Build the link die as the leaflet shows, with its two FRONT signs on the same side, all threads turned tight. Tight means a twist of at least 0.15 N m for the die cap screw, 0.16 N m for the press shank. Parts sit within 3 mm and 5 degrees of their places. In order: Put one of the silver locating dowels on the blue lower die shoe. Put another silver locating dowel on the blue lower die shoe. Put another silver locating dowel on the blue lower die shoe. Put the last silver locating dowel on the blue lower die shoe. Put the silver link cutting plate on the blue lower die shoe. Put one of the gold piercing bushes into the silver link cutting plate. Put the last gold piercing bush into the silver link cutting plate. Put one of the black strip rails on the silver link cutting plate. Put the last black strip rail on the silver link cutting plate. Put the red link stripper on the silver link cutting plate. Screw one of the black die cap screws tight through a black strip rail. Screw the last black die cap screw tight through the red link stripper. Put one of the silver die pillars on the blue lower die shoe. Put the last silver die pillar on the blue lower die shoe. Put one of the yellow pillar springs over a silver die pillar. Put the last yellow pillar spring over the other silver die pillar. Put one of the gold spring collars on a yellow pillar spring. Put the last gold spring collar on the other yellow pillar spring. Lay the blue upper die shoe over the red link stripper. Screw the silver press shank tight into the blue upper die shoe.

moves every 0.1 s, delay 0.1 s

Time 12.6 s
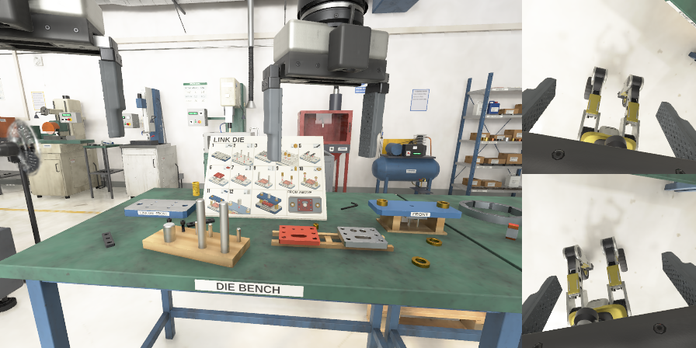C512 R518509317500600500596500527110e572480277 L446503309500600500596500526110e430477245 E484512

hold
R500499500 L500499500
R500495500e500495500 L500495500e500495500
R500490500e500490500 L500490500e500490500
R500486500e500485500 L500486500e500485500
R500482500e500482500 L500482500e500482500
R500478500e499479500 L500477500e501480501
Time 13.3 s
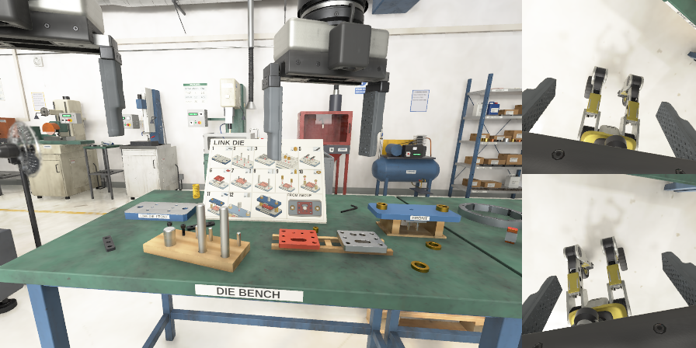C512 R518509317500600500596500527110e572480277 L446503309500600500596500526110e430477245 E484512

R500474500e498478500 L500474500e502480502
R500476500e499479500 L500477500e501480501
R500479500e500480500 L500480500e500480500
R500481500e500480500 L500480500e500480500
R500480500e500480500 L500479500e500480500
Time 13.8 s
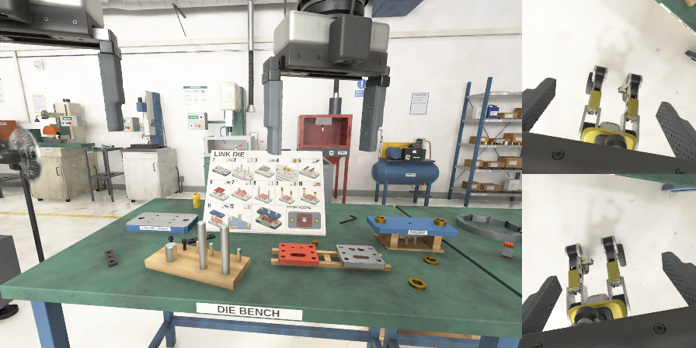C512 R518508317500600500596500527110e571480277 L446501309500600500596500526110e431477246 E484512

R500481500e501480500 L500480500e500480500
R500480500e500480500 L500480500e500480500
R500480500e500480500 L500481500e500480500
R500480500e500480500 L500481500e499480500
R500480500e500480500 L500480500e500480500
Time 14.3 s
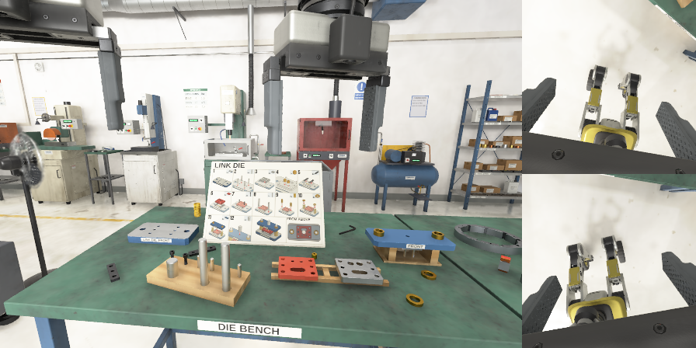C512 R518508317500600500596500526110e571480277 L446501309500600500596500526110e431477246 E484512

R500480500e500480500 L500480500e500480500
R500481500e500480500 L500480500e500480500
R500480500e500480500 L500479500e500480500
R500480500e500480500 L500480500e500479500
R500480500e500480500 L500481500e500479500
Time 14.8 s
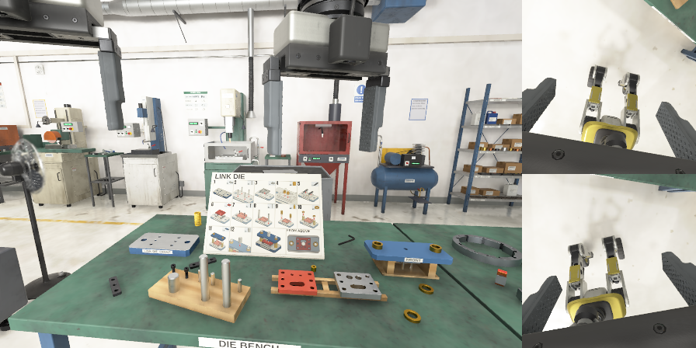C512 R518508317500600500596500527110e571480277 L446501309500600500596500527110e431477246 E484512

R500480500e500480500 L500480500e500480500
R500480500e500480500 L500480500e500480500
R500481500e500480500 L500481500e499480500
R500481500e500480500 L500481500e499480500
R500480500e500480500 L499480500e500480500
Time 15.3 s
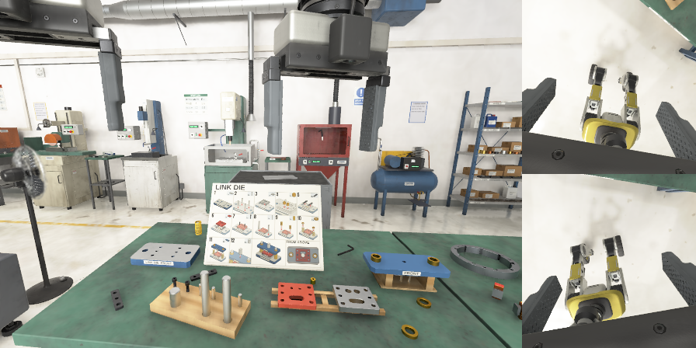C512 R518508317500600500596500527110e571480277 L446501309500600500596500526110e431477246 E484512

R500480500e500480501 L500480500e500480500
R500480500e500480501 L500480500e500479499
R500482500e501480500 L500482500e499479499
R500486500e503480500 L500486500e498479497
R500491500e502486500 L500490500e498485498
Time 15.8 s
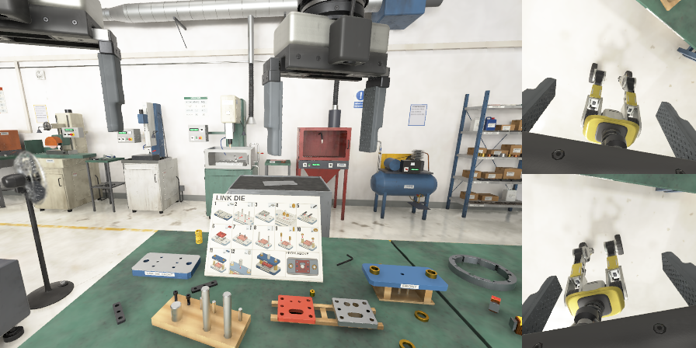C512 R518508317500600500596500527110e571480277 L446502309500600500596500526110e431477246 E484512

R500495500e501493500 Le499493499
hold
hold
L500499500
hold
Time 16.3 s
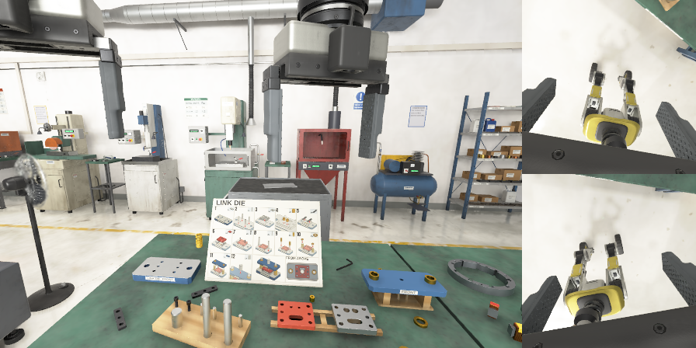C512 R518510317500600500596500526110e572480277 L446503309500600500596500527110e430477245 E484512

hold
B504500501
B513500503
B524500506
B536500509
B546501511
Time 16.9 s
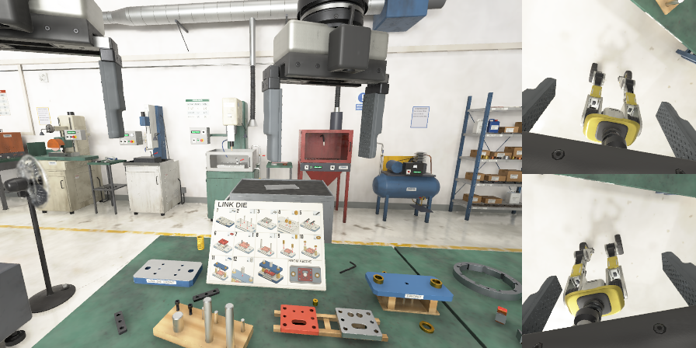C512 R518509317500600500596500527110e572480278 L446503309500600501596500526110e430477246 E484512

B554501513
B560501515
B564501516
B566501517
B565501516
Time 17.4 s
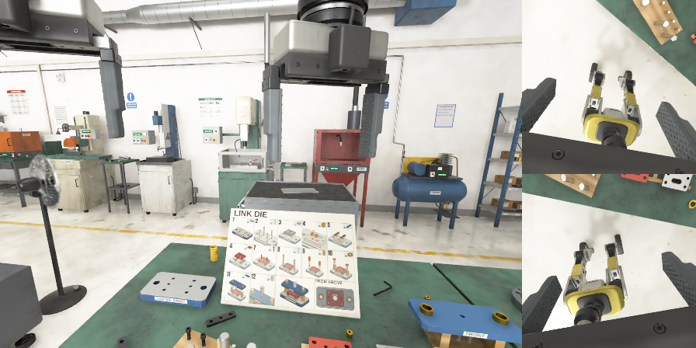C512 R518509317500600500596500527110e572480277 L446503309500600500596500526110e430477245 E484512

B563501516
B559501515
B552500513
B544500511
B534500508
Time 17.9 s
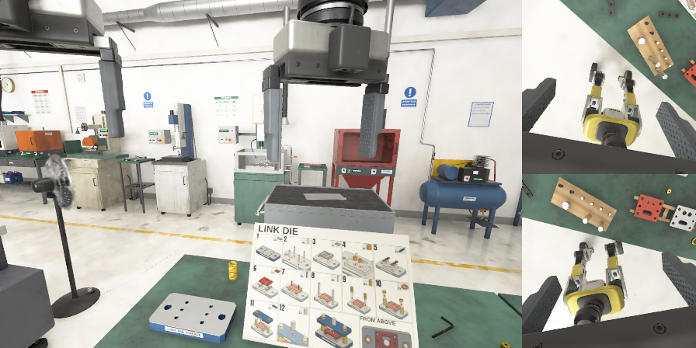C512 R518510317500600500596500527110e572480277 L446503309500600500596500526110e430477244 E484512

B523500506
B511500503
hold
hold
hold
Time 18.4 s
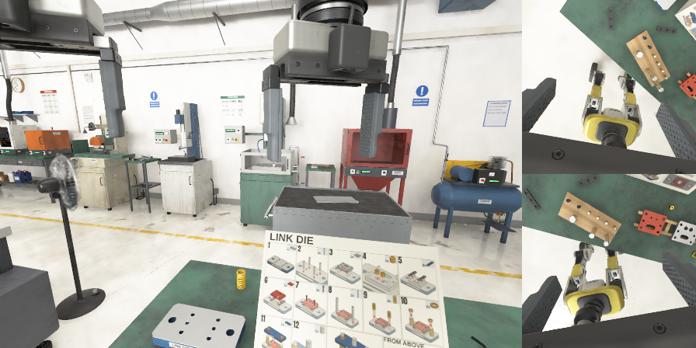C512 R518510317500600500596500527110e572480277 L446503309500600500596500526110e430477245 E484512

hold
hold
E498510
E494535
E489568
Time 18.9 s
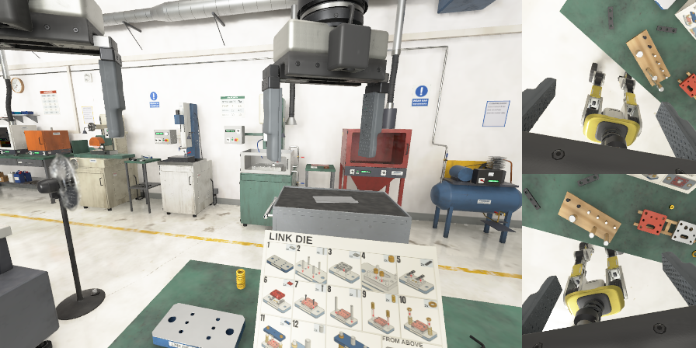C513 R517509317500600500596500527110e572480277 L446503309500600500596500527110e430477245 E484512

E485595
E483606
E485596
E489567
hold
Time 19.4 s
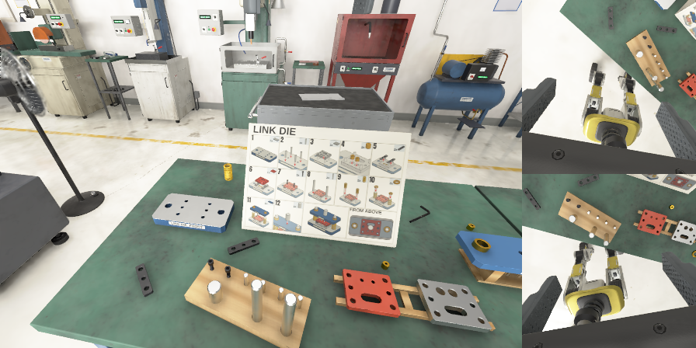C538 R511499320500600500594500534110e568470285 L440493307500600500594500534110e429467241 E480538

hold
hold
hold
hold
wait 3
Le494502502
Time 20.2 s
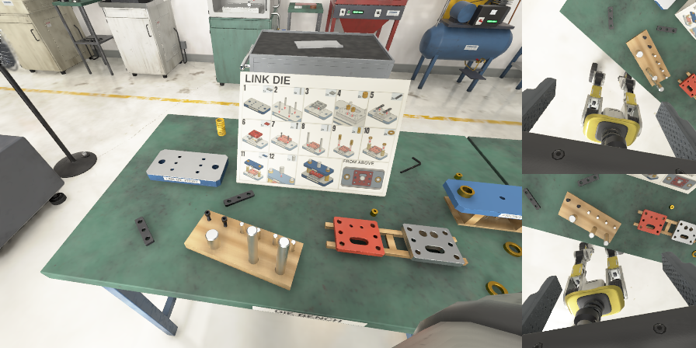C545 R509497322500600500593500536110e567467287 L438490307500600500593500536110e429464241 E479545

hold
hold
hold
hold
L506513502500503500460e490503500
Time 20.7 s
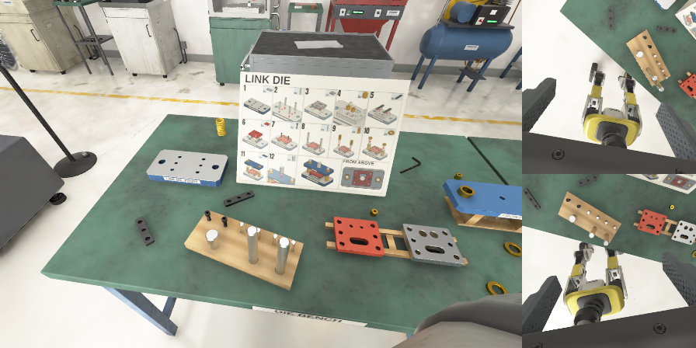C545 R509497322500600500593500536110e567467287 L438490307500600500593500536110e427465241 E479545

L512528504500506500460e481507502
L517541505500508500460e477512506
L520547506500508500460e480514509
L522551507500509500460e487511511
L523552508500509500487e494508512
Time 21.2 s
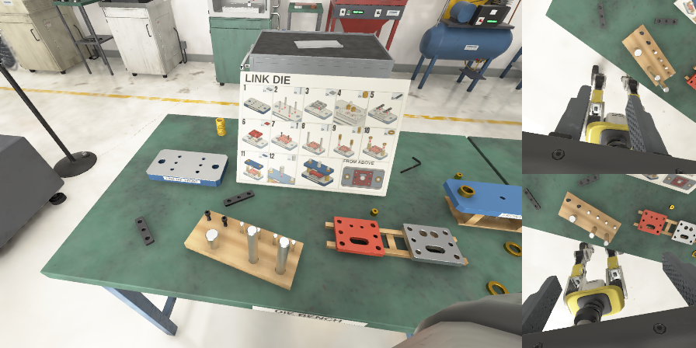C545 R509497322500600500593500536110e567467287 L446509309500600500597500525028e419469244 E479545

L524552507500509499500e498509514
L523552507500510499500e501510516
L522552507500510500500e503511519
L522552507500510500500e505512522
L523552507500510500500e508514523
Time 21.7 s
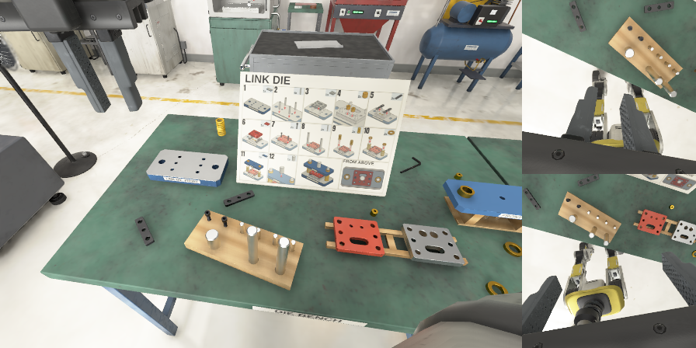C545 R509497322500600500593500536110e567467287 L459538313500600500600500507026e418474252 E479545

L523552507500510500500e510516524
L523552507501510500500e512518525
L522552507501510499500e514520526
L522552507500510499500e516523526
L522552507500510500500e519525526
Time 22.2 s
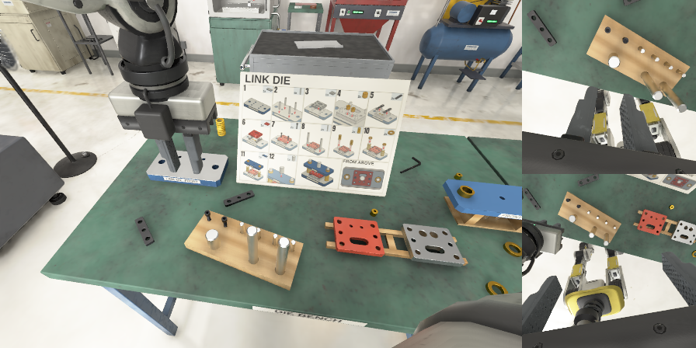C545 R509497322500600500593500536110e567467287 L471566317500600500599500488026e425484266 E479545

L523552507500509500500e520528525
L523552508501509500500e517534525
L522552507501509500500e513541524
L522549507500508500500e510547522
L519542506500508500500e507546517
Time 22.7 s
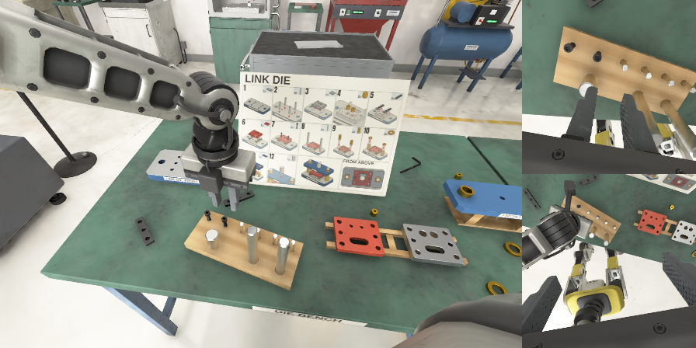C545 R509497322500600500593500536110e567467287 L483594320500600500596500470026e434501280 E479545

L514533504500507500500e503539511
L508518502501504499500e500522505
Le498507501
hold
L499500500
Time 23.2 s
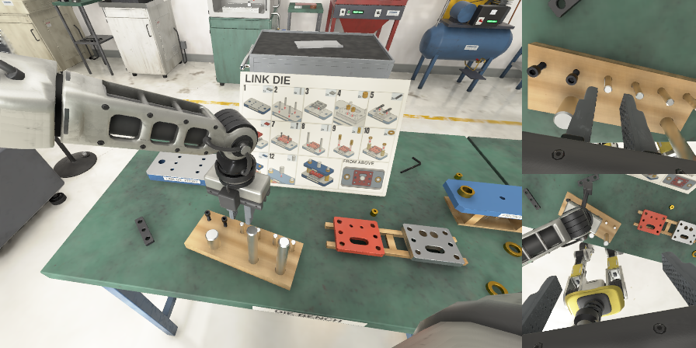C545 R509497322500600500593500536110e567467287 L489606322500600500593500463026e436517285 E479545

hold
Le494510501
Le487521501
Le487528501
Le488528500
Le489535499
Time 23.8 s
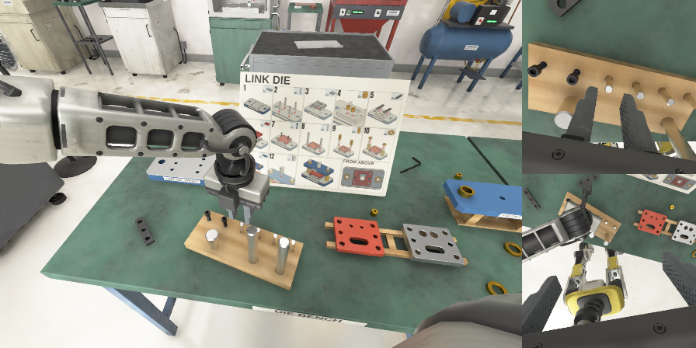C545 R509497322500600500593500536110e567467287 L488606322500600500593500463026e432523285 E479545

Le492531498
Le495524499
Le495525498
hold
hold
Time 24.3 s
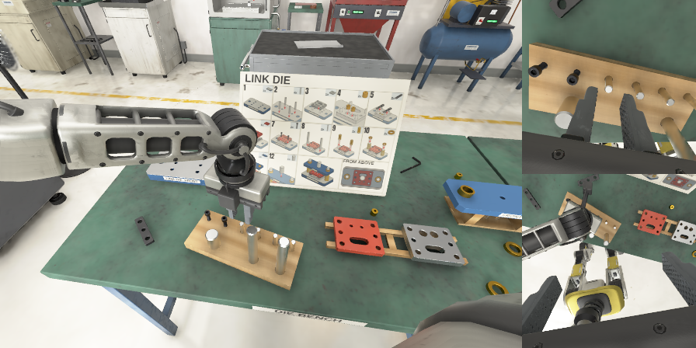C545 R509497322500600500593500536110e567467287 L489605322500600500593500463026e429532285 E479545

hold
L500511500500501501500
L500522501
L500525501
L500522500
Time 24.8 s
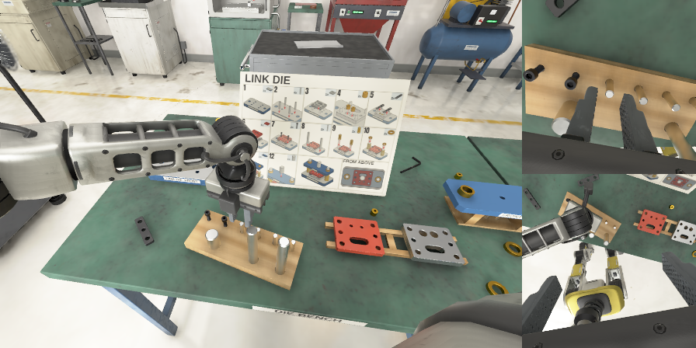C545 R509497322500600500593500536110e567467287 L488610322499600500593501462026e429537285 E479545

L500515499
L500508500
hold
hold
hold
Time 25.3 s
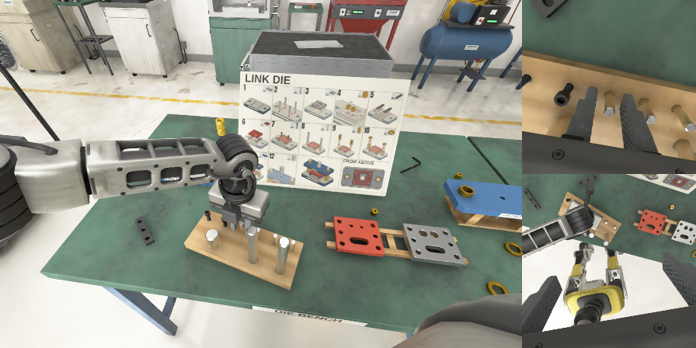C545 R509497322500600500593500536110e567467287 L488617322500600500593501462026e430541285 E479545

hold
L500500500500500500474
hold
hold
hold
L500498500
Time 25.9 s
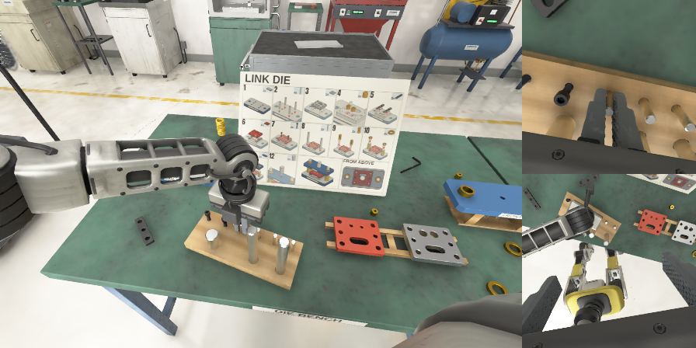C545 R509497322500600500593500536110e567467287 L488617322500600500593501462009e430541285 E479545

L500490500499499500500
L500480500
L500475500
L500476500
L500486500
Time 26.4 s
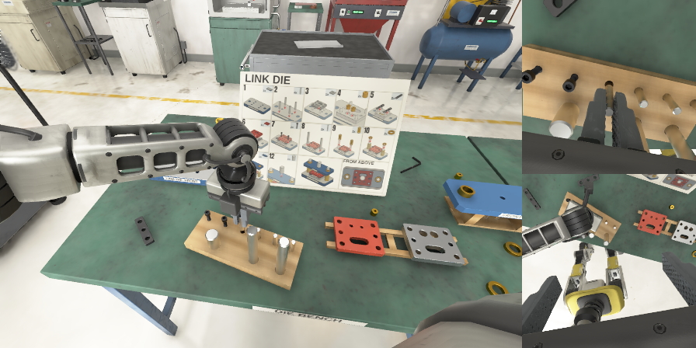C545 R509497322500600500593500536110e567467287 L488609322500600500593500463009e429537285 E479545

L500495500
hold
hold
L493490497500496500500
L484480493500493500500
L471478487500491499500
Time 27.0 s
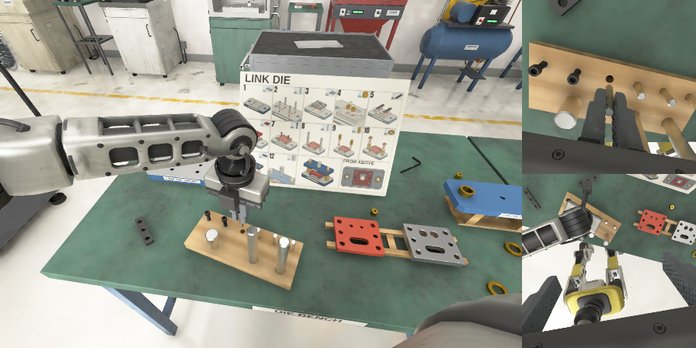C545 R509497322500600500593500536110e567467287 L487605322499600499594500465009e427534285 E479545

L460482481500491500500
L453486478500490500500
L451489477499489500500
L450493477499489500500
L450495477499489500500
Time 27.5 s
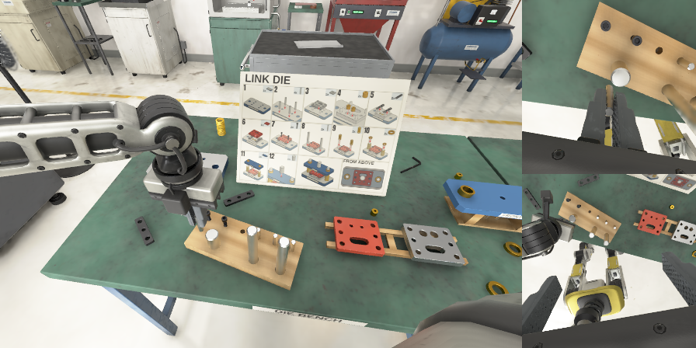C545 R509497322500600500593500536110e567467287 L466596312500600500598500482009e405528275 E479545

L450498476499489500500
L450500476499490501500e466495462
L451502477500490501500e468497459
L454504479500490500500e471500457
L461508482500491500500
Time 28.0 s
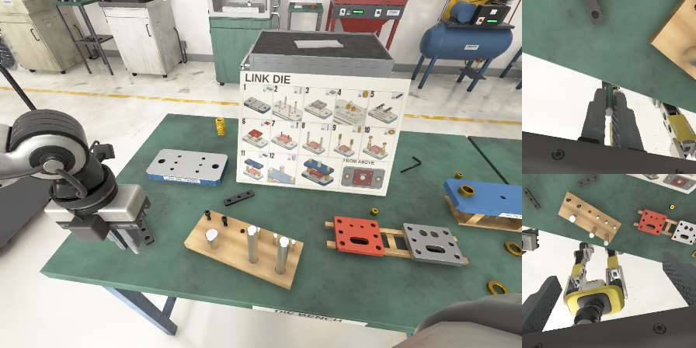C545 R509497322500600500593500536110e567467287 L439595299500600500600500502009e385526254 E479545

L471509486499492500500
L484505493
L495502497
L500500500500500501500
hold
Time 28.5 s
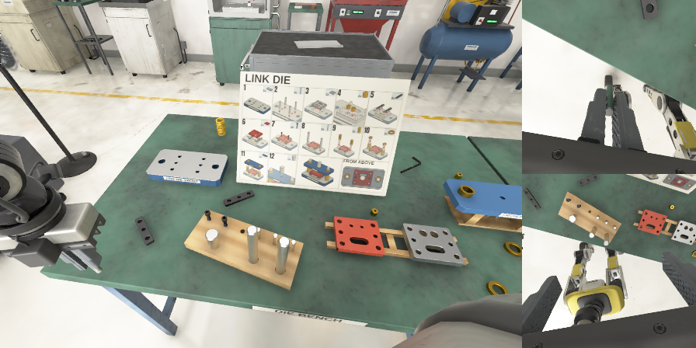C545 R509496322500600500593500536110e567467287 L426598293501600499599499513009e378527242 E479545

hold
hold
B499500495
B499500487
B500500477
R501500500 B500500467
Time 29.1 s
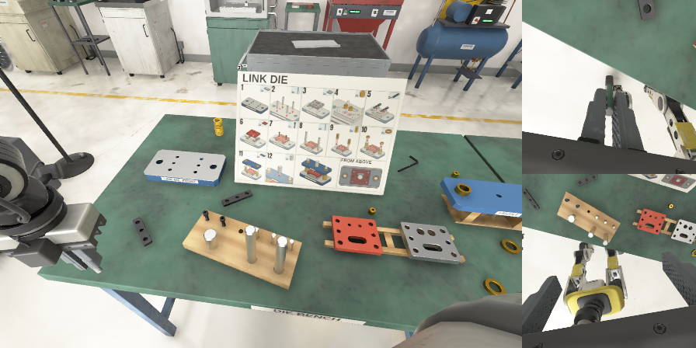C545 R509496322500600500593500536110e567467287 L426598293500600499599500513009e378527242 E479545

B500500458
L501500500 B500500451
B500500444
R501500500 L501500501 B500500436
B500500430
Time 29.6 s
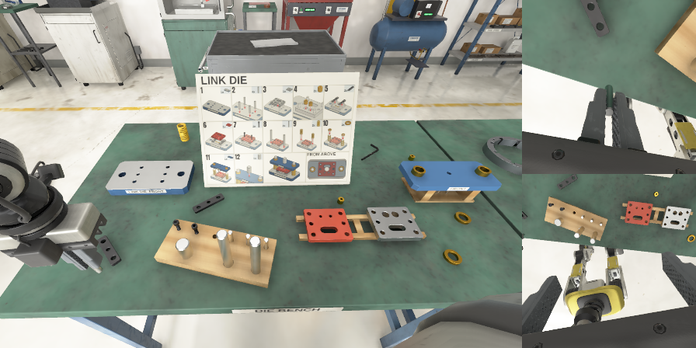C545 R509496322500600500593500536110e567467287 L427598293500600499599500513009e378527242 E479545

B500500426
B500500423
B500500420
B500500418
B500500418
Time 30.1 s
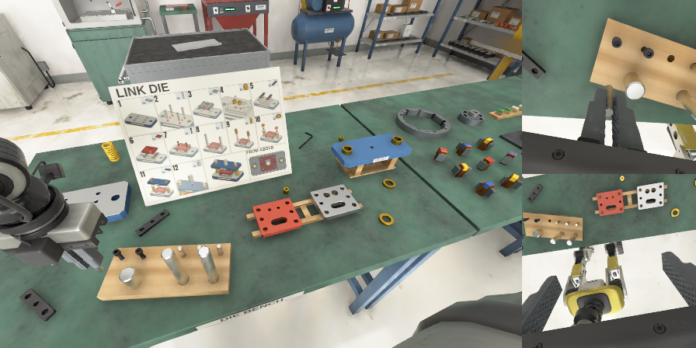C545 R509496322500600500593500536110e567467287 L427598294500600499599500513009e378527243 E479545

B500500419
B499500422
B499500425
B500500429
B500500434
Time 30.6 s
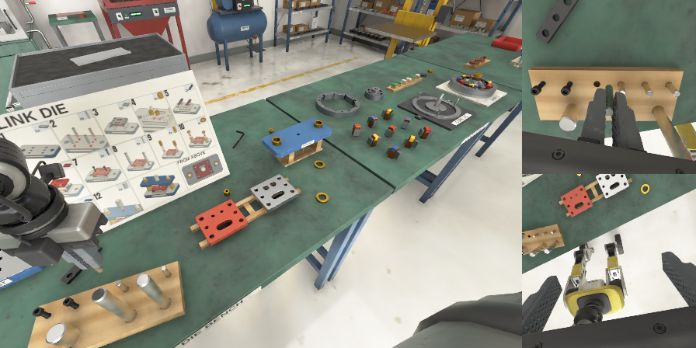C545 R509496322500600500593500536110e567467287 L427598293500600499599500513009e378527243 E479545

B500500440
B500500447
B500500455
R499500500 B500500464
L499500499 B500500473
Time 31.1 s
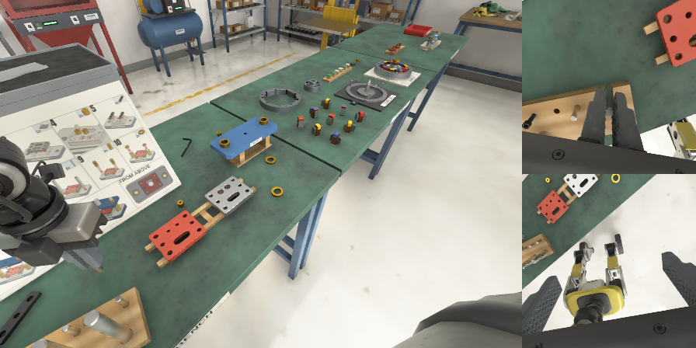C545 R509496322500600500593500536110e567467287 L427598293500600499599500513009e378527243 E479545

R499500500 B500500483
R499500500 L499500499 B500500492
hold
hold
hold
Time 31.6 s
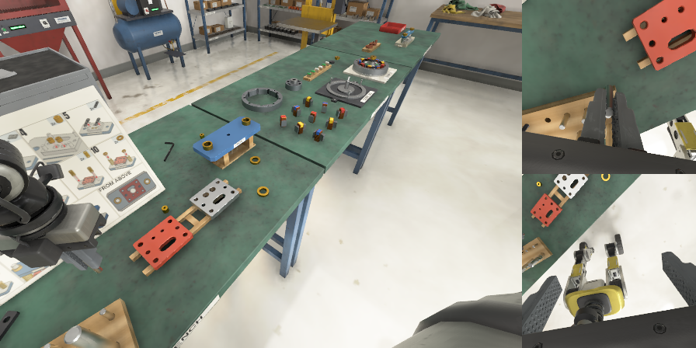C545 R509496322500600500593500536110e567467287 L426598293500600499599500513009e378527242 E479545

R500500500
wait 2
E506500
E527500
E559500
E591500
E612500
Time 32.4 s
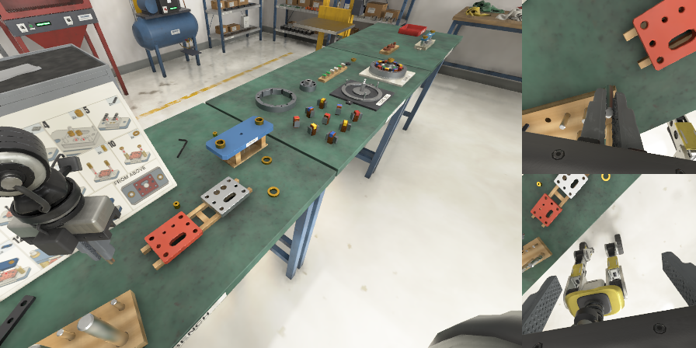C545 R517496320500600500596500527110e572467281 L433598300500600499600500504009e380527254 E484545

E615500
E599500
E566500
hold
hold
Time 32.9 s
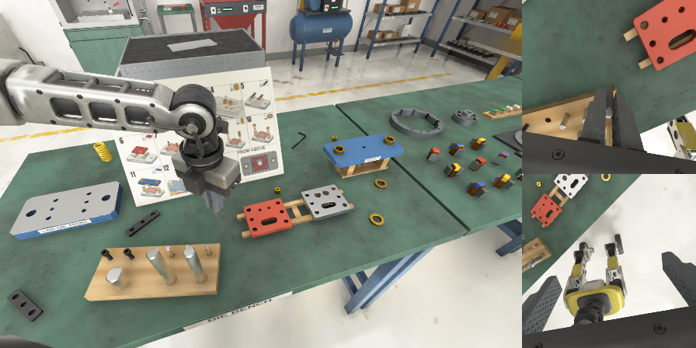C545 R561496298500600500596500474110e587467236 L478598324500600499588500452009e409527312 E515545

hold
hold
hold
hold
L486501504500493500500
L471503508500486500500
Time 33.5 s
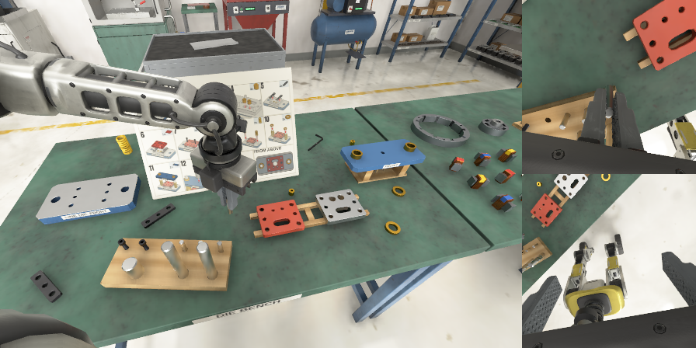C545 R564496295500600500595500469110e588467232 L482598325500600499585500448009e413527316 E518545

L458504511500482500500
L450505514500481500500
L446505515500480500500
L445504515500479500500
L446504515500478501500
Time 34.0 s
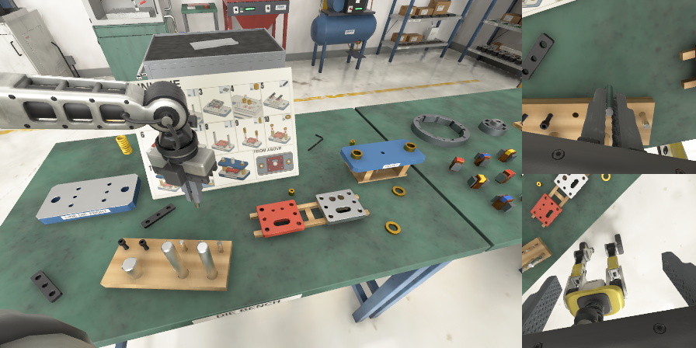C545 R564496295500600500595500469110e588467232 L460600331500600499597499477009e395530303 E518545

L446504515500478501500
L445504516501477501500
L445504516501477500500
L445504516500477500500
L446504515500477500500
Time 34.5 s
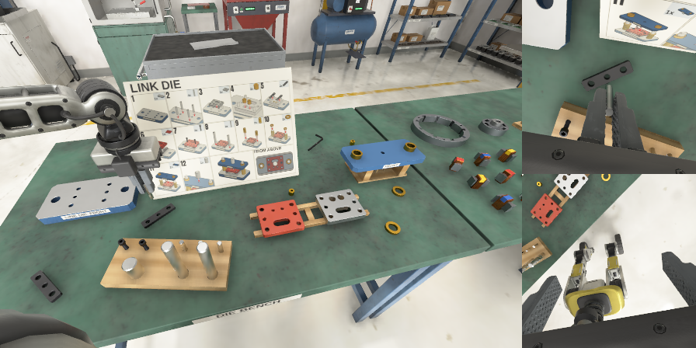C545 R564496295500600500595500469110e588467232 L430602339500600500598500519009e383532287 E518545

L446505515500478501500
L445505515500478501500
L445506515500478501500
L446507516501479501500
L447507516501480500500
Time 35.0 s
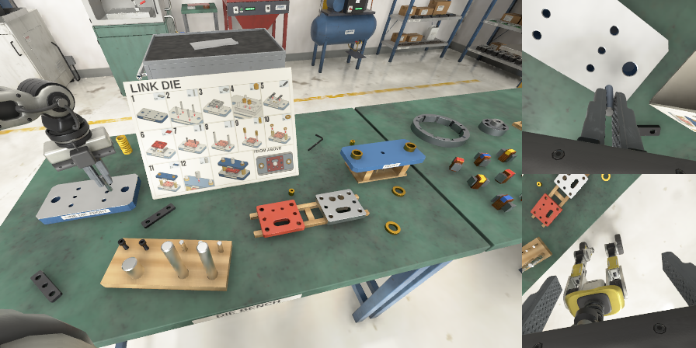C545 R564496295500600500595500469110e588467232 L401605347500600499582500558009e379532281 E518545

L449508514500481500500
L457509512500482501500e506499512
Re501498499 L466508510501484501500e507499512
L481504506501490501500
L494501502
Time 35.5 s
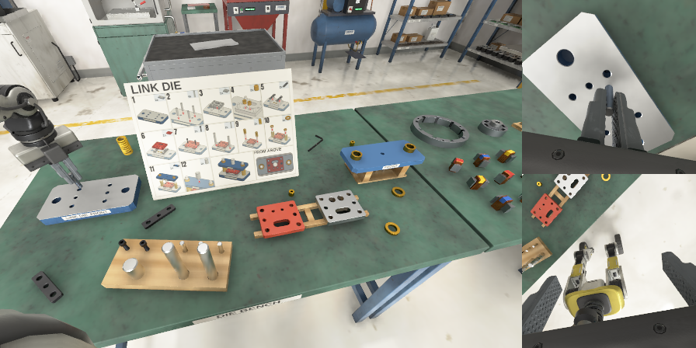C545 R564497295500600500595500469110e588467232 L376610354500600500557500582009e382533286 E518545

hold
hold
L500504499
L500507499
L500509499
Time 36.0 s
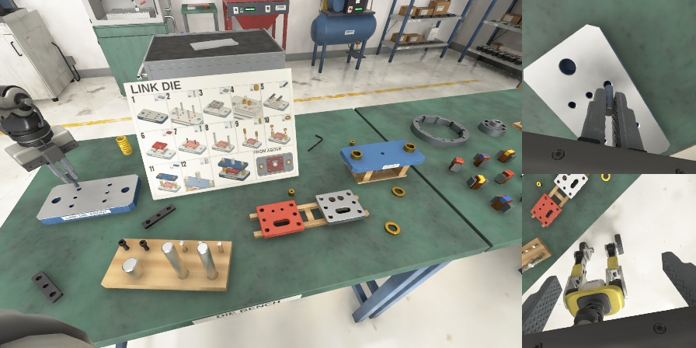C545 R564497295500600500595500469110e588467232 L374611355500600500554500584009e382533286 E518545

L500509500
L500512500
L500517500
L500520499
L500521498
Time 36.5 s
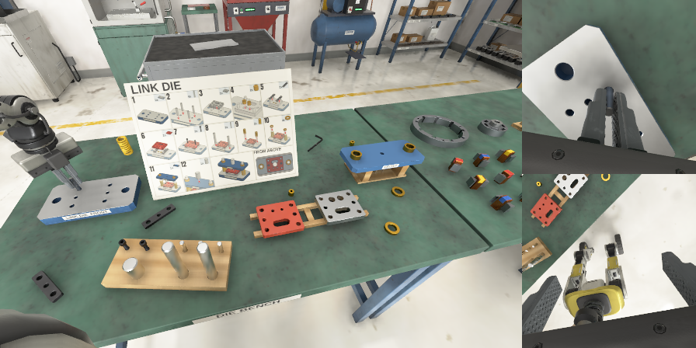C545 R564497295500600500595500469110e587467232 L374615355500600501554500584009e383534288 E518545

L500516498
hold
L500508499
L500503499
L500502499
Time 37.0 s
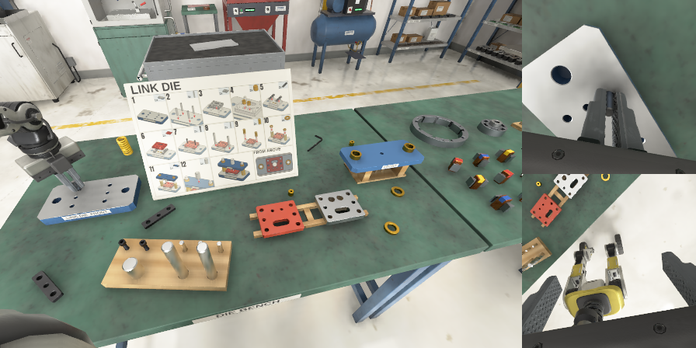C545 R564497295500600500595500469110e587467232 L374618355499600501554499584009e383535289 E518545

hold
hold
L500502500499500500512
hold
hold
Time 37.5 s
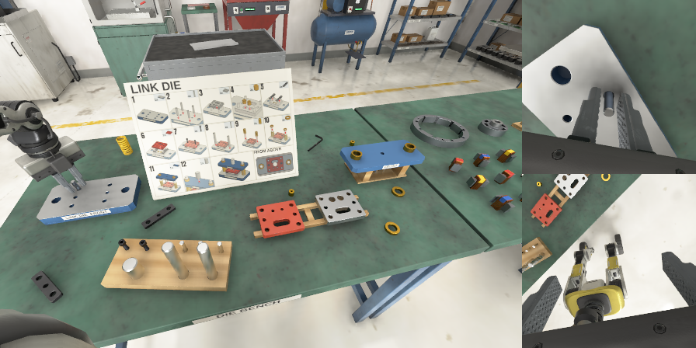C545 R564497295500600500595500469110e588467232 L374618355500600500554500584021e383535289 E518545

hold
L501498499
L500487500
L502475499500501499500
L513470493500507499500
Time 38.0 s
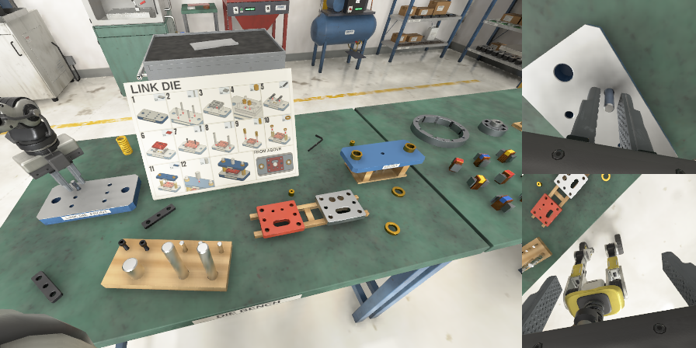C545 R564497295500600500595500469110e588467232 L374614355500600500554500584021e383535288 E518545

L526471487499514499505
L537479481499519498500
L544488477498521498500
L547494475498522498500
L548496475497524498500
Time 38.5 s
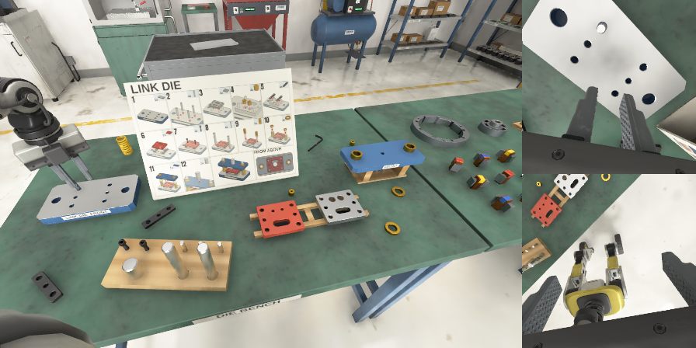C545 R564497295500600500595500469110e588467232 L392603346502600498577500564026e378532278 E518545

L548499474497525498500
L547500474497525498500
L547501475497525498500
L547502475496526499500
L547503474496526499500
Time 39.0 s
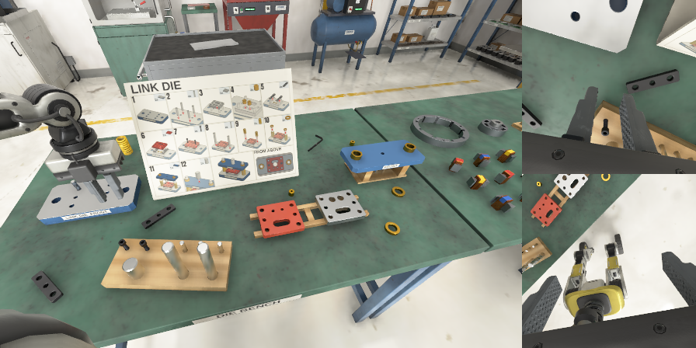C545 R564497295500600500595500469110e588467232 L420603330502600491598500517026e378532278 E518545

L547503475497526499500
Re500501500 L546503475497525500500e512499524
L546503475497524500500e515498529
L545503476497523500500e520498533
L543505476497522500500e524499534
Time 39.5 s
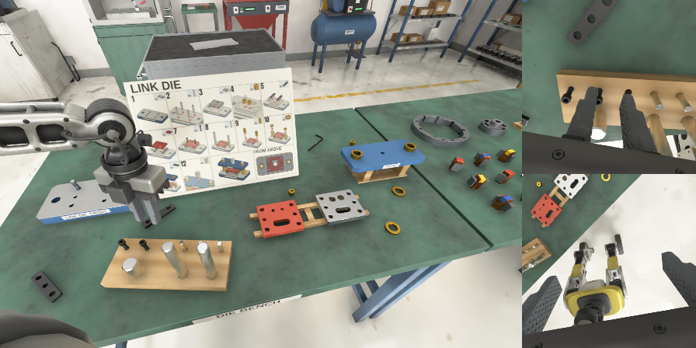C545 R564497295500600500595500469110e588467232 L442604318497599486597500475026e383532288 E518545

L536504481498521500500e525499531
L528504485498518501500
L516502491499511500500
hold
hold
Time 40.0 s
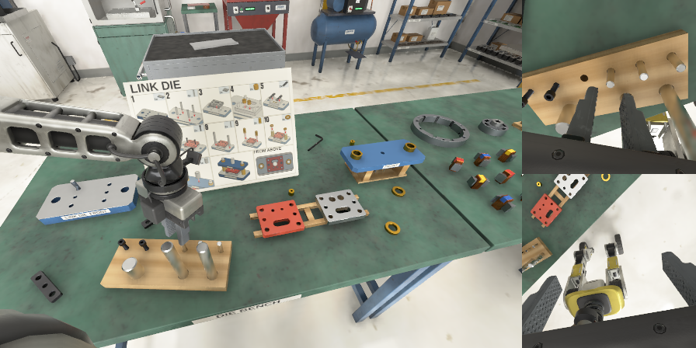C545 R564497295500600500595500469110e587467232 L457605310491599485585500447026e394531302 E518545

hold
L500511501499499501500
L499522501
L499526501
L500522500
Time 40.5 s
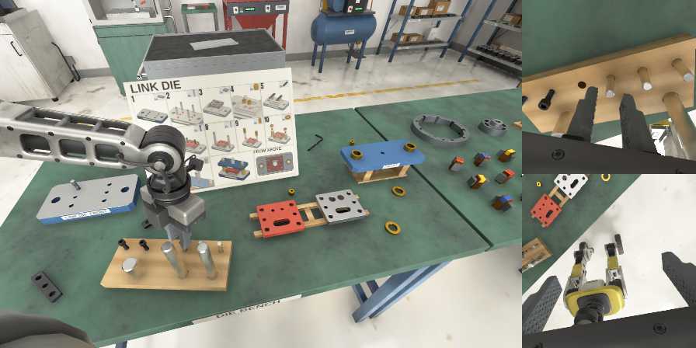C545 R564497295500600500595500469110e588467232 L457611310491598484586500448026e395533303 E518545

L500515500
L500508500
hold
hold
hold
L500500500500500500474
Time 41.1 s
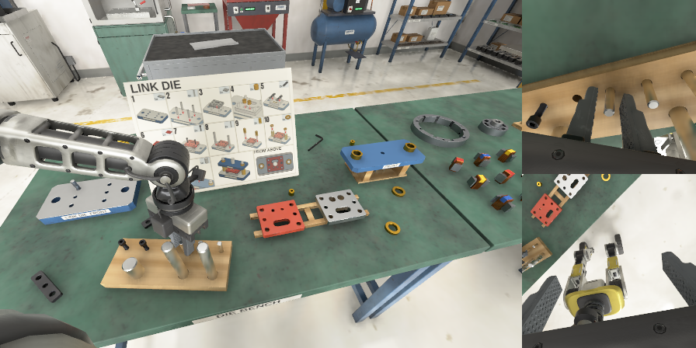C545 R564497295500600500595500469110e588467232 L457617310491598484586500448026e397536305 E518545

hold
hold
hold
L499493500
L499481500501500500500
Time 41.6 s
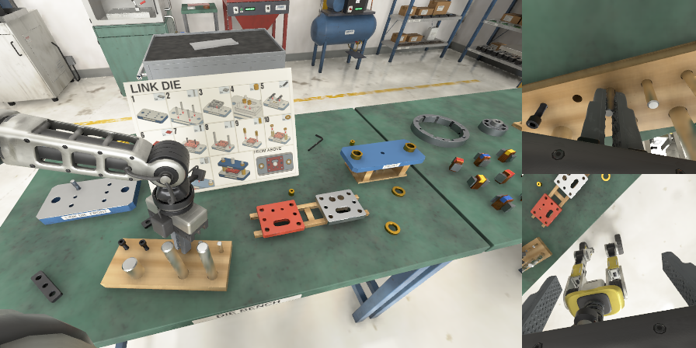C545 R564497295500600500595500469110e588467232 L457617310491598484586500448009e397536305 E518545

L489476504501495500500
L471481510500488500500
L457487515500483500500
L452492518500481500500
L451495518500479500500
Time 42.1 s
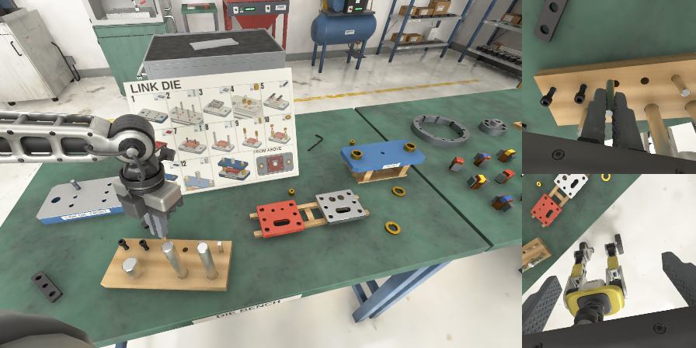C545 R564497295500600500595500469110e588467232 L444607315494599484594500465009e387533294 E518545

L451496518500478500500
L451497519500477501500
L451498519500477501500
L451499519500477500500
L451500518500477500500
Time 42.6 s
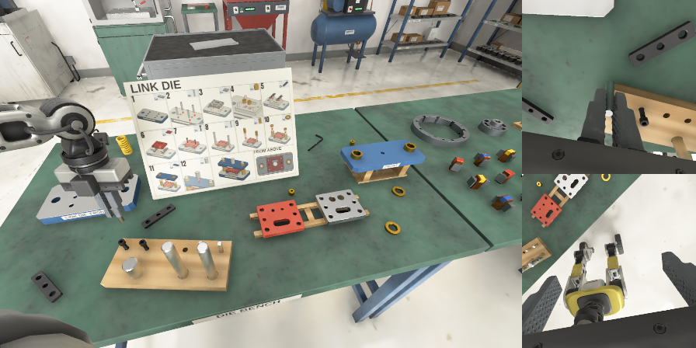C545 R564497295500600500595500469110e588467232 L417606325501598483600500507009e378532278 E518545

L452501518500477501500
L452501519500477501500
L452503519501477500500
L453505519501479500500
L458506517500480501500
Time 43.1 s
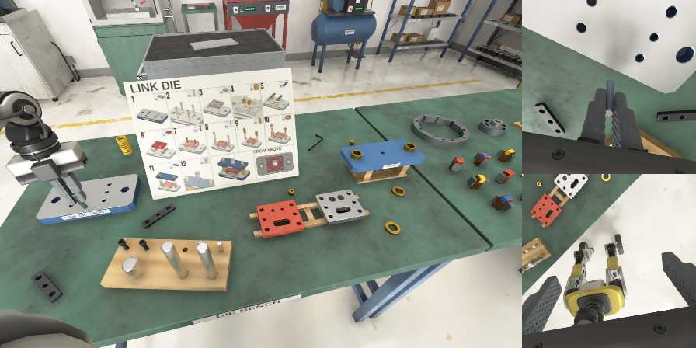C545 R564497295500600500595500469110e588467232 L391607335509598485588499548009e377532274 E518545

L466507514500481501500
L477506509500486501500
L490503504
hold
hold
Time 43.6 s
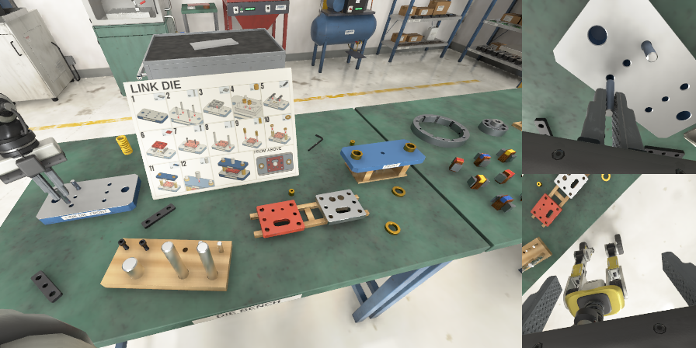C545 R564497295500600500595500469110e588467232 L378609340512598487574500567009e379533279 E518545

L500503499
L499507499
L500509499
L500510500
L500513500
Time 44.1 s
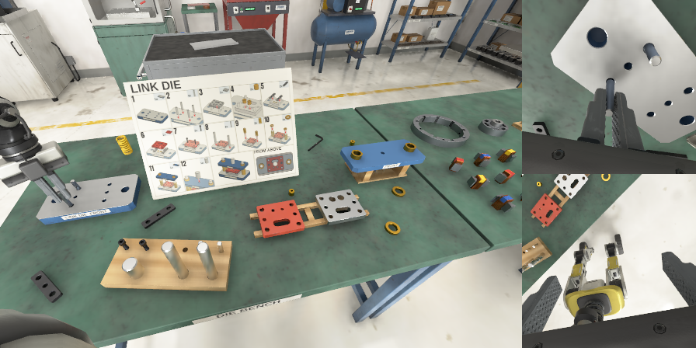C545 R564497295500600500595500469110e588467232 L378612340511598487574500567009e379533279 E518545

L500516500
L500519499500500500500
L500521498
L500519498
L500513498
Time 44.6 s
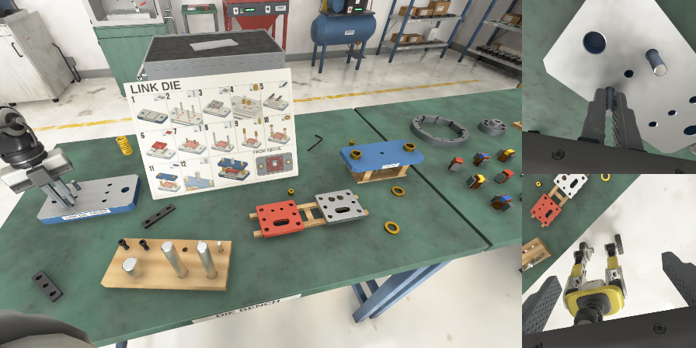C545 R564497295500600500595500469110e587467232 L377617341512599488574500567009e379534282 E518545

L500506499
L500502499
L500501500
hold
hold
hold
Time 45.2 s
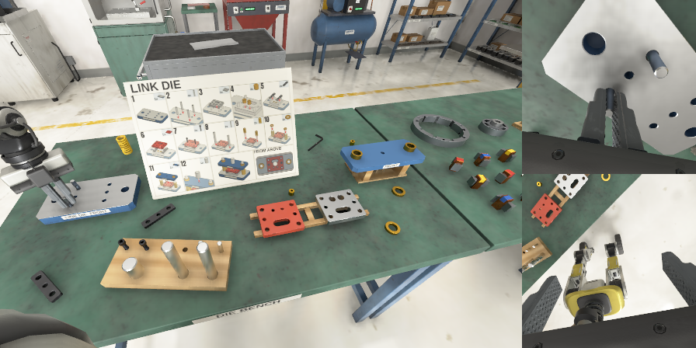C545 R564497295500600500595500469110e588467232 L378617340512599487574500567009e379534281 E518545

L500501500500500500512
hold
hold
hold
hold
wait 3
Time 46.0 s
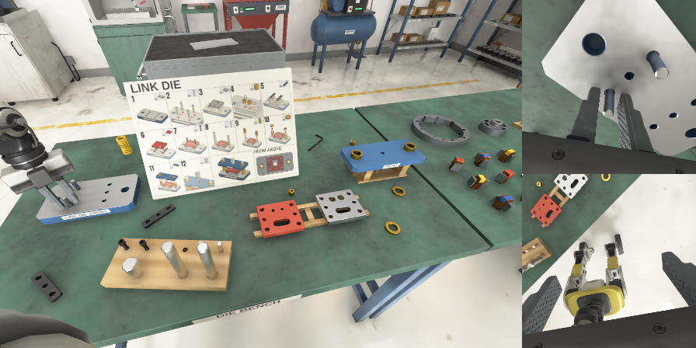C545 R564497295500600500595500469110e588467232 L378617340512599487574500567021e380534281 E518545

L500498500
L500487500
L501473499
L510463496501504501500
L521460492501507501505
L534467488501509501500
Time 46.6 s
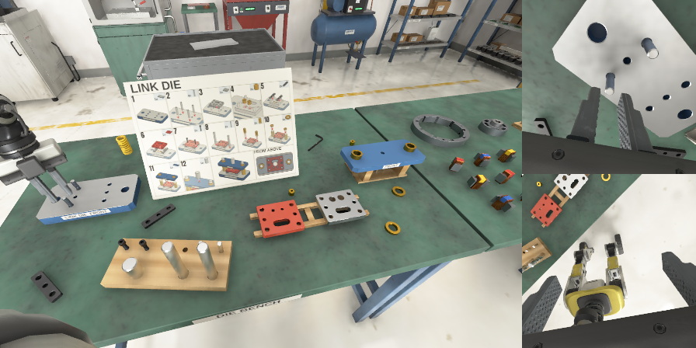C545 R564497295500600500595500469110e588467232 L380607339511599488575500566021e378532277 E518545

L544478485502511501500
L550488483502512502500
L552494483502512501500
L553498483502512501500
L553501482502512501500
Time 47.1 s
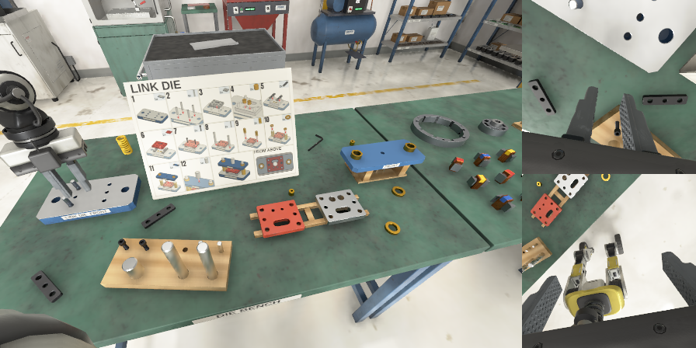C545 R564497295500600500595500469110e588467232 L403596332505599490587500549026e375531270 E518545

L553504482502512500500
L553505483502513500500
L552506483502513501500
L552508483503513500500
L552509483503512500500e515503533
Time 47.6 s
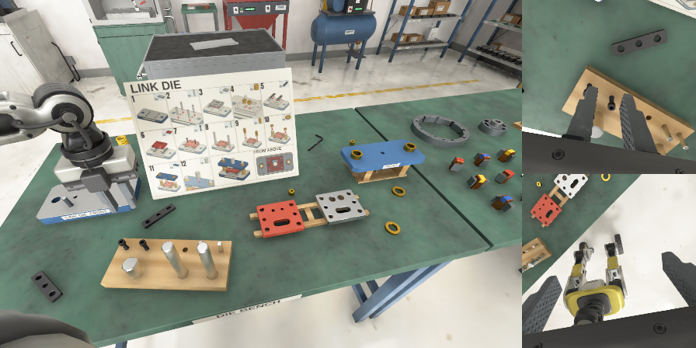C545 R564497295500600500595500469110e588467232 L431598322501600494596501528026e378532278 E518545

L552510483502512500500e520502539
L551511484502511500500
L548512484502511500500
L541512486502510499500
L532510490502509499500
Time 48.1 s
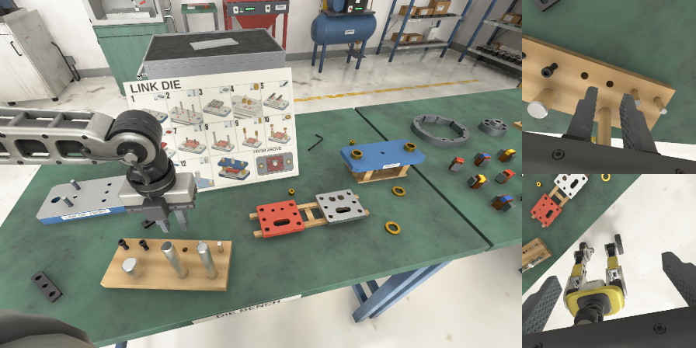C545 R564497295500600500595500469110e588467232 L459603313499600498600501506026e390534298 E518545

L518506494
L505502498500502500500
hold
hold
hold
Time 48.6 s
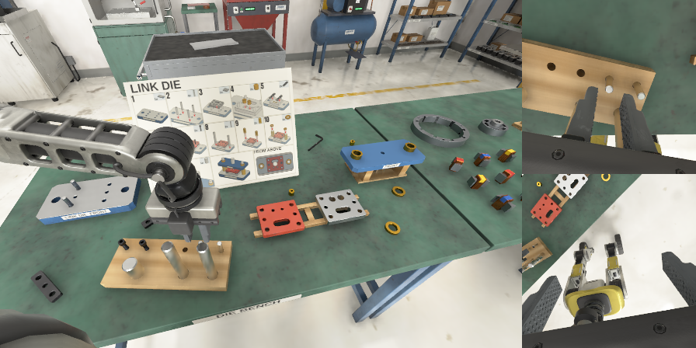C545 R564497295500600500595500469110e588467232 L467606310500600500600500497026e397537305 E518545

hold
L501511500
L501522501
L500525501
L500521500
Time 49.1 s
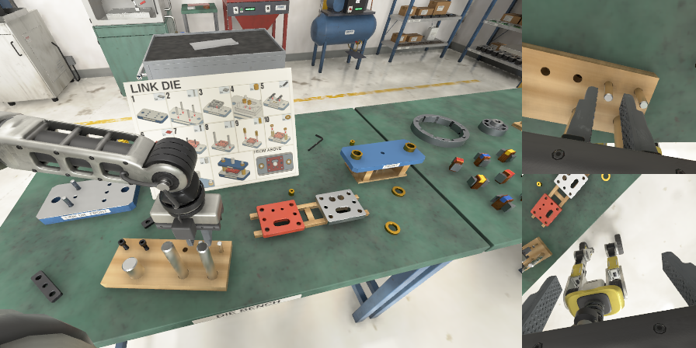C545 R564497295500600500595500469110e588467232 L467612311500600500600500498026e398538305 E518545

L500514500
L500507500
hold
L500501500
hold
L500500500
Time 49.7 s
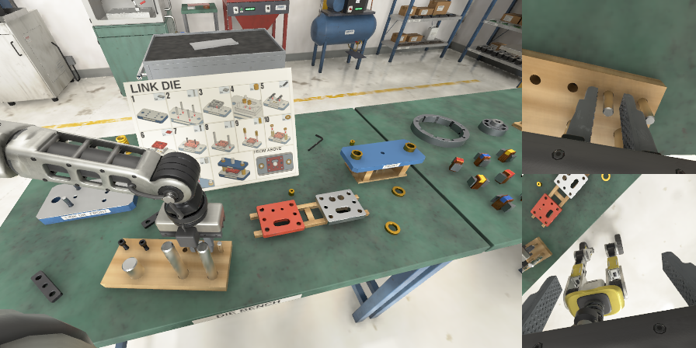C545 R564497295500600500595500469110e588467232 L467618311500600500600500497026e399541306 E518545

L500500500500500500474
hold
hold
hold
L500497500
L499486500500499500500
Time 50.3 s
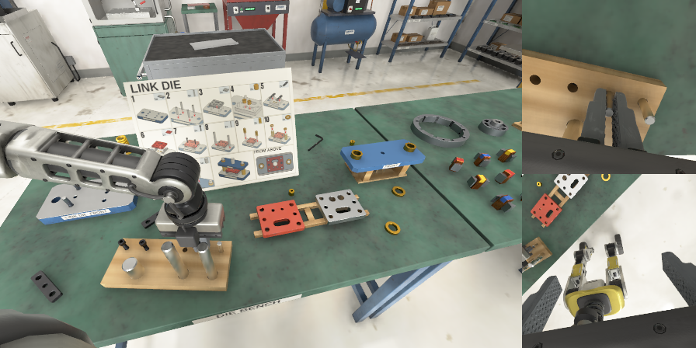C545 R564497295500600500595500469110e588467232 L467618311500600500600500497009e399541306 E518545

L496474502501496500500
L482470511500489500500
L467473521500482500500
L457480528500477500500
L454486530500475500500
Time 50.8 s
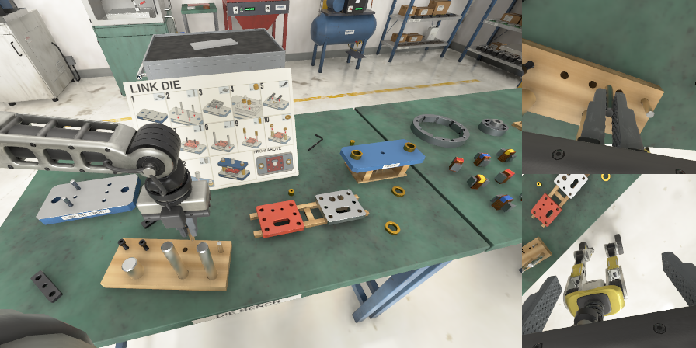C545 R564497295500600500595500469110e588467232 L460606315500600501599500513009e391536299 E518545

L453491531500474500500
L452494530500473500500
L452495531500473500500
L452497531500472500500
L453499531500472501500
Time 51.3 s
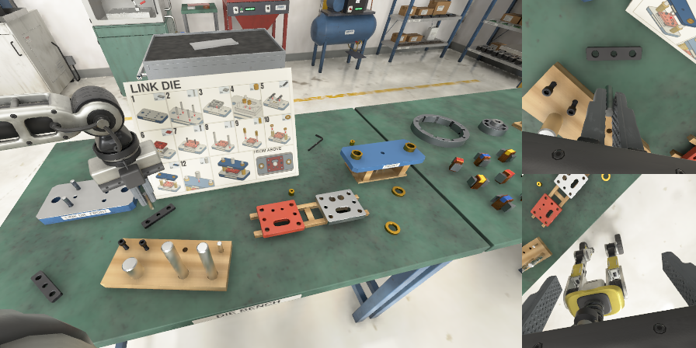C545 R564497295500600500595500469110e588467232 L435601332501600500581499558009e381533284 E518545

L453500531500472501500
L452502531500472500500
L453505531501473500500
L454509531501474501500
L457513529500476501500e507500515
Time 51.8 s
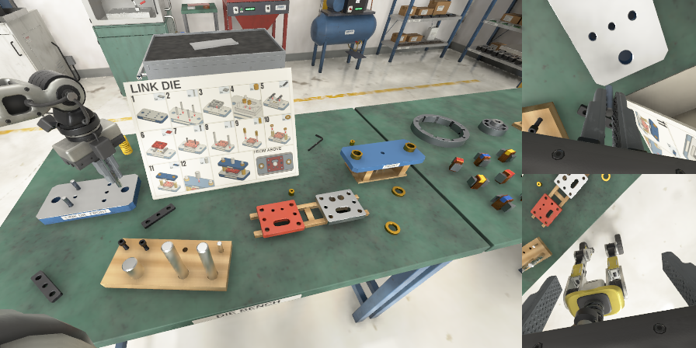C545 R564497295500600500595500469110e588467232 L409601348501600500541500591009e380533283 E518545

L467518522500477500500
L478520515501480500500
L490515507501488501500
L497505503
hold
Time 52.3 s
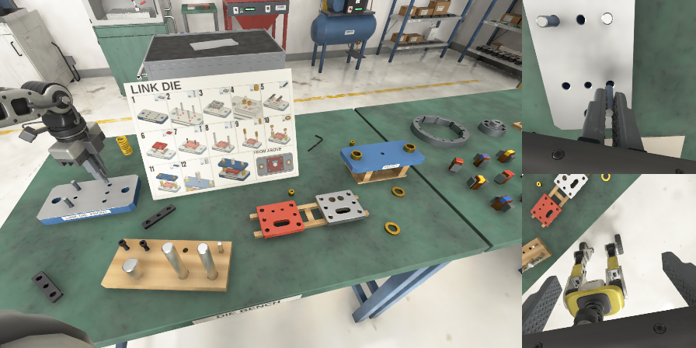C545 R564497295500600500595500469110e588467232 L393610358500600500504500600009e384535289 E518545

hold
L501503500
L502507500499500500500
L501509500
L500510500
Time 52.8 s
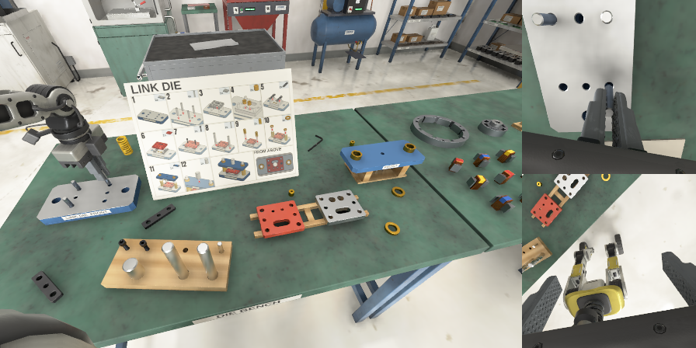C545 R564497295500600500595500469110e588467232 L394612359500600500504500600009e384535290 E518545

L500513500
L501516499
L500521499
L500524498
L500521498
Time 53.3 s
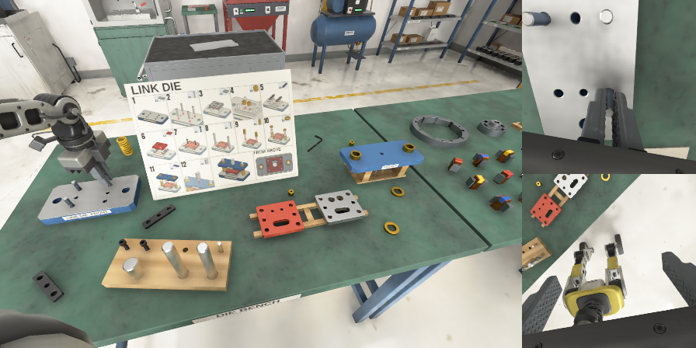C545 R564497295500600500595500469110e587467232 L393617360500600501504499600009e385537292 E518545

hold
L501507499
L501503499
L501502500
hold
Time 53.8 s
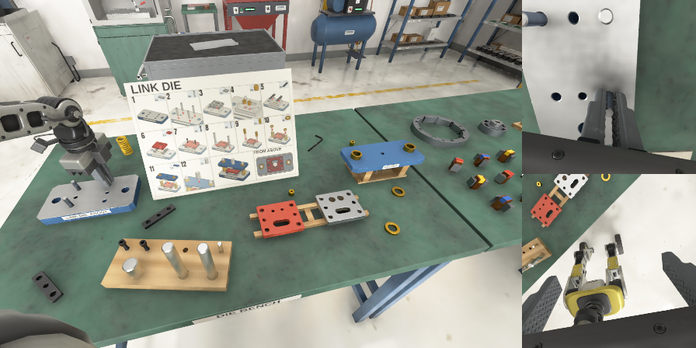C545 R564497295500600500595500469110e588467232 L393618359500600500504500600009e386537292 E518545

hold
L501501499500500500512
hold
hold
L500500500
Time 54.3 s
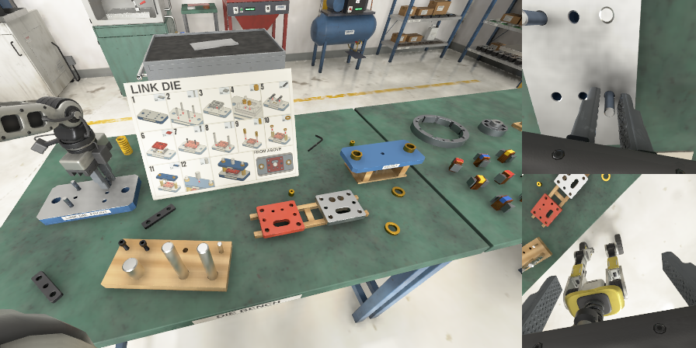C545 R564497295500600500595500469110e588467232 L394618359500600500504500600021e386537292 E518545

L500493500
L500480500
L508470496500504500500
L522468488500512500500
L534473480500518500505
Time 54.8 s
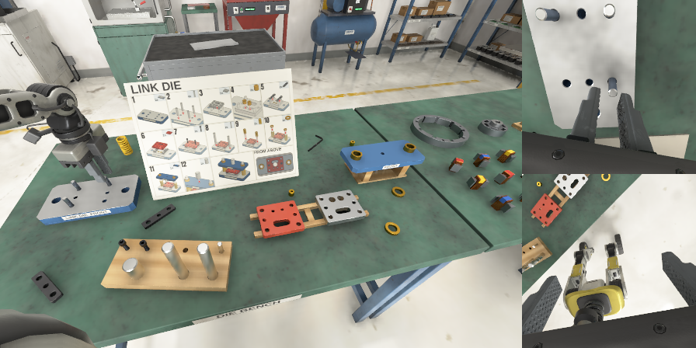C545 R564497295500600500595500469110e588467232 L396609357500600500509500600021e384535289 E518545

L542480475500520500500
L546486473499522500500
L548490472499524500500
L548493472499524499500
L548494472499525499500
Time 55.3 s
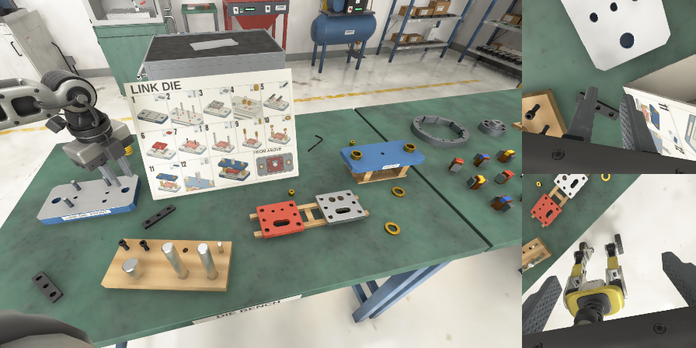C545 R564497295500600500595500469110e588467232 L420600344499600500547500588026e381533284 E518545

L549495472500526500500
L549497472500526500500e507499515
L549499472499525499500e511498519
L548499472499525499500e514499523
L548501472499525500500e519501527
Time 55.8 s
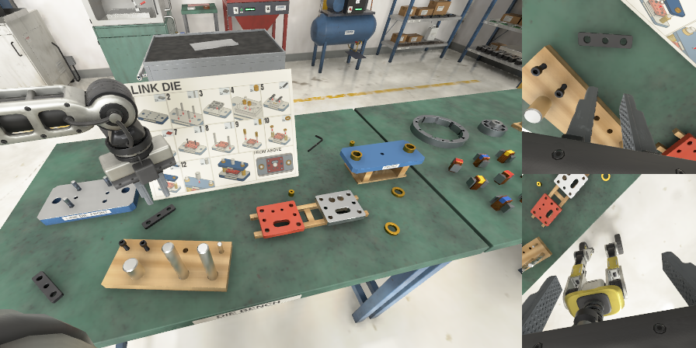C545 R564497295500600500595500469110e588467232 L446598328500600500583500556026e384533290 E518545

L548503472500525500500e524503530
L548506472500524499500e530503532
L546510473499523499500
L539514477500521500500
L529519483500520500500
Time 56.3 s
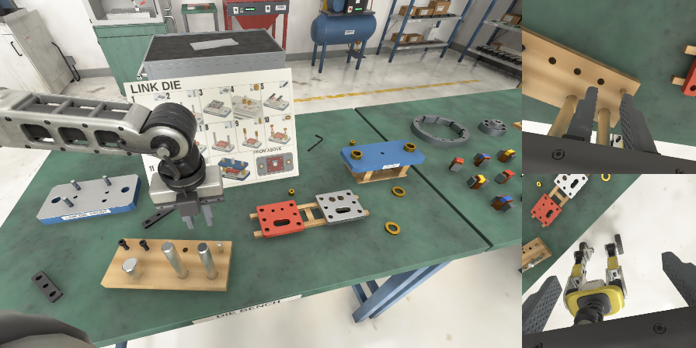C545 R564497295500600500595500469110e588467232 L471601314500600500599500514026e398534306 E518545

L517516490500515499500
L506508496
L501502500
L500500500500500500500
hold
L500506500
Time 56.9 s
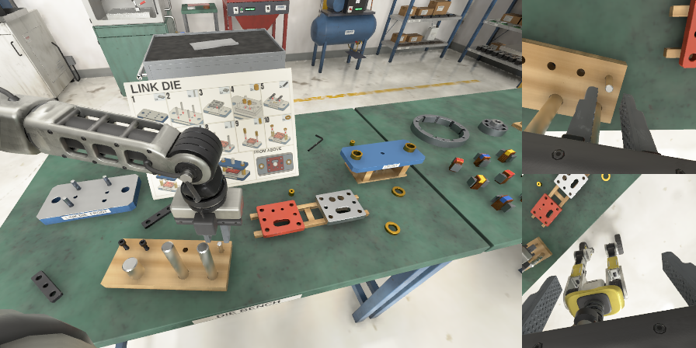C545 R564497295500600500595500469110e588467232 L477606310500600500600500497026e406537312 E518545

L500517501
L500524501
L500524501
L500518500
L500510500
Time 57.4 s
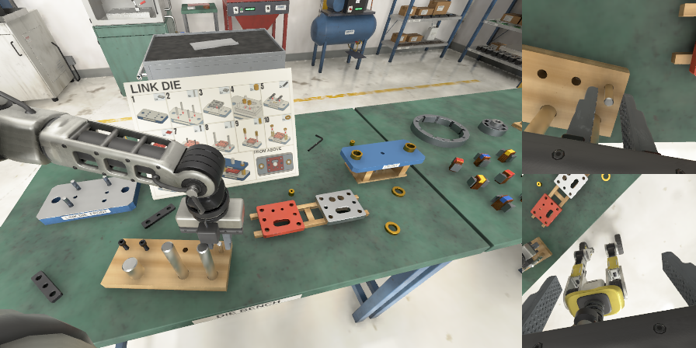C545 R564497295500600500595500469110e588467232 L477615310500600500600500497026e408541312 E518545

L500505500
hold
hold
hold
L500500500499500500474
hold
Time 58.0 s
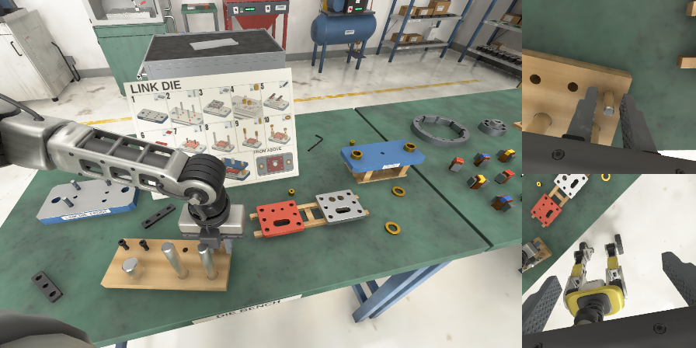C545 R564497295500600500595500469110e588467232 L477618310500600500600500497026e408543312 E518545

hold
hold
L499492500
L499479501500498500500
L490472505500494500500
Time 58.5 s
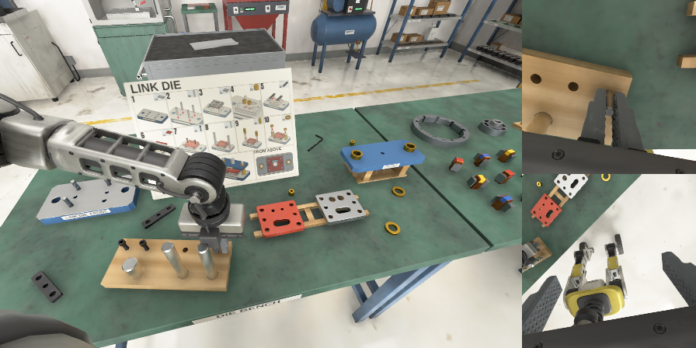C545 R564497295500600500595500469110e588467232 L477615310500600499600500497009e407541312 E518545

L473473512500488501500
L459480517500483500500
L452488520500480500500
L450493522500479501500
L449496522500478501500
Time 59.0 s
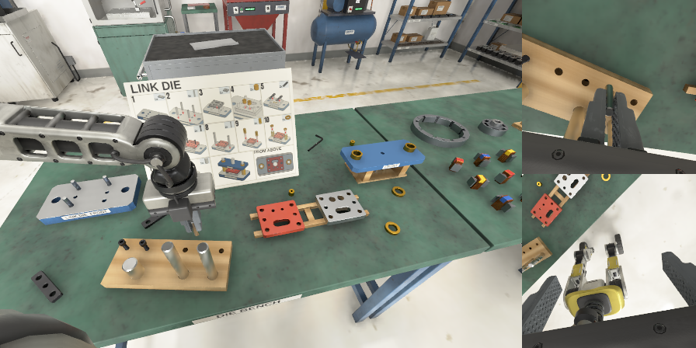C545 R564497295500600500595500469110e588467232 L462605317500600499598500521009e393536301 E518545

L449498522500477500500
L449500522500477500500
L449502521500477501500
L450503522501477501500
L450504522501477501500
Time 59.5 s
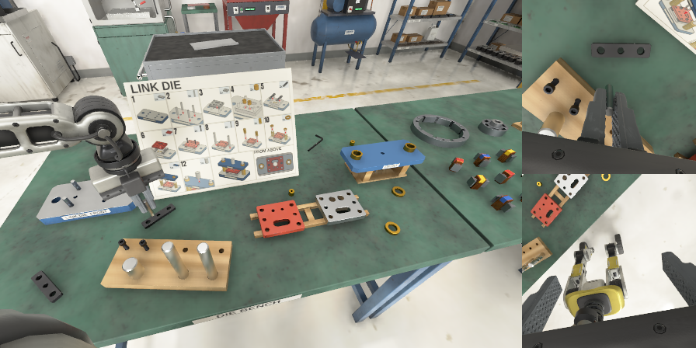C545 R564497295500600500595500469110e588467232 L434604329500600499580500560009e381533283 E518545

L449505521500477501500
L450506521500478500500
L452507521500479500500
L456508519500480501500
L464509516501481501500
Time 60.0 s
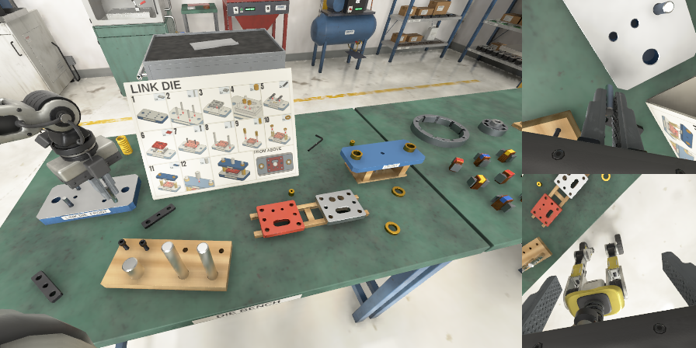C545 R564497295500600500595500469110e588467232 L407607340500600499549501587009e378532277 E518545

L477507510501486501500
L490504504
L498500501500499500500
hold
hold
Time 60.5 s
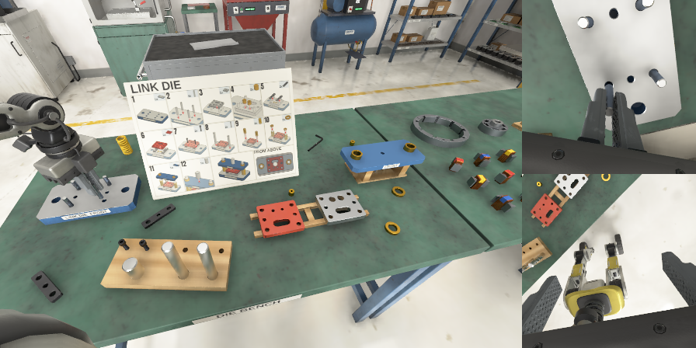C545 R564497295500600500595500469110e588467232 L396610345500600499530501595009e378533279 E518545

L501504500
L502507500
L502509500
L501510500
L500513500
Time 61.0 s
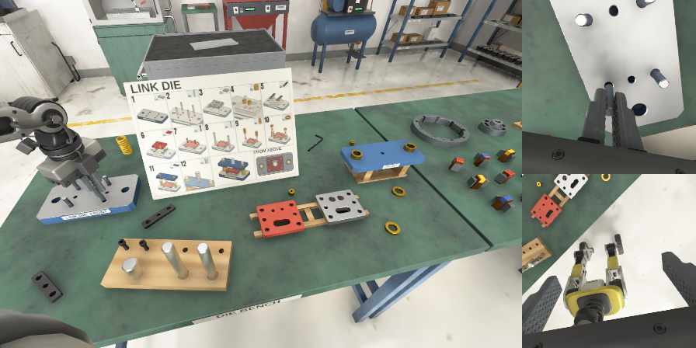C545 R564497295500600500595500469110e588467232 L397612345500600499530501595009e379533279 E518545

L500516500
L500519499
L500520498
L500515498
hold
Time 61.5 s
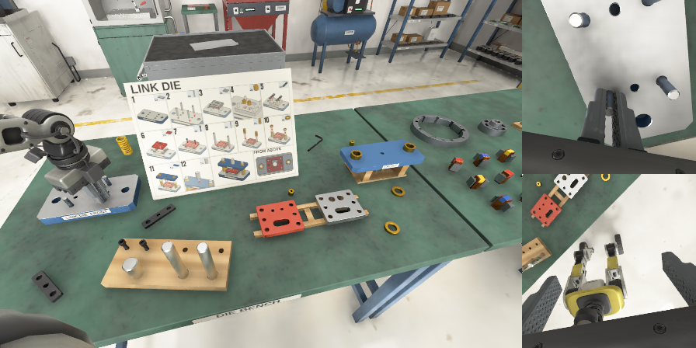C545 R564497295500600500595500469110e587467232 L396618345500600500530500595009e379534281 E518545

L501507499
L501502500
L501501500
hold
hold
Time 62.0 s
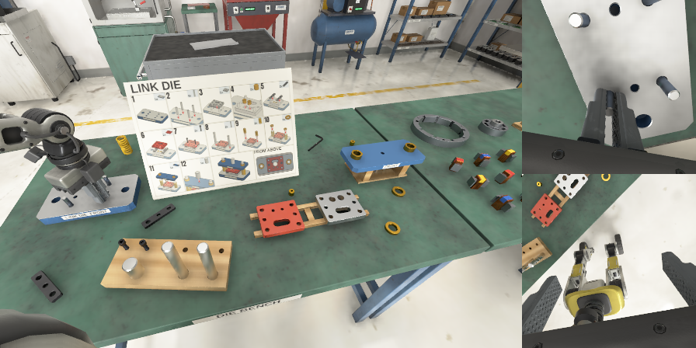C545 R564497295500600500595500469110e588467232 L397617345500600499530501595009e379534281 E518545

hold
L501501500500500500512
hold
hold
hold
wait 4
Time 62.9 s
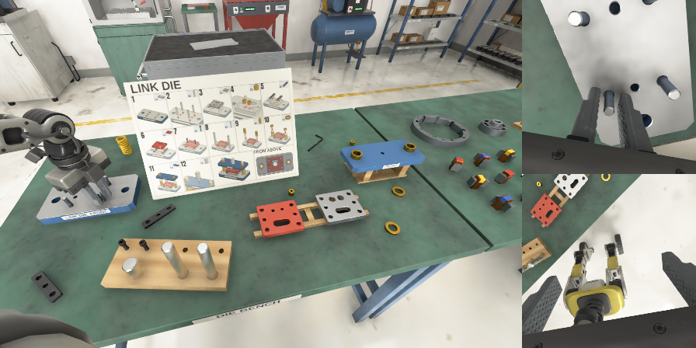C545 R564497295500600500595500469110e588467232 L397618345500600499530501595021e379534281 E518545

L500498500
L500486500
L501472500
L507460499500498500500
L516454499500497500540
L529458500500496500540
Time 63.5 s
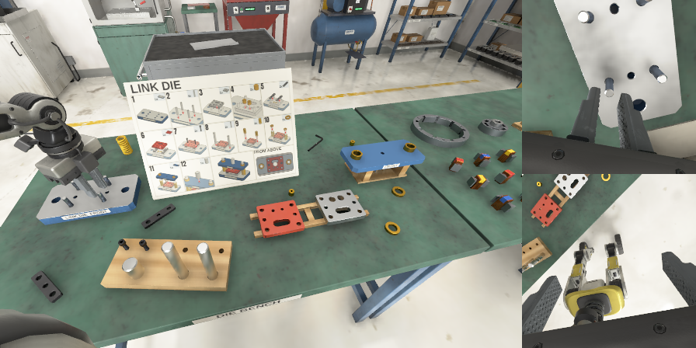C545 R564497295500600500595500469110e588467232 L398607344500600500529500596021e378533278 E518545

L541468499500496500540
L551478499499495500540
L554485499499495500540
L556491499500495500515
L556495498500495499500e516500529
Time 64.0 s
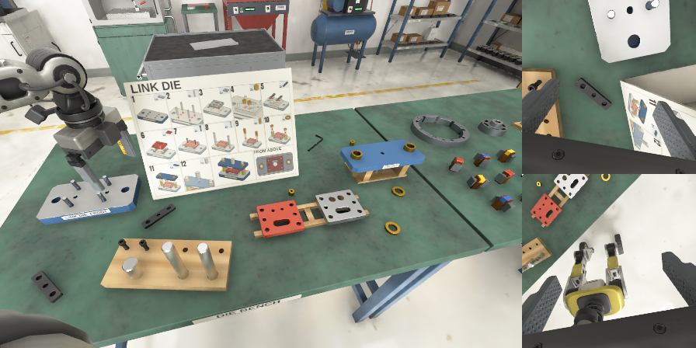C545 R564497295500600500595500469110e588467232 L420591344499600499521501598102e381532284 E518545

L557499498500495499500
L557501499500495500500
L556503499500494500500
L556504499500494499500
L556505498500495499500
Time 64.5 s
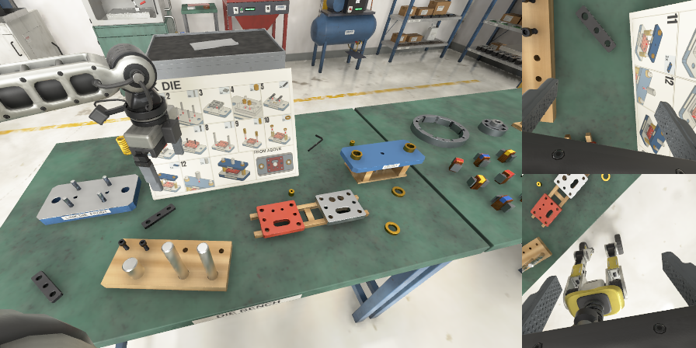C545 R564497295500600500595500469110e588467232 L451590343499600500512500599106e393534301 E518545

L556507499500495500500e538502530
L556508499500494500500
L556508499500494500500
L556509498500494499500
L555510498501495499500
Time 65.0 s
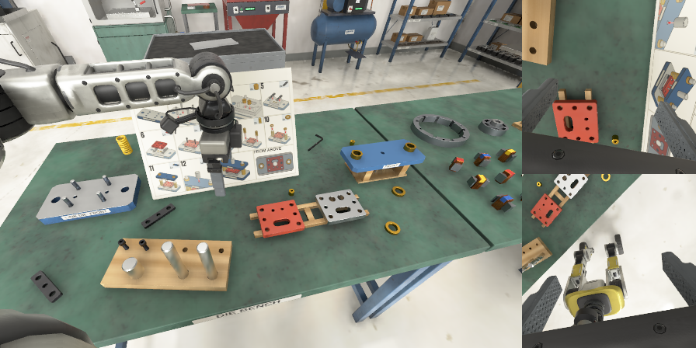C545 R564497295500600500595500469110e588467232 L481594343499600499501501600106e414536317 E518545

L555510499501495500500
L555511499500495500500
L555512499500495499500
L555512499501495499500
L555512499501495500500
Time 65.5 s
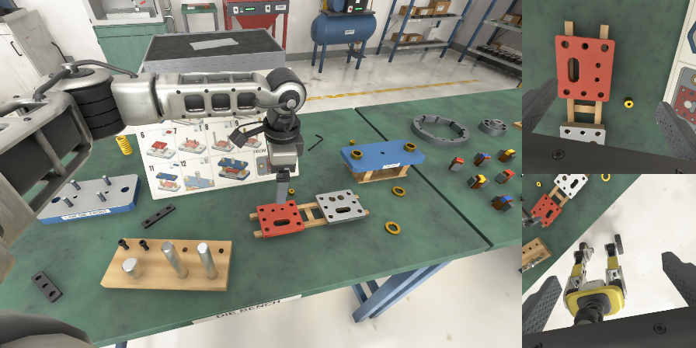C545 R564497295500600500595500469110e588467232 L511600342500600499491501600106e442540324 E518545

L555513499500495500500
L554513499500495500500
L552513499501496499500
L544511499501496499500
L534509500501496500500
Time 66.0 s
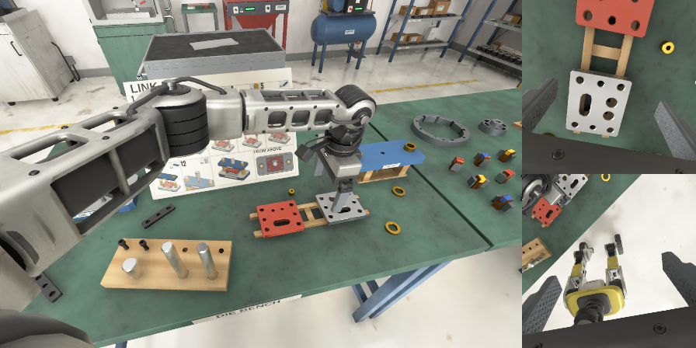C545 R564497295500600500595500469110e588467232 L541606341500600499482501598106e473544319 E518545

L518506501
L506502500
hold
hold
L500500501
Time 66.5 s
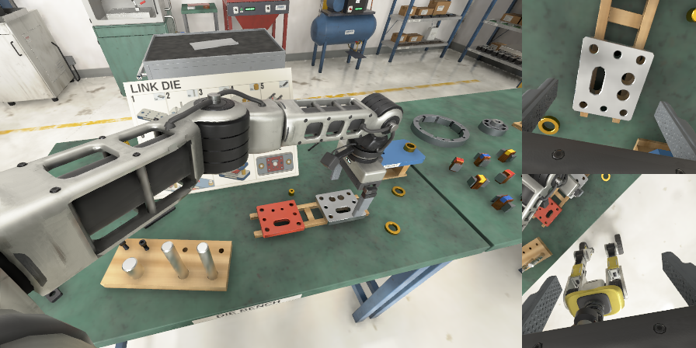C545 R564497295500600500595500469110e588467232 L550609341499600500478500598106e484545313 E518545

hold
L500507501
L500518501500500499500
L500526500
L500526500
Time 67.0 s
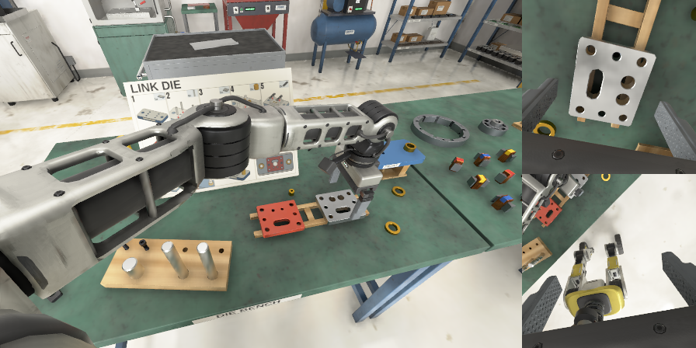C545 R564497295500600500595500469110e588467232 L550614341500600500478500598106e485546312 E518545

L500520500
L499512500
L500505500
hold
hold
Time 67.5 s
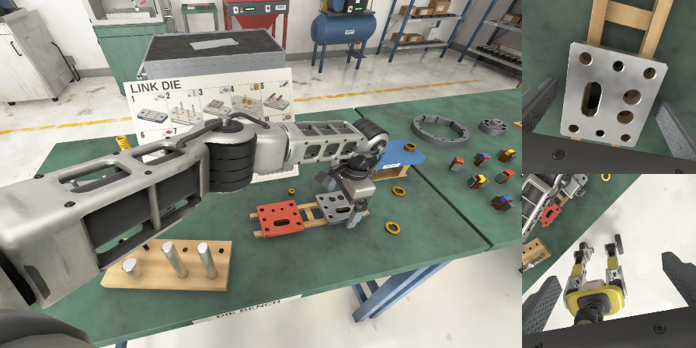C545 R564497295500600500595500469110e588467232 L550621341500600500478500598106e486551310 E518545

L500500500
hold
L500500500500500500460
L500500500500500500460
L500500500500500500460
L500500500500500500490
L496496496500496500490
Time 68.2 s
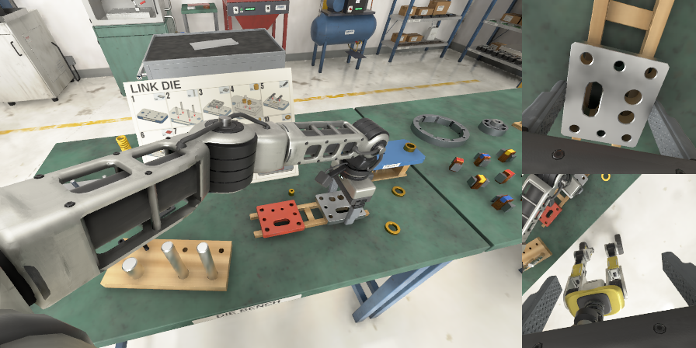C545 R564497295500600500595500469110e588467232 L550621341500600500478500598086e486551310 E518545

L490488489499489500490
L478480486499483500500
L464477485500479500500
L452477487500477500500
L446480490500475500500
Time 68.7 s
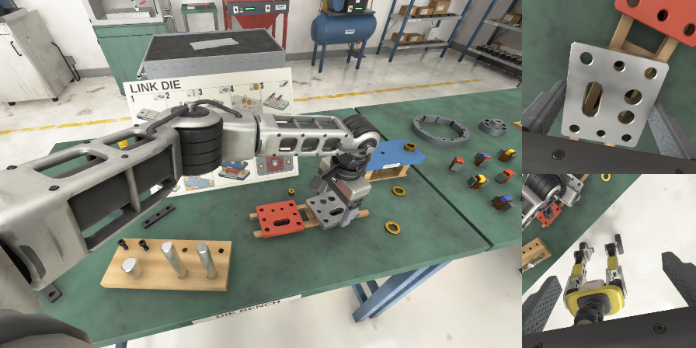C545 R564497295500600500595500469110e588467232 L541616336500600500457500590086e471549318 E518545

L444483493500473500500
L444486495500472501500
L444486497499471501500
L443487499499470500500
L442489500500470500500
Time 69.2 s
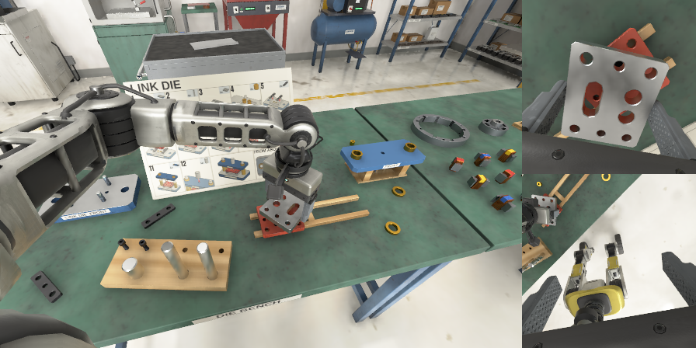C545 R564497295500600500595500469110e588467232 L511609331500600500419500559086e440546322 E518545

L443490500500469500500
L443489501500469500500
L443490502500468501500
L443491503500468501500
L443492503500468500500
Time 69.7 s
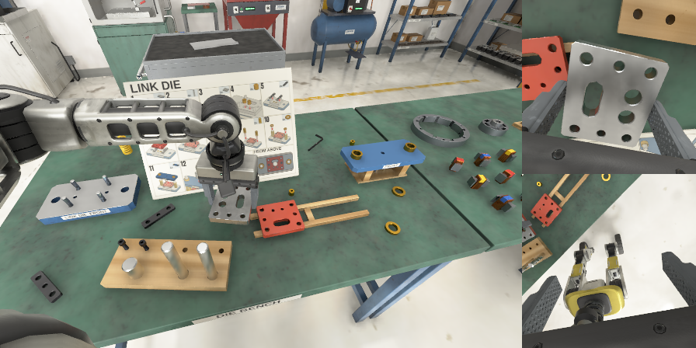C545 R564497295500600500595500469110e588467232 L480605332500600500400500505086e411544313 E518545

L443492503500469500500
L443493503500469500500
L443494504500469501500
L443494506500469501500
L443495506500469500500
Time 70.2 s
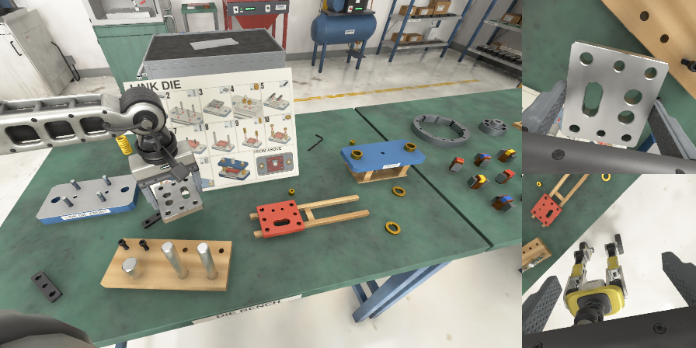C545 R564497295500600500595500469110e588467232 L449603333500600500415500448086e389538295 E518545

L443495506500469500500
L444496507500470501500
L444497508500471501500
L444498510500472500500
L444499511500473501500
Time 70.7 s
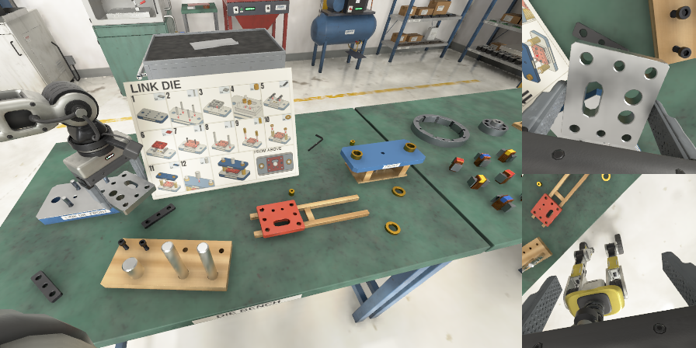C545 R564497295500600500595500469110e588467232 L419602337500600500457500410086e379533279 E518545

L445501513500474501500
L447504516500474500500
L455507519500475500500
L469511521500477501500
L483509518500482501500
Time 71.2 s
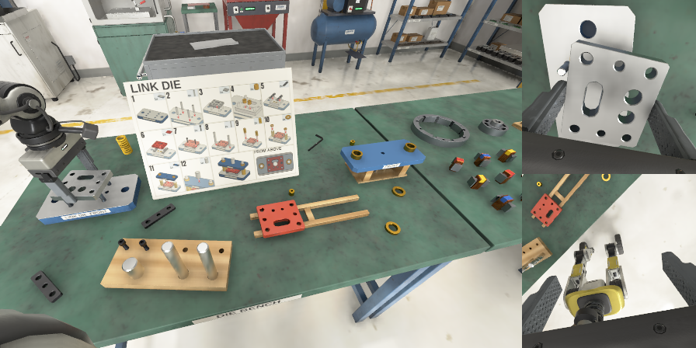C545 R564497295500600500595500469110e588467232 L390605345501600499505499400086e378532276 E518545

L495504509
L501498502501498500500
hold
L501497499
hold
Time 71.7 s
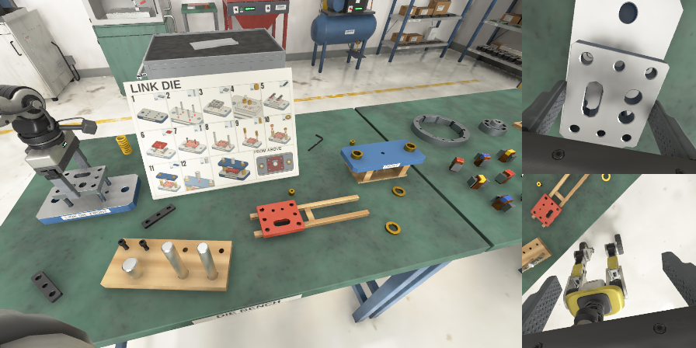C545 R564497295500600500595500469110e588467232 L385608350500600500522500402086e379534280 E518545

L500498499
L500500499
L500503499
L501505499
L501505499
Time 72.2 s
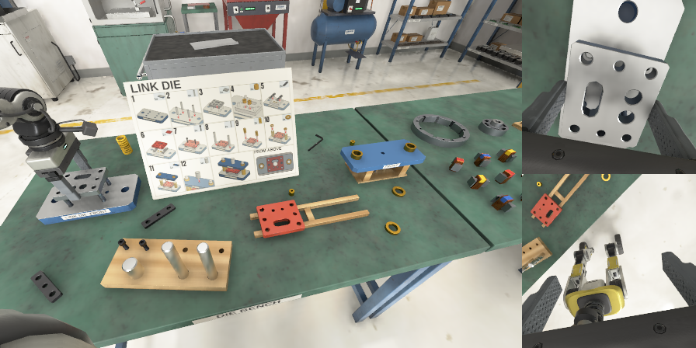C545 R564497295500600500595500469110e588467232 L385610349500600500522500402086e379534280 E518545

L501504500
L500502500
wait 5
L500496499
hold
hold
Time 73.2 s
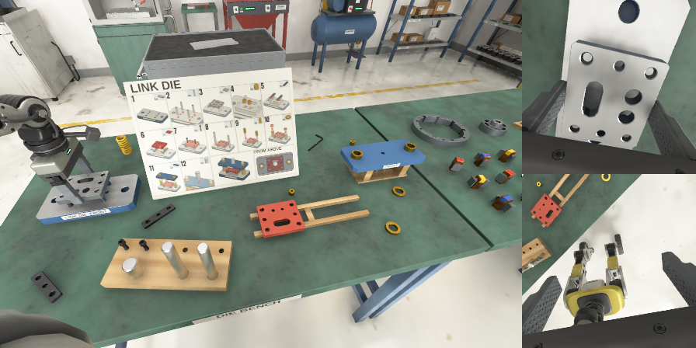C545 R564497295500600500595500469110e588467232 L385612349500600500522500402086e380535281 E518545

hold
L500506500
L500514500
L500514499
L500508499
hold
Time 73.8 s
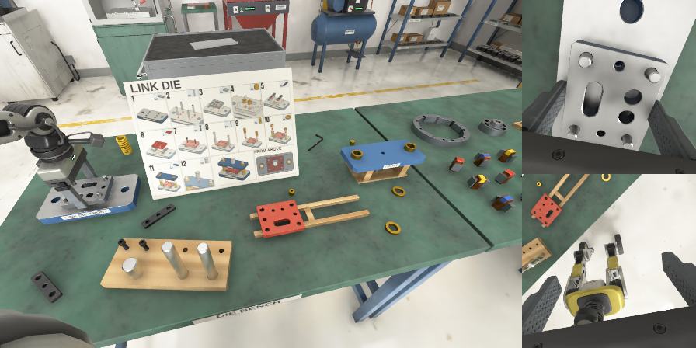C545 R564497295500600500595500469110e588467231 L385618349500600500521500402086e380536282 E518545

L500498499
L501497500
hold
hold
hold
hold
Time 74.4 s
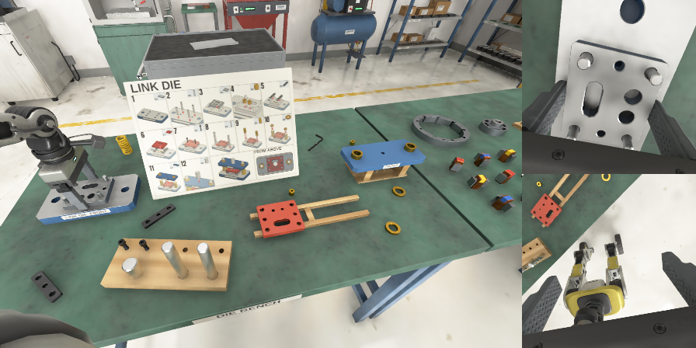C545 R564497295500600500595500469110e588467232 L386618349500600500521500402086e380536282 E518545

hold
hold
L501498499
hold
hold
L501500500500500500511
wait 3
L500494499499501500500
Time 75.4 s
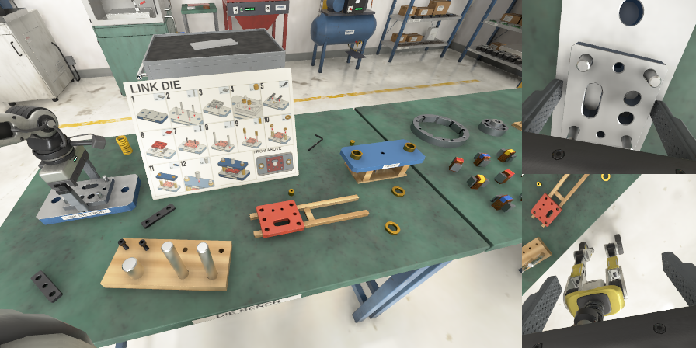C545 R564497295500600500595500469110e588467232 L386618350500600500521500402097e380536283 E518545

L502481498499503500500
L513471497500506500460
L529470493500509501460
L542473490500512500460
L547477488500514500475
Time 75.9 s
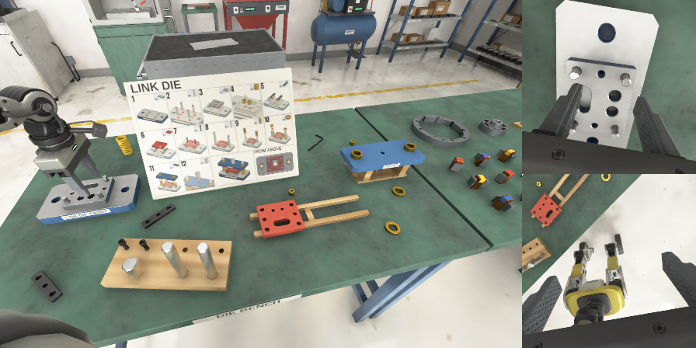C545 R564497295500600500595500469110e588467232 L394607347500600500511500401055e379534280 E518545

L550480488500516500500
L552483487500516500500
L552486487499516500500
L552487487499517500500
L553489488500517499500
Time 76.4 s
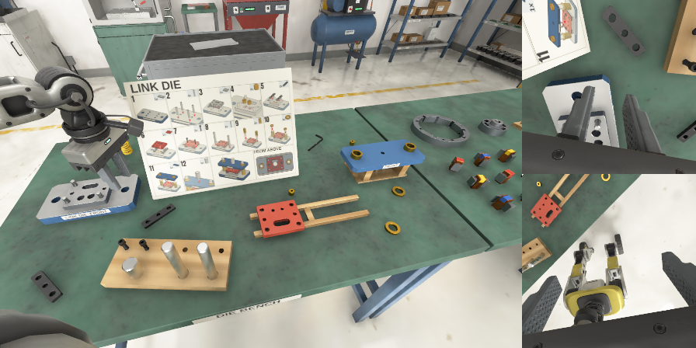C545 R564497295500600500595500469110e588467232 L422597341499600500481500402032e380534282 E518545

L553490488500517499500
L553492487499516500500e517507527
L554494487499516500500e521506530
L554498487500516500500
L552502487500515499500
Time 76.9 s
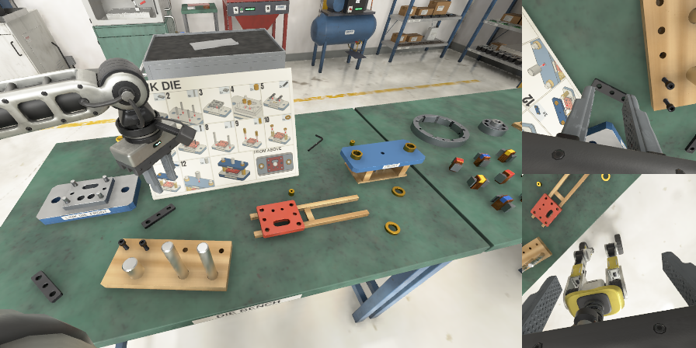C545 R564497295500600500595500469110e588467232 L450592334499600500452499412032e388538295 E518545

L544508489500514499500
L532515492500513500500
L519515495500510500500
L508508498
hold
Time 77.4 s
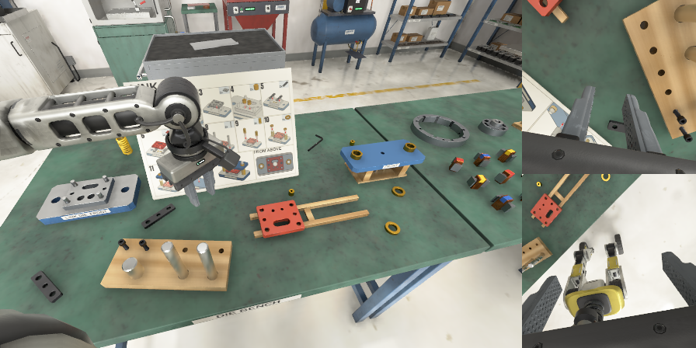C545 R564497295500600500595500469110e588467232 L468598329499600500434500425032e400543306 E518545

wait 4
L499500501
hold
hold
hold
B501500504
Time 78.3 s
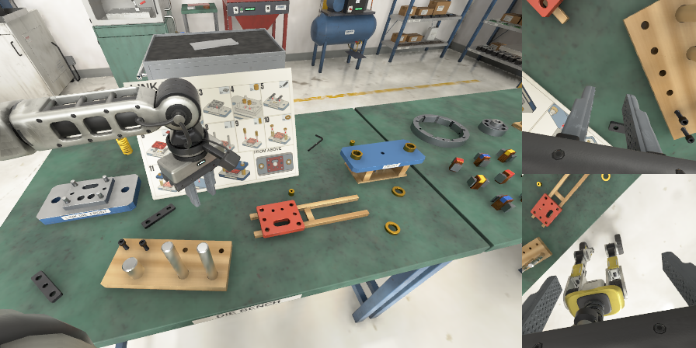C545 R564497295500600500595500469110e588467232 L468598330500600500434500425032e400544306 E518545

B506500513
B513500527
L499501501 B519501542
R499501503 L499501501 B524501554
B528502563
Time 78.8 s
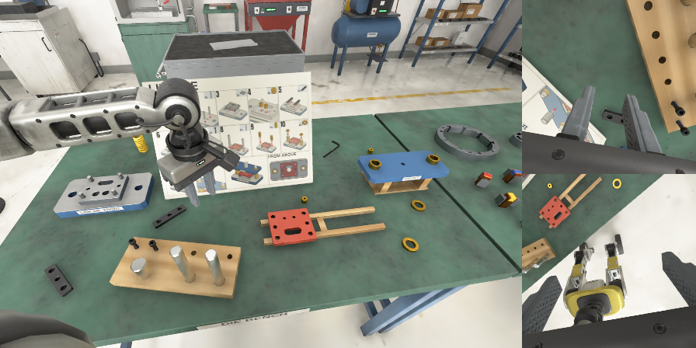C545 R564497295500600500595500469110e588467232 L468598330500600500434500425032e400543306 E518545

B531502570
L499500500 B532502573
L499500500 B532502573
B531502570
B529502564
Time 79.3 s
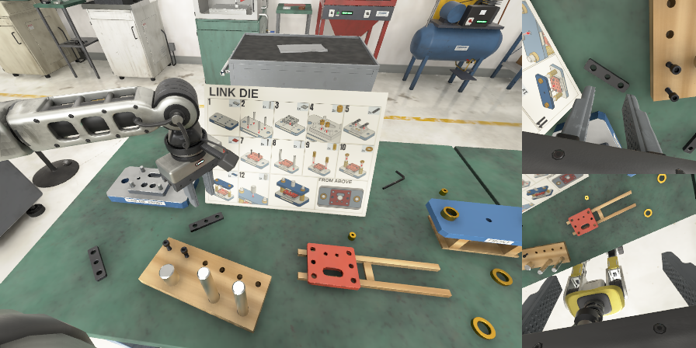C545 R564497295500600500595500469110e587467228 L468598329500600500434500425032e401543307 E518545

B524501554
B519501543
B513501530
L501500499 B507500516
R501500498 L502500500
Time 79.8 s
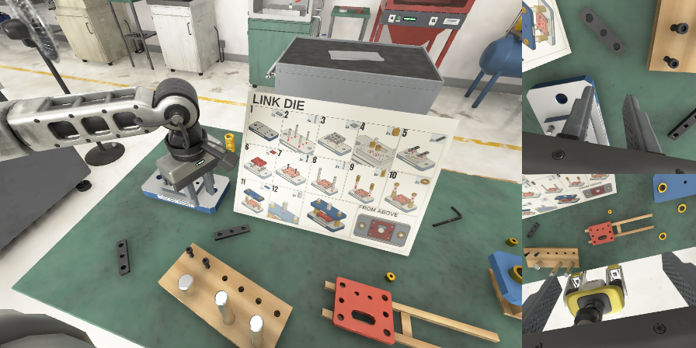C545 R564497295500600500595500469110e588467231 L468598329500600500434500425032e400543306 E518545

hold
hold
hold
hold
hold
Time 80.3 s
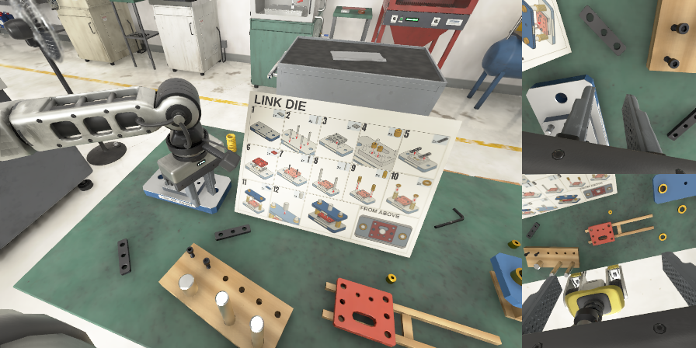C545 R564497295500600500595500469110e588467232 L468598329500600500434500425032e400544306 E518545

hold
E490503
E467511
E442519
E430523
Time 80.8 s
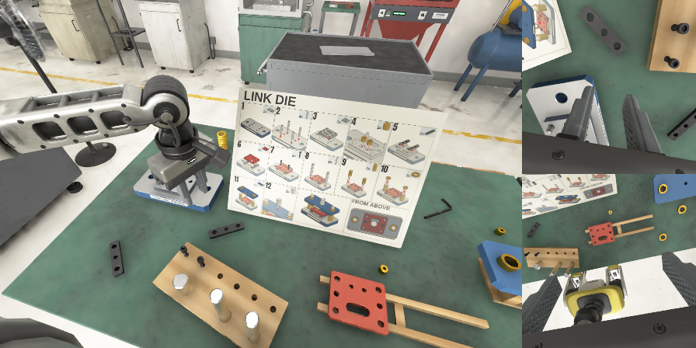C547 R559496300500600500597500476110e588467238 L461597327500600500439500421032e395543299 E514546

E441520
hold
hold
hold
hold
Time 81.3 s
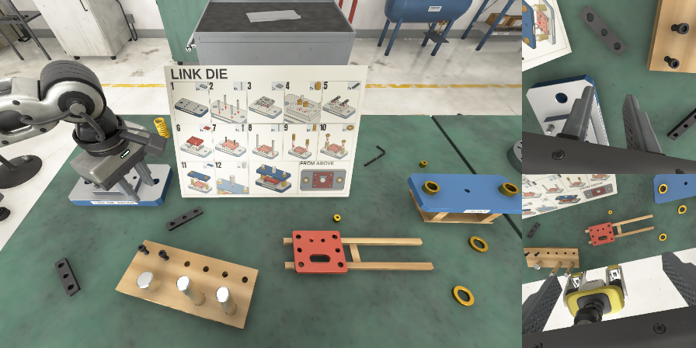C551 R541495313500600500600500500110e583465260 L439596316500600500460500408032e381542273 E500551

hold
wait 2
Re502502503
Re506506508
Re508509511
Re508510512
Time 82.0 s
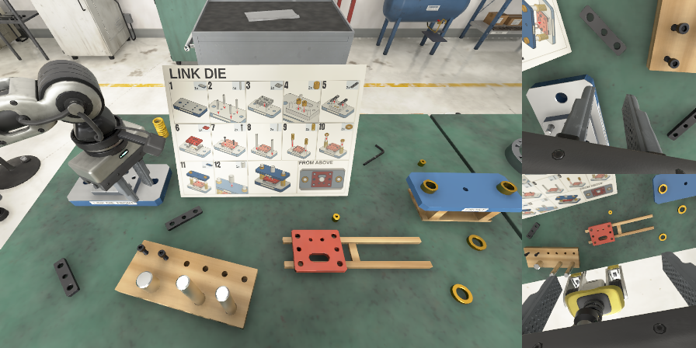C551 R541495313500600500600500500110e584466262 L439596316500600500460500408032e381542273 E500551

hold
hold
hold
R506511504500503500460
R514524509500506500460
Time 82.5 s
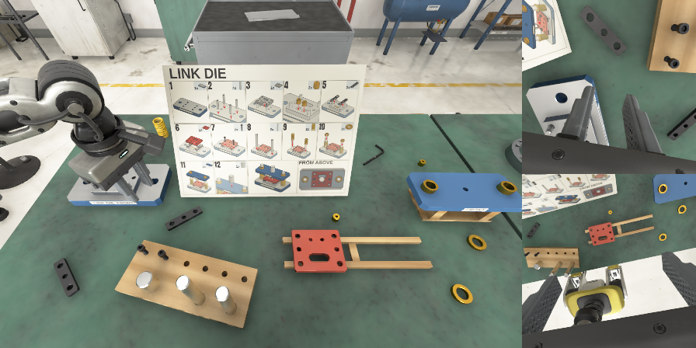C551 R541495313500600500600500500110e586469265 L439596316500600500460500408032e381542273 E500551

R522534514500508500460
R525539516500509500460
R526543516500509500500
R527544517500509500500
R527544517500510500500e518517502
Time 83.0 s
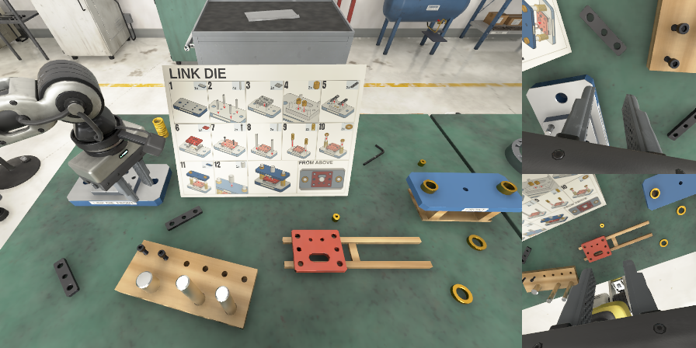C551 R553515321500600500599500484032e597477267 L439596316500600500460500408032e381542273 E500551

R527544517500510500500e518520504
R527543517500510500500e519525507
R527544517500510500500e517526507
R527544517500510500500e516528507
R527544517501511500500e514528507
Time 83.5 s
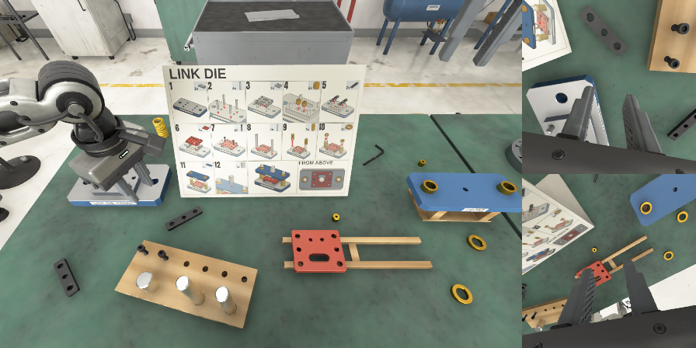C551 R569542331500600499593500464032e608492271 L439596316500600500460500408032e381542273 E500551

R527544517501511500500e513529507
R527543517500511499500e509526507
R527543518500511500500e507525508
R527544518500510500500e506525507
R527544517501510500500
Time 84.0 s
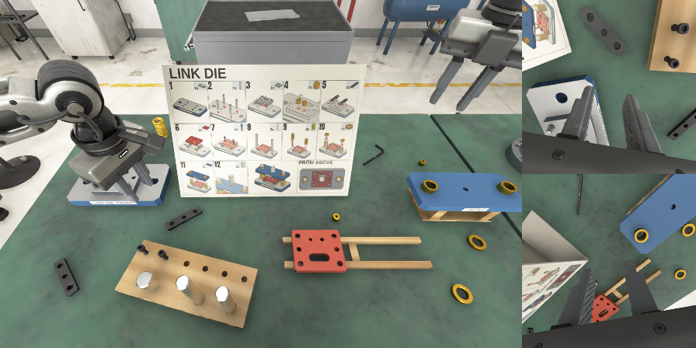C551 R583563340500600500585500447032e612504274 L439596316500600500460500408032e381542273 E500551

R527544517501510500500
R527544517500511500500
R527544517500510499500
R527544517501509499500
R526543517501509500500
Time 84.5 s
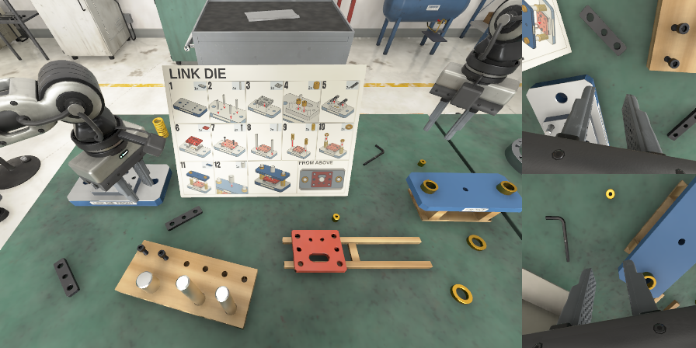C551 R597587349500600499574499432032e612515280 L439596316500600500460500408032e381542273 E500551

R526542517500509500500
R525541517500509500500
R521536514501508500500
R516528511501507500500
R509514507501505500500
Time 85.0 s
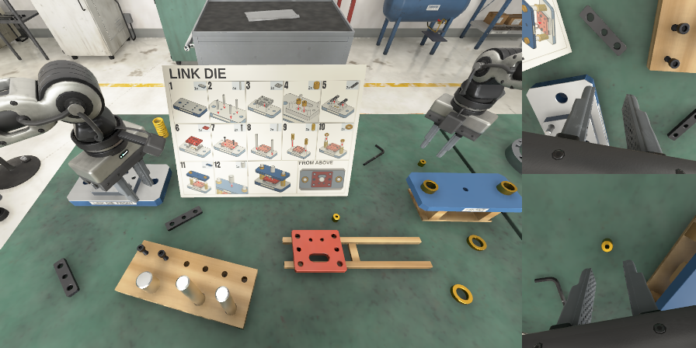C551 R610609357500600500562500421032e605528289 L439596316500600500460500408032e381542273 E500551

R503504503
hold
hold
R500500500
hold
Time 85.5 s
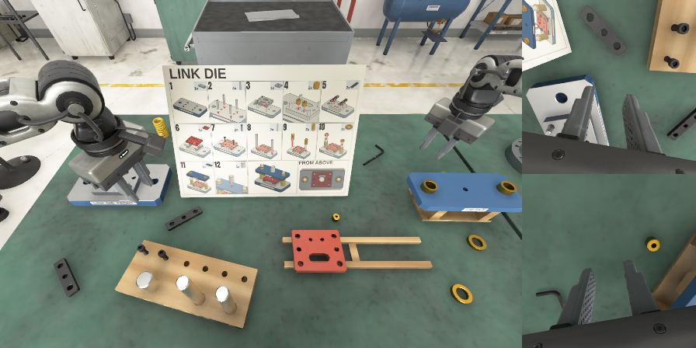C551 R612611358500600500559500419032e603532291 L439596316500600500460500408032e381542273 E500551

R501500498
R508500491
R516500482
R520500477e518491482 Le500500500
R519500478499500500500
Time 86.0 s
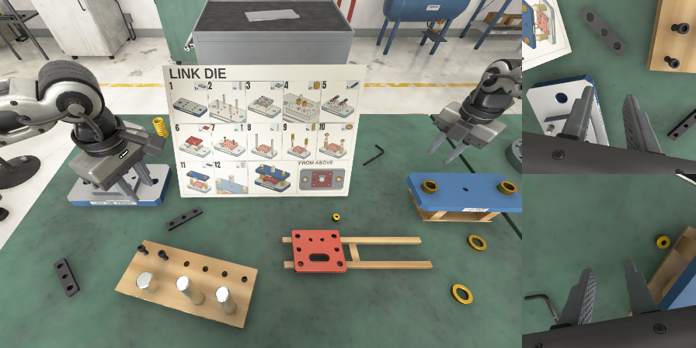C551 R616611353500600500559500419032e607531287 L439596316500600500460500408032e381542273 E500551

R511500487
hold
R500500500
hold
R501500500500502500500
R504500503500514500500
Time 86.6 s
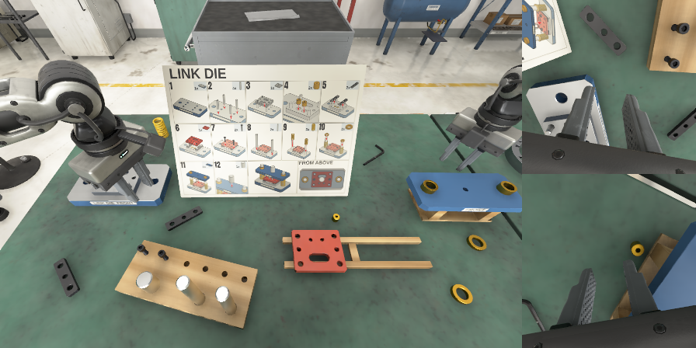C551 R620611348500600500559500419032e611529283 L439596316500600500460500408032e381542273 E500551

R509500506500527500500
R512500507500535500500
R515500508500539500500
R518500509500541499500
R520500508500543499500
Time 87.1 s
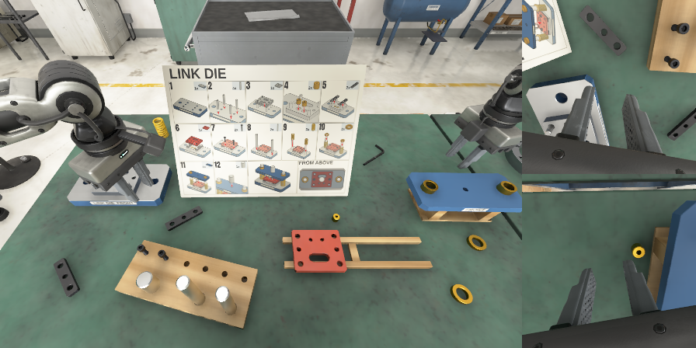C551 R626611351500600500514500401032e608531286 L439596316500600500460500408032e381542273 E500551

R517500501501544500500
R512500491501544500500
R503500484500544500500
R494500481500544500500e524488476
R489500483500543500500e521490476
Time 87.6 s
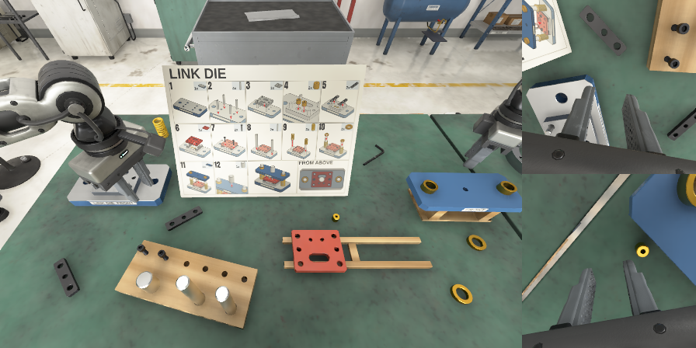C551 R632611350500600500438500422032e608533286 L439596316500600500460500408032e381542273 E500551

R489499485500541500500
R491500487500538500500
R492500490500533500500e510498488
R495500494500520500500e506501492
R499500498500508500500e502501497
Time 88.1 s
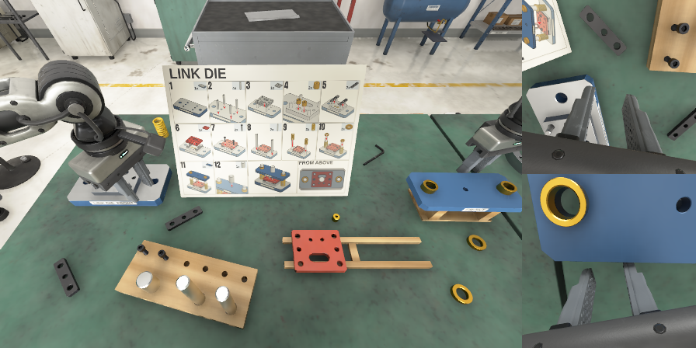C551 R627611342500600500402500482032e616529276 L439596316500600500460500408032e381542273 E500551

hold
R500500500
R499502500
R499510500499499500500
R499518500
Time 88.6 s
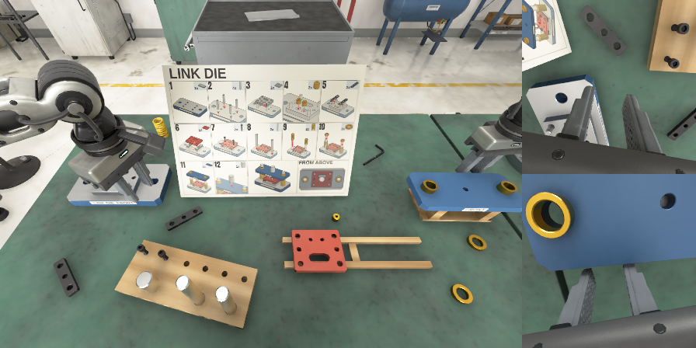C551 R627612341500600500401500489032e617530276 L439596316500600500460500408032e381542273 E500551

R500521500
R500519500
R500513500
R500507500
hold
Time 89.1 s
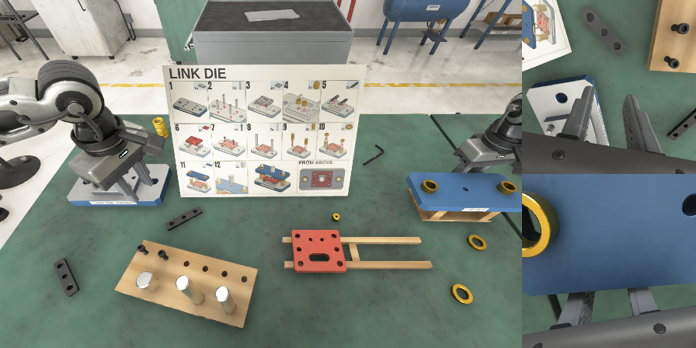C551 R627620341500600499401500489032e615534278 L439596316500600500460500408032e381542273 E500551

R500501500
hold
hold
R500500500500500500468
hold
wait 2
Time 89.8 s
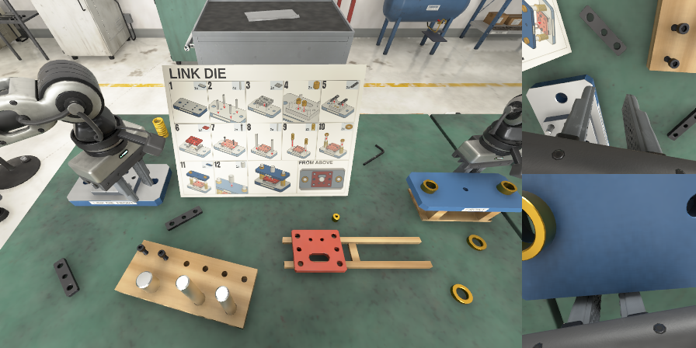C551 R627621341500600500401500489015e615534278 L439596316500600500460500408032e381542273 E500551

R500498500
R501488500
R501479500
R500483500500501501500
hold
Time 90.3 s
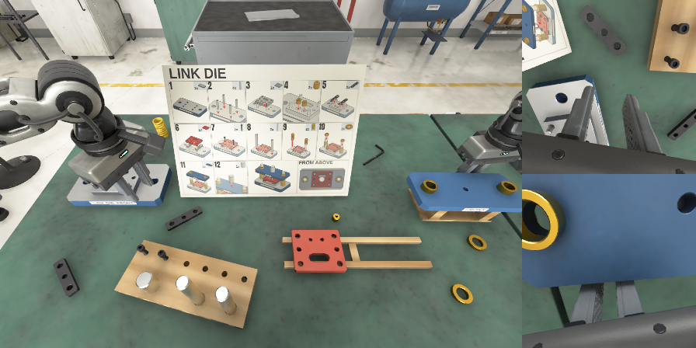C551 R627617341500600500401500488014e616532277 L439596316500600500460500408032e381542273 E500551

R500500500500500500500
hold
hold
R499486500 L500493508500500500508
R497471499 L500485517
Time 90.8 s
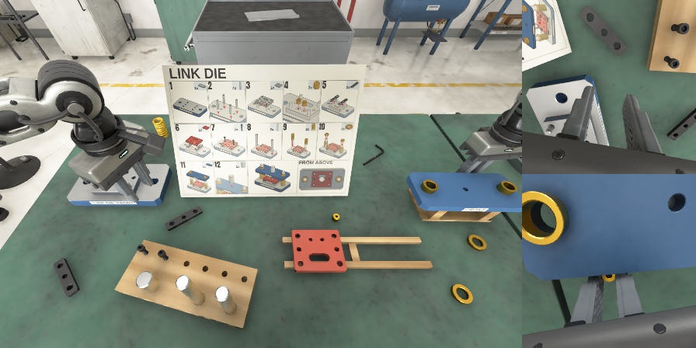C551 R627615341500600500401500489014e616531276 L439596316500600500460500408032e381542273 E500551

R490458497 L500479525
R481455493 L500477528
R468462488 L501478526
R457473484 L501483520
R450486482e505492488 L500491512
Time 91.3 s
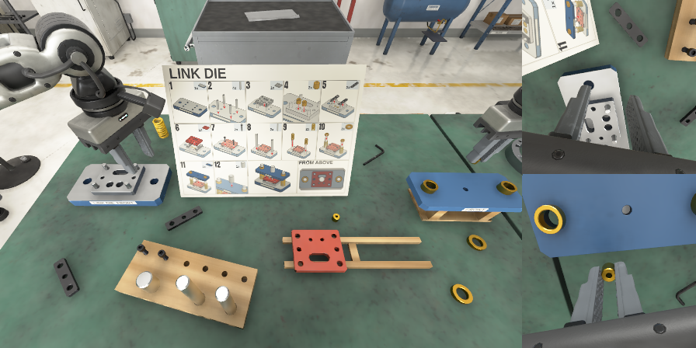C551 R618595338500600500401500489014e621523268 L439585328500600500460500408040e386539280 E500551

R447496481e502494494
R447504480e500497499
R447508481e498498504
R447509481 L500499500
R447509480
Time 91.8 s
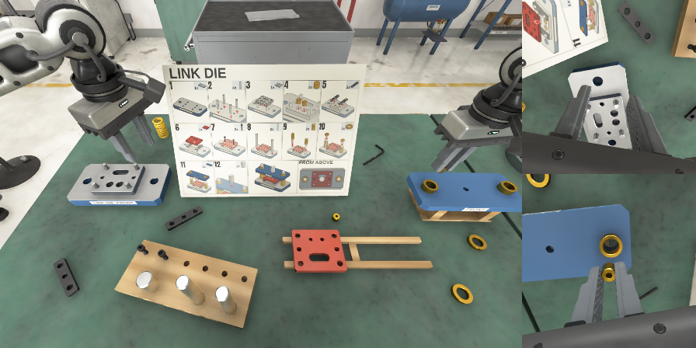C551 R591593328500600500401500489014e622520266 L439583332500600500460500408040e387538282 E500551

R447507481
R449504482
R457501484e487493519
R467498488
R482497494
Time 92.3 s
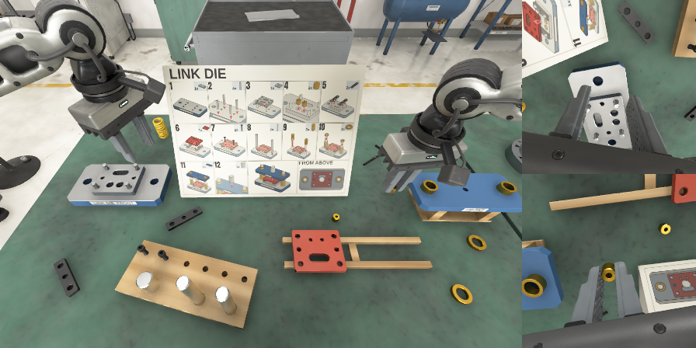C551 R564596318500600500401500489014e616519274 L439583332500600500460500408040e387538282 E500551

hold
R500500500
hold
hold
B499500496
B497500489
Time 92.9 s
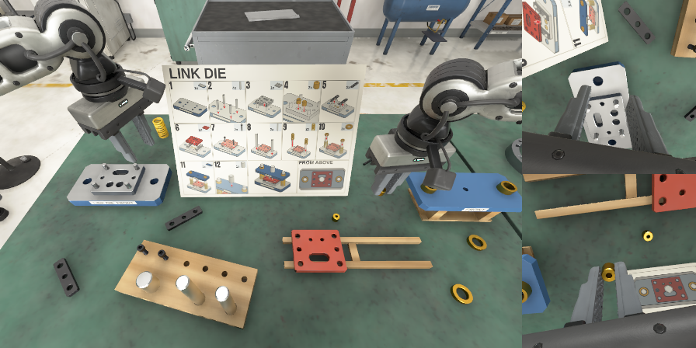C551 R559596317500600500401500489014e615518277 L439583332500600500460500408040e387538282 E500551

B496500480
B494500473
R501500499 L501500500 B492500465
B491501458
B490501451
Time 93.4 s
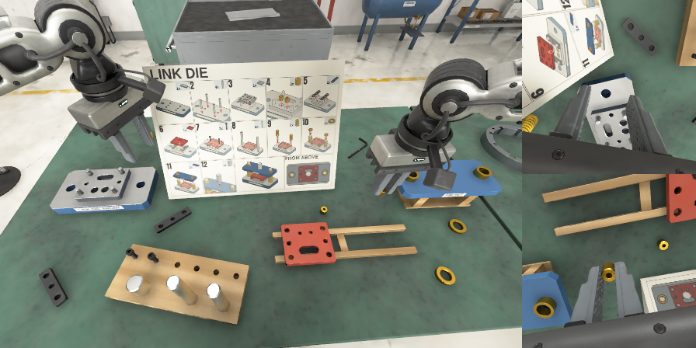C551 R559596316500600500401500489014e615518276 L439583331500600500460500408040e388538282 E500551

B488501445
B486500439
L501500500 B486500433
R501500500 B485501428
R501500500 B484502425
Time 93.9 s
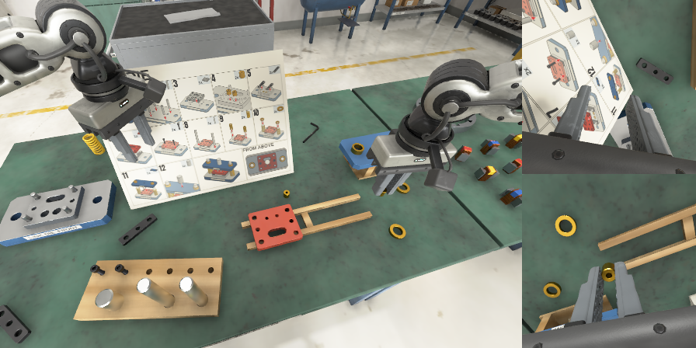C551 R559596316500600500401500489014e615518276 L439583332500600500460500408040e388538283 E500551

B483501422
B482501419
B482501417
B482502417
L500500500 B482502417
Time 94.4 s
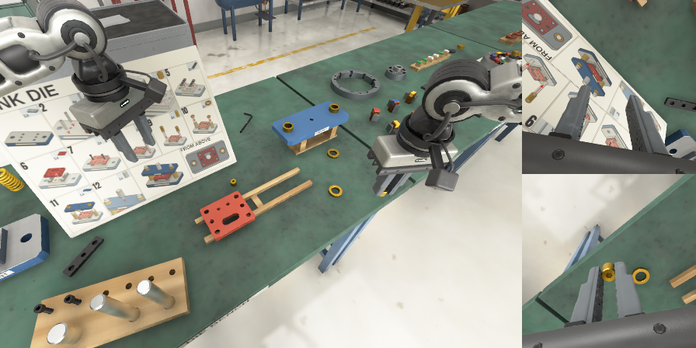C551 R560596316500600500401500489014e617518271 L439583332500600500460500408040e389538285 E500551

B482501417
B483501418
B483501420
B484501424
B484501428
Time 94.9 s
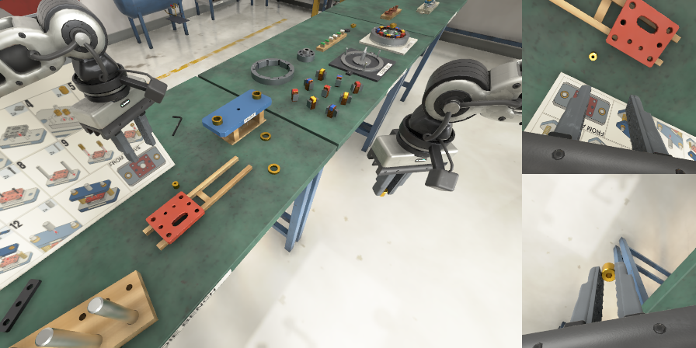C551 R560596316499600500401499489014e615518276 L440583332500600500460500408040e388538283 E500551

B485501432
B486501436
B488501442
L499500500 B489501448
R499500501 B490501455
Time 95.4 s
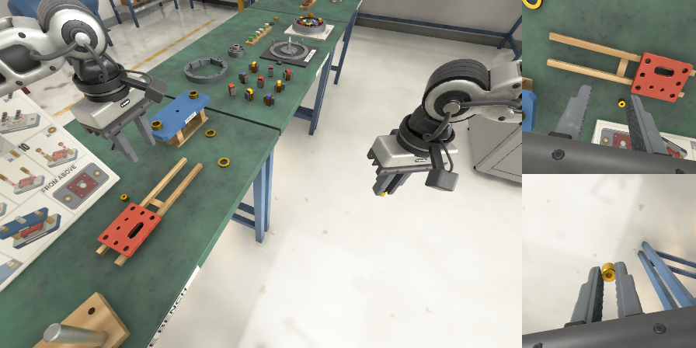C551 R560596316500600500401500489014e615518276 L440583332500600500460500408040e388538283 E500551

B492500462
B494500470
L499500500 B495500478
B497500485
R499500500
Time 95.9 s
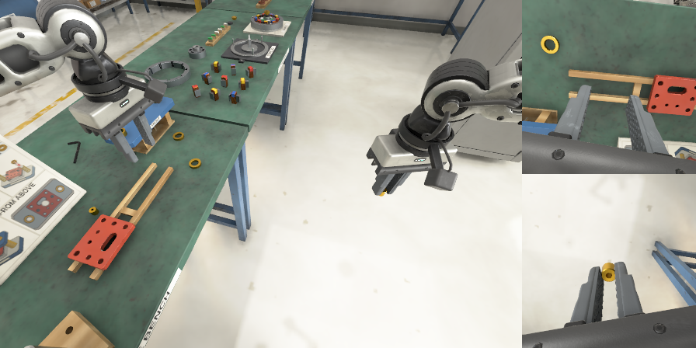C551 R559596317500600500401500489014e615518276 L439583332499600500460500408040e387538282 E500551

B497500503
B492500515
R499499499 B486500528
L499499498 B480499540
R499499500 L498500499 B475499551
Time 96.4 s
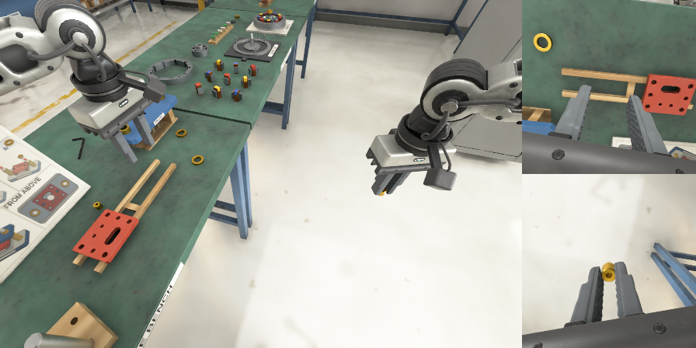C551 R559596317500600500401500489014e615518276 L439583332500600500460500408040e387538282 E500551

L499500499 B470498560
R499500500 B466498567
B464498573
L500500499 B463497576
B462497577
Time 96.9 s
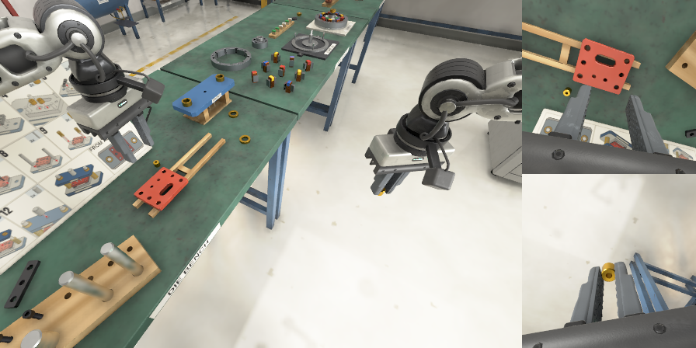C551 R559596317500600500401500489014e615518277 L439583331500600500460500408040e387538282 E500551

B462497576
B464498573
B467498568
B470498561
B474498552
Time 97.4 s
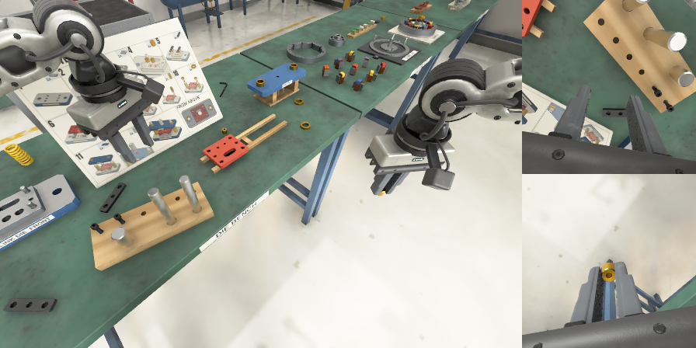C551 R559596317500600500401500489014e614518278 L439583331500600500460500408040e386538278 E500551

B480499541
R501500500 L501500501 B486500529
B492500517
R501500500 L501500501 B498500507
B504500508
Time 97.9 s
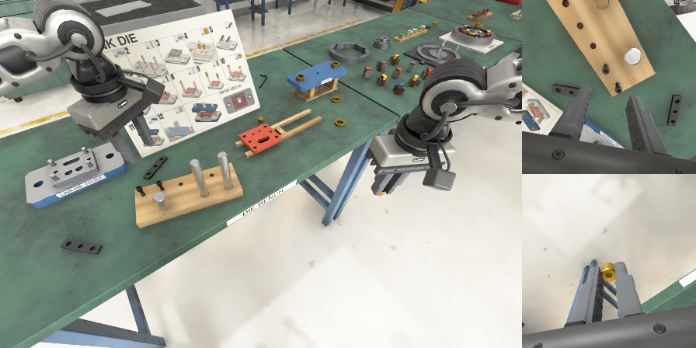C551 R559596317500600500401500489014e615518277 L439583331500600500460500408040e387538282 E500551

L501500501 B510500518
L499501501 B515501532
R499500501 B520501543
R499500501 B524501552
L499500500 B528501560
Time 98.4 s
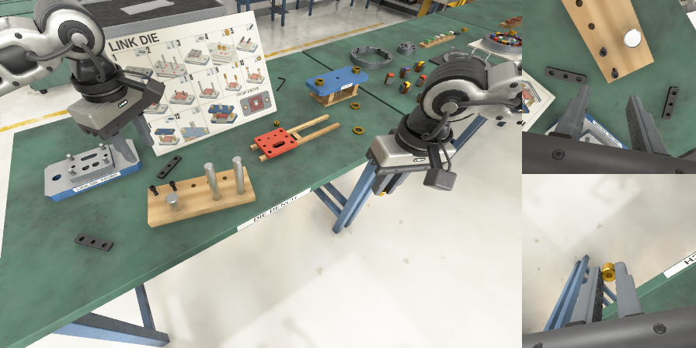C551 R559595317500600500401500489014e615518277 L439583331500600500460500408040e387538282 E500551

B531502567
R499500501 B534503572
B536503576
B537502579
B537502579
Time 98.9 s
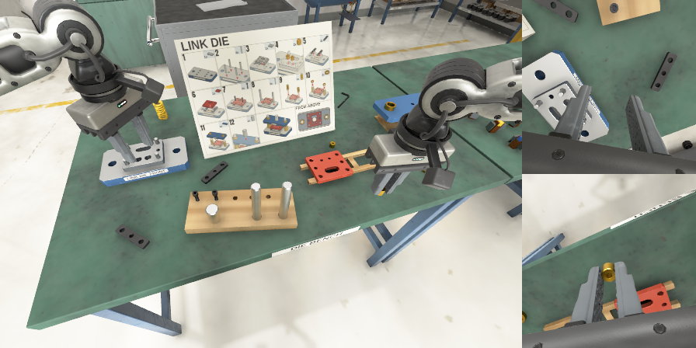C551 R559596317500600500401500489014e615518277 L439583331500600500460500408040e387538282 E500551

B536503577
B534503573
B532502568
B529502561
B525501553
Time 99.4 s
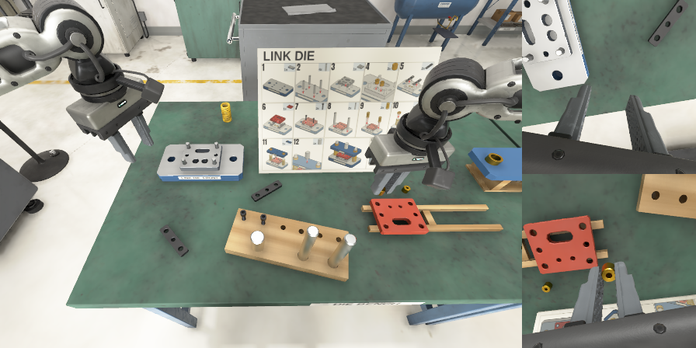C551 R559596317500600500401500489014e613518281 L439583331500600500460500408040e386538281 E500551

B520501544
B516500534
B511500523
R501500499 L501500500 B505500511
L502500500
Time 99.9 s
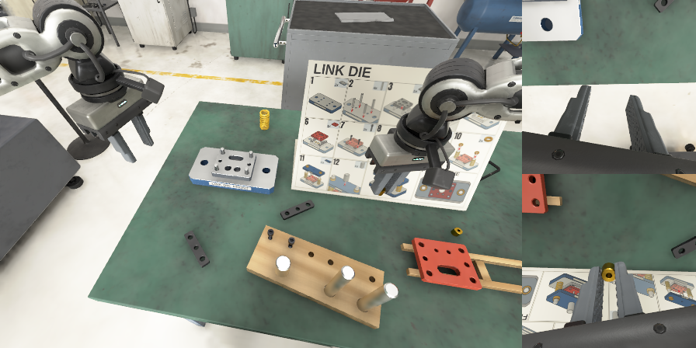C551 R559596317500600500401500489014e615518277 L439583331500600500460500408040e387538282 E500551

R501499498
hold
hold
hold
hold
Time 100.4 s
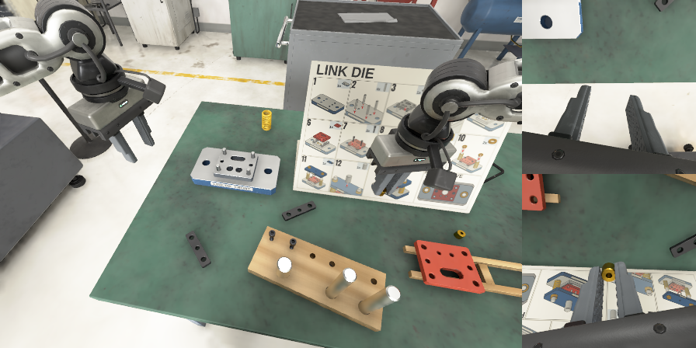C551 R559595317500600500401500489014e615518276 L439583331500600500460500408040e387538282 E500551

E496500
E478500
E454500
E439500
E446500
hold
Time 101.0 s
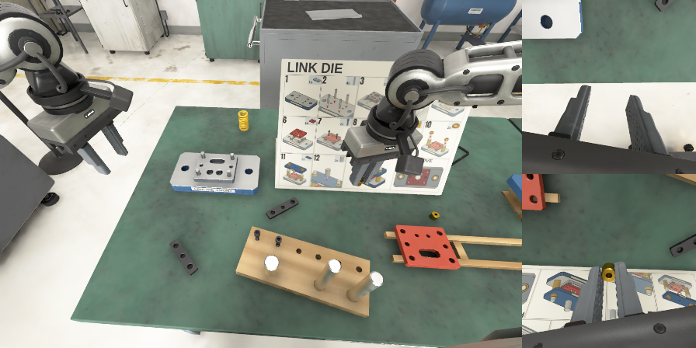C551 R546595324500600500403500475014e607518293 L425583322500600500474500403040e381538265 E492551

hold
hold
hold
hold
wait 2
R486501501500497500500
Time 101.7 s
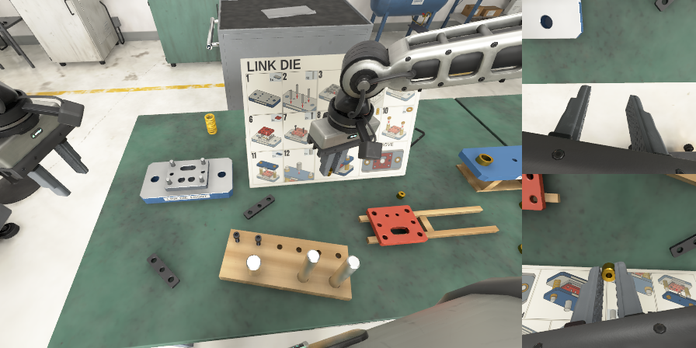C551 R535595329500600500407500463014e599518305 L415583312500600500485500401040e378538251 E485551

R470502503500494500500
R456501505500493500500
R448499506500492500500
R445497506500491500500
R444496506500491501500e447497519
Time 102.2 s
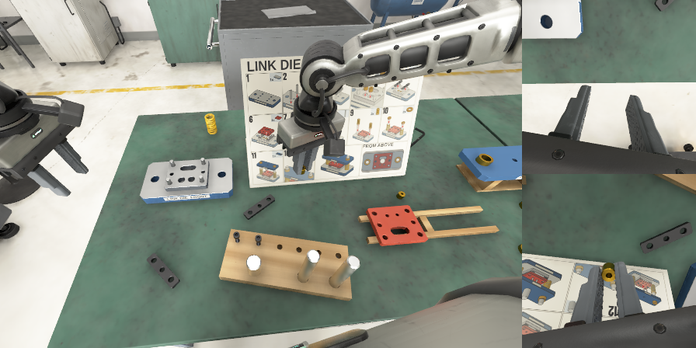C551 R518596331500600499411500454014e584517315 L415583312500600500485500401040e378538251 E485551

R443495506501491501500
R443495506501491500500
R443496506500491500500
R443497506500491501500
R444502506501491501500
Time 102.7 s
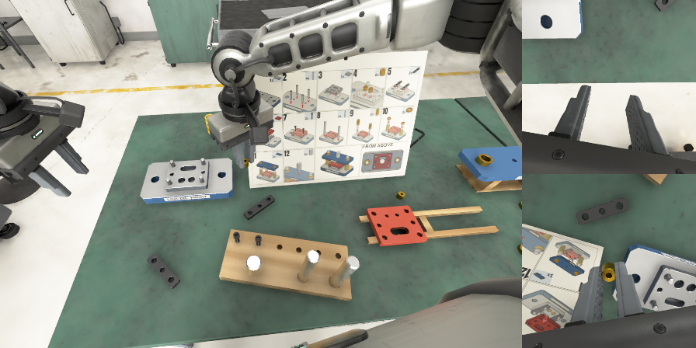C551 R487594334501600499420500440014e555518322 L415583312500600500485500401040e378538251 E485551

R445507506501491500500
R449517506500491500500
R456526505501491501500
R472532504501492501500
R487531503501493500500
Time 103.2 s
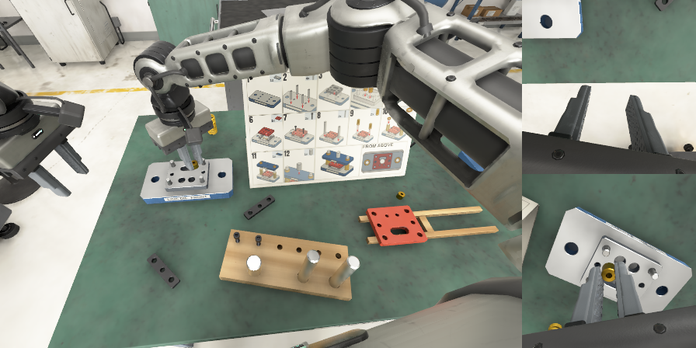C551 R457602337500600499433500426014e523530317 L415583312500600500485500401040e378538251 E485551

R497520502
hold
hold
hold
hold
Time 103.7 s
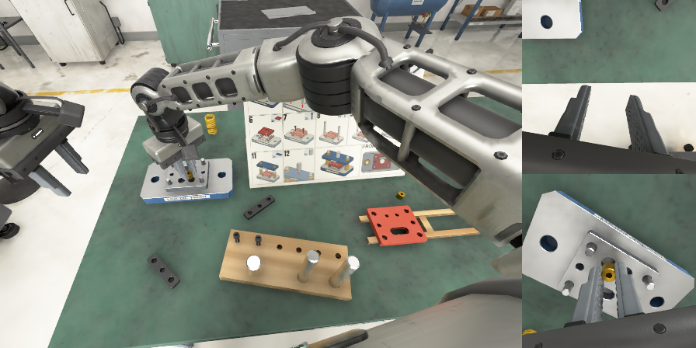C551 R456609337500600500436500423014e521533316 L415583312500600500485500401040e378538251 E485551

hold
R500503501
R500507501
R500508500
R500506500
R501507500
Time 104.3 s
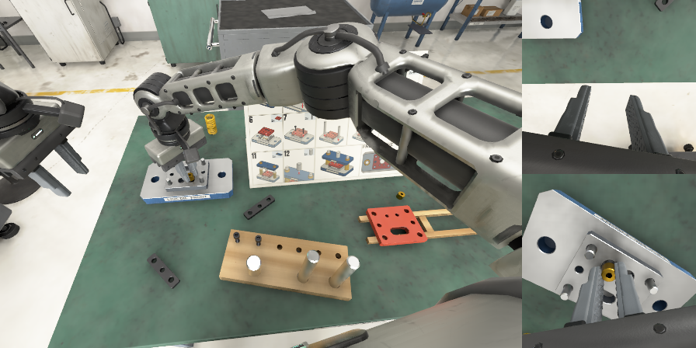C551 R456611338500600500436500423014e521534316 L415583312500600500485500401040e378538251 E485551

R501509499
hold
hold
R500506500
R500503501
hold
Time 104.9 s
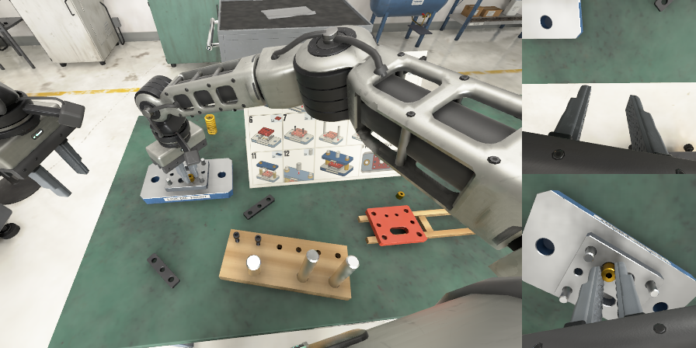C551 R456612338500600500436500423014e521535316 L415583312500600500485500401040e378538252 E485551

hold
R500503501500500500511
hold
hold
hold
R500495499500500501500
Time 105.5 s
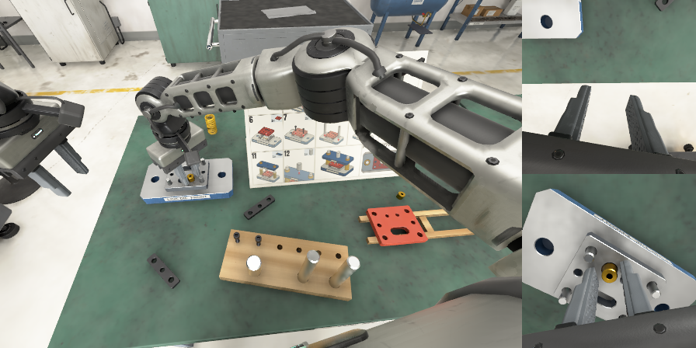C551 R456613338500600500436500423025e521536316 L415583312500600500485500401040e378538251 E485551

R500489500
R500488500500500500475
R500494499
hold
R500500500
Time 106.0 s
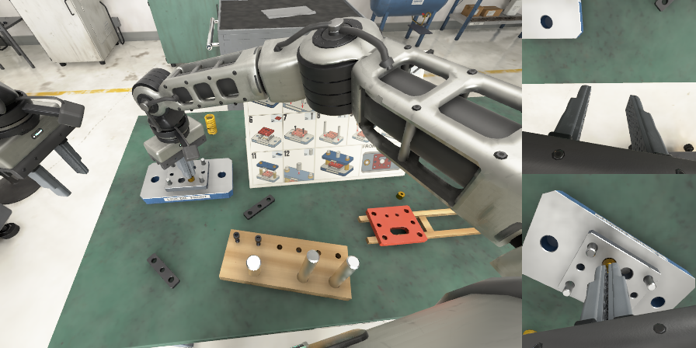C551 R456609338500600500436500423000e522533316 L415583312500600500485500401040e378538251 E485551

R500504500
R500511500
R500517500
R501524499
R501528499
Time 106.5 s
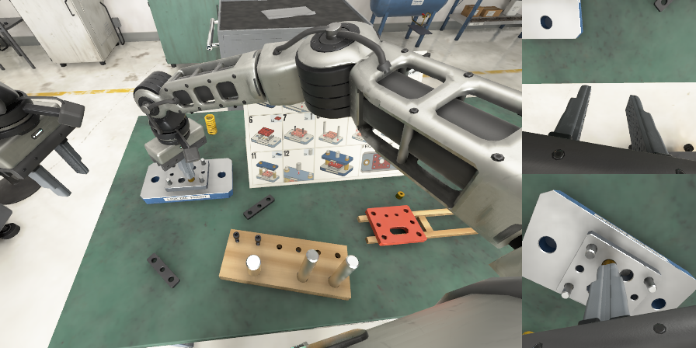C551 R455610338499600501436500423000e521534317 L415583313500600500485500401040e378538252 E485551

R501522499
R501512499
R500505500
R500502500
R500501500
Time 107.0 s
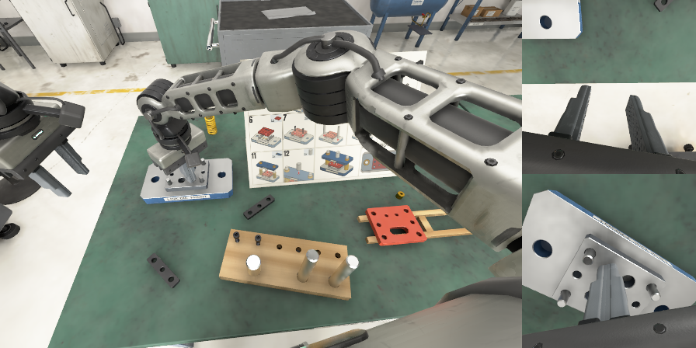C551 R456613338500600500436500423000e520536316 L415583312500600500485500401040e378538252 E485551

hold
hold
hold
R503489500500501500500
R509477500500502500532
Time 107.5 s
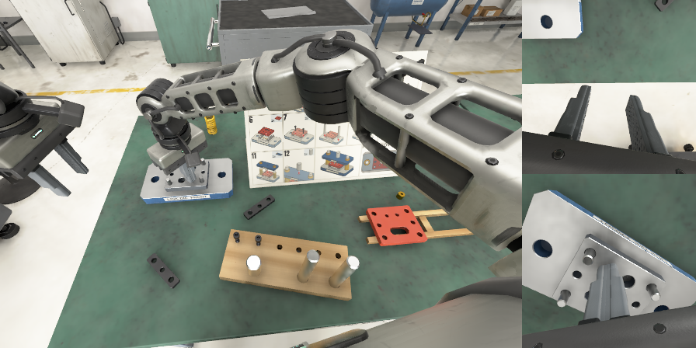C551 R456613337500600500436500423000e521536316 L415583312500600500485500401040e378538251 E485551

R523472500500503501500
R537475498500503500500e541473514 Le500500501
R546481498500504500500
R551488497499504500500
R553493498499504500500
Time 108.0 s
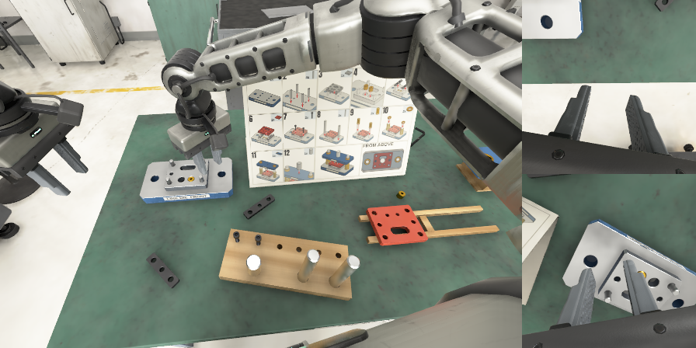C551 R473600337499600501431500427032e537524321 L415583312500600500485500401040e378538251 E485551

R554496498499505500500
R554499497500505499500
R554501497500505499500
R553502497499505499500
R553503498499505500500e546497487
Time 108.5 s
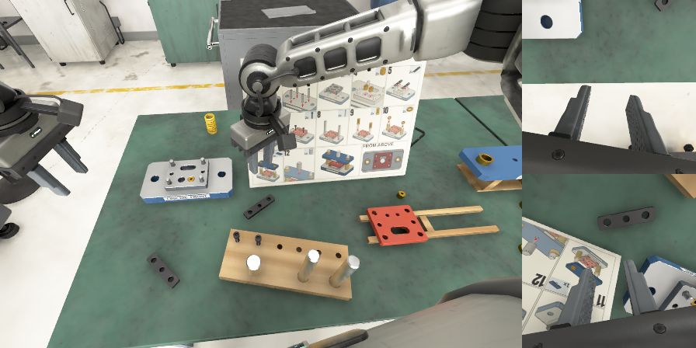C551 R502599335499600500425500434032e566519321 L415583312500600500485500401040e378538251 E485551

R553503498500504500500e546496483
R553504497500504500500
R553506497500505499500
R553507497500505499500
R553506497500505500500
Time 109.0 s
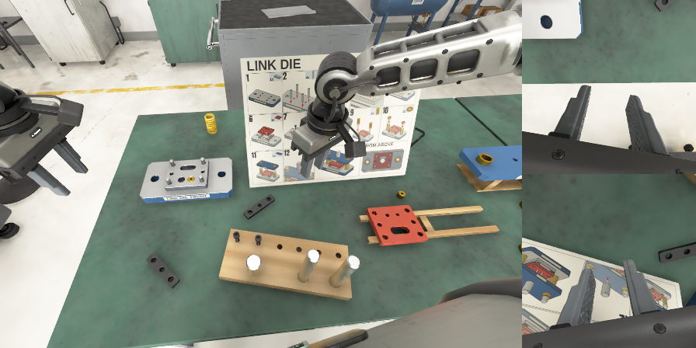C551 R530601334499600500420500440032e591519311 L415583312500600500485500401040e378538251 E485551

R553507497499505500500
R553508498499505499500
R553509498500505499500
R552509498500504500500
R552509497500504500500
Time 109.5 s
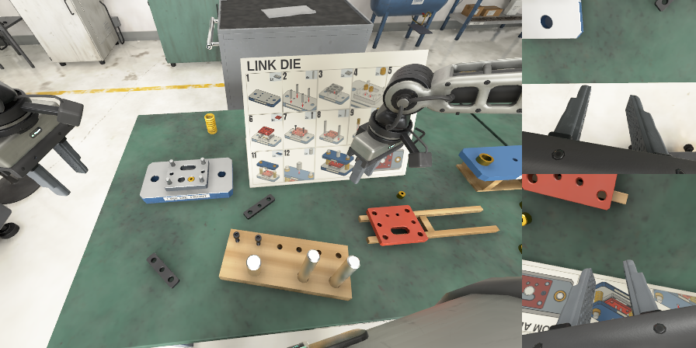C551 R562606333499600500414499448032e614526289 L415583312500600500485500401040e378538251 E485551

R551510497500504499500
R549511497500504499500
R542510498500504499500
R532508499500503500500
R517504500500502500500
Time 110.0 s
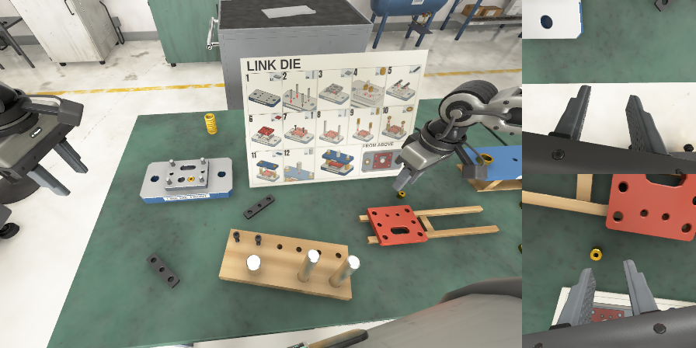C551 R585611331499600500411499455032e622530274 L415583312500600500485500401040e378538251 E485551

hold
hold
hold
R500500500
R500502500
R500509500
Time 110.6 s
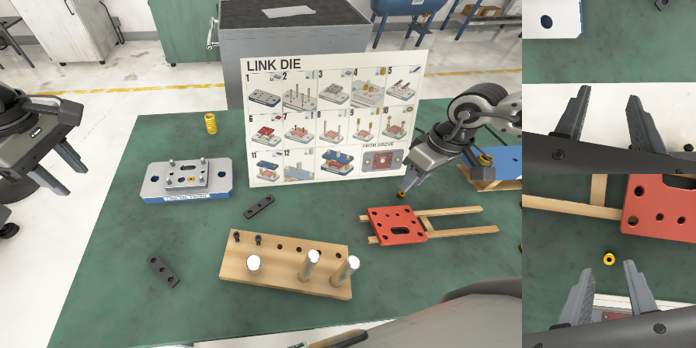C551 R587611331499600500411499455032e622530274 L415583312500600500485500401040e378538251 E485551

R499517500500500499500
R500520499
R500518499
R500512500
R500507501
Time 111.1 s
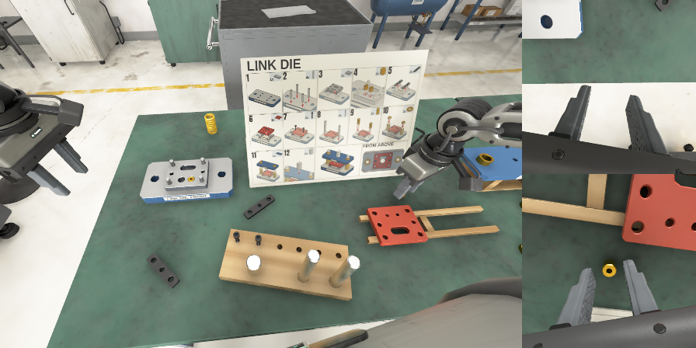C551 R587619331500600500411500455032e621531277 L415583312500600500485500401040e378538251 E485551

R500503500
hold
hold
hold
R500500500500500500468
hold
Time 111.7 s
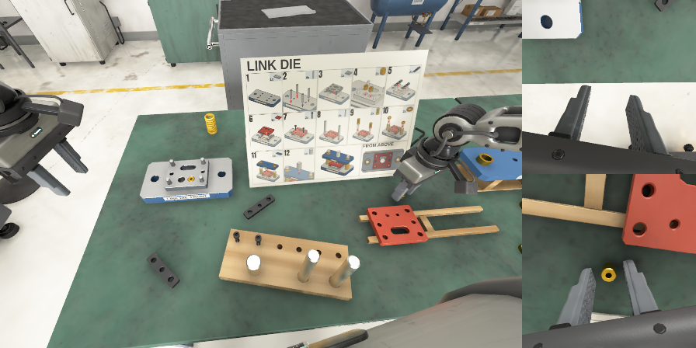C551 R587621331500600500411500455032e620531278 L415583312500600500485500401040e378538251 E485551

hold
hold
R495496500500499500500
R485488501500496500500
R472482502501494501500
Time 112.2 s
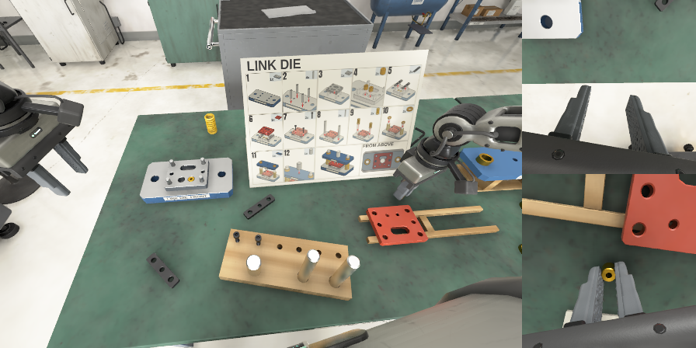C551 R585620331500600500411500454015e620530279 L415583312500600500485500401040e378538251 E485551

R459482502500492500500
R451484502500491500500
R447485503500491500500
R446486502500491500500
R445486502500490500500
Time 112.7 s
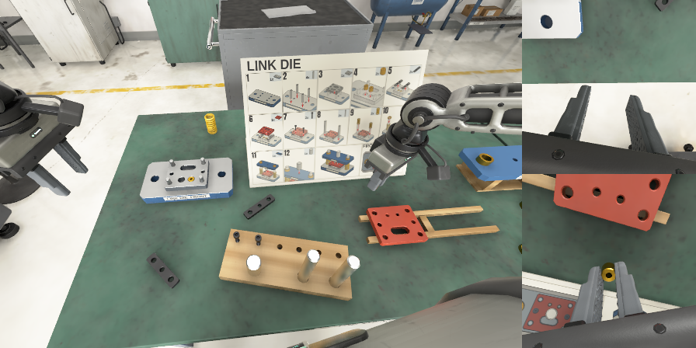C551 R564611332500600501418501442015e615528289 L415583312500600500485500401040e378538251 E485551

R446487502500490501500
R446488502500490501500e467491533
R446489503500489500500
R446489503500489500500
R445489502500489500500
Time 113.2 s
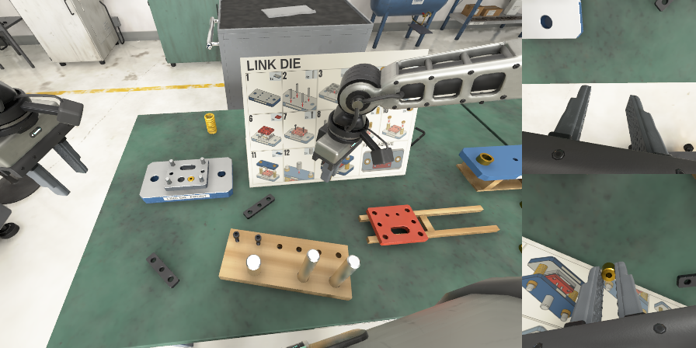C551 R532604334500600501432501426015e593524311 L415583312500600500485500401040e378538251 E485551

R445490503500489501500
R445491503500489501500
R446492503500489500500e452495517
R445493502500490500500
R444494503500490501500
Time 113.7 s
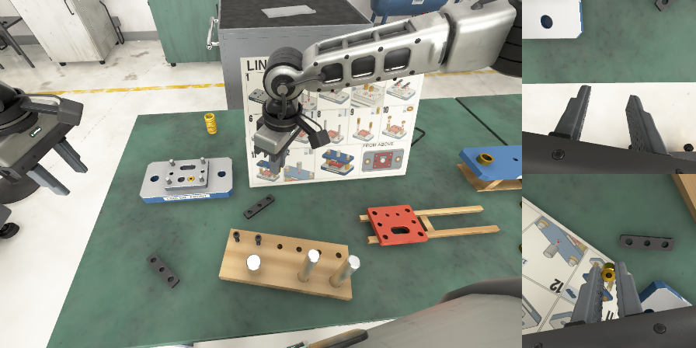C551 R505599335500600500447500415015e572523320 L415583312500600500485500401040e378538251 E485551

R445496502500489500500
R445496503501489500500
R445499502501490501500
R445502503500490501500
R446507503500491500500
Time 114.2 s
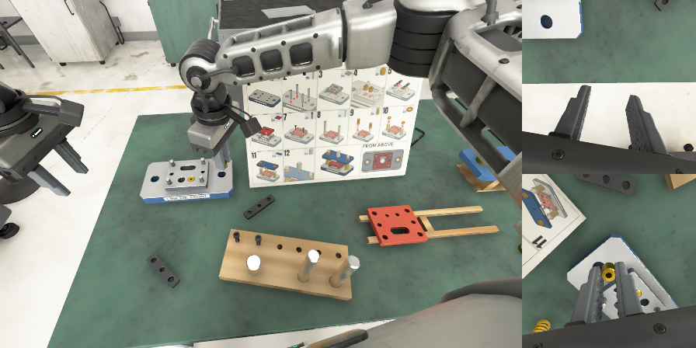C551 R475597336500600500465500406015e544525322 L415583312500600500485500401040e378538251 E485551

R448512503501491500500
R458518502501491501500
R472524502501492501500
R487521502501494500500
R496511502
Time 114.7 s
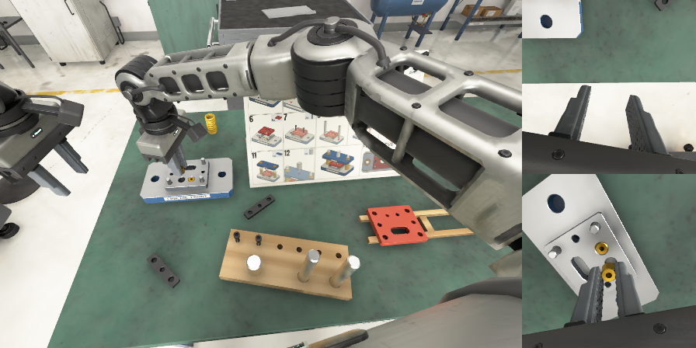C551 R451605337500600500481500402015e518534314 L415583312500600500485500401040e378538252 E485551

hold
hold
hold
R500504500500500501500
R500508499
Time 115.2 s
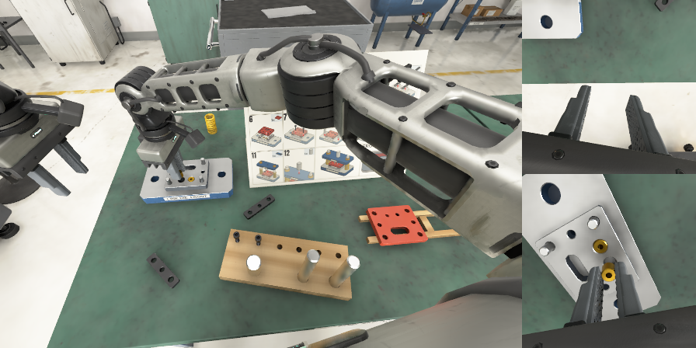C551 R450608337500600501483501401015e516536313 L415583312500600500485500401040e378538251 E485551

R500509499
R500507500
R500507500
R500508499
R500509499
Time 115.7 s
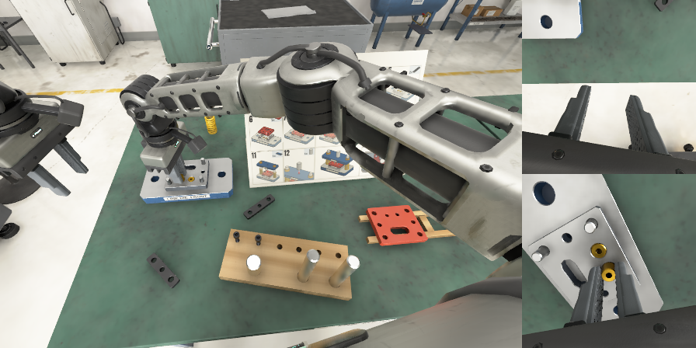C551 R450611337499600501483501401015e516538313 L415583312500600500485500401040e378538252 E485551

R500508499499500500500
R500505500
R500501500
hold
hold
R500501501500500500510
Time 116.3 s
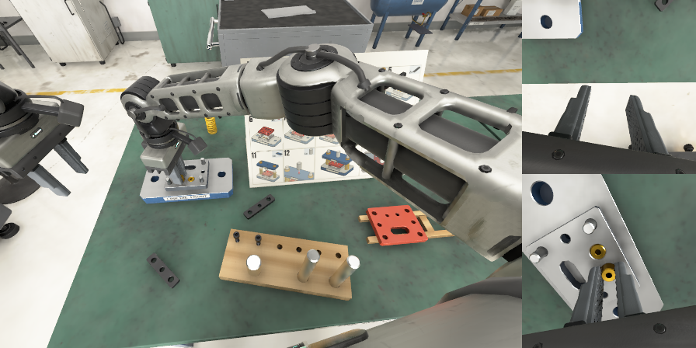C551 R450612337499600500483500401015e516538313 L415583312500600500485500401040e378538251 E485551

hold
hold
hold
R500496499
R500490499
R500489500499500499475
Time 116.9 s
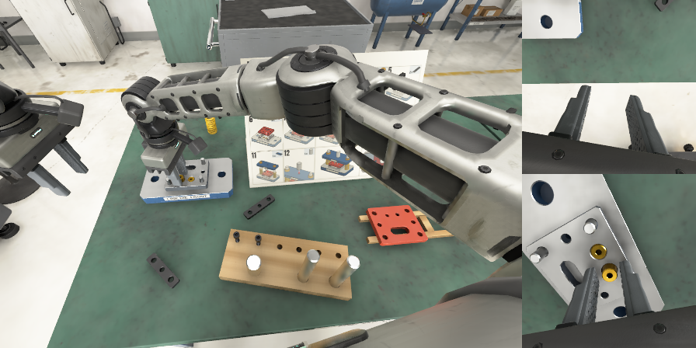C551 R450612337499600500483500401025e516538313 L415583312500600500485500401040e378538251 E485551

hold
R500499500500500500500
hold
R501504501
R500510500
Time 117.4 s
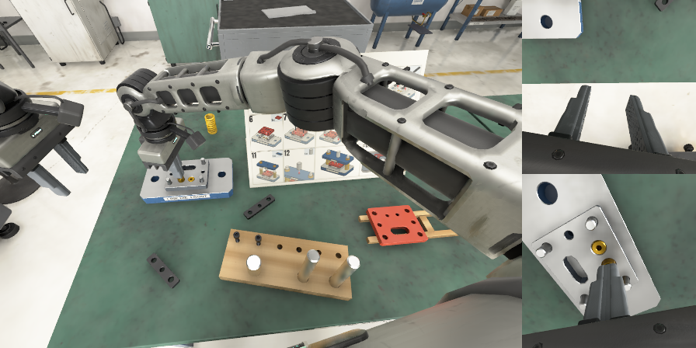C551 R450609337499600500483500401000e516537313 L415583312500600500485500401040e378538251 E485551

R500516499
R500521498
R501524498
R501520498
R501512499
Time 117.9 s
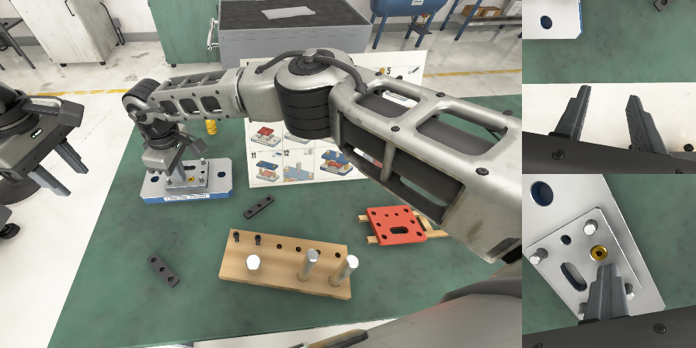C551 R450613338499600501483500401000e515539313 L415583313500600500485500401040e378538252 E485551

R500505499
R500502499
R500501499
hold
hold
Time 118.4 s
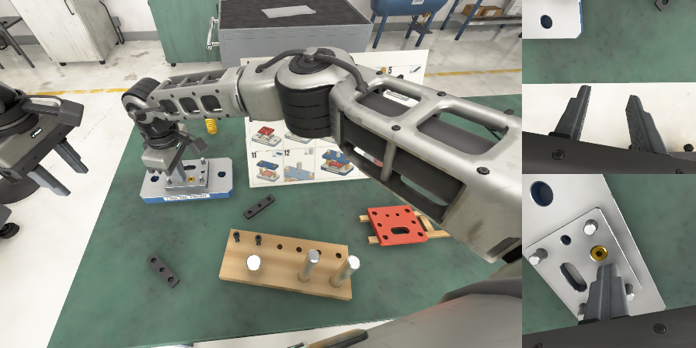C551 R450613337500600500483500401000e515539312 L415583312500600500485500401040e378538251 E485551

hold
R503490498500495500500
R509480497500490500540
R523478495500486500500
R537485490499482500500
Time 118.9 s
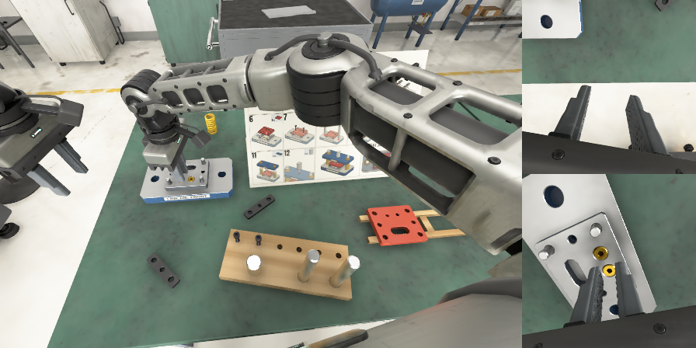C551 R453608336499600500493500400030e518536315 L415583312500600500485500401040e378538251 E485551

R547493488499479500500
R550499487500478500500e550486514
R550505486500478500500
R549508485500478499500
R548510486500478499500
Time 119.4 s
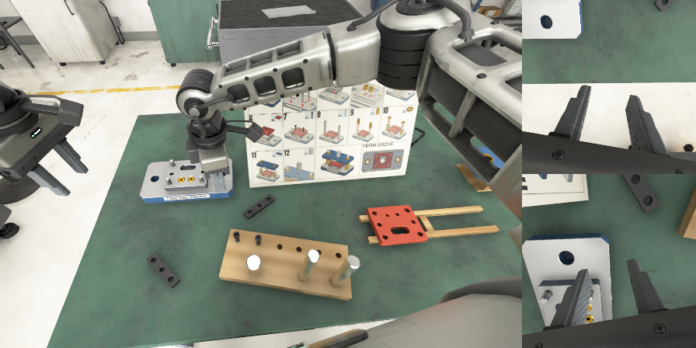C551 R478606329499600500531500405040e544529323 L415583312500600500485500401040e378538251 E485551

R545510488499479500500
R538510490499481500500
R529509491500483500500
R516506495500490499500
hold
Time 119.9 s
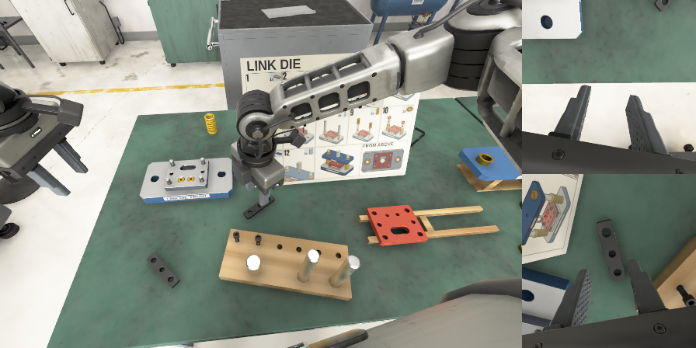C551 R498611323499600500563501422040e565529322 L415583312500600500485500401040e378538251 E485551

R500500500
R500500500
R500502500500500500500
R500511500
R500520499500499500500
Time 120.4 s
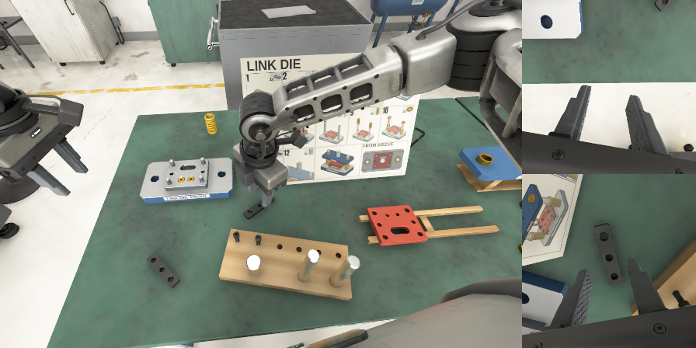C551 R498612323500600500563500422040e565529322 L415583312500600500485500401040e378538251 E485551

R500523500
R500521500
R500515500
R500508500
hold
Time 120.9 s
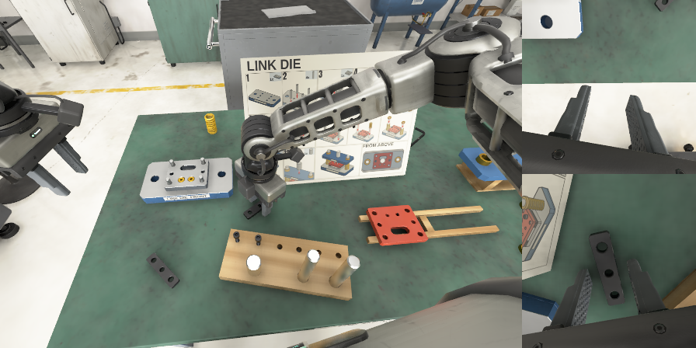C551 R498622323500600500564500423040e563535322 L415583312500600500485500401040e378538251 E485551

hold
hold
R500500500500500500460
hold
hold
hold
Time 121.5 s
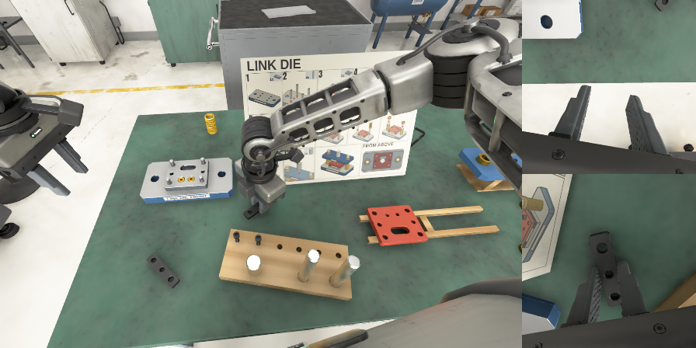C551 R498622323500600500564500423019e563535322 L415583312500600500485500401040e378538251 E485551

R500493500500497500500
R498481501500491499500
R492468504500485499500
R484460508500480500500
R475460514500477500500
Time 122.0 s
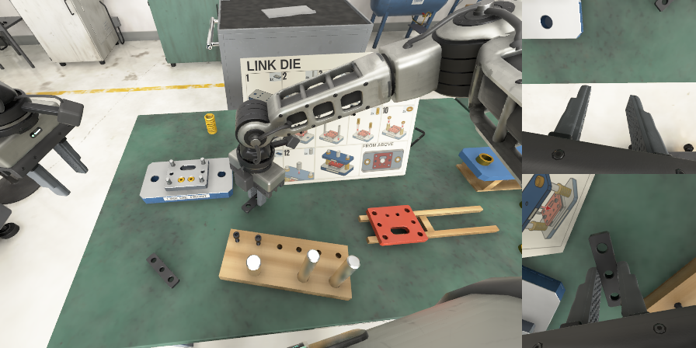C551 R495610325500600500578500437019e562529322 L415583312500600500485500401040e378538251 E485551

R467465519500476500500
R460474522500476500500e463489501
R456482524500475500500
R455492525500475500500
R456503524500476501500
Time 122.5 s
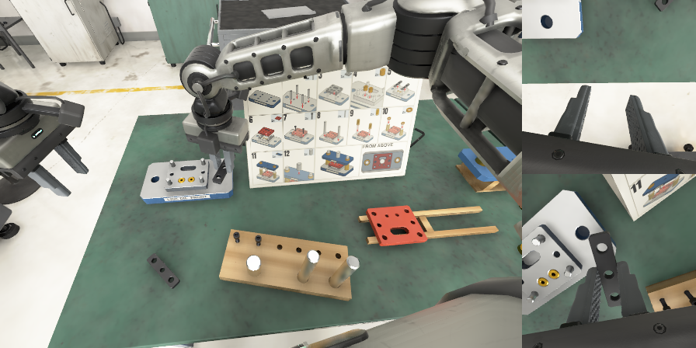C551 R476598335501600499597499474019e547525323 L415583312500600500485500401040e378538251 E485551

R464514520501478501500
R476522514501479501500
R488520508501484500500
R496511503
hold
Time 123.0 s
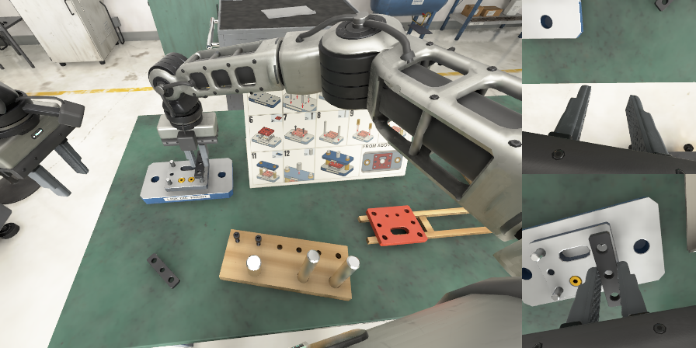C551 R462606343500600500600500509019e528533319 L415583312500600500485500401040e378538251 E485551

hold
R501500500500500500500
R501501501
R501504501500499500500
R501507501
R500509500
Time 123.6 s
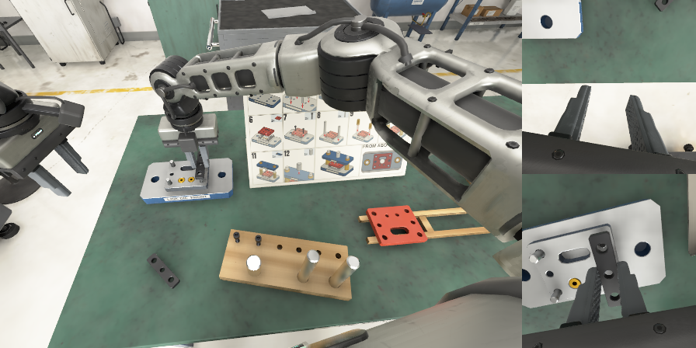C551 R462607343500600500600500509019e527534319 L415583312500600500485500401040e378538251 E485551

R500509500
R500509500
R500510500
R500509500
R501506500
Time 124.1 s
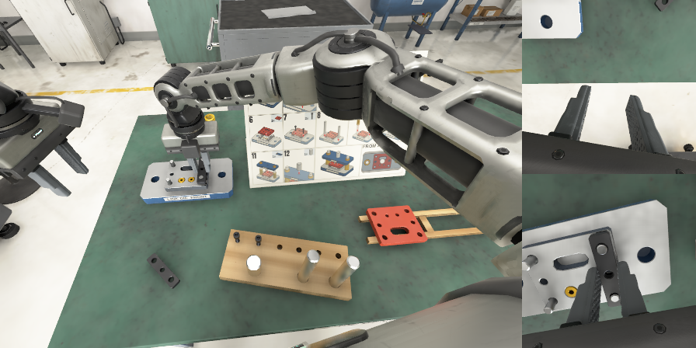C551 R462612343500600500600500510019e527537318 L415583312500600500485500401040e378538251 E485551

R501501500
hold
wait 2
R501501500500500500512
hold
hold
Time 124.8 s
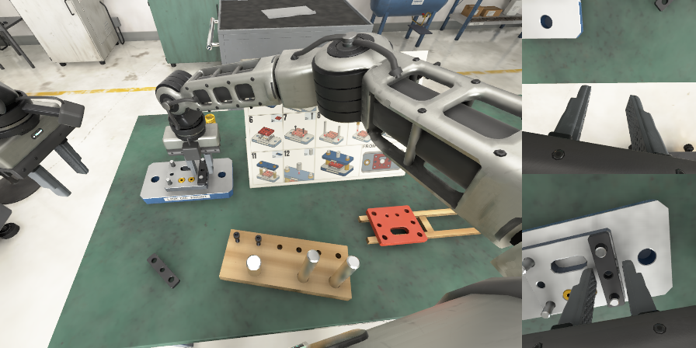C551 R462613343500600500600500509031e527537318 L415583312500600500485500401040e378538251 E485551

hold
R500492500 L505504496500503500500
R501480500 L514512489500508500500
R509468501500501500520 L524520481500512500500
R521461501 L531526475500514500500
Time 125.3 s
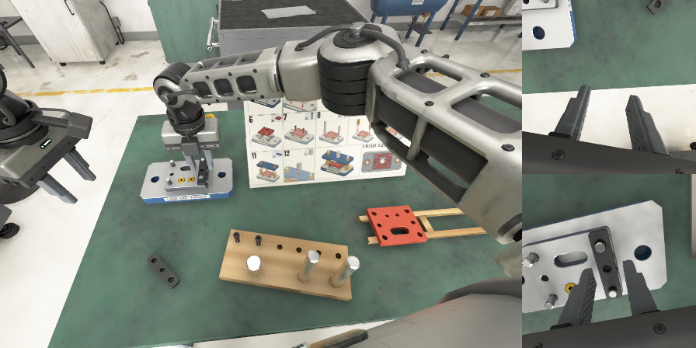C551 R463607343500600500600500510031e528535319 L419587309500600500478500403040e378539251 E485551

R533462502500501500500 L536529472500515500500
R543469503500502500500 L538531470500516500500
R549476503 L538531471500516499500
R551481502499501500500 L537531471500516499500
R552485502499501500500 L534528473500515500500
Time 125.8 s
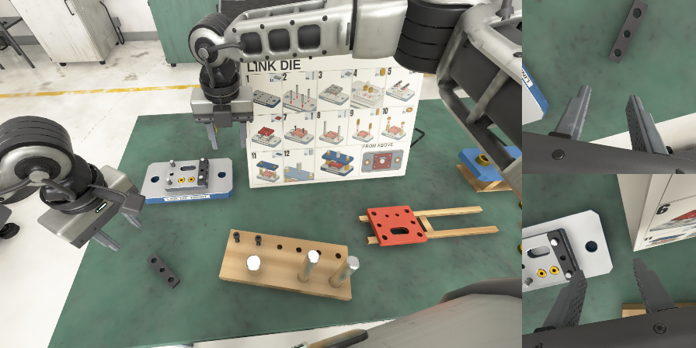C551 R484590345500600501600500507051e549523323 L439603294500600500451500413040e380547251 E485551

R554488503499502500500e549489493 L528523478500514500500
R555490503 L518515486500510500500
R554493503500501499500 L508506494
R554495503500501499500
R555496503500502500500 L500500500499500500500
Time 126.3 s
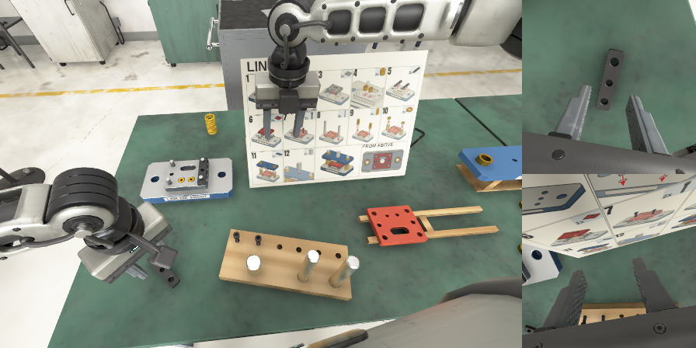C551 R513585346500600500600500505051e576519318 L449611286500600501436500423040e384554255 E485551

R555497503
R554497503500501499500
R548498503500501499500
R540499502e524500481
R526500501499501500500
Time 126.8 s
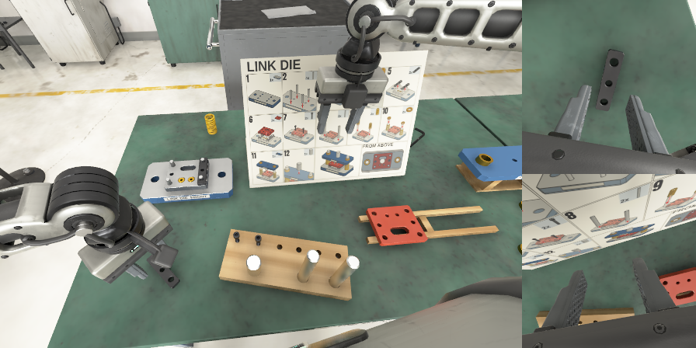C551 R541583348500600500600500502051e598521307 L449611286500600500436500423040e384554255 E485551

R511500501
hold
hold
hold
L500511500
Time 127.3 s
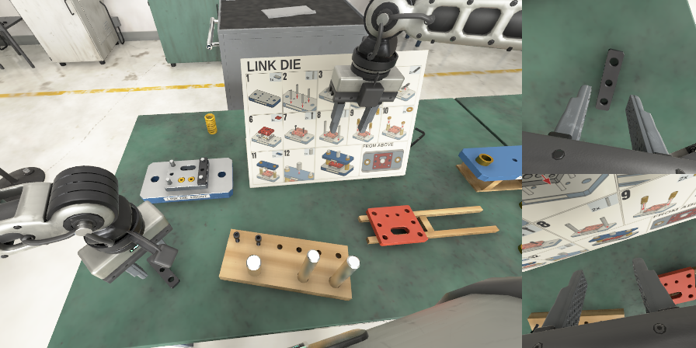C551 R546583348500600499600500501051e602520303 L449611286500600500436500423040e384554255 E485551

L500522500
L500525499
L500521500501500499500
L500514500
L500508500
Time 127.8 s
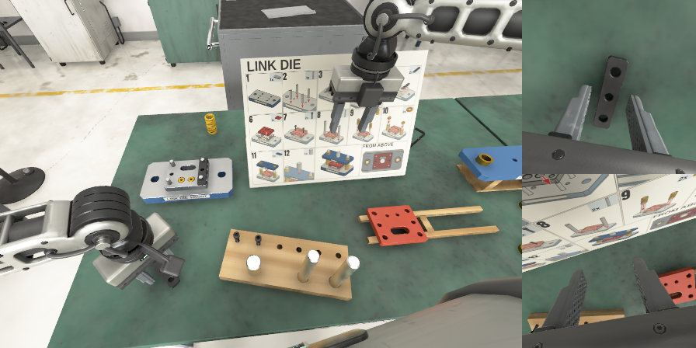C551 R546583348500600499600500501051e602520303 L449621286500600500436500423040e385558253 E485551

hold
hold
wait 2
L500500500500500500460
hold
hold
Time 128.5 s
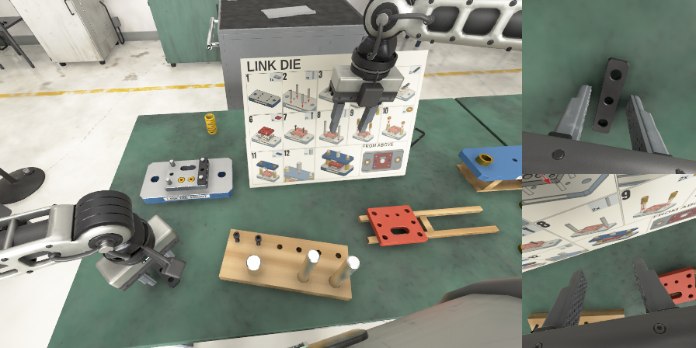C551 R546583348500600500600500501051e602520303 L449622286500600501436501423035e385559253 E485551

hold
L499498501500501500500
L499488506499506501500
L498476513499510501500
R501500500 L497471528500514500500e502481517
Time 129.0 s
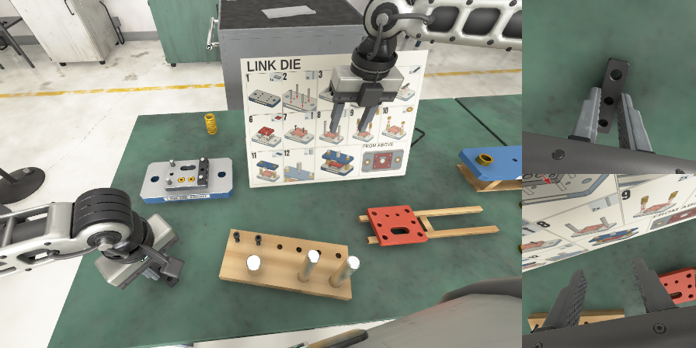C551 R546583348500600500600500501051e602520303 L449621287500600500434500425019e385558254 E485551

L496472541500517500500
L495476550500519500500
L494481553500520500500
L494486555500520500500
L494489556501520500500
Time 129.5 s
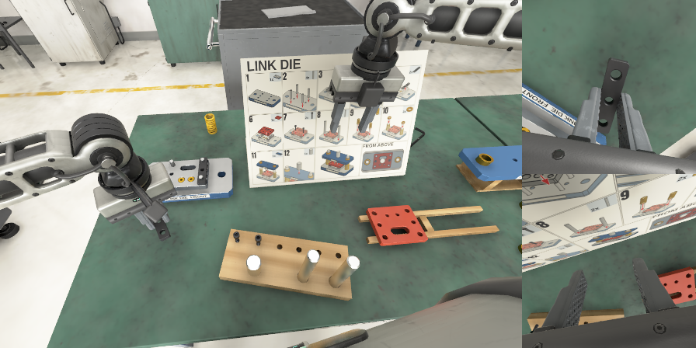C551 R546583348500600500600500501051e602520303 L446606312500600499412499453019e391548268 E485551

L494493556501520500500
L494497553501519500500
L495503545501518500500
L495506535501515500500
L497505519501509500500
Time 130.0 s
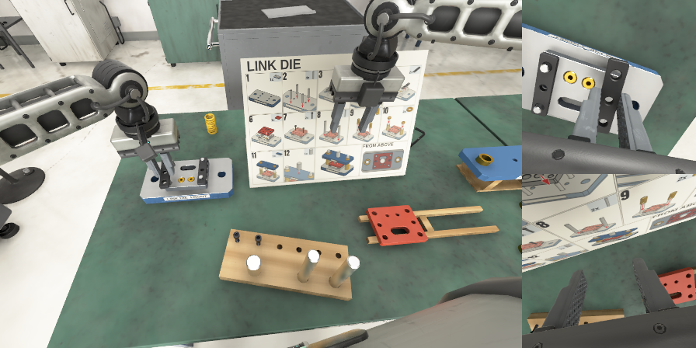C551 R546583348500600500600500501051e602520303 L443604337500600499401500483019e402545278 E485551

hold
L500501500
hold
hold
L500504499
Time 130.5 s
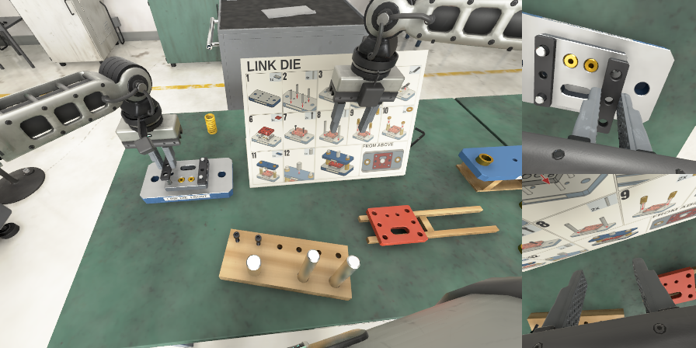C551 R546583348500600500600500501051e602520303 L443606342500600500400500491019e405545280 E485551

L500508499
L499509499
L500509500
L500509500
L500510500
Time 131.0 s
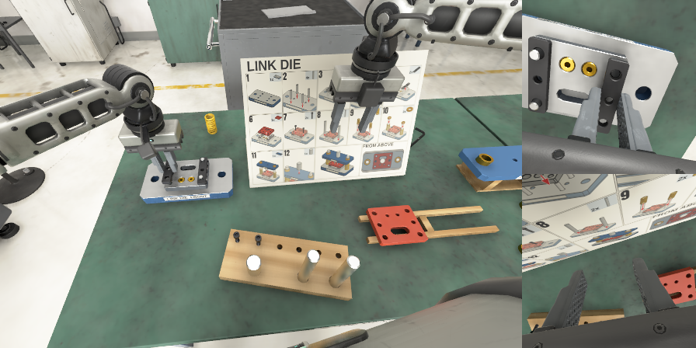C551 R546583348500600499600500501051e602520303 L443609341500600500400500491019e405547280 E485551

L500509500
L500508500
hold
L500502500
hold
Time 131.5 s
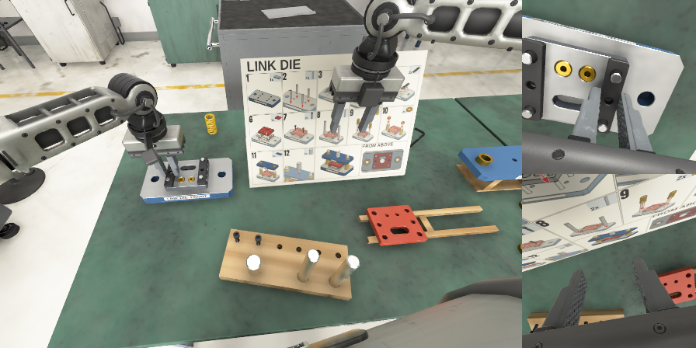C551 R546583348500600500600500501051e602520304 L442612342500600500400500491019e406549280 E485551

hold
hold
L500502500500501500512
hold
hold
hold
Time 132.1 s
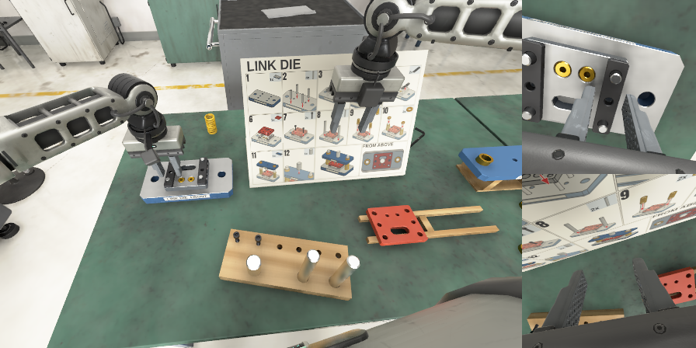C551 R546583348500600499600500501051e602520303 L443613341500600500400500492031e406549280 E485551

L501493499
L502480499
L508468497500499500540
L518462492500499500540
L528460487499500500540
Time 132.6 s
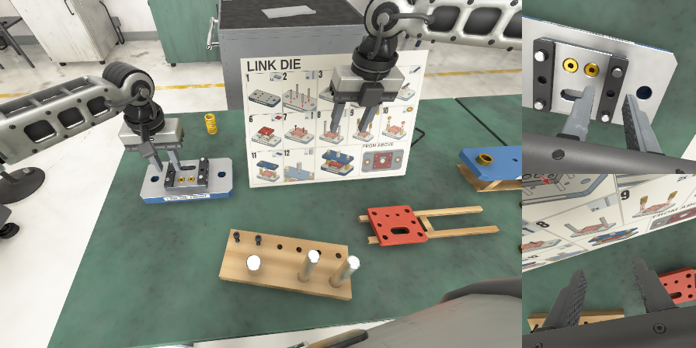C551 R546583348500600500600500501051e602520303 L444605341500600500400500491031e405545280 E485551

L535463484499501501540
L540468483500500501535
L542473482500500500500
L539480483
L533488485
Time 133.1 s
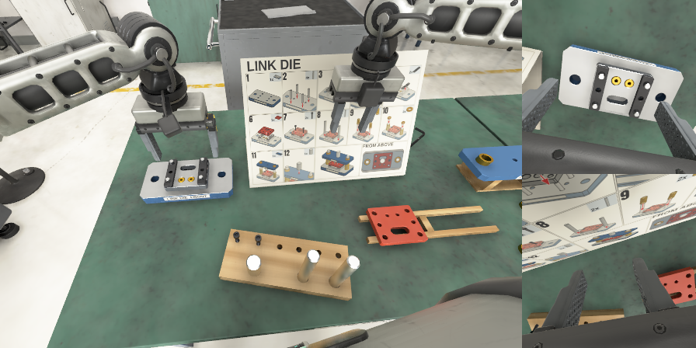C551 R546583348500600499600500501051e602520303 L463587332499600500400499491106e410538285 E485551

L523494490
L511498495
hold
hold
hold
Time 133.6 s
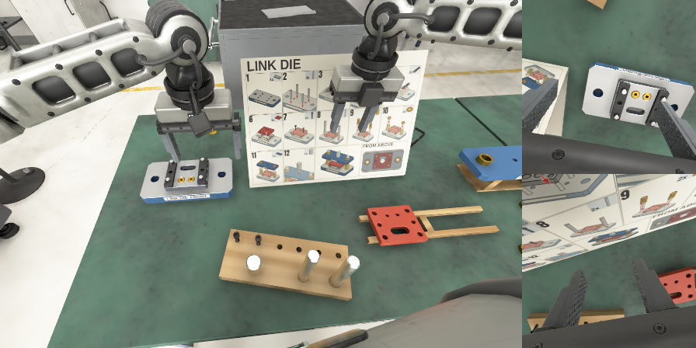C551 R546583348500600500600500501051e602520303 L473583328499600500400499491106e415537287 E485551

hold
B500500499
B499500494
B498500483
B497500470
R501500499 B497500458
L501500500 B496500448
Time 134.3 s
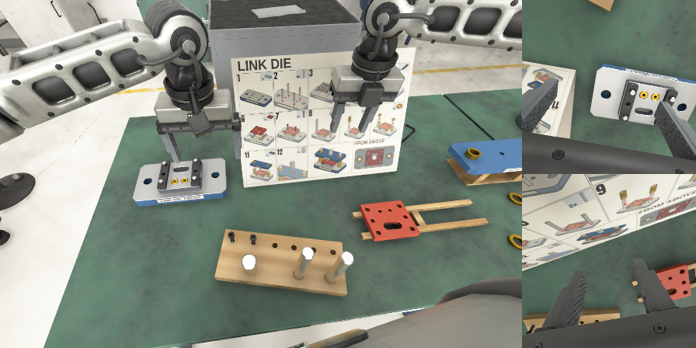C551 R546583348500600499600500501051e602520303 L473583328500600500400500491106e415537287 E485551

R501500500 L501500500 B495500439
R501500500501501500500 B494501432
B494501427
R500500499500500500500 L500500500 B494501424
B494500423
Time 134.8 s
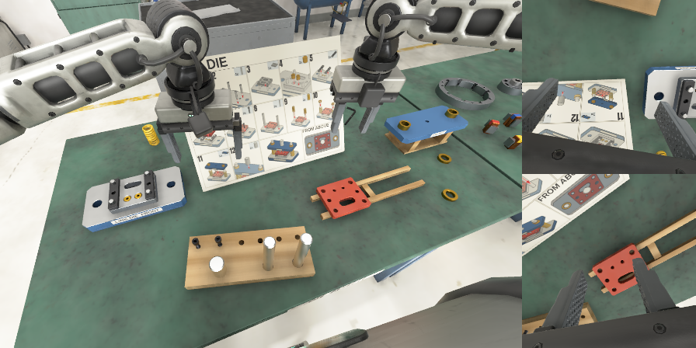C551 R546583348500600500600500500051e602520303 L473583328500600500400499491106e415537287 E485551

B494500423
B494500427
R500500500 B494500432
B495500439
B496501448
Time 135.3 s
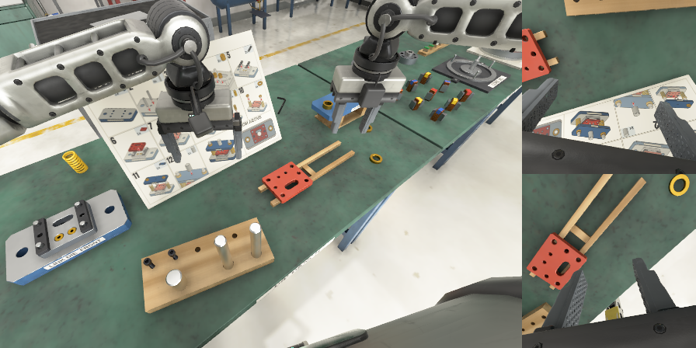C551 R546583348500600500600500501051e602520303 L473583328499600500400499491106e415537287 E485551

B497501459
R498500500 B498500470
L499500500 B498500482
R499500501 L499500500
hold
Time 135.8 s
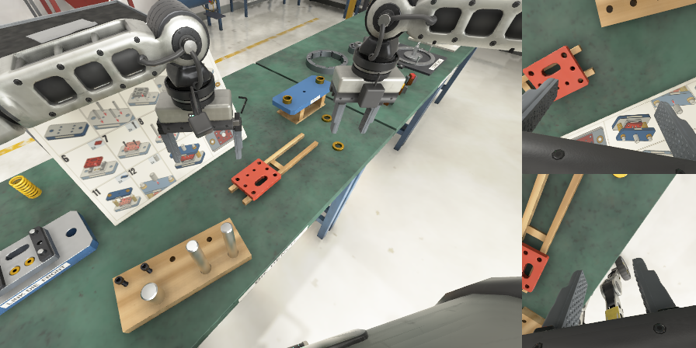C551 R546583348500600500600500501051e602520303 L473583328499600500400499491106e415537287 E485551

hold
hold
hold
hold
hold
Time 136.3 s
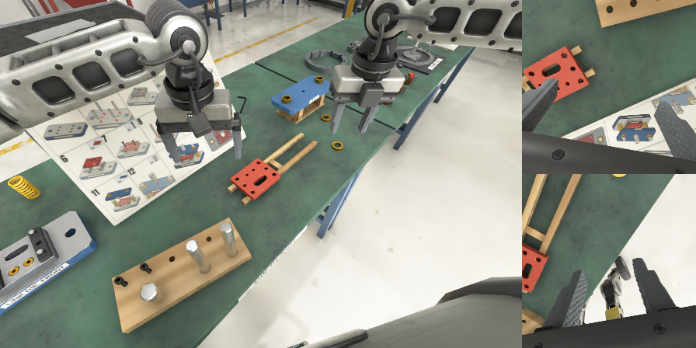C551 R546583348500600500600500501051e602520303 L473583328500600500400500491106e414537287 E485551

E504498
E524493
E552485
E575479
E577478
E557484
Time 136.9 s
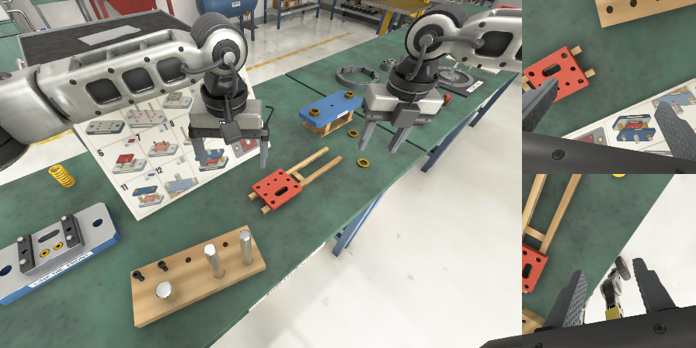C549 R565584338500600500599500484051e613521284 L490584330499600500400500508106e425538300 E495548

hold
hold
hold
hold
hold
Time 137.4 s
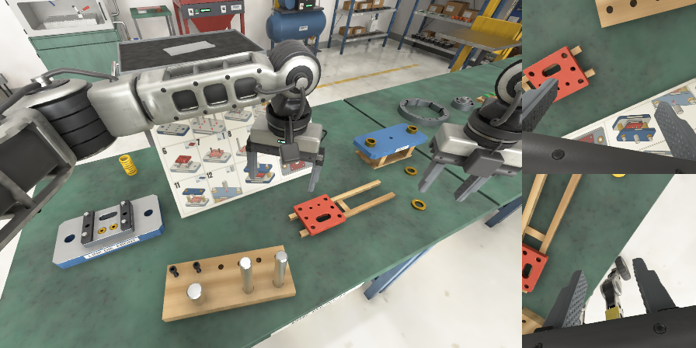C545 R585585322500600500594500465051e621522260 L510585329499600500404500528106e440539313 E506545

hold
L509508502500511500500
L520518504500522500500
L530527506500528500500
L536531508500530499500
L538534508500531499500
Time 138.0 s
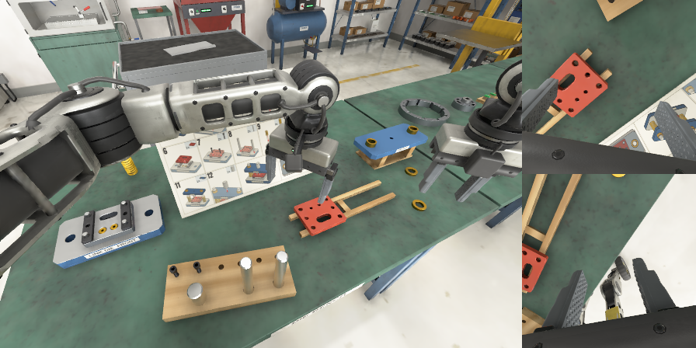C545 R585585322500600500594500465051e621522260 L519594331499600500418500557106e448541312 E506545

L537534508501531500500
L532528507501530500500
L525521505500526499500
L513512503500515499500
L504505501
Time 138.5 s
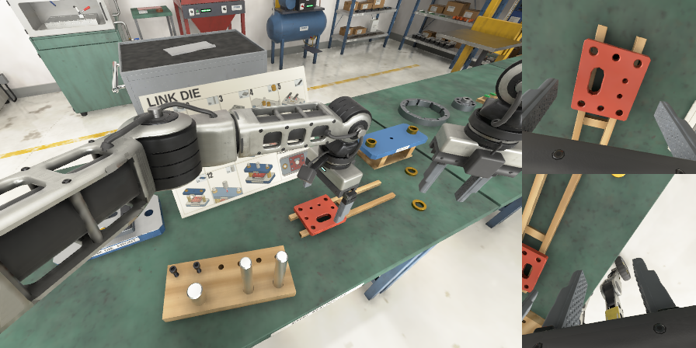C545 R585585322500600500594500465051e621522260 L535608335500600499457501590106e469546307 E506545

hold
hold
L501511501501500500500
L501523501
L500527500
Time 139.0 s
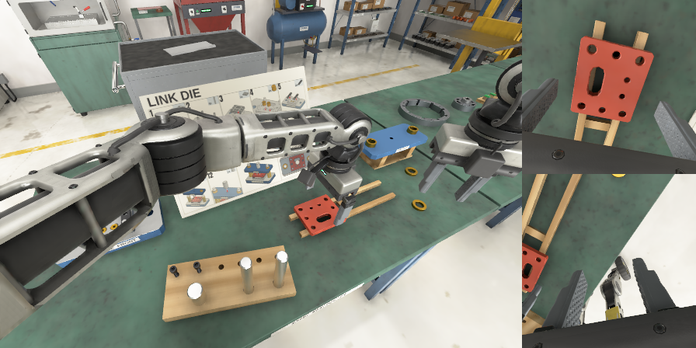C545 R585585322500600500594500465051e621522260 L536612335500600500458500591106e470548306 E506545

L500524500
L500516500
L500508500
hold
L500501500
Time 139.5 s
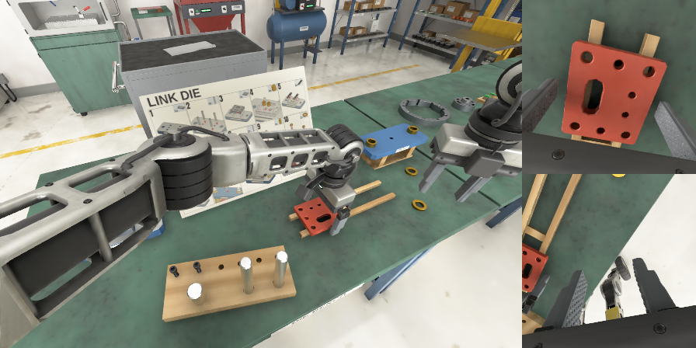C545 R585585322500600500594500465051e621522260 L536621335500600500458499591106e472552304 E506545

hold
hold
L500500500500500500460
L500500500500500500460
L500500500500500500460
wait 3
L500500500500500500460
L500500500500500500490
L499498499500499500490
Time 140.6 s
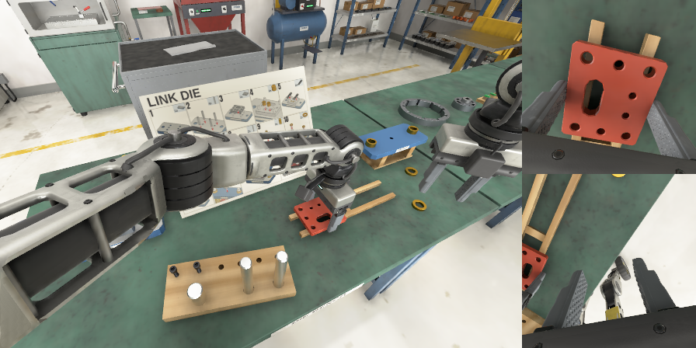C545 R585585322500600500594500465051e621522260 L536621335500600500458499591086e472553304 E506545

L495491491500491499490
L488482483499482499500
L474477479499475500500
L460475479500470500500
L450477481500467500500
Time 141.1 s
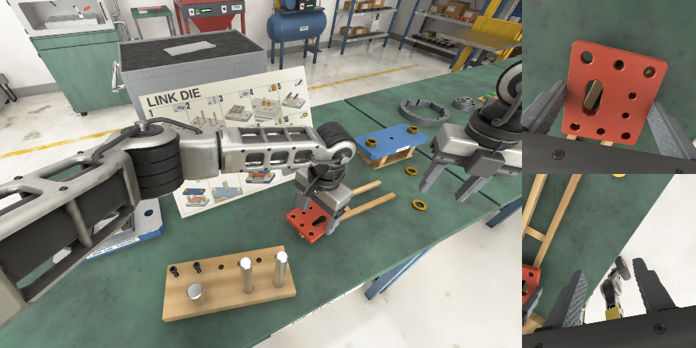C545 R585585322500600500594500465051e621522260 L528615328500600500434500575086e461552308 E506545

L446481484499465500500
L444485488499464501500
L444486490500463501500
L443487491500462500500
L443489492500461500500
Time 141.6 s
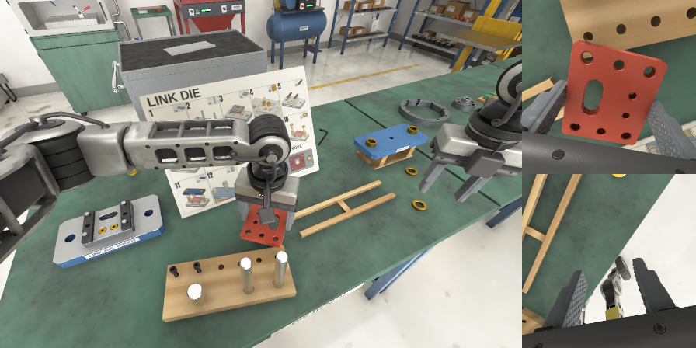C545 R585585322500600500594500465051e621522260 L499607320501600500402500519086e431550309 E506545

L442490494499460500500
L442490495499460501500
L442491496500460501500
L443492497500460500500
L442493498500460500500
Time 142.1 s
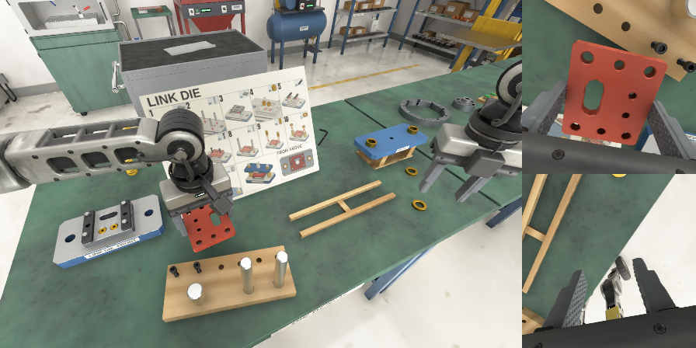C545 R585585322500600500594500465051e621522260 L468603317501600500415501448086e402549297 E506545

L442494499500460501500
L442495501500461501500
L443496502499463500500
L443498504499464500500
L443500506500464501500
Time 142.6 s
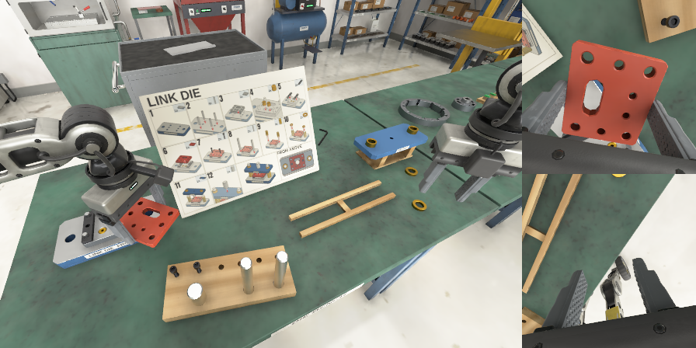C545 R585585322500600500594500465051e621522260 L437602317501600499471500404086e381543276 E506545

L445503510500466501500
L449506514500468500500
L461511517500469500500
L476513518500473501500
L490508512500484501500
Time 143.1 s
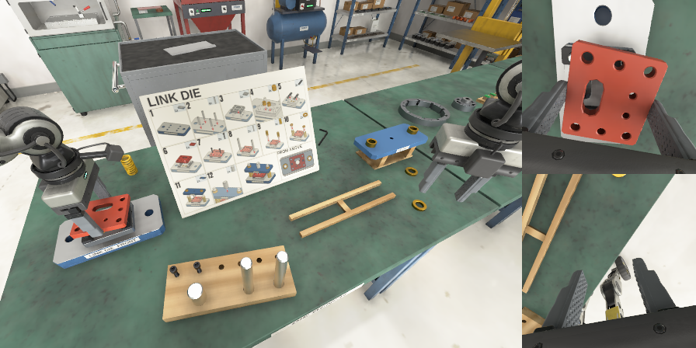C545 R585585322500600500594500465051e621522260 L411607324501600500533499405086e374539263 E506545

hold
L501497500
hold
hold
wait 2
L502497499
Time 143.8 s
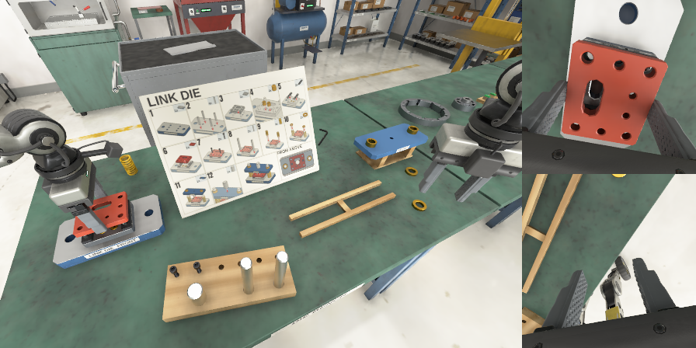C545 R585585322500600500594500465051e621522260 L410608326500600500541500409086e375540265 E506545

hold
hold
hold
L499500500500499500500
L498502499
L499505498
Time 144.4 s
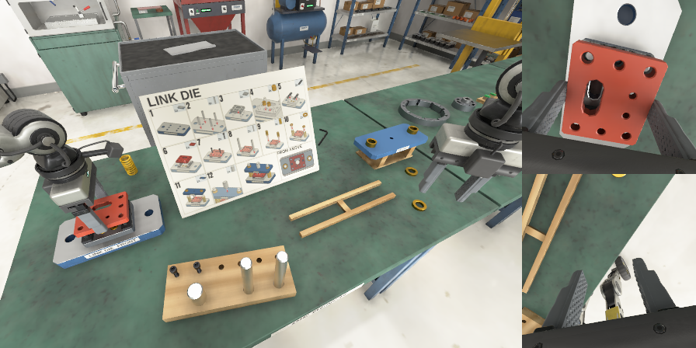C545 R585585322500600500594500465051e621522260 L410608326500600500541500409086e375540265 E506545

L499506499
L500507499
L500507500
hold
L500499500
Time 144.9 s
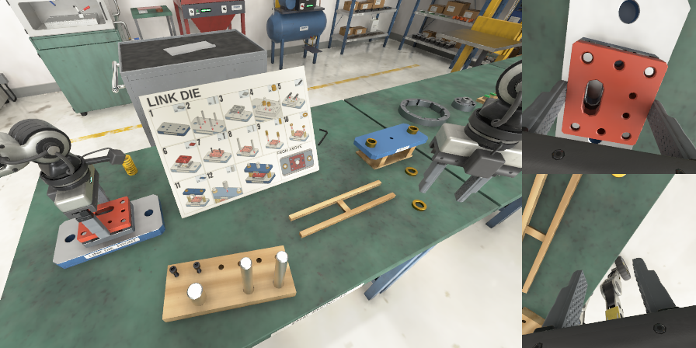C545 R585585322500600500594500465051e621522260 L410612326500600500542500409086e375541265 E506545

L500498500
hold
hold
hold
L500500500500500500511
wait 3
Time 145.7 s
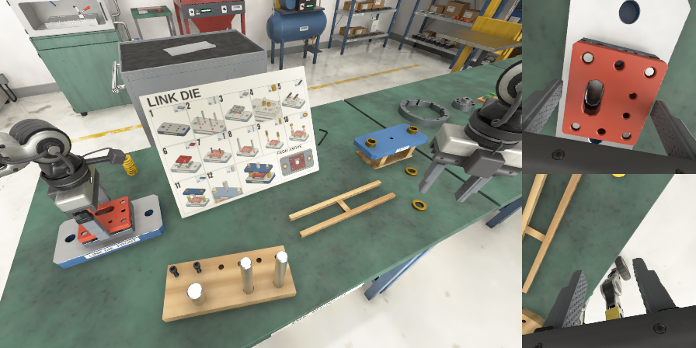C545 R585585322500600500594500465051e621522260 L410612326500600500542500409097e375541265 E506545

L500499499
L501489499500502500500
L504478497500506500460
L516473490500512500460
L528474482500517500460
L536479477500521500471
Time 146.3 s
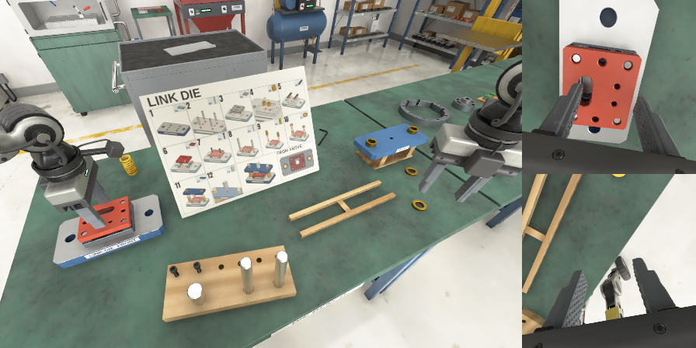C545 R585585322500600500594500465051e621522260 L415603323500600500530500405056e374539264 E506545

L540485475500522500500
L543490474500523500500e504501511
L543494474500524500500e507502516
L543498474500524500500
L543502473499524500500
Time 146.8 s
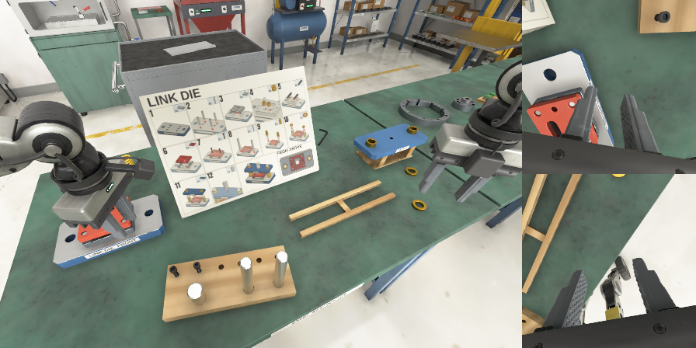C545 R585585322500600500594500465051e621522260 L436597309500600501487501401028e376539268 E506545

L542508474499523500500
L538513477500522499500
L527518483500520499500
L516520489500517500500
L508514495500511500500
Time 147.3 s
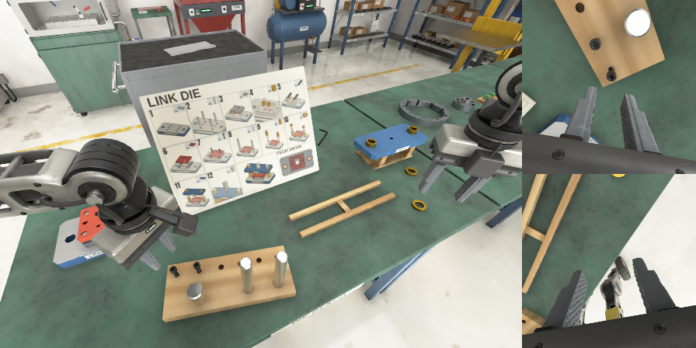C545 R585585322500600500594500465051e621522260 L455603298500600500449500414028e384547280 E506545

hold
hold
hold
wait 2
L499500501
hold
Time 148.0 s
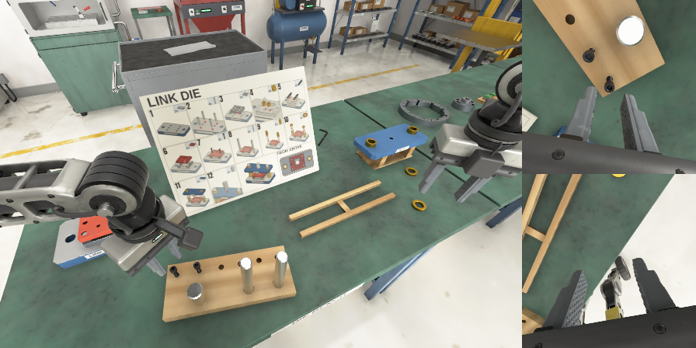C545 R585585322500600500594500465051e621522260 L456606297500600501444500417028e386549281 E506545

hold
hold
L500509499499500500500
L500517499
L500519499
L500516500
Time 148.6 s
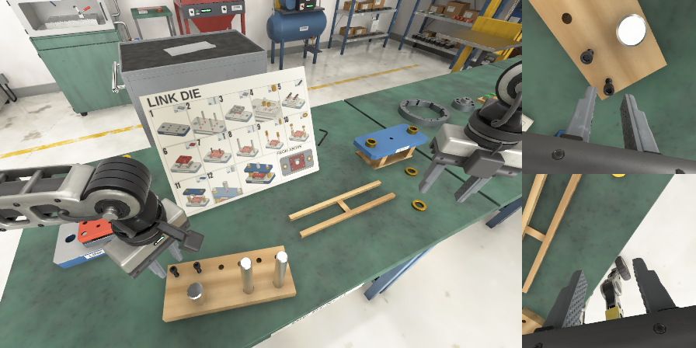C545 R585585322500600500594500465051e621522260 L456609297500600500444500417028e386550281 E506545

L500511500
L500506500
L500503500
hold
hold
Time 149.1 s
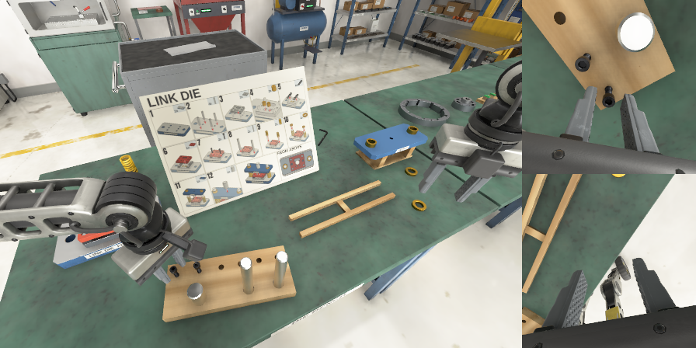C545 R585585322500600500594500465051e621522260 L456615297500600500444500417028e386553280 E506545

hold
hold
hold
L500500499
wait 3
L500500500500500500472
hold
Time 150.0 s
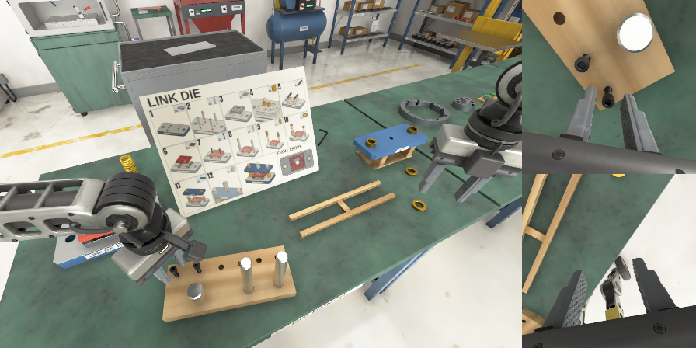C545 R585585322500600500594500465051e621522260 L456615297500600500444500417028e386553280 E506545

hold
hold
L500493501
L500481501500499500500e500490504
L490474505500494500500
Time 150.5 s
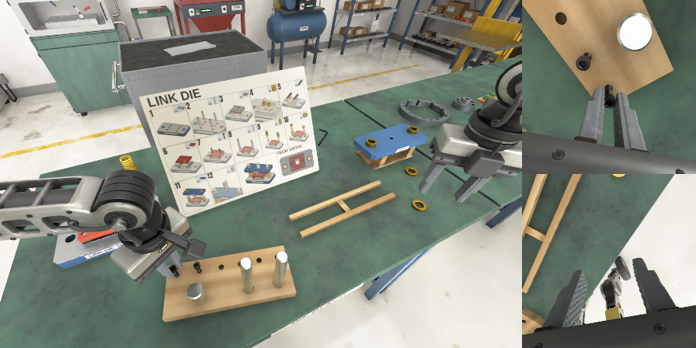C545 R585585322500600500594500465051e621522260 L456612297500600500444500417012e386552280 E506545

L474475512500487500500
L461479517500481500500
L456483520500478500500
L454486521500477500500
L453488522500476500500
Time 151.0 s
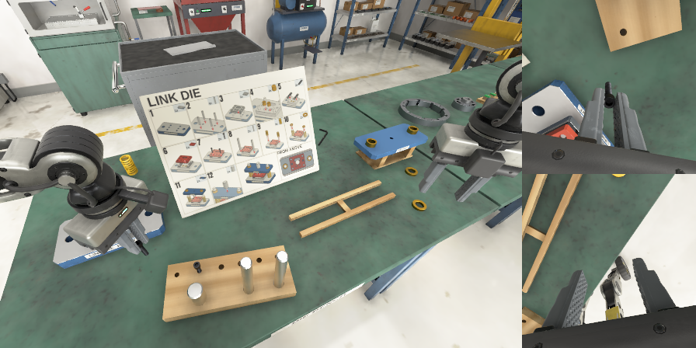C545 R585585322500600500594500465051e621522260 L439601305500600500471500404012e378542270 E506545

L452490522500475501500
L452492521500475501500
L453494521500476501500
L454497521500477500500
L459501519501478500500
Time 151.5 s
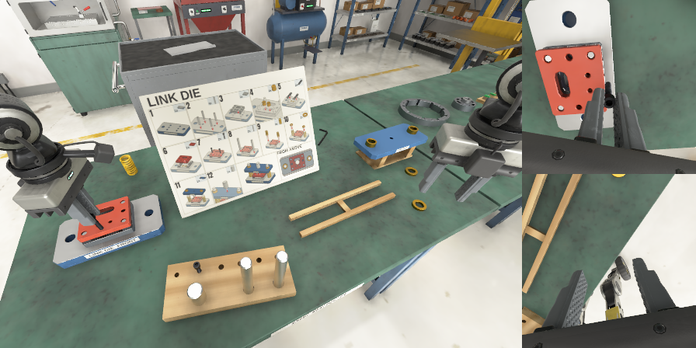C545 R585585322500600500594500465051e621522260 L413596316500600499516499401012e372535258 E506545

L466505515501479501500
L478505510500485501500
L490503504500493500500
hold
hold
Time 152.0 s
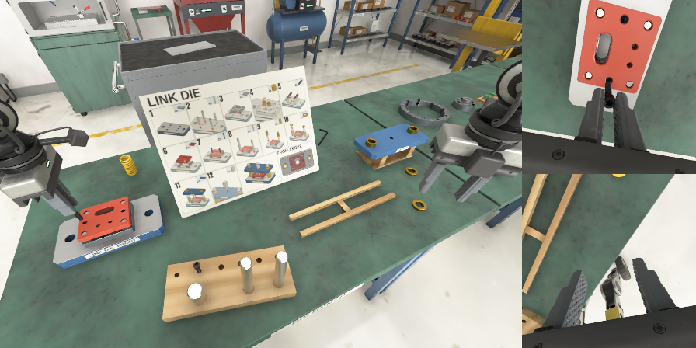C545 R585585322500600500594500465051e621522260 L401598322500600500542500409012e372534256 E506545

hold
L501504500
L501507500
L501509500
L501510500
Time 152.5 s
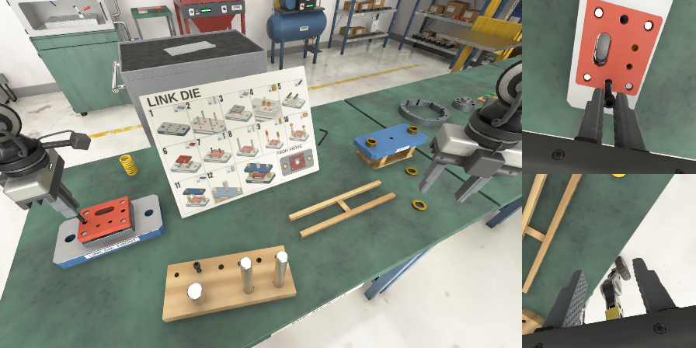C545 R585585322500600500594500465051e621522260 L401600322500600500541500409012e372534256 E506545

L500517500
L500524500
L500521500
L500512500
L500504500
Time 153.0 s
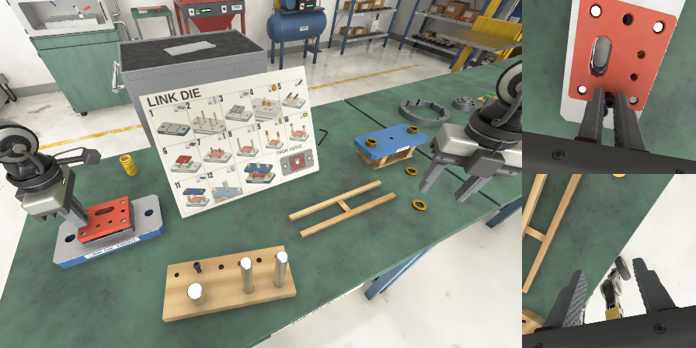C545 R585585322500600500594500465051e621522260 L401609322500600500541500409012e372536258 E506545

L501501499499504500500
L500501499499525500500
L500501499500547500500
L500501499500558500500
L500501500499561500500
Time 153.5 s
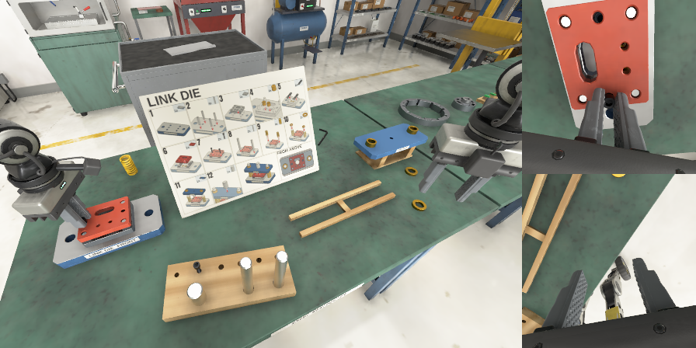C545 R585585322500600500594500465051e621522260 L401609322500600500497500400012e372537258 E506545

L500501500499561500500
L500501500500561500500
L500501500500561500500
L500501501500561500500e499496502
L500501501500562500500
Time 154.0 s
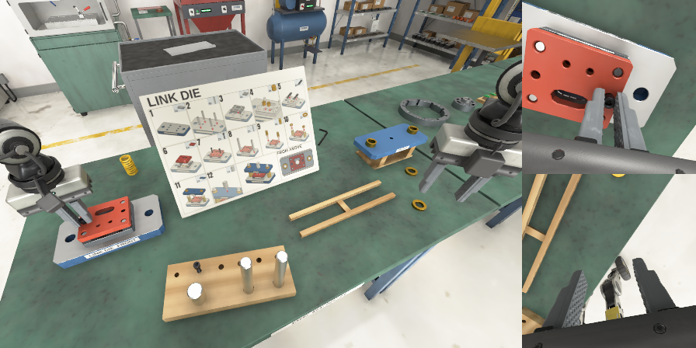C545 R585585322500600500594500465051e621522260 L401609322499600500405499470012e372536259 E506545

L500501501500562500500
L501501501500561500500
L501501501500561500500
L501501501500561500500
L501501501500561500500
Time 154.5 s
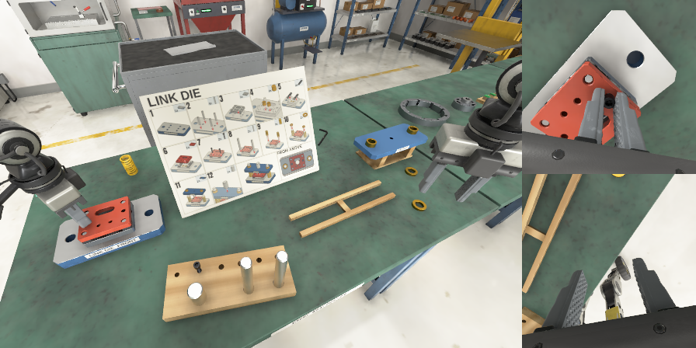C545 R585585322500600500594500465051e621522260 L401609322499600500424499565012e372536259 E506545

L501501501500561500500
L502501501500562500500
L502501501499562500500
L502501501499561500500
L502501500500561500500
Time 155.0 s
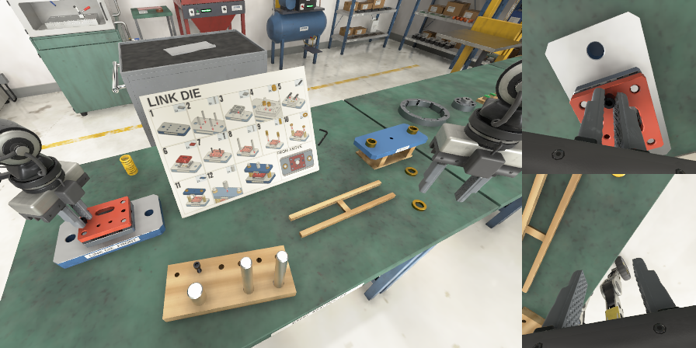C545 R585585322500600500594500465051e621522260 L401610322499600500525500597012e372536258 E506545

L502501500500561499500
L502501500499561499500
L502501500499561500500
L502501499499562500500
L502501499499558500500
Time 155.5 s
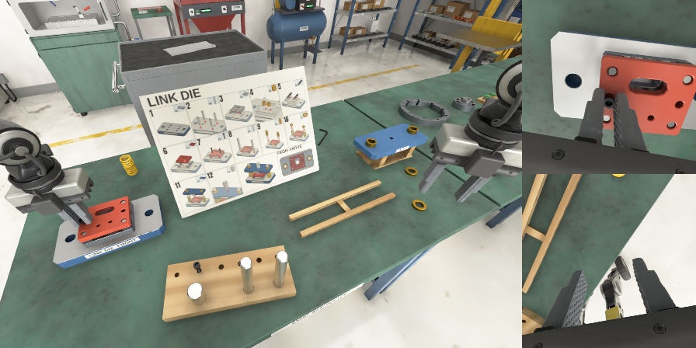C545 R585585322500600500594500465051e621522260 L401610322499600501598500520012e372536258 E506545

L502501499499536499500
L502501499500514499500
hold
hold
L502501499499500500510
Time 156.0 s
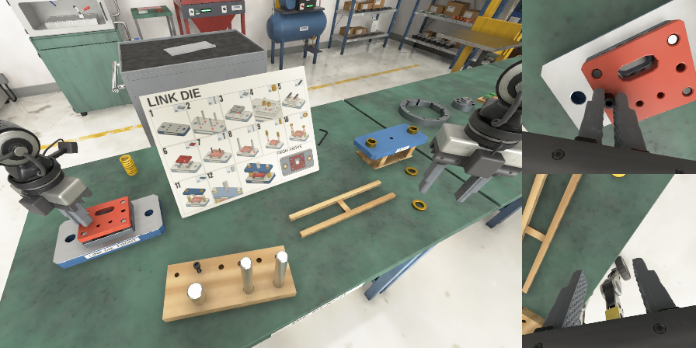C545 R585585322500600500594500465051e621522260 L401610322500600501597500476012e372536258 E506545

L502501499499500500509
L500500500
hold
L499499500500496500500
L500499501500475500500
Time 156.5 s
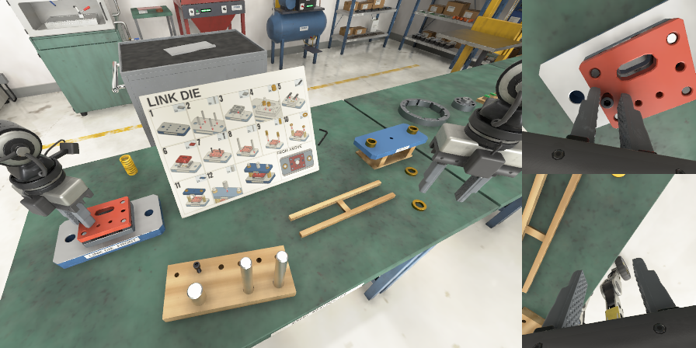C545 R585585322500600500594500465051e621522260 L401610322500600500597500477021e372537258 E506545

L500499501500453500500
L500500500500442500500
L500500500500440501500e499497501
L500500500500439501500
L500500501501439500500
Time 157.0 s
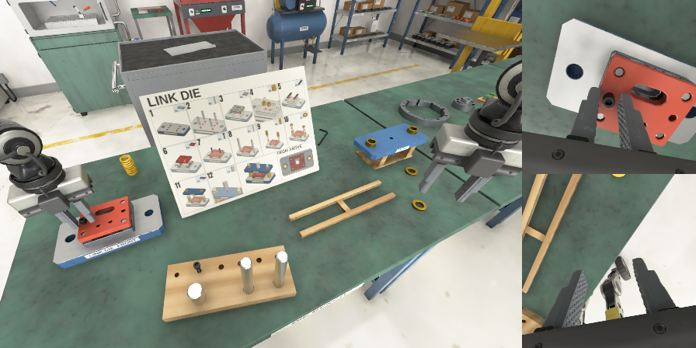C545 R585585322500600500594500465051e621522260 L401610322499600500578501562021e373537259 E506545

L500501499501440500500
L500500500501440500500
L500500500500439500500
L500500500500439500500
L500499500500440500500
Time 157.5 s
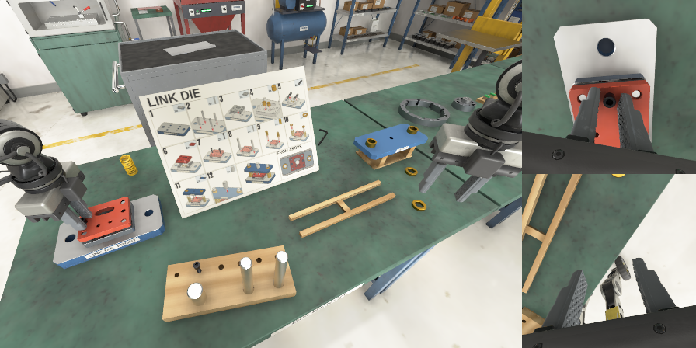C545 R585585322500600500594500465051e621522260 L401610322499600500478500597021e372537258 E506545

L500500500501440500500
L500500500501439500500
L500500500500439500500
L500500500500440500500
L500500500500440500500
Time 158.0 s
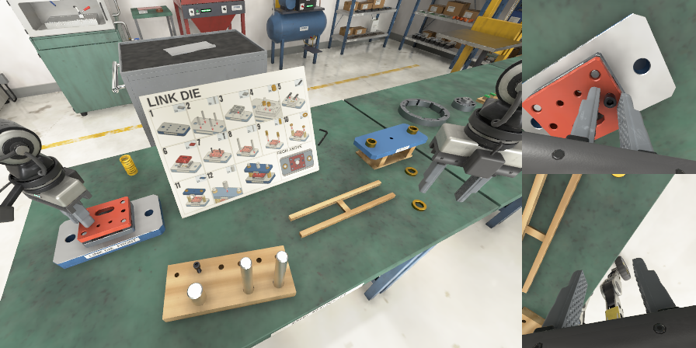C545 R585585322500600500594500465051e621522260 L401610322500600500403500522021e372537258 E506545

L500500500500439500500
L500500500500439500500
L500500500500440501500
L500500500500440501500e499497501
L500500500501439500500
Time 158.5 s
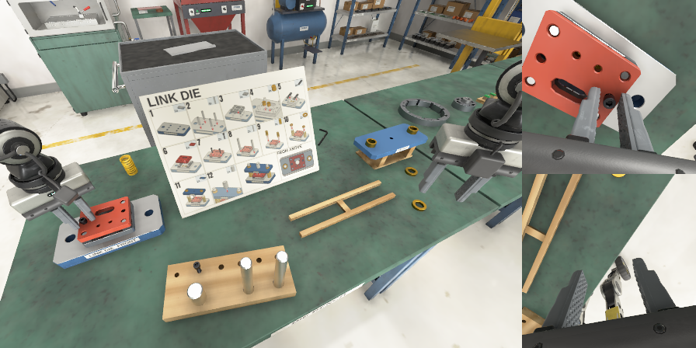C545 R585585322500600500594500465051e621522260 L401610322499600500437499422021e372537258 E506545

L500500500501443500479
L500501499500464500500
hold
hold
L500500500500504500500
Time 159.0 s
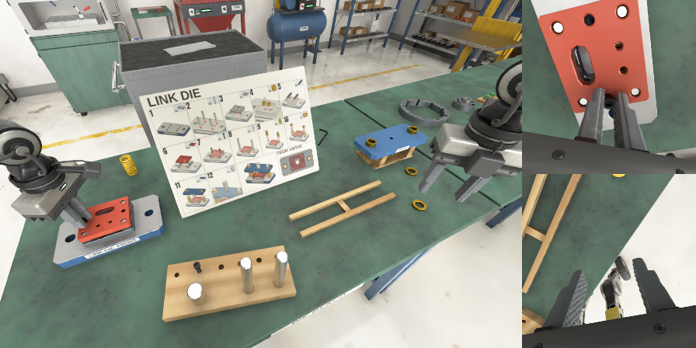C545 R585585322500600500594500465051e621522260 L401610322499600500498500400012e372536258 E506545

L500500500499525500500
L500500500499547500500
L500500500500558500500
L500500500500560500500
L500500501500561500500
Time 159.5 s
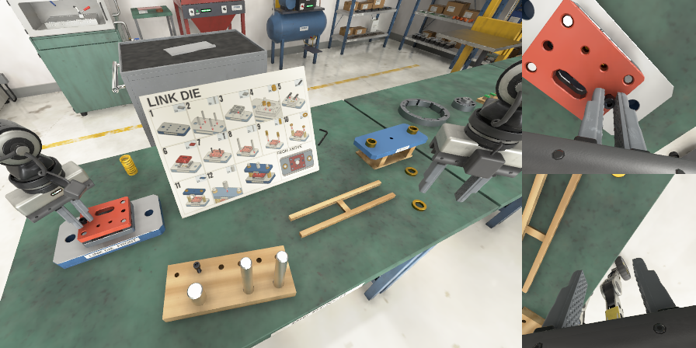C545 R585585322500600500594500465051e621522260 L401610322499600500435499424012e372537258 E506545

L500500501500561500500
L500500501500561500500
L501500501499561500500
L501500501499560500500
L501500501500560499500
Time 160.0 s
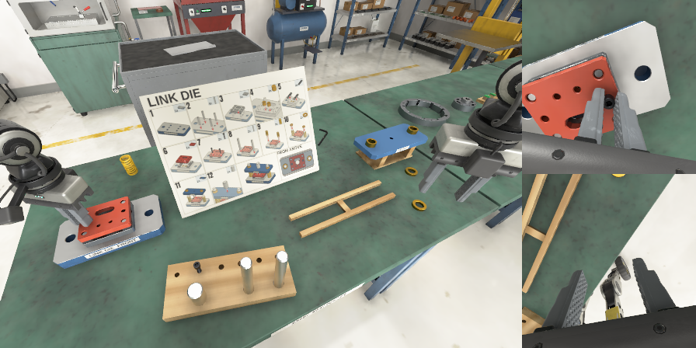C545 R585585322500600500594500465051e621522260 L401610322499600499403499526012e372537258 E506545

L501500501500561499500
L502500501500561499500
L502500501500561499500
L502500501499561499500
L502500500499561500500e499497502
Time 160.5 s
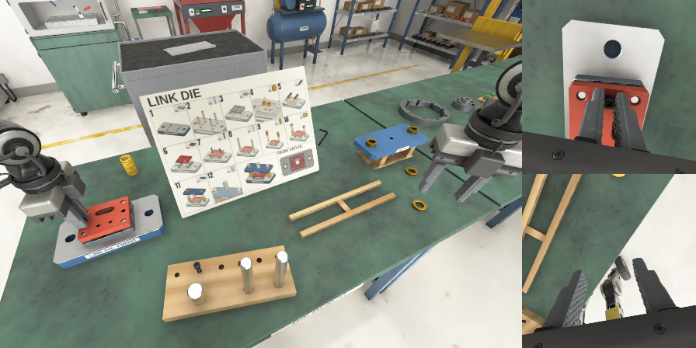C545 R585585322500600500594500465051e621522260 L401610322499600500481500598012e372537258 E506545

L502500500500560500500
L502500500500560499500
L502500500499561499500
L502499500499561499500
L502499499499561500500
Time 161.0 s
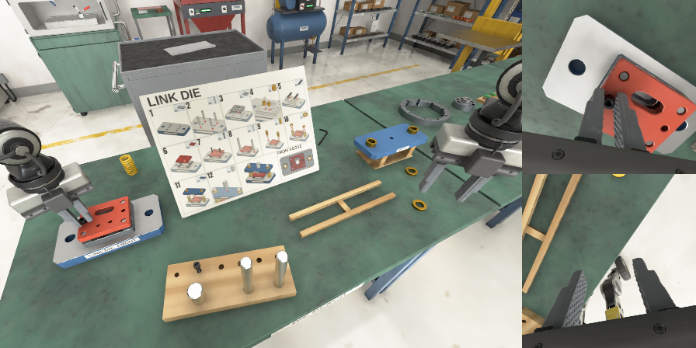C545 R585585322500600500594500465051e621522260 L401610322499600500580500559012e373536258 E506545

L502499499499560500500
L501499499499556500500
L501499499499536500500
L501499499500514500500
hold
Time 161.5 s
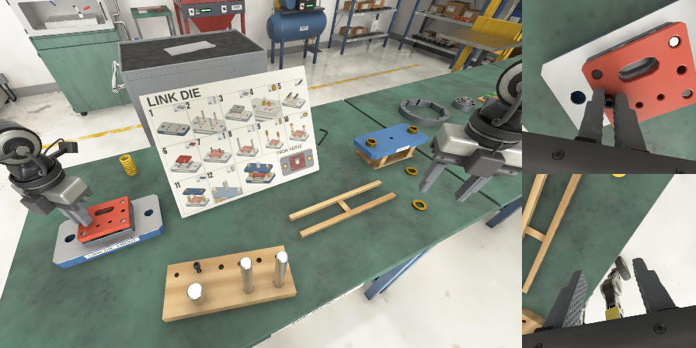C545 R585585322500600500594500465051e621522260 L401610322499600500597501476012e373536258 E506545

hold
L501499499499499500510
L501499499499499500509
hold
hold
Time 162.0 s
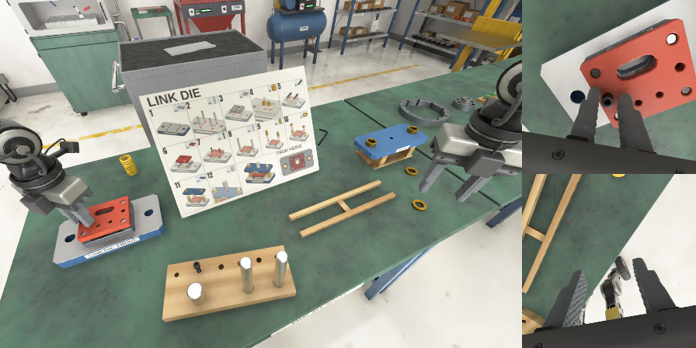C545 R585585322500600500594500465051e621522260 L401609322499600500597501476021e372536259 E506545

L500500500500496500500
L500500500501475500500
L500500500501453500500
L499500500500442500500
L500500500500440500500
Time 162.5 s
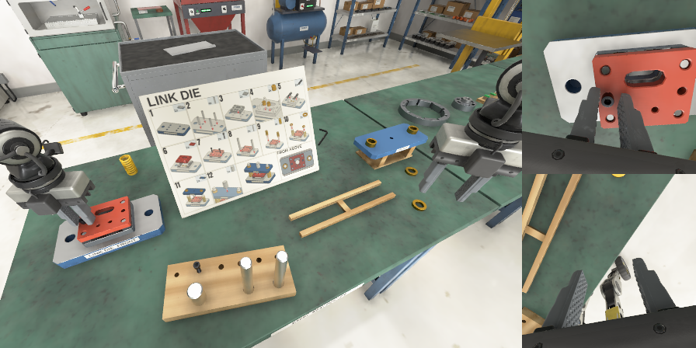C545 R585585322500600500594500465051e621522260 L401609322499600500598501522021e372536258 E506545

L500501500500439500500
L500500500501439500500
L500500500501439500500
L500500500500440500500
L500500500500440500500e499497501
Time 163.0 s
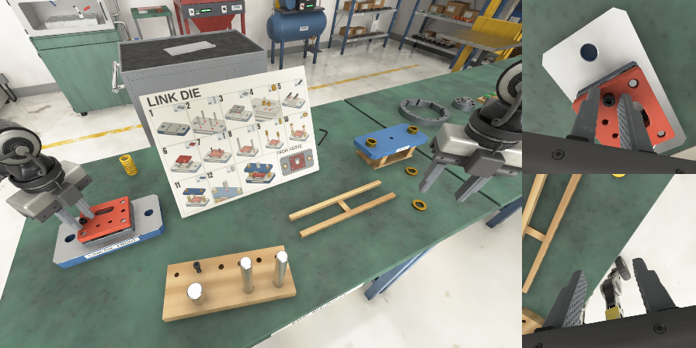C545 R585585322500600500594500465051e621522260 L401609322500600500522500597021e372537258 E506545

L500500500500439500500
L500499500501439500500
L500500500500440500500
L500500500500440500500
L500500500500439500500
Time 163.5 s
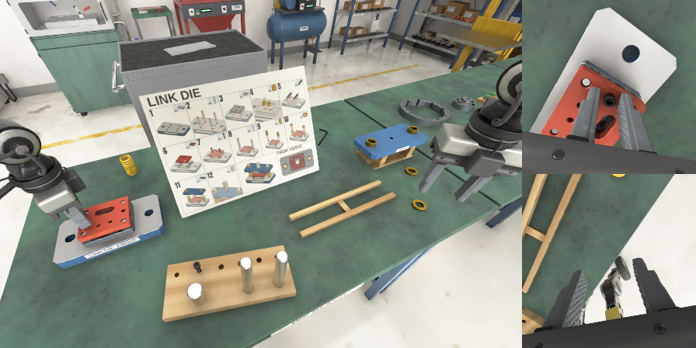C545 R585585322500600500594500465051e621522260 L401609322500600500422500563021e372536258 E506545

L500500500500439501500
L500500500500440501500
L500500500501440500500
L500500500501439500500
L500500500500439500500
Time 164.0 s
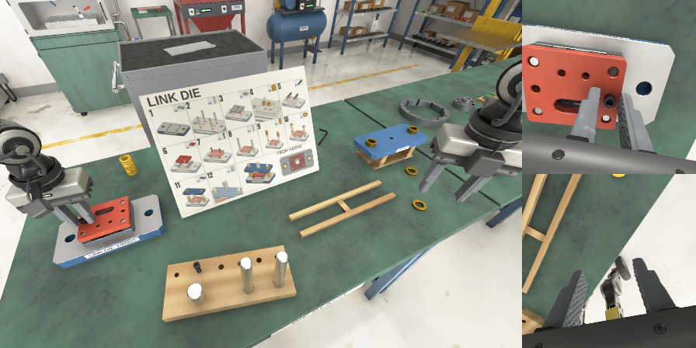C545 R585585322500600500594500465051e621522260 L401609322500600500410500457021e372537258 E506545

L500500500500440500500
L500500500500440500500
L500500500500443500479
L500500500500464500500
L500500500500487501500
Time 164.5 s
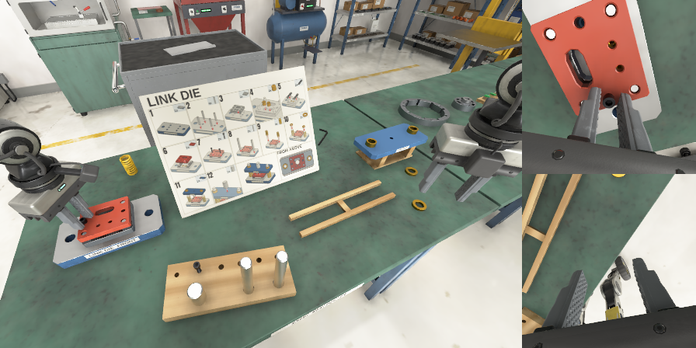C545 R585585322500600500594500465051e621522260 L401609322500600500493500400012e372537258 E506545

hold
L500500500500504500500
L500500500500525500500
L500500500500548500500
L500500500500559500500e499496501
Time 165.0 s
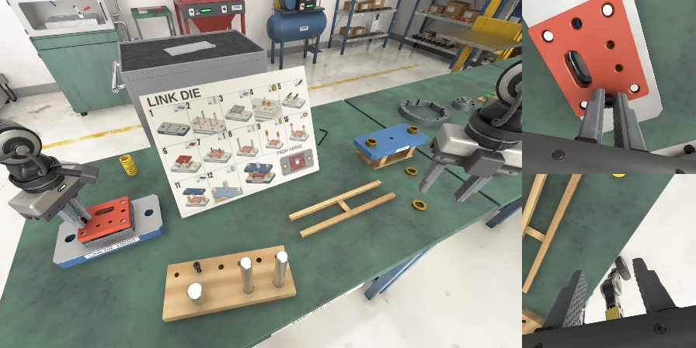C545 R585585322500600500594500465051e621522260 L401609322499600500473500404012e372537258 E506545

L500500500499560500500
L500500500499560500500
L500500501499560500500
L501500501500561500500
L501500501500561499500
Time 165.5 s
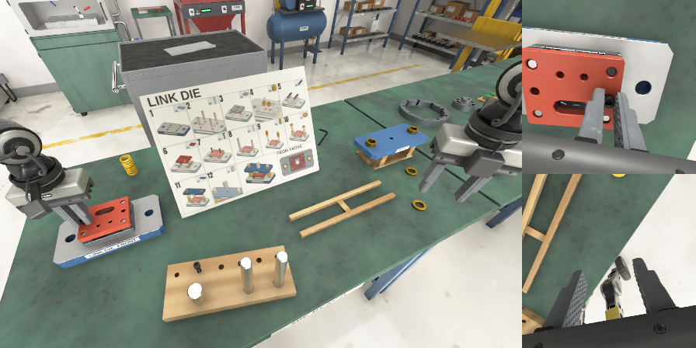C545 R585585322500600500594500465051e621522260 L401610322499600499402499481012e372536259 E506545

L501500501500561499500
L501500501500560500500
L501500501500560500500
L501500501499561499500
L501500501499561499500
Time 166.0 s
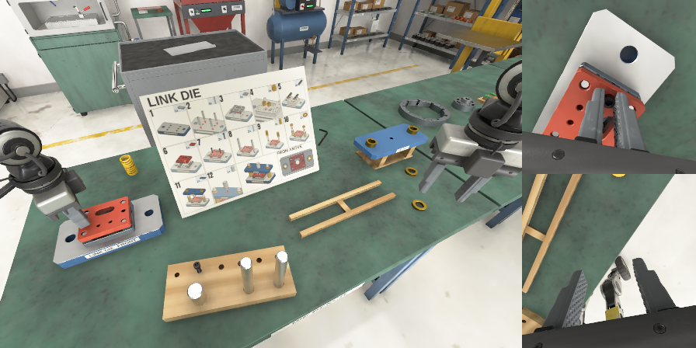C545 R585585322500600500594500465051e621522260 L401610322499600500440499580012e372537258 E506545

L502500500500561499500
L502500500500561499500
L502500500499561499500
L502500500499560500500
L502500500499560500500
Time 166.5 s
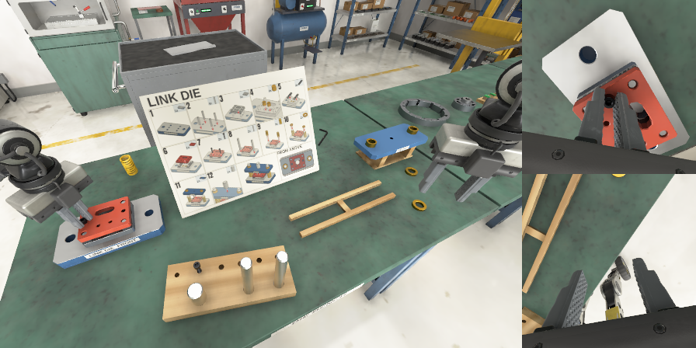C545 R585585322500600500594500465051e621522260 L401610322499600500547500588012e373537258 E506545

L502500500499561499500
L501500500499561499500
L501500499500561500500e499496502
L501499499500557500500
L501499499499536500500
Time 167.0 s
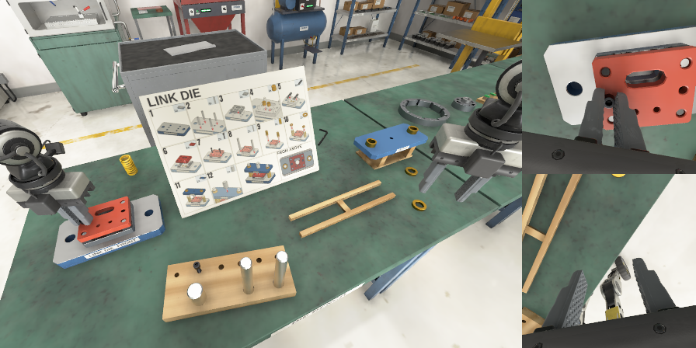C545 R585585322500600500594500465051e621522260 L401610322499600500600501497012e372536258 E506545

hold
hold
hold
L501499499500500500510
hold
hold
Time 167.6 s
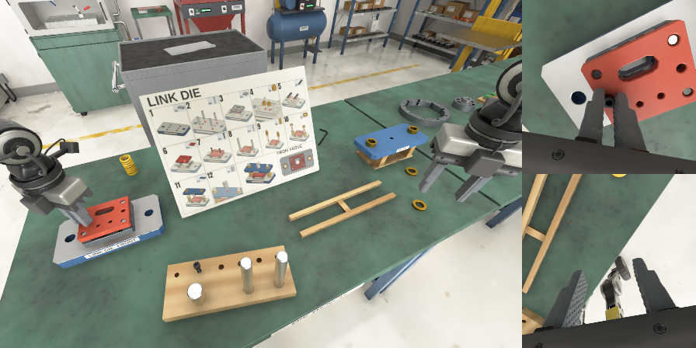C545 R585585322500600500594500465051e621522260 L401610322499600500597501476013e373536259 E506545

hold
L499501500500486500500
L499501500500462500500
L500500500500446500500
L500500500500440500500
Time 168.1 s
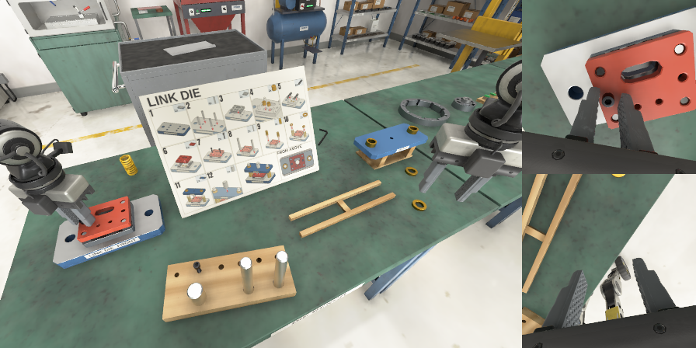C545 R585585322500600500594500465051e621522260 L401610322499600500600501501022e372536259 E506545

L500500501501439500500
L500500500501440500500
L500500500501440500500
L500500500500439500500
L500500500500439500500
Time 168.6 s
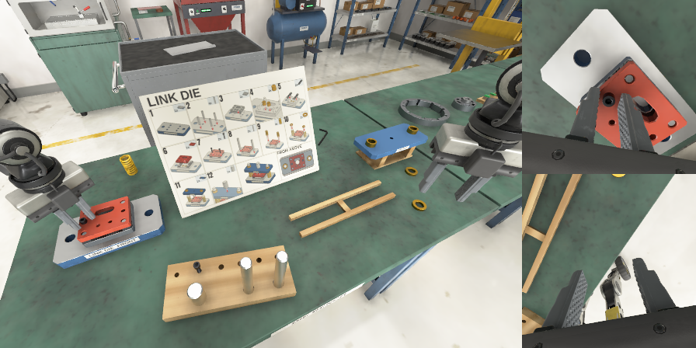C545 R585585322500600500594500465051e621522260 L401610322499600500544500590022e372536258 E506545

L500500500500440500500
L500500500501440500500
L501500500501439500500
L500500500500439500500
L500500500500440500500
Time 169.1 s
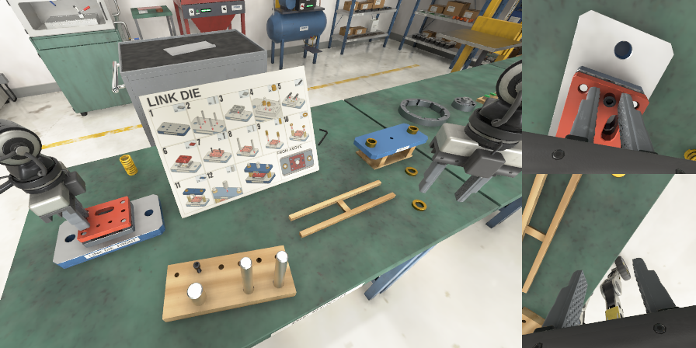C545 R585585322500600500594500465051e621522260 L401610322500600500438500578022e372537258 E506545

L500500500500440500500
L500500500500439500500
L500500500500439501500
L500500500500440501500e499497501
L500500500501440500500
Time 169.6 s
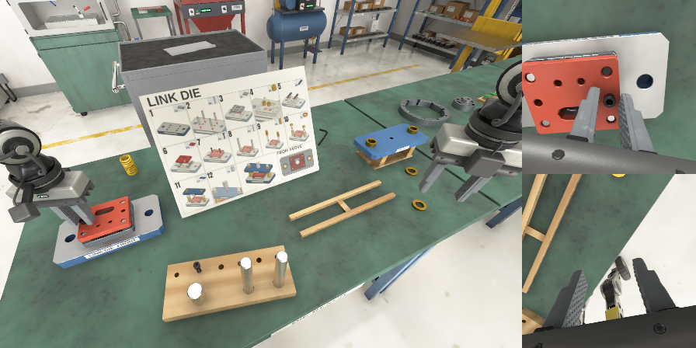C545 R585585322500600500594500465051e621522260 L401610322500600500403499478022e372537258 E506545

L500499501501439500500
L500500500500439500500
L500500500500440500500
L500500500500453500478
L500500500500477500500
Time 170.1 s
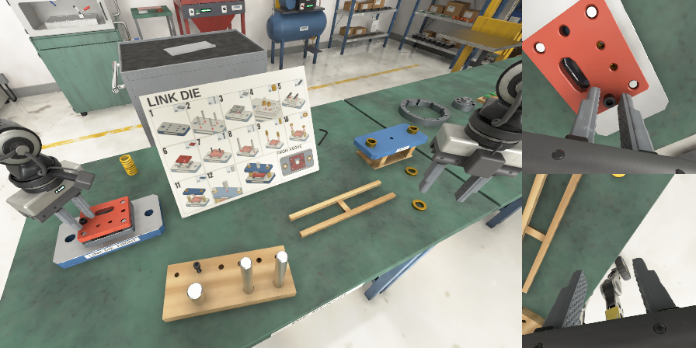C545 R585585322500600500594500465051e621522260 L401610322500600500477500403022e372536258 E506545

L500500500500494500500
hold
L500500500500513500500
L500500500500537500500
L500500500500554500500
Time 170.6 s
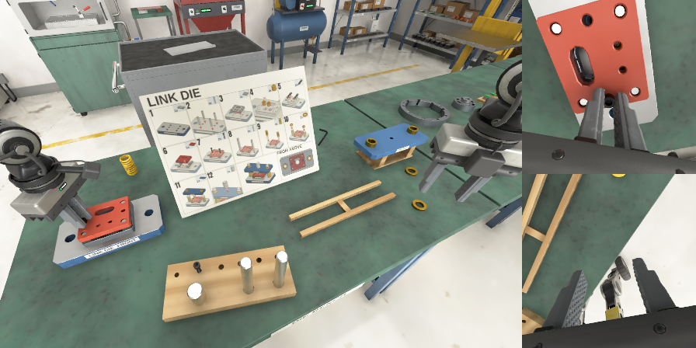C545 R585585322500600500594500465051e621522260 L401609322500600500491500400012e372537258 E506545

L500500500500560500500
L500500501500561500500
L500500501500561500500
L500500501500560500500
L501500501500560500500
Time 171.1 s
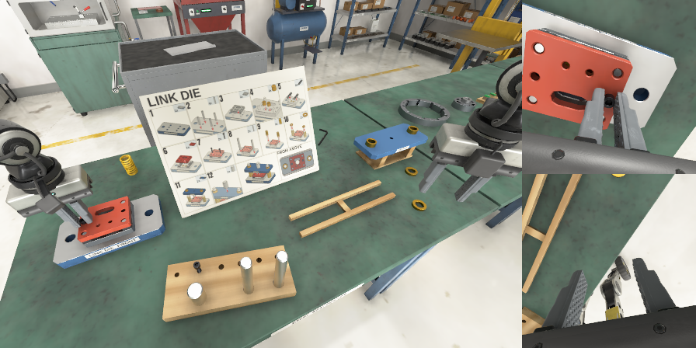C545 R585585322500600500594500465051e621522260 L401610322500600500408500460012e372537258 E506545

L501500501499561500500
L501500501499561500500
L501500501500561500500
L501500501500561499500
L502500501500560499500e499496502
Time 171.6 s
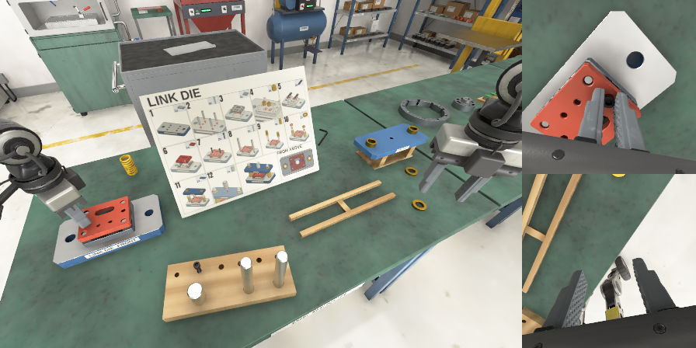C545 R585585322500600500594500465051e621522260 L401610322499600500424499565012e372537258 E506545

L502500501500560499500
L502500500499561499500
L502500500499561499500
L502500500499561500500
L502500500499561500500
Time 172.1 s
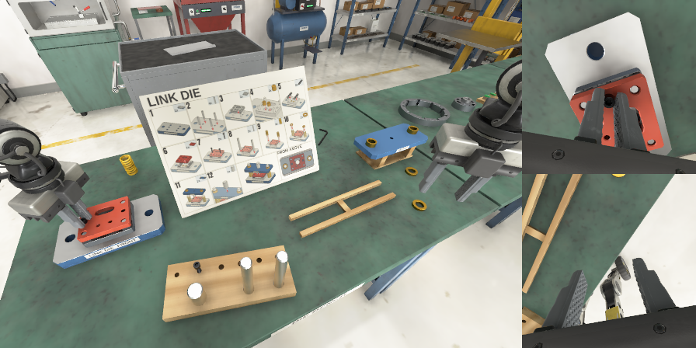C545 R585585322500600500594500465051e621522260 L401610322499600500526500597012e373536258 E506545

L502499500499561499500
L502499500499560499500
L502499499499560500500
L501499499500561500500
L501499499500548500500
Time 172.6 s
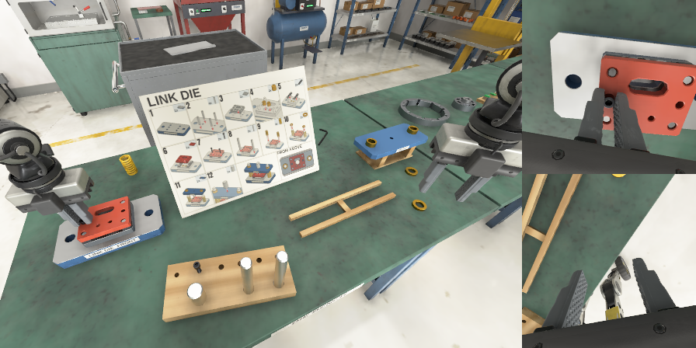C545 R585585322500600500594500465051e621522260 L401610322499600500598501519012e373536258 E506545

L501499499499523500500
L501499499499506500500
hold
hold
L501499499500500500510
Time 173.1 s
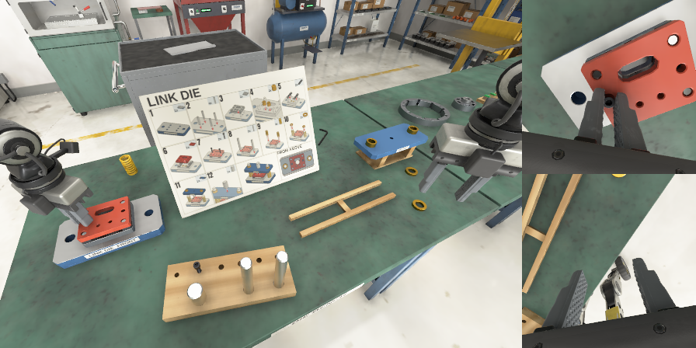C545 R585585322500600500594500465051e621522260 L401610322499600500597501476012e373536258 E506545

L501499499500500500509
hold
hold
L499500500500487500500
L500500500500465500500
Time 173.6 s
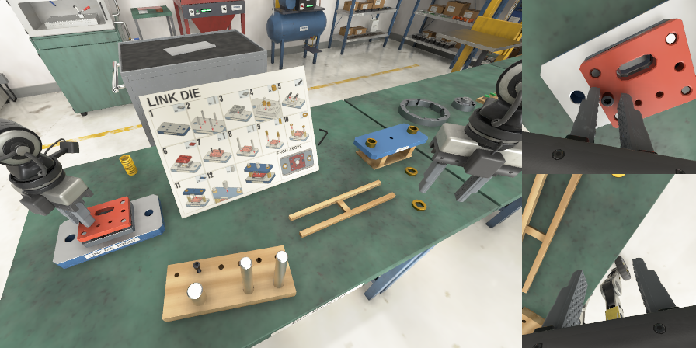C545 R585585322500600500594500465051e621522260 L401609322499600500597501475021e372536258 E506545

L500500500500450500500
L500500500500445500500
L500500500500444500500
L500501500501444500500
L500500500501445500500
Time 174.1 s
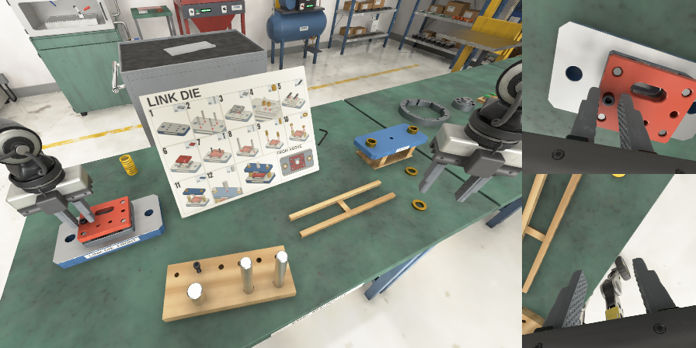C545 R585585322500600500594500465051e621522260 L401609322499600499582501557021e372537259 E506545

L500500500500445500500
L500500500500444500500
L500500500500444500500
L500500500501445500500e499496501
L500500500501445500500
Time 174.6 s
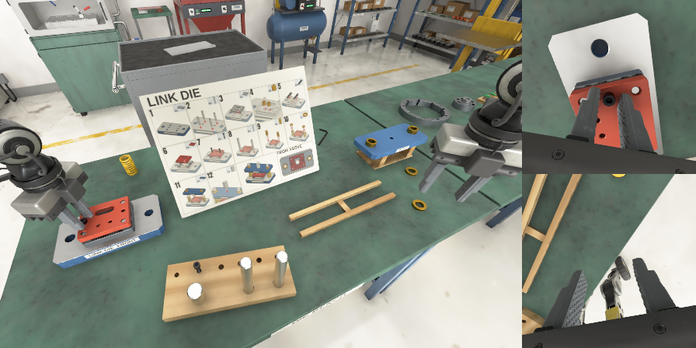C545 R585585322500600500594500465051e621522260 L401610322500600499484500599021e372536258 E506545

L500499500501444500500
L500501499500444500500
L500500500500444500500
L500500501500444500500
L500500500500445500500
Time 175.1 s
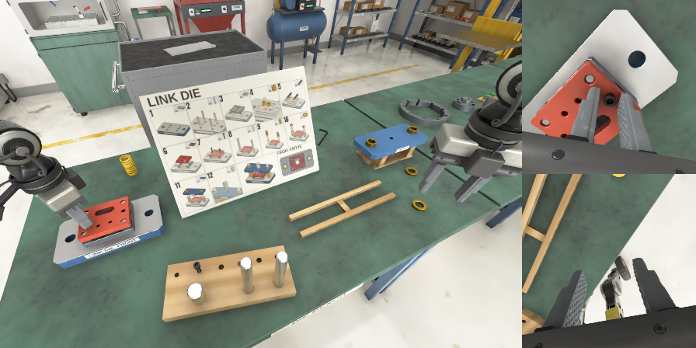C545 R585585322500600500594500465051e621522260 L401610322500600500411500546021e372536258 E506545

L500500500500445500500
L500500500500444500500
L500500500500444500500
L500500500500445500500
L500500500500445501500
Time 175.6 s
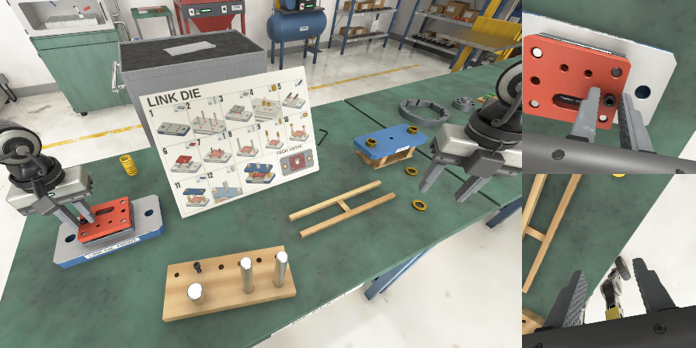C545 R585585322500600500594500465051e621522260 L401610322500600500415500447021e372537258 E506545

L500500500500456501479
L501500500500478500500
hold
hold
L500500500501513500500
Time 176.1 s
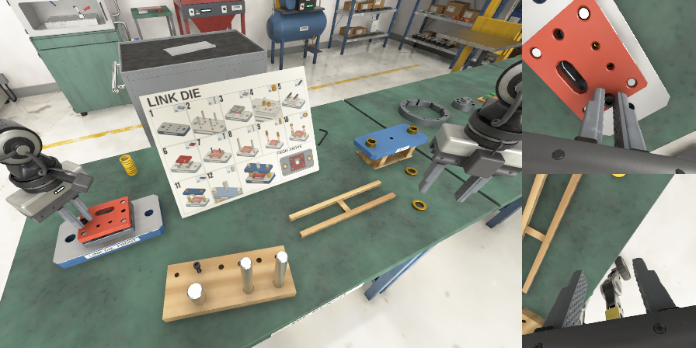C545 R585585322500600500594500465051e621522260 L401610322499600499460499408012e373537259 E506545

L500500500500535500500
L501500500500550500500
L501500500500555500500
L501500500499555499500
L501500501499555499500
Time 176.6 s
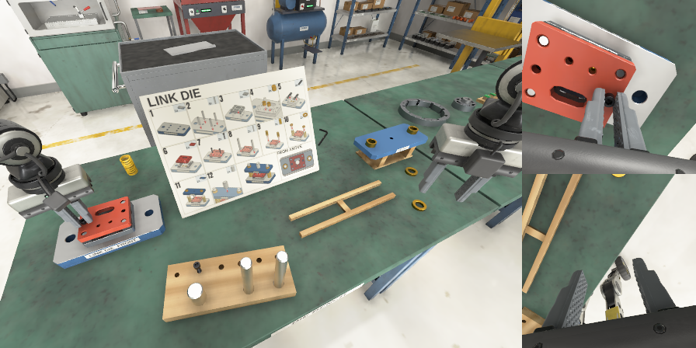C545 R585585322500600500594500465051e621522260 L401610322499600500413499451012e372537258 E506545

L501500501500556500500
L501500501500556500500
L501500500500556500500e499496501
L501500500500556499500
L501500500500556499500
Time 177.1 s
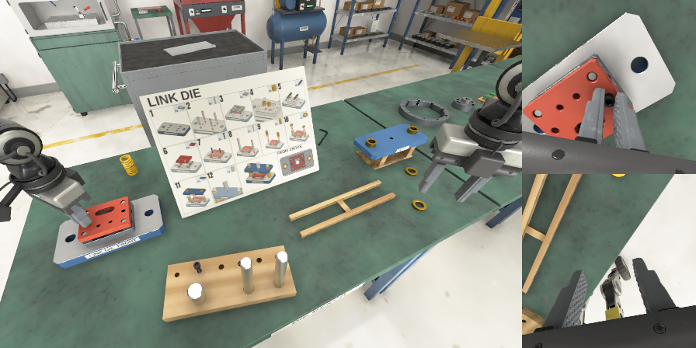C545 R585585322500600500594500465051e621522260 L401610322499600500413499549012e373537258 E506545

L501500500500555499500
L501500500499555500500
L501500500499556500500
L501500500499556499500
L501499500499556499500
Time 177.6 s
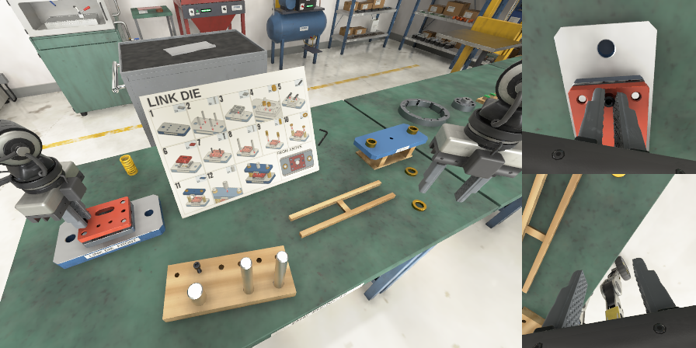C545 R585585322500600500594500465051e621522260 L401610322499600500497500600012e373536258 E506545

L501499500499556500500
L501499500500556500500
L501499500500555500500
L501499500499555500500
L501499500499556500500
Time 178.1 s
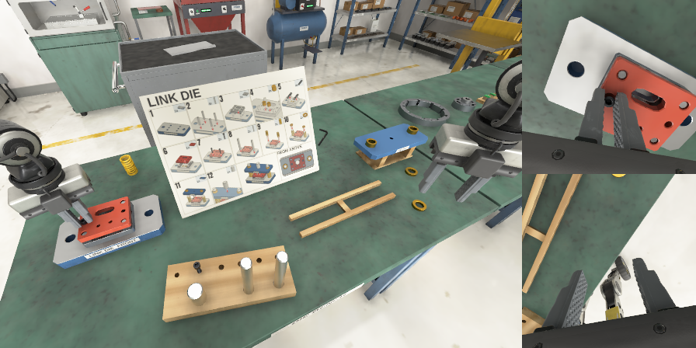C545 R585585322500600500594500465051e621522260 L401610322499600500584501554012e372537258 E506545

L501499500499556500500
L501499500500543500500
L501499500500521500500
L501499500500506500500
hold
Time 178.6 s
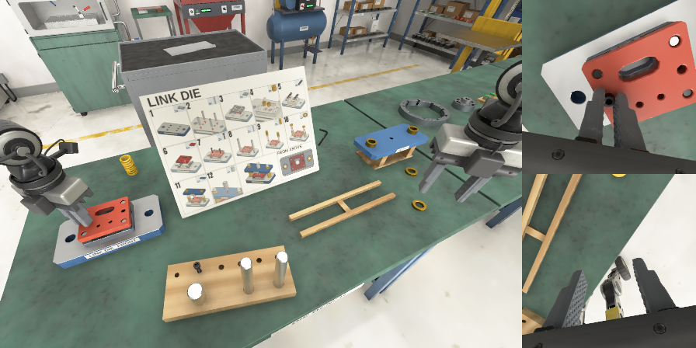C545 R585585322500600500594500465051e621522260 L401610322499600500597501477012e373537258 E506545

hold
L501499500500500500510
hold
hold
hold
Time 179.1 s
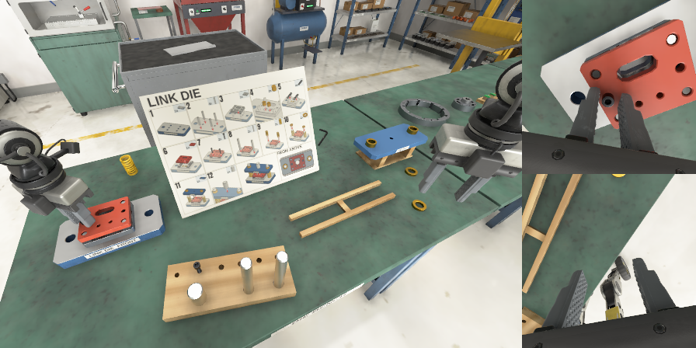C545 R585585322500600500594500465051e621522260 L401610322499600500597501475022e372537258 E506545

L499500500500486500500
L499500500500462500500
L500500499500445500500
L500501499500440500500
L500500500501440500500
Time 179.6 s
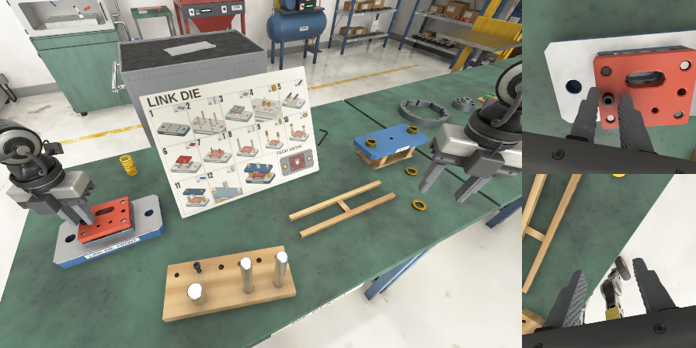C545 R585585322500600500594500465051e621522260 L401610322499600500597501522022e372537258 E506545

L500500501501440500500e499497501
L500500500500439500500
L500499500500439500500
L500500499500440500500
L500500500501440500500
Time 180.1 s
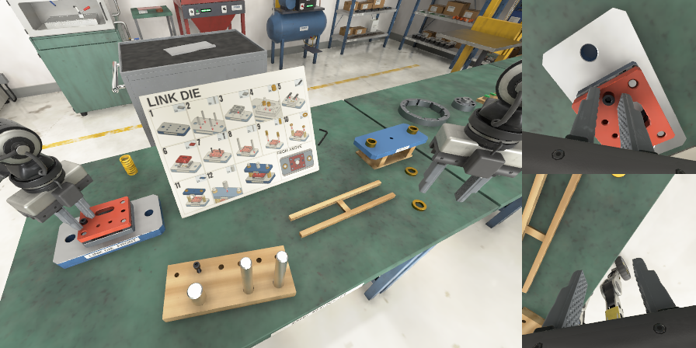C545 R585585322500600500594500465051e621522260 L401610322499600500522501598022e372536259 E506545

L500500500501439500500
L500500500500439500500
L500500500500453500478
L500501500500477500500
hold
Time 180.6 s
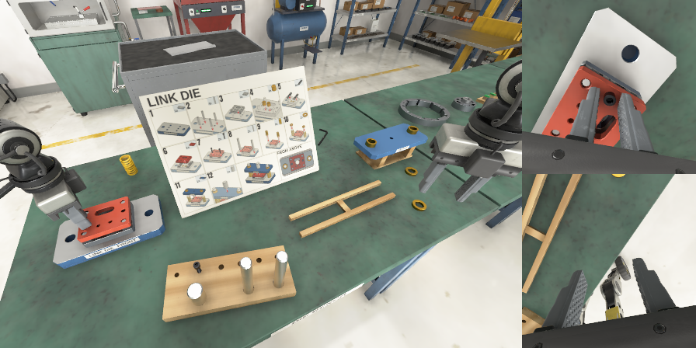C545 R585585322500600500594500465051e621522260 L401610322500600500427500568022e372537258 E506545

hold
L501500500500514500500
L501500500500537500500
L500500500500554500500
L500500500499560500500
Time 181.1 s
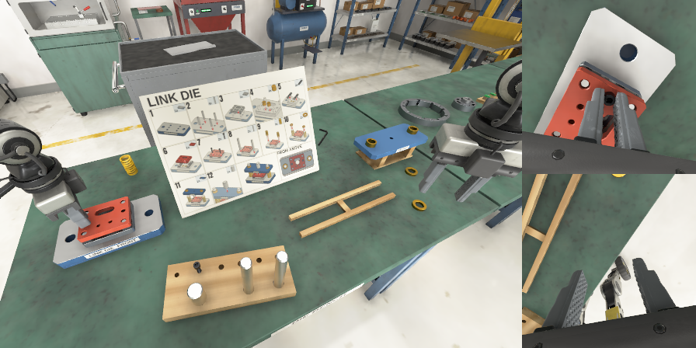C545 R585585322500600500594500465051e621522260 L401610322499600500441500581012e372537258 E506545

L500500500499561500500
L500500500500561500500
L500500500500560500500
L500500500500561500500
L500500501499561500500
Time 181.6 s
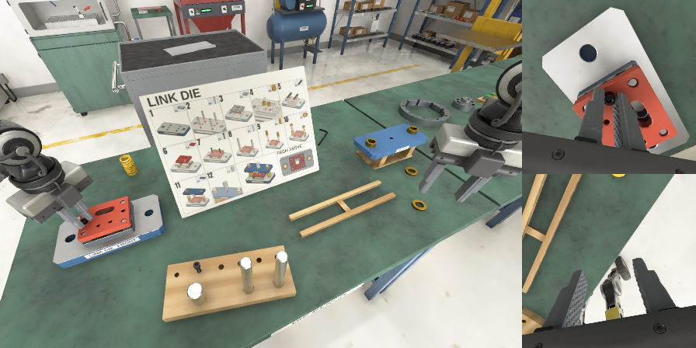C545 R585585322500600500594500465051e621522260 L401610322499600500546500589012e372537258 E506545

L500500501499561500500e500498503
L501500501500549500500
L501500501500527499500
L501500500500510499500
hold
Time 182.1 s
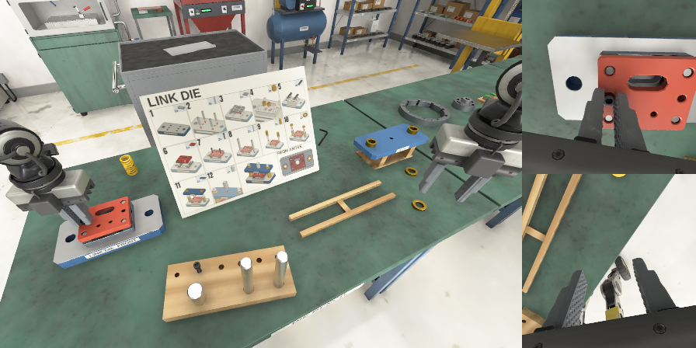C545 R585585322500600500594500465051e621522260 L401610322499600500598501519012e373536259 E506545

hold
L501500500500507500500
L501500500500512500500
L501500500500510500500
L501500500500506500500
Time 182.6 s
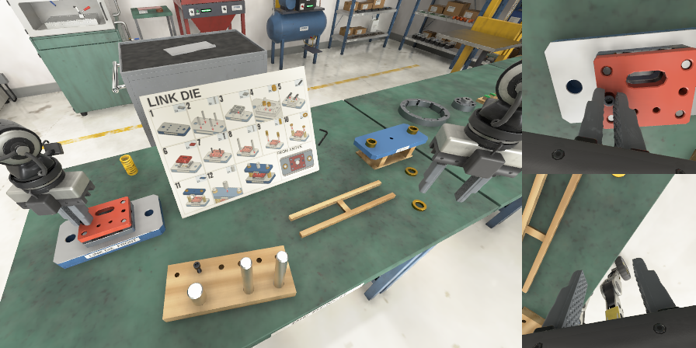C545 R585585322500600500594500465051e621522260 L401610322499600500600501509012e372536259 E506545

hold
hold
L501500500500507500500
L501500500500512500500
L501500500500511499500
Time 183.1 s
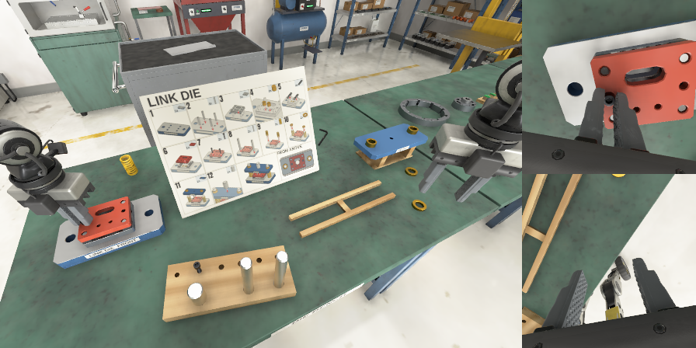C545 R585585322500600500594500465051e621522260 L401610322499600500600501500012e373536259 E506545

L501500501500506499500
L501500501500503500500
hold
hold
L501500500500500500510
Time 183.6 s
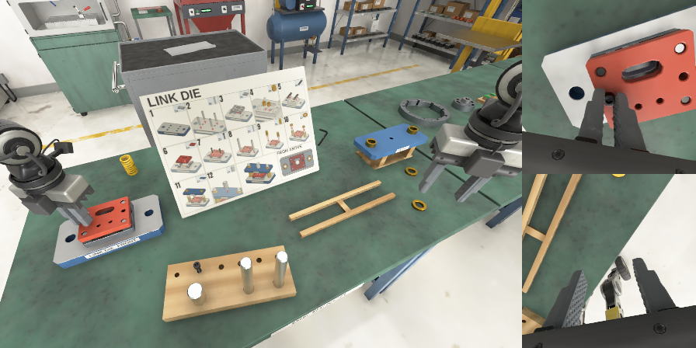C545 R585585322500600500594500465051e621522260 L401610322499600500599501489012e373536259 E506545

hold
hold
hold
L500500500500488500500
L500500500500468500500
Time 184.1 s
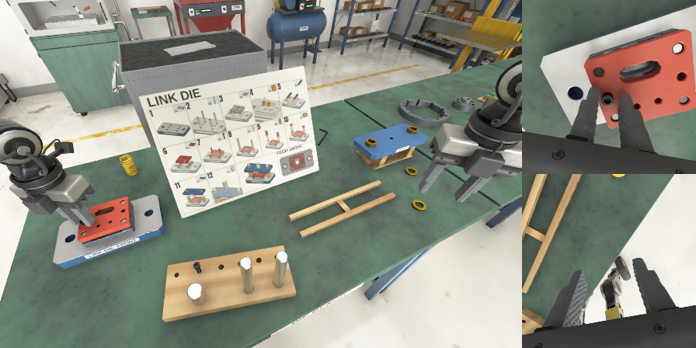C545 R585585322500600500594500465051e621522260 L401610322499600500599501489022e372536259 E506545

L500500500501453500500
L500500500501448500500
L499500500500448500500
L499500500500448500500
L500500500500448500500
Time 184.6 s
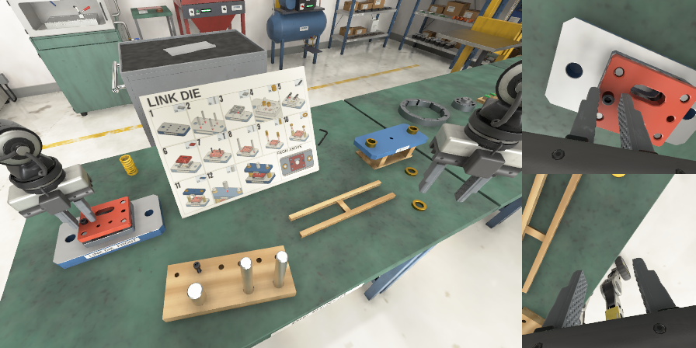C545 R585585322500600500594500465051e621522260 L401610322499600500578501563022e372537258 E506545

L500500500501448500500
L500500500501447500500
L500500500500447500500
L500500500500448500500
L500500500500448500500
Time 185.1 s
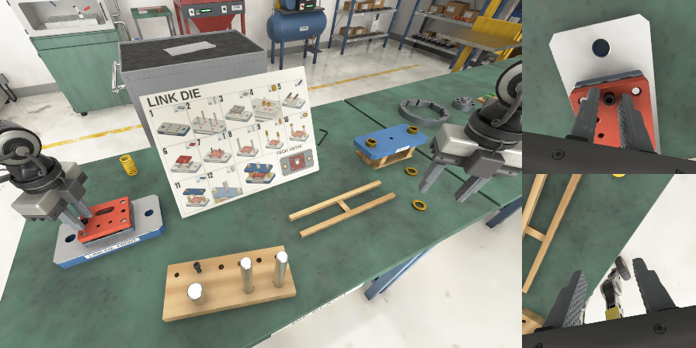C545 R585585322500600500594500465051e621522260 L401610322500600500491500600022e372537258 E506545

L500500500500448500500
L500500500500448500500e499497501
L500500500500459500478
L500499501501480500500
L501500499500495500500
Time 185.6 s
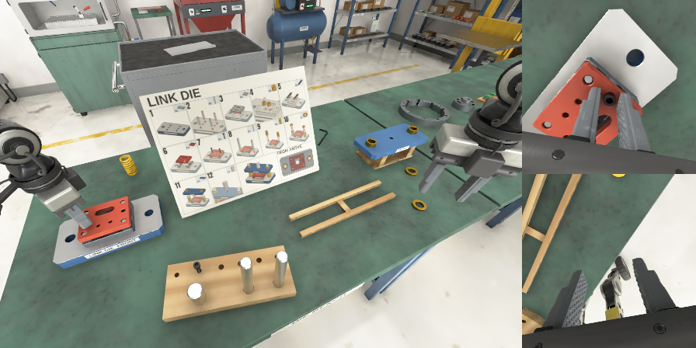C545 R585585322500600500594500465051e621522260 L401610322500600500416500555012e372536258 E506545

hold
L501500499500511500500
L501500499500531500500
L501500500499546500500
L501500500499552500500
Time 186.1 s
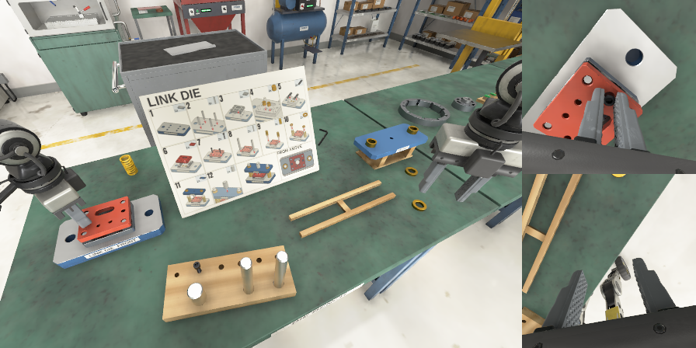C545 R585585322500600500594500465051e621522260 L401610322500600500426499567012e372536258 E506545

L501500500500552500500
L500500499500552500500
L500500500499552500500
L500500500499551500500
L500500500500551500500
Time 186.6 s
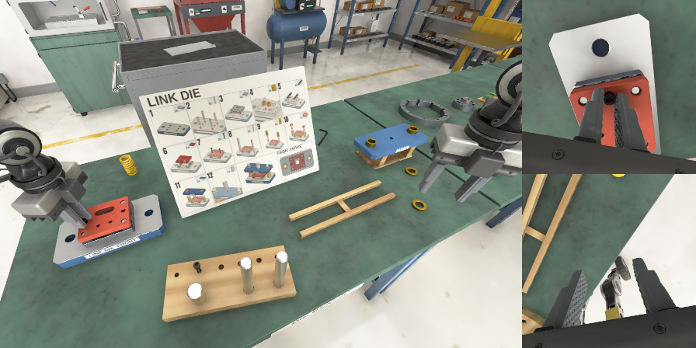C545 R585585322500600500594500465051e621522260 L401610322499600500511500599013e372537258 E506545

L499500500500552500500
L500500501500552500500
L500500501500551500500
L500500501500541500500
L501500501500523500500
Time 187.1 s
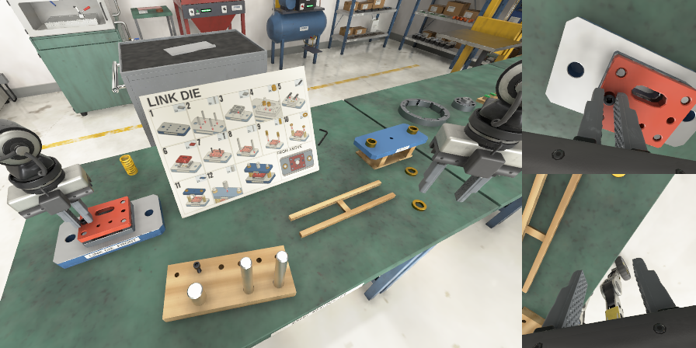C545 R585585322500600500594500465051e621522260 L401610322499600500590501543013e372537258 E506545

L501500500500509500500
hold
hold
L501500500500506499500
L501500500500512499500
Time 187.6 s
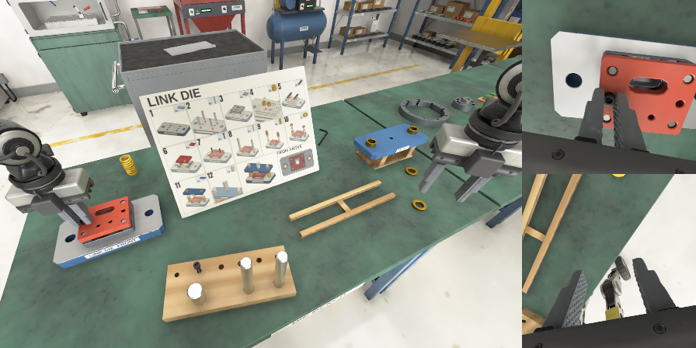C545 R585585322500600500594500465051e621522260 L401610322499600500595501530012e372537258 E506545

L501500501500510500500
L501500501500506500500
hold
hold
L501500501500507500500
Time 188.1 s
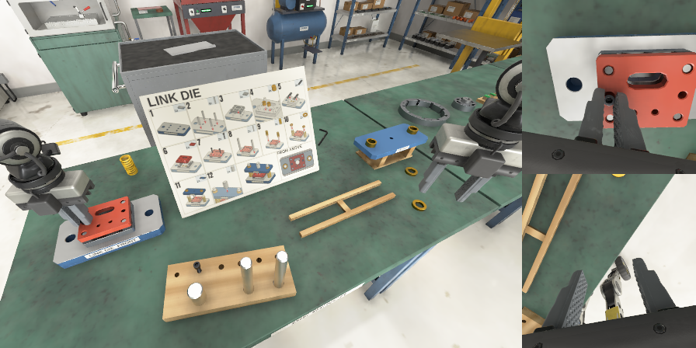C545 R585585322500600500594500465051e621522260 L401610322499600500599501517012e372537258 E506545

L501500501500512500500
L501500500500510499500
L501500500500506499500
L501500500500503500500
hold
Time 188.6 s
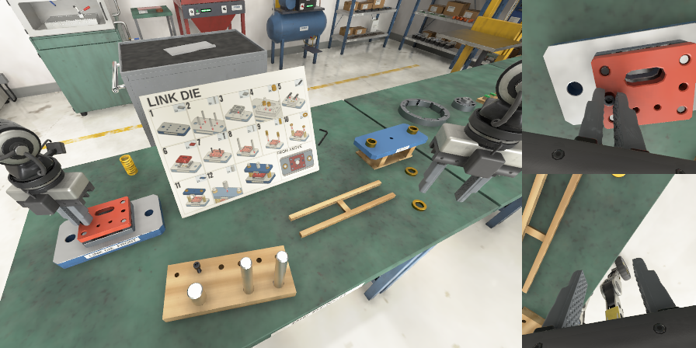C545 R585585322500600500594500465051e621522260 L401610322500600500600500504012e372537258 E506545

hold
L501500500500500500510
hold
hold
hold
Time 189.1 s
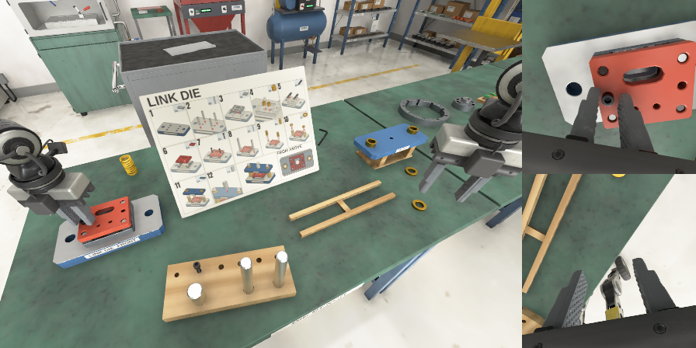C545 R585585322500600500594500465051e621522260 L401609322499600500600501503021e372537258 E506545

L500500500500488500500
L500500500500466500500
L500500500500450500500
L500501500500444500500e499497501
L500500500501444500500
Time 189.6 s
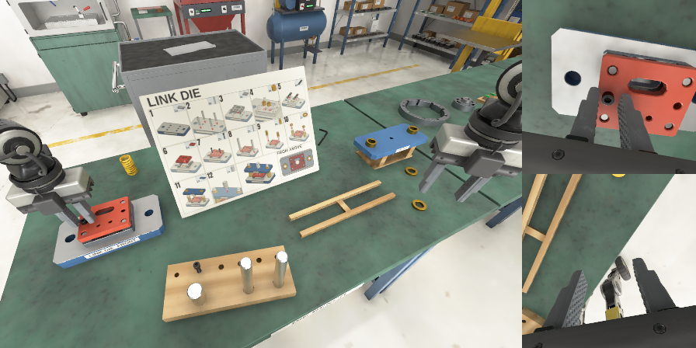C545 R585585322500600500594500465051e621522260 L401609322499600500590501544021e372537258 E506545

L499499501501444500500
L499500499500444500500
L500500500500444500500
L501500500500444500500
L500501500500444500500
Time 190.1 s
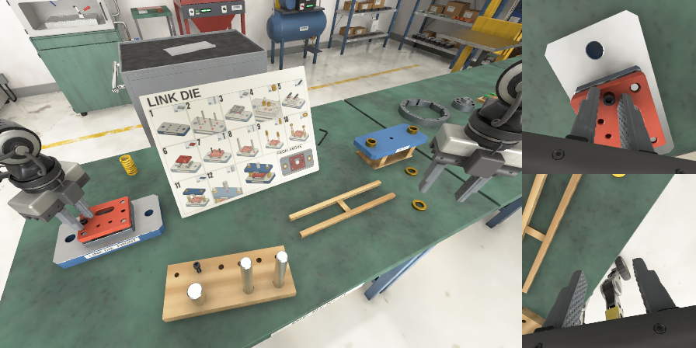C545 R585585322500600500594500465051e621522260 L401609322500600500508500600021e372536258 E506545

L500500500500444500500
L500500500501444500500
L500500500501456500479
L500500500500478500500
hold
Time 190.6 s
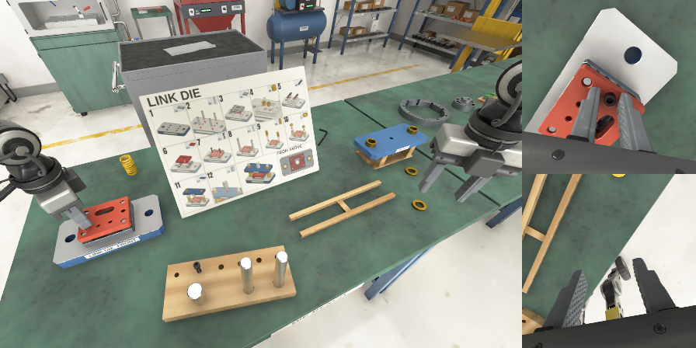C545 R585585322500600500594500465051e621522260 L401610322500600500422500562012e372537258 E506545

hold
L501500500500512500500
L501500500500532500500
L501500500500546500500
L500500500500550500500
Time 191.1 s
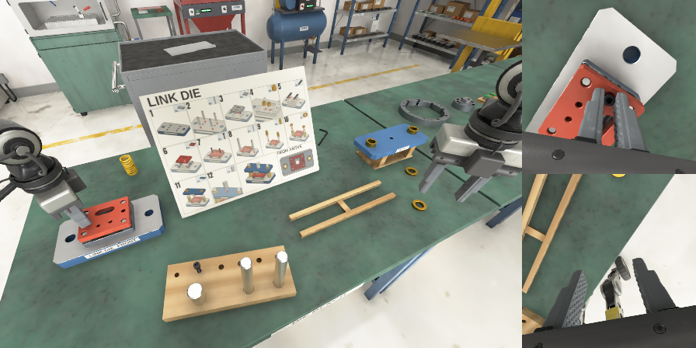C545 R585585322500600500594500465051e621522260 L401610322499600500433500574012e372537258 E506545

L500500499499551500500
L500500499499552500500
L500500500500552500500
L500500500500551500500
L499500500500551500500
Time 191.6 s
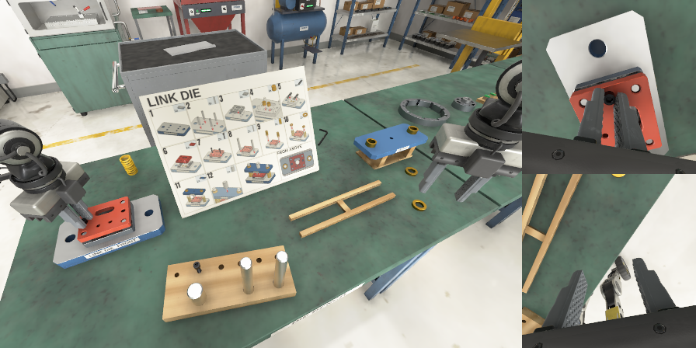C545 R585585322500600500594500465051e621522260 L401610322499600500520500598012e372537258 E506545

L500500501499552500500
L500500501499552500500e499497502
L501500501500552500500
L501500501500541499500
L501500500500523499500
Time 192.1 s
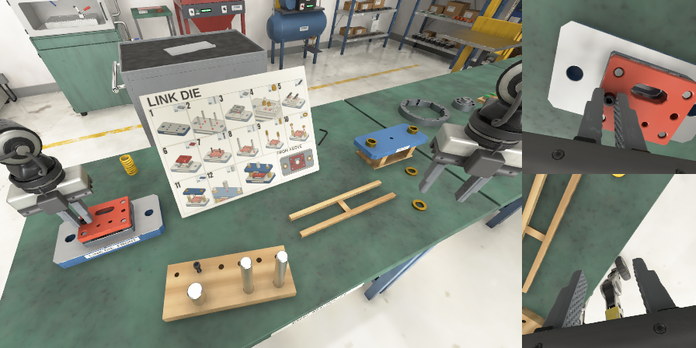C545 R585585322500600500594500465051e621522260 L401610322499600500591501541013e372536259 E506545

L501500500500509500500
hold
hold
L501499500500506500500
L501499500500512500500
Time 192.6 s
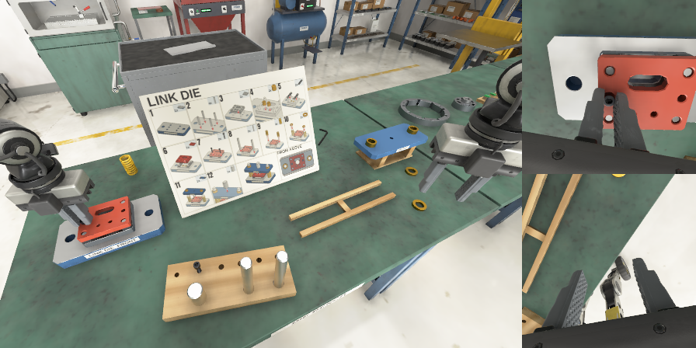C545 R585585322500600500594500465051e621522260 L401610322499600500598501521012e373536259 E506545

L501499501500510499500
L501500501500506499500
hold
hold
L501500501500507500500
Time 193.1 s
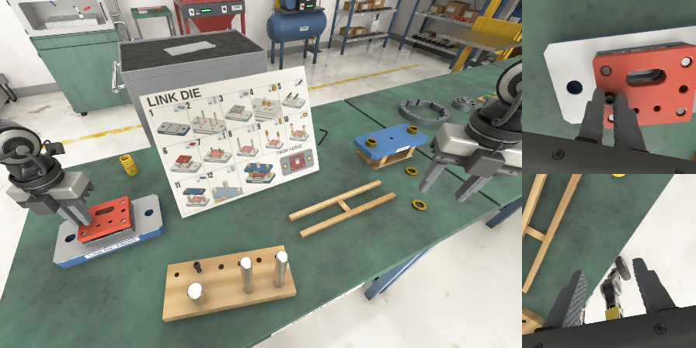C545 R585585322500600500594500465051e621522260 L401610322500600499600500508012e372536259 E506545

L501500501500512500500
L501500501501510500500
L501500500501506500500
hold
hold
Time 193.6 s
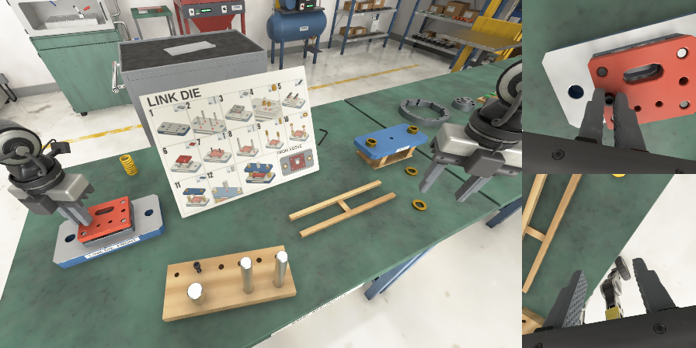C545 R585585322500600500594500465051e621522260 L401610322499600500600501494012e372536258 E506545

L501500500500500500510
hold
hold
hold
L499500500499496500500
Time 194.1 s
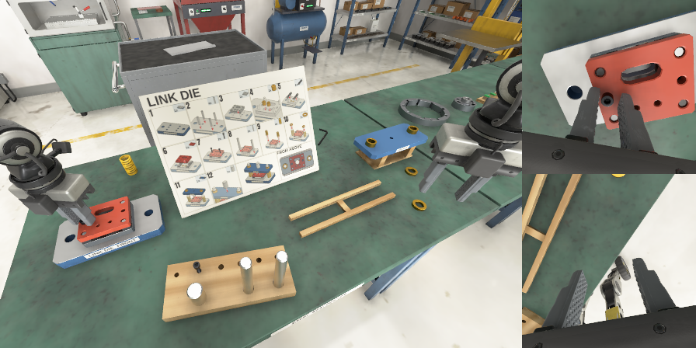C545 R585585322500600500594500465051e621522260 L401609322499600500600501494022e372536258 E506545

L500500500500477500500
L500500500500456500500
L500500499500446500500
L500500500501444500500
L500500500501444500500
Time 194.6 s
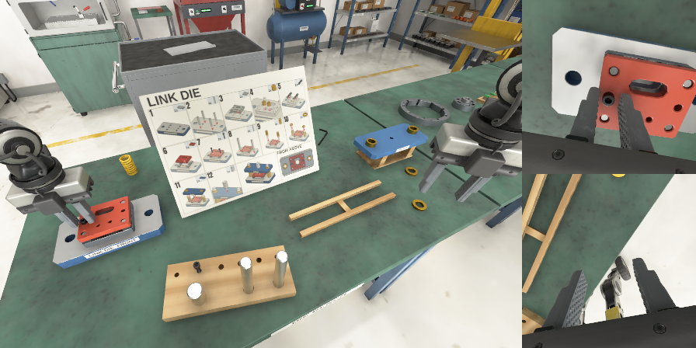C545 R585585322500600500594500465051e621522260 L401610322499600499589501546022e372536259 E506545

L500500500500444500500
L500500500500444500500
L500500501501444500500
L500500500501444500500
L500500500500444500500
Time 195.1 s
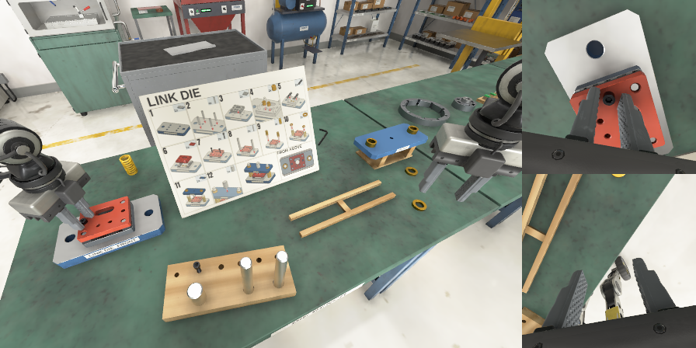C545 R585585322500600500594500465051e621522260 L401610322499600500506500600022e372537258 E506545

L500500500500444500500
L500500500500448500478
L500500500500467500500
L500500499500488500500
hold
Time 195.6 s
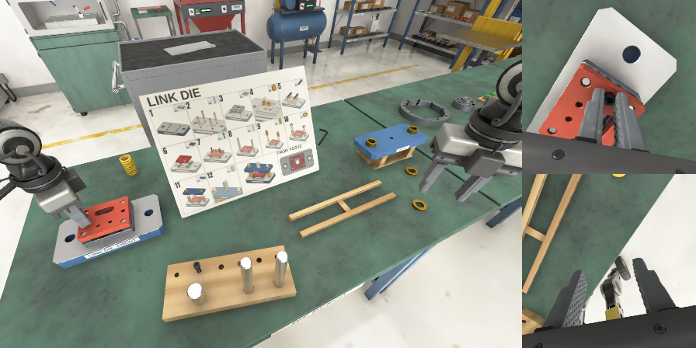C545 R585585322500600500594500465051e621522260 L401610322500600500425500567012e373537258 E506545

L500500499500503500500
L500500499500521500500
L500500500500540500500
L501500500500550500500e500498502
L501500500499551500500
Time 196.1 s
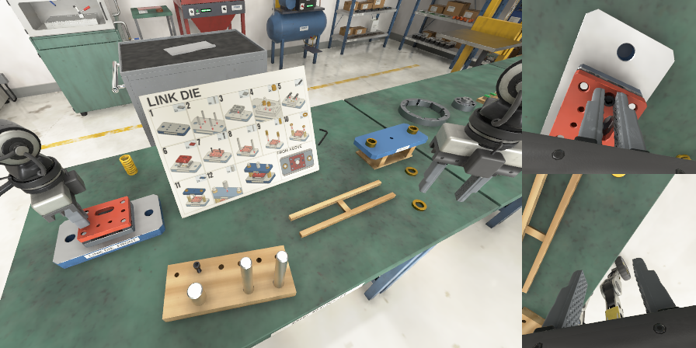C545 R585585322500600500594500465051e621522260 L401610322500600500447500585012e372537258 E506545

L501500500499552500500
L500500500500552500500
L500500500500552500500
L500500500500551500500
L500500501499551500500
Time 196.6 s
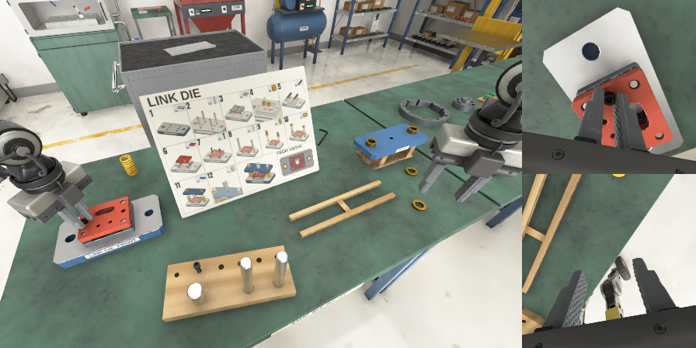C545 R585585322500600500594500465051e621522260 L401610322499600500538500593012e372537258 E506545

L500500501500551500500
L500500501500552499500
L501500501500549499500
L501500501500533500500
L501500500500515500500
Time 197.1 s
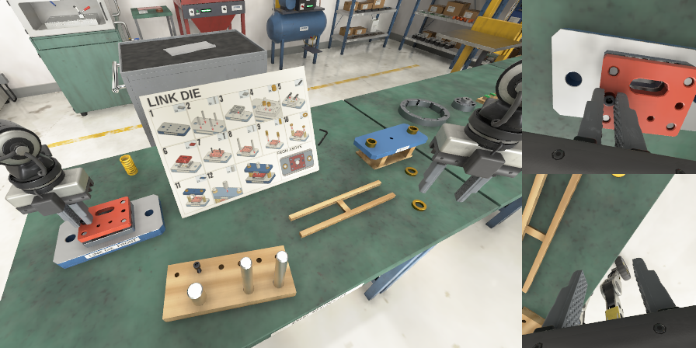C545 R585585322500600500594500465051e621522260 L401610322500600500598500520012e373537258 E506545

L501500500500505500500
hold
hold
L501500500500506500500
L501500500500512500500
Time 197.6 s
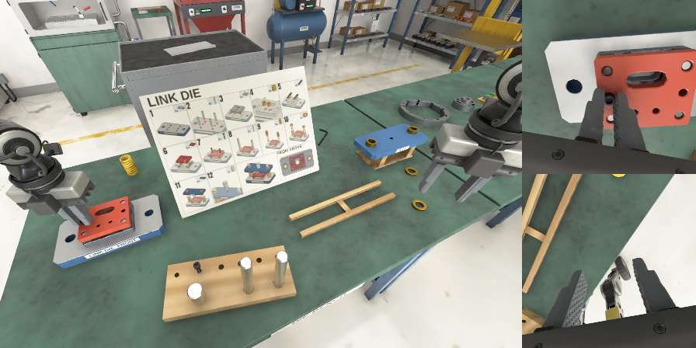C545 R585585322500600500594500465051e621522260 L401610322499600500599501512012e372537258 E506545

L501500500500511500500
L501500500500506500500
hold
hold
L501500500500507499500
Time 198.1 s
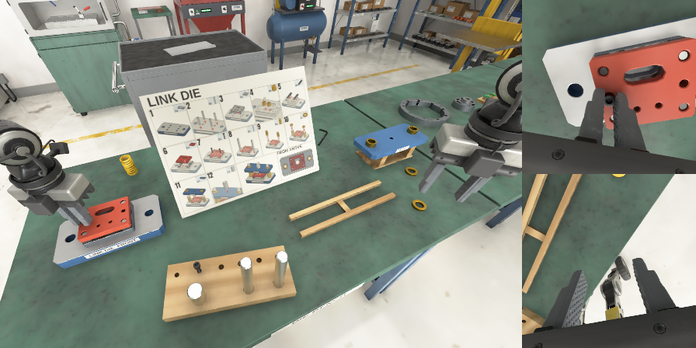C545 R585585322500600500594500465051e621522260 L401610322499600500600501499012e373537258 E506545

L501500500500512499500
L501500501500511500500
L501500500500506500500
L501500500500503500500
hold
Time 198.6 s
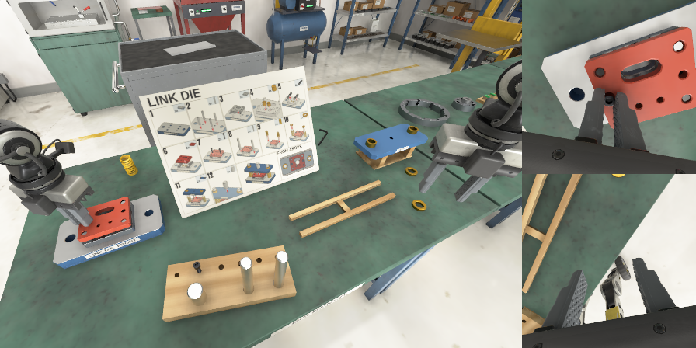C545 R585585322500600500594500465051e621522260 L401610322499600500599501486012e373537258 E506545

hold
L501500500500500500512
hold
hold
hold
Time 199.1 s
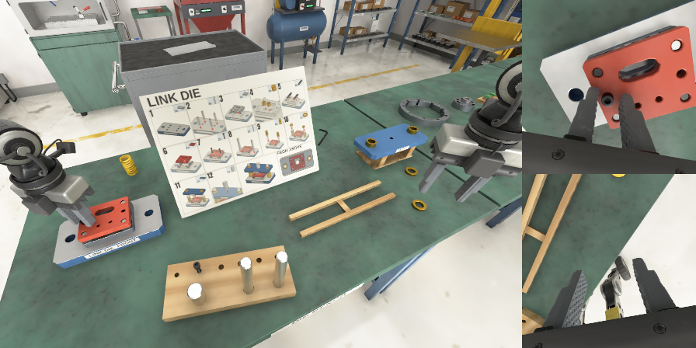C545 R585585322500600500594500465051e621522260 L401610322499600500599501485024e372537258 E506545

L500493500500497500500
L501481500500492500500
L509471497500484500504
L522467492500475500500
L535472488500469500500
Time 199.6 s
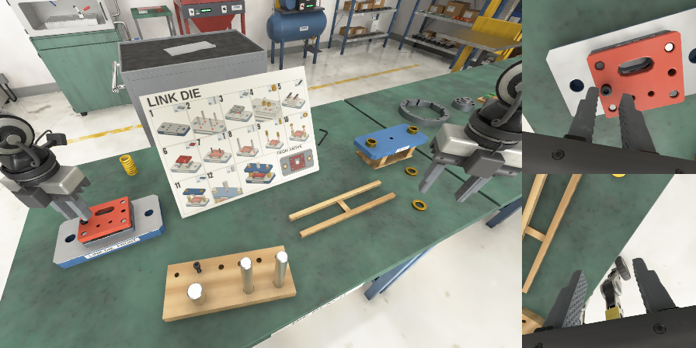C545 R585585322500600500594500465051e621522260 L403603322499600500600501497025e372535257 E506545

L544482485500466500500e502499510
L549493483500464500500e504501516
L550500482500463500500
L550504482500462499500
L549507483500461499500
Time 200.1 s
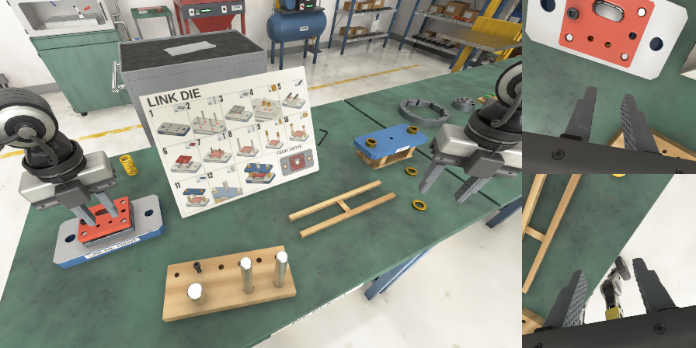C545 R585585322500600500594500465051e621522260 L426594313499600500583501556028e374536264 E506545

L549510483500462500500
L549512483500462500500
L548514483500463499500
L547516483500464499500
L541516485500466500500
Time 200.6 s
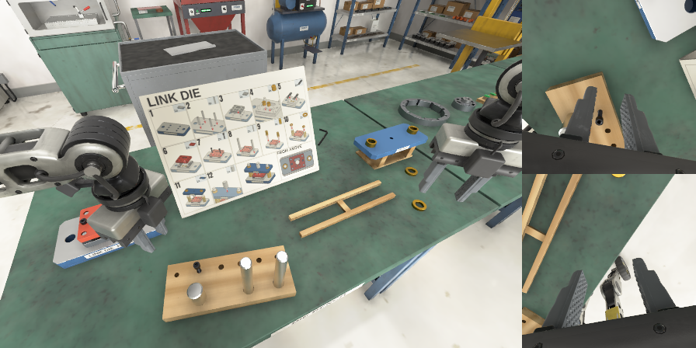C545 R585585322500600500594500465051e621522260 L452600304499600500528500596028e384545281 E506545

L534514489500469500500
L522510493500477500500
L509505496500489500500
hold
hold
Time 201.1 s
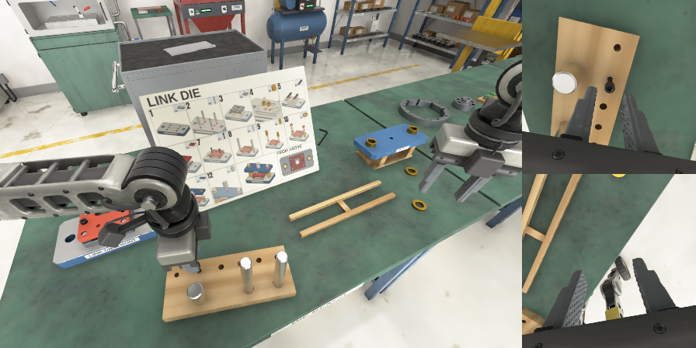C545 R585585322500600500594500465051e621522260 L467606299499600499482500598028e396554291 E506545

hold
L500508501501500499500
L500516502
L500518501500499499500
L500514501
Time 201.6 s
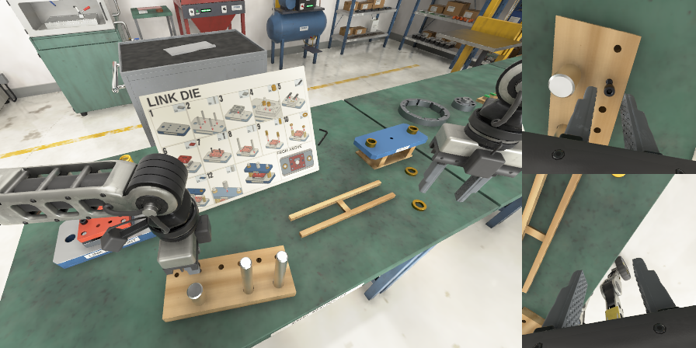C545 R585585322500600500594500465051e621522260 L467609299500600500482500598028e396556290 E506545

L500510500
L500506500
L500503500
hold
hold
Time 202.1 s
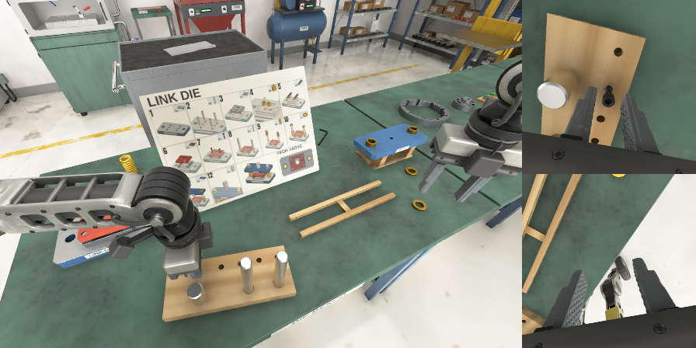C545 R585585322500600500594500465051e621522260 L467614299501600500481500598028e396558289 E506545

hold
L500500500500500500472
hold
hold
hold
L500496500
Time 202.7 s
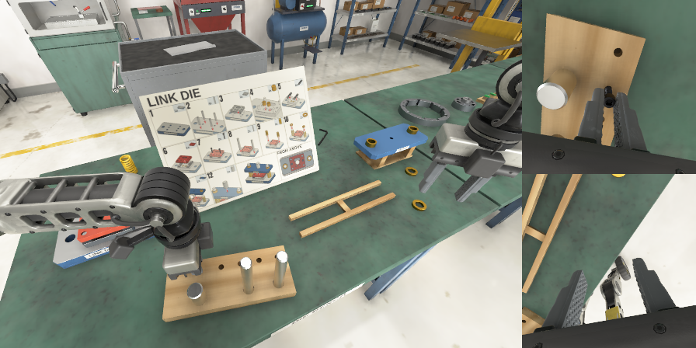C545 R585585322500600500594500465051e621522260 L467614299501600500481500598012e396558289 E506545

L500491499
L499485500500498501500
L498482502500493501500
L493483505500484500500
L485485509500474500500e487488493
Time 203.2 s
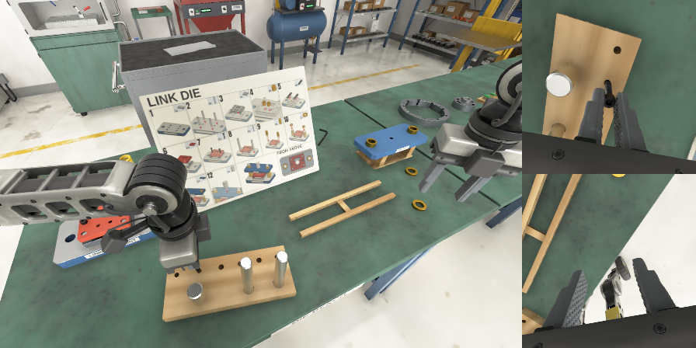C545 R585585322500600500594500465051e621522260 L467608300500600500474500597012e395556289 E506545

L479487513500467500500
L477489515500463500500
L477491515500461500500
L476492515500459500500
L476492516500458500500
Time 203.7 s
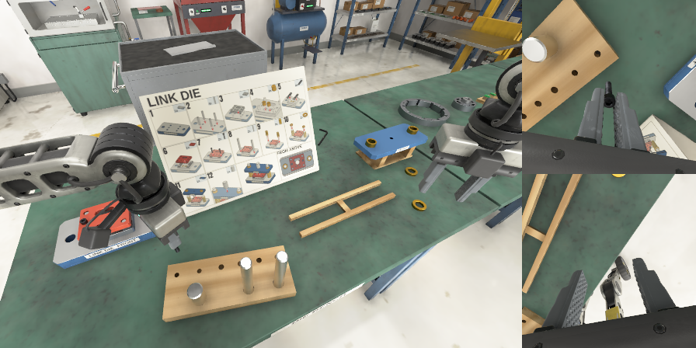C545 R585585322500600500594500465051e621522260 L455602307500600500421500561012e388550284 E506545

L476493516500457500500
L476494516500456501500
L475494516500455501500
L475494516500455500500
L476495515501455500500
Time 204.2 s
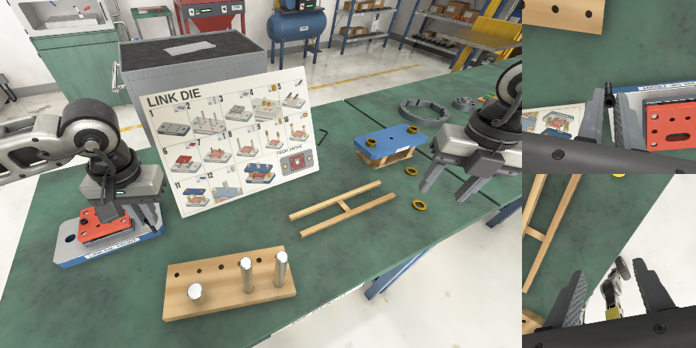C545 R585585322500600500594500465051e621522260 L442598315500600500401500483012e382547277 E506545

L476496516501456500500e494492492
L475497516500456500500e494493492
L475497516500457500500e496495494
L476499515500458500500e497497495
L478500515500460500500e497496496
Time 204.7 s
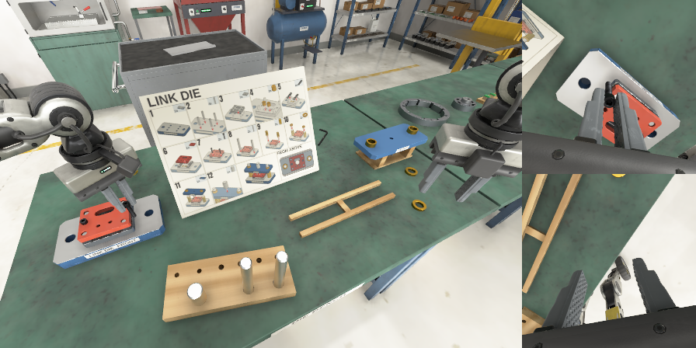C545 R585585322500600500594500465051e621522260 L429596324500600500445500416012e379543272 E506545

L480501513500461500500e498498497
L483502511500463500500
L487505508500466501500
L491504506501474501500
hold
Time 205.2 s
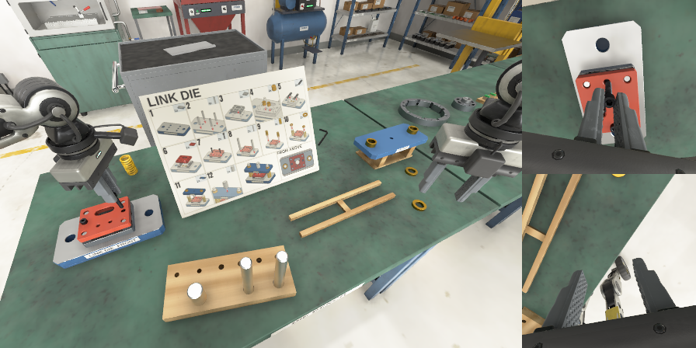C545 R585585322500600500594500465051e621522260 L419597330500600500510500401012e378543271 E506545

L499501501500497500500
hold
hold
L500503498499500500500
L500507498
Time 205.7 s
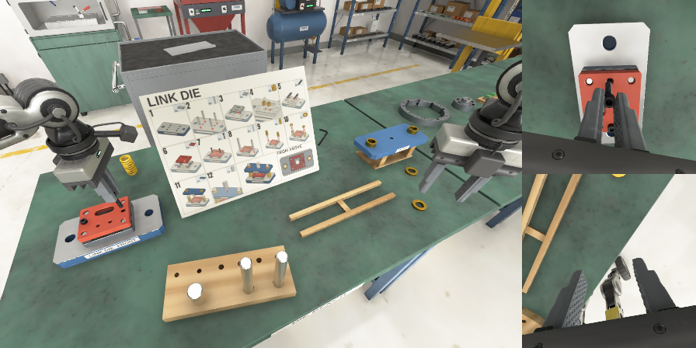C545 R585585322500600500594500465051e621522260 L419598330500600500516500401012e378543271 E506545

L500509499499500500500
L500511500
L500517500
L500523500
L500520500
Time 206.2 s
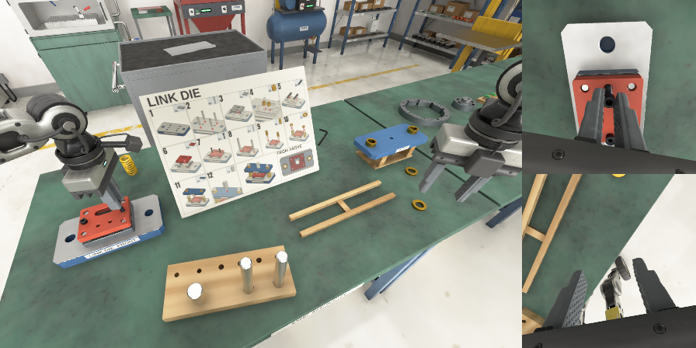C545 R585585322500600500594500465051e621522260 L419605330500600499517499401012e378545271 E506545

L500513500
hold
L500501499500504500500
L500501499500524500500
L500501499500546500500
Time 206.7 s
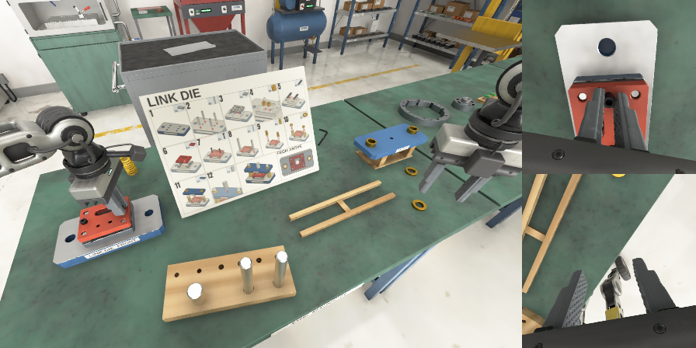C545 R585585322500600500594500465051e621522260 L419609330499600499510499401012e379546271 E506545

L500501500500556500500
L500501500500558500500
L500501500500559500500
L500501500500559500500
L500501500500559500500
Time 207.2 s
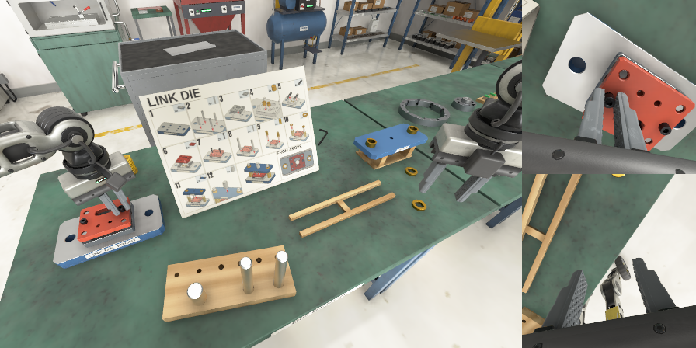C545 R585585322500600500594500465051e621522260 L419609330499600500420499440012e379546271 E506545

L500501500500559500500e499495500
L500501500500559500500
L500501500500558500500
L500501500500558500500
L500501500500558500500
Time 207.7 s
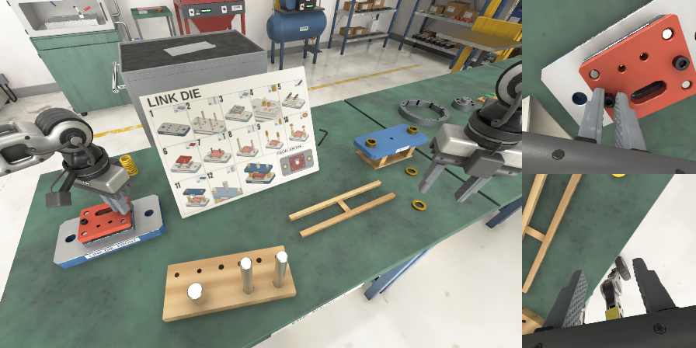C545 R585585322500600500594500465051e621522260 L419609330500600501409499541012e378544271 E506545

L501501500500559500500
L501501500500559500500
L501501500500558500500
L501501500500558500500
L501501500500558500500
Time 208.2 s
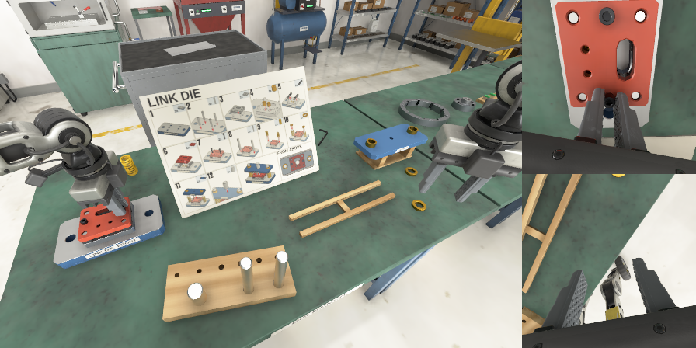C545 R585585322500600500594500465051e621522260 L419610330501600501493499600012e378544271 E506545

L501501500499559500500
L501501500499559500500
L501501500500558499500e500496502
L501501500500558499500
L501501500500558500500
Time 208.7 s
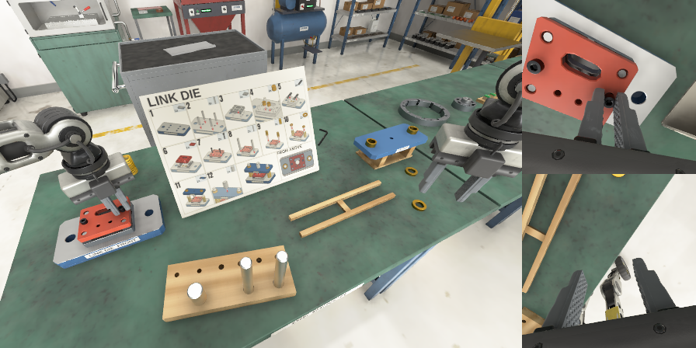C545 R585585322500600500594500465051e621522260 L419609330501600500584499553012e378543271 E506545

L501501500500559500500
L501501500500555499500
L501501500500534500500
L501501500500513500500
hold
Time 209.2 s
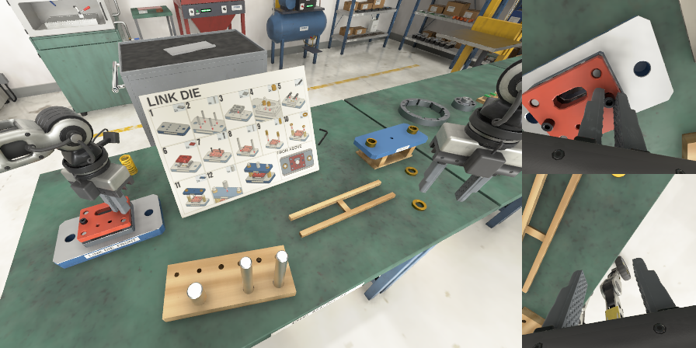C545 R585585322500600500594500465051e621522260 L419609330500600499596500473012e378543272 E506545

hold
L501501500500500499510
L501501500500500499509
hold
hold
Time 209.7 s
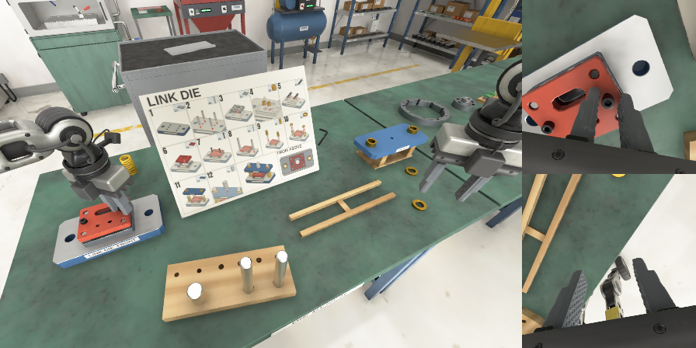C545 R585585322500600500594500465051e621522260 L419610330501600499596499471021e378543272 E506545

L500500500500495500500
L500499500500475501500
L500499500500453501500
L500500500500442501500
L499500500500439500500
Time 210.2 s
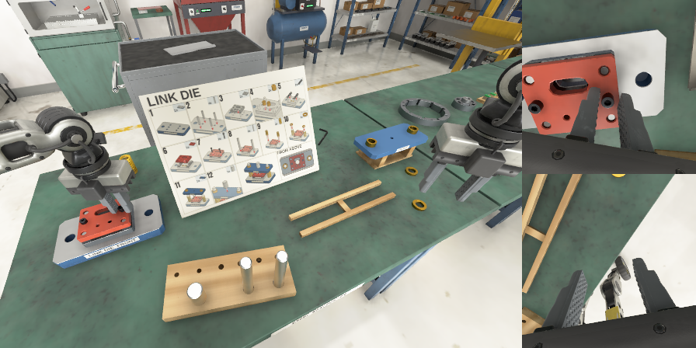C545 R585585322500600500594500465051e621522260 L419609330500600499598500518021e378543272 E506545

L500500500500439500500
L500500500500439500500e500498500
L500500500500440500500
L499500500500440500500
L500500500500439500500
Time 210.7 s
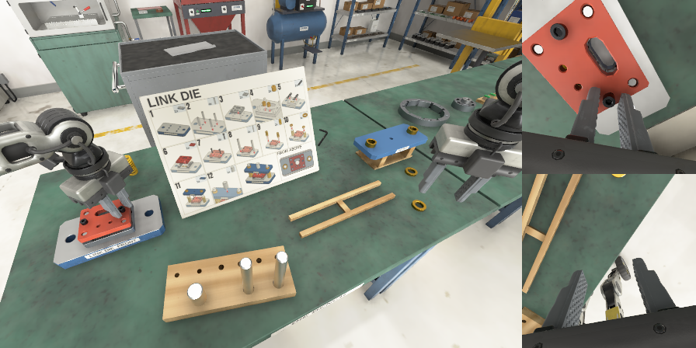C545 R585585322500600500594500465051e621522260 L419610330501600500527500596021e378544271 E506545

L500500500500439501500
L500500500500440501500
L500500500500440500500
L500500500500439500500
L500500500500439500500
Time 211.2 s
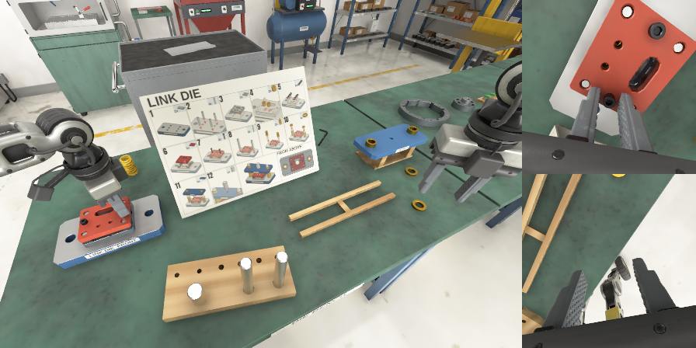C545 R585585322500600500594500465051e621522260 L419610330500600500425500566021e378545271 E506545

L501500500500440500500e500499501
L501500500500440500500
L500500500500439500500
L499500500500439500500
L500500500500440500500
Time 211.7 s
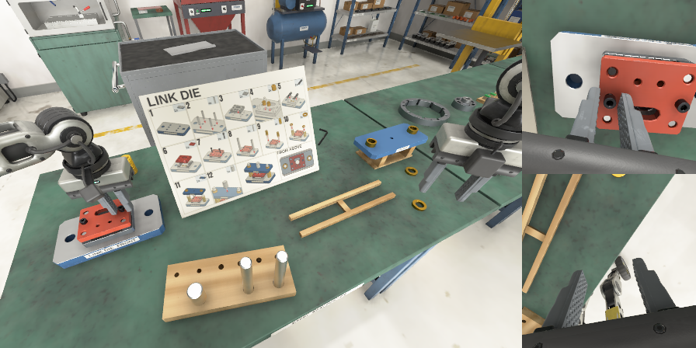C545 R585585322500600500594500465051e621522260 L419609330500600500408500460021e378545271 E506545

L500500500500440500500
L500500500499439500500
L500500500499443500479
L500500500500465500500
L500500500500487500500
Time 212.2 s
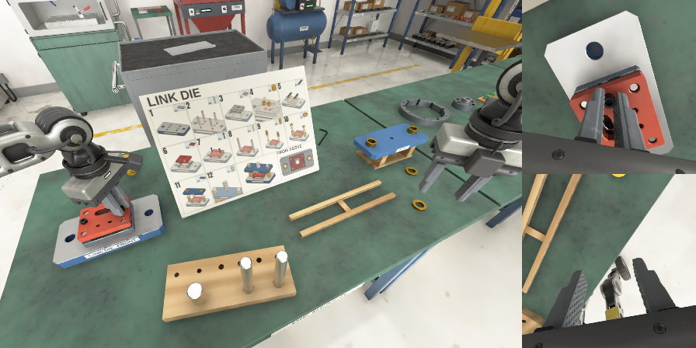C545 R585585322500600500594500465051e621522260 L419609330500600499489500401012e379546271 E506545

hold
L500500500500504500500
L500500500500525500500
L500500500500548500500e500495502
L500500500500559500500
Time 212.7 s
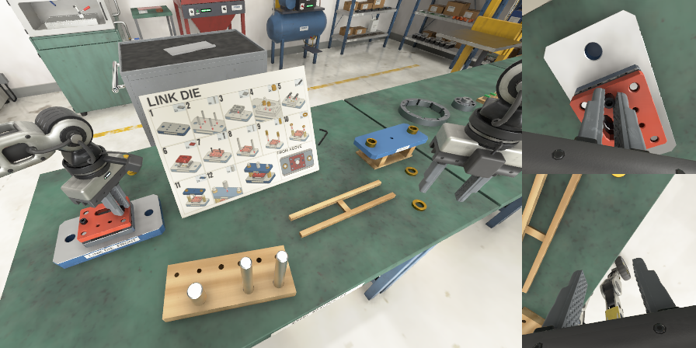C545 R585585322500600500594500465051e621522260 L419609330500600499470500405012e379546271 E506545

L500500500500560500500
L500500500501560500500
L501500500501560499500
L501500500500561499500
L501500500500561500500
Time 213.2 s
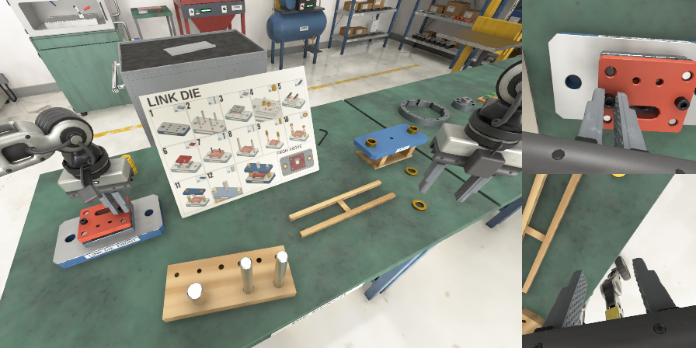C545 R585585322500600500594500465051e621522260 L419610330500600500401500485012e378545271 E506545

L501500500500561500500
L501500500500560499500
L501500500500560499500
L501500500500561499500
L501500500500561499500
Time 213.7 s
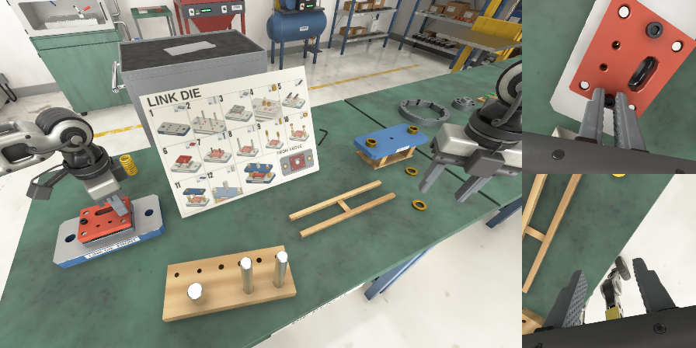C545 R585585322500600500594500465051e621522260 L419610330500600500444500583012e378545271 E506545

L501500500500560500500e499496500
L501500500500560500500
L501500500500561499500
L501500500500561499500
L501500500500561500500
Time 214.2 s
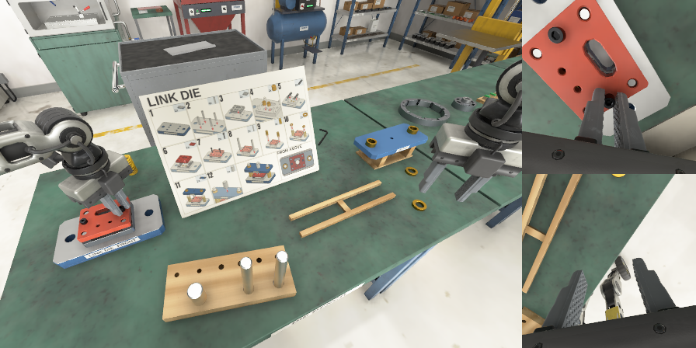C545 R585585322500600500594500465051e621522260 L419610330500600500550500586012e378544271 E506545

L501500500500560500500
L501500500500560500500
L501500500500561500500
L501500500500557500500
L501500500500536500500
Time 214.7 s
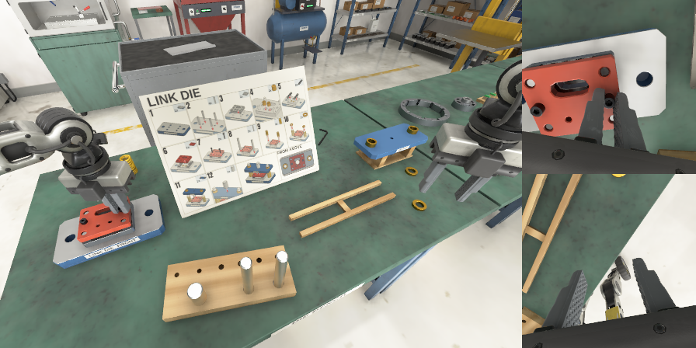C545 R585585322500600500594500465051e621522260 L419610330500600500600500493012e378543271 E506545

hold
hold
L501499500500500500500
hold
L501499500500500500510
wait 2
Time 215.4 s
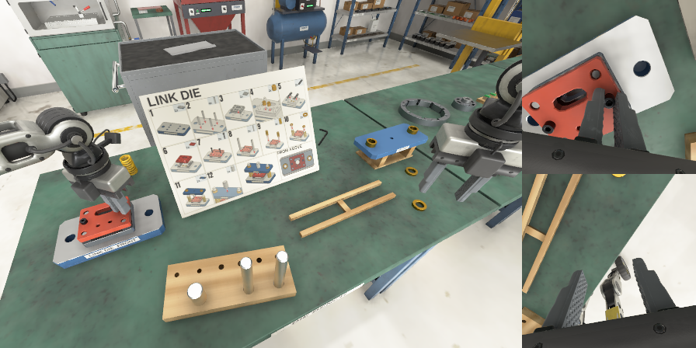C545 R585585322500600500594500465051e621522260 L419610330500600500596500471013e378543271 E506545

L499500500
L499501500500495500500
L499501500500475500500e500497501
L500500500500452500500
L500499500500441500500
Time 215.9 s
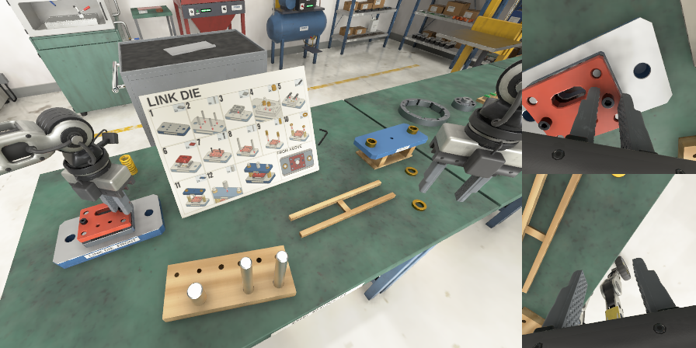C545 R585585322500600500594500465051e621522260 L419610330500600500599500486022e378543272 E506545

L500500499499440500500
L500500500500440500500
L500500500500440500500
L500500500500439500500
L500500500500439500500
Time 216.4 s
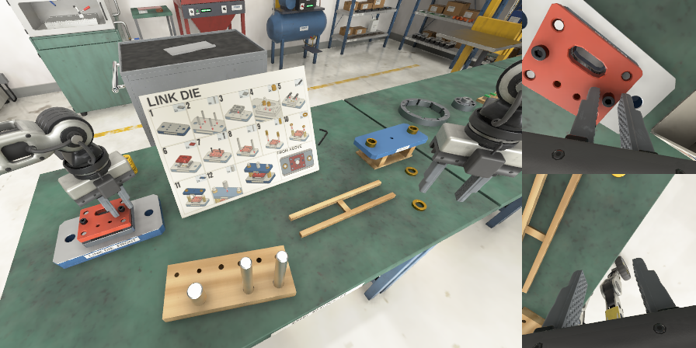C545 R585585322500600500594500465051e621522260 L419609330500600500557500582022e378544271 E506545

L500501500500440500500
L500500500500440500500
L500500500500439500500e500497501
L500500500500439500500
L500499500500440500500
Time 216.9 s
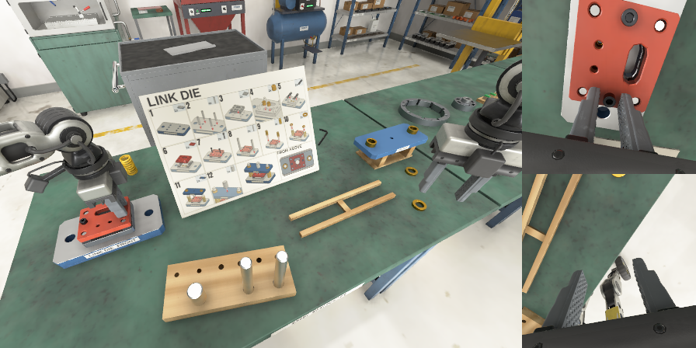C545 R585585322500600500594500465051e621522260 L419610330501600500450500587022e378544271 E506545

L500500500499440500500
L500500500499439500500
L500500500500439501500
L500500500500440501500
L500500500500440500500
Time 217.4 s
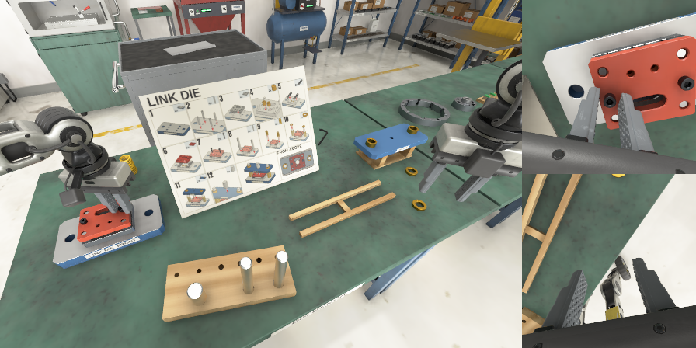C545 R585585322500600500594500465051e621522260 L419609330500600500400500493022e378545271 E506545

L500500500500439500500
L500500500500439500500
L500500500500440500500
L500500500500444500478
L500500500500464500500
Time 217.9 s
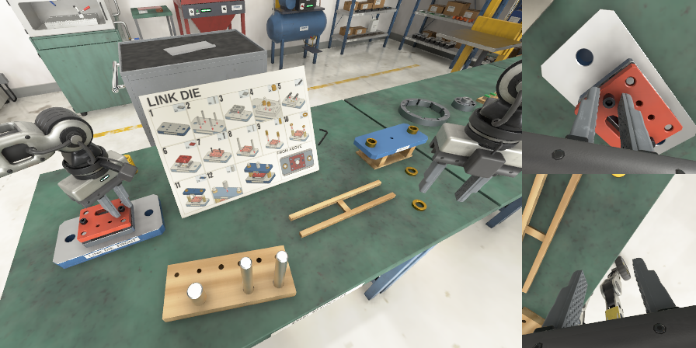C545 R585585322500600500594500465051e621522260 L419609330500600500463500407022e378546271 E506545

hold
L500501500499498500500
L500501500500504500500
L500501500500525500500e500495502
L500501500500548500500
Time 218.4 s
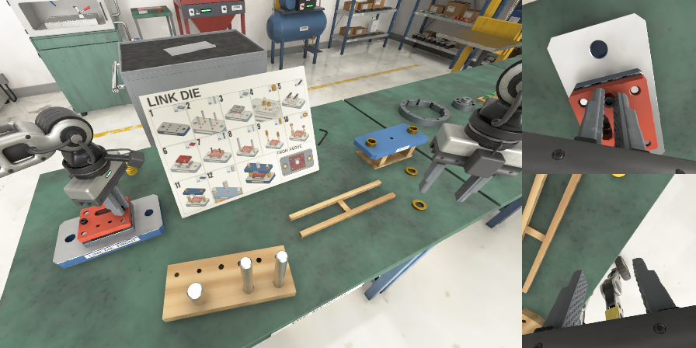C545 R585585322500600500594500465051e621522260 L419609330500600500492500400012e378546271 E506545

L500501500500558500500
L500501500500560500500
L500500500500561500500
L501500500500561500500
L501500500500560499500
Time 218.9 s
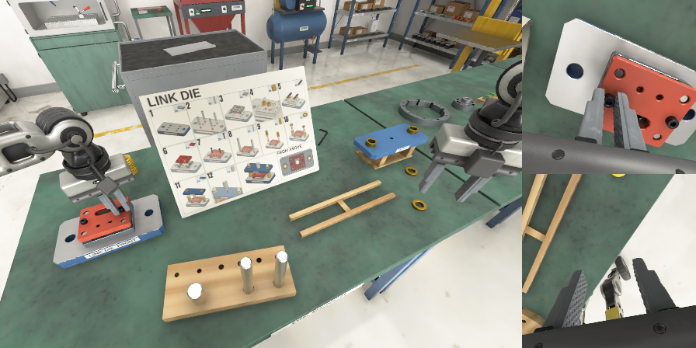C545 R585585322500600500594500465051e621522260 L419609330500600500411500454012e378545271 E506545

L501500500500560499500
L501500500500561500500
L501500500500561499500
L501500500500561499500
L501500500500560499500
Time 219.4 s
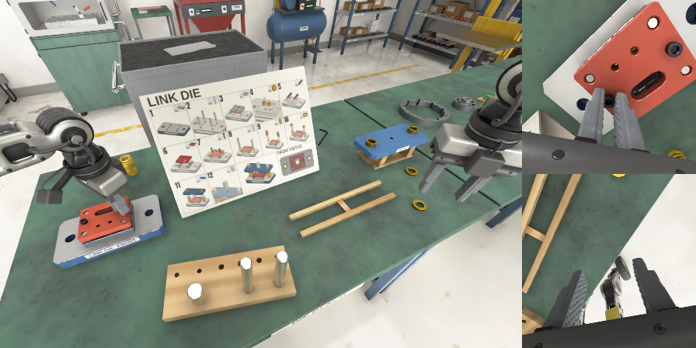C545 R585585322500600500594500465051e621522260 L419610330500600500420500560012e378545271 E506545

L501500500500560499500
L501500500500561499500e500497501
L501500500500561500500
L501500500500560500500
L501500500500560499500
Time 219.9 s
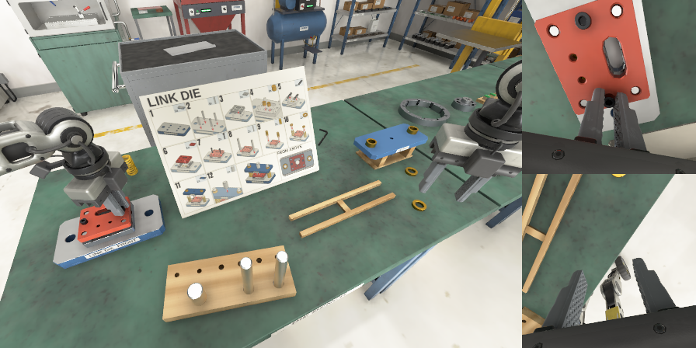C545 R585585322500600500594500465051e621522260 L419610330500600500519500598012e378544271 E506545

L501500500500561499500
L501500500500561499500
L501500500500561500500
L501500500500560500500e499496500
L501500500500556499500
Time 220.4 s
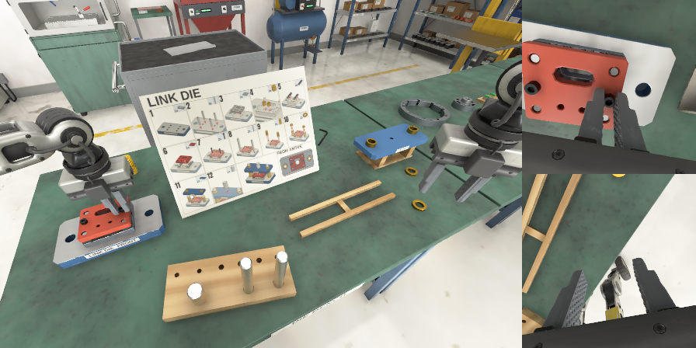C545 R585585322500600500594500465051e621522260 L419610330500600500597500525012e378544271 E506545

L501500500500536499500
hold
L501500500500502500500
hold
L501500500500500500510
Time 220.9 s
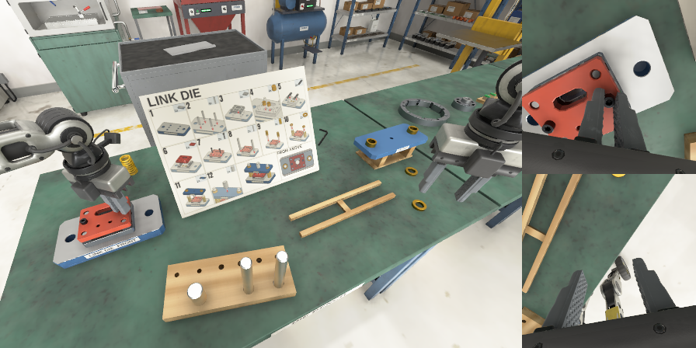C545 R585585322500600500594500465051e621522260 L419610330500600500596500472012e378543272 E506545

L501500500500500500509
hold
hold
L499500500500495500500
L499500500500475500500
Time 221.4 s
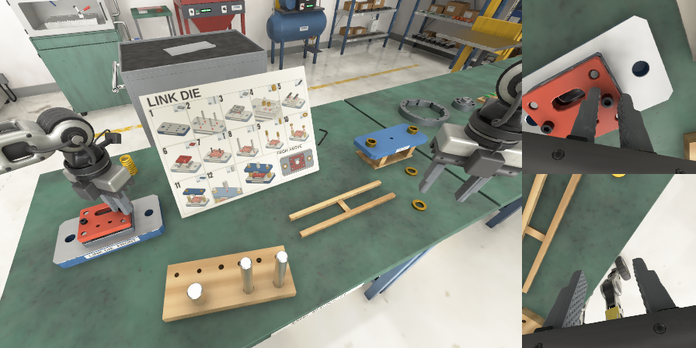C545 R585585322500600500594500465051e621522260 L419610330500600500596500472021e378543272 E506545

L499500500500453500500
L500500500500442500500
L500500500500439500500
L500500500500439500500
L500499500500440500500
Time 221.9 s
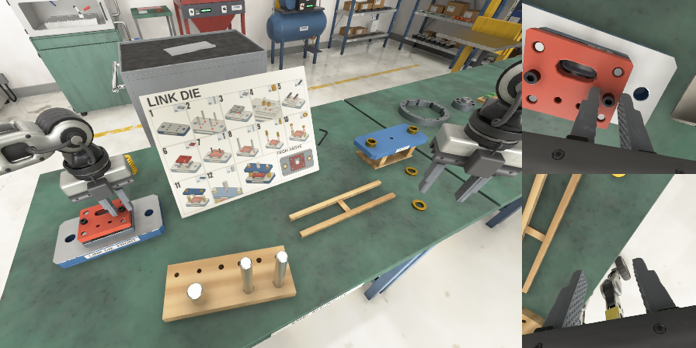C545 R585585322500600500594500465051e621522260 L419610330500600500581500559021e378544271 E506545

L500500500500440500500
L500500500500439500500e500497501
L500500500500439500500
L500500500500440500500
L500501499499440500500
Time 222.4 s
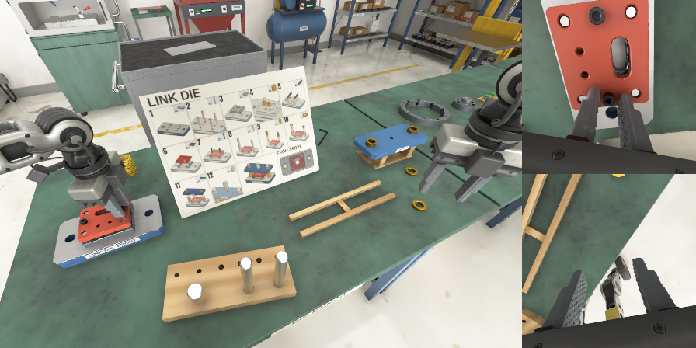C545 R585585322500600500594500465051e621522260 L419610330500600500482500598021e378543271 E506545

L500500500500439500500
L500500500500439500500
L500500500500440500500
L500500500500440500500
L500500500499439500500
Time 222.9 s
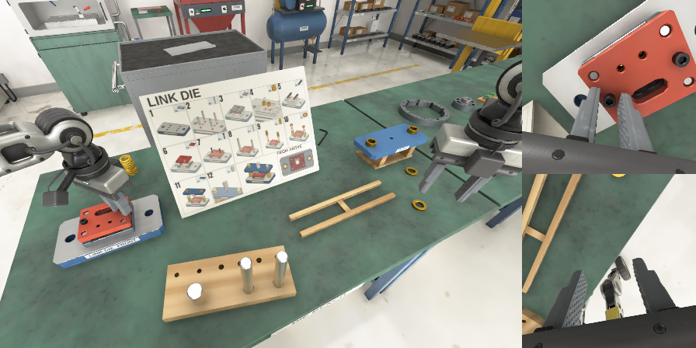C545 R585585322500600500594500465051e621522260 L419610330501600500404501527021e378545271 E506545

L500500500499439500500
L500500500500440501500
L500500500500440501500
L501500500500439500500e500498501
L500500500500439500500
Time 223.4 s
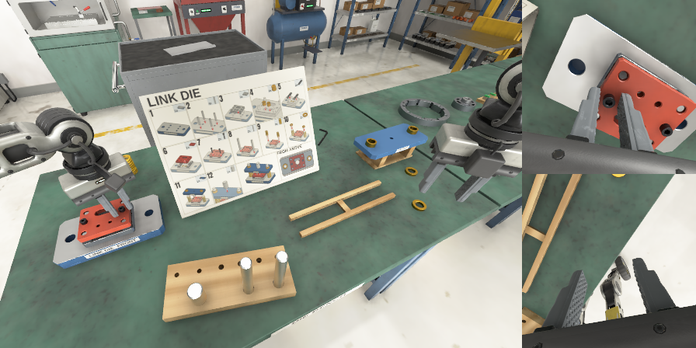C545 R585585322500600500594500465051e621522260 L419610330500600500434500425021e379546271 E506545

L500499500500444500479
L500500500500465500500
L500500500500487500500
hold
L500501500500504500500
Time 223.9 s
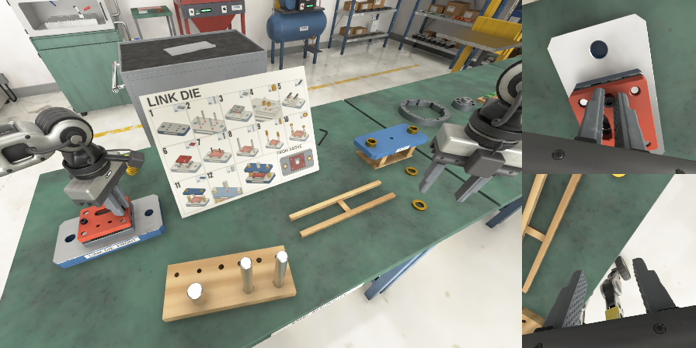C545 R585585322500600500594500465051e621522260 L419609330500600500494500400012e378546271 E506545

L500501500500525500500
L500500500500547500500
L500500500500558500500
L500500500500560500500
L500500500500561500500
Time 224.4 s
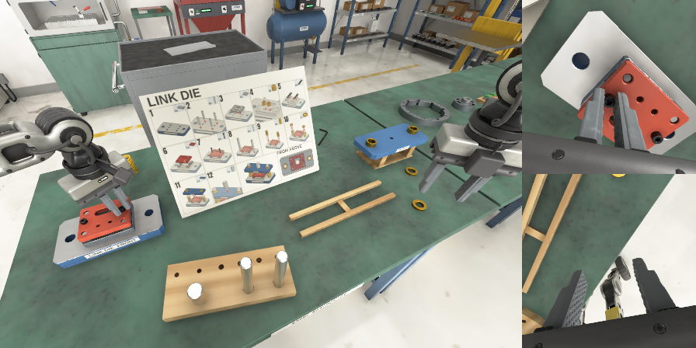C545 R585585322500600500594500465051e621522260 L419609330500600500424500435012e378545271 E506545

L500500500500561500500
L500500500500561500500
L501500501500560500500
L501500501500560500500
L501500501500561499500e500495502
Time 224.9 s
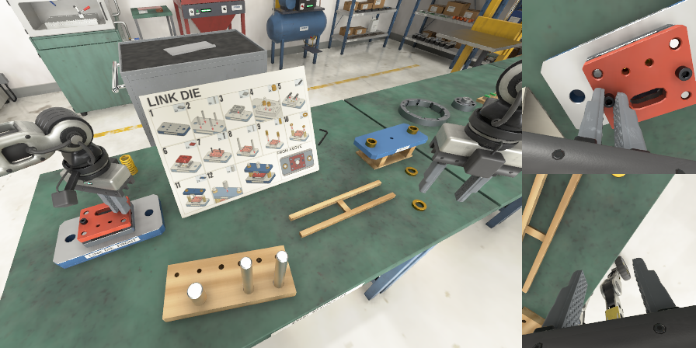C545 R585585322500600500594500465051e621522260 L419609330500600500404500529012e378545271 E506545

L501500500500561499500
L501500500500561499500
L501500500500561499500
L501500500500560499500
L501500500500560500500
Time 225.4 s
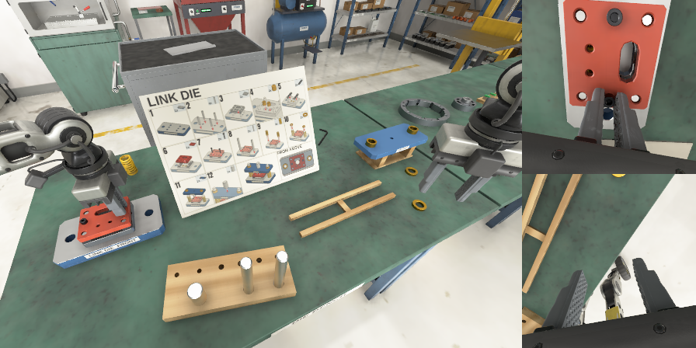C545 R585585322500600500594500465051e621522260 L419610330500600500486500599012e378544271 E506545

L501500500500561500500
L501500500500561499500
L501500500500560499500
L501500500500560500500
L501500500500561500500
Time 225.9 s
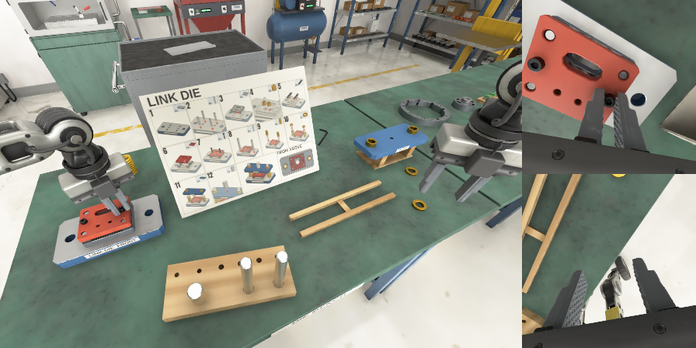C545 R585585322500600500594500465051e621522260 L419610330500600500582500557012e378544271 E506545

L501500499500561499500
L501500499500557499500e500496501
L501500499500536500500
L501500499500513500500
hold
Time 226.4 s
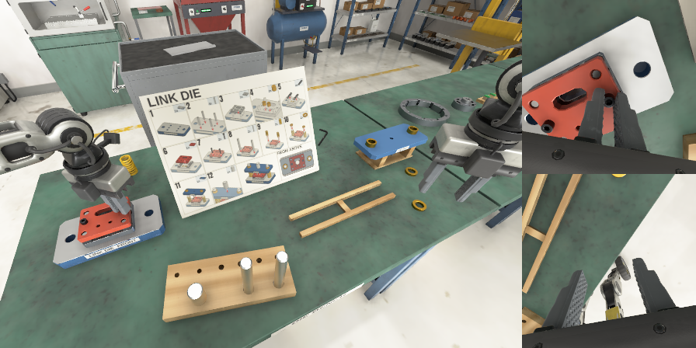C545 R585585322500600500594500465051e621522260 L419610330500600500596500472012e378543271 E506545

hold
L500500499500500500510
L500500499500500500509
hold
L500500500
L500500500499496500500
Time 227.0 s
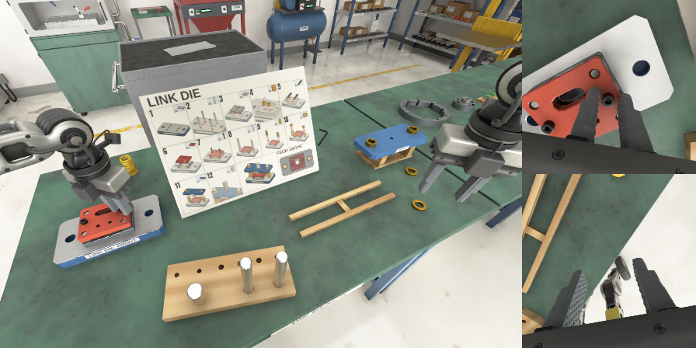C545 R585585322500600500594500465051e621522260 L419610330500600500596500471021e378543271 E506545

L500500500500477500500
L500500500500456500500
L500500500500446500500
L500499501500444500500
L500500500500444500500
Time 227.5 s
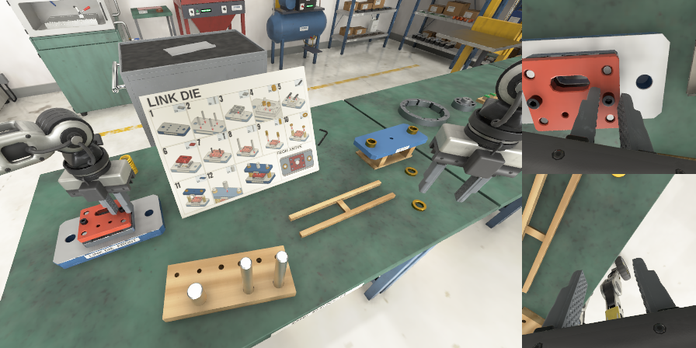C545 R585585322500600500594500465051e621522260 L419610330500600500597500525021e378543271 E506545

L500500500500444500500
L500500500500445500500
L500500500500445500500
L500500500500444500500e500498501
L500500500500444500500
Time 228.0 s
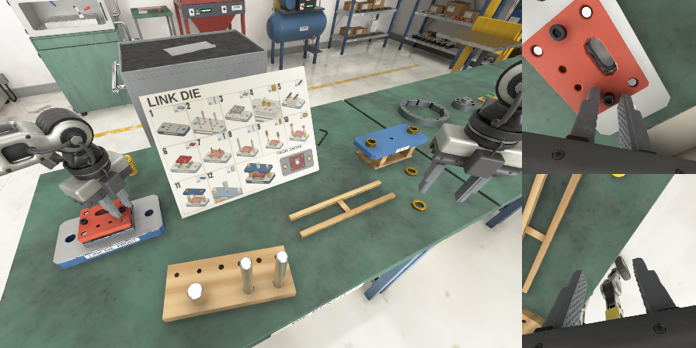C545 R585585322500600500594500465051e621522260 L419610330500600500529500596021e378544271 E506545

L500500500500444500500
L500500500500445500500
L500500500500445500500
L500500500499444500500
L500500500499444500500
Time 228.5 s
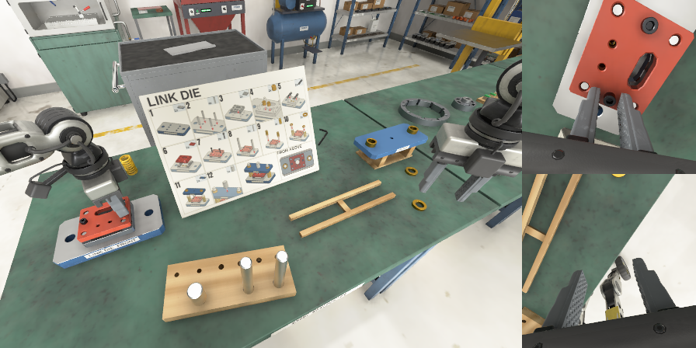C545 R585585322500600500594500465051e621522260 L419609330500600500433500574021e378544271 E506545

L500500500500444500500
L500500500500445501500
L500500500500448501479
L500500500500467500500
hold
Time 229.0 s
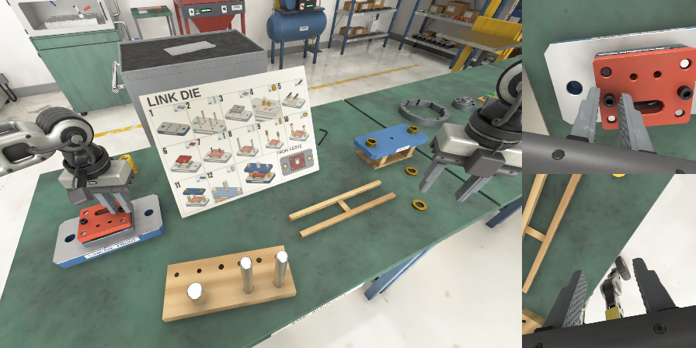C545 R585585322500600500594500465051e621522260 L419609330500600500402500482020e378545271 E506545

hold
L501500500500504500500
L501500500500523500500
L501500500500543499500e500496501
L501500500500553499500
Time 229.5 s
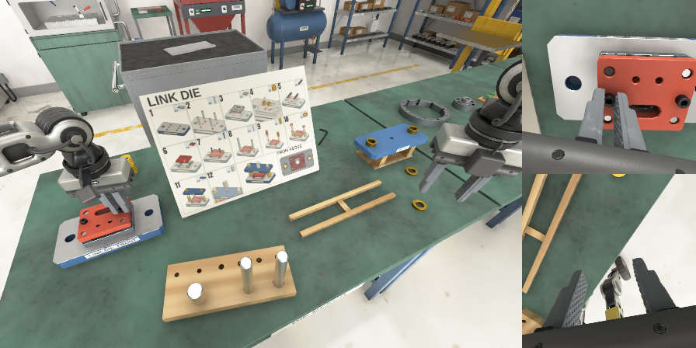C545 R585585322500600500594500465051e621522260 L419609330500600500401500485012e379545271 E506545

L501500500500556500500
L501500500500556500500
L501500500500556499500
L501500500500556499500
L501500500500555499500
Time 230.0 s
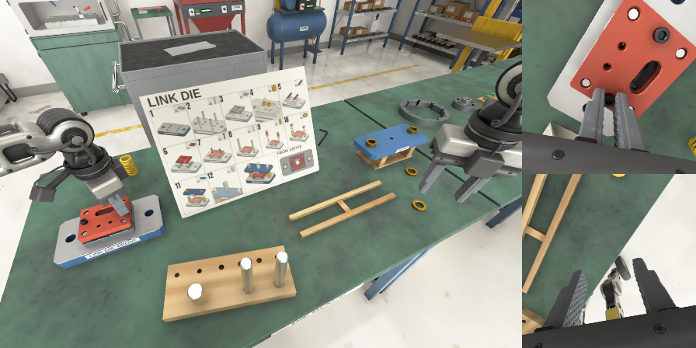C545 R585585322500600500594500465051e621522260 L419610330500600500443500582012e378545271 E506545

L501500500500555499500
L501500500500556500500
L501500500500556500500
L501500500500556499500
L501500500500556499500e500495502
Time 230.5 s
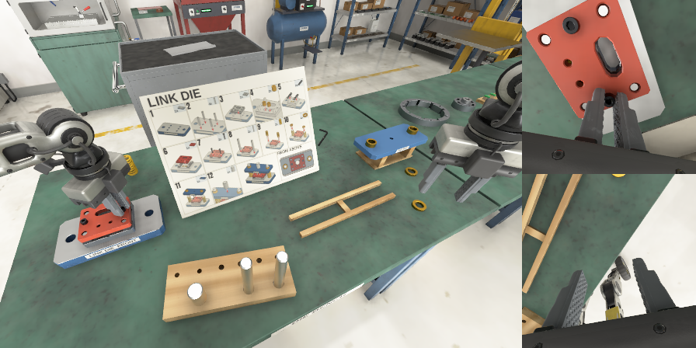C545 R585585322500600500594500465051e621522260 L419610330500600500532500595012e378544271 E506545

L501500500500556500500
L501499500500555500500
L501499500500555500500
L501499500500556499500
L501499500500552499500
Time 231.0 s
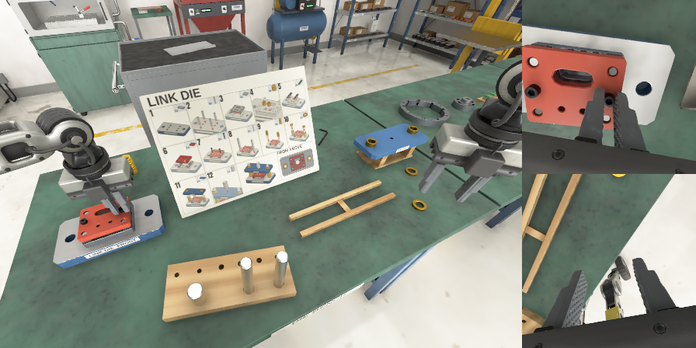C545 R585585322500600500594500465051e621522260 L419610330500600500598500522012e378543271 E506545

L501499500500533500500
hold
L501499500500502500500
hold
hold
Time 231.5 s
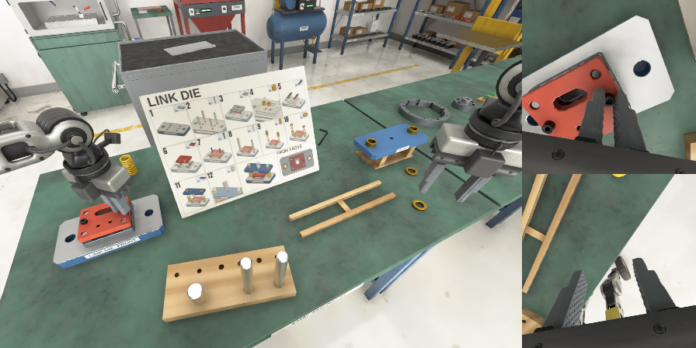C545 R585585322500600500594500465051e621522260 L419610330500600500596500472012e378543271 E506545

L501499500500499500510
hold
hold
L499500500500500500500
L499500500500496500500
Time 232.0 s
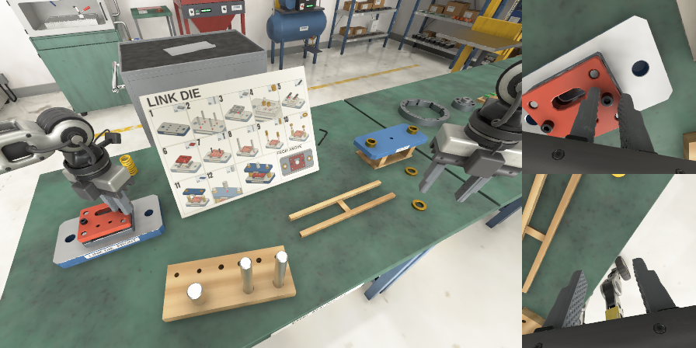C545 R585585322500600500594500465051e621522260 L419610330500600500596500472022e378543272 E506545

L499500500500475500500
L500500500500453500500
L500500500500443500500
L500500500500441500500
L500501500500440500500
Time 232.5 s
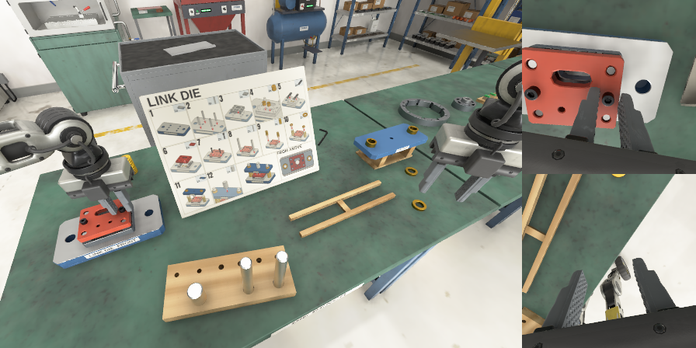C545 R585585322500600500594500465051e621522260 L419610330500600500592500538022e378543271 E506545

L500500500500440500500
L500500500499441500500e500498501
L500500500499441500500
L500500500500440500500
L500500499500440500500
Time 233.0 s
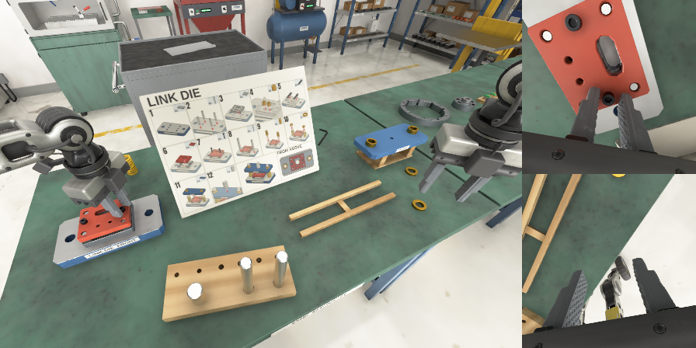C545 R585585322500600500594500465051e621522260 L419609330500600499507501600022e378543272 E506545

L500500500500440501500
L500500500500441501500
L500500500500441500500
L499500500500440500500
L499500500500440500500
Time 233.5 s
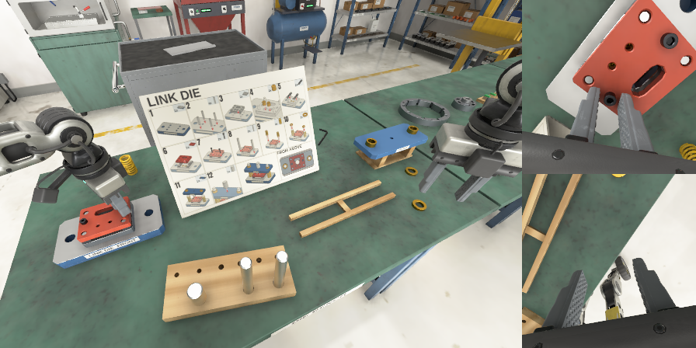C545 R585585322500600500594500465051e621522260 L419609330500600500414500551022e378545271 E506545

L500500500500445500478
L501500500500465500500
L501500500500487500500
hold
L501500500500504500500
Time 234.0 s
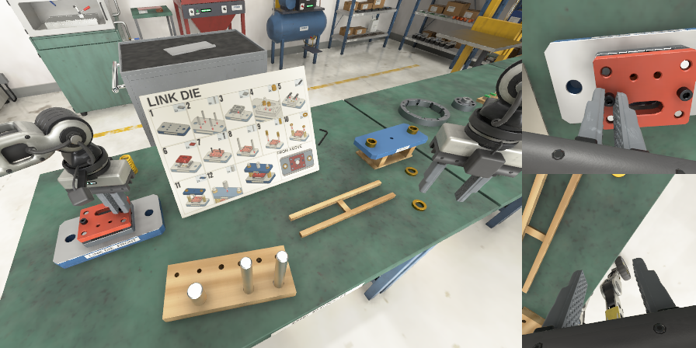C545 R585585322500600500594500465051e621522260 L419610330500600500401500489012e378545271 E506545

L501500500500525500500
L501500500500548500500e500495502
L501500500500559500500
L501500500500561500500
L501500500500561500500
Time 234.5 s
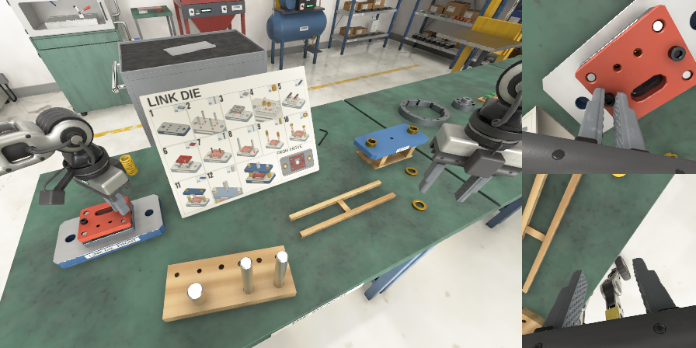C545 R585585322500600500594500465051e621522260 L419610330500600500416500555012e378544271 E506545

L501500500500561500500
L501500500500561499500
L501500500500561499500
L501500500500561499500
L501500500500557500500
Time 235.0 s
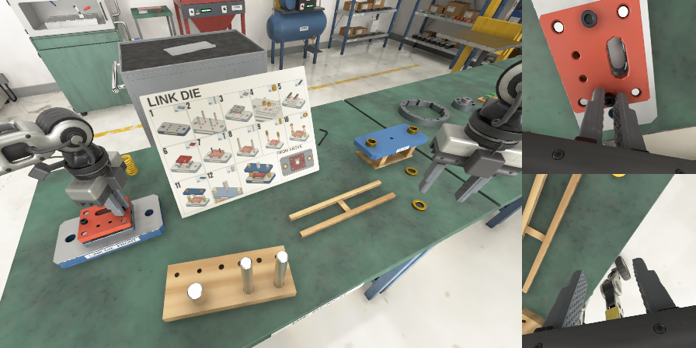C545 R585585322500600500594500465051e621522260 L419610330500600500513500599012e378544271 E506545

L501500500500538500500
L500500500500518500500
hold
hold
hold
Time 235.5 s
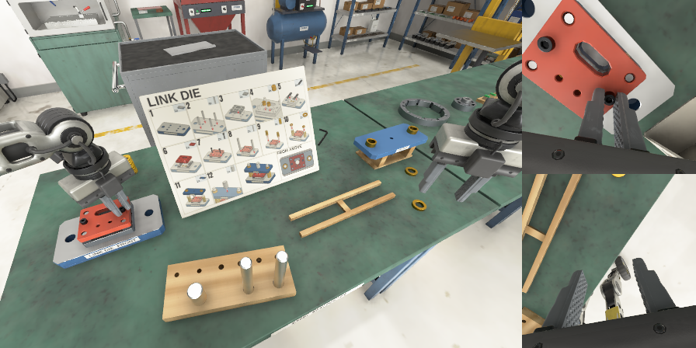C545 R585585322500600500594500465051e621522260 L419610330500600500556500583012e378544271 E506545

L500500501500508500500
L500500501500515500500
L500500501500514500500
L500500500500508500500
hold
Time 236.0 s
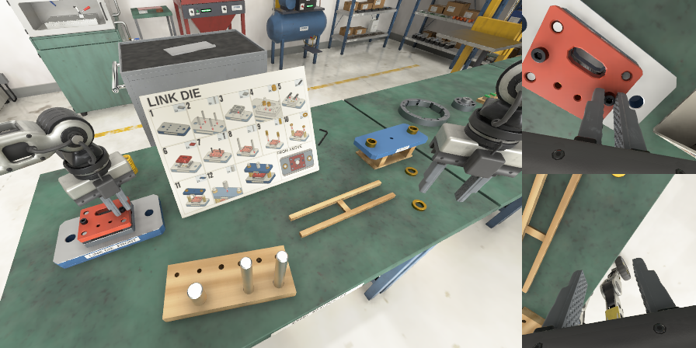C545 R585585322500600500594500465051e621522260 L419610330500600499569501573012e378544271 E506545

hold
L500500500500509500500
L500500500500516500500
L500500500500513500500
L500500501500507500500
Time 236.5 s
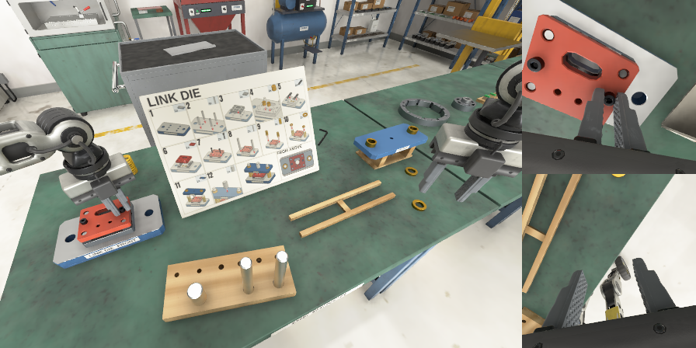C545 R585585322500600500594500465051e621522260 L419610330500600499579500562012e378544271 E506545

hold
hold
L500500500501509500500
L500500500501516499500
L500500500500513499500
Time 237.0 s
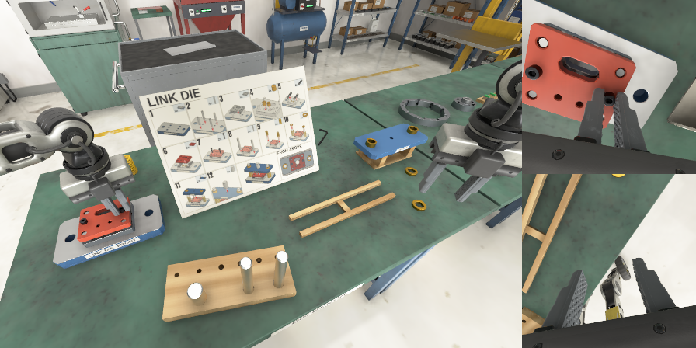C545 R585585322500600500594500465051e621522260 L419610330500600500585500552012e378544271 E506545

L500500500500507500500
hold
hold
L500500500500508500500
L500500500500516500500
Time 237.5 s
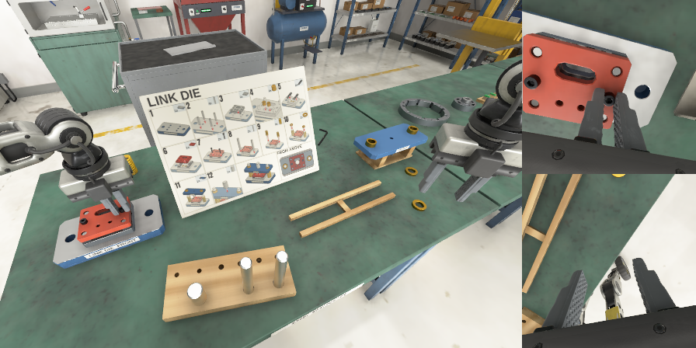C545 R585585322500600500594500465051e621522260 L419610330500600500591500542012e378544271 E506545

L500500500500513500500
L501500500500507500500
hold
hold
L500500500500509500500
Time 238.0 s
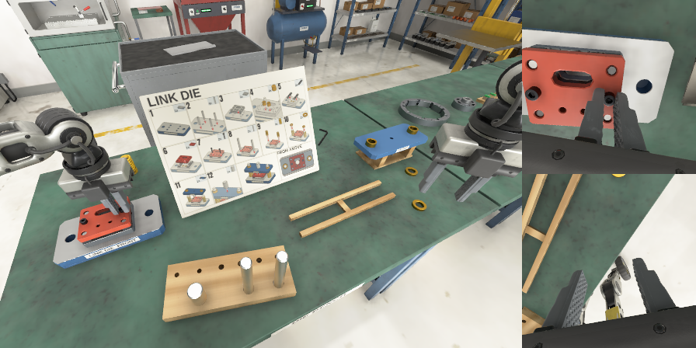C545 R585585322500600500594500465051e621522260 L419610330500600500596500527012e378544271 E506545

L500500500500516500500
L500500501500513500500e500495502
L501500501500507500500
hold
hold
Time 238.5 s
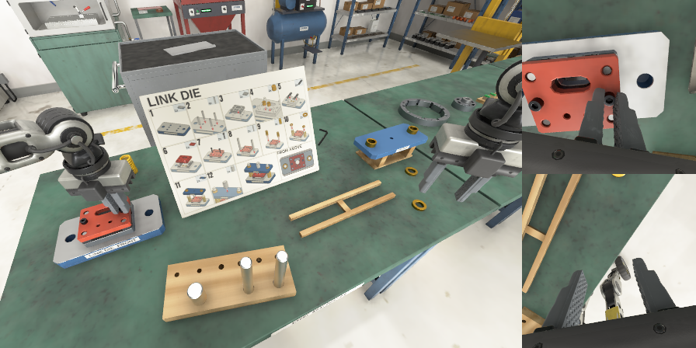C545 R585585322500600500594500465051e621522260 L419610330500600500599500510012e378542272 E506545

L501500501500508499500
L501500501500515499500
L501500500500513500500
L501500500500508500500
hold
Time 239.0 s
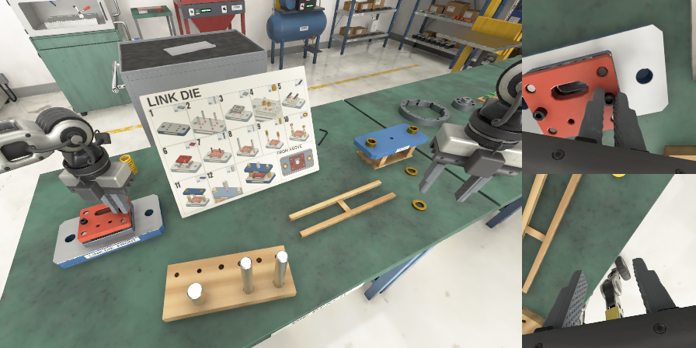C545 R585585322500600500594500465051e621522260 L419610330500600500600500494012e378542272 E506545

hold
L501500500500508500500
L501500500500516500500
L501500500500514499500
L501500500500507499500
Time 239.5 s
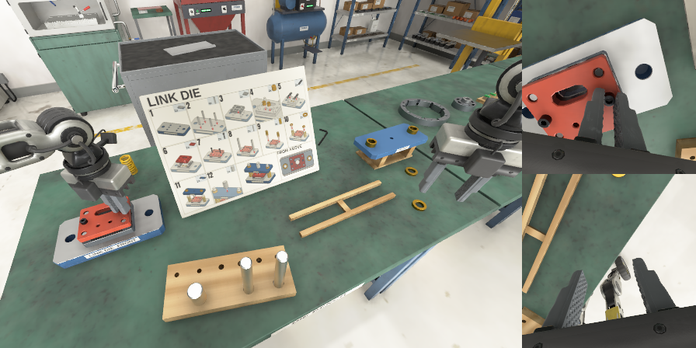C545 R585585322500600500594500465051e621522260 L419610330500600499598500479012e378542272 E506545

L501500500500503500500
hold
hold
hold
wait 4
L501500500500500499510
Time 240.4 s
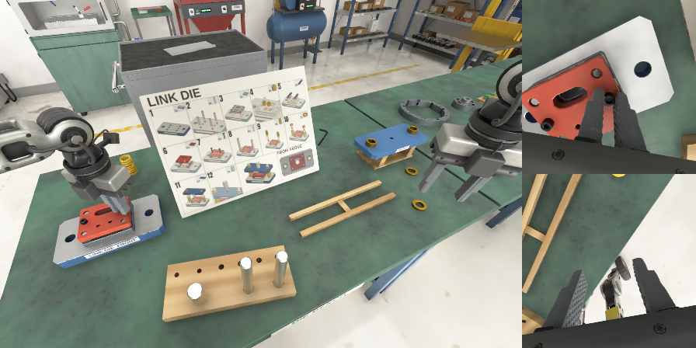C545 R585585322500600500594500465051e621522260 L419610330500600499597500475012e378542272 E506545

L501500500500500499509
L500500500500500500500
L499500500
L499499500500489500500
L499498500500467500500
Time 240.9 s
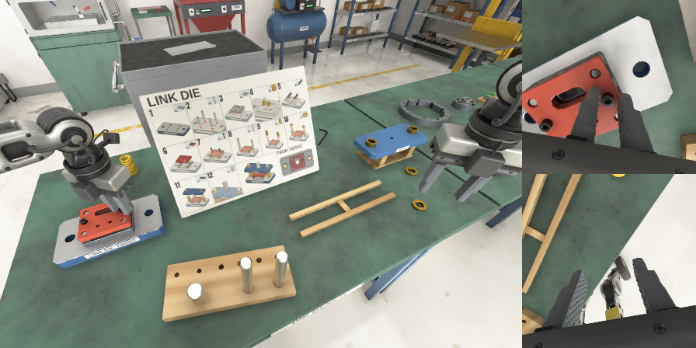C545 R585585322500600500594500465051e621522260 L419610330500600500597499477021e378542272 E506545

L500498500500451500500
L500498500500445501500
L500497500500444501500
L500497500500443500500
L500497500500443500500
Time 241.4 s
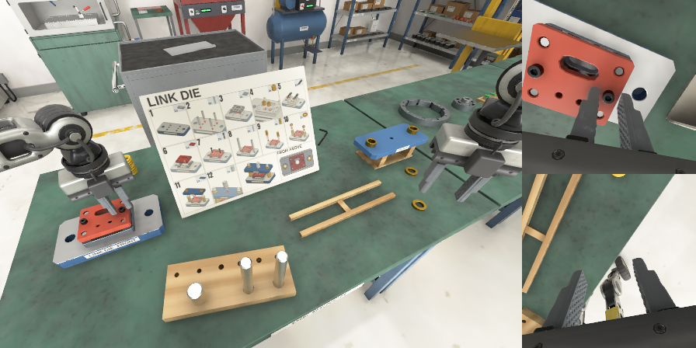C545 R585585322500600500594500465051e621522260 L419608330500600500577500563021e378543271 E506545

L500497500500444500500
L501498500500458500488
L500499500500487500500
L500500500500507500500
L500500500500510500500
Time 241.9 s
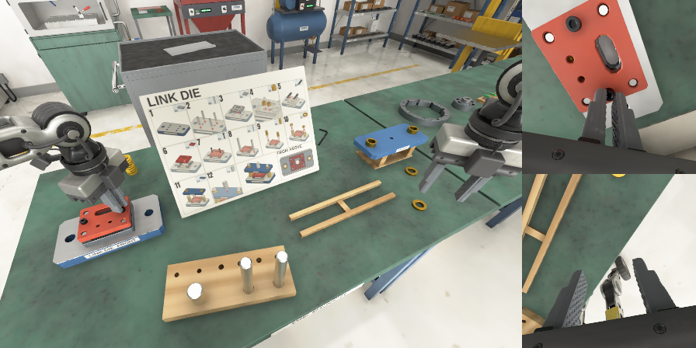C545 R585585322500600500594500465051e621522260 L419607330500600500524500597008e378543271 E506545

L500500500500506500500
hold
hold
L500501500
L500503500
L500509499
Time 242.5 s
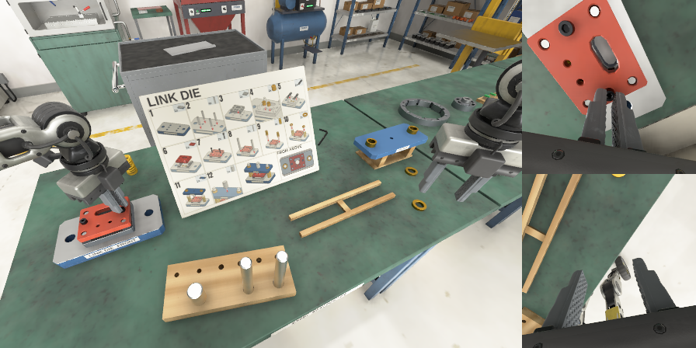C545 R585585322500600500594500465051e621522260 L419607330500600500532500595008e378543271 E506545

L500513499
L500516498
L500520498
L500521497
L500521497498504499500
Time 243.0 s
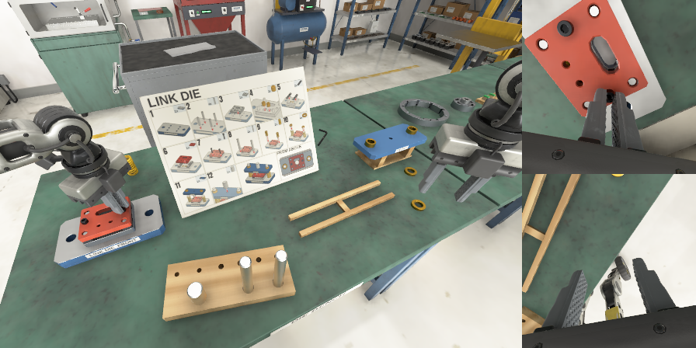C545 R584585322500600500594501465051e620522261 L419608331500600501531499595008e378544272 E506545

L500521497498523499500
L500521498498541500500
L499521498498534500500
L499521498498516500500
L498521498498505500500
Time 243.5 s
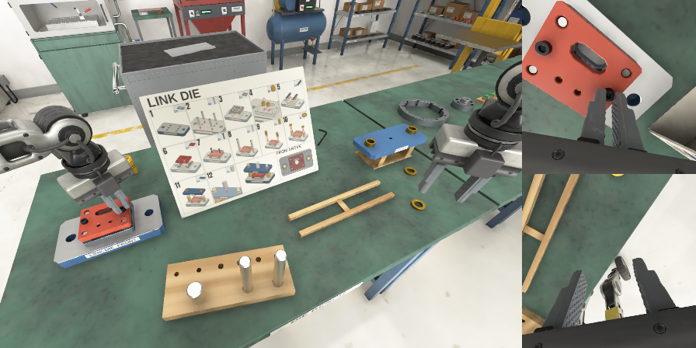C545 R584585322500600500594501465051e620522261 L419608331500600501566499575009e378544272 E506545

hold
hold
L498522498498509500500e501500502
L497524498498516500500e501500502
L497525499498519500500e502505502
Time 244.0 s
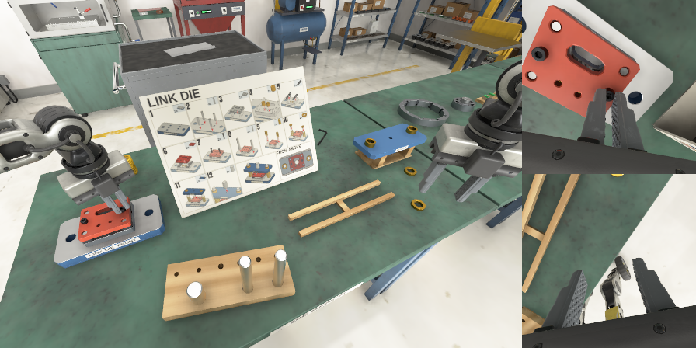C545 R584585322500600500594501465051e620522261 L419608331500600501572499569009e378543272 E506545

L496527499498520500500
L496527499498520500500
L497528498498519500500
L497528498498519500500
L497528498498519500500
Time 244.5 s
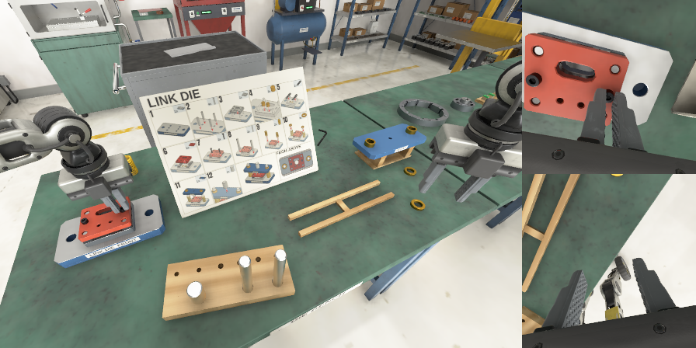C545 R584585322499600501594501465051e620523261 L418608331500600502592499540009e377543272 E506545

L497528498497514500500
L497528498497508500500
hold
hold
L497528498498509500500
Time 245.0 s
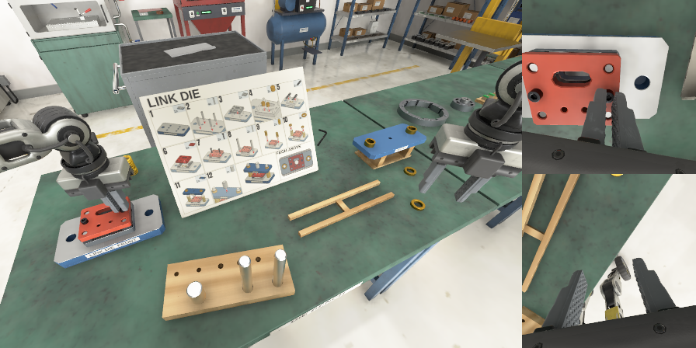C545 R584585322499600501594501465051e620523261 L418608331501600502598499521008e377543272 E506545

L497528498498516501500
L497528498498514501500
L497528499497509500500
hold
hold
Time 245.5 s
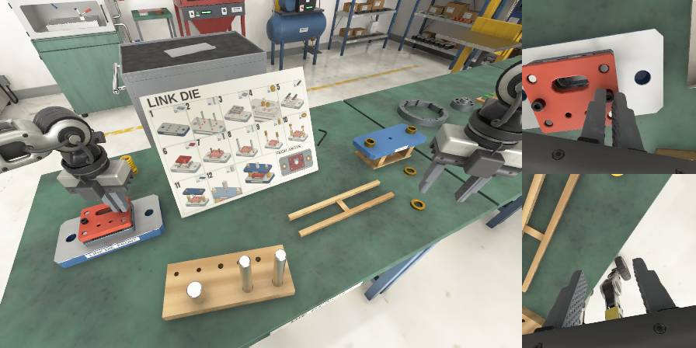C545 R584585322499600501594501465051e620522261 L418608331500600502600500504009e377543272 E506545

hold
L497528499498509500500
L497528499498516500500
L497528499498515499500
L497528499498509499500
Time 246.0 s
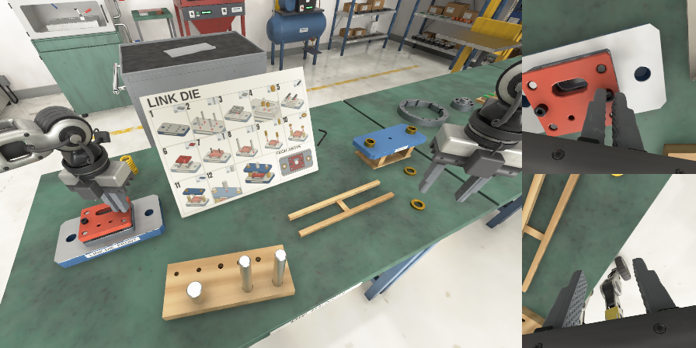C545 R584585322499600501594501465051e620522261 L418608331499600501600501492009e377543273 E506545

hold
hold
L497529499498505500500
L496531499498509500500
L496533499498510499500
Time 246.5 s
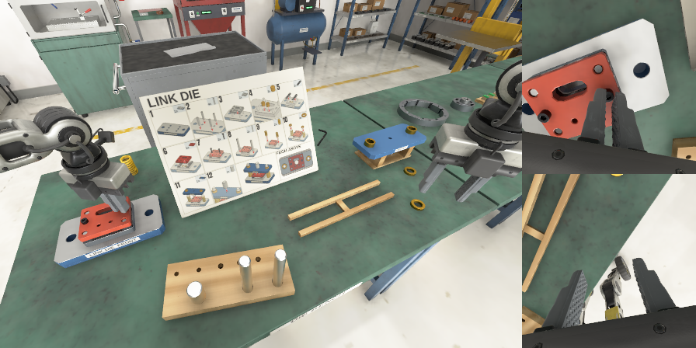C545 R584585322499600501594501465051e620522261 L418608331500600502598501483009e377543273 E506545

L498504503499500500500
hold
L498504502
hold
hold
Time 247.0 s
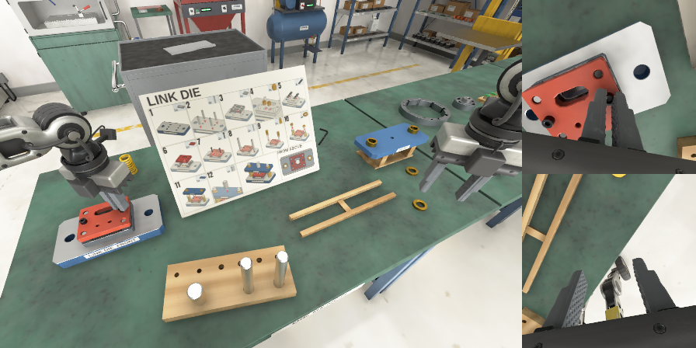C545 R585585322500600500594500465051e621522260 L419608331500600501598501479008e378542272 E506545

L500503498499501499500
L500502497499497499513
L500502497499477500500
L499501498499455500500
L500500500500446500500
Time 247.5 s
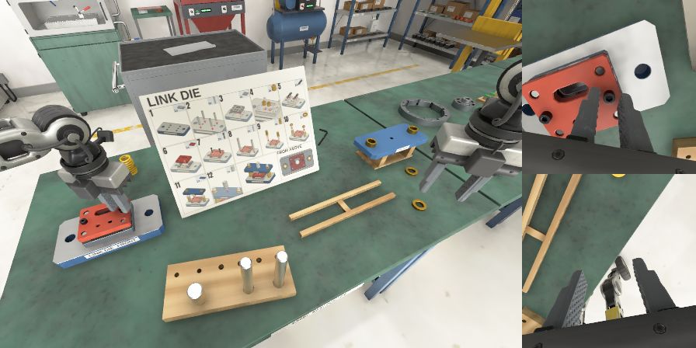C545 R585585322500600500594500465051e621522260 L419608330500600500600500492021e378542271 E506545

L500500500500444500500
L501500500500443500500
L500501500500443500500
L500502500500444500500
L500503500500444500500
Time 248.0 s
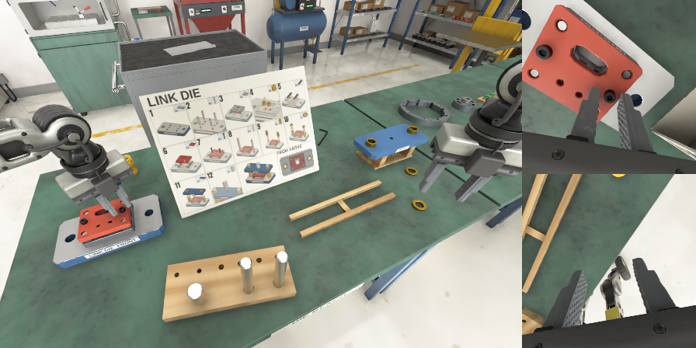C545 R585585322500600500594500465051e621522260 L419608330500600500558500582021e378544271 E506545

L500503500500443500500e500500500
L500503500500443500500
L499503500500444500500
L500503500500444500500
L500503500500443500500
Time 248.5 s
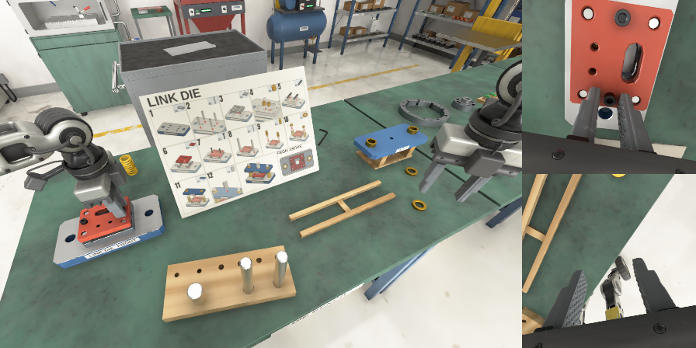C545 R585585322500600500594500465051e621522260 L419610330500600500458500591021e378544271 E506545

L500503500500447500479
L500502500500467500500
L500502500500488500500
hold
L500502500500504500500
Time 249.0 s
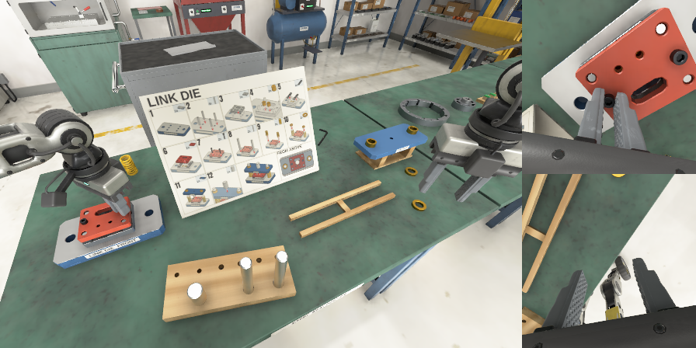C545 R585585322500600500594500465051e621522260 L419610330500600500409500541012e378545271 E506545

L500502500500523500500
L500502500500545500500
L500502499500556500500e500497501
L500502499500558500500
L500502499500558500500
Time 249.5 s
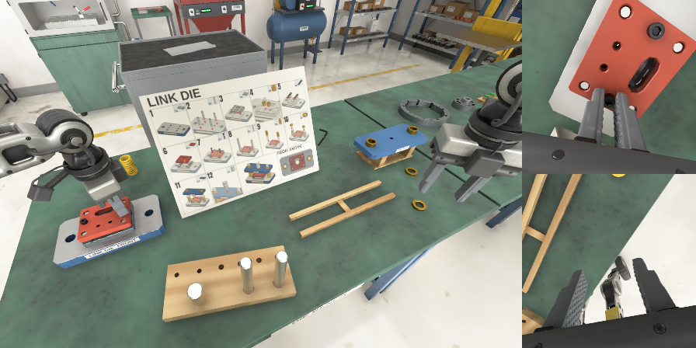C545 R585585322500600500594500465051e621522260 L419610330500600500442500581012e378545271 E506545

L500502499500558500500
L500502499500558500500
L500502499499558500500
L500502499499558500500
L500502499500558500500
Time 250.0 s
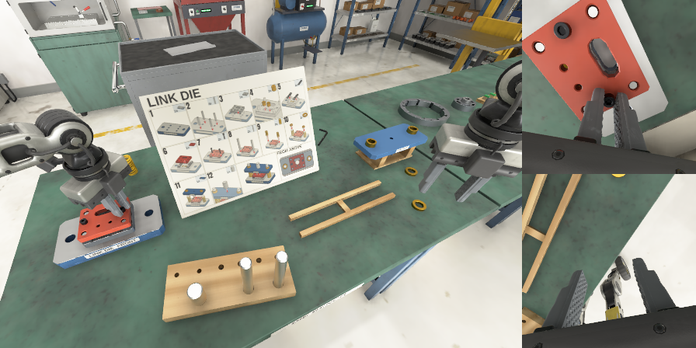C545 R585585322500600500594500465051e621522260 L419610330500600500541500591012e378544271 E506545

L500502499500558500500e499496500
L499502499500558500500
L499502500500558500500
L499502500500555500500
L500502500500538500500
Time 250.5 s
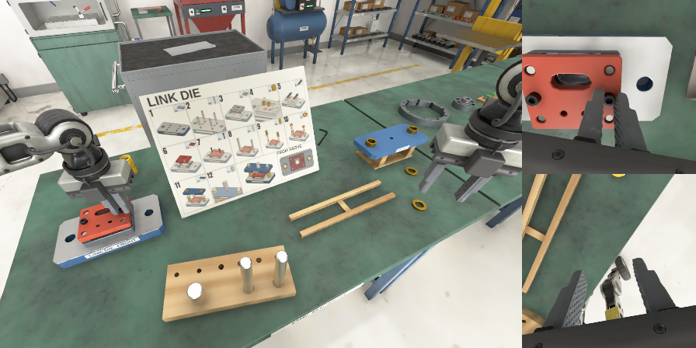C545 R585585322500600500594500465051e621522260 L419610330500600500600500510013e378543271 E506545

L500502500500519500500
hold
hold
hold
L500502500500511500500
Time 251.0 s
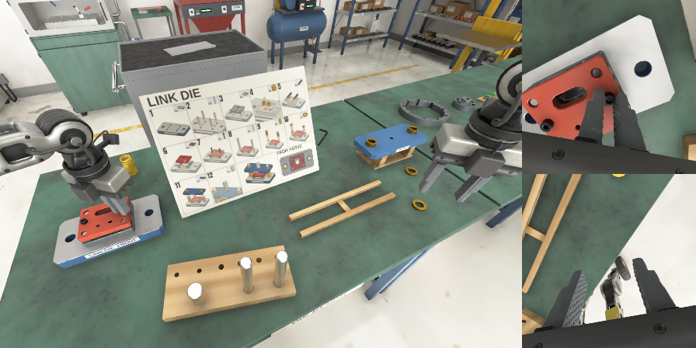C545 R585585322500600500594500465051e621522260 L419610330500600500597500475012e378543271 E506545

L500502500500519500500
L500502500500516500500
L500502500500509500500
hold
hold
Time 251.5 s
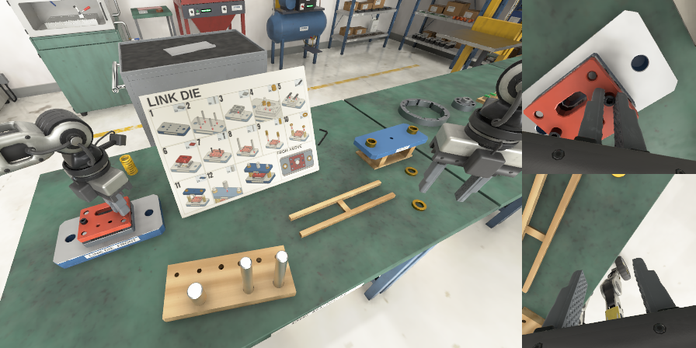C545 R585585322500600500594500465051e621522260 L419610330500600500590500457012e378543271 E506545

hold
L500502500500501500510
L500502500500501500509
hold
hold
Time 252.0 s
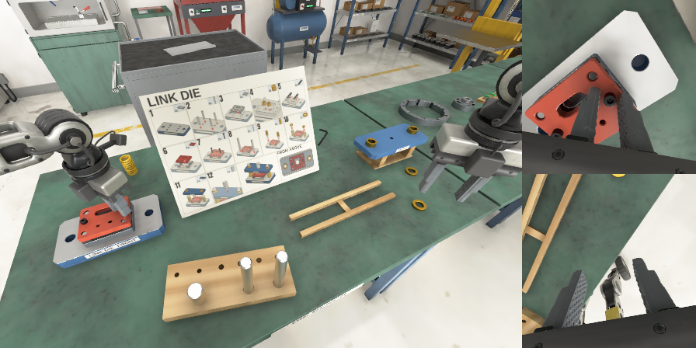C545 R585585322500600500594500465051e621522260 L418610330500600500590500456021e378543271 E506545

L501501500500497500500
L501499500500479500500
L501496500500458500500
L500492500500448500500
L499491499500446500500
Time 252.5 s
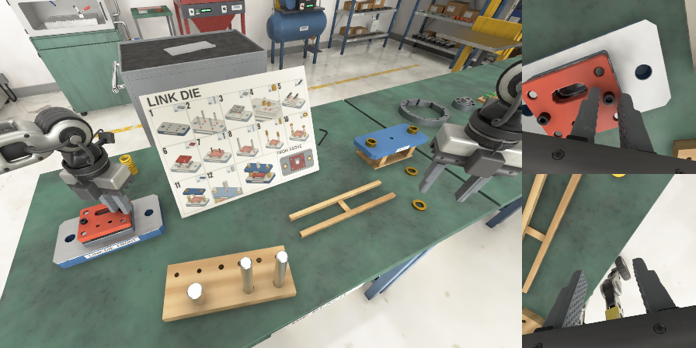C545 R585585322500600500594500465051e621522260 L419609330500600500600500495021e378543271 E506545

L495493498500446500500
L491495496500446500500
L486497494500446499500e494492489
L482498492500446500500e493490487
L479499491500447500500
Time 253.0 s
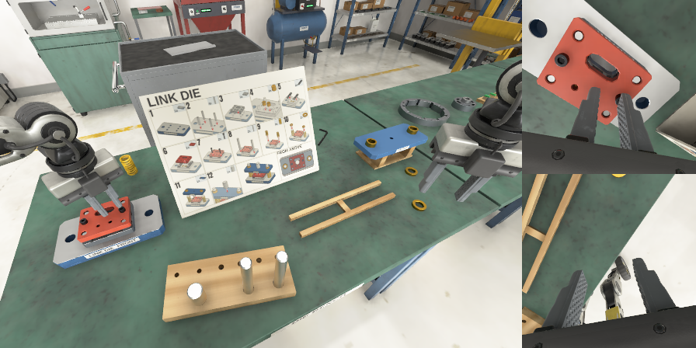C545 R585585322500600500594500465051e621522260 L414606328500600500558500581021e376541268 E506545

L479500490500447500500
L479501490500446500500
L480501491500446500500
L484503493500446500500
L489504495500446500500
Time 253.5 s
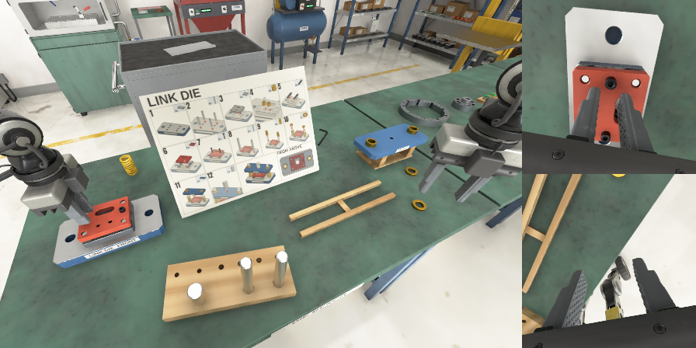C545 R585585322500600500594500465051e621522260 L403606323500600500463500593021e373537259 E506545

L494507498500446500500
L498508499500446500500
L500508500500447500500
L500507500500450500479
L500504500500468500500
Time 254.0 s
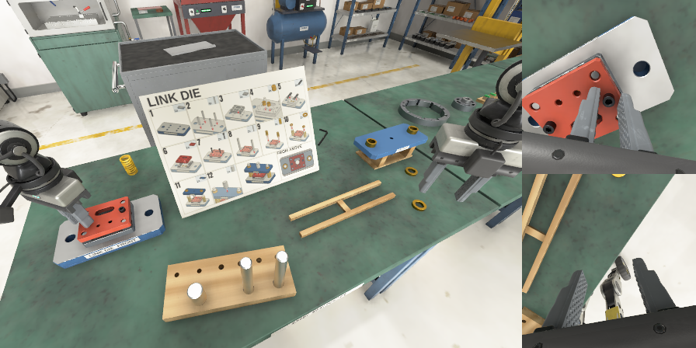C545 R585585322500600500594500465051e621522260 L401610322500600500402500520019e372537258 E506545

hold
hold
L500502500499504500500
L500502500499523500500
L500502500500545500500
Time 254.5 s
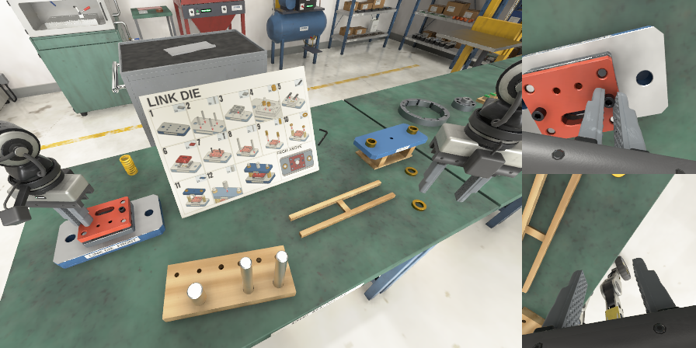C545 R585585322500600500594500465051e621522260 L401610322500600500400500506012e372537258 E506545

L500502500500556500500
L500502499500559500500
L500502500500559500500
L500502500500558500500
L500502499500558500500
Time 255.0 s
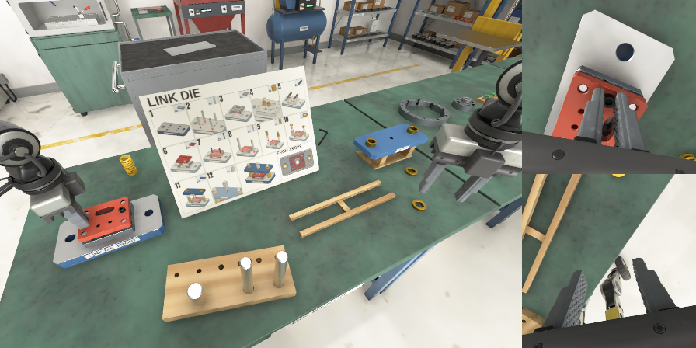C545 R585585322500600500594500465051e621522260 L401610322500600500451500587012e372537258 E506545

L500502499500559500500
L500502499500559500500
L500502499500559500500
L500502499500559500500e499497500
L500502499499558500500
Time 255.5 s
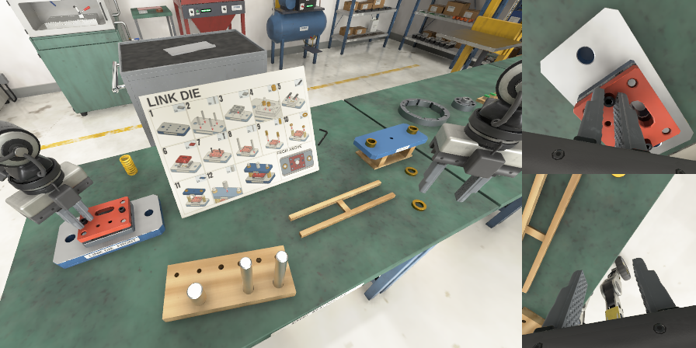C545 R585585322500600500594500465051e621522260 L401610322500600501551499586012e372537258 E506545

L499502499500558500500
L500502499500555500500
L499502499500538500500
L499502500500518500500
hold
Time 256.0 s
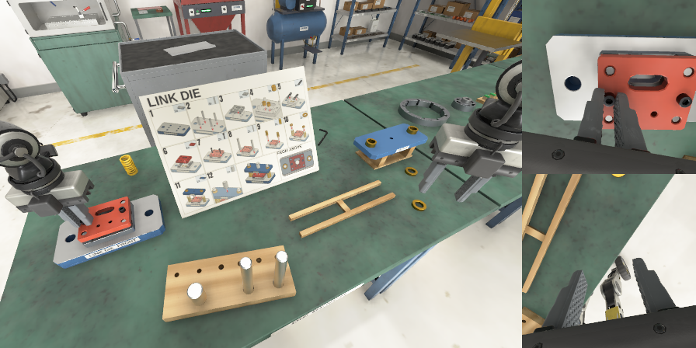C545 R585585322500600500594500465051e621522260 L401610322501600500598499519012e372537258 E506545

hold
L500502500500511501500
L500502500500519501500
L500502500499516500500
L500502500499509500500
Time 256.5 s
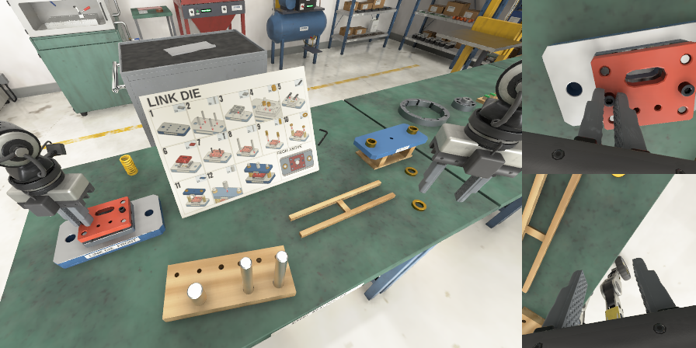C545 R585585322500600500594500465051e621522260 L401610322500600500600500501012e372537258 E506545

L500502500500504500500
hold
hold
L500502500500510500500
L500502500500519500500
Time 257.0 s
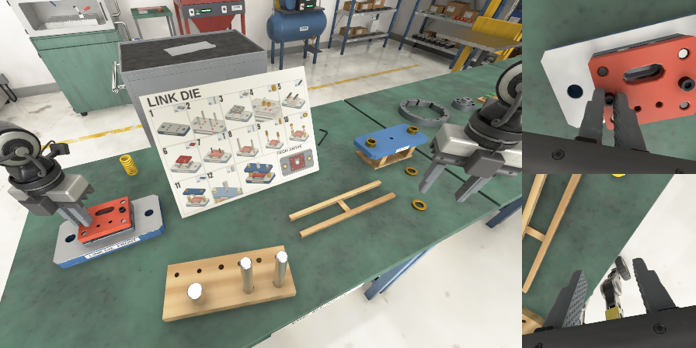C545 R585585322500600500594500465051e621522260 L401610322500600500600500495012e372537258 E506545

L500502500500516500500
L500502500500509500500
hold
hold
hold
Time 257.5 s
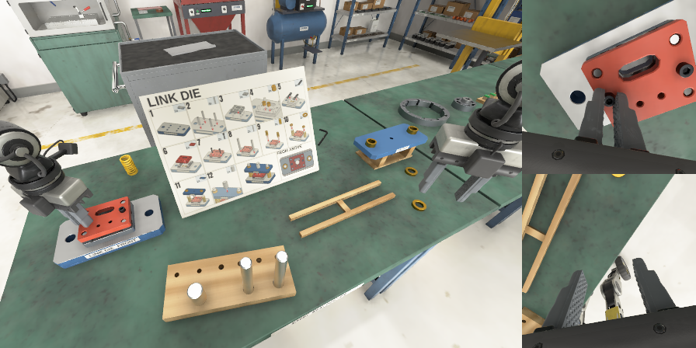C545 R585585322500600500594500465051e621522260 L401610322500600500597500477012e372537258 E506545

L500502500500501500512
hold
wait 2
L501500499
L502488499499502500500
L504474498499503500513
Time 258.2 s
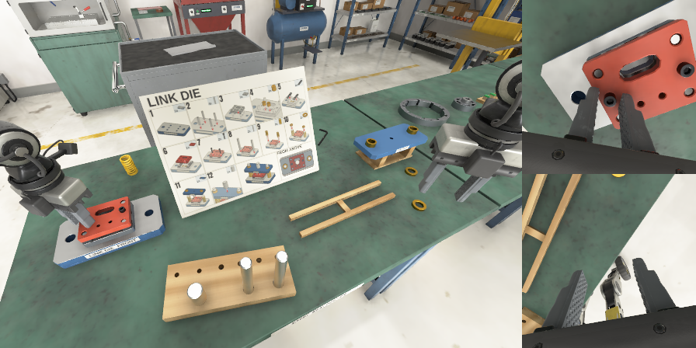C545 R585585322500600500594500465051e621522260 L401610322500600500597500477024e372537258 E506545

L515465495499505500500
L527463490498507501500
L539468486497509501500
L546476484497509501500
L549483483497509501500e508504524
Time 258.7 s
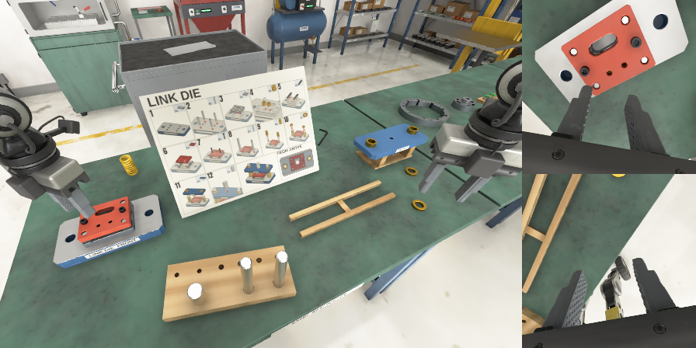C545 R585585322500600500594500465051e621522260 L412594318499600497594500466037e373536259 E506545

L550487482496509501500
L551490482496510501500
L552493481497510501500
L552495481497510501500
L552497481497510502500
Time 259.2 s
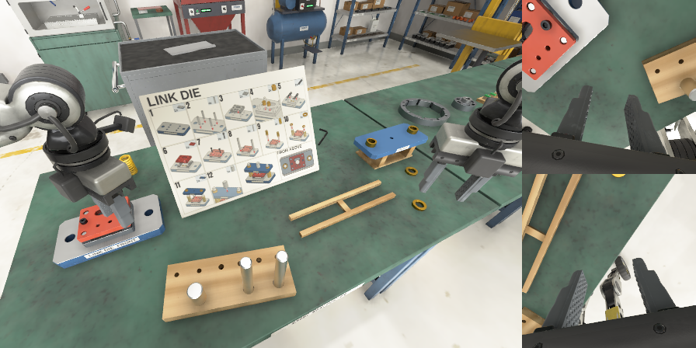C545 R585585322500600500594500465051e621522260 L439586308495600492587500450037e380539275 E506545

L552498482497510502500e536502544
L552498482497510501500e542490543
L552499481497510501500e547484541
L552501481497509502500e553487538
L551501482498509502500e556495532
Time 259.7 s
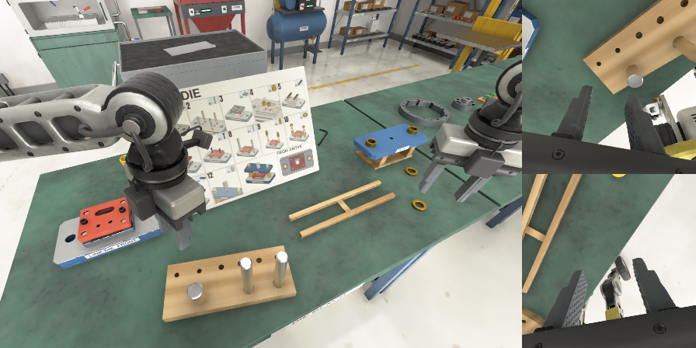C545 R585585322500600500594500465051e621522260 L467585298490599488576500435037e401539299 E506545

L549502483498509501500e556494525
L542502485498508501500e549490518
L532501489498507501500e540493511
L518501494e522496505
Le506500501
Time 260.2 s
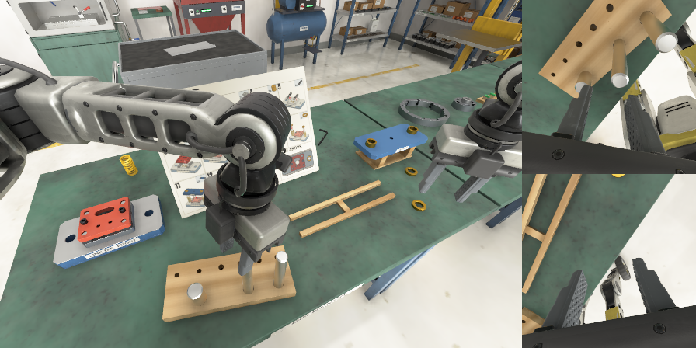C545 R585585322500600500594500465051e621522260 L491586290484598487565500424037e429535311 E506545

L500500500
hold
L500502500
L501511502
L501521504
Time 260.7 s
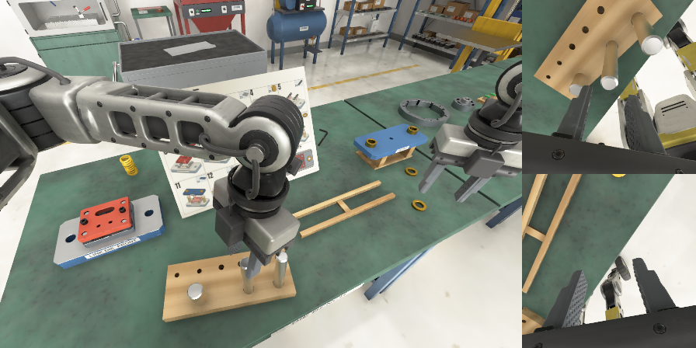C545 R585585322500600500594500465051e621522260 L492587289484598486564500423037e430535312 E506545

L501527503
L500527501
L500523500
L500517500
L500510500
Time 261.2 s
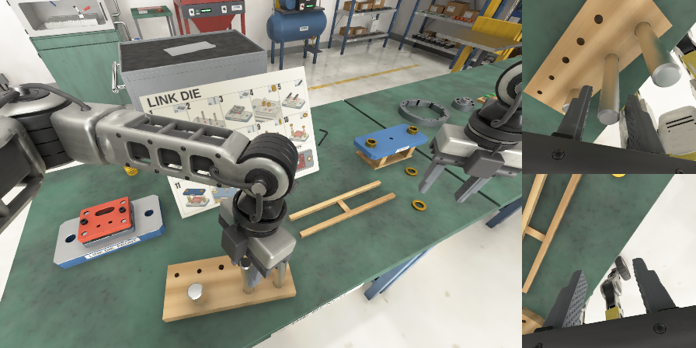C545 R585585322500600500594500465051e621522260 L492599290484598486564500423037e430542311 E506545

L500505500
L500502500
hold
hold
L500500500500500500463
hold
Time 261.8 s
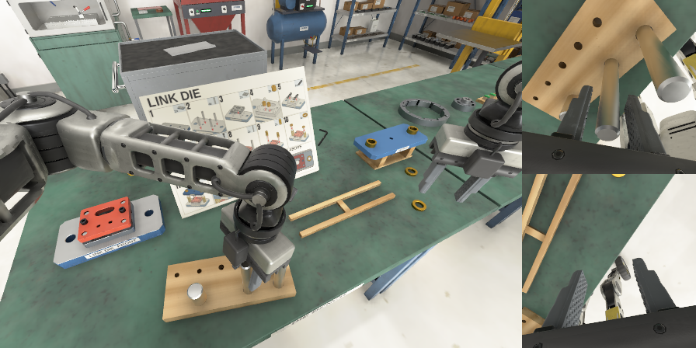C545 R585585322500600500594500465051e621522260 L492602290484598486564500423037e430543311 E506545

hold
hold
L500493500500499500500
L499481500501498500500
L489472503501495500500
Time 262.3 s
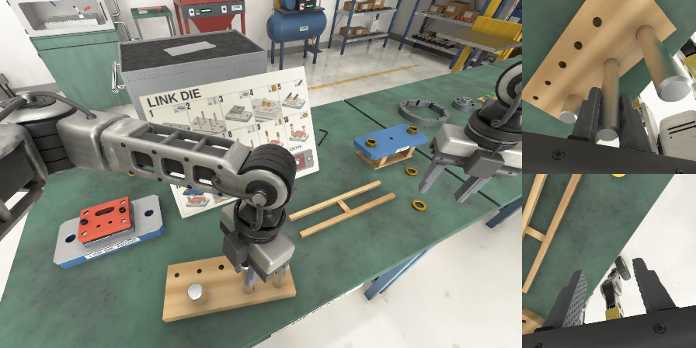C545 R585585322500600500594500465051e621522260 L492602290484598486565500424019e430543311 E506545

L473471507500490500500
L460474510500485500500
L454477511500483500500
L452479511500482501500
L452481512500482501500
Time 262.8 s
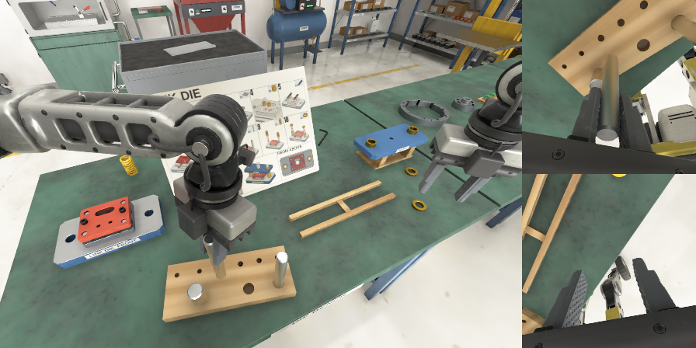C545 R585585322500600500594500465051e621522260 L477588294488598484579500439019e412535306 E506545

L452483512500481500500
L451484512500481500500e455490462
L451484512500480500500e462491459
L452486513500479501500e466494459
L451488513500479501500
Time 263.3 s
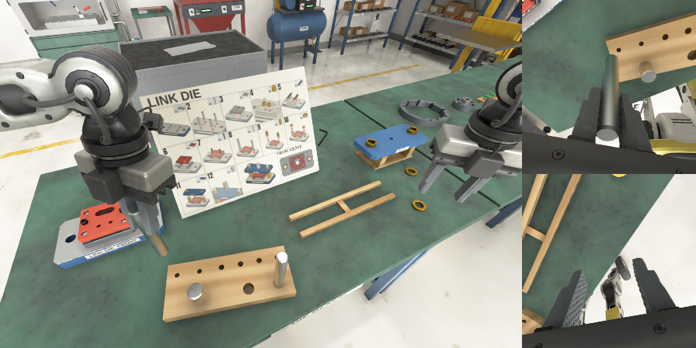C545 R585585322500600500594500465051e621522260 L451579300494598481596500470019e387531286 E506545

L450490513500480500500
L450491513500480500500
L450494513500479501500
L450497513500479501500
L450501513500480500500
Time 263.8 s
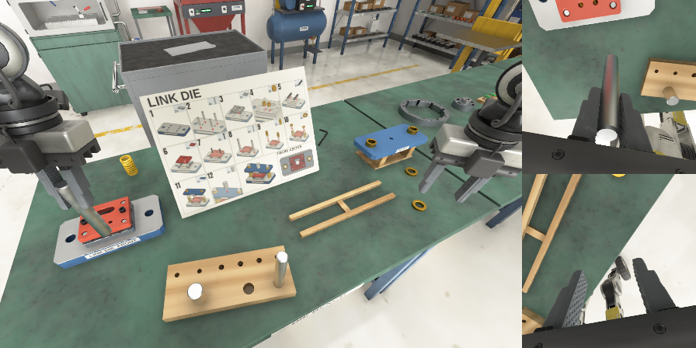C545 R585585322500600500594500465051e621522260 L424574307502598480600500509019e375530266 E506545

L450506514500481500500
L452513514500481500500
L457523512500481501500
L465532509500482501500
L477536507500484501500
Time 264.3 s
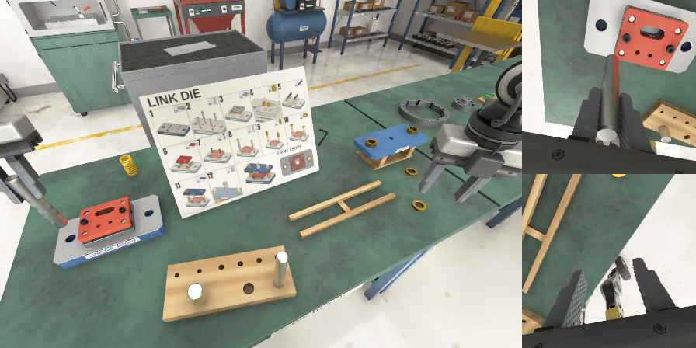C545 R585585322500600500594500465051e621522260 L396582315510598482588500548019e371531255 E506545

L488534504500485500500
L496524502501488500500
L499511501
L501501500
hold
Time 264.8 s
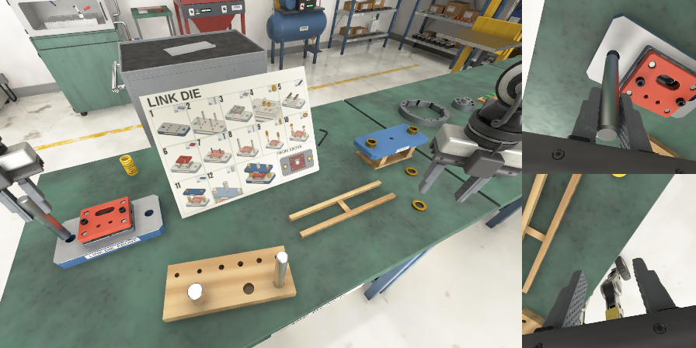C545 R585585322500600500594500465051e621522260 L391595316513598485577500564019e371532254 E506545

hold
hold
L500503501
L500507502
L500508501
L500508500
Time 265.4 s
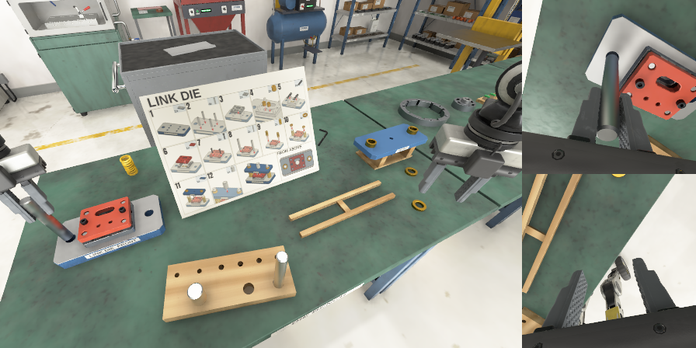C545 R585585322500600500594500465051e621522260 L391596316513598485577500564019e371532254 E506545

L500508500
L500509500
L500509500
L501507500
L501504500
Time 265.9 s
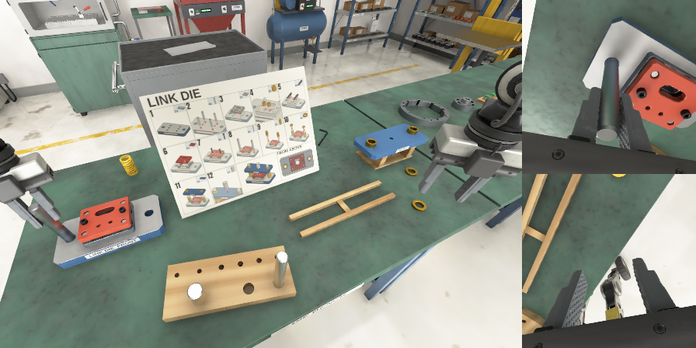C545 R585585322500600500594500465051e621522260 L391601316513598485577500564019e372533255 E506545

hold
hold
L500501500500500500512
hold
hold
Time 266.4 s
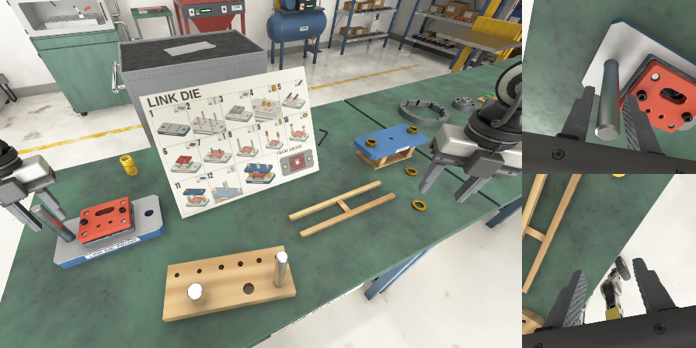C545 R585585322500600500594500465051e621522260 L391602317513598485577500564031e372533256 E506545

hold
L500493500
L500480500
L501467500500501500500
L503456499500503500500
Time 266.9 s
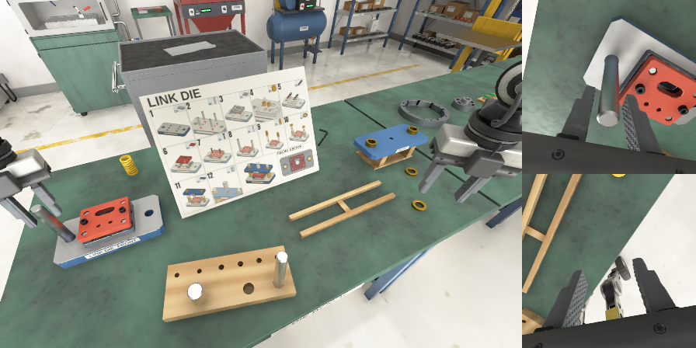C545 R585585322500600500594500465051e621522260 L391597317513598485577500564031e371533255 E506545

L512455497500507501505
L527461495501512501500
L540472492501515501500
L547482490501516501500
L550489490502517501500
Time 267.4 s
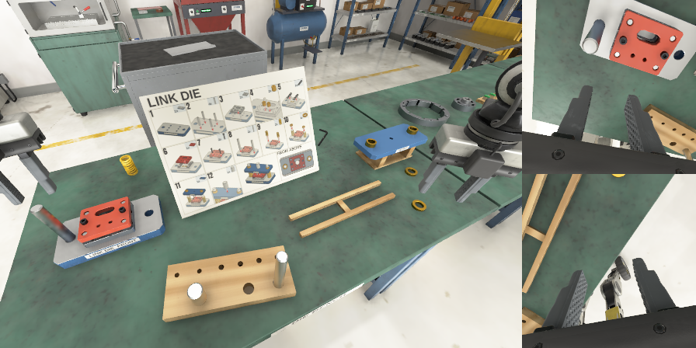C545 R585585322500600500594500465051e621522260 L404577314508598484588500548036e371531256 E506545

Re499500500 L551494490502518500500e506496520
L552498489502519500500
L552499490502520500500
L552502490502520500500
L552503490502520500500
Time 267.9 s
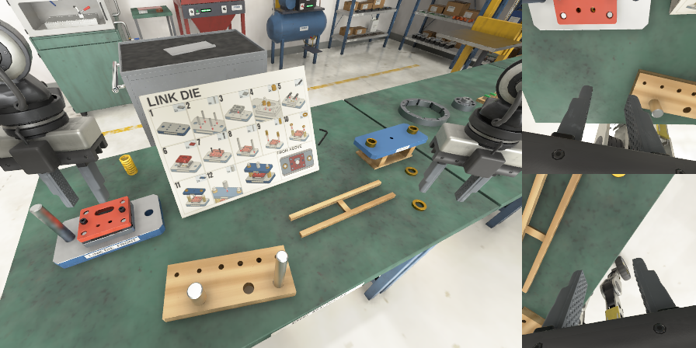C545 R585585322500600500594500465051e621522260 L432574308502599487599500514036e375529268 E506545

L552504490502520499500
L552505490503520499500
L552506490503520499500e532499540
L552507490502520499500e538497540
L552508490502520499500
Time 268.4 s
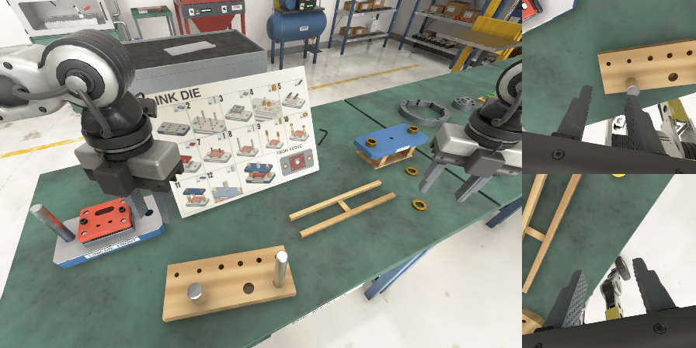C545 R585585322500600500594500465051e621522260 L460577303498600492597500477036e389529289 E506545

L552508490502520498500
L552509490502519498500
L552509490502518498500
L552510490502518498500
L551510490502517498500
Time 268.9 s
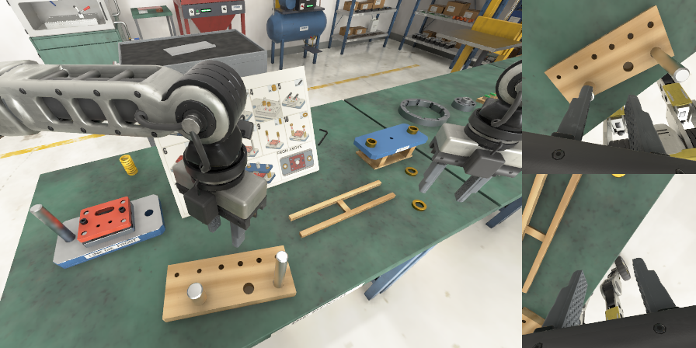C545 R585585322500600500594500465051e621522260 L488582297498600496583500444036e415531307 E506545

L546510491502516498500
L537509493502516498500
L525506495501512498500
L511502498
L502500500
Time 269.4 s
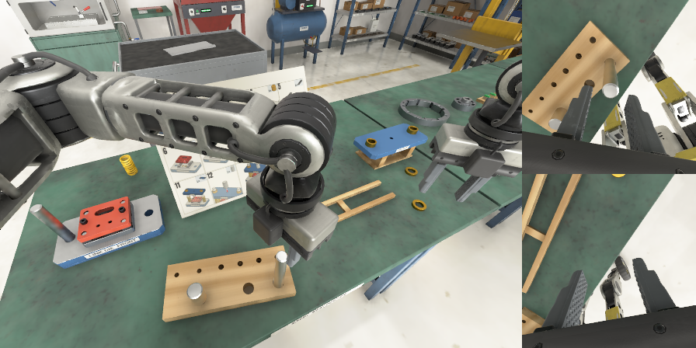C545 R585585322500600500594500465051e621522260 L508586293500600499565500424036e438534313 E506545

hold
hold
L499511500501500500500
L499522499501501500500
L499528499
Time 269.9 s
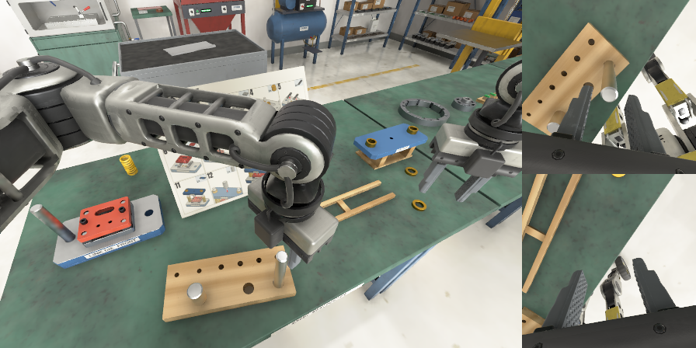C545 R585585322500600500594500465051e621522260 L508590294500600500565500424036e438535313 E506545

L499528500
L499524500
L500518500
L500511500
L501505500
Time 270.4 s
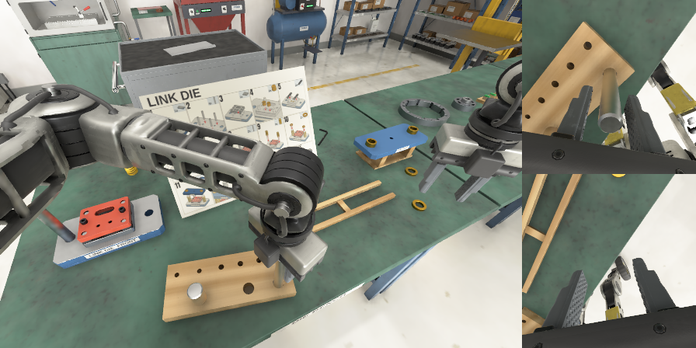C545 R585585322500600500594500465051e621522260 L508602293500600500565500424036e438542312 E506545

hold
L500500500
hold
hold
L500500500500500500464
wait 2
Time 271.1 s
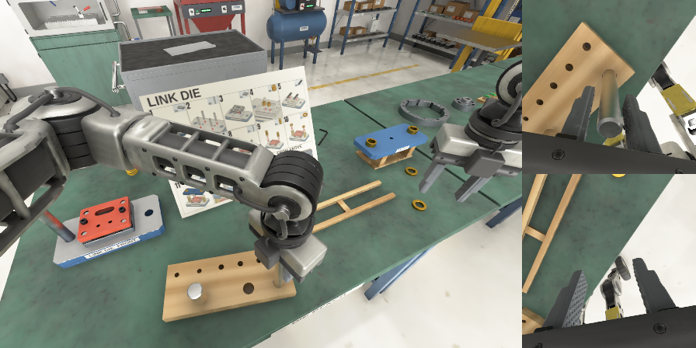C545 R585585322500600500594500465051e621522260 L508603293500600500565500424019e438542312 E506545

hold
L500493500500499500500
L499480501500498500500
L490471506500494500500
L474471514500488500500
L460478521500483500500e454483493
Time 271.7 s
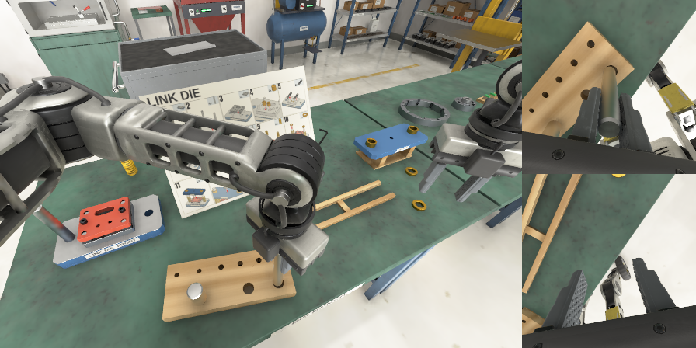C545 R585585322500600500594500465051e621522260 L506596294500600500568500427019e436539312 E506545

L453486524500480500500
L452492525500479500500
L451496526500478501500
L450498526500477501500
L451499526500476500500
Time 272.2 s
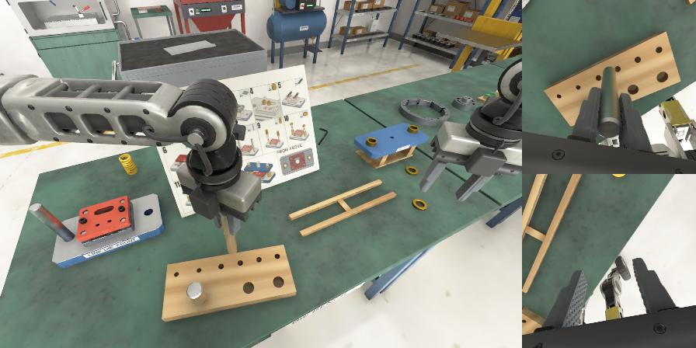C545 R585584322500600500594500465051e621522260 L482588307500600500590500456019e410533305 E506545

L451500526500477500500
L451502526500477501500
L451503526500477501500e471497473
L451504526500477500500
L452505525501478500500
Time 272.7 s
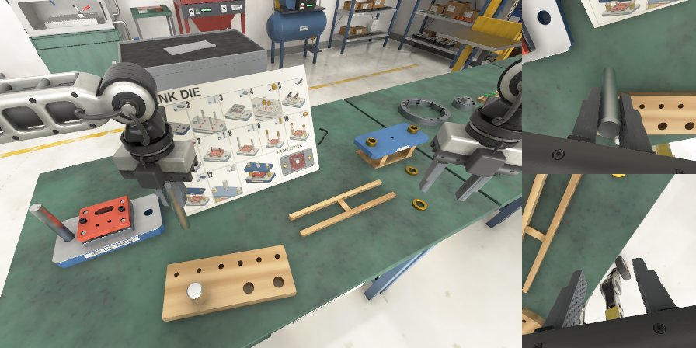C545 R585585322500600500594500465051e621522260 L455590321500600499600500498019e390533290 E506545

L453507525501479501500
L458507523500480501500
L465508518500481500500
L477506512500486500500
L490502505
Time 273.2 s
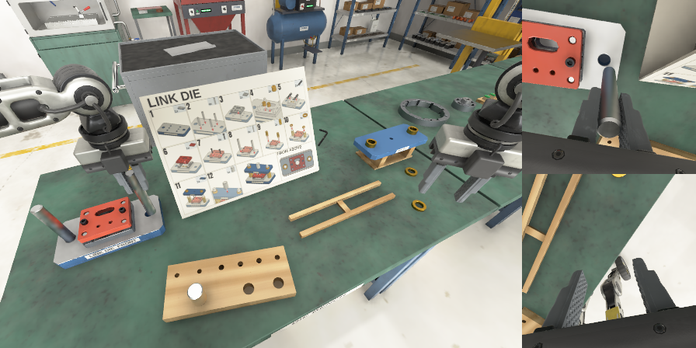C545 R585585322500600500594500465051e621522260 L431594333500600500593500537019e383535280 E506545

hold
hold
hold
L501502500
L502506500501500500500
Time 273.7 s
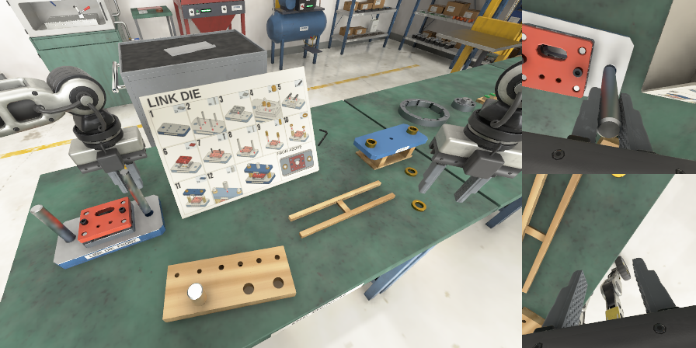C545 R585585322500600500594500465051e621522260 L429595335500600500591500542019e382535280 E506545

L502508500
L501508500
L500508500
L500509500
L500509500
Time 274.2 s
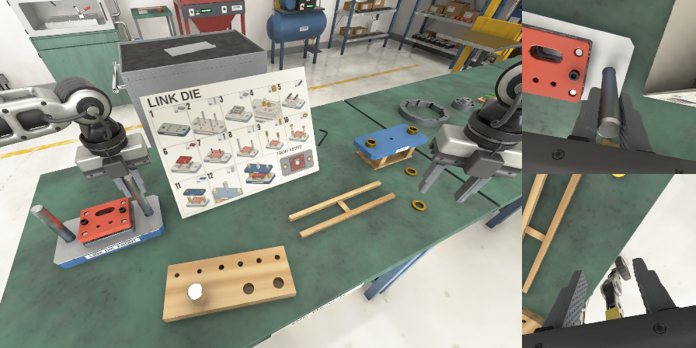C545 R585585322500600500594500465051e621522260 L429600335500600500591500542019e383536280 E506545

L500508500
hold
L501501500
hold
hold
L500502500500500500512
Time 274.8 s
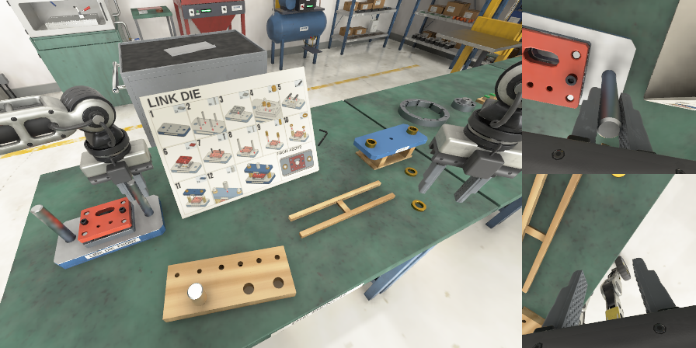C545 R585585322500600500594500465051e621522260 L429603335500600500591500542019e383537281 E506545

hold
hold
hold
L500493500
L500480500
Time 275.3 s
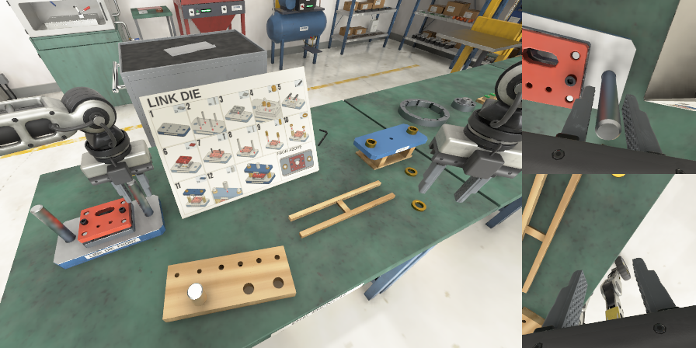C545 R585585322500600500594500465051e621522260 L429603335499600500591500542031e383537281 E506545

L500466500
L499455502
L495451507501499501518e500484502
L488453517502498501500e503483503
L482461527503498501500
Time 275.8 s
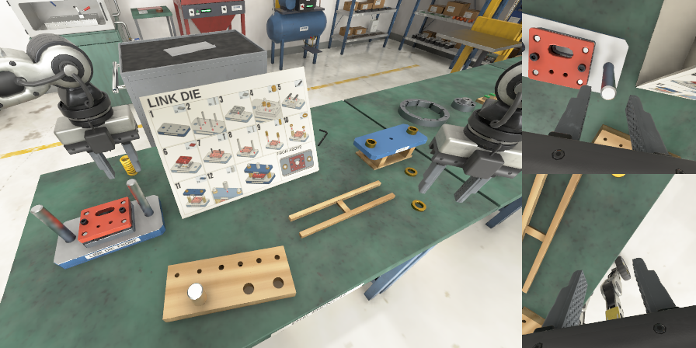C545 R585585322500600500594500465051e621522260 L428582337499600502590500543050e382532280 E506545

L476471535503498502500
L472482541503498502500
L470493544504498502500
L469506544505498502500
L471518542505498502500
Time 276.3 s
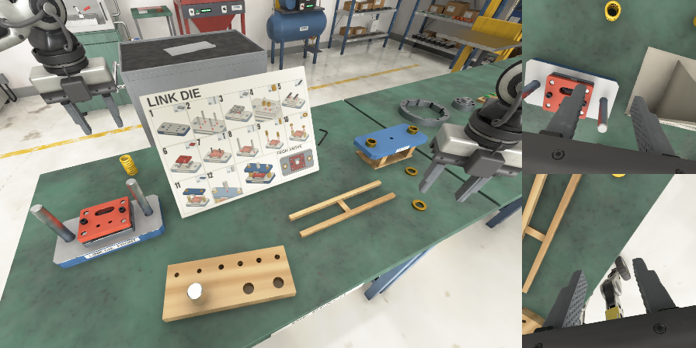C545 R585585322500600500594500465051e621522260 L414571357496600508589500546049e387527287 E506545

L474529538504498503500
L478538533504498503500
L482545526504498503500
L487549518504498503500
L492547511504499502500
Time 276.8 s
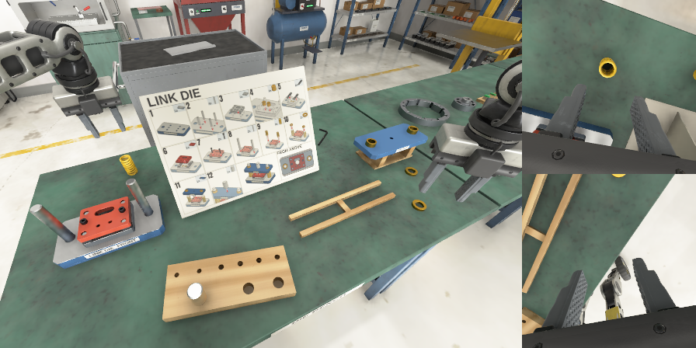C545 R585585322500600500594500465051e621522260 L402589375492599514587500550049e395532295 E506545

L496541506504499502500
L498528503503499502500
L500513501
L500503500501500500500
hold
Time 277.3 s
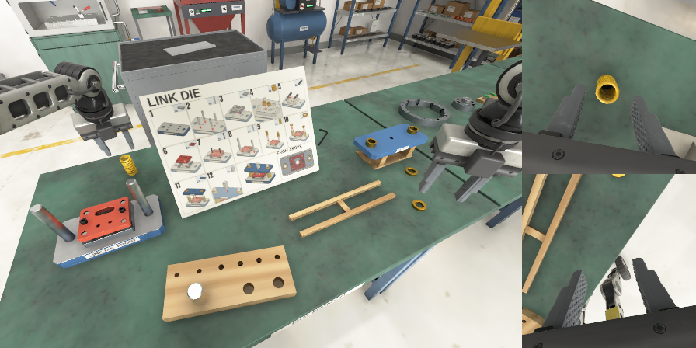C545 R585585322500600500594500465051e621522260 L400604377489598518586500551049e398540296 E506545

hold
L500511501
L499522501
L499526500
L499522500
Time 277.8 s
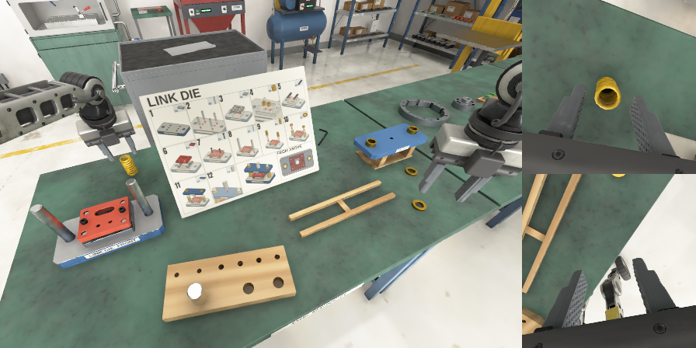C545 R585585322500600500594500465051e621522260 L400609377489598518586500551049e398542296 E506545

L500514500
L500507500
L500503500
hold
hold
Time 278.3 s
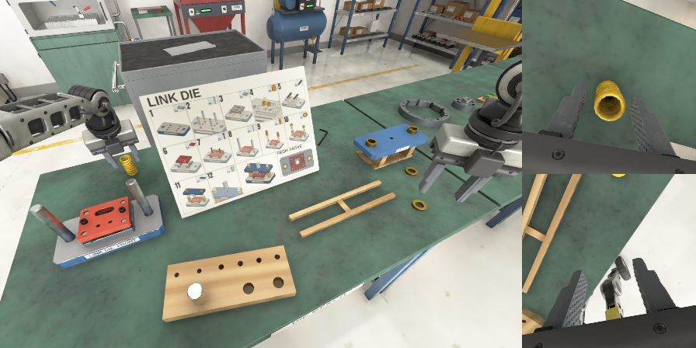C545 R585585322500600500594500465051e621522260 L400615377489598518586500551049e400545297 E506545

L500500500500500500460
L500500500500500500460
L500500500500500500460
L499500500500500500490
L499498499500500500490
L496489496499502500490
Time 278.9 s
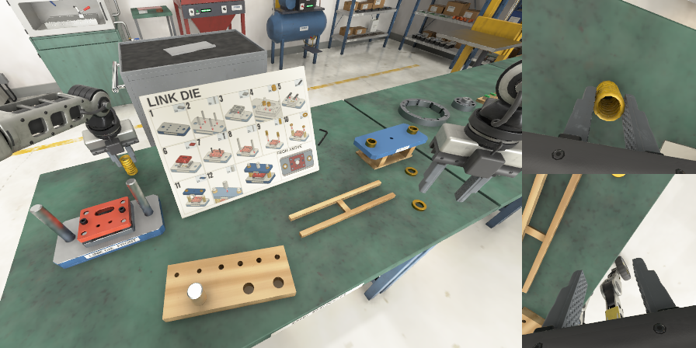C545 R585585322500600500594500465051e621522260 L400615377489598518586500551029e400545297 E506545

L492478492499505499500
L490469485500508499500
L491463478500510500500
L497461471500511500500
L503462467500511500500
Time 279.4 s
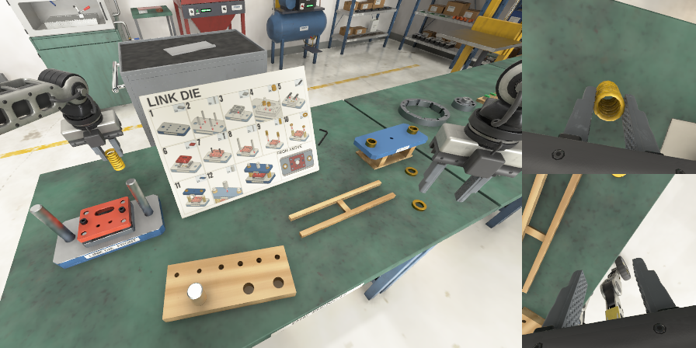C545 R585585322500600500594500465051e621522260 L396603371492598519591500541029e391539290 E506545

L509464465499512500500
L515467464499512500500
L521471463499512499500
L526474463500512499500
L531478465500512500500
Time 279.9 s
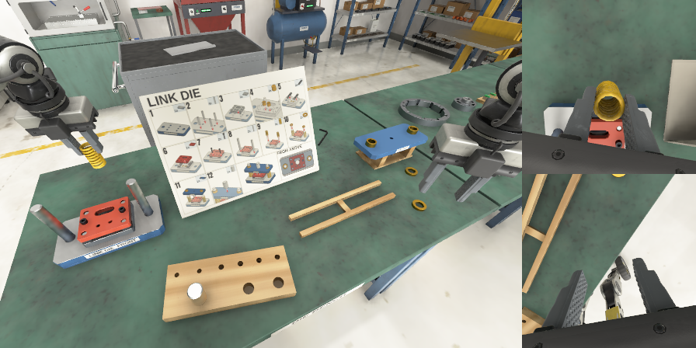C545 R585585322500600500594500465051e621522260 L402584352496598520598500520029e378533274 E506545

L536482468499512500500
Re500501500 L540489474499511500500e499494498
L542494480499510499500
L539499488499510499500
L531503495500509500500
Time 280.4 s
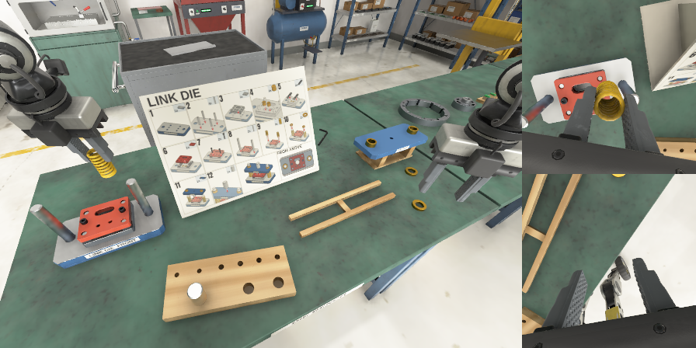C545 R585585322500600500594500465051e621522260 L421576337500598521600500500029e376530269 E506545

L517503499500506500500
L506501500
hold
hold
L500502500502500500500
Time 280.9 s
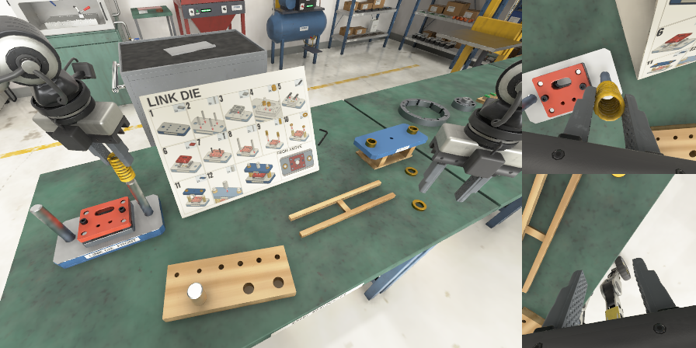C545 R585585322500600500594500465051e621522260 L429577335502598520600500490029e378530273 E506545

L501504499504500500500
L500505499
L500505500
L500507500
L500510500
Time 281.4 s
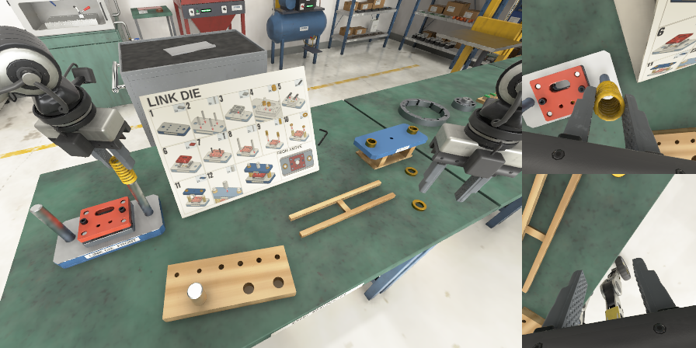C545 R585585322500600500594500465051e621522260 L429579335502597524600500490029e377531271 E506545

L500517500
L500525500
L500529501
L500530500
L500530500
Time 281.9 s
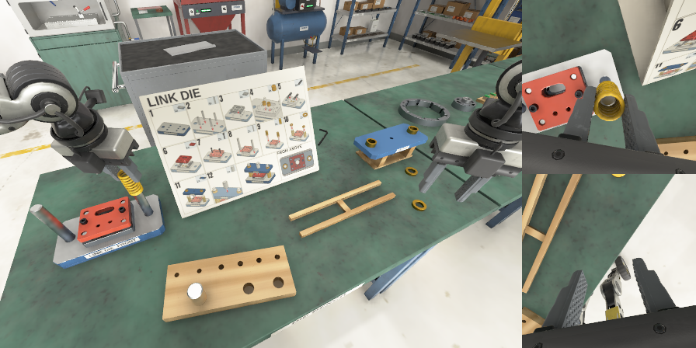C545 R585585322500600500594500465051e621522260 L429590335502597523600500490029e377533271 E506545

L500530500
L500529500
L500528500
L500521500
L501512500
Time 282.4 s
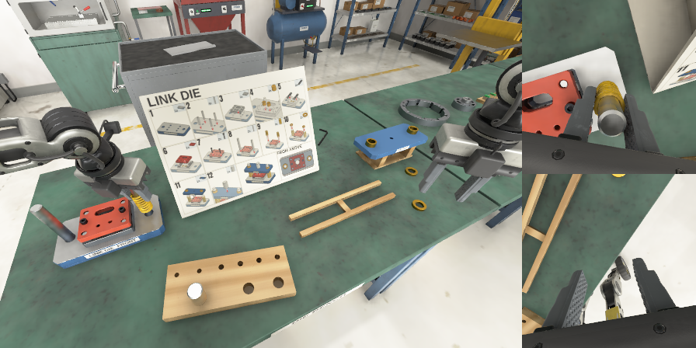C545 R585585322500600500594500465051e621522260 L429606335502597524600500490029e378538273 E506545

L500505500
hold
hold
L500502500500500500513
hold
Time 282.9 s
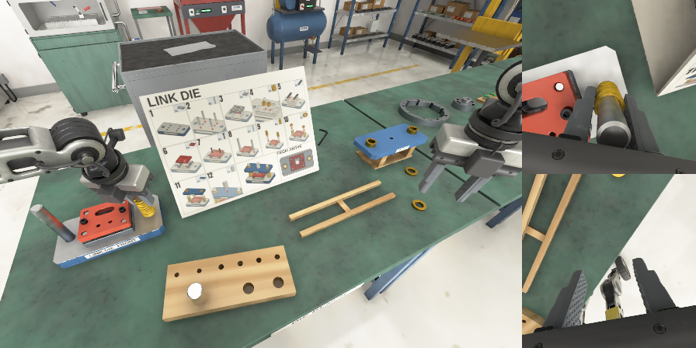C545 R585585322500600500594500465051e621522260 L429609336502597524600500490029e378538273 E506545

hold
hold
L500499499
L500496499
L500492500
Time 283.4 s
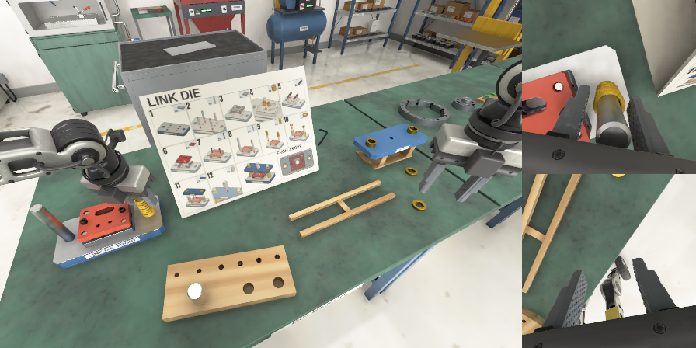C545 R585585322500600500594500465051e621522260 L429609335502597524600500490042e378539273 E506545

L500490500
L500490500
L500490500
L500488500
L500486500
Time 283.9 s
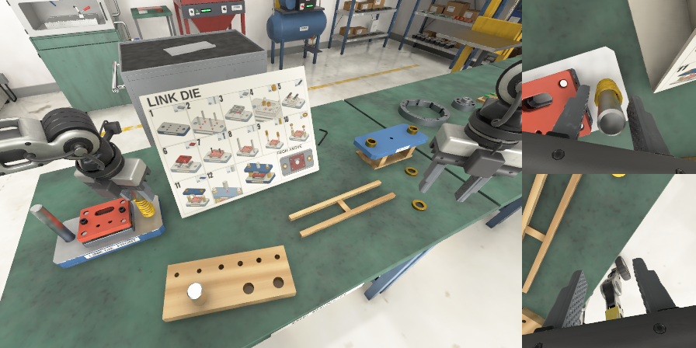C545 R585585322500600500594500465051e621522260 L429604335502597524600500490042e378537272 E506545

L500485501
L500485500
L500483500
L500483500e499491500
L500483500500499500500e499492499
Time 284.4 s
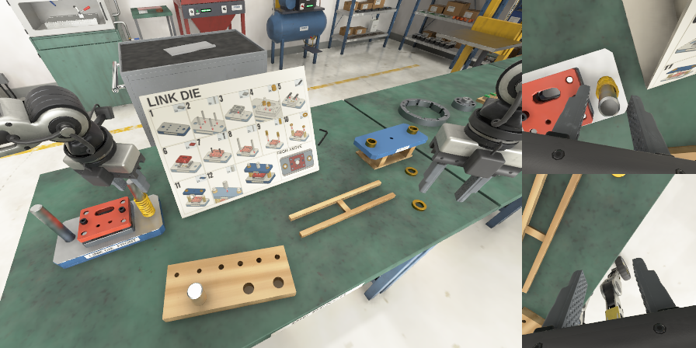C545 R585585322500600500594500465051e621522260 L429594335502597524600500490042e377534272 E506545

L499483500500496500500
L498483500499491501500
L494484503498481503500
L491485505497471504500
L489487505496465503500
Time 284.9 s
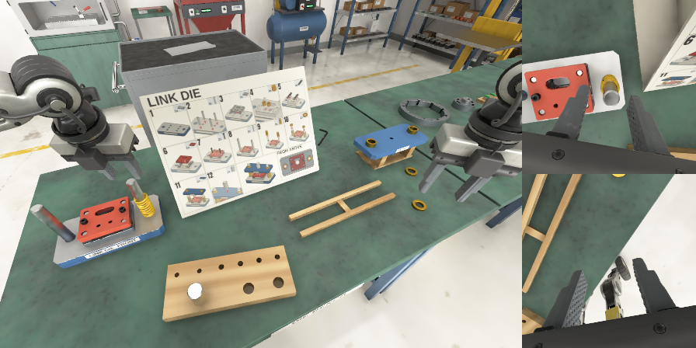C545 R585585322500600500594500465051e621522260 L428586336495597522599503511042e378532273 E506545

L488488504496463503500
L488488504495461503500
L488488505494459503500
L488489505494458501500
Re500501500 L489489504494458500500e510494513
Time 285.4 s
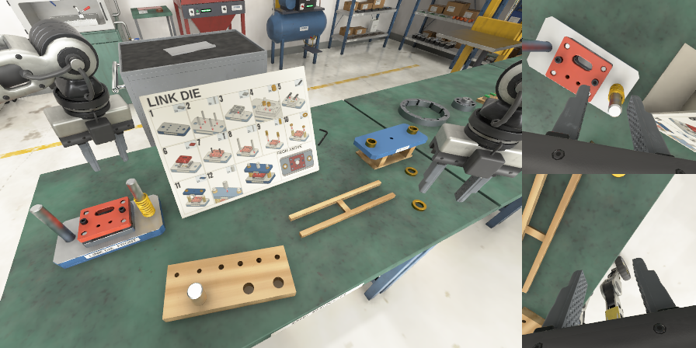C545 R585585322500600500594500465051e621522260 L421580338480598502567512573042e384531282 E506545

L490490504494457499500e509494511
L491490505493455499500e509497510
L491490505493455498500e508493508
L491490506494455497500e504492503
L492490507496454495500e501496501
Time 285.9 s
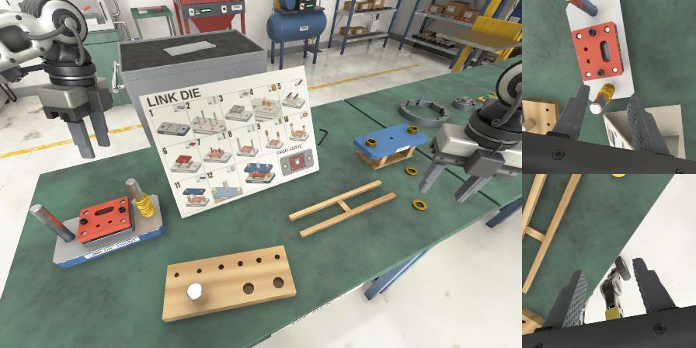C545 R585585322500600500594500465051e621522260 L416574341492597477492522597042e389528288 E506545

L492491508496454494500e499498498
L492492509497454494500
L492491510498454494500
L492491511499455494500
L491492512500456494500
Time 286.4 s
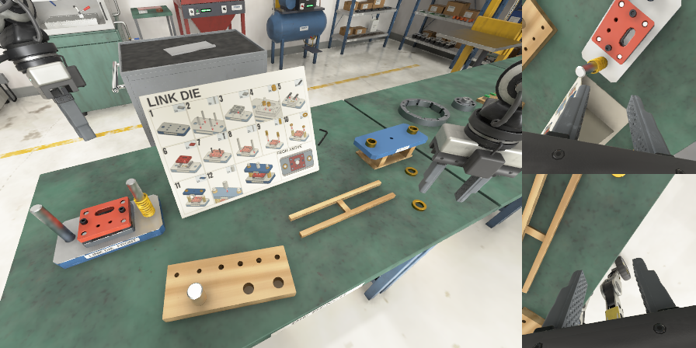C545 R585585322500600500594500465051e621522260 L412569346525594479425533557042e388527287 E506545

L491493513502457494500
L491494513502457494500
L491495512503458495500
L491496512504459495500
L490496511504461496500
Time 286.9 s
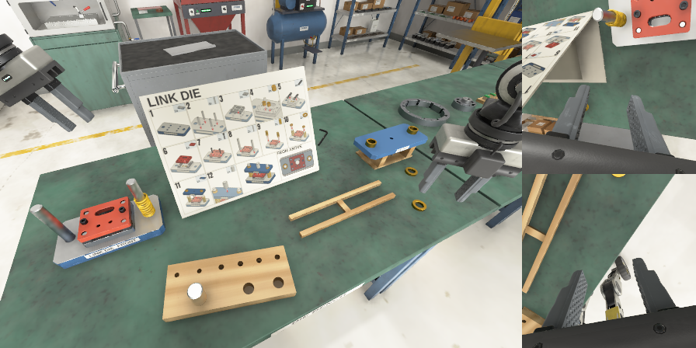C545 R585585322500600500594500465051e621522260 L407566353540591510410541489042e381528278 E506545

L490497510504463496500
L491499510505465497500
L492499508504468498500
L495499505503480499500
hold
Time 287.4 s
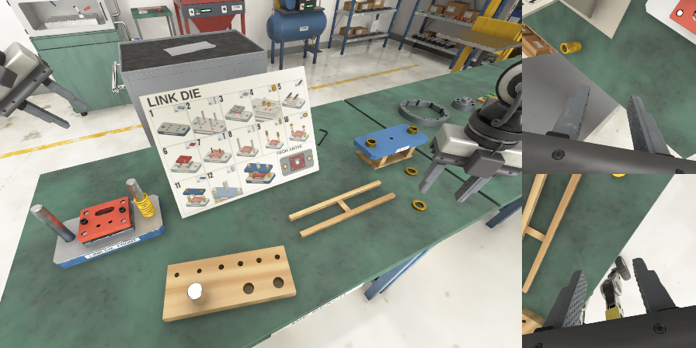C545 R585585322500600500594500465051e621522260 L402564358529587540435549442042e375530266 E506545

hold
hold
L501505504493493498507
L503509509487484496500
L505512514484480494500
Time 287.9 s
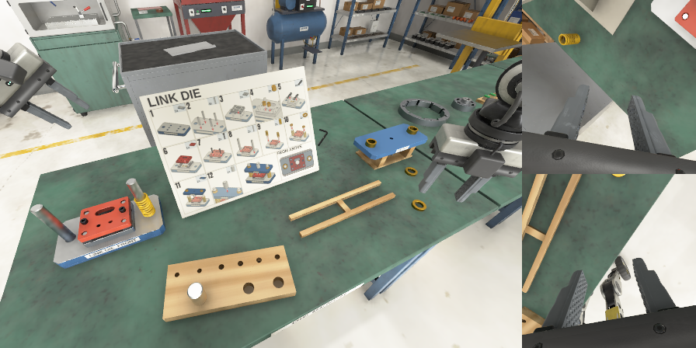C545 R585585322500600500594500465051e621522260 L402566359527588538442547433049e375530267 E506545

L506514516484478493500
L507516518484477490500
L508518521485476488500
L509519524486476486500
L510519525488476485500
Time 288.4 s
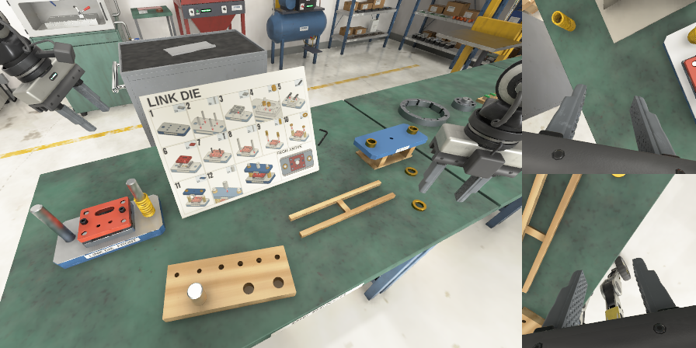C545 R585585322500600500594500465051e621522260 L406574369531592523484529405049e384530283 E506545

L511517525490475484500
L510516524491475483500
L509515523493477482500
L508513522496478483500
L506510519498479484500
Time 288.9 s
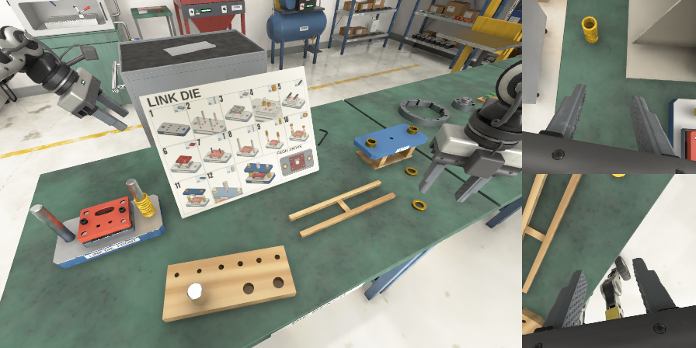C545 R585585322500600500594500465051e621522260 L411583382549583525533508406049e397535296 E506545

L504507515499482485500
L502504509500489491500
hold
hold
hold
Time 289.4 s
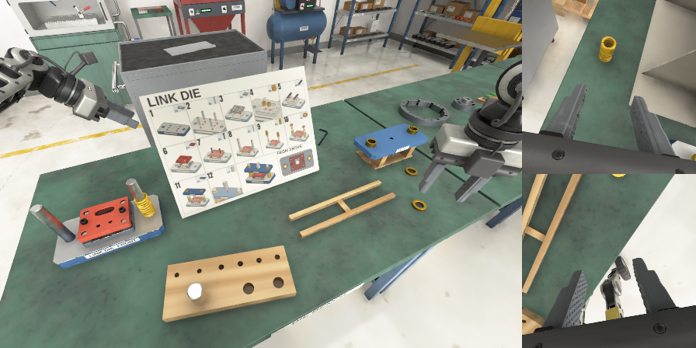C545 R585585322500600500594500465051e621522260 L413586387556575535554500416049e400540298 E506545

L499500500500500500500
L499500499
L499500499 B500500498
R501500499 L498500499 B500500496
R503500498500501500500 L498500499500499500500 B499500495
R503500498 L497500499 B499500494
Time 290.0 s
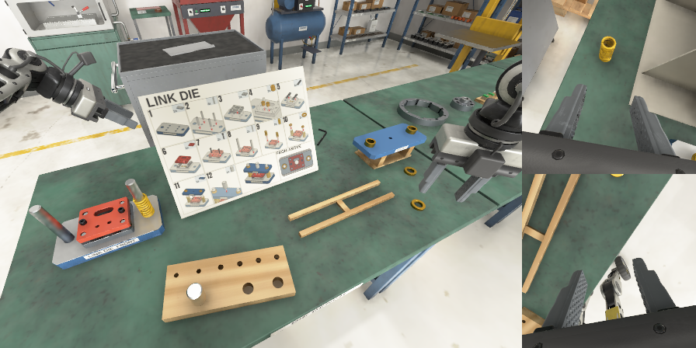C545 R585585322500600500594500465051e621523260 L412586387556575535554499416049e399540297 E506545

R502500498 L494500497 B499500492
R502500498 L493500497500499500500 B500500491
R502500498500501500500 L491500497500498500500 B500500490
R502500498 L490499496500498500500 B499500489
R502500498 L489500494500498500500 B499500487
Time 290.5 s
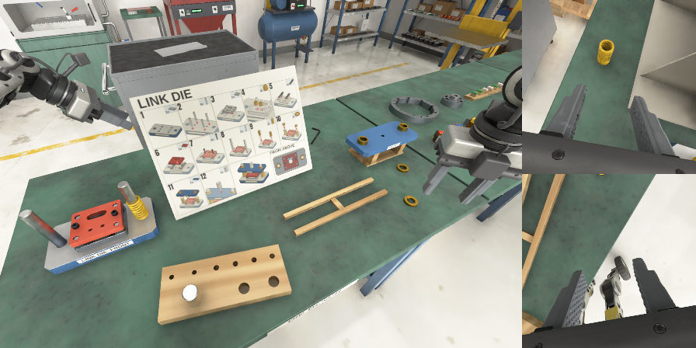C545 R586585321500600500593500463051e622523258 L409586385556575537556500417049e397540295 E506545

R502500497 L487500493500498500500 B499500486
R502500498500501500500 L486500493500498500500 B499500485
R502500499 L485500493500497500500 B499500483
R502500498 L483500491500497500500 B499500482
R502500498 L482500490500497500500 B498500482
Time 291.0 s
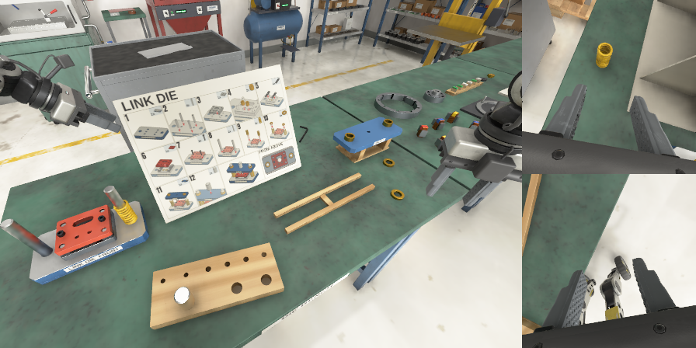C545 R587585320500600500593500462051e622523257 L402586382554575539559500419049e392540291 E506545

R502500499 L481500489500496500500 B498500481
R501500499500501500500 L480500488500496500500 B498500480
R502500499 L479500488500496500500 B499500479
R502500499 L479500487500496500500 B499500478
R501500498 L478500486500496500500 B498500477
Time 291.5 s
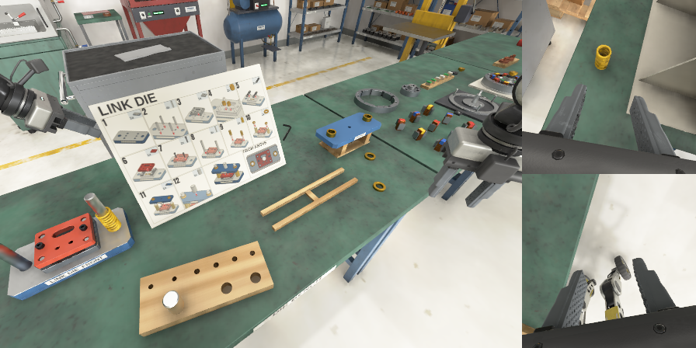C545 R588585319500600500592500461051e623523256 L392586376551575543565500424049e385540284 E506545

R501500498 L477500485500496500500 B498500477
L476500483500496500500 B498500477
L476500483500496500500 B498500476
R500500500500501500500 L476500483500495500500 B498500475
R501500499 L476500482500495500500 B498500475
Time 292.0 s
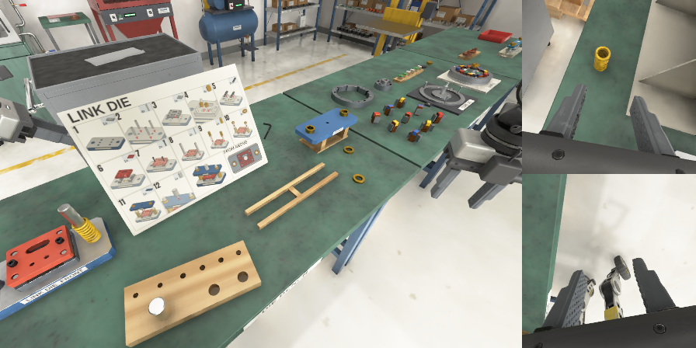C545 R589585318500600500592500461051e623523255 L379586367548575547570500429049e379539275 E506545

L476500480500495500500 B498500475
L476500479500495500500 B499500475
L476500479500495500500 B499500475
L477501479500495500500 B498500476
L477500478500495500500 B498500476
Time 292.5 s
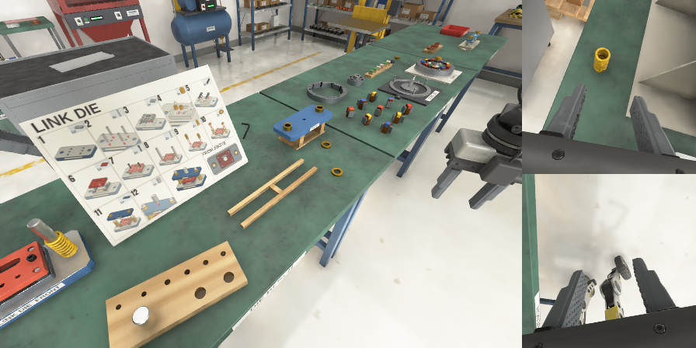C545 R589585318500600500592501460051e623523255 L366585357543574551577500436049e374537264 E506545

L477499477500495500500 B498500475
L478500479499496500500 B498500475
L480501479499496500500 B498500476
R499500500 L479501477500495500500 B498500477
L479500476500495500500 B498500477
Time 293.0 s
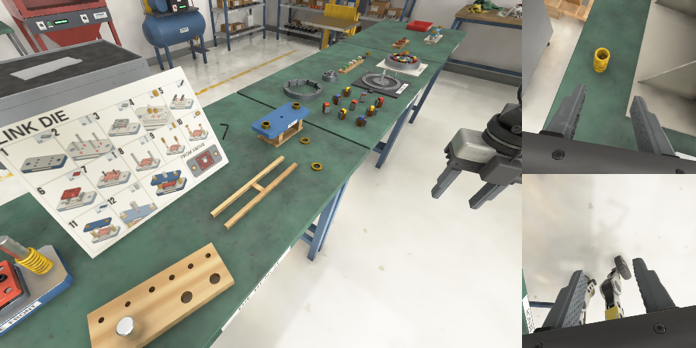C545 R589585318500600500592501460051e623523255 L354586345538575554582499443049e371534255 E506545

R499500501 L480500477500495500500 B498500478
R499500502500499500500 L482500478500495500500 B499500479
L483500478500495500500 B499500479
R499500501 L483500478500496500500 B499500480
R499500501 L484500479500496500500e498496487 B498500481
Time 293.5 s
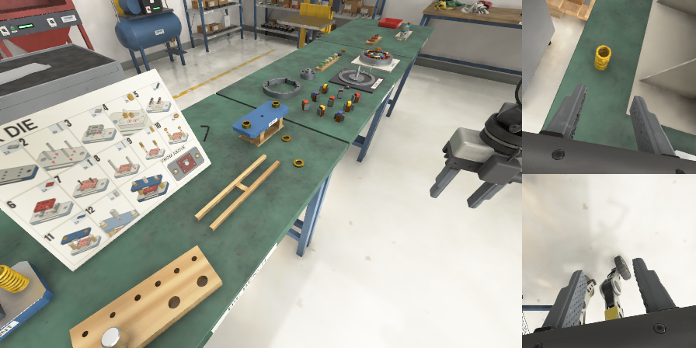C545 R588585319500600500592501461051e623523255 L344586333533575558587500451049e370529246 E506545

R498500501 L485499479500496500500e498498487 B498500482
R498500501 L486500480500496500500 B499500483
R499500501500499500500 L487500480500497500500 B499501484
R499500502 L488501482500497500500 B499500485
R498499502 L489500483500497500500 B499500486
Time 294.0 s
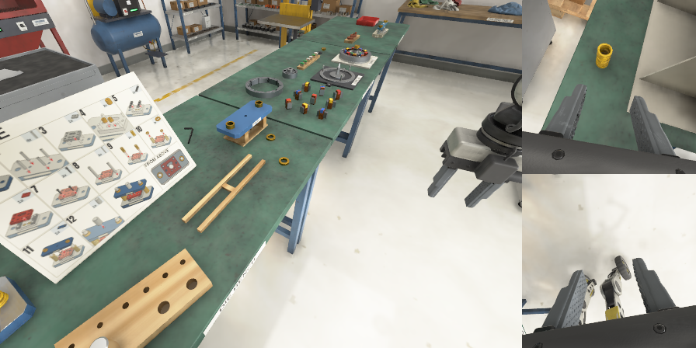C545 R588585319500600500592501462051e623523256 L336586322529575560590500457049e370527239 E506545

L491500483500497500500 B499500488
R499500502 L491500484500497500500 B499500489
R497500502500499500500 L491500486500497500500 B499500490
L493500488 B499500491
R498500502 L494500489499498500500 B500500493
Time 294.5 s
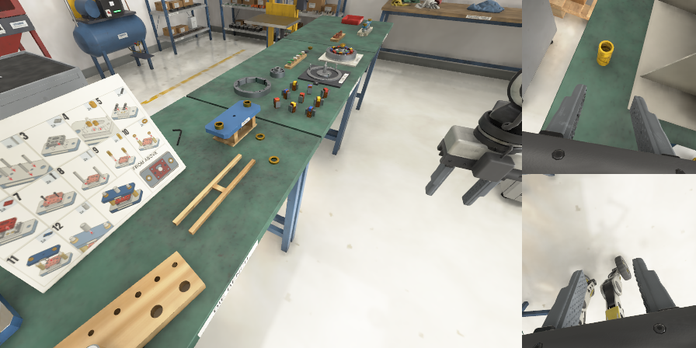C545 R587585320500600500593501463051e622523257 L330585313525574562593500463049e370525234 E506545

R498500502 L494500490 B500500494
R497500502500499500500 L495500491500498500500 B500500495
R498500502 L496500493
R498500502500499500500 L497500494 B500500499
R497500502 L498500496500499500500
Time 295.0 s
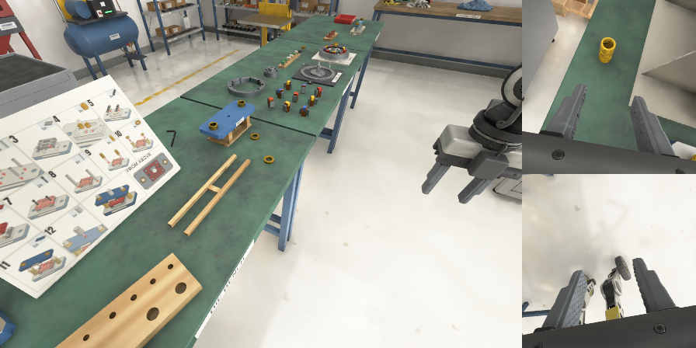C545 R586585321500600500593501464051e622523259 L328585308523575562594500466049e370524232 E506545

R498500502 L499500497
R499500501 L499500498
L499500498
hold
hold
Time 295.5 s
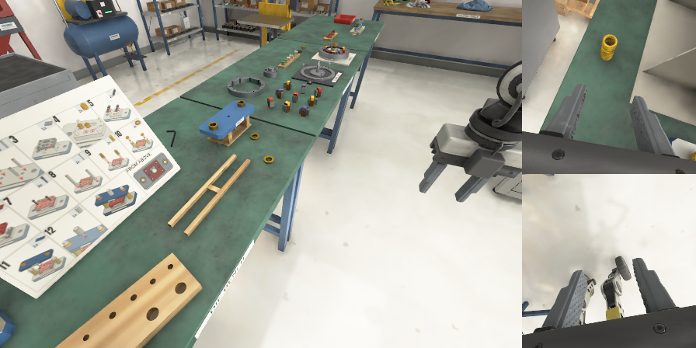C545 R585585322500600500593501464051e621523260 L327586306522575563594500466049e370524231 E506545

hold
L503500509
L506501520
L510509531500501500500
L511517537
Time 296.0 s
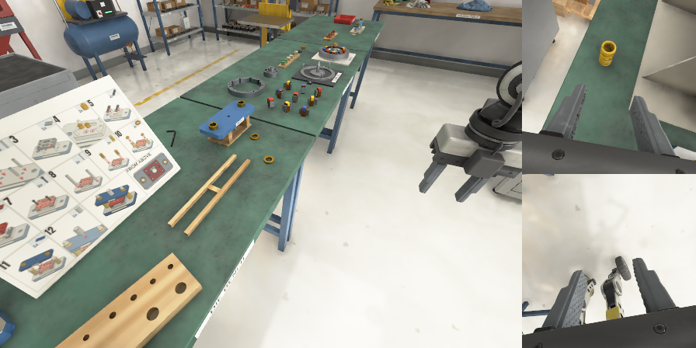C545 R585585322500600500593500464051e621523260 L329586312523575562594500466049e370524233 E506545

L512522540
L512524540
L512524539
L512522537501501500500
L510518532
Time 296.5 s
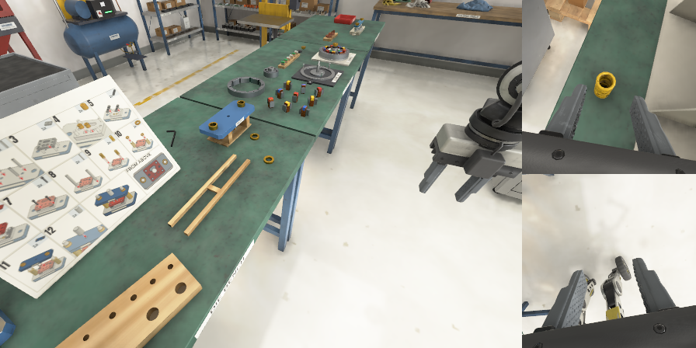C545 R585585322500600500593500464051e621523260 L335598333523575562594500465049e370532248 E506545

L508513525
L504507513
L501502504
hold
hold
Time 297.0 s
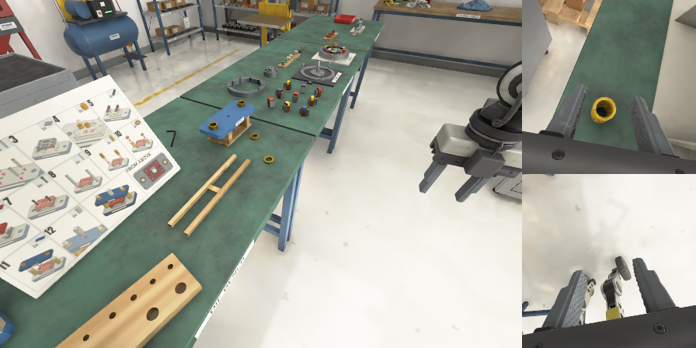C545 R585585322500600500593500464051e621523260 L338603341524574563594500465049e373538258 E506545

L500511501
L500521502
L501525502499501500500
L500521500
L500514500500500501500
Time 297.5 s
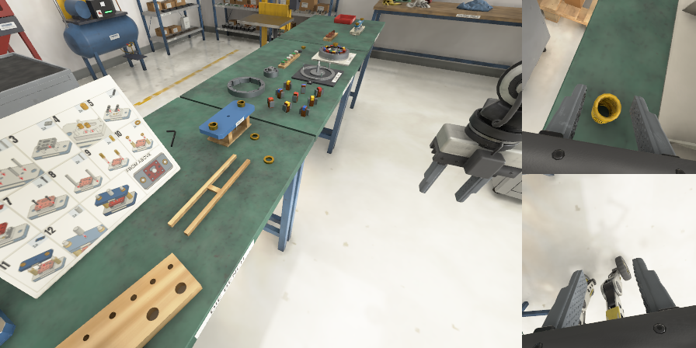C545 R585585322500600500593500464051e621523260 L338611342524575562593500464049e374542262 E506545

L500508500
hold
hold
hold
L499500500500500500460
L500500500500500500460
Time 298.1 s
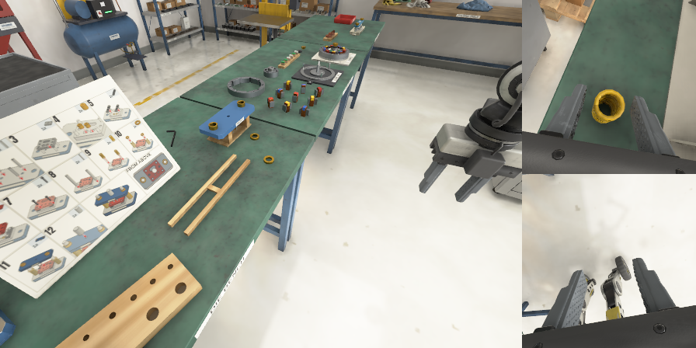C545 R585585322500600500593500464051e621523260 L338614342524575562593500464049e376545264 E506545

L500500500500500500460
hold
L500493499
L499480498
L496465494
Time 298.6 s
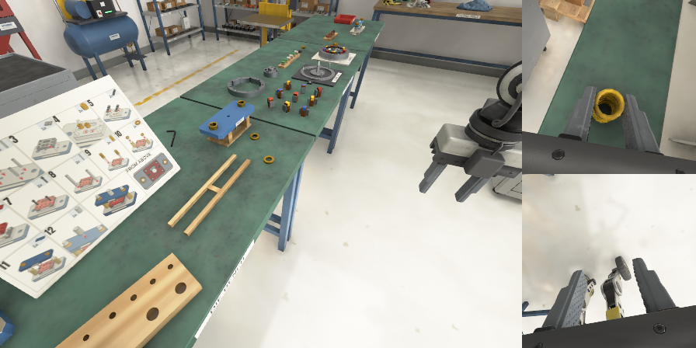C545 R585585322500600500593500464051e621523260 L338613342524575562593500464029e375544263 E506545

L494454489
L492455485
L491464483
L494478487
L497490494
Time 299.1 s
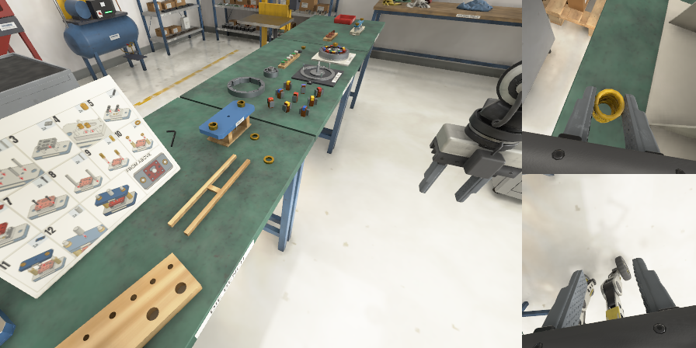C545 R585585322500600500593500464051e621523260 L334593336523575562593501464029e371533252 E506545

hold
hold
hold
B500500503
B501500512
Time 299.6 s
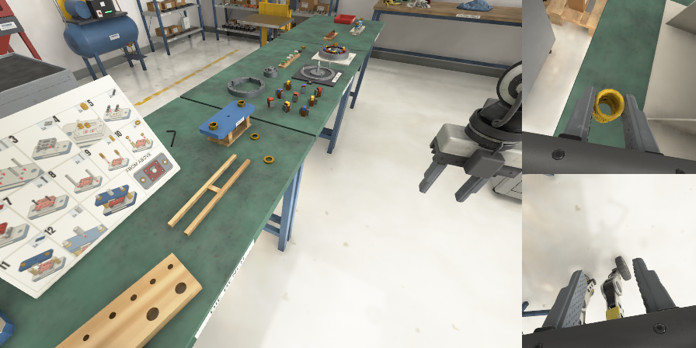C545 R585585322500600500593500464051e621523260 L334590334524575562593500464029e370532250 E506545

B502500524
R499500501 L499500499 B503500537
B503500548
L499500498 B504500558
R499500500 B505500566
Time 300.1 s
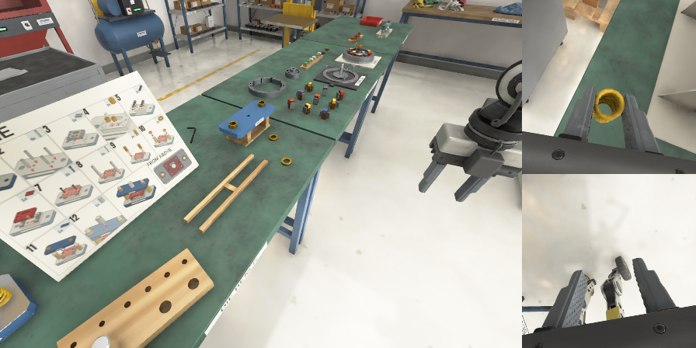C545 R584585322500600500593501464051e621523260 L334590334524575562593501464029e370532250 E506545

L499500499 B505501571
B505501575
B506500577
B506500576
B505500573
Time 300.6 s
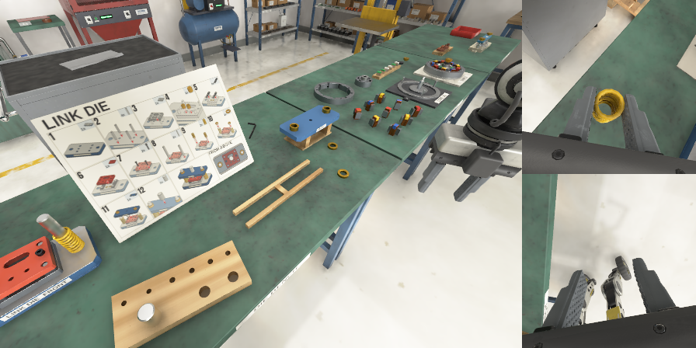C545 R584585322500600500593500464051e621523260 L333590334524575562593500464029e371532250 E506545

B505501567
B504500560
B504500551
L501499501 B503500541
B502500529
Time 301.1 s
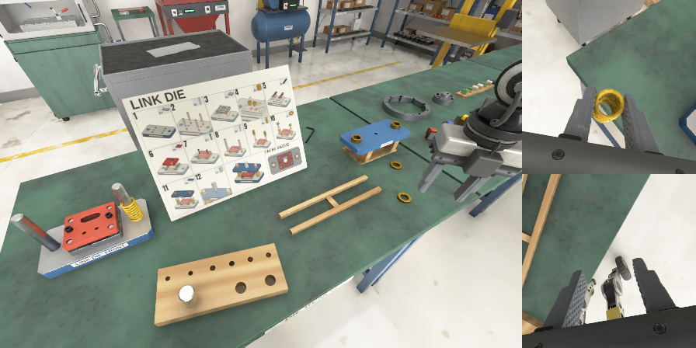C545 R584585322500600500593500464051e621523260 L333590334524575562593500464029e371532250 E506545

R501500500 L501500501 B501500516
R502500499 L502499501
R502500499
hold
hold
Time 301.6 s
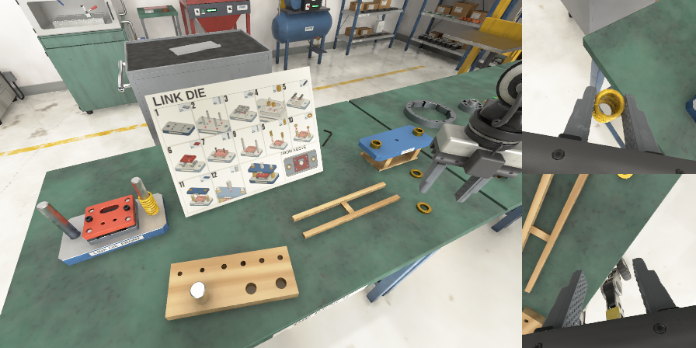C545 R585585322500600500593500464051e621523260 L334590334524575562593500464029e370532250 E506545

hold
L515496497500513500500
L531492493500526500500
L544488491500532500500
L551485489500535500500
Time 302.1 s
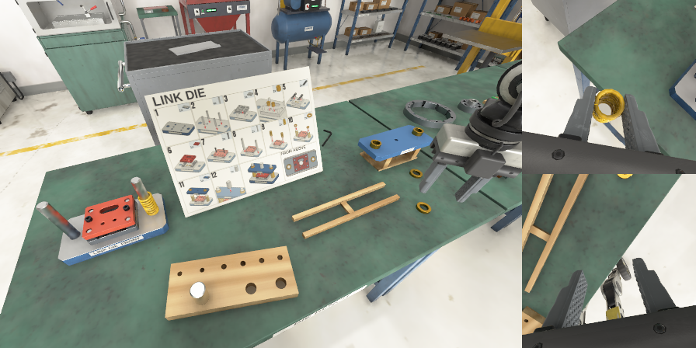C545 R585585322500600500593500464051e621523260 L342588332538575555582501443029e371532251 E506545

L554482487500537499500
L555481486500539499500
L556482485500540499500
L555483485500539500500
L553486485500538500500
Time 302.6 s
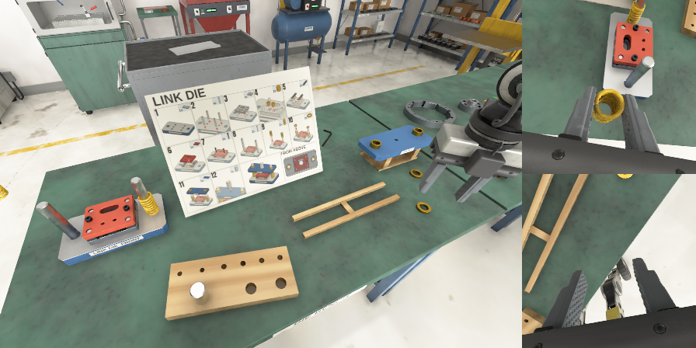C545 R585585322500600500593500464051e621523260 L372579325565574517525501403029e371532252 E506545

L551490485499537500500
L543497488499534499500
L531502490500529499500
L517503494500518499500
hold
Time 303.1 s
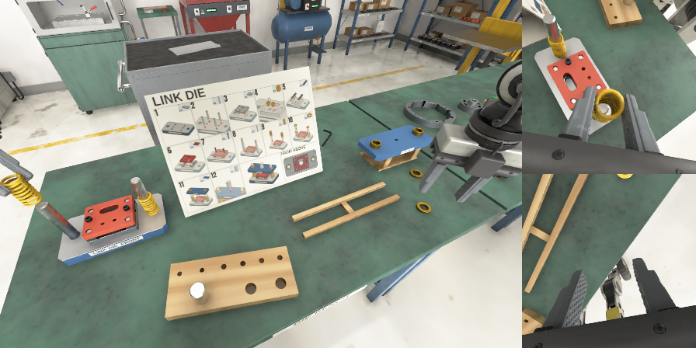C545 R585585322500600500593500464051e621523260 L393576318563574477465500406029e373534259 E506545

hold
hold
L500504500
L500507500
L499509500
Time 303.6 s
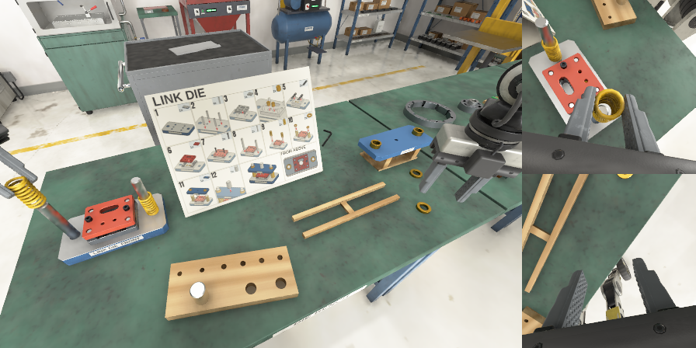C545 R585585322500600500593500464051e621523260 L394578318562574475463500407029e373534261 E506545

L499510501
L500517500
L500526500
L500530500
L500530500
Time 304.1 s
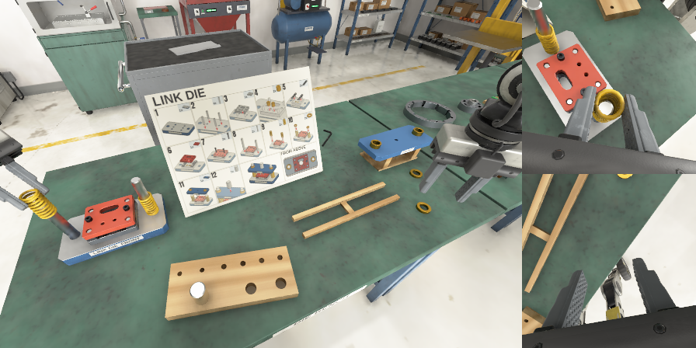C545 R585585322500600500593501464051e621523260 L394587318563574475463500407029e373536261 E506545

L500529500
L500529500500500501500
L500530500e503505507
L499529500
L499520500
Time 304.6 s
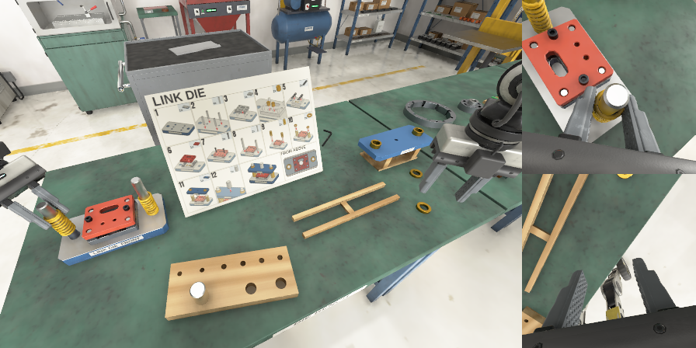C545 R585585322500600500593500464051e621523260 L394603318562574476463500407029e375540264 E506545

L500512499
L500505500
hold
hold
hold
L500502500500500500513
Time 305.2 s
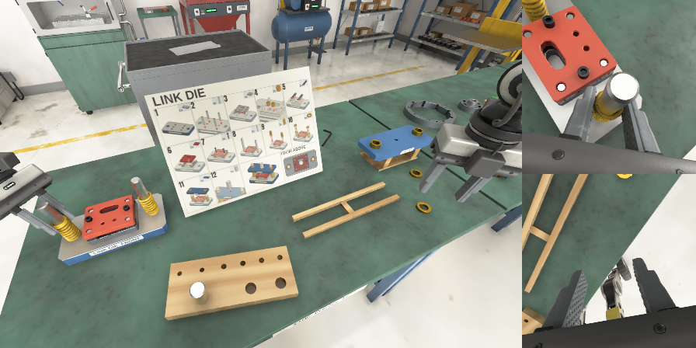C545 R585585322500600500593501464051e621523260 L394608318562574476463500407029e375541266 E506545

hold
hold
hold
R504504503500502500500 L500492500
R509512508500506500500 L500480500
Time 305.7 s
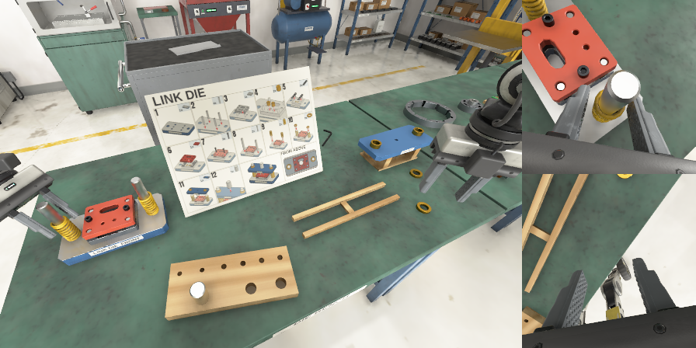C545 R585585322500600500593501464051e621523260 L394608318562574476463500407042e376542266 E506545

R515521514500510500500 L500467500
R521527519500511500500 L500458500
R524530522500512500500 L501452501501500503500
R525533524500512500500 L503451503503500508500
R525533524500512499500 L511458509505500513503
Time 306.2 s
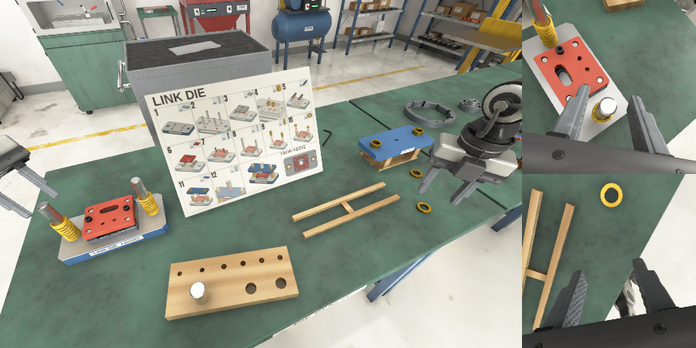C545 R595598331499600500585500447051e619527264 L394588318560577477464500407042e373536261 E506545

R525532523500512499500 L523471518506500516500
R522529520501512500500 L532488525507500519500
R518524517501511500500 L536505528508500521500
R512515511501508499500 L536516527508500521500
R505506505 L533523526508500520500
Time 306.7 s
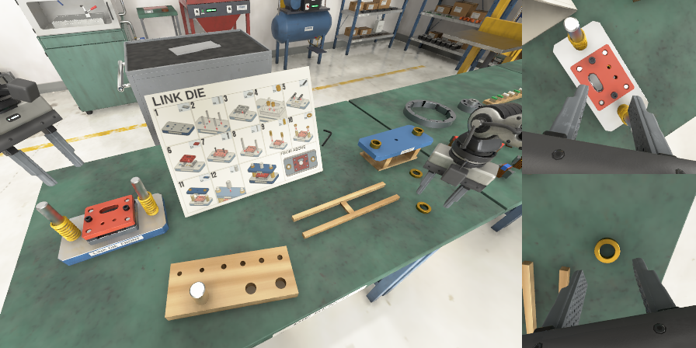C545 R606613342500600500572500430051e613535273 L408579330530595488463500407045e374534265 E506545

R501501501500501500500 L528524522508500519500e514504528
L521522517507500518500e513504523
L513515512506500513500e509503515
L505508505503500506500
hold
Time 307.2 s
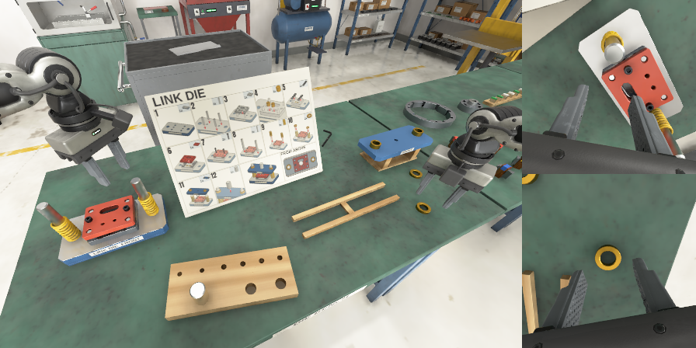C545 R607614342500600500570500429051e612536274 L420590339500600500463500407045e381537278 E506545

hold
hold
R500510501
R500520501 L500500500
R499523501
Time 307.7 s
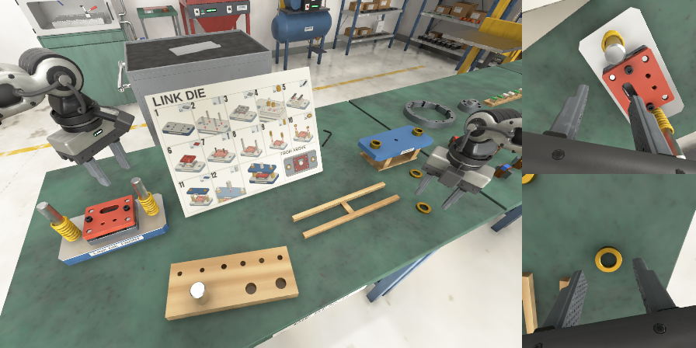C545 R607617343500600500570500429051e612537275 L420590339500600500463500407045e381537278 E506545

R499520500
R500513500
R501507500
hold
hold
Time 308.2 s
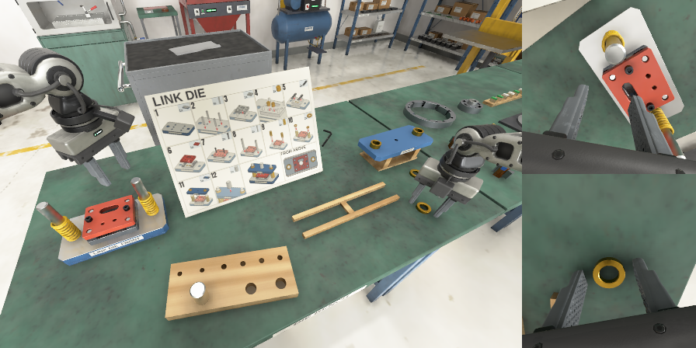C545 R607625343500600500570500429051e609541276 L420590339500600500464500407045e381537278 E506545

hold
R500500500500500500460
R500500500500500500460
R500500500500500500460
hold
R500494500
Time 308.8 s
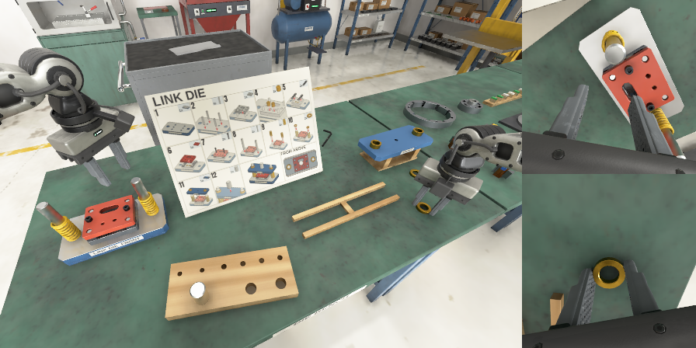C545 R607625343500600500570500429033e609541276 L420590339500600500463500407045e381537278 E506545

R499483500
R499480500501500500500
R500488499
hold
hold
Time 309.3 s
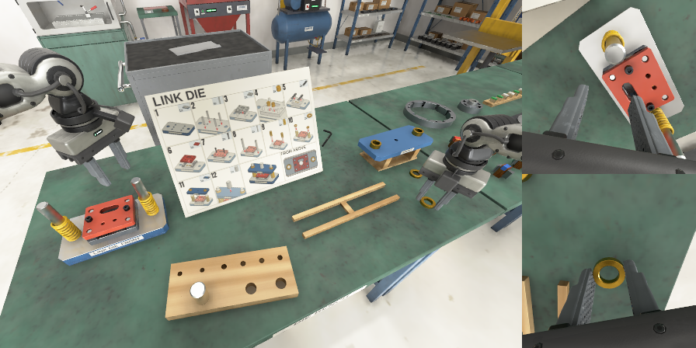C545 R607618342500600501570500429033e611538275 L420590339500600500463500407045e381537278 E506545

hold
R488497498e500495502 L498495485
R474492494e502491500 L497491471
R461487491e502488499 L496488465
R455485489 L497489467
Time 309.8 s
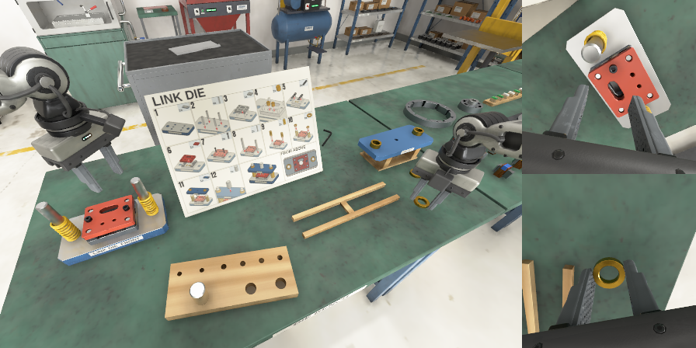C545 R599616341500600501570500429033e612536274 L419588331500600500463500407045e378536274 E506545

R450485488 L498494480
R449485488 L500498493
R449484489
R449484488499500500500 L500500501
R449484488
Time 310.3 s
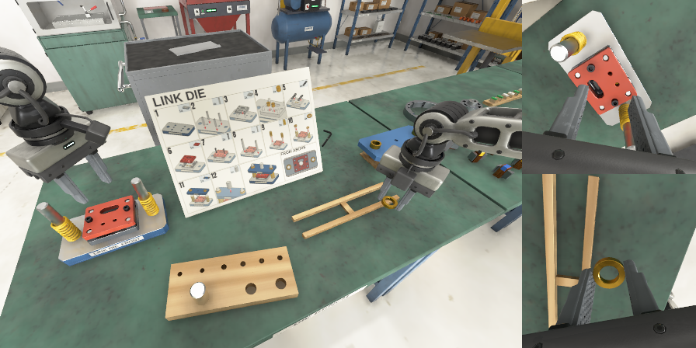C545 R572608334500600501570500429033e611531276 L419585324500600500464500407045e375534266 E506545

R449485488
R450485489e480490518
R452485489
R459487490
R468490493
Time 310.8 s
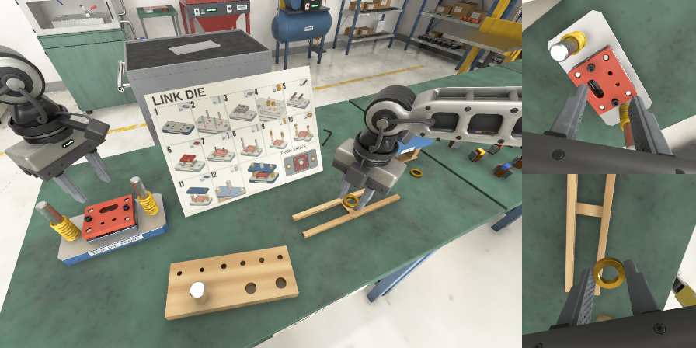C545 R546599328501600500570500429033e602526285 L419585324500600500463500407045e375534267 E506545

R483495496
hold
hold
hold
R500500500
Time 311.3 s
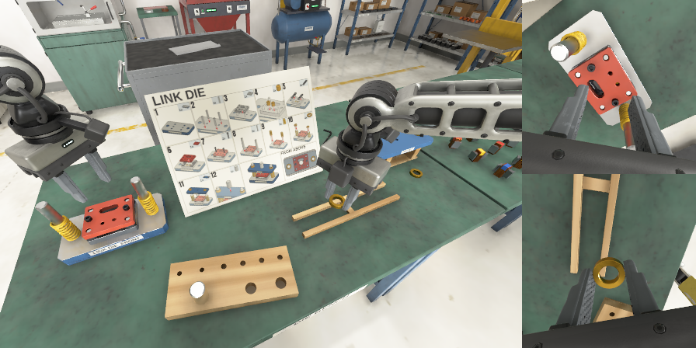C545 R540597327500600500570500429033e597525288 L419585324500600500463500407045e375534267 E506545

hold
B500500505
B500500513
B500500523
B500500532
R499500500 L499500499 B500500541
B500500549
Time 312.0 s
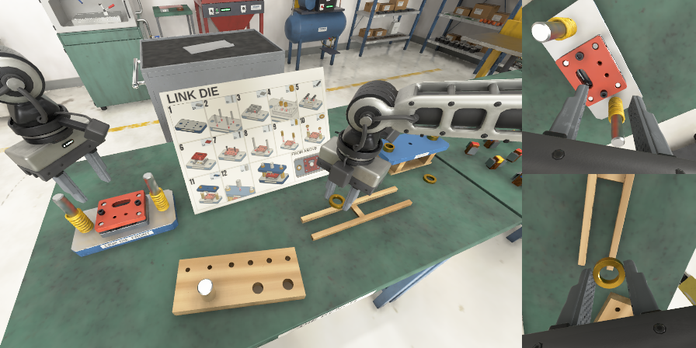C545 R540597327500600500570500429033e597525288 L418585324500600500463500407045e375534267 E506545

B500500556
R499499501 B500500563
B500500569
B500500573
L499500499 B500500577
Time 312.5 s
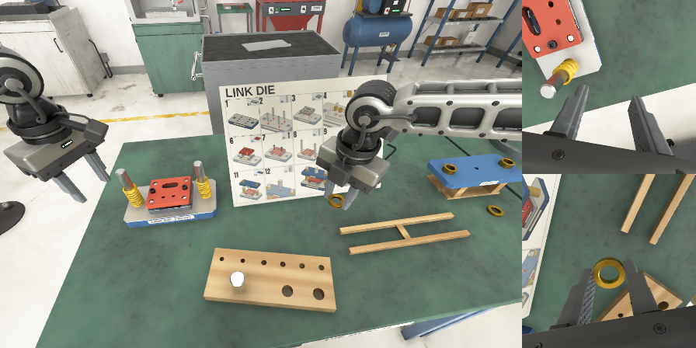C545 R539597327500600500570500429033e597525288 L418585324500600500463500407045e375534266 E506545

B500500580
B500500581
B500500581
B500500581
B500500579
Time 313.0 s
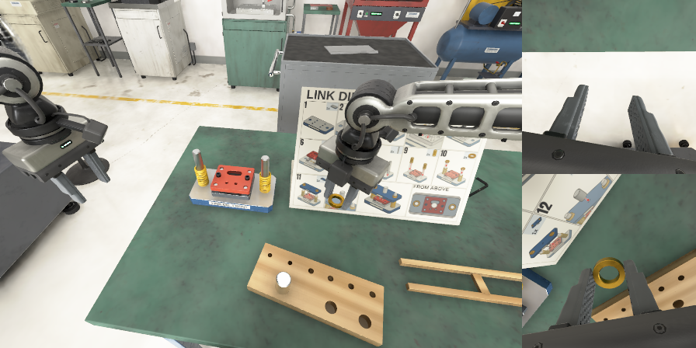C545 R539597327500600500570500429033e597525288 L418585324500600500463500407045e375534266 E506545

B499500576
B499500572
B500500566
B500500560
L501500501 B500500553
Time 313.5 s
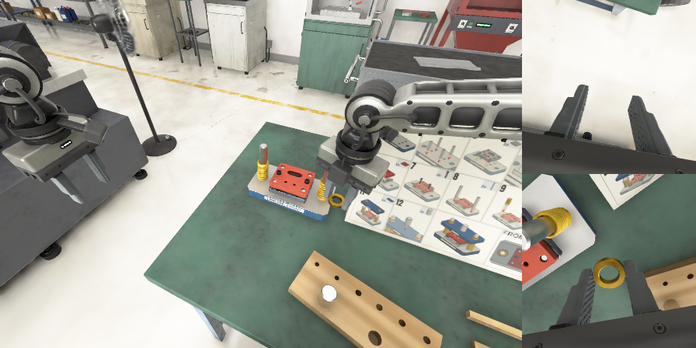C545 R539597327500600500570500429033e597525288 L418585324500600500463500407045e375534266 E506545

B500500546
B500500538
R501500500 L501500501 B500500529
B500500519
B500500509
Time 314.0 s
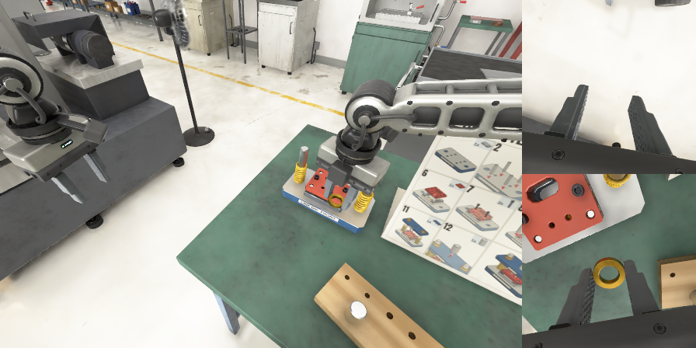C545 R539597327500600500570500429033e597525288 L418585324500600500463500407045e375534266 E506545

R501500499 L501500500
hold
hold
hold
R496495513500505500500
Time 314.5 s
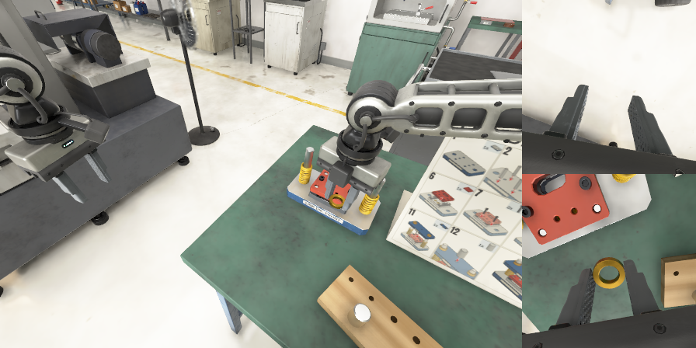C545 R539597327500600500570500429033e597525288 L419585324500600500464500407045e375534267 E506545

R492489527500509500500
R488483539500511500500
R487479546500513500500
R486478549500513500500
R486481549501513500500
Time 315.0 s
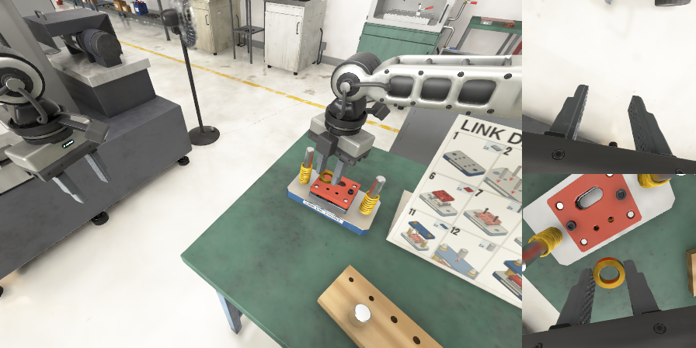C545 R535591342500600499558499418033e587524294 L419585324500600500463500407045e375534267 E506545

R488491543501512500500
R491501533501511500500
R495504518
R499502507501502500500
hold
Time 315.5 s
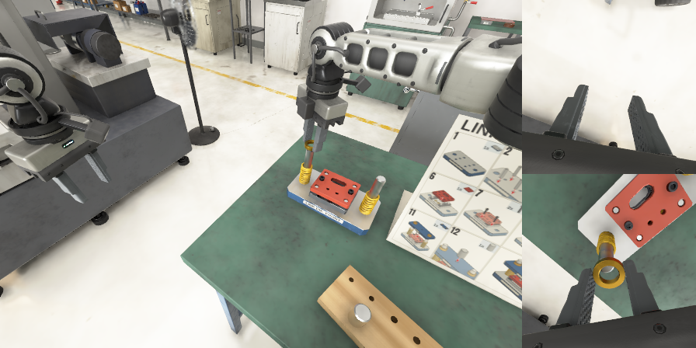C545 R529587361500600500541500409033e567526300 L419585324500600500463500407045e375534267 E506545

hold
R501504500
R501507500
R501509499
R500510500
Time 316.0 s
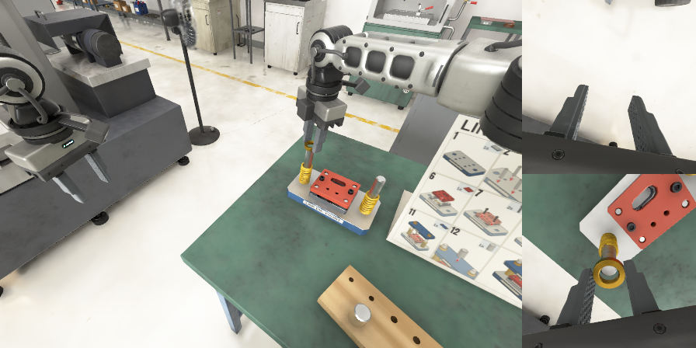C545 R530588362500600500541500409033e567527300 L419585324500600500463500407045e375534267 E506545

R500516500
R500523500
R500525500
R500524500
R500519500
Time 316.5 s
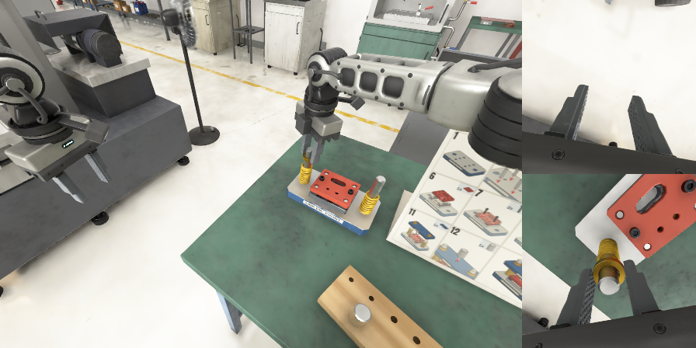C545 R530598362500600500541500409033e567532300 L419585324500600500463500407045e375534267 E506545

R500512500
R500505500
hold
hold
R500502499500500500512
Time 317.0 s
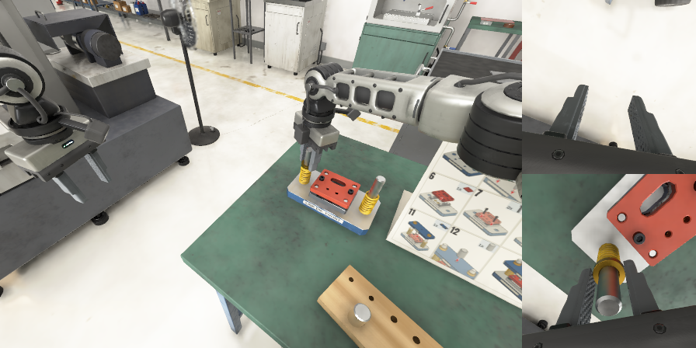C545 R530603362500600500541500409033e566535301 L419585324500600500463500407045e375534267 E506545

hold
R500502500
hold
R500497500
R500485500
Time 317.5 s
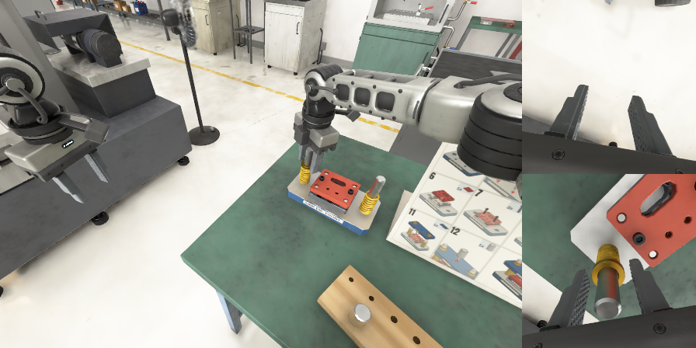C545 R530604362500600500541500409045e566535301 L419585324500600500463500407045e375534267 E506545

R500471500
R501458499
R504451496499500500507
R514454486
R525463474e542473485
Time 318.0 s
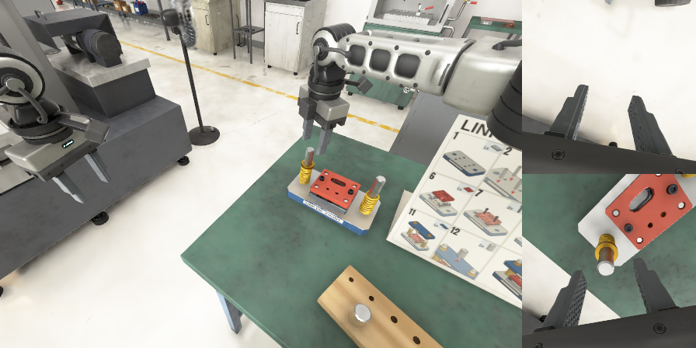C545 R531584360500600500541500409052e569526300 L419585324500600500463500407045e375534267 E506545

R534477465e552478478
R538489460
R539499459
R539505459
R539510458
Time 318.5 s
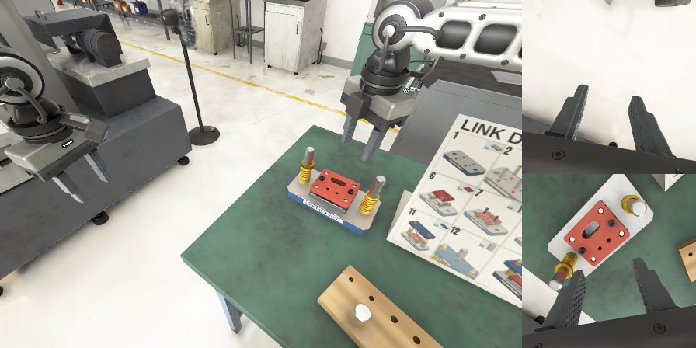C545 R550576341500600500541500409052e595516288 L419585324500600500463500407045e375534267 E506545

R539512459
R539514460
R539516460
R538517460
R536518462
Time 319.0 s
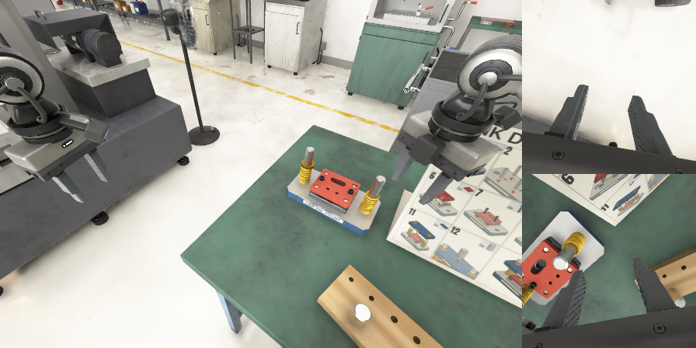C545 R571583319500600500541500409052e616520267 L419585324500600500463500407045e375534267 E506545

R530516469
R522513477
R512508487
hold
hold
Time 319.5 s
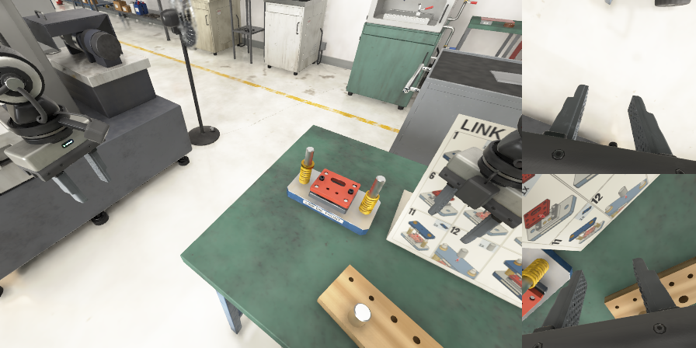C545 R583589307500600500541500409052e626526249 L419585324500600500464500407045e375534267 E506545

hold
hold
hold
B498500494
B493500485
B488500474
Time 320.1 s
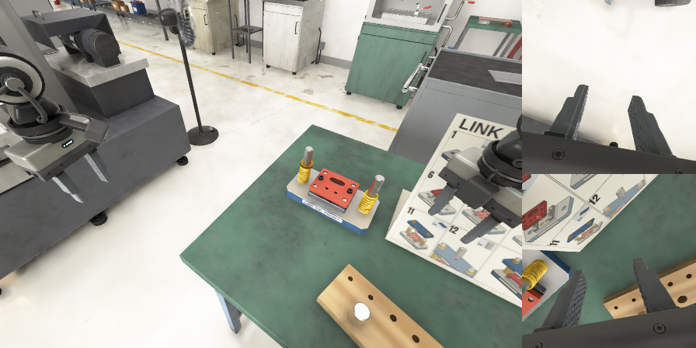C545 R583589307500600499541499409052e625526250 L419585324500600500463500407045e375534266 E506545

R501499498 L501499499 B484500464
B480501454
R501500499 L501500501 B476502445
B473502438
B470502432
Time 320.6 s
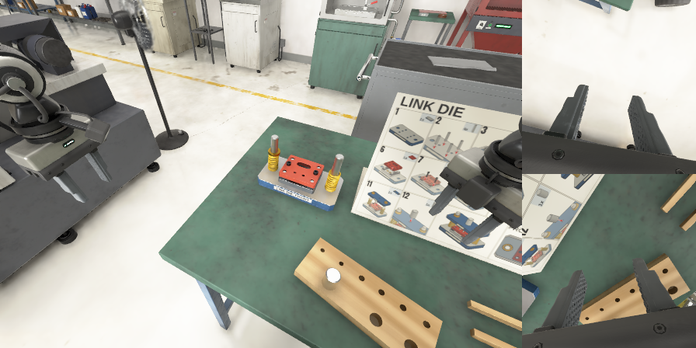C545 R583589306500600500541500409052e625526253 L419585324500600500463500407045e374534265 E506545

B468502427
B466502423
R500500499 B466502421
L500500500 B465503420
R500500500 B466503421
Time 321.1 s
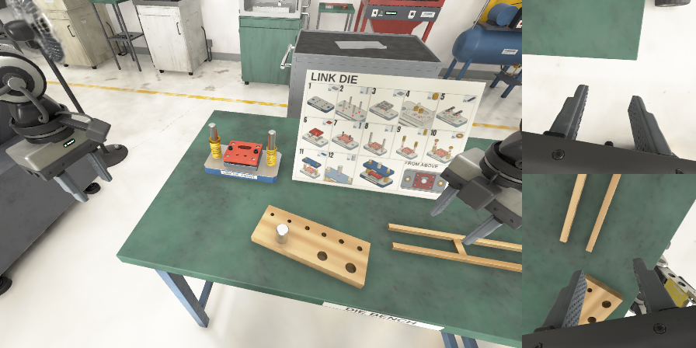C545 R583589306500600500541500409052e625526255 L419585324500600500463500407045e374534265 E506545

B467502423
B469502428
B471502433
B473502440
B477501447
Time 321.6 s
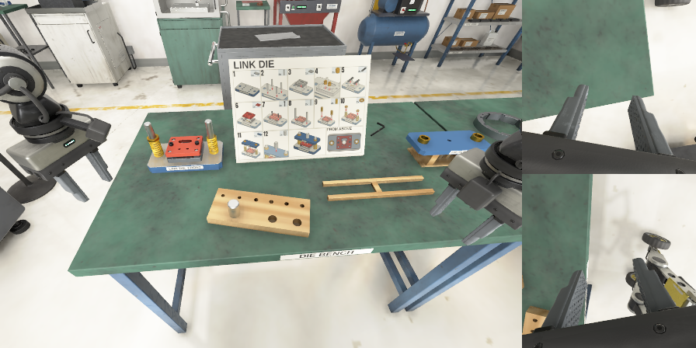C545 R583589306500600500541500409052e625526253 L419585324500600500464500407045e374534266 E506545

R499500501 B481501456
L500500500 B485500465
L499500500 B489500476
B494500487
R499500501 L499500500 B501500499
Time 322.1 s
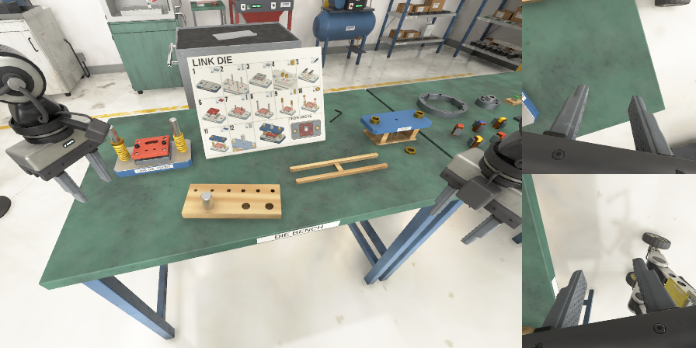C545 R583589306500600500541500409052e625526250 L419584324500600500463500407045e375534267 E506545

B510500512
B520501526
R500501502 L499501501 B530501539
B539502551
R499501502 B547502561
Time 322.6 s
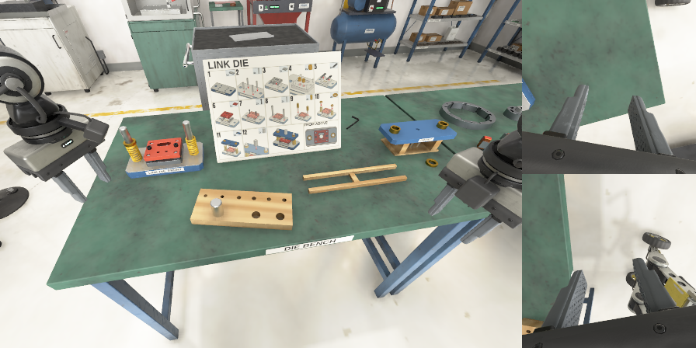C545 R582589307500600500541500409052e625526250 L418584324500600500464500407045e375534267 E506545

L499501500 B552503569
R499500501 B555504573
B556504574
B555504572
B551503568
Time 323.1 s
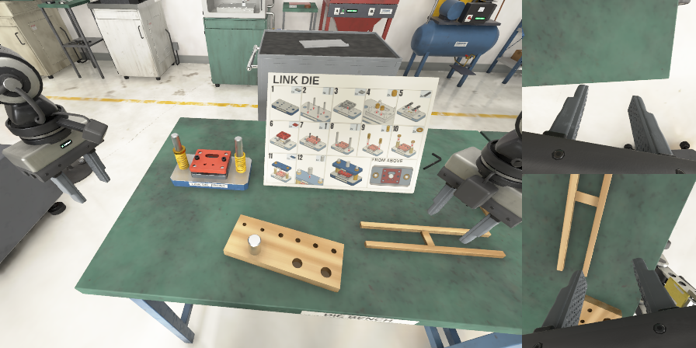C545 R582589307500600499541500409052e626526243 L418585324500600500463500407045e376534266 E506545

B545503560
B538502550
B529501538
L501500500 B519500525
R501499498 B508500511
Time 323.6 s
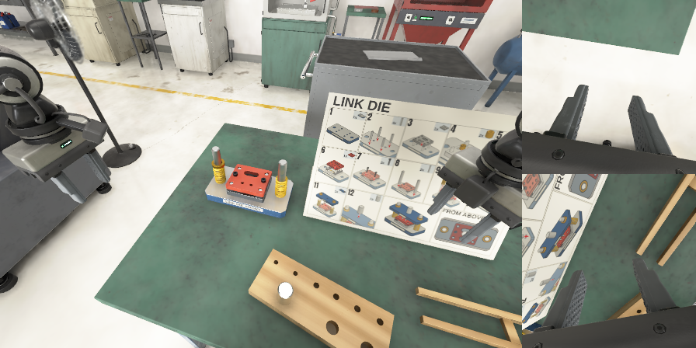C546 R582589307500600499541499409052e625526249 L418585324500600500463500407045e375534266 E506545

R501499497 L501499499
hold
hold
hold
hold
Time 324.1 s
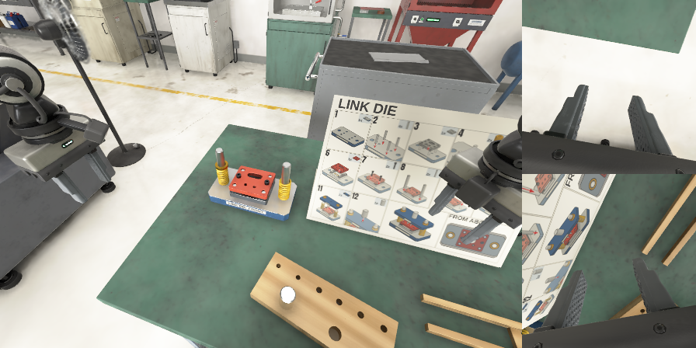C545 R582589306500600500541500409052e626526249 L419585324500600500464500407045e375534267 E506545

R500500500
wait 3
E498500
E483504
E457512
E431520
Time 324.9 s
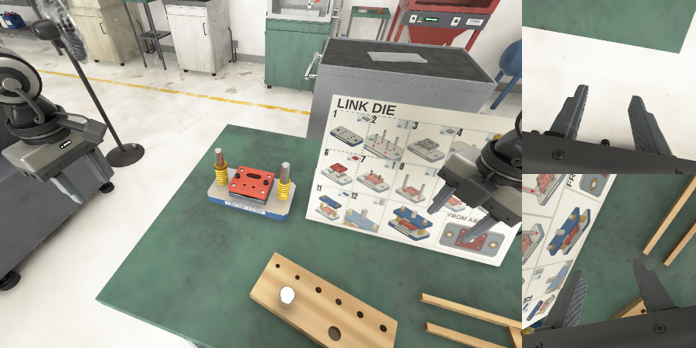C546 R581589308500600500542500409052e625526251 L417585323500600500465500406045e374534265 E505545

E421523
E435519
hold
hold
hold
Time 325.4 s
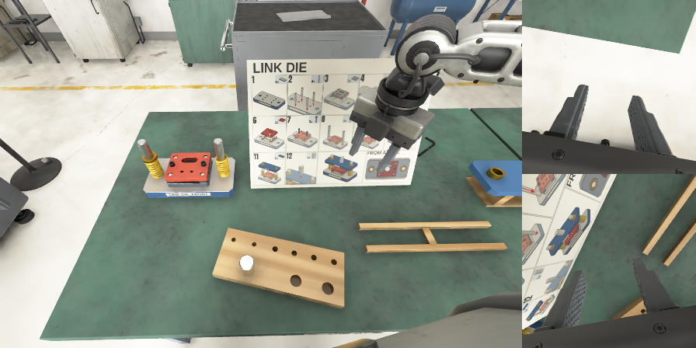C551 R551587332500600500570500428052e611524293 L391583292500600500498500400045e370532223 E486551

hold
hold
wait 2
R513502498500507500500
R528505496500514500500
R541506494500517500500
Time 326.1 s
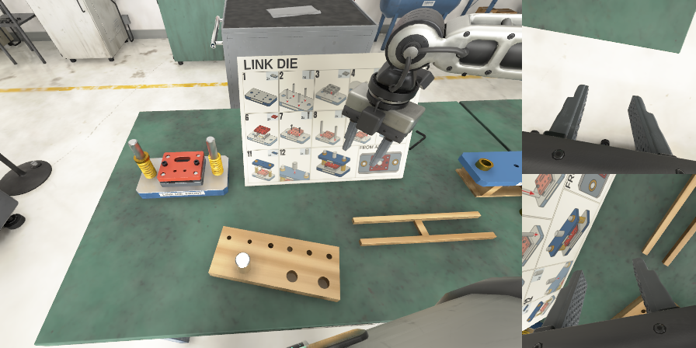C551 R551587333500600500568500427052e612524293 L390583290500600500500500400045e371532220 E485551

R548506494500518500500
R552505493500520500500
R554504493500521500500
R554503493500521500500
R553503492500521499500
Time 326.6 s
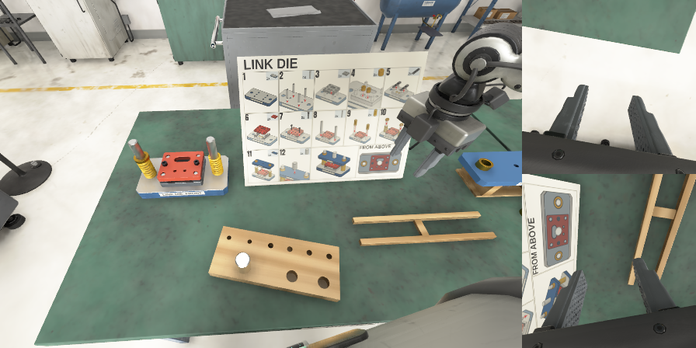C551 R577590329499600500538500408052e622529273 L390583290500600500500500400045e370532221 E485551

R553502492500522499500
R554502493500522500500e504509471
R554502493500522500500
R554503493500522499500
R554504493500523499500
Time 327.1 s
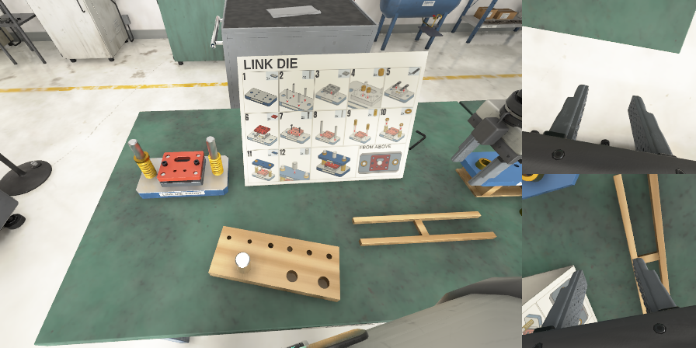C551 R606591325499600500499500400052e626533256 L390583290500600500500500400045e370532221 E485551

R553505493500523500500e500505487
R553506493500522500500
R553508493500521499500
R552512493500521499500
R551516493500520499500
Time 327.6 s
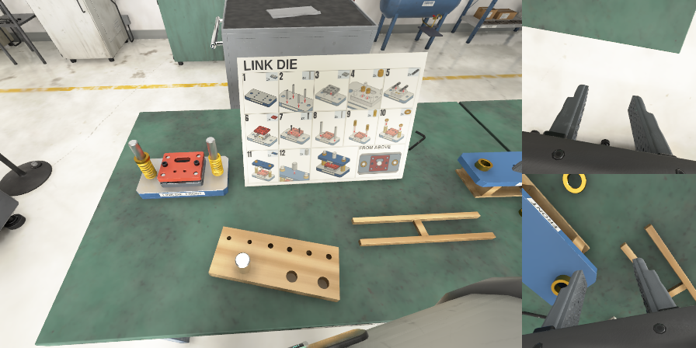C551 R635595321499600500458500409052e626535250 L390583290500600500500500400045e370532221 E485551

R547523494500519499500e499502509
R540529495500519500500
R526530498500518500500
R513528499500515499500
R505517500500509499500
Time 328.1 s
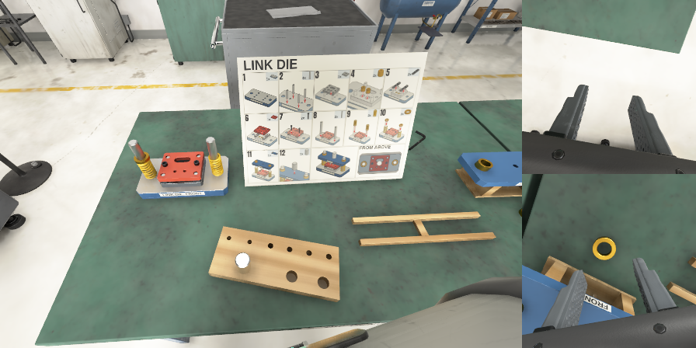C551 R657608318499600500428499430052e626535256 L390583290500600500500500400045e370532221 E485551

R501506500
hold
hold
R499510500501500500500
R499520500
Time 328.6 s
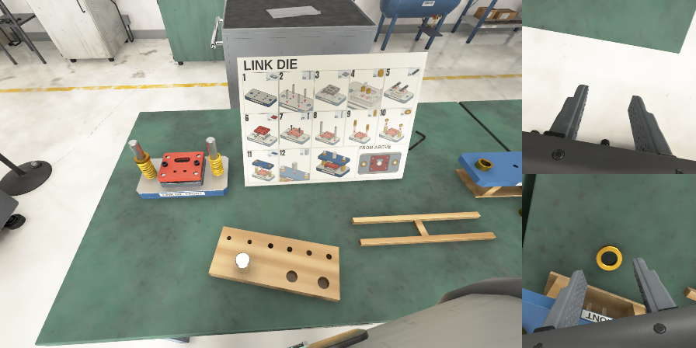C551 R658612318500600500423499436052e626534258 L390583290500600500500500400045e370532221 E485551

R500522500
R500519501500500499500
R500513500
R500507500
hold
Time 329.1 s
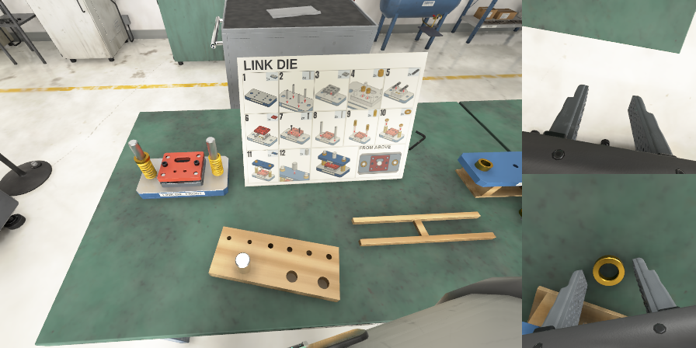C551 R658622318501600500423500437052e625534263 L390583290500600500500500400045e370532221 E485551

hold
hold
R500500500500500500460
R500500500500500500460
R500500500500500500460
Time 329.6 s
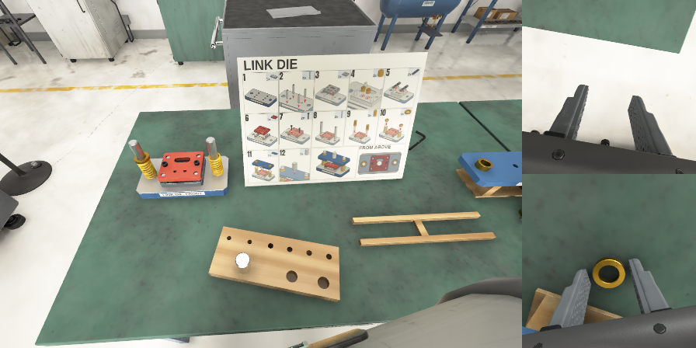C551 R658622318501600500423501437032e625534264 L390583290500600500500500400045e370532221 E485551

R500500500500500500490
R496494500500498501490
R490482501500495501490
R479472503500492501500
R466469505500490500500
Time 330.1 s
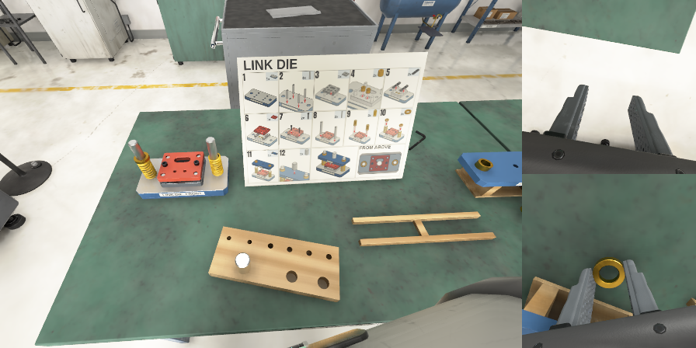C551 R655617318500600500426500433032e625534260 L390583290500600500500500400045e370532221 E485551

R456471507500488500500
R450475507500488500500
R448479508500487500500
R446481508500487500500
R445483508499486501500
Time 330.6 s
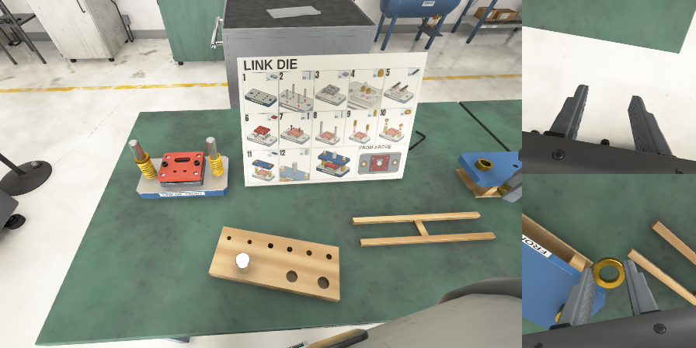C551 R630603322500600501443501418032e626533251 L390583290500600500500500400045e370532221 E485551

R445484509499486501500
R445486509500486501500
R445486508500486500500
R444486508500485500500
R444488509500485501500
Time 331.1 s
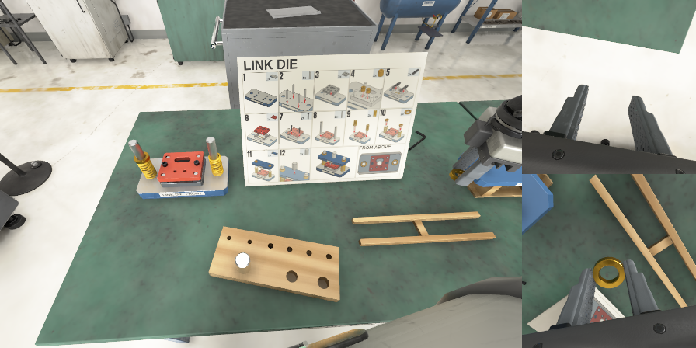C551 R601595327500600500466501406032e626531258 L390583290500600500500500400045e370532221 E485551

R444489509500485501500
R445489508500485500500
R445489508500485500500
R444489509500485501500e482491542 Le499500500
R444490509500485501500e478490543
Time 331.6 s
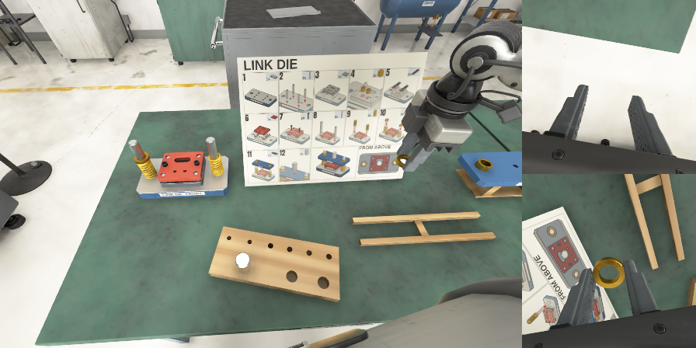C551 R570589331500600500494500400032e621529277 L390583290500600500500500400045e370532221 E485551

R444490509500485500500e473489544
R444492509500484500500e469490543
R444491509500485500500e465490541
R444492509500485501500e461490538
R443493509500485501500
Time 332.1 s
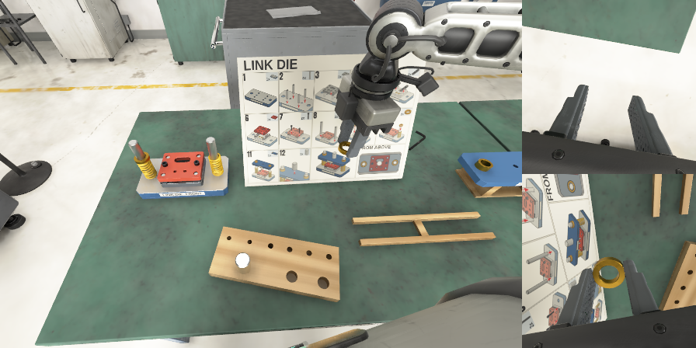C551 R540584336500600500523500403032e606523300 L390583290500600500500500400045e370532221 E485551

R443493508500485500500
R444494508501486500500
R444495509501486501500
R444495509500486501500
R443496509500487500500
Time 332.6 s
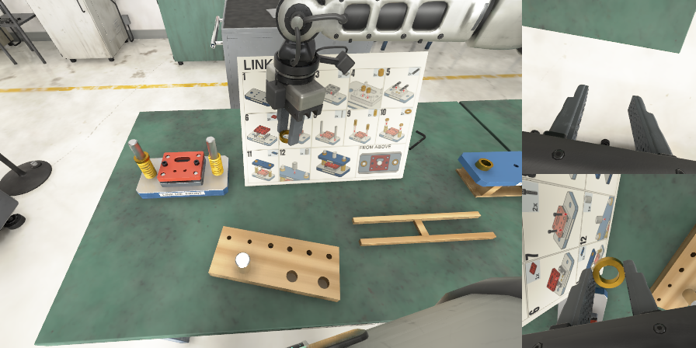C551 R509581341500600500548500412032e581520317 L390583290500600500500500400045e370532221 E485551

R443498509500487500500
R443500509501487501500
R445502509501488501500
R452506507501489500500
R462511506500489500500
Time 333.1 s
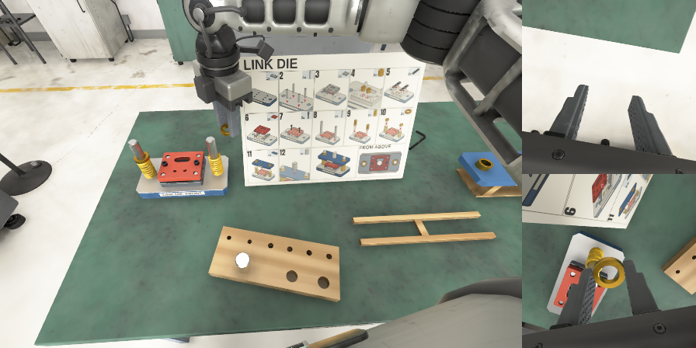C551 R479581345500600500567500426032e551521323 L390583290500600500500500400045e370532221 E485551

R476511505500491501500
hold
R499501501
R501500500501500500500
hold
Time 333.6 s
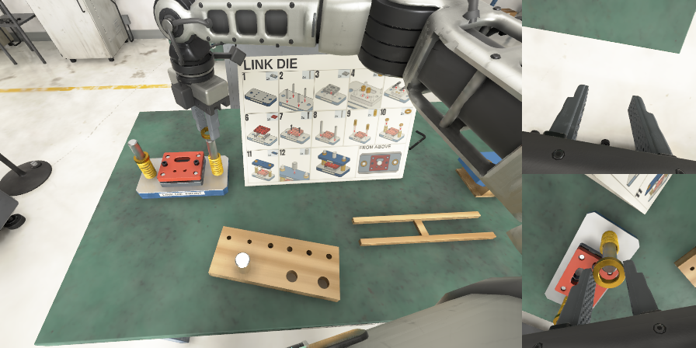C551 R471584346499600500574501433032e538524322 L390583290500600500500500400045e370532221 E485551

hold
R500504500
R500509500500500499500
R500511499
R500511499
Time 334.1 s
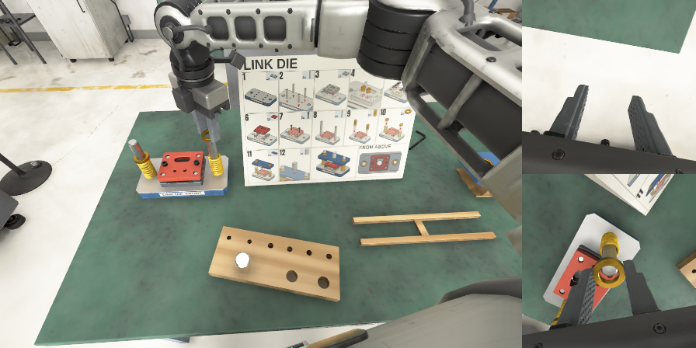C551 R471586346500600501575500433032e538525322 L390583290500600500500500400045e370532221 E485551

R500516500e498504500
R500522500
R500525500
R500525500
R500518500
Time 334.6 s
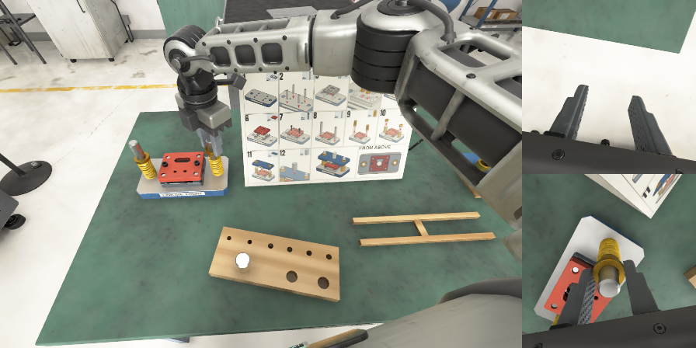C551 R471597346500600500574500433032e537529321 L390583290500600500500500400045e370532221 E485551

R500511500
R500505500
hold
hold
R500502500500500500513
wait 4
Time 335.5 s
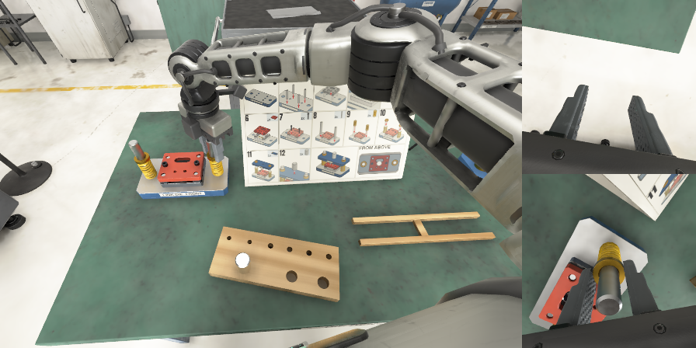C551 R471601346500600501574500433032e537532321 L390583290500600500500500400045e370532221 E485551

hold
R500501500
hold
R500497500
R500486500
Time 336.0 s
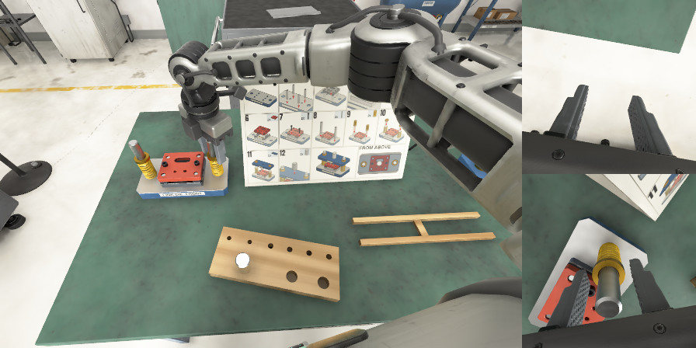C551 R471602346500600501574500433045e537532321 L390583290500600500500500400045e370532221 E485551

R500472500
R502458500500501500500
R506450500499502500540
R518452500499504500540
R531459499500505500540
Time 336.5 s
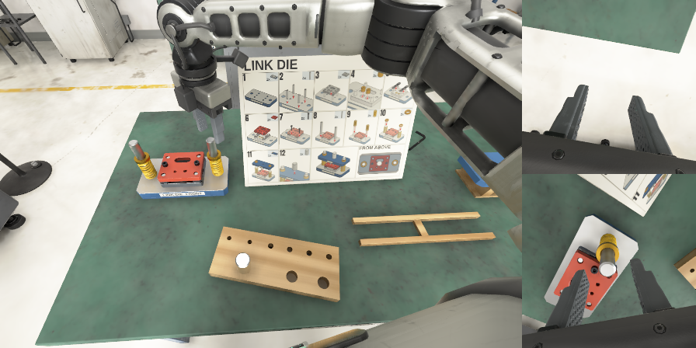C551 R473582346500600500573500432062e539524322 L390583290500600500500500400045e370532221 E485551

R544470499500506500533
R551479498500506500500
R555488498499506499500
R555492499499506499500
R556497499499506500500
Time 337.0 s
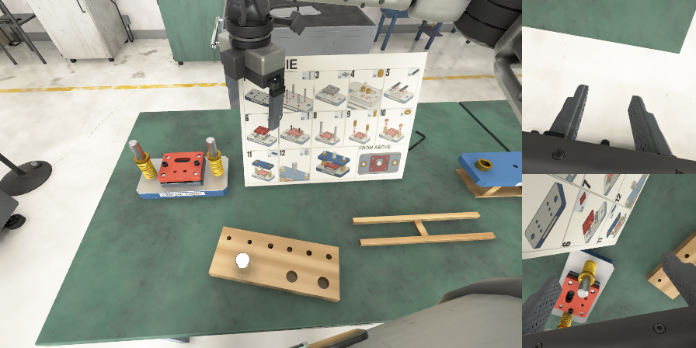C551 R498570346500600501565500424110e563516321 L390583290500600500500500400045e370532221 E485551

R556499499500507500500e551499483
R557502498500507499500
R556503498500507499500
R556504499500507500500
R556505499499507500500
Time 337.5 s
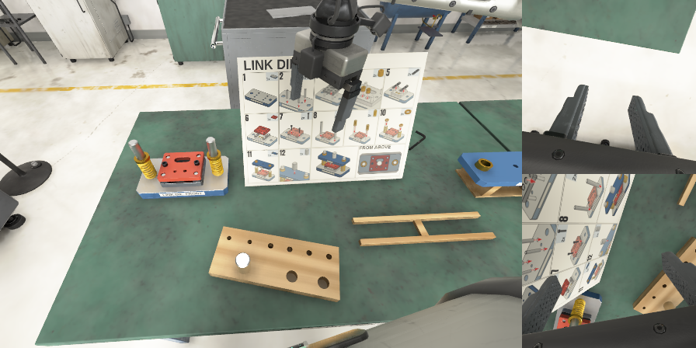C551 R528570345500600501555501416110e590517312 L390583290500600500500500400045e370532221 E485551

R556507498499507499500
R556508499500507499500
R555508499500507500500
R555508499500507500500
R556509498500508500500
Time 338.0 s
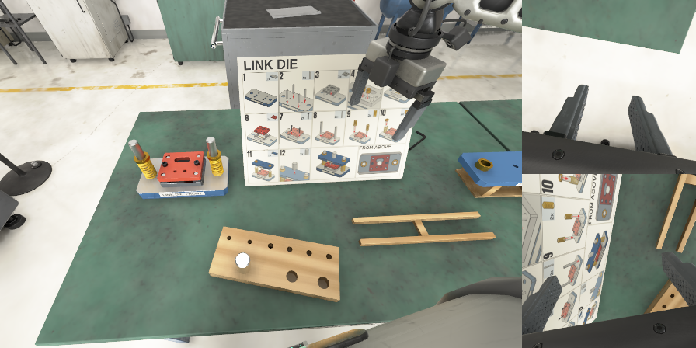C551 R558573344500600500543501410110e609522296 L390583290500600500500500400045e370532221 E485551

R556510498500508499500
R555511499500507499500
R555511499500507500500
R555511499500507500500
R555511499500507500500
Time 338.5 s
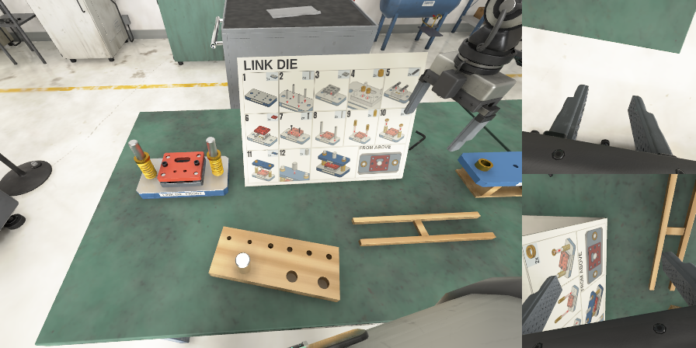C551 R589579343500600500530500405110e620527280 L390583290500600500500500400045e370532221 E485551

R555511499500507499500
R555512499500507499500
R554512499500507500500
R554513498500507500500
R555513498500506499500
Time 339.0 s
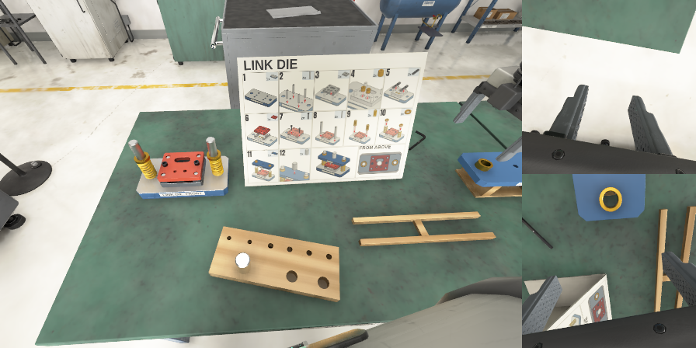C551 R618586343500600500518500402110e623529271 L390583290500600500500500400045e370532221 E485551

R554513499500506499500
R553513499500506500500
R551512499500506500500
R544511499500505499500
R534508500500505499500
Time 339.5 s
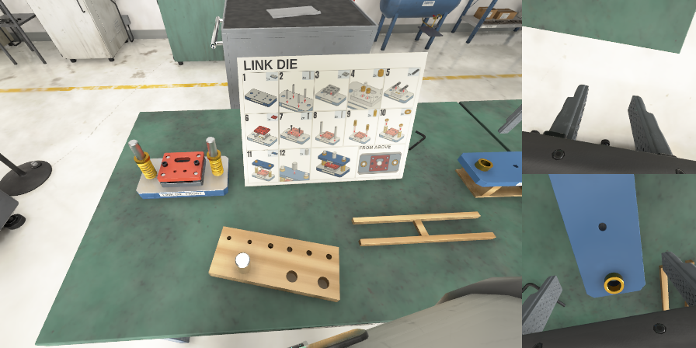C551 R647592342499600500506500400110e622530274 L390583290500600500500500400045e370532221 E485551

R519504501
hold
hold
hold
R500513502501500500500
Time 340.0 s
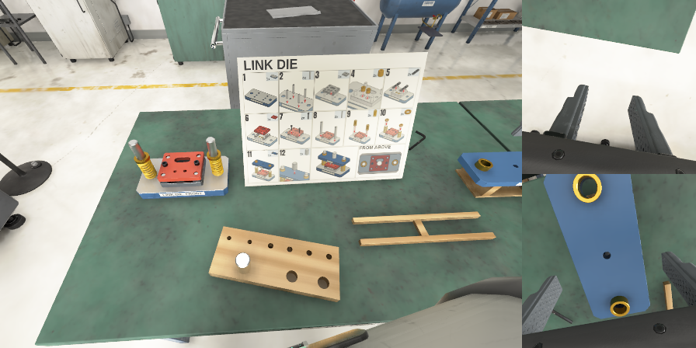C551 R654594342500600500503500400110e620530279 L390583290500600500500500400045e370532221 E485551

R500525503
R500531502
R500531501
R500526500
R500520500
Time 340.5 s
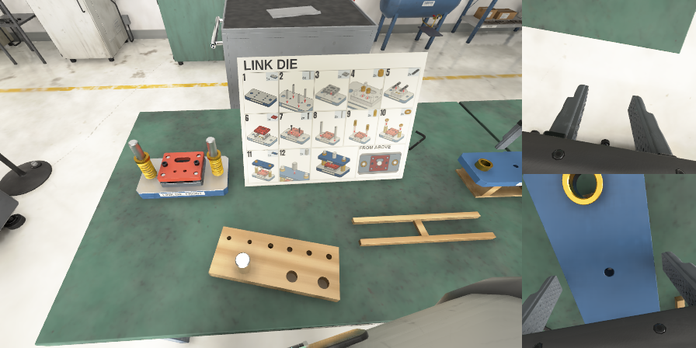C551 R654608343500600500503500400110e619533282 L390583290500600500500500400045e370532221 E485551

R500512500
R500506500
hold
hold
hold
R500500500500500500460
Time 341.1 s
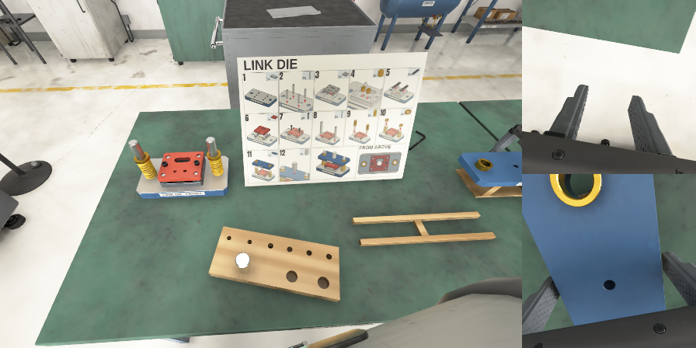C551 R654612343500600501503501400110e617535284 L390583290500600500500500400045e370532221 E485551

R500500500500500500460
R500500500500500500460
R500500500500500500490
R500494500500499500490
R500485499500499500490
R500473499
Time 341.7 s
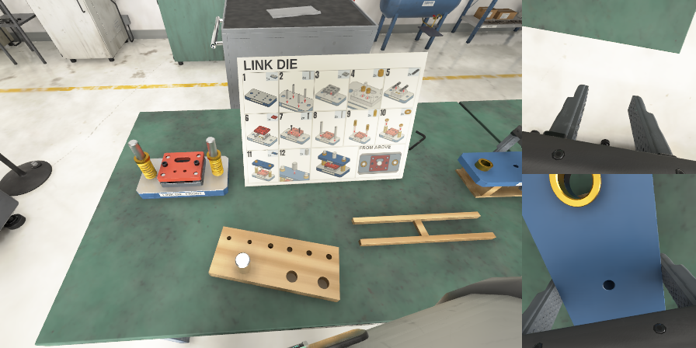C551 R653612342500600500504500400096e618534282 L390583290500600500500500400045e370532220 E485551

R500460499500500500500
R498455500
R498447501
R499460501
hold
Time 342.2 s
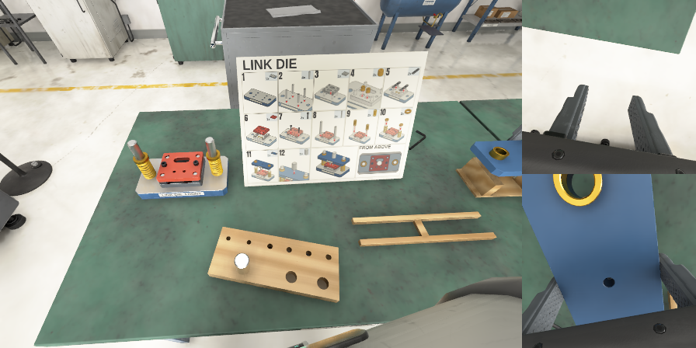C552 R653598342500600499504499400096e619531279 L390583290500600500500500400045e370532220 E485551

hold
hold
hold
hold
R483487499
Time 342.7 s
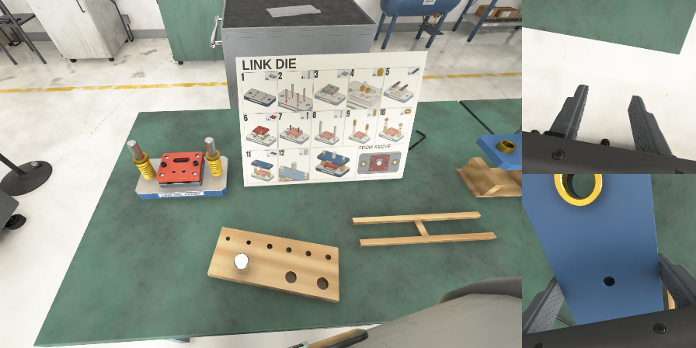C552 R654596342500600499504499400096e619530279 L390583290500600500500500400045e369532220 E485551

R468486499
R457484500
R454482500
R453482500
R453482500
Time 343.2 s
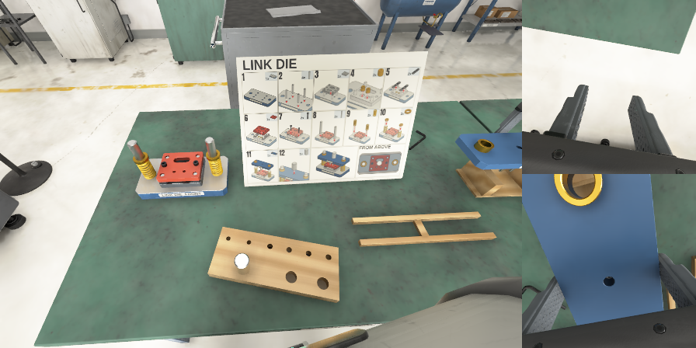C552 R639595342501600499504499400096e622530272 L390583290500600500500500400045e370532220 E485551

R454481500
R453480501
R453479501
R453479501
R453479500501499501500
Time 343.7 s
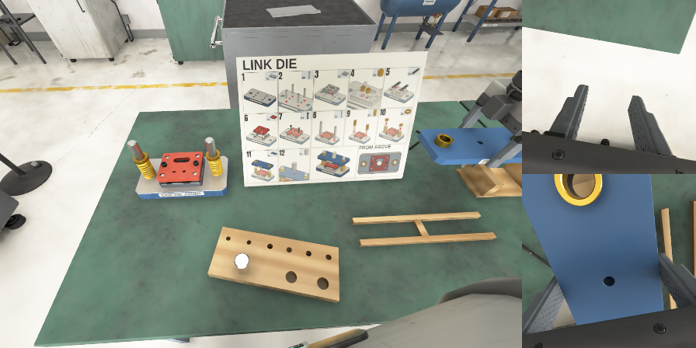C552 R615591342501600499504499400096e622529271 L390583290500600500500500400045e370532220 E485551

R454479500
R454478501
R454478501
R454478501
R454479500e491496519
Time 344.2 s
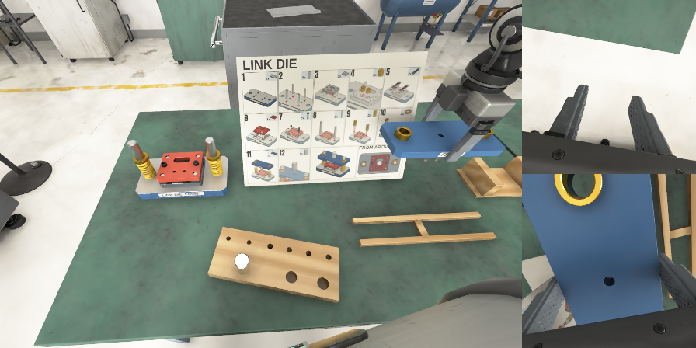C552 R591586342500600499504499400096e620529277 L390583290500600500500500400045e370532220 E485551

R454478500e490494520 Le499497500
R454478501e487495522
R455478501e486495522
R455478500e484495525
R455478500e482495525
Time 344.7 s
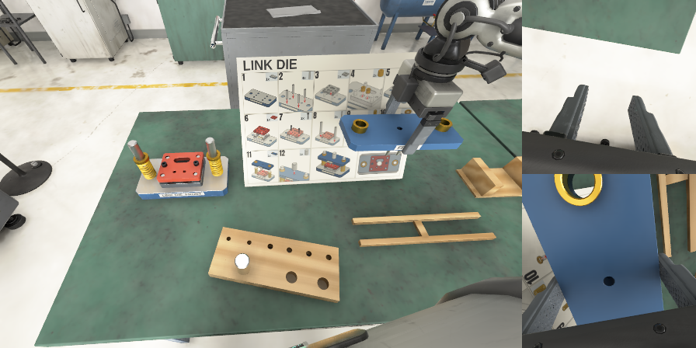C552 R567581343500600499504499400096e614528288 L390583290500600500500500400045e370532220 E485551

R454478500e480492525
R455478500e478492525
R455478501e477492524
R455479500e474492524
R455478500e472492523
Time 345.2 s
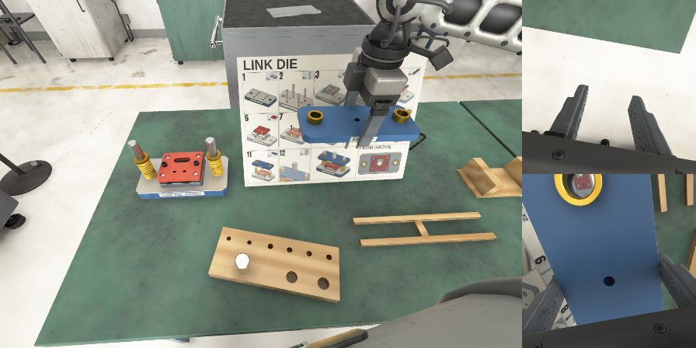C552 R544577343500600499504499400096e603526302 L390583290500600500500500400045e370532220 E485551

R455478500e469489522
R455478501502499501500e466488521
R455480500e466491519
R455480500e464490517
R455480500e463491515
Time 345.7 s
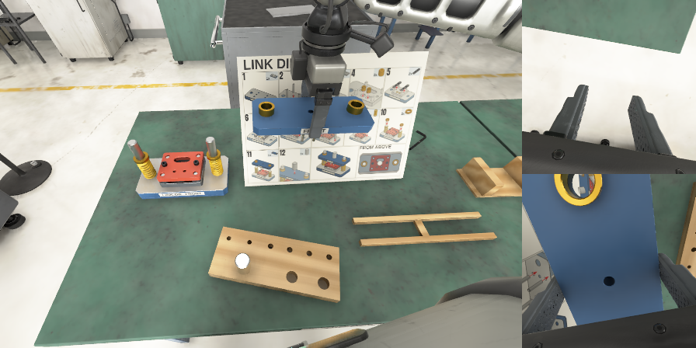C552 R520572343500600499505499400096e586523314 L390583290500600500500500400045e370532220 E485551

R455480499e461491513
R454480499e459491511
R455481499e459490508
R455483500e457492506
R455484500e457492503
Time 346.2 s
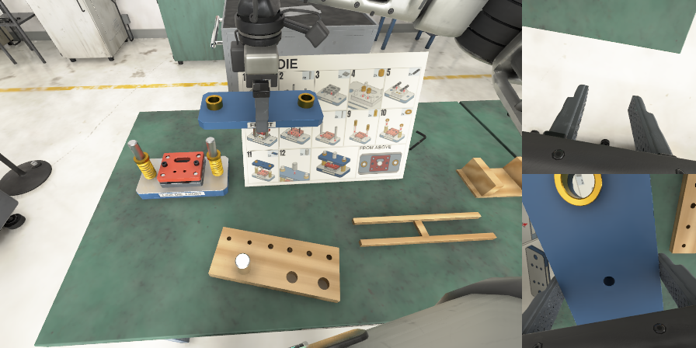C552 R496568343500600499505499400096e564520321 L390583290500600500500500400045e370532220 E485551

R455485500e458492500
R455486499e455494498
R455489499e454496495
R455493499501499501500e455497491
R457497500e453500489
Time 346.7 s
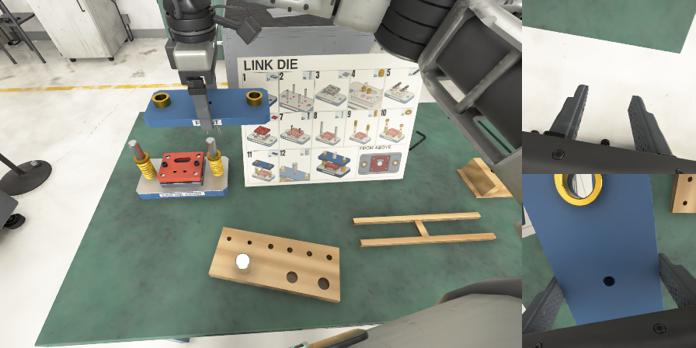C552 R472568344501600500505500400096e540520321 L390583290500600500500500400045e370532220 E485551

R459501500e454503486
R464508500e460505484
R470515500e463510484
R481516500e476510488
R492511500e487506495
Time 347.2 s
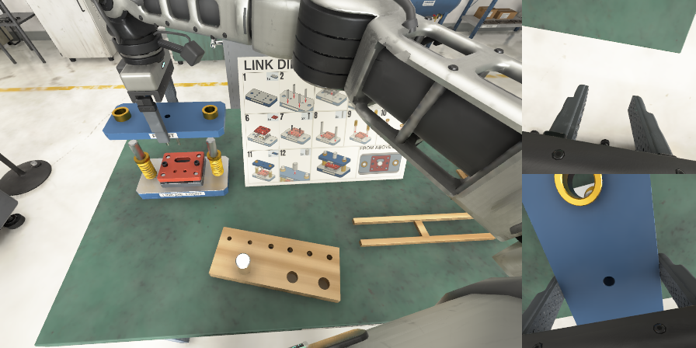C552 R451577344500600500505500400096e517525313 L390583290500600500500500400045e371532220 E485551

R499504501e496503498
R500499501e498500499
Re499499500
Re499496500
Re501493500
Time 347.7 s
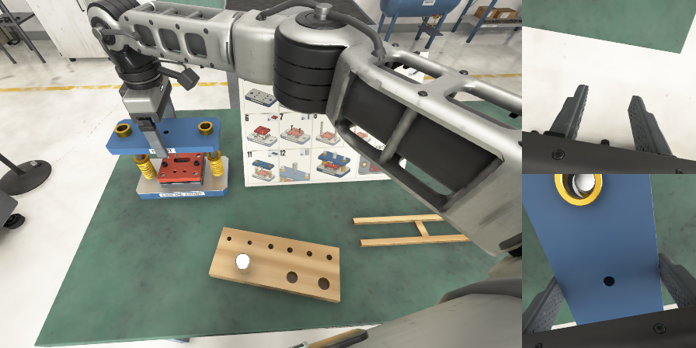C552 R449586344500600500505500400096e513530311 L390583290500600500500500400045e371532220 E485551

Re501491500
hold
hold
hold
hold
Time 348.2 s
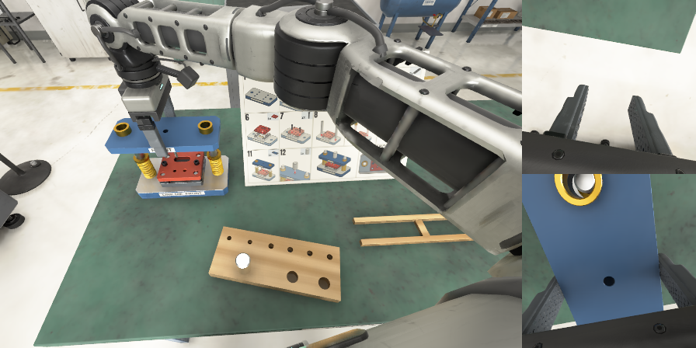C552 R449585344500600500506500400096e514529311 L390583290500600500500500400045e371532220 E485551

hold
R501485499
R501484498
hold
R500486499
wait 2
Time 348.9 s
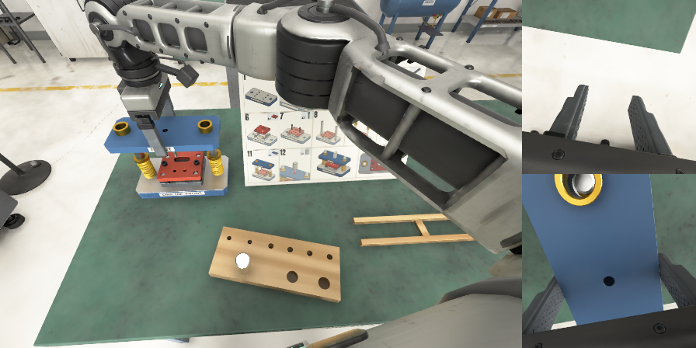C552 R449584344500600500506500400096e514528312 L390583290500600500500500400045e371532220 E485551

R502490500
R503493501
R503494501
R502493501
R501494499
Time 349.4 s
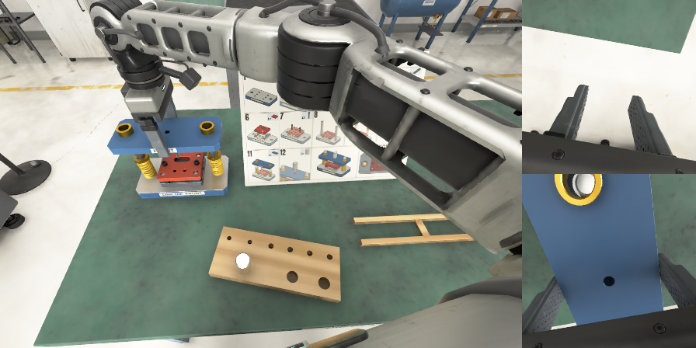C552 R449586344500600500506500400096e514529312 L390583290500600500500500400045e371532220 E485551

R501495499
R500494499
R500492500
R500490499
hold
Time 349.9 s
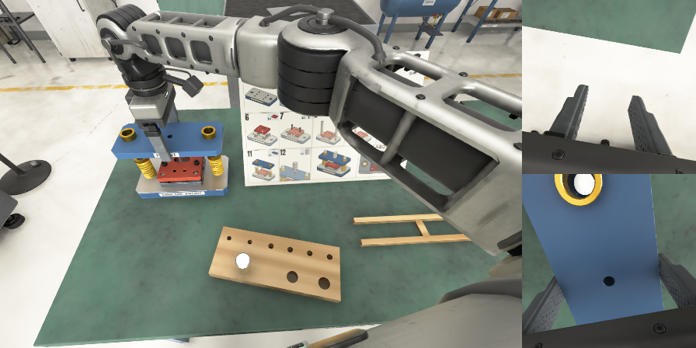C552 R450590344500600500506500400096e514531312 L390583290500600500500500400045e371532220 E485551

hold
hold
R500495500
R500504500
R500509499
R500507499
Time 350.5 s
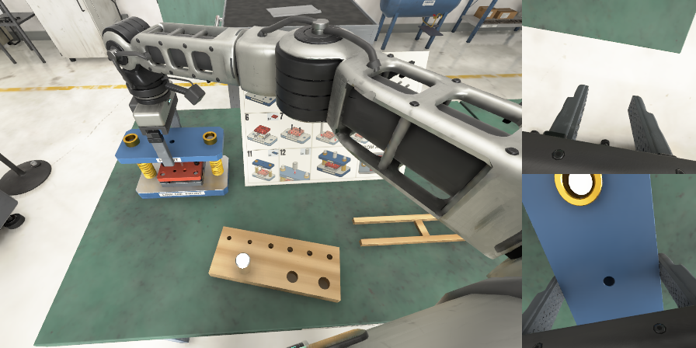C552 R450594345500600500506500400096e514533312 L390583290500600500500500400045e371532220 E485551

R500503499
R501499500
R500495500
hold
hold
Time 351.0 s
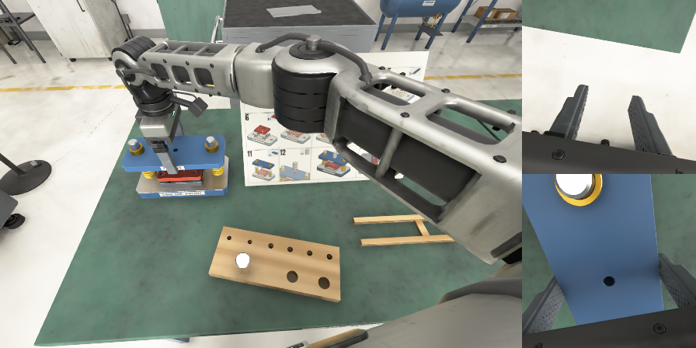C551 R450600345500600500506500400096e513536311 L390583290500600500500500400045e371532220 E485551

R500501500501500500511
hold
hold
hold
R501500499 L502500500500501500500
R501488499 L512501499500504500500
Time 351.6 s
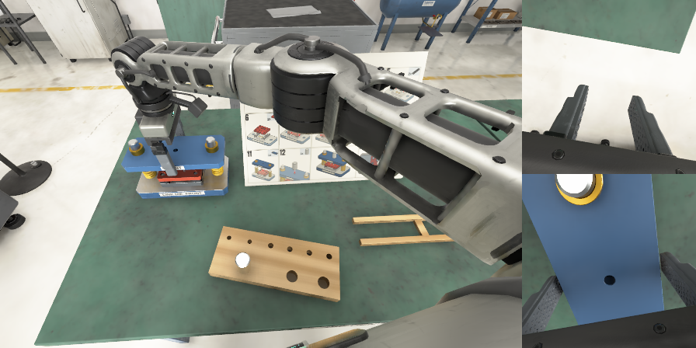C551 R449600345500600501505501400107e513537311 L390583290500600500500500400045e370532221 E485551

R502475499 L525504499500508500500
R513466499e518477513 L538507499500511500500
R526462498 L546508498500512500500
R538465497 L550509498500513500500
R544470496 L551510498500513500500
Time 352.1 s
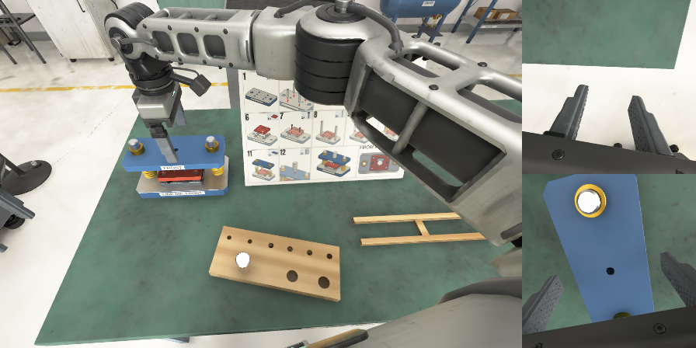C551 R455586345500600501506501400107e522528316 L405585289500600500485500401045e371534226 E485551

R547475496 L551510498500514500500
R550477496 L551509498500514499500
R551479496 L551509498500514499500
R552482496 L551509499500514500500
R552485496 L551510498500514500500e524510545
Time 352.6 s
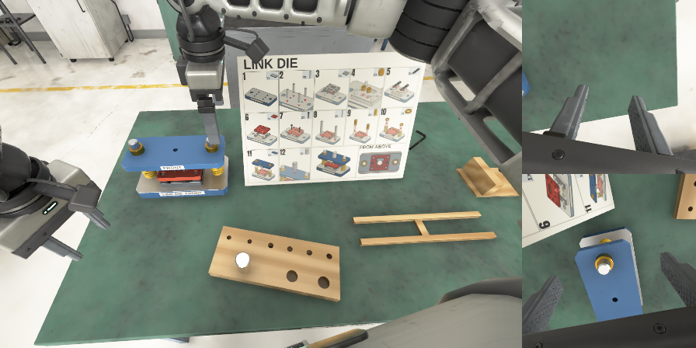C551 R480572343499600502506502400107e550520322 L433591288500600500460500408045e375540244 E485551

R553486496 L552510498500514500500
R552489496 L552509498500514499500
R551493496 L551510498500514499500
R543499497 L550510498500514500500
R532503497 L551510498500514500500
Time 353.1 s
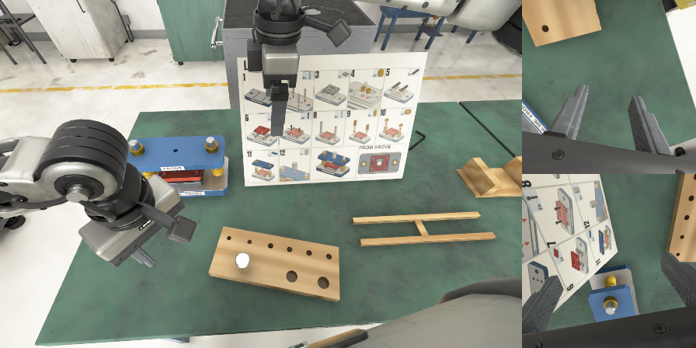C551 R508566341499600501506501400107e576518318 L461597287500600500437500422045e391547268 E485551

R518503499 L550509499500513499500
R506501500 L548509499500512499500
L540508498500511500500
L531506499500510500500
L517502499500506499500
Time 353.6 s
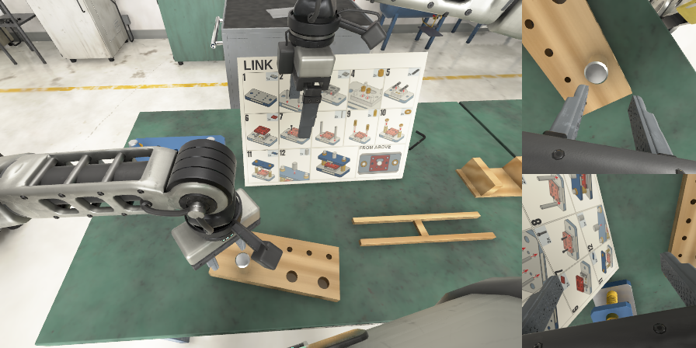C551 R516567340500600501506501400107e584519315 L486602286499600500421499439045e415553283 E485551

L506500500
L500500500
hold
hold
hold
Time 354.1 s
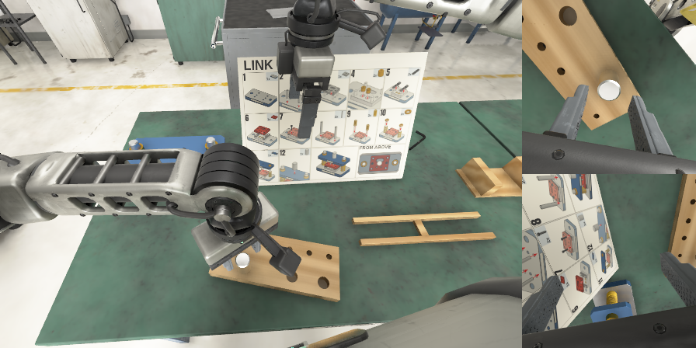C551 R516567340500600501506501400107e584519315 L491603286500600500417500444045e419553285 E485551

R500501500
R500503501
R500503501
hold
hold
L500511500
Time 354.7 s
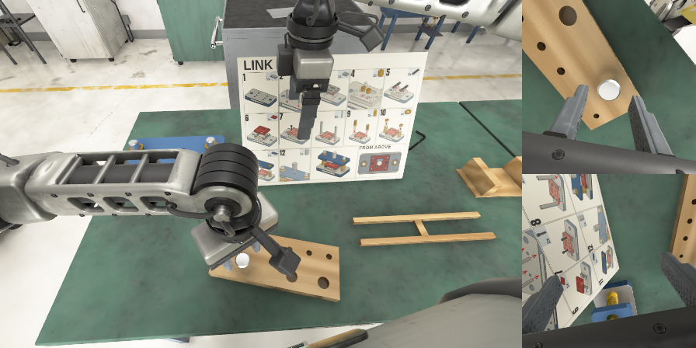C551 R516568340500600501505501400107e584520315 L491603286500600500417500443045e419553285 E485551

L500521500501501501500
L500524501
L500521501
L499515500
L500508500
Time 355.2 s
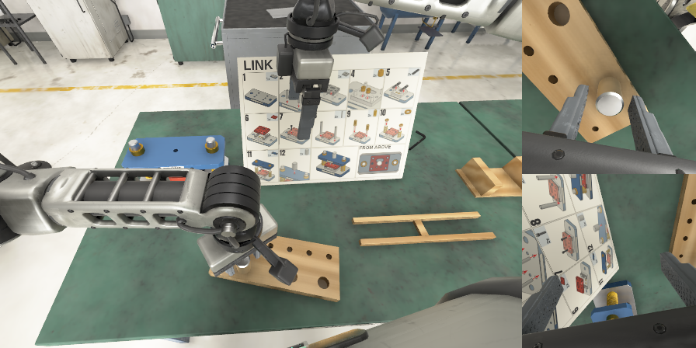C551 R516568340500600501506501400107e584520315 L491612286499600500417500444045e419557283 E485551

hold
hold
hold
L500500500500500500460
L500500500500500500460
L500500500500500500466
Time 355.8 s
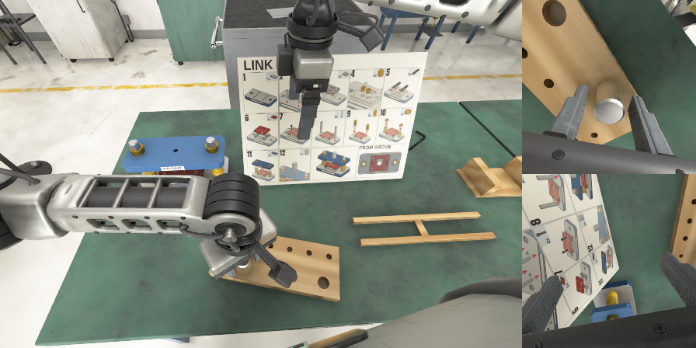C551 R516568340500600501506501400107e584520315 L491614286499600501417500444034e419558283 E485551

hold
L500492500500498499500
L499480501499495499500e497488504
L494468507499490500500e494483505
L488459517500486500500
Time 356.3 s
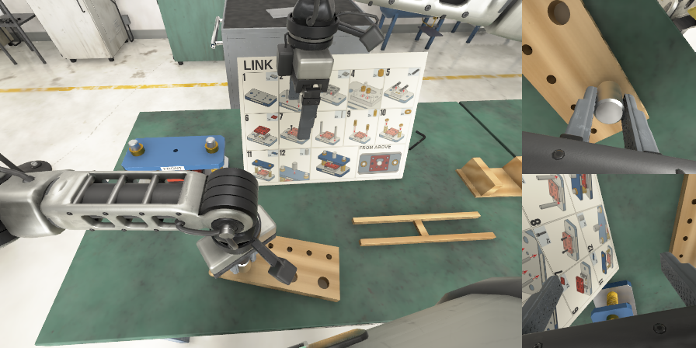C551 R516568340500600501506501400107e584520315 L490610286500600500419500441027e418556283 E485551

L481460527500483500500
L475467535500482500500
L472475540500481500500
L471480542500480500500
L470484544500480500500
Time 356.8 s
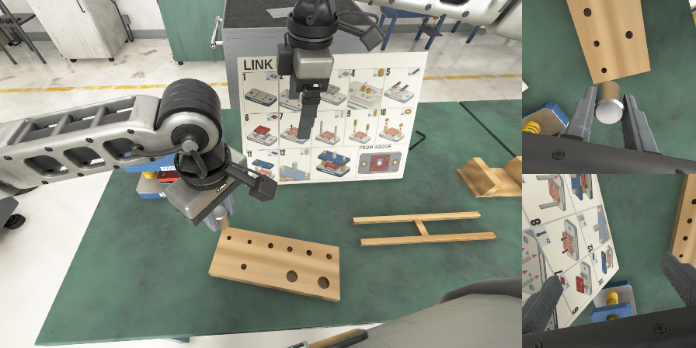C551 R516568340500600501505501400107e584520315 L480592302500600500441500419027e410546283 E485551

L469488545500480500500
L468491545501480501500
L468494545501480501500
L468497545500481500500
L469500545500482500500
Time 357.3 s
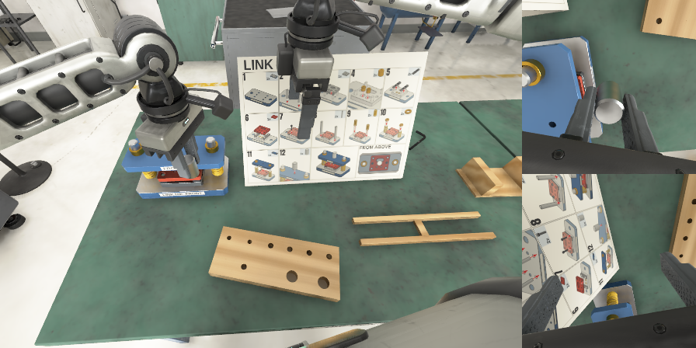C551 R516568340500600501505501400107e584520315 L463586326500600500475500403027e406541282 E485551

L473504540501483501500
L478506532501484501500
L485506521501488500500
L494503510
hold
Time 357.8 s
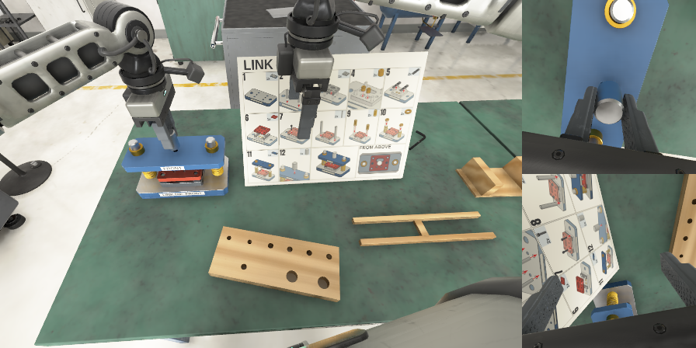C551 R516568340500600501506501400107e584520315 L449588344501600499505499400027e410540284 E485551

hold
hold
hold
L500503500500500501500
L500506500
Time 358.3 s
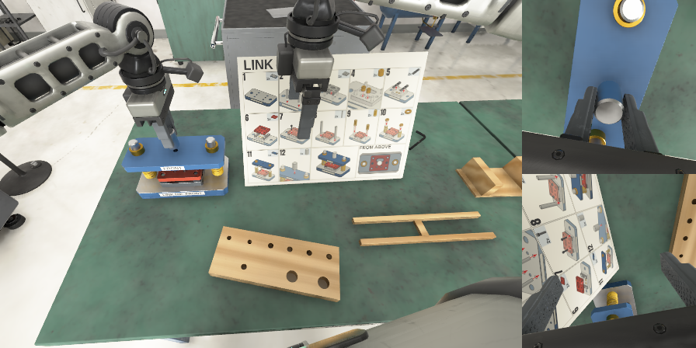C551 R516568340500600501506501400107e584520315 L449588345500600500505500400027e410540284 E485551

L500507500
L500506500
hold
L500501500500503500500
L500500500500523500500
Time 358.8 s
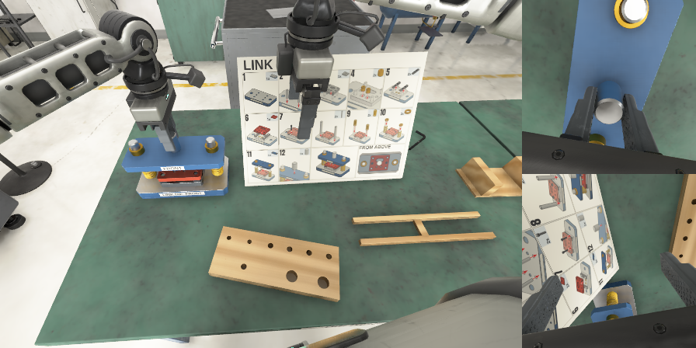C551 R516568340500600501506501400107e584520315 L449591345500600500505500400027e410541285 E485551

L500500500500545500500
L500500500500556500500
L500500500500558500500
L500500500499558500500
L500500500499558500500
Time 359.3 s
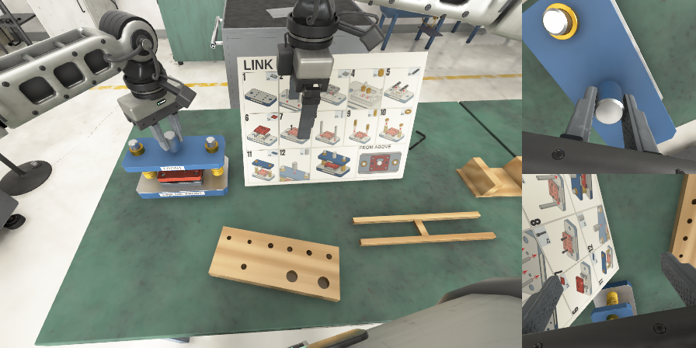C551 R516568340500600501506501400107e584520315 L449591345500600500427500432027e410539285 E485551

L500500500500558500500
L500500500500558500500
L500500500500558500500
L500500500500558500500
L500500500500558500500
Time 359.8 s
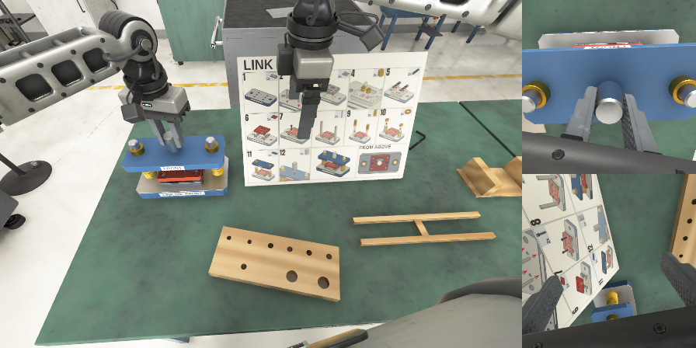C551 R516568340500600501506501400107e584520315 L449591345500600500405500531027e410538285 E485551

L500501500500558500500
L500500500500558500500
L500500500500558500500
L500501499500558501500
L500500499500558501500
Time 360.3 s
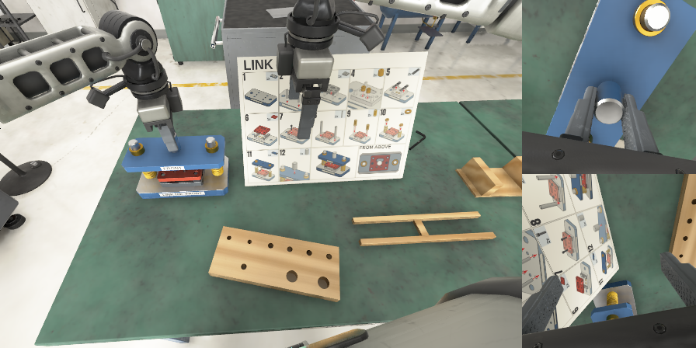C551 R516568340500600501505501400107e584520315 L449591345500600500482500598027e410536285 E485551

L500500499499558500500
L500501500499558500500
L500500499500559500500
L500500499500559500500
L500500499500558500500
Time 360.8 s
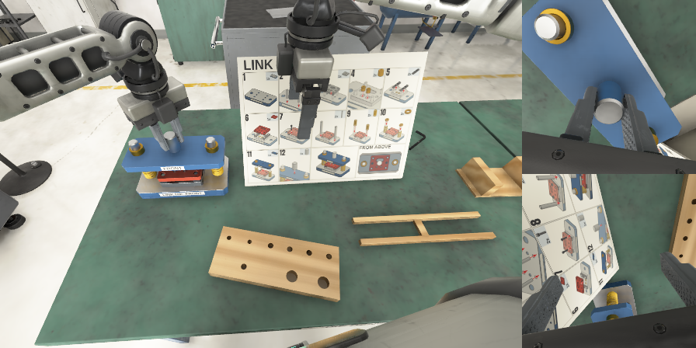C551 R516568340500600501506501400107e584520315 L449591345500600500585500553027e409535285 E485551

L500500499500558500500
L500500499500558500500
L500500500499554500500
L500500500499534500500
L500500499500513500500
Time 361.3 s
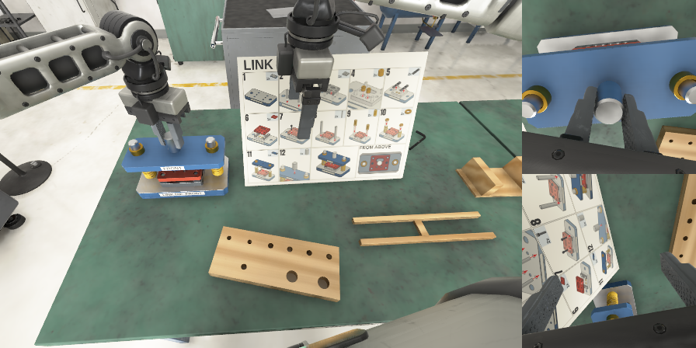C551 R516568340500600501506501400107e584520315 L449591345500600499594500467027e410534285 E485551

hold
hold
L500501499500499500510
L500501499500499500509
hold
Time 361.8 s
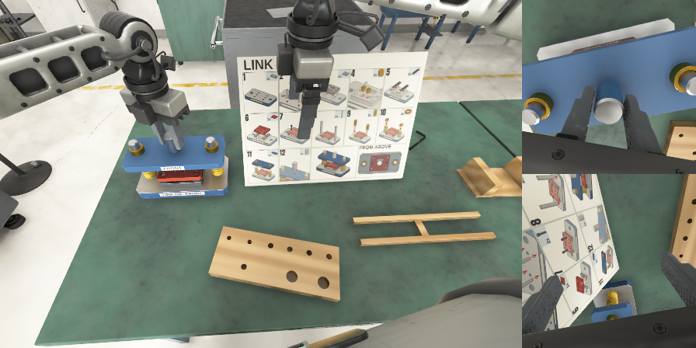C551 R516568340500600501506501400107e584520315 L449591345500600500593500462037e409534285 E485551

hold
L500500501500496500500
L500502501500475500500
L500503501500453500500
L500503501500442500500
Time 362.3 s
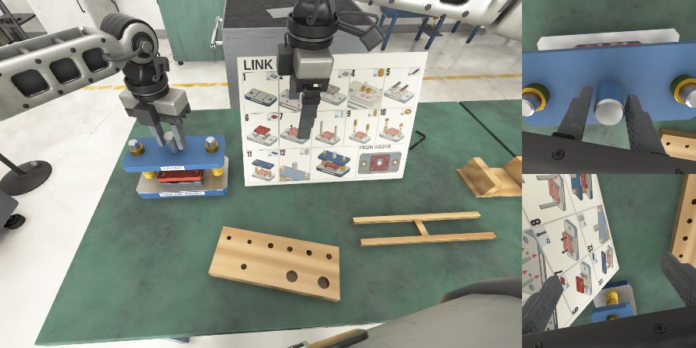C551 R516568340500600501506501400107e584520315 L449592345500600500599500486036e409535285 E485551

L500501500500440500500
L500500500500439500500
L500500500500439500500
L500500500500440500500
L500500500500440501500
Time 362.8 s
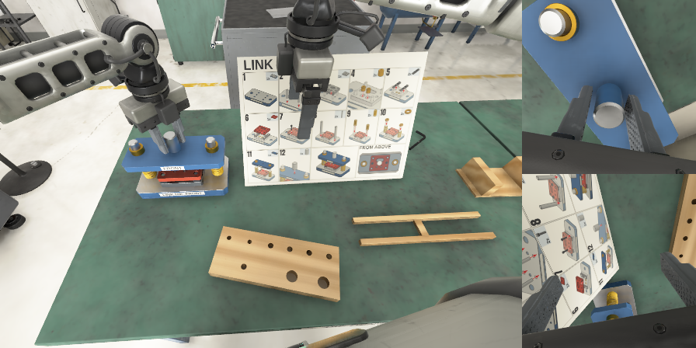C551 R516568340500600501506501400107e584520315 L449592345500600500556500583036e410536285 E485551

L500500500500439501500
L500500500501439500500
L500500500501440500500
L500500500500440500500
L500500500500439500500
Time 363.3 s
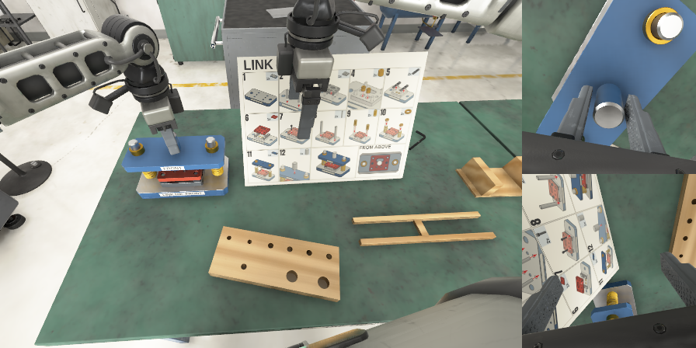C551 R516568340500600501506501400107e584520315 L449592345500600500450500587036e410537285 E485551

L500500500500439500500
L500500500500440500500
L500500500500440500500
L500500500500440501500
L500500500500439501500
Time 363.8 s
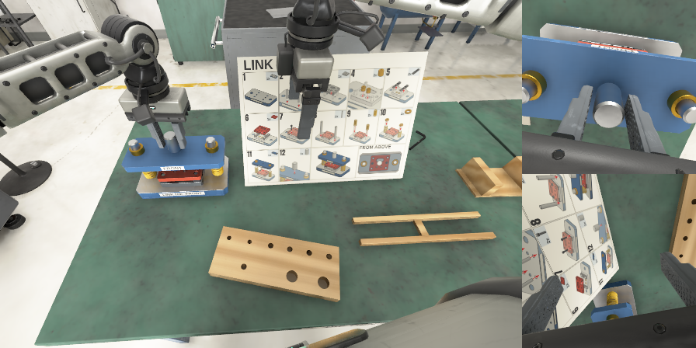C551 R516568340500600501506501400107e584520315 L449592345500600500400500493036e410538285 E485551

L501500500501439500500
L500500500501440500500
L500500500500440500500
L500500500500443500478
L500500500500464500500
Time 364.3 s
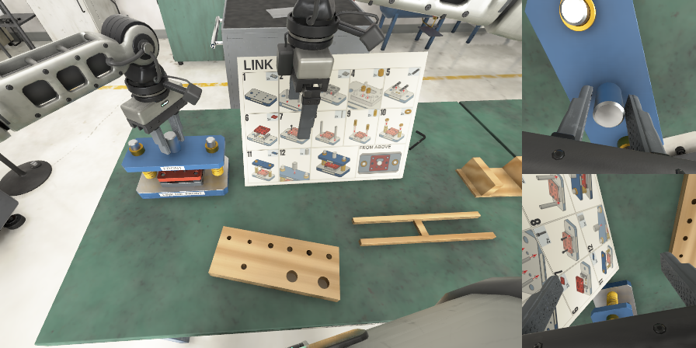C551 R516568340500600501506501400107e584520315 L449592345500600500463500407036e410540285 E485551

L500500500500487500500
hold
L500500500500504500500
L500500500500525500500
L500500500500548500500
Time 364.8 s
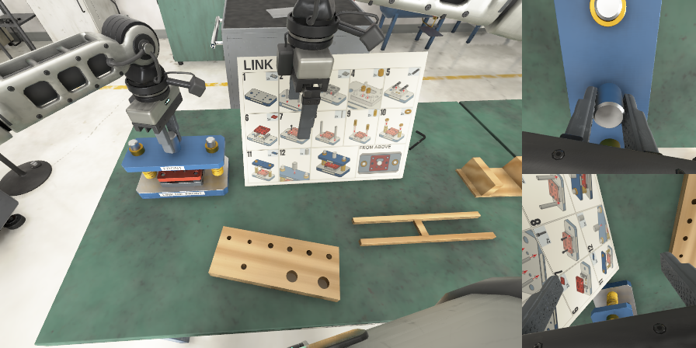C551 R516568340500600501506501400107e584520315 L449592345500600500477500403027e410540285 E485551

L500500500500558500500
L500500500500560500500
L500500500499561500500
L500500500499561500500
L500500500500560500500
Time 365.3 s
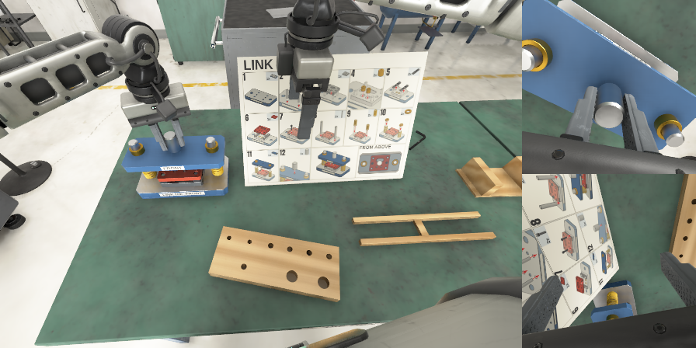C551 R516568340500600501505501400107e584520315 L449592345500600500403500474027e410539285 E485551

L500500499500560500500
L500499500499561500500
L500499500499561500500
L500499500500561500500
L500499499500561500500
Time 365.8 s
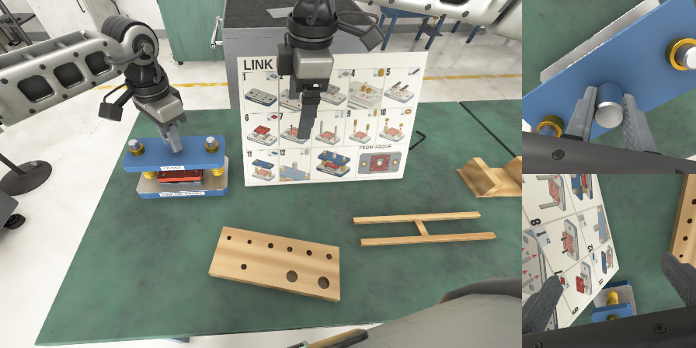C551 R516568340500600501506501400107e584520315 L449592345500600500434500576027e410537285 E485551

L500499500500560501500
L500499500500560501500
L500499500499561501500
L500499500500561501500
L500499500500561500500
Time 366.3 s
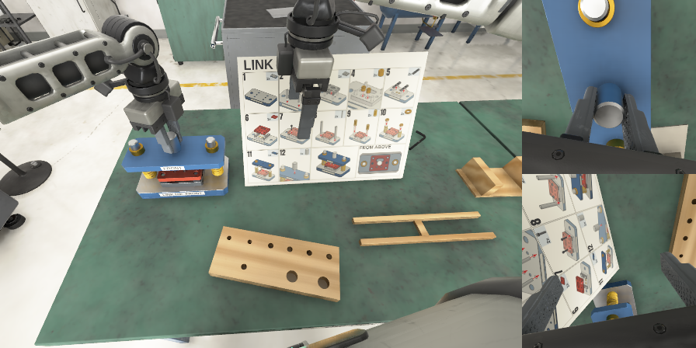C551 R516568340500600501506501400107e584520315 L449592345500600500550500587027e410536285 E485551

L500499500500560501500
L500499500500560501500
L500499500500561500500
L500499500500561500500
L500499500500556500500
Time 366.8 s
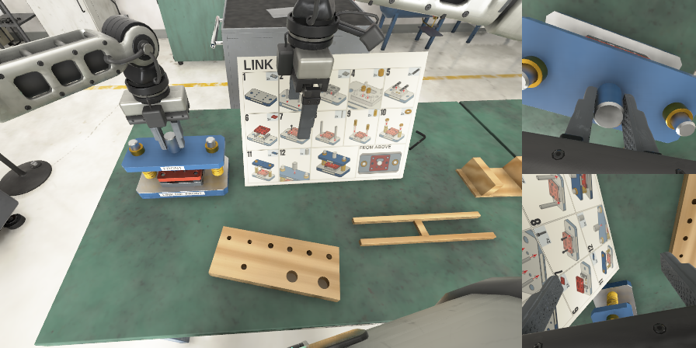C551 R516568340500600501506501400107e584520315 L449592345500600500600500504027e410535285 E485551

L500499500500536500500
hold
hold
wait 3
L500498499
hold
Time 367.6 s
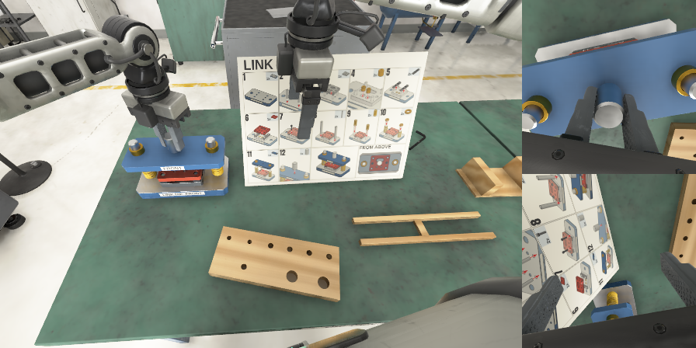C551 R516568340500600501506501400107e584520315 L449592345500600500593500462027e410535285 E485551

hold
hold
L500498500500500500510
L500498500500500500509
hold
hold
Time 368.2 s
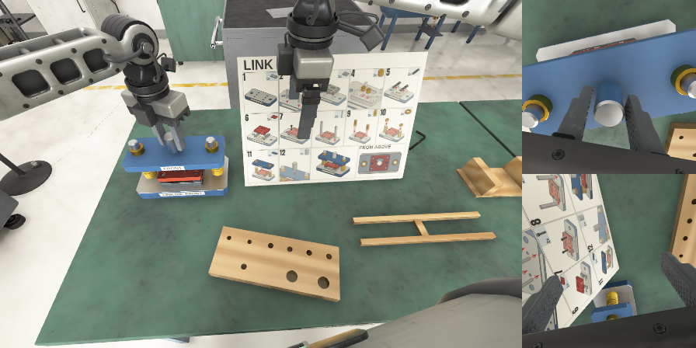C551 R516568340500600501506501400107e584520315 L449592345500600500593500462036e410534285 E485551

L500501500500487500500
L500500499500463500500
L500500499500446500500
L500500500500440500500
L500501500500439500500
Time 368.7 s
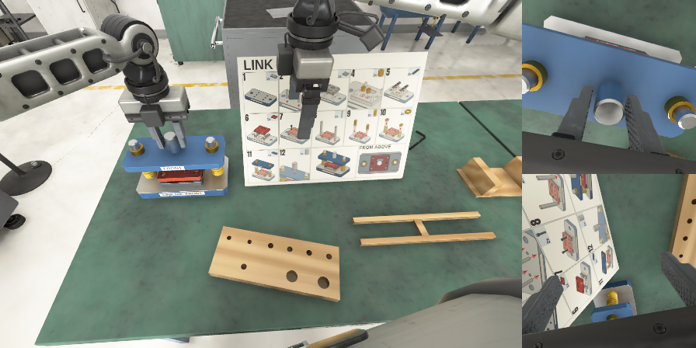C551 R516568340500600501506501400107e584520315 L449592345500600500598500519036e409535285 E485551

L500501500500440500500
L500500500500440500500
L500499500500439500500
L500500500500439500500
L500500500500440500500
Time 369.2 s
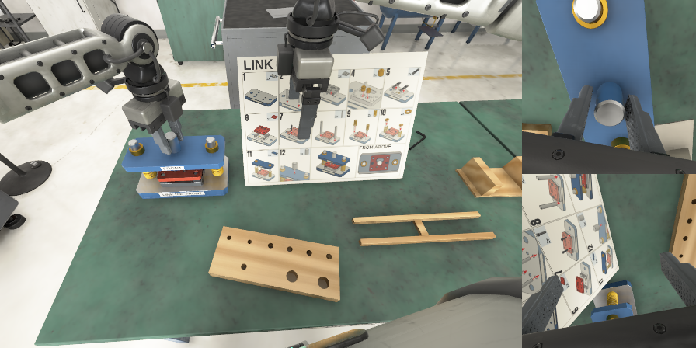C551 R516568340500600501506501400107e584520315 L449592345500600500525500597036e410536285 E485551

L500500500500440500500
L500500500500439500500
L500500500500439501500
L500500500500440501500
L500500500501440500500
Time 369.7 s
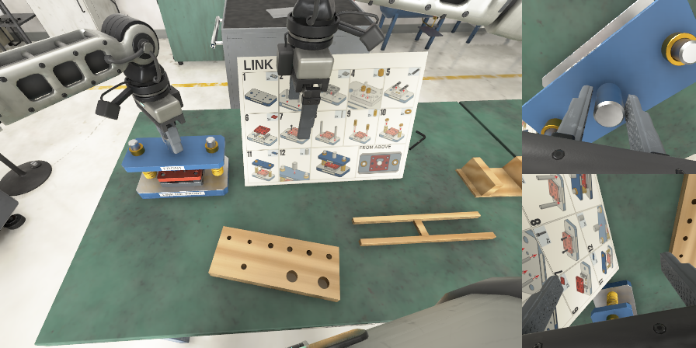C551 R516568340500600501505501400107e584520315 L449592345499600499424500565036e410537285 E485551

L500500500501440500500
L500500500500439500500
L500500500500439500500
L500500500500440500500
L500500500500440500500
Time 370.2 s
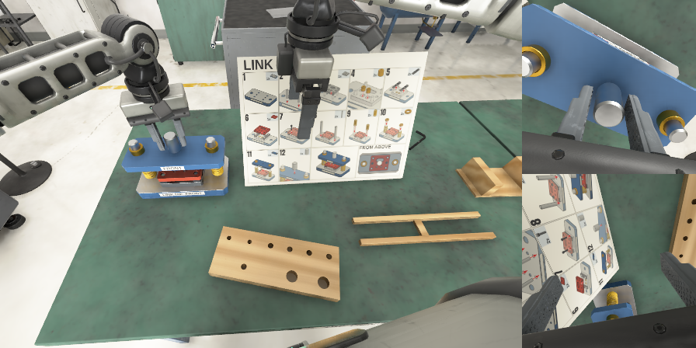C551 R516568340500600501506501400107e584520315 L449592345500600500408500460036e410538285 E485551

L500500500500439500500e502507500
L500500500500439500500
L500500500500453500478
L500500500500477501500
hold
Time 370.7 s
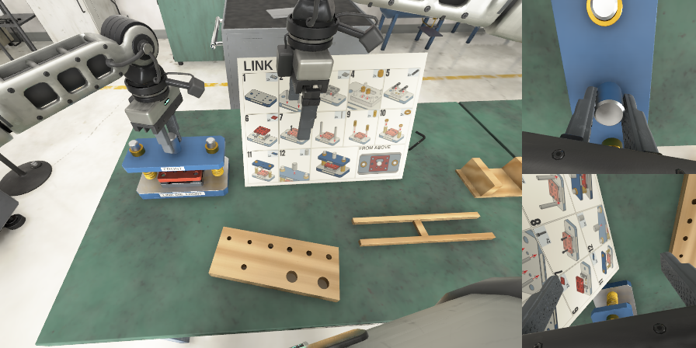C551 R516568340500600501506501400107e584520315 L449592345500600500482500402027e410541284 E485551

hold
R500500500 L500500500500514500500
L500500500500537500500
L500500500500554500500
L500500499500560500500
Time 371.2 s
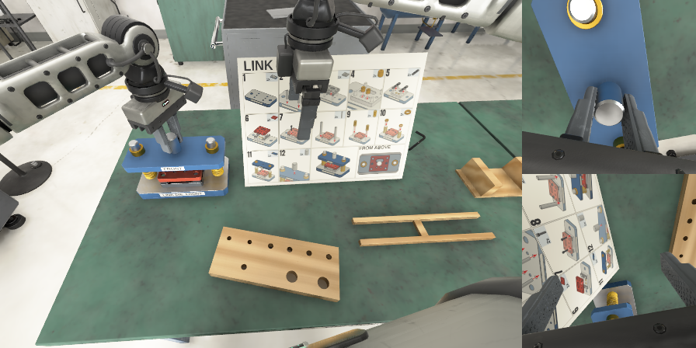C551 R516568340500600501505501400107e584520315 L449592345500600500450500413027e410541285 E485551

L500500499500561500500
L500500499499560500500
L500500499499560500500
L500500499499561500500
L500500499499561500500
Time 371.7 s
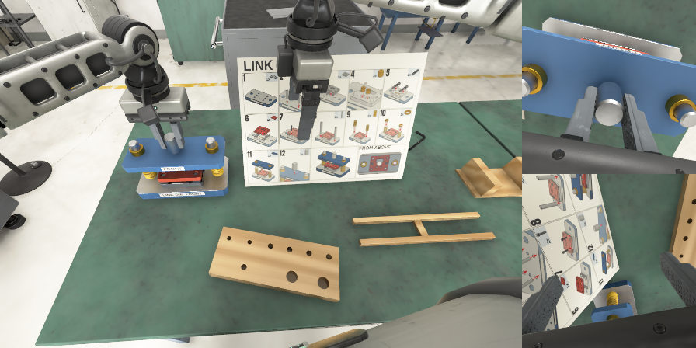C551 R516568340500600501505501400107e584520315 L449592345500600500400500507027e410539285 E485551

L500500499499560500500
L500500499500560500500
L500500499499561500500
L500500499499561500500
L500500499499561500500
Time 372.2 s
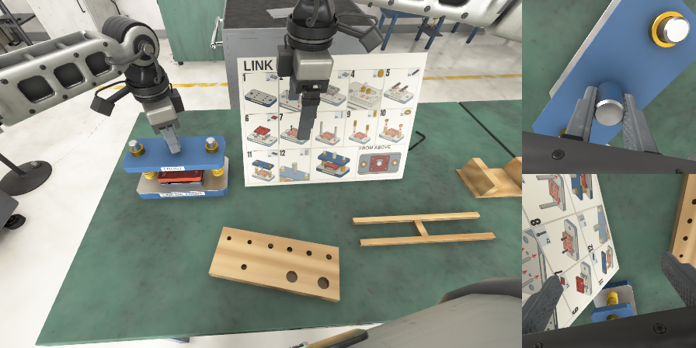C551 R516568340500600501506501400107e584520315 L449592345500600500463500593027e410537285 E485551

L500500499499560500500
L500500500499560500500
L499500500500561500500
L499500500500561500500
L500500500500560501500
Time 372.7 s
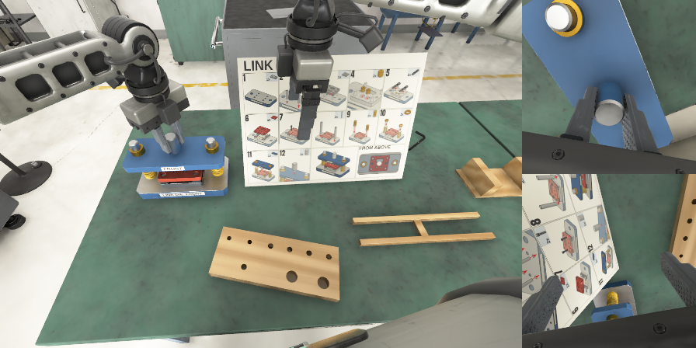C551 R516568340500600501506501400107e584520315 L449592345500600500568500573027e409536285 E485551

L500500500500560501500
L500499500500561500500
L500499500499561500500
L500499500500547501500
L500499500500523500500
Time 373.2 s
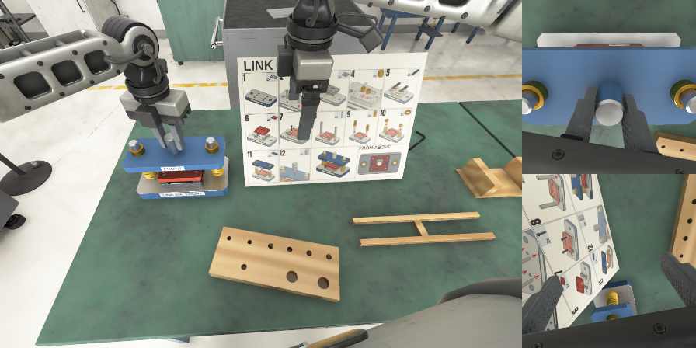C551 R516568340500600501506501400107e584520315 L449592345500600500596500473027e410535285 E485551

hold
L500499500500501501500
hold
hold
L500499500500500501510
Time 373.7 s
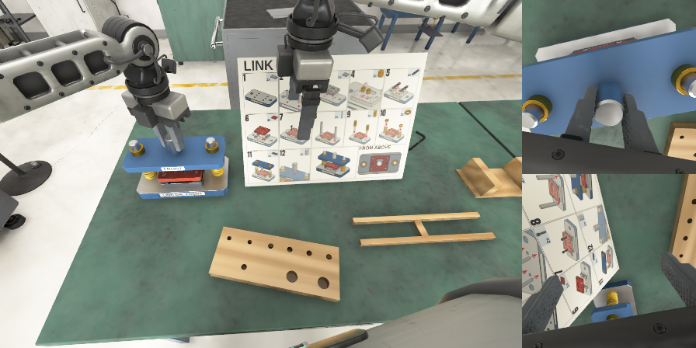C551 R516568340500600501505501400107e584520315 L449592345500600500592500462027e410535285 E485551

L500499500500500500509
hold
hold
L500501500500486501500
L500501500500463501500
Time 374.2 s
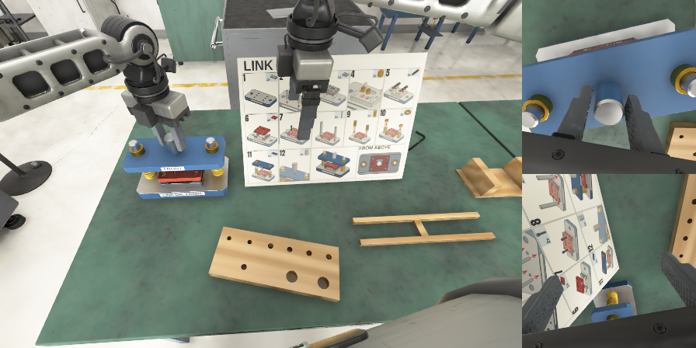C551 R516568340500600501506501400107e584520315 L449592345500600500593500464036e409535285 E485551

L500500500500446500500
L500500500500440500500
L500500500500439500500
L500500500500440500500
L500500500500440500500
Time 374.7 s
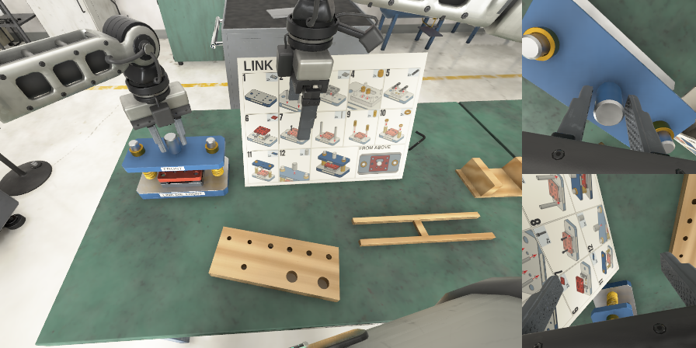C551 R516568340500600501506501400107e584520315 L449592345500600500580501560036e410535285 E485551

L500500500501439500500
L501500500501439500500
L500500500500440500500
L500500500500440500500
L500500500500439500500
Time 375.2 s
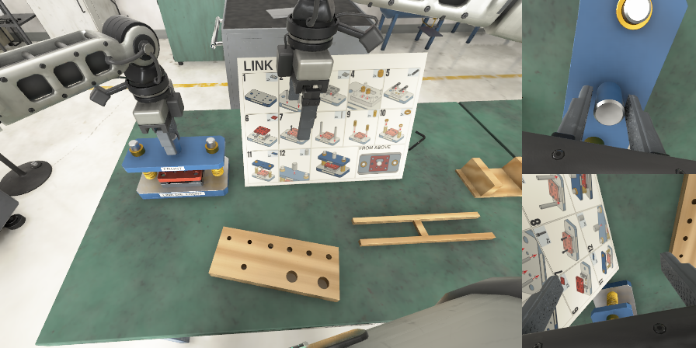C551 R516568340500600501506501400107e584520315 L449592345500600500481500598036e410537285 E485551

L500500499500439500500
L500500500500440500500
L500500500500440500500
L500500500500439501500
L500500500500439501500
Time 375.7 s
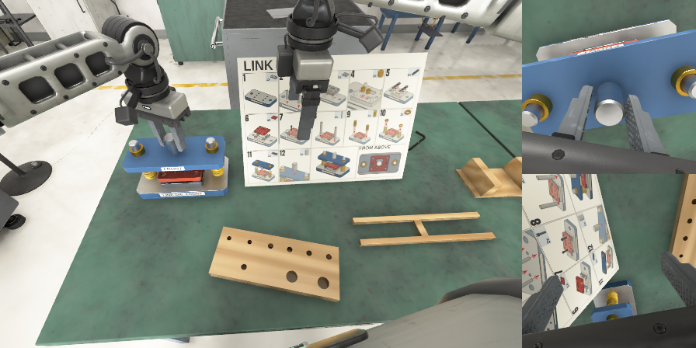C551 R516568340500600501506501400107e584520315 L449592345500600500403500526036e410538285 E485551

L500500500501440500500
L500500500501440500500
L500500500500439500500
L500500500500439500500
L500500500500440500500
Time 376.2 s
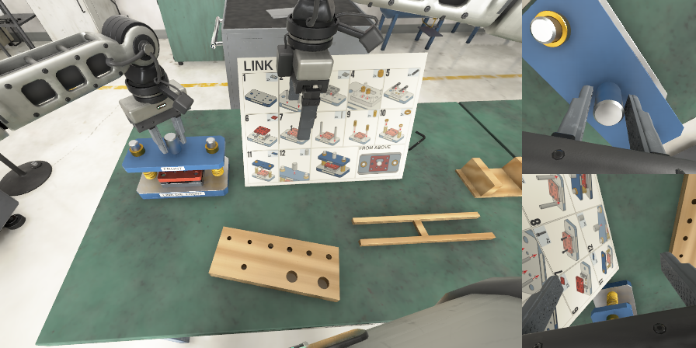C551 R516568340500600501506501400107e584520315 L449592345500600500435500424036e410539285 E485551

L500500500500453500478
L500500500500477500500
L500500500500494500500
hold
L500500500500513500500
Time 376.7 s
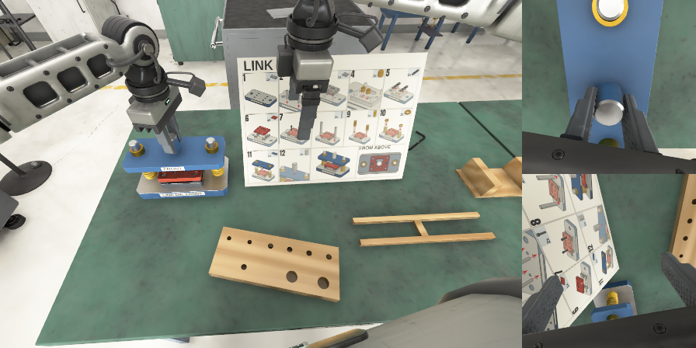C551 R516568340500600501506501400107e584520315 L449592345500600500484500401027e410540284 E485551

L500500500500537500500
L500500500500555500500
L500500500500560500500
L500500500500560500500
L500500500500560500500
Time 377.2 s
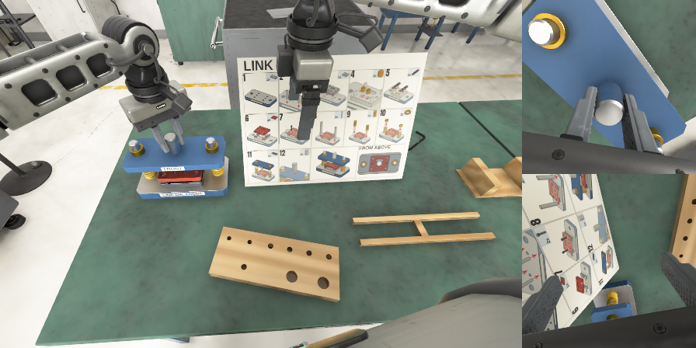C551 R516568340500600501506501400107e584520315 L449592345500600500418500443027e410539285 E485551

L500500500500561500500
L500500500500561500500
L500500500499561500500
L500500500499561500500
L500500499500560500500
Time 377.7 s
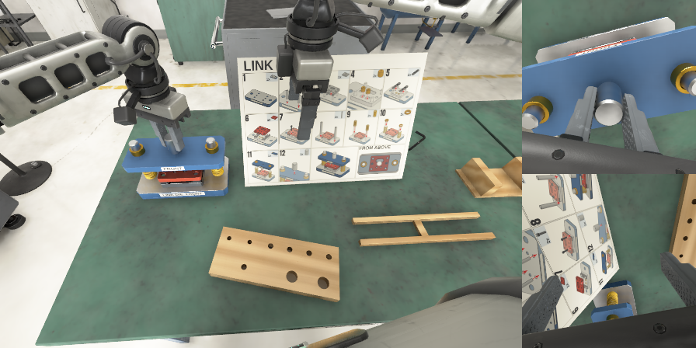C551 R516568340500600501506501400107e584520315 L449592345500600500413500550027e410538285 E485551

L500499499500560500500
L500499500499561500500
L500499500499561500500
L500499499500560500500
L500499499500560500500
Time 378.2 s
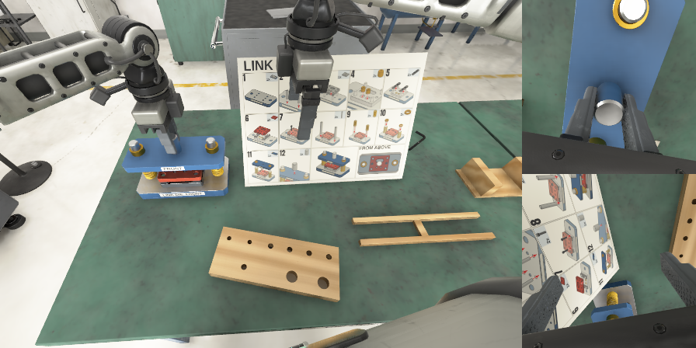C551 R516568340500600501506501400107e584520315 L449592345500600500507500600027e410536285 E485551

L500499500499561501500
L500499500499561501500
L500499500500561500500
L500499499500561500500
L500499500500560500500
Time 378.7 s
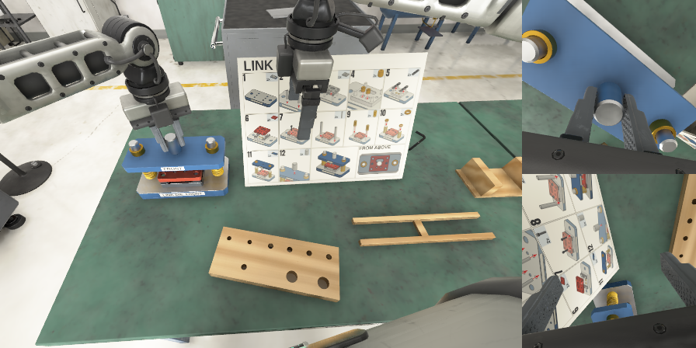C551 R516568340500600501506501400107e584520315 L449592345500600500593500537027e410535285 E485551

L500499500500560500500
L500499500500547500500
L500499500500524500500
hold
hold
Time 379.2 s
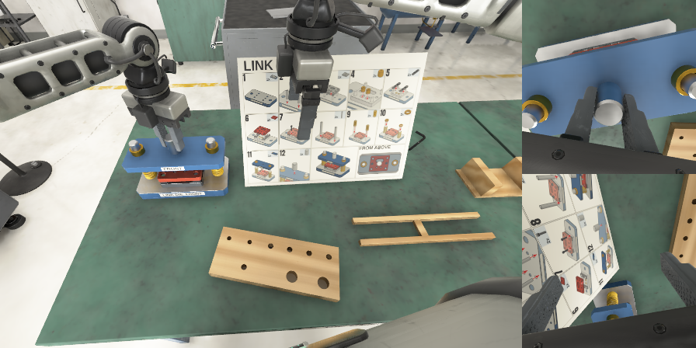C551 R516568340500600501506501400107e584520315 L449593345500600500592500462027e410535285 E485551

L500499500500500500510
L500499500500500500509
L500500499500496501500
L500500499500477501500
L500500500500457500500
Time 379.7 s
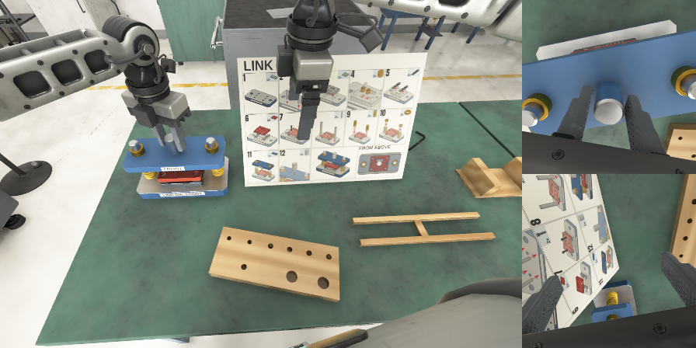C551 R516568340500600501506501400107e584520315 L449592345499600500597501475036e410535285 E485551

L500500500500447500500
L500501500500445500500
L500501500500445500500
L500500500500445500500
L500500500501445500500
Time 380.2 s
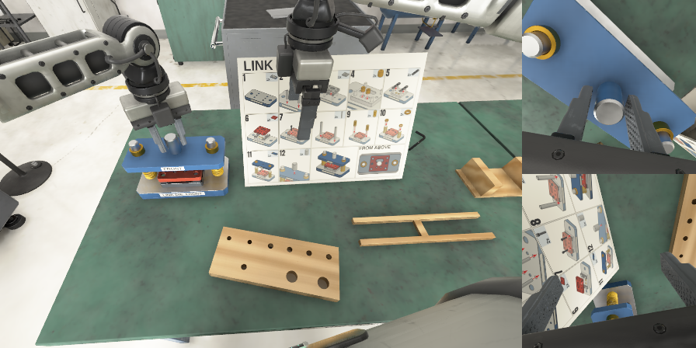C551 R516568340500600501506501400107e584520315 L449592345500600499580501560036e410535285 E485551

L500500500501445500500
L500500500500444500500
L500500500500444500500
L500500500500445500500
L500500500500445500500
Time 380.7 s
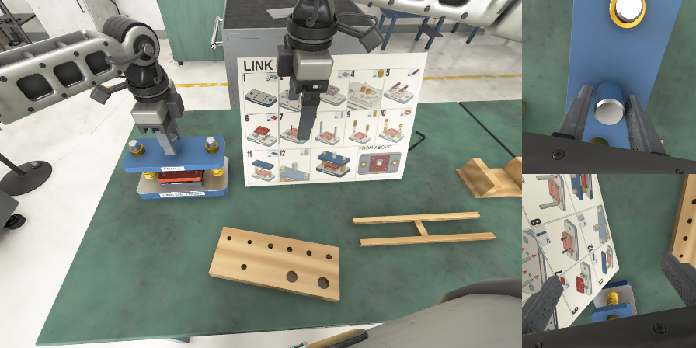C551 R516568340500600501506501400107e584520315 L449592345500600500489500599036e410536285 E485551

L500500500500445500500
L500500500500445500500
L500500500500445501500
L500500500500445501500
L501500500501445500500
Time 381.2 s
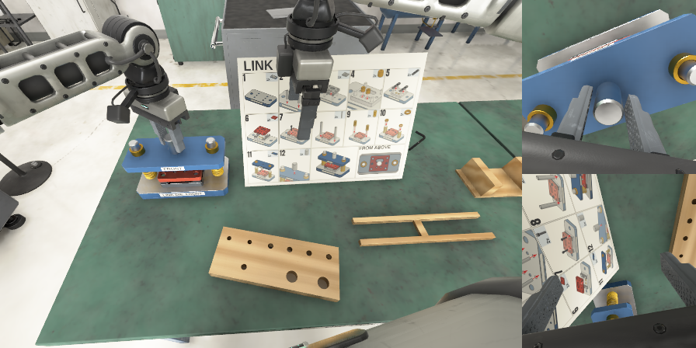C551 R516568340500600501506501400107e584520315 L449592345499600499406500534036e410537285 E485551

L500500500501445500500
L499500500500445500500
L500500500500445500500
L500500500500445500500
L500500500500448500478
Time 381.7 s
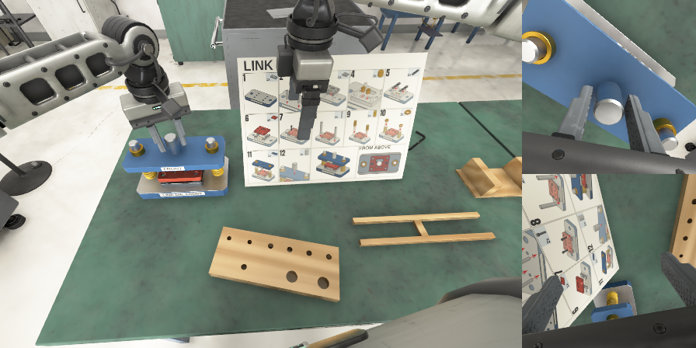C551 R516568340500600501506501400107e584520315 L449592345500600500416500446036e410538285 E485551

L500500500500467500500
Le501504500
hold
L500500500500504500500
L500500500500523500500
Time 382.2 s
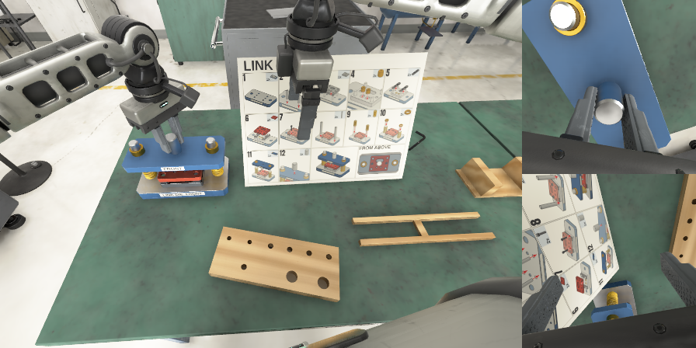C551 R516568340500600501506501400107e584520315 L449592345500600500443500418027e410540284 E485551

L500500500500543500500
L500500500500553500500
L500500500500555500500
L500500500500555500500
L500500500500555500500
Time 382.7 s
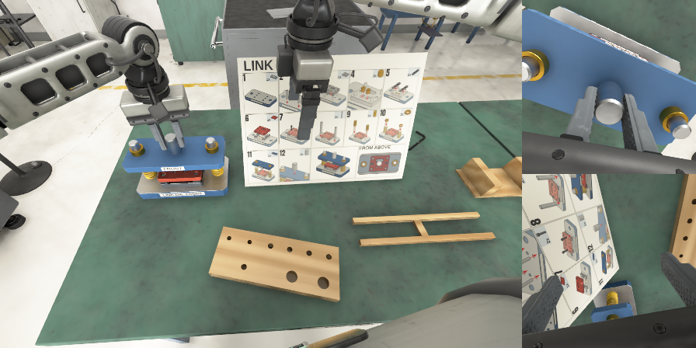C551 R516568340500600501506501400107e584520315 L449592345500600500401500487027e410539285 E485551

L500500500500555500500
L500500500500555500500
L500500500500555500500
L500500500500555500500
L500500500500556500500
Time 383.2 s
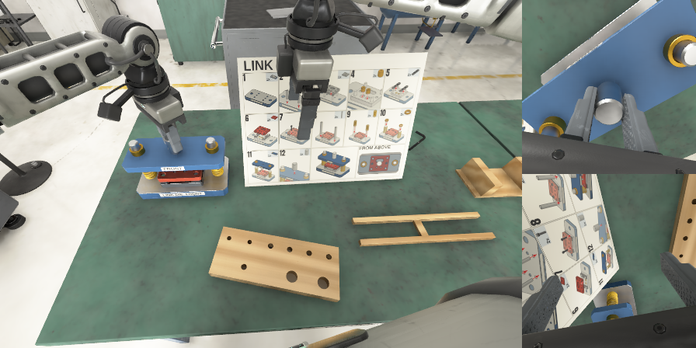C551 R516568340500600501506501400107e584520315 L449592345500600500437500577027e410537285 E485551

L500500500500556500500
L500499500499555500500
L500499500499555500500
L500499499500555500500
L500499499500555500500
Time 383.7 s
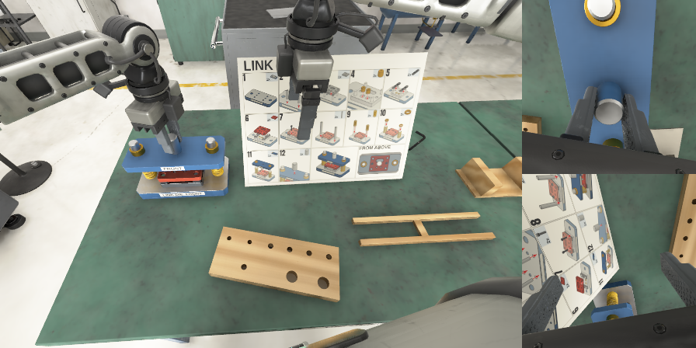C551 R516568340500600501506501400107e584520315 L449592345500600500533500594027e410536285 E485551

L500499500499555500500
L500499500499555500500
L500499500500555500500
L500499500500556500500
L500499500500556500500
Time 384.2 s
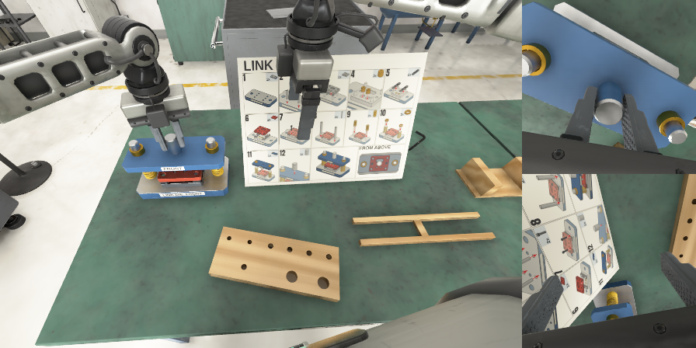C551 R516568340500600501506501400107e584520315 L449592345500600500598500521027e410535285 E485551

L500499500500551500500
L500499500500532501500
L500499500500512501500
hold
hold
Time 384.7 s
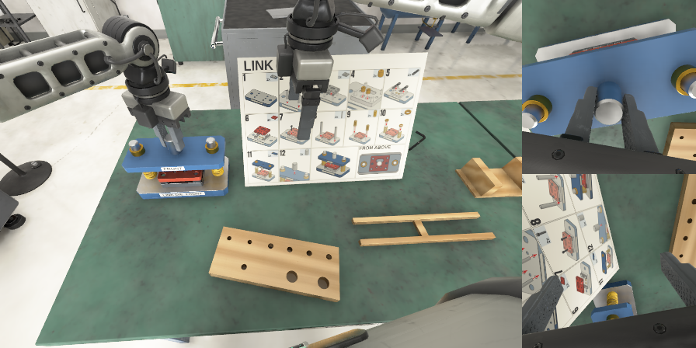C551 R516568340500600501506501400107e584520315 L449592345500600500593500462027e410535285 E485551

L500499500500500500510
L500499500500500500509
hold
hold
L500500500500496501500
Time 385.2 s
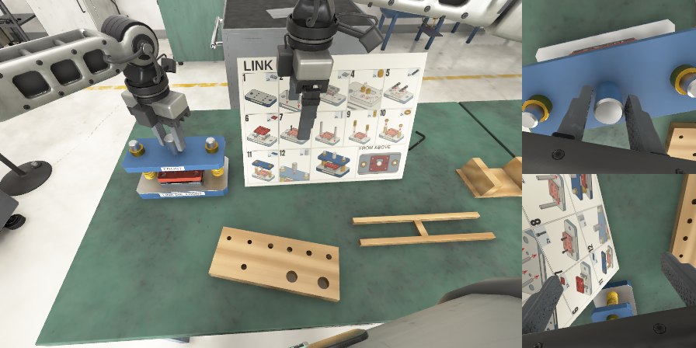C551 R516568340500600501506501400107e584520315 L449592345500600500593500462036e409535285 E485551

L500500500500476501500
L500500499500453500500
L500501500500442500500
L500501500500441500500
L500500500500441500500
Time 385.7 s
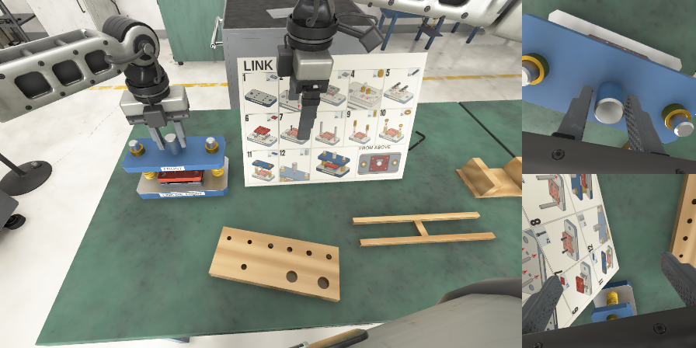C551 R516568340500600501506501400107e584520315 L449592345499600500592501539036e410535285 E485551

L500500500500440500500
L500500500500440500500
L500500500501441500500
L500499500501441500500
L500500500500440500500
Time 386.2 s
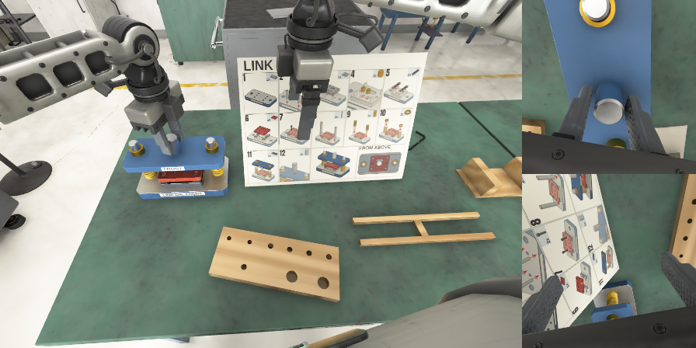C551 R516568340500600501506501400107e584520315 L449592345500600500518500598036e410536285 E485551

L500500500500440500500
L500500500500440500500
L500500500500441500500
L500500500500441500500
L500500500500440501500
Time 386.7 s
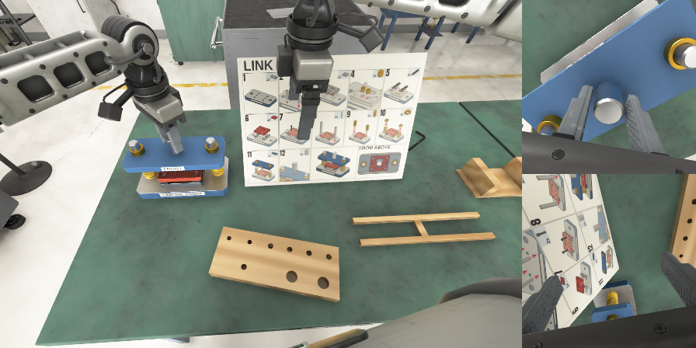C551 R516568340500600501506501400107e584520315 L449592345500600500420500560036e410537285 E485551

L500500500500444501478
L500500500500465500500
L500500500
L500500500500498500500
L500500500500504500500
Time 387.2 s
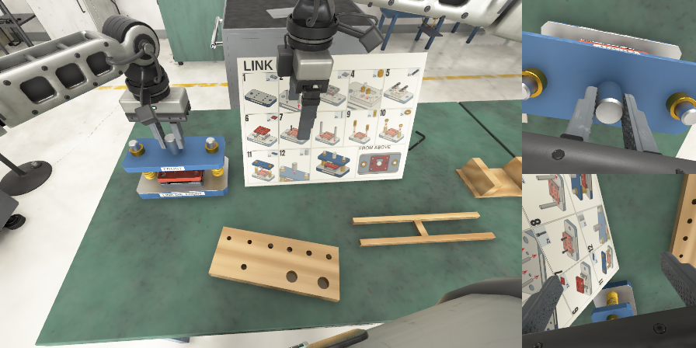C551 R516568340500600501506501400107e584520315 L449592345500600499400500500027e410538285 E485551

L500500500500525500500
L500500500500548500500
L500500500500558500500
L500500500500560500500
L500500500500561500500
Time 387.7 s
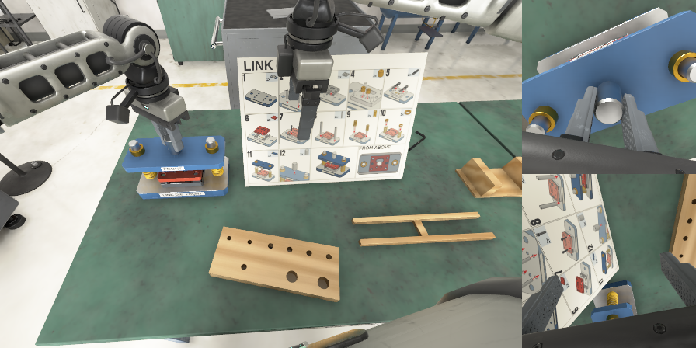C551 R516568340500600501506501400107e584520315 L449592345499600500423500563027e410537285 E485551

L500500500500561500500
L500500500499561500500
L500500500499561500500
L500500500500562500500
L500500500500559500500
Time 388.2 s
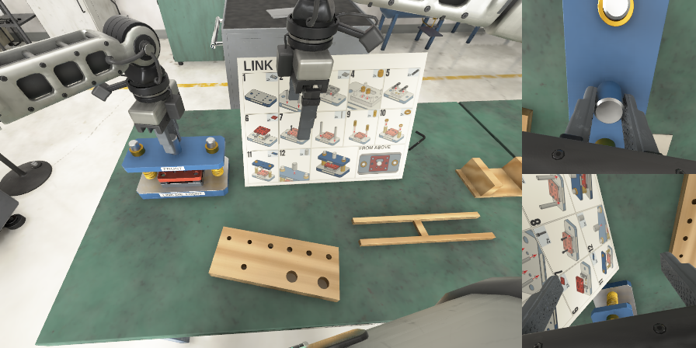C551 R516568340500600501506501400107e584520315 L449592345499600500522500598028e410536285 E485551

L500500499499540499500
L500500499499518500500
hold
L500500499500503500500
hold
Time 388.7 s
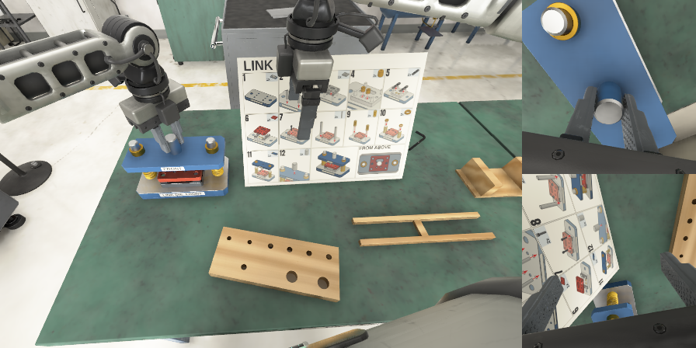C551 R516568340500600501506501400107e584520315 L449592345500600500564500577027e409535285 E485551

hold
L500500500499501500512
hold
hold
hold
L500494500
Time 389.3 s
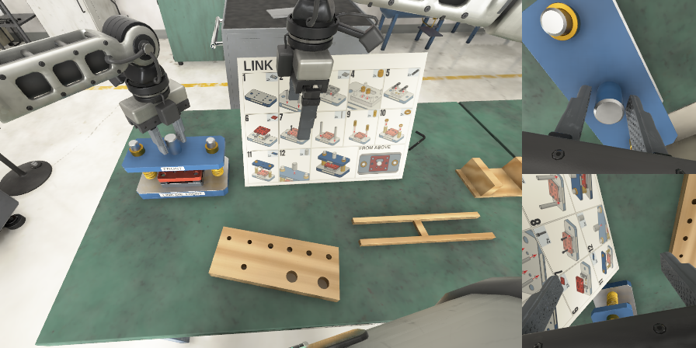C551 R516568340500600501506501400107e584520315 L449592345500600500564501577039e410535285 E485551

L500483500
L500471500
L500462500
L500458500500500500540
L501456500500500500540
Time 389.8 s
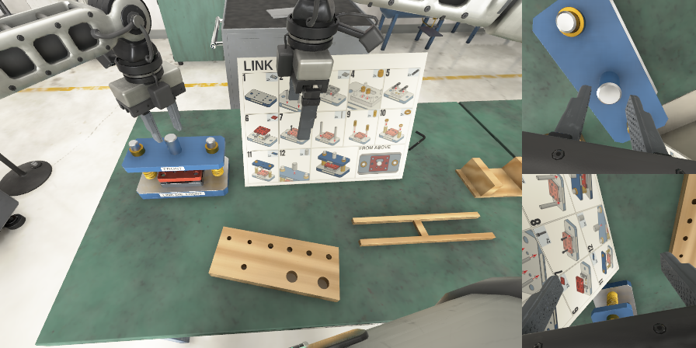C551 R516568340500600501506501400107e584520315 L449581345500600500564500576039e410530285 E485551

L501460500500500500540
L500467500500500500532
L500478500
hold
L500499500
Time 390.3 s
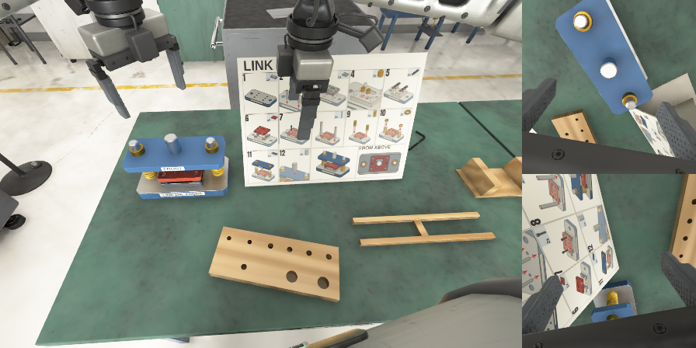C551 R516568340500600501506501400107e584520315 L449562345500600500564500576110e411521285 E485551

hold
L500500500
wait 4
L500501500
hold
hold
hold
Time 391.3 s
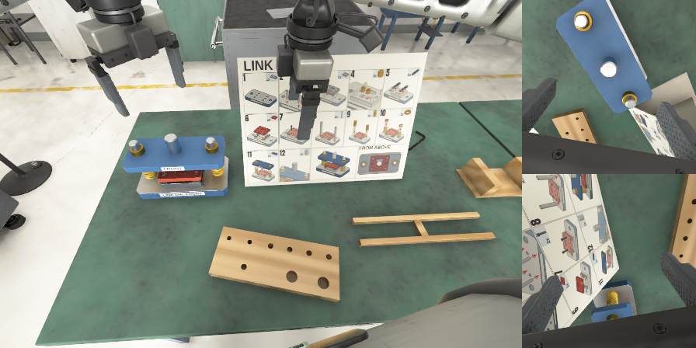C551 R516568340500600501506501400107e584520315 L450562345500600500564500576110e411521286 E485551

hold
hold
hold
hold
hold
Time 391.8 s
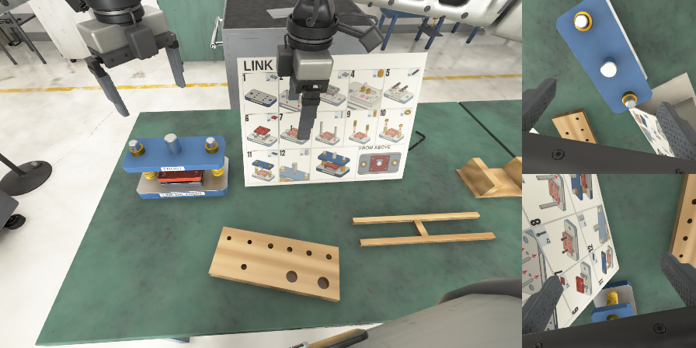C551 R516568340500600501506501400107e584520315 L449562345500600500564500576110e411521286 E485551

hold
hold
hold
hold
hold
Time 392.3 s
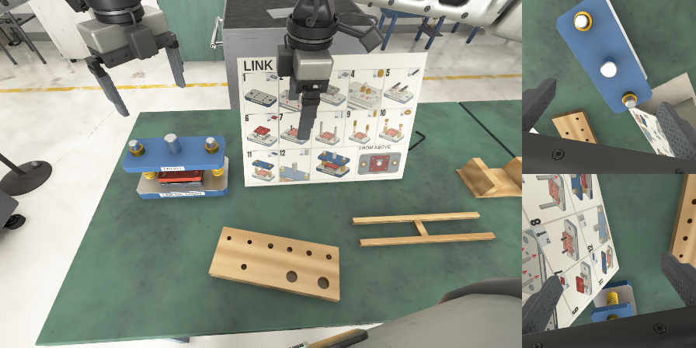C551 R516568340500600501506501400107e584520315 L449562345500600500564500576110e411521286 E485551

done
